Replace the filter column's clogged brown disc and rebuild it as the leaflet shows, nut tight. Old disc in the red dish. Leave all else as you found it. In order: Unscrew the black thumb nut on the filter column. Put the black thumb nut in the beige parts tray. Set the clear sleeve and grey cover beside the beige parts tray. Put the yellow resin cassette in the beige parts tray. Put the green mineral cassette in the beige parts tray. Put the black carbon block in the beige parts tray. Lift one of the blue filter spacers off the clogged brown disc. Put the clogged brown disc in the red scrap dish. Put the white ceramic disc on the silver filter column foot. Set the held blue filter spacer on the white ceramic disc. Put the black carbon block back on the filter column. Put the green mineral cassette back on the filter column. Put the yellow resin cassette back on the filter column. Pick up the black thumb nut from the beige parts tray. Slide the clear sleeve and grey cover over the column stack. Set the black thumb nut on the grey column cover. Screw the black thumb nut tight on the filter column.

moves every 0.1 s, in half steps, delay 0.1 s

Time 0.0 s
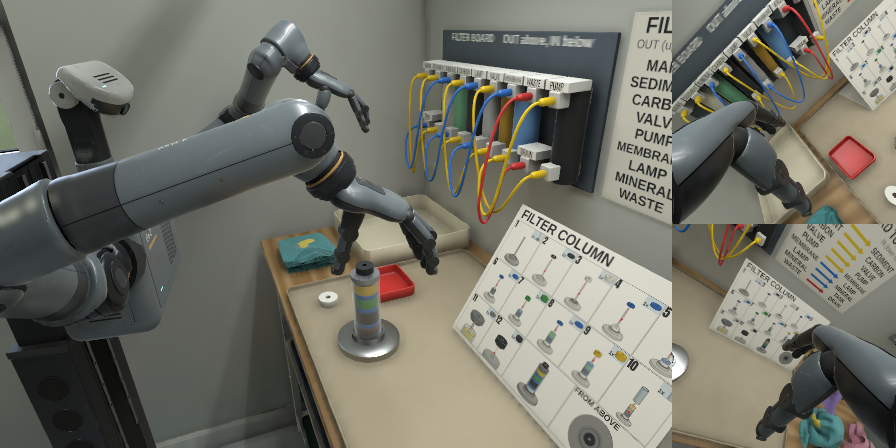C524 R509576387501600501599499514096t517487622i529606624m506607625r482607621e409546339 L496559511500600500401500486096t517513622i529394623m506393625r482393621e424564566

hold
R500496500 L500496500
R500486500e500488500 L500488500e500488500
R500474500e500474500 L500474500e498474500
R498464500e500464500 L498462500e500462500
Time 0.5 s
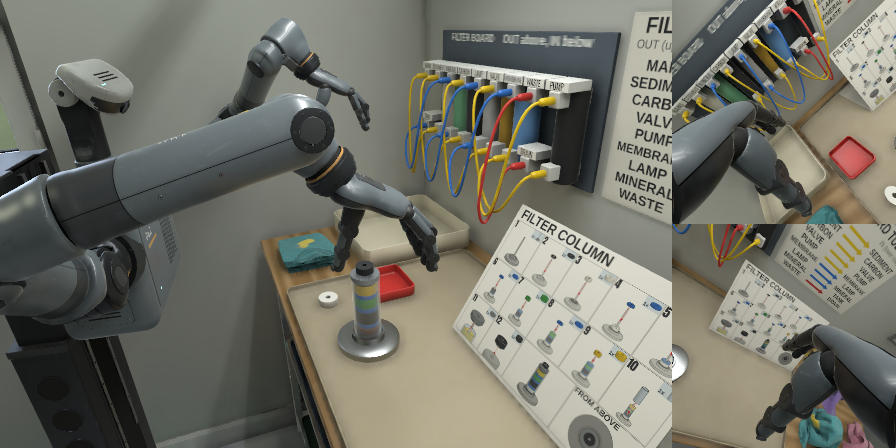C524 R509574387501600501599499514096t517487622i529606624m506607625r482607621e409545339 L497557511500600500401500486096t517513622i529394623m506393625r482393621e425563566

R498454500e500458502 L498454500e502458498
R500450500e498456502 L500450500e504458497
R500456500e500458502 L500456500e502460500
R500462500e500460500 L500460500e500460500
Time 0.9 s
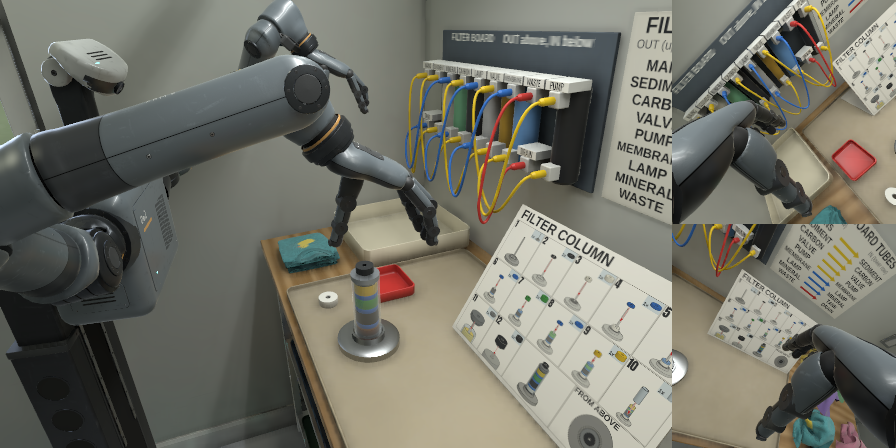C524 R509564387501600501599499514096t517487622i529606624m506607625r482607621e409536340 L496547511501600500401500486096t517513622i529394623m506393625r482393621e425554566

R500462500e500460500 L500462500e498460500
R500458500e500460500 L500460500e500460500
R500460500e500460500 L498460500e500460500
R500462500e500460500 L498460500e500460500
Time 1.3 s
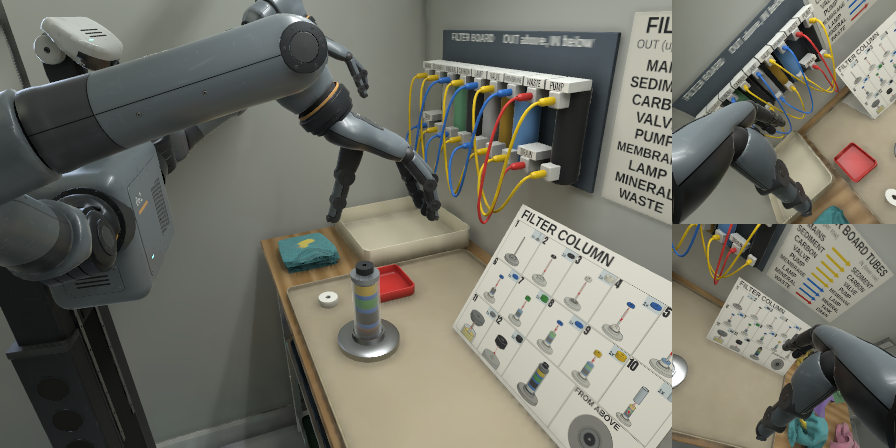C524 R509556387501600501599499514096t517487622i529606624m506607625r482607621e409527340 L496538511500600500401500486096t517513622i529394623m506393625r482393621e425545566

R500460500e500460500 L500460500e500460500
R498460500e500460500 L500460500e500460500
R498462500e500460498 L500462500e500460500
R500458500e500458500 L500458500e500458500
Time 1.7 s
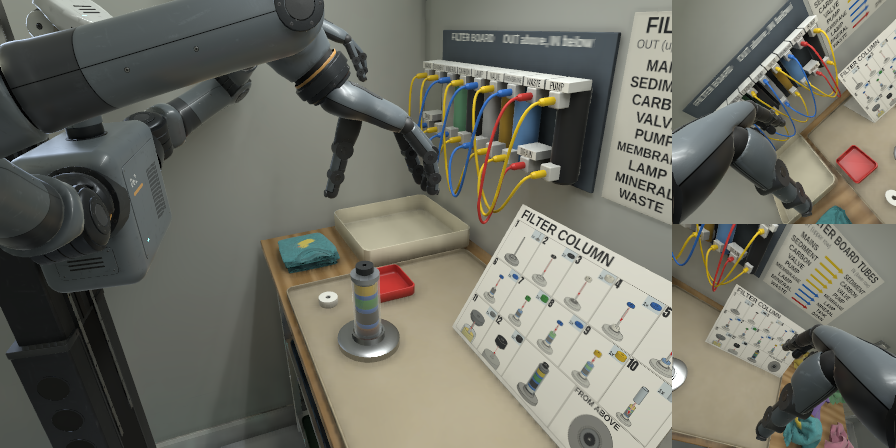C524 R509547387501600500599499514096t517487622i529606624m506607625r482607621e409518340 L496530511500600500401500486096t517513622i529394623m506393625r482393621e425536566

R500458500e500458500 L500458500e500458500
R500458500e500460500 L500460500e500458500
R500462500e500462498 L500462500e498462500
R500470500e501466496 L500470500e496464503
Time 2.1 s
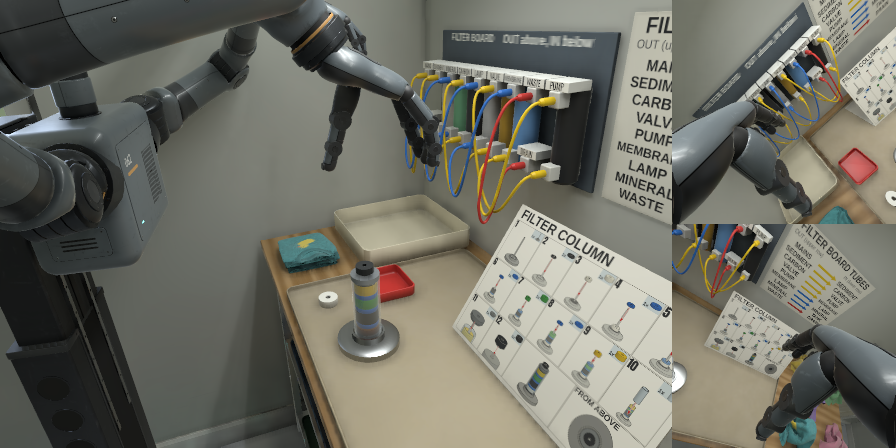C524 R509538387501600501599499514096t517487622i529606624m506607625r482607621e409509340 L497521511500600500401500486096t517513622i529394623m506393625r482393621e425527566

R500482500e501474496 L500480500e497474505
hold
R500498500
hold
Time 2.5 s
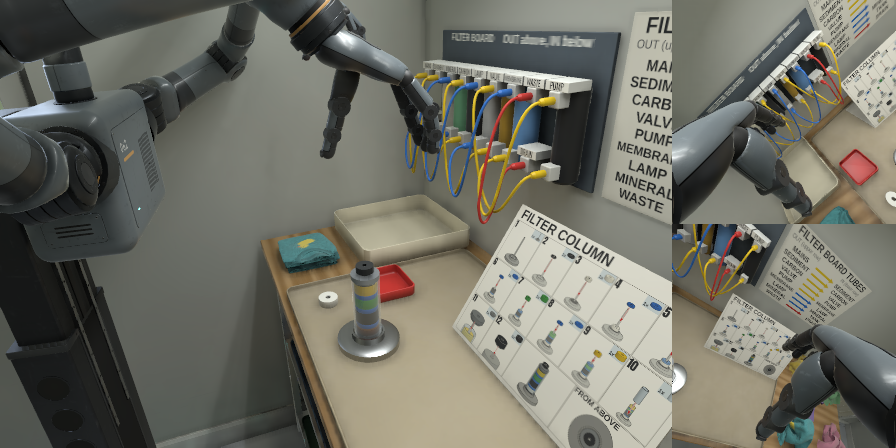C524 R509535387501600500599499514096t517487622i529606623m506607625r482607621e409504339 L496518511501600500401501486096t517513622i529394623m506393625r482393621e424522566

hold
hold
B500500498
B500500488
B500500470
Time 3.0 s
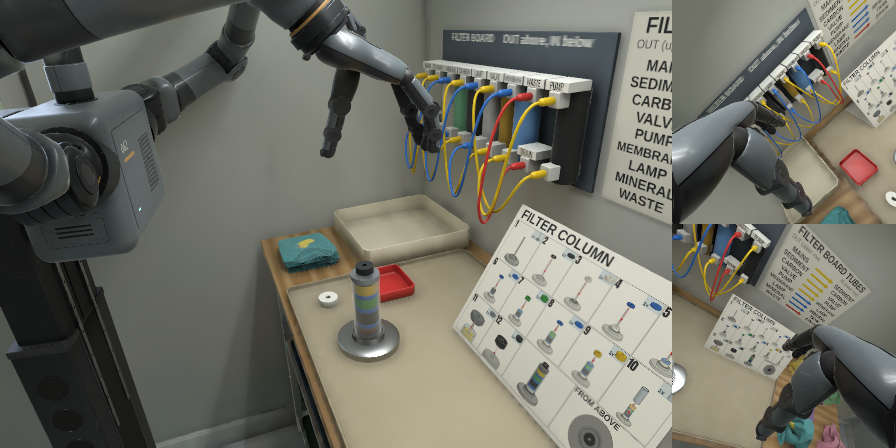C524 R509535387501600501599499514096t517487622i529606623m506607625r482607621e409504339 L497518511500600500401500486096t517513622i529394623m506393625r482393621e425522566

R499500496 L499500496 B500500452
R498500492 B500500440
L500498490 B500500435
R497500495 B500500436
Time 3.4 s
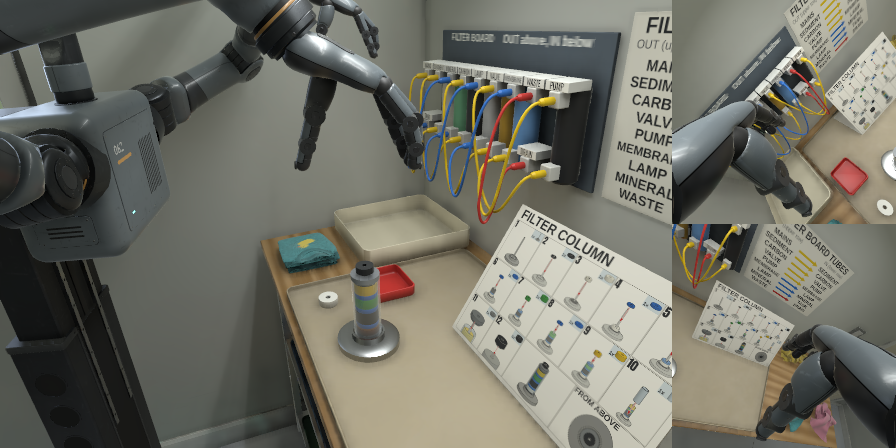C524 R500535371501600500600499502096t517487622i529606623m506607625r482607621e396504335 L503518496500600499400500498096t517513622i529394623m506393625r482393621e438522559

B500500443
B500500457
R502498508 L500500508 B500500474
B500500491
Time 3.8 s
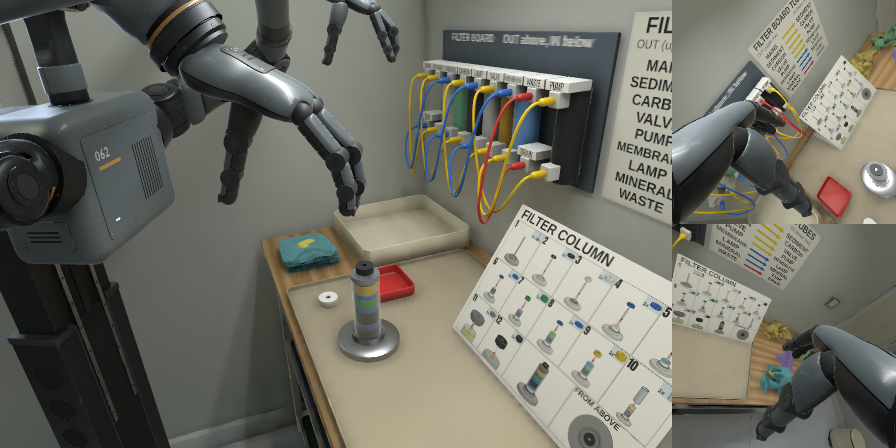C524 R484535349501600500599499484096t517487622i529606623m506607625r482607621e375505332 L509517471500600500401500515096t517513622i529394623m506393625r482393621e456522546

R503498505 L502500508
hold
hold
hold
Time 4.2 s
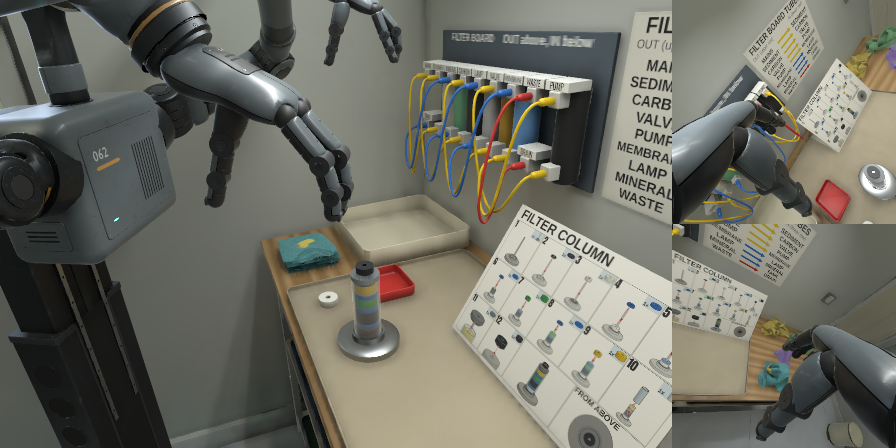C524 R483535348501600500599499483096t517487622i529606623m506607625r482607621e373504333 L509518470500600500401500517096t517513622i529394623m506393625r482393621e457522545

hold
hold
R500500502502502500500
R501504506506504499500
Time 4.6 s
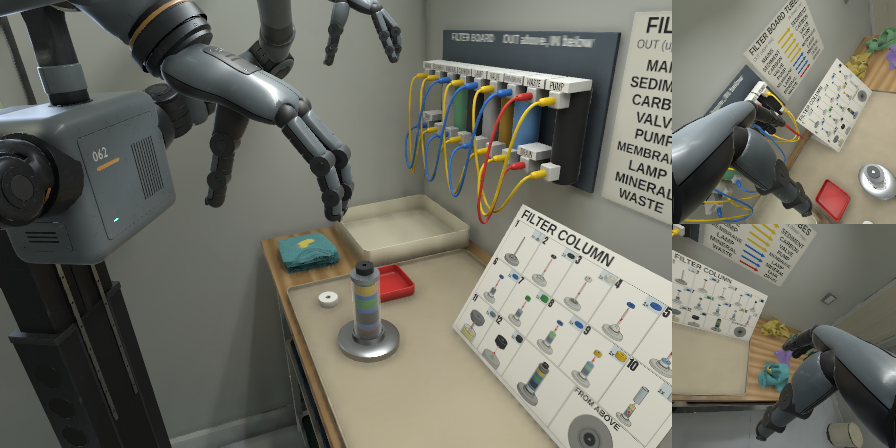C524 R483535348501600500599499483096t517487622i529606623m506607625r482607621e374504333 L509517470500600500401500517096t517513622i529394623m506393625r482393621e457522545

R504506507510506500500
R504510507516510501500
R504512511522514500500
R507516515529518500500
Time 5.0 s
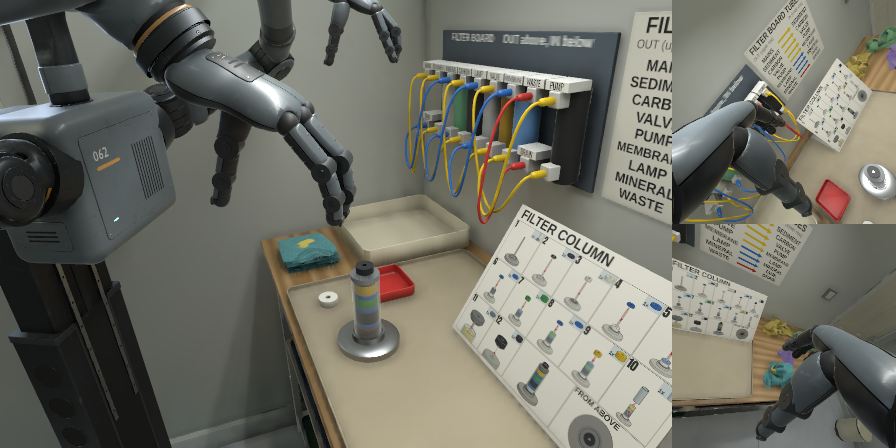C524 R484536349501600508598501478096t517487622i529606623m506607625r482607621e374505332 L509517471500600500401500517096t517513622i529394623m506393625r482393621e457522545

R507518517533522501500
R510518518537526503500
R512518520543530501500
R512520520548534505500
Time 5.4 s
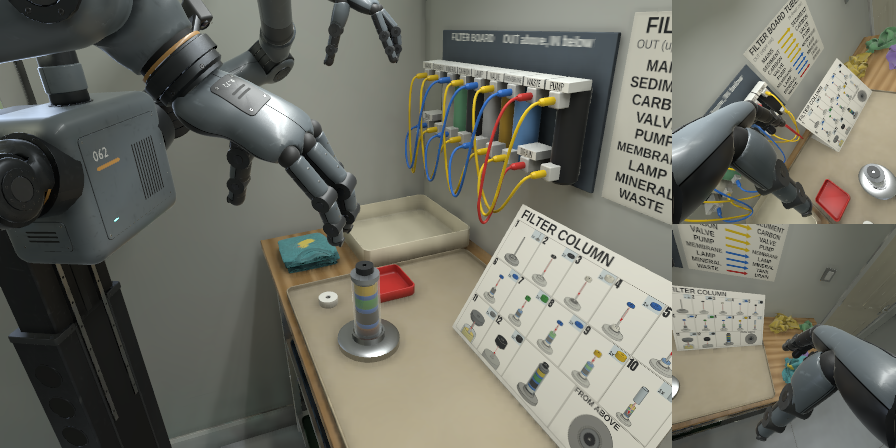C524 R485540354503595531593509464096t517487622i529606623m506607625r482607621e374507331 L509517470500600500401500517096t517513622i529394623m506393625r482393621e457522545

R512520520554538505500
R514520518557544509500
R517520513562546512500
R518520511564550516500
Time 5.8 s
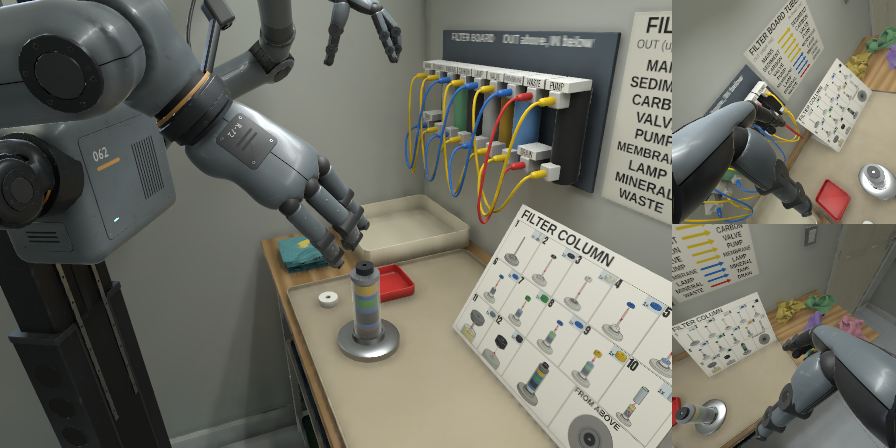C524 R489543359513576563579531447096t517487622i529606623m506607625r482607621e375512328 L509517470500600500401500517096t517513622i529394623m506393625r482393621e457522545

R520522506569554519500
R521524502572556522500
R521528494577560527500
R522528487580562531500
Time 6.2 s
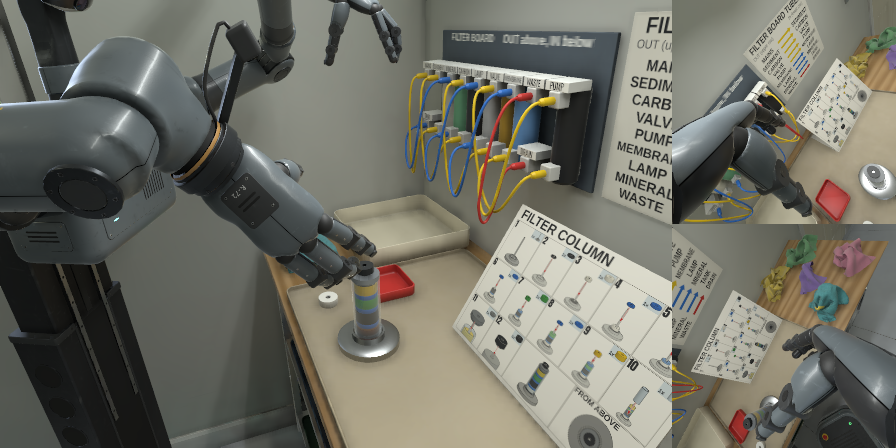C524 R494547361535540585550568447096t517487622i529606623m506607625r482607621e375517326 L509517470500600500401500517096t517513622i529394623m506393625r482393621e457522545

R519536482580564535500
R518542476582566541500
R514548471586566544500e496526493
R512556467587568548500e496532491
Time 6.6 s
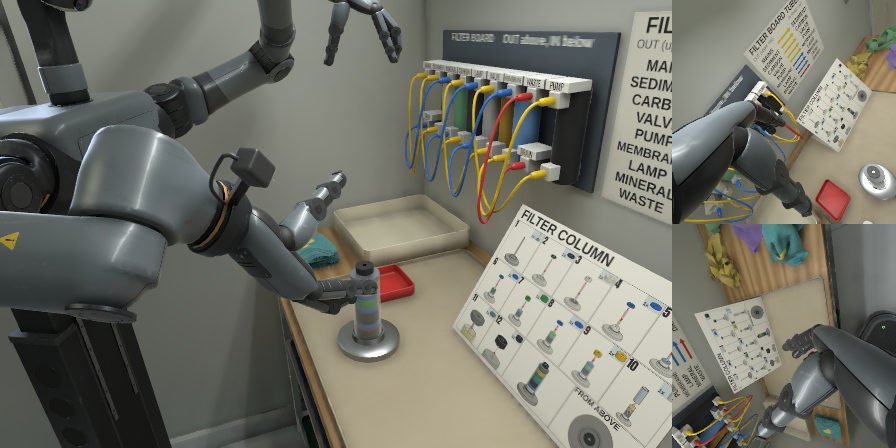C524 R499553357569503573510599486096t517487622i529606623m506607625r482607621e374522324 L509517470500600500401500517096t517513622i529394623m506393625r482393621e457522545

R505568464590568551500e492540489
R499574465592568553500e490536492
R493582465593568557500e491534494
R489586467595568558500e491538494
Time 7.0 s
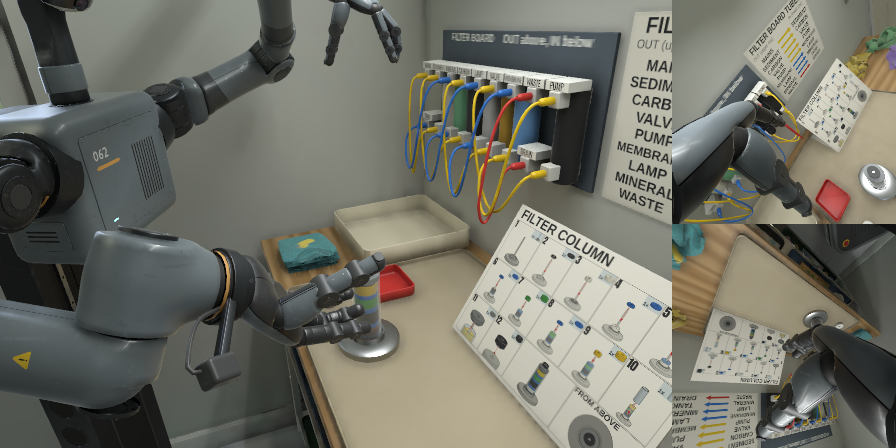C524 R502567348596499529484582555096t517487622i529606623m506607625r482607621e373530322 L509517470500600500401500517096t517513622i529394623m506393625r482393621e457522545

R485594475601570557500e489548494
R485600485610572557500e487560495
R489604496619574555500e487586496
R499606516625574552500e489608504
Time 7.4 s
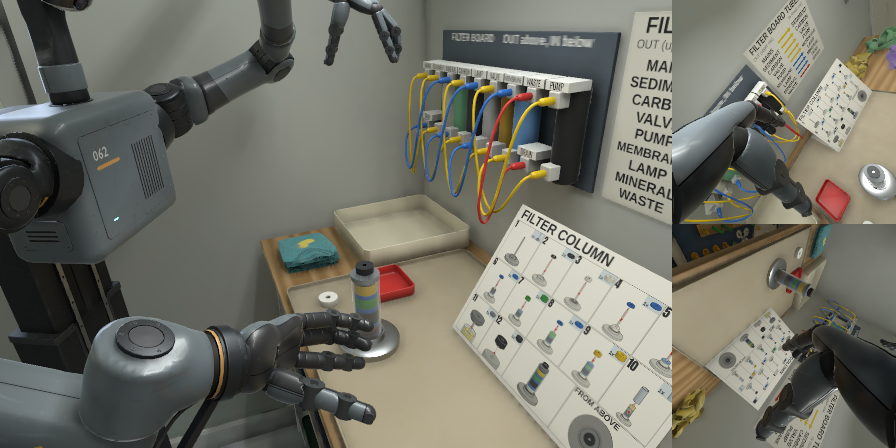C524 R499588341593536491505513599096t517487622i529606623m506607625r482607621e370540321 L509517470500600500401500517096t517513622i529394623m506393625r482393621e457522545

R506604538622568549500e496618513
R515592556607560546500e504616522
R527576562586552542500
R537554564566548536500
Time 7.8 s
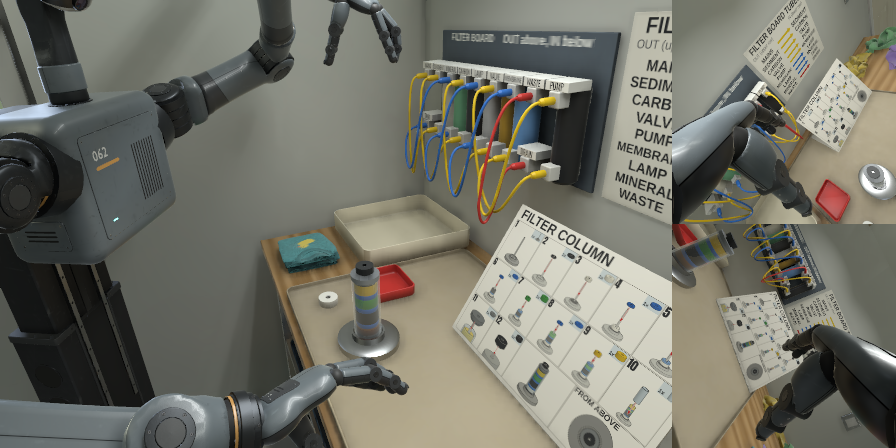C524 R499612347568574501558446562096t517487622i529606623m506607625r482607621e370564323 L509517470500600500401500517096t517513622i529394623m506393625r482393621e457522545

R543534563551546530500e531598543
R545522560544544528500e538586545
R543512561542542526500e541578551
R537506564542540524500e542572555
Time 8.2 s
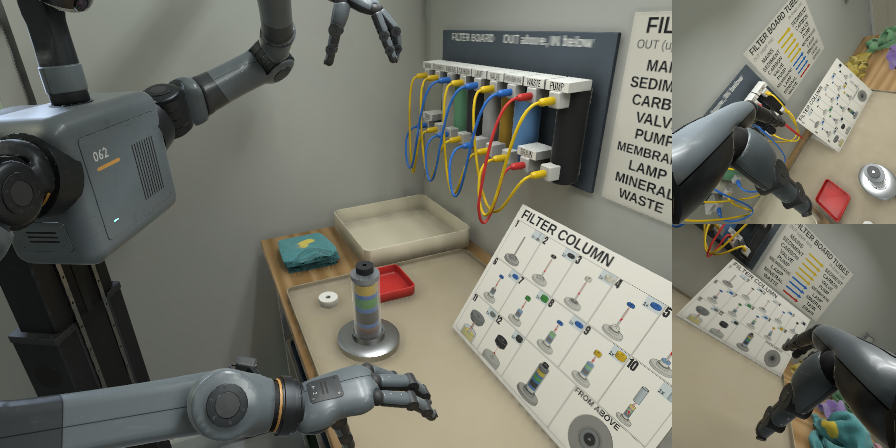C524 R507622361550585517584448511096t517487622i529606623m506607625r482607621e376585331 L509517470500600500401500517096t517513622i529394623m506393625r482393621e457522545

R532500565537538523500e544562554
R526496566535536521500e544554554
R521490565533534520500e542546557
R519488562530532518500e540538555
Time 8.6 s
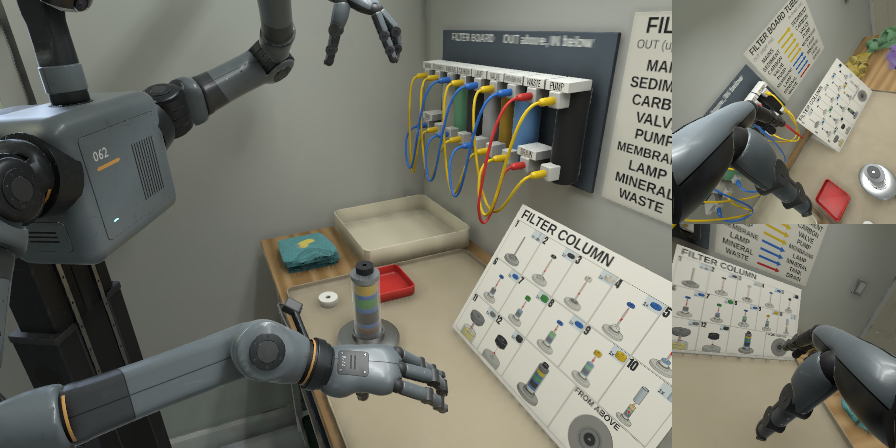C524 R514623376541586530590467472096t517487622i529606623m506607625r482607621e386598343 L509518470500600500401500517096t517513622i529394623m506393625r482393621e457522545

R514486558528528517500e537532552
R509486555526526515500e534528548
R506484550523524514500
R503484544521520512500
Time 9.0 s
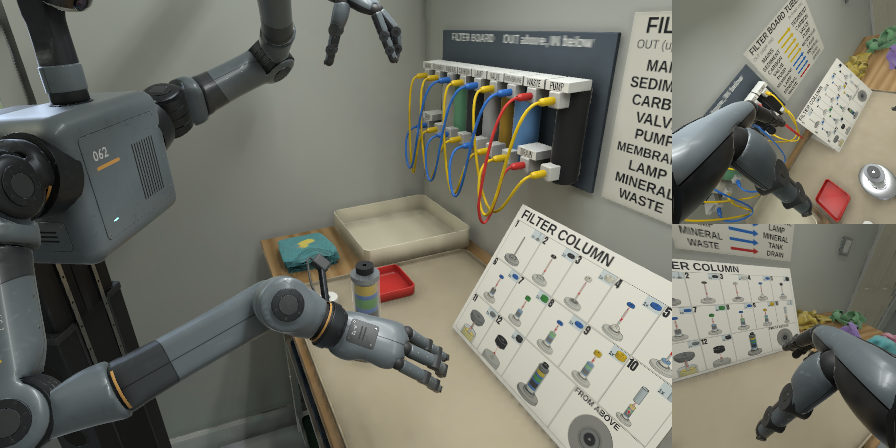C524 R517621389538583541584487447096t517487622i529606623m506607625r482607621e394606355 L509518470500600500401500517096t517513622i529394623m506393625r482393621e457522545

R502484540516516511500
R501488535514514509500
R500488529512512508500
R498490521509510506500
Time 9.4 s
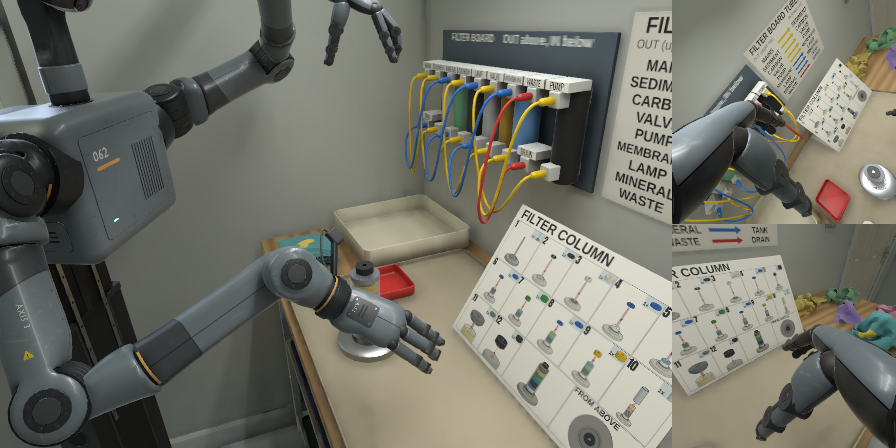C524 R518618398537580547576503435096t517487622i529606623m506607625r482607621e399609363 L509517470500600500401500517096t517513622i529394623m506393625r482393621e457522545

R499492515505506505500
R500496508502504502500
hold
hold
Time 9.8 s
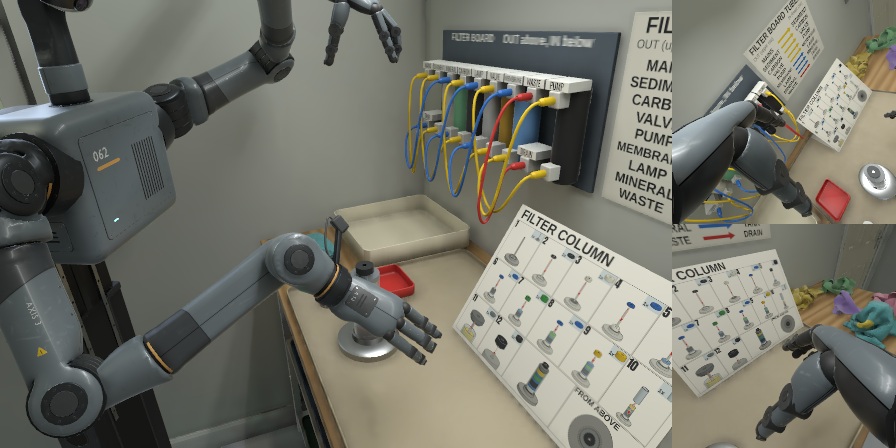C524 R517616402537579549572508431096t517487622i529606623m506607625r482607621e402610366 L509517470500600500401500517096t517513622i529394623m506393625r482393621e457522545

R500500500
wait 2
Lr500501500
Lr502518501
Lr504547491
Lr505562462
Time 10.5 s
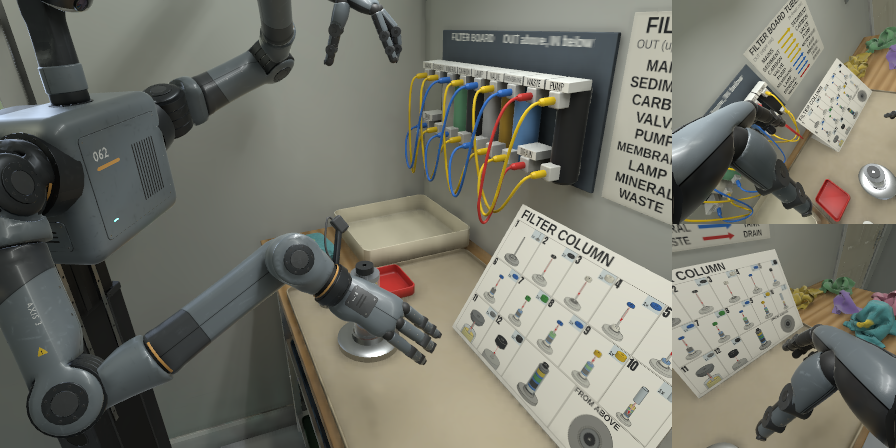C524 R517616402537579549572508431096t517487622i529606623m506607625r482607621e401610367 L509517470500600500401500517096t517513622i529394623m506393625r483405622e457522545

Lr503545447
hold
hold
Lr500500495
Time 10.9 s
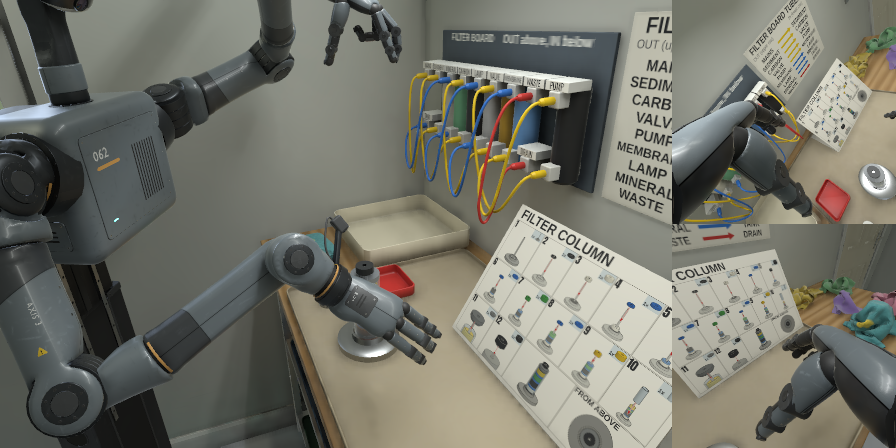C524 R517616402537579549572508431096t517487622i529606623m506607625r482607621e401610367 L509517470500600500401500517096t517513622i529394623m506393625r487460570e457522545

Lr500499498
Rm500495500r500499500
Rm500471496r502482501
Rm500447478r504452490
Ri500499500m500448461r505438462
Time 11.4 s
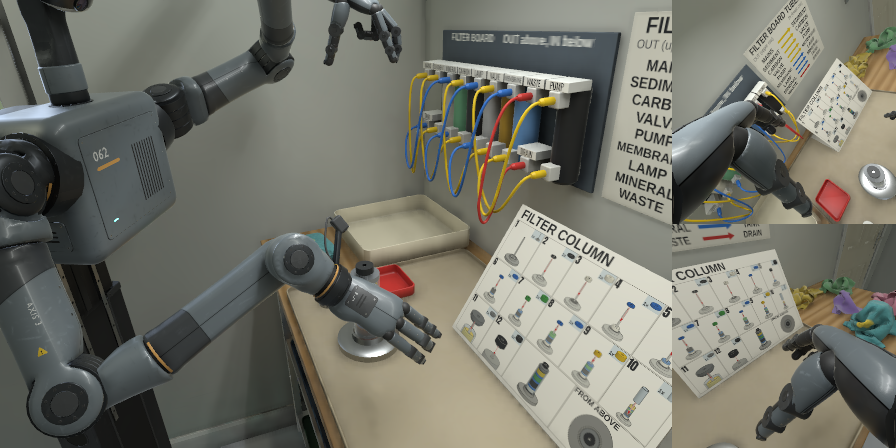C524 R517616402537579549572508431096t517487622i529606623m506597624r482602622e402610366 L509517470500600500401500517096t517513622i529394623m506393625r487460567e457522545

Rm500469457r503457451
Rm500489472r501483463
Rr500497481
Rr500500492
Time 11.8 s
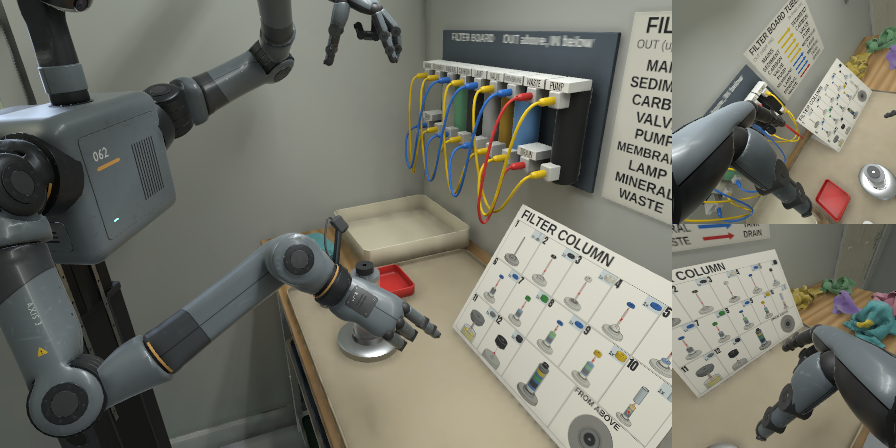C524 R517616402537579549572508431071t517487622i529605624m506545578r487541575e401610367 L509517470500600500401500517096t517513622i529394623m506393625r487459567e457522545

R498500502t500502501i499494502r500500495 L500502498500502500500t500498501i500502501m500502500
R484510513t500507502i499487502 L498522490500524500500t500493502i499507501m500508500
R469520529t500511502i499485501 L496548478500552500500t500489502i499511501m500512500
R452532544t500511501i499489500 L494574469500578500500t500489501i499512500m500512500
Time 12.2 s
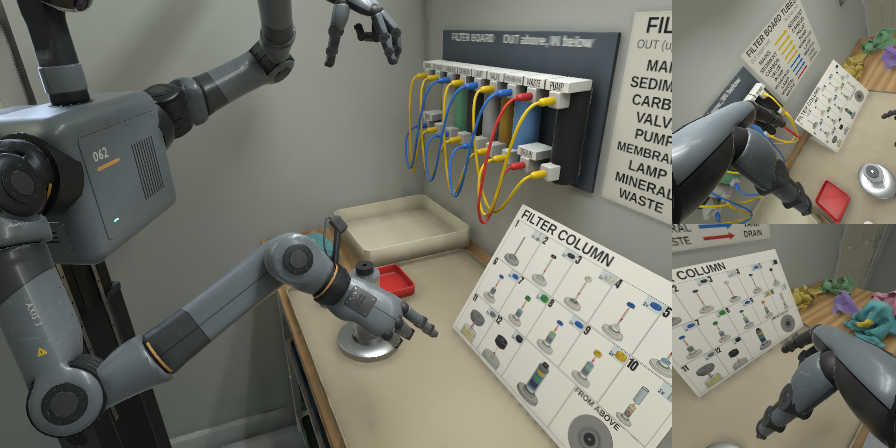C524 R516617403538579549572508431065t517490623i528599625m506544575r487540567e400610367 L509519469500600500403500524096t517510623i529397624m506396625r487459567e457523545

R444538554500500502500t500512500i499491499 L495588464498594500500t500488500i499511500m500512500
R438542557t500510500i499489500e448514517 L494594460498602500500t500490500i500505500m500510500
R438542557t500511500i499489500e448512515 L495596456498604500500t500496500i500505500m500505500
R439542553t500511500i499488500 L495596454498604500500i500501500m500501500
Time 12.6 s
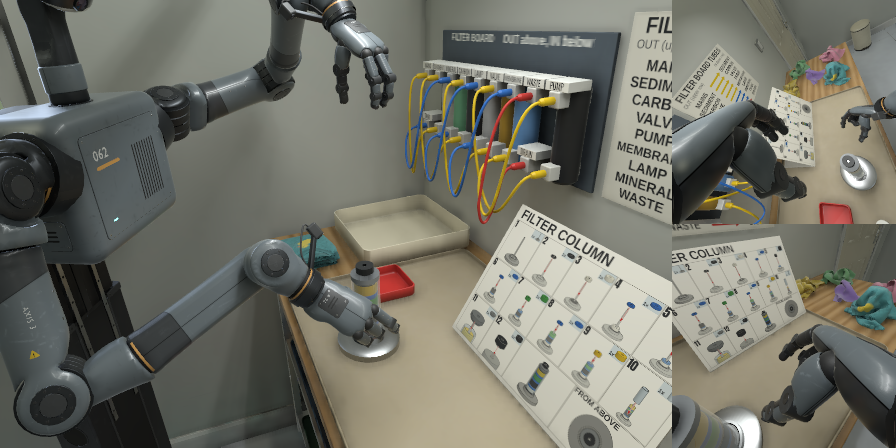C524 R505625414537579549572509431043t517504624i527583625m506544575r487540567e391614371 L508537462500600500438500578068t517496624i527411625m506412625r487459567e457536549

R446538548502498500500t500509500i499490500 L495596454498602500500t500491500i500505500m500503500r500500499
R460528537t500508500i500494500 L495594454500602500500t500500499i500502500m500502500
R473518526t500507500i500497500 L495596456500604500500t500498500i500502500m500502500
R486510513t499500500i500498500 L495596454500604500500t500502500
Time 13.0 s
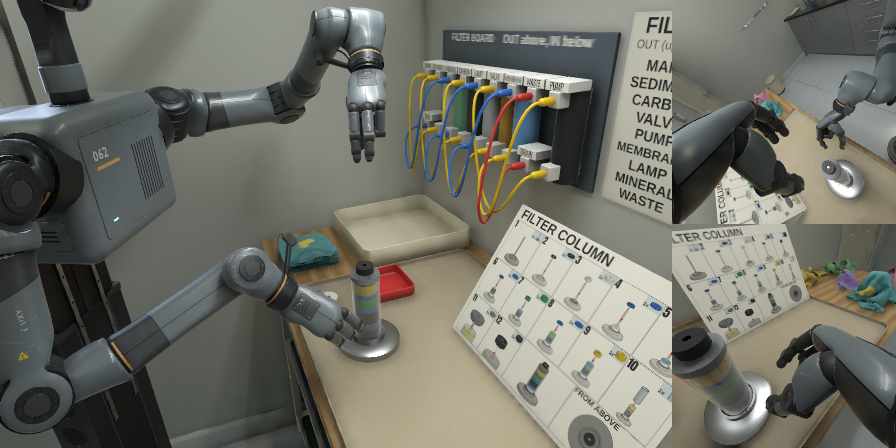C524 R494632424537579549572508432025t517516624i526570625m506544575r487540567e381616375 L507558452500600500510500600058t517490624i527415625m506415625r487459566e464549539

Rt500507498i499489497m500500498r500500499 L495596454500602500500r500500501
Rt500502500i500499500m500500499r500500499 L495596454500604498500e532508404
Rt500505499i500498499 L493594455500604498500e528470409
Rt501513497i499491497m500500498r500500498 L494590458500598498500e525448409
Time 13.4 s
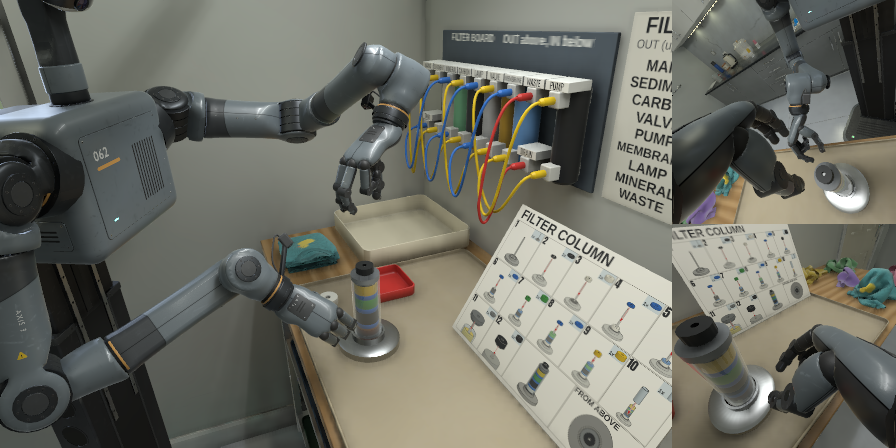C524 R492634426537579549573509432016t517522623i525564624m506544574r487540566e380616376 L506579443499600500577500563060t517492624i527415625m506415625r487459567e472555519

Rt500502500i500503501m500500501r500500501 L494584462500592498500e517450403
L496564472498572498500e510464416
Ri501509502 L498540482498546498500e503480444
L498520492500524498500e500490471
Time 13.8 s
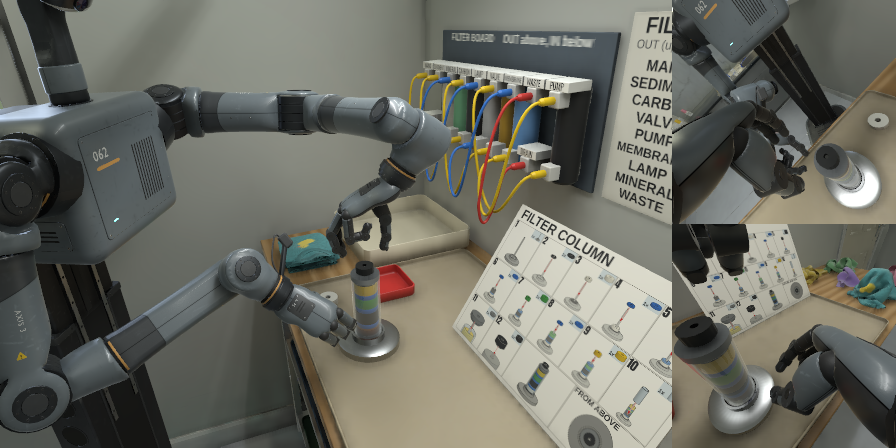C524 R492634426537579549573509432012t517526623i525566625m506544575r487540566e380616375 L504597434499600500600501502060t517492624i527415625m506415625r487459567e475546499

hold
L500500502
R500498500
R500502500 L500502500500500500500t500499500i500502500m500502500
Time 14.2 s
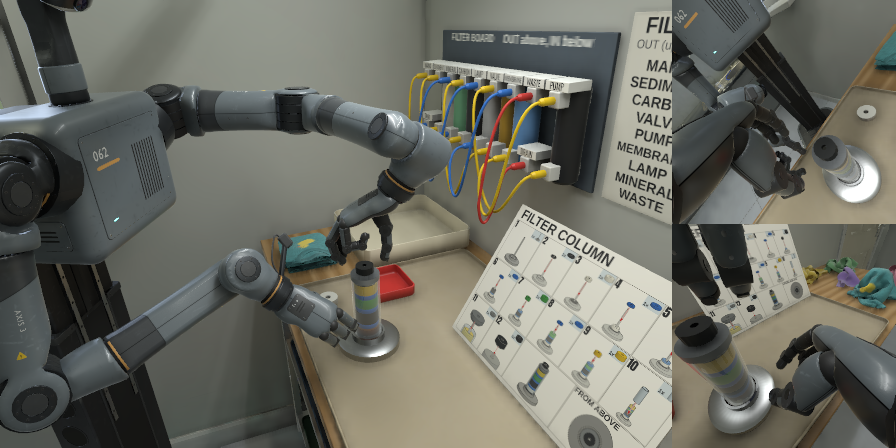C524 R492634426537579549573509432016t517524623i526569625m506544575r487540567e380616375 L504599434500600500600500491060t517492624i527415625m506415625r487459567e475545496

R505514505 L498506513500506500500t500496500i500505500m500505500e500494510
R511532512e509502506 L500512531500516500500m500505500e502484518
R517548521e514506509 L501520545500522500500t500496500i500505500m500505500e502476522
R519558525e515506515 L502526549500524500500t500496500i500505500m500505500e501482524
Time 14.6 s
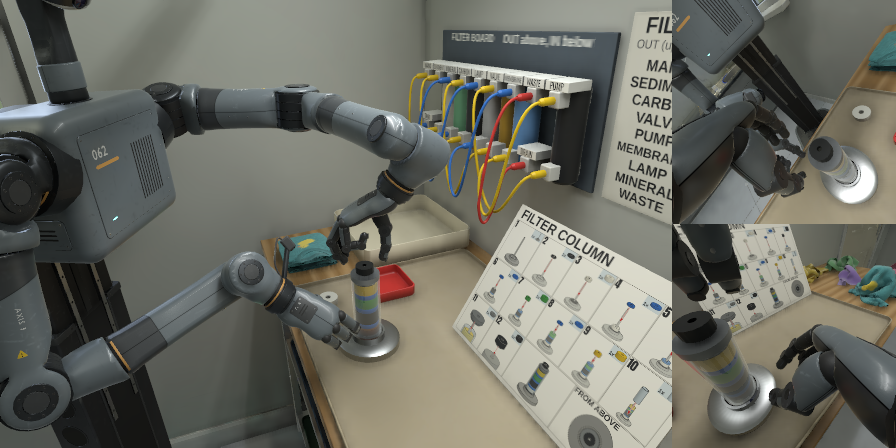C524 R493637427537579550573509432016t517524623i526569625m506544575r487540567e380616376 L504601436500600500599500486054t517489624i527419625m506419625r487459567e476543498

R519554523e514502518 L502526540500520500500t500496500i500505500m500505500e500496520
R513548516e511502514 L499530527500512500500t500496500i500505500m500505500e501508514
R508534509 L498530513500506500500t500496500i500505500m500505500
R503524504 L499528504t500496500i500505500m500505500
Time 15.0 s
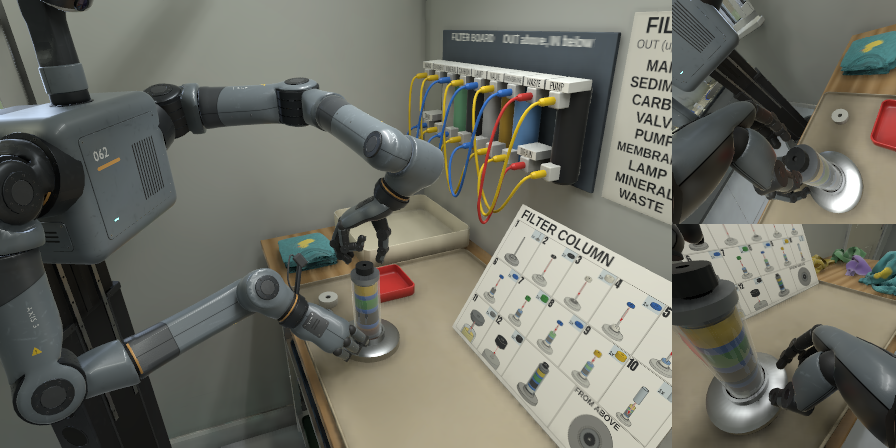C524 R497649432536579549573509432016t517524623i526569625m506544575r487540567e383617379 L505607445500600500596500472043t517485624i526425625m506425625r487459567e476542502

R500516500 L500522498t500495500i500505500m500505500
R500508500 L500514498t500495500i500505500m500505500
R500506500 L500508500t500495500i500505500m500505500
Rt499499500 Lt499500500i499505500m500505500
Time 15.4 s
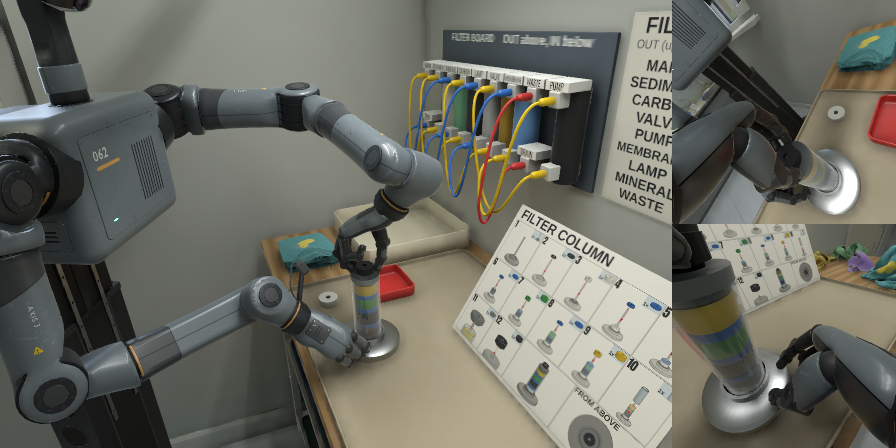C524 R497652432537579550573509432016t518524623i526569625m506544575r487540567e383617380 L505612445500600500596500471032t517480624i526431625m506432625r487459567e476544502

Lt500496499i500502499m500502499
Lt501486497i500506498m500505498r500500498
Lt502476494i499509497m500508496r500500497
Rt498499501 Lt503473493i499512497m500511496
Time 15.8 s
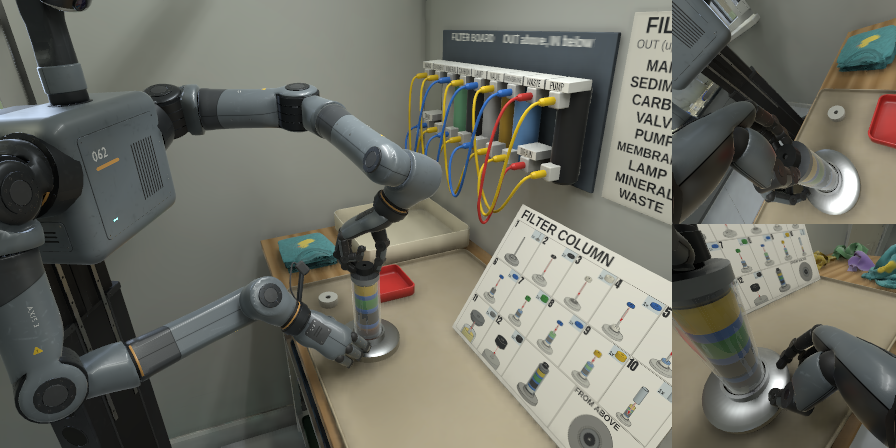C524 R497652432537578550573509432016t518524623i526569625m506544575r487540567e383617380 L504612445500600500596500471029t517479624i525433624m506434624r487459566e476544502

Lr500500497
Lt503474493i499513497m500511496r500500497
Lr500500497
Rt498499500 Lr500500497
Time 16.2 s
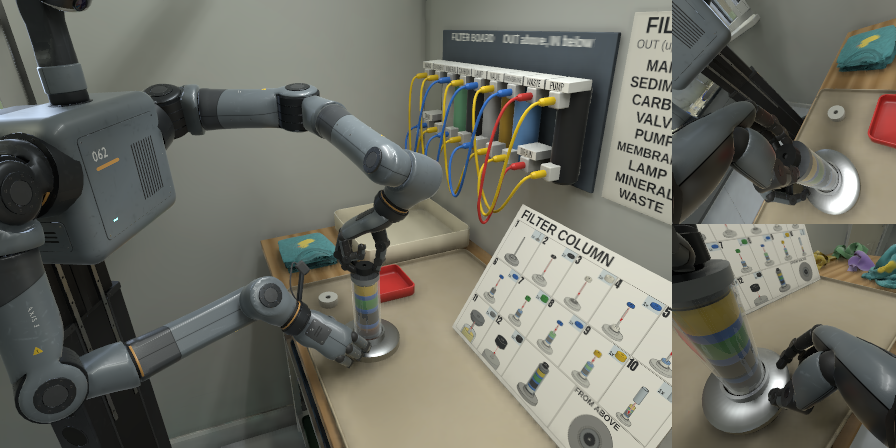C524 R497652432537578550573509432016t517524624i526569625m506544575r487540567e383617380 L505612445500600500596500471028t516478624i525434625m506434624r487459562e476544502

hold
L502500500500496500500r500499497
L502500498500492500500
Rt497498500 L502500498500486500500
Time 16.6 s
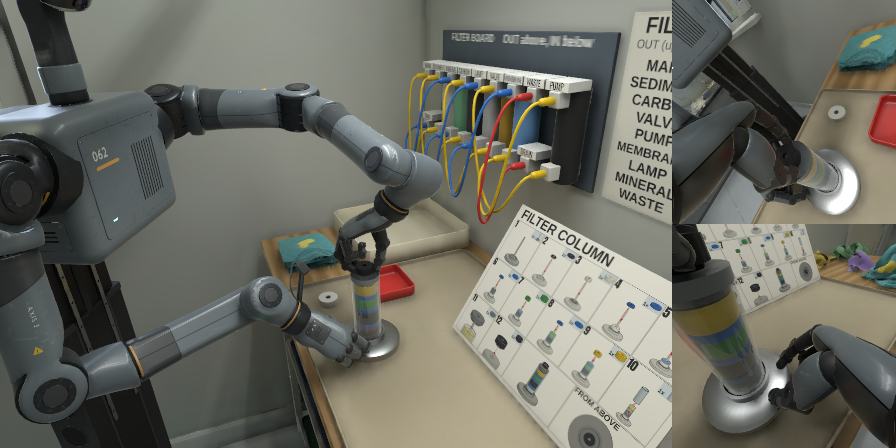C524 R497652432537578550573509432016t517524624i526569625m506544575r487540567e383617380 L505612445500600500596500473028t516478624i525433625m506434624r487459559e476544502

L502500500500480500500t504474493i499513496r500499498
L502500500500472500500
L502500500500464500500
L502500500500450500500e497494535
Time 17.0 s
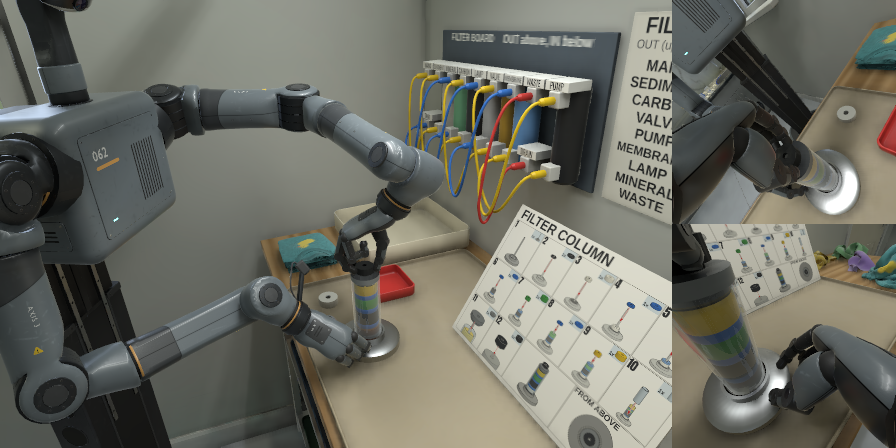C524 R497652432537578550573509432016t517524624i526569625m506544575r487540567e384617380 L505612445500600500599500490028t517478624i525433625m506434624r486458557e475545504

L502500500500436500500
L502500500500416500500
L502500502498396500500e480484594
L502500502498388500500
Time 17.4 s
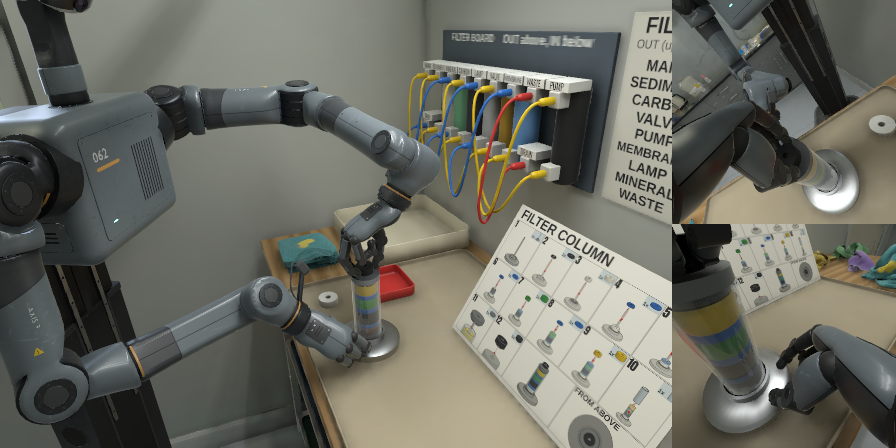C524 R497652432537578550573509432016t517524624i526569625m506544575r487540567e384617380 L505612445500600501590499543028t517478624i525433625m506434624r486458556e474544514

L502500502500386500500
L502500502500392500500e462466583
L502502502500400500500
L501502504500414498500e468446545
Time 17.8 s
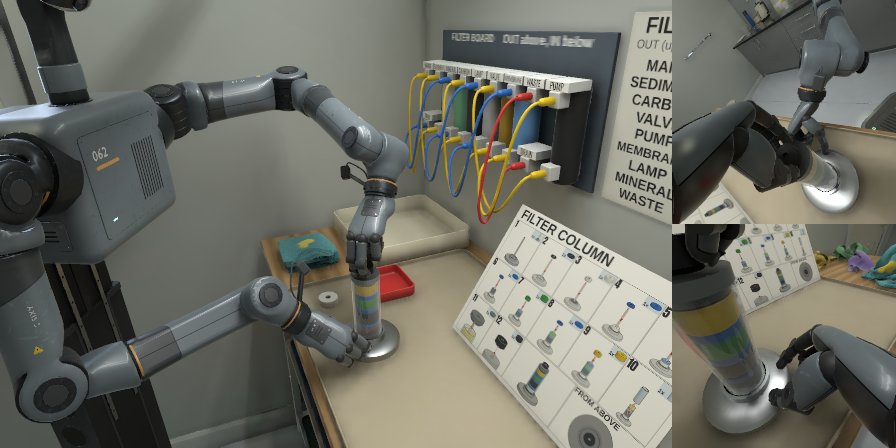C524 R497652432537578550573509432016t517524624i526569625m506544575r487540567e383617380 L505612445500600501530499595027t517477624i525433625m506434624r486458556e468538533

Rt498497499 L500502502500432498500
L500502502500442500500e486452509
L501502504500446500500
Rt497498500 L501502504500448500500e491472504
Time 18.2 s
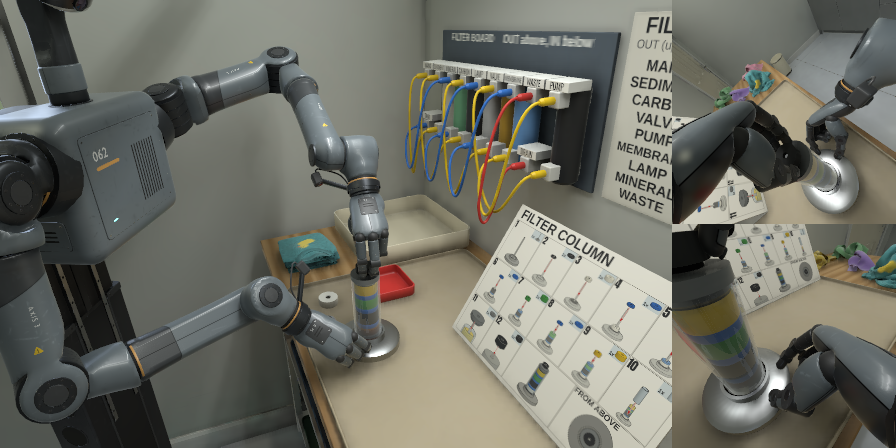C524 R498652432537578550573509432017t517523623i526569625m506544575r487540567e384617380 L505612445499600500479499598027t517477624i525433625m506434625r486458556e463528539

L498502502500446500500
Rt497499501 L498502502502444500500
L498502502502442498500
L498502502502432498500
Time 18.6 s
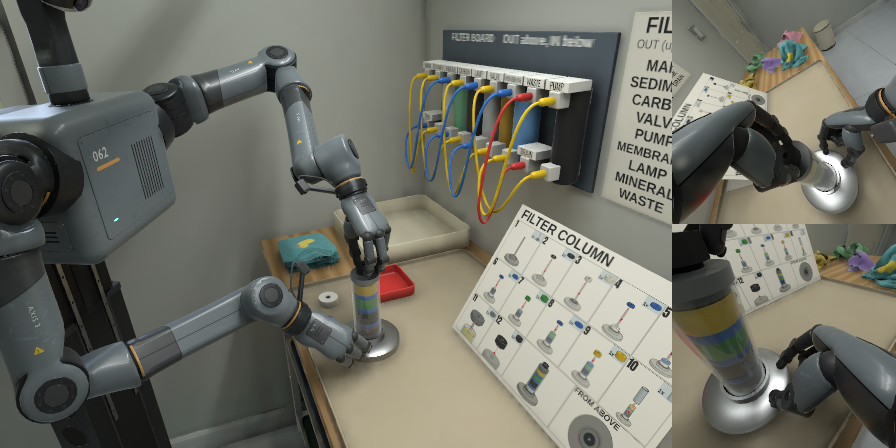C524 R498652432537578550573509432018t516523623i526569625m506544575r487540567e384617380 L505612445499600500442499582027t517477624i525433625m506434625r486458556e461527542

Rt498499501 L498502502502412500500e514538489
L498502500502394500500
L498502500502386500500e541528439
Rt498499500 L498502500502386500500
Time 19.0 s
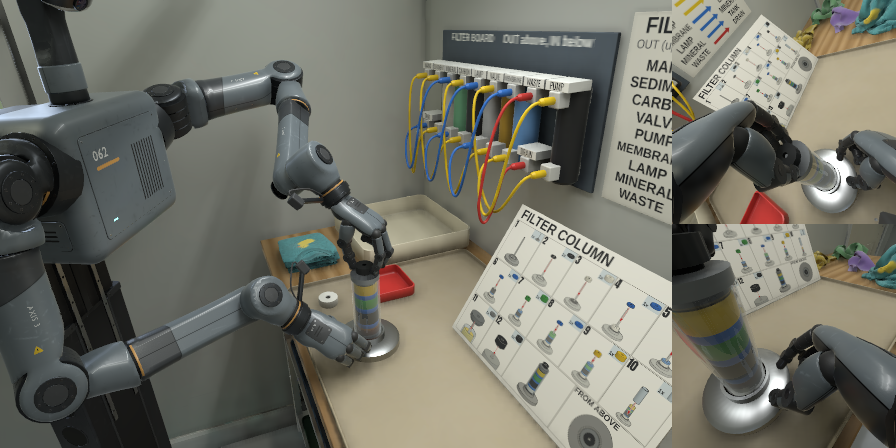C524 R498652432537578550573509432017t516523624i526569625m506544575r487540567e383617380 L505612445499600499403500526027t517477624i525432625m506434625r486458556e464536540

L500502500504386499500e543528408
L498502500504390501500
L498502500504400501500e526528417
L498502500504424501500
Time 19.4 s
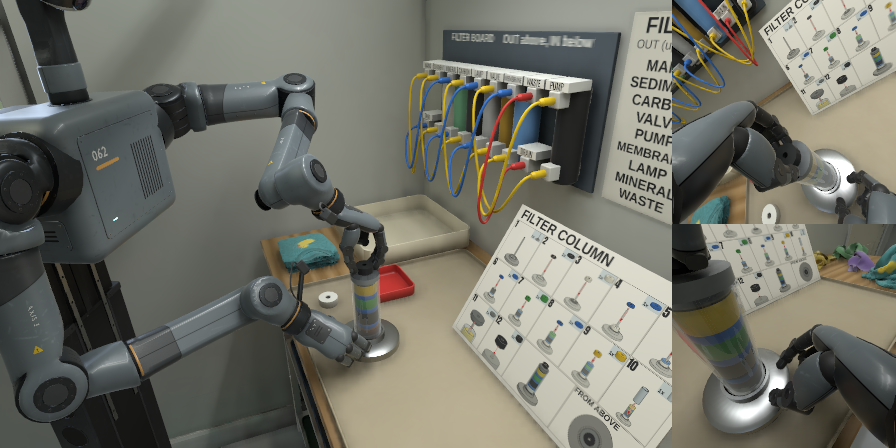C524 R497652432537578550573509432017t517523624i526569625m506544575r487540567e384617380 L505612445500600498415499447027t517477624i525433625m506434625r486458556e472542523

L498502498504462501500
L498502498502488502500
hold
hold
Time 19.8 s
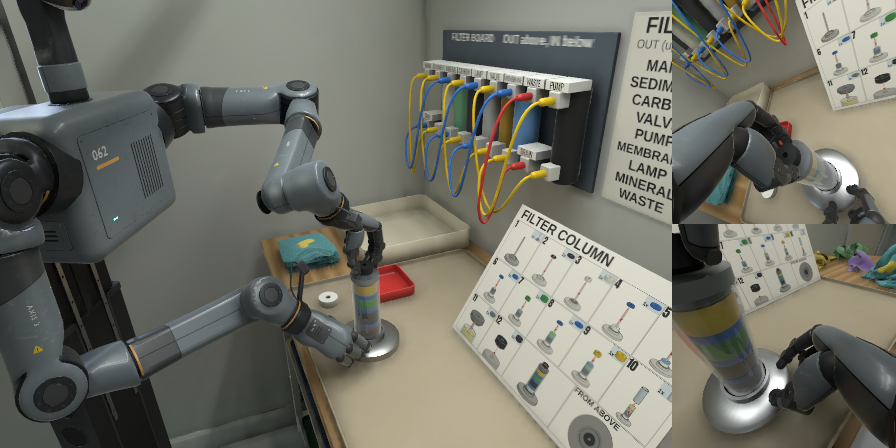C524 R497652432537578550573509432017t516523624i526569625m506544575r487540567e383616380 L505612445500600499432500426027t517477624i525433625m506434625r486458556e474545515

Rt499499500 L500502500502498500500t502485497i499509498m500507498
L500502500502494500500t500497500i500502500m500501500
Lt500501500i500499500m500499500
Lt500501500i500498500m500499500
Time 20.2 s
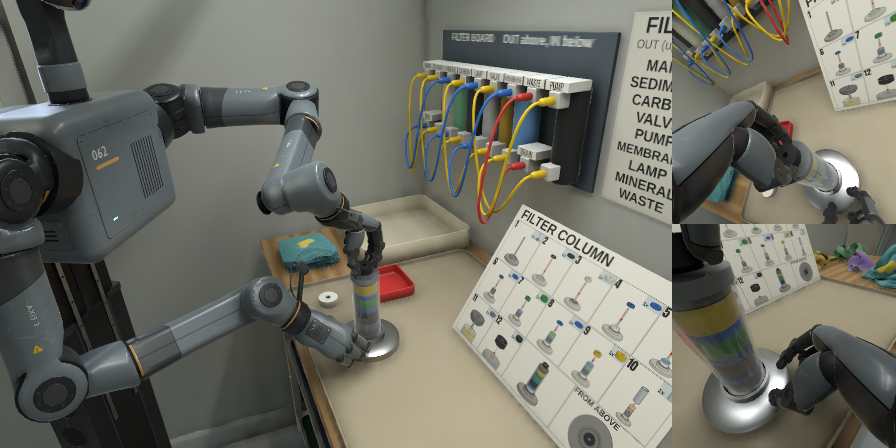C524 R497652432537578550573509432017t517523624i526569625m506544575r487540567e383616380 L505611445501600500434501425030t517478624i525432625m506433625r486458556e474545514

L500502500500502502500t500501500i500498500m500498500
L500502500500504502500t500502500i500498500m500498500
L502500500500510500500t500506499i501493499m500492499r500501503
L502500500500522500500t500504499r500502506
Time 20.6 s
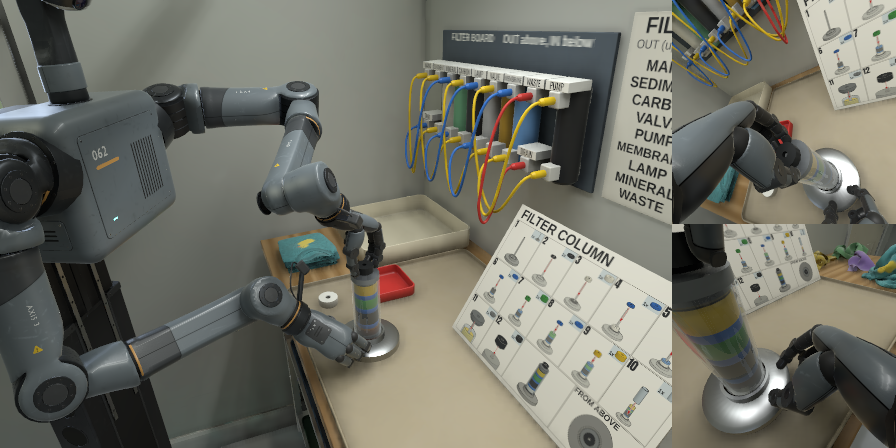C524 R497652432537578550573509432017t517523624i526569625m506544575r487540567e383616380 L505612445500600500433500426034t517480624i526429625m506430625r486458557e474545514

L502500500500550500500t500502500i500496500m500495500r500502506e493480534
L500500502498578500500r500501506
Rt498500500 L500498502498600500500t500499500r500500504e474470583
L500500502498612500500r500500503
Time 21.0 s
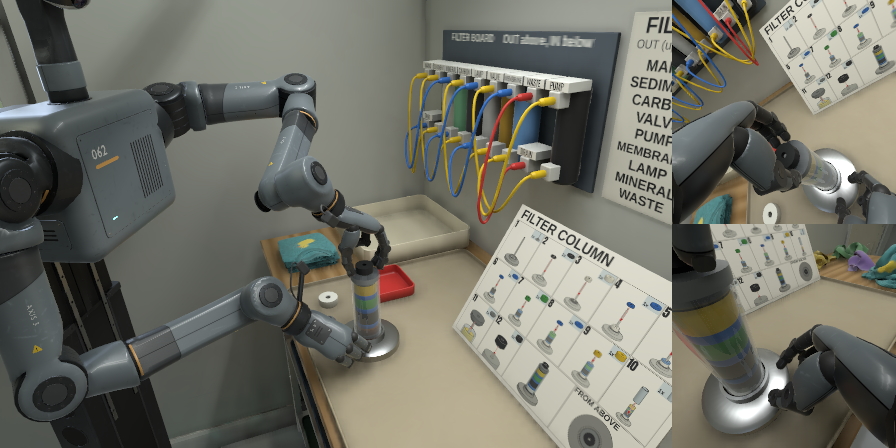C524 R497652432537578550573509432017t517523624i526569625m506544575r487540567e383616380 L505612445500600500408500462044t517484624i526423625m506424625r487460564e473542521

L500500500498618500500r500500502e455472593
L500500500498618500500
L500498500498612500500e461466559
L502498502496604501500
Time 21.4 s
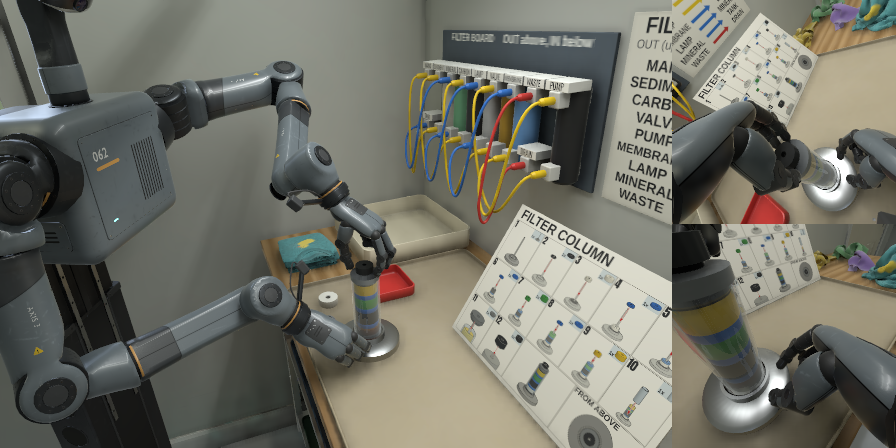C524 R497652432537578550573509432017t517524624i526569625m506544575r487540567e383617380 L505612445500600501411499546043t517483623i526424625m506424625r487460567e464536539

Rt498499500 L502498500496588501500e488448502
L504498499496566501500
L504498499498552500500
L504500501500548500500
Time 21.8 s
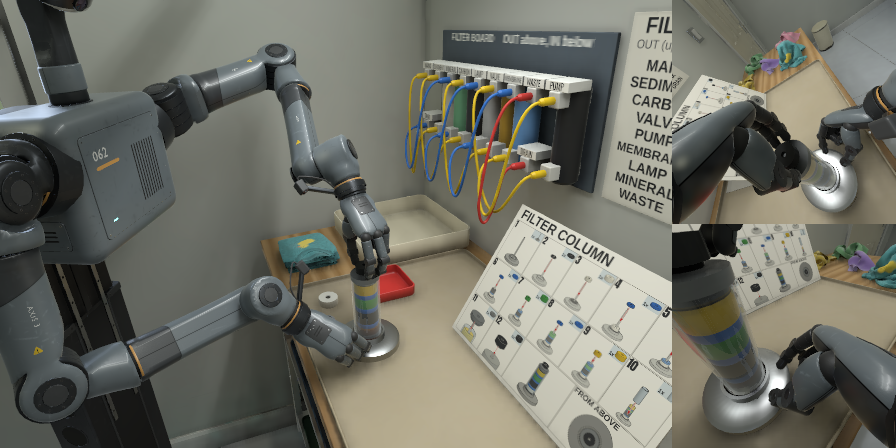C524 R497652432537578550573509432017t517523624i526569625m506544575r487540567e383617380 L505612445500600500452499588043t517483623i526424625m506424625r487460567e461526541

L504498501500548500500e510462467
L504498499500548500500
L500500498500554500500
L498502500500558500500
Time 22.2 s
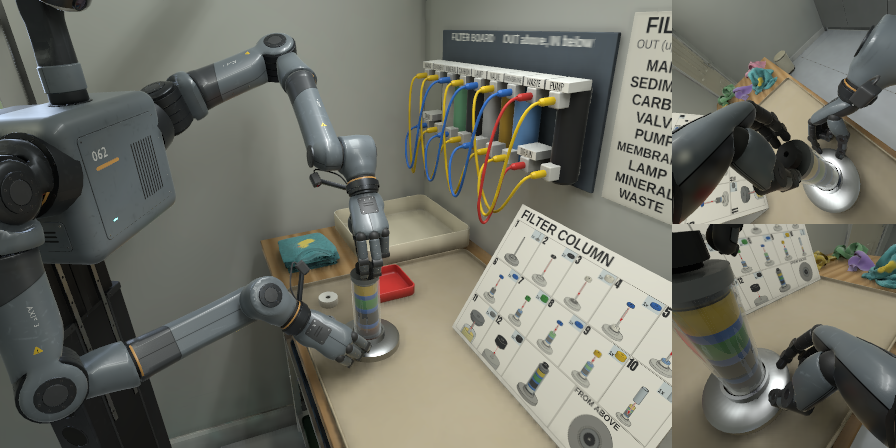C524 R497652432537578550573509432017t517523624i526569625m506544575r487540567e383617380 L505612445500600501486499599042t517483623i526424625m506424625r487460567e463521536

Rt497500500 L498500500498560500500e518548488
L500500500500574502500
L502500498502598500500e534548444
L500502498500614500500
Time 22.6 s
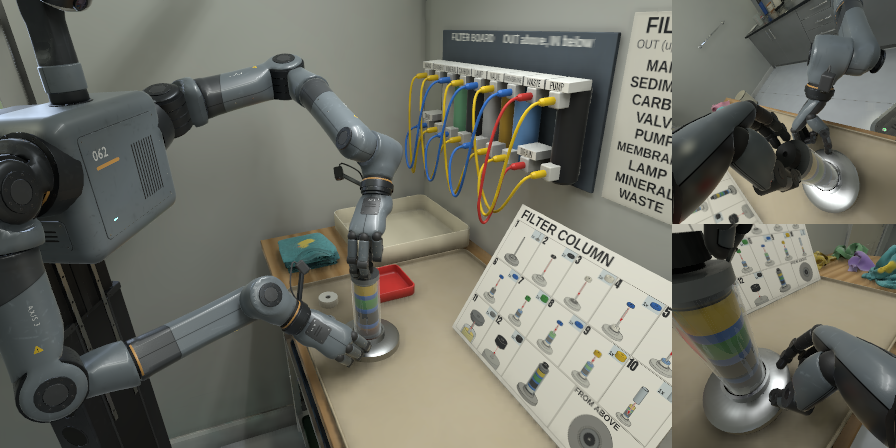C524 R497652432537578550573509432016t517524624i526569625m506544575r487540567e383617380 L505612445501600500537500593043t517483623i526424625m506424625r487460567e467532534

L500500498500618502500e538540405
Rt498499500 L502502500502620502500
L502502500502618500500e524518395
L500502502502610500500
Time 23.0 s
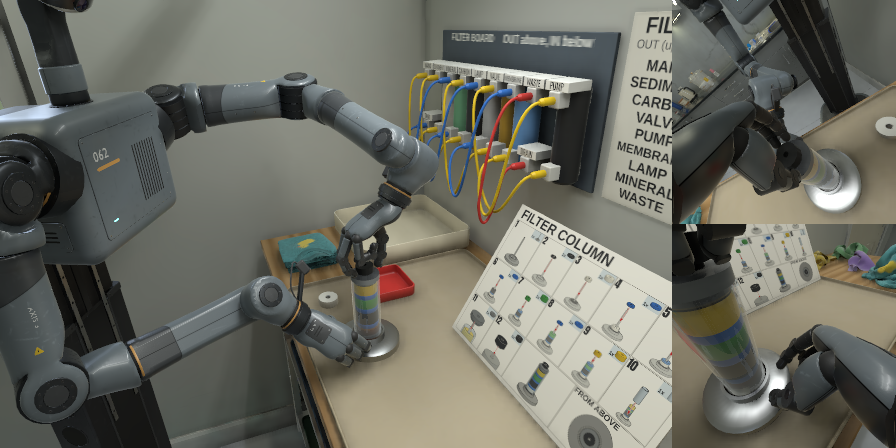C524 R497652432537578550573509432017t517523624i526569625m506544575r487540567e383617380 L505612445500600499595500530043t517483623i526424625m506424625r487460567e474540515

L500500502502596498500e504502430
L502500502504566497500
L502500502504530497500
hold
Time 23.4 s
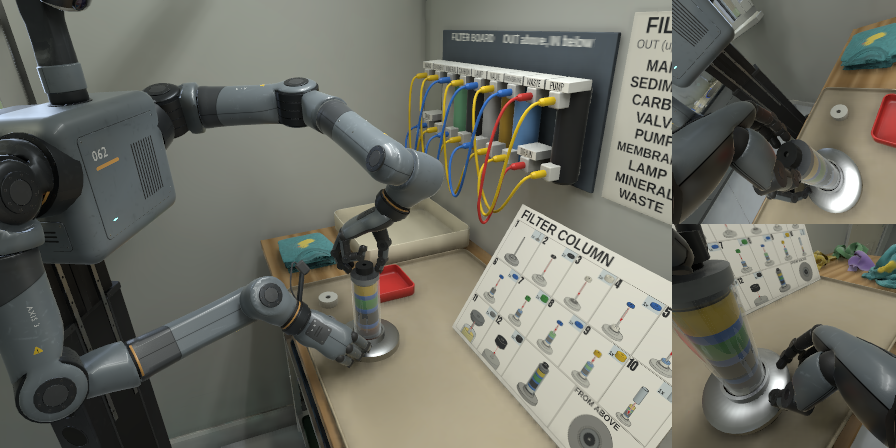C524 R497652432537578550573509432017t517523624i526569625m506544575r487540567e383617380 L505612445500600499596500471043t517483623i526424625m506424625r487460567e476542501

L502500502502500500500
hold
Li500501500m500501500
L500500500500498500500t500496500i499506500m500505500
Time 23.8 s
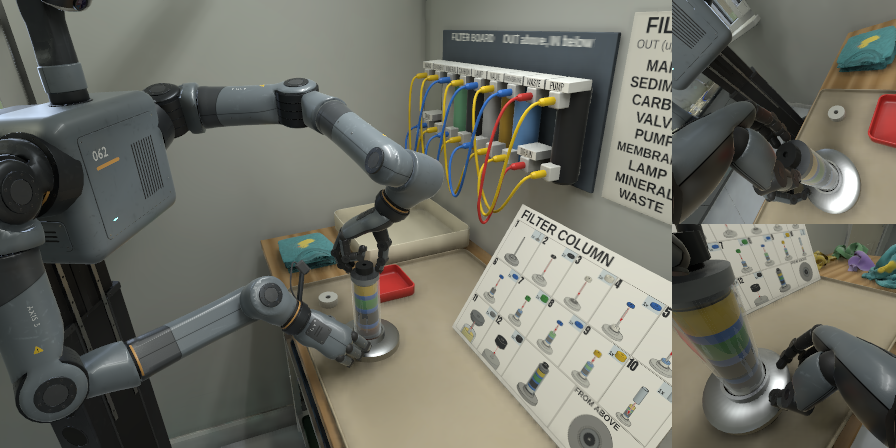C524 R497652432537578550573509432017t517523624i526569625m506544575r487540567e383617380 L505612445500600500596500471042t517483623i526424625m506424625r487460567e476542500

L500500502500494500500m500505500
L502502502500492500500t500496501i499506500m500505500
L502502500500494500500t500496501i499506500m500505500
L500500500500492500500t500496500i500502500m500505500
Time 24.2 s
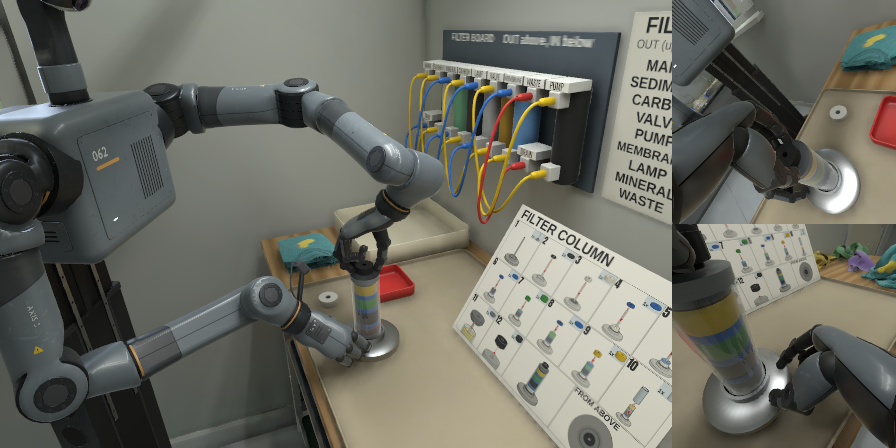C524 R497652432537578550573509432017t517524624i526569625m506544575r487540567e383617380 L505612445500600500597500475033t517479624i526430625m506430625r487460567e476542501

L500500500500486500500t500498500m500505500
Rt498500500 L502502500500468500500t500496499i500504499m500501499
L502500500500444500500t501489497i499508498m500504498r500500499e499494535
L502500502500418500500t502482496i499511498m500507497r500500497
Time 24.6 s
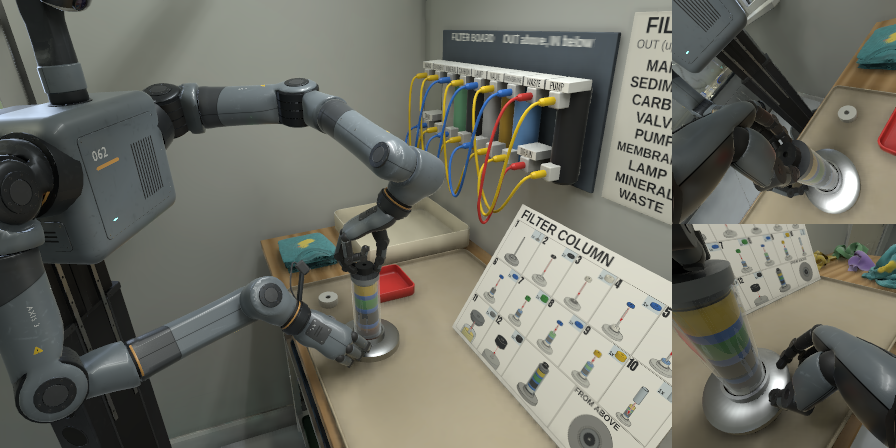C524 R497652432537578550573509432017t517523624i526569625m506544575r487540567e383617380 L505612445500600500600500493030t516478624i526431625m506432625r487460567e476542503

L502500502500396500500t503479495i499512497m500509497e488488584
L500500502500384500500r500500497
L500500502498380500500r500500497e472472602
L500500502498382500500r500500497
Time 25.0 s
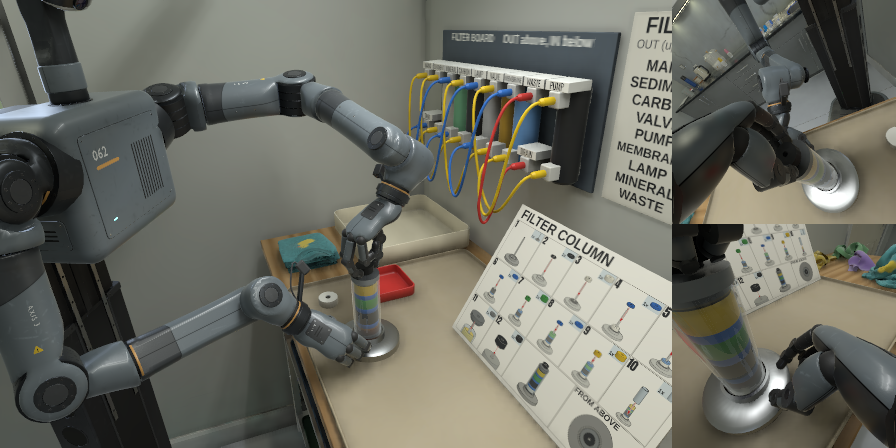C524 R497652432537578550573509432017t517523624i526569625m506544575r487540567e383617380 L505612445500600501576499565027t515476624i525432625m506433624r487460563e473539519

L500500502500384500500t504480495r500500497e459448580
L500500500500402500500
L500500500498428500500r500499497
L500500500498448498500e484452509
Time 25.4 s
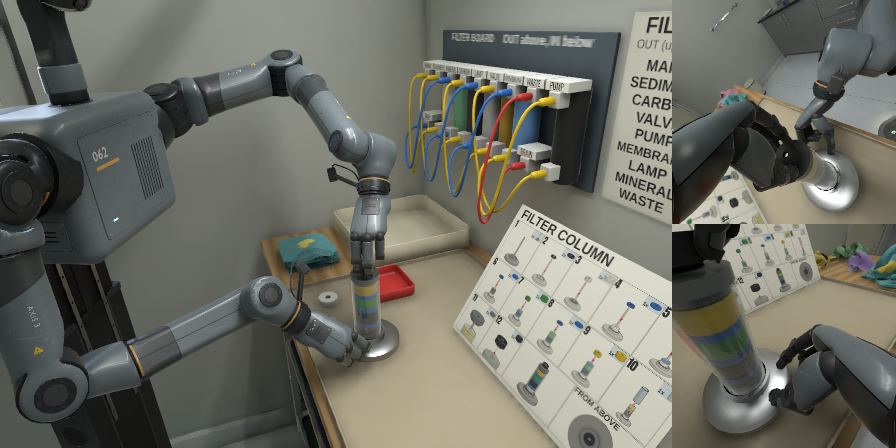C524 R497652432537578550573509432017t517524624i526569625m506544575r487540567e383617380 L505612445500600501510499600027t515476624i525432625m506433624r487460560e466529535

L500500500500454498500
L500500500500454500500t504480495r500499499
L500500502500454500500e490458492
L498500500500458500500
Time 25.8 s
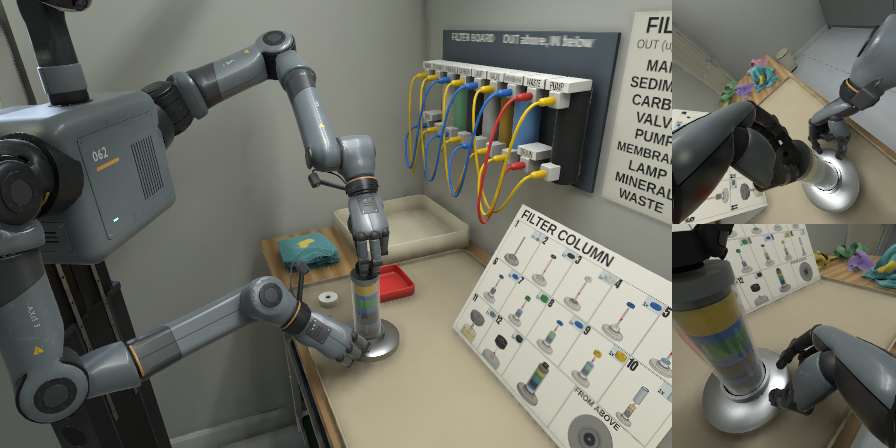C524 R497652432537578550573509432017t517524624i526569625m506544575r487540567e384617380 L505612445500600501474499597027t516476624i525432625m506433624r487458557e463519535

L498500500500460500500
L498500500500458500500
L498500500500456500500
L498500498500456500500
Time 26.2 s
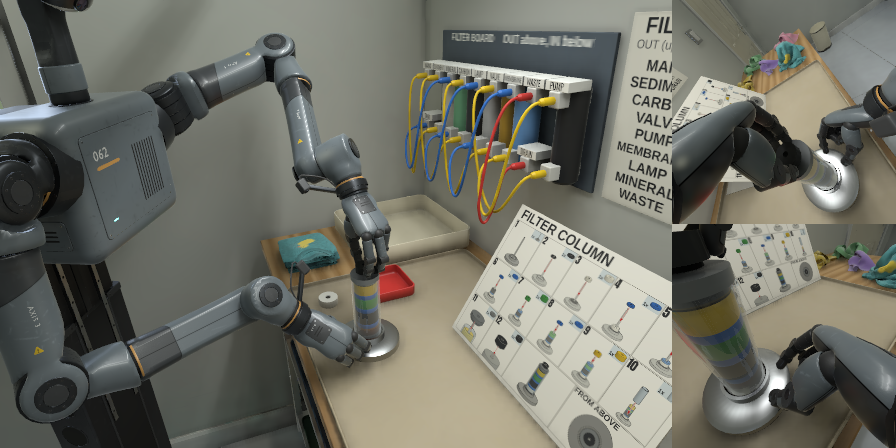C524 R497652432537578550573509432017t517523624i526569625m506544575r487540567e383617380 L505612445500600501446499584027t516476624i525432625m506433624r487458557e461521538

L498502498500436500500
Rt499500500 L498502498502406500500e519540484
L500500498502386500500
L500500498502380500500t505480495r500499499e543524432
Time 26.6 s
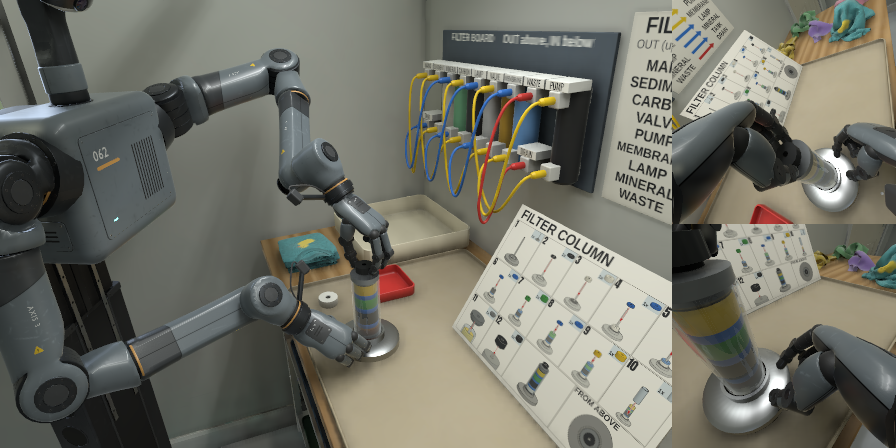C524 R497652432537578550573509432016t517524623i526569625m506544575r487540567e383617380 L505612445499600500409499541027t516476624i525432625m506433624r487458557e463529540

L500500498502380500500
L502500498504382499500e542522404
L502500498504392499500
L502500498504406499500
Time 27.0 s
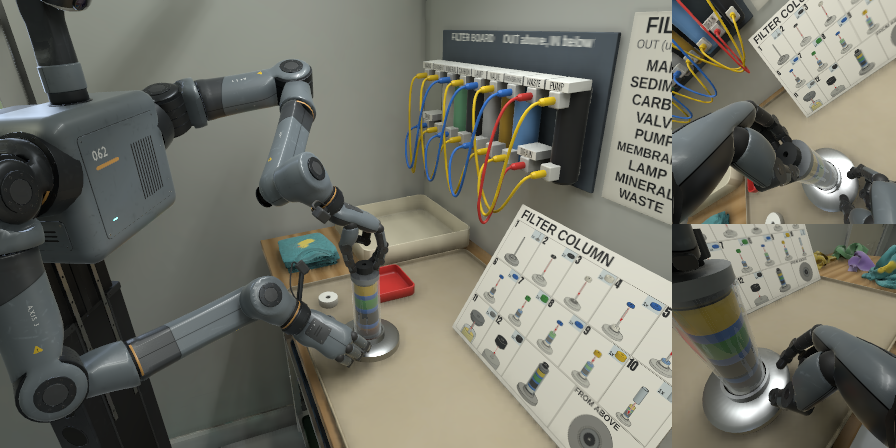C524 R497652432537578550573509432016t517524623i526569625m506544575r487540567e383617380 L505611445500600499410499457028t516477624i525432625m506434624r486457556e471535524

Rt498499500 L502500498502438500500e512518449
L502500498502474502500
Rt498499500
hold
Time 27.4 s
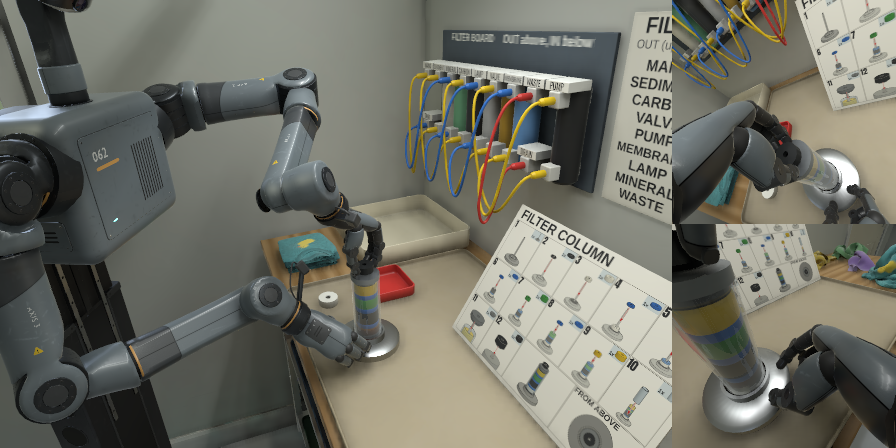C524 R497652432537578550573509432016t517524623i526569625m506544575r487540567e383617380 L505611445500600500432500427027t516477624i525432625m506433624r486457556e474538513

Lt504482496i499511498m500506498
Rt498498500 L502500500500498500500t502492499i500505499m500503499
L502500500500494500500t500501500i500500499m500499500
L502500500500494502500t500501500i500499500
Lt500501500i500498500m500498500
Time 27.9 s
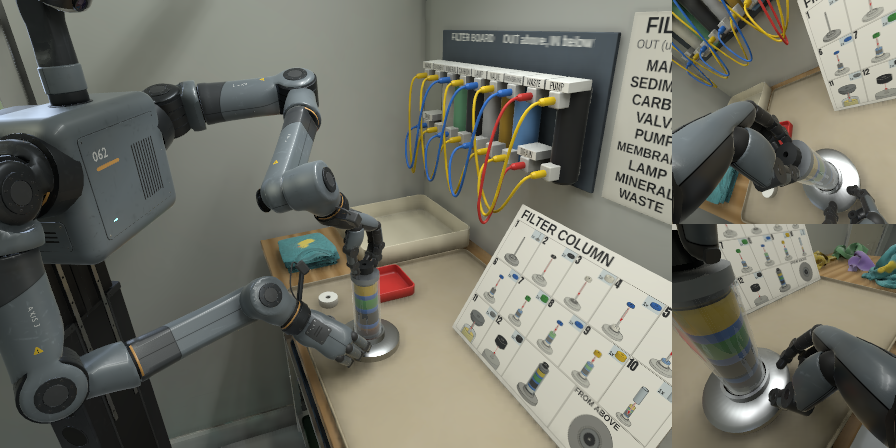C524 R497652432537578550573509432017t517524623i526569625m506544575r487540567e383617380 L505611445501600500433500425029t516478624i525431625m506433624r486457556e475538513

L502500500500504500500t501501500i500498500m500498500
L500500500500514500500t501503500i500496500m500496500
L500502500500540500500t501506500i501494500m500493500r500502504
L500502500500570500500t500504500r500503506e488478549
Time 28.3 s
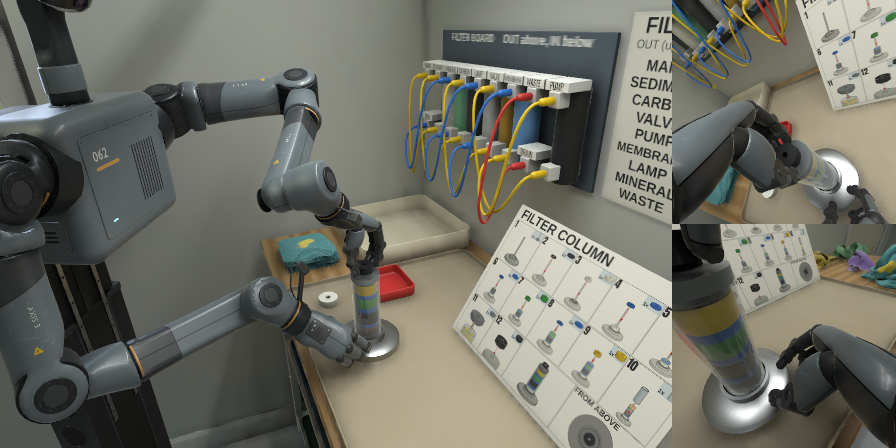C524 R497652432537578550573509432017t517523623i526569625m506544575r487540567e383617380 L505611445500600500431500428035t516480624i526428625m506430625r486457556e474538513

L500500502500596500500t500501500r500502508
Rt497500501 L500500502498612500500e466472586
L498502502498618500500r500500504
L498500500498618500500
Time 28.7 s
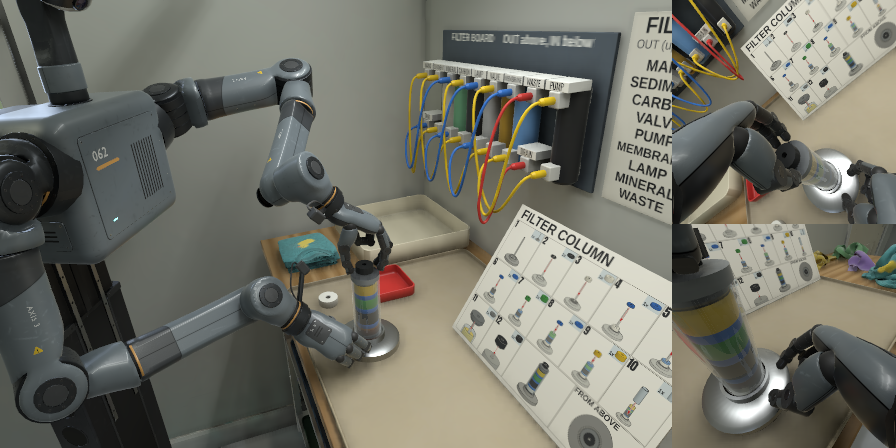C524 R497652432537578550573509432017t517523623i526569625m506544575r487540567e383617380 L505612445500600500401500485043t517483624i526424625m506424625r487460564e470533527

L500500500498616500500e458476566
Rt498499500 L502500502498608500500r500500501
L502498500498594500500
L502498500496568501500
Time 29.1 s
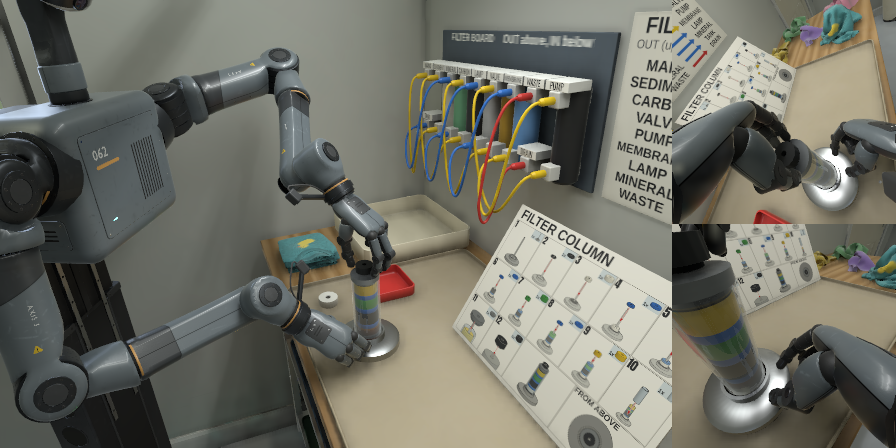C524 R497652432537578550573509432016t516524624i526569625m506544575r487540567e383617380 L505612445500600501424499565043t517483624i526423625m506424625r487460566e462528541

Rt498498499 L504498499496550501500e501452475
L504500499498542500500e505446464
L504498501500540500500e506464470
L504500501502542500500e506496489
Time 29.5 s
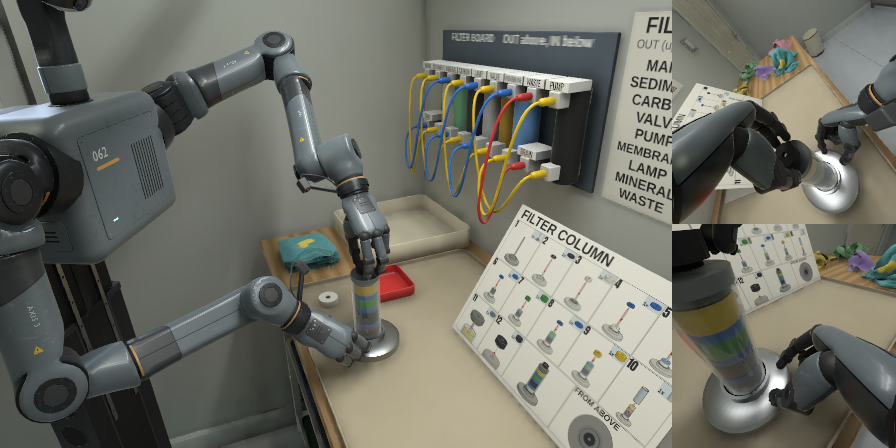C524 R497652432537578550573509432017t517524623i526569625m506544575r487540567e383617380 L505612445500600500458500591043t517483624i526423625m506424625r487460567e462518537

L500500500502548500500e510544508
L498502498500556502500e510576520
L498500500500560502500e513582512
L498500500500562500500
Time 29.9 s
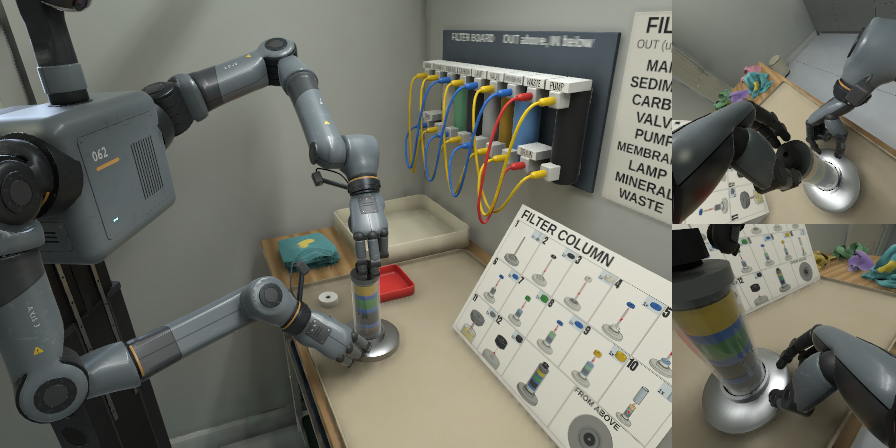C524 R497652432537578550573509432017t517523623i526569625m506544575r487540567e384617380 L505612445500600500492500600043t517483624i526423625m506424625r487460567e463525537

Rt498499501 L500500500500580500500
L502500498500602500500
Rt498499501 L502502498500616502500e541540410
L500502500500620502500
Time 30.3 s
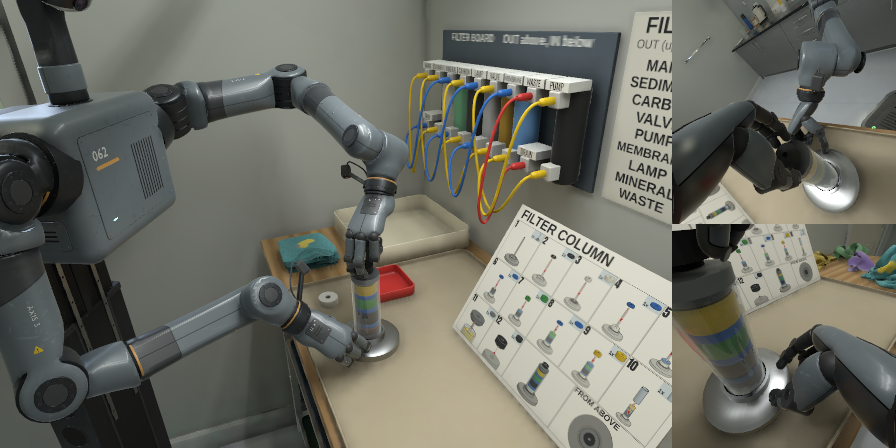C524 R497652432537578550573509432016t517524624i526569625m506544575r487540567e384617380 L505611445501600500550500586043t517483624i526423625m506424625r487460567e469539531

L500500498500620500500e530520394
L500502500502618500500e521502394
L502500502504608497500
L502500502504592497500
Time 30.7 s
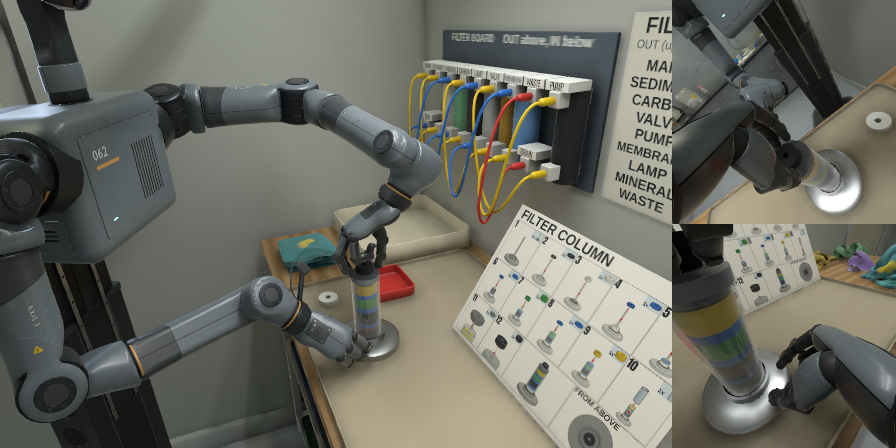C524 R498652432537578550573509432017t517523624i526569625m506544575r487540567e383616380 L505611445499600498599501516043t517483624i526423625m506424625r487460567e475543510

L502500502504560499500e502496459
Rt498499499
L504500501502504498500
L502502502
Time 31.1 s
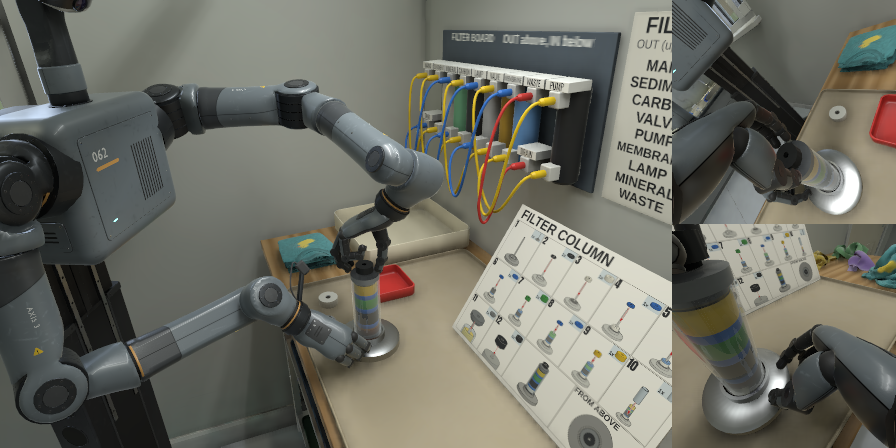C524 R497652432537578550573509432017t517523624i526569625m506544575r487540567e383617380 L505611445499600500596501471043t517483624i526423625m506424625r487460567e476542501

Lt500497500i500503500m500502500
Rt498500500 L500500500502496500500t500494500i499506500m500505500
L500500500500492500500t500494500i499506500m500505500
L502500500500492500500t500495500i499506500m500505500
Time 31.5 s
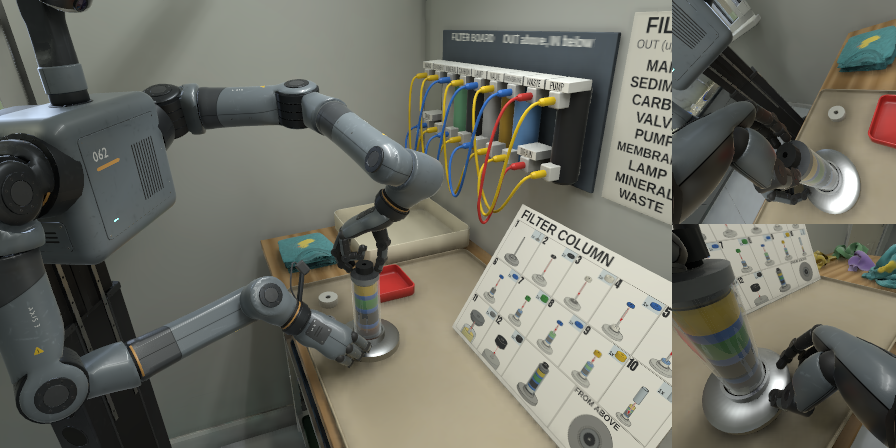C524 R497652432537578550573509432017t517523623i526569625m506544575r487540567e384617380 L505611445500600500596500472038t517480624i526426625m506426625r487460567e476542501

Rt498500501 L500502500500494500500t500500499i499507500m500505500
L500500500500492500500i500502500m500505500
L500500500500484500500i500501499m500505500
L502500500500464500500t501498500i500504499m500501500
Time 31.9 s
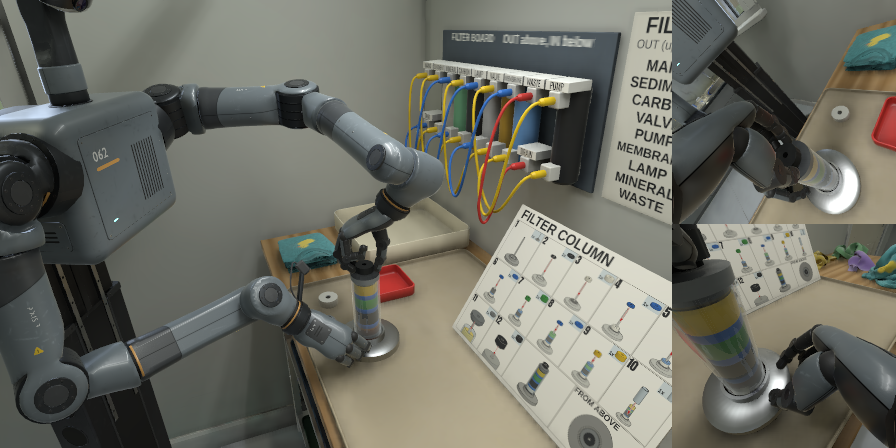C524 R497652432537578550573509432016t517524624i526569625m506544575r487540567e383617380 L505611445500600500597500477031t516479624i525431626m506432625r487460567e476543502

L502500502500440500500t501490499i499508499m500503499r500500498e499494543
L502500502500414500500t502484497i499510498m500505497r500500497
L502500502500392500500t502480496i499512497m500508497e485488589
L502500502500382500500r500500497
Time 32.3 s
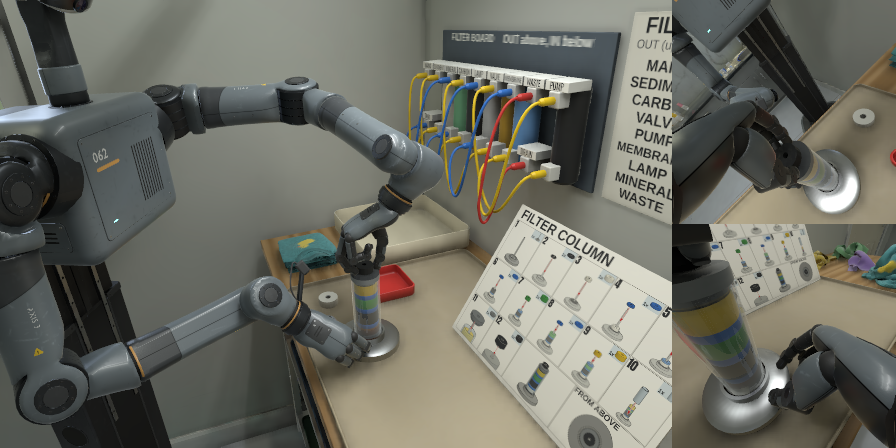C524 R497652432537578550573509432017t517524624i526569625m506544575r487540567e383617380 L505611445500600501598499520029t516478623i525433625m506433625r487460565e475542510

L502500502500382500500i499513496m500508497r500500497e467470600
Rt498499499 L502500502498382500500r500500497
L502500502498384500500i499513497r500500497e459448578
L502500502498406498500
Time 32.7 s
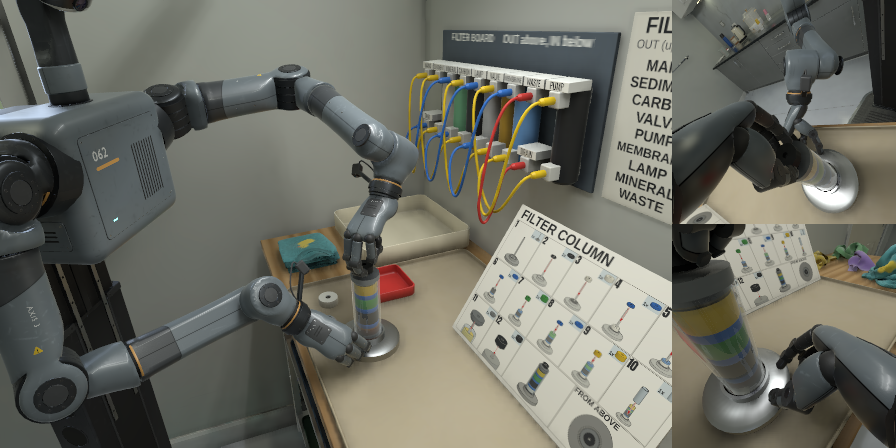C524 R497652432537578550573509432016t517524624i526569625m506544575r487540567e383617380 L505611445500600501548499588027t515477624i525433625m506434624r487460561e469536531

Rt497499500 L502500502498432498500t504481495r500499497
L502502502500448500500
L502502502500452500500e489444496
L502500502500452498500r500499499
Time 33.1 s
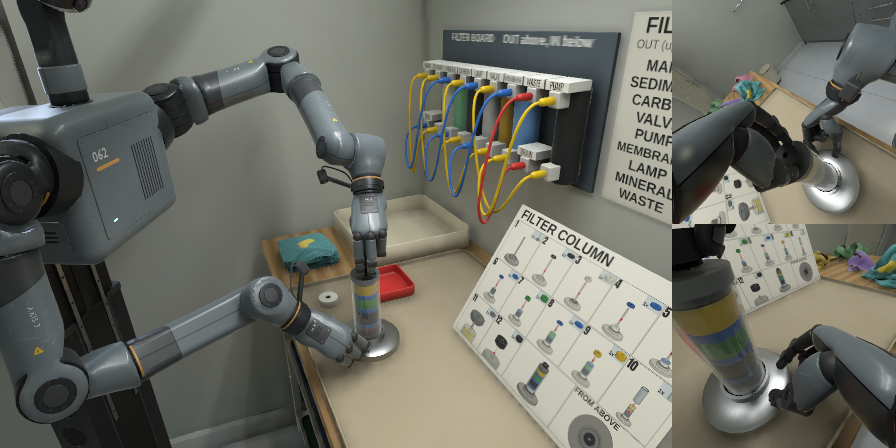C524 R497652432537578550573509432017t517523623i526569625m506544575r487540567e384617380 L505611445500600501493499600027t516477624i525433625m506434624r487459558e463526538

L500500502500452500500
L498502502500456500500e491492508
L498502502500458500500
L498502502500458500500
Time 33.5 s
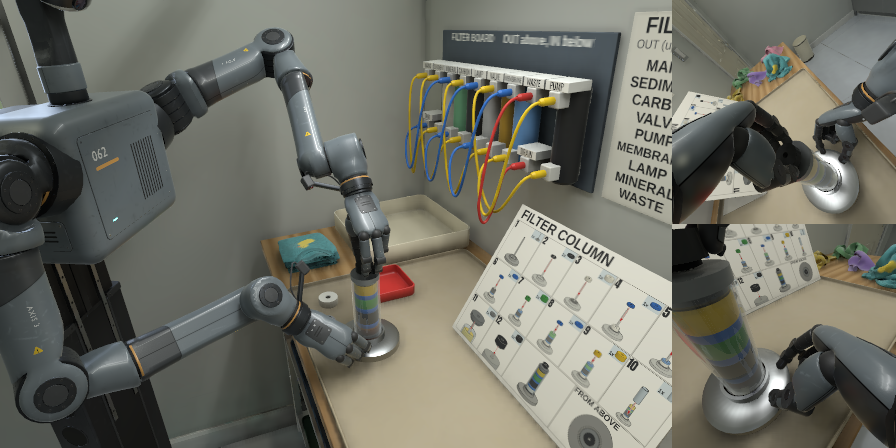C524 R498652432537578550573509432017t517523623i526569625m506544575r487540567e384617380 L505611445500600500459500591027t516477623i525433626m506434624r487458557e462518537

L498502502500456500500
L498502500502444500500
Rt497500500 L498502500502416502500e514536491
Rt497500501 L500502500502392500500
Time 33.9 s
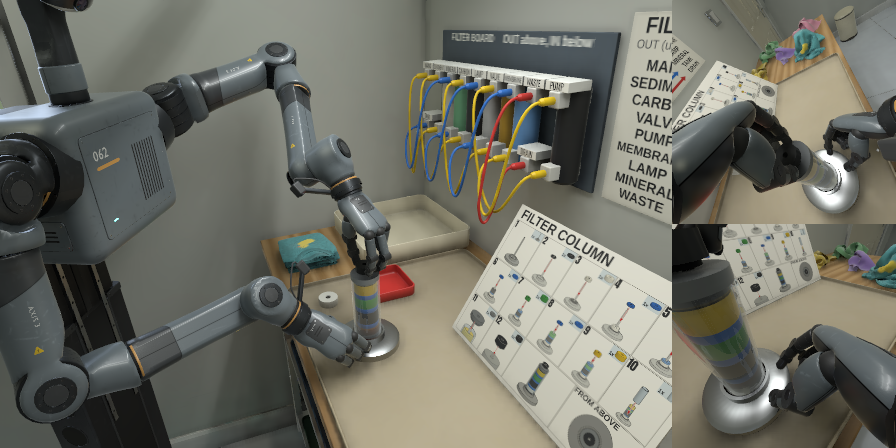C524 R498652432537578550573509432017t517523623i526569625m506544575r487540567e384617380 L505611445500600500430500572027t516477623i525433626m506434624r487458557e461527541

L500502500502382500500e541526439
L500502500502380500500
Rt498500500 L500502500502380500500e543522410
L498502500504386501500
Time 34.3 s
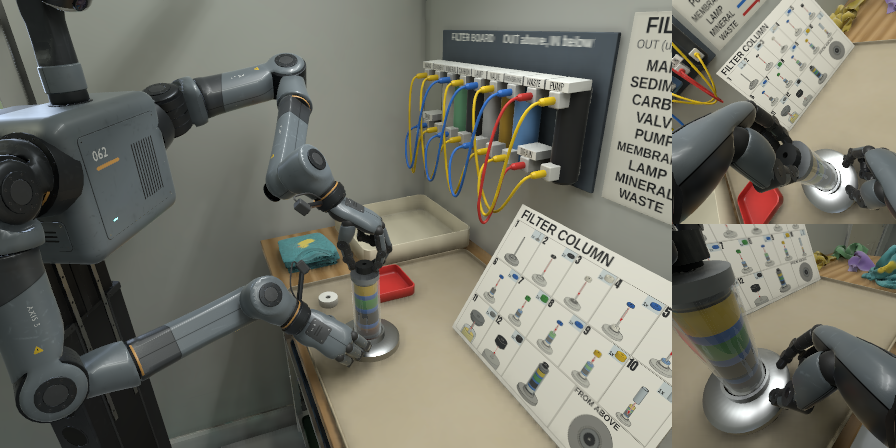C524 R497652432537578550573509432016t516524624i526569625m506544575r487540567e384617380 L505611445500600499400500496027t516477623i525433625m506434624r487458557e469533530

L498500500504400501500e526522419
L498502500504424501500
Rt498499499 L498502500502460502500
hold
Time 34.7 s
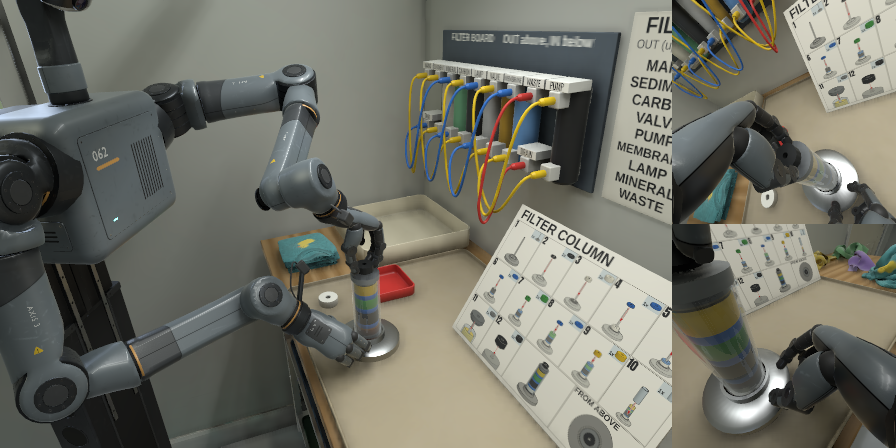C524 R497652432537578550573509432017t517524624i526569625m506544575r487540567e384617380 L505611445501600499428500431027t515477623i525433625m506434624r487458557e474537514

hold
Rt498500500
Lt503487498i499508498m500505499
L500502498500494502500t501497500i500502500m500501500
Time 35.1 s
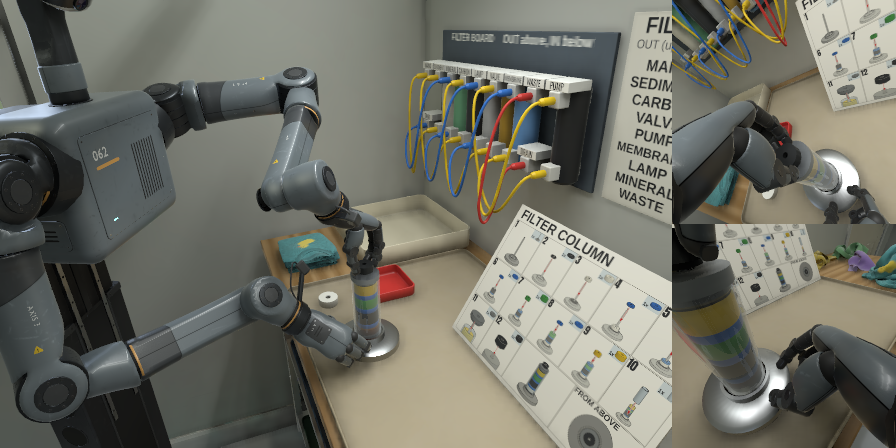C524 R497652432537578550573509432017t517523623i526569625m506544575r487540567e383617380 L505611445500600500432500427027t516477623i525433625m506434624r487458557e474538513

L500502498500492502500t500501500i500499500m500499500
Lt500501500i500499500m500499500
L500502500500502500500t500502500i500499500m500498500
L500500500500508500500t500503500i500498500m500498500
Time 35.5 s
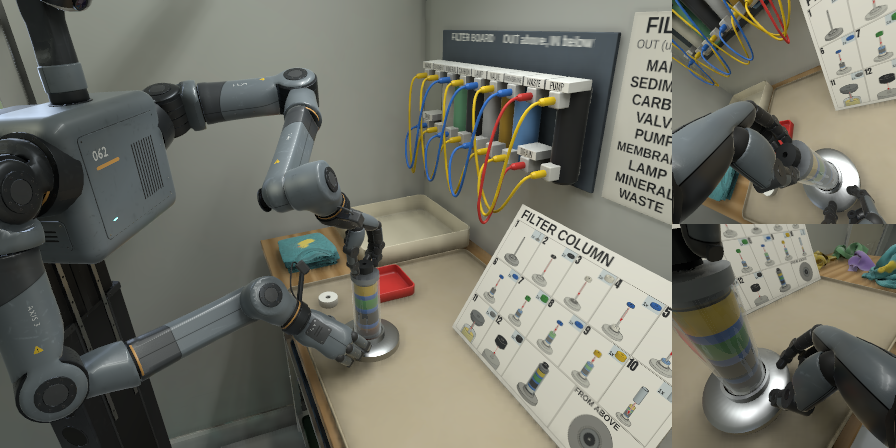C524 R497652432537578550573509432017t517523623i526569625m506544575r487540567e383617380 L505611445500600500434500425031t516479624i526431626m506432625r487458557e475538512

L500500500500524500500t500506500i501492499m500493500r500501502
L502500500500556500500t501504500i501491499m500493500r500501505e491480536
L502500502498584500500t501501500i501495499r500502506
L502500502498604500500r500501506
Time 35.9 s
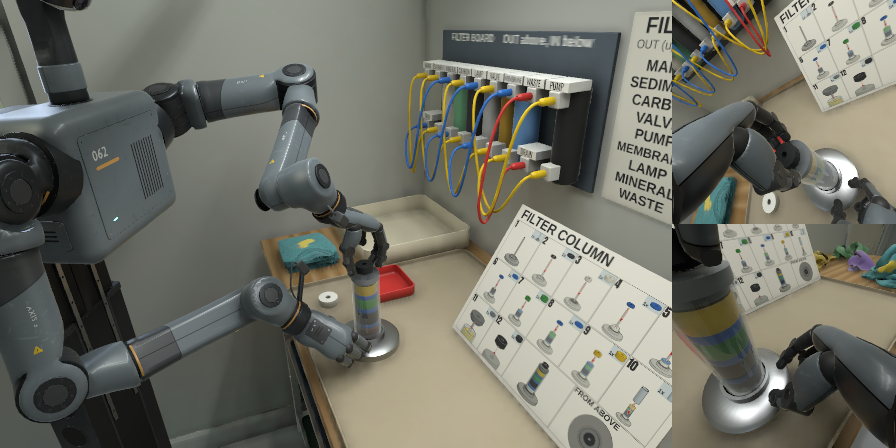C524 R497652432537578550573509432017t517523623i526569625m506544575r487540567e383617380 L505611445500600500415500447043t516484624i526423625m506425625r487459560e474536516

L500500502498614500500i500502500r500500505e462476593
L500500500498620500500
L500500498498618500500e456478574
L500500500498612500500
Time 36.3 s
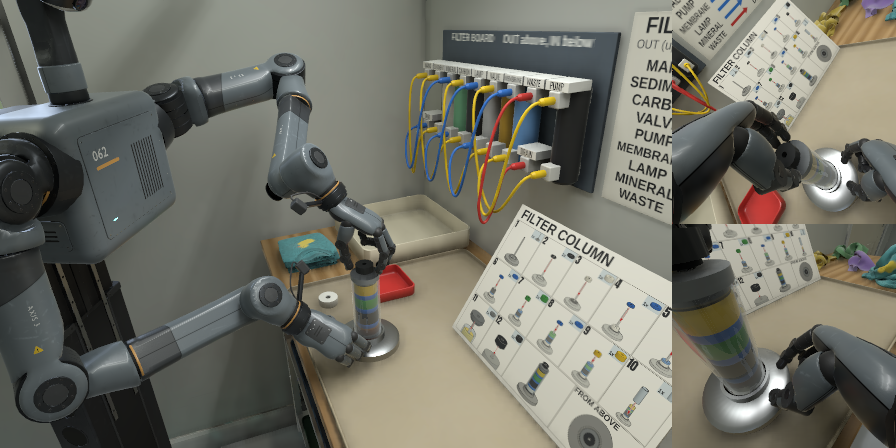C524 R497652432537578550573509432017t517524623i526569625m506544575r487540567e383617380 L505611445499600501404499529042t517483624i526424625m506424625r487460566e467532534

L502498502496604501500e475462526
L502498502496582501500
L504496499496556499500
L504498497498546500500
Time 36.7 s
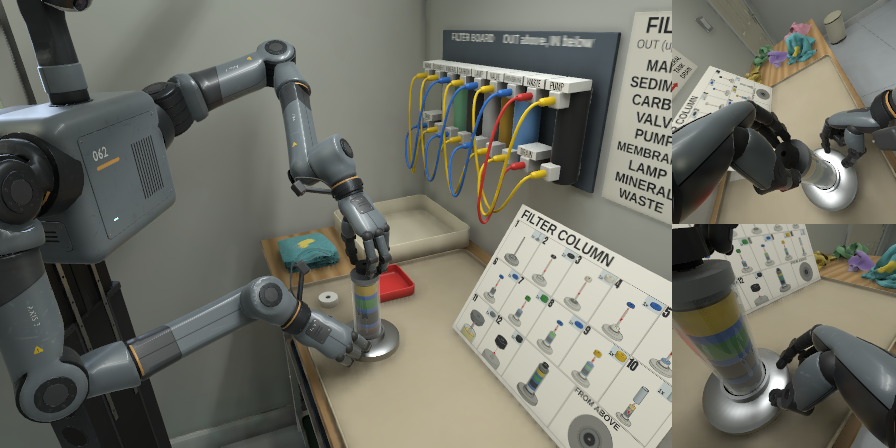C524 R497652432537578550573509432017t517524623i526569625m506544575r487540567e383617380 L505612445500600501444499583042t517483624i526424625m506424625r487459566e461524540

L504498499500542500500
L504498501500542500500e506478478
Rt498500501 L504500499500544500500e507528505
L500502500500552500500e510566518
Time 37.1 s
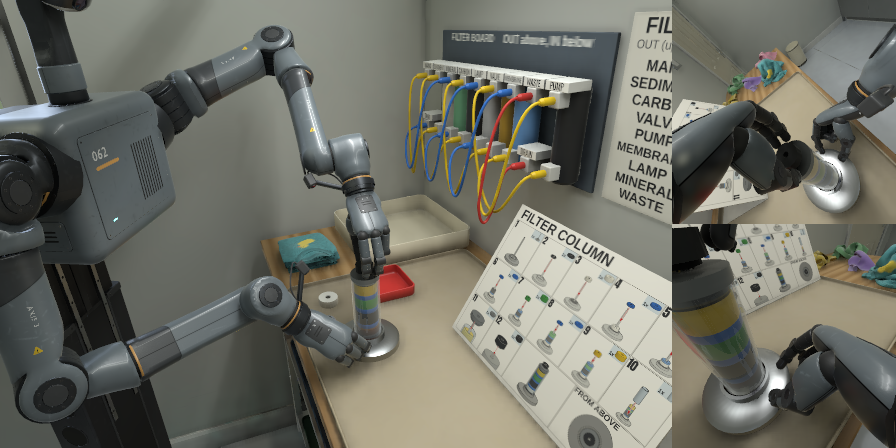C524 R497652432537578550573509432017t517523624i526569625m506544575r487540567e383617380 L505611445500600500474500596042t517483624i526424625m506424625r487459566e462517535

L498500500500558500500e511580516
L500500500500560500500
L500500500500572502500
Rt498499499 L500500498500596502500
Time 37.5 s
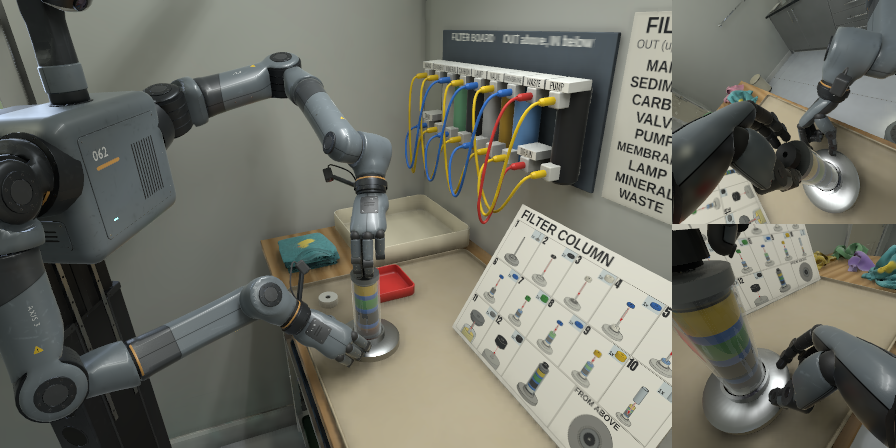C524 R497652432537578550573509432016t517524624i526569625m506544575r487540567e383617380 L505611445501600500516500599042t517483624i526424625m506424625r487459566e465531538

L502502498500612500500
L502502500500618500500e540536406
L502502500500620500500
L502500498502620500500e526506389
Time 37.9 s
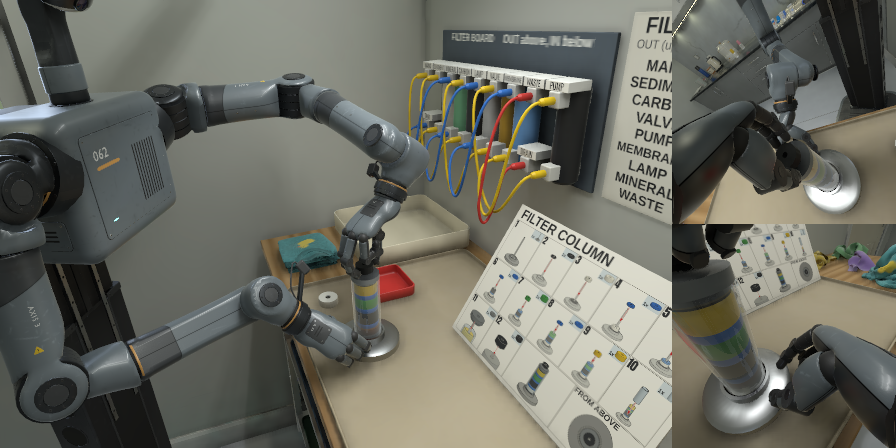C524 R497652432537578550573509432017t517523623i526569625m506544575r487540567e383617380 L505611445500600499584500555042t517483624i526424625m506424625r487459566e472541524

L500502500504614499500
L502500500504600497500e508492421
L502500502504572497500
L503498504504536497500
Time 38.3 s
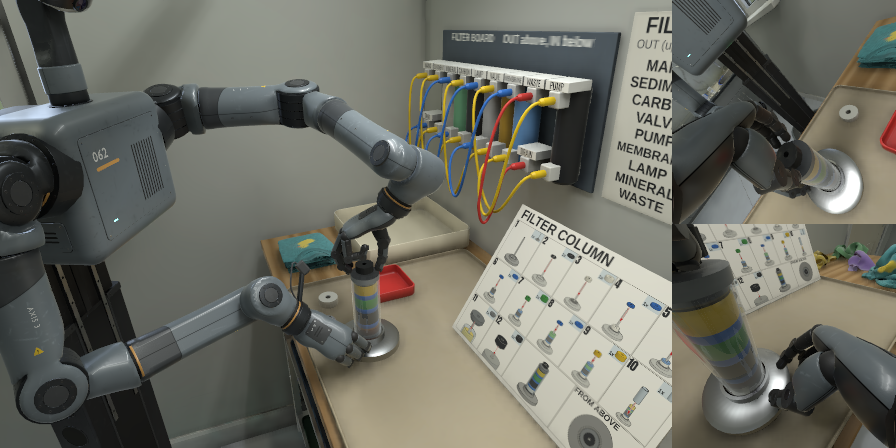C524 R497652432537578550573509432017t517523623i526569625m506544575r487540567e384617380 L505611445499600499598500480042t517483624i526424625m506424625r487459566e476543504

L502500502502512500500
hold
L502502500
L500502500502498498500t500495500i499505500m500505500
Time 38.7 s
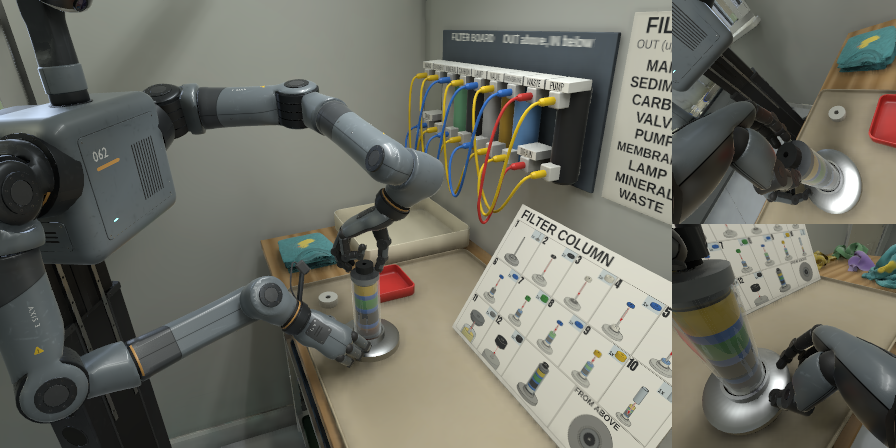C524 R497652432537578550573509432017t517523623i526569625m506544575r487540567e384617380 L505611445499600500596501470042t517483624i526424625m506424625r487459566e476542500

L500500500502494498500
L502500502500492500500t500495500i499506500m500505500
L502500502500492500500t500496500i499506500m500505500
L500500500500492500500t500499500i499506500m500505500
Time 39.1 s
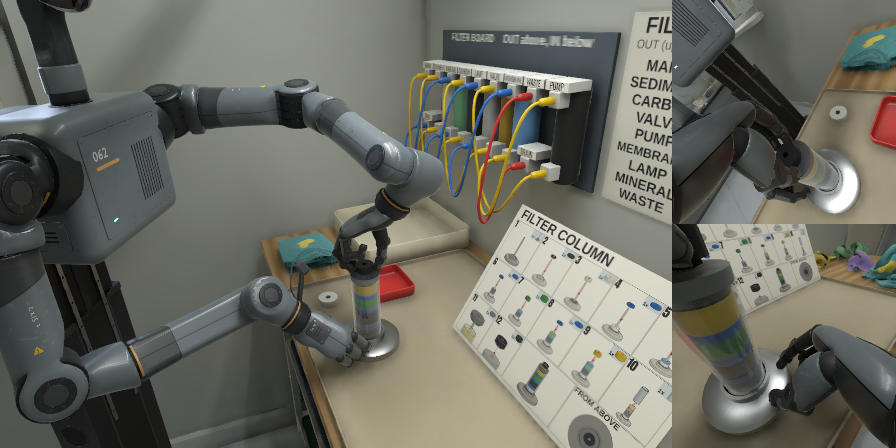C524 R497652432537578550573509432017t517523623i526569625m506544575r487540567e384617380 L505611445500600500597500475032t517478624i526430625m506429625r487459566e476542501

L500500500500488500500t500501500i500501500m500505500
L502500500500472500500t500496499i500503499m500501499
Rt498500501 L502500500500448500500t501488497i500506498m500503498r500500498
L502502500500424500500t502484497i499509498m500505498r500500497e497492554
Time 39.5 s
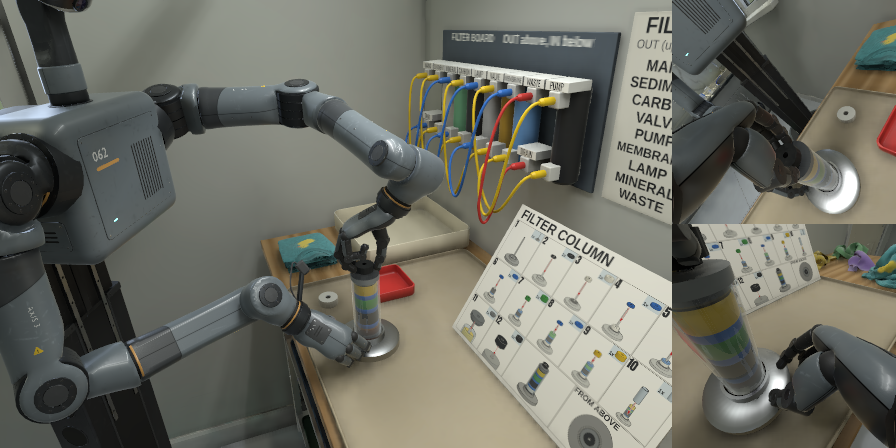C524 R497652432537578550573509432017t517523623i526569625m506544575r487540567e384617380 L505611445500600500600500491030t516478624i525431625m506432625r487459566e476543503

L502500500498402500500t502486497
Rt498500500 L500500500498388500500t502486497i499509498m500506498r500500497e481486598
L500500500500382500500t502485497i499510498r500500497
L502500500500382500500t502483496i499511497m500507497e464466595
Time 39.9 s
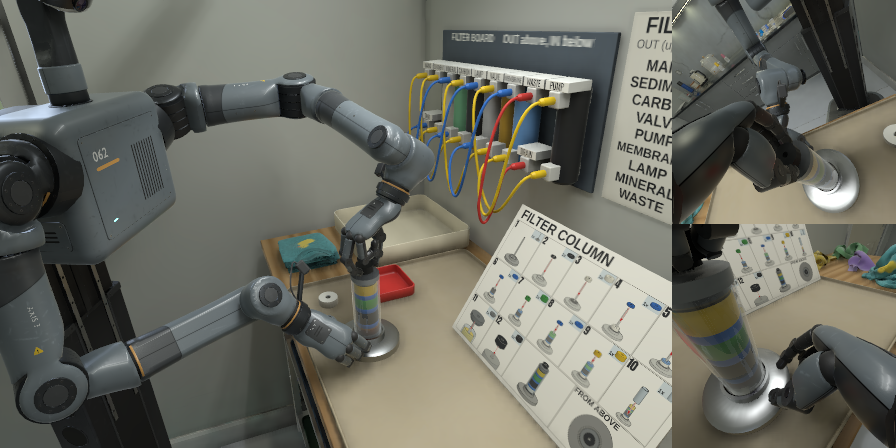C524 R497652432537578550573509432016t517524624i526569625m506544575r487540567e384617380 L505611445501600501579499561028t516477623i525432625m506433624r487459563e473541519

L502500500498384500500t502481495r500500497
L502500500498396500500e463446560
Rt498499499 L502500502498422500500m500507498r500499497
L502500500500442500500
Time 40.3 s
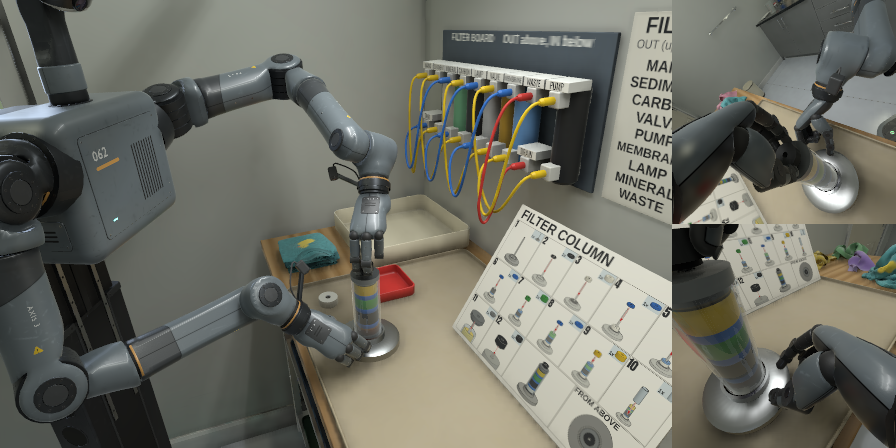C524 R497652432537578550573509432016t517524624i526569625m506544575r487540567e384617380 L505611445500600500511500599027t516476623i525432625m506433624r487459559e466532536

L502500500500450498500t503483496m500507498r500499498e487446498
L502500502500452498500t503485497i499509498m500506498r500499498
L502500502500452500500t503487497i499508498m500505498e491446486
L500500500500454502500t502486497i499509498
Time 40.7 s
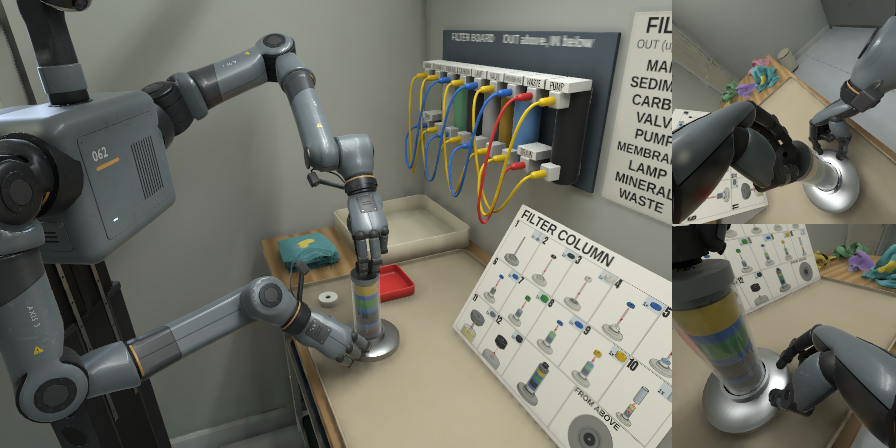C524 R497652432537578550573509432017t517524623i526569625m506544575r487540567e383617380 L505611445500600500473500596028t516476623i525432625m506433624r487458557e462521537

L498500500500458502500
L498502500500458500500t502487498
Rt497500501 L500502500500456498500t503485497m500506498
L500502500500450500500t503483496i499510497m500507498
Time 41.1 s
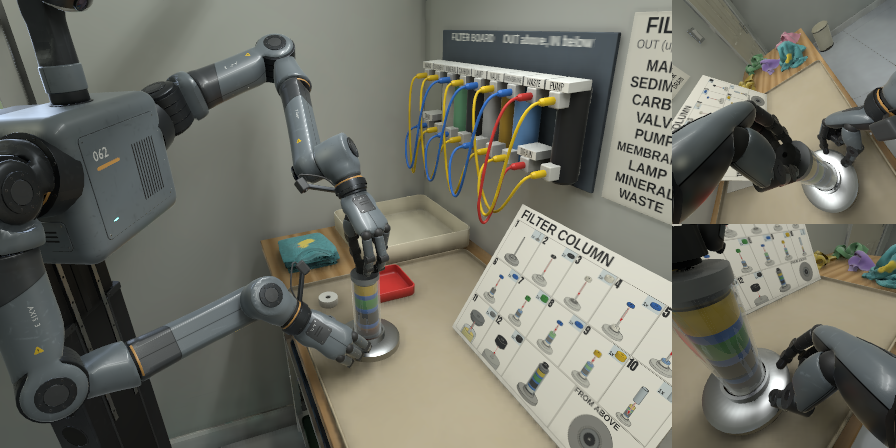C524 R498652432537578550573509432017t517523623i526569625m506544575r487540567e383617380 L505611445500600500444500583028t516476624i525432625m506433624r486458556e461521539

L500502500500424500500t503482495i499512497e510536498
L500502500502398500500m500508497
Rt498499500 L502502500502384500500
L502502500502380500500e545524421
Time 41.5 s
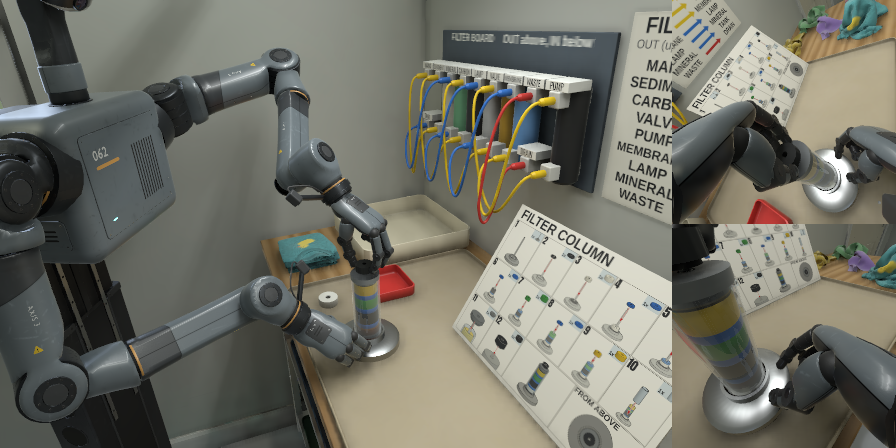C524 R497652432537578550573509432016t517524624i526569625m506544575r487540567e383617380 L505611445500600500406500535027t516476623i525431625m506433624r486458556e463529539

L502502500502380500500
L500500500502382500500e538522407
L500500500502394502500
L500500500504414501500
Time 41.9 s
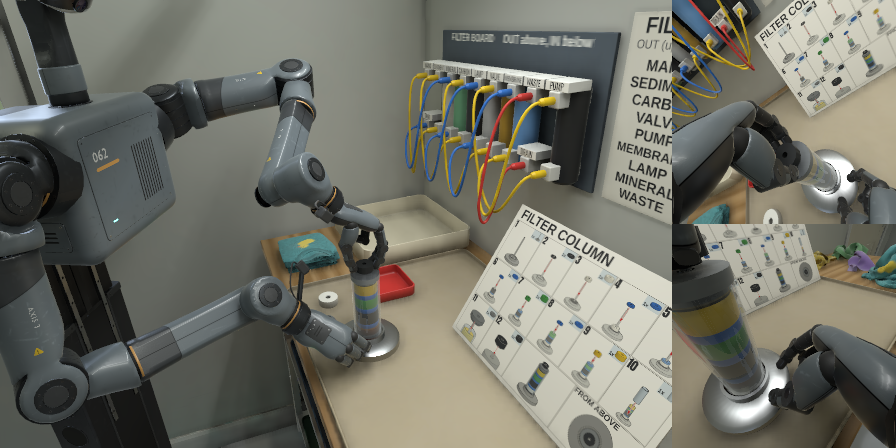C524 R497652432537578550573509432017t517524624i526569625m506544575r487540567e384617380 L505611445501600498413500451027t516476623i525432625m506433624r486458556e472534522

Rt498499499 L498500500504450501500
L498500500502482502500
Lt504481495i499511497m500507498
Rt497500500 Lt504487497i499508498m500504499r500499500
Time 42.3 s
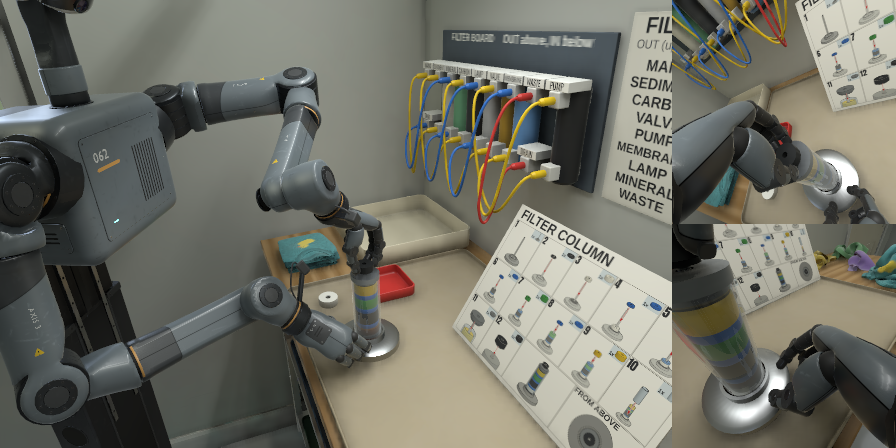C524 R497652432537578550573509432017t517523623i526569625m506544575r487540567e384617380 L505611445501600500432500427027t516476623i525432625m506433624r486458556e474538513

L500500500500498502500t503490498i499506498m500503499
L500500500500496502500t500497500i500502500m500501500r500500501
L500500500500494500500t499500500i500501500m500500499r500501500
L500502500500494500500t499501500i500499500m500499500
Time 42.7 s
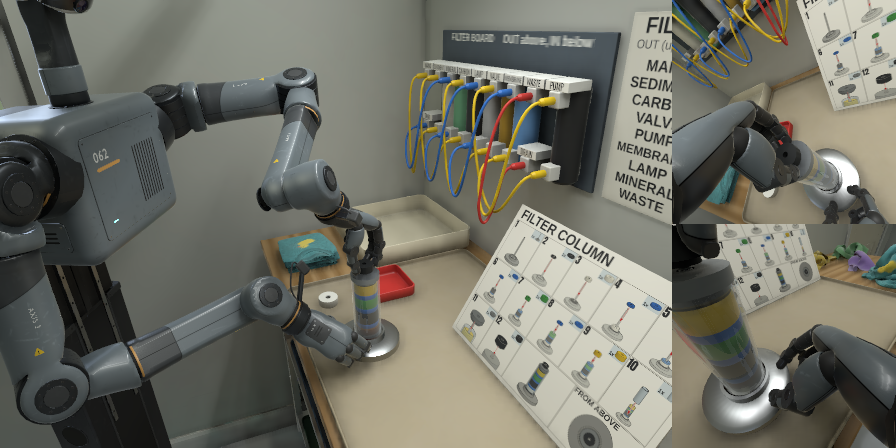C524 R497652432537578550573509432017t517523623i526569625m506544575r487540567e384617380 L505611445500600500433500426029t517477624i526431625m506432624r486457557e474538513

L500502500500498500500t500501500i500499500m500498500
L500500500500508500500t500502500i500498500m500498500
L500500500500520500500t500506500i501493500m500494500r500500502e498488509
L502500500500548500500t500505500i501493499m500494500r500501505
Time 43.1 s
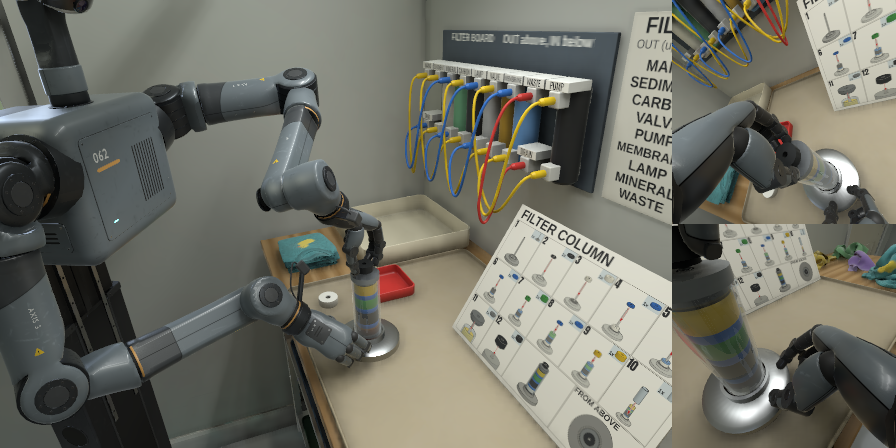C524 R497652432537578550573509432017t517523623i526569625m506544575r487540567e384617380 L505611445500600500431500427033t516479624i526429625m506430624r486458556e474538513

L502500502500578500500t501502500i500496499r500502507
L500502502498602500500i500499500r500502506e473476579
L500500500498614500500m500499500r500501505
L500498500498618500500e457478588
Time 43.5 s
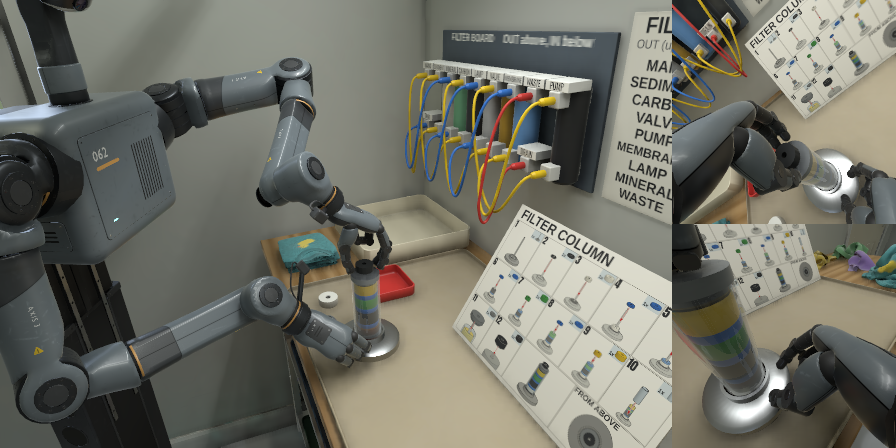C524 R497652432537578550573509432017t517523623i526569625m506544575r487540567e384617380 L505611445500600500402500480042t517483624i526423625m506425624r487460564e471534524

Rt498500501 L500500500498620500500i500501500r500500502
L500498500498614500500
L500500502498608500500r500500501e472464532
L502498500496586501500
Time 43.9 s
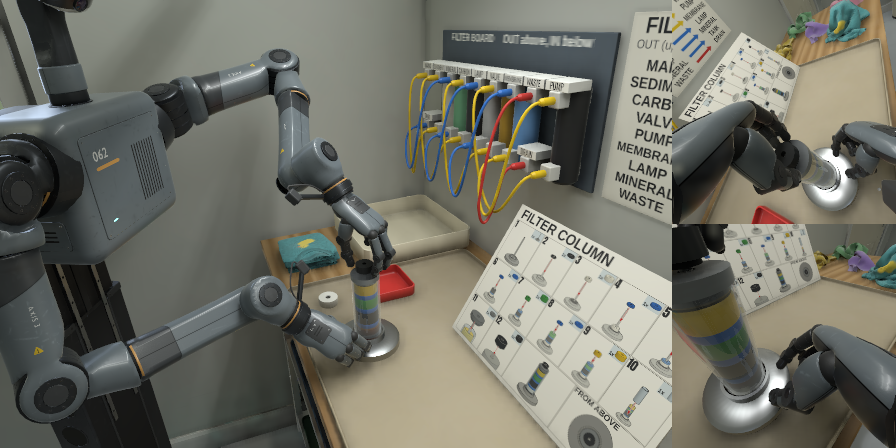C524 R497652432537578550573509432016t517524624i526569625m506544575r487540567e384617380 L505611445500600501421499561042t517482624i526424625m506424624r487460566e463529540

Rt498499500 L504496499496562501500
L504498499498548500500
L504498499500542500500
Rt498499499 L504500501500540500500e505474476
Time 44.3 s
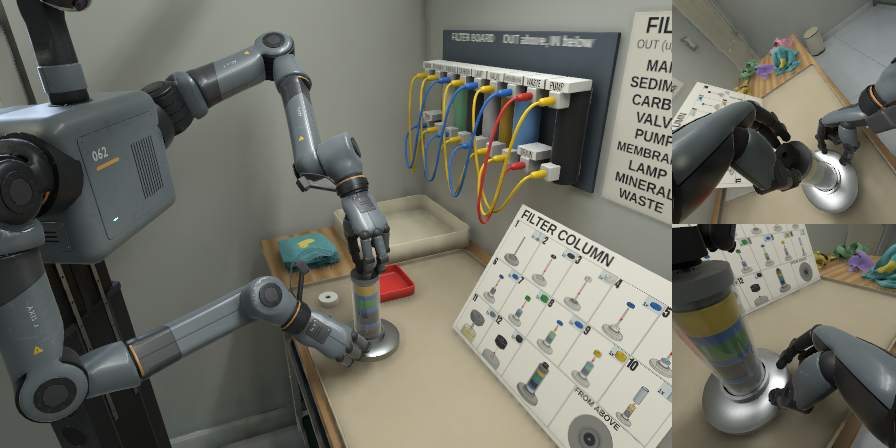C524 R497652432537578550573509432016t517524624i526569625m506544575r487540567e383617380 L505611445500600500457500590042t517482624i526424625m506424624r487460567e461520538

L504500499500544500500e508518498
L500502500500552500500e509560516
L498500500500558500500e510576518
L498500500500560500500e513576505
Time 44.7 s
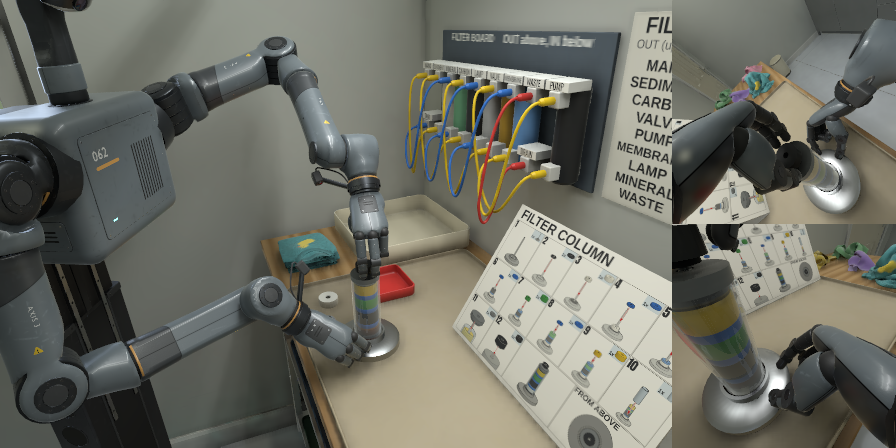C524 R497652432537578550573509432017t517523623i526569625m506544575r487540567e383617380 L505611445500600500491500600042t517482624i526424625m506424624r487460567e463522537

L500500500500568502500
L502502500500588502500
L502500498500610500500e542546424
L500502498500618500500
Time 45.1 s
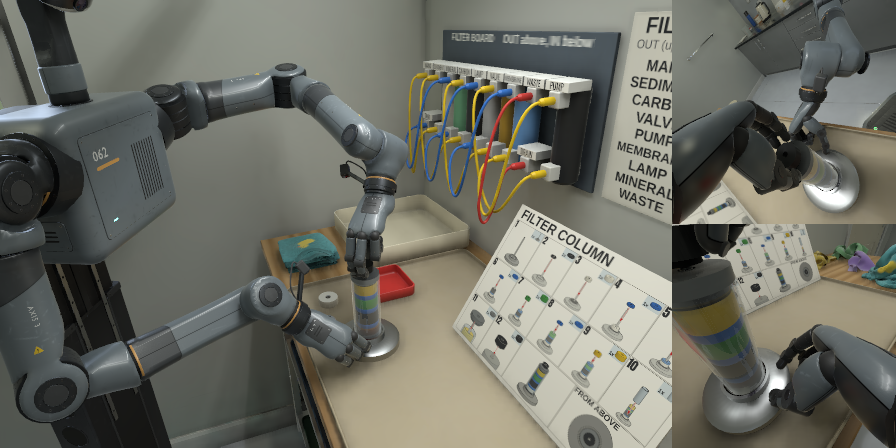C524 R497652432537578550573509432017t517524623i526569625m506544575r487540567e384617380 L505611445500600500548500588042t517482624i526424625m506424624r487460567e467537534

L500500498500620500500e536522397
Rt498500501 L500502500502620500500e527510392
L502500500502616500500e518500398
L502500500504602499500
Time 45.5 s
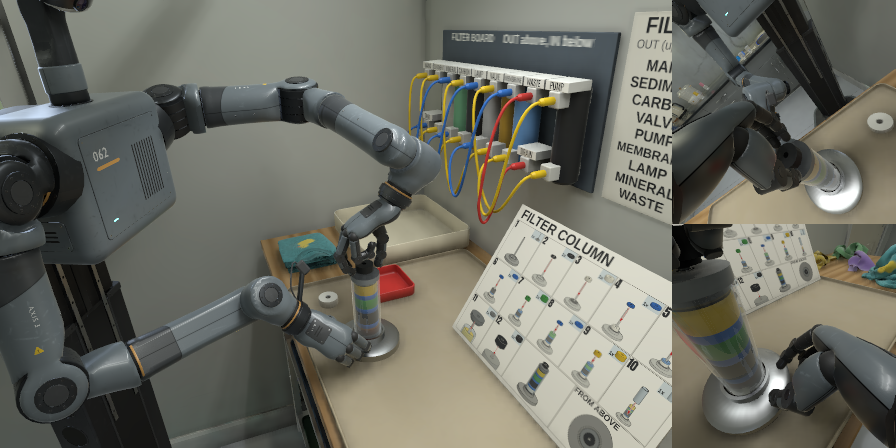C524 R497652432537578550573509432017t517523624i526569625m506544575r487540567e384617380 L505611445500600498598501518042t517482624i526424625m506424624r487460567e474542513

L502500502504580497500
L503502504504544497500
hold
L502500502502502500500
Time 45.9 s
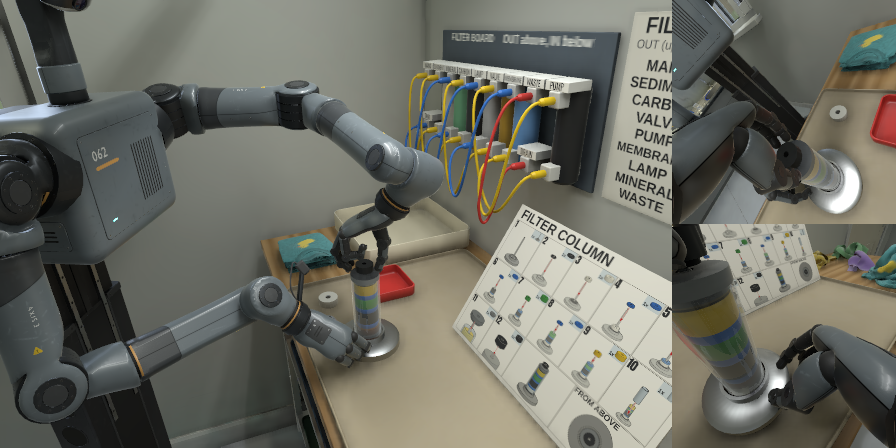C524 R497652432537578550573509432017t517524624i526569625m506544575r487540567e383617380 L505611445500600499596500472042t517482624i526424625m506424624r487460567e476543501

Rt497500499
hold
hold
L500500500500496498500t500499500i500501500m500501500
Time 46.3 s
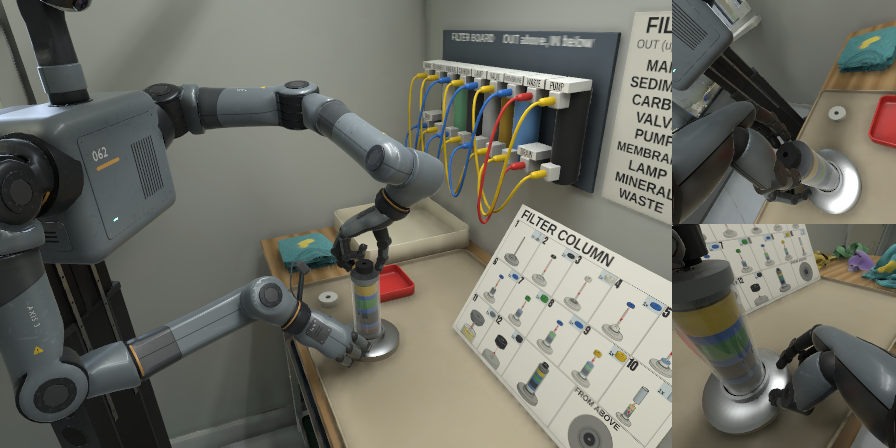C524 R497652432537578550573509432017t517524623i526569625m506544575r487540567e383617380 L505611445499600500596500471042t517482624i526424625m506424624r487460567e476543501

L500500500500492498500t500495500i500505500m500505500
L500500500500494500500e500492502
L502500500500494500500t500495500i499505500m500505500
Rt498499500 L502500500500490500500t500501500i499505500m500505500
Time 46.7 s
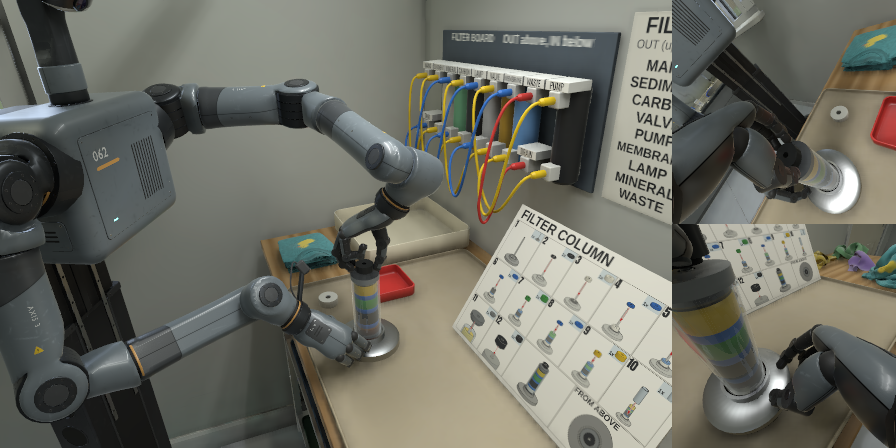C524 R497652432537578550573509432016t517524623i526569625m506544575r487540567e384617380 L505611445500600500597500475034t517479624i526428625m506428624r487460567e476542501

L500500500500480502500i499506500m500505500
L500500500500458500500i500501500m500505500
L502502500500434500500m500505500
L502502500500410500500t500494499i500505499m500501499e493490569
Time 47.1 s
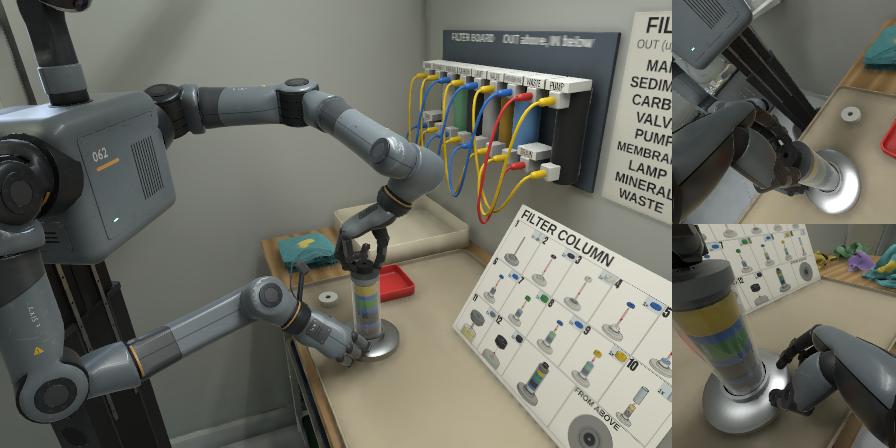C524 R497652432537578550573509432017t517524623i526569625m506544575r487540567e384617380 L505611445500600500600500498032t517480624i526431625m506433625r487460567e475542504

L502500502500390500500t501487498i499508498m500504498r500500498
L502498502500382500500t502481496i499511497m500507497r500500497e472478604
Rt498500501 L502498502498380500500t502482496i499511497m500508497
L502498502498382500500t503482496i499512497m500509497r500500497e458458594
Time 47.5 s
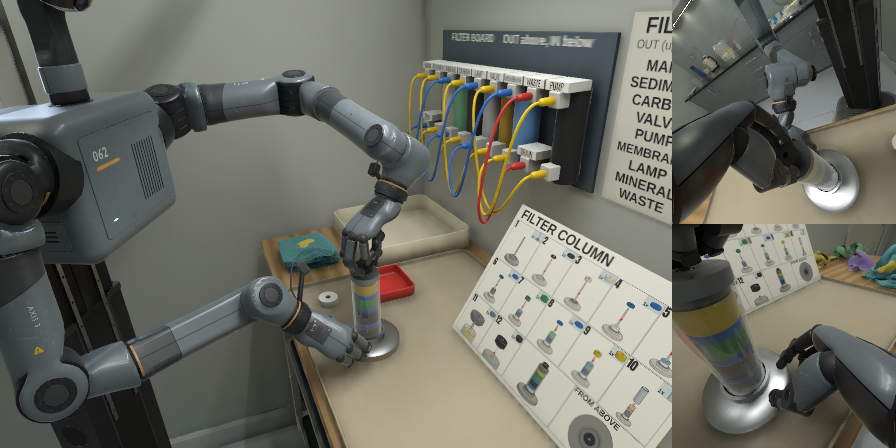C524 R497652432537578550573509432017t517523623i526569625m506544575r487540567e384617380 L505611445500600501570499571028t516477623i525432625m506434624r487460564e472540522

L500498502500388500500r500500497
L500498500500410500500r500500497
L500498500498436498500r500500497e478452523
L500500502498448498500
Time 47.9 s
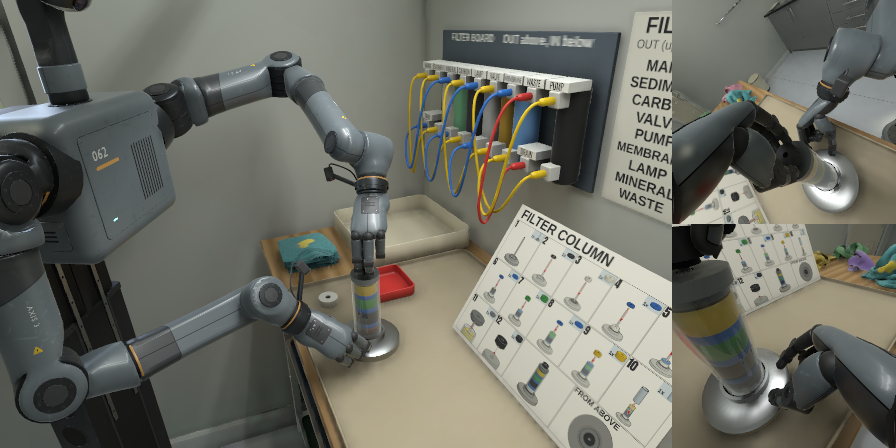C524 R497652432537578550573509432017t517524624i526569625m506544575r487540567e383617380 L505611445500600501505499600027t516477623i525433625m506434624r487460561e465530537

L500500502500450498500m500508497r500499497e487440495
Rt498500499 L500498502500450500500
L500498502500454500500e492464491
Rt497500499 L498500500500456500500r500499499
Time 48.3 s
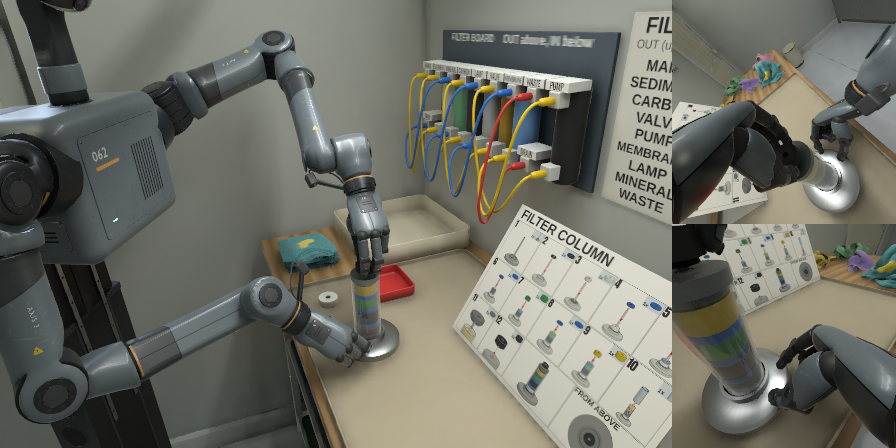C524 R497652432537578550573509432017t517523624i526569625m506544575r487540567e383617380 L505611445500600501468499595027t516477624i525432625m506434624r487459558e462519536

L498500500500458500500
L498500500498456500500
L498500500500454498500
L498500500502434500500e507536503
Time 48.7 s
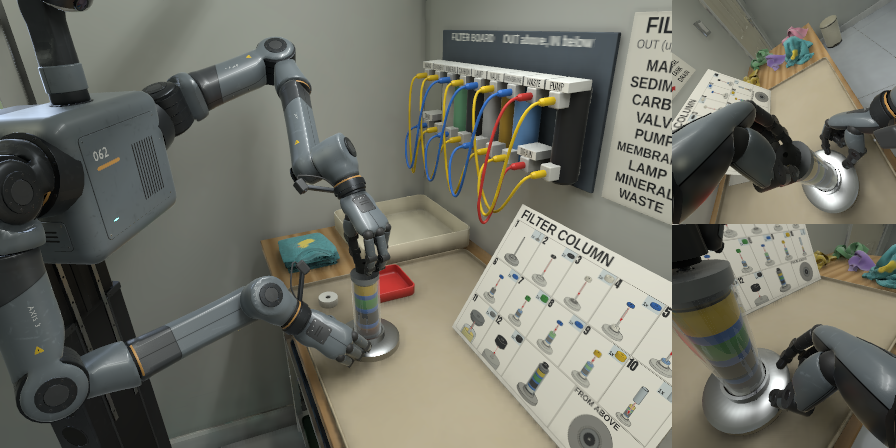C524 R498652432537578550573509432017t517523623i526569625m506544575r487540567e384617380 L505611445499600500439500579027t516477623i525432625m506434624r487458557e461523540

L498500500502404500500
L498500500500386498500e532530457
L498500500502382498500
L500500498502382500500e546518413
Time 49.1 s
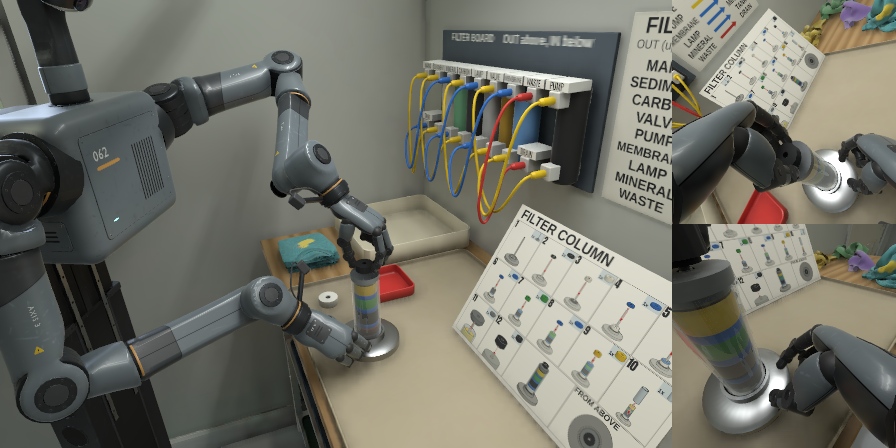C524 R497652432537578550573509432017t517523623i526569625m506544575r487540567e384617380 L505611445500600499402500520027t516477624i525432625m506434624r487458557e465530537

L500500498502382500500
L500500498504392499500e533522410
L500500498504406499500
Rt498500501 L500498498504438499500
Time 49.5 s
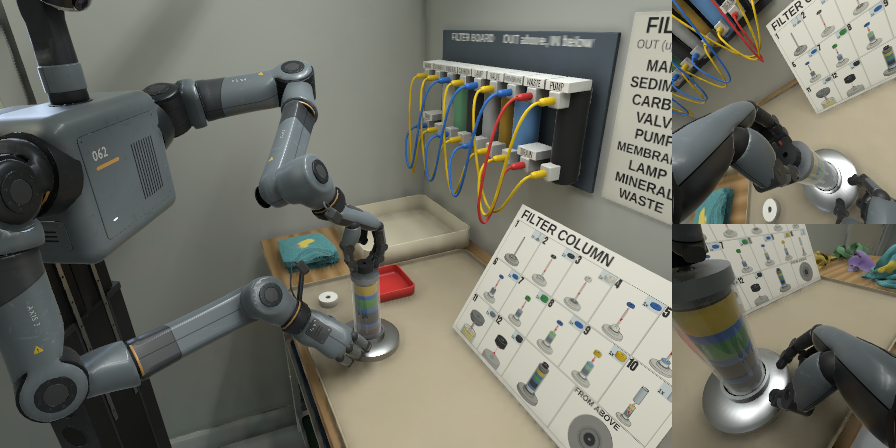C524 R497652432537578550573509432017t517524623i526569625m506544575r487540567e384617380 L505611445500600499419499441027t516477624i525433625m506435624r487458557e473535519

L500498498502474500500
L500500498
hold
Lt504483496i499510497m500507497r500499499
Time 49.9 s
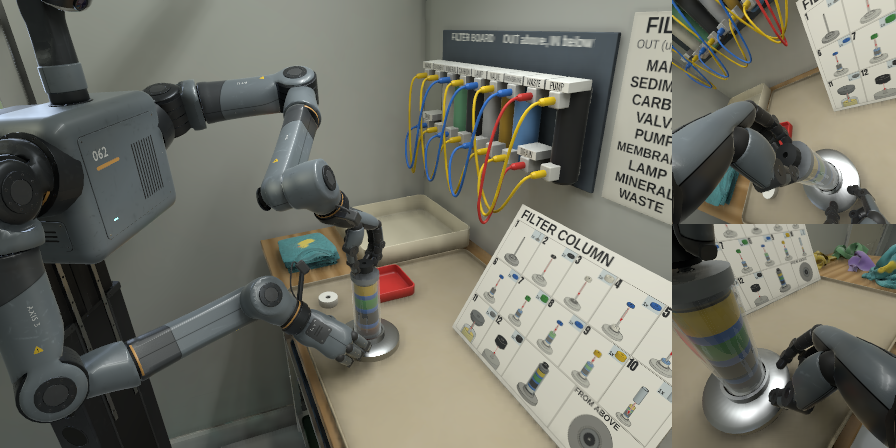C524 R497652432537578550573509432016t517524624i526569625m506544575r487540567e383617380 L505611445500600500432500427027t516477624i525433625m506434624r487458557e474537513

L500500498500496502500t502492499i500505499m500503499
L502500498500492500500t499500500i500499500m500499500r500501500
Rt498500499 L502500498500494500500t499501500r500501501
Lt500502500i500499500m500499500
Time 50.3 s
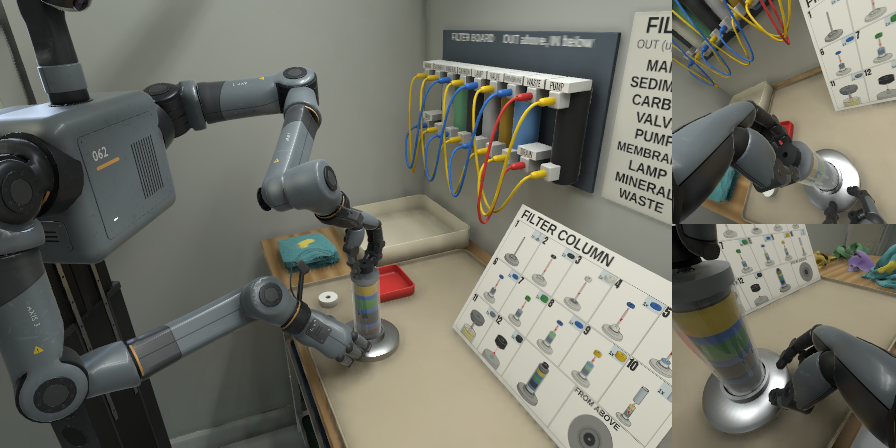C524 R497652432537578550573509432016t517524624i526569625m506544575r487540567e383617380 L505611445500600500434500425030t515478624i526431625m506433625r487458556e475538512

Rt498499499 L502500500500506500500t501502500i500498500m500498500
L500500500500514500500t501504500i500497500m500497500
L500500500500540500500t501505500i501493500m500491500r500501504e493484528
Rt498500500 L502500500500570500500t500503500i501495500m500493500r500501505
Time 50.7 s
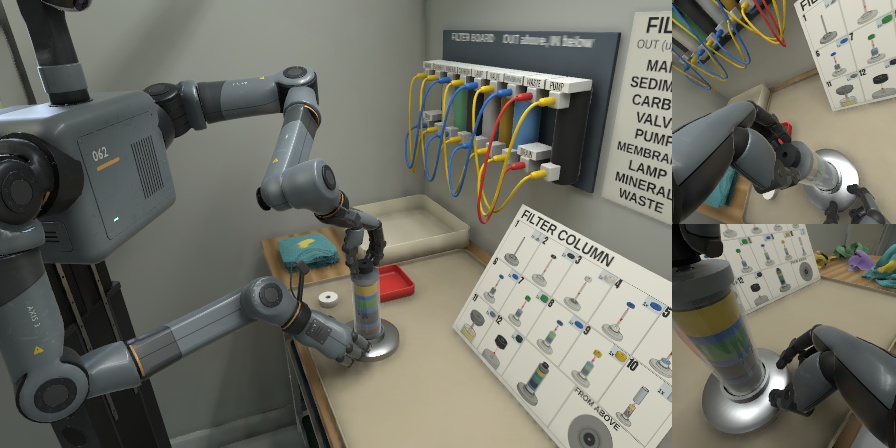C524 R497652432537578550573509432017t517523623i526569625m506544575r487540567e383617380 L505611445500600500428500430036t516481624i526428625m506430625r487458557e474537513

L502500502500594500500t500501500r500502506e478474572
L500500502498610500500r500500506
L498500500498618500500r500500504e458478594
L498500500498620500500
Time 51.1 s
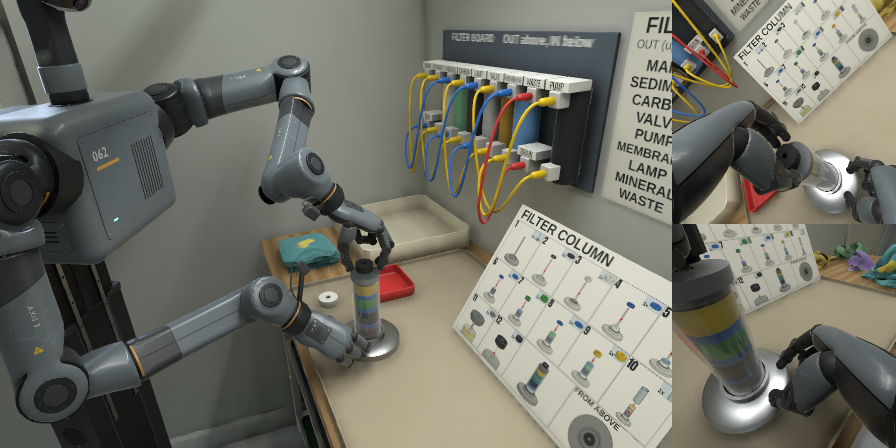C524 R497652432537578550573509432017t517523623i526569625m506544575r487540567e383617380 L505611445500600500400500496043t516483624i526424625m506424625r487460565e470532527

Rt498500501 L500498500498614500500r500500501
Rt498500501 L502500500498608500500e469470539
L502500500496594501500
L504498499496570501500
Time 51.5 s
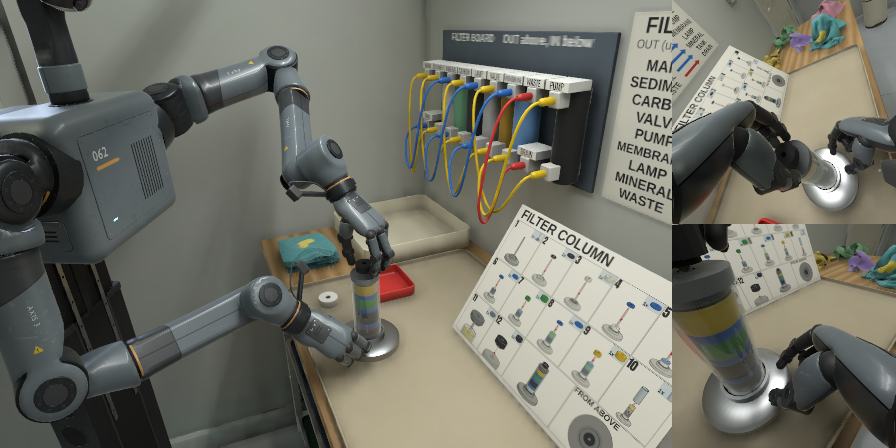C524 R497652432537578550573509432016t517524624i526569625m506544575r487540567e383617380 L505611445500600501430499571043t516483624i526424625m506424625r487460566e462528540

L504498499498550500500
L502498500498542500500
L504500501500542500500e506464470
L506500501500542500500t500499500e507498486
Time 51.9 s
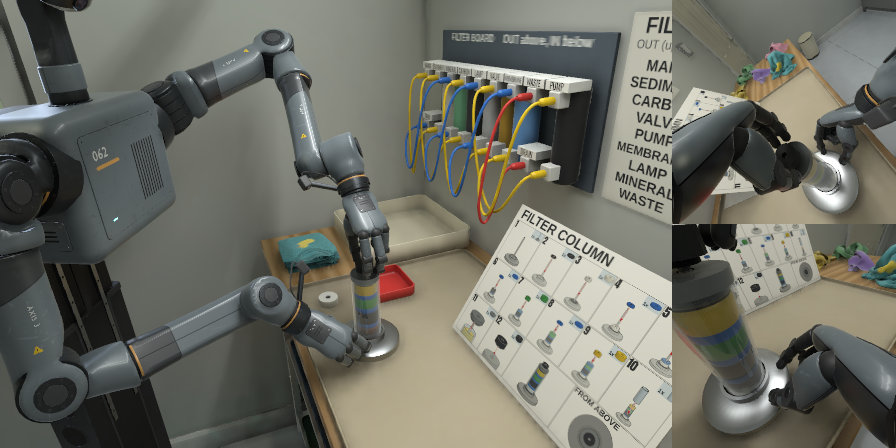C524 R497652432537578550573509432016t517524624i526569625m506544575r487540567e383617380 L505611445500600500462500592043t516483624i526424625m506424625r487460566e461518537

Rt498500499 L502500498500550500500e510546508
L498500500500558500500e512578518
L498500502500560502500e514582509
L500500502500566502500
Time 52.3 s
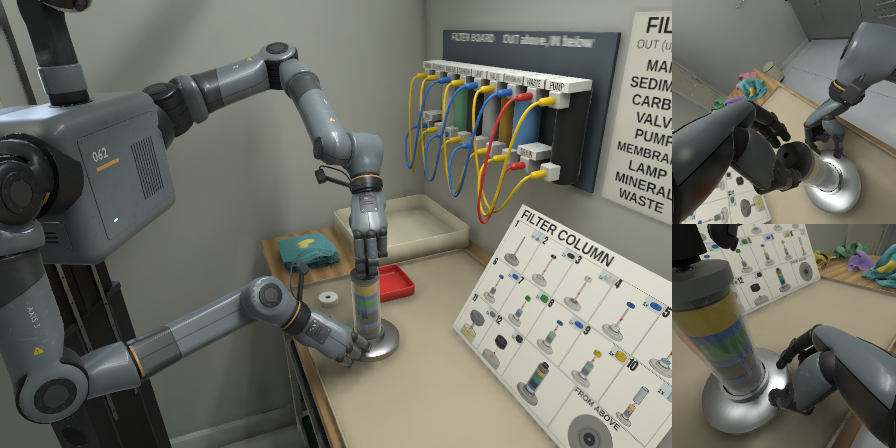C524 R497652432537578550573509432017t517524623i526569625m506544575r487540567e383617380 L505611445501600500500500600042t516483624i526424625m506424625r487460566e463526538

Rt498500500 L500502500500586500500
L499502496500608500500e541548429
Rt498499500 L501502496500618500500
L502500498500620500500e536528397
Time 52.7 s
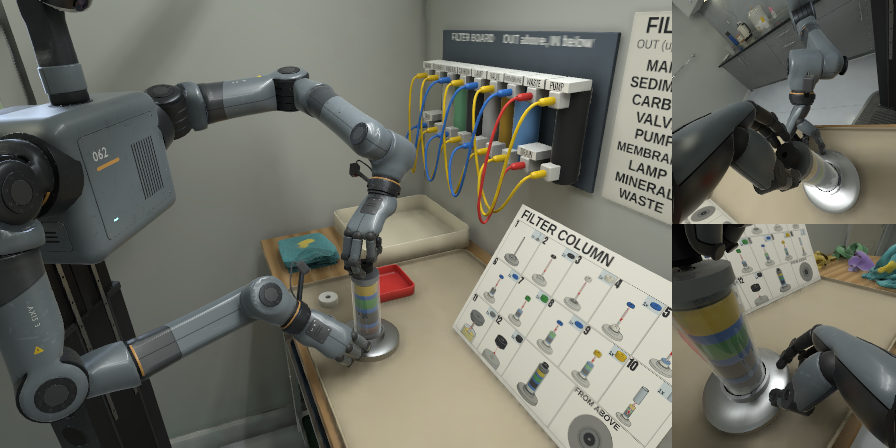C524 R497652432537578550573509432016t517524623i526569625m506544575r487540567e383617380 L505611445500600499563500578042t516482624i526424625m506424625r487460566e469538530

L500502500502620500500
L500500500504616499500e520502396
L500500502504604499500
Rt498500501 L502500502504586497500e506490438
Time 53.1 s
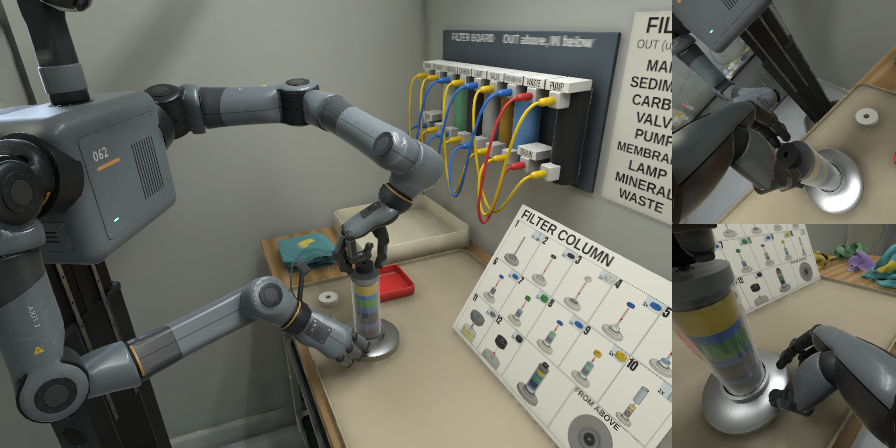C524 R497652432537578550573509432017t517523623i526569625m506544575r487540567e383617380 L505611445500600499600500502042t516482624i526424625m506424625r487460566e475543509

L502500502504552497500
hold
L502500502502502500500
L502502502
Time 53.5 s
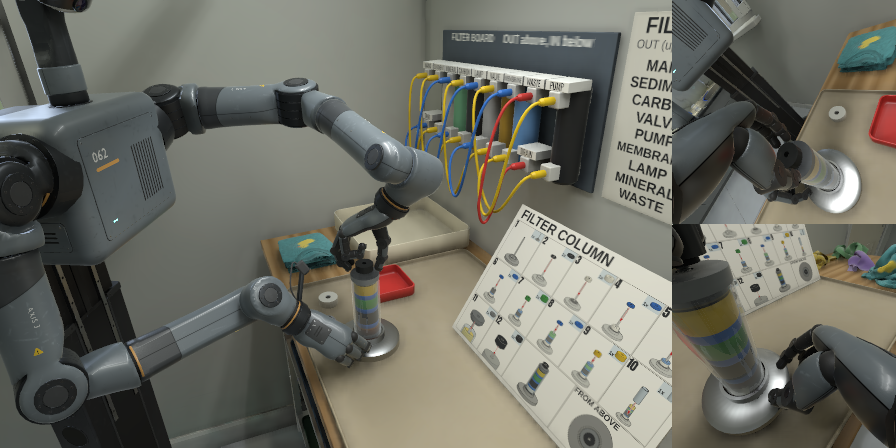C524 R497652432537578550573509432017t517524624i526569625m506544575r487540567e384617380 L505610445500600500596500471042t516482624i526424625m506424625r487460566e476542501

Lt500497500i500504500m500503500
L500502500500496500500t500495500i499507500m500505500
Rt497500499 L500500500500492500500t500495500m500505500
L502500502500492500500t500495500i499507500m500505500
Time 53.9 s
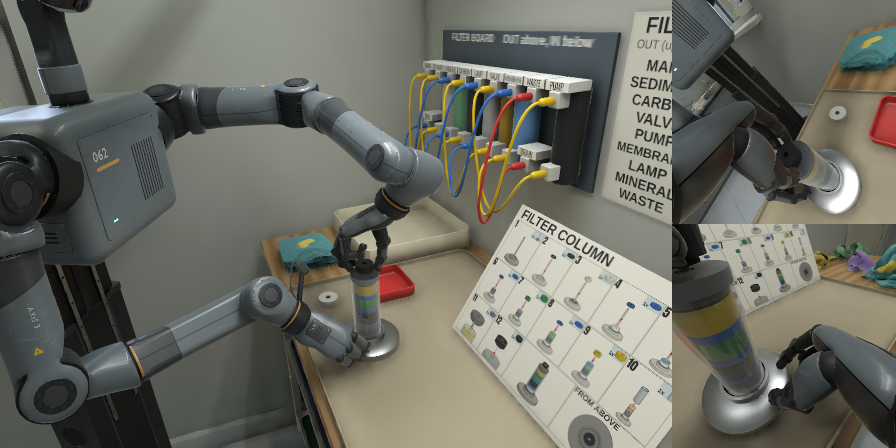C524 R497652432537578550573509432017t517523624i526569625m506544575r487540567e384617380 L505611445500600500596500473035t516479624i526429625m506427625r487460566e476542501

L502500502500494500500t501500500i499507500m500505500
L502500500500490500500i500502499m500505500
L502500500500480500500t501501500m500505500
L502500500500458500500t500498500i500505499m500501500
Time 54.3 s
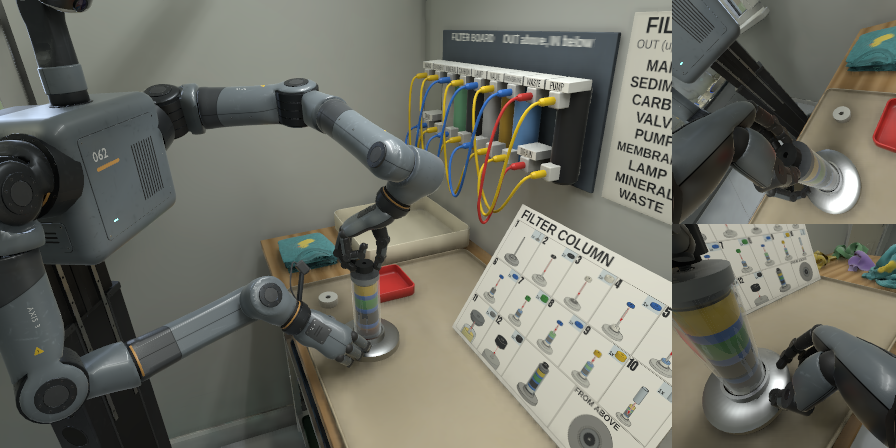C524 R497652432537578550573509432016t517524623i526569625m506544575r487540567e384617380 L505611445500600500598500480031t517479624i526431625m506432625r487460566e476542502

L502502500500434500500t500491499i499509499m500503499r500500499
L502502500500410500500t501484497i499512498m500507497r500500497e492492571
L502500500500390500500t502480495i499513496m500509496
Rt498499500e498498500 L504500499500382500500r500500497e474476601
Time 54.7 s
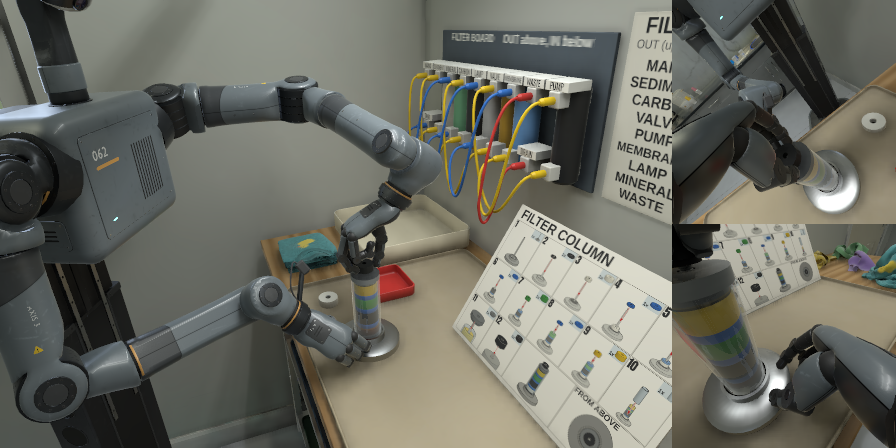C524 R497652432537578550573509432016t517524623i526569625m506544575r487540567e384617380 L505611445500600501594499534028t516477624i525432625m506433625r487460564e475542511

L504500499500380500500r500500497
L502500500498382500500i499513497r500500497e459458592
L502500502498386498500t502482495r500500497
L502500502498410500500
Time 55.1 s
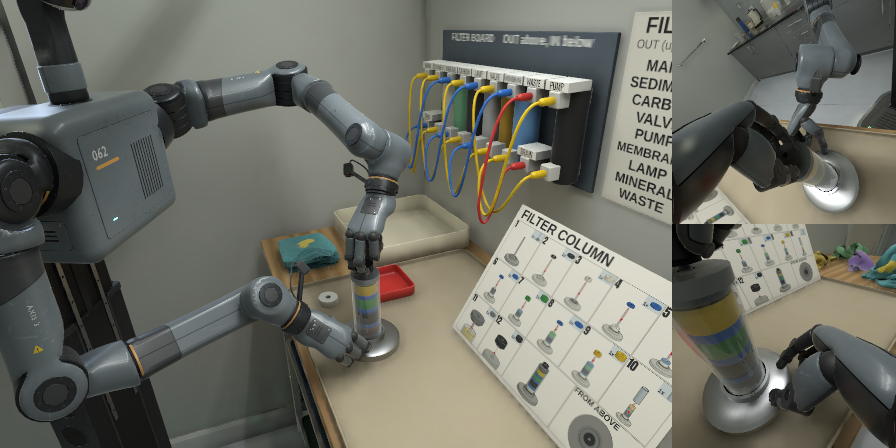C524 R497652432537578550573509432016t517524623i526569625m506544575r487540567e383617380 L505611445500600501535499594027t516477624i525432625m506434624r487460561e468535531

L502500500498434500500r500499497e478454523
Rt497499501 L502500500500446500500
L502500502500450498500e487440495
L502500502500452498500t503481496m500507498r500499499
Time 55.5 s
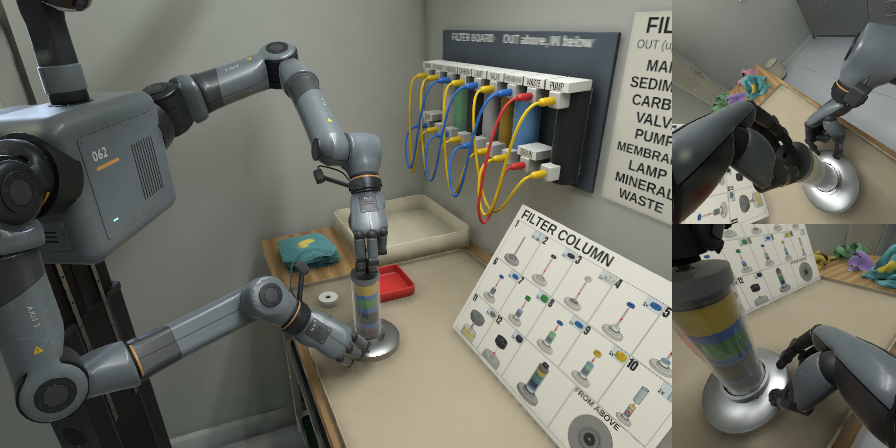C524 R497652432537578550573509432017t517524624i526569625m506544575r487540567e383617380 L505611445500600501485499599027t516477623i525433625m506434624r487459558e463525538

L502500502500454500500t503484496i499511497m500506498
L500500502500456502500t503482496i499512497r500499499e494500509
L500502502500456500500t502484496r500499499
L500502500500456500500t502486497i499511497m500505498
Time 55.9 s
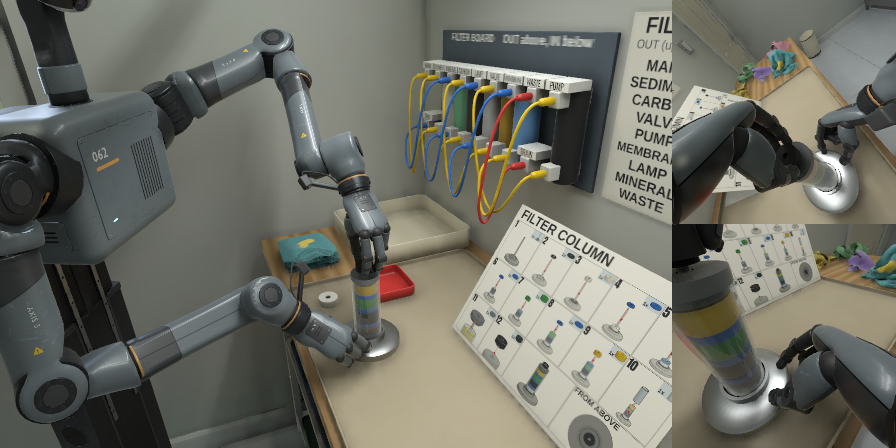C524 R498652432537578550573509432017t517523624i526569625m506544575r487540567e383617380 L505611445500600500454499589028t517477624i525433625m506434624r486458557e461518537

Rt498499499 L498500502500454500500t503484496i499512497m500506498
L500502502500434500500t503482495i499513496m500507497
L500502500502408500500e519534484
L500502500502390500500
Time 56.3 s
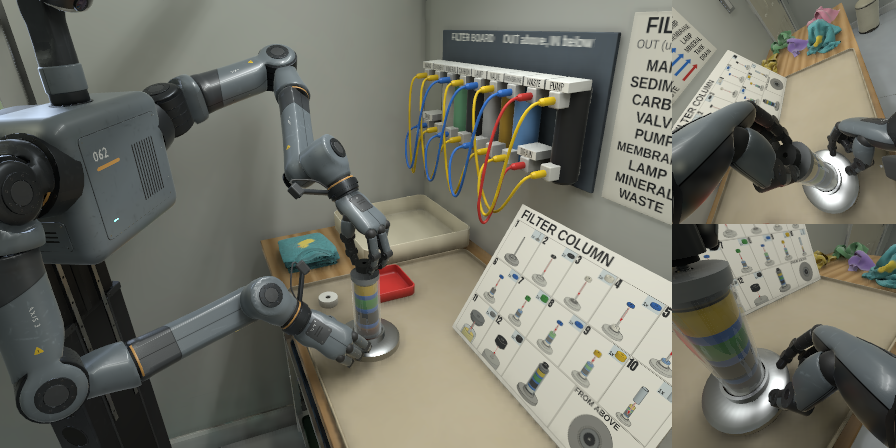C524 R498652432537578550573509432017t517523623i526569625m506544575r487540567e383617380 L505611445500600500420500560027t517477623i525433625m506434624r486457556e461527541

L500502500502382500500t503482496m500507498e543522432
L500500500502380500500
L500500500502382502500e542520404
L498500500502390502500
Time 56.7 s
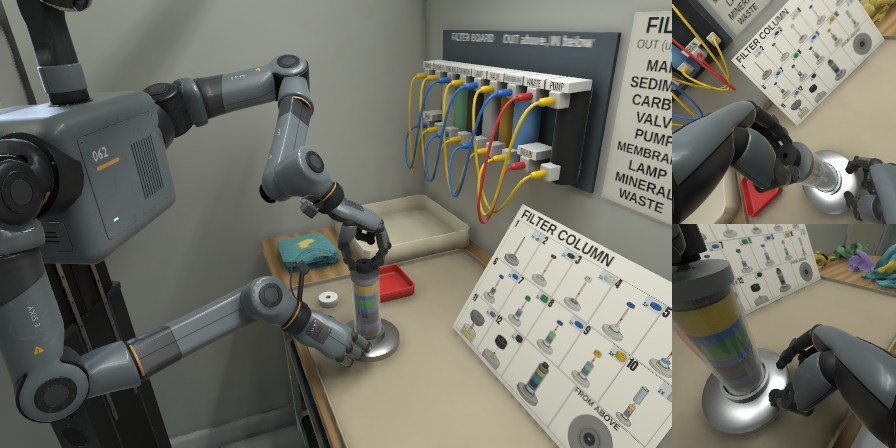C524 R497652432537578550573509432017t517523623i526569625m506544575r487540567e384617380 L505610445500600499402500478028t516478623i525433625m506434624r486457556e469532529

L498500500504404501500
L498500498504434501500e514514446
L498500498502470502500
hold
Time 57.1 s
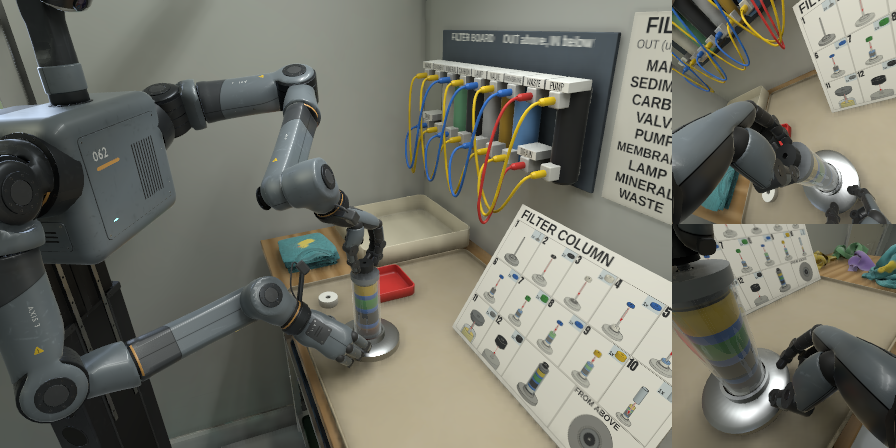C524 R497652432537578550573509432017t517523623i526569625m506544575r487540567e383617380 L505610445501600500431500427027t516478623i525433625m506434624r486457556e474536514

hold
Rt497500501 L498500498500496502500t502486498i499509498m500504499
L500500498500492502500t501496500i500503500m500501500
Lt500501500i500499500m500499500
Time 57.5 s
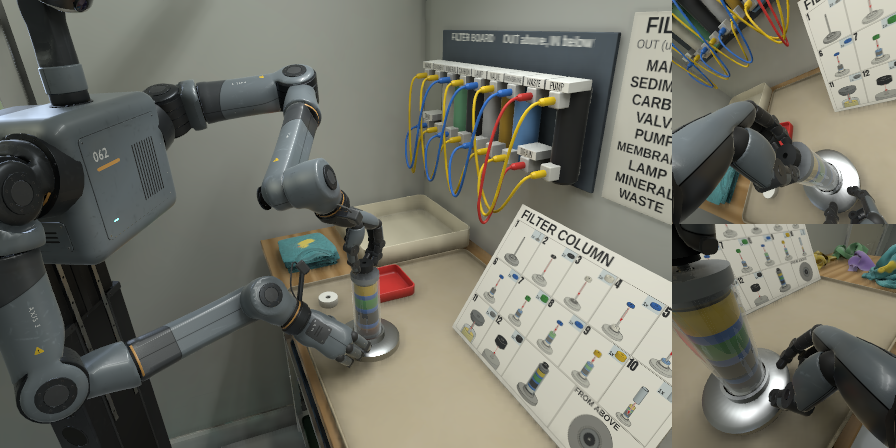C524 R497652432537578550573509432017t517523624i526569625m506544575r487540567e383617380 L505610445500600500433500425028t516478624i525433625m506434625r486457556e474536512

L500502500t500502500
L500502500500508500500t500502499i500499499m500499499
L500502500500520500500t500503500i500498500m500498500
L500500500500548500500t500506500i501492500m500492500r500501502
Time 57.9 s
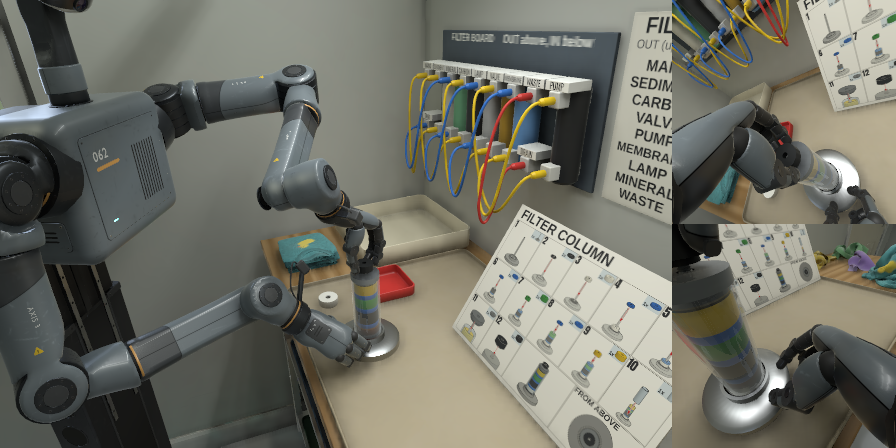C524 R497652432537578550573509432016t517524624i526569625m506544575r487540567e383617380 L505610445500600500431500427032t516480623i526430625m506432624r486457556e474536512

Rt498499499 L502500500500578500500t500503500i501492500m500491500r500502506
L500500502498596500500i500495500m500494500r500503507e475476577
L500500502498606500500t501499500i500499500m500498500r500502506
L500500500498610500500m500501500r500500505e460478586
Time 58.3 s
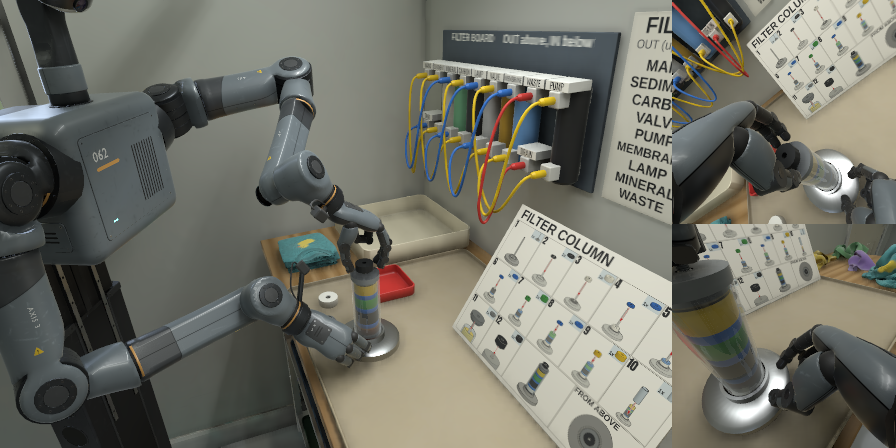C524 R497652432537578550573509432017t517523623i526569625m506544575r487540567e383617380 L505610445500600500402500478044t516483623i526423625m506423625r487460562e471533523

L500502500498610500500
L500500500498610500500i500501500
L500500502498606500500r500500501e468470541
L502498502496586501500
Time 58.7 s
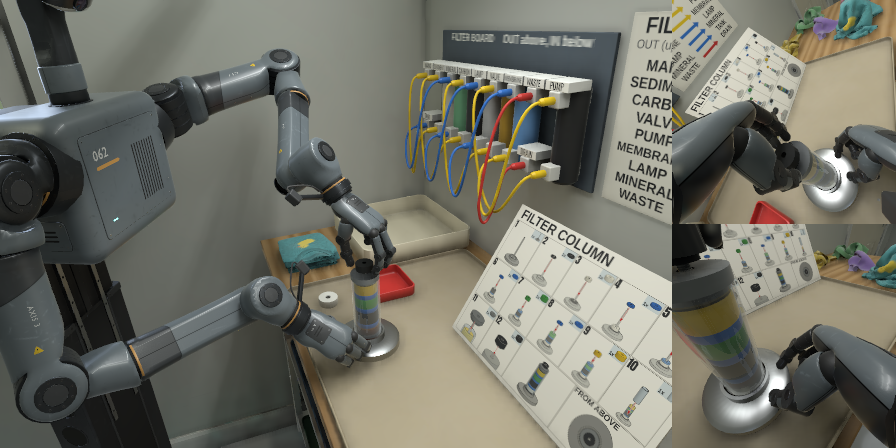C524 R497652432537578550573509432017t517523623i526569625m506544575r487540567e383617380 L505611445500600501418499557042t517483624i526424625m506424625r487459566e463529539

L504498499496562501500
L502500500498552500500
L502500500500550500500
L504498501500548500500e506450460
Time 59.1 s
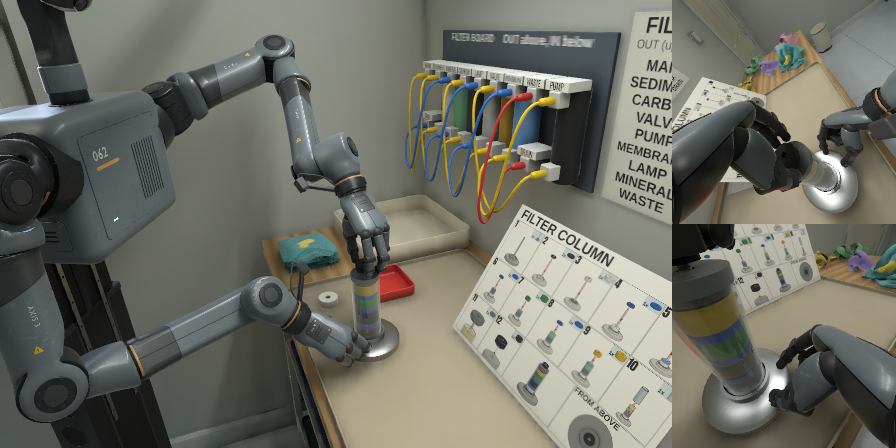C524 R497652432537578550573509432017t517523623i526569625m506544575r487540567e383617380 L505611445500600500453500588042t517483624i526424625m506424625r487460567e461521539

Rt498500501 L504498499500544500500e506484480
L500500498500542500500e507530507
L498500500500542500500e509556516
Rt497500500 L500500502500542500500e509566516
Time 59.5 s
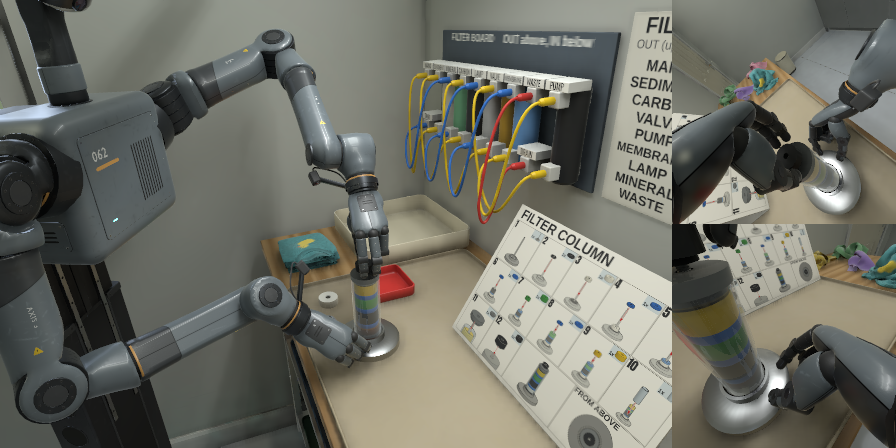C524 R497652432537578550573509432017t517523624i526569625m506544575r487540567e383617380 L505610445500600500485500599042t517483624i526424625m506424625r487460567e463519535

L502502502502556502500e515580505
L500502500502580502500
L500500498500598500500
L502500498498606500500
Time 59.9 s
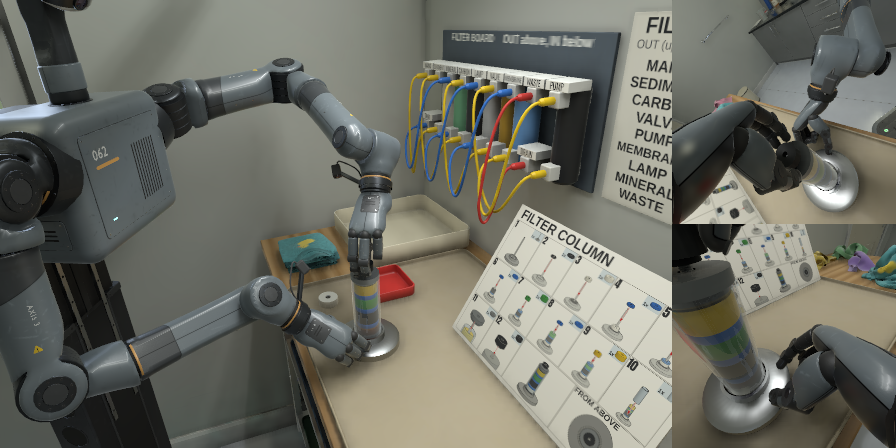C524 R497652432537578550573509432016t516524624i526569625m506544575r487540567e383617380 L505610445500600501533499594042t517483624i526424625m506424625r487460567e466534536

L502502498500606502500e538536415
L500502498500596502500
Rt498499499 L502500498502572500500
L502502500502536500500e509500465
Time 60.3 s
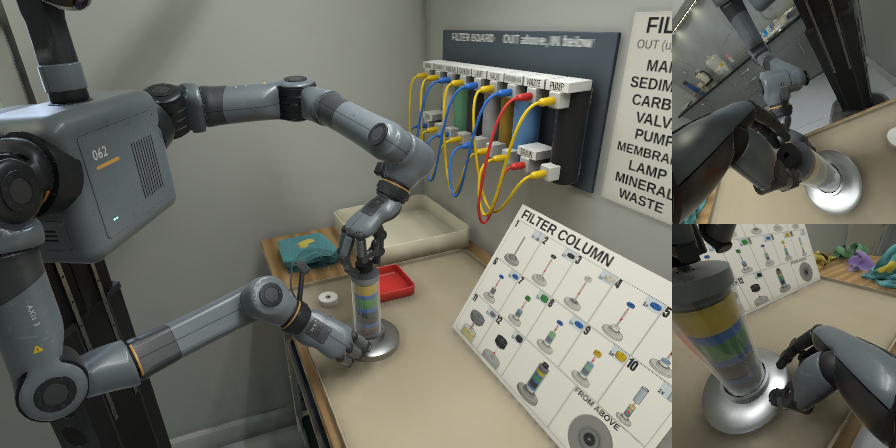C524 R497652432537578550573509432017t517523624i526569625m506544575r487540567e383616380 L505610445499600499588501548042t517483624i526424625m506424625r487460567e473543520

hold
hold
L500500502
hold
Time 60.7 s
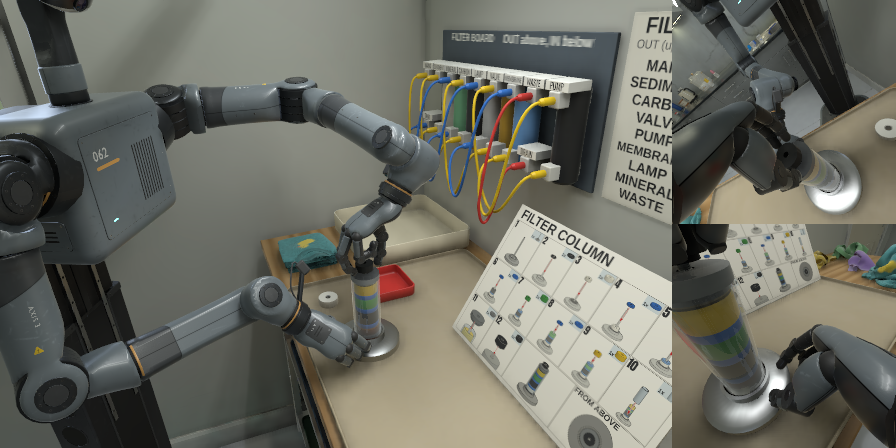C524 R497652432537578550573509432017t517523623i526569625m506544575r487540567e383617380 L505610445499600499592501540042t517483624i526424625m506424625r487460567e474543516

Lt500498500i500504500m500502500
Rt498500501 L502500500500498498500t500495500i499507500m500505500
L502500500500494498500m500505500
L500500500500492500500t500495500i499507500m500505500
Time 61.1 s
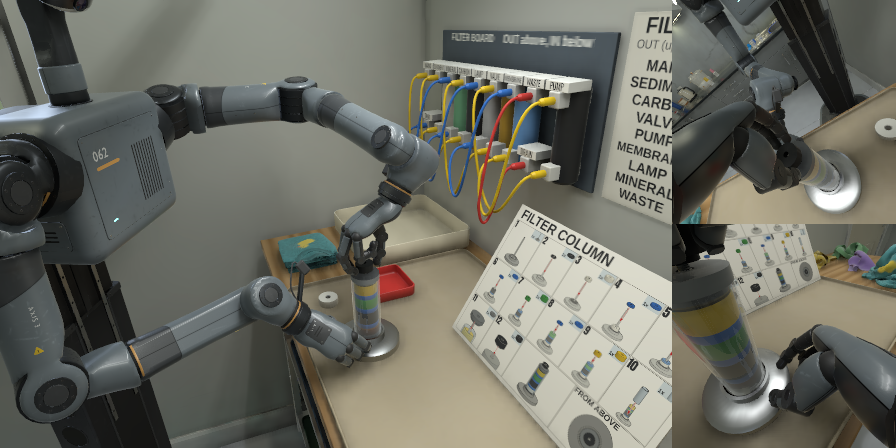C524 R497652432537578550573509432017t517523623i526569625m506544575r487540567e383617380 L505610445500600500591500541035t517480624i526429625m506427625r487460567e474543516

L500500500500492502500t500496500m500505500
L502500500500490500500t500501500i500502499m500505500
L502502500500482500500m500505500
L500502502500462500500t500497500i500505499m500501500
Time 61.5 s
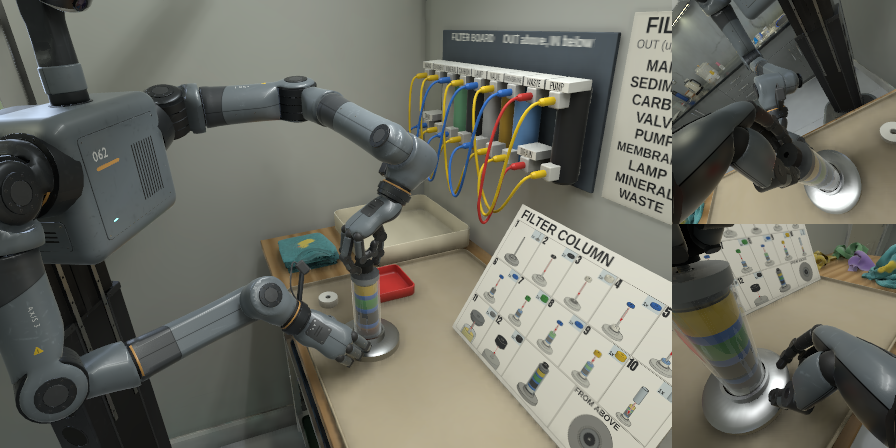C524 R497652432537578550573509432017t517524624i526569625m506544575r487540567e383617380 L505610445500600500588500548031t516479624i525431625m506433625r487460567e473542518

L502500502500438500500t501488498i499508499m500503499r500500498e484486554
L502500502500418500500t502481496i499511498m500505497r500500497
L502500502500404500500t503479495i499512497m500507497e466464574
Rt497499499 L500500502500402500500t503479495i499513497m500508497r500500497
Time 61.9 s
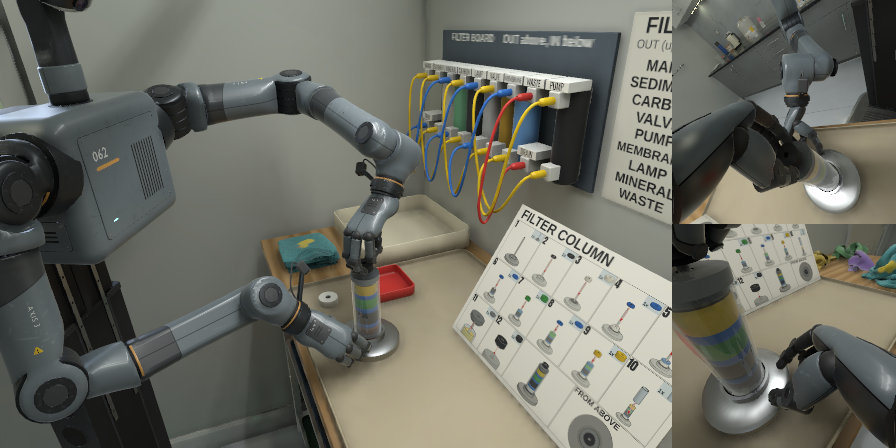C524 R497652432537578550573509432017t517524624i526569625m506544575r487540567e383617380 L505611445500600500554499584028t516478624i525432625m506434624r487460564e470540528

L500500502500406500500r500500497
L500500502500418500500r500500497e474448532
L500500502500432500500r500500497e482442512
L500502502500442500500
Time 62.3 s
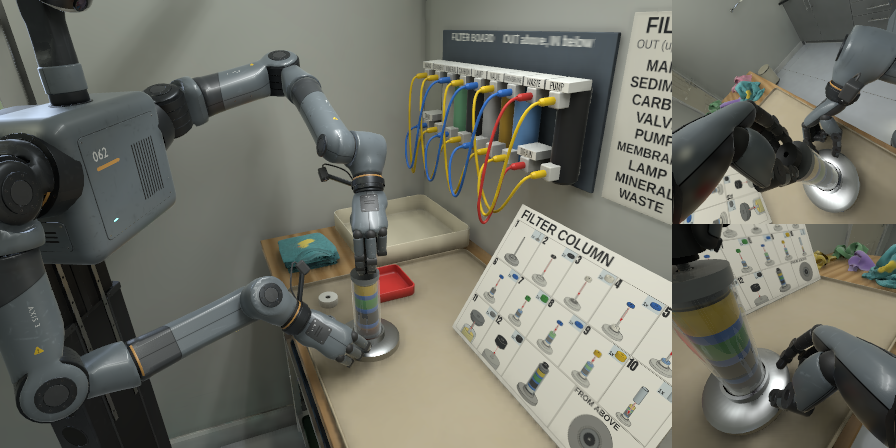C524 R497652432537578550573509432017t517523623i526569625m506544575r487540567e384617380 L505610445500600501492499600027t516477624i525432626m506434624r487460561e463530539

L500502500500444500500i499514496r500499497e487486515
L498502498500442500500e488532529
L496504499500438500500e489566535
L498502500500432498500t504480495r500499499e491580528
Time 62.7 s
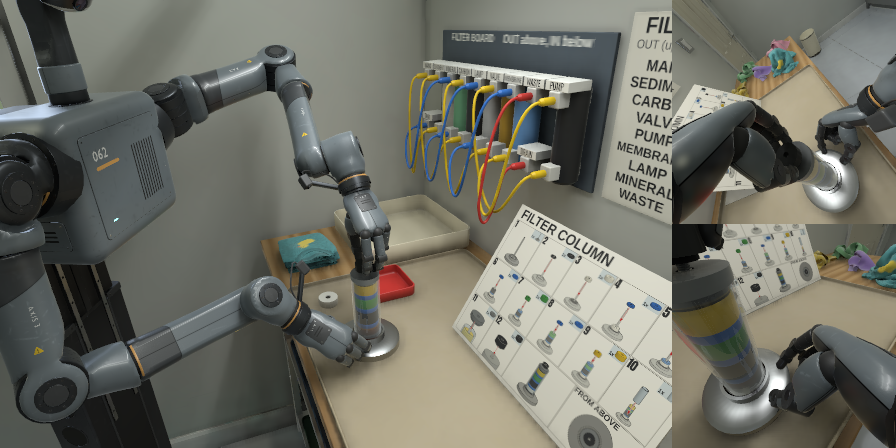C524 R498652432537578550573509432017t517523623i526569625m506544575r487540567e384617380 L505610445499600501451499587027t515477624i525433625m506434624r487459558e461527542

Rt498500501 L500500500500420498500
L500500498500408498500
L500498498500406500500
L500496498502418500500
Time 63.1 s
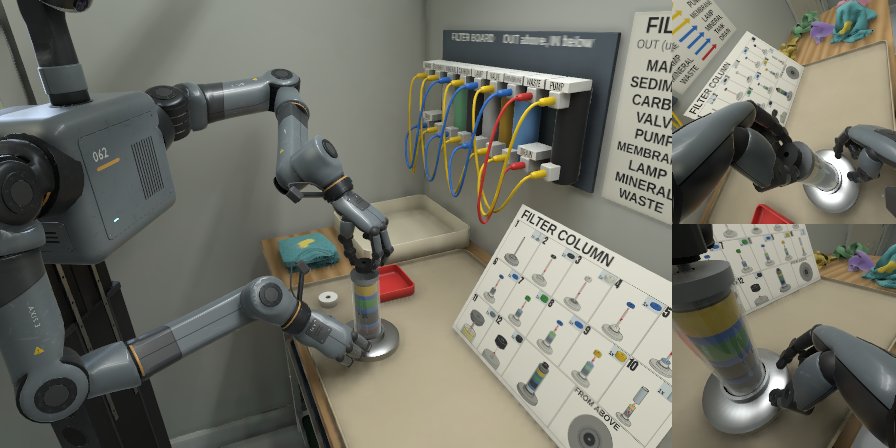C524 R497652432537578550573509432016t516524624i526569625m506544575r487540567e383617380 L505610445500600500409500543027t516477624i525432625m506434624r487458557e461541544

L500498498502450500500
hold
Rt498500500
hold
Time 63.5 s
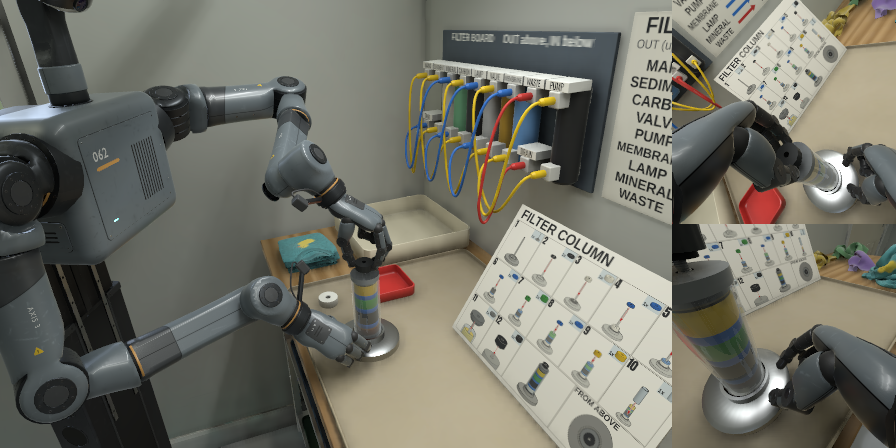C524 R497652432537578550573509432017t517524624i526569625m506544575r487540567e383617380 L505610445500600499401500513027t516477624i525432625m506435624r487458557e465545538

R500500500500500500500 L500500498
hold
Rt499499499
hold
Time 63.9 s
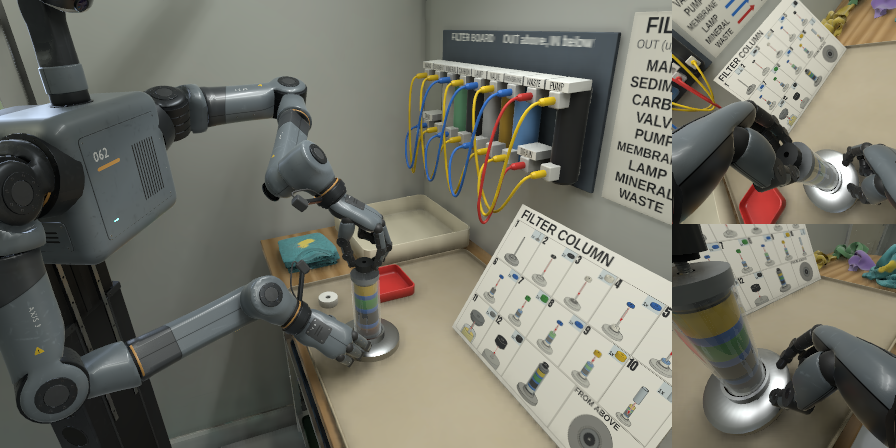C524 R498652432537578550573510432016t516524624i526569625m506544575r487540567e383617380 L505610445500600500401500513027t516477624i525432625m506435624r487458557e465545538

Rt500499499
Rt500493500i501506500 L500488498
Rt500485500i501512500 L498470498
R500500498t500478500i501516500 L493454504500504500500
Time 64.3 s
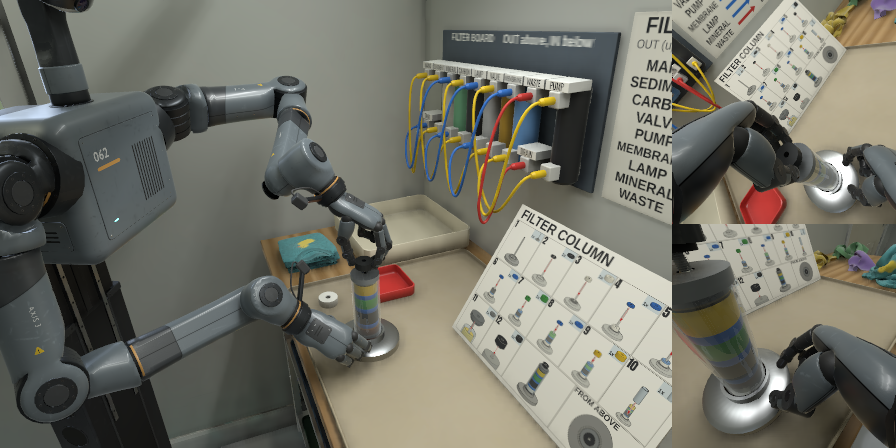C524 R498652432537578550573509432022t516520623i526573625m506544575r487540567e383617380 L505608445500600500401500514027t516477624i525432625m506435624r487458557e465545538

R497498495498500500500t501481500i502517500 L484450511500508500500
R492490491t501486500i501515500 L467462529500520500500
R490478490t501494500 L446480544500536500500
R490478492 L447494541500534500500
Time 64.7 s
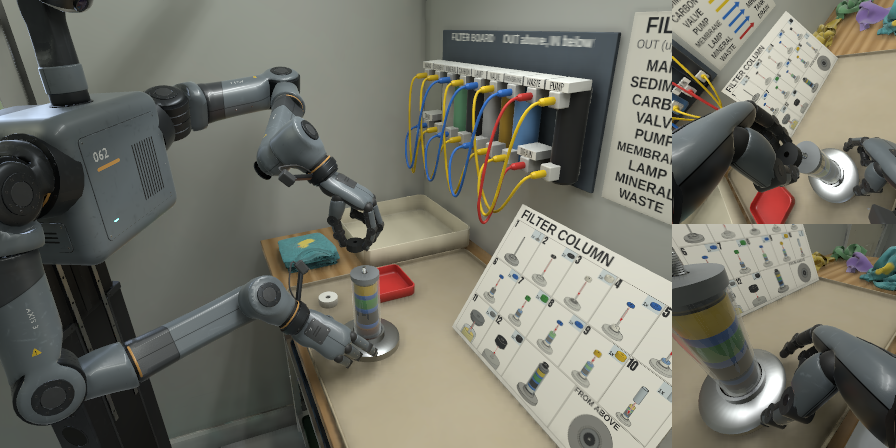C524 R497650431536579549573509432054t517498623i528593625m506544575r487540567e383617380 L500599449500600500403500525027t517477624i525432625m506435624r487458557e462539543

R493486493 L467500527500522500500
R496492493 L482504512500514502500
R498494492 L484506501500514502500e483540518
R499494494502500500500 L484504503500512500500e478590521
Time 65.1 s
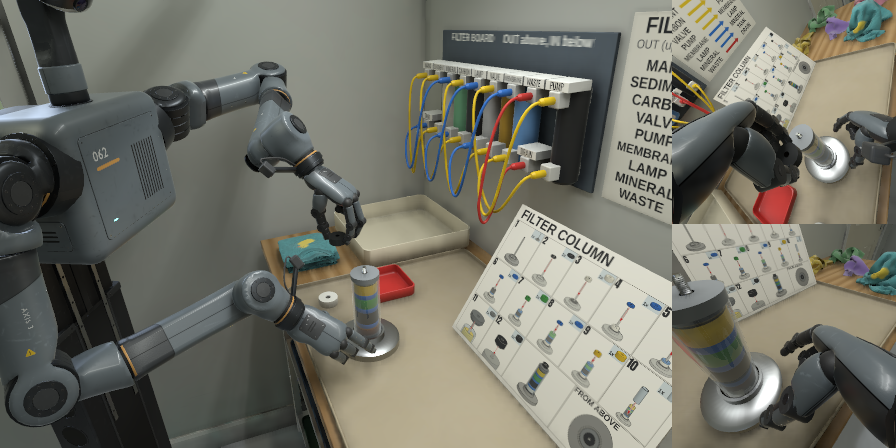C524 R495647429537579549573509432056t517497623i528595625m506544575r487540567e381617378 L493599454500600500409500541027t517477624i525432625m506435624r487458557e453537553

R497494496 L480502504500514498500e470636512
R496492499 L477498497502518498500e465678487
R495492497 L484498513500512500500e436708464
R497494495 L493502526500504500500e418690447
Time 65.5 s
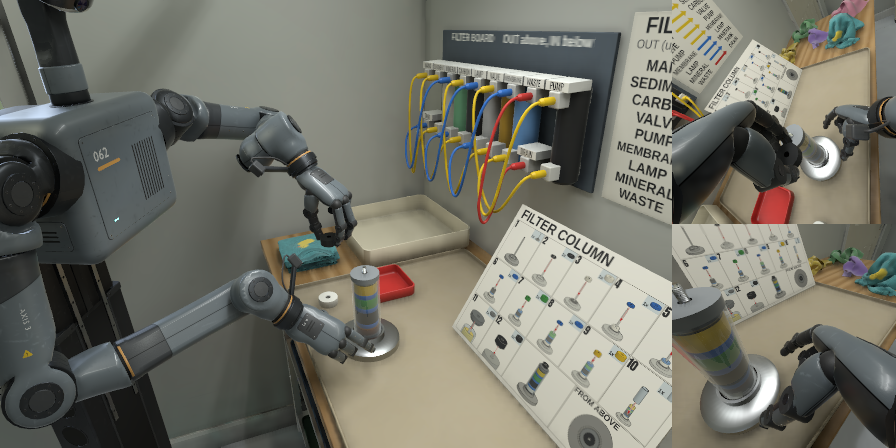C524 R494646429537578550573509432056t517497623i528595625m506544575r487540567e380617377 L488599454501600500414501551027t517477624i525432625m506435624r487458557e447564555

R497492495 L491504524500506500500e421652432
R495492495502500498500 L486506519502510500500e426626417
R492486489504500497500 L477516519502518500500e406626386
R486480482505500497500 L471526520502526500500e384616352
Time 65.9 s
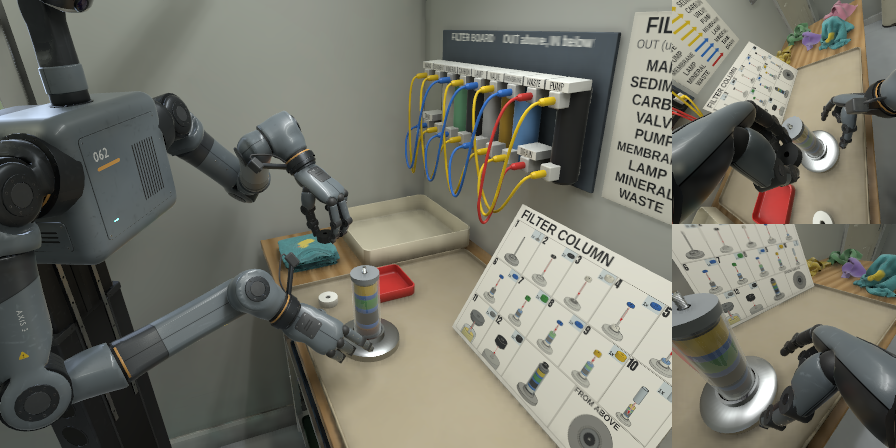C524 R494644427538578551573509432056t517497623i528595625m506544575r487540567e379617377 L486600460500600500417500556027t517477624i525432625m506435624r487458557e429599541

R483476479505500497500 L467530519502530500500e383586336
R481470475507500494500 L468550515502534500500e400544398
R478466470509500494500 L473578508502542500500e422510485
R476462470511500492500 L480598502500542500500e437498529
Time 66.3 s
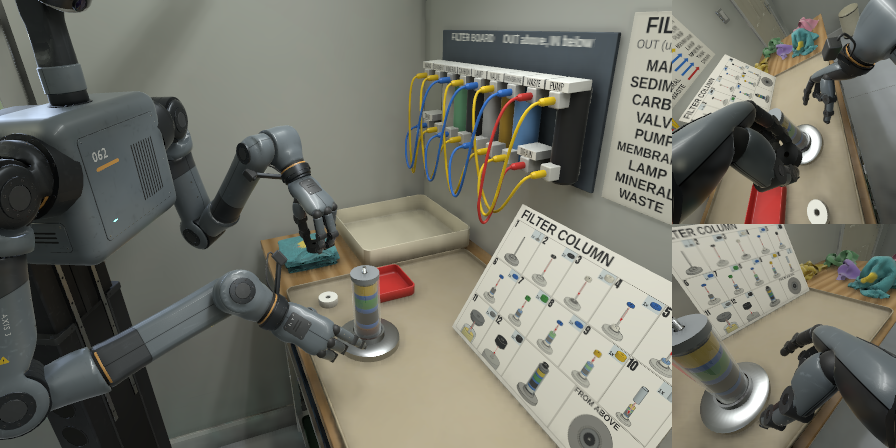C524 R490638422540574554573510432056t517497623i528595625m506544575r487540567e374615373 L479610464500600500433500574027t517477624i525432625m506435624r487458557e405617514

R476462470511500492500 L485606499500536500500e447494531
R480470473509500494500 L492606491500526500500e459494520
R488480480505500497500 L496604482500516500500e467496509
R494490489 L502600479
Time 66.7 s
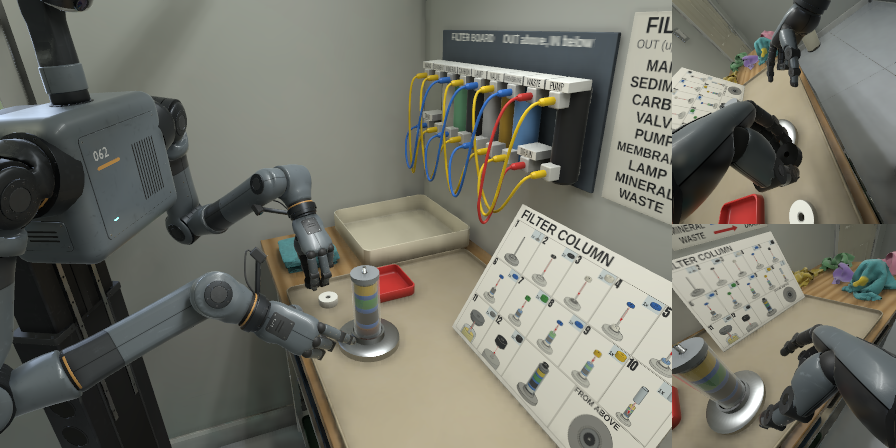C524 R485631416544568559574511433056t517497623i528595625m506544575r487540567e366612368 L477633464500600500453499588027t517477624i525432625m506435624r487458557e394616520

R497496496502500500500 L505592483
L504574487
L502552491m500506498r500499499
R500500500 L501530494
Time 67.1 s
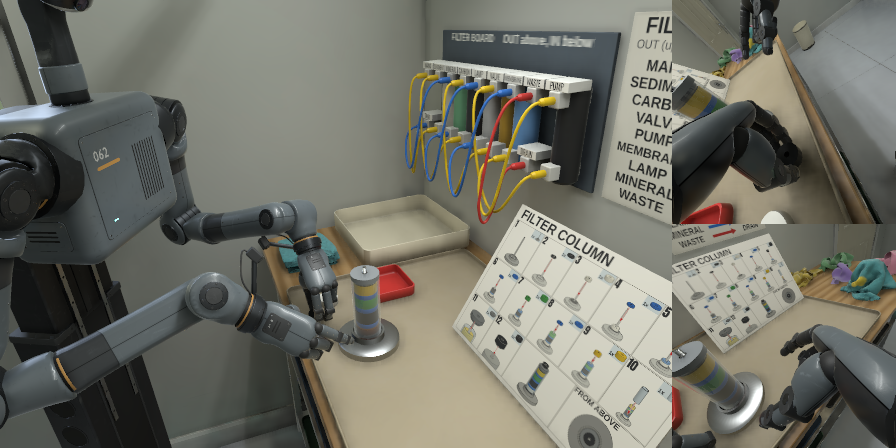C524 R485630416544567560574511433056t517497623i528595625m506544575r487540567e364612367 L478651461499600501454499589027t517477624i525432625m506435624r487458557e390616519

L500516498
L500508500
hold
hold
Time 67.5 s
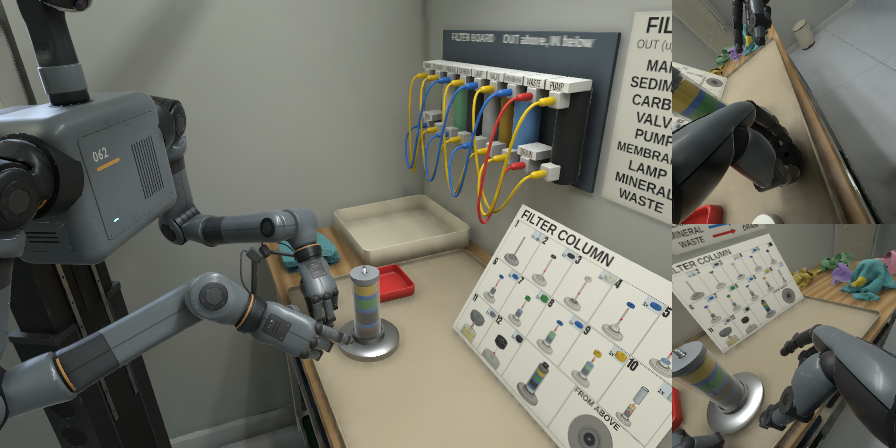C524 R485630415544567560574511433056t517497623i528595625m506544575r487540567e364612367 L478655460500600500454499589027t517477624i525432625m506435624r486457556e389616519

L500502500
L500504500
L500504500
L500504500
hold
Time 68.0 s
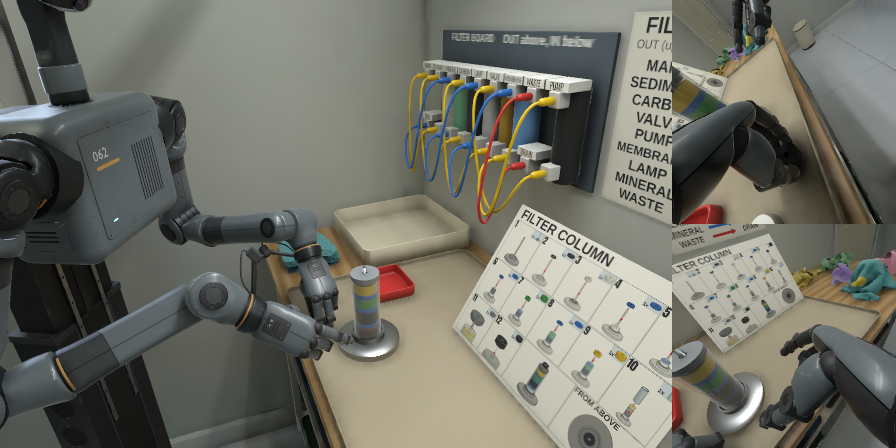C524 R485630416544567560574511433056t517497623i528595625m506544575r487540567e364612367 L478655460500600500454500589027t517477624i525432625m506435624r486457556e389616519

L500504500500500500500
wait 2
Lt501490498i499507498m500503499
Lt500501500i500501500m500501500
L500502500i500499500m500499500
Lt500501500i500498500m500498500
Lt500501500i500498500m500497500
L500498500t500502500i500497500m500497500
L498480500t500507500i501491500m500490500r500502504
R502498502 L499458504t501511500i501487499m500486500r500503506
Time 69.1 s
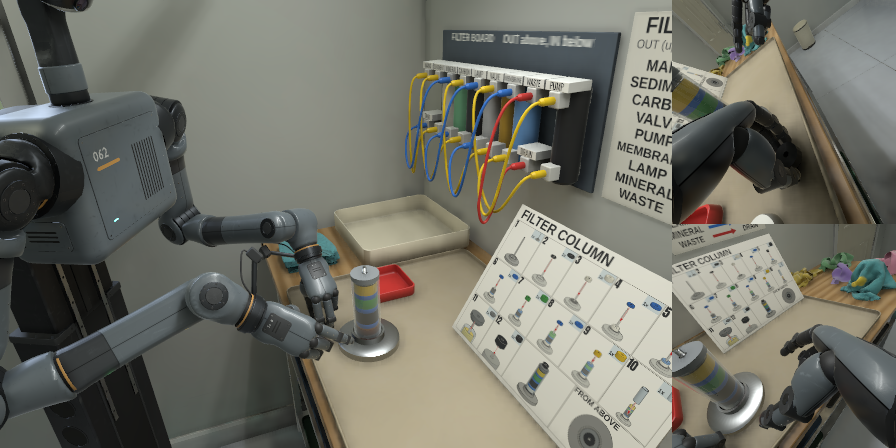C524 R485630416544567560574511433056t517497623i528595625m506544575r487540567e364612367 L478655460500600500454500589034t516481624i526429625m506432624r486457556e389616519

R508494511 L497444515i501489499m500487500r500502507e503500504
R517488521 L496438529t500505500m500492500r500501506e500498508
R525482534 L494442552r500500504e496494519
R531478543 L494450571r500500503e491492528
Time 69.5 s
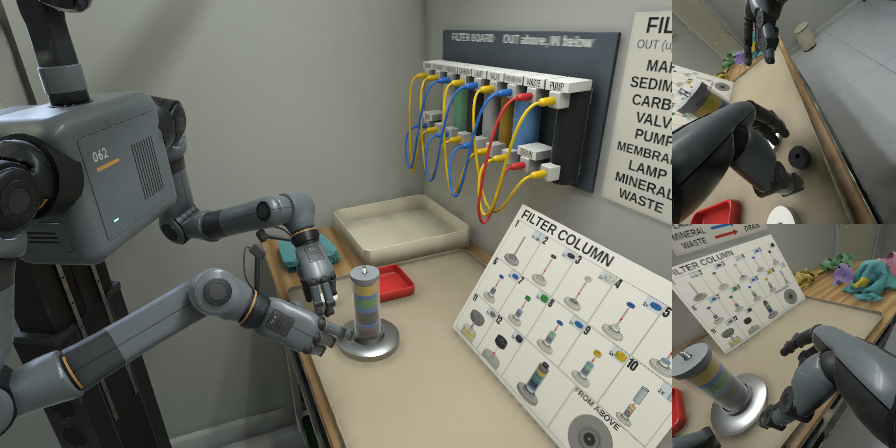C524 R487628418544567560574511433056t517497623i528595625m506544575r487540567e367613368 L477644463500600500454500589058t517491624i527417625m506417624r487460564e389615521

R531478545498500500500 L495458576e490490531
R529478541 L494462573t500499500e491490528
R522484530 L495472556e494492520
R514490518 L497482533
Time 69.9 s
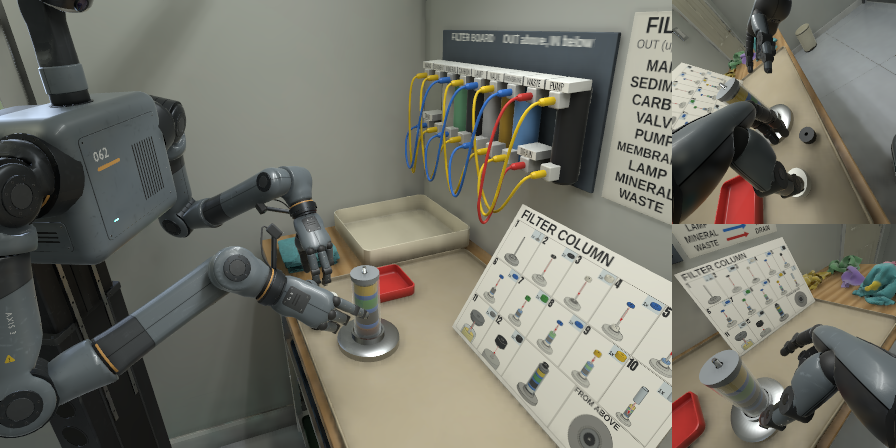C524 R493624427544567559574511433056t517497623i528595625m506544575r487540567e378616374 L476634479500600500454500589059t517491624i527416625m506416624r487460567e387613527

R506494509 L499492515
hold
hold
hold
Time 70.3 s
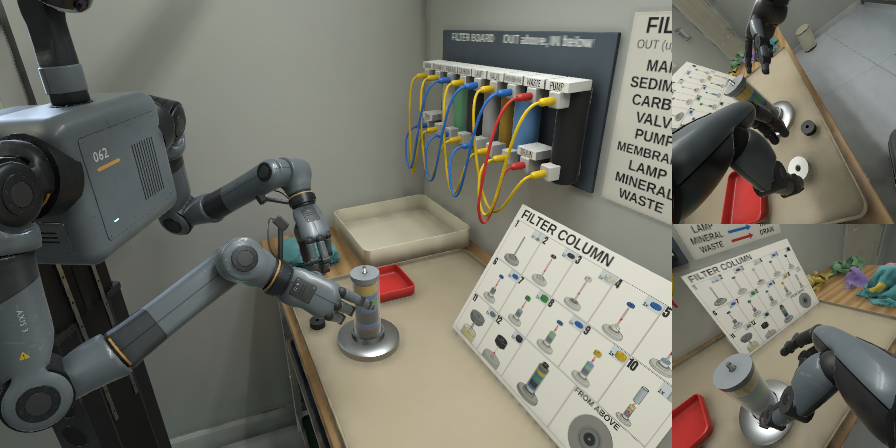C524 R495622430544567560574511433056t517497623i528595625m506544575r487540567e381616376 L475632484500600500454500589058t517491624i527416625m506416624r487460567e386613528

Lt500501500i500499501m500501500
Lt500505500i501494501m500510497
Lt500513500i501486501m500529482
Lt500519499i502483499m500535464
Lt500517498i501486498m500525459
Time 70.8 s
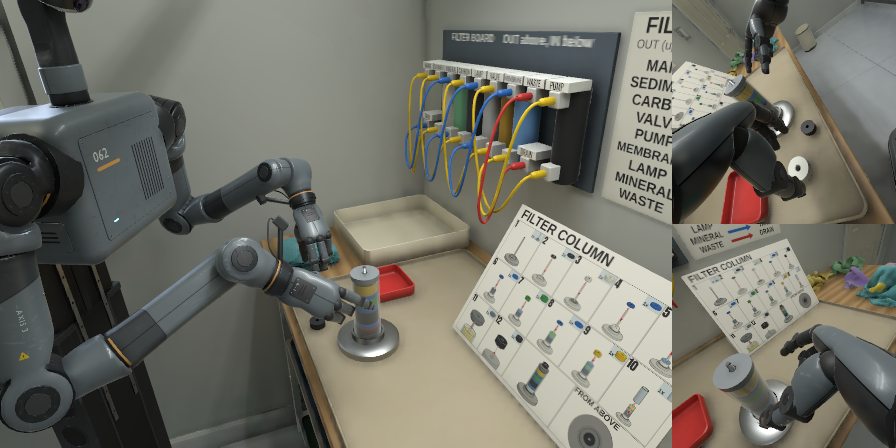C524 R495622429544567560574511433056t517497623i528595625m506544575r487540567e381616376 L475632484500600500454500589062t517499624i528405626m506438613r487460567e387613528

Lm500512473
hold
Lm500502494
Lm500500496
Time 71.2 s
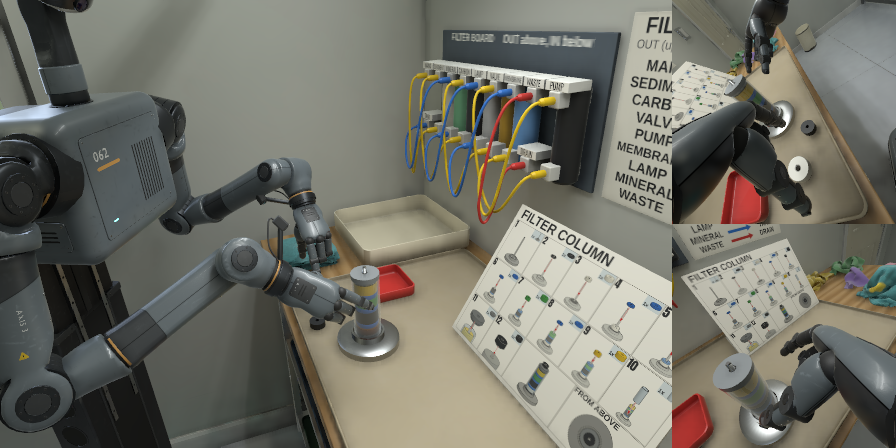C524 R495622429544567560574511433056t517497623i528595625m506544575r487540567e381616376 L475632484500600500454500589070t517512622i529395624m506456579r487460567e387613528

R505504503t500506500i500495500
R511510514
R517516525t500506500i500495500
R525520534t500506500i500495500
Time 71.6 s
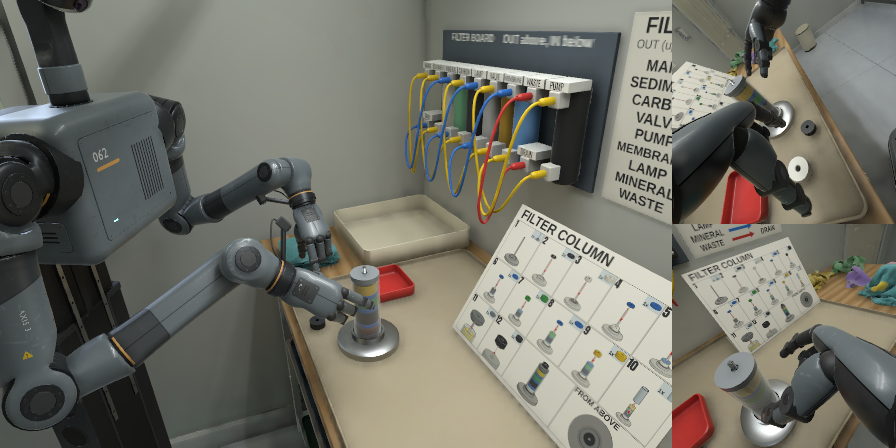C524 R497624431544567560574511433049t517502623i528591625m506544575r487540567e382617377 L475632484500600500454500589071t516513622i529395624m506456575r487460567e387613528

R528522535t500506500i500495500
R528522535t500505500i500495500e531498514
R522520530t500505500i500495500e534496497
R515514522i500495500e529494492 L500500500
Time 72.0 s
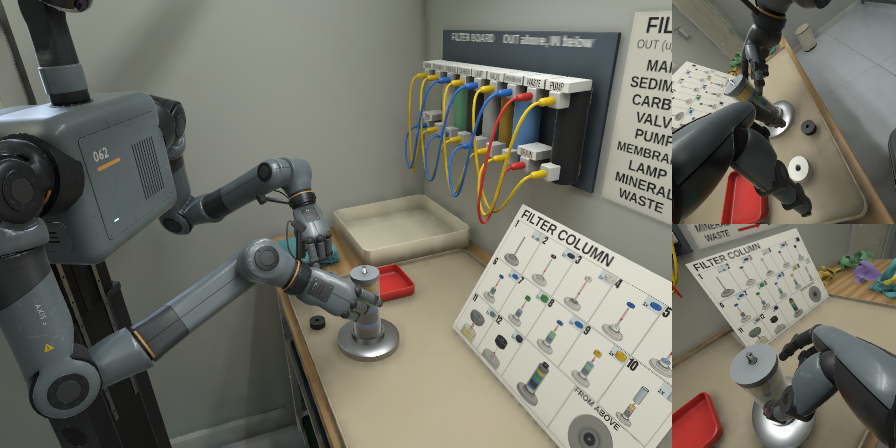C524 R503628439544567560574511433040t517508623i527585625m506544575r487540567e388617381 L475632484500600500454500589071t516513622i529395624m506456575r487460567e387613528

R508508511t500503500i500495500e517496493
Rt500498500i500495500e507498496
R502502500i499495500
Ri499495500
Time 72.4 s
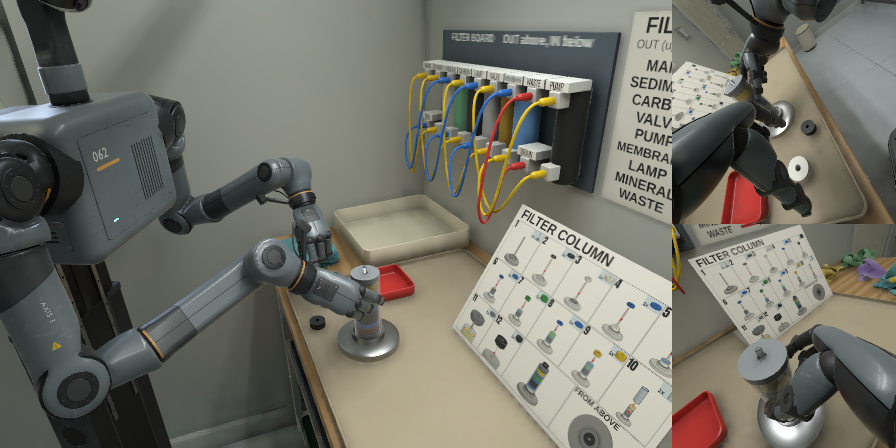C524 R504630441544567560574511433036t517509623i526579625m506544575r487540567e392616380 L475632484500600500454500589071t516513622i529395624m506456575r487460567e387613528

Ri499495500
Rt500507500m500500499r500500499
Rt501515499i499490498m500500497r500500497
Rt501522498i499484496
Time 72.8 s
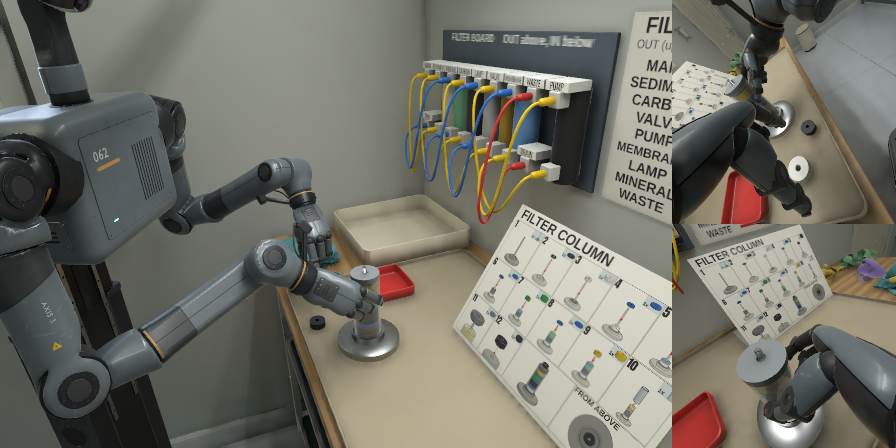C524 R504630441544567560574511433035t517508623i526576625m506544575r487540566e392616380 L475632484500600500454500589071t516513622i529395624m506456575r487460567e387613528

Rt502520498i499483496m500500497r500500497
Rt502521498i498481496m500500497r500500497
R500500500m500500497r500500497
Rm500500497r500500497
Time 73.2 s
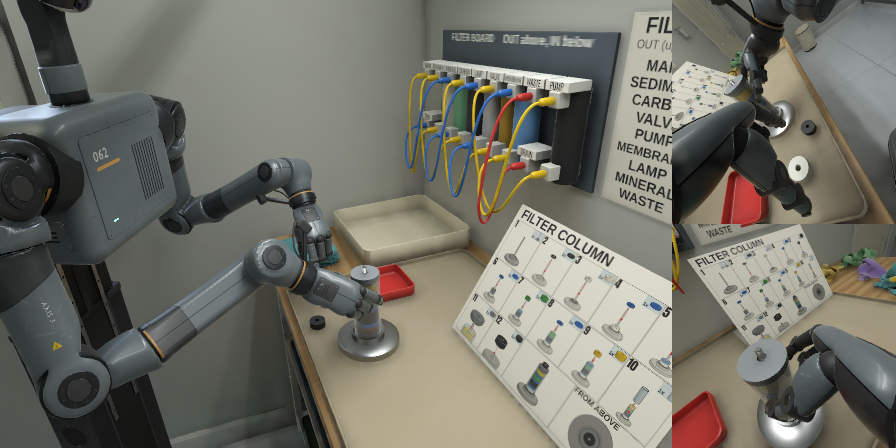C524 R504630441544567560574511433033t516510623i526575625m506544570r487540562e392616380 L475632484500600500454500589071t516513622i529395624m506456575r487460567e387613528

hold
R500494500m500500497r500501497 Lt500497501i499504501
R500472500 Lt500491502i499509501
R500444500500500498500t504520498m500500497r500501498 Lt500489502i499511501
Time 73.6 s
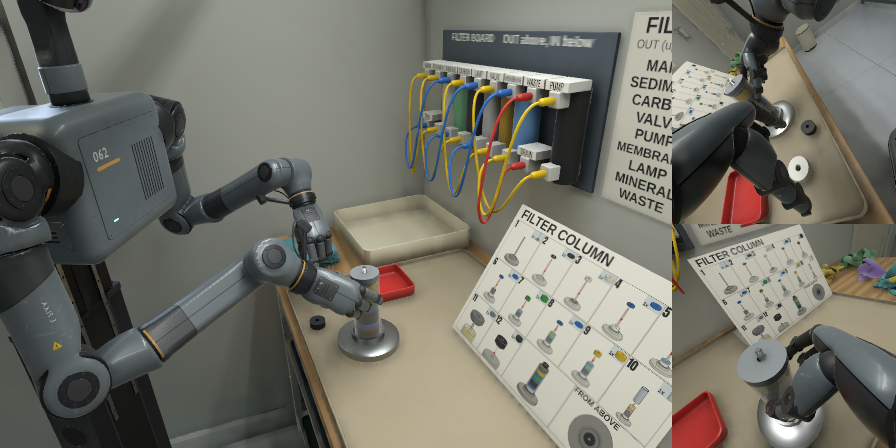C524 R504629441544567560574511433033t515510623i526576625m506544567r487541559e392616380 L475632484500600500454500589067t517511622i529399625m506456575r487460567e387613528

R500420500e525496503 Lt500489501i499509500
R500410500m500501498r500501499e540490494 Lt500496500i500500499
R500408500e555482481 Lt500495500i500503500m500500499r500500499
R500406500e557480488 L502500500500496500500t500499500i500501500m500500499r500500501
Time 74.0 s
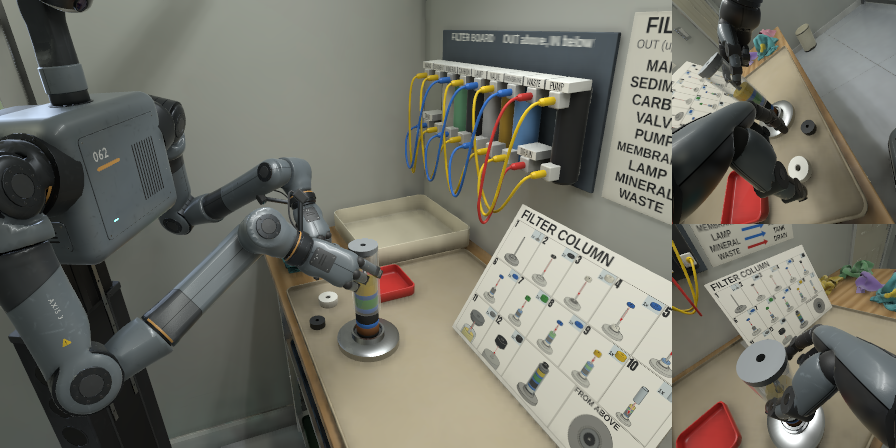C524 R504612441544567560574511433033t516510623i526576625m506545564r487542557e397615380 L475632484500600500454500589052t517500624i528407625m506456575r487460567e387613528

R500402500e555482507 L502500500499486504500t500497500i500504500m500501500r500500501
R504402499e565474499 L502498500497474507500i500501500m500500501r500500501
R511410496e572466492 L504496501496462509500t500491500i499508500m500500498r500500498
R529428490498500500500e563468498 L506496501494452509500t500499500i500501500m500499500r500500499
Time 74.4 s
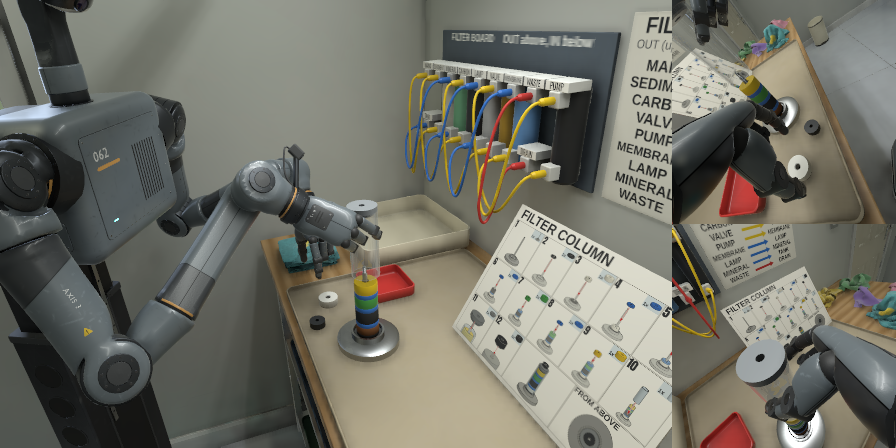C524 R505591441544567560574511433034t516510623i526576625m506545564r487542557e410611379 L476632484496600498442499581047t517497624i527411625m506457575r487460567e386613526

R556462483e547472503 L508496500492448510500t500497500i500503500
R579496476e536478499 L508498500490448510500t500503500i500497500m500500501r500500501e480500482
R590524472e525482495 L506498501490448510500e480498494
R592544471e519486494 L505498503489448508500e480496500
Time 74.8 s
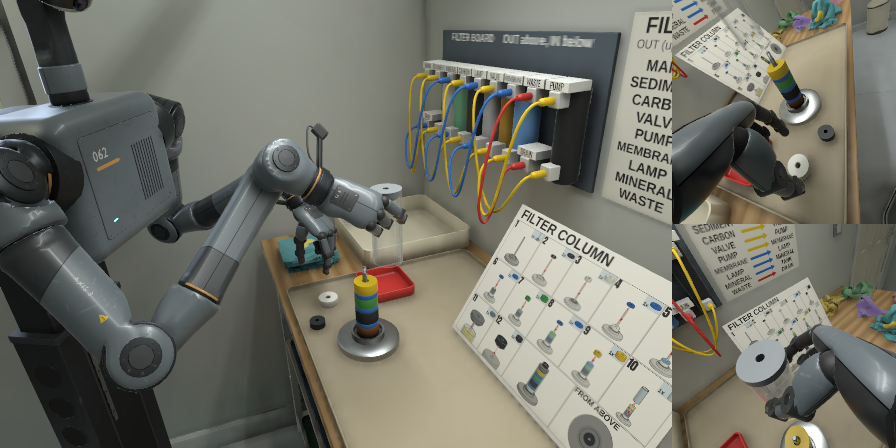C524 R518585437544567560574511433034t516510623i526576625m506545564r486542557e421604378 L477631484491599489416498554044t517494624i527413625m506456575r487460566e381614520

R588560472e515488495 L505496503489448506500e476496495
R580570474e511492496 L504496501489448504500e477494497
R567580476e506496499 L504496501487448505500e478492504
R551588481e498502502 L502498502487448505500e478492500
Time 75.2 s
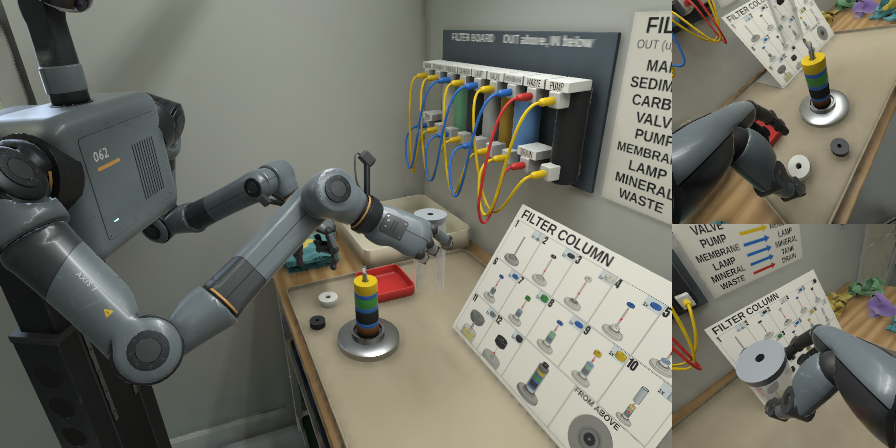C524 R536598432543568560574511434034t516510624i526576625m506545564r486542557e425601377 L479630484493597477402497517045t517496624i527412625m506456575r487460567e377613519

R530600488e487512505 L502498502486448503500e478494490
R513606493e477518509 L502498502486448501500e478494492
R502608498502502498500e475520509 L502498502487448498500e480494500
R498600500e484512499 L502498500487448496500e484494501
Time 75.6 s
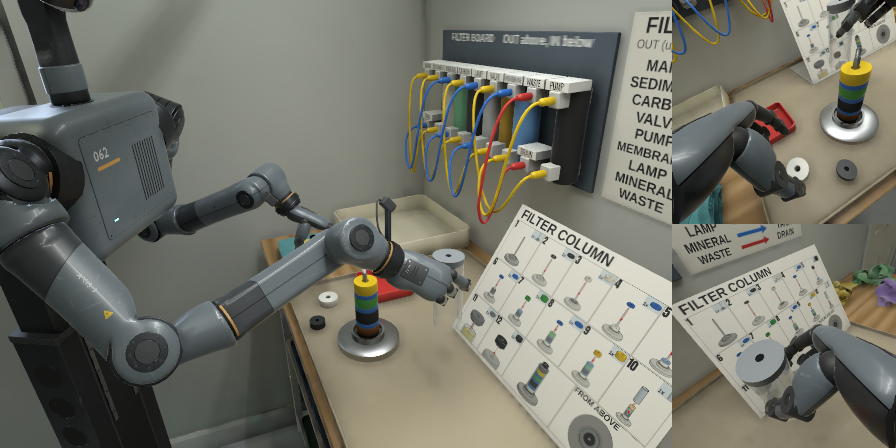C524 R542619430544567560574511433034t516510624i526576625m506545564r486542557e423603378 L480629484503594466402495479045t517496624i527412625m506456575r487460567e372612518

R498582498e494504491 L502498500487446496500e486496501
R498558498e497500495 L502498500487446496500e492496500
R498534500e496502501 L502498500487448495500e496498499
R498514500 L502498498488448492500e502502500
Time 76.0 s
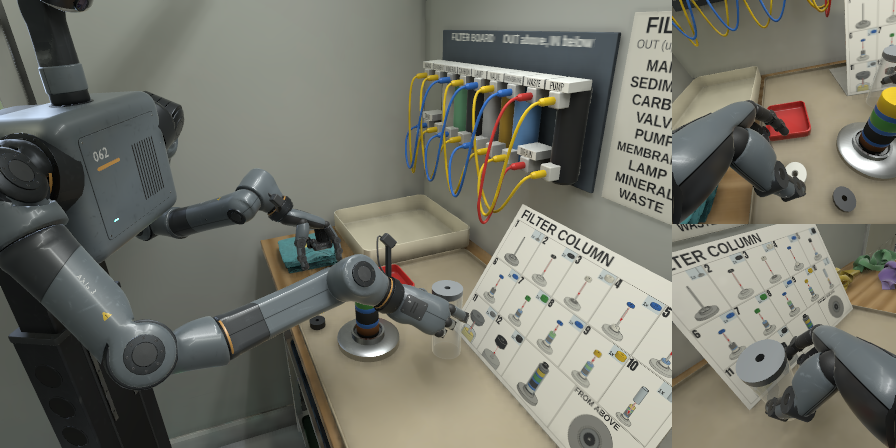C524 R542635430544567560574511433034t516510624i526576625m506545564r486542557e421604378 L481629484520590462418494443045t517496624i527412625m506456575r487460567e370611518

R498504500 L500498498490450492500e509504502
L500500498491456494500e514506499
L502500500493468495500
R500502500 L504500497495480497500
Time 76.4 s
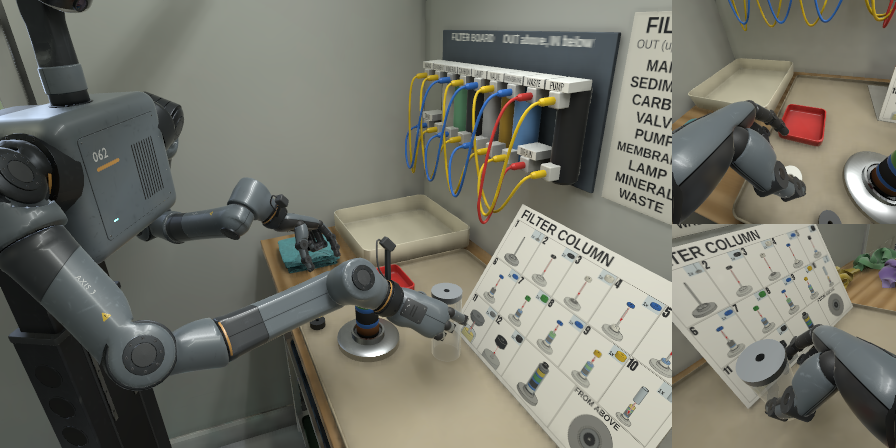C524 R542636430545567560574510433034t516510624i526576625m506545564r486542557e421604378 L481628483538586465442493419045t517496624i527412625m506456575r487460567e371612518

L502498498498490498500
Rt504521498m500500499r500501499 L500500500
hold
hold
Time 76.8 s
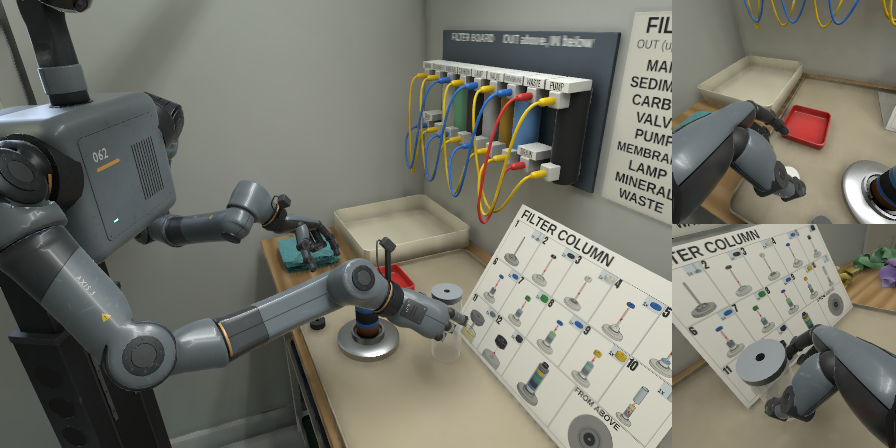C524 R542636430545567560574511433033t517510624i526576625m506545563r486543557e421604378 L482628483541585467448492415045t517496624i527412625m506456575r487460567e371612515

hold
Rt503518498i498482496
Rt501508500i499492499
Rt500499500i500501500
R500500502
Rt500499500i500501500
R498498498t500498500i500501500
R489486486t500496500i500503500
R478470472t500493500i501511500m500499505r500498504
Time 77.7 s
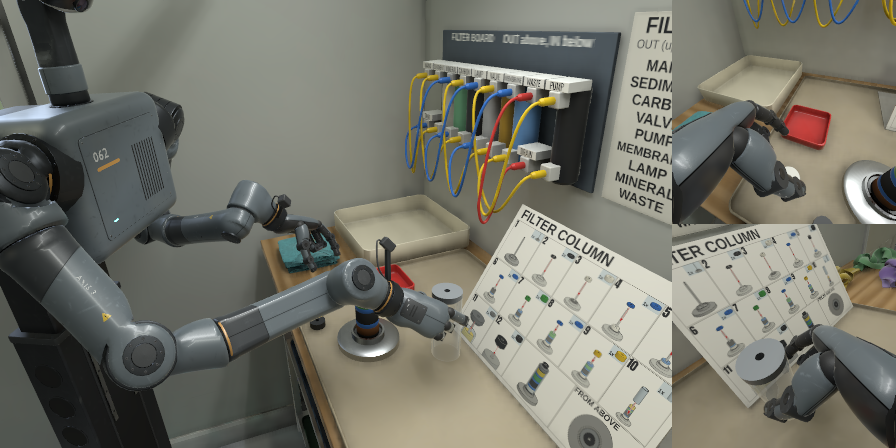C524 R542636430544567560574511433037t517508624i526578625m506545563r486543556e421604378 L482628484541585467447492415045t517496624i527412625m506456575r487460567e371612515

R467456458t500495500i501510500m500498507r500499505
R459450451t500499500i500506500m500498508r500499505
R455450458498500502500m500500506r500499506
R447454472497500505500t500502500m500501505e469498457
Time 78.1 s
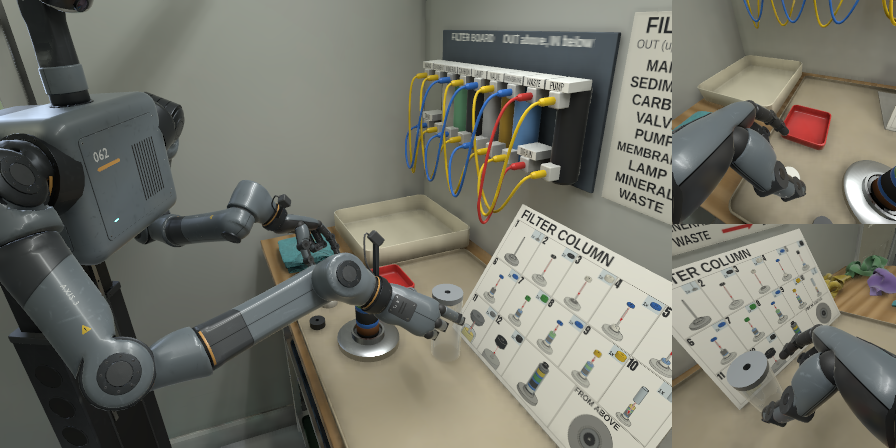C524 R535627421545567559573510433047t517503624i527588625m506543570r487542561e415606370 L482628483541585467447492415045t517496624i527412625m506456575r487460567e371612515

R435460501495498505500r500499504e469500469
R424468528491498506500e471508488
R415472544489500508500e476512503
R412474550489500508500e482512510
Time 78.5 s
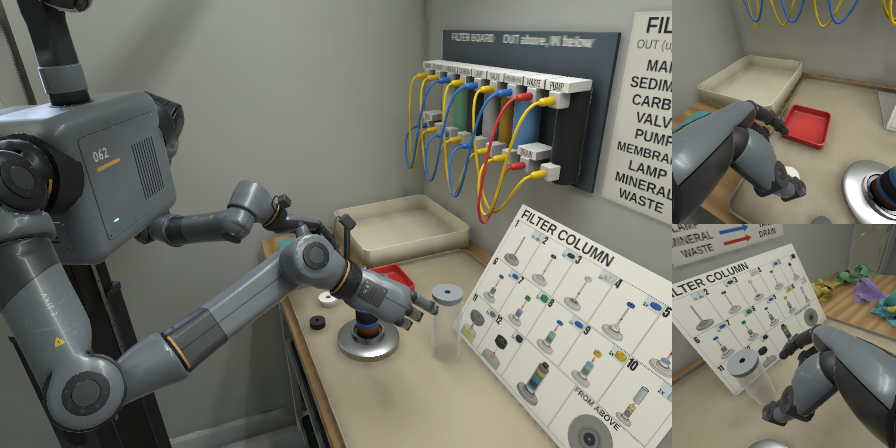C524 R522619420543570557573510433045t517504624i527588625m506544575r487540566e408606364 L482628483541585467447492415045t517496624i527412625m506456575r487460567e371612515

R417476552489500508500e487512515
R424482548489500508500e491510518
R442486536493498507500e497506515
R462490524495498505500
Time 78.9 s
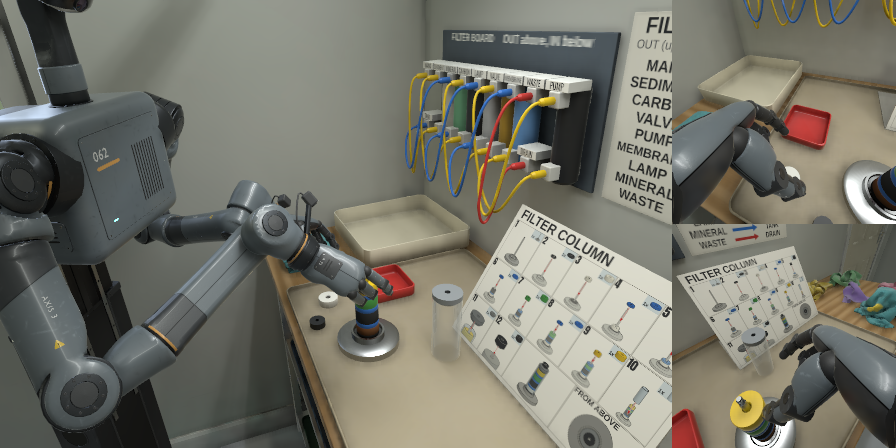C524 R504614430539577551572509431045t517504624i527588625m506544575r487540566e404609366 L482628484541585467447492415045t517496624i527412625m506456575r487460567e371612515

R482496512
R495498505
hold
hold
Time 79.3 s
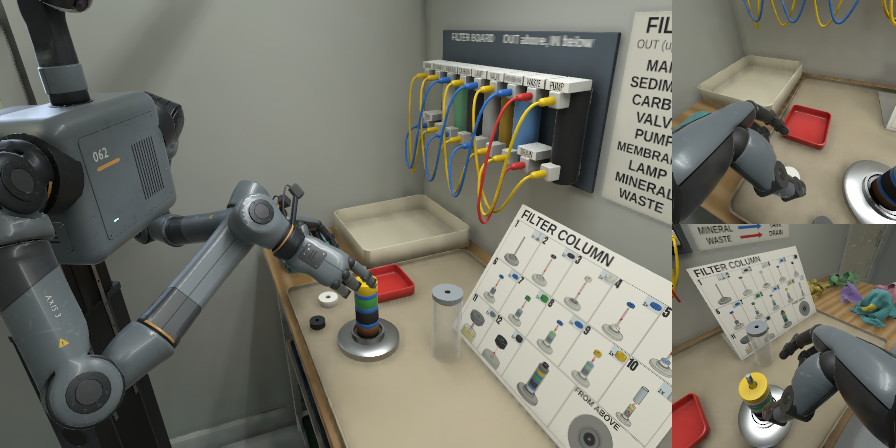C524 R499613434537579549573509432045t517504624i527588625m506544575r487540566e404610368 L482628483541585467447492415045t517496624i527412625m506456575r487460567e371612515

R506508507t500501500i500498500
R511518516t500503500i500496500
R517526523
R520530527t500503500i500496500
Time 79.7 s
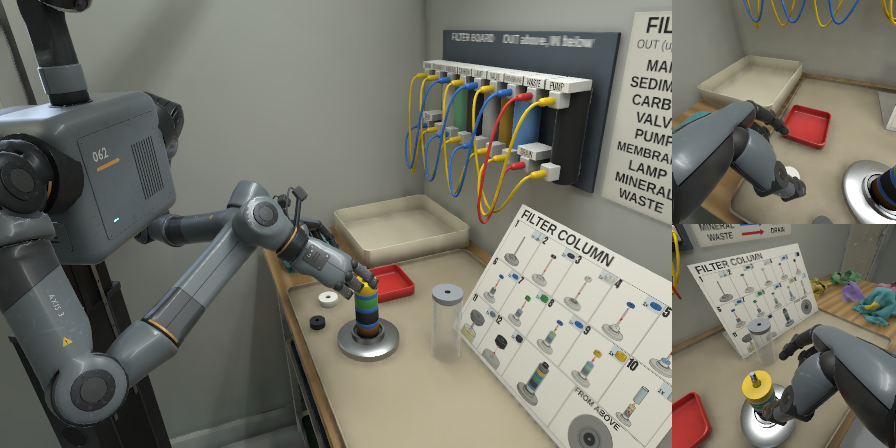C524 R500615436537579549573509432043t517506624i527586625m506544575r487540566e405610369 L482628483541585467447492415045t517496624i527412625m506456575r487460567e371612515

R520530527t500503500i500496500
R517526525i500496500
R512520518t500502500i500495500
R506514511t500502500i500495500
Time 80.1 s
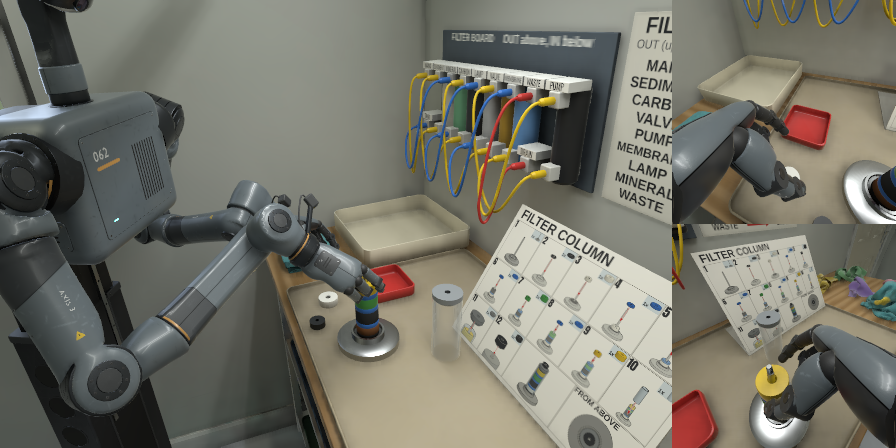C524 R504622442536579549573509432037t517509624i527581625m506544575r487540566e407610373 L482628484541585467447492415045t517496624i527412625m506456575r487460567e371612515

R503506505t500503500i500495500
Rt500503500i500494500
Rt500503500i500494500
Rt500504500i500494500
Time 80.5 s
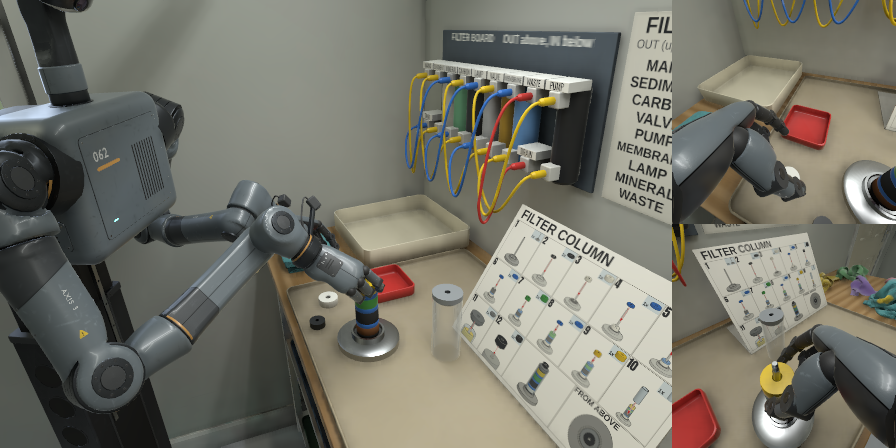C524 R505623443536579549573509432031t517512624i526575625m506544575r487540566e408610375 L482628483541585467447492415045t517496624i527412625m506456575r487460567e371612515

Rt500499500i500498500
Rt500507499i499493498m500500499
Rt501514498i499486496m500500497r500500497
Rt501520497i498482495
R500498500m500500497r500500497
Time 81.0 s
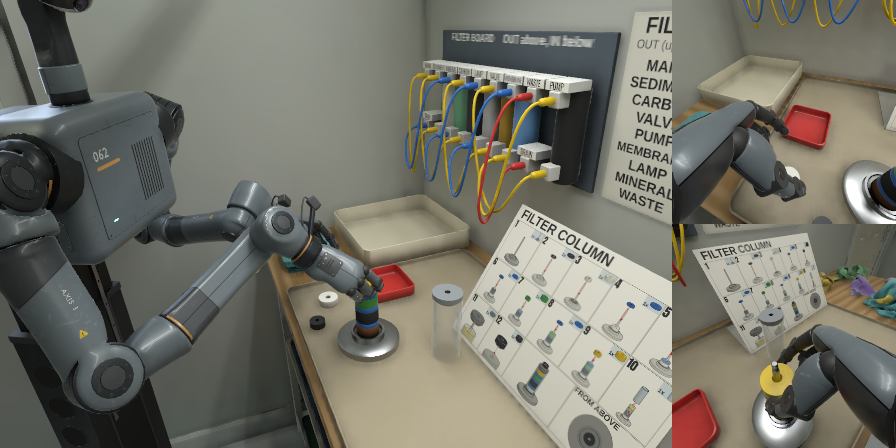C524 R505623443536579549573509432029t516513623i526572625m506544574r487540566e408610375 L482628483541585467447492415045t517496624i527412625m506456575r487460567e371612515

R500478498t502520497i498481495m500500497r500500497e512494498
R500452498m500500497r500500497e518492500
R500430500m500500497r500500497e526490507
R500418500e533488512
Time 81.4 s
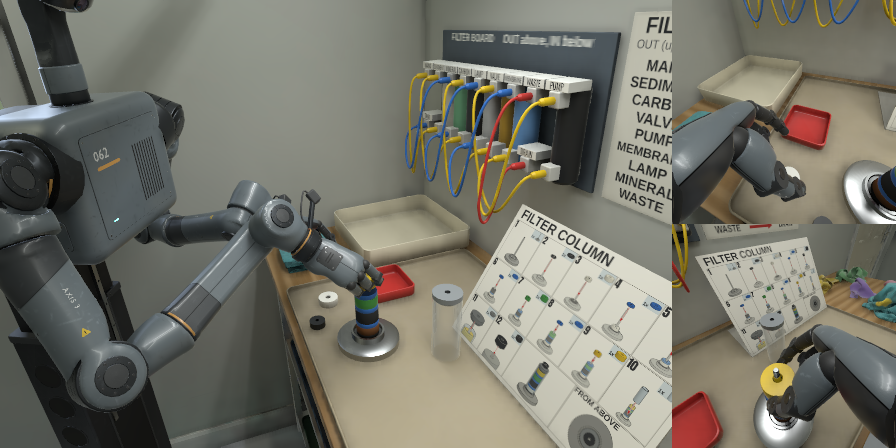C524 R505618443537579550573509432027t515514623i526571625m506544570r487541561e410609374 L482628484541585467447492415045t517496624i527412625m506456575r487460567e371612515

R505420493t504520497m500500497r500501497e533486510
R515436483e529484504
R531470463m500500497r500501498e518486488
R548506445
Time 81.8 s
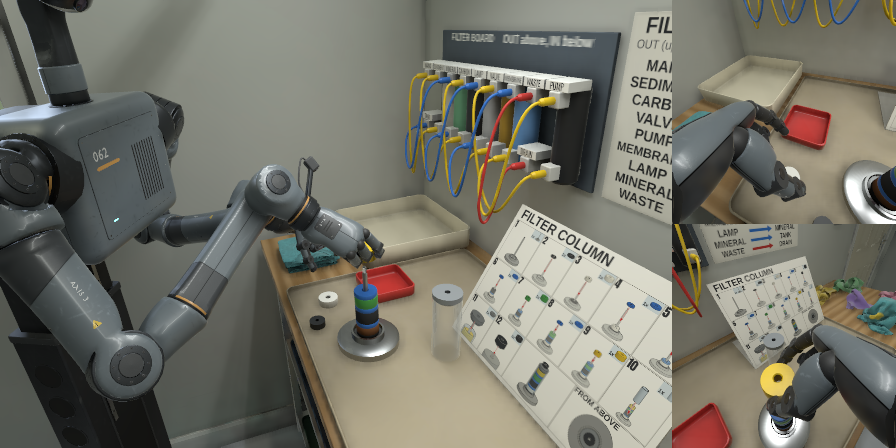C524 R506602441537579550573509432028t516514623i526571625m506544566r487541558e416607376 L482628484541585467447492415045t517496624i527412625m506456575r487460567e371612515

R554538436m500501498r500501499
R553558438
R549574441
R546584446e485500477
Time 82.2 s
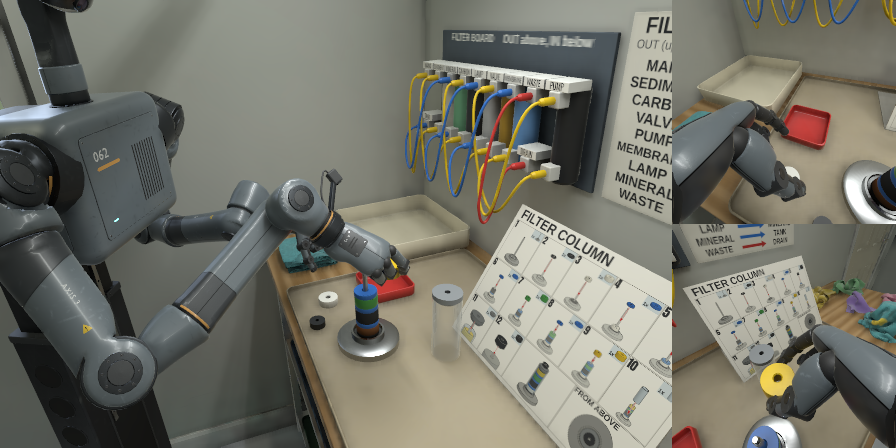C524 R517608428536579550573509432028t516514623i526571625m506545564r486542557e416605371 L482628483541585467447492415045t517496624i527412625m506456575r487460567e371612515

R543588449e488498480
R542588447e491498487
R541590449e497500495
R538592454
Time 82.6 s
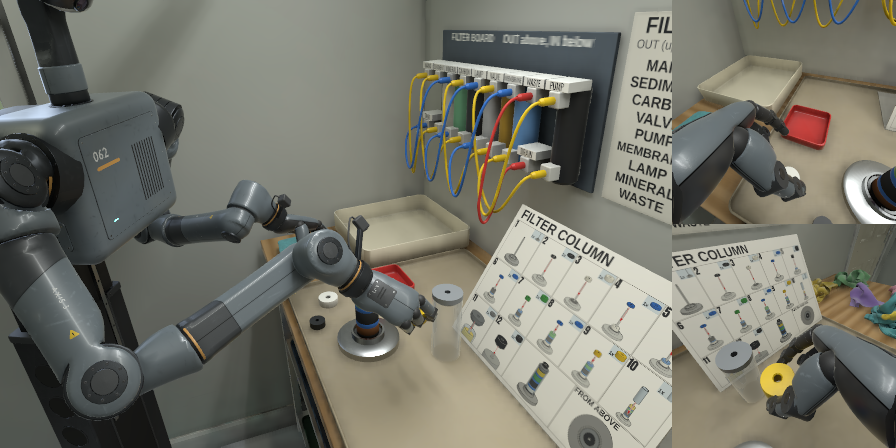C524 R527626417536579550573509432028t516514623i526571625m506545564r486542557e413605367 L482628483541585467447492415045t517496624i527412625m506456575r487460567e371612515

R528592468
R516592480
R505580493e497506517
R500560498e498504513
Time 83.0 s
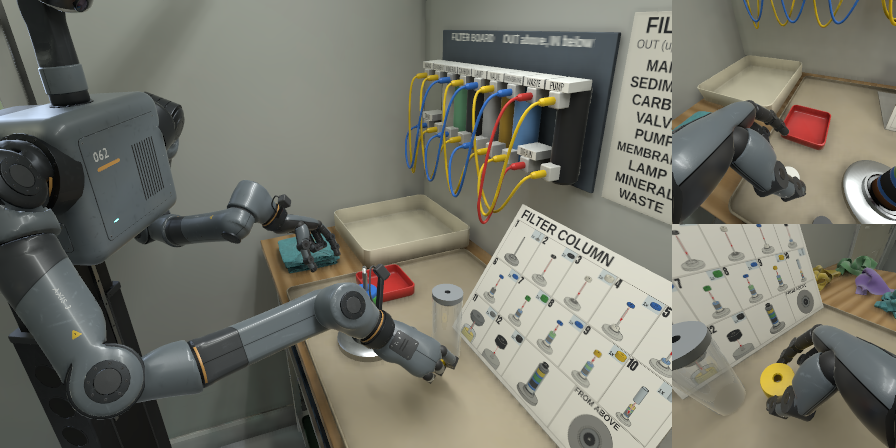C524 R533646409536579550573509432028t516514623i526571625m506545564r486542557e414606369 L482628483541585467447492415045t517496624i527412625m506456575r487460567e371612515

R498538502e500504510
R498520500
hold
R500502500500502500500
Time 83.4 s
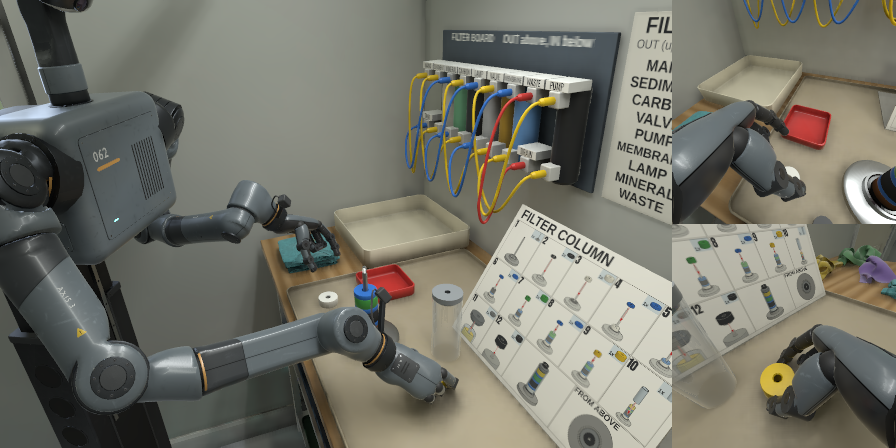C524 R533655409536579550573509432028t516514623i526571625m506545564r486542557e413606370 L482628483541585467447492415045t517496624i527412625m506456575r487460567e371612515

hold
hold
R500498500t504516498i499485496
Rt501506500i499494499
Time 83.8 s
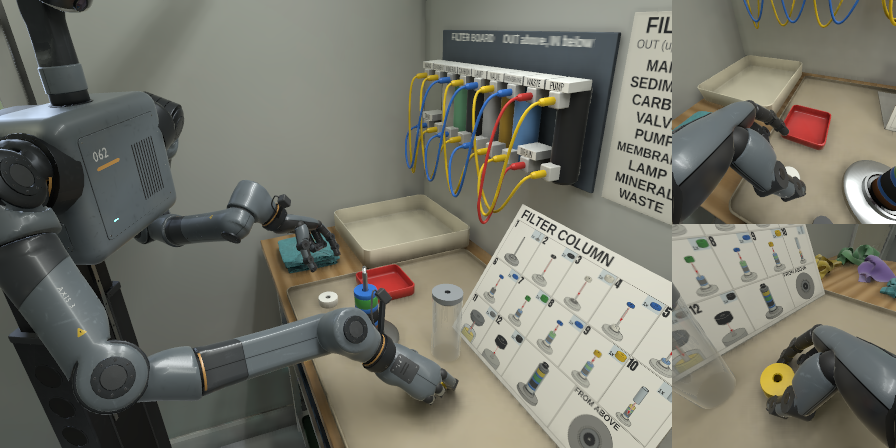C524 R533655409537579549572509432028t516514623i526571625m506545564r486542557e413607371 L482628483541585467447492415045t517496624i527412625m506456575r487460567e371612515

Rt500499500i500501500
Ri500501500
Rt500499500i500502500
R498494500t500498500i500502500
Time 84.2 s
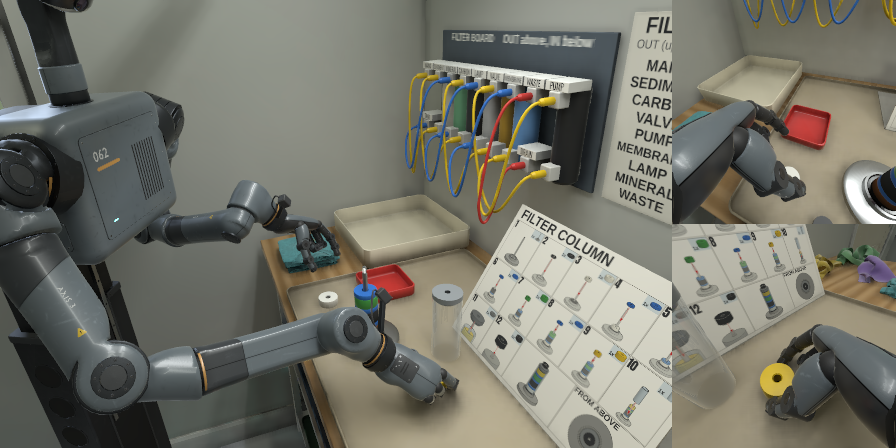C524 R533655409537579549572509432031t516512623i526573625m506545564r486542557e413607371 L482628483541585467447492415045t517496624i527412625m506456575r487460567e371612515

R498476498t500495500i501506500m500500501r500500501
R495454495t500491500i501512500m500499505r500499505
R489436496i501512500m500500506r500498506
R482428502t501497500m500500506r500498507e494492473
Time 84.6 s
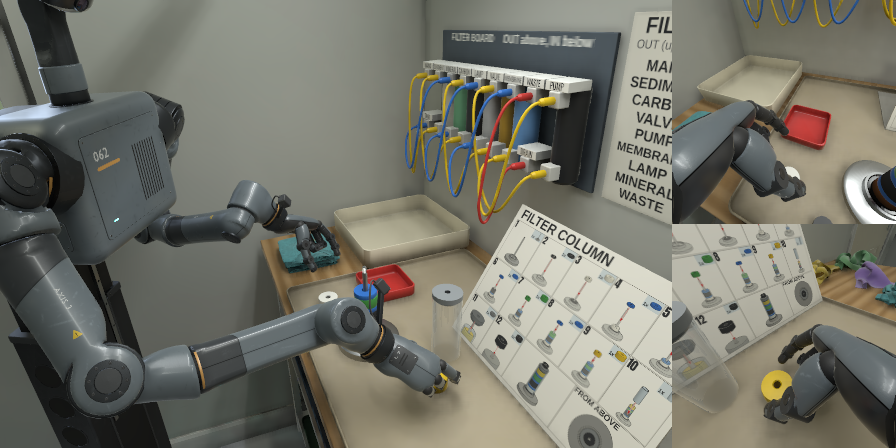C524 R533648408537579549572509431042t516505624i527582625m506544567r487542560e413606369 L482628483541585467447492415045t517496624i527412625m506456575r487460567e371612515

R469432517m500500506r500499505
R454440534
R437450550t500501500m500499503r500500502
R427458562
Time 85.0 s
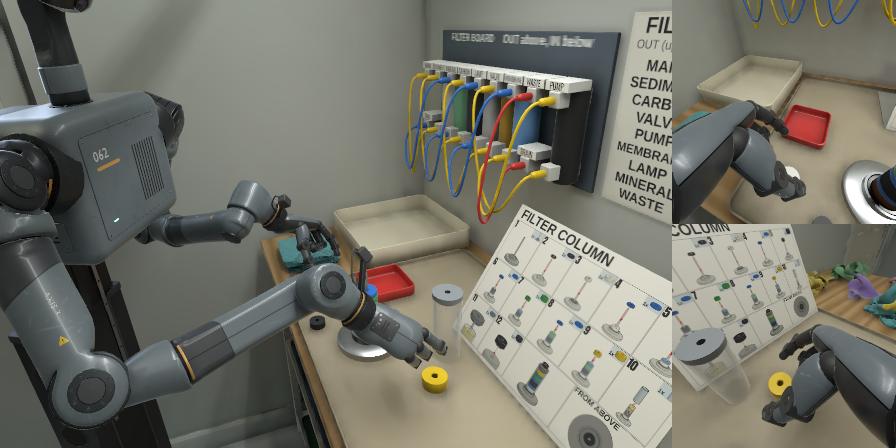C524 R525634413537579549572509431046t517504624i527587625m506544573r487540566e409606365 L482628483541585467447492415045t517496624i527412625m506456575r487460567e371612515

R422462567500498500500m500500501e469516510
R423462565e474514511
R426464560e479514517
R434468556e484512520
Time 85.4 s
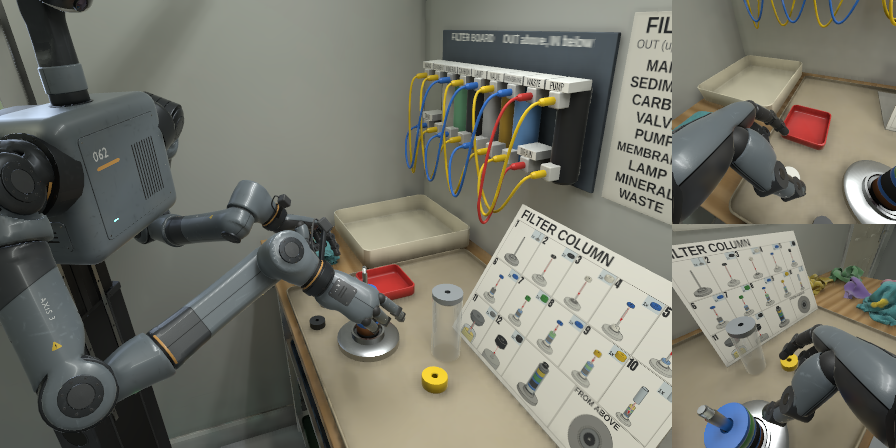C524 R508625426537579549572508432045t517504623i527587625m506544575r487540567e403610367 L482628484541585467447492415045t517496624i527412625m506456575r487460567e371612515

R450476545
R469484529
R485492515
R495498505
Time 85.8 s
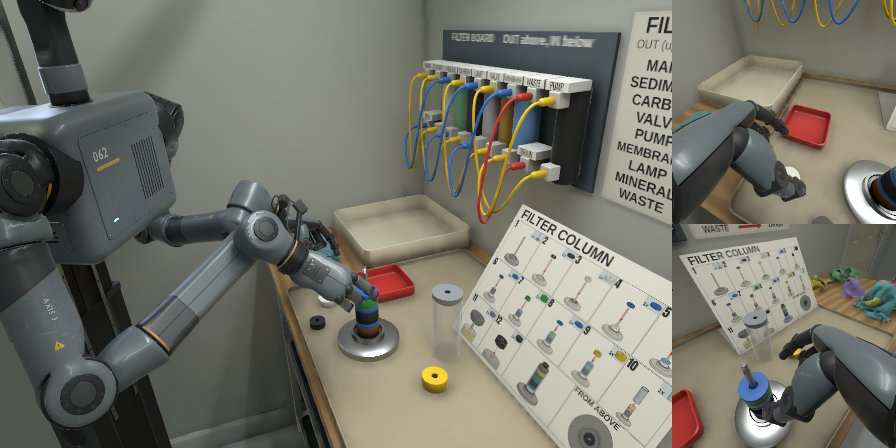C524 R499621434537579549572508432045t517504623i527587625m506544575r487540567e400612371 L482628484541585467447492415045t517496624i527412625m506456575r487460567e371612515

hold
hold
R504510507t500502500i500497500
R509518514t500504500i500495500
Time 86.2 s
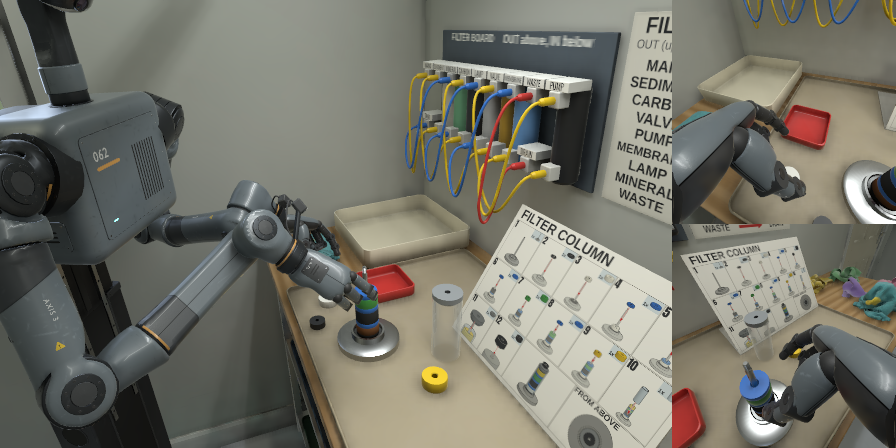C524 R499621435537579549573509432045t517504623i527587625m506544575r487540567e400612371 L482628483541585467447492415045t517496624i527412625m506456575r487460567e371612515

R515526522t500504500
R517530525t500504500i500495500
R517530525t500503500i500495500
R515526522t500503500i500495500
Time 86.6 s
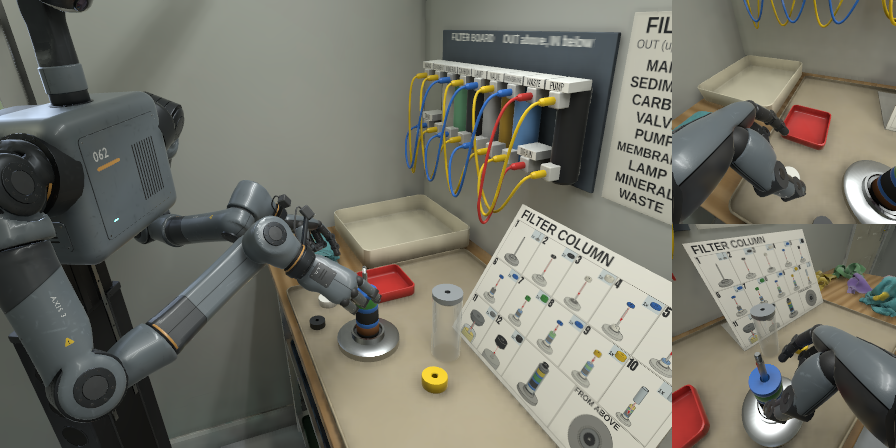C524 R502627440537579549573509432037t517509623i527581625m506544575r487540567e401613374 L482628483541585467447492415045t517496624i527412625m506456575r487460567e371612515

R511520516t500503500i500495500
R506512511t500503500i500495500
R503506504t500503500i500495500e506498499
Rt500504500i500499500
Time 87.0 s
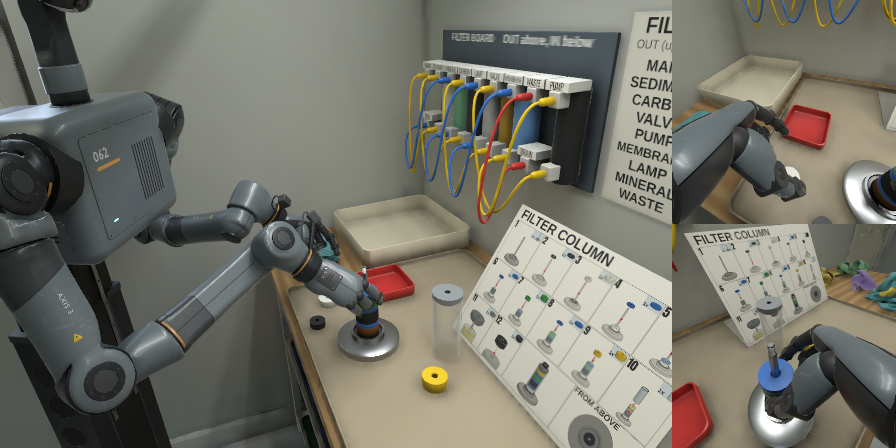C524 R504630443537579549573509432031t517512623i526576625m506544575r487540567e403613377 L482628483541585467447492415045t517496624i527412625m506456575r487460567e371612515

R500500500t500504500i500501500
Rt500503500i500496499
Rt500509499i499488498m500500498r500500498
Rt501515498i498481496m500500497r500500497
Rt501518497i498481495m500500497
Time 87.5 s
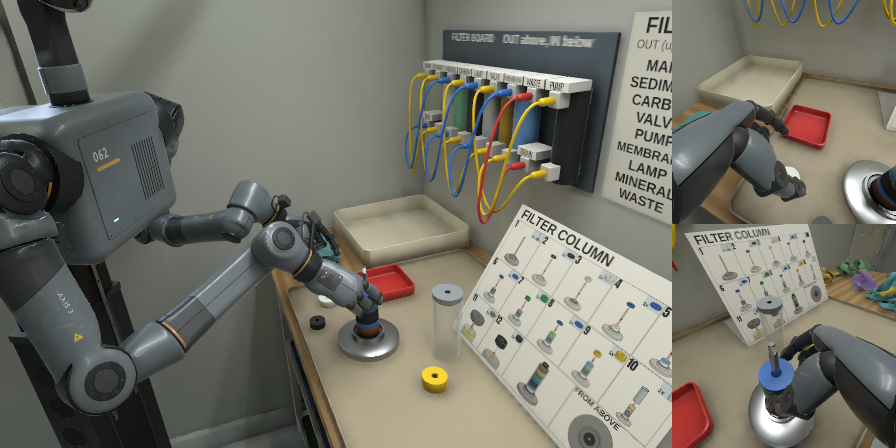C524 R504631443537579549573509432028t517515624i526574625m506544574r487540566e404612377 L482628484541585467447492415045t517496624i527412625m506456575r487460567e371612515

Rt502519497i498481495m500500497r500500497
R500498500m500500497r500500497
R500482500m500500497r500500497
R500464500m500500497r500500497
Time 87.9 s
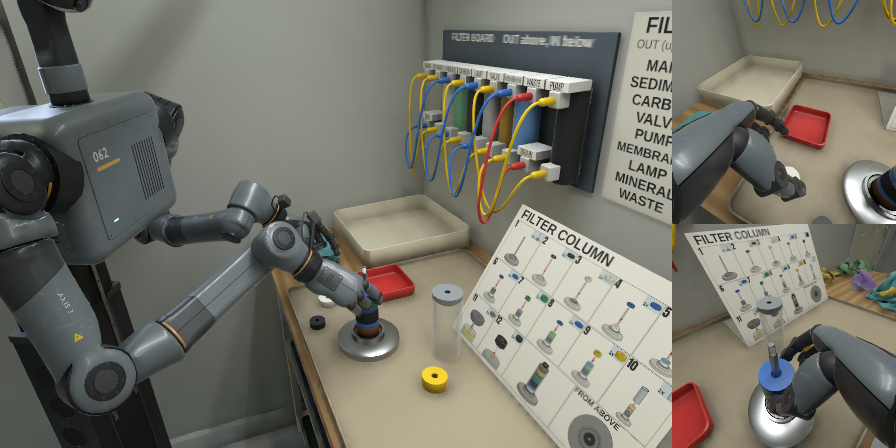C524 R504630443537579549573509432027t516515623i526573625m506544570r487540562e404612377 L482628483541585467447492415045t517496624i527412625m506456575r487460567e371612515

R500452500
R498448500t504518497m500500497r500501497
R498458502e516494501
R500472502m500500497
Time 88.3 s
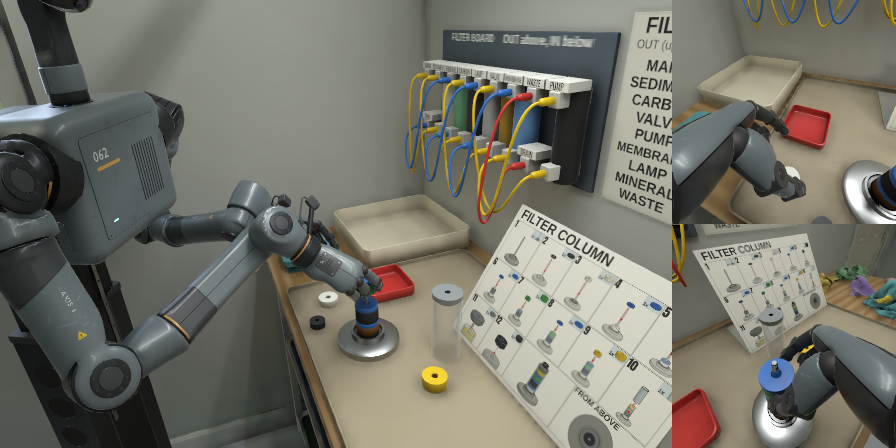C524 R504621443537579549573509432027t515516623i526573625m506544567r487540559e406612378 L482628483541585467447492415045t517496624i527412625m506456575r487460567e371612515

R500486500t504518497m500501498r500501499
hold
hold
hold
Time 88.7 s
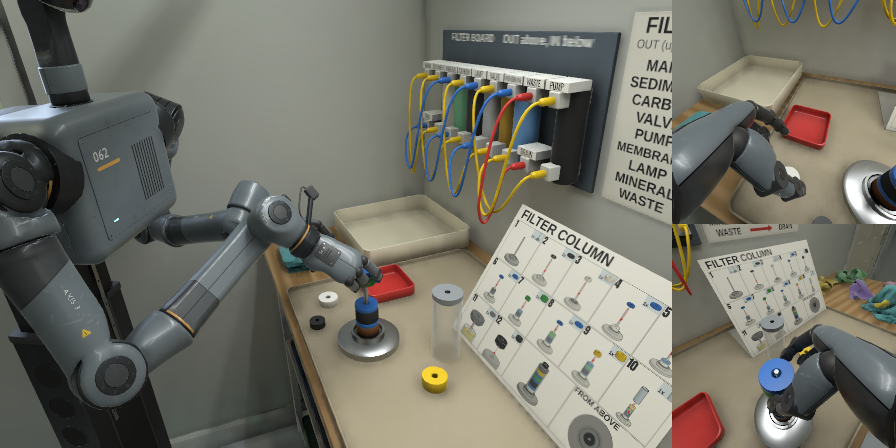C524 R504617443537579549573509432027t516516623i526573625m506545564r487542557e408611378 L482628483541585467447492415045t517496624i527412625m506456575r487460567e371612515

R500476500
R500450500
R500430500
R503426493
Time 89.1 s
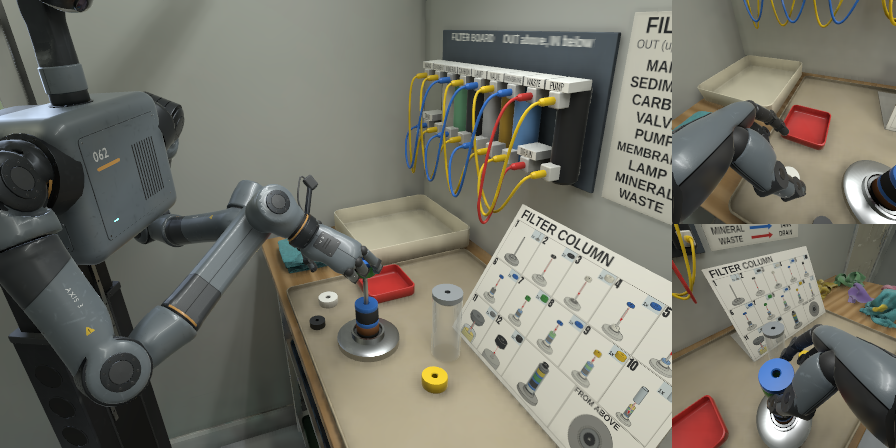C524 R504611443537579549573509432027t516516623i526573625m506545564r487542557e409611379 L482628483541585467447492415045t517496624i527412625m506456575r487460567e371612515

R509440476e526486497
R518466456e514488479
R525502434t505518497i498481495r500501499e493496465
R529530421e475502456
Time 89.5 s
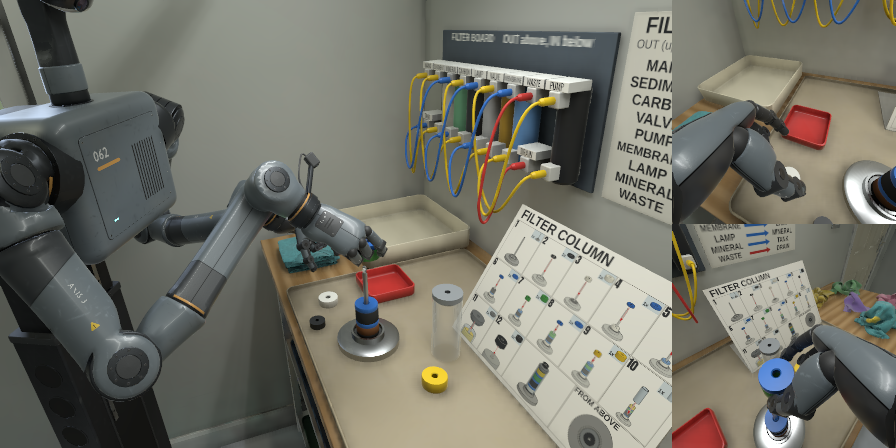C524 R507600436537579550573509432027t516515623i526573625m506545564r487542557e414608378 L482628484541585467447492415045t517496624i527412625m506456575r487460567e371612515

R528554419e464502454
R526568425
R525576430
R525578432
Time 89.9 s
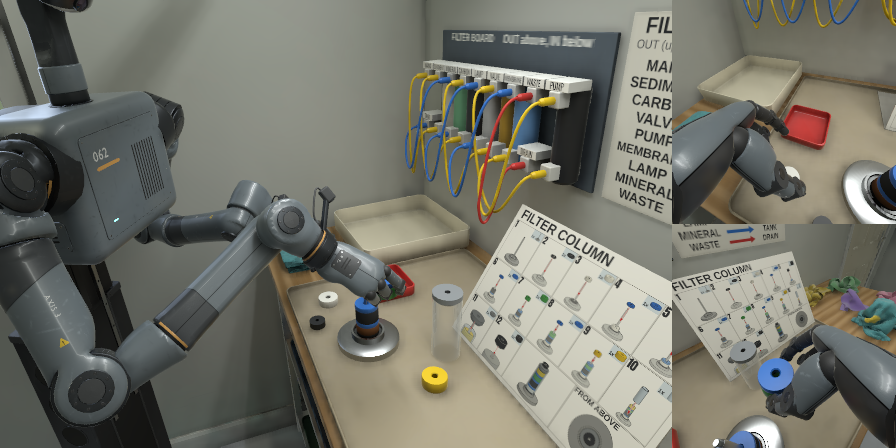C524 R513613419536579549573509432027t517515623i526573625m506545564r486543556e407609369 L482628483541585467447492415045t517496624i527412625m506456575r487460567e371612515

R525580432
R523580434e479498476
R522584438e484496481
R519586445e488498490
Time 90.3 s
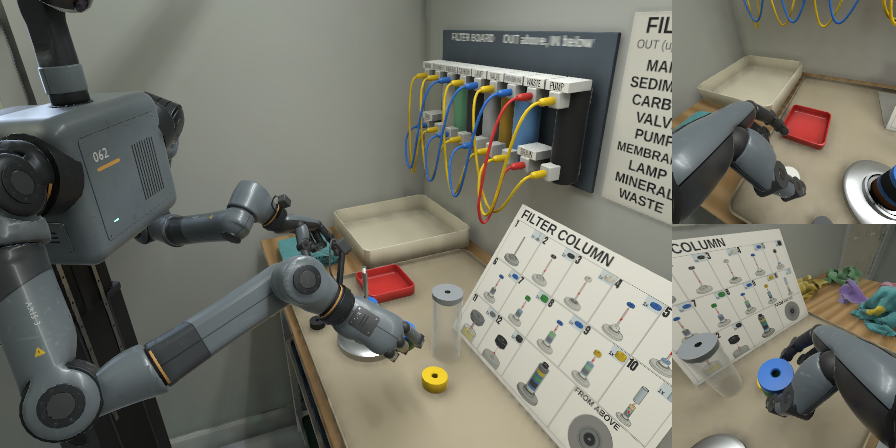C524 R518630405536579549573509432027t517515623i526573625m506545564r486543556e401609363 L482628483541585467447492415045t517496624i527412625m506456575r487460567e371612515

R515588462e490504502
R508586478e492508510
R502572491e495508515
R500554500e497506515
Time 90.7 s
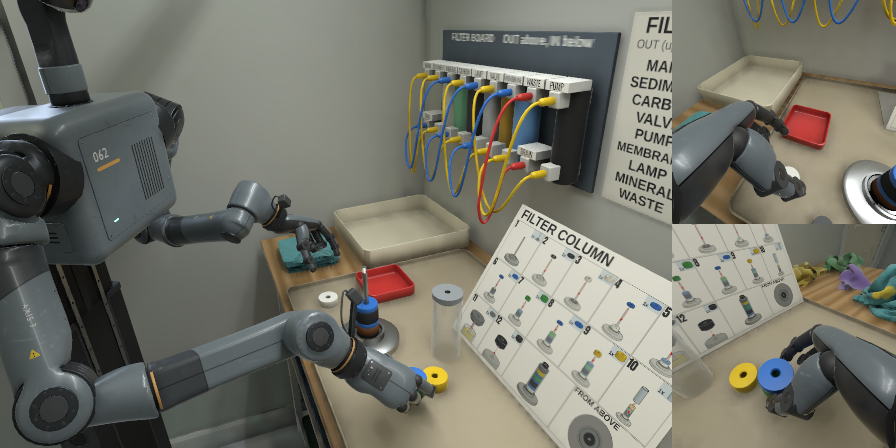C524 R521649397536579549573509432027t517515623i526573625m506545564r486543556e399609363 L482628483541585467447492415045t517496624i527412625m506456575r487460567e371612515

R498532502
R500516500
R500504500
hold
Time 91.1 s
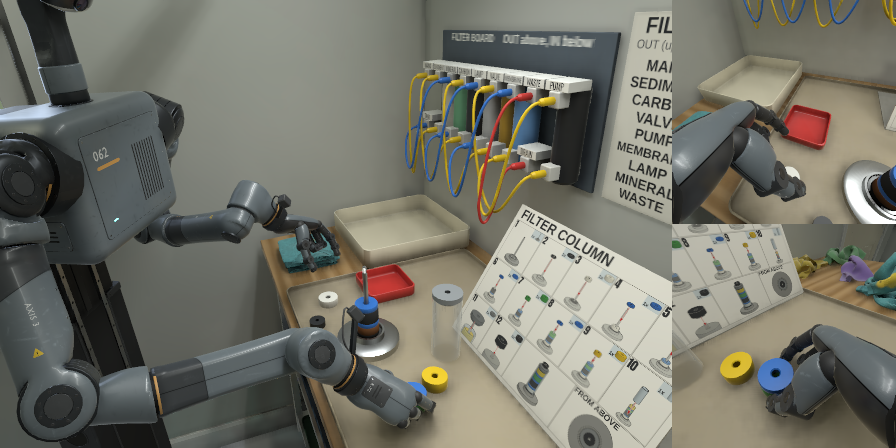C524 R521655397537579549573509432027t517515623i526573625m506545564r486543556e399610365 L482628483541585467447492415045t517496624i527412625m506456575r487460567e371612515

hold
Rt502514498i499486497
Rt501505499i500495499
Rt500499500i500501500
R500498500t500499500i500501500
Rt500499500i500502500
R500494500t500498500i500502500
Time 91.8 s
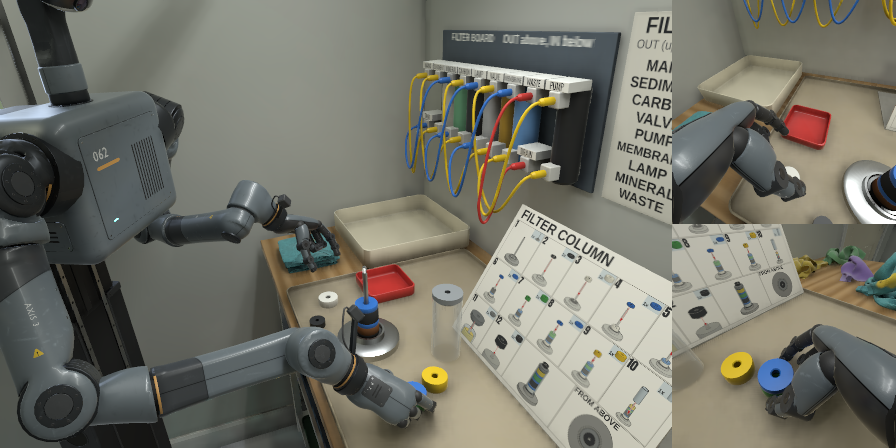C524 R521655397537579549573509432031t517513623i526575625m506545564r486543556e399610365 L482628483541585467447492415045t517496624i527412625m506456575r487460567e371612515

R498476498t501495500i501507500m500500502r500499502
R495456497t500490500i501512500m500499505r500499505
R491438496t500493500m500498507r500499505
R486430503m500499507r500499505
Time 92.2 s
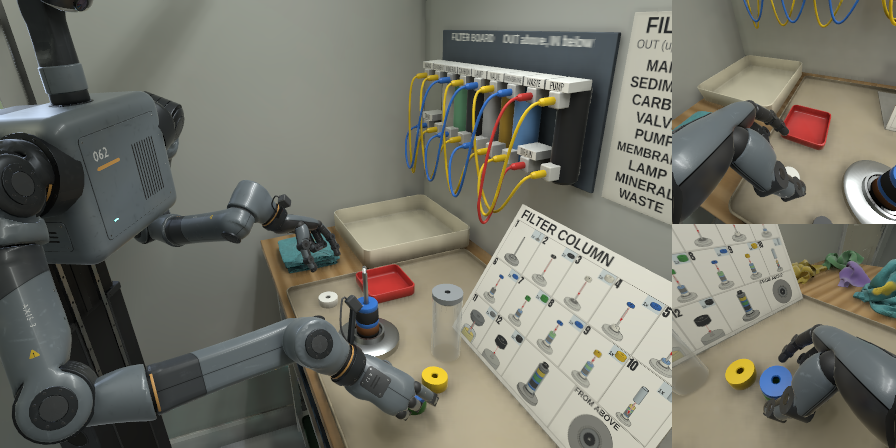C524 R520648397537579549573509432042t517506623i527584625m506544567r487542559e398610364 L482628483541585467447492415045t517496624i527412625m506456575r487460567e371612515

R478438525m500500506r500499505e496498489
R469452549r500499505e492504502
R459468571
R454478585
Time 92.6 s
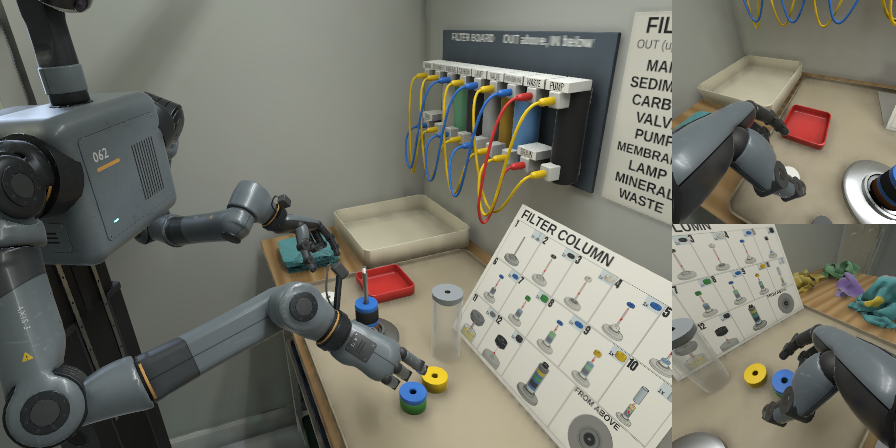C524 R515636404537579549572509432045t517504623i527588625m506544574r487541566e396609362 L482628483541585467447492415045t517496624i527412625m506456575r487460567e371612515

R451480592
R449480592e491516536
R452482587e495512536
R457484580e495512536
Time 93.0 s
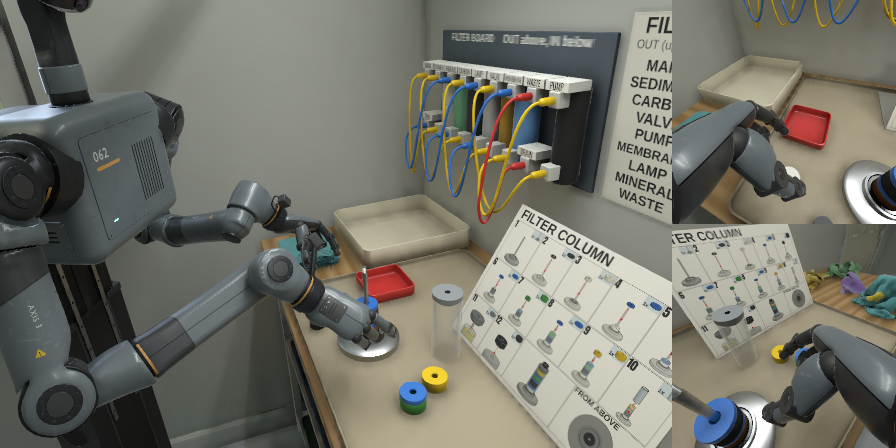C524 R504631423537579549572508432045t517504623i527588625m506544574r487540566e393613370 L482628484541585467447492415045t517496624i527412625m506456575r487460567e371612515

R469488559e498508529
R479494539
R489498518
hold
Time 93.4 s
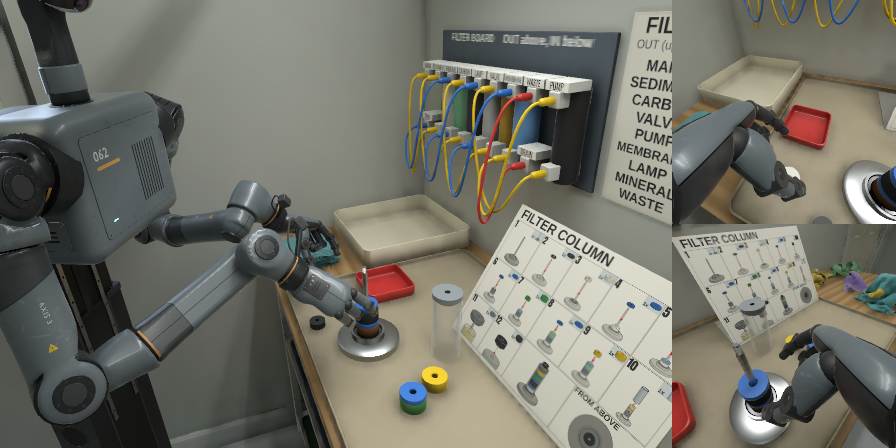C524 R498629435537579549572508432045t517504623i527588625m506544574r487540566e393615376 L482628484541585467447492415045t517496624i527412625m506456575r487460567e371612515

hold
R506508507t500503500i500497500
R511518514t500505500i500494500
R517526521
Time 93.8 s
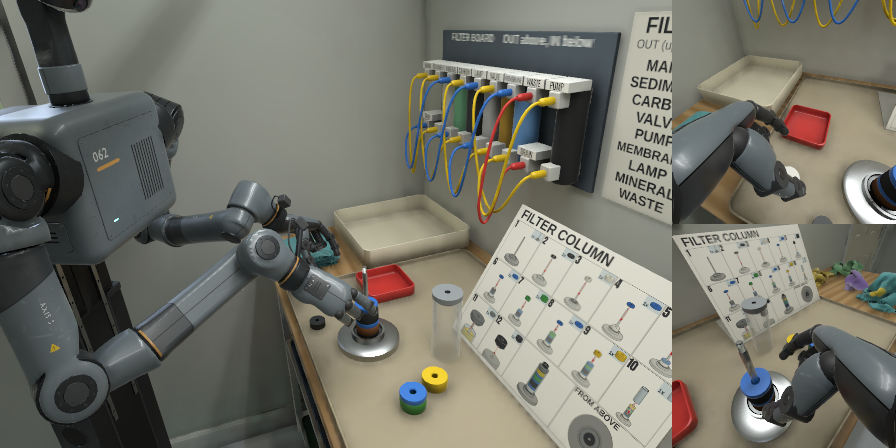C524 R499631436537579549573509432043t517505623i527586625m506544574r487540566e393615377 L482628483541585467447492415045t517496624i527412625m506456575r487460567e371612515

R519530523t500504500i500495500
R519530523t500504500i500495500
R517528521i500495500
R511520516t500503500i500495500e518496500
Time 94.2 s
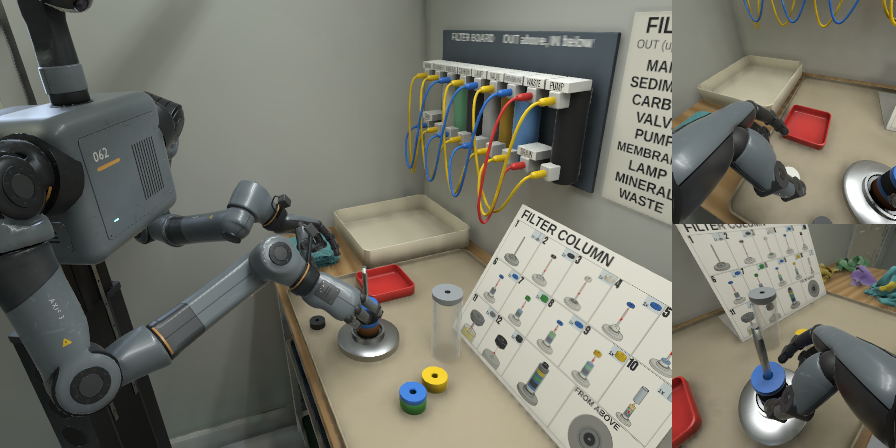C524 R503637441537579549573509432034t517511623i526579625m506544574r487540566e396615380 L482628483541585467447492415045t517496624i527412625m506456575r487460567e371612515

R508512509t500503500i500495500e518494490
R505506503t500504500i500495500e511496492
Rt500504500i500495500
Ri500497500
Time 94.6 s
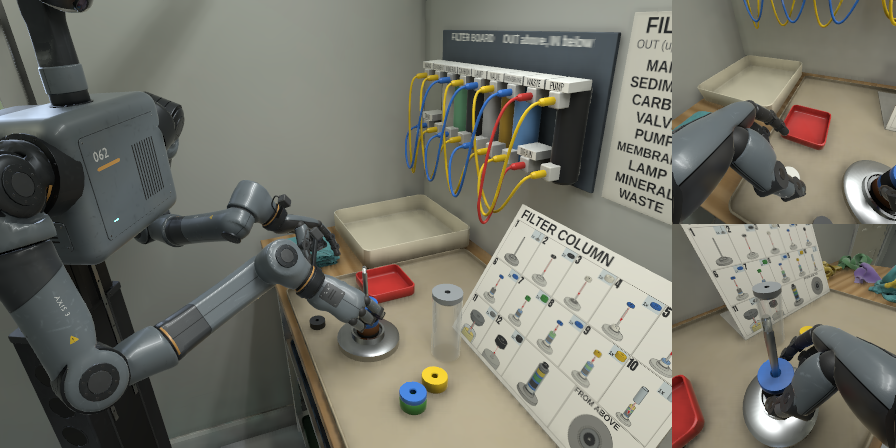C524 R505639443537579549573509432030t517513623i526574625m506544574r487540566e399615380 L482628483541585467447492415045t517496624i527412625m506456575r487460567e371612515

Rt500510499i499491498m500500498r500500498
Rt501517498i499484496m500500497r500500497
Rt502518498i499483496m500500497
Rt502520497i498482495m500500497r500500497
Rm500500497r500500497
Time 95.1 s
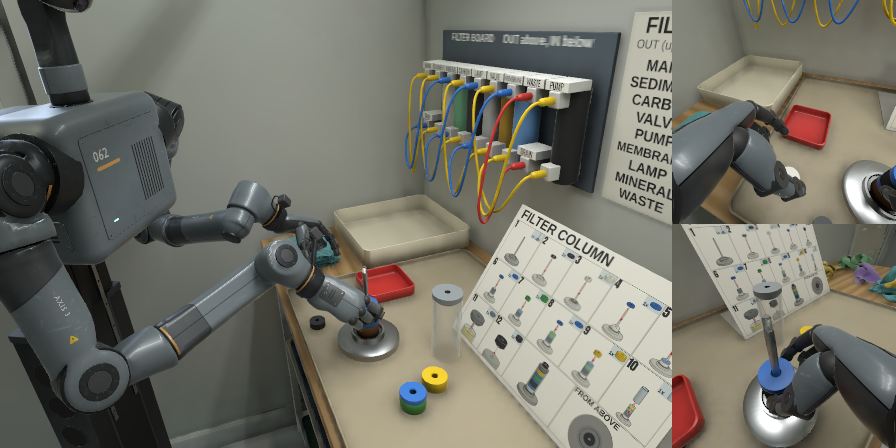C524 R505639443537579549573509432027t516515623i526573625m506544571r487541564e399615380 L482628483541585467447492415045t517496624i527412625m506456575r487460567e371612515

R500498500m500500497
R500482500m500500497r500500497
R500462500
R500442500t504519497m500500497r500501497
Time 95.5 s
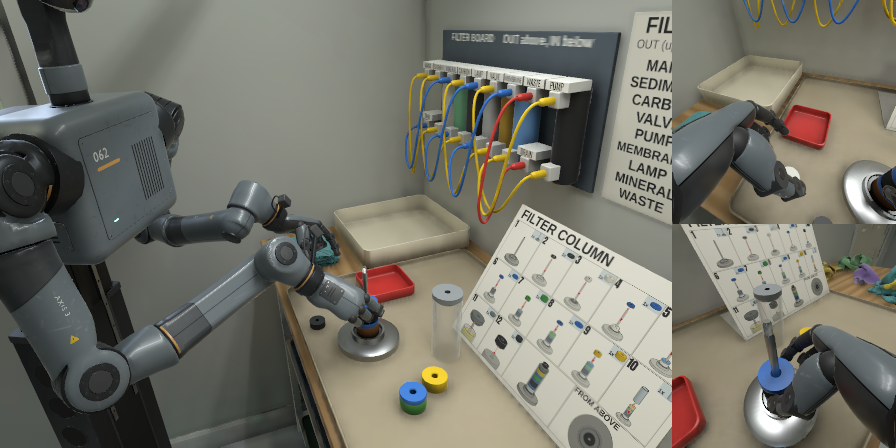C524 R505637443537579549573509432027t515515623i526573625m506544568r487541560e399615380 L482628483541585467447492415045t517496624i527412625m506456575r487460567e371612515

R500432500e520494500
R500432500e531488490
R500440500m500501498r500501499e535484483
R500456500e528488486
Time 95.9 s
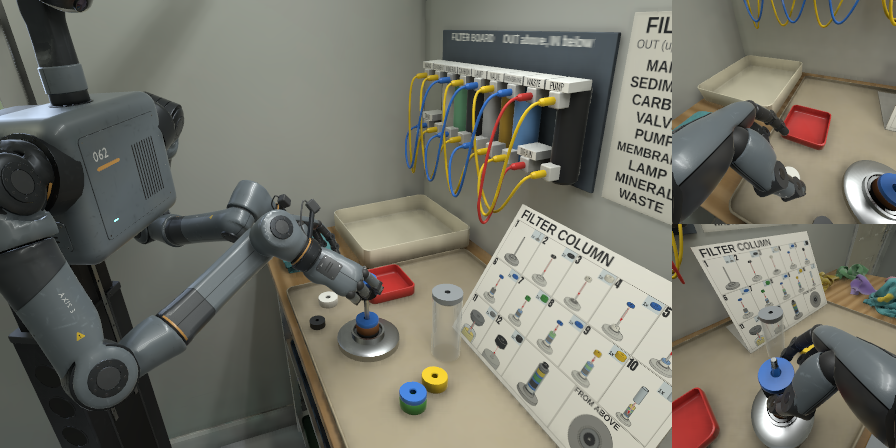C524 R504623443537579549573509432027t516515623i526573625m506544565r487542558e403613380 L482628484541585467447492415045t517496624i527412625m506456575r487460567e371612515

R500472500
R500486500
hold
hold
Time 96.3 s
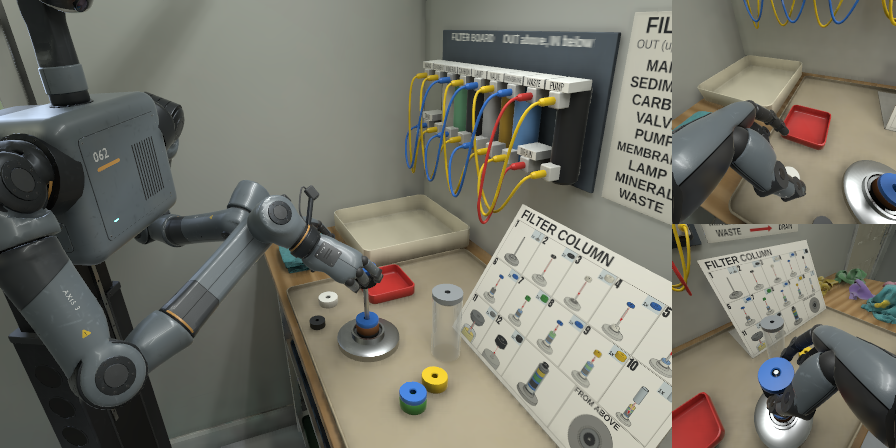C524 R505617443537579549573509432027t516515623i526573625m506545564r486542557e407612378 L482628484541585467447492415045t517496624i527412625m506456575r487460567e371612515

hold
R500478498
R500452500
R500430500
R501424496e540480498
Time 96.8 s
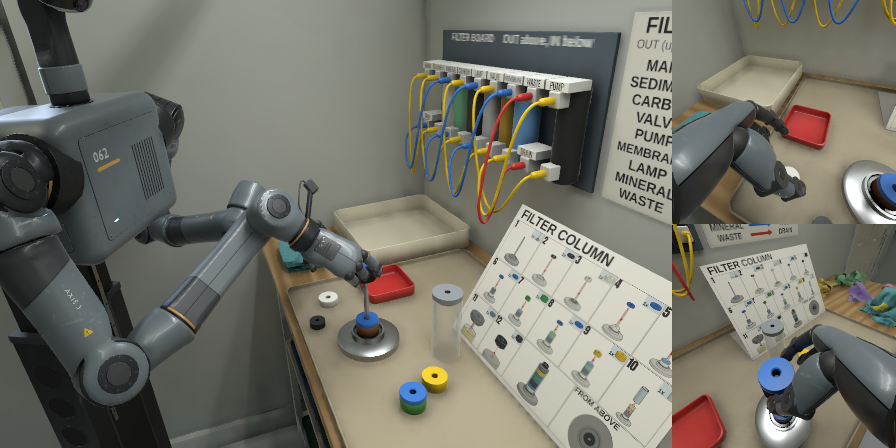C524 R505613443537579550573509432027t516515623i526573625m506545564r486542557e409611379 L482628483541585467447492415045t517496624i527412625m506456575r487460567e371612515

R502436481e533480483
R504458458e512488477
R505488434e485498464
R505512415e466504452
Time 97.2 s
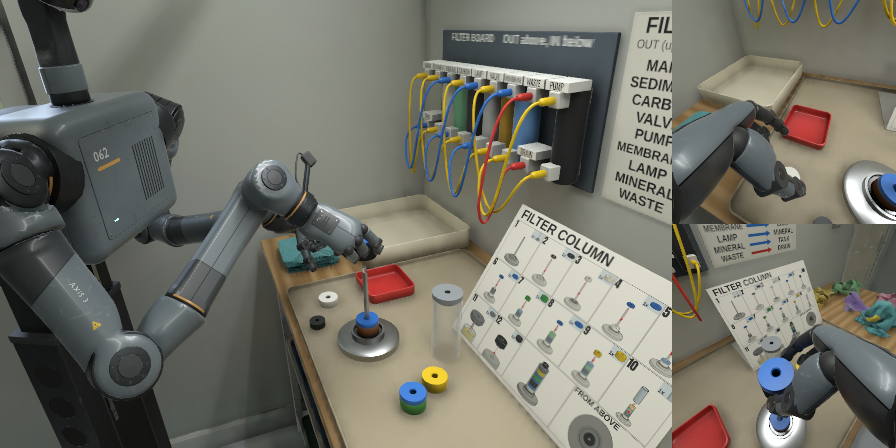C524 R505600438537579550573509432027t516515623i526573625m506545564r486542557e414608377 L482628484541585467447492415045t517496624i527412625m506456575r487460567e371612515

R506534409t505520497r500501499e451506449
R506548411e445504450
R508560417e444502454
R507568423e443500461
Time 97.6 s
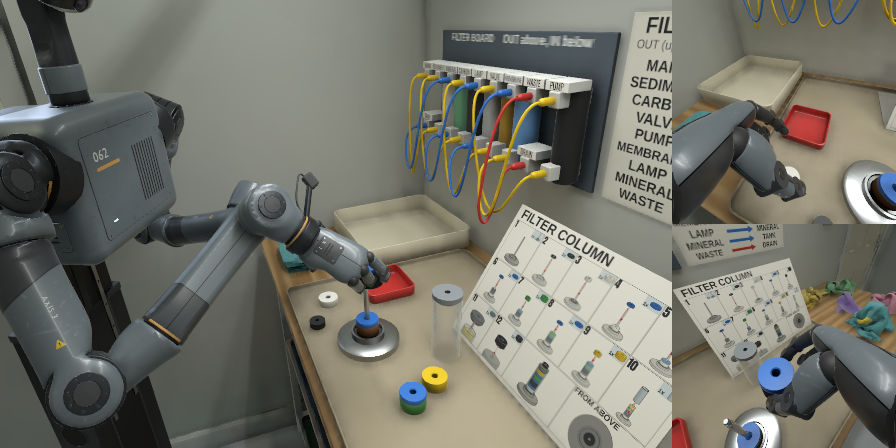C524 R506606419537579550573509432027t517515624i526573625m506545564r486543556e405609366 L482628483541585467447492415045t517496624i527412625m506456575r487460567e371612515

R505572425e446498466
R505572425e451496469
R505572425
R505574425
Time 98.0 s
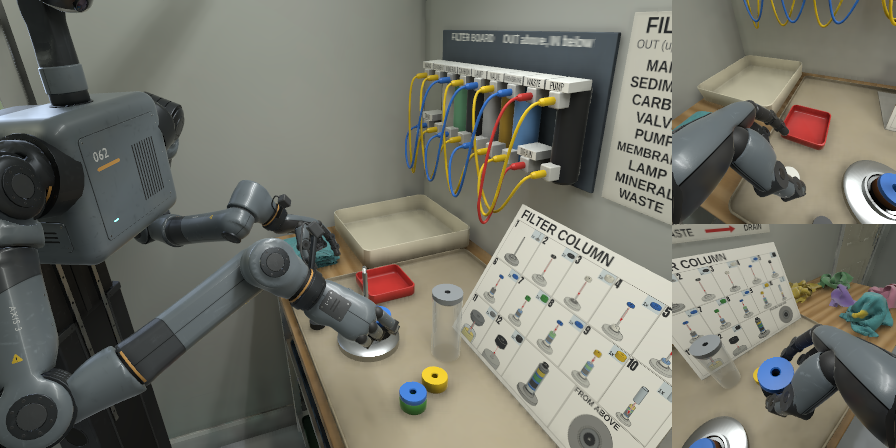C524 R508621403537579549573509432027t518515624i526573624m506545564r486543556e393608358 L482628483541585467447492415045t517496624i527412625m506456575r487460567e371612515

R507576431
R507578442
R502582461
R500580478e489504508
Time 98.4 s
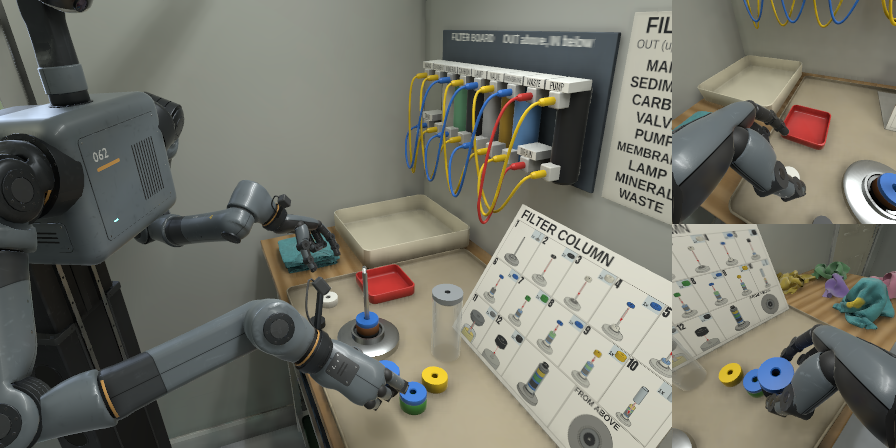C524 R509638388537579549573509432027t518515624i526573625m506545564r486543556e387608355 L482628483541585467447492415045t517496624i527412625m506456575r487460567e371612515

R500568492t502520497e496506511
R502548498
R500530500
R498514500
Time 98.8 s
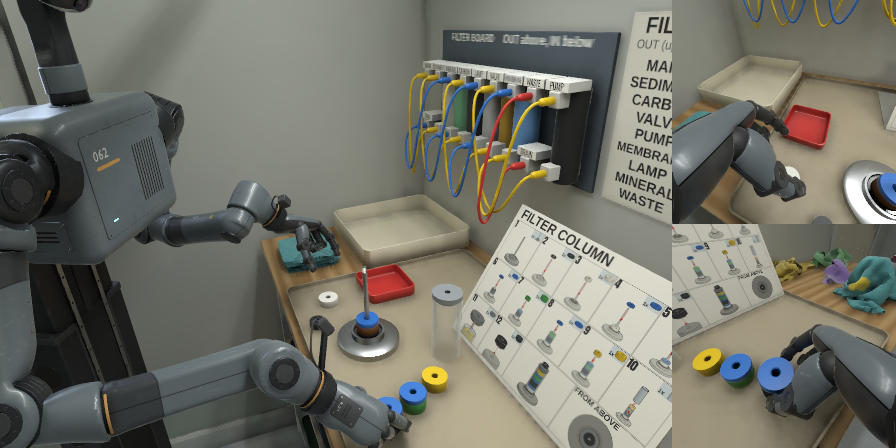C524 R509653385537579549573509432027t517515624i526573625m506545564r486543556e385609357 L482628483541585467447492415045t517496624i527412625m506456575r487460567e371612515

hold
R500502500
hold
hold
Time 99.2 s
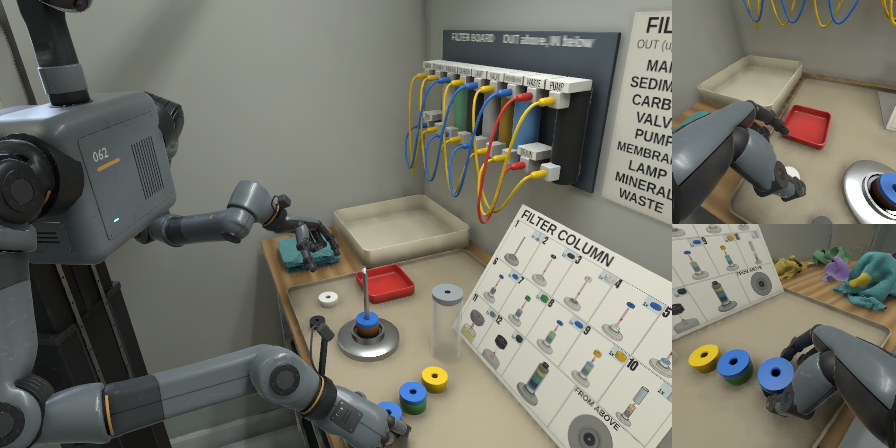C524 R509654385537579549573509432027t517515624i526573625m506545564r486543556e385609358 L482628483541585467447492415045t517496624i527412625m506456575r487460567e371612515

R500500500t502515498i499486497
Rt501505499i500495499
Rt500499500i500501500
Rt500499500i500501500
Rt500498500i500501500
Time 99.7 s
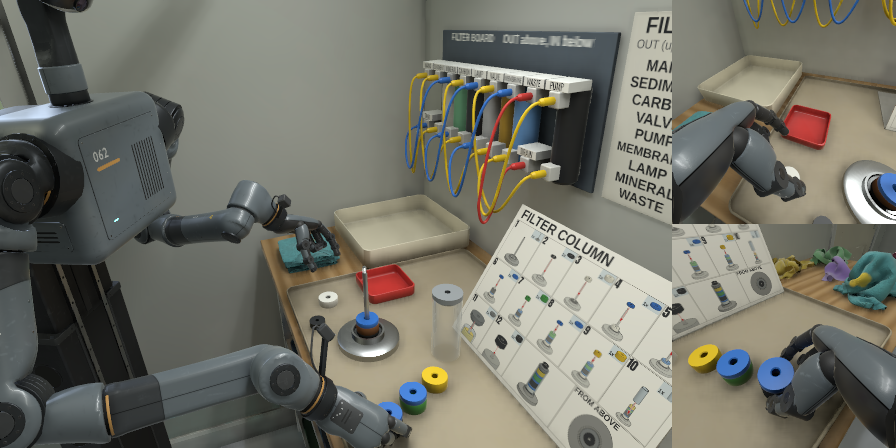C524 R509654385537579549573509432030t517513624i526575625m506545564r486543556e385609358 L482628483541585467447492415045t517496624i527412625m506456575r487460567e371612515

R500496500t500498500i500502500
R498478498t500495500i500506500m500500502r500499502
R495456497t500491500i501512500m500499505r500498505
R493440497t500493500i501511500m500498507r500497506
R492434502m500499507r500498507
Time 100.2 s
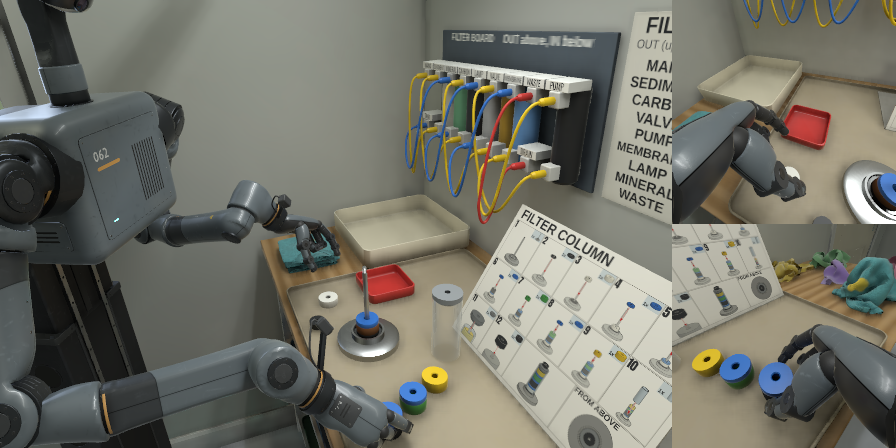C524 R509650385537579549573509432038t517508624i527581625m506545566r487542558e385609357 L482628483541585467447492415045t517496624i527412625m506456575r487460567e371612515

R490442522m500500506r500499505e502492489
R487458547r500500504e505502503
R486476572e507514523
R483488589e508522539
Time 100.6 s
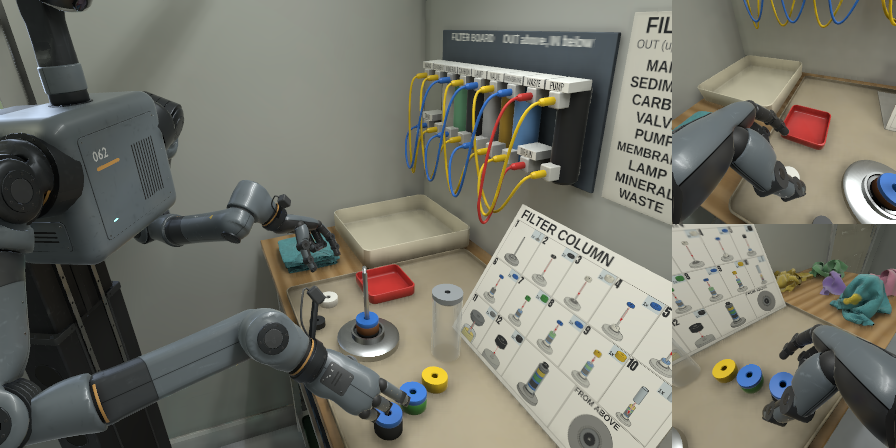C524 R506638389537579549572508432045t516504624i527588625m506544574r487540565e384608355 L482628483541585467447492415045t517496624i527412625m506456575r487460567e371612515

R483494597e509522545
R481496600e512520549
R483496597e512518551
R483496597e512518551
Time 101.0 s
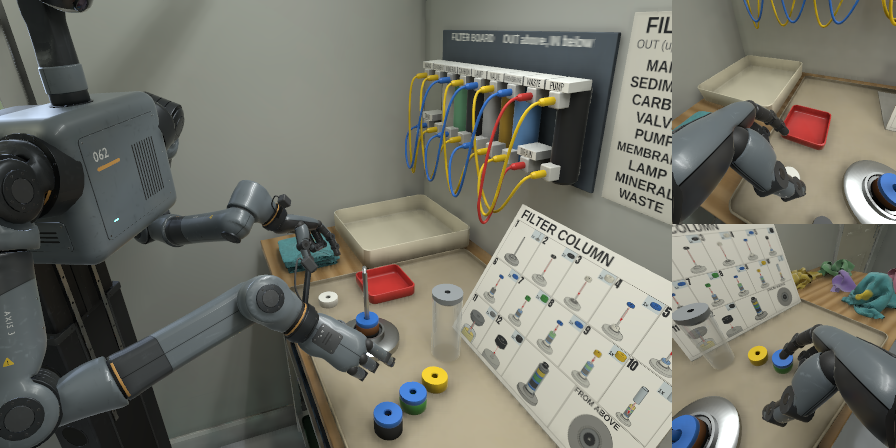C524 R503636409537579549572508432045t517504624i527588625m506544574r487540566e386612364 L482628484541585467447492415045t517496624i527412625m506456575r487460567e371612515

R484498593e514516548
R485498585m500500501e513512544
R488498562
R493498538
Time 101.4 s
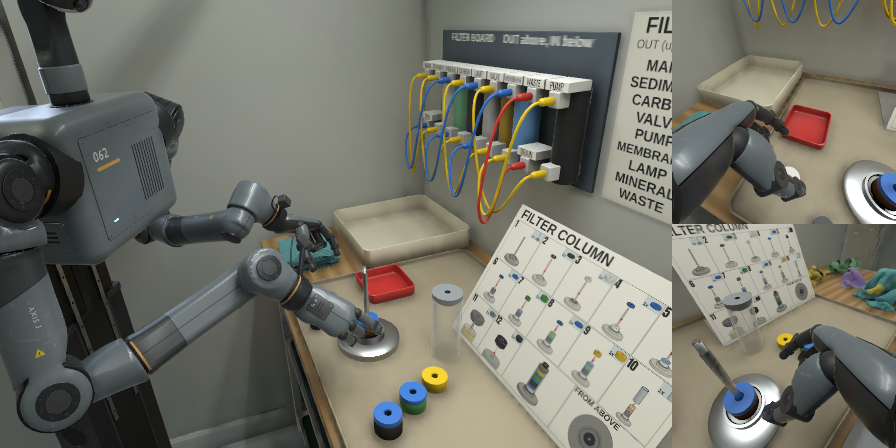C524 R499635429537579549572508432045t517504624i527588625m506544575r487540566e389615375 L482628484541585467448492415045t517496624i527412625m506456575r487460567e371612515

R497498517
R499500504
hold
hold
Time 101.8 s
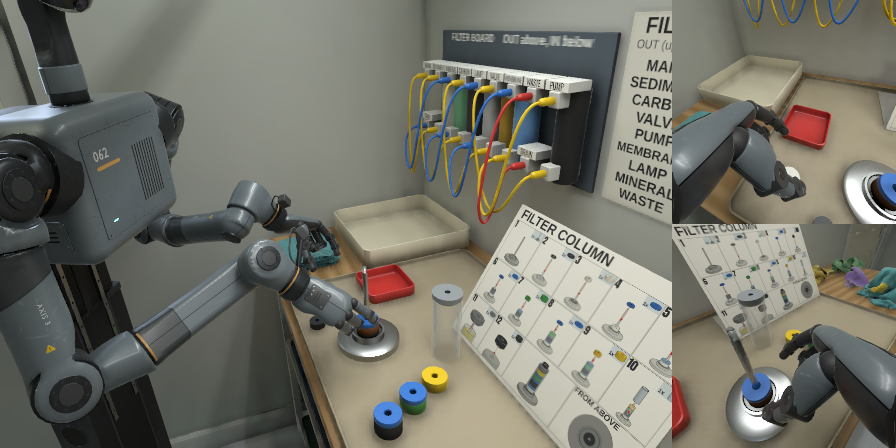C524 R499635435537579549572509432045t517504624i527588625m506544575r487540566e390616378 L482628483541585467447492415045t517496624i527412625m506456575r487460567e371612515

R506508507t500502500i499496500
R511518514t500504500i499494500
R516526519i499494500
R517530523t500504500i499495500e518498511
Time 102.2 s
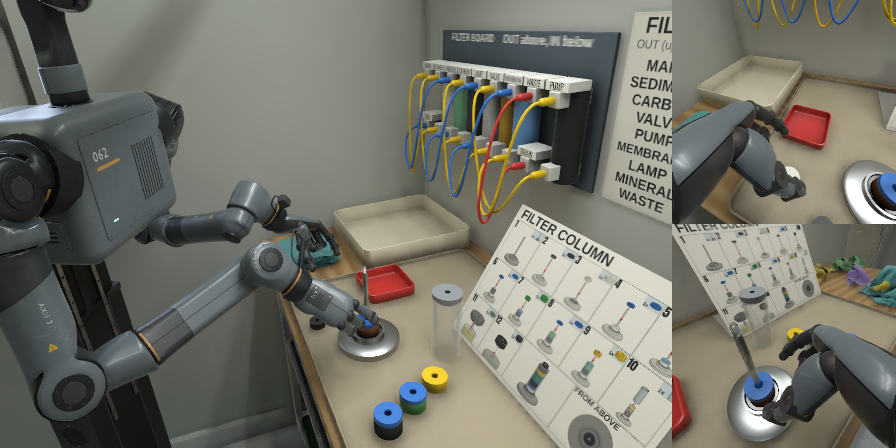C524 R500637436537579549573509432042t517506624i527585625m506544575r487540566e391616379 L482628483541585467447492415045t517496624i527412625m506456575r487460567e371612515

R517532523t500503500i499495500e527494501
R517528521t500503500i499495500e531492494
R513520514t500503500i499495500e524494495
R508512509t500503500i499495500e513498502
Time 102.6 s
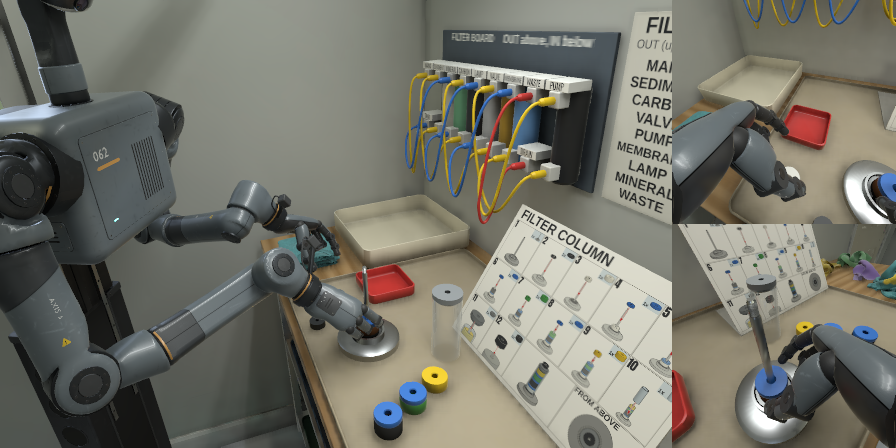C524 R503643441537579549573509432035t517510624i526578625m506544575r487540566e396615380 L482628484541585467448492415045t517496624i527412625m506456575r487460567e371612515

R503506505t500503500i499495500
Rt500504500i500496500
Rt500501500i500499500
Rt501507500i500493499m500500498r500500499
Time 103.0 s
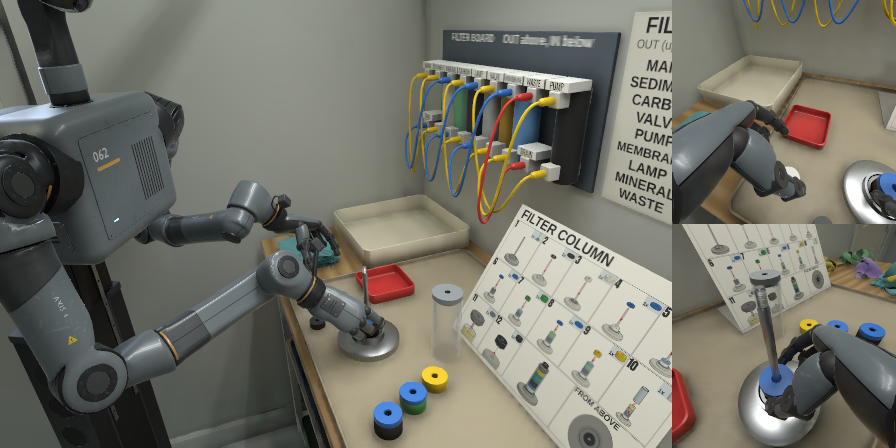C524 R505645443537579549573509432030t517512624i526573625m506544575r487540566e398615380 L482628484541585467447492415045t517496624i527412625m506456575r487460567e371612515

Rt501514499i499486497m500500497r500500497
Rt502519497i499482495m500500497
Rm500500497r500500497
Rt502520497i498481495m500500497r500500497
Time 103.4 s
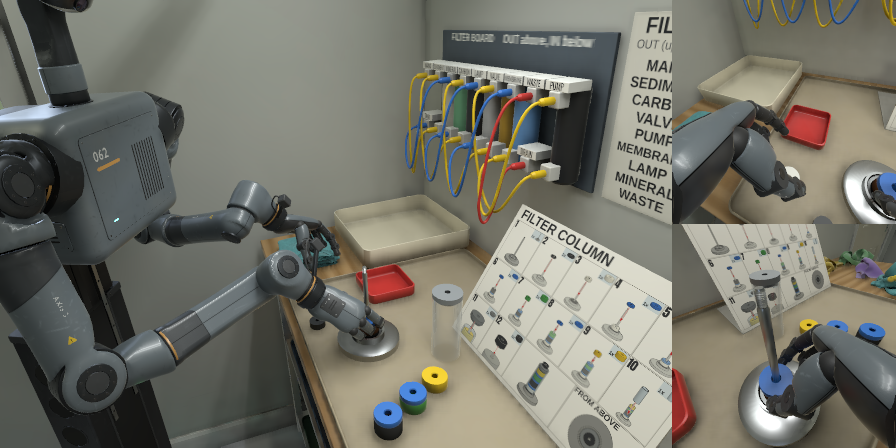C524 R505645442537579549573509432027t516515624i526572625m506544572r487540564e398615380 L482628483541585467447492415045t517496624i527412625m506456575r487460567e371612515

R500496500t503519497m500500497r500500497
R500476500m500500497r500500497
R500450500m500500497r500500497
R500428500
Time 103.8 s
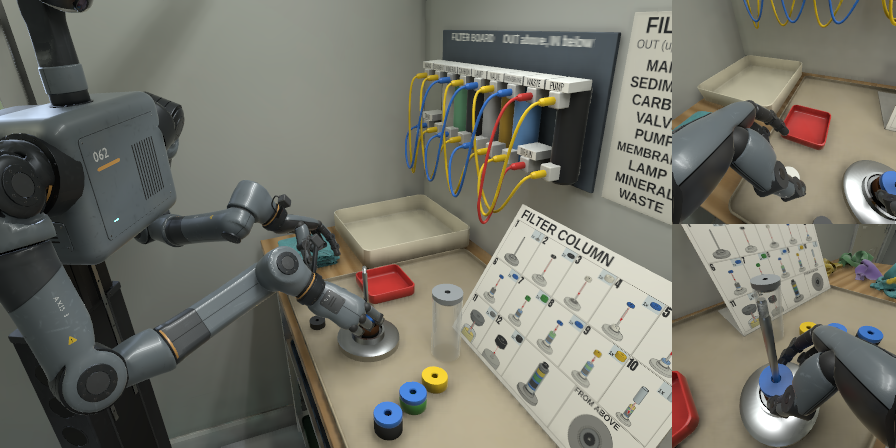C524 R505641442537579549573509432027t515515623i526571625m506544568r487540560e398615380 L482628483541585467447492415045t517496624i527412625m506456575r487460567e371612515

R500414502m500500497r500501498e521494502
R500408500e535488493
R500408500t504516498i499484496m500500497r500501499e545482483
R500408500t504518497i498482495m500501498r500501499e547482490
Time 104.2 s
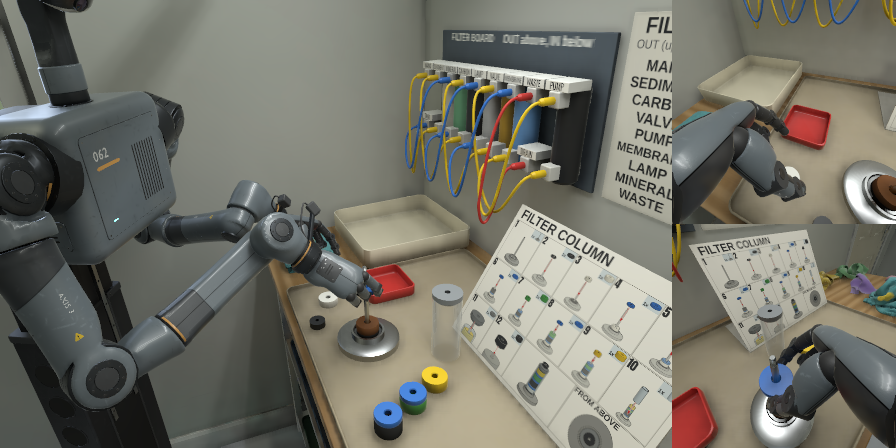C524 R504623442537579549573509432027t515515623i526572625m506544565r487541558e402613380 L482628484541585467447492415045t517496624i527412625m506456575r487460567e371612515

R502410500t504519497i498481495r500501499e542484504
R504418489t504517498i499483496r500501499e534486507
R507434476t503512499i499488498r500501499e524488499
R516464448t503509499i499491498e505494487
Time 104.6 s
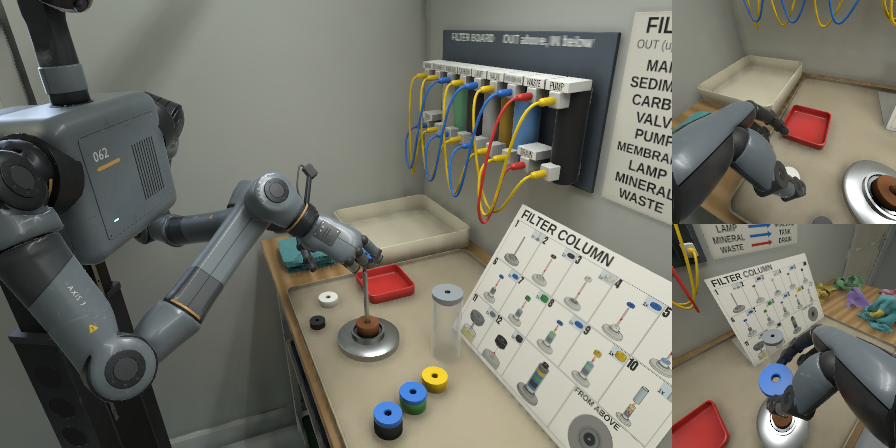C524 R505605441537579549573509432027t516515624i526572625m506545563r486542556e411610379 L482628484541585467447492415045t517496624i527412625m506456575r487460567e371612515

R525490421e487500476 L501502496e506500507
R530508404t502509499 L507506482e522504516
R533514400 L514510469e538510515
R533518400t501512499i499489498 L523514452e548516494
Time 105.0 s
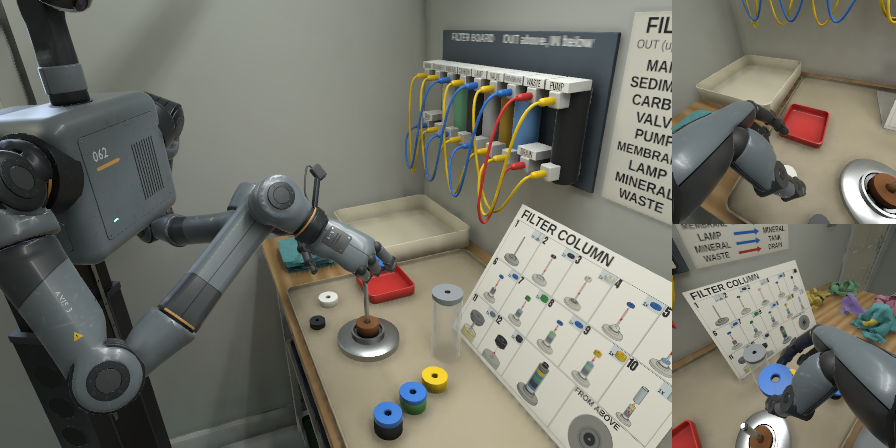C524 R510603423536579550573509432028t517514624i526572625m506545563r486543556e410609374 L483629481541585467448492415045t517496624i527412625m506456575r487460567e373612517

R532516406t502514498i499487497 L530520435e563520487
R523512430t502516498i499485496 L534524426e575518489
R513506454t502517498i498484496 L536526425e584514493
R508502478t502515498i499485496 L534524428e581508488
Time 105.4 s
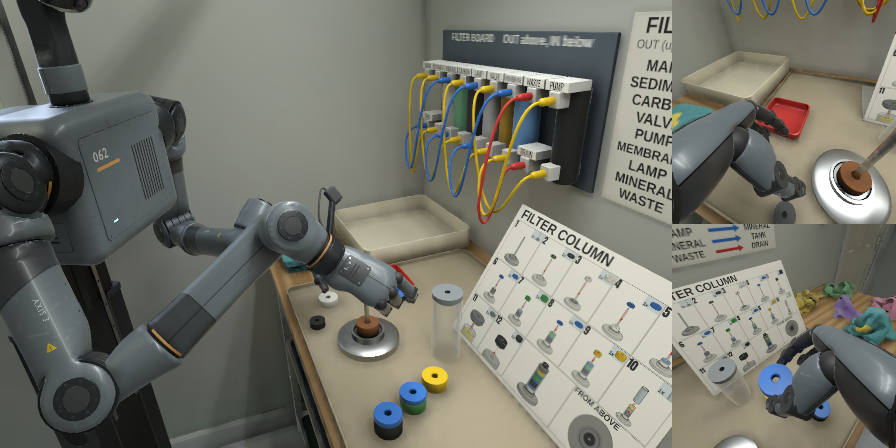C524 R516606406536579550573509432028t517514623i526572625m506545563r486543556e406608366 L489634467541585467448493415045t517496624i527412625m506456575r487460567e386616516

Rt503517498i499484496 L530522435e575504487
Rt502511499i499489498 L523516451e552502485
Rt502509499i499491498 L514510469e528502486
L505504485e510500490
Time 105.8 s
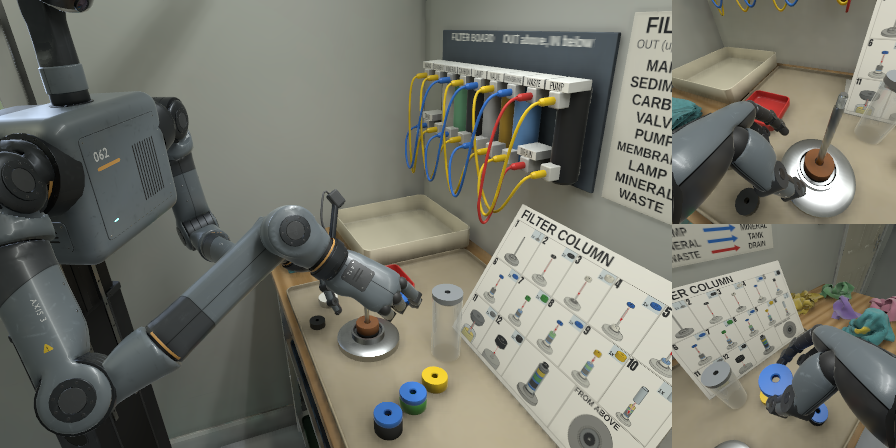C524 R517606404537579549573509432028t516514623i526572625m506545563r486543556e406607365 L495638455541585467448493415045t517496624i527412625m506456575r487460567e402617513

hold
Rt502510499i499490498
Rt502513499i499488498
Rt503515499i499486497
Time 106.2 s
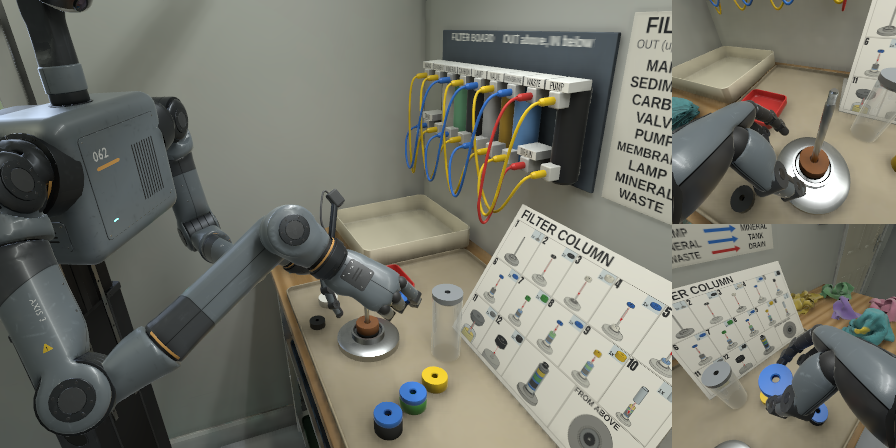C524 R516606404537579549573509432028t516514623i526572625m506545563r486543556e406607365 L496638453541585467448492415045t517496624i527412625m506456575r487460567e403618511

Rt503516498i499484496
Rt502509499i499491498 L504504497t500498500i500503500e509500504
L511512492e519498504
L518522488e527496503
L523528483t500498500i500503500e531496500
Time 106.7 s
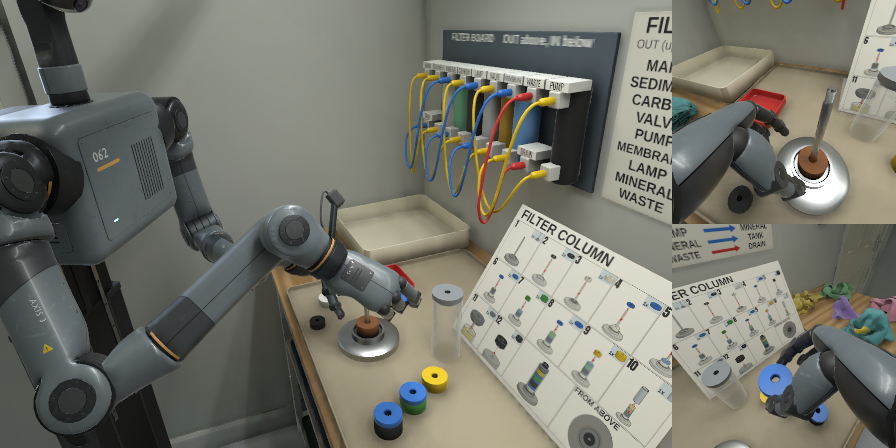C524 R516606404537579549573509432028t517514624i526572625m506545563r486543556e406608365 L497639453541585467448492415043t517495624i527414625m506456575r487460567e405617512

L525530483e527498492
L523528483i500503500e522500487
L520522486t500498500i500503500
L513516491i500503500
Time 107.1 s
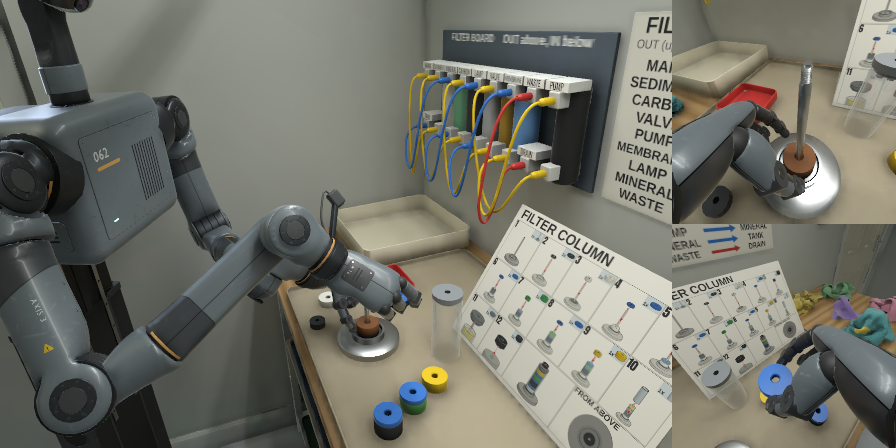C524 R516606404537579549572509432028t517514624i526572625m506545563r486543556e406608365 L502646449541585467448492415040t517493624i527417625m506456575r487460567e411617510

L507508494i500504500
Lt500498500i500505500
L500500500i500505500
Lt500498500i500506500
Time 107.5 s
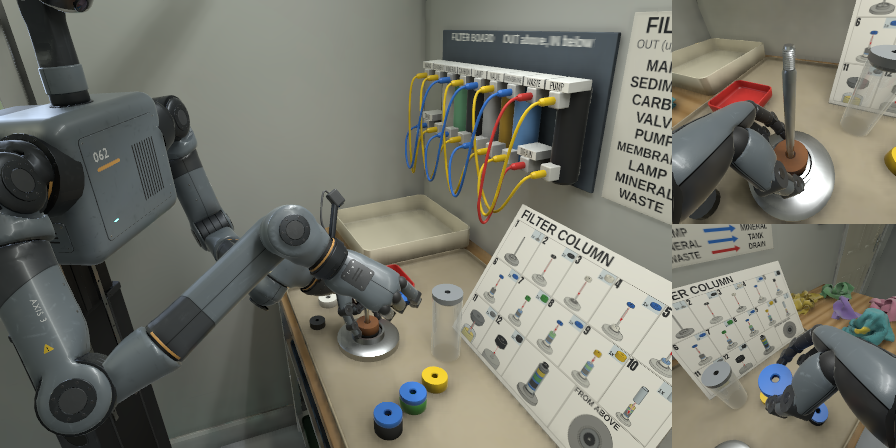C524 R516606404537579549573509432028t517514624i526572625m506545563r486543556e406608365 L504648447541585467448492415036t517491624i526421625m506456575r487460567e412617509

Lt500497500i500507500
Li500502500
Lt500496499i500501499
Lt500496499
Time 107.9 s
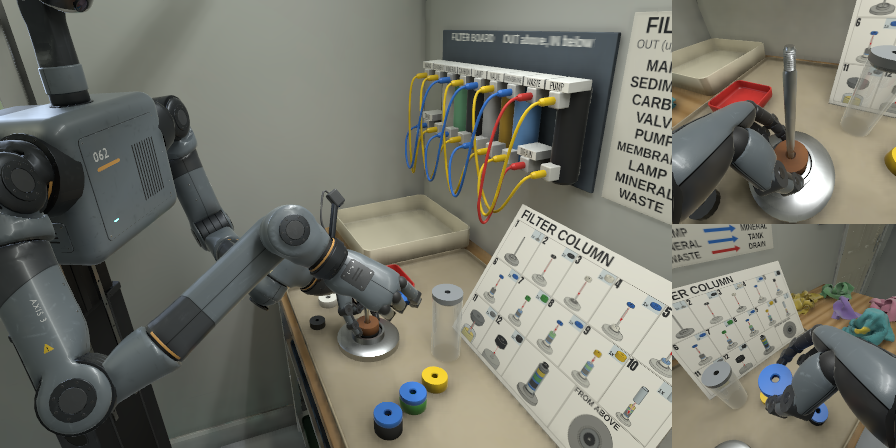C524 R516606404537579549573509432028t517514624i526572625m506545563r486543556e406608365 L504648448541585467447492415030t517488624i526428626m506456575r487460567e412617509

Lt499500500i500503500
Lt500494500i499510499m500500499r500500499
Lt501487499i499517497m500500497r500500497
Lt502481497i499519494
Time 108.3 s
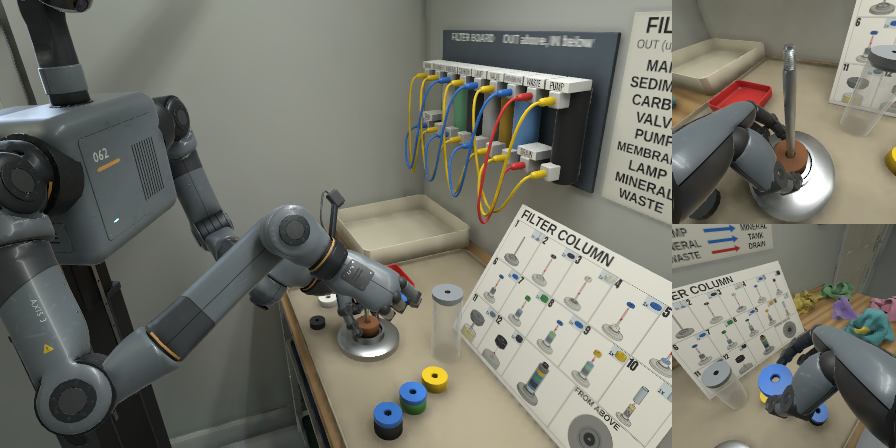C524 R516606404537579549573509432028t517514624i526572625m506545563r486543556e406608365 L504648448541585467448492415028t517487624i526429625m506456575r487460567e412617509

Lt502481497i499517495m500500497r500500497
Lt502479497i498519495m500500497r500500497
L500490500m500500497r500500497
L500468500t503480497i498519494m500500497r500500497e514496507
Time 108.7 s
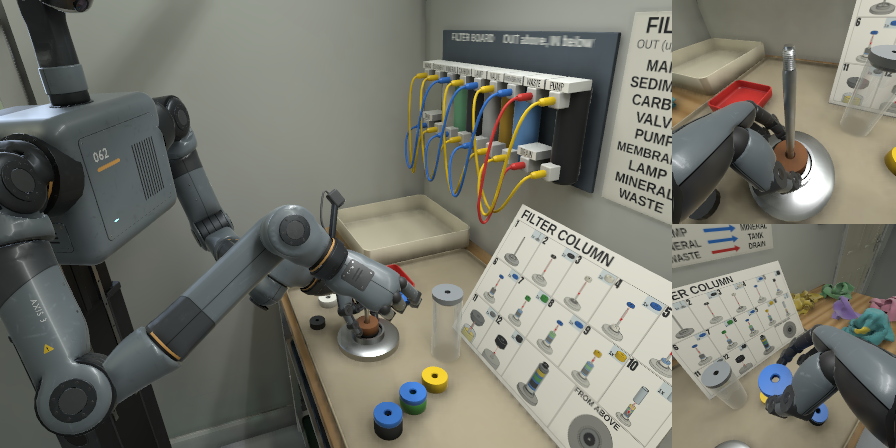C524 R516606404537579549573509432028t517514624i526572625m506545563r486543556e406608365 L504648448541585467448492415026t516486623i526430625m506456571r487460563e412617509

L500444500e522494508
L498426500i498520494m500500497r500499497e528492507
L500412500e528492498
L500408500t504480497m500500497r500499498e528494488
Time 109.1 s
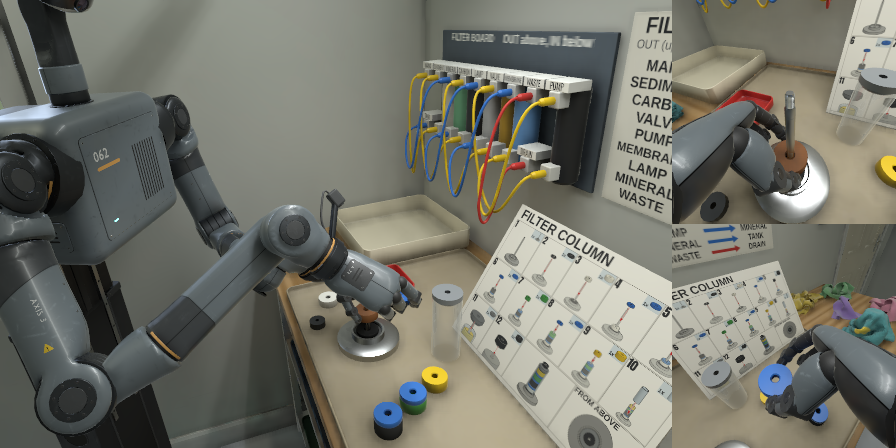C524 R517606404537579549573509432028t517514624i526572625m506545563r486543556e406608365 L504637448541585466448492415026t515485624i526430625m506456567r487459559e416616510

L500408500
L500408500m500499498r500499499
L500410500502500500500
L500412502e538486476
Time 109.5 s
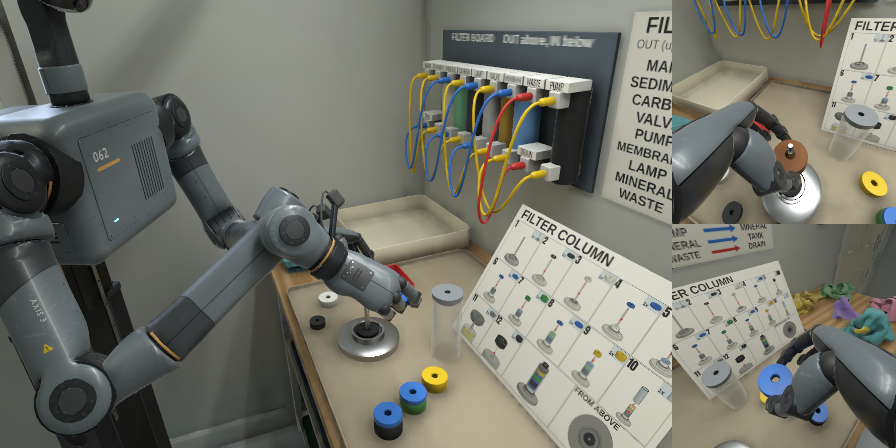C524 R516606404537579549573509432028t517514624i526572625m506545563r486543556e406608365 L504618448541585466447492415026t516486624i526430625m506456564r487458557e422615507

L504424511e536486487
L511448533
L517482554
Rt500510499 L521514575e469510541
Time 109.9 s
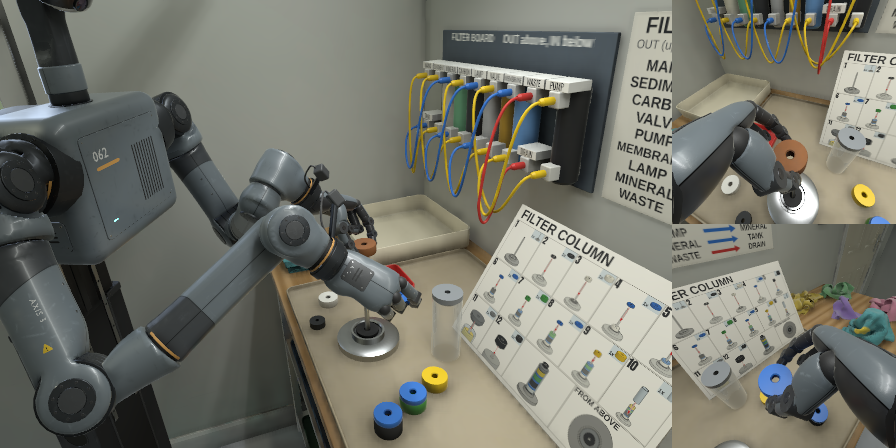C524 R516606404537579549573509432028t517514624i526572625m506545563r486543556e406607365 L505602451541585467447493415027t516486624i526430625m506455564r486458557e428612504

L520538588
L512554591
L508562588
L503566585t505480497r500499499
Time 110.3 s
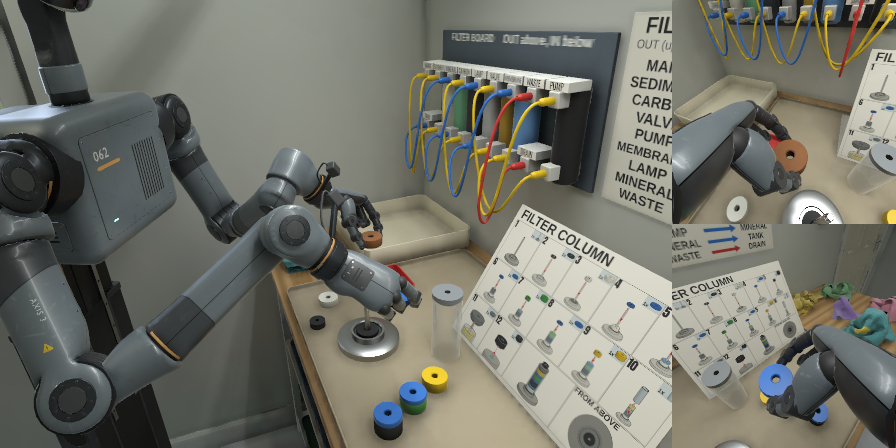C524 R516606404537579549573509432028t515514623i526572625m506545563r486543556e406607365 L509609468541585467447492415027t516486624i526430625m506455564r486458557e419614515

L503568585e437494562
Rt503509499 L503568585e441490559
L503566585e445488550
L502564581e451486542
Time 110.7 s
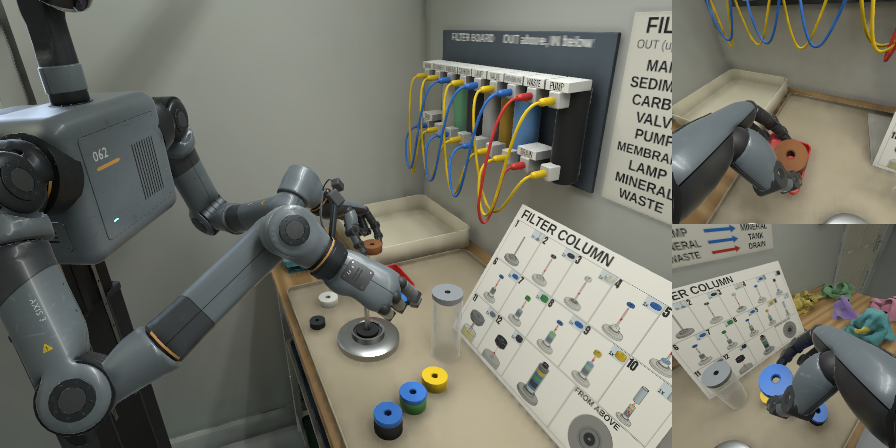C524 R516606404537579549573509432028t515514623i526572625m506545563r486543556e406607365 L510623487541585467447493415027t517486624i526430625m506455564r486457556e406613528

L502556569
L502540551
L502524530
L500510512
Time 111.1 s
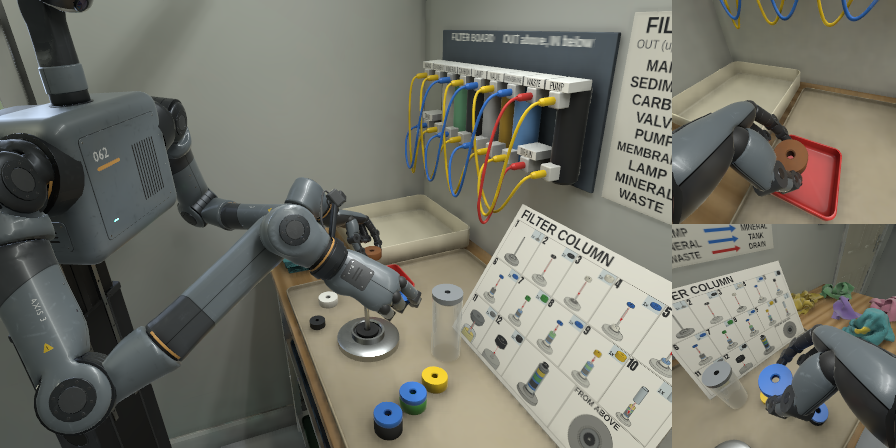C524 R516606404537579549573509432028t517514623i526572625m506545563r486543556e406607365 L511635502541585467447493415027t517486624i526430625m506455564r486457556e397611535

hold
L500498500
hold
L504504497
L514514487
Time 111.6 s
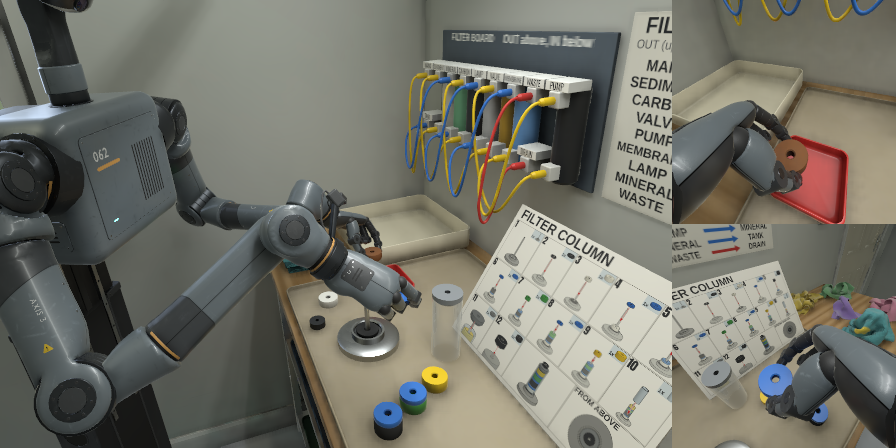C524 R516606404537579549573509432028t517514623i526572625m506545563r486543556e406607365 L511636503541585467447493415027t517486624i526430625m506455564r486457556e397610535

L526526476
L533538471
L533548473e531506481
L526552478e523504485
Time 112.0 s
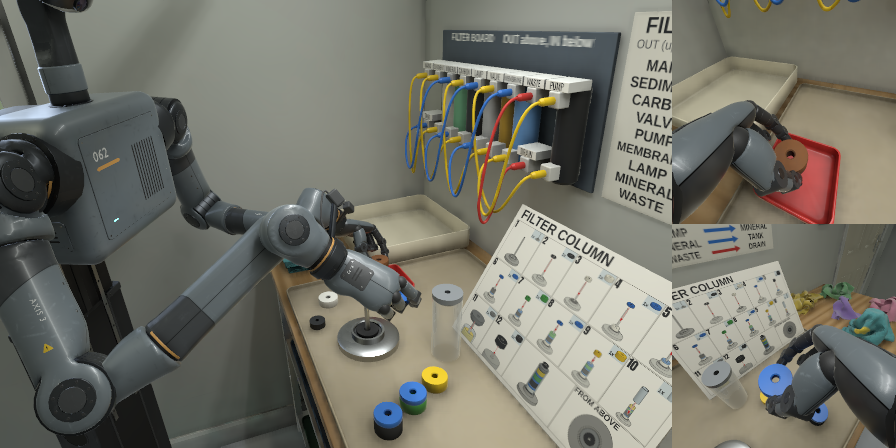C524 R516606404537579549572509432028t517514623i526572625m506545563r486543556e406607365 L516642499541585467447493415027t517486624i526430625m506455564r486457556e401612532

L516550487e512504487
R498500500 L505542495
L502530498
L500518498
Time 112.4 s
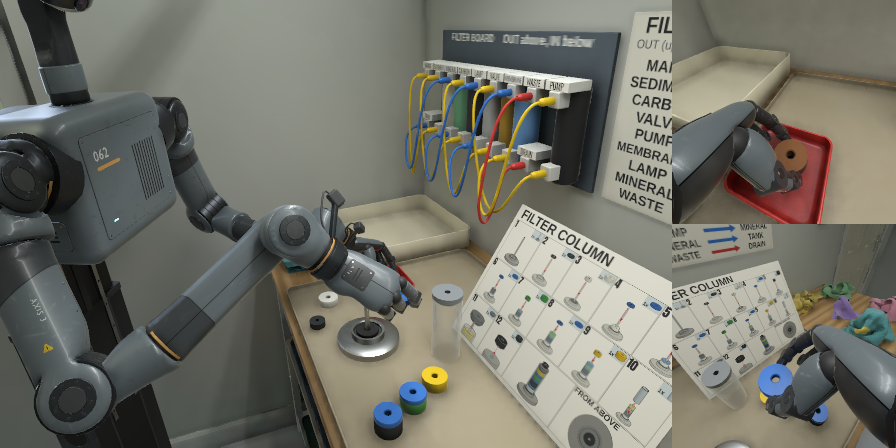C524 R516606404537579549572509432028t517514623i526572625m506545563r486543556e406607365 L520652496541585467447493415027t517486624i526430625m506455564r486457556e405613529

L500508500
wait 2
Lt502488499i499512497
Lt500498500i500502500
L498500500t500501500i500499500
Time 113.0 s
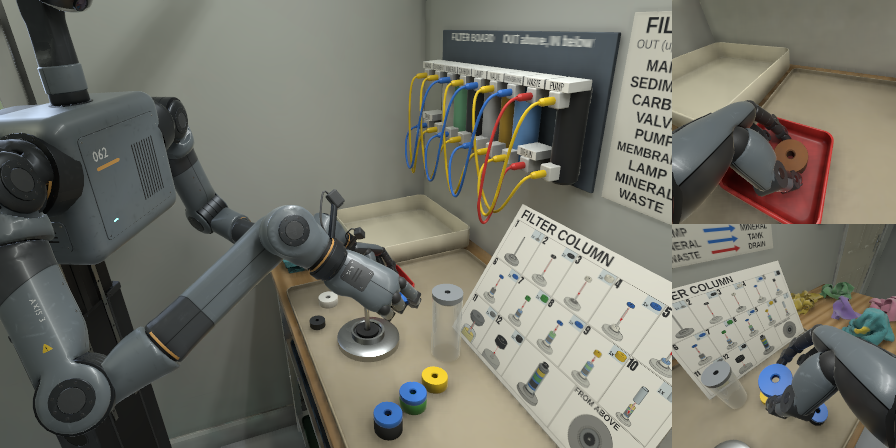C524 R516606404537579549573509432028t517514623i526572625m506545563r486543556e406607365 L520655496541585467447493415027t517486624i526430625m506455564r486457556e405613528

Lt500501500i500498500
Lt500501500i500498500
L500498502t500502500i500498500
L498478502t500507500i501489500m500501503r500502503
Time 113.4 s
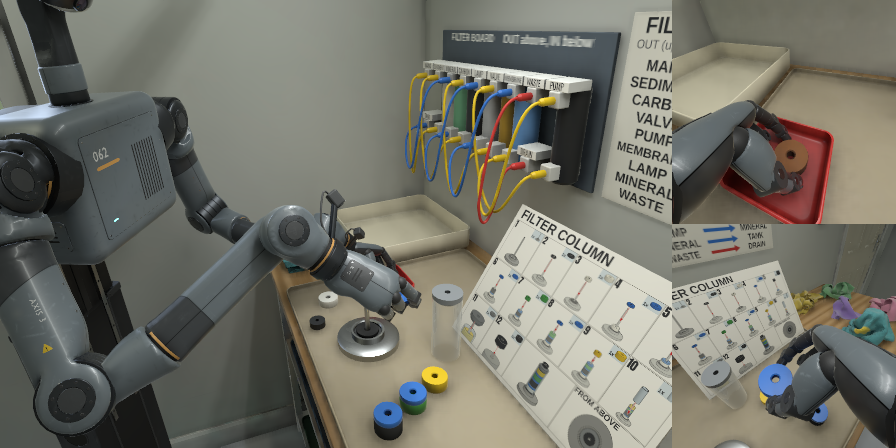C524 R516606404537579549573509432028t517514623i526572625m506545563r486543556e406607365 L520655496541585467447493415031t517488624i526428625m506455564r486457556e405613528

L495454505t500511499i501484499m500500506r500501505
L489438504t500509500m500500506r500501506e495496515
L478434504t500503500m500500506r500501506e491494516
L459450500t500498500m500501505r500501505e472496514
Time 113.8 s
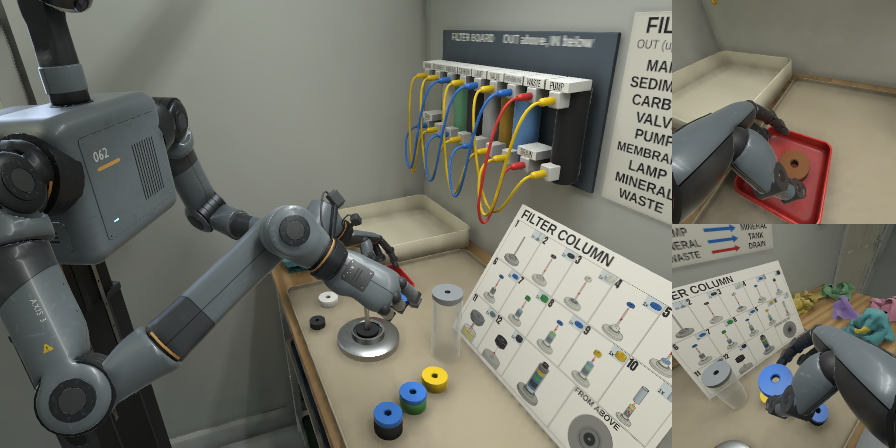C524 R516606404537579549573509432028t517514623i526572625m506545563r486543556e406608365 L518645497542585467447493415048t516499624i527412625m506455570r487458562e404613530

L438474496m500501504r500501504e449496512
L416496490e429494510
L404512489e414488509
L397520486m500500501e408482510
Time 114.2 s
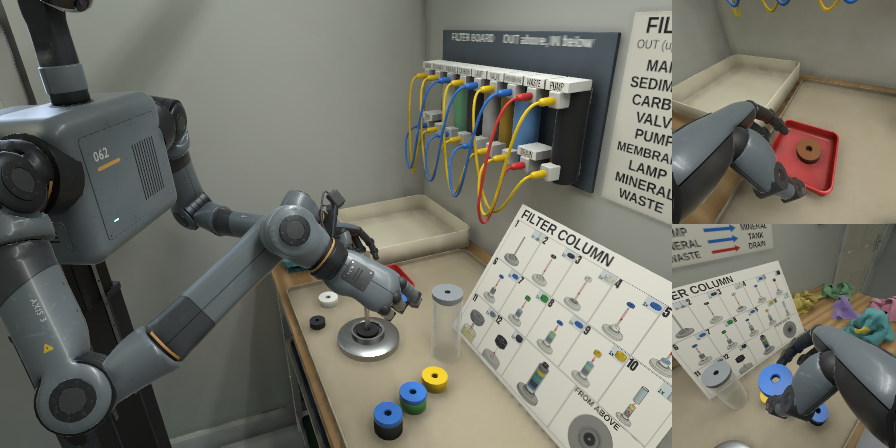C524 R516606404537579549573509432028t517514623i526572625m506545563r486543556e406607365 L503640496541585467447493415046t517496623i527411624m506457574r487460566e394612533

L399518486498500500500e410476510
L403518487e414472507
L414518489e424468507
L435514491e444474505
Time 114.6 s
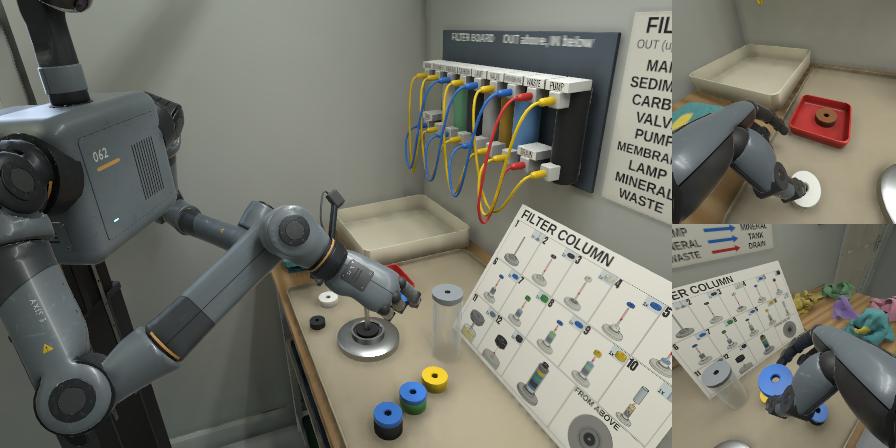C524 R516606404537579549573509432028t517514623i526572625m506545563r486543556e406608365 L482644493542585467448493415045t517496623i527411624m506457575r487460566e374607535

L458508494e464482503
L479504498e484490501
hold
hold
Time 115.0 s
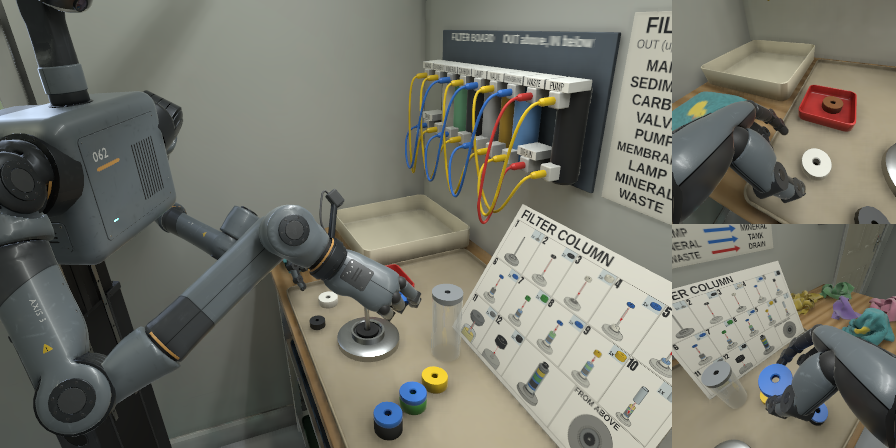C524 R516606404537579549573509432028t517514623i526572625m506545563r486543556e406608365 L474645492541585467448492415045t517496623i527411624m506457575r487460566e365602536

hold
L507508494t500498500i499505500
L514518487t500495500i499507500
L521526482
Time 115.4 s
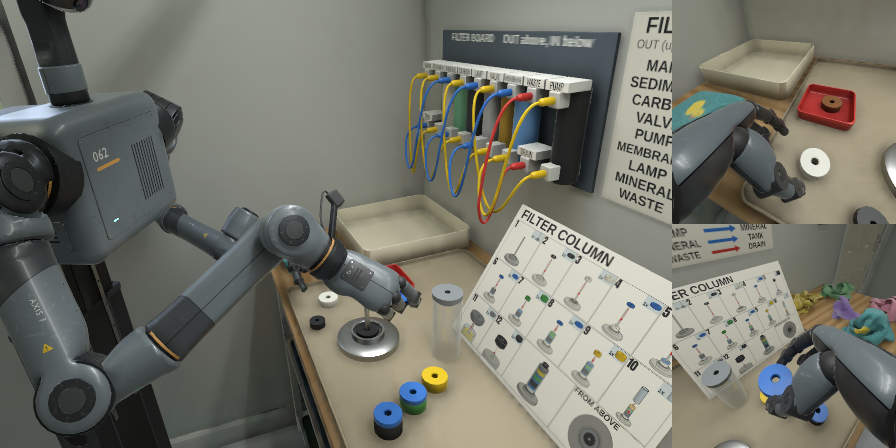C524 R516606404537579549573509432028t517514623i526572625m506545563r486543556e406607365 L475647491541585467447492415043t517495623i527414624m506457575r487460566e366603535

L526530478t500496500i499506500
L526530478t500497500i499505500
L523528481t500497500i499505500
L516520487t500497500i500504500
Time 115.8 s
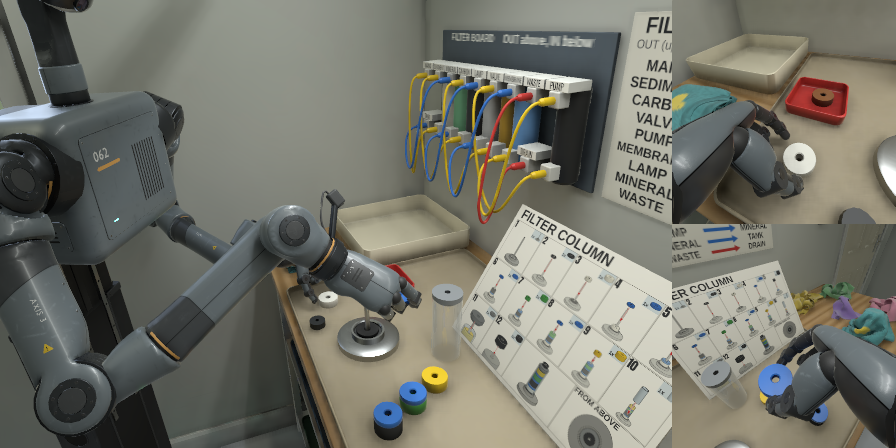C524 R516606404537579549572509432028t517514623i526572625m506545563r486543556e406608365 L480653487541585467447492415035t517490623i526422624m506457575r487460566e371607531

L509512492t500497500i500504500
L504506497t500496500i500504500
Lt500496500i500504500
L500500500t500501500i500504500
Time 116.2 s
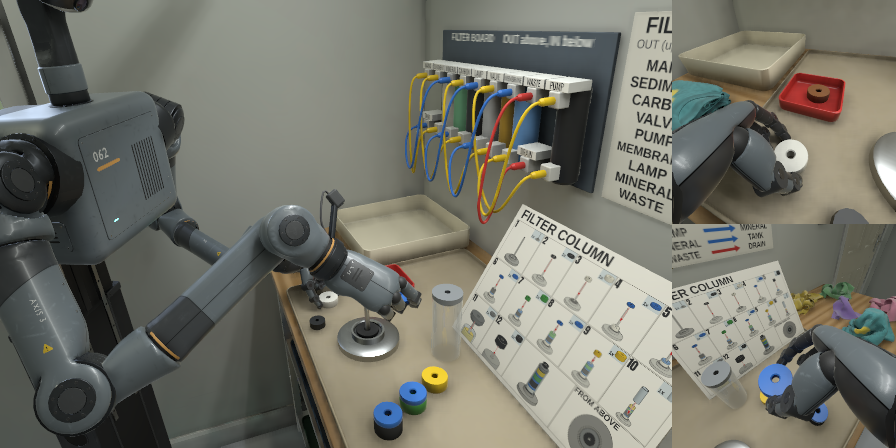C524 R516606404537579549573509432028t517514623i526572625m506545563r486543556e406607365 L482656485541585467447492415029t517487623i526426624m506457575r487460566e374609529

Lt500499500i500500501
Lt501492499i500506499m500500499r500500499
Lt501484498i499512497m500500497r500500497
Lt501481497i499517495
Lm500500497r500500497
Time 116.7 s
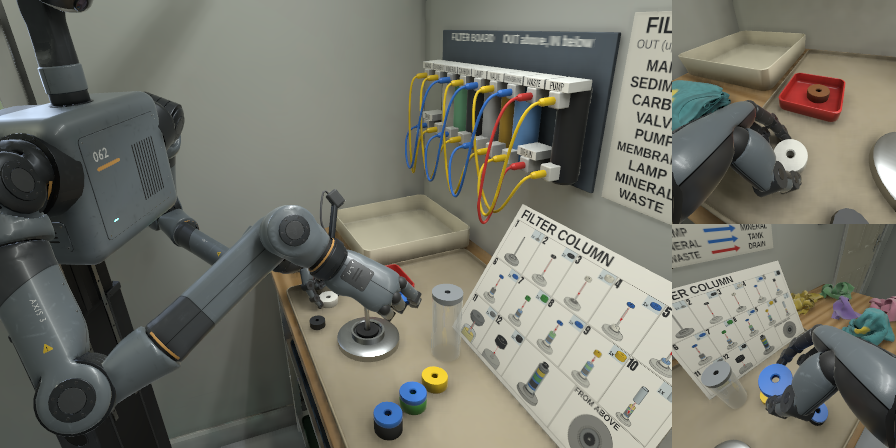C524 R516606404537579549573509432028t517514623i526572625m506545563r486543556e406608365 L482656485541585467447492415026t516485623i526428625m506456573r487460564e374609529

Lt502480497i498518495m500500497r500500497
Lt503481497m500500497
L500496500m500500497r500500497
L500478500m500500497e504498507
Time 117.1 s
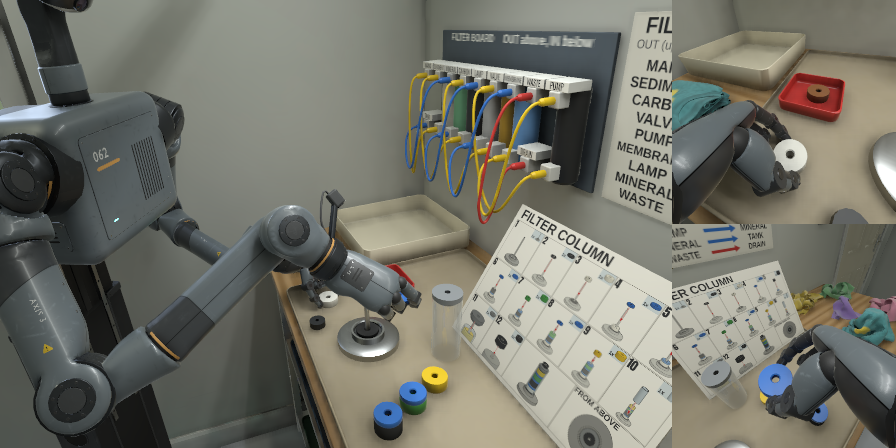C524 R516606404537579549573509432028t517514623i526572625m506545563r486543556e406607365 L482656485541585467447492415025t515484623i526429624m506456569r487460561e374609529

L500456500m500500497r500499497
L501436496
L502422491t504481497m500500497r500499498
L507416476e525516485
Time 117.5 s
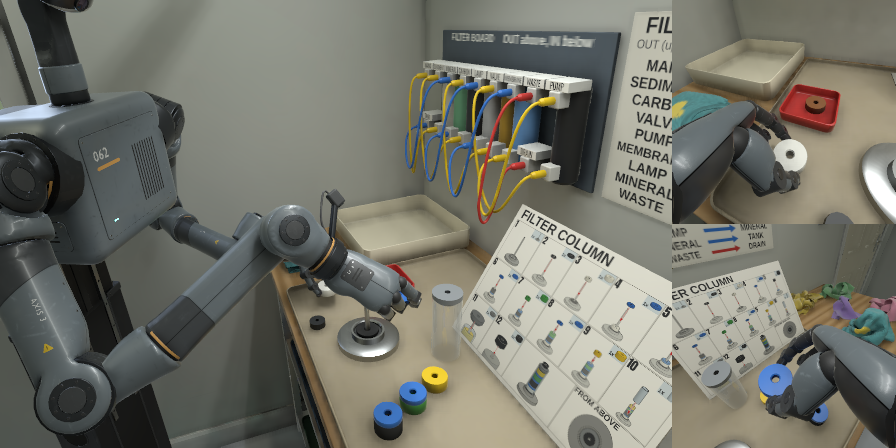C524 R516606404537579549573509432028t517514623i526572625m506545563r486543556e406607365 L482645484541585467447492415025t515484623i526429624m506456566r487459558e374609530

L513418463e543524473
L518420449m500499499r500499499e556528456
L521420441
L522420438
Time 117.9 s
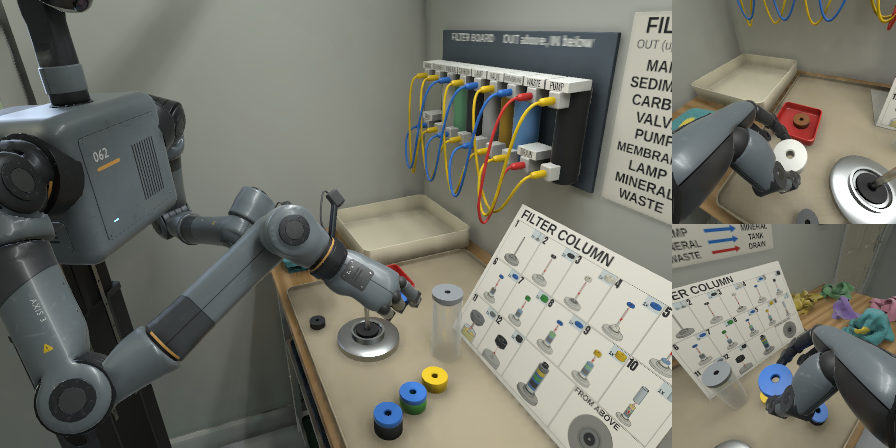C524 R516606404537579549573509432028t517514623i526572625m506545563r486543556e406608365 L485627476541585467448492415026t515484623i526429624m506456564r486458557e382614523

L520422439
L519426441
L518432447e574506440
L513448463
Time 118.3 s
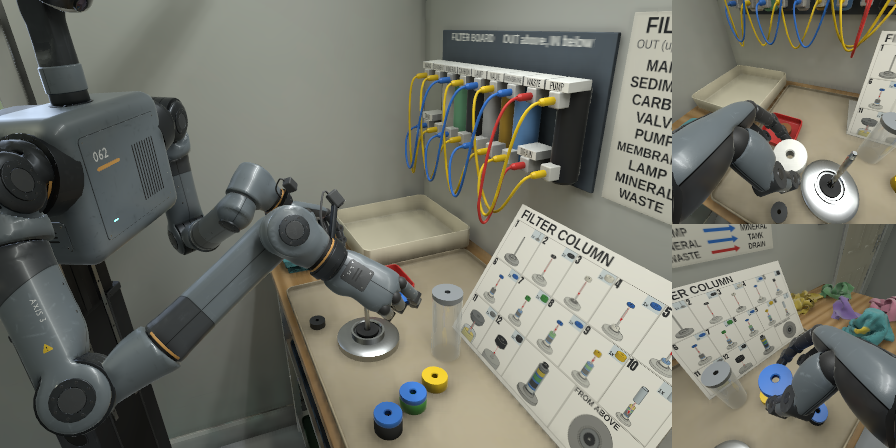C524 R516606404537579549572509432028t517514623i526572625m506545563r486543556e406607365 L489611463541585467448492415026t515484623i526429624m506455564r486457556e398618508

L509466476
L504484487
Lt505481497
hold
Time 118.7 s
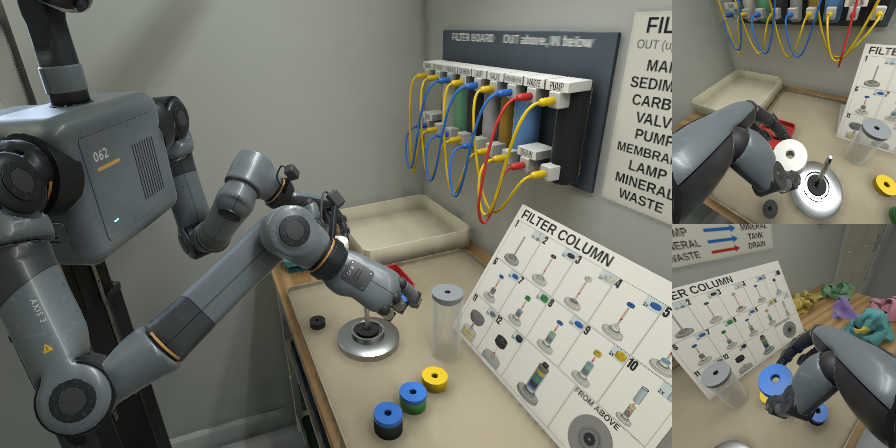C524 R516606404537579549572509432028t517514623i526572625m506545563r486543556e406608365 L491604458541585467448492415026t515484623i526429624m506455564r486457556e406618501

hold
L514500489
L532500477
L546500466
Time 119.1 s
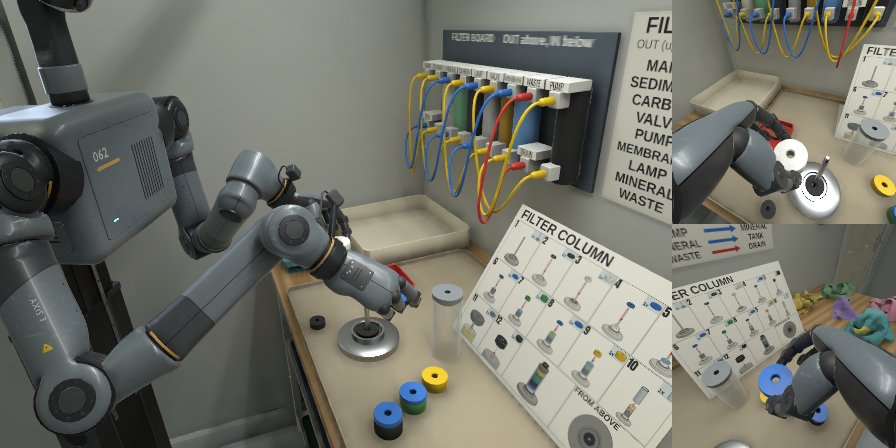C524 R516606404537579549573509432028t517514623i526572625m506545563r486543556e406608365 L492605456541585467448492415026t517484623i526429624m506455564r486457556e407618500

L549502461
L544506465
L533510473e528492488
L518514486
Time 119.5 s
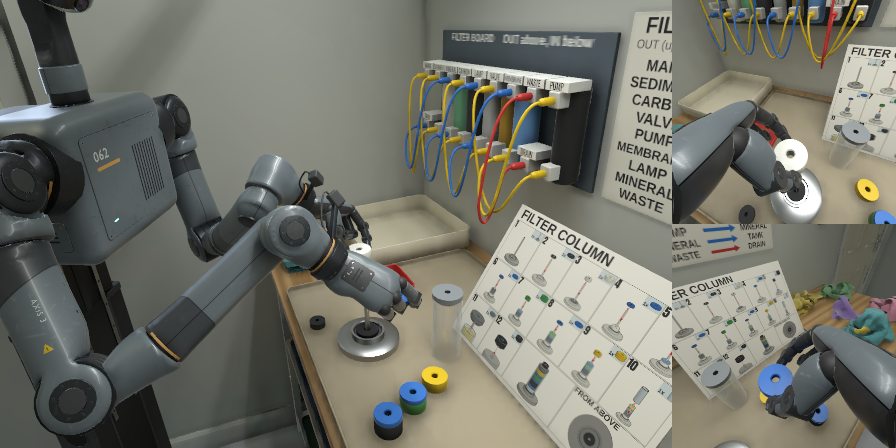C524 R517606404537579549572509432028t517514623i526572625m506545563r486543556e406608365 L502606449541585467448492415026t517484623i526429624m506455564r486457556e415616493

L505520497
L500524500
L498524500
L500524500
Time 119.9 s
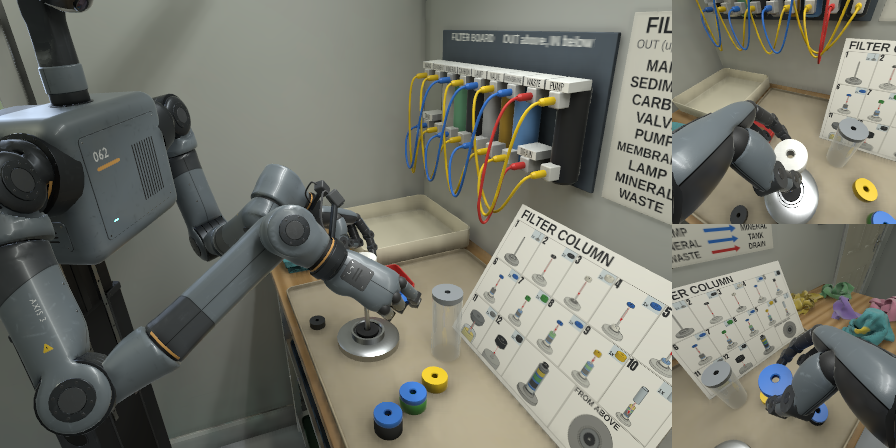C524 R516606404537579549573509432028t517514623i526572625m506545563r486543556e406608365 L504610448541585467448492415026t517484623i526429624m506455564r486457556e416616494

L500524500
L500528500
L500534500
L500546502e496502529
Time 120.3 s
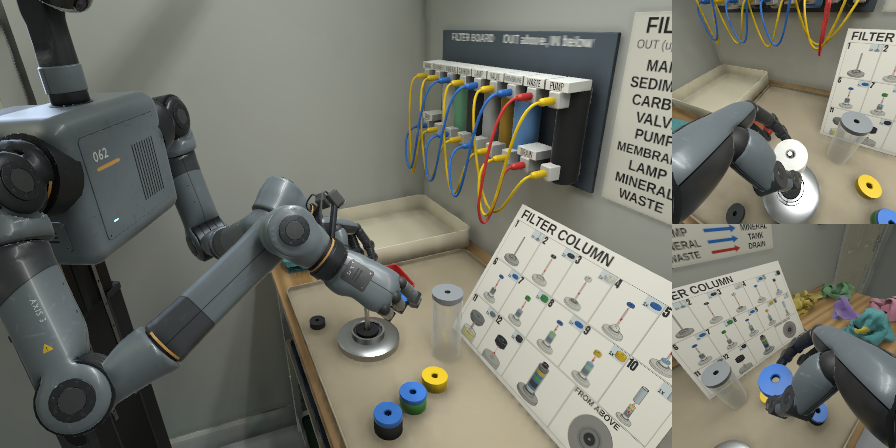C524 R516606404537579549573509432028t517514623i526572625m506545563r486543556e406608365 L504616447541585467448492415026t517485623i526429624m506455564r486457556e413616496

L500554500e507500544
L500558500e514498550
L500560502e521496553
L498562502e517494545
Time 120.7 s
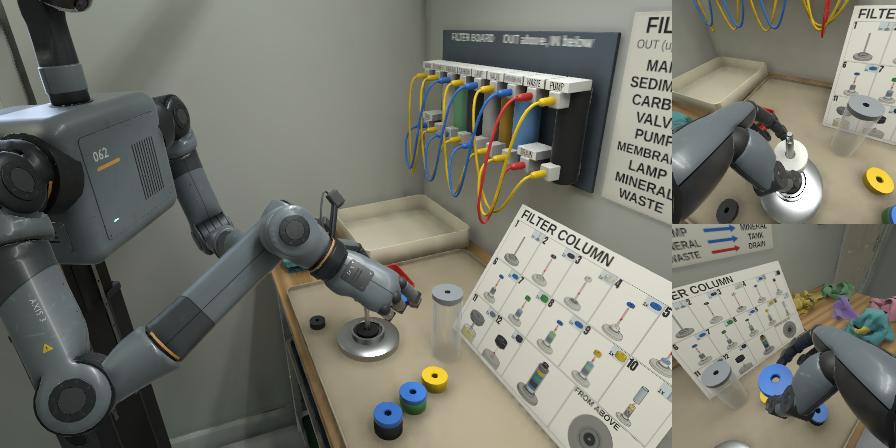C524 R516606404537579549573509432028t517514623i526572625m506545563r486543556e406607365 L504628447542585467448492415026t517485623i526429624m506455564r486457556e414617504

L500562500e504496528
L500560500
Rt500510500 L500554500
L500544500
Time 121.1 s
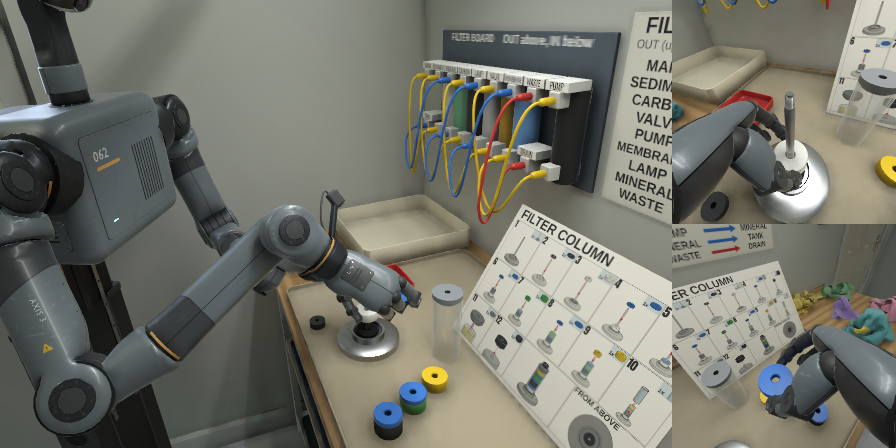C524 R516606404537579549573509432028t517514623i526572625m506545563r486543556e406607365 L504641448542585467448492415026t517485623i526429624m506455564r486457556e415616510

L500534500
L500520500
Rt503509499 L498510502
L500504500
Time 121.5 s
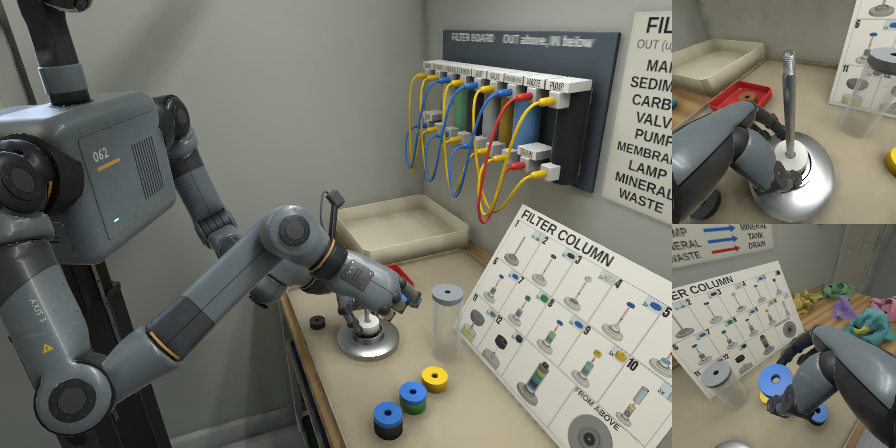C524 R516606404537579549573509432028t515514624i526572625m506545563r486543556e406607365 L504647448541585467448492415026t517485623i526429624m506455564r486457556e414616511

L500502500
Lt502480497
hold
Lt501485498i499513497
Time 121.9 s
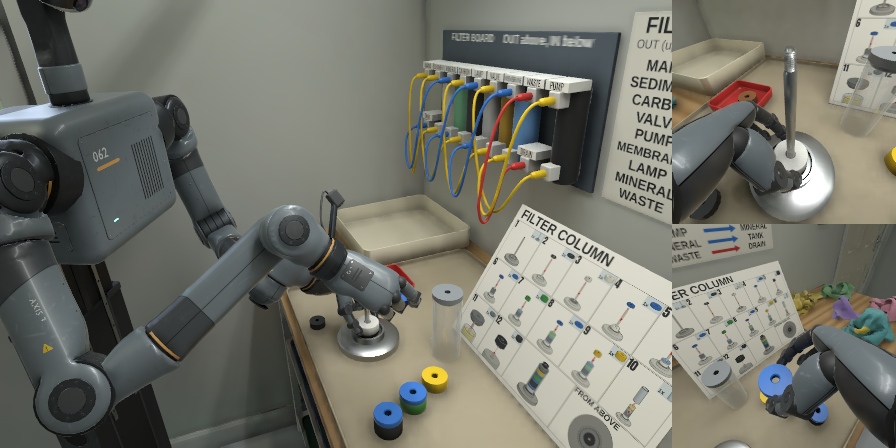C524 R516606404537579549573509432028t516514624i526572625m506545563r486543556e406607365 L504648448541585467448492415026t517485623i526429624m506455564r486457556e414616511

L500500500t501495499i500504499
Lt500501500i500499500
L500498500t500502500i500499500
Lt500502500i500499500
Lt500502500i500498500
L498498502t501505500i501493500m500500502r500501502
L484490513t501505500i501491500m500501506r500501505
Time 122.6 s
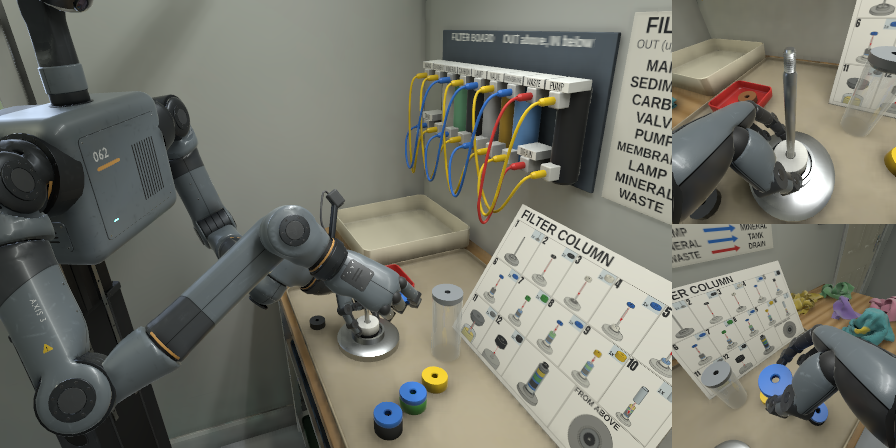C524 R516606404537579549573509432028t516514624i526572625m506545563r486543556e406607365 L504648448541585467448492415030t517487623i526426625m506455564r486457556e414616511

L469480527t500502500m500500506r500502506e478500531
R496498503 L456472535502506502500m500500506r500502506
R493498507 L453470540505514503500m500500506r500501505
R482500522 L461472540508526509500
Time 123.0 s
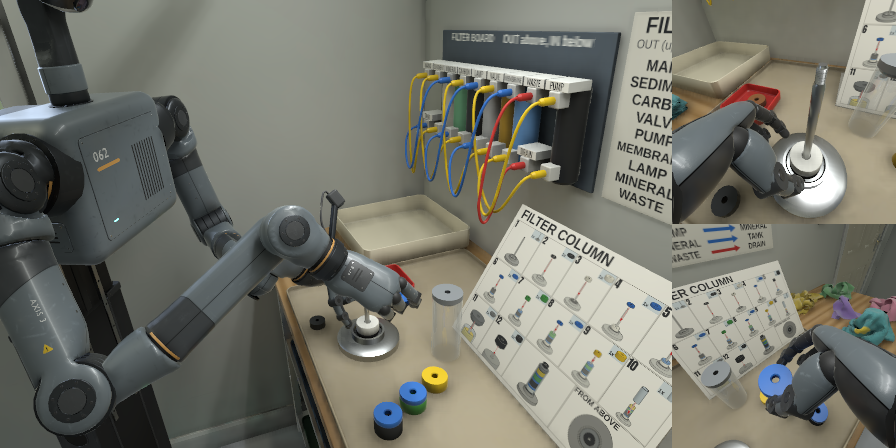C524 R516606404537579549573509432028t516514624i526572625m506545563r486543556e406608365 L498644452541585466446493416038t517491623i527418625m506456570r487460563e409616516

R465502538 L471476539511538512500r500500502
R446502558 L479478535515546511500e499472574
R435502572 L480480533516550511500r500500501e507466576
R432500577t501511499i499490498 L480480533518550509500e508464572
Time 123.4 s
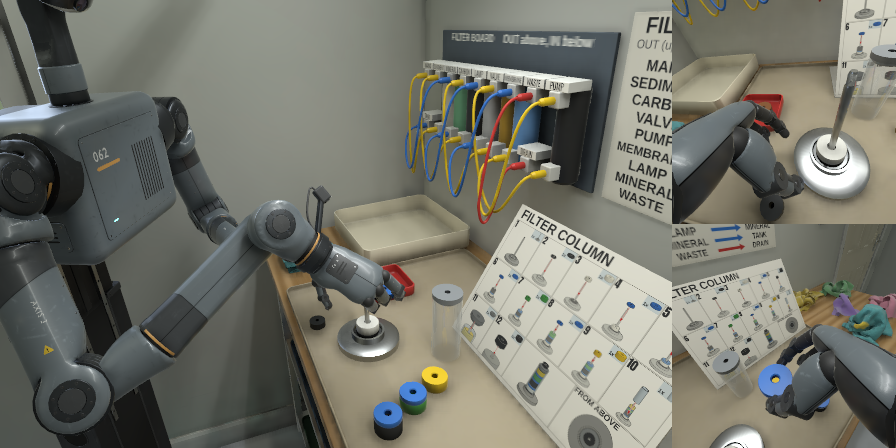C524 R509607412537579549572509432028t516514624i526572625m506545563r486543556e403610367 L491638461525590465427494432038t517491623i527417625m506456574r487460566e406612530

R435500570t501513499i499488497 L480480533518550509500e508460568
R450500553t502515498i499486496 L480478531518550507500e510454567
R470502533t503516498i499484496 L481480528519550504500e509450564
R485502517t503515498i499486496 L481482528521550504500e508446562
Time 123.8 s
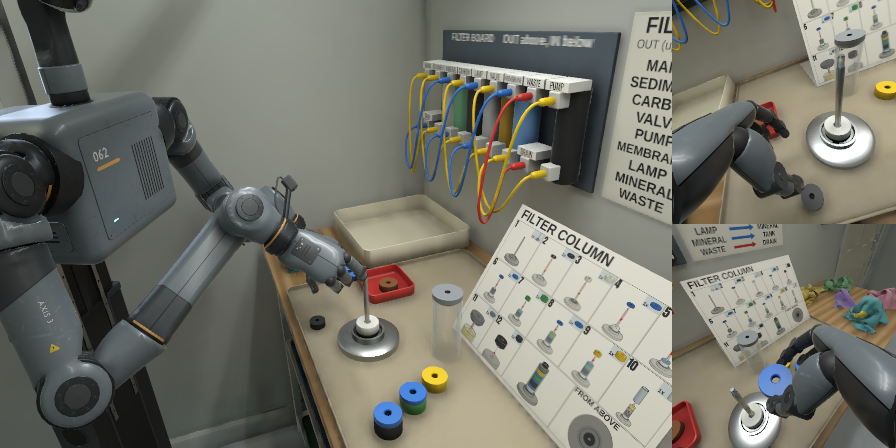C524 R496606427537579549572508431028t516514624i526571625m506545563r486543556e398613372 L486634468508596472407496463038t517491623i527417625m506456574r487460567e407603546

Rt502510499i499491498 L480482531519548502500e506440558
L478480531518548500500e503436556
L477480527518548498500e500438549
Ri499490498 L484484520514538497500e482470524
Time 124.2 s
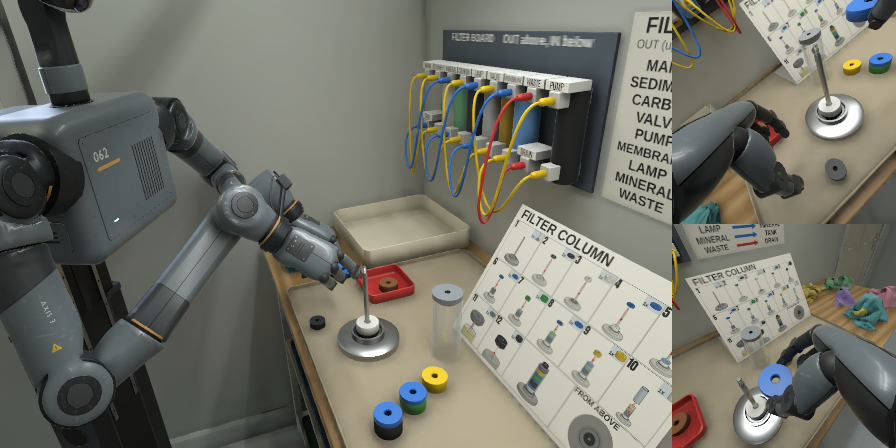C524 R494607429537579549572509432028t516514624i526571625m506545563r486543556e398614373 L481630475498599486400498499038t517491623i527417625m506456574r487460567e409591559

Rt503513498i499488497 L490488510509526496500e444538477
Rt503515498i499486496 L491490508507520496500e402600418
Rt502510499i499491498 L492492512507518496500e384620368
Ri499490498 L493492514509518496500e393602342
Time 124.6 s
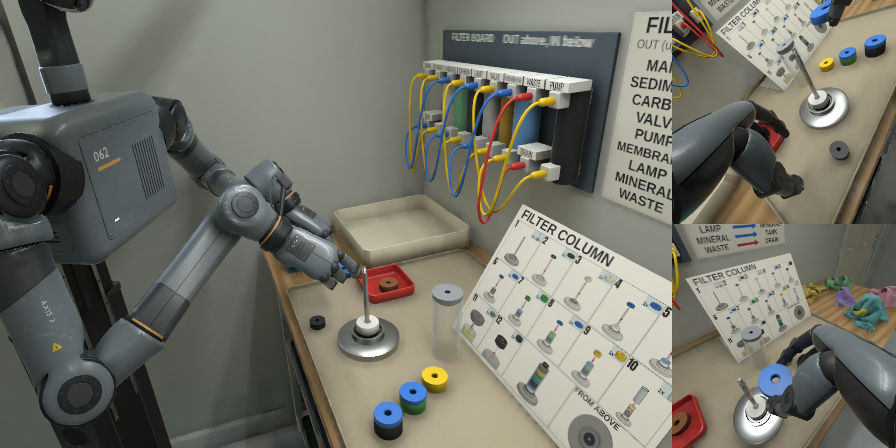C524 R494607429537579549572509432028t516514624i526571625m506545563r486543556e398613373 L478627478498600494403500522038t517491623i527417625m506456574r487460567e397597554

Rt502513499i499488497 L492494512509516496500e416572335
Rt503514499i499486497 L494498509506512499500e448540376
Rt503516498i499484496 Le480516441
Rt503518497i499483495 L500500502502500500500
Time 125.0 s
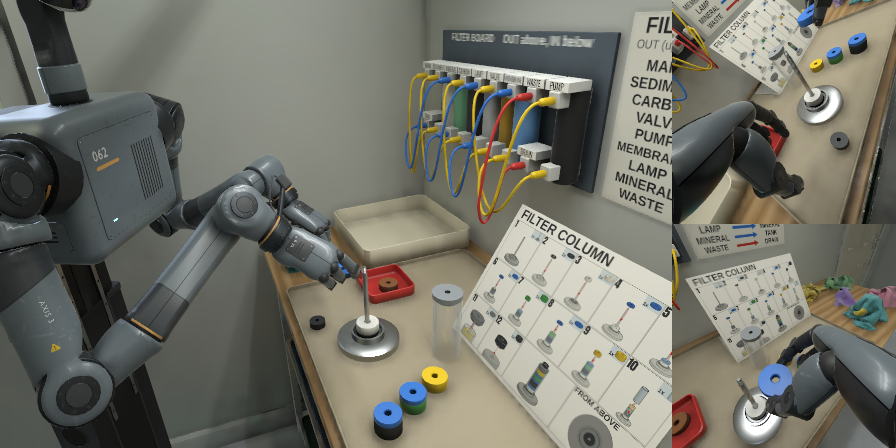C524 R494607429537579549572509432028t516514624i526571625m506545563r486543556e398613373 L476626481500600499406500534038t517491623i527417625m506456574r487460567e379613523

Rt502516498i499485496
Rt502509499i499491498
Lt500501501i500498501m500500502
Lt500506501i501492501m500498514
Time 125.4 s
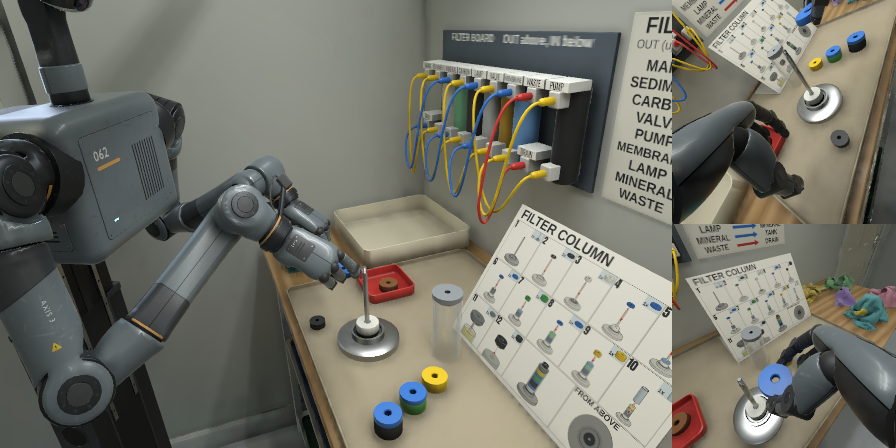C524 R494607429537579549572509432028t516514624i526571625m506545563r486543556e397613373 L476626481500600500406500534038t517491623i527417625m506456574r487460567e378613521

Lt500514501i501486501m500487534
Lt500518498i502481498m500458545
Lt500515497i501488498m500446533
Li501492498m500452514
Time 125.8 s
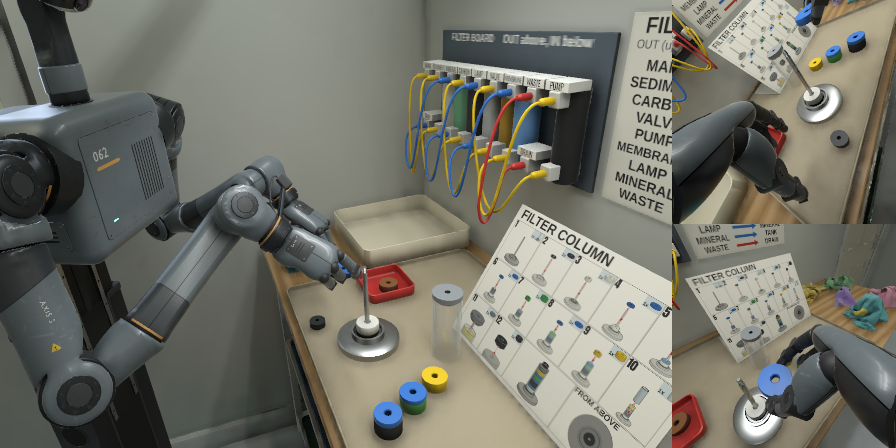C524 R494607429537579549572509432028t517513624i526571625m506545563r486543556e397613373 L476626481500600500406500534066t517504624i528402626m506442610r487460567e378613521

Lm500473502
hold
hold
R511500516t501511499i499490498
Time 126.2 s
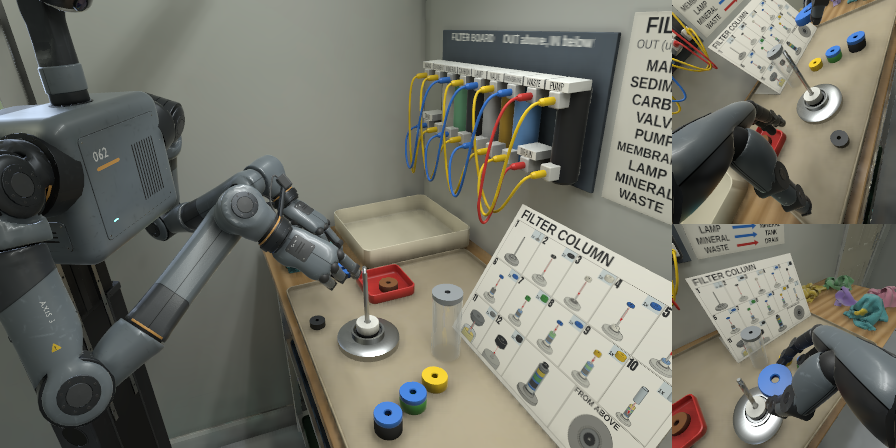C524 R494607429537579549572509432028t517513624i526571625m506545563r486543556e397613373 L476626481500600500406500534096t516512622i529394623m506394625r487460567e378613522

R525500532t501513499i499488497
R536500546t502515499i499487497
R539500551t503517498i499485496e553486520
R533506544t503518497i499483495e553480501
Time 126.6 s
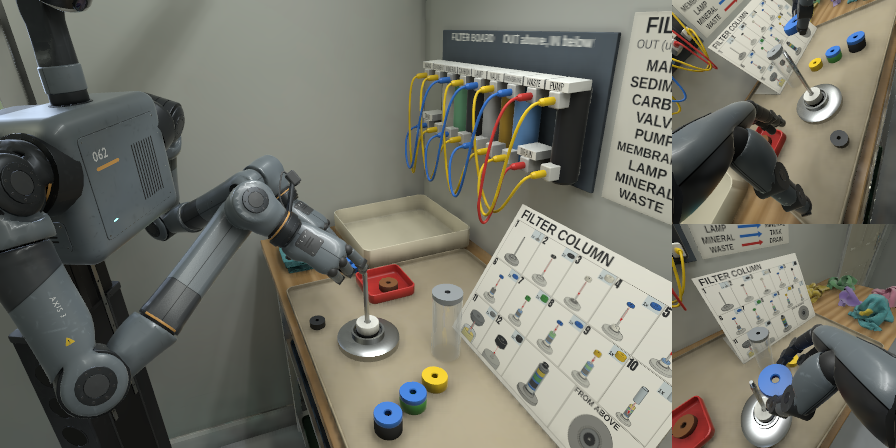C524 R499607435537579549572509432028t516514624i526571625m506545563r486543556e403613378 L476626481500600500406500534096t516513622i529394623m506393625r487460567e378613522

R524512528t503520497i499481495e535486499
R513518514
R503522505t503517498i499484496
R498524502t503511499i499489498
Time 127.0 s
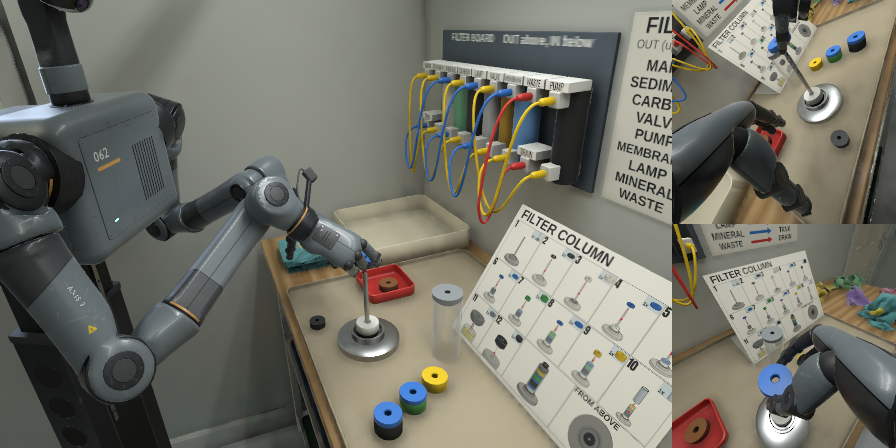C524 R505609442537579549572509432027t516515624i526571625m506545563r486543556e411610379 L476626481500600500406500534096t516513622i529394623m506393625r487460567e378613522

R498524500t502509499i499491498
R500524498t502509499
R502526498e483508506
R500532500
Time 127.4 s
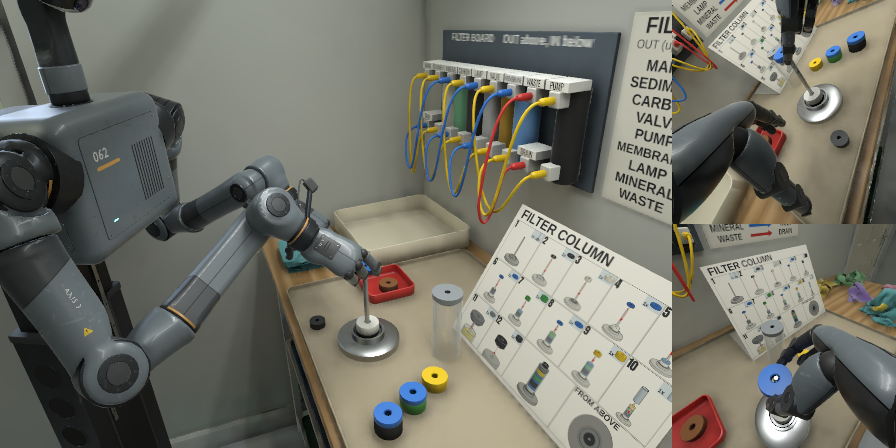C524 R504614442537579549573509432028t516514624i526571625m506545563r486543556e408611378 L476626481500600500406500534096t516513622i529394623m506393625r487460567e378613521

R498540500
R500548500
R500558500
R500562500
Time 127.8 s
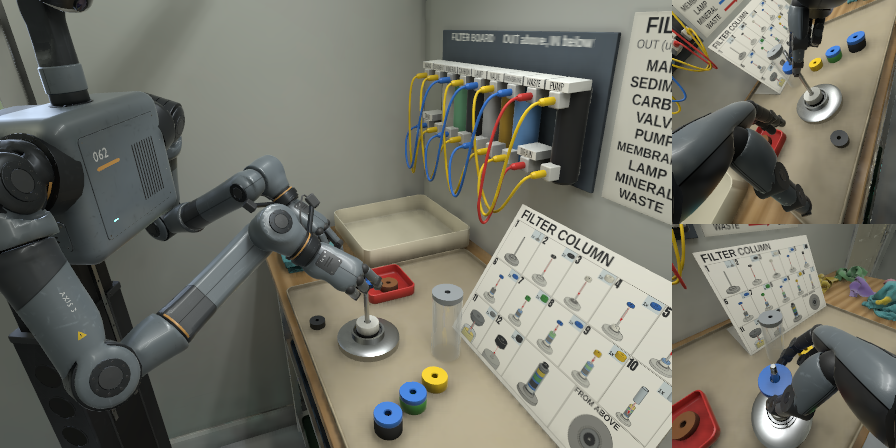C524 R505623442537579549573509432028t516514624i526571625m506545563r486543556e404613379 L476626481500600500406500534096t516513622i529394623m506393625r487460567e378613521

R500562500e486504493
R500562500e488502492
R500556500e489502496
R500546500
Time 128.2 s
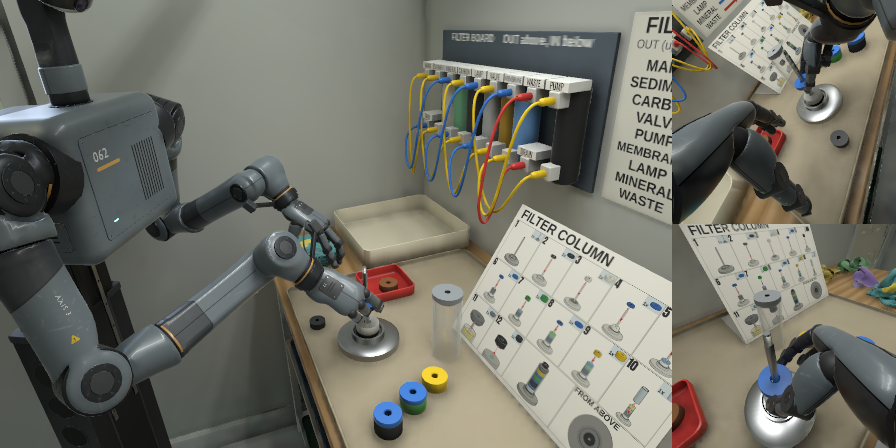C524 R505636442537579549573509432028t516514624i526571625m506545563r486543556e401614378 L476626481500600500406500534096t516513622i529394623m506393625r487460567e378613521

R498536500
R498524500
R500512500
R500504500
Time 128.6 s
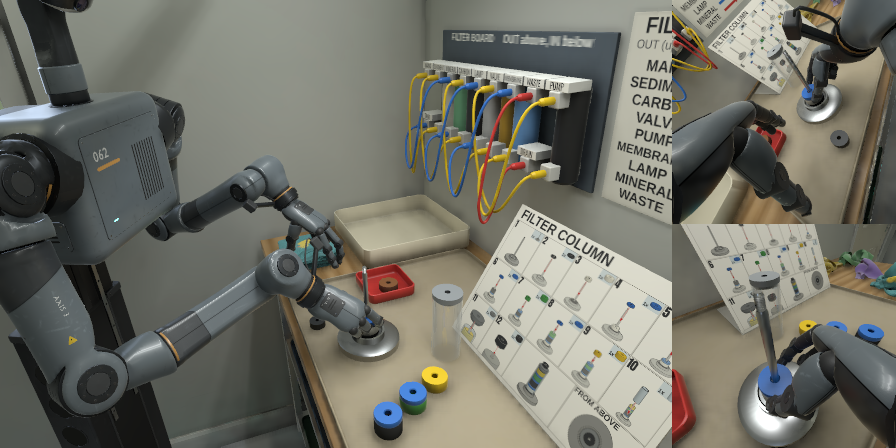C524 R504645442537579549573509432028t516514624i526571625m506545563r486543556e399614378 L476626481500600500406500534096t516513622i529394623m506393625r487460567e378613521

hold
Rt502511499i499490498
Rt502513499i499488497
Rt502512499
Rt501505500i500495499
R500498500t500499500i500501500
Rt500499500i500501500
Rt500498500i500502500
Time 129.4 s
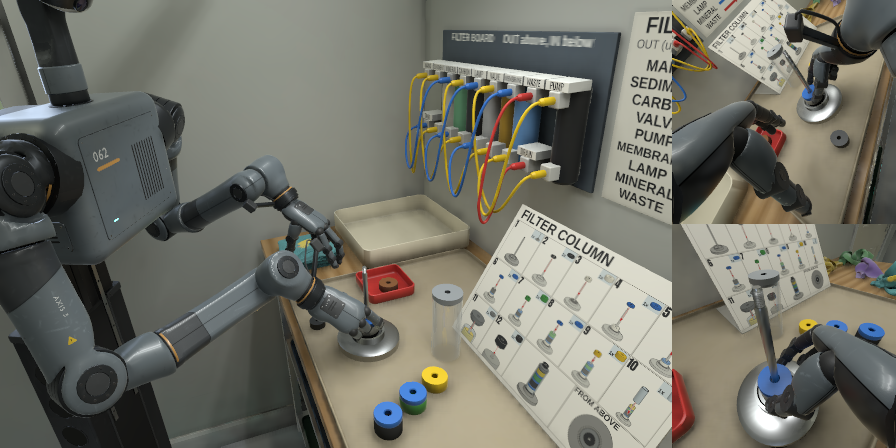C524 R504645442537579549573509432029t517513624i526572625m506545563r486543556e399614378 L476626481500600500406500534096t516513622i529394623m506393625r487460567e378613521

Rt500498500i500502500
Rt500496500i500505500m500500501r500500501
R489492488t500492500i501512500m500499505r500499505
R478484470t500492500i501513500m500498507
R471480449t500496500m500499507r500499505
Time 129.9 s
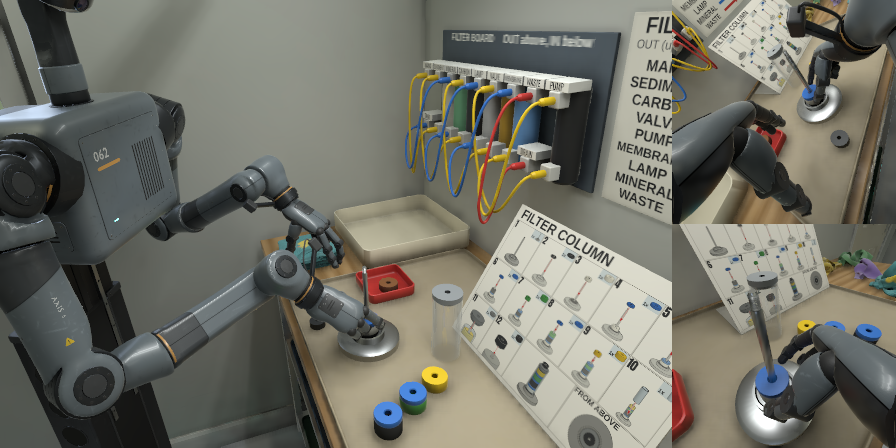C524 R503644440537579549573509432040t517506624i527582625m506544566r487542559e398614377 L476626481500600500406500534096t516513622i529394623m506393625r487460567e378613521

R472480432m500500506r500499505e465492448
R486484419t500501500m500501504r500499505e472486440
R504488409r500499504e478482441
R515492403500500502500m500500502e483478444
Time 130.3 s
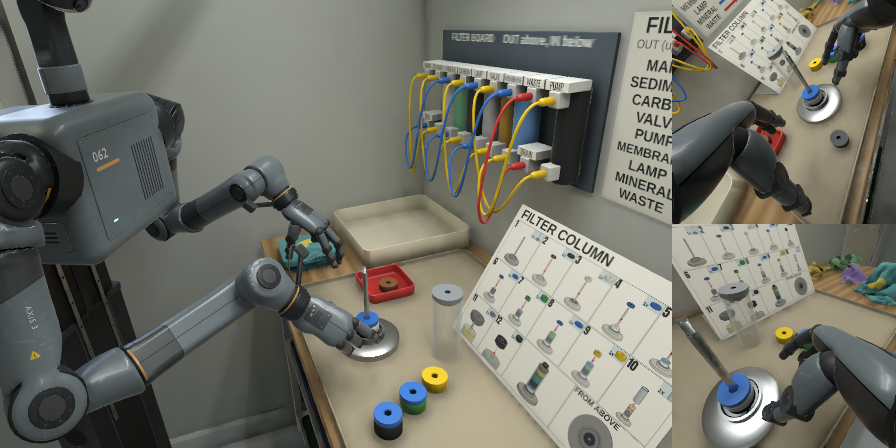C524 R499640425537579549573508432045t517504624i527588625m506544574r487541565e391613367 L476626481500600500406500534096t516513622i529394623m506393625r487460567e378613521

R521494402m500500501e487474447
R523494400e487472447
R522496398e490470449
R519498400e488470451
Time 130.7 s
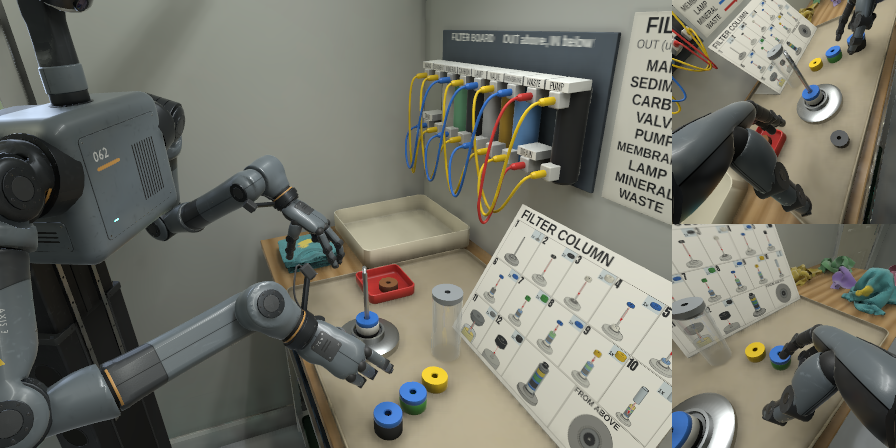C524 R503638403536579549573509432045t517504624i527588625m506544575r487540567e388607355 L476626481500600500406500534096t516513622i529394623m506393625r487460567e378613521

R517500401e489468455
R507512413e483472465
R495524425e476480474
R487528447e476488484
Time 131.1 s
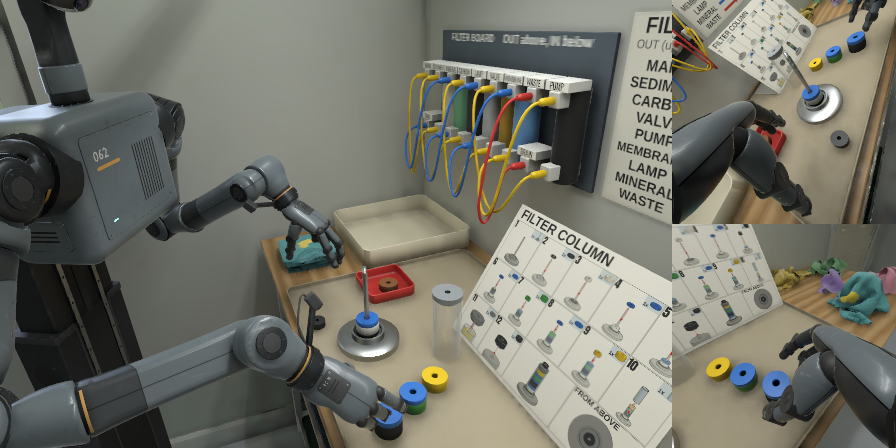C524 R505640383536579549573509432045t517504624i527588625m506544575r487540567e385601345 L476626481500600500406500534096t516513622i529394623m506393625r487460567e378613521

R485526468
R491514487
hold
R500500500
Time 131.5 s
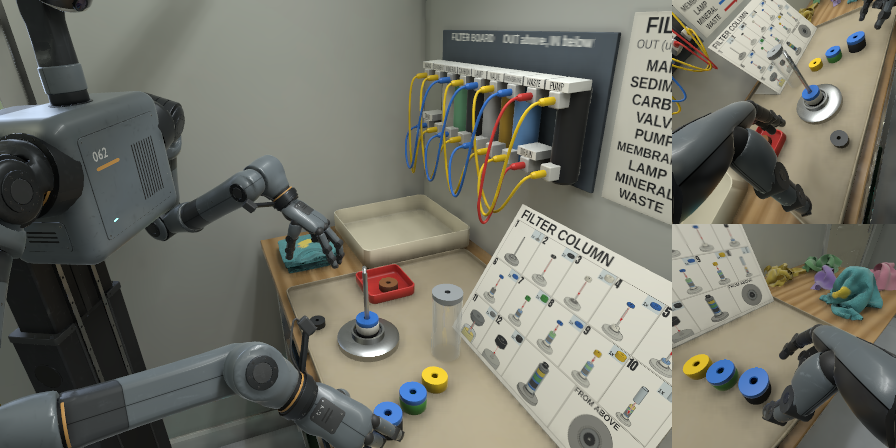C524 R503644377537579549573509432045t517504624i527588625m506544575r487540567e381599343 L476626481500600500406500534096t516513622i529394623m506393625r487460567e378613521

hold
Rt500499500i500499500
R503506505t500503500i499495500
R509514513
R516522519i499495500
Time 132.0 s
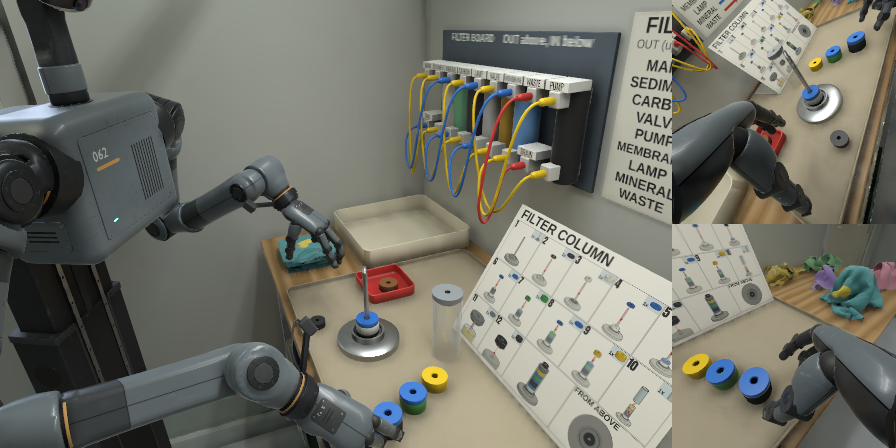C524 R503645378537579549573509432043t517505624i527585625m506544575r487540567e381599344 L476626481500600500406500534096t516513622i529394623m506393625r487460567e378613522

R519530525t500502500i499495500
R520530527t500502500i499495500
R519528525t500502500i499495500
R514522518t500502500i499495500
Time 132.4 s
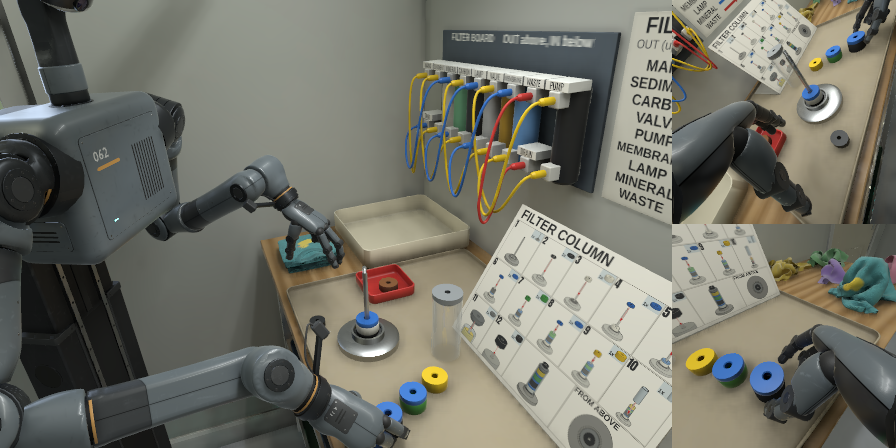C524 R508651383536579549573509432037t517508624i526579625m506544575r487540567e385603349 L476626481500600500406500534096t516513622i529394623m506393625r487460567e378613522

R509516513t500502500i499495500
R506508507t500503500i500495500
Rt500503500i500495500
Rt500504500i500495500
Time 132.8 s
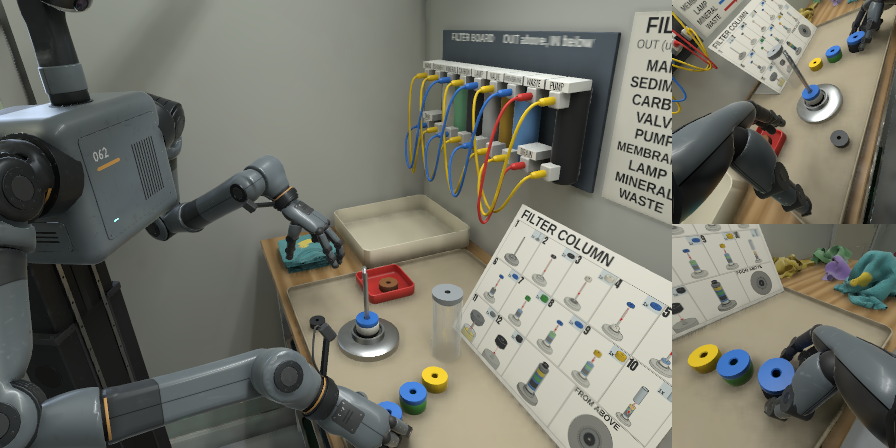C524 R510654385536579549573509432031t517511624i526573625m506544575r487540567e388605352 L476626481500600500406500534096t516513622i529394623m506393625r487460567e378613522

Rt500501500i500498500
Rt500508499i499492498m500500499r500500499
Rt501515498i499485496m500500497r500500497
Rt502519498i499482495
Rm500500497r500500497
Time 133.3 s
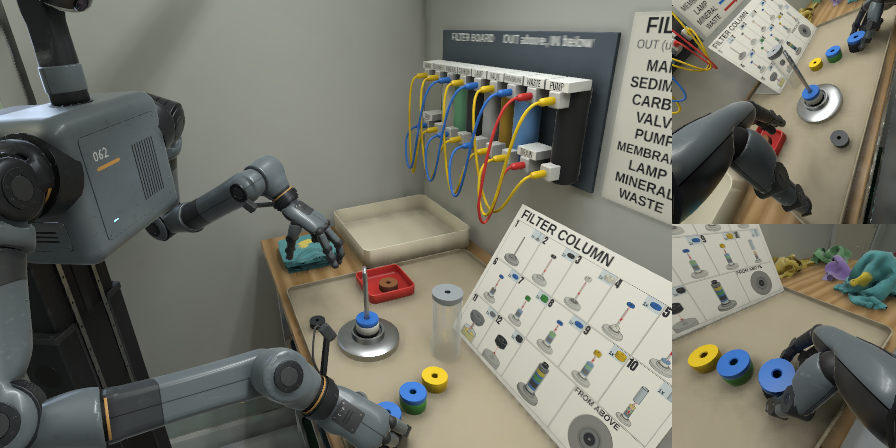C524 R509654385536579549573509432028t516512623i526571625m506544573r487540565e388605352 L476626481500600500406500534096t516513622i529394623m506393625r487460567e378613522

Rt502520497i498481495m500500497r500500497
Rm500500497r500500497
Rm500500497r500500497
R500484498
R498462498t503520497m500500497r500501497
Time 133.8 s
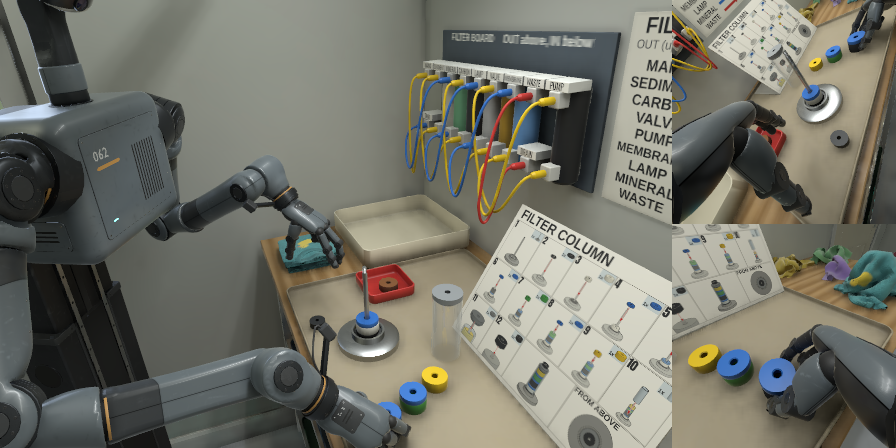C524 R509654385536579549573509432028t516513623i526570625m506544569r487540561e388605352 L476626481500600500406500534096t516513622i529394623m506393625r487460567e378613522

R497440505e502484477
R496426511t504519497m500500497r500501498e505482474
R491422526e507488484
R485426546e507496496
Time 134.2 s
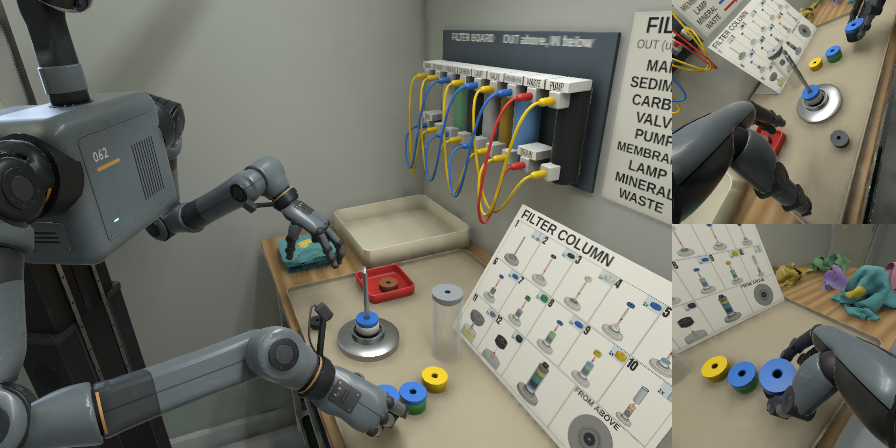C524 R509643386537579549572509432027t515513623i526571625m506544566r487542558e388603348 L476626481500600500406500534096t516513622i529394623m506393625r487460567e378613521

R480430563m500501498r500501499
R474436575
R473438579
R473438579
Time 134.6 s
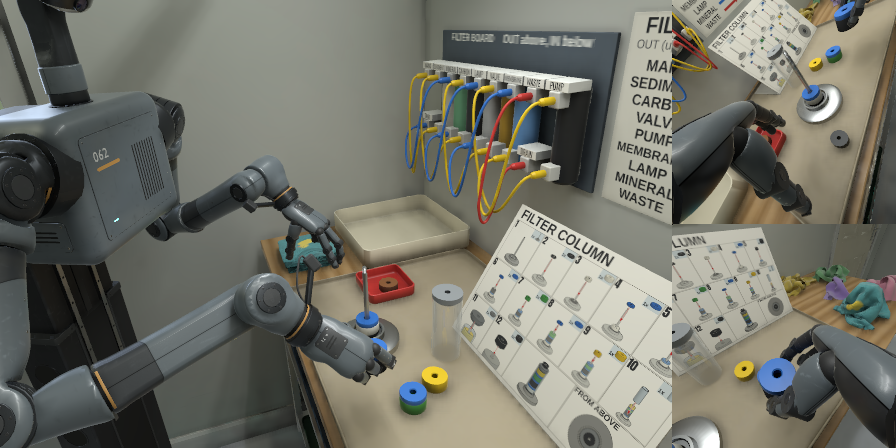C524 R505628398537579549572509432028t516513623i526571625m506545563r486542557e390603350 L476626481500600500406500534096t516513622i529394623m506393625r487460567e378613521

R473436579e534510526
R473436579e540508529
R473440577e544508534
R474442573
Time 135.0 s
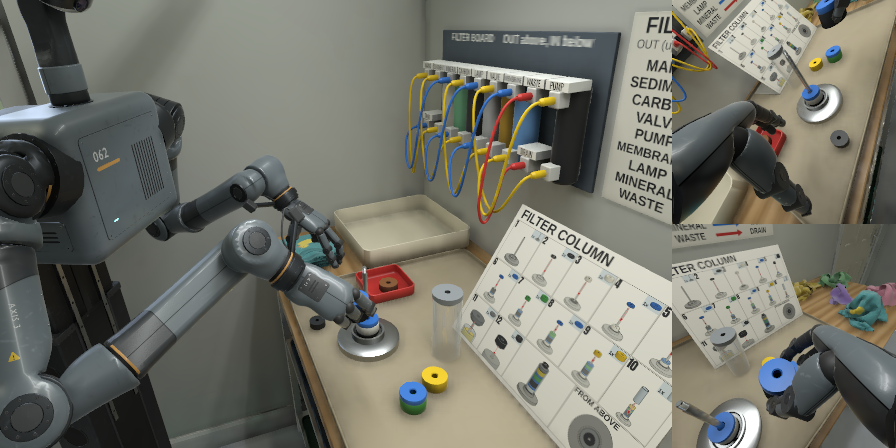C524 R499614415537579549572509431028t516513623i526571625m506545563r486543556e396606356 L476626481500600500406500534096t516513622i529394623m506393625r487460567e378613521

R481454557t504520497
R487470537
R493486518
R497494507
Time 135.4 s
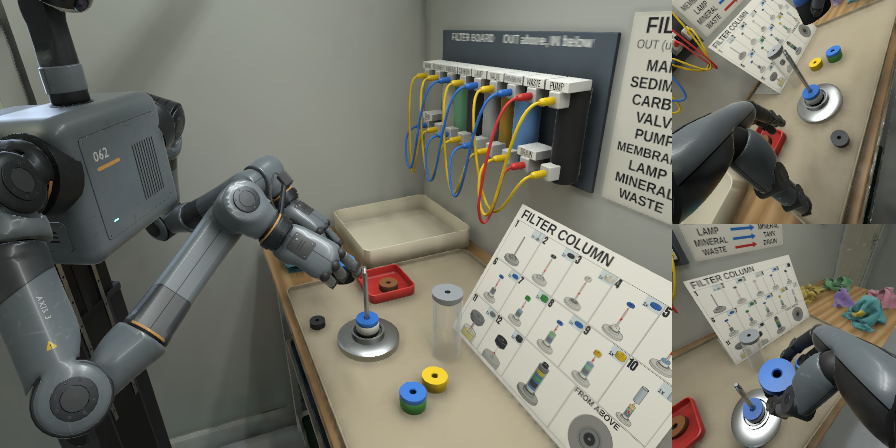C524 R495604428537579549572509432028t516513623i526571625m506545563r486543556e404607363 L476626481500600500406500534096t516513622i529394623m506393625r487460567e378613521

hold
hold
hold
R513500514
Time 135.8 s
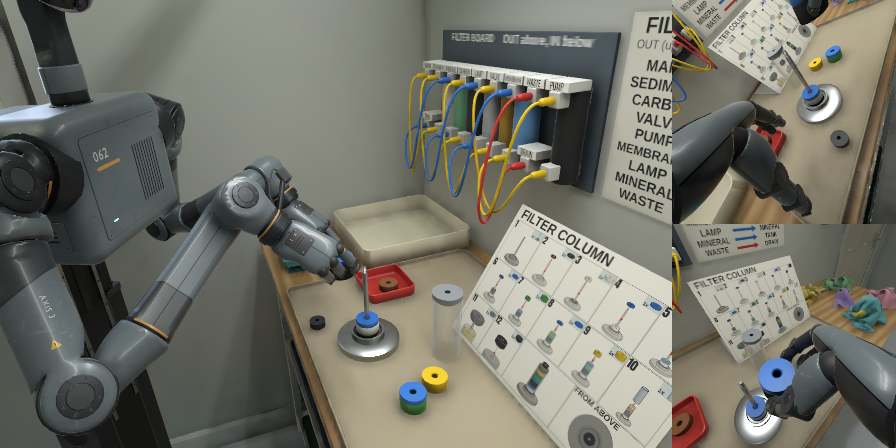C524 R494603429536579549572509432028t516513623i526571625m506545563r486543556e405607364 L476626481500600500406500534096t516513622i529394623m506393625r487460567e378613521

R526500529
R535500544
R541500551e548490535
R538504545
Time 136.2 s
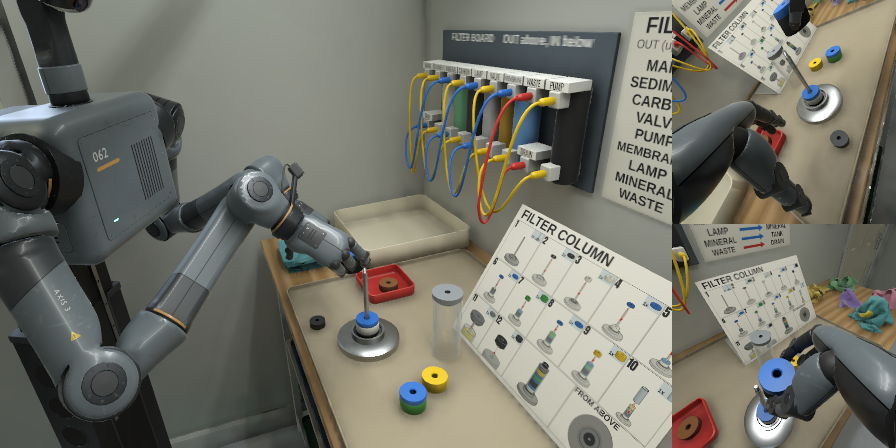C524 R500604436536579550573510432028t516513623i526571625m506545563r486543556e410607368 L476626481500600500406500534096t516513622i529394623m506393625r487460567e378613521

R529508535500500498500
R517514521
R506518509t504520497i498480494
R500522500
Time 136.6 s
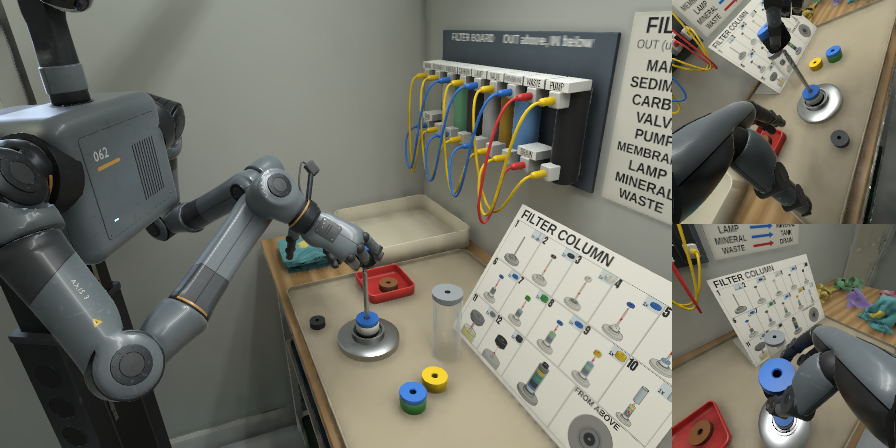C524 R506606443537579549573509432028t516513623i526571625m506545563r486543556e417606374 L476626481500600500406500534096t516513622i529394623m506393625r487460567e378613522

R500524500
R500526500
R500526498
R500528498
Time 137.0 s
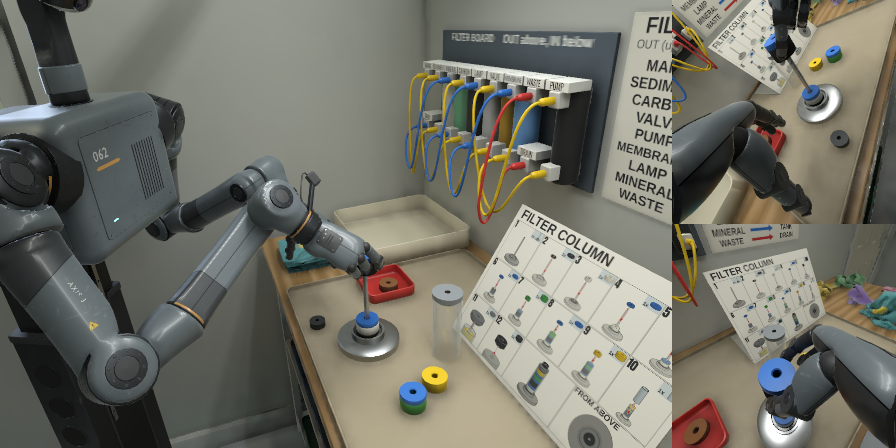C524 R506611443537579549573509432028t517513623i526570625m506545563r486543556e415607374 L476626481500600500406500534096t516513622i529394623m506393625r487460567e378613522

R500534500e492502491
R500546500
R500552500
R500560500
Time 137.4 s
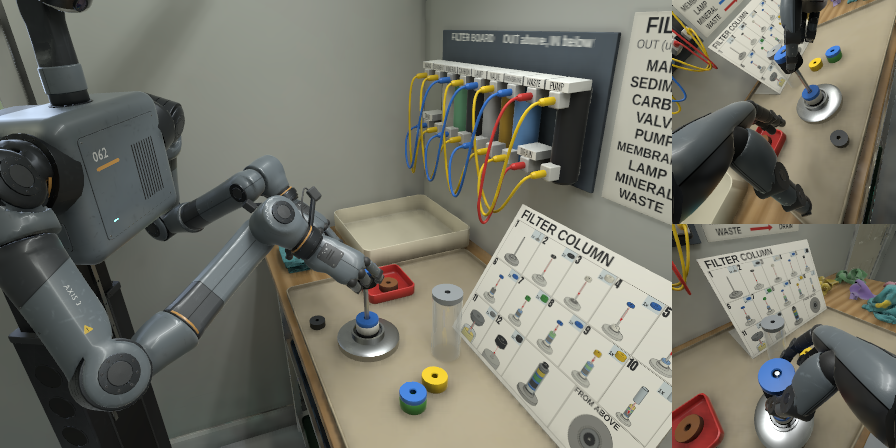C524 R506620443537579549573509432028t517513623i526570625m506545563r486543556e412608372 L476626481500600500406500534096t516513622i529394623m506393625r487460567e378613521

R500562500
R500560498e487504496
R500554500e491502496
R502544498
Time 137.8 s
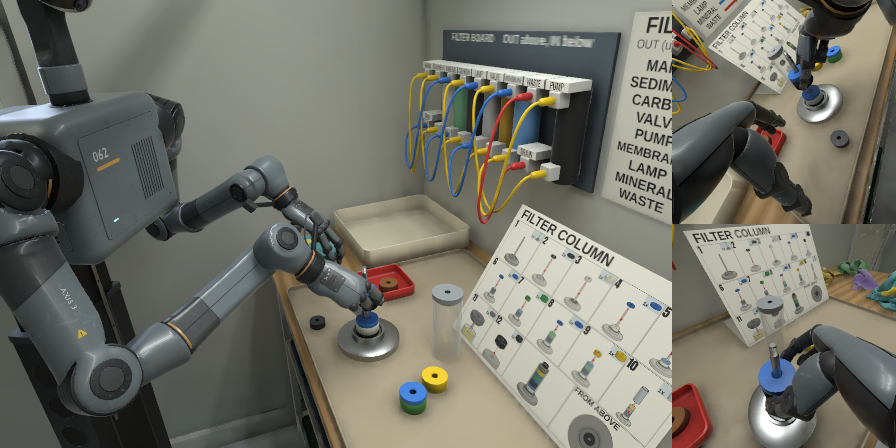C524 R506633443537579549573509432028t517513623i526570625m506545563r486543556e408609372 L476626481500600500406500534096t516513622i529394623m506393625r487460567e378613521

R500534500
R500524500
R500514500
hold
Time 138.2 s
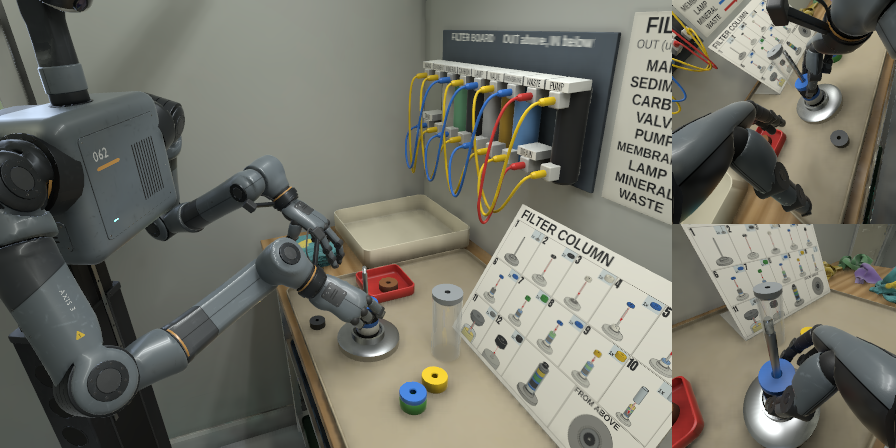C524 R506639443537579549573509432028t517513623i526570625m506545563r486543556e407610372 L476626481500600500406500534096t516513622i529394623m506393625r487460567e378613521

hold
Rt502510499i499490498
R502500500t499500500i500499500
Rt500499500i500501500
R500500500t500499500i500502500
Rt500499500i500502500
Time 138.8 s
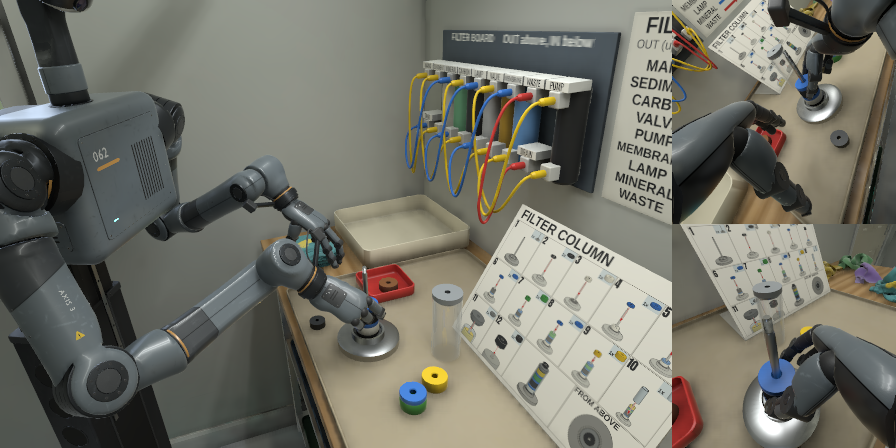C524 R506639443537579549573509432032t517510623i526571625m506545563r486543556e407610372 L476626481500600500406500534096t516513622i529394623m506393625r487460567e378613521

R498498498t500498500i500503500
R486490482t500493500i501511500m500499504r500499504
R472482465t500491500i501515500m500498507r500499505
R472480444t500494500m500499509r500499505e468494451
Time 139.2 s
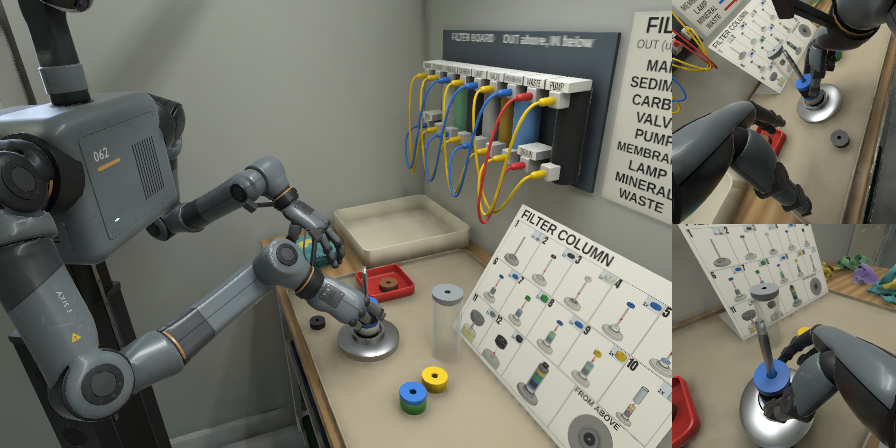C524 R504638440537579549573509432039t517506624i526579625m506544565r487542558e405610371 L476626481500600500406500534096t516513622i529394623m506393625r487460567e378613522

R484482430t500499500r500499505e470486445
R510492418500500502500t500502500m500501505r500499505e481480447
R535502413r500499504e492478453
R550508406e501474457
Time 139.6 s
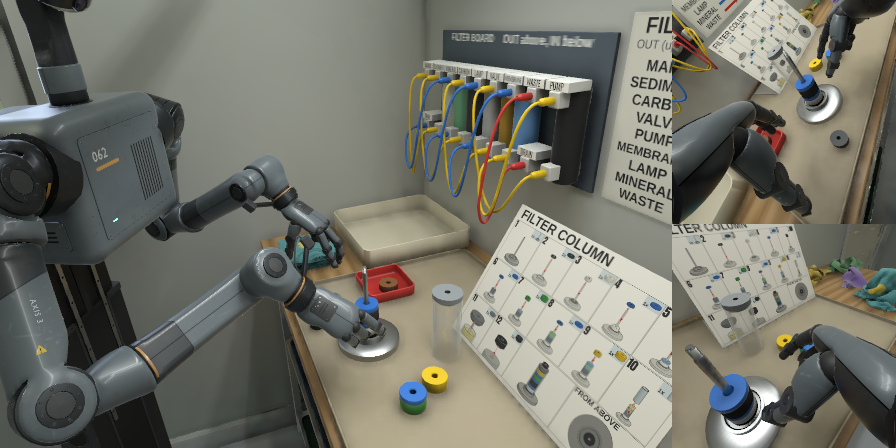C524 R503635424537579549573509432046t517503623i527588625m506544574r487540565e399607360 L476626481500600500406500534096t516513622i529394623m506393625r487460567e378613521

R554510405t500501500e504474460
R552510406e507472464
R546512407e508474468
R530522416e496480472
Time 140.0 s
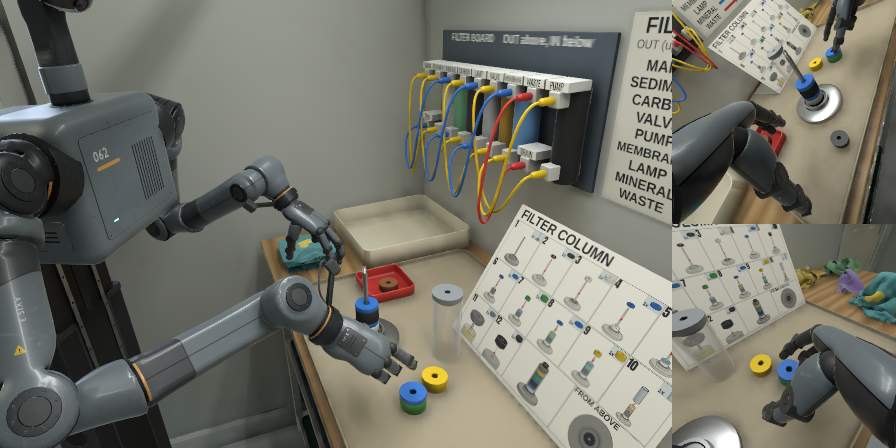C524 R514638404536579549573509432045t517504623i527588625m506544575r487540566e400602351 L476626481500600500406500534096t516513622i529394623m506393625r487460567e378613521

R512532428e485488478
R498534447e481494486
R490526469
R491514487
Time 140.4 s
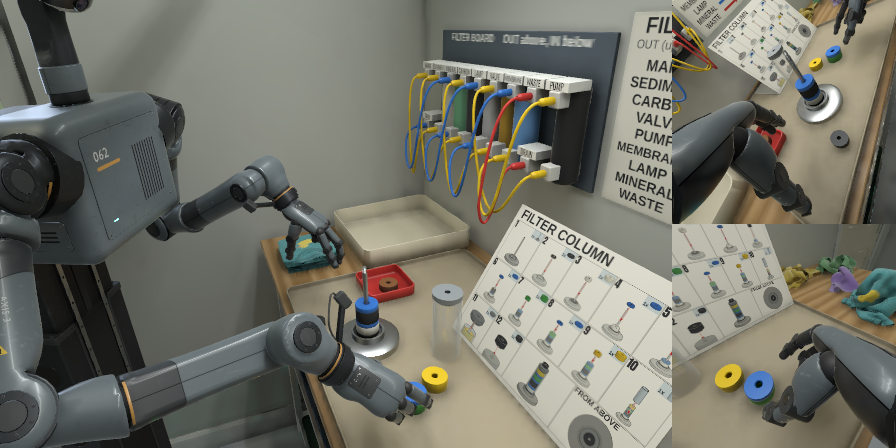C524 R516644390536579549573509432045t517504623i527588625m506544575r487540566e398598346 L476626481500600500406500534096t516513622i529394623m506393625r487460567e378613521

R495504497
hold
hold
R506508507t500502500i500499500
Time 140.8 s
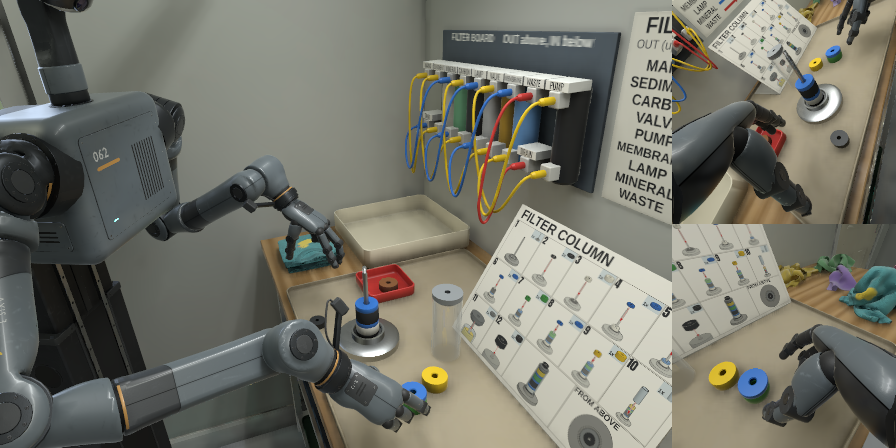C524 R515645389536579549573509432045t517504623i527588625m506544575r487540566e397599346 L476626481500600500406500534096t516513622i529394623m506393625r487460567e378613521

R511518516t500504500i500496500
R517526523t500504500
R522528526t500504500i500496500
R522528526t500503500i500496500
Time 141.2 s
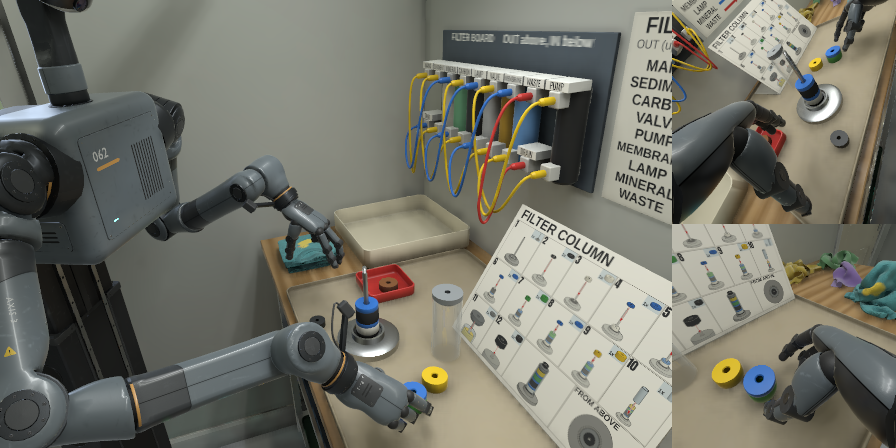C524 R518650393536579549573509432040t517508623i527585625m506544575r487540566e399601349 L476626481500600500406500534096t516513622i529394623m506393625r487460567e378613521

R517528525t500503500i500496500
R512522518t500503500i500495500
R508512511t500503500i500495500
Rt500503500i500495500
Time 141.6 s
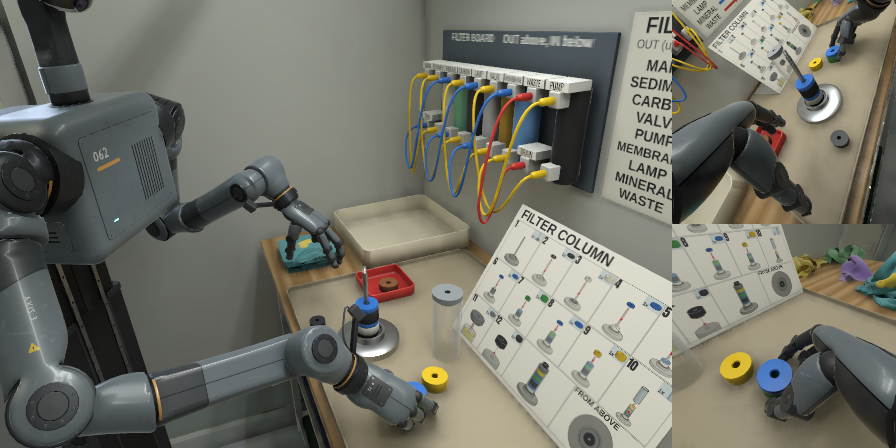C524 R521655397536579549573509432034t517511623i526579625m506544575r487540566e403603355 L476626481500600500406500534096t516513622i529394623m506393625r487460567e378613522

Rt500503500i500495500
R500500500t500504500i500495500
Rt500499500i500494500
Rt500506500i499494499
Rt501513499i499488497m500500497r500500497
Rt501521497i499483495
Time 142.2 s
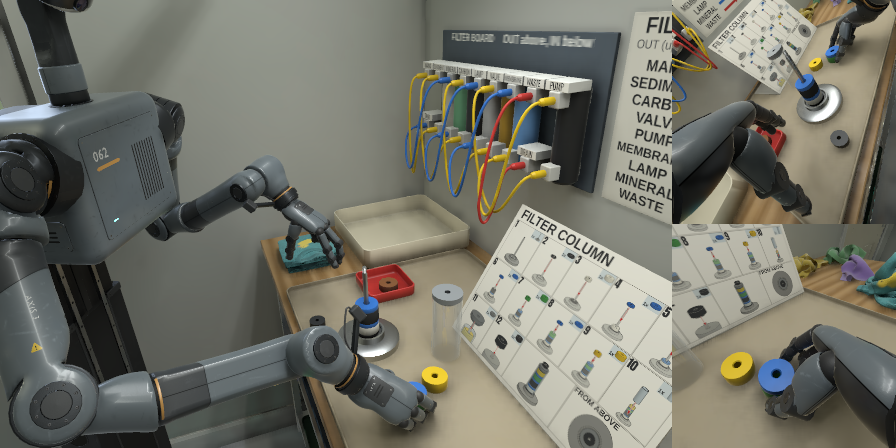C524 R522655398536579549573509432030t517512624i526573625m506544575r487540566e403604356 L476626481500600500406500534096t516513622i529394623m506393625r487460567e378613522

Rm500500497r500500497
Rt502521497i499482496m500500497r500500497
Rm500500497r500500497
R500498500m500500497r500500497
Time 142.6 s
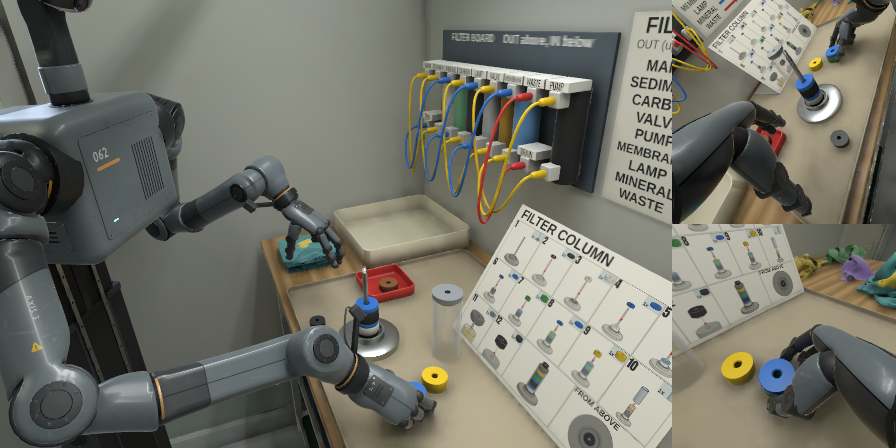C524 R522655398536579549573509432027t516515624i526572625m506544571r487540563e404604356 L476626481500600500406500534096t516513622i529394623m506393625r487460567e378613521

R500482500
R500460500i498481495m500500497r500501497e502488481
R498438502e503482475
R493426507e502482477
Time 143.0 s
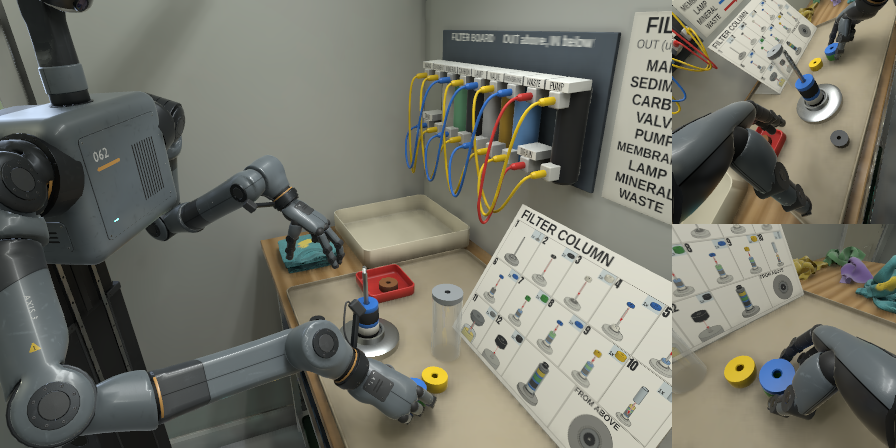C524 R522651398536579549573509432027t515515624i526573625m506544567r487540559e404603354 L476626481500600500406500534096t516513622i529394623m506393625r487460567e378613521

R484424520t505519497m500500497r500501499e498488482
R472428534e496494489
R460432547e493498495
R454434554e494502501
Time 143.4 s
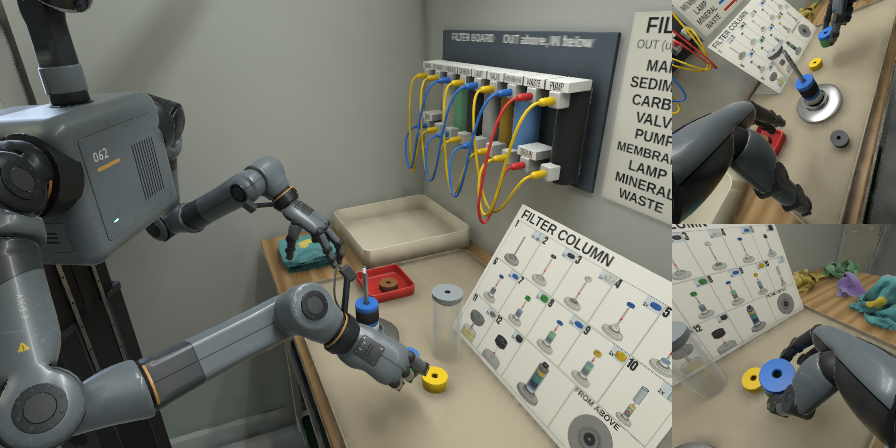C524 R518635402537579549573509432027t516515624i526573625m506544564r487542557e403600350 L476626481500600500406500534096t516513622i529394623m506393625r487460567e378613521

R449436559e499506506
R449436561e504508511
R449436561e509508514
R449436559e514508520
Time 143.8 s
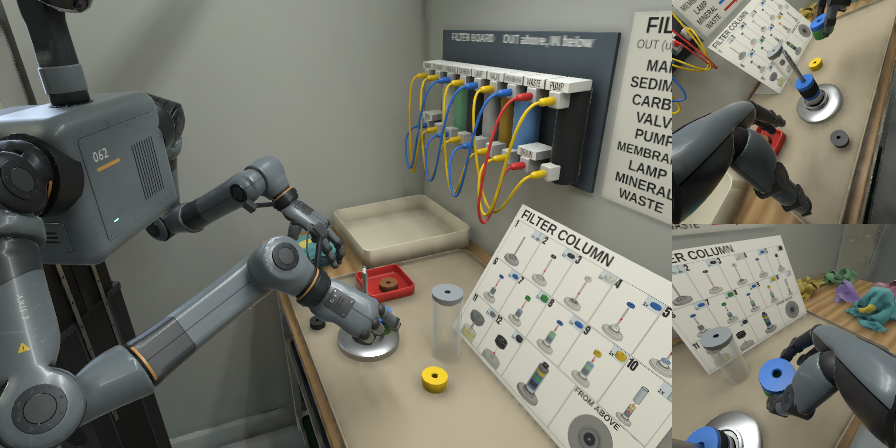C524 R508621414537579549572509432027t516515624i526573625m506544563r487542557e403601351 L476626481500600500406500534096t516513622i529394623m506393625r487460567e378613521

R453438559e519508523
R458442553e523506524
R468458541
R479474527
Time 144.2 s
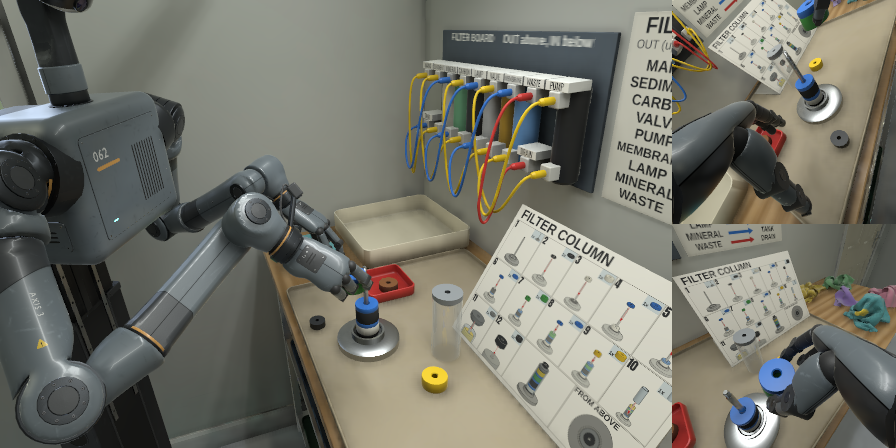C524 R498608426537579549572509432027t516515624i526573625m506544563r487542557e407603356 L476626481500600500406500534096t516513622i529394623m506393625r487460567e378613521

R490486512
hold
hold
hold
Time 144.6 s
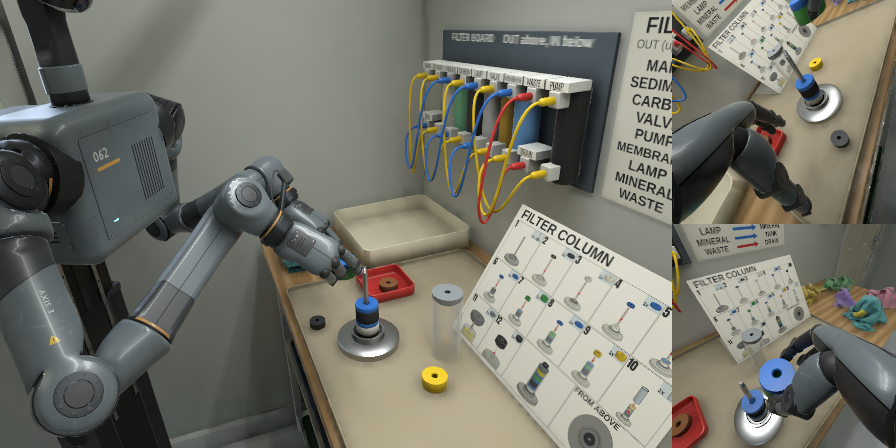C524 R495604429536579549572509432027t516515624i526573625m506544563r487542557e408603358 L476626481500600500406500534096t516513622i529394623m506393625r487460567e378613521

R509500514
R520500531
R531500545
R537500550
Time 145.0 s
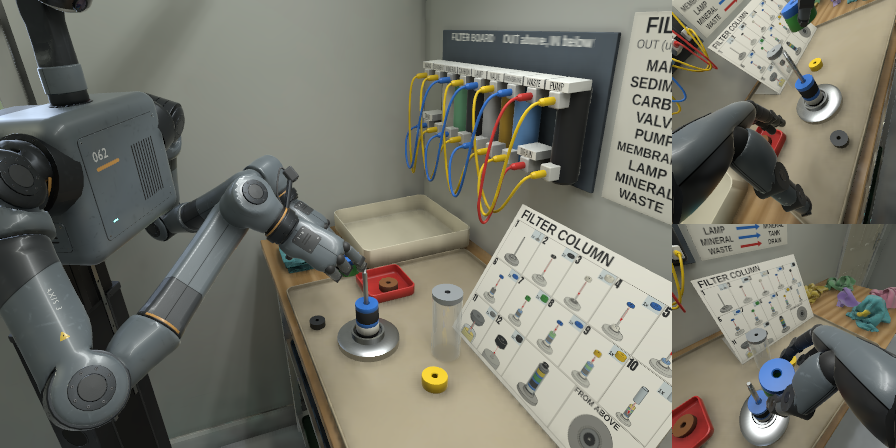C524 R498604434536579549572509432027t516515624i526573625m506544563r487542557e411603361 L476626481500600500406500534096t516513622i529394623m506393625r487460567e378613521

R534502546e539492533
R526506536500500498500
R516512519
R506520509
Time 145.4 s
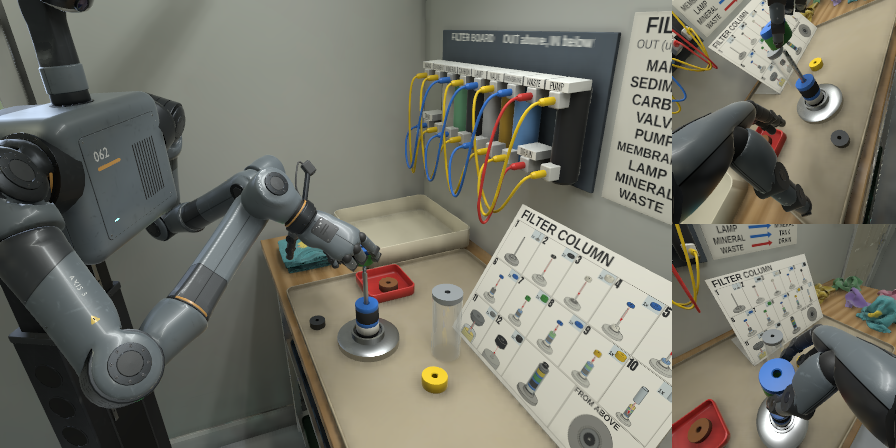C524 R504605443537579549573509432027t516515624i526573625m506544563r487542557e419602368 L476626481500600500406500534096t516513622i529394623m506393625r487460567e378613521

R500522502
R500522500
R500524500
R500524500t505520497m500501500r500501499
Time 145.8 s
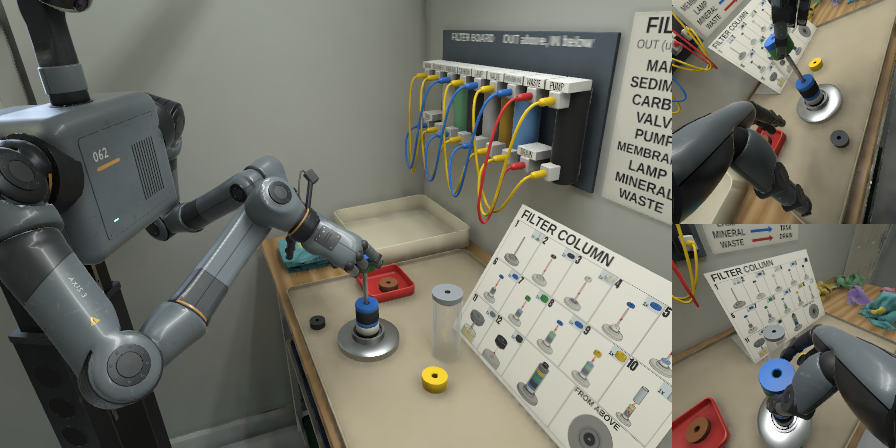C524 R505610443537579549573509432027t516515624i526573625m506544563r487542557e418603369 L476626481500600500406500534096t516513622i529394623m506393625r487460567e378613522

R500526500
R498528498
R498538498e491504494
R500546500e489504494
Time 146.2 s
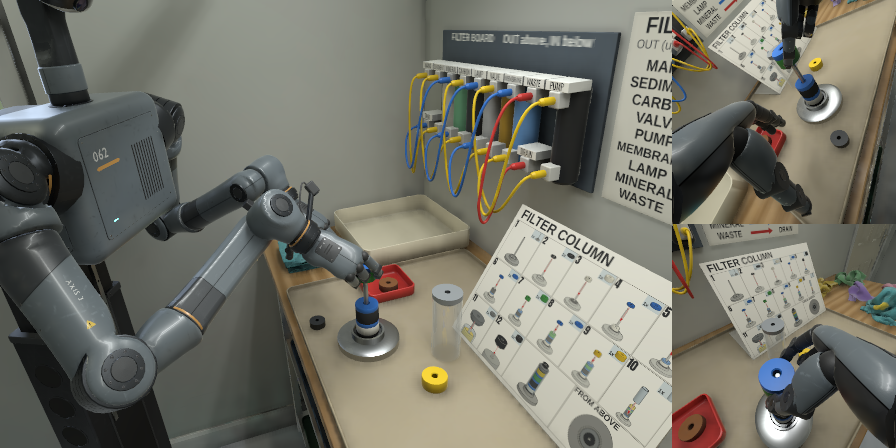C524 R505616443537579549573509432028t517515624i526573625m506545563r486543556e416604369 L476626481500600500406500534096t516513622i529394623m506393625r487460567e378613521

R500550500e487506496
R500548500e487506498
R500542500e490506500
R500532500e492504500
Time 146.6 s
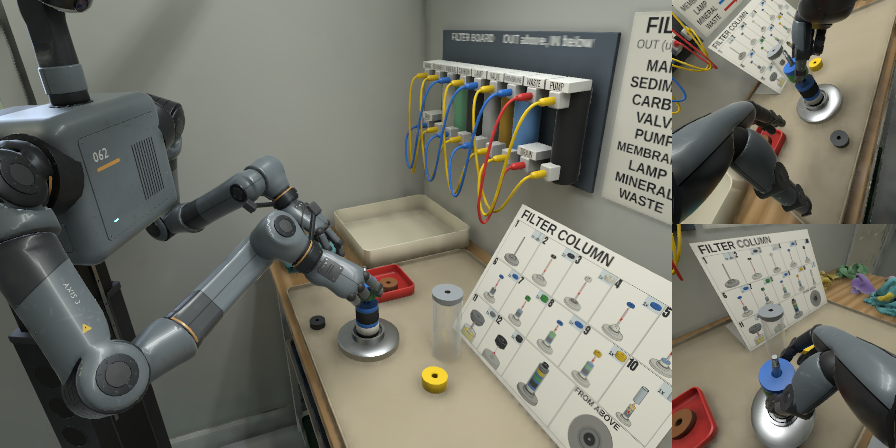C524 R505627443537579549573509432028t517515624i526573625m506545563r486543556e414605368 L476626481500600500406500534096t516513622i529394623m506393625r487460567e378613521

R500518500
R500510500
hold
R500502500
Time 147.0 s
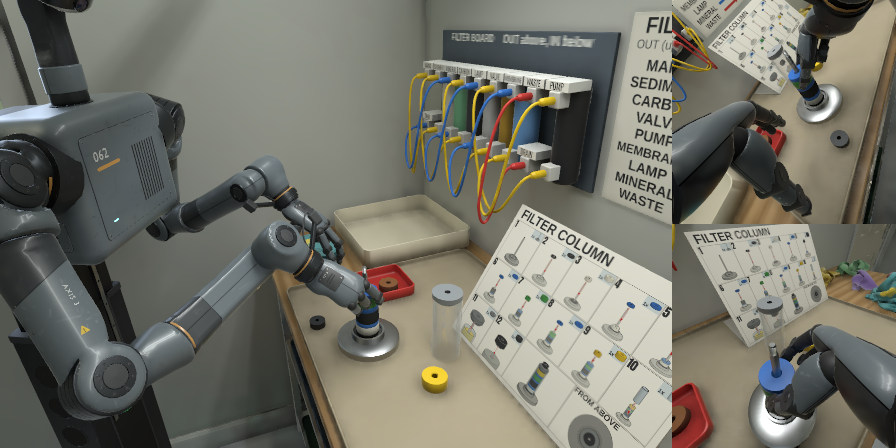C524 R505631443537579549573509432028t518515624i526573625m506545563r486543556e412606368 L476626481500600500406500534096t516513622i529394623m506393625r487460567e378613521

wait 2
R500500500t501512498i499488497
Rt500502500i500498500
Rt500499500i500501500
Rt500499500i500501500
Rt500498500i500502500
R498498498t500498500i500502500
R486490482t500493500i501509500m500499503r500499503
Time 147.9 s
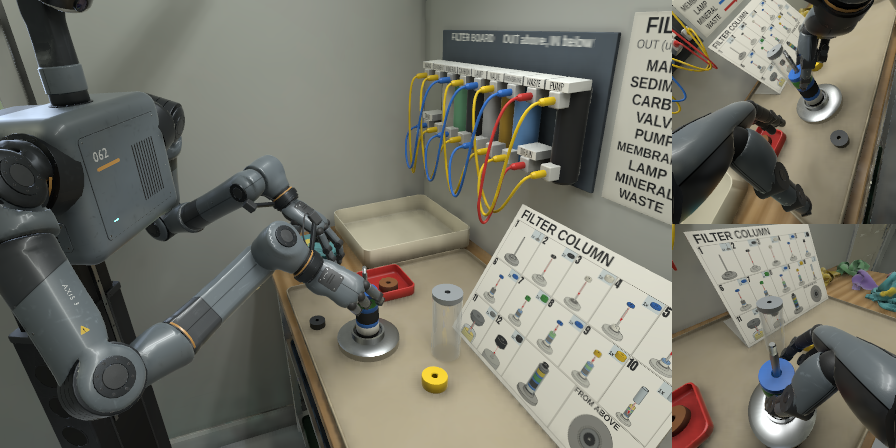C524 R505631443537579549573509432031t517512624i526575625m506545563r486543556e412606368 L476626481500600500406500534096t516513622i529394623m506393625r487460567e378613521

R476482464t500490500i501513500m500500506r500498506
R479482447t500493500i501510500m500500506r500497507
R494490438t500498500m500500506r500499506e476486454
R528506435m500500505r500500504e492480461
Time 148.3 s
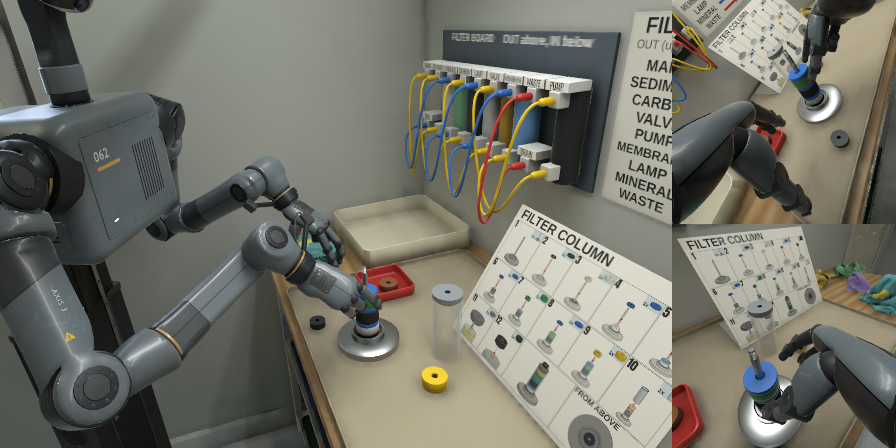C524 R501628436537579549573509432046t517504624i527587625m506545569r487541562e408606362 L476626481500600500406500534096t516513622i529394623m506393625r487460567e378613521

R560520435m500499504r500500503e509480474
R581528435e521480483
R585530436m500500502e527480491
R583530434m500500501e529480494
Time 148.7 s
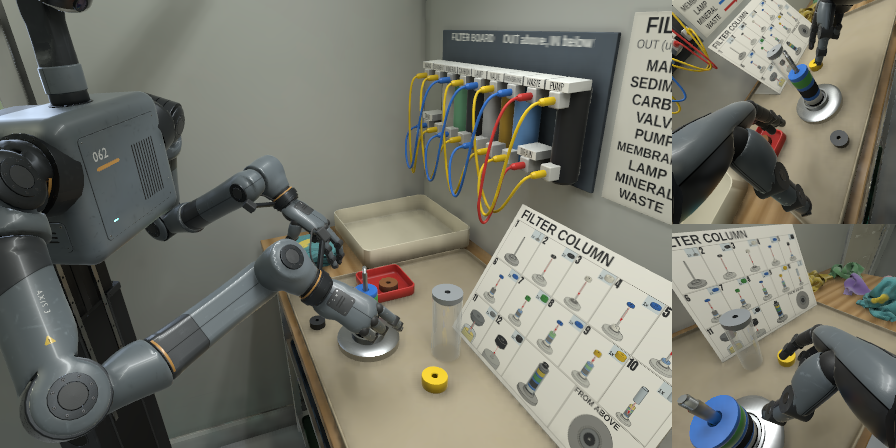C524 R512631422537579549573509432045t517504624i527588625m506544574r487540566e408601355 L476626481500600500406500534096t516513622i529394623m506393625r487460567e378613521

R576532434e528484496
R554538436e515490495
R529544443500502500500e499496494
R504540458
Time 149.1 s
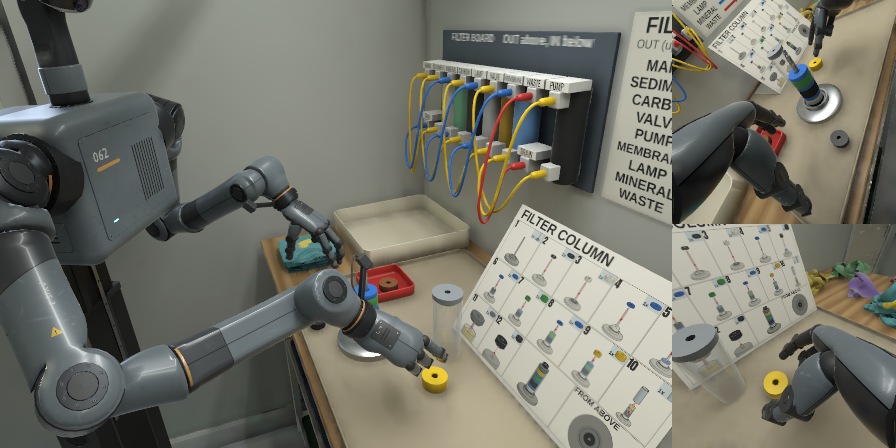C524 R527639408536579549573509432045t517504624i527588625m506544575r487540566e414598354 L476626481500600500406500534096t516513622i529394623m506393625r487460567e378613521

R490530471
R491514486
hold
R500502500
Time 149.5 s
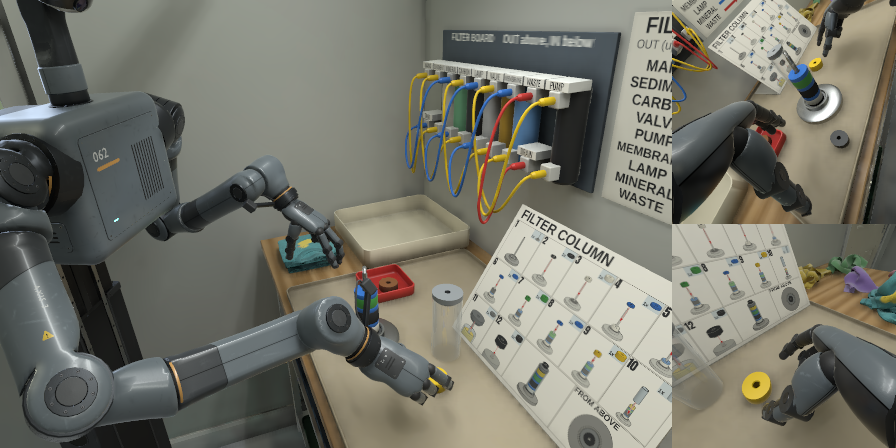C524 R527645401537579549572509432045t517504624i527588625m506544575r487540566e411598353 L476626481500600500406500534096t516513622i529394623m506393625r487460567e378613521

hold
hold
hold
R504508507t500503500i500497500
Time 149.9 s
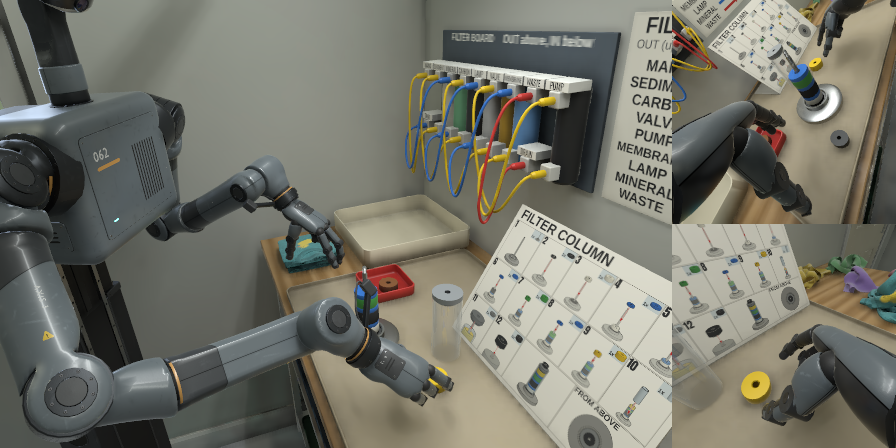C524 R527645401537579549572509432045t517504624i527588625m506544575r487540566e411598353 L476626481500600500406500534096t516513622i529394623m506393625r487460567e378613521

R511518516
R517524523
R519528525t500503500i500497500
R519530525i500497500
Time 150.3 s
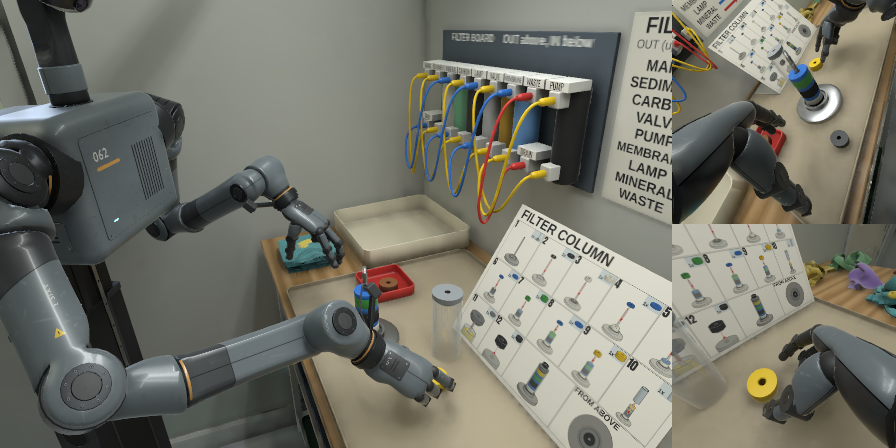C524 R530649405536579549572509432041t517507624i527585625m506544575r487540566e413600356 L476626481500600500406500534096t516513622i529394623m506393625r487460567e378613521

R517526521i500497500
R511520516t500502500i500496500
R506512511t499502500i499496500
R503506505t499502500i499496500
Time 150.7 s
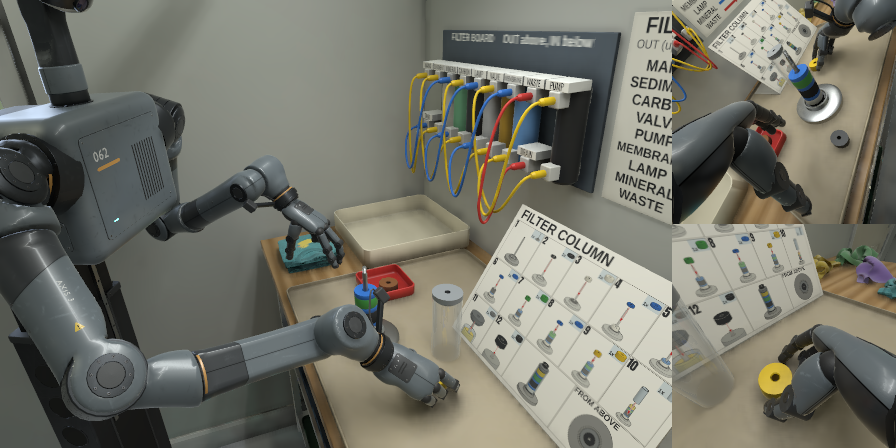C524 R533655409536579549572509432036t517510624i527581625m506544575r487540566e417601363 L476626481500600500406500534096t516513622i529394623m506393625r487460567e378613521

Rt499503500i499494500
Rt500503500i499494500
Rt500503500i499494500
Rt500504500i499493500
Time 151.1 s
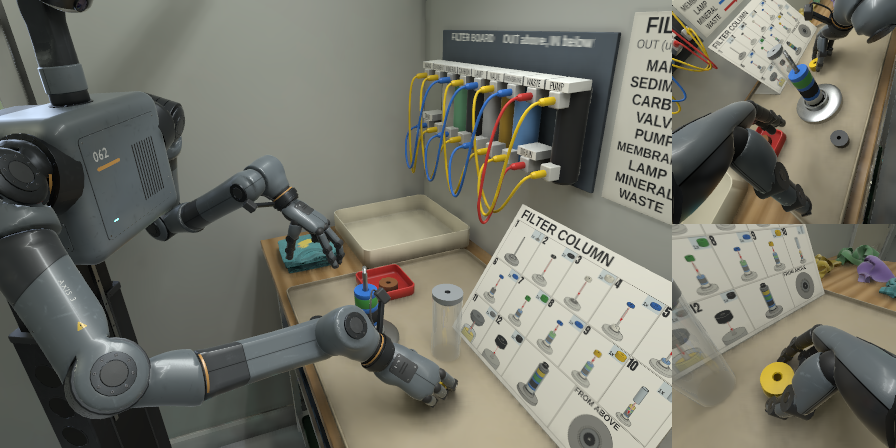C524 R533655410537579549572509432030t517512624i526574625m506544575r487540566e417602364 L476626481500600500406500534096t516513622i529394623m506393625r487460567e378613521

Rt500502500i499495499
Rt501509499i499489497m500500498r500500498
Rt502517497i499484495m500500497r500500497
Rt502520497i499483495m500500497
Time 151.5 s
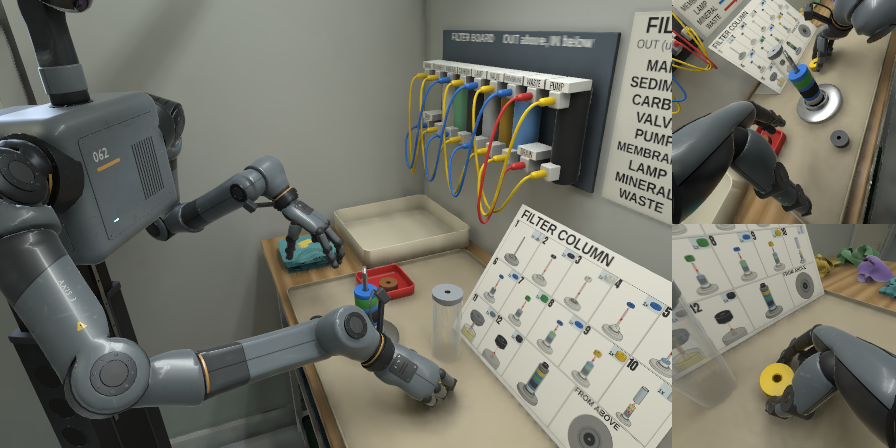C524 R533655410537579549572509432028t516513624i526571625m506544574r487540565e417602364 L476626481500600500406500534096t516513622i529394623m506393625r487460567e378613521

Rt502521497i499482495m500500497r500500497
R500496500m500500497r500500497
R500478500m500500497e504490487
R500456500m500500497r500500497
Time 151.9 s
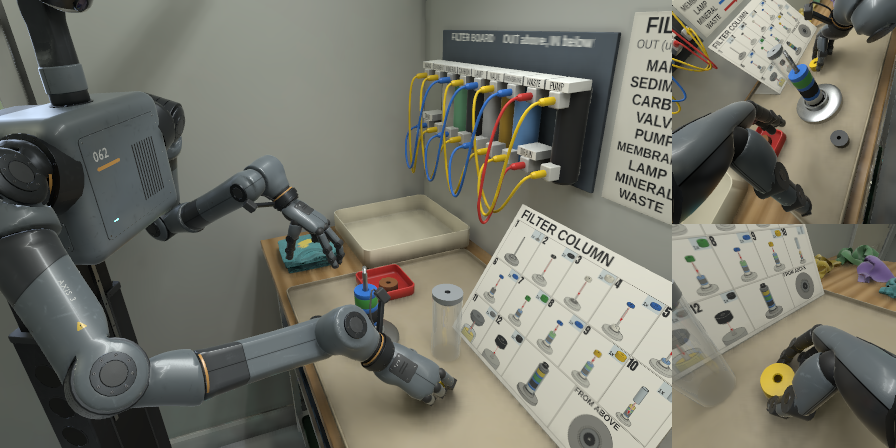C524 R533655410536579549572509432027t515514623i526570625m506544570r487540562e417602364 L476626481500600500406500534096t516513622i529394623m506393625r487460567e378613521

R496436503
R487426507m500500497r500501497
R472424514e492488473
R456428523t504521497m500500497e487492474
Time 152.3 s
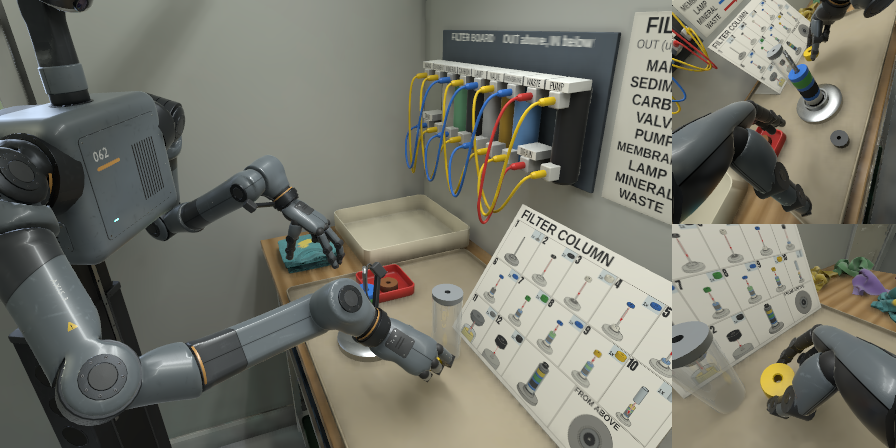C524 R531640411537579549572509431027t515514623i526570625m506544566r487541558e417599359 L476626481500600500406500534096t516513622i529394623m506393625r487460567e378613521

R443434530r500501499e479498478
R434436536
R428436539m500501499r500501499
R426436537
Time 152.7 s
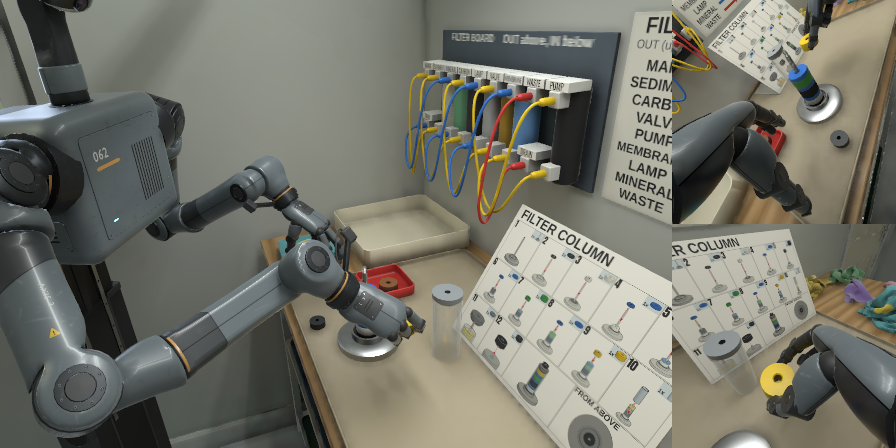C524 R519626417537579549572509431027t515514624i526570625m506544564r487542557e413598354 L476626481500600500406500534096t516513622i529394623m506393625r487460567e378613521

R428438537e489502494
R430438539e495502497
R434440536e498504502
R439446533
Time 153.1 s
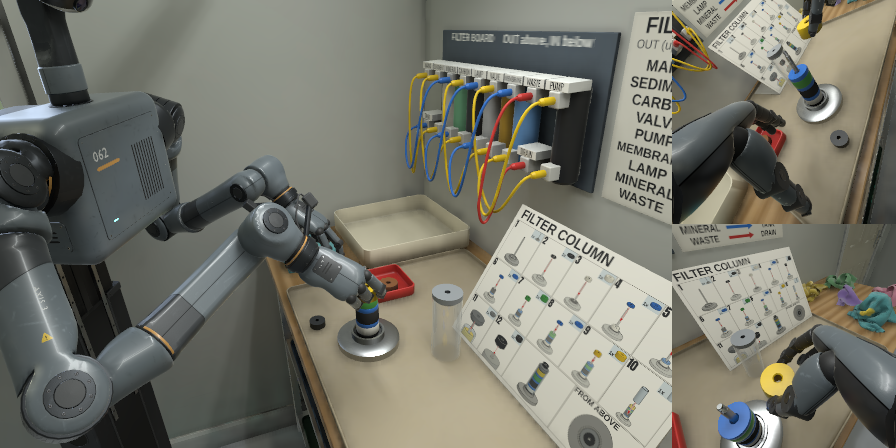C524 R503612425537579549572509431027t515514624i526570625m506545564r486542557e410599353 L476626481500600500406500534096t516513622i529394623m506393625r487460567e378613521

R454460526
R471474516
R486488509
hold
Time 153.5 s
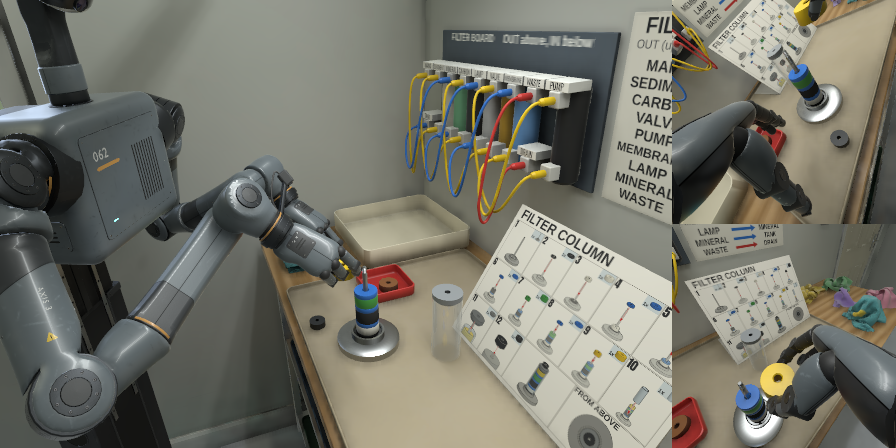C524 R495604429537579549572509431027t515514624i526570625m506545564r486542557e410601355 L476626481500600500406500534096t516513622i529394623m506393625r487460567e378613521

R500500500
R500500500500498500500
hold
hold
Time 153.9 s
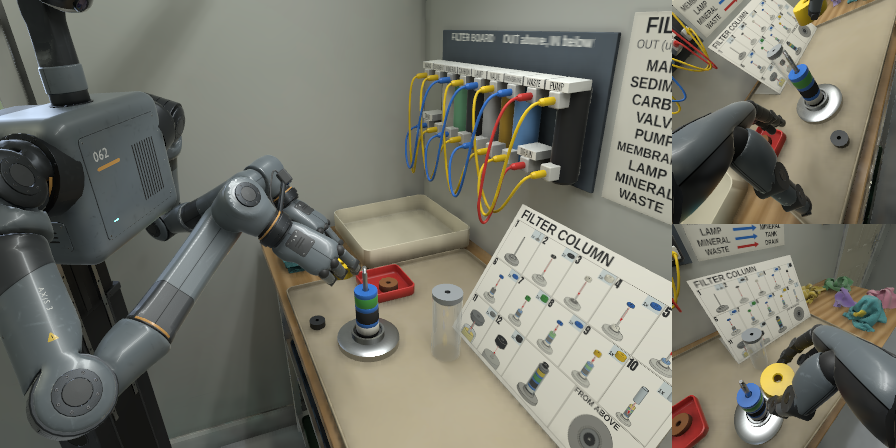C524 R494604430537579549573509432027t515514624i526570625m506545564r486542557e410601355 L476626481500600500406500534096t516513622i529394623m506393625r487460567e378613521

R511500512
R524500528t505520497r500501500
R535498542e544496534
R538500547e546492538
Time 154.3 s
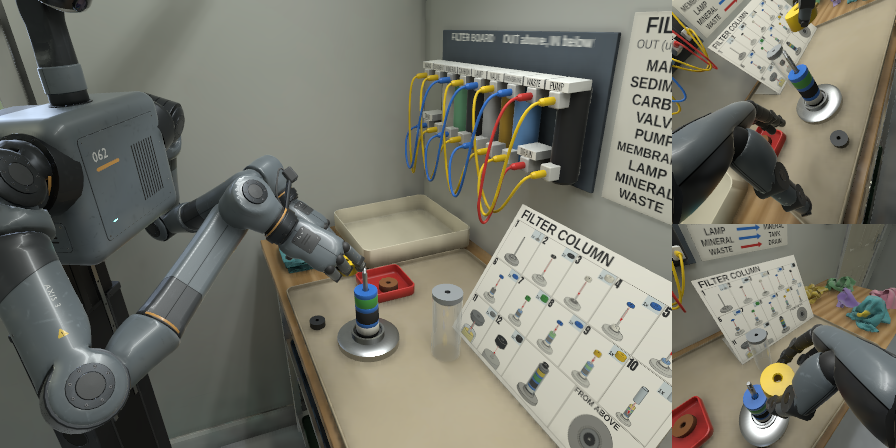C524 R498604433537579549573509432028t516514624i526570625m506545564r486543557e413601358 L476626481500600500406500534096t516513622i529394623m506393625r487460567e378613521

R535502544
R529506533
R516512519
R508518509
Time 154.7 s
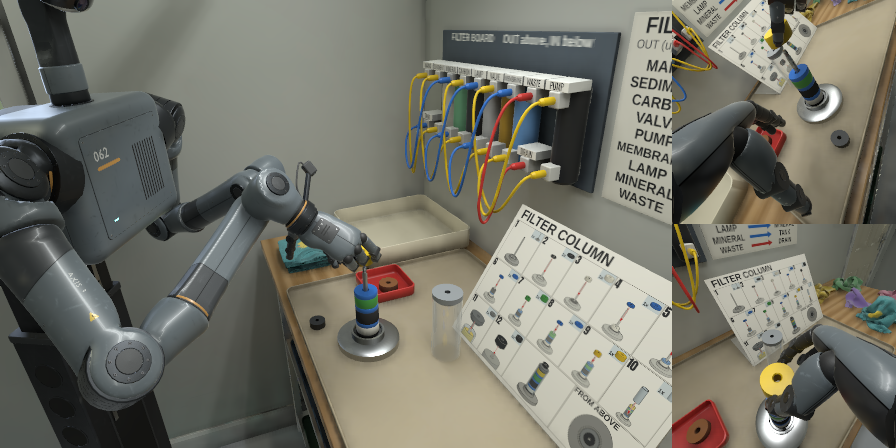C524 R505605442536579549573509432028t517514624i526570625m506545564r486543557e421600365 L476626481500600500406500534096t516513622i529394623m506393625r487460567e378613522

R502522502
R500522502
R498524500
R498522500
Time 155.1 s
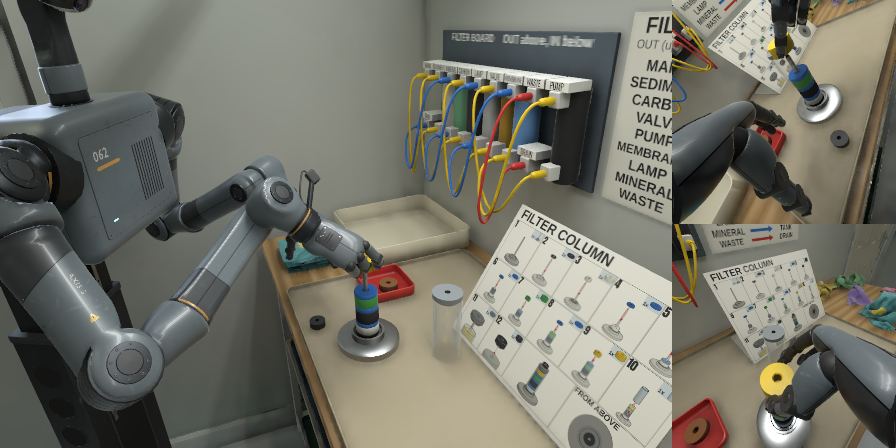C524 R505610443536579549573509432028t517514624i526570625m506545564r486543557e420600366 L476626481500600500406500534096t516513622i529394623m506393625r487460567e378613522

R500524498
R500526498t502521496e495502495
R500530500e495502495
R500532500e491504498
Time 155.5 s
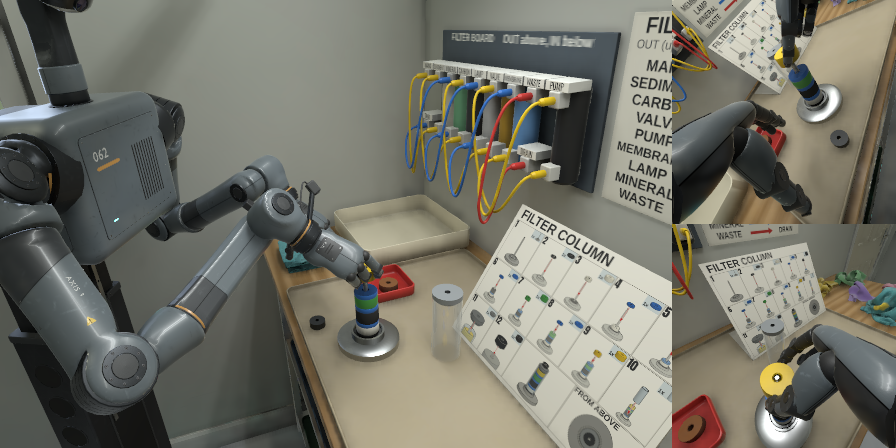C524 R505616443536579549573509432027t517514624i526570625m506545564r486543557e419602366 L476626481500600500406500534096t516513622i529394623m506393625r487460567e378613521

R500530498t503520497e491504498
R500528498e491504498
R500520500e494502499
R500510500
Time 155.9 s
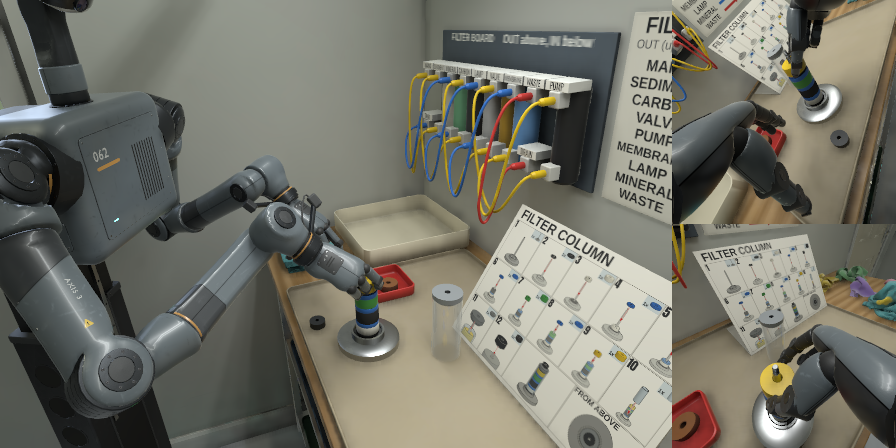C524 R505622443536579549573509432027t516514623i526570625m506545564r486543557e417602365 L476626481500600500406500534096t516513622i529394623m506393625r487460567e378613521

hold
hold
Rt502516498i499485497 Lt500491502i500502501m500502500
Rt501506500i500494499 L500500500500502500500t500486502i499507501m500508500
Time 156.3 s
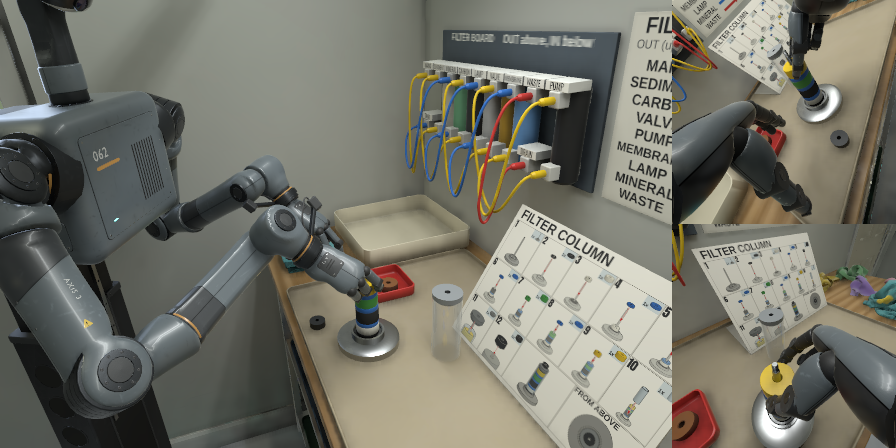C524 R505623443536579549573509432028t517514623i526571625m506545564r486543557e416602365 L476626481500600500406500534096t517512622i529394623m506393625r487460567e378613521

Rt500499500i500500499 L503504495500506500500t500483501i499511501m500511500
Rt500499500i500501500 L506510489500514500500t500487500i499512500m500511500
Rt500499500i500502500 L512522477500528500500t500495500i499511500m500511500
R499498496t500498500i500502500 L518532468500542500500t500495500i499510500m500512500
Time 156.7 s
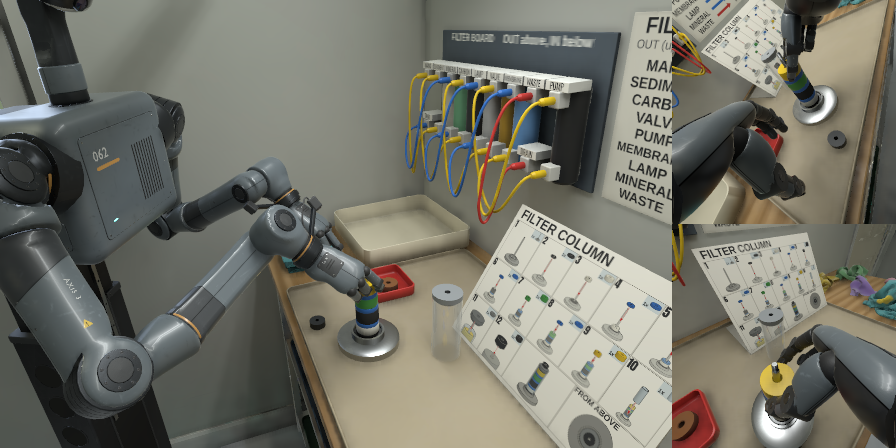C524 R505623443536579549573509432031t516512624i526573625m506545564r486543557e416602365 L477628479500600500409500541071t517494623i528408625m506405625r487460567e379613522

R487490484t500495500i500506500m500500501r500499501 L523540461500554500500t500493500i500501500m500501500
R473482469t500491500i501512500m500499505r500499505 L524544456500558498500t501488499i500501500m500500499r500500498
R465466460t500488500i501516500m500500506r500497507 L521544455498558498500t500499500m500501500r500499500
R469452459t500487500i501516500m500500506r500498507 L520540457498552500500t500496500i500505500m500506500r500500499
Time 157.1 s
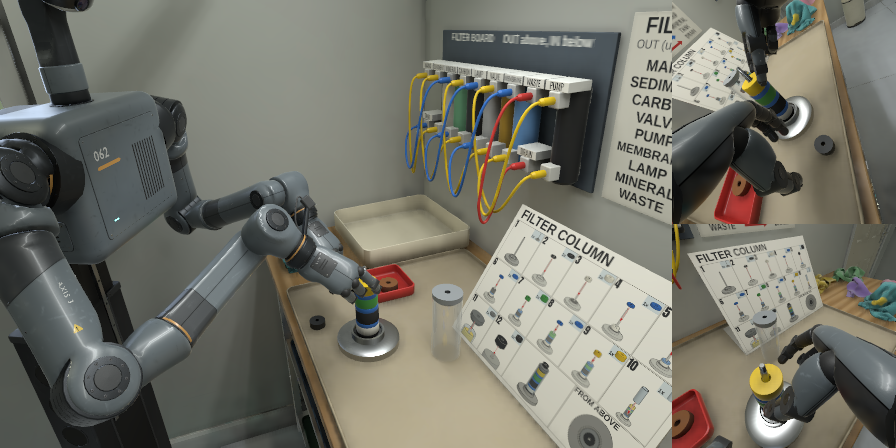C524 R502620438537579549573509432042t516505624i527582625m506544567r487542560e414603362 L482637471500600501432500573057t517485623i527412625m506411624r487460566e390613529

R493448467502500500500t500493500m500500506r500499505e499486474 L516528468500540500500t500506500i500503500m500505500r500500501e550500506
R523450473504500497500t501499500m500499505e515482483 L511518482500526500500t500504500
R555464470507500494500r500500502e518484488 L504510491498512500500
R577484466509500494500i500501500e517484493 L502504498
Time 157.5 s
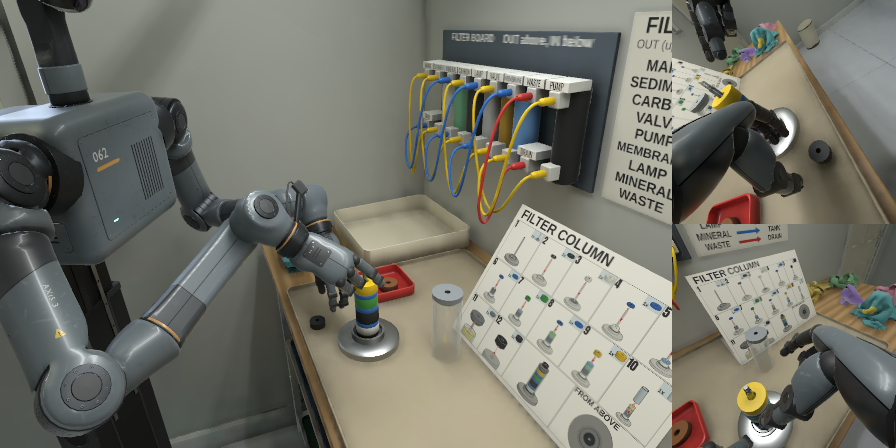C524 R503609431538577551573509432056t517497624i528595625m506544574r487540566e412600356 L485642465500600501454499589057t517489623i527416625m506416624r487460566e401612531

R590494461511500494500m500500501e519484494
R594500459511500492500e520484496 L500500500500500500500
R590508459511502492500e518488500 L500500500
R579518466509502492500e515492505
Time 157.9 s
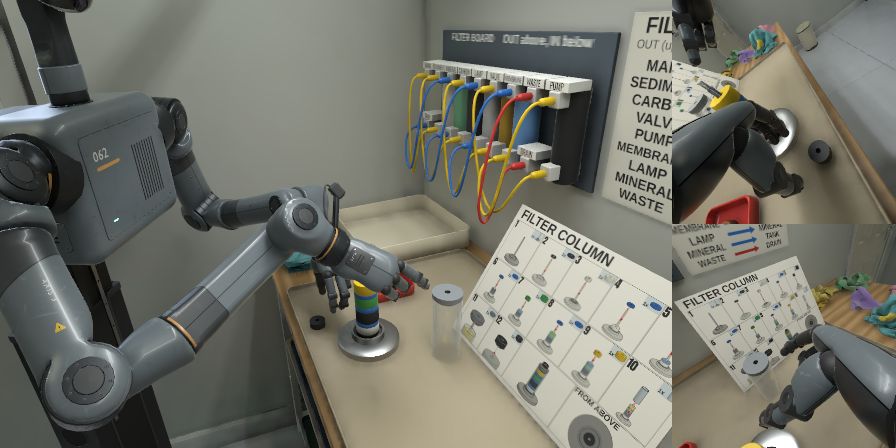C524 R522608423541571557574510433056t517497624i528596625m506544575r487540567e417597355 L485643465500600500454500589058t517490623i527416625m506416624r487460567e401612531

R554538477507500493500e506502509
R532558485e494512511
R513572493e487518515
R504574499e485520515
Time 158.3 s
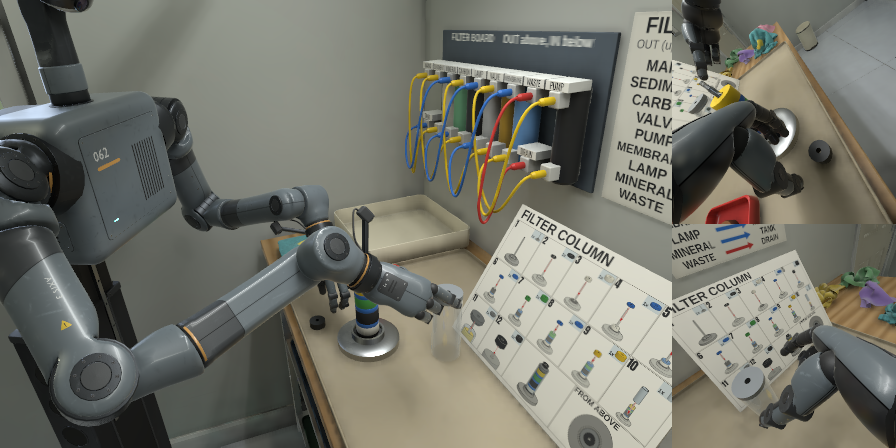C524 R532617418544568559574511433056t517497624i528596625m506544575r487540567e418596356 L485643465500600500454500589058t517490623i527416625m506416624r487460567e401612531

R500558502e488518513
R498538500502502500500e491512508
R498518500
hold
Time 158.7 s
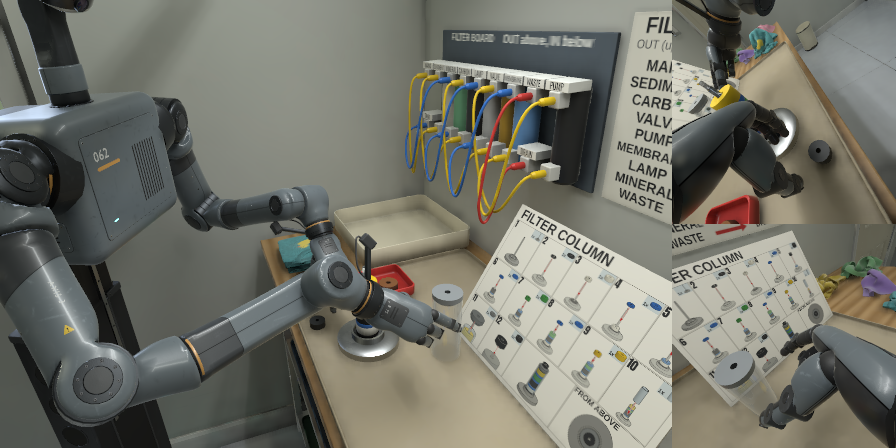C524 R533628418544567559573511433056t517497624i528596625m506544575r487540567e416600359 L485643465500600500454500589058t517490623i527416625m506416624r487460567e401613531

hold
hold
R508506511t500502500i500498500 L486510491t500497500i500503500m500503500
R518512521t500504500i500495500 L472522483t500495500i500505500m500505500
R524518530t500504500 L468532482t500495500m500505500
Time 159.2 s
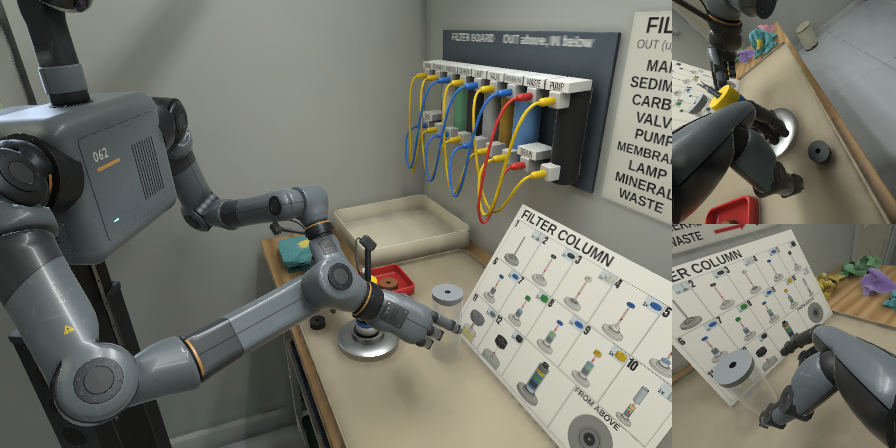C524 R533629419544567559573511433055t517498624i528595625m506544575r487540567e416600360 L484644464500600500454500589057t517490623i527416625m506417624r487460567e400613531

R528520535t500504500i500496500 L468536482t500495500i500505500m500505500
R529522535t500504500i500495500 L477536486t500496500i500505500m500505500
R527520533500500498500t500504500 L489532494t500496500i500505500m500505500
R521516524t500504500i500495500 L495526497t500497500i500505500m500505500
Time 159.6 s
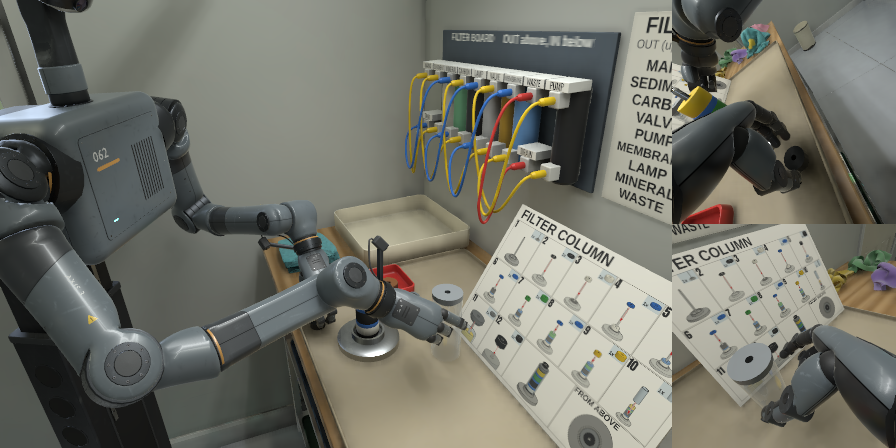C524 R539633426544567560573511433047t517503624i527589625m506544575r487540567e422601368 L478651460500600500454500589044t517484623i526423625m506423624r487460567e394613530

R513508516t499503500i499495500 L498516498t500496500i500505500m500505500
R506504507t499503500i499495500 Li500505500m500505500
Rt500503500i500495500 Lt500496500i500505500m500505500
Ri499495500 Lt500496500i499505500m500505500
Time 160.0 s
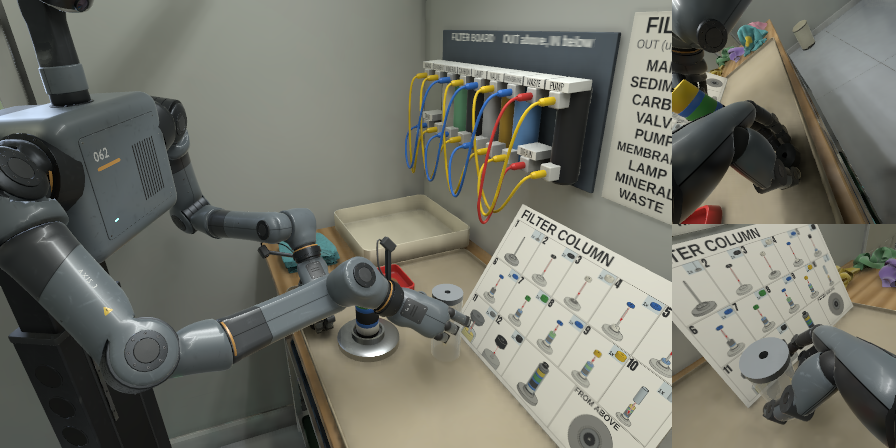C524 R542636430544567560574511433040t517507624i527583625m506544575r487540567e424600373 L477655460500600500454500589034t517480623i526429625m506430624r487460567e393613530

Rt500502500i499495500 Lt500501500i499505500m500500499
Rt500502500i500495500 Lt500497499i500502499m500501499
Rt500501500i500497500 Lt501489498i500504499m500504499r500500498
Rt500508500i499491499m500500498r500500498 Lt501482496i500506498m500508498r500500497
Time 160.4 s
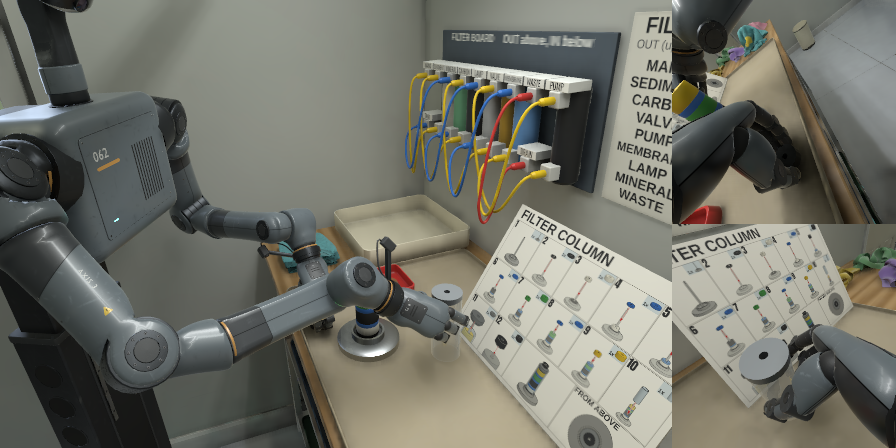C524 R542636430545567560574511433036t517509624i526579625m506544575r487540567e424600373 L477655460500600500454500589031t517480624i525433625m506432624r487460567e393613530

Rt501516499i499485497m500500497r500500497 Lt501487498i500506499m500506499
Rt501518498i499483496m500500497 Lt501487498m500507498r500500497
Rt502520498i499481496m500500497r500500497 Lr500500497
Rm500500497r500500497 Li499507498
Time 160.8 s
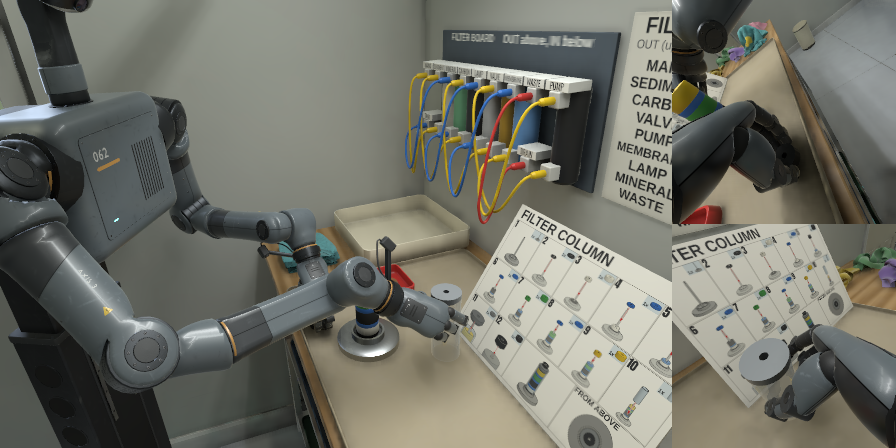C524 R542636430545567560574511433034t516510624i526577625m506544572r487540564e424601373 L477655460500600500454500589029t517477623i525432625m506432625r487460563e393613530

Rm500500497r500500497 Lt501487497r500500497
R500496498m500500497r500500497 L500498500t501486497m500508497
R500478498e506492489 L500478500r500499497
R500454500m500500497r500501497e509486484 L500454502500498500500
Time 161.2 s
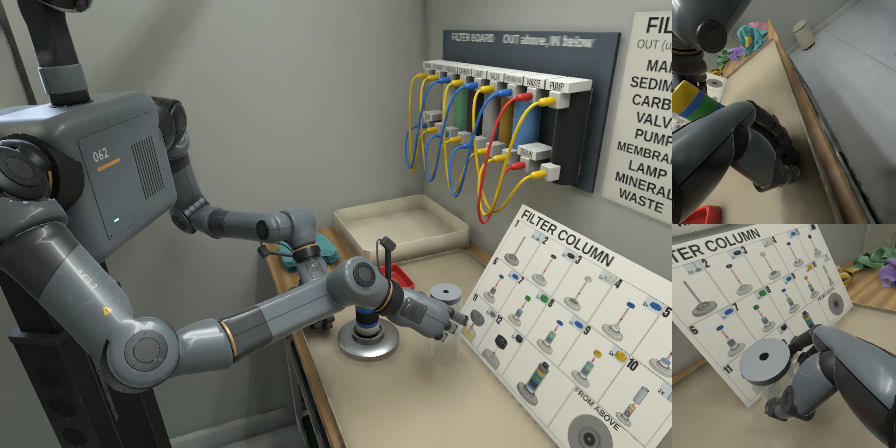C524 R542636430544567560573511433033t516510624i526576625m506544569r487540561e424600373 L477654460500600500454500589028t517477624i525433625m506432625r487460560e393613530

R500430502e513482483 L502432510500492500500t502485496r500499498
R498418500t504519498m500500497r500501498e515482483 L506420521500482500500
R494412501e515480483 L511414536500466500500t502484496i499507498m500508497r500499499
R490416500 L516416550500454500500t502483496i499508498m500509497
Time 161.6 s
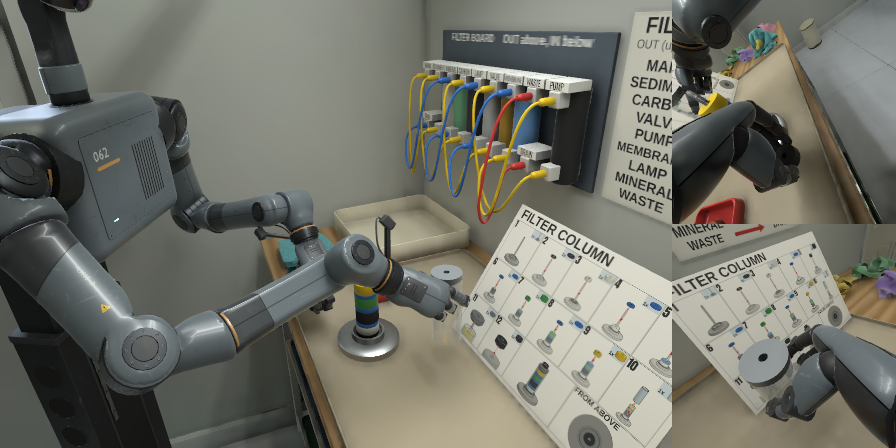C524 R542622430545567560573511433033t515510624i526577625m506544565r487541558e427597369 L478641462500600500448500585028t517477623i525433625m506432624r487458557e394613530

R469426498t504519498m500501499r500501499 L520416557500448500500t502482496i499509498
R448436494 L520418559500446502500e505510476
R433450493 L517424554502450502500e515512473
R425460493 L517434545502456500500e517518443
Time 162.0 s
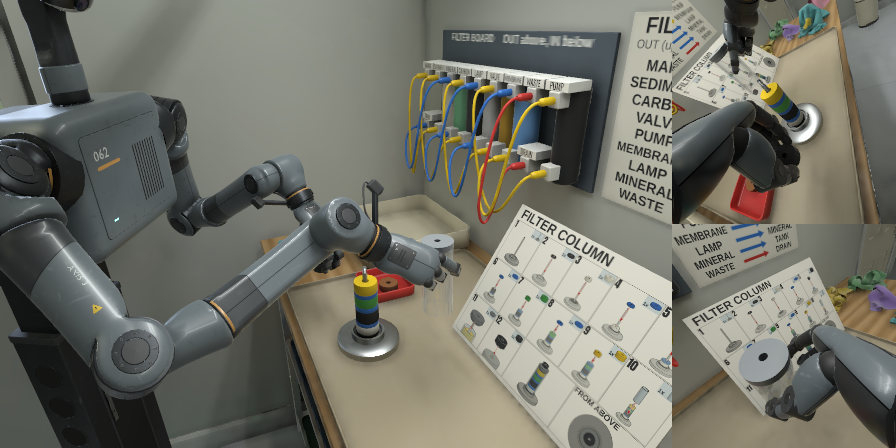C524 R536606430545567559573510433034t515511624i526577625m506545564r486542556e426595364 L482623474500600499421500561028t517477623i525433625m506433624r486458557e393614527

R419462492 L516446538502464500500e514524405
R411460492500498502500 L510460529502472500500e514518399
R406458488 L506476517502484500500e511508433
R402458489
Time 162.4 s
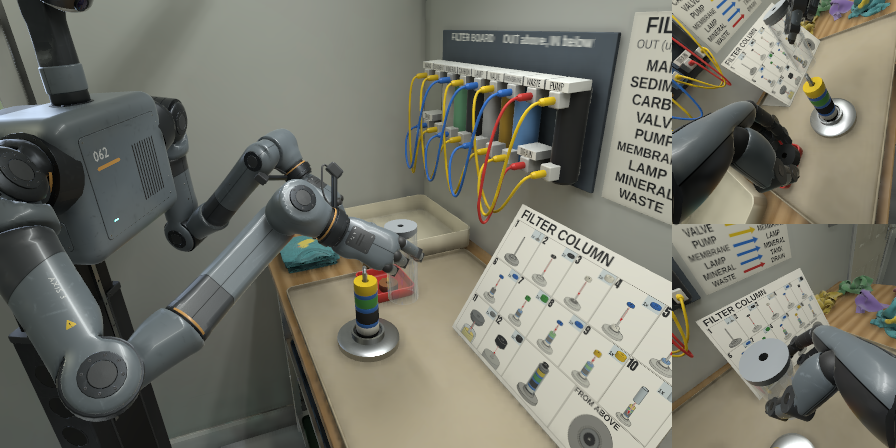C524 R519597428545567560574511433034t516511624i526577625m506545564r486542556e418598358 L485611483500600499407500537028t517477623i525433625m506432624r486458557e395618510

R405458493e462504475 L500498502
R411460494e467502478
R427466494e474502485
R450476494e484500491
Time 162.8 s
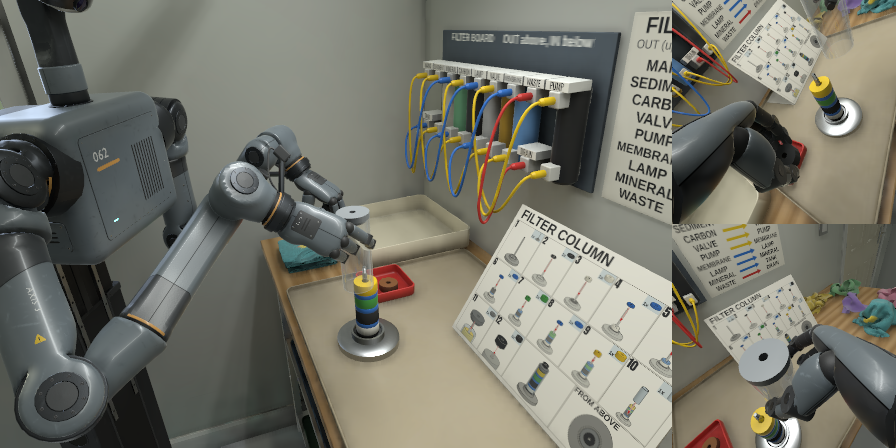C524 R498588426545567560574511433034t516511624i526577625m506545564r486542556e409599352 L485610484500600500406500534028t517477623i525433625m506432624r486458557e396618507

R473486495t505519498
R489496498
hold
hold
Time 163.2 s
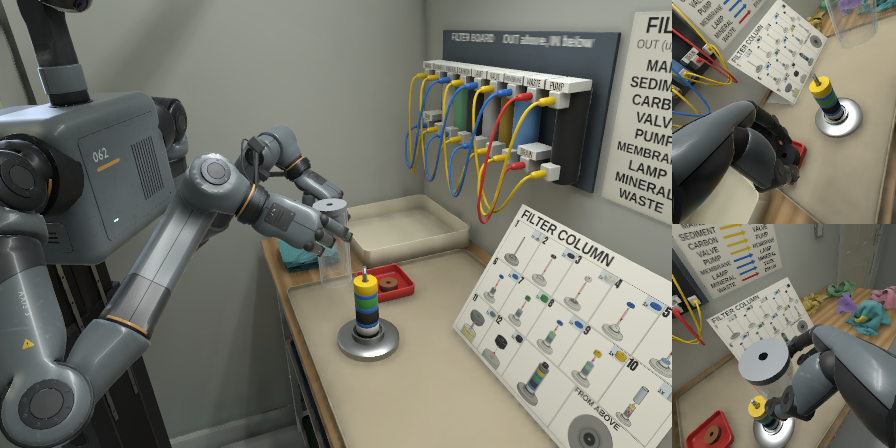C524 R491585425544567560574511433034t517510624i526577625m506545564r486542556e406599351 L485610483500600500406500534028t517477623i525433625m506432624r486458557e396618507

hold
R511500514
R522500530
R533502544
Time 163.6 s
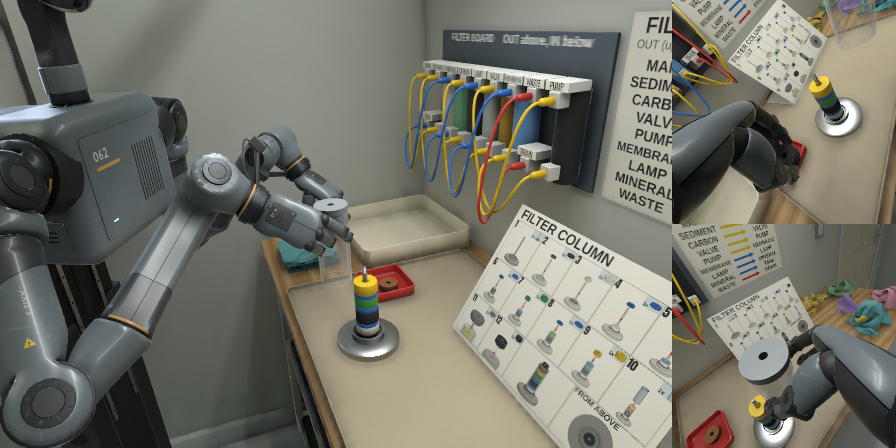C524 R492585426544567560574511433034t517510624i526577625m506545564r486542556e408599352 L485610483500600500406500534028t517477623i525433625m506432624r486458557e396618507

R539502551
R539502551500500502500e553492538
R536504548e546490536
R530512539e531494531
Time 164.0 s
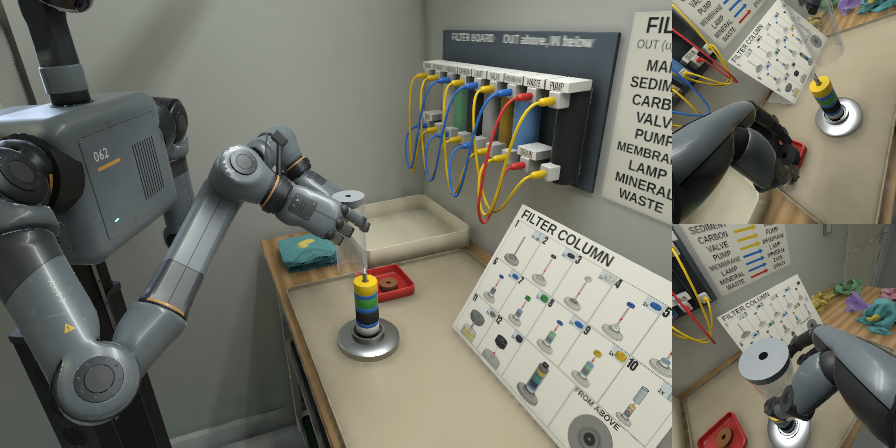C524 R500586436543567560574512433034t517510624i526577625m506545564r486542556e418599360 L485610484500600500406500534028t517477623i525433625m506432624r486458557e396618507

R520522529e512500520
R511534516e497506507
R503542505e485510499
R500540500e483510495
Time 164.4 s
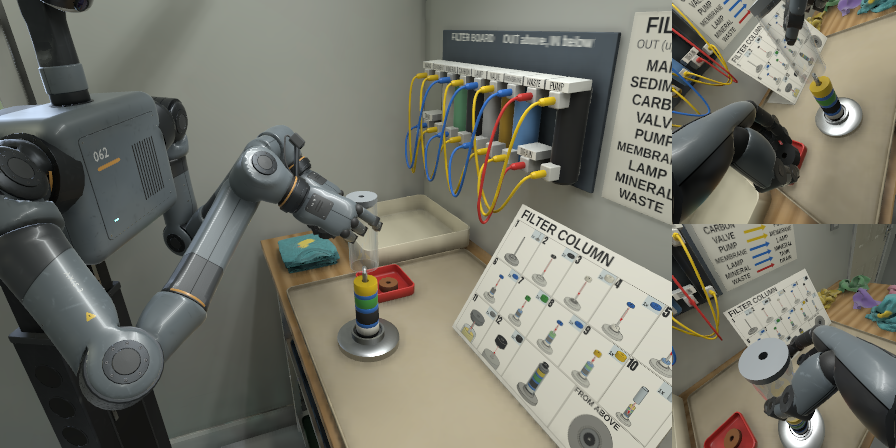C524 R505590443543568560574512433034t517510624i526577625m506545564r486542556e422598364 L485610484500600500406500534028t517477623i525433625m506432624r486458557e396618507

R500532498e485508495 Lm500510496
R498526498e487506496
R498520500e491504498
R500514500
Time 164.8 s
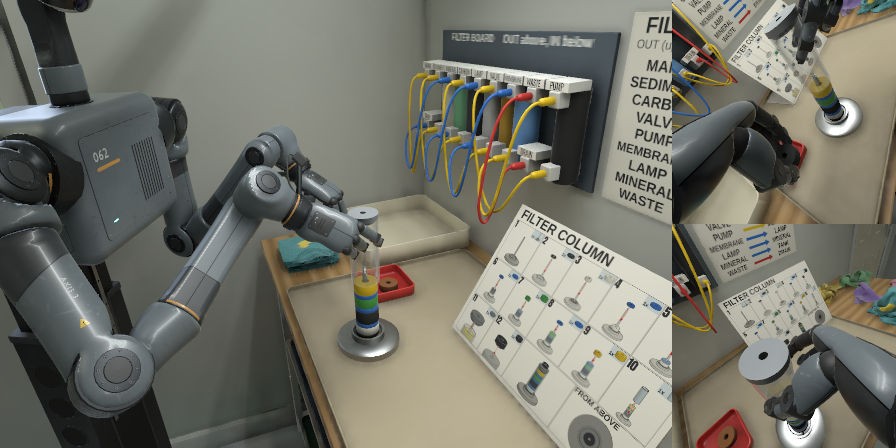C524 R505598443543567560574512433034t517510624i526577625m506545564r486542556e418600363 L485610483500600500406500534028t517477623i525433625m506433624r486458557e396618507

R500508498
hold
R498500500
hold
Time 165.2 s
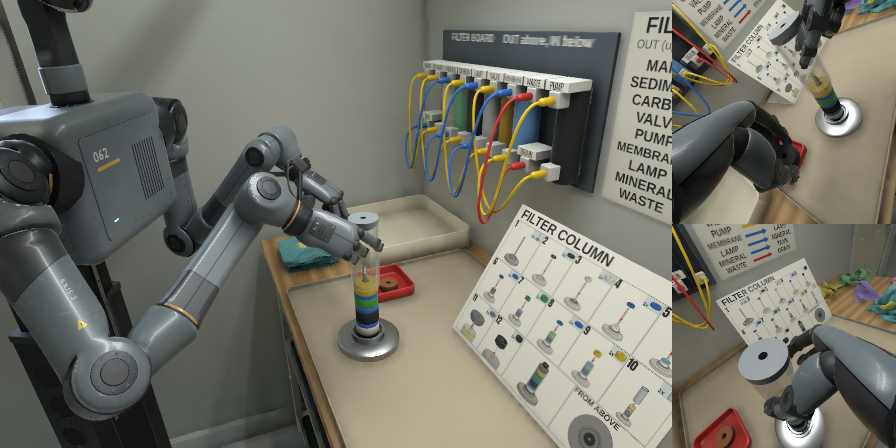C524 R505600443543567560574512433034t517510624i526577625m506545564r486542556e418601363 L485610483500600500406500534028t517477623i525433625m506433624r486458557e396618507

hold
R500514500
R500530500t502519498
R500542500
R500550500
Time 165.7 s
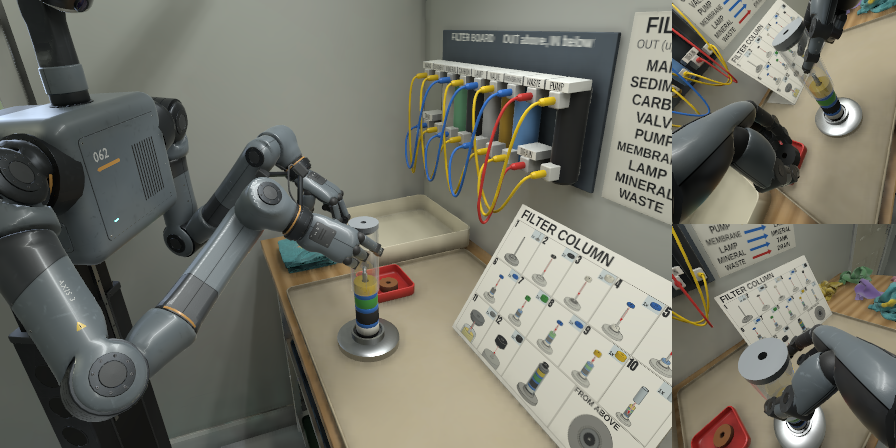C524 R505603443543567560574512433034t517510624i526577625m506545564r486542556e416602363 L485610484500600500406500534028t517477623i525433625m506433624r486458557e396618507

R498556498e480508494
R498556498e482506493
R500556500e483506497
R500556500e484508501
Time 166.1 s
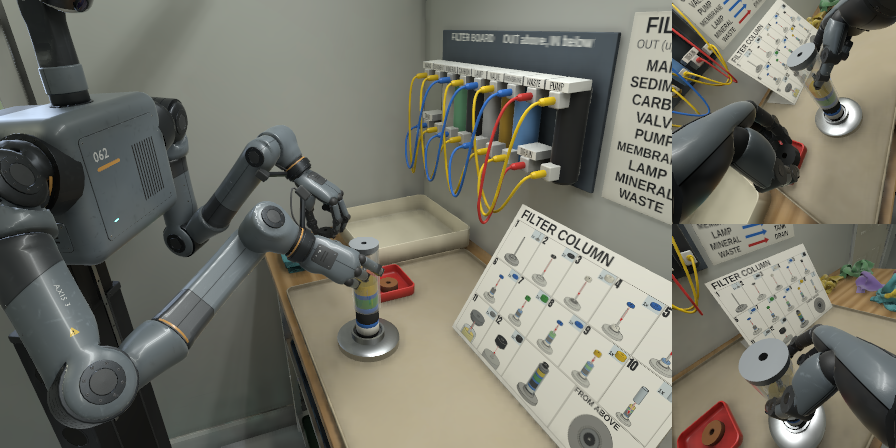C524 R505615443543567560574512433034t516511624i526577625m506545564r486542556e412604362 L485610484500600500406500534028t517477623i525433625m506433624r486458557e396618507

R498550500e484508501
R498546500e486508503
R500536500e490506502
R500528500e495504503
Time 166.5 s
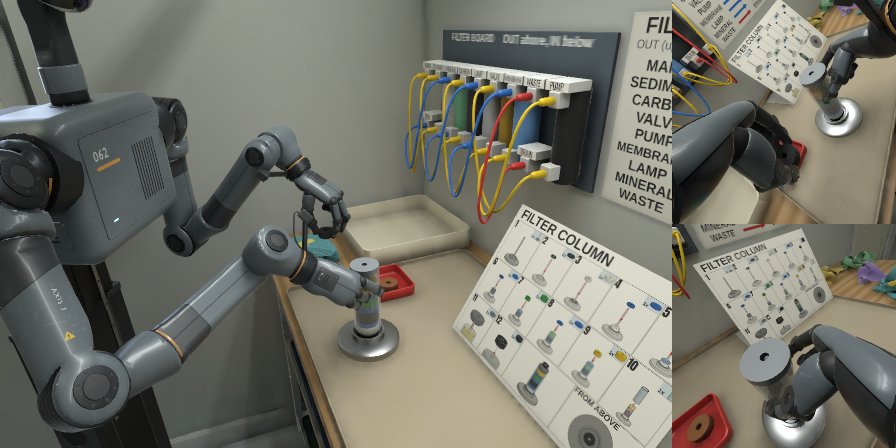C524 R505626443543567560574512433034t516511624i526577625m506545564r486542556e409605362 L485610484500600500406500534028t517477623i525433625m506433624r486458557e396618507

R500518500
R500508500
R500508500
hold
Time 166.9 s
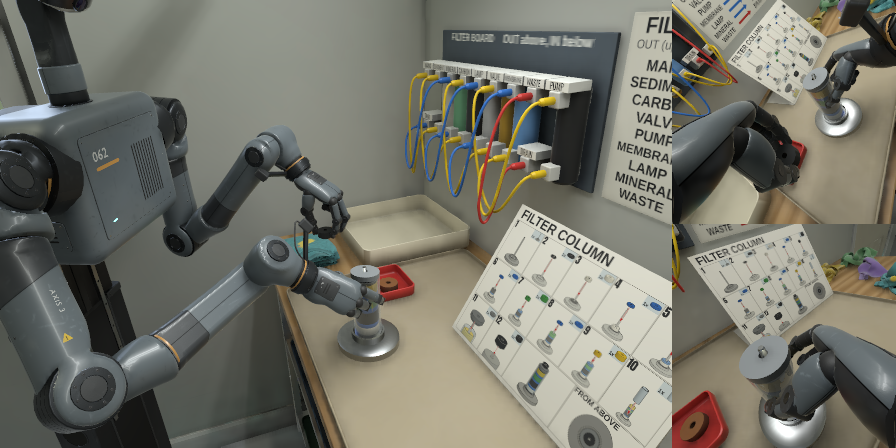C524 R505630443544567560574512434034t517510624i526577625m506545564r486542556e408606362 L485610483500600500406500534028t517477623i525433625m506433624r486458557e396618507

hold
Rt502515499i498486498
Rt501505500i500495500
R500504502t500499500i500501500
Rt500499500i500501500
Rt500498500i500501500
R499502496t500498500i500502500
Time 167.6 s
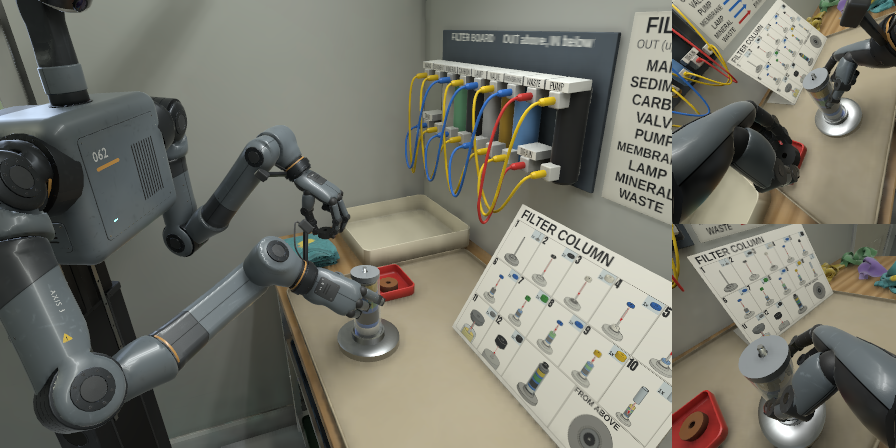C524 R505630443543567560574512434037t517509624i526579625m506545564r486542556e408606362 L485610484500600500406500534028t517477623i525433625m506433624r486458557e396618507

R484502481t500494500i501507500m500500502r500499502 L500500500500498500500
R470508461t500494500i501509500m500499506r500499505 L501498496500496500500
R461520451496502501500t500497500m500500506r500499505e459492459 L505494485500488500500e516500507
R464532454493500504500t500501500i500503500m500500506r500499506 L514490471500478500500e530498516
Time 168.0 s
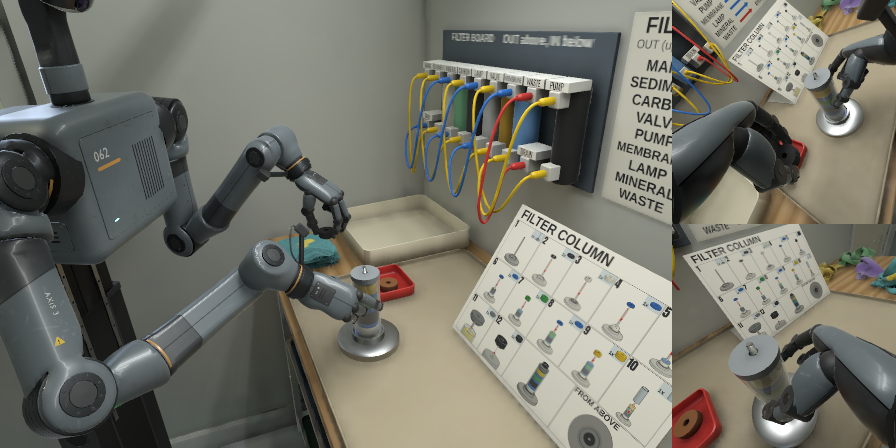C524 R502631439543568560574511433045t517504624i527585625m506544566r487542558e404606359 L485610484500600500406500533028t517477623i525433625m506433624r486458557e396618507

R478548470487500509500m500500505r500499505 L525486454500464502500e554496516
R493560487482500514500m500500504r500499504 L533482442500454502500e577492507
R502552498484500511500m500500503 L538482437500450500500e591488496
R500536502489500508500r500500501 L540480435500448500500e596482483
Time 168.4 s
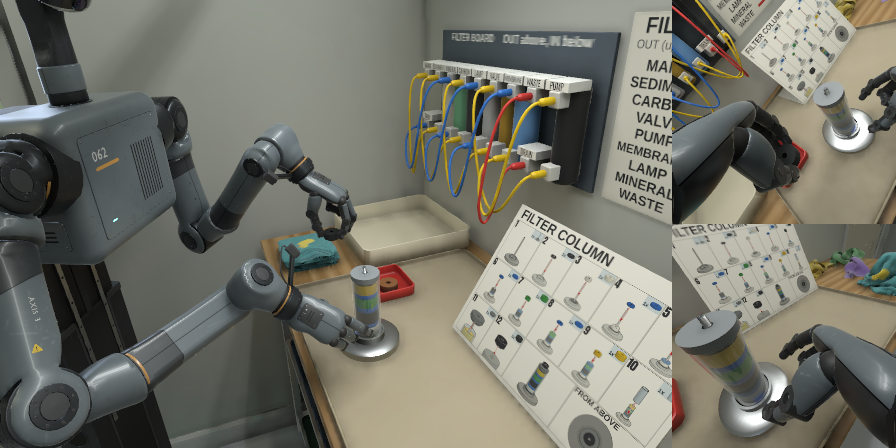C524 R496641432539575553573510432045t517505624i527588625m506544573r487540565e400605355 L490607474499600500400499508028t517477623i525433625m506433624r486458557e408617509

R500516500r500500501 L536478436500448500500e591478465
L531478441500452498500e564480434
R498500498 L523484454500464498500e526490417
L514490471498478500500e499494425
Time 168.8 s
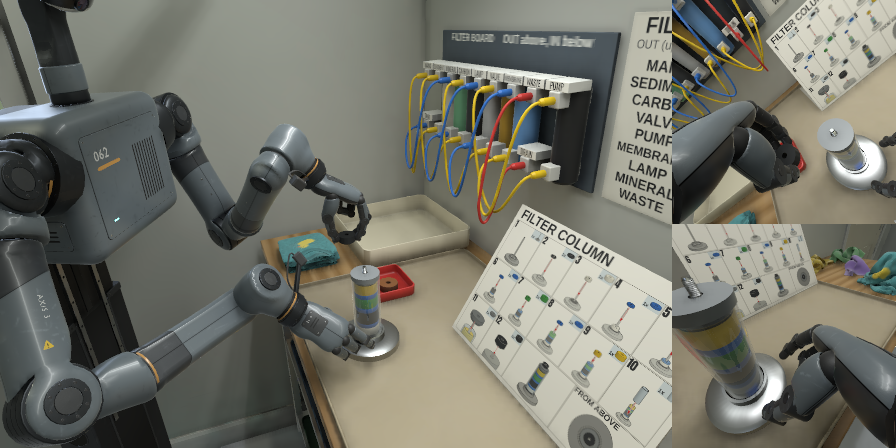C524 R496646432537579550573509432045t517505624i527588625m506544575r487540566e402605357 L498603461500600500405500470028t517477623i525433625m506433624r486458557e426613501

L505496487e493496456
L500498498500498500500
hold
hold
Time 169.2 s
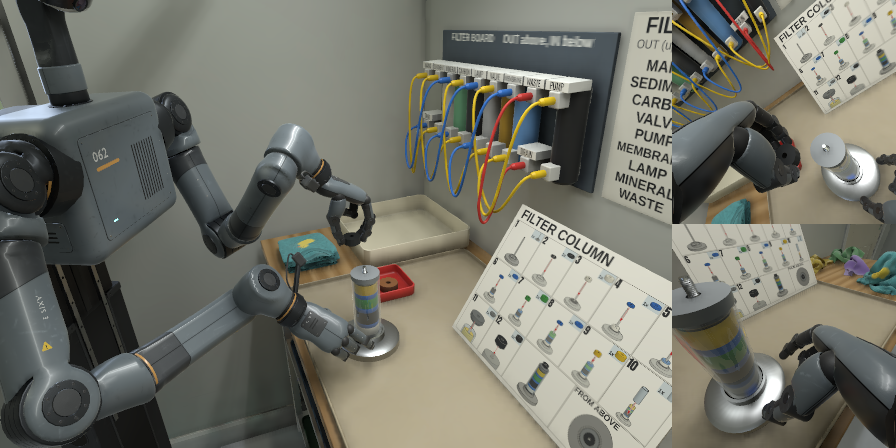C524 R496646432537579550573509432045t517505624i527588625m506544575r487540567e401605357 L500601457500600500408500461028t517477623i525433625m506433624r486458557e426612490

R502506502i500498500 L507508484e511498506
R505512503t500506500i499492500 L514514467e522492508
R505516505t500510500i499489500 L520518459e522490498
R506516507i499489500 L524518456
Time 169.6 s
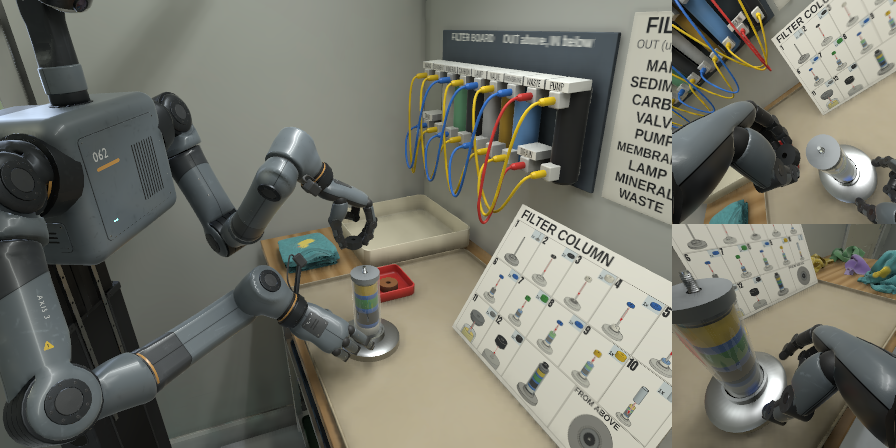C524 R497648432537579550573509432043t517506624i527585625m506544575r487540567e402605357 L501603453500600500408500461028t517477623i525433625m506433624r486458557e428611491

R503514505t500508500i499488500 L517514462
R501508504t500507500i500494500 L509510474
Rt500507500i500495500 L504504487
Rt500498499i500497499
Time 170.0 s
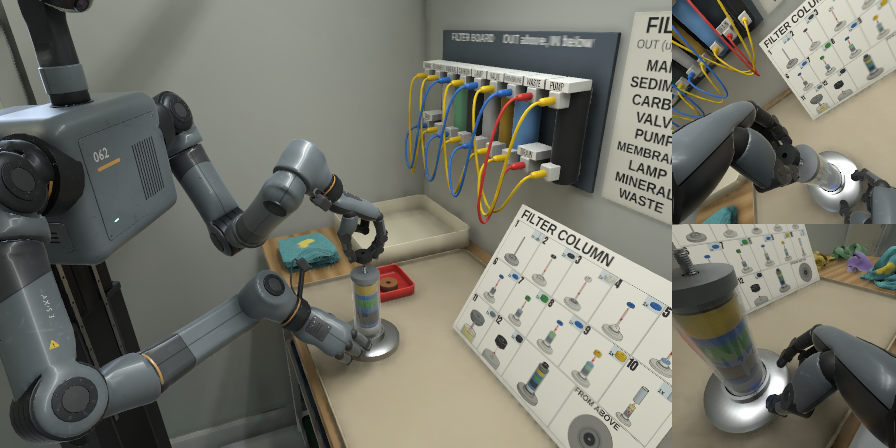C524 R498650434536579550573509432025t517517624i526571625m506544575r487540567e402606359 L505606446500600500408500461028t517477623i525433625m506433624r486458557e431610488

R500500500t500504499i499491498m500500499r500500499 L500500502
Rt500504500i500499500m500500501r500501500
Rt500505500i500497500m500499500r500500499
Rt500511498i499492498m500500497r500500498
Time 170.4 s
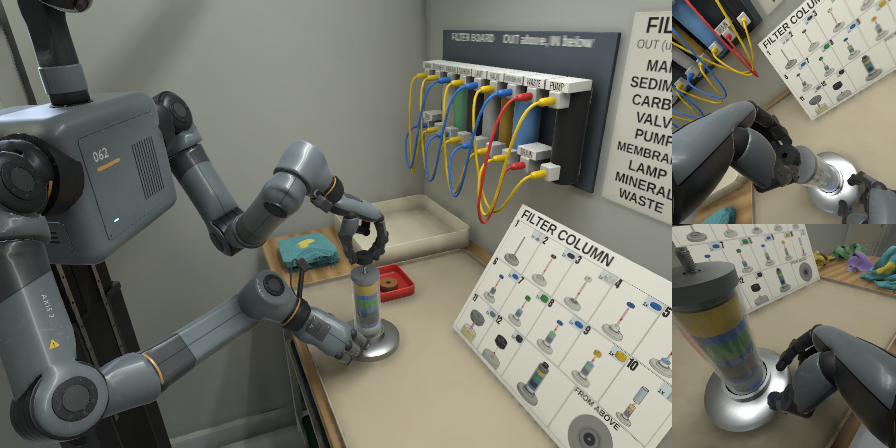C524 R497651434537579550573509432017t517521623i525565624m506544574r487540566e402606359 L505606445500600500408500461028t517477623i525433625m506433624r486458557e431610488

R500502500t500501500i500501500m500500499r500500501 L498502500
R500504500i501506501m500500501 L498506500
R500506500 L500510500
R500508500 L500514498
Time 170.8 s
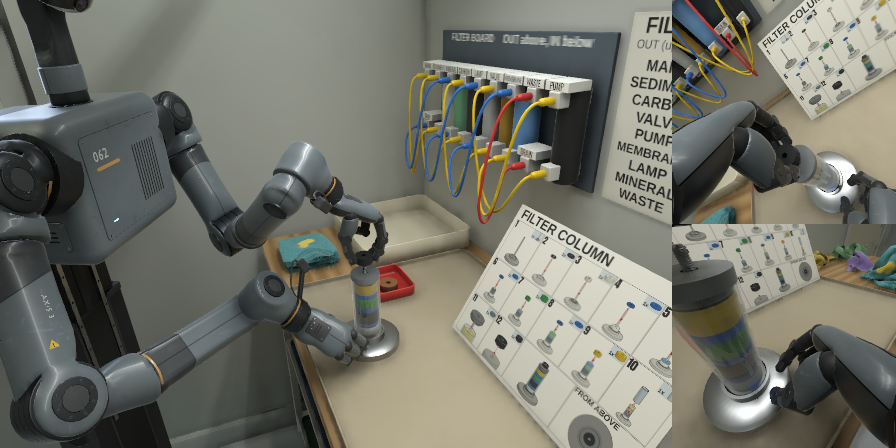C524 R498651434537579550573509432013t517525623i525566624m506544574r487540566e402606359 L505607445500600500408500461028t517477623i525433625m506433624r486458557e430610488

R500510500i500501500 L500514498
Rt499499500 L500514500
R500510502 L500514502
Rt498499500 L500514500
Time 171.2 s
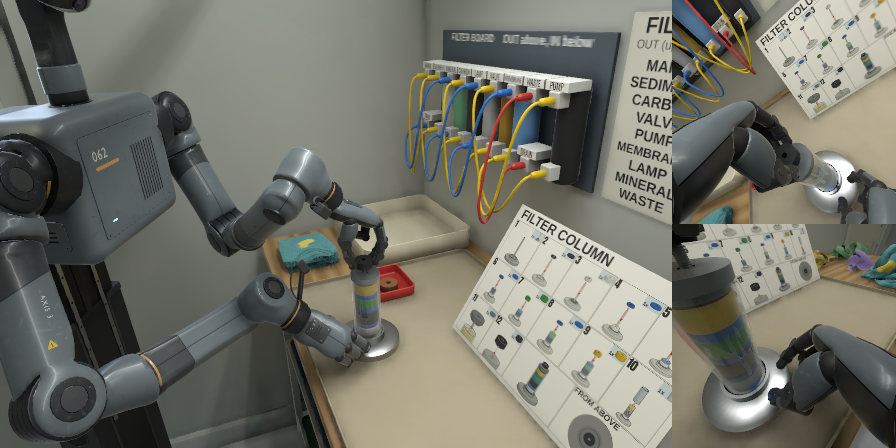C524 R497651433537578550573509432016t518524623i526569625m506544575r487541567e402606359 L505609445500600500408500461028t517477623i525433625m506433624r486458557e429611489

L500508498
hold
Rt499504499i500496499m500500499r500500499 L500502498
Rt499508499i499491498m500500497r500500497
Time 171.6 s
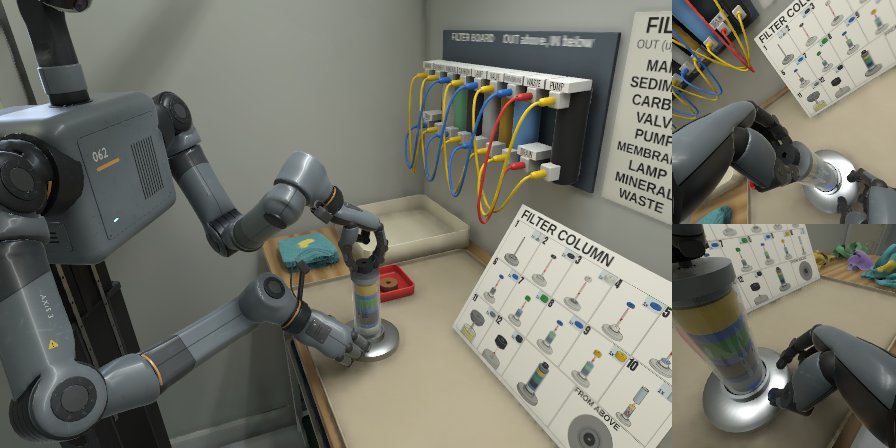C524 R498652434537578550573509432016t518524623i526569625m506544575r487541567e402606359 L505611445500600500408500461028t517477623i525433625m506432624r486458557e428611489

Rt499511498i499489497
Rt498498501i500504501m500500501r500500501 L502502500500516500500
L504502501500546500500e506504552
Rt497493501 L505502503500554500500e517500574
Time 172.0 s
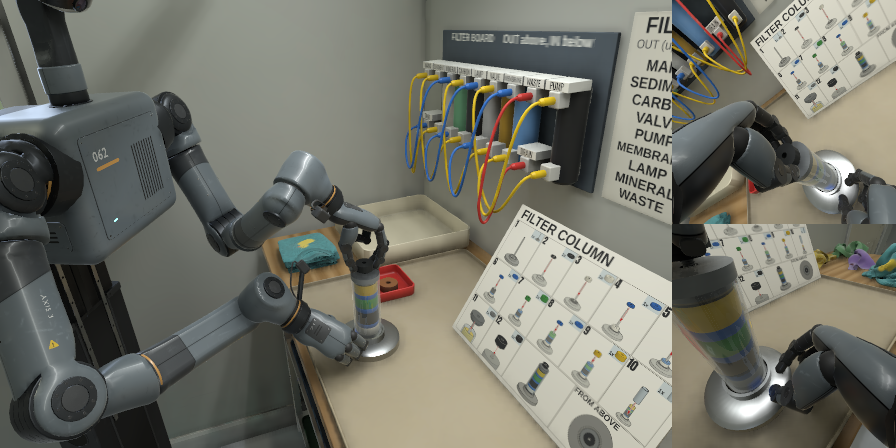C524 R497652434537578550573510432010t519528623i525564624m506543573r487540566e402607359 L505611445500600500405500470028t517477623i525433625m506433624r486458557e428611490

Rt495494501 L505502503500532500500
Rt495493501i500503501 Lt500482496
Ri500503501
R502502500500500500500t495493501 L502502500
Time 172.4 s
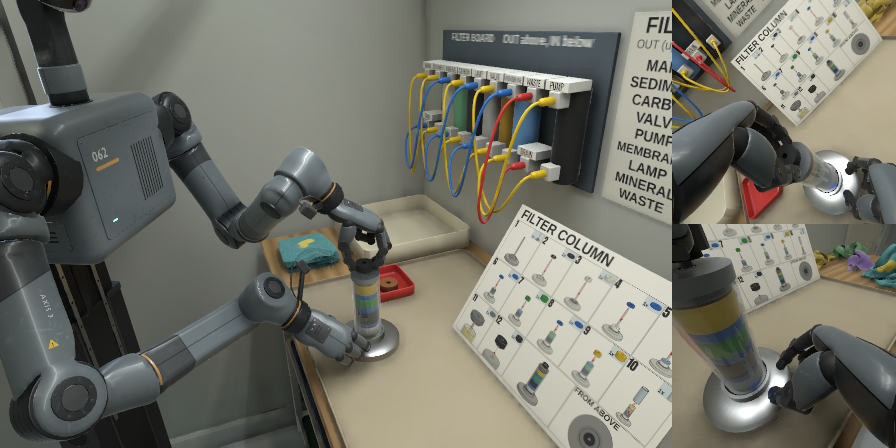C524 R498651434537578550573509432014t519525623i525569625m506544575r487541567e402606359 L505611445500600500401500490028t518478624i525434625m506433624r486458557e430611500

hold
Rt495495500
Rt496497500i500499500
hold
Rt497498500 L502502500500510500500e505498515
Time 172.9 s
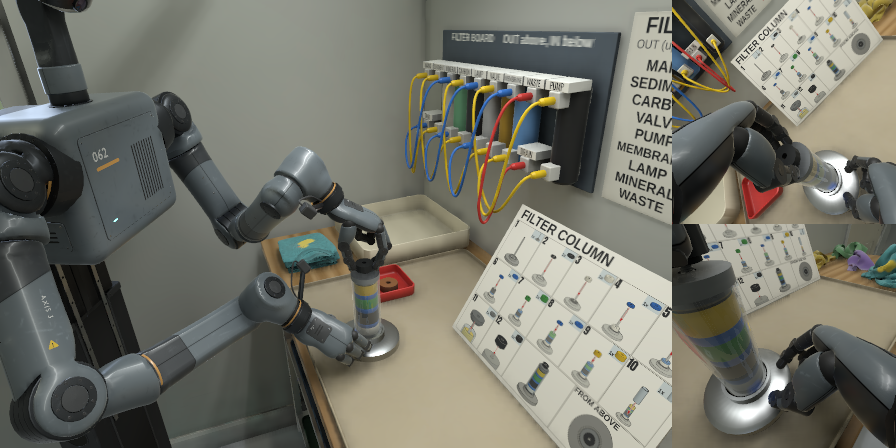C524 R498651434537578550573509432019t516521624i526570625m506544575r487541567e402606359 L505611445500600500401500489028t517478624i525434625m506433624r486458557e430611500

R498506500 L502502502500538500500e515492552
R498508500t498499500 L503502504500568500500
L503504504500592500500
R500508500t498500500 L503504504500606500500
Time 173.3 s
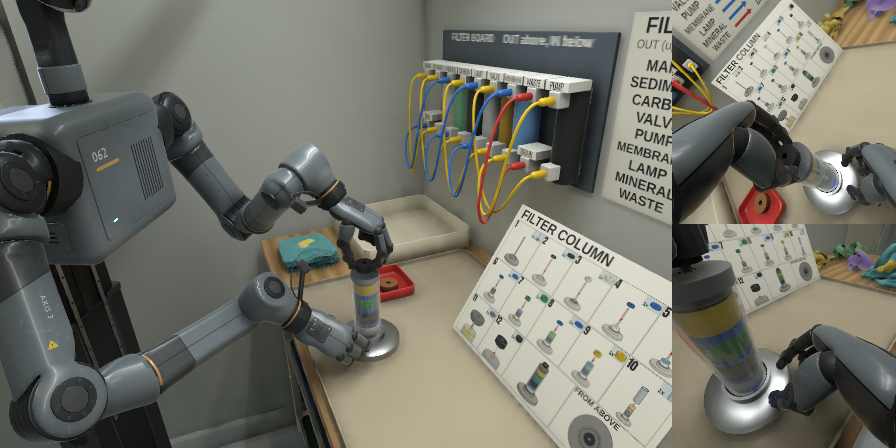C524 R498651434537578551573509432018t516522624i526569625m506544575r487541567e402607359 L505611445500600501403500525028t517478624i525434625m506433624r486458557e432610508

L503504504498612500500
L505504503498614500500
Rt498500499 L505504503498614500500
Rt498501499 L505504503498612500500
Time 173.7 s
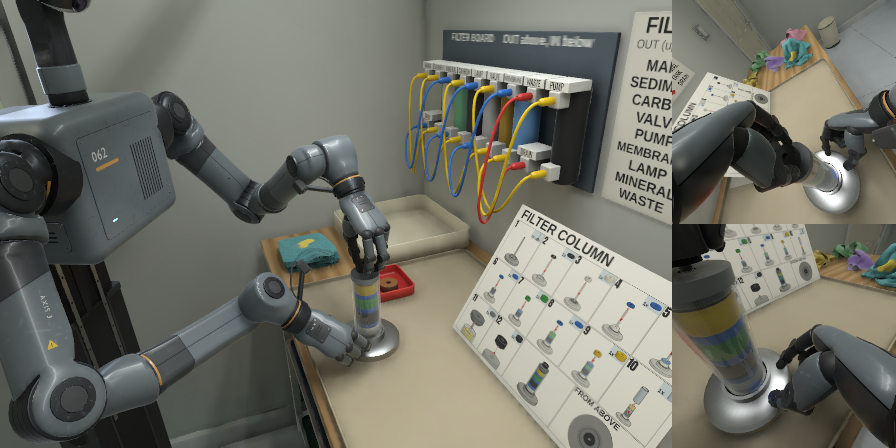C524 R498651434537578551573510432018t516522624i526569625m506544575r487541567e402607359 L505611445500600501453499588028t517478624i525434625m506433624r486458557e437605520

L505504503498612500500e564452493
L507504503500612500500
L506504501500614500500
Rt498501500 L504504501500614502500e583408479
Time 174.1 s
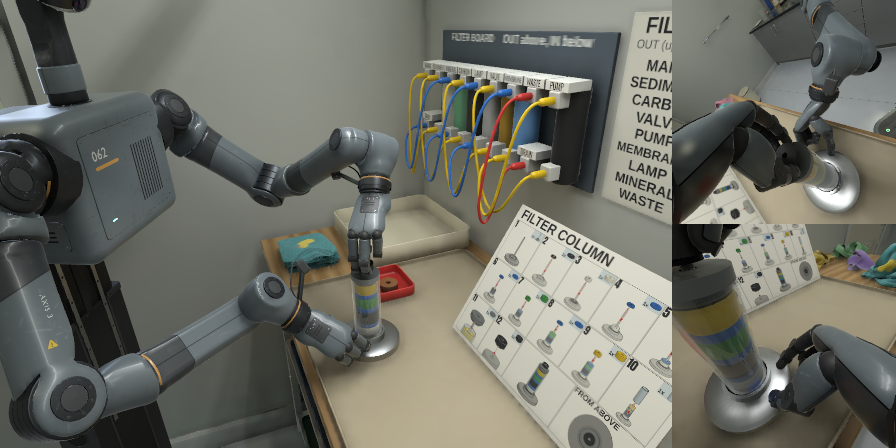C524 R498651434537578551573510432018t517522623i526569625m506544575r487541567e402607360 L505611445501600500534499594028t517477624i525433625m506433624r486458557e450595520

L504504501500614502500e587378488
Rt498501500 L506504501498612502500e578370474
L506504501498612500500e563378450
Rt498502500 L506504501500610500500e547388438
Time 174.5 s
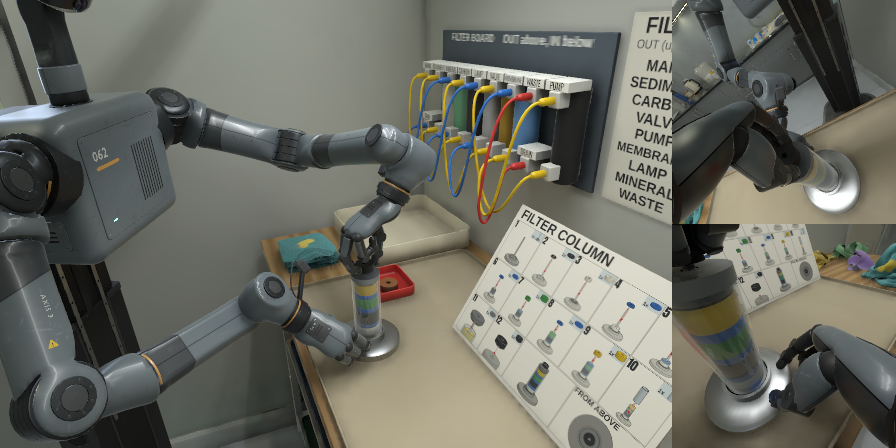C524 R498651434537578550573509432017t516523623i526569625m506544575r487541567e402607359 L505611446500600500593500537028t517477624i525433625m506433624r486458557e468572515

L506504501500598500500e532406436
L506504501500578502500e516426450
Rt498502500 L504504501500544500500
hold
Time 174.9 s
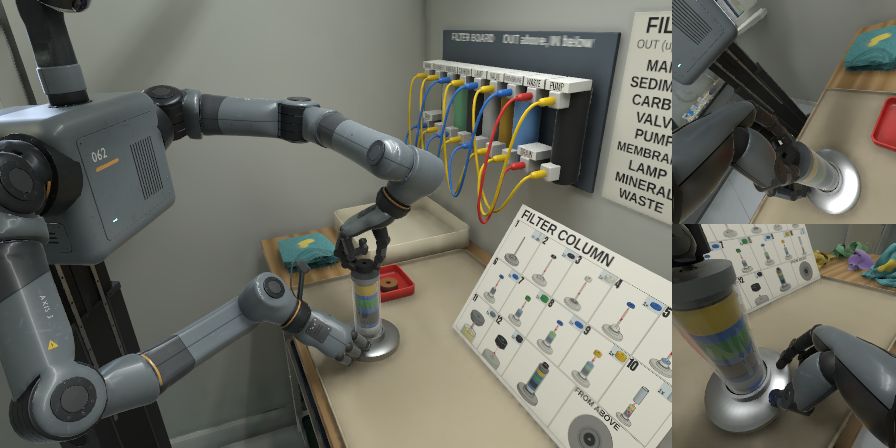C524 R498651434537578551573510432017t517523623i526569625m506544575r487541567e402607360 L505611446500600499596500473028t517477624i525433625m506433624r486458557e475552504

hold
L502502502
Rt499502500
L504502499
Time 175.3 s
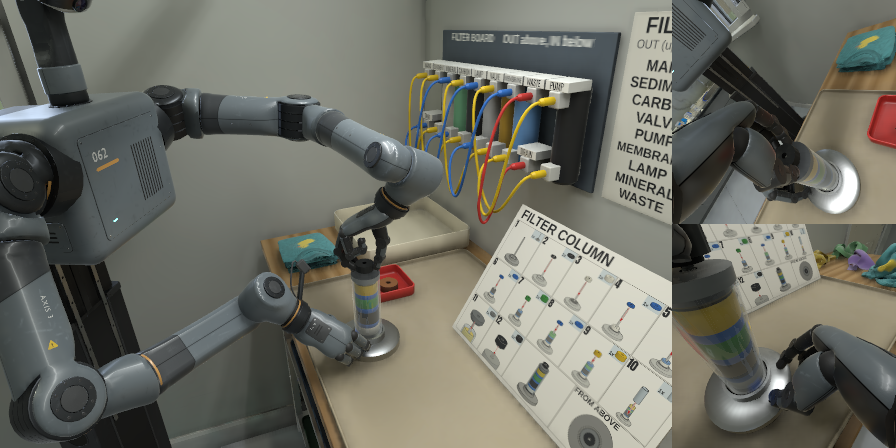C524 R498651434537578551573510432017t517523624i526569625m506544575r487541567e402607359 L505611446500600499596500471028t517477624i525433625m506433624r486458557e475550503

hold
hold
L504504499500504500500t501491498i500504499m500505498
L504504499500508500500t500499500i500500501m500501500e502492491
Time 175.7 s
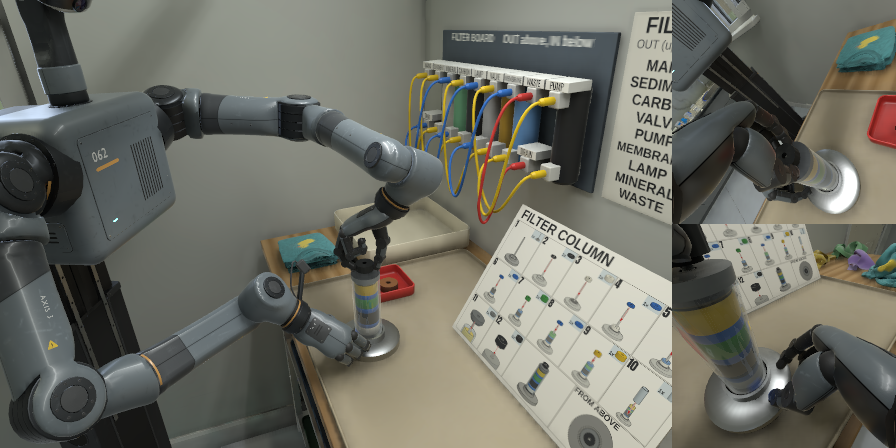C524 R498651434537578551573510432017t517523624i526569625m506544575r487541567e402607359 L505611446500600499596500471028t517477624i525433625m506433624r486458557e475550503

Lt500501500i500499500m500499500e503490493
Lt500502500i500499500m500499500
Rt498502500 L502504500500492500500t500502500i500498499m500498500
L502502500500480500500t500503500i500498500m500498500e503490504
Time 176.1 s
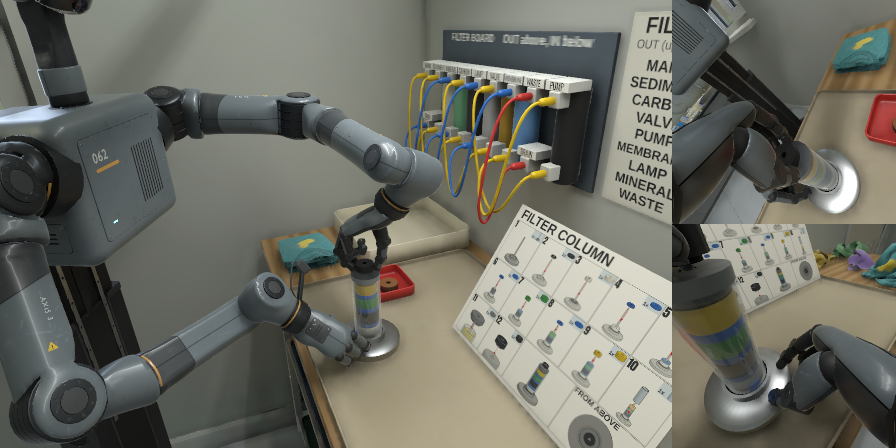C524 R498651434537578551573510432017t517523624i526569625m506544575r487541567e402607359 L505611446500600500595500468032t517479624i526431625m506430624r486458557e475549502

Rt498503499 L502502500500452500500t500505500i501492500m500493500r500501504
L502500500500422500500t500503500i501494500m500494500r500501505
L502502502500404502500m500496500r500501505
L502500502500396502500r500501505
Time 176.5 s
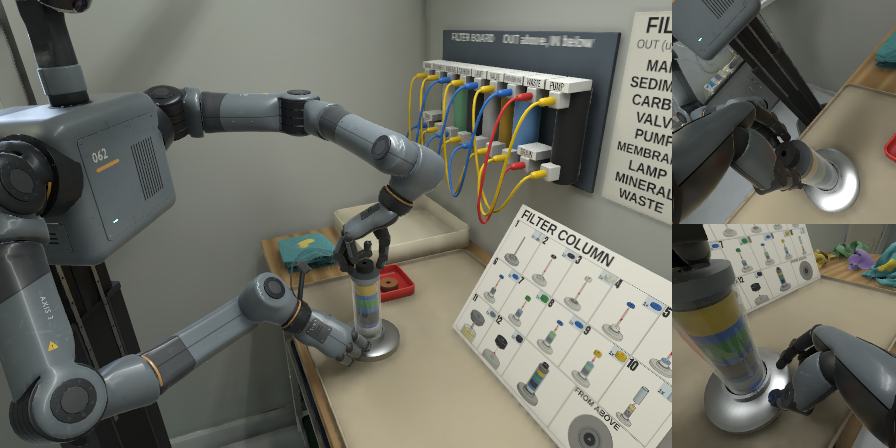C524 R498651434537578551573510432017t517523624i526569625m506544575r487541567e402607359 L505611445501600500599499511043t517483624i526424625m506424624r487459561e475548508

L500500502498396500500r500501505
L500500500498396500500e469488598
L500500500498394500500
Rt499503500 L502500500500396500500r500500501
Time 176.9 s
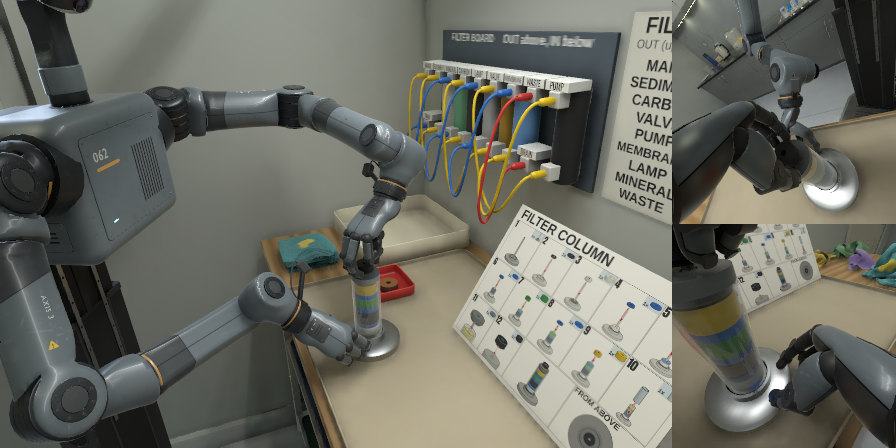C524 R498651434537578551573510432017t517523623i526569625m506544575r487541567e402607359 L505611446501600501563499578043t517483624i526424625m506424624r487460566e470548527

L500500500500402500500
L500500500498408500500e466458554
L502500500498416498500
Rt498503499 L500500500498426498500
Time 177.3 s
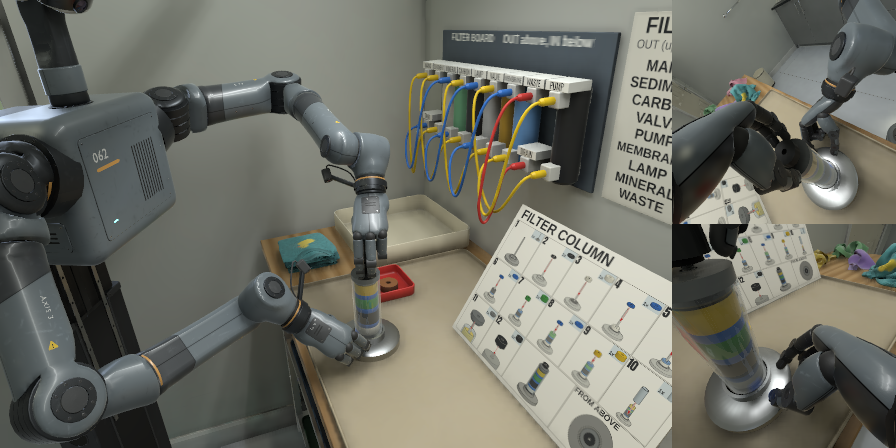C524 R498651434537578551573510432017t517524624i526569625m506544575r487541567e402607359 L506612446500600501496499600043t517483624i526424625m506424624r487460567e463542542

Rt498503499 L498500498498430500500
L497500496498428500500
L500500498500424500500
L502502498500418498500
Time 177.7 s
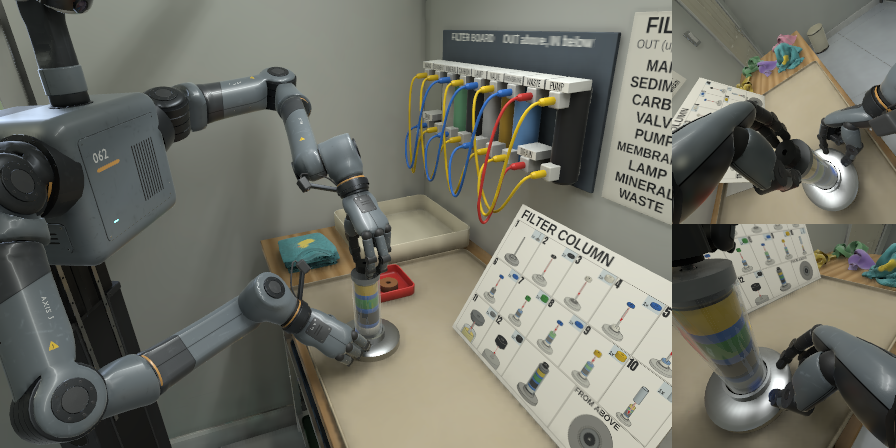C524 R498651434537578551573510432017t517523623i526569625m506544575r487541567e402607359 L505611446499600501445499583043t517483624i526424625m506424624r487460567e459540546

L502502498500408498500e514536481
L502502498502400500500
L502498498502398500500
L502500498502398498500
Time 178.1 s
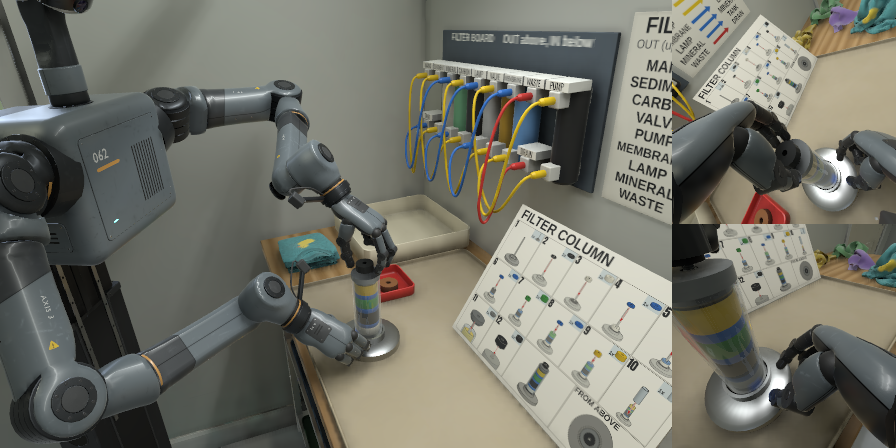C524 R498651434537578551573510432016t517524623i526569625m506544575r487541567e402607359 L505611446499600500404499529043t517483624i526424625m506424624r487460567e462547543

L502500500504402499500e537532423
L502500500504418499500
Rt499503500 L500498500504450499500
hold
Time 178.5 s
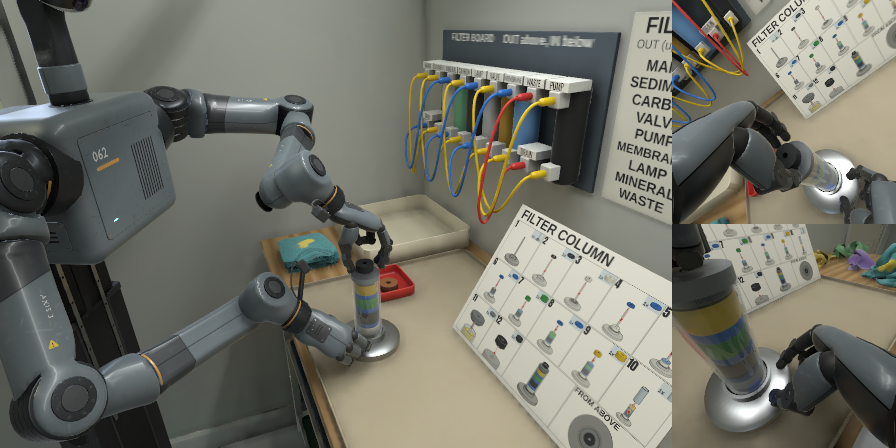C524 R498651434537578551573510432017t517523623i526569625m506544575r487541567e402606359 L506611446500600499407500464043t517483624i526424625m506424624r487460567e469555529

L500500500
hold
Rt498503500 L502502500500500500500
hold
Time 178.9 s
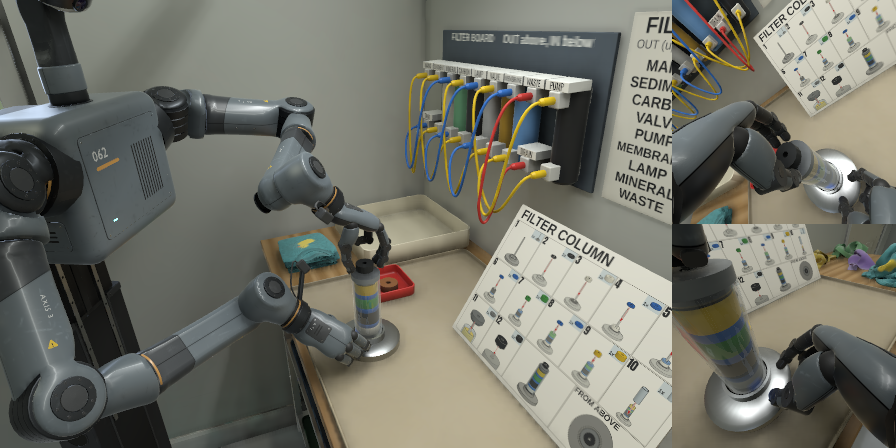C524 R498651434537578551573510432016t517524624i526569625m506544575r487541567e402606359 L505611446500600500408500461043t517483624i526424625m506424624r487460567e469556526

L502500500500502500500t500495500i499505500m500505500
L502500500500506500500
L502500500500508500500t500495500i499506500
Rt498502499 L500502500500506502500t500499500i499506500m500505500
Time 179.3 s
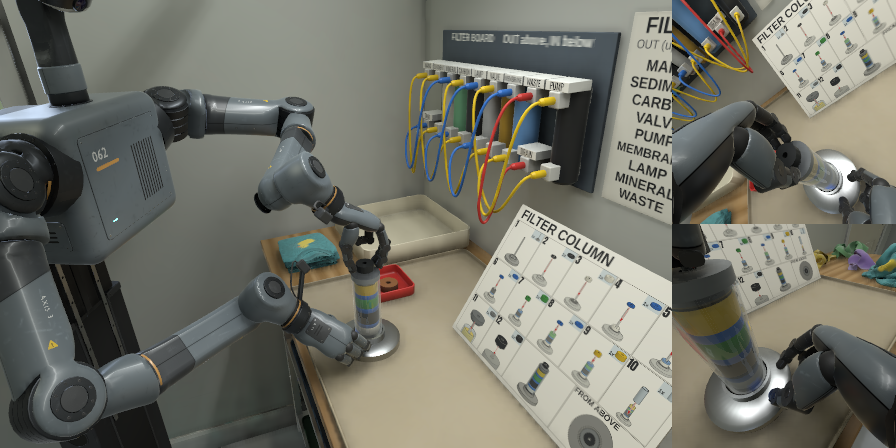C524 R498651434537578551573510432016t517524624i526569625m506544575r487541567e402606359 L506611446500600500407500464035t517480624i526428625m506428624r487460567e469556527

L502502502500508502500t500501500i499506500
L502500502500514500500i500501500m500505500
L500502500500530500500m500505500
L500502500500552500500m500505500e484480542
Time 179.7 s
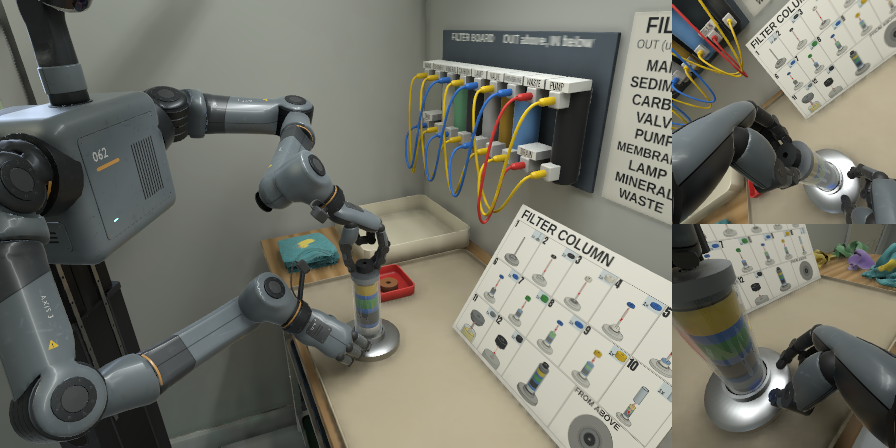C524 R498651434537578551573510432017t517523624i526569625m506544575r487541567e402606359 L506611446500600500404500473032t517480624i525431625m506433624r487460567e469555528

L500502500498574500500t500495499i500504499m500501499
L500500500498592500500t501488498i499507498m500503498r500500498
L500500498498602500500t501482496i499511497m500506497r500500497e462464563
L500500498498606500500t501482496i499512497m500508497
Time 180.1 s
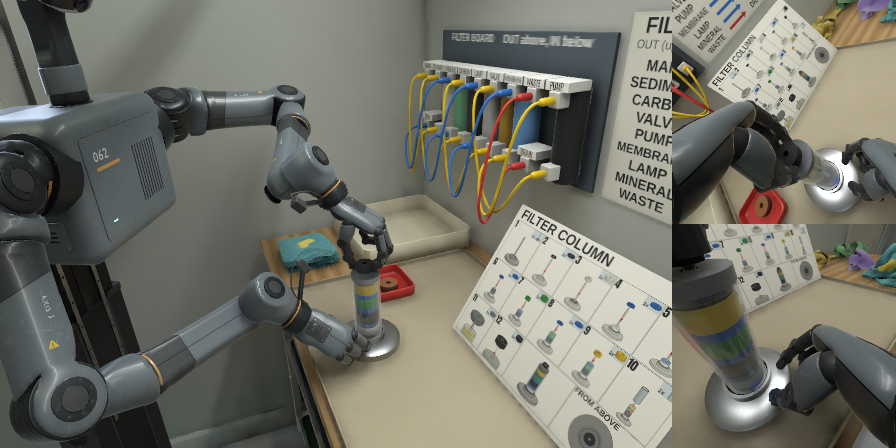C524 R498651434537578551573510432016t517524623i526569625m506544575r487541567e402607359 L506611446500600501405500531028t517477623i526431625m506435624r487460566e463550540

L500500498498598500500r500500497
Re500504502 L498500498498586502500r500500497e495440507
L498500498498580502500r500500497e509414482
L500500500498572502500t503484496r500500497
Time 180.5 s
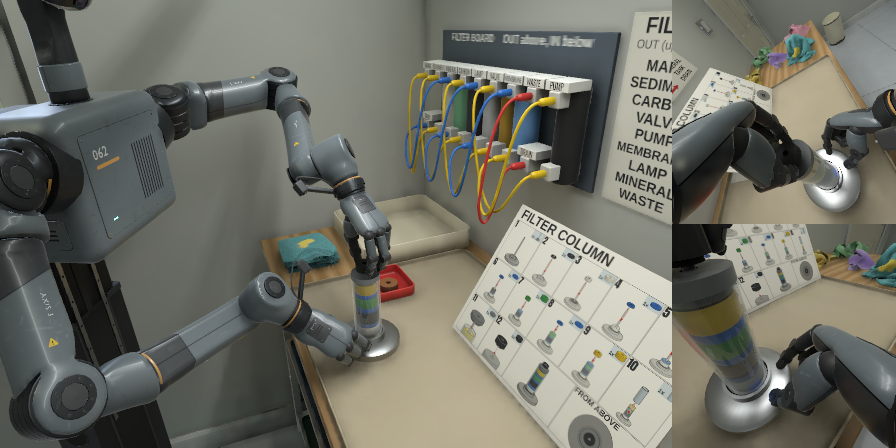C524 R498651434537578551573510432016t517524623i526569625m506544575r487541567e402606360 L506611446501600501448499585027t516476623i525431625m506435624r487460562e459540546

Rt498502500 L500500502500564502500
Rt498502500 L500500502500562500500r500499497
L498500502500570500500
L498498502500582502500
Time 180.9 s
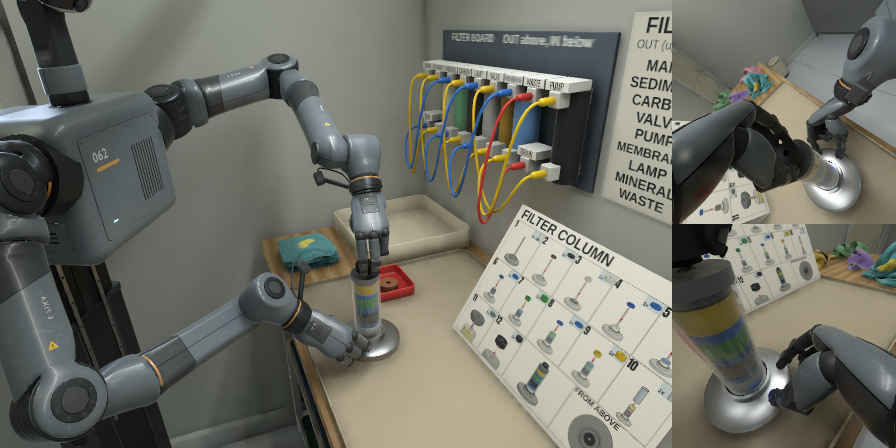C524 R498651434537578551573510432017t517523624i526569625m506544575r487541567e402607359 L506611445501600500494500600027t517476623i526431625m506435624r487459558e462532541

L498500500500592502500i499513497r500499499e533542451
L498500502500598500500
L498498502500604500500e537530421
L498500502500604500500
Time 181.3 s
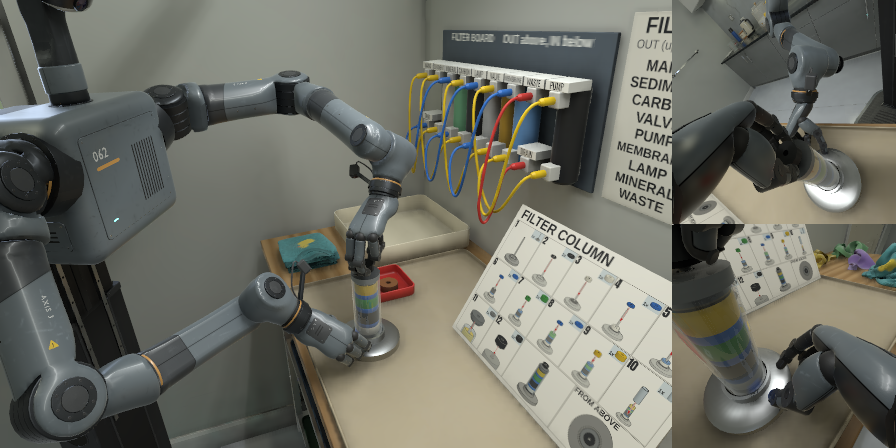C524 R498651434537578551573510432017t517523624i526569625m506544575r487541567e402606359 L506612445501600499559500581027t517476623i526431625m506435624r487458557e469541532

L499500504502604500500e530516404
Rt497503499 L501498504502604500500
L501500506502602500500e514502416
L501500506502594500500t502485497m500507498r500499499
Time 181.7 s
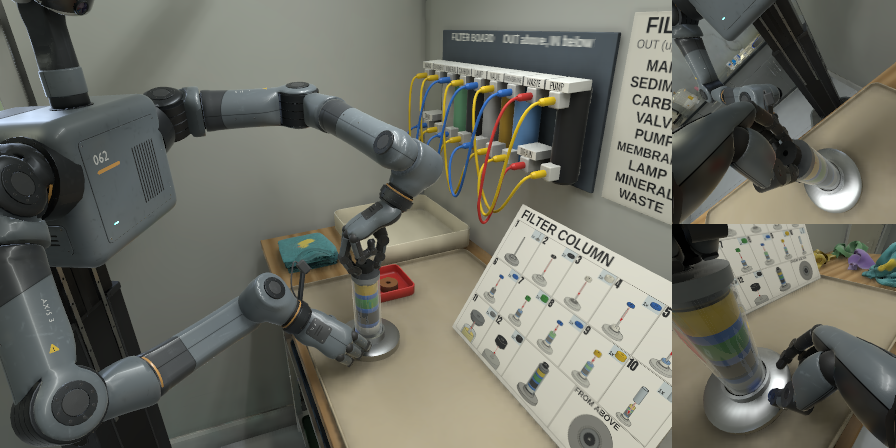C524 R498651434537578551573510432016t517524624i526569625m506544575r487541567e402608359 L505612445500600499599500515027t516476623i525431625m506435624r487458557e475545512

Rt497502499 L501500506502576500500t502486497i499512497
L503498505502542500500t503484496
L505500505502514498500m500507497
L505500505500502498500
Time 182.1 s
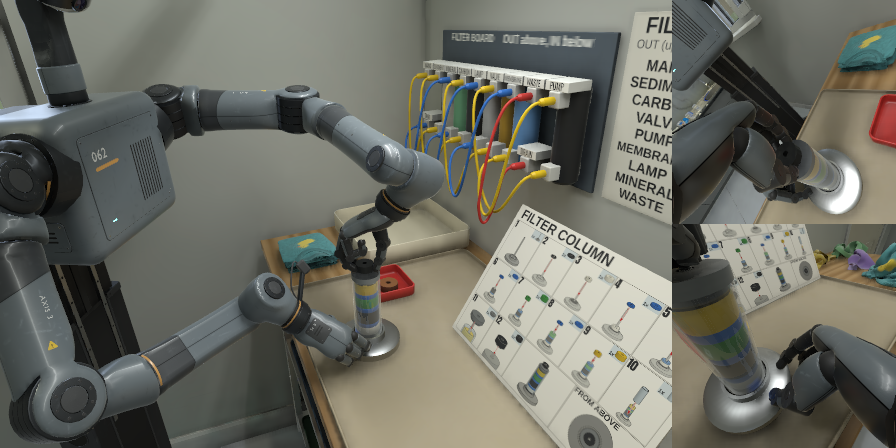C524 R498651434537578551573510432015t517525623i526569625m506544575r487541567e402607360 L505611445499600500596501471027t516477623i525432625m506435624r486457556e475545501

hold
Rt497500500
L502500502500500500500
hold
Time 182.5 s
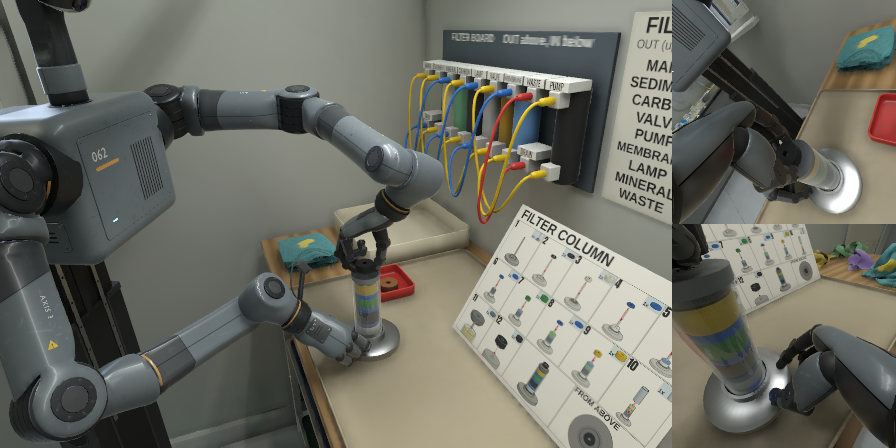C524 R498651434537578551573510432015t517525623i526569625m506544575r487541567e402607360 L505611445499600499595500470027t516477623i525432625m506435624r486457556e475545501

Rt497500501
hold
Rt497499501 L502500502500500500500
Rt497499500
L502500502
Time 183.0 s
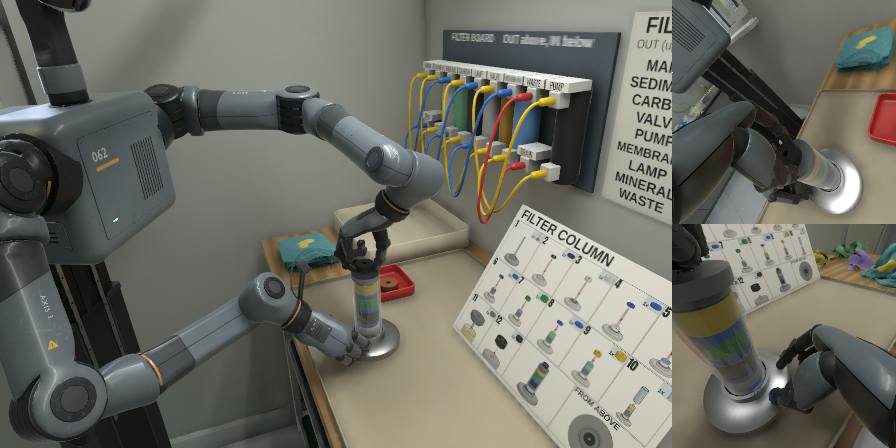C524 R498651434537578551573510432015t517525624i526569625m506544575r487541567e402606359 L505612445499600499595501469027t517477623i525432625m506435624r486457556e475546501

hold
Rt497498500 L502500502500500500500
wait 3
Lt503485497m500506498
L503500504500500498500t501493499i500506499m500503499
Rt497498500 L505500503502502498500t499500500i500499500m500499500
L505500503t500501500
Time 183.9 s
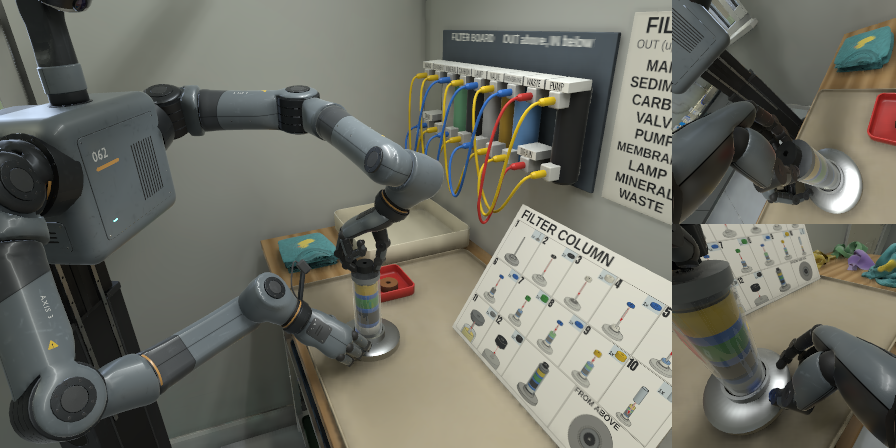C524 R498651434537578551573510432016t517524624i526569625m506544575r487541567e402606359 L505611445500600499595500468028t517477623i525431625m506435624r486457556e475546501

Lt500502500i500499500m500499500
Rt497497500 L503500504500492500500t501502500i500499500m500499500
L503500504500480500500t500503500i500497500m500497500
L503500504500450500500t500505500i501493499m500491500r500502504
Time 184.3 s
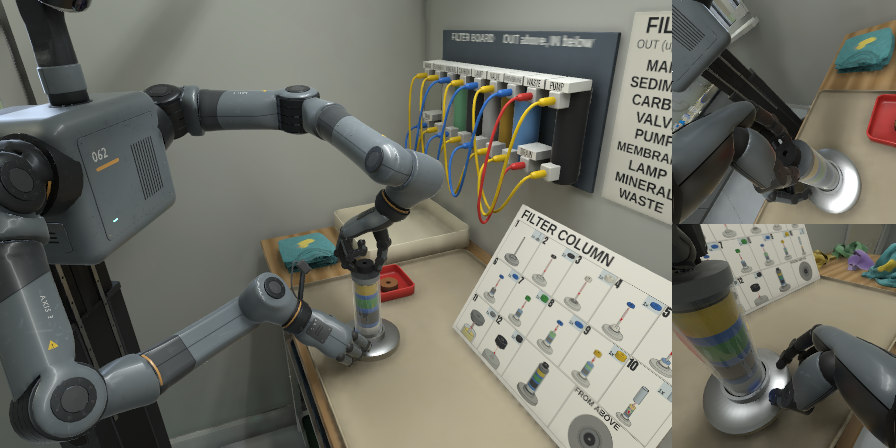C524 R498651434537578551573510432016t517524624i526569625m506544575r487541567e402606360 L505611445500600500596500471033t517479623i526429625m506432625r486457556e476545501

L500500502500420500500t500503500i501495499m500490499r500501505e497498554
L500502500498404500500m500494500r500501505
L500500500498398500500m500499500r500501506
L500500500500394500500i500501500r500501505e477488597
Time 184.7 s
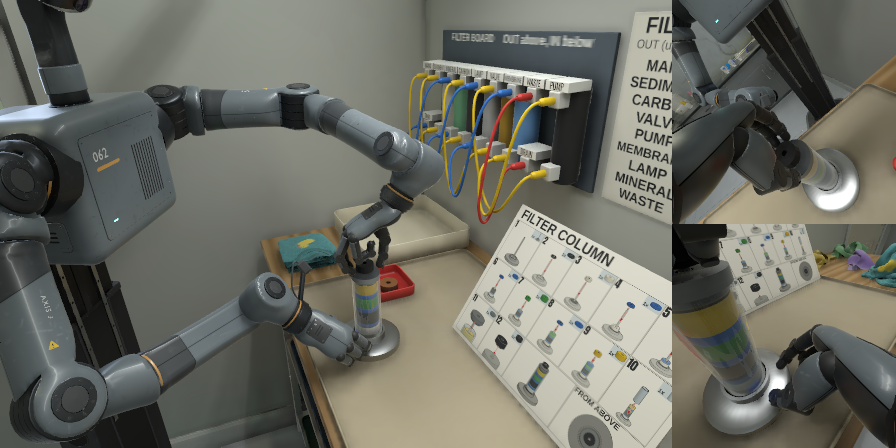C524 R498651434537578551573510432017t517523624i526569625m506544575r487541567e402607359 L506612445501600500596499529043t517483623i526423624m506422624r487459561e475546511

Rt497498500 L500500500500392500500r500501504
L500500500498392500500e465472591
L498500500498396500500
Rt498497500 L498498500498404500500
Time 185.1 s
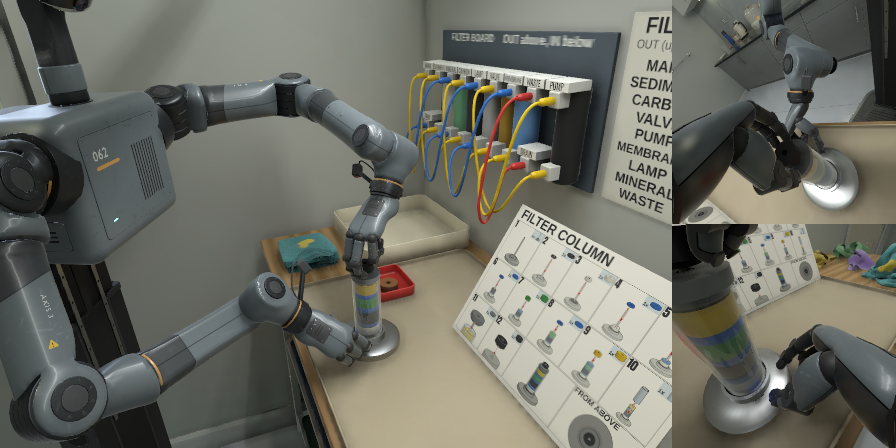C524 R498651434537578551573510432016t517524623i526569625m506544575r487541567e402606359 L506612446501600502547498588042t517483623i526424624m506424624r487460566e469542530

L500500500498412500500e468446545
L500500498498420498500
L500500498498430498500
L495500497496436501500e482488524
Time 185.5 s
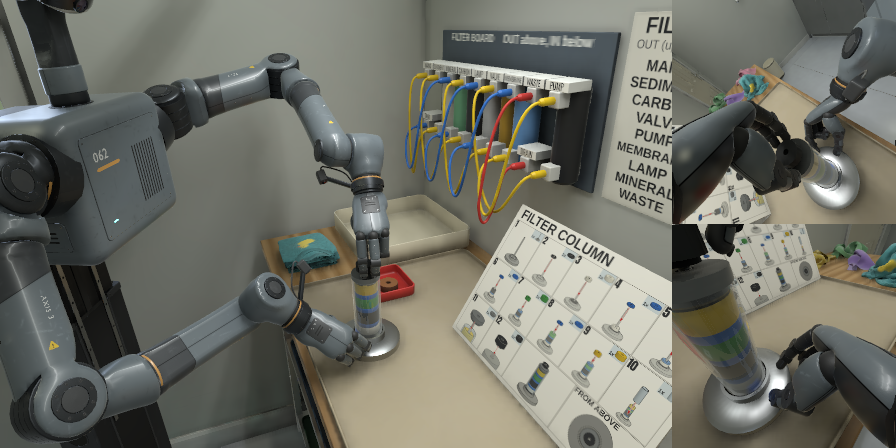C524 R498651434537578551573510432017t517523623i526569625m506544575r487541567e402607359 L506611446501600502486498599042t517483623i526424624m506424624r487460566e463531540

L496500499496438501500
L496502499498432500500
L498502498500426500500
L500500498500420498500
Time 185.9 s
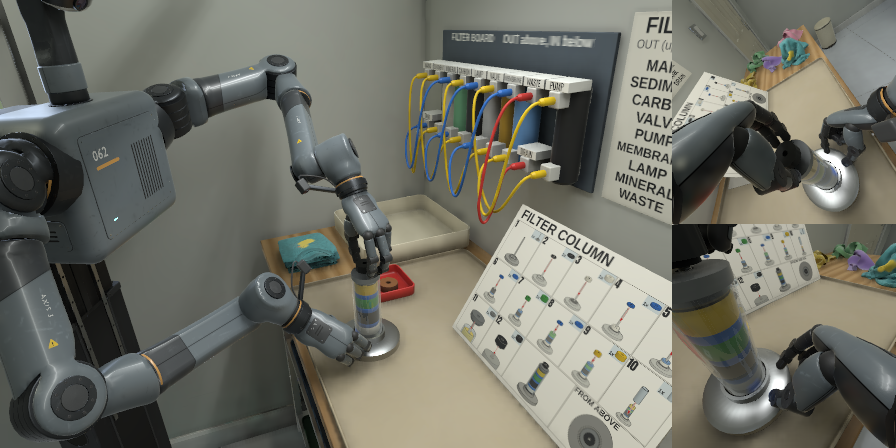C524 R498651434537578550573509432017t517523623i526569625m506544575r487541567e402606359 L506611446500600501440499580042t517483623i526424624m506424624r487460566e460533544

L500500498500408498500
L500500498500398500500
Rt497498501 L500502498500396500500e539536439
L500502498502398500500
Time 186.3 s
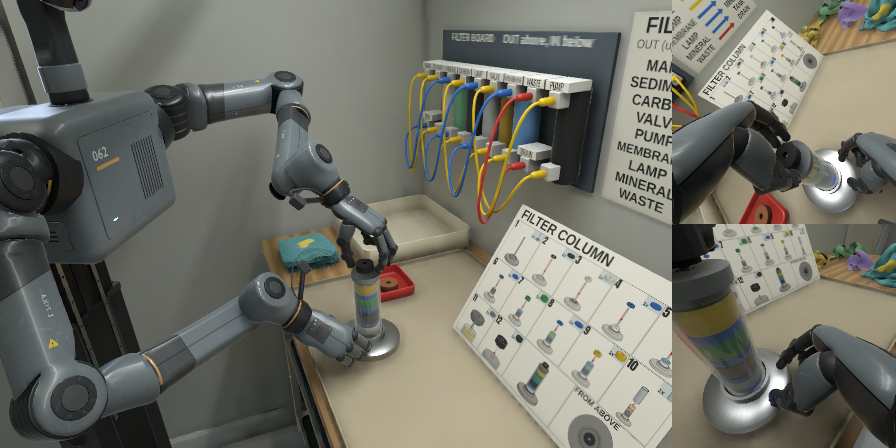C524 R498651434537578550573509432017t517523623i526569625m506544575r487541567e402606359 L506611446500600500403500523042t517483623i526424624m506424624r487460566e463542541

L498502498502406500500e537524423
L498502500502426500500
L498500500502462500500
L498500500502488502500
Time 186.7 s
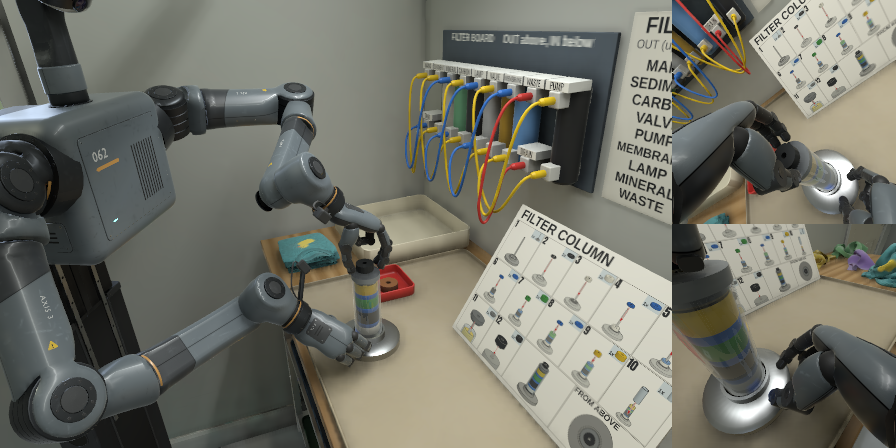C524 R498651433537578551573510432017t517523624i526569625m506544575r487541567e402607359 L506611445501600499407500463042t517483623i526424624m506424624r487460566e470548527

hold
hold
L500500500500506500500t500496500i500504500m500504500
L502500500500508500500t500495500
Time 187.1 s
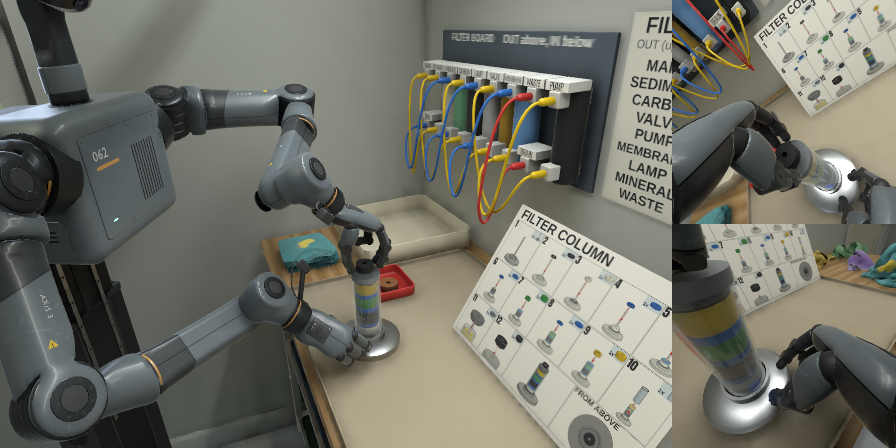C524 R498651434537578551573510432016t517524624i526569625m506544575r487541567e402606359 L505611446500600500408500461042t517483623i526424624m506424624r487460566e471548525

Rt497497500 L502502500500508500500i500504500m500505500
L500502500500506500500t500496500i500504500m500505500
L500500500500510500500t500501500i500504500m500505500
L500500502500520500500i500504500m500505500
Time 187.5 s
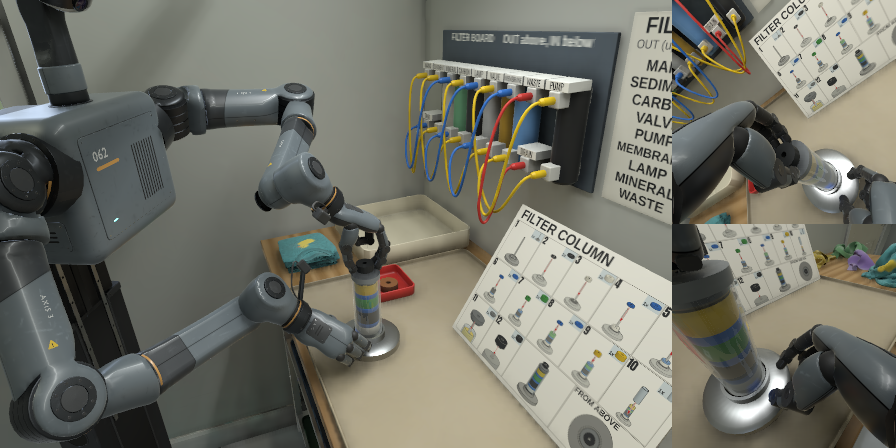C524 R498651434537578551573510432016t517524624i526569625m506544575r487541567e402606359 L505611445500600500406500467032t517478624i526430624m506430624r487460566e470548526

Rt497497500 L502502502500542500500i500504500m500499500
L500502500500566502500t500496500i500501500m500501500e477478549
L500500500498584502500t501488498i500503499m500504498r500500498
L498500500498598500500t501482496i499507498m500508497r500500497
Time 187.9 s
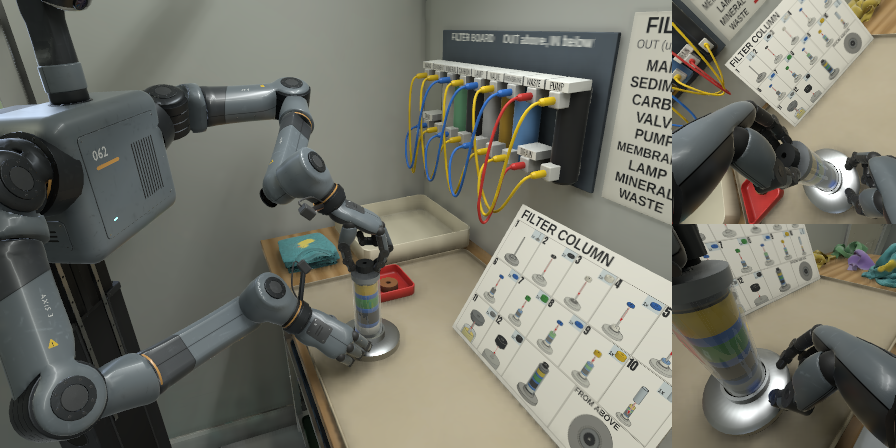C524 R498651434537578551573510432017t517523624i526569625m506544575r487541567e402606359 L506611445500600501400500503031t517479624i525432625m506432625r487460566e468545533

Rt498498500 L498500502498604500500t501482495i499508497m500508497e461468559
L500500502498602500500t501482496i499509498m500509498r500500497
L502500502496590501500m500509497r500500497e483450518
L502498502498578500500t500484496i499510498
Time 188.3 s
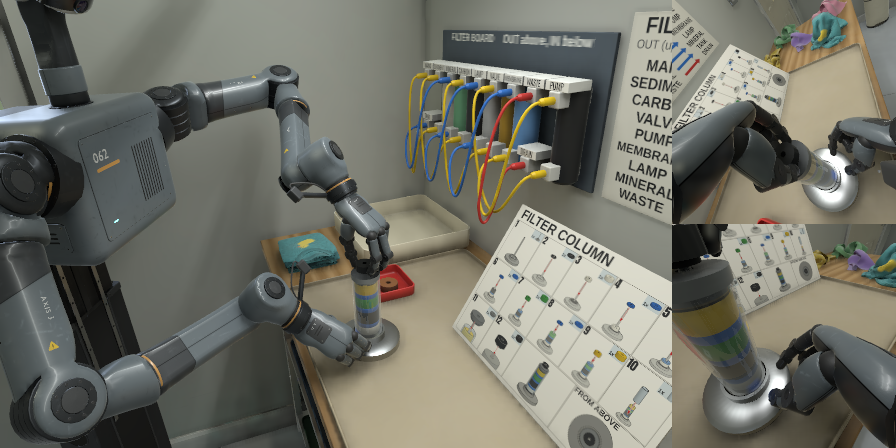C524 R498651434537578551573510432017t517523623i526569625m506544575r487541567e402607359 L505612445500600501429499570027t517476623i525432624m506433624r487460562e461539544

L502500502498570500500r500500497
L504500501498564500500
Rt497498500 L504498501500560500500
L504498501500560500500t500483496r500499498e516498476
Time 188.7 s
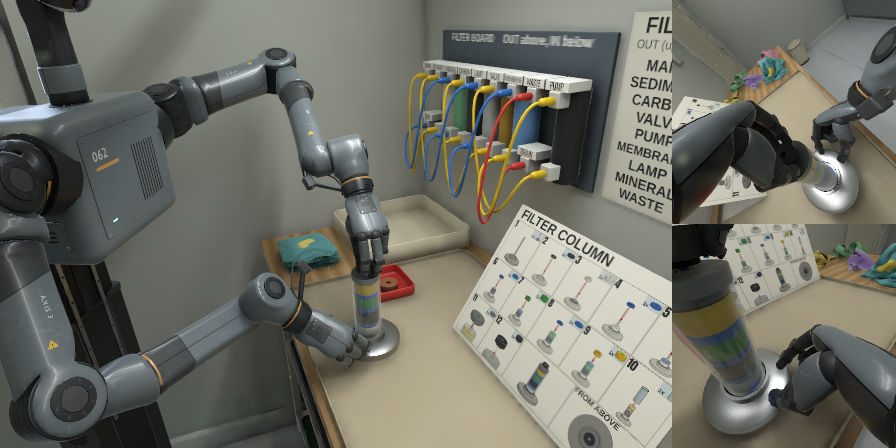C524 R498651434537578551573510432017t517523623i526569625m506544575r487541567e402607360 L505612445500600500472500596027t517476623i525432624m506433624r487460559e461529542

L504500501500568500500
L504498499500580502500
L504498499500590502500r500499499
L504498499498598502500e536544438
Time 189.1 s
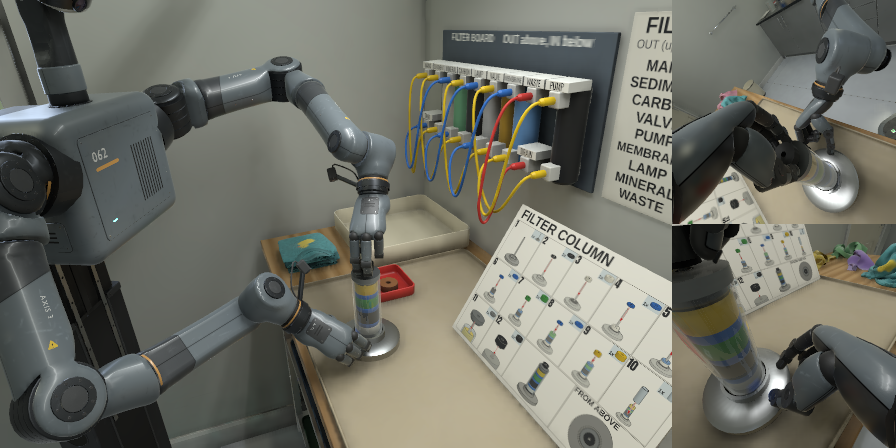C524 R498651434537578550573509432017t517523623i526569625m506544575r487541567e402607360 L505612446501600501526499597027t517476623i525432625m506433624r487459558e465533537

L504498499498604502500
L504498497500606500500e535526409
L502498498500606500500
L502498498500606500500e522510406
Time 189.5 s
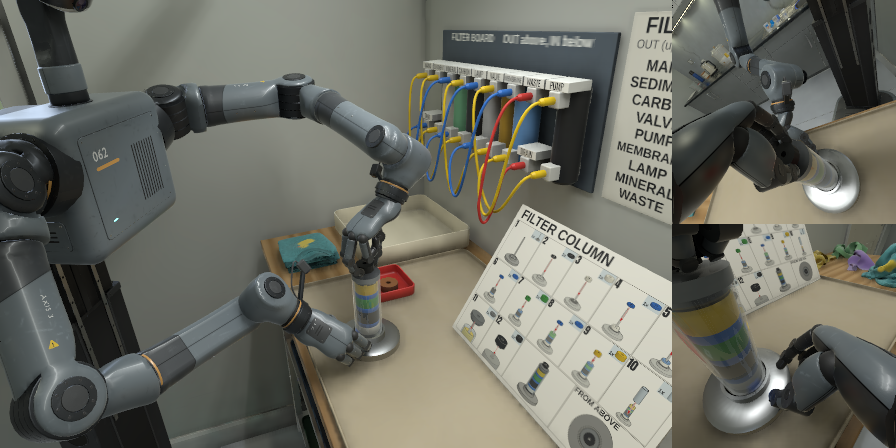C524 R498651434537578550573509432017t517523623i526569625m506544575r487541567e402606360 L505612446501600500585500552027t517476623i525432625m506433624r487458557e472542522

L502498498500604500500
L502498498502594500500
L502498498502578500500e505502442
L502498498502544500500
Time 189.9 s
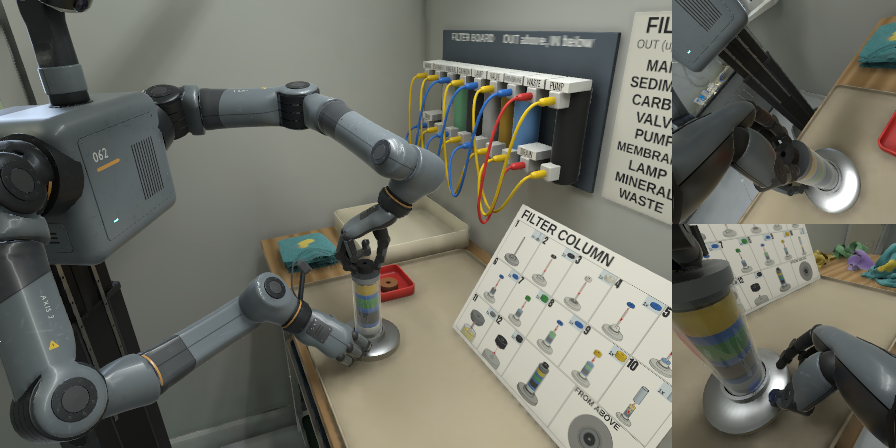C524 R498651434537578550573510432017t517523623i526569625m506544575r487541567e402607359 L505612446500600499598500483027t517476623i525432625m506432624r487458557e475544505

hold
hold
Rt497499501 L500498498500504500500t499485497i499509498r500499499
L500498498500508500500t500493499i500504499m500504499r500499500
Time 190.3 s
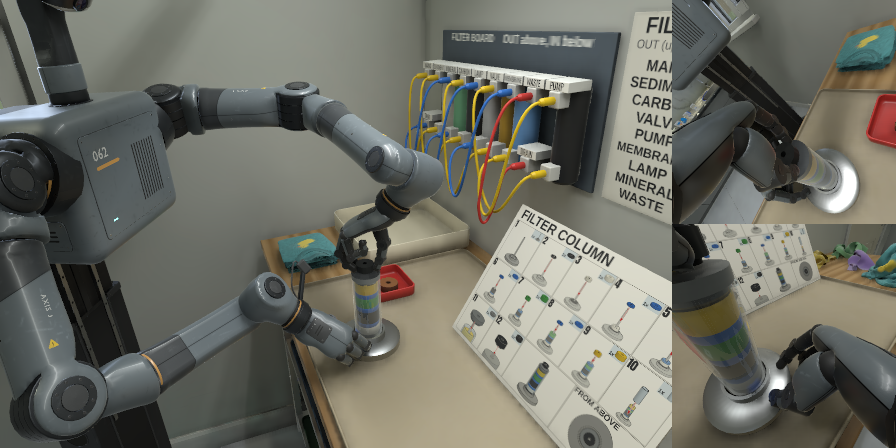C524 R498651434537578550573509432017t517523623i526569625m506544575r487541567e402606360 L505612446500600500596500471027t517476623i525432625m506432624r487458557e476544501

Lt501500500i500499500m500499500r500501500
Lt500501500r500501501
Rt497498500 L500500498500494502500t500501500i500498500m500498500
L500500498500480502500t500502500i500498500m500498500
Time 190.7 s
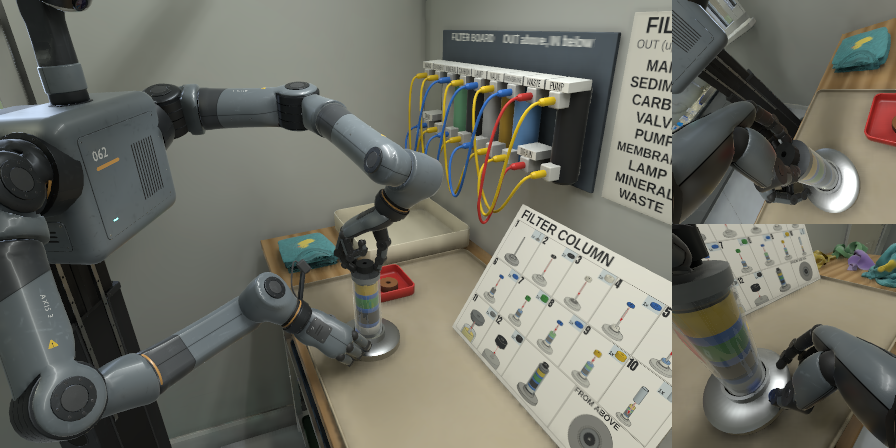C524 R498651434537578551573510432016t517524624i526569625m506544575r487541567e402606359 L505612446500600500595500468031t518478624i526430625m506431625r487458557e476544501

L502500500500450500500t500504500i500496500m500496500e499496527
Rt497498499 L502500502500422500500t500505500i501494500m500494500r500501504
L500500502500404500500t499503500r500501505
L500500502500396500500i500498500r500501506e486492584
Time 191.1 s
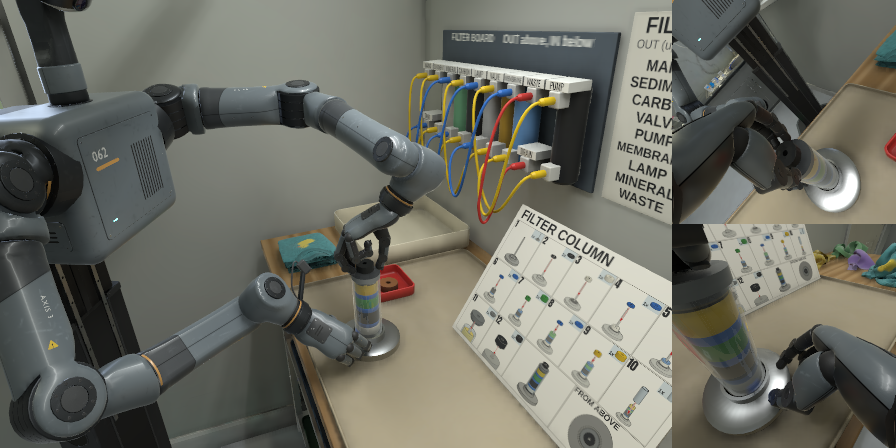C524 R498651434537578551573510432017t517523624i526569625m506544575r487541567e402606360 L505612445500600500599500511041t517482624i526425625m506426625r487459559e475543507

Rt497499500 L500500502500394500500r500501505
L500500502498394500500r500500504e474478593
Rt498499500 L500500500498396500500
L500500502498396500500e463458577
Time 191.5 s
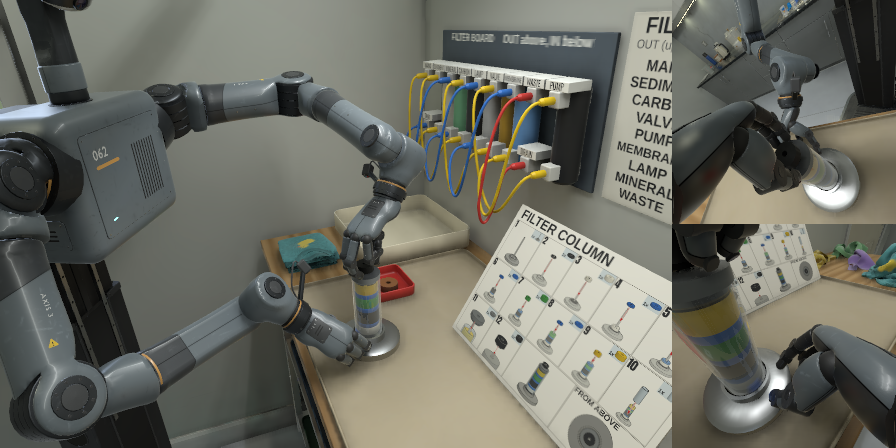C524 R498651434537578551573510432017t517523623i526569625m506544575r487541567e402606360 L505612445501600501563499578042t517483624i526424625m506424625r487460566e471541525

L500500502498404500500r500500501
L500500502498414500500
Rt497499501 L500500500500422500500e476442523
L500500500500434500500
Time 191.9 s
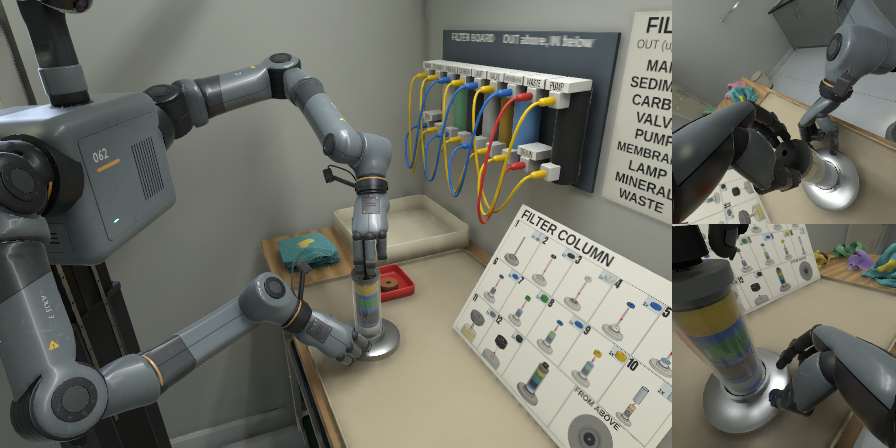C524 R498651434537578551573510432017t517523623i526569625m506544575r487541567e402607359 L506612446500600501499499600042t517483624i526424625m506424625r487460567e464531538

L500500500498444500500
L496502499498448500500e487504519
L496502499500440500500e488552533
L498502500500428500500e489586537
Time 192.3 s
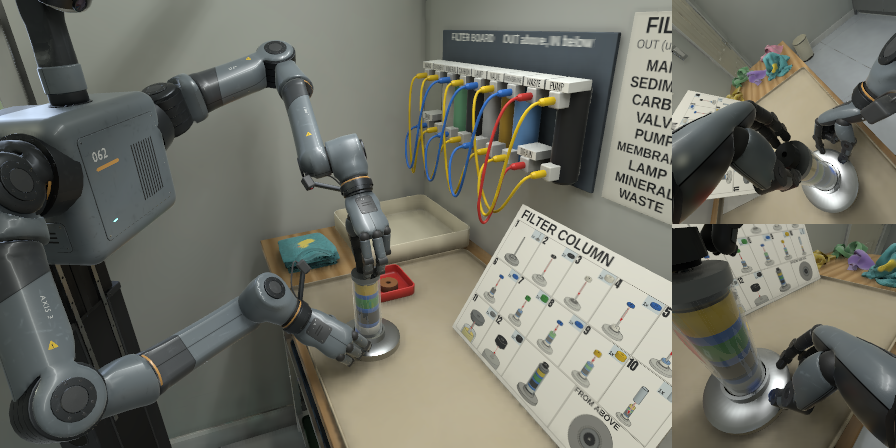C524 R498651434537578551573510432016t517524624i526569625m506544575r487541567e402607360 L505612445499600501458499591042t517483624i526424625m506424625r487460567e461525540

L504500501500418498500
L504500501500406498500
L504500497500398498500
Rt498498500 L502500498502396498500
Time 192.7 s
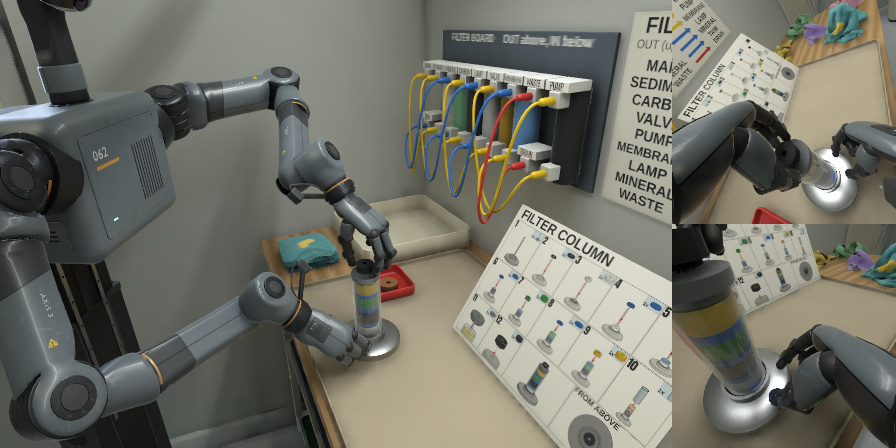C524 R498651434537578551573510432016t517524624i526569625m506544575r487541567e402606359 L505612446499600500411499546042t517483624i526424625m506424625r487460567e461540544

L502502500502396500500e541532430
Rt498498499 L500502500502404500500
L500500500504418499500e534508426
L500500500504450501500
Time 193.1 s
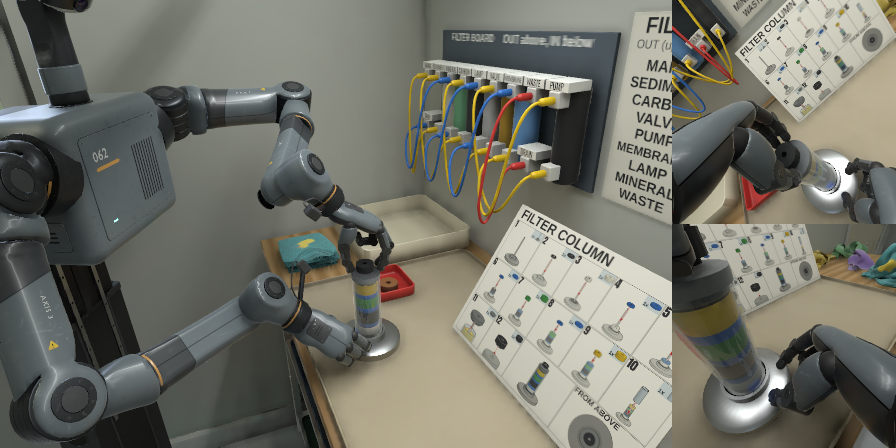C524 R498651434537578551573510432017t517523623i526569625m506544575r487541567e402607359 L505612446500600499403500475042t517483624i526424625m506424625r487460567e468547531

hold
hold
Ri500500499
Rt497500501
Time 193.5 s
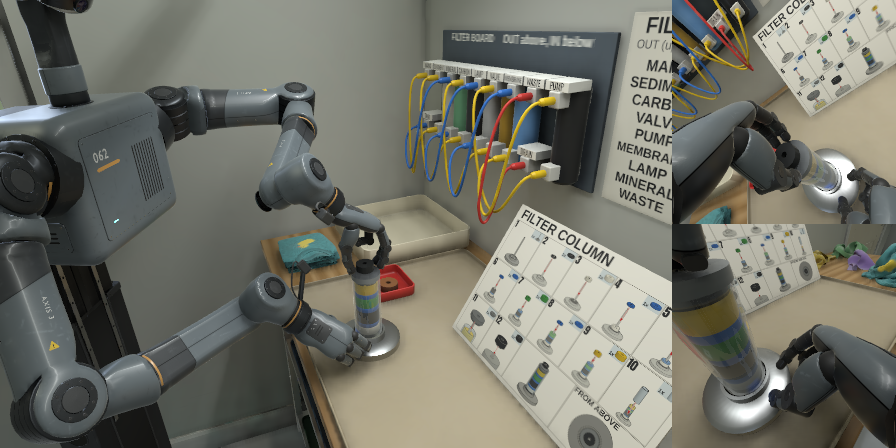C524 R498651434537578550573509432017t517523623i526569625m506544575r487541567e402607359 L506612446500600500408500461042t517483624i526424625m506424625r487460567e471547525

L500500500500500500500
L500500500500502500500t500495500i499506500m500505500
L500502500500506500500
Ri500500501 L502502500500506500500t500495500i499506500m500505500
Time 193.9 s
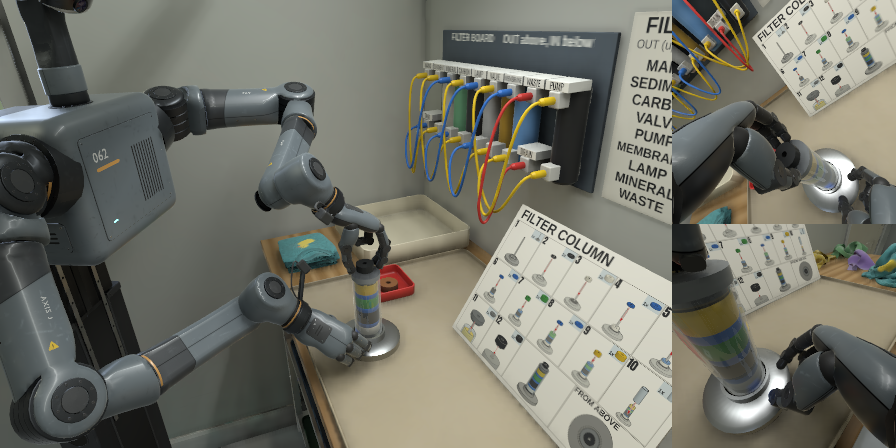C524 R498651434537578551573510432016t517524624i526569624m506544575r487541567e402607359 L505611446500600500407500462037t517480624i526427625m506426625r487460567e471547526

L502500500500506500500t500495500i499506500m500505500
L502500500500508500500t501500500i500501500m500505500
L500500500500514500500t500501500m500505500
L500502500500530500500t500497499i500504499m500500499
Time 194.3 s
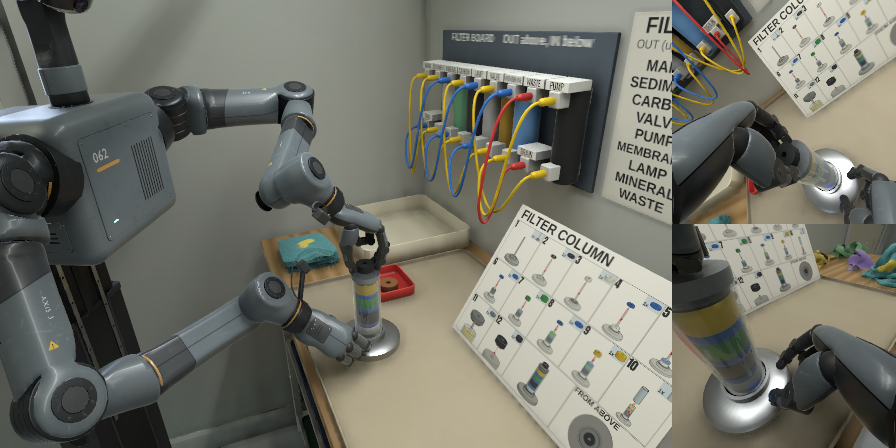C524 R498651434537578551573510432016t517524624i525569625m506544575r487541567e402607359 L506612446500600500405500468031t517479624i526430625m506432625r487460567e471547527

L500502500500554500500t500489498i499507499m500502499r500500499e484482540
L500500500498576500500t501485497i499509498m500505498r500500497
L500500500498592502500t501485497i499509498m500507498
L500500502498602500500t502484496i499510497m500508497r500500497e459470561
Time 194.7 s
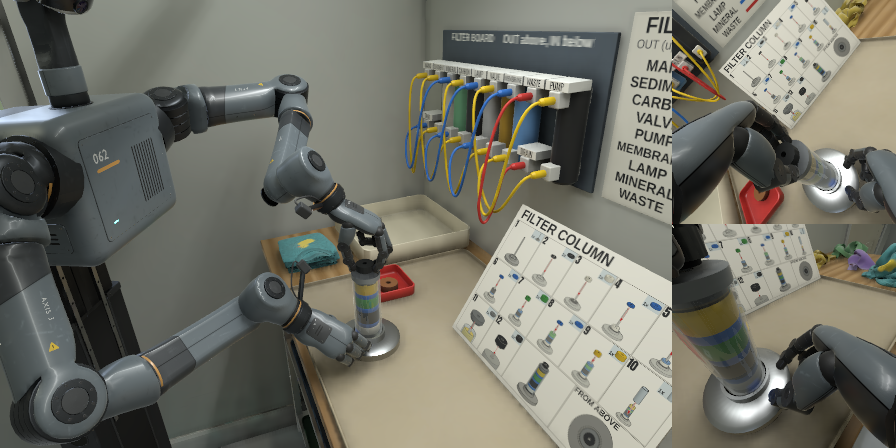C524 R498651434537578551573510432016t517524624i525569625m506544575r487541567e402607359 L505612445500600501401500512028t517477623i525432625m506432624r487459565e467544535

L500500502498604500500t502482496m500508497r500500497
Rt497499499 L500500500498596500500i499511497m500508497r500500497e478454525
L500500500498582500500r500500497
L502500500498572500500r500500497
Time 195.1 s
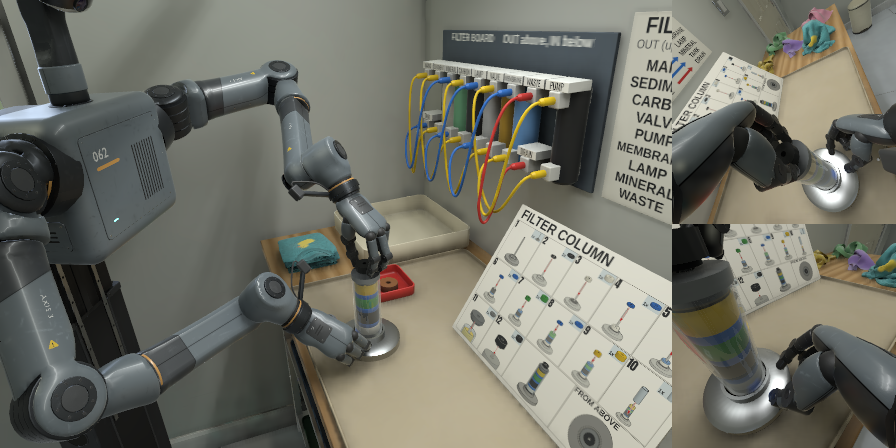C524 R498651434537578551573510432016t517523623i525569625m506544575r487541567e402606359 L505612446500600501434499575027t517476624i525432625m506433624r487459561e460536544

L502500502498566500500
L502500502500560500500t501482495r500499498
L504500501500558500500e515480473
L502498502500558500500
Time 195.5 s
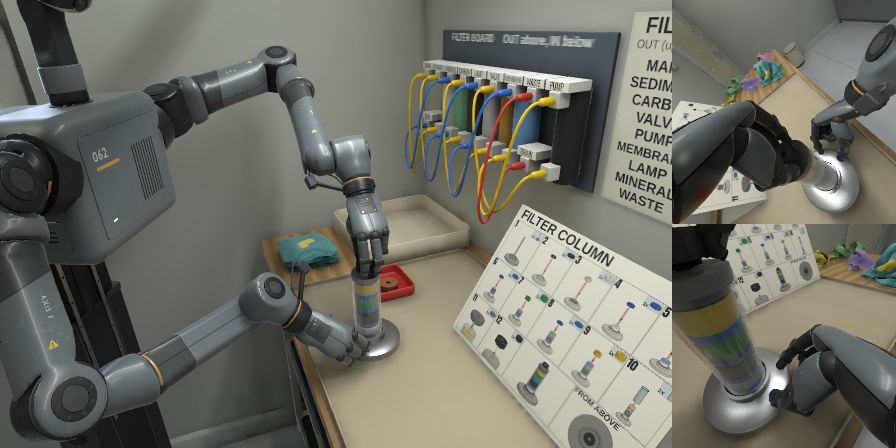C524 R498651434537578551573510432017t517523623i525569625m506544575r487541567e402607360 L505612446500600500476500597027t517476623i525432625m506433624r487459558e461528541

L502500500500570500500r500499499
Rt498500501 L502498500500584500500
L502498500500594502500e533550451
L502500500500600502500
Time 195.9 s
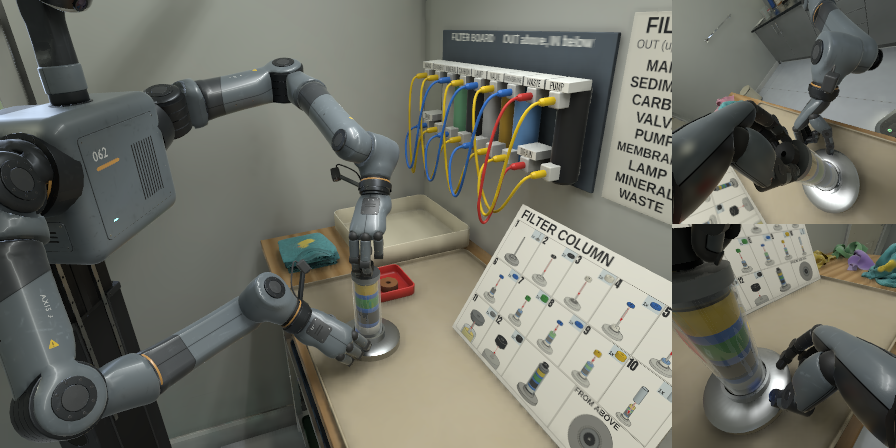C524 R498651434537578550573509432016t517524623i525569625m506544575r487541567e402606360 L505612446501600500531500595027t517476623i525432625m506433624r487458557e466534537

L502498498500604500500e537534419
L502498500500604500500
L500498500502606500500e528514407
L500498500502606500500
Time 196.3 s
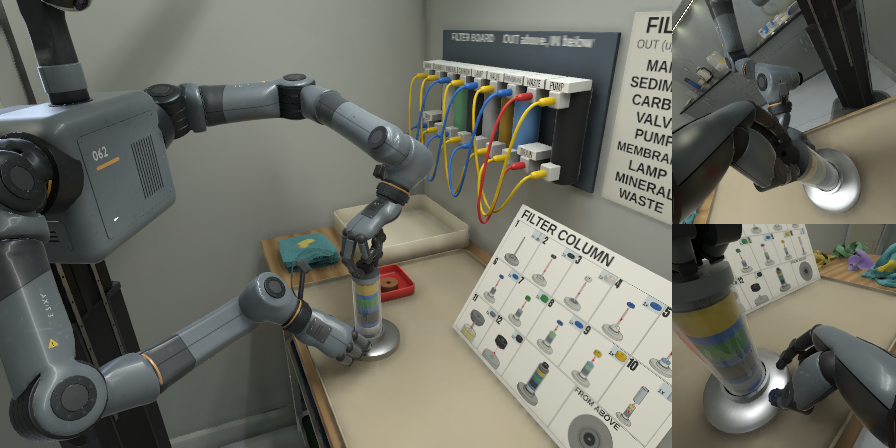C524 R498651434537578551573510432016t517524624i525569625m506544575r487541567e402606359 L505612446500600499588500547027t517476623i525432625m506433624r487458557e473542521

L502498500502600500500
L500498500502594500500e507502431
L500498500504570499500
L500498500504534499500
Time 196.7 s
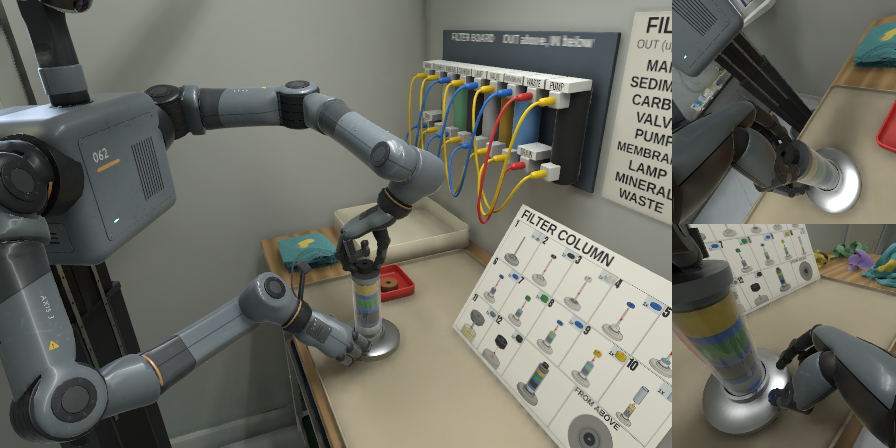C524 R498651434537578551573510432017t517523624i525569625m506544575r487541567e402607359 L505612446500600498598500478027t517476623i525432625m506433624r487458557e475543504

L500498500
Rt497500499
hold
L500498500500502500500t500491498i500506499m500504499
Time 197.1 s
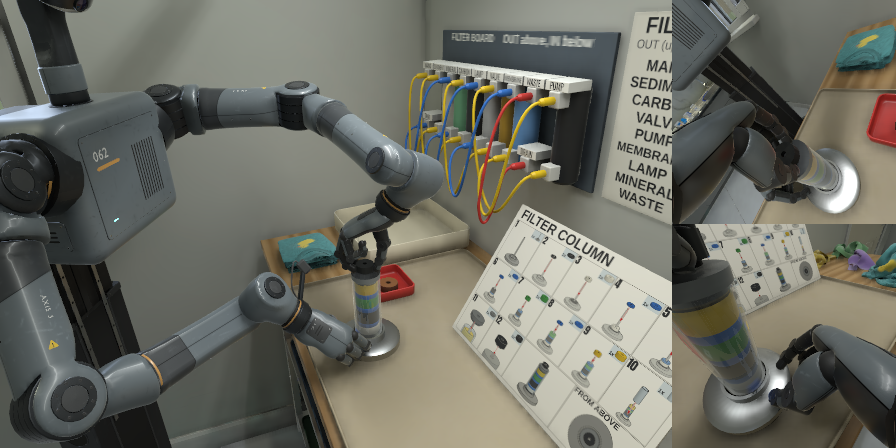C524 R498651434537578551573510432016t517523624i525569625m506544575r487541567e402606359 L505612446500600499596500471027t517476623i525432625m506433624r487458557e476543501

L500498500500506500500t501500500i500501500m500501500
L500498500500506500500t500501500i500499500m500499500
L502500500502504500500t500501500i500498500m500498500
L502500500502498500500t499501500i500498500m500497500
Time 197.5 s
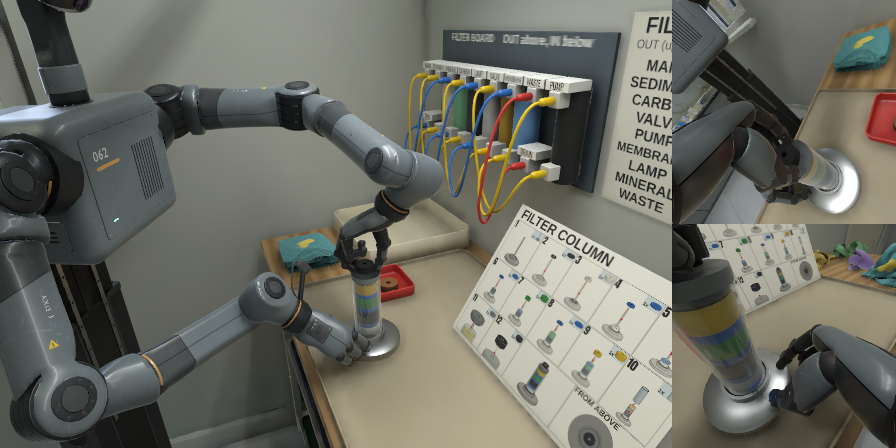C524 R498651434537578551573510432017t517523623i525569625m506544575r487541567e402607359 L505612446500600499595500468031t518478624i526430625m506432625r487458557e476543501

L502500500500488500500t499502500i500497500m500497500
L500500502500466500500t499506500i501494500m500494500r500501503
L500500502500436500500t500504500r500502506e498494541
Rt498500501 L500500502500412500500i500497500r500502506
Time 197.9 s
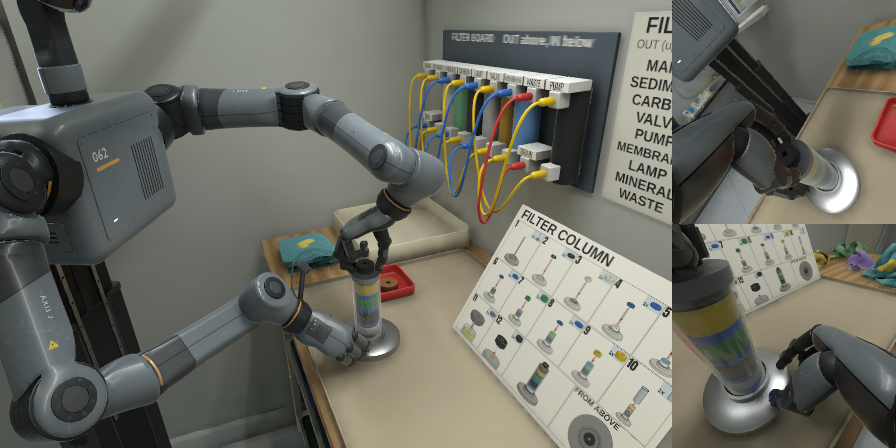C524 R498651434537578551573510432017t517523623i525569625m506544575r487541567e402607360 L505612446500600500599500485040t517482624i526425625m506426625r487458559e476544502

L502500502500400500500r500501506
L500502502498396502500e483490589
L502500500498394500500
L502500502500394500500r500500501e469474590
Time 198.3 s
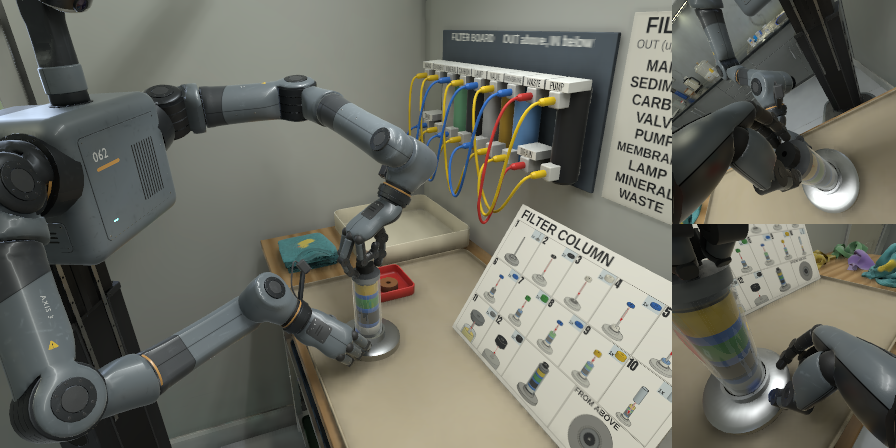C524 R498651434537578551573510432016t517523624i525569625m506544575r487541567e402607359 L505612446500600501583499556043t517483624i526424625m506424625r487460566e474542518

L500500502498394500500
L500500500498400500500e461454571
Rt497500499 L500500500498410500500
L502500500500418498500
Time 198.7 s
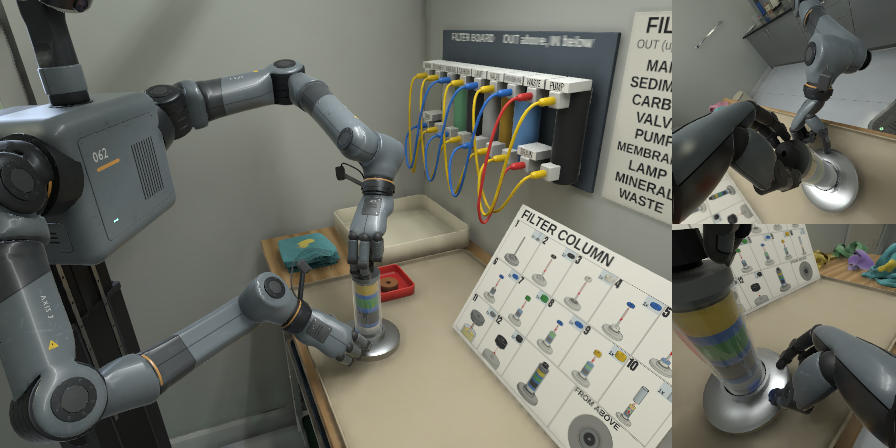C524 R498651434537578551573510432016t517524624i525569625m506544575r487541567e402607359 L505612446500600501522499598043t517483624i526424625m506424625r487460566e467535535

L502502500500430498500e480438512
L500500500498442500500
L498500500498448500500e487476509
Rt498500500 L498502498500450500500e490522522
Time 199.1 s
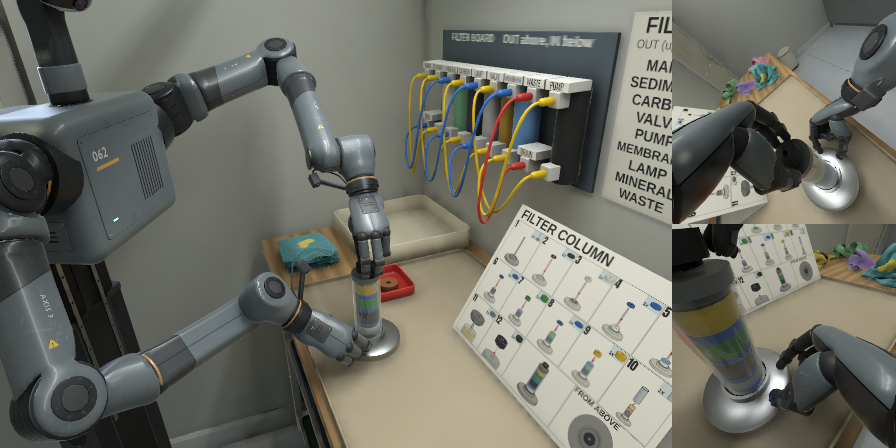C524 R498651434537578551573510432016t517524623i525569625m506544575r487541567e402606360 L506612446500600501472499596043t517483624i526424625m506424625r487460566e462523538

L498502498500440500500e488568541
L500502500500424500500e491590536
L502500502500412498500
L504498499500404498500
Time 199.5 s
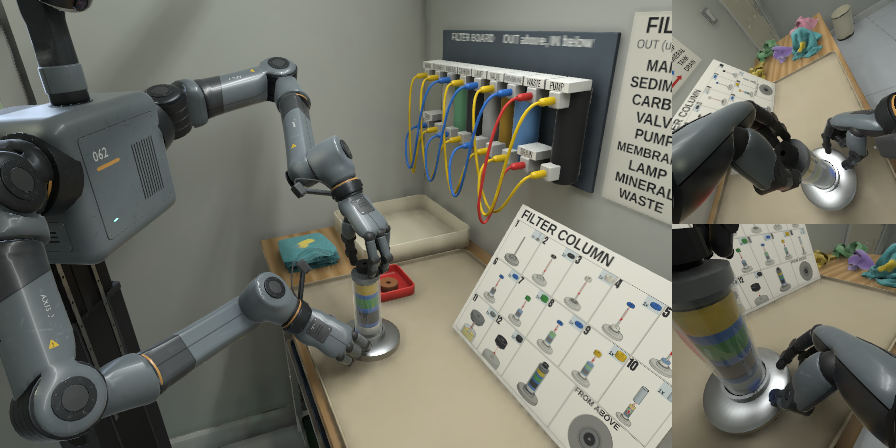C524 R498651434537578551573510432016t517524623i525569625m506544575r487541567e402606359 L505612446499600501430499571043t517483624i526424625m506424625r487460566e460534544

L504500497500398498500
L502502498502396498500e541532439
L502502500502398500500
Rt498499501 L502500500502406500500e539518421
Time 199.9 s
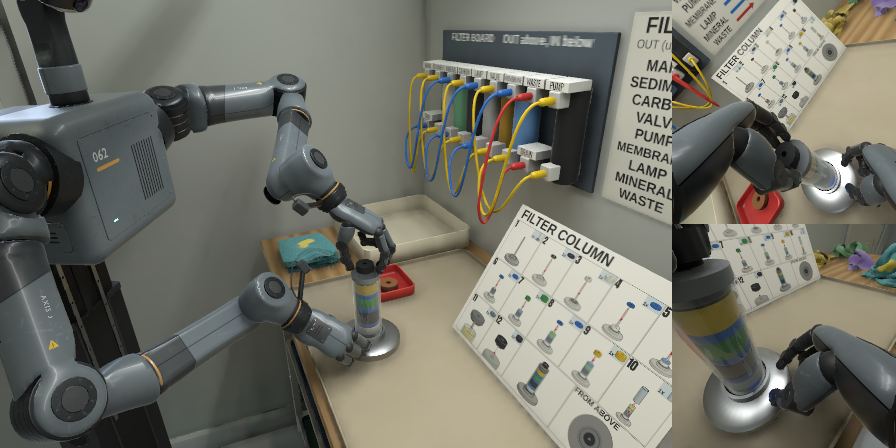C524 R498651434537578551573510432016t517524623i525569625m506544575r487541567e402607359 L505612446500600499400500504043t517483624i526424625m506424625r487460566e465543538

L500500500504424501500
L500500500504460501500e516498460
Rt497500500
hold
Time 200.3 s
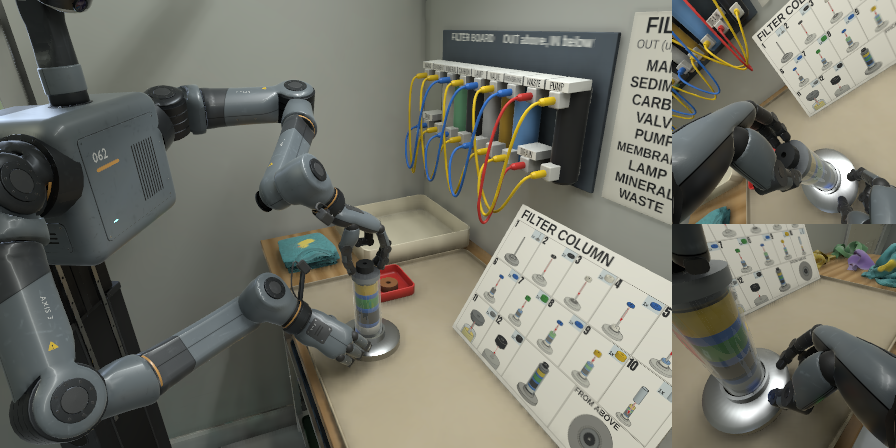C524 R498651433537578551573510432017t517523624i525569625m506544575r487541567e402607359 L506612446500600500408500461043t517483624i526424625m506424625r487460566e471546525

L498500502500500500500
L500500500
hold
Rt497499499
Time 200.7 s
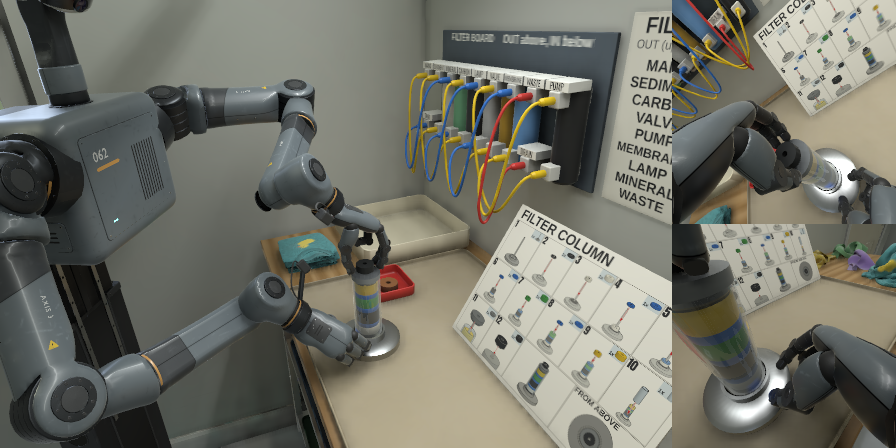C524 R498651434537578551573510432016t517524624i525569625m506544575r487541567e402607359 L505612446500600500408500461043t517483624i526424625m506424625r487460566e471545525

hold
L502502500
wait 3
Rt498500500 L502500500500504500500t500495500i499506499m500504500
L502500502500508500500i499507499m500505500
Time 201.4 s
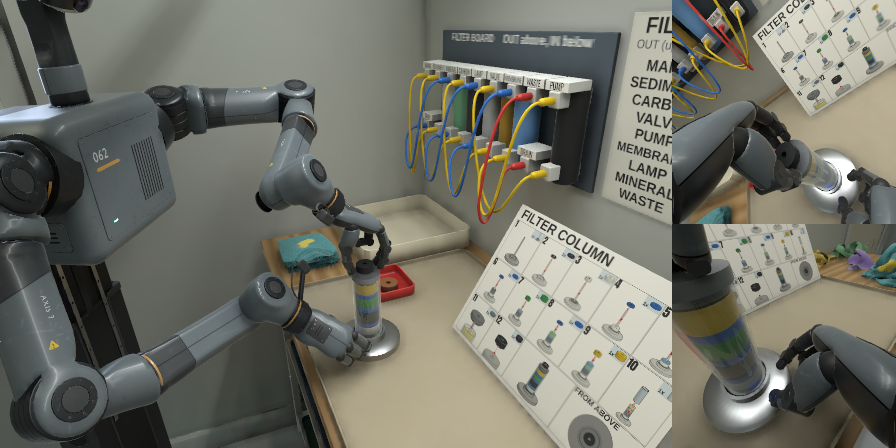C524 R498651434537578551573510432017t517523623i525569625m506544575r487541567e402607359 L506612446500600500408500461043t517483624i526424625m506424625r487460566e471546525

L500500502500508500500t500495500m500505500
Rt498500501 L500500500500506500500t500501500i500504500m500505500
L502500500500510500500i500504500m500505500
L502500500500520500500i500499500m500505500
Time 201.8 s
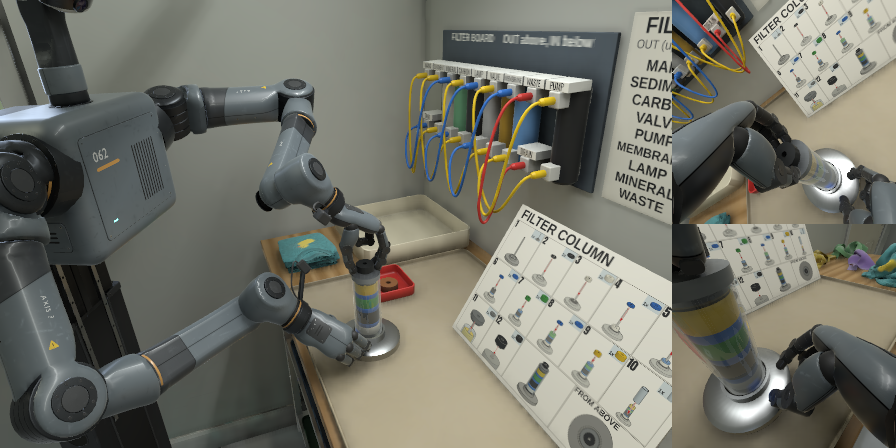C524 R498651434537578551573510432016t517523623i525569625m506544575r487541567e402607359 L506612446500600500406500466033t517479624i526430624m506430625r487460566e471545526

L500502502500542500500m500505500
L498502500500564500500t500496500i500501500m500501500
L500500500498584500500t500490498i500505499m500503498r500500499e468474564
L500500498498598502500t501484497i499509499m500506497r500500497
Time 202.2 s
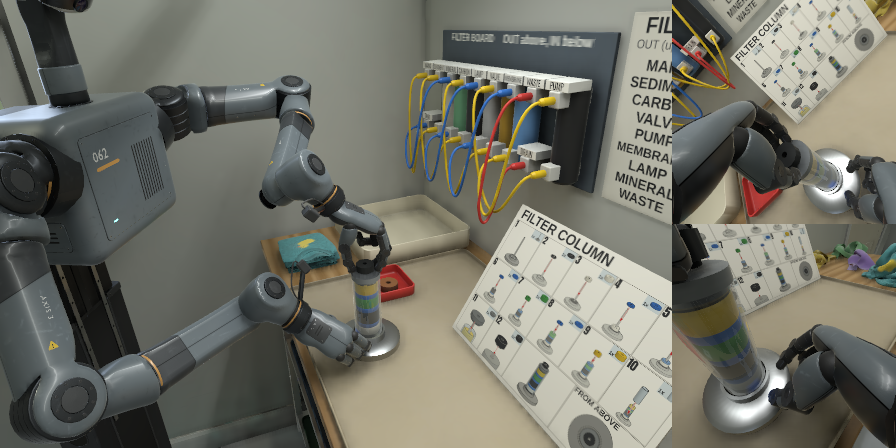C524 R498651434537578551573510432016t517524624i525569625m506544575r487541567e402607359 L506612446500600501400500495032t517481624i526430624m506434625r487460566e468544533

L500500498498604500500t501482496i499509498m500508497
L500500498498602500500r500500497
Rt498500499 L500500500498588500500t502482496i499510498m500510497r500500497e486450511
L500500500498574502500t502483496r500500497
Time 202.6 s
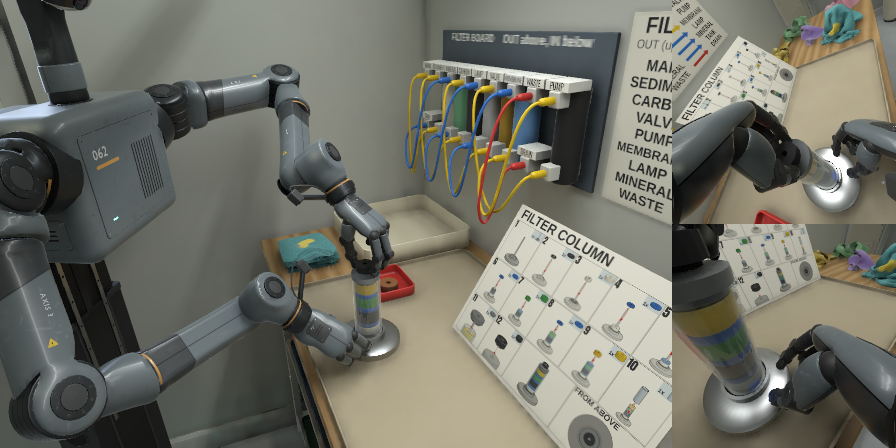C524 R498651434537578551573510432016t517524624i525569625m506544575r487541567e402606359 L506612446500600501424500564028t517477623i525432625m506434624r487460563e461537544

Rt498499499 L500500500498564502500i499511497r500500497
L500500500498560500500
L500500502500556500500r500499497e512468471
L500500502502556500500
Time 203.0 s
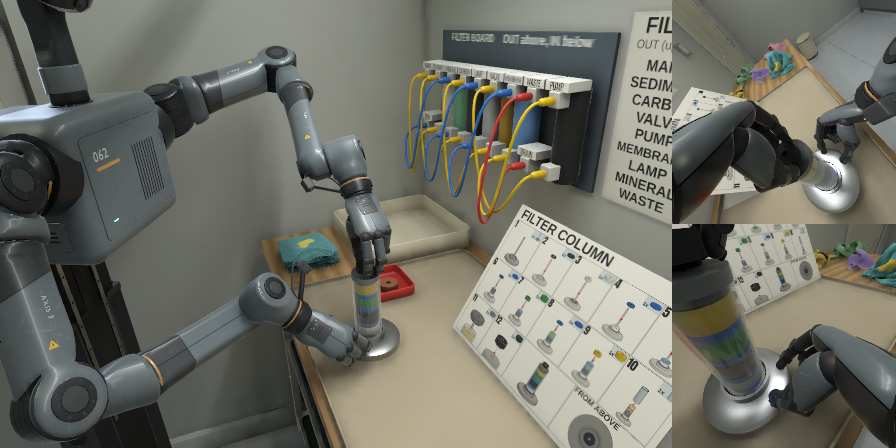C524 R498651434537578551573510432017t517523623i525569625m506544575r487541567e402607359 L506612446500600500465500594027t517477623i525432625m506435625r487460560e461527541

Rt497501500 L500500500502558500500
L500500500500570500500m500508497r500499499
Rt497501501 L498500502500584502500e528554468
L498500502500594502500
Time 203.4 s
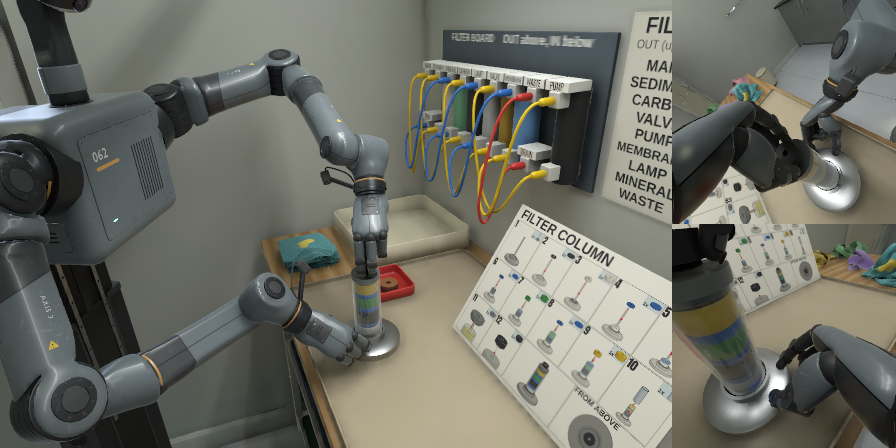C524 R498651434537578551573510432017t517523623i525569625m506544575r487541567e402607360 L506612445501600500510500600027t518477623i525432625m506435625r487459557e465531537

L500500500500602502500e535540430
Rt498501500 L500500502500606500500
L500500502500606500500e533524410
L500500502500604500500
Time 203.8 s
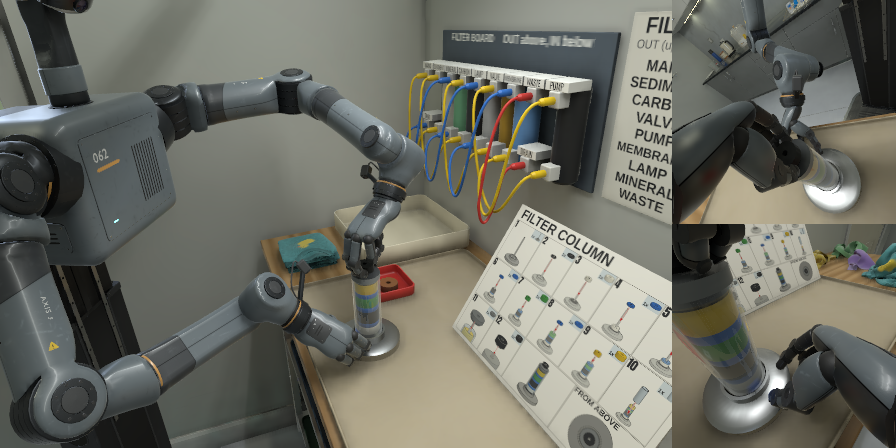C524 R498651434537578551573510432016t517523624i525569625m506544575r487541567e402607359 L505612445500600499574500567027t517477623i525431625m506435625r487458557e472540524

L501500504502604500500e517508411
L501500504502598500500
Rt497501499 L503500504502588500500t500487497i499509498m500507497r500499499
L503500504502560500500t500489498i499508498
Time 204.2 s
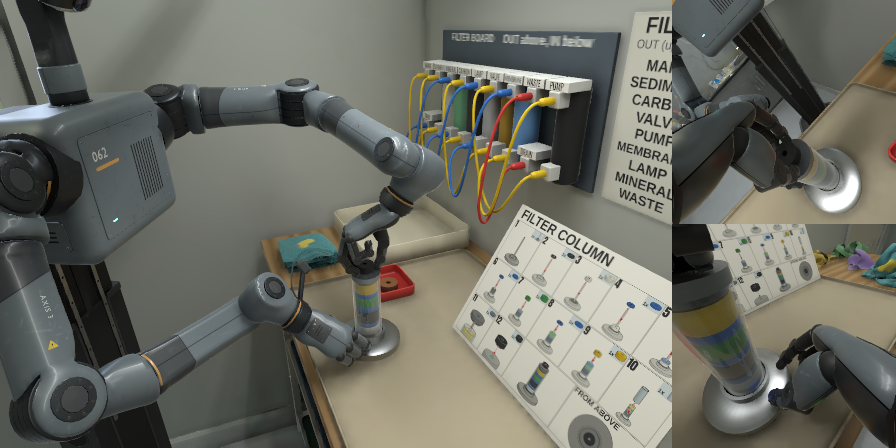C524 R498651434537578551573510432017t517523624i525569625m506544575r487541567e402606360 L505612445500600499600500497027t517477623i525431625m506435625r487458557e475543506

Li499509498
L503500504500504500500t501486497i499510498m500508497
Lt502484496m500509496
L502500502500500500500t502483496i499511497
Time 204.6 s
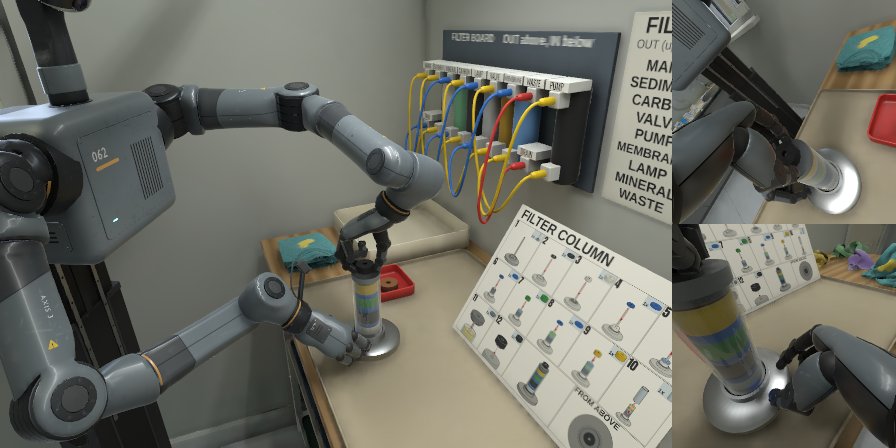C524 R498651434537578551573510432016t517524623i525569625m506544575r487541567e402606360 L505612446499600500595500470028t516477623i525432625m506434625r486457556e476544501

hold
Lt503483496m500509497
L502500502
hold
L502500502500500500500t501491499i500505499m500505499
L502500502500504498500t499500500i500501500m500500499
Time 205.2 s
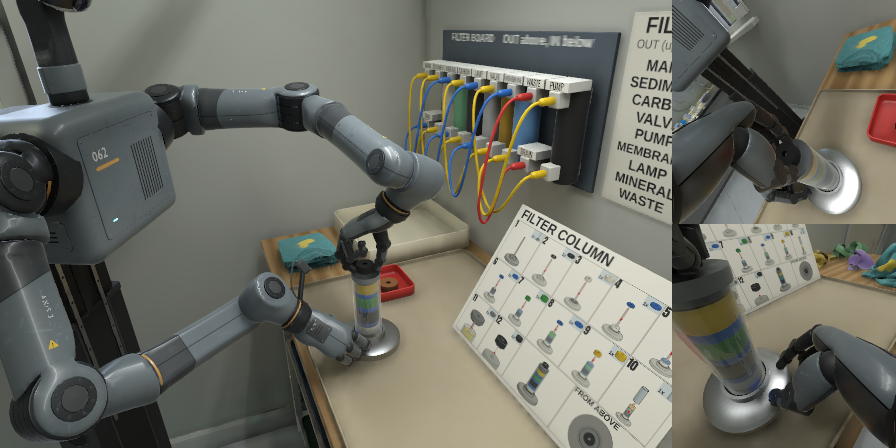C524 R498651434537578551573510432016t517524623i525569625m506544575r487541567e402606360 L505612446499600500595501469028t516477623i525432625m506434625r486457556e476544501

L504500501500504498500t500501500i500499500m500499500
Lt500501500i500499500m500498500
L502500502500496500500t500502500i500498500m500499500
L502500502500488500500t500503500i500498500m500498500
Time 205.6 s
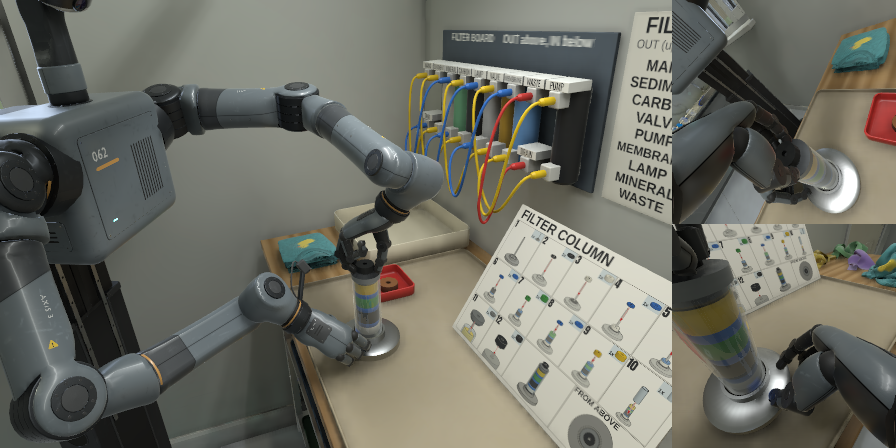C524 R498651434537578551573510432016t517524623i525569625m506544575r487541567e402606360 L505612446500600500594500467032t516479624i526429625m506432625r486457556e476544500

L502502502500464500500t500505500i501494500m500492499r500501504
L500502500500434500500t501503500m500491499r500503506
Rt497501501 L500500500500412500500i500497500r500503507e495492564
L500500500500400500500m500499500r500501506
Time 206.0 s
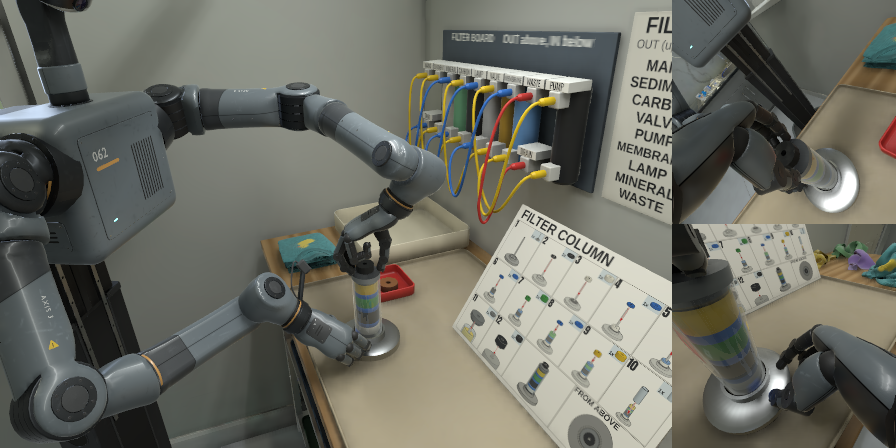C524 R498651434537578551573510432016t517523623i525569625m506544575r487541567e402606360 L505612446500600500600500502043t516483624i526424625m506423624r487459561e475545505

L500500500498396500500r500500504
Rt497500500 L500500500498394500500r500499503e476482595
L500498500498394500500r500500502
Rt497500499 L502498500498394500500e462462585
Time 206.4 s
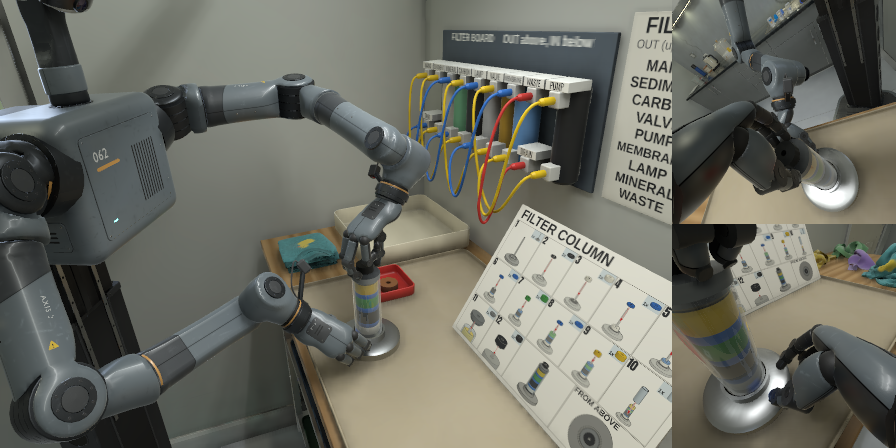C524 R498651434537578551573510432016t517524624i525569625m506544575r487541567e402607359 L506612446501600501571499571043t517483624i526424625m506424624r487460566e472542523

L500500500498398500500
L500500500498408500500
L500500498498418500500e474446532
L500500498498430500500e482436510
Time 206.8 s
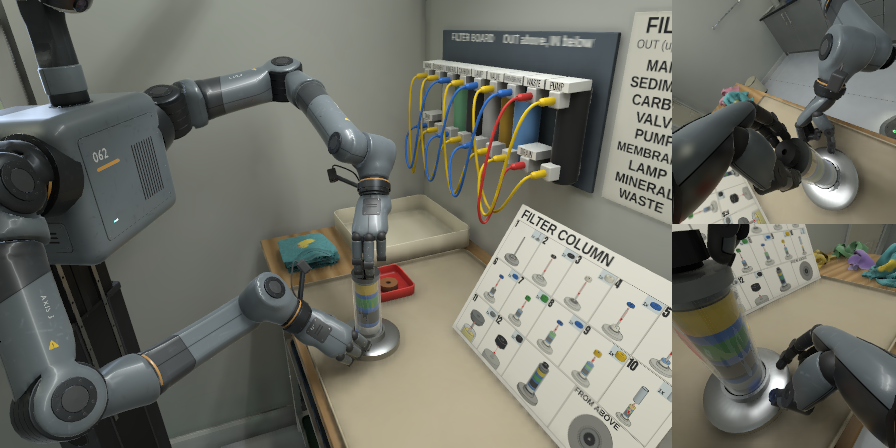C524 R498651434537578551573510432016t517524624i525569625m506544575r487541567e402607359 L506612446500600501506499600043t517483624i526424625m506424624r487460567e465533537

L500500498498440498500
L498500498498448500500e488482511
L495500497498448500500e489532527
L496504499500436500500e486574544
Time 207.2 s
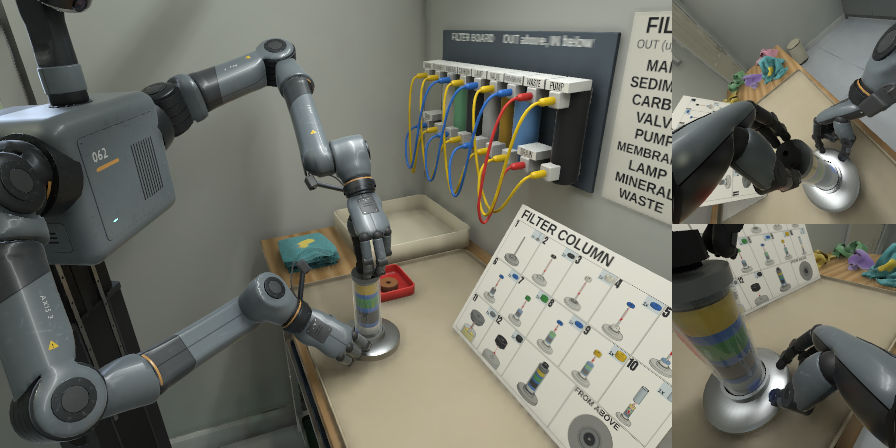C524 R498651434537578551573510432016t517524624i525569625m506544575r487541567e402607360 L506612446500600501463499593043t517483624i526424625m506424624r487460567e462524539

L498502500500424500500e490590533
L502500502500412498500
Rt498500500 L502500498500402498500
L503500495500398498500
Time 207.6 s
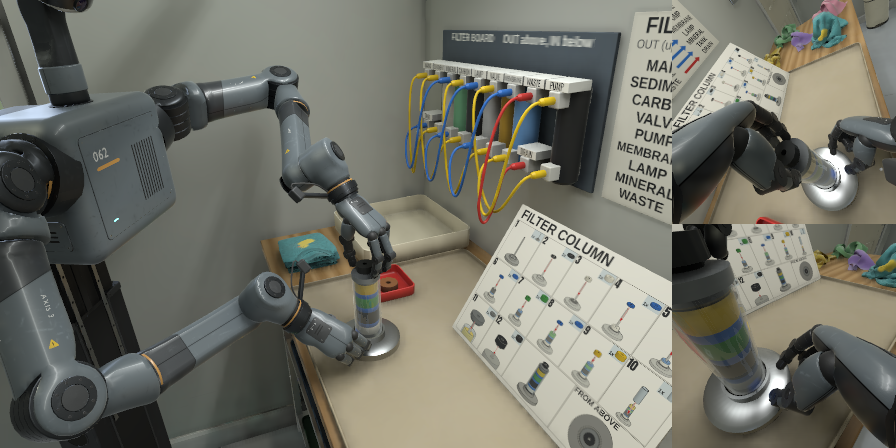C524 R498651434537578551573510432016t516524624i525569625m506544575r487541567e402607359 L506612446500600500417499556043t517483624i526424625m506424624r487460567e460539545

Rt498499500 L501500496502396500500e540532437
L502500498502398500500
L500500500502406500500e537516423
L498502500504430501500
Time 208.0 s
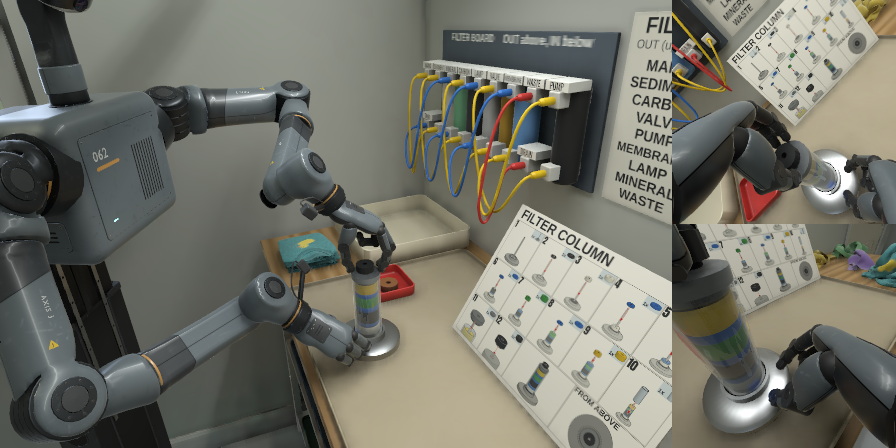C524 R498651434537578551573510432017t517523624i525569625m506544575r487541567e402607360 L506612446500600499401500484043t517483624i526424625m506424624r487460567e467547534

L498500500504466501500
hold
hold
L500502500500500500500
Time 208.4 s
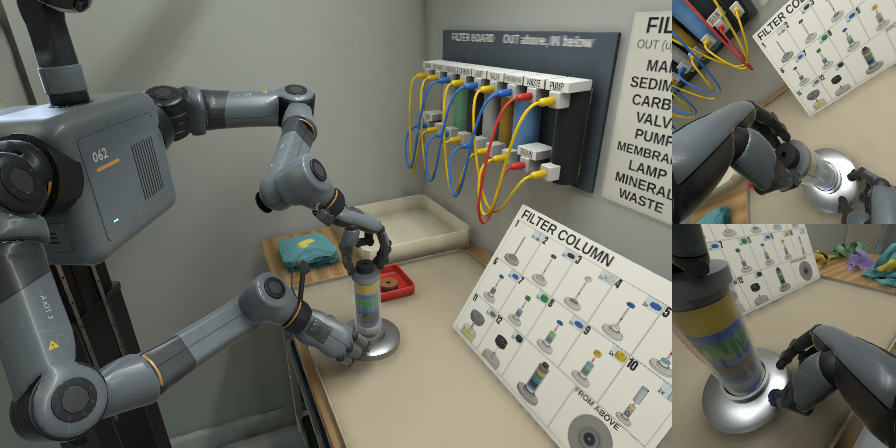C524 R498651434537578551573510432017t517523624i525569625m506544575r487541567e402607360 L506612446500600500408500461043t517483624i526424625m506424624r487460567e471548526

Rt497500500
hold
L502500500500502500500t500495500i499507499m500505500
L500500500500506500500
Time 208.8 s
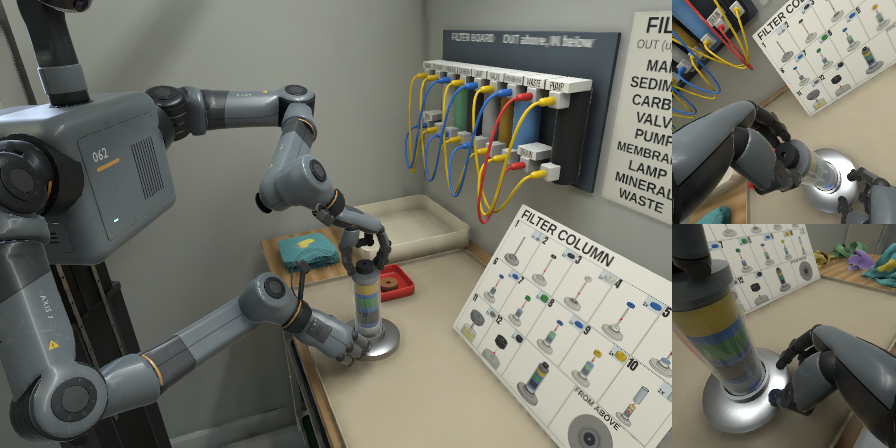C524 R498651434537578551573510432017t517523624i525569625m506544575r487541567e402607359 L506612446500600500408500461043t517483624i526424625m506424624r487460567e471549526

L500500500500508500500t500495500i499506500m500505500
L500502500500506500500t500496500i500504500m500505500e500492500
L502502500500508500500t500499500i500505500m500505500
L502500500500512500500t500501500i500500499m500505500
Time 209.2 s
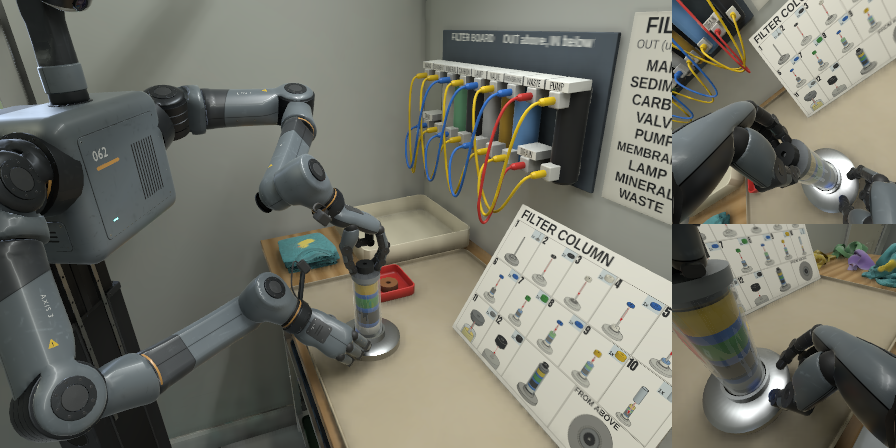C524 R498651434537578551573510432016t517523624i525569625m506544575r487541567e402606360 L506612446500600500406500466031t517478624i526431625m506431624r487460567e470548526

L500500500500528500500t500497500i500501500m500501500
Rt497500500 L500500500500552500500t500489498i500504499m500502499r500500498
L500500500500574500500t501484497i499507499m500504498r500500497
L500500500498590502500m500506498e466472566
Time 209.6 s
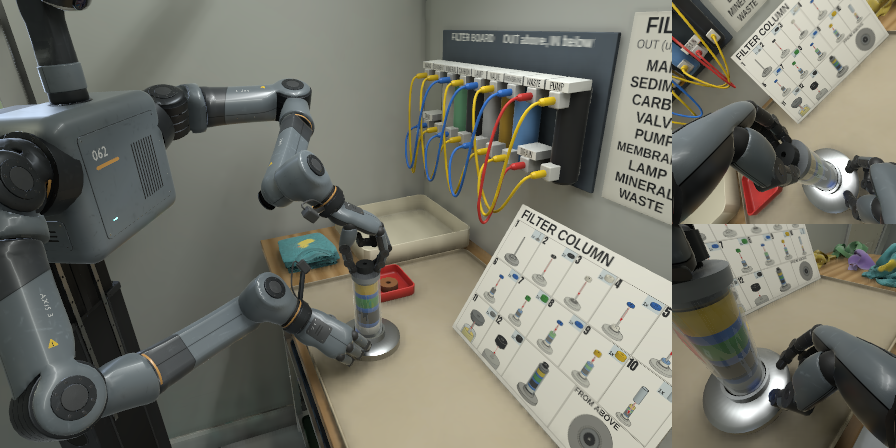C524 R498651434537578551573510432016t517524624i525569625m506544575r487541567e402606360 L506612446500600501400500494029t517477624i525432625m506432625r487460566e468546531

L502500502498600502500t501484496i499508498r500500497
L502500500498604500500t501483495i499509497m500507497r500500497e466462552
L502500500498598500500t501482495i499510497m500508497r500500497
L502500500498582500500r500500497e491448506
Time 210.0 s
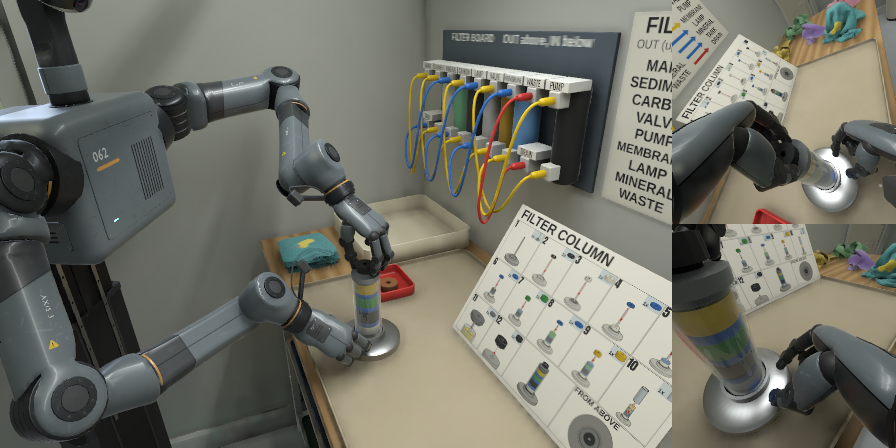C524 R498651434537578551573510432016t516524624i525569625m506544575r487541567e402607359 L505612446500600501422499563028t517476623i525432624m506432624r487460562e461539544

L502500500498572500500t501483496i499510498r500500497
L502500502498566500500
L504500501498560500500r500499498
L504500501500558500500
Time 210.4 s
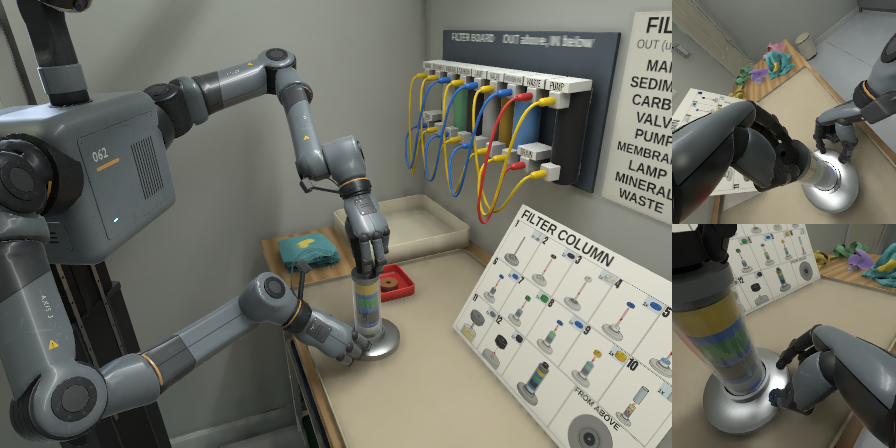C524 R498651434537578551573510432016t517524624i525569625m506544575r487541567e402607360 L505613446501600500465500594028t517476623i525432625m506432624r487460559e461529542

Rt498500500 L504500501502558500500e516508478
L504500499502568502500r500499499
L502500500500582502500
Rt497499499 L502500500498592502500e532552455
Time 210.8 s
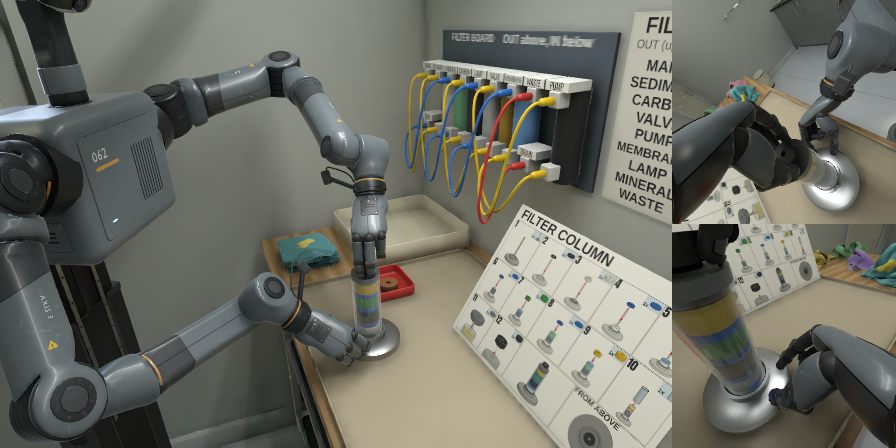C524 R498651434537578551573510432016t517524624i525569625m506544575r487541567e402607360 L505613446501600501513499599028t518476623i525432625m506433624r487458557e464530538

L502500500500600502500
L502500498500604502500e538536417
L502500498500606502500
L502500498500606500500
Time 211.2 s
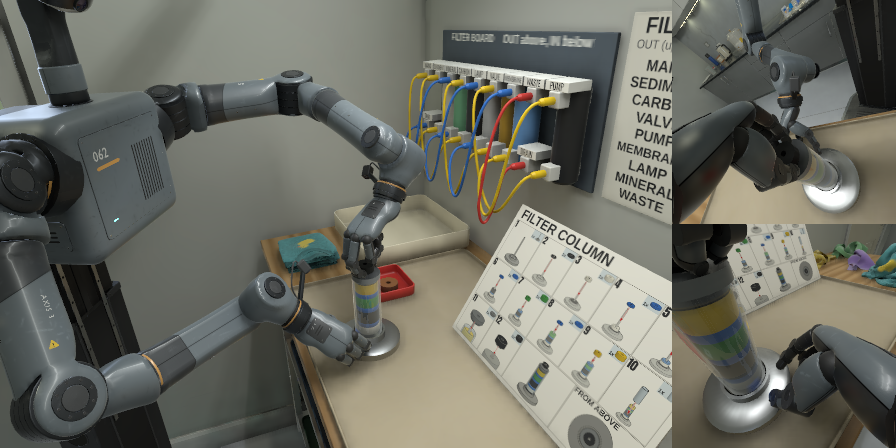C524 R498651434537578550573510432017t517523623i525569625m506544575r487541567e402607360 L505613446500600499576500564028t518476623i525432625m506432624r487458557e471540526

L500500500502604500500e519512411
Rt497500501 L500500500502602500500
L502500500502594500500e508504427
Rt498500501 L500500500502572500500
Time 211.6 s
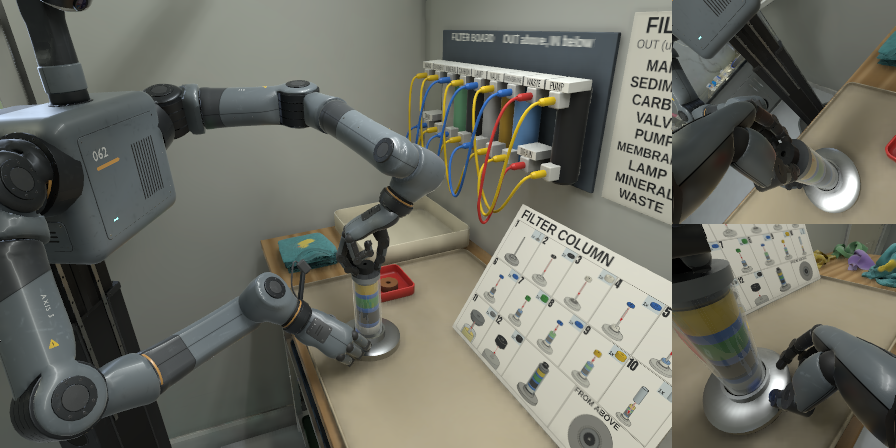C524 R498651434537578551573510432017t517523623i525569625m506544575r487541567e402606360 L505613446500600499600500494028t517476623i525432625m506432624r487458557e475544507

L500500500502536500500
hold
L500500500502502500500
hold
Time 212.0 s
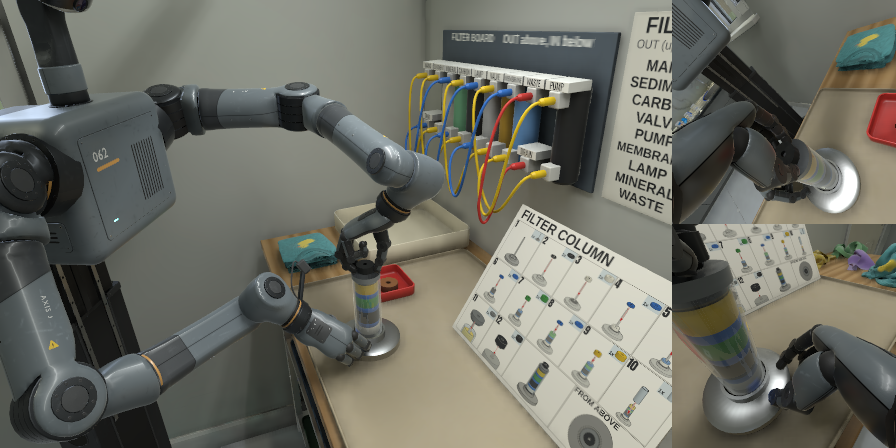C524 R498651434537578551573510432016t517523624i525569625m506544575r487541567e402607359 L505613446500600499596500471028t517476623i525432625m506432624r487458557e476544501

L502500500500502500500t500490498i500506499m500504499r500499500
L502500500500506500500t500499500i500501500m500501500r500499500
L500500500500506500500t500501500i500499500m500499500r500501500
L500500500500504500500t500501500i500498500m500499500r500501500
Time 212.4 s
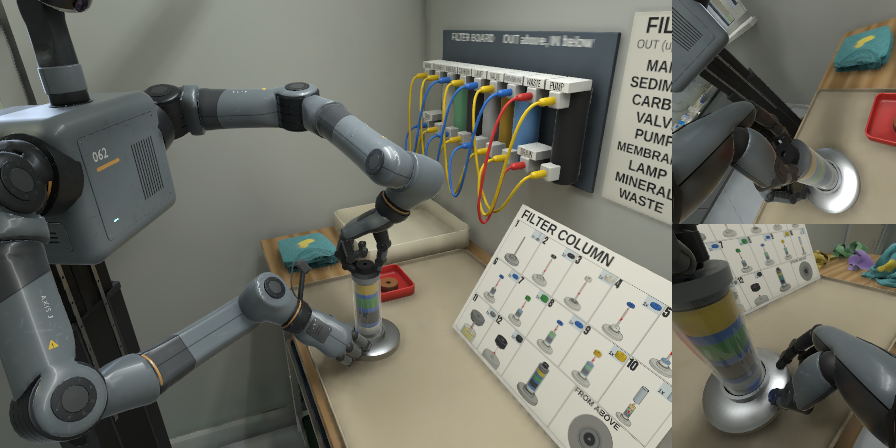C524 R498651434537578551573510432016t517524624i525569625m506544575r487541567e402607359 L505612446500600500595500468030t517477624i526431625m506432625r486457557e476544501

Rt497500499 L502500500500498500500t500502500i500498500m500498500
L502500500500490500500t500502500i500497500m500497500
L500500500500470500500t500505500i501494500m500493500r500501503
L500500502500438500500r500501505e500494533
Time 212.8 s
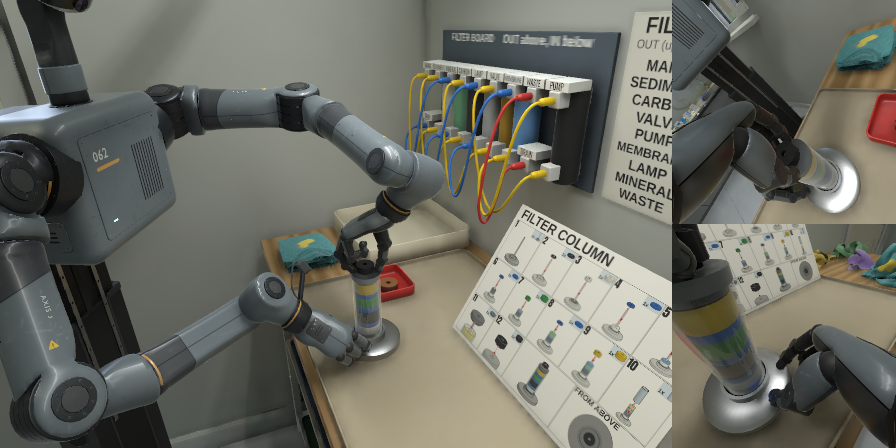C524 R498651434537578551573510432016t517523623i525569625m506544575r487541567e402607359 L505612446500600500596500473035t518480624i526428625m506429625r487458557e476544501

L500502502500414500500t499502500i500497500r500501507
L502500502500402500500m500499500r500501506
L502500500500396502500r500500504e485490587
L500498500498394500500r500500502
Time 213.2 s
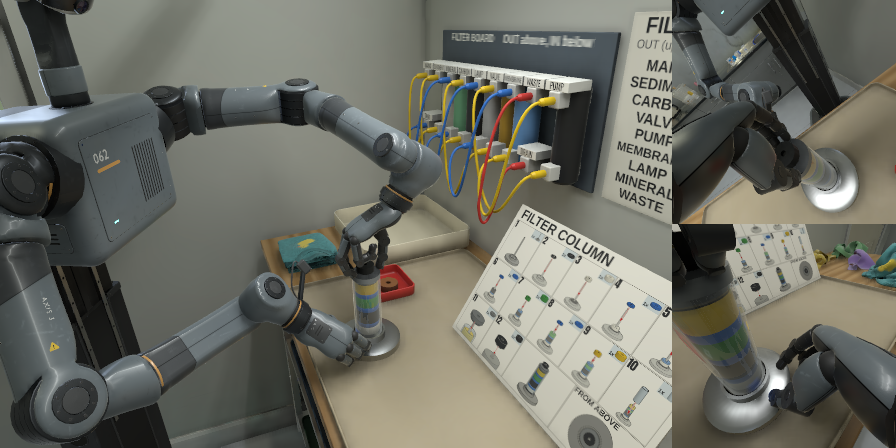C524 R498651434537578551573510432017t517523623i525569625m506544575r487541567e402607359 L506613446501600501593499537043t517483624i526424625m506423625r487460565e475543513

L500500500498394500500r500500501e470472592
L500500502498394500500r500500501
Rt497500501 L500500502498400500500
L500500500500410500500e468454551
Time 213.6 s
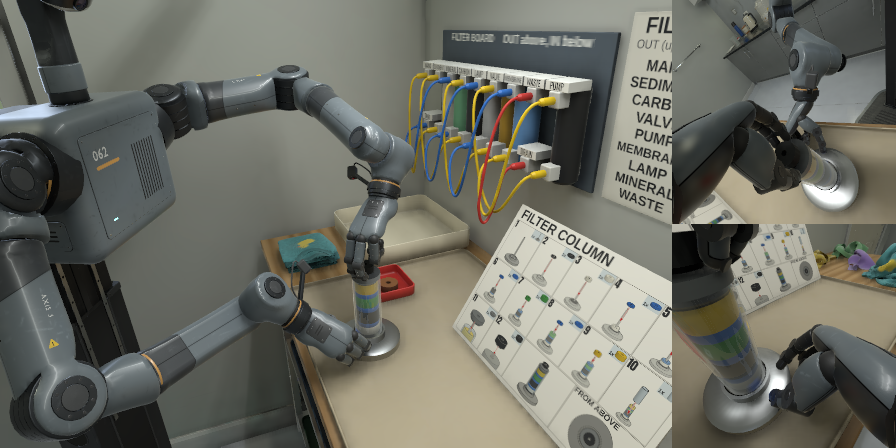C524 R498651434537578551573510432016t517523623i525569625m506544575r487541567e402606360 L506613446500600501540499592043t517482624i526424625m506423625r487460566e469538531

L502500500500416500500
L502500500498428498500e480436512
L500500500498440498500
L500500500500448500500e489470504
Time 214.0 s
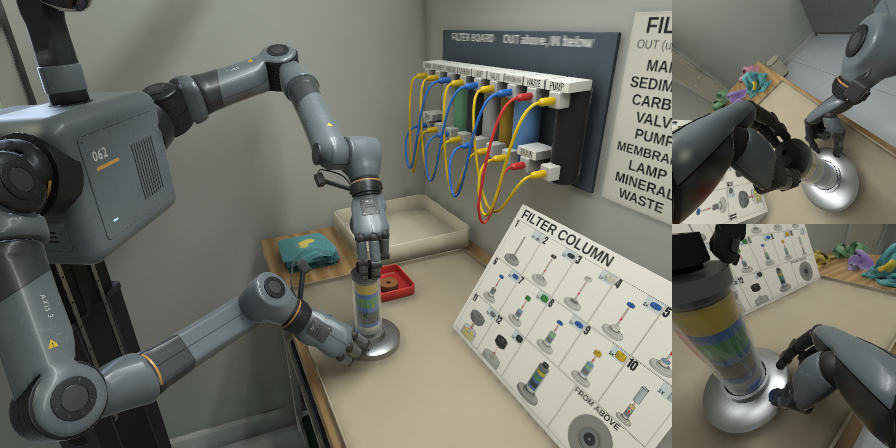C524 R498651434537578551573510432016t517524624i525569625m506544575r487541567e402606360 L506613446500600501483499598042t517482624i526424625m506423625r487460566e463527538

L498502498500450500500e490518522
L498502498500442500500e489564537
Rt497500499 L500500500500426500500e489588539
L502500502500414498500
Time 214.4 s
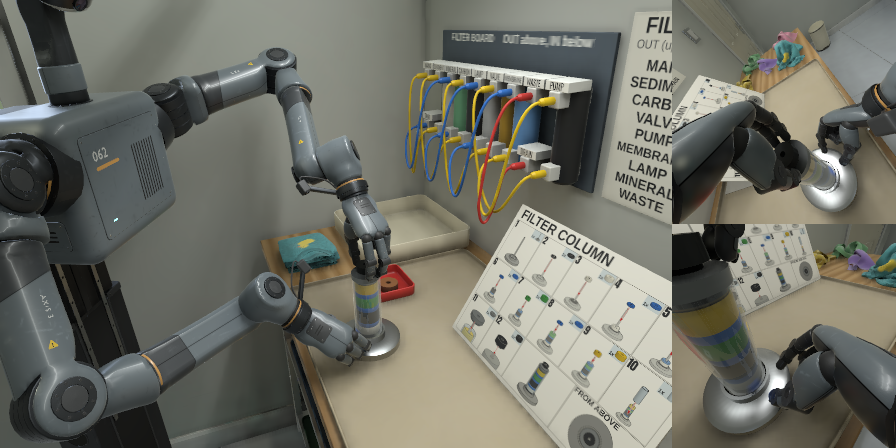C524 R498651434537578551573510432016t517524624i525569625m506544575r487541567e402606360 L505613446499600501444498583043t517482624i526424625m506423625r487460566e461529542

L504500501500404498500
L502500498500398498500
Rt498499500 L501500496502396498500e539534441
Re500504500 L502502498502398500500
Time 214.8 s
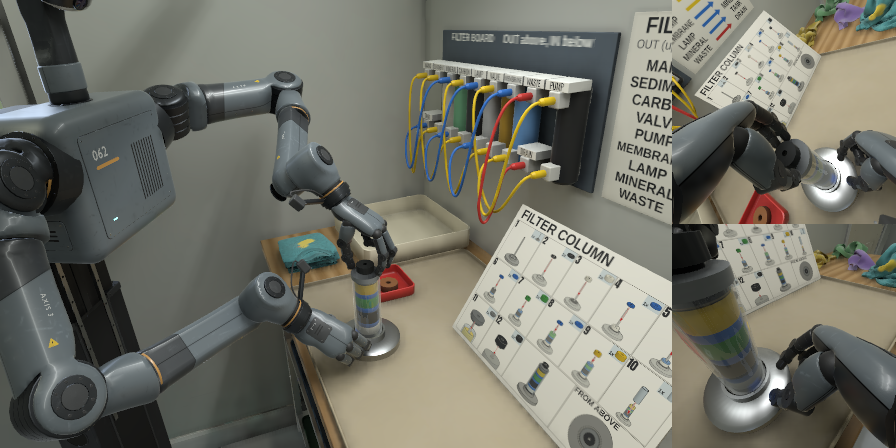C524 R498651434537578551573510432016t516524623i525569625m506544575r487541567e402606360 L505612446499600499403500525042t517482624i526424625m506423625r487460566e463542541

L502502500502406500500
L500500500504422499500e529514433
L498502500504458501500
hold
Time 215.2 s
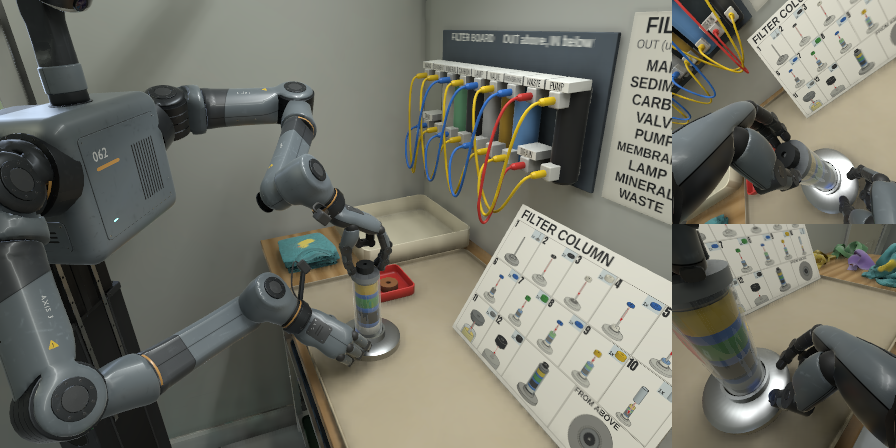C524 R498651434537578551573510432017t517523623i525569625m506544575r487541567e402606360 L506612446500600499407500463042t517482624i526424625m506424625r487460566e470547527

hold
L500500500500504500500t500499500i500502500m500502500
L500500500500506500500t500495500i499506500m500505500
L500502500500508500500i499506500m500505500
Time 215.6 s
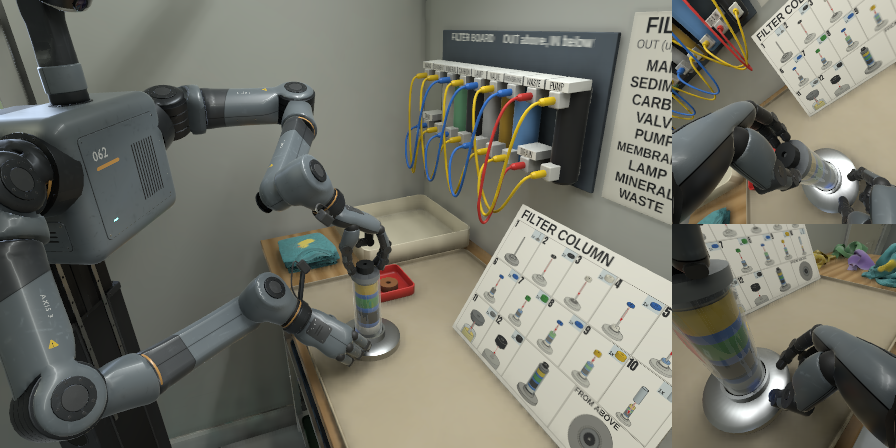C524 R498651434537578551573510432016t517523623i525569625m506544575r487541567e402606360 L506612446500600500407500463041t517482624i526425625m506425625r487460566e471547526

L500502500500508500500t500495500i499507500m500506500
L500502500500510500500t500499500i499507500m500506500
L502502500500518502500t500501500i499507500m500506500
L502502500500542502500i500502499m500506500e488480531
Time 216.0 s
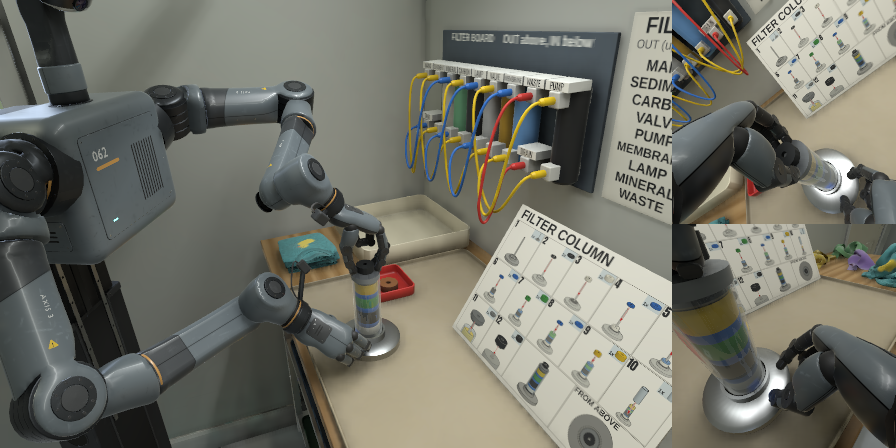C524 R498651434537578551573510432016t517523623i525569625m506544575r487541567e402606360 L506612446501600500405501470031t517479624i525431626m506432625r487460566e470546527

L500504500500566500500t500494499i500504499m500501499
L498504500498586500500t501485497i499507498m500503498r500500498
L498502500498598502500t501479495i499510497m500506497r500500497
Rt497500501 L498502500498604502500t501479495i499511497m500508497e464464552
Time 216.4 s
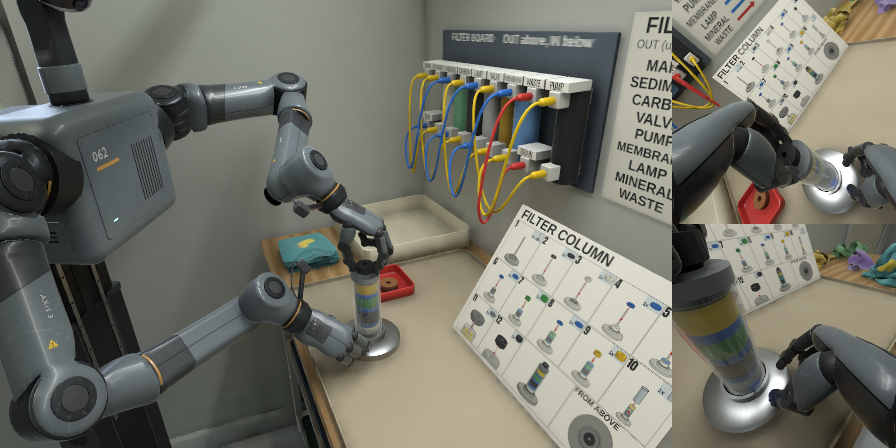C524 R498651434537578551573510432016t517523623i525569625m506544575r487541567e402606359 L506612446500600500402500522028t517478624i525432625m506433624r487460565e466543537

L500502500498602500500i499512497r500500497
L500502500498588500500t501481495r500500497e485454515
L500502502498574502500r500500497
L500502502500568502500r500500497
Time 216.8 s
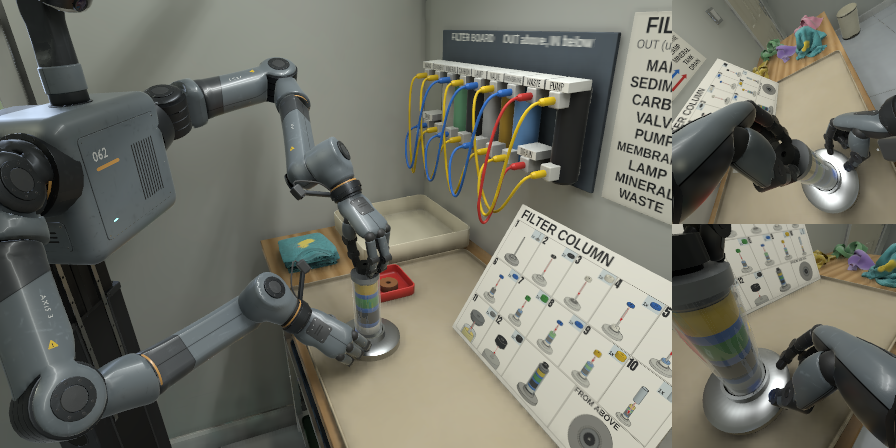C524 R498651434537578551573510432016t517524624i525569625m506544575r487541567e402606359 L505612446500600500439500579027t517477623i525432625m506433624r487460562e460534544

Rt498500499 L502502502500562500500
L502502502500556500500r500499497e512466471
L502502502500554500500
L502502502502558500500
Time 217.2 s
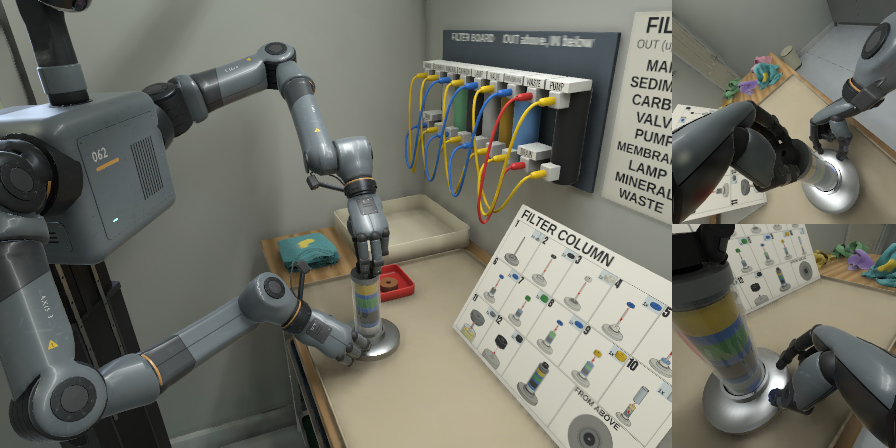C524 R498651434537578551573510432016t517523624i525569625m506544575r487541567e402606360 L505612446501600500480500598027t517477623i525432625m506433624r487459558e462526540

L502502502502570502500r500499499
L502502500500584502500e528550466
L502502500500594502500
L502502500502602500500
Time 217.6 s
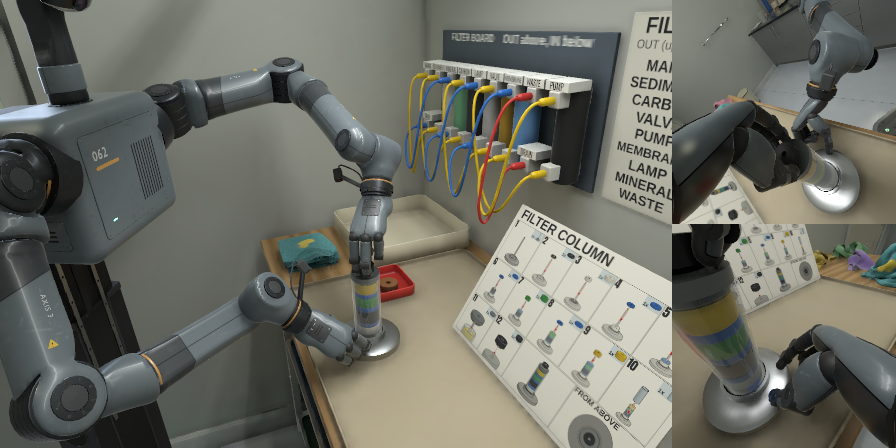C524 R498651434537578550573510432016t517523623i525569625m506544575r487541567e402606360 L505613446500600499534500594027t517476623i525432625m506433625r487458557e466534536

L502502500502604500500e536536417
L502502500500606500500
L502502500500606500500e524518407
L502502502502606500500
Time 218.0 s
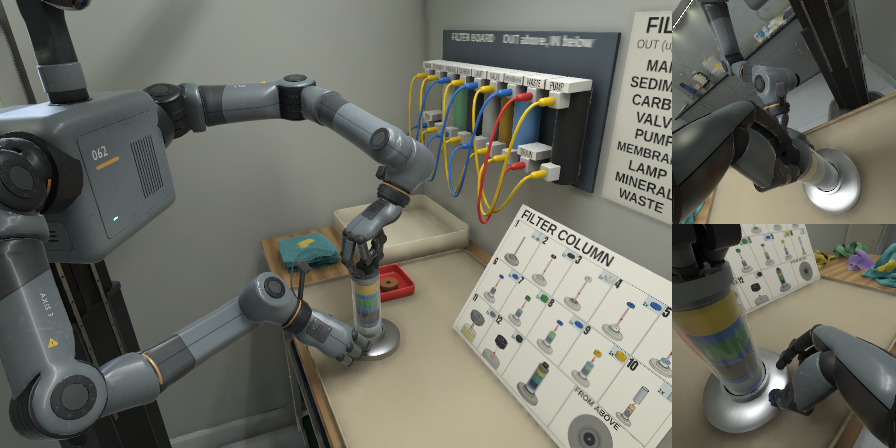C524 R498651434537578551573510432016t517523623i525569625m506544575r487541567e402606360 L505613446500600498590501543027t517477623i525432625m506433625r487458557e473542520

L502502500504600499500e510504418
Rt497500500 L502502500502590500500
L502502502502562498500
L502502502502526498500
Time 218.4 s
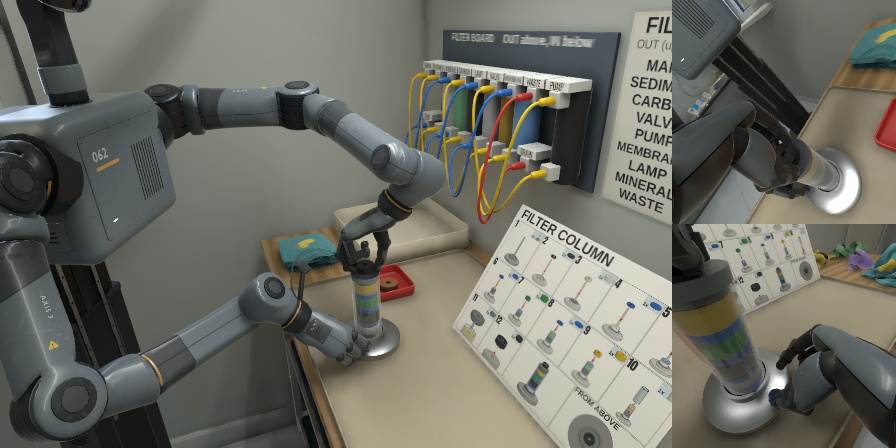C524 R498651434537578551573510432016t517523623i525569625m506544575r487541567e402607360 L505613446499600499597501476027t518477623i525432625m506433625r487458557e476544503

hold
hold
L502502502500506500500t500488497i499508498m500506498r500499500
L502502502500508500500t500497500i500502500m500501500r500499500
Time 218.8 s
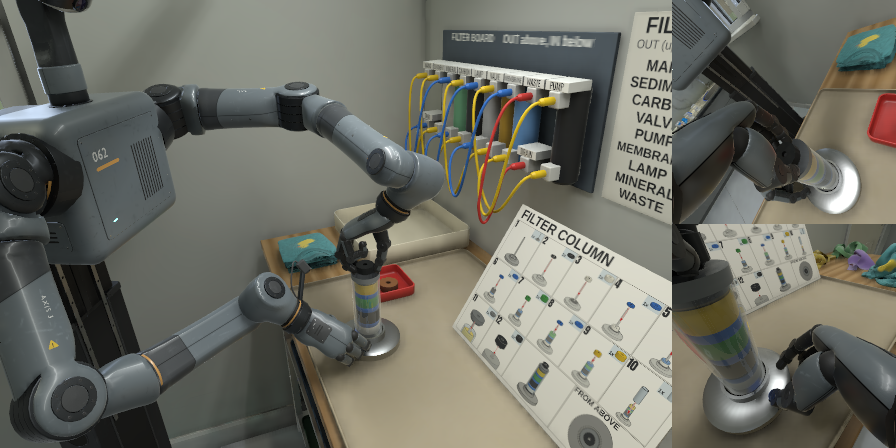C524 R498651434537578551573510432016t517523624i525569625m506544575r487541567e402607360 L505613446499600500596500471027t518477623i525432625m506434625r487458557e476544501

L502502502502506498500t500501500i500499500m500499500r500501500
L502502502502502498500t500501500i500498500m500498500r500501500
L502502502500492500500t500501500i500498500m500498500
L502502502500480500500t500502500i500497500m500497500e500498510
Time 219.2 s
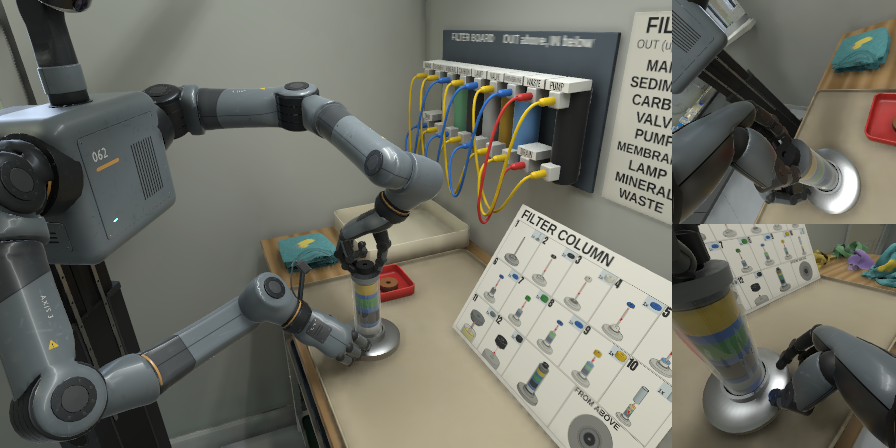C524 R498651434537578551573510432016t517523624i525569625m506544575r487541567e402607360 L505613446500600500595500468031t518479624i526431625m506432625r487458557e476544500

L502502500500452500500t499506500i501491500m500492500r500501502
L502502500500422500500t499505500m500491500r500501505e496494552
Rt497501500 L502502502500406500500t499502500i501492500m500495500r500501505
L500500502500400500500i500499500m500498500r500501506e488488584
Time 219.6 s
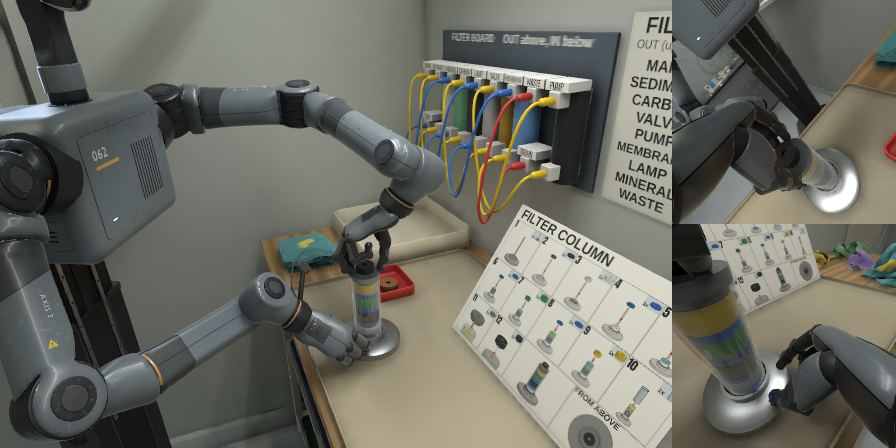C524 R498651434537578551573510432017t517523624i525569625m506544575r487541567e402606360 L505613446500600500599500510044t517484624i526423625m506424625r487459560e475543506

L500500500500398500500i500502500r500500505
L502500500500398500500m500501500r500500504e473478589
L502500500498398500500
L500500500498400500500e464462577
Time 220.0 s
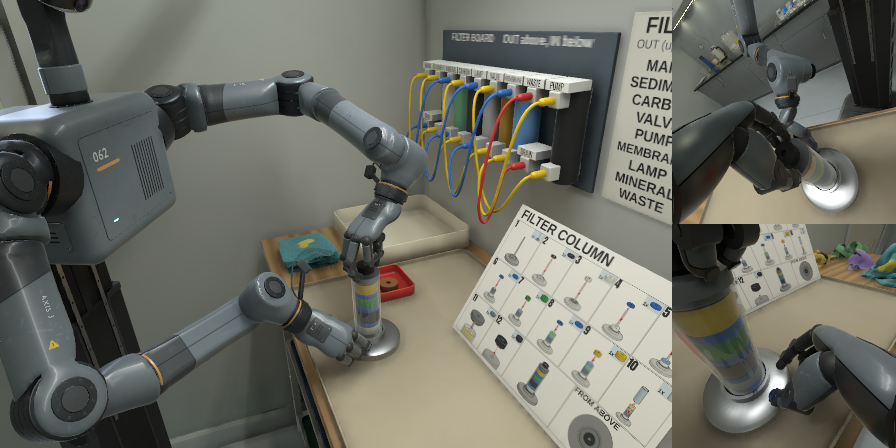C524 R498651434537578551573510432016t516523624i525569625m506544575r487541567e402607359 L506613446500600501565499576043t517483624i526423625m506423625r487460566e472540524

L500500500498404500500
L502500502500410500500
L500500500500424500500
L500500498498440498500e483440507
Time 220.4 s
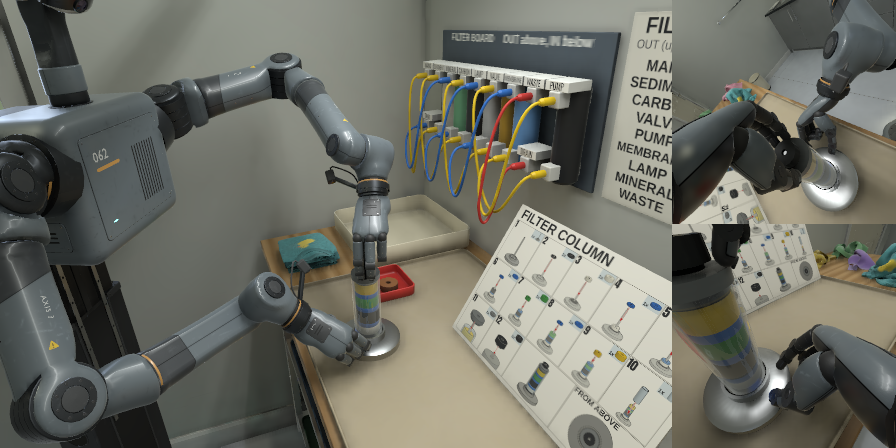C524 R498651434537578551573510432016t517524624i525569625m506544575r487541567e402607359 L506613446500600501502499600043t517483624i526424625m506423625r487460566e465531537

L500500500500450498500
L500500500500452500500e491472504
L498502498500450500500e489524527
L498502498500444500500e488564541
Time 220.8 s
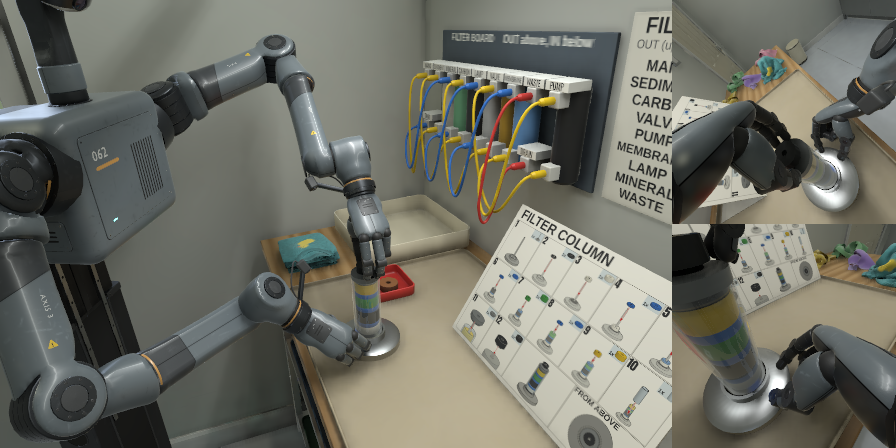C524 R498651434537578551573510432016t517524624i525569625m506544575r487541567e402606360 L505613446500600501464499593043t517483624i526424625m506424625r487460566e462521538

L500500502500440500500
L504500501498458498500
L504500499
Rt498500499
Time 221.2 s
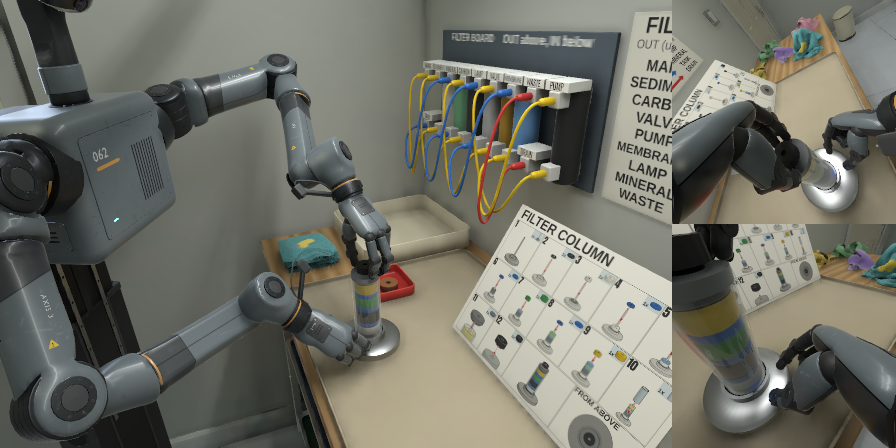C524 R498651434537578551573510432016t517524624i525569625m506544575r487541567e402607359 L505613446500600500435500576043t517483624i526424625m506423625r487460566e460532544

hold
Lt500498500i500504500m500503500
Rt498500500 L500502500500502500500t500495500i499507500m500506500
L502500500500506500500m500502500
L500500500500508500500t500495500m500500499
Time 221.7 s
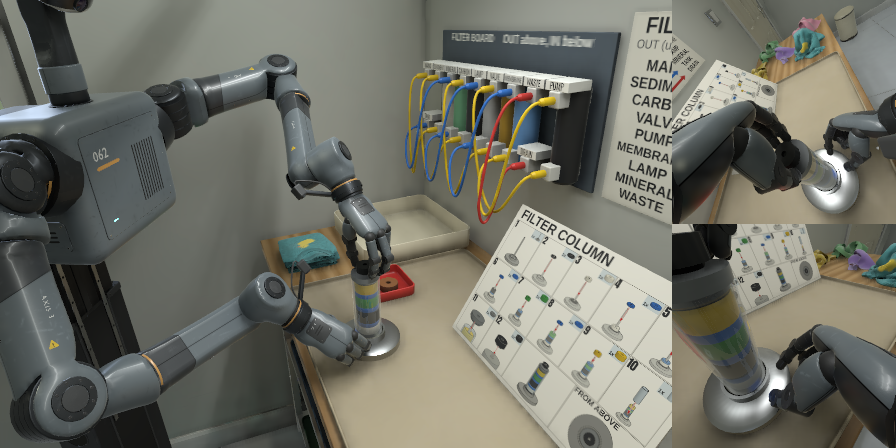C524 R498651434537578551573510432017t517523623i525569625m506544575r487541567e402607360 L506613446500600500435500576039t517481624i526427625m506425625r487460566e460532544

L500502500500506500500t500497499i500504499m500503499
L500502500500506500500t501487497i499509498m500508498r500500498
L500502500500510500500t502478494i499514496m500512496r500500497
L502500500500516500500
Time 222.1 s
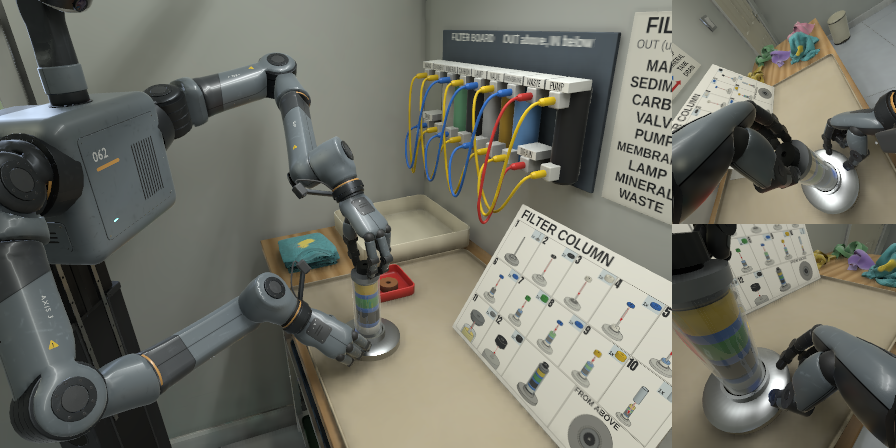C524 R498651434537578551573510432017t517523623i525569625m506544575r487541567e402607360 L505613446500600500439500579034t517478623i526428625m506429624r487460566e460532544

L502500502500524500500t501482496i499513497m500505499r500500497
L502500500500530500500t500484496m500504499r500500497
Rt497501501 L502500500500534500500t500482496i499514497m500505499
L502500500500538500500t499480494i499515496m500506498r500500497
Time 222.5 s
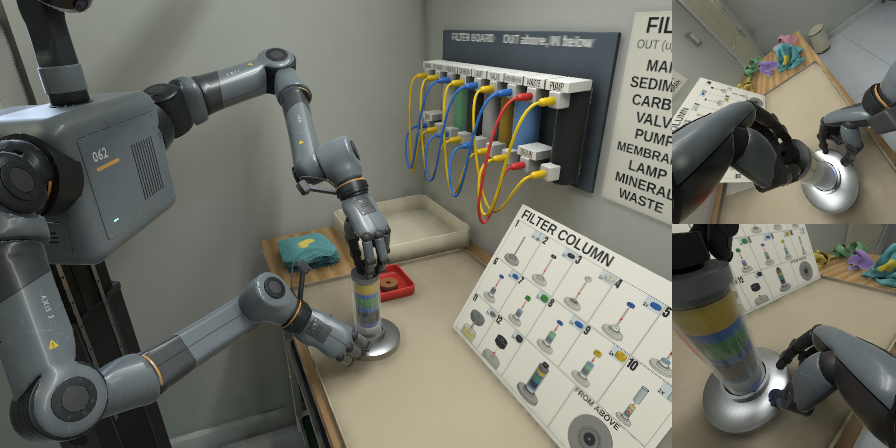C524 R498651434537578551573510432016t517523623i525569625m506544575r487541567e402607360 L505613446500600500453500588030t519476623i526428625m506432623r487460562e461528542

L502502500500538500500t499479494i499516496
L502502500502530500500r500499497
L502500500502520500500
Rt497500499 L502500500500514500500
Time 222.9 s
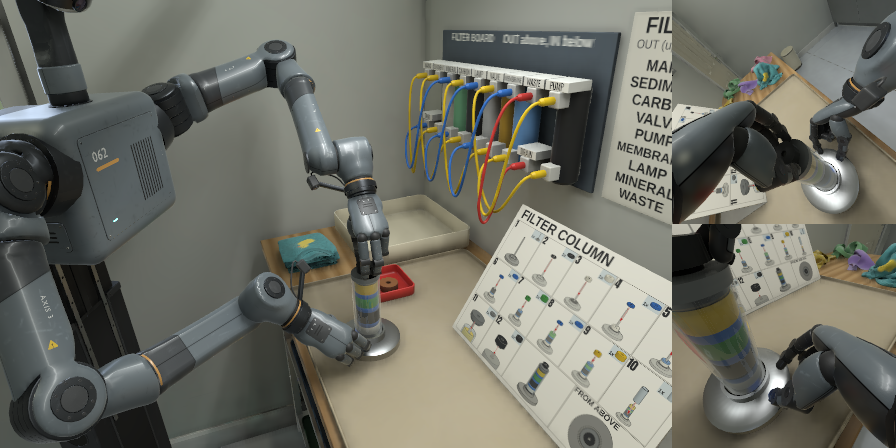C524 R498651434537578551573510432016t517524624i525569625m506544575r487541567e402607359 L505613446500600500476500597029t519476623i526427625m506433623r487459559e462525539

L500500500500514500500t498479494r500499499
L500500500500514500500
L500502500500514500500
L500502500502514502500
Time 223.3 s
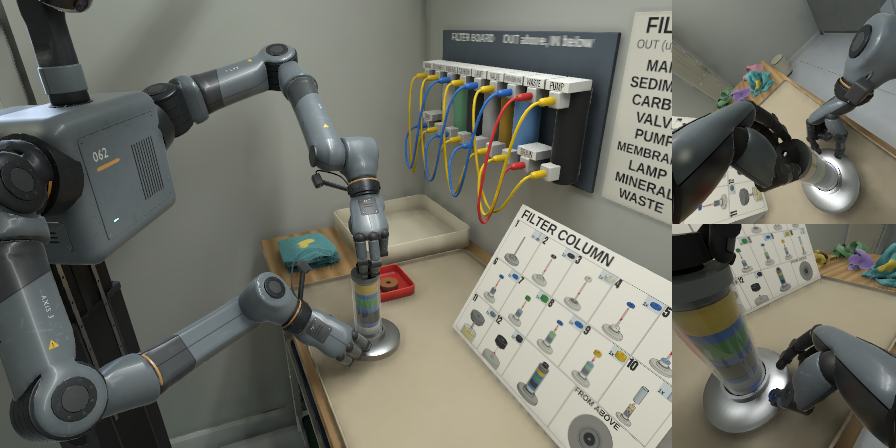C524 R498651434537578551573510432016t517523624i525569625m506544575r487541567e402607359 L506613446501600499486501599029t519476623i526427625m506433623r487458557e463526539

L502500498502514502500t498477493i499514496m500510497r500499499
L502500498500514500500e505506495
L502500498500514500500
L502500498500514500500
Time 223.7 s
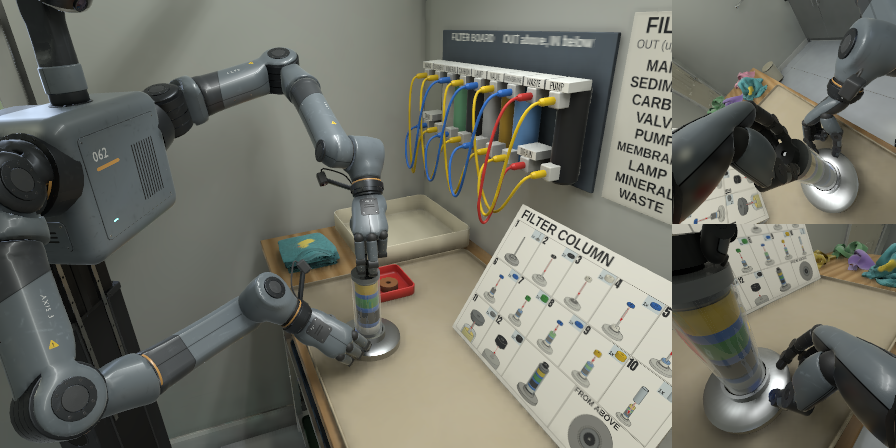C524 R498651434537578551573510432016t517523624i525569625m506544575r487541567e402606360 L505613446500600500496500600027t518475623i526431625m506433623r486457556e463528539

L500500498500514500500
L502500500500522500500
Rt498500500 L502500498500532500500
L500500498500538500500
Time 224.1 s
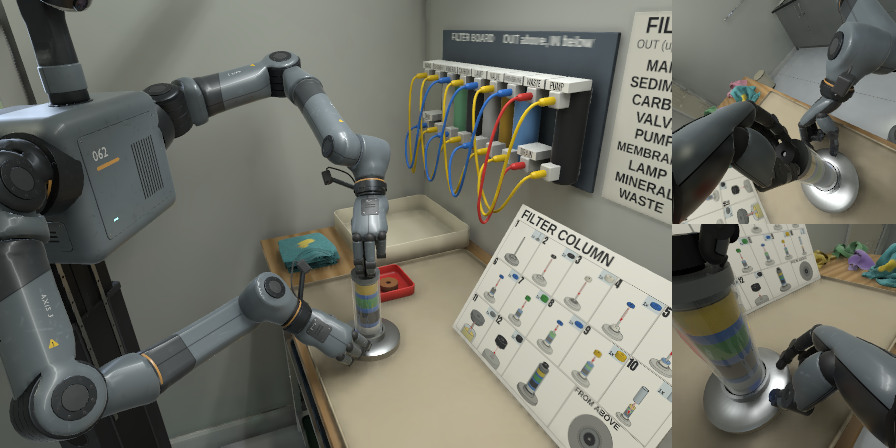C524 R498651434537578551573510432016t517524623i525569625m506544575r487541567e402606360 L505613446500600500508500600027t518475623i526431625m506433624r486457556e464531538

L500500500500540500500
L500500498500540500500e514514477
L500500498500538500500
L500500498500528500500t497477493i499513497
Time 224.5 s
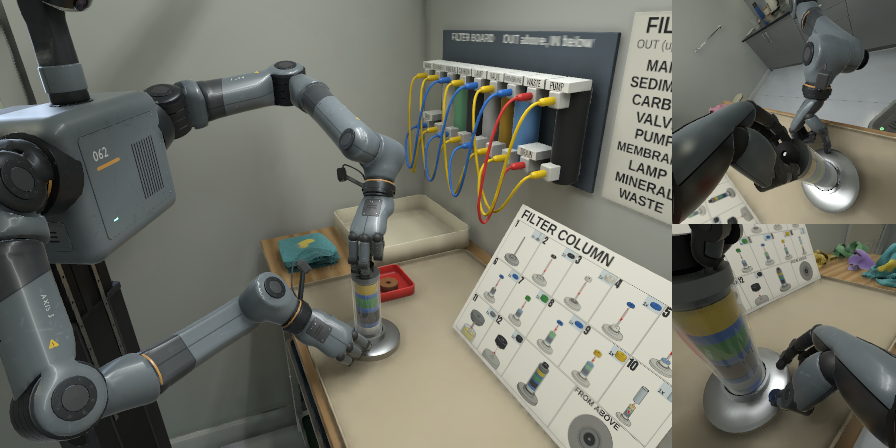C524 R498651434537578551573510432017t517523624i525569625m506544575r487541567e402606359 L506613446501600500535500594027t518475623i526431625m506433624r486457556e467536534

L500500498500520502500
R500500500500500500500 L500500500500498500500
hold
hold
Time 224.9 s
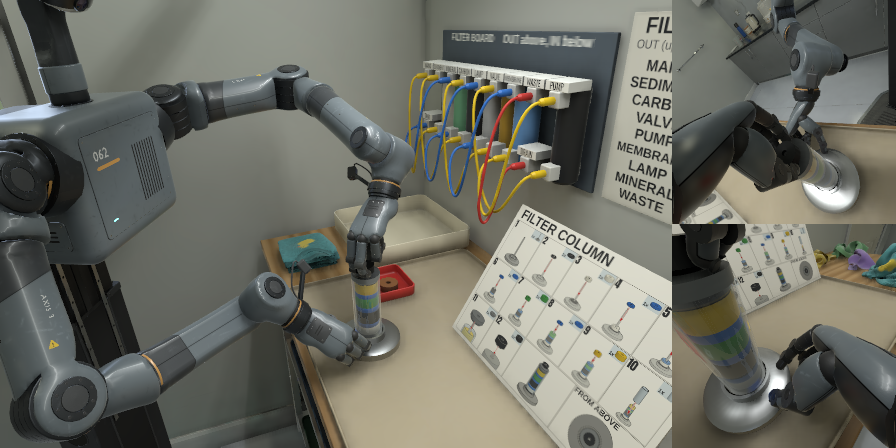C524 R498651434537578551573510432017t516523624i525569625m506544575r487541567e402606359 L506613446500600500545500589027t518475623i526431625m506434623r486457556e468537532

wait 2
R500504500t499500500
L500500500500502500500
R500506498 L500500500500504500500
R500508500 L500500500500506500500
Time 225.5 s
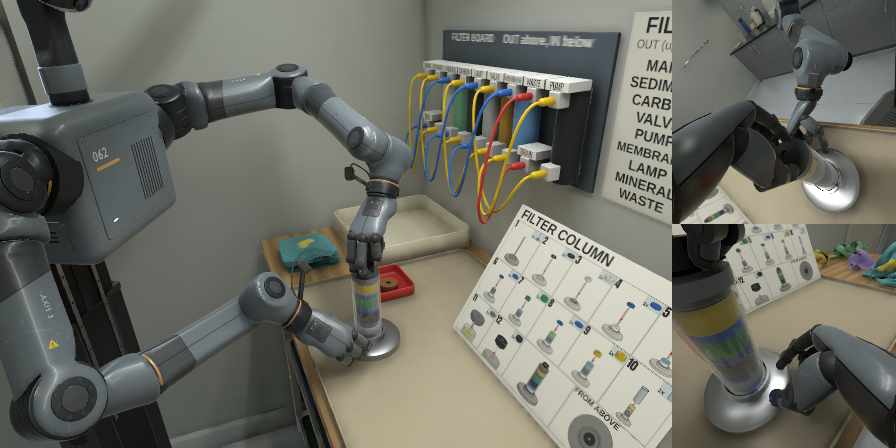C524 R498651434537578551573510432016t516524624i525569625m506544575r487541567e402607360 L506613446500600499544500590027t517475623i526431625m506433624r486457556e468537533

R500508500t499500500 L500500500500512500500
R500508500 L500500498500518500500
Rt499500500 L500500498500522500500
L500500498500524500500
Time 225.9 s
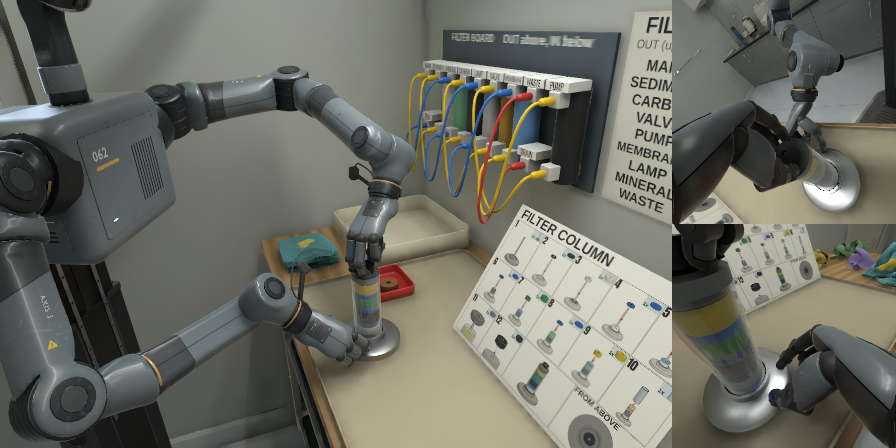C524 R498651434537578551573510432016t517523624i525569625m506544575r487541567e402607359 L506613446500600499552500586027t517475623i526431625m506434624r486457556e469538531

L500500498500520500500
R500500500500500500500 L500500500500500500500
Rt499501500
hold
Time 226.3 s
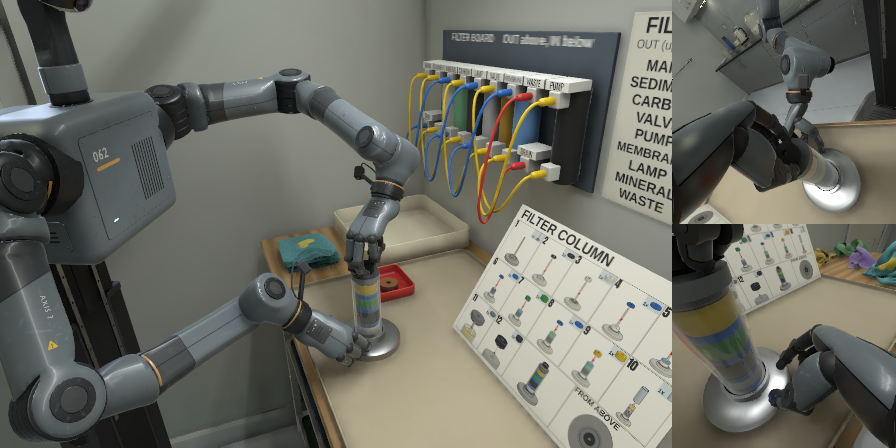C524 R498651434536578551573511432017t517523624i525569625m506544575r487541567e402606359 L506613446500600499556501583027t517475623i526430625m506434624r486457556e470539529

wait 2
Rt499501500 Lt497478493m500508497
Rt499495500i500505500 Lt498489498i500506499m500504499
Rt499488500i501511500 L500498500t500501500i500499500m500501500
Rt499481499i501514499 Lm500499500
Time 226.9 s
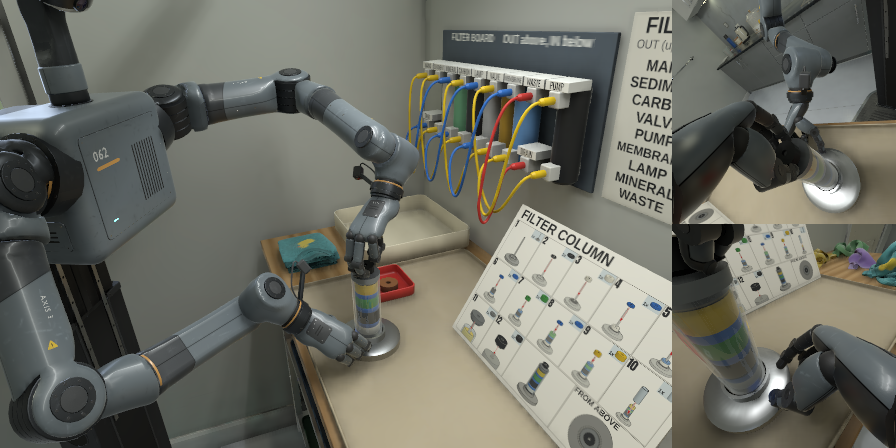C524 R498651434537578551573510432019t517522624i526571625m506544575r487541567e402607359 L506613446500600499556501583028t517476623i526430625m506433624r486457556e469539530

R498498498t500482499i501511500 Lt500501500i500499500m500498500
R492488491t501493500i501509500 Lt500501500i500498500m500498500
R486474482498500500500t501501500i500503500 L500496500t500503500i500497500m500497500
R480462473i500499500 L498478498t500509500i501492500m500490500r500502504
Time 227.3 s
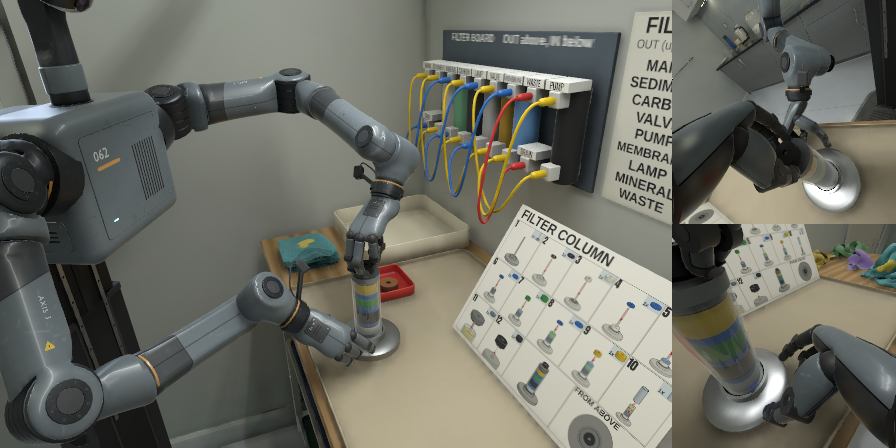C524 R497650432537578551573510432043t516505623i527585625m506544575r487541567e401606358 L506612446500600499557501582032t517478623i526427625m506431624r486457556e469539530

R472454465496500499500t500503500i500498500 L494456499t500513500i501488500m500484500r500501505
R467446460i500499500e475478456 L487442505502496500500m500487500r500501505
R465442456e474472452 L477438515502488502500r500501506
R464442454e470470453 L455448531500474502500
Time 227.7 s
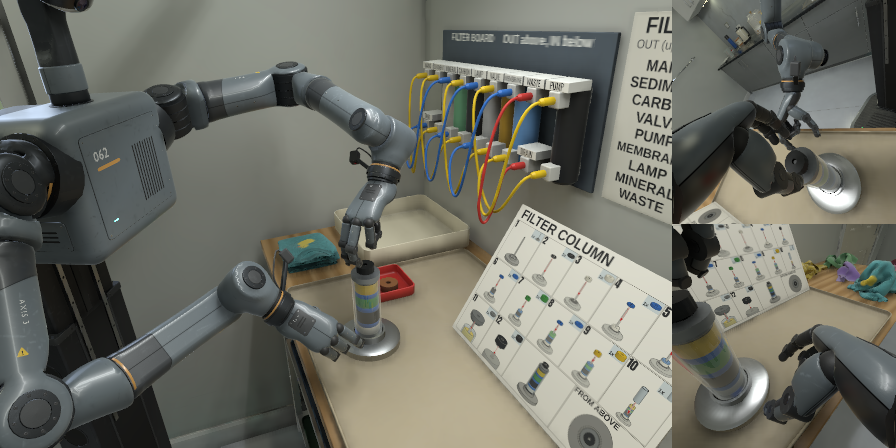C524 R491639424537579549573508432039t517508623i527584625m506544575r487541567e396603351 L504603446501600500555500584058t517490623i527416625m506416624r487458561e468536532

R467444458e469470457 L437460550500464500500r500501504e437450584
R476456470e478476470 L426470560500458500500
R484472481e486484480 L428474559500458502500
R492488489e494492491 L444484544500468502500
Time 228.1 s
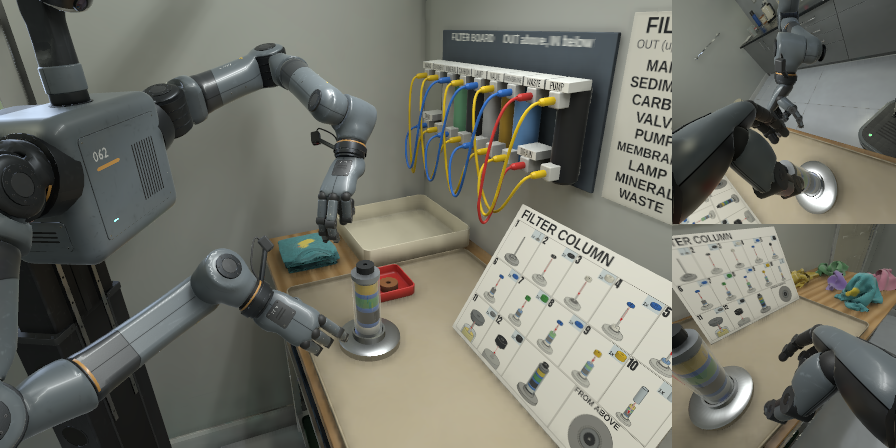C524 R485628416537579549573508432039t517508623i527584625m506544575r487541567e390597342 L491594457501600500530500596060t517491623i527415625m506415624r487460566e456526548

Re500496498 L464492526500480502500
L486496511500490502500
L496500503
hold
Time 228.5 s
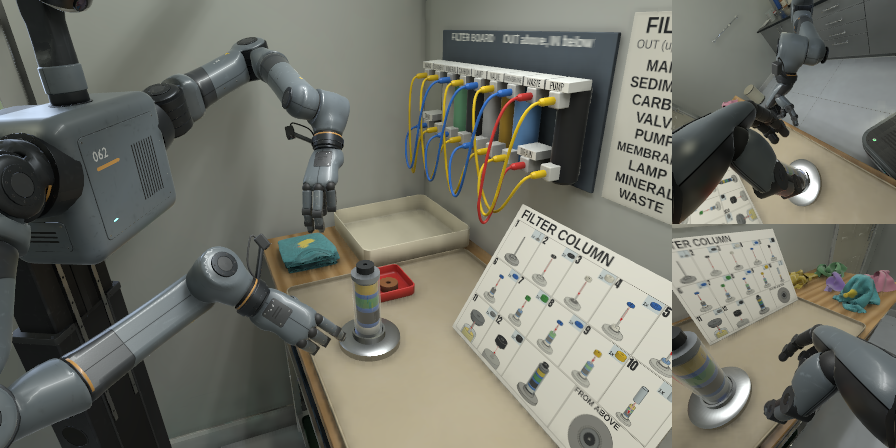C524 R484628415537579549573508432039t517508623i527584625m506544575r487541567e389596341 L484592462500600500516500599060t517491623i527415625m506415624r487460566e444522557

hold
hold
hold
hold
L500498500
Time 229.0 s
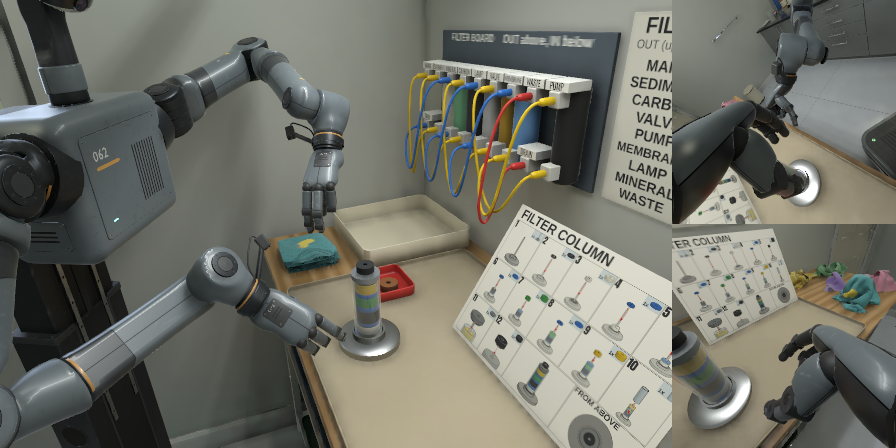C524 R484628415537579549573508432039t517508623i527584625m506544575r487541567e389596341 L484593462500600500517500599060t517491623i527415625m506415624r487460566e444522557

hold
hold
hold
hold
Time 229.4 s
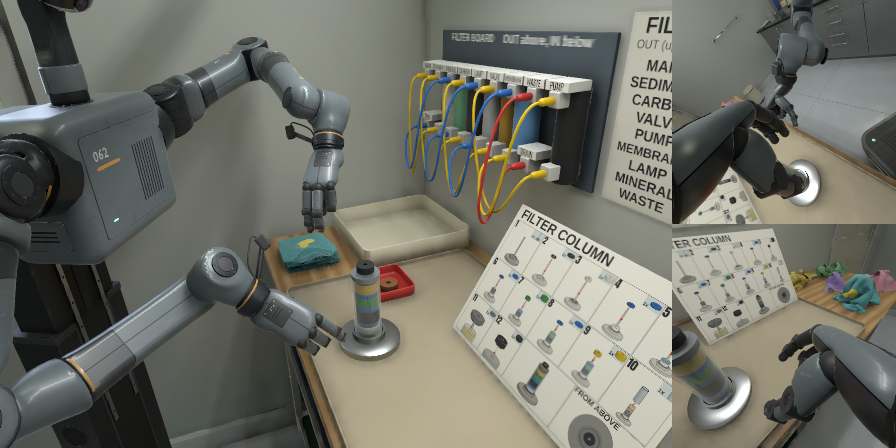C524 R484628415537579549573508432039t517508623i527584625m506544575r487541567e389596341 L484592462500600500517500599060t517491623i527415625m506415624r487460566e444522557

hold
hold
hold
hold
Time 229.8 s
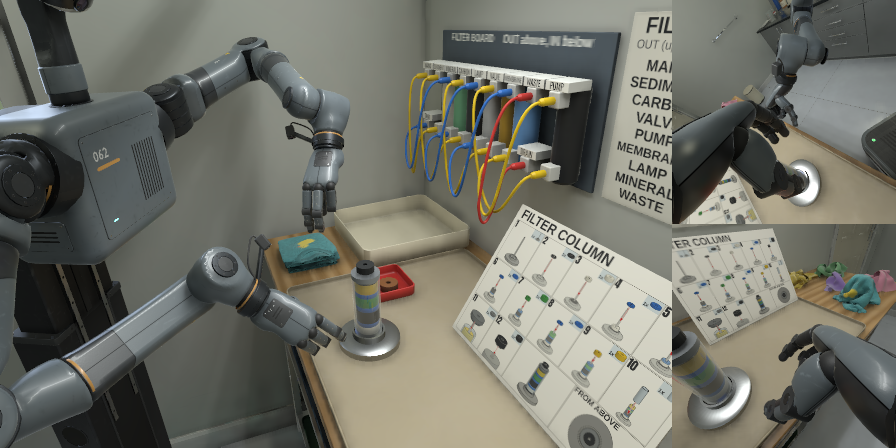C524 R484628415537579549573508432039t517508623i527584625m506544575r487541567e389596341 L484592462500600500517500599060t517491623i527415625m506415624r487460566e444522557

hold
hold
hold
hold
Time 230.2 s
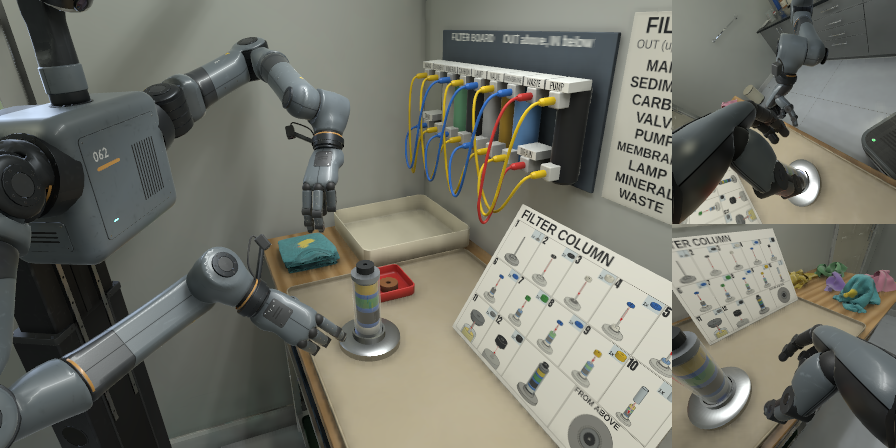C524 R484628415537579549573508432039t517508623i527584625m506544575r487541567e389596341 L484592462500600500517500599060t517491623i527415625m506415624r487460566e444522557

done
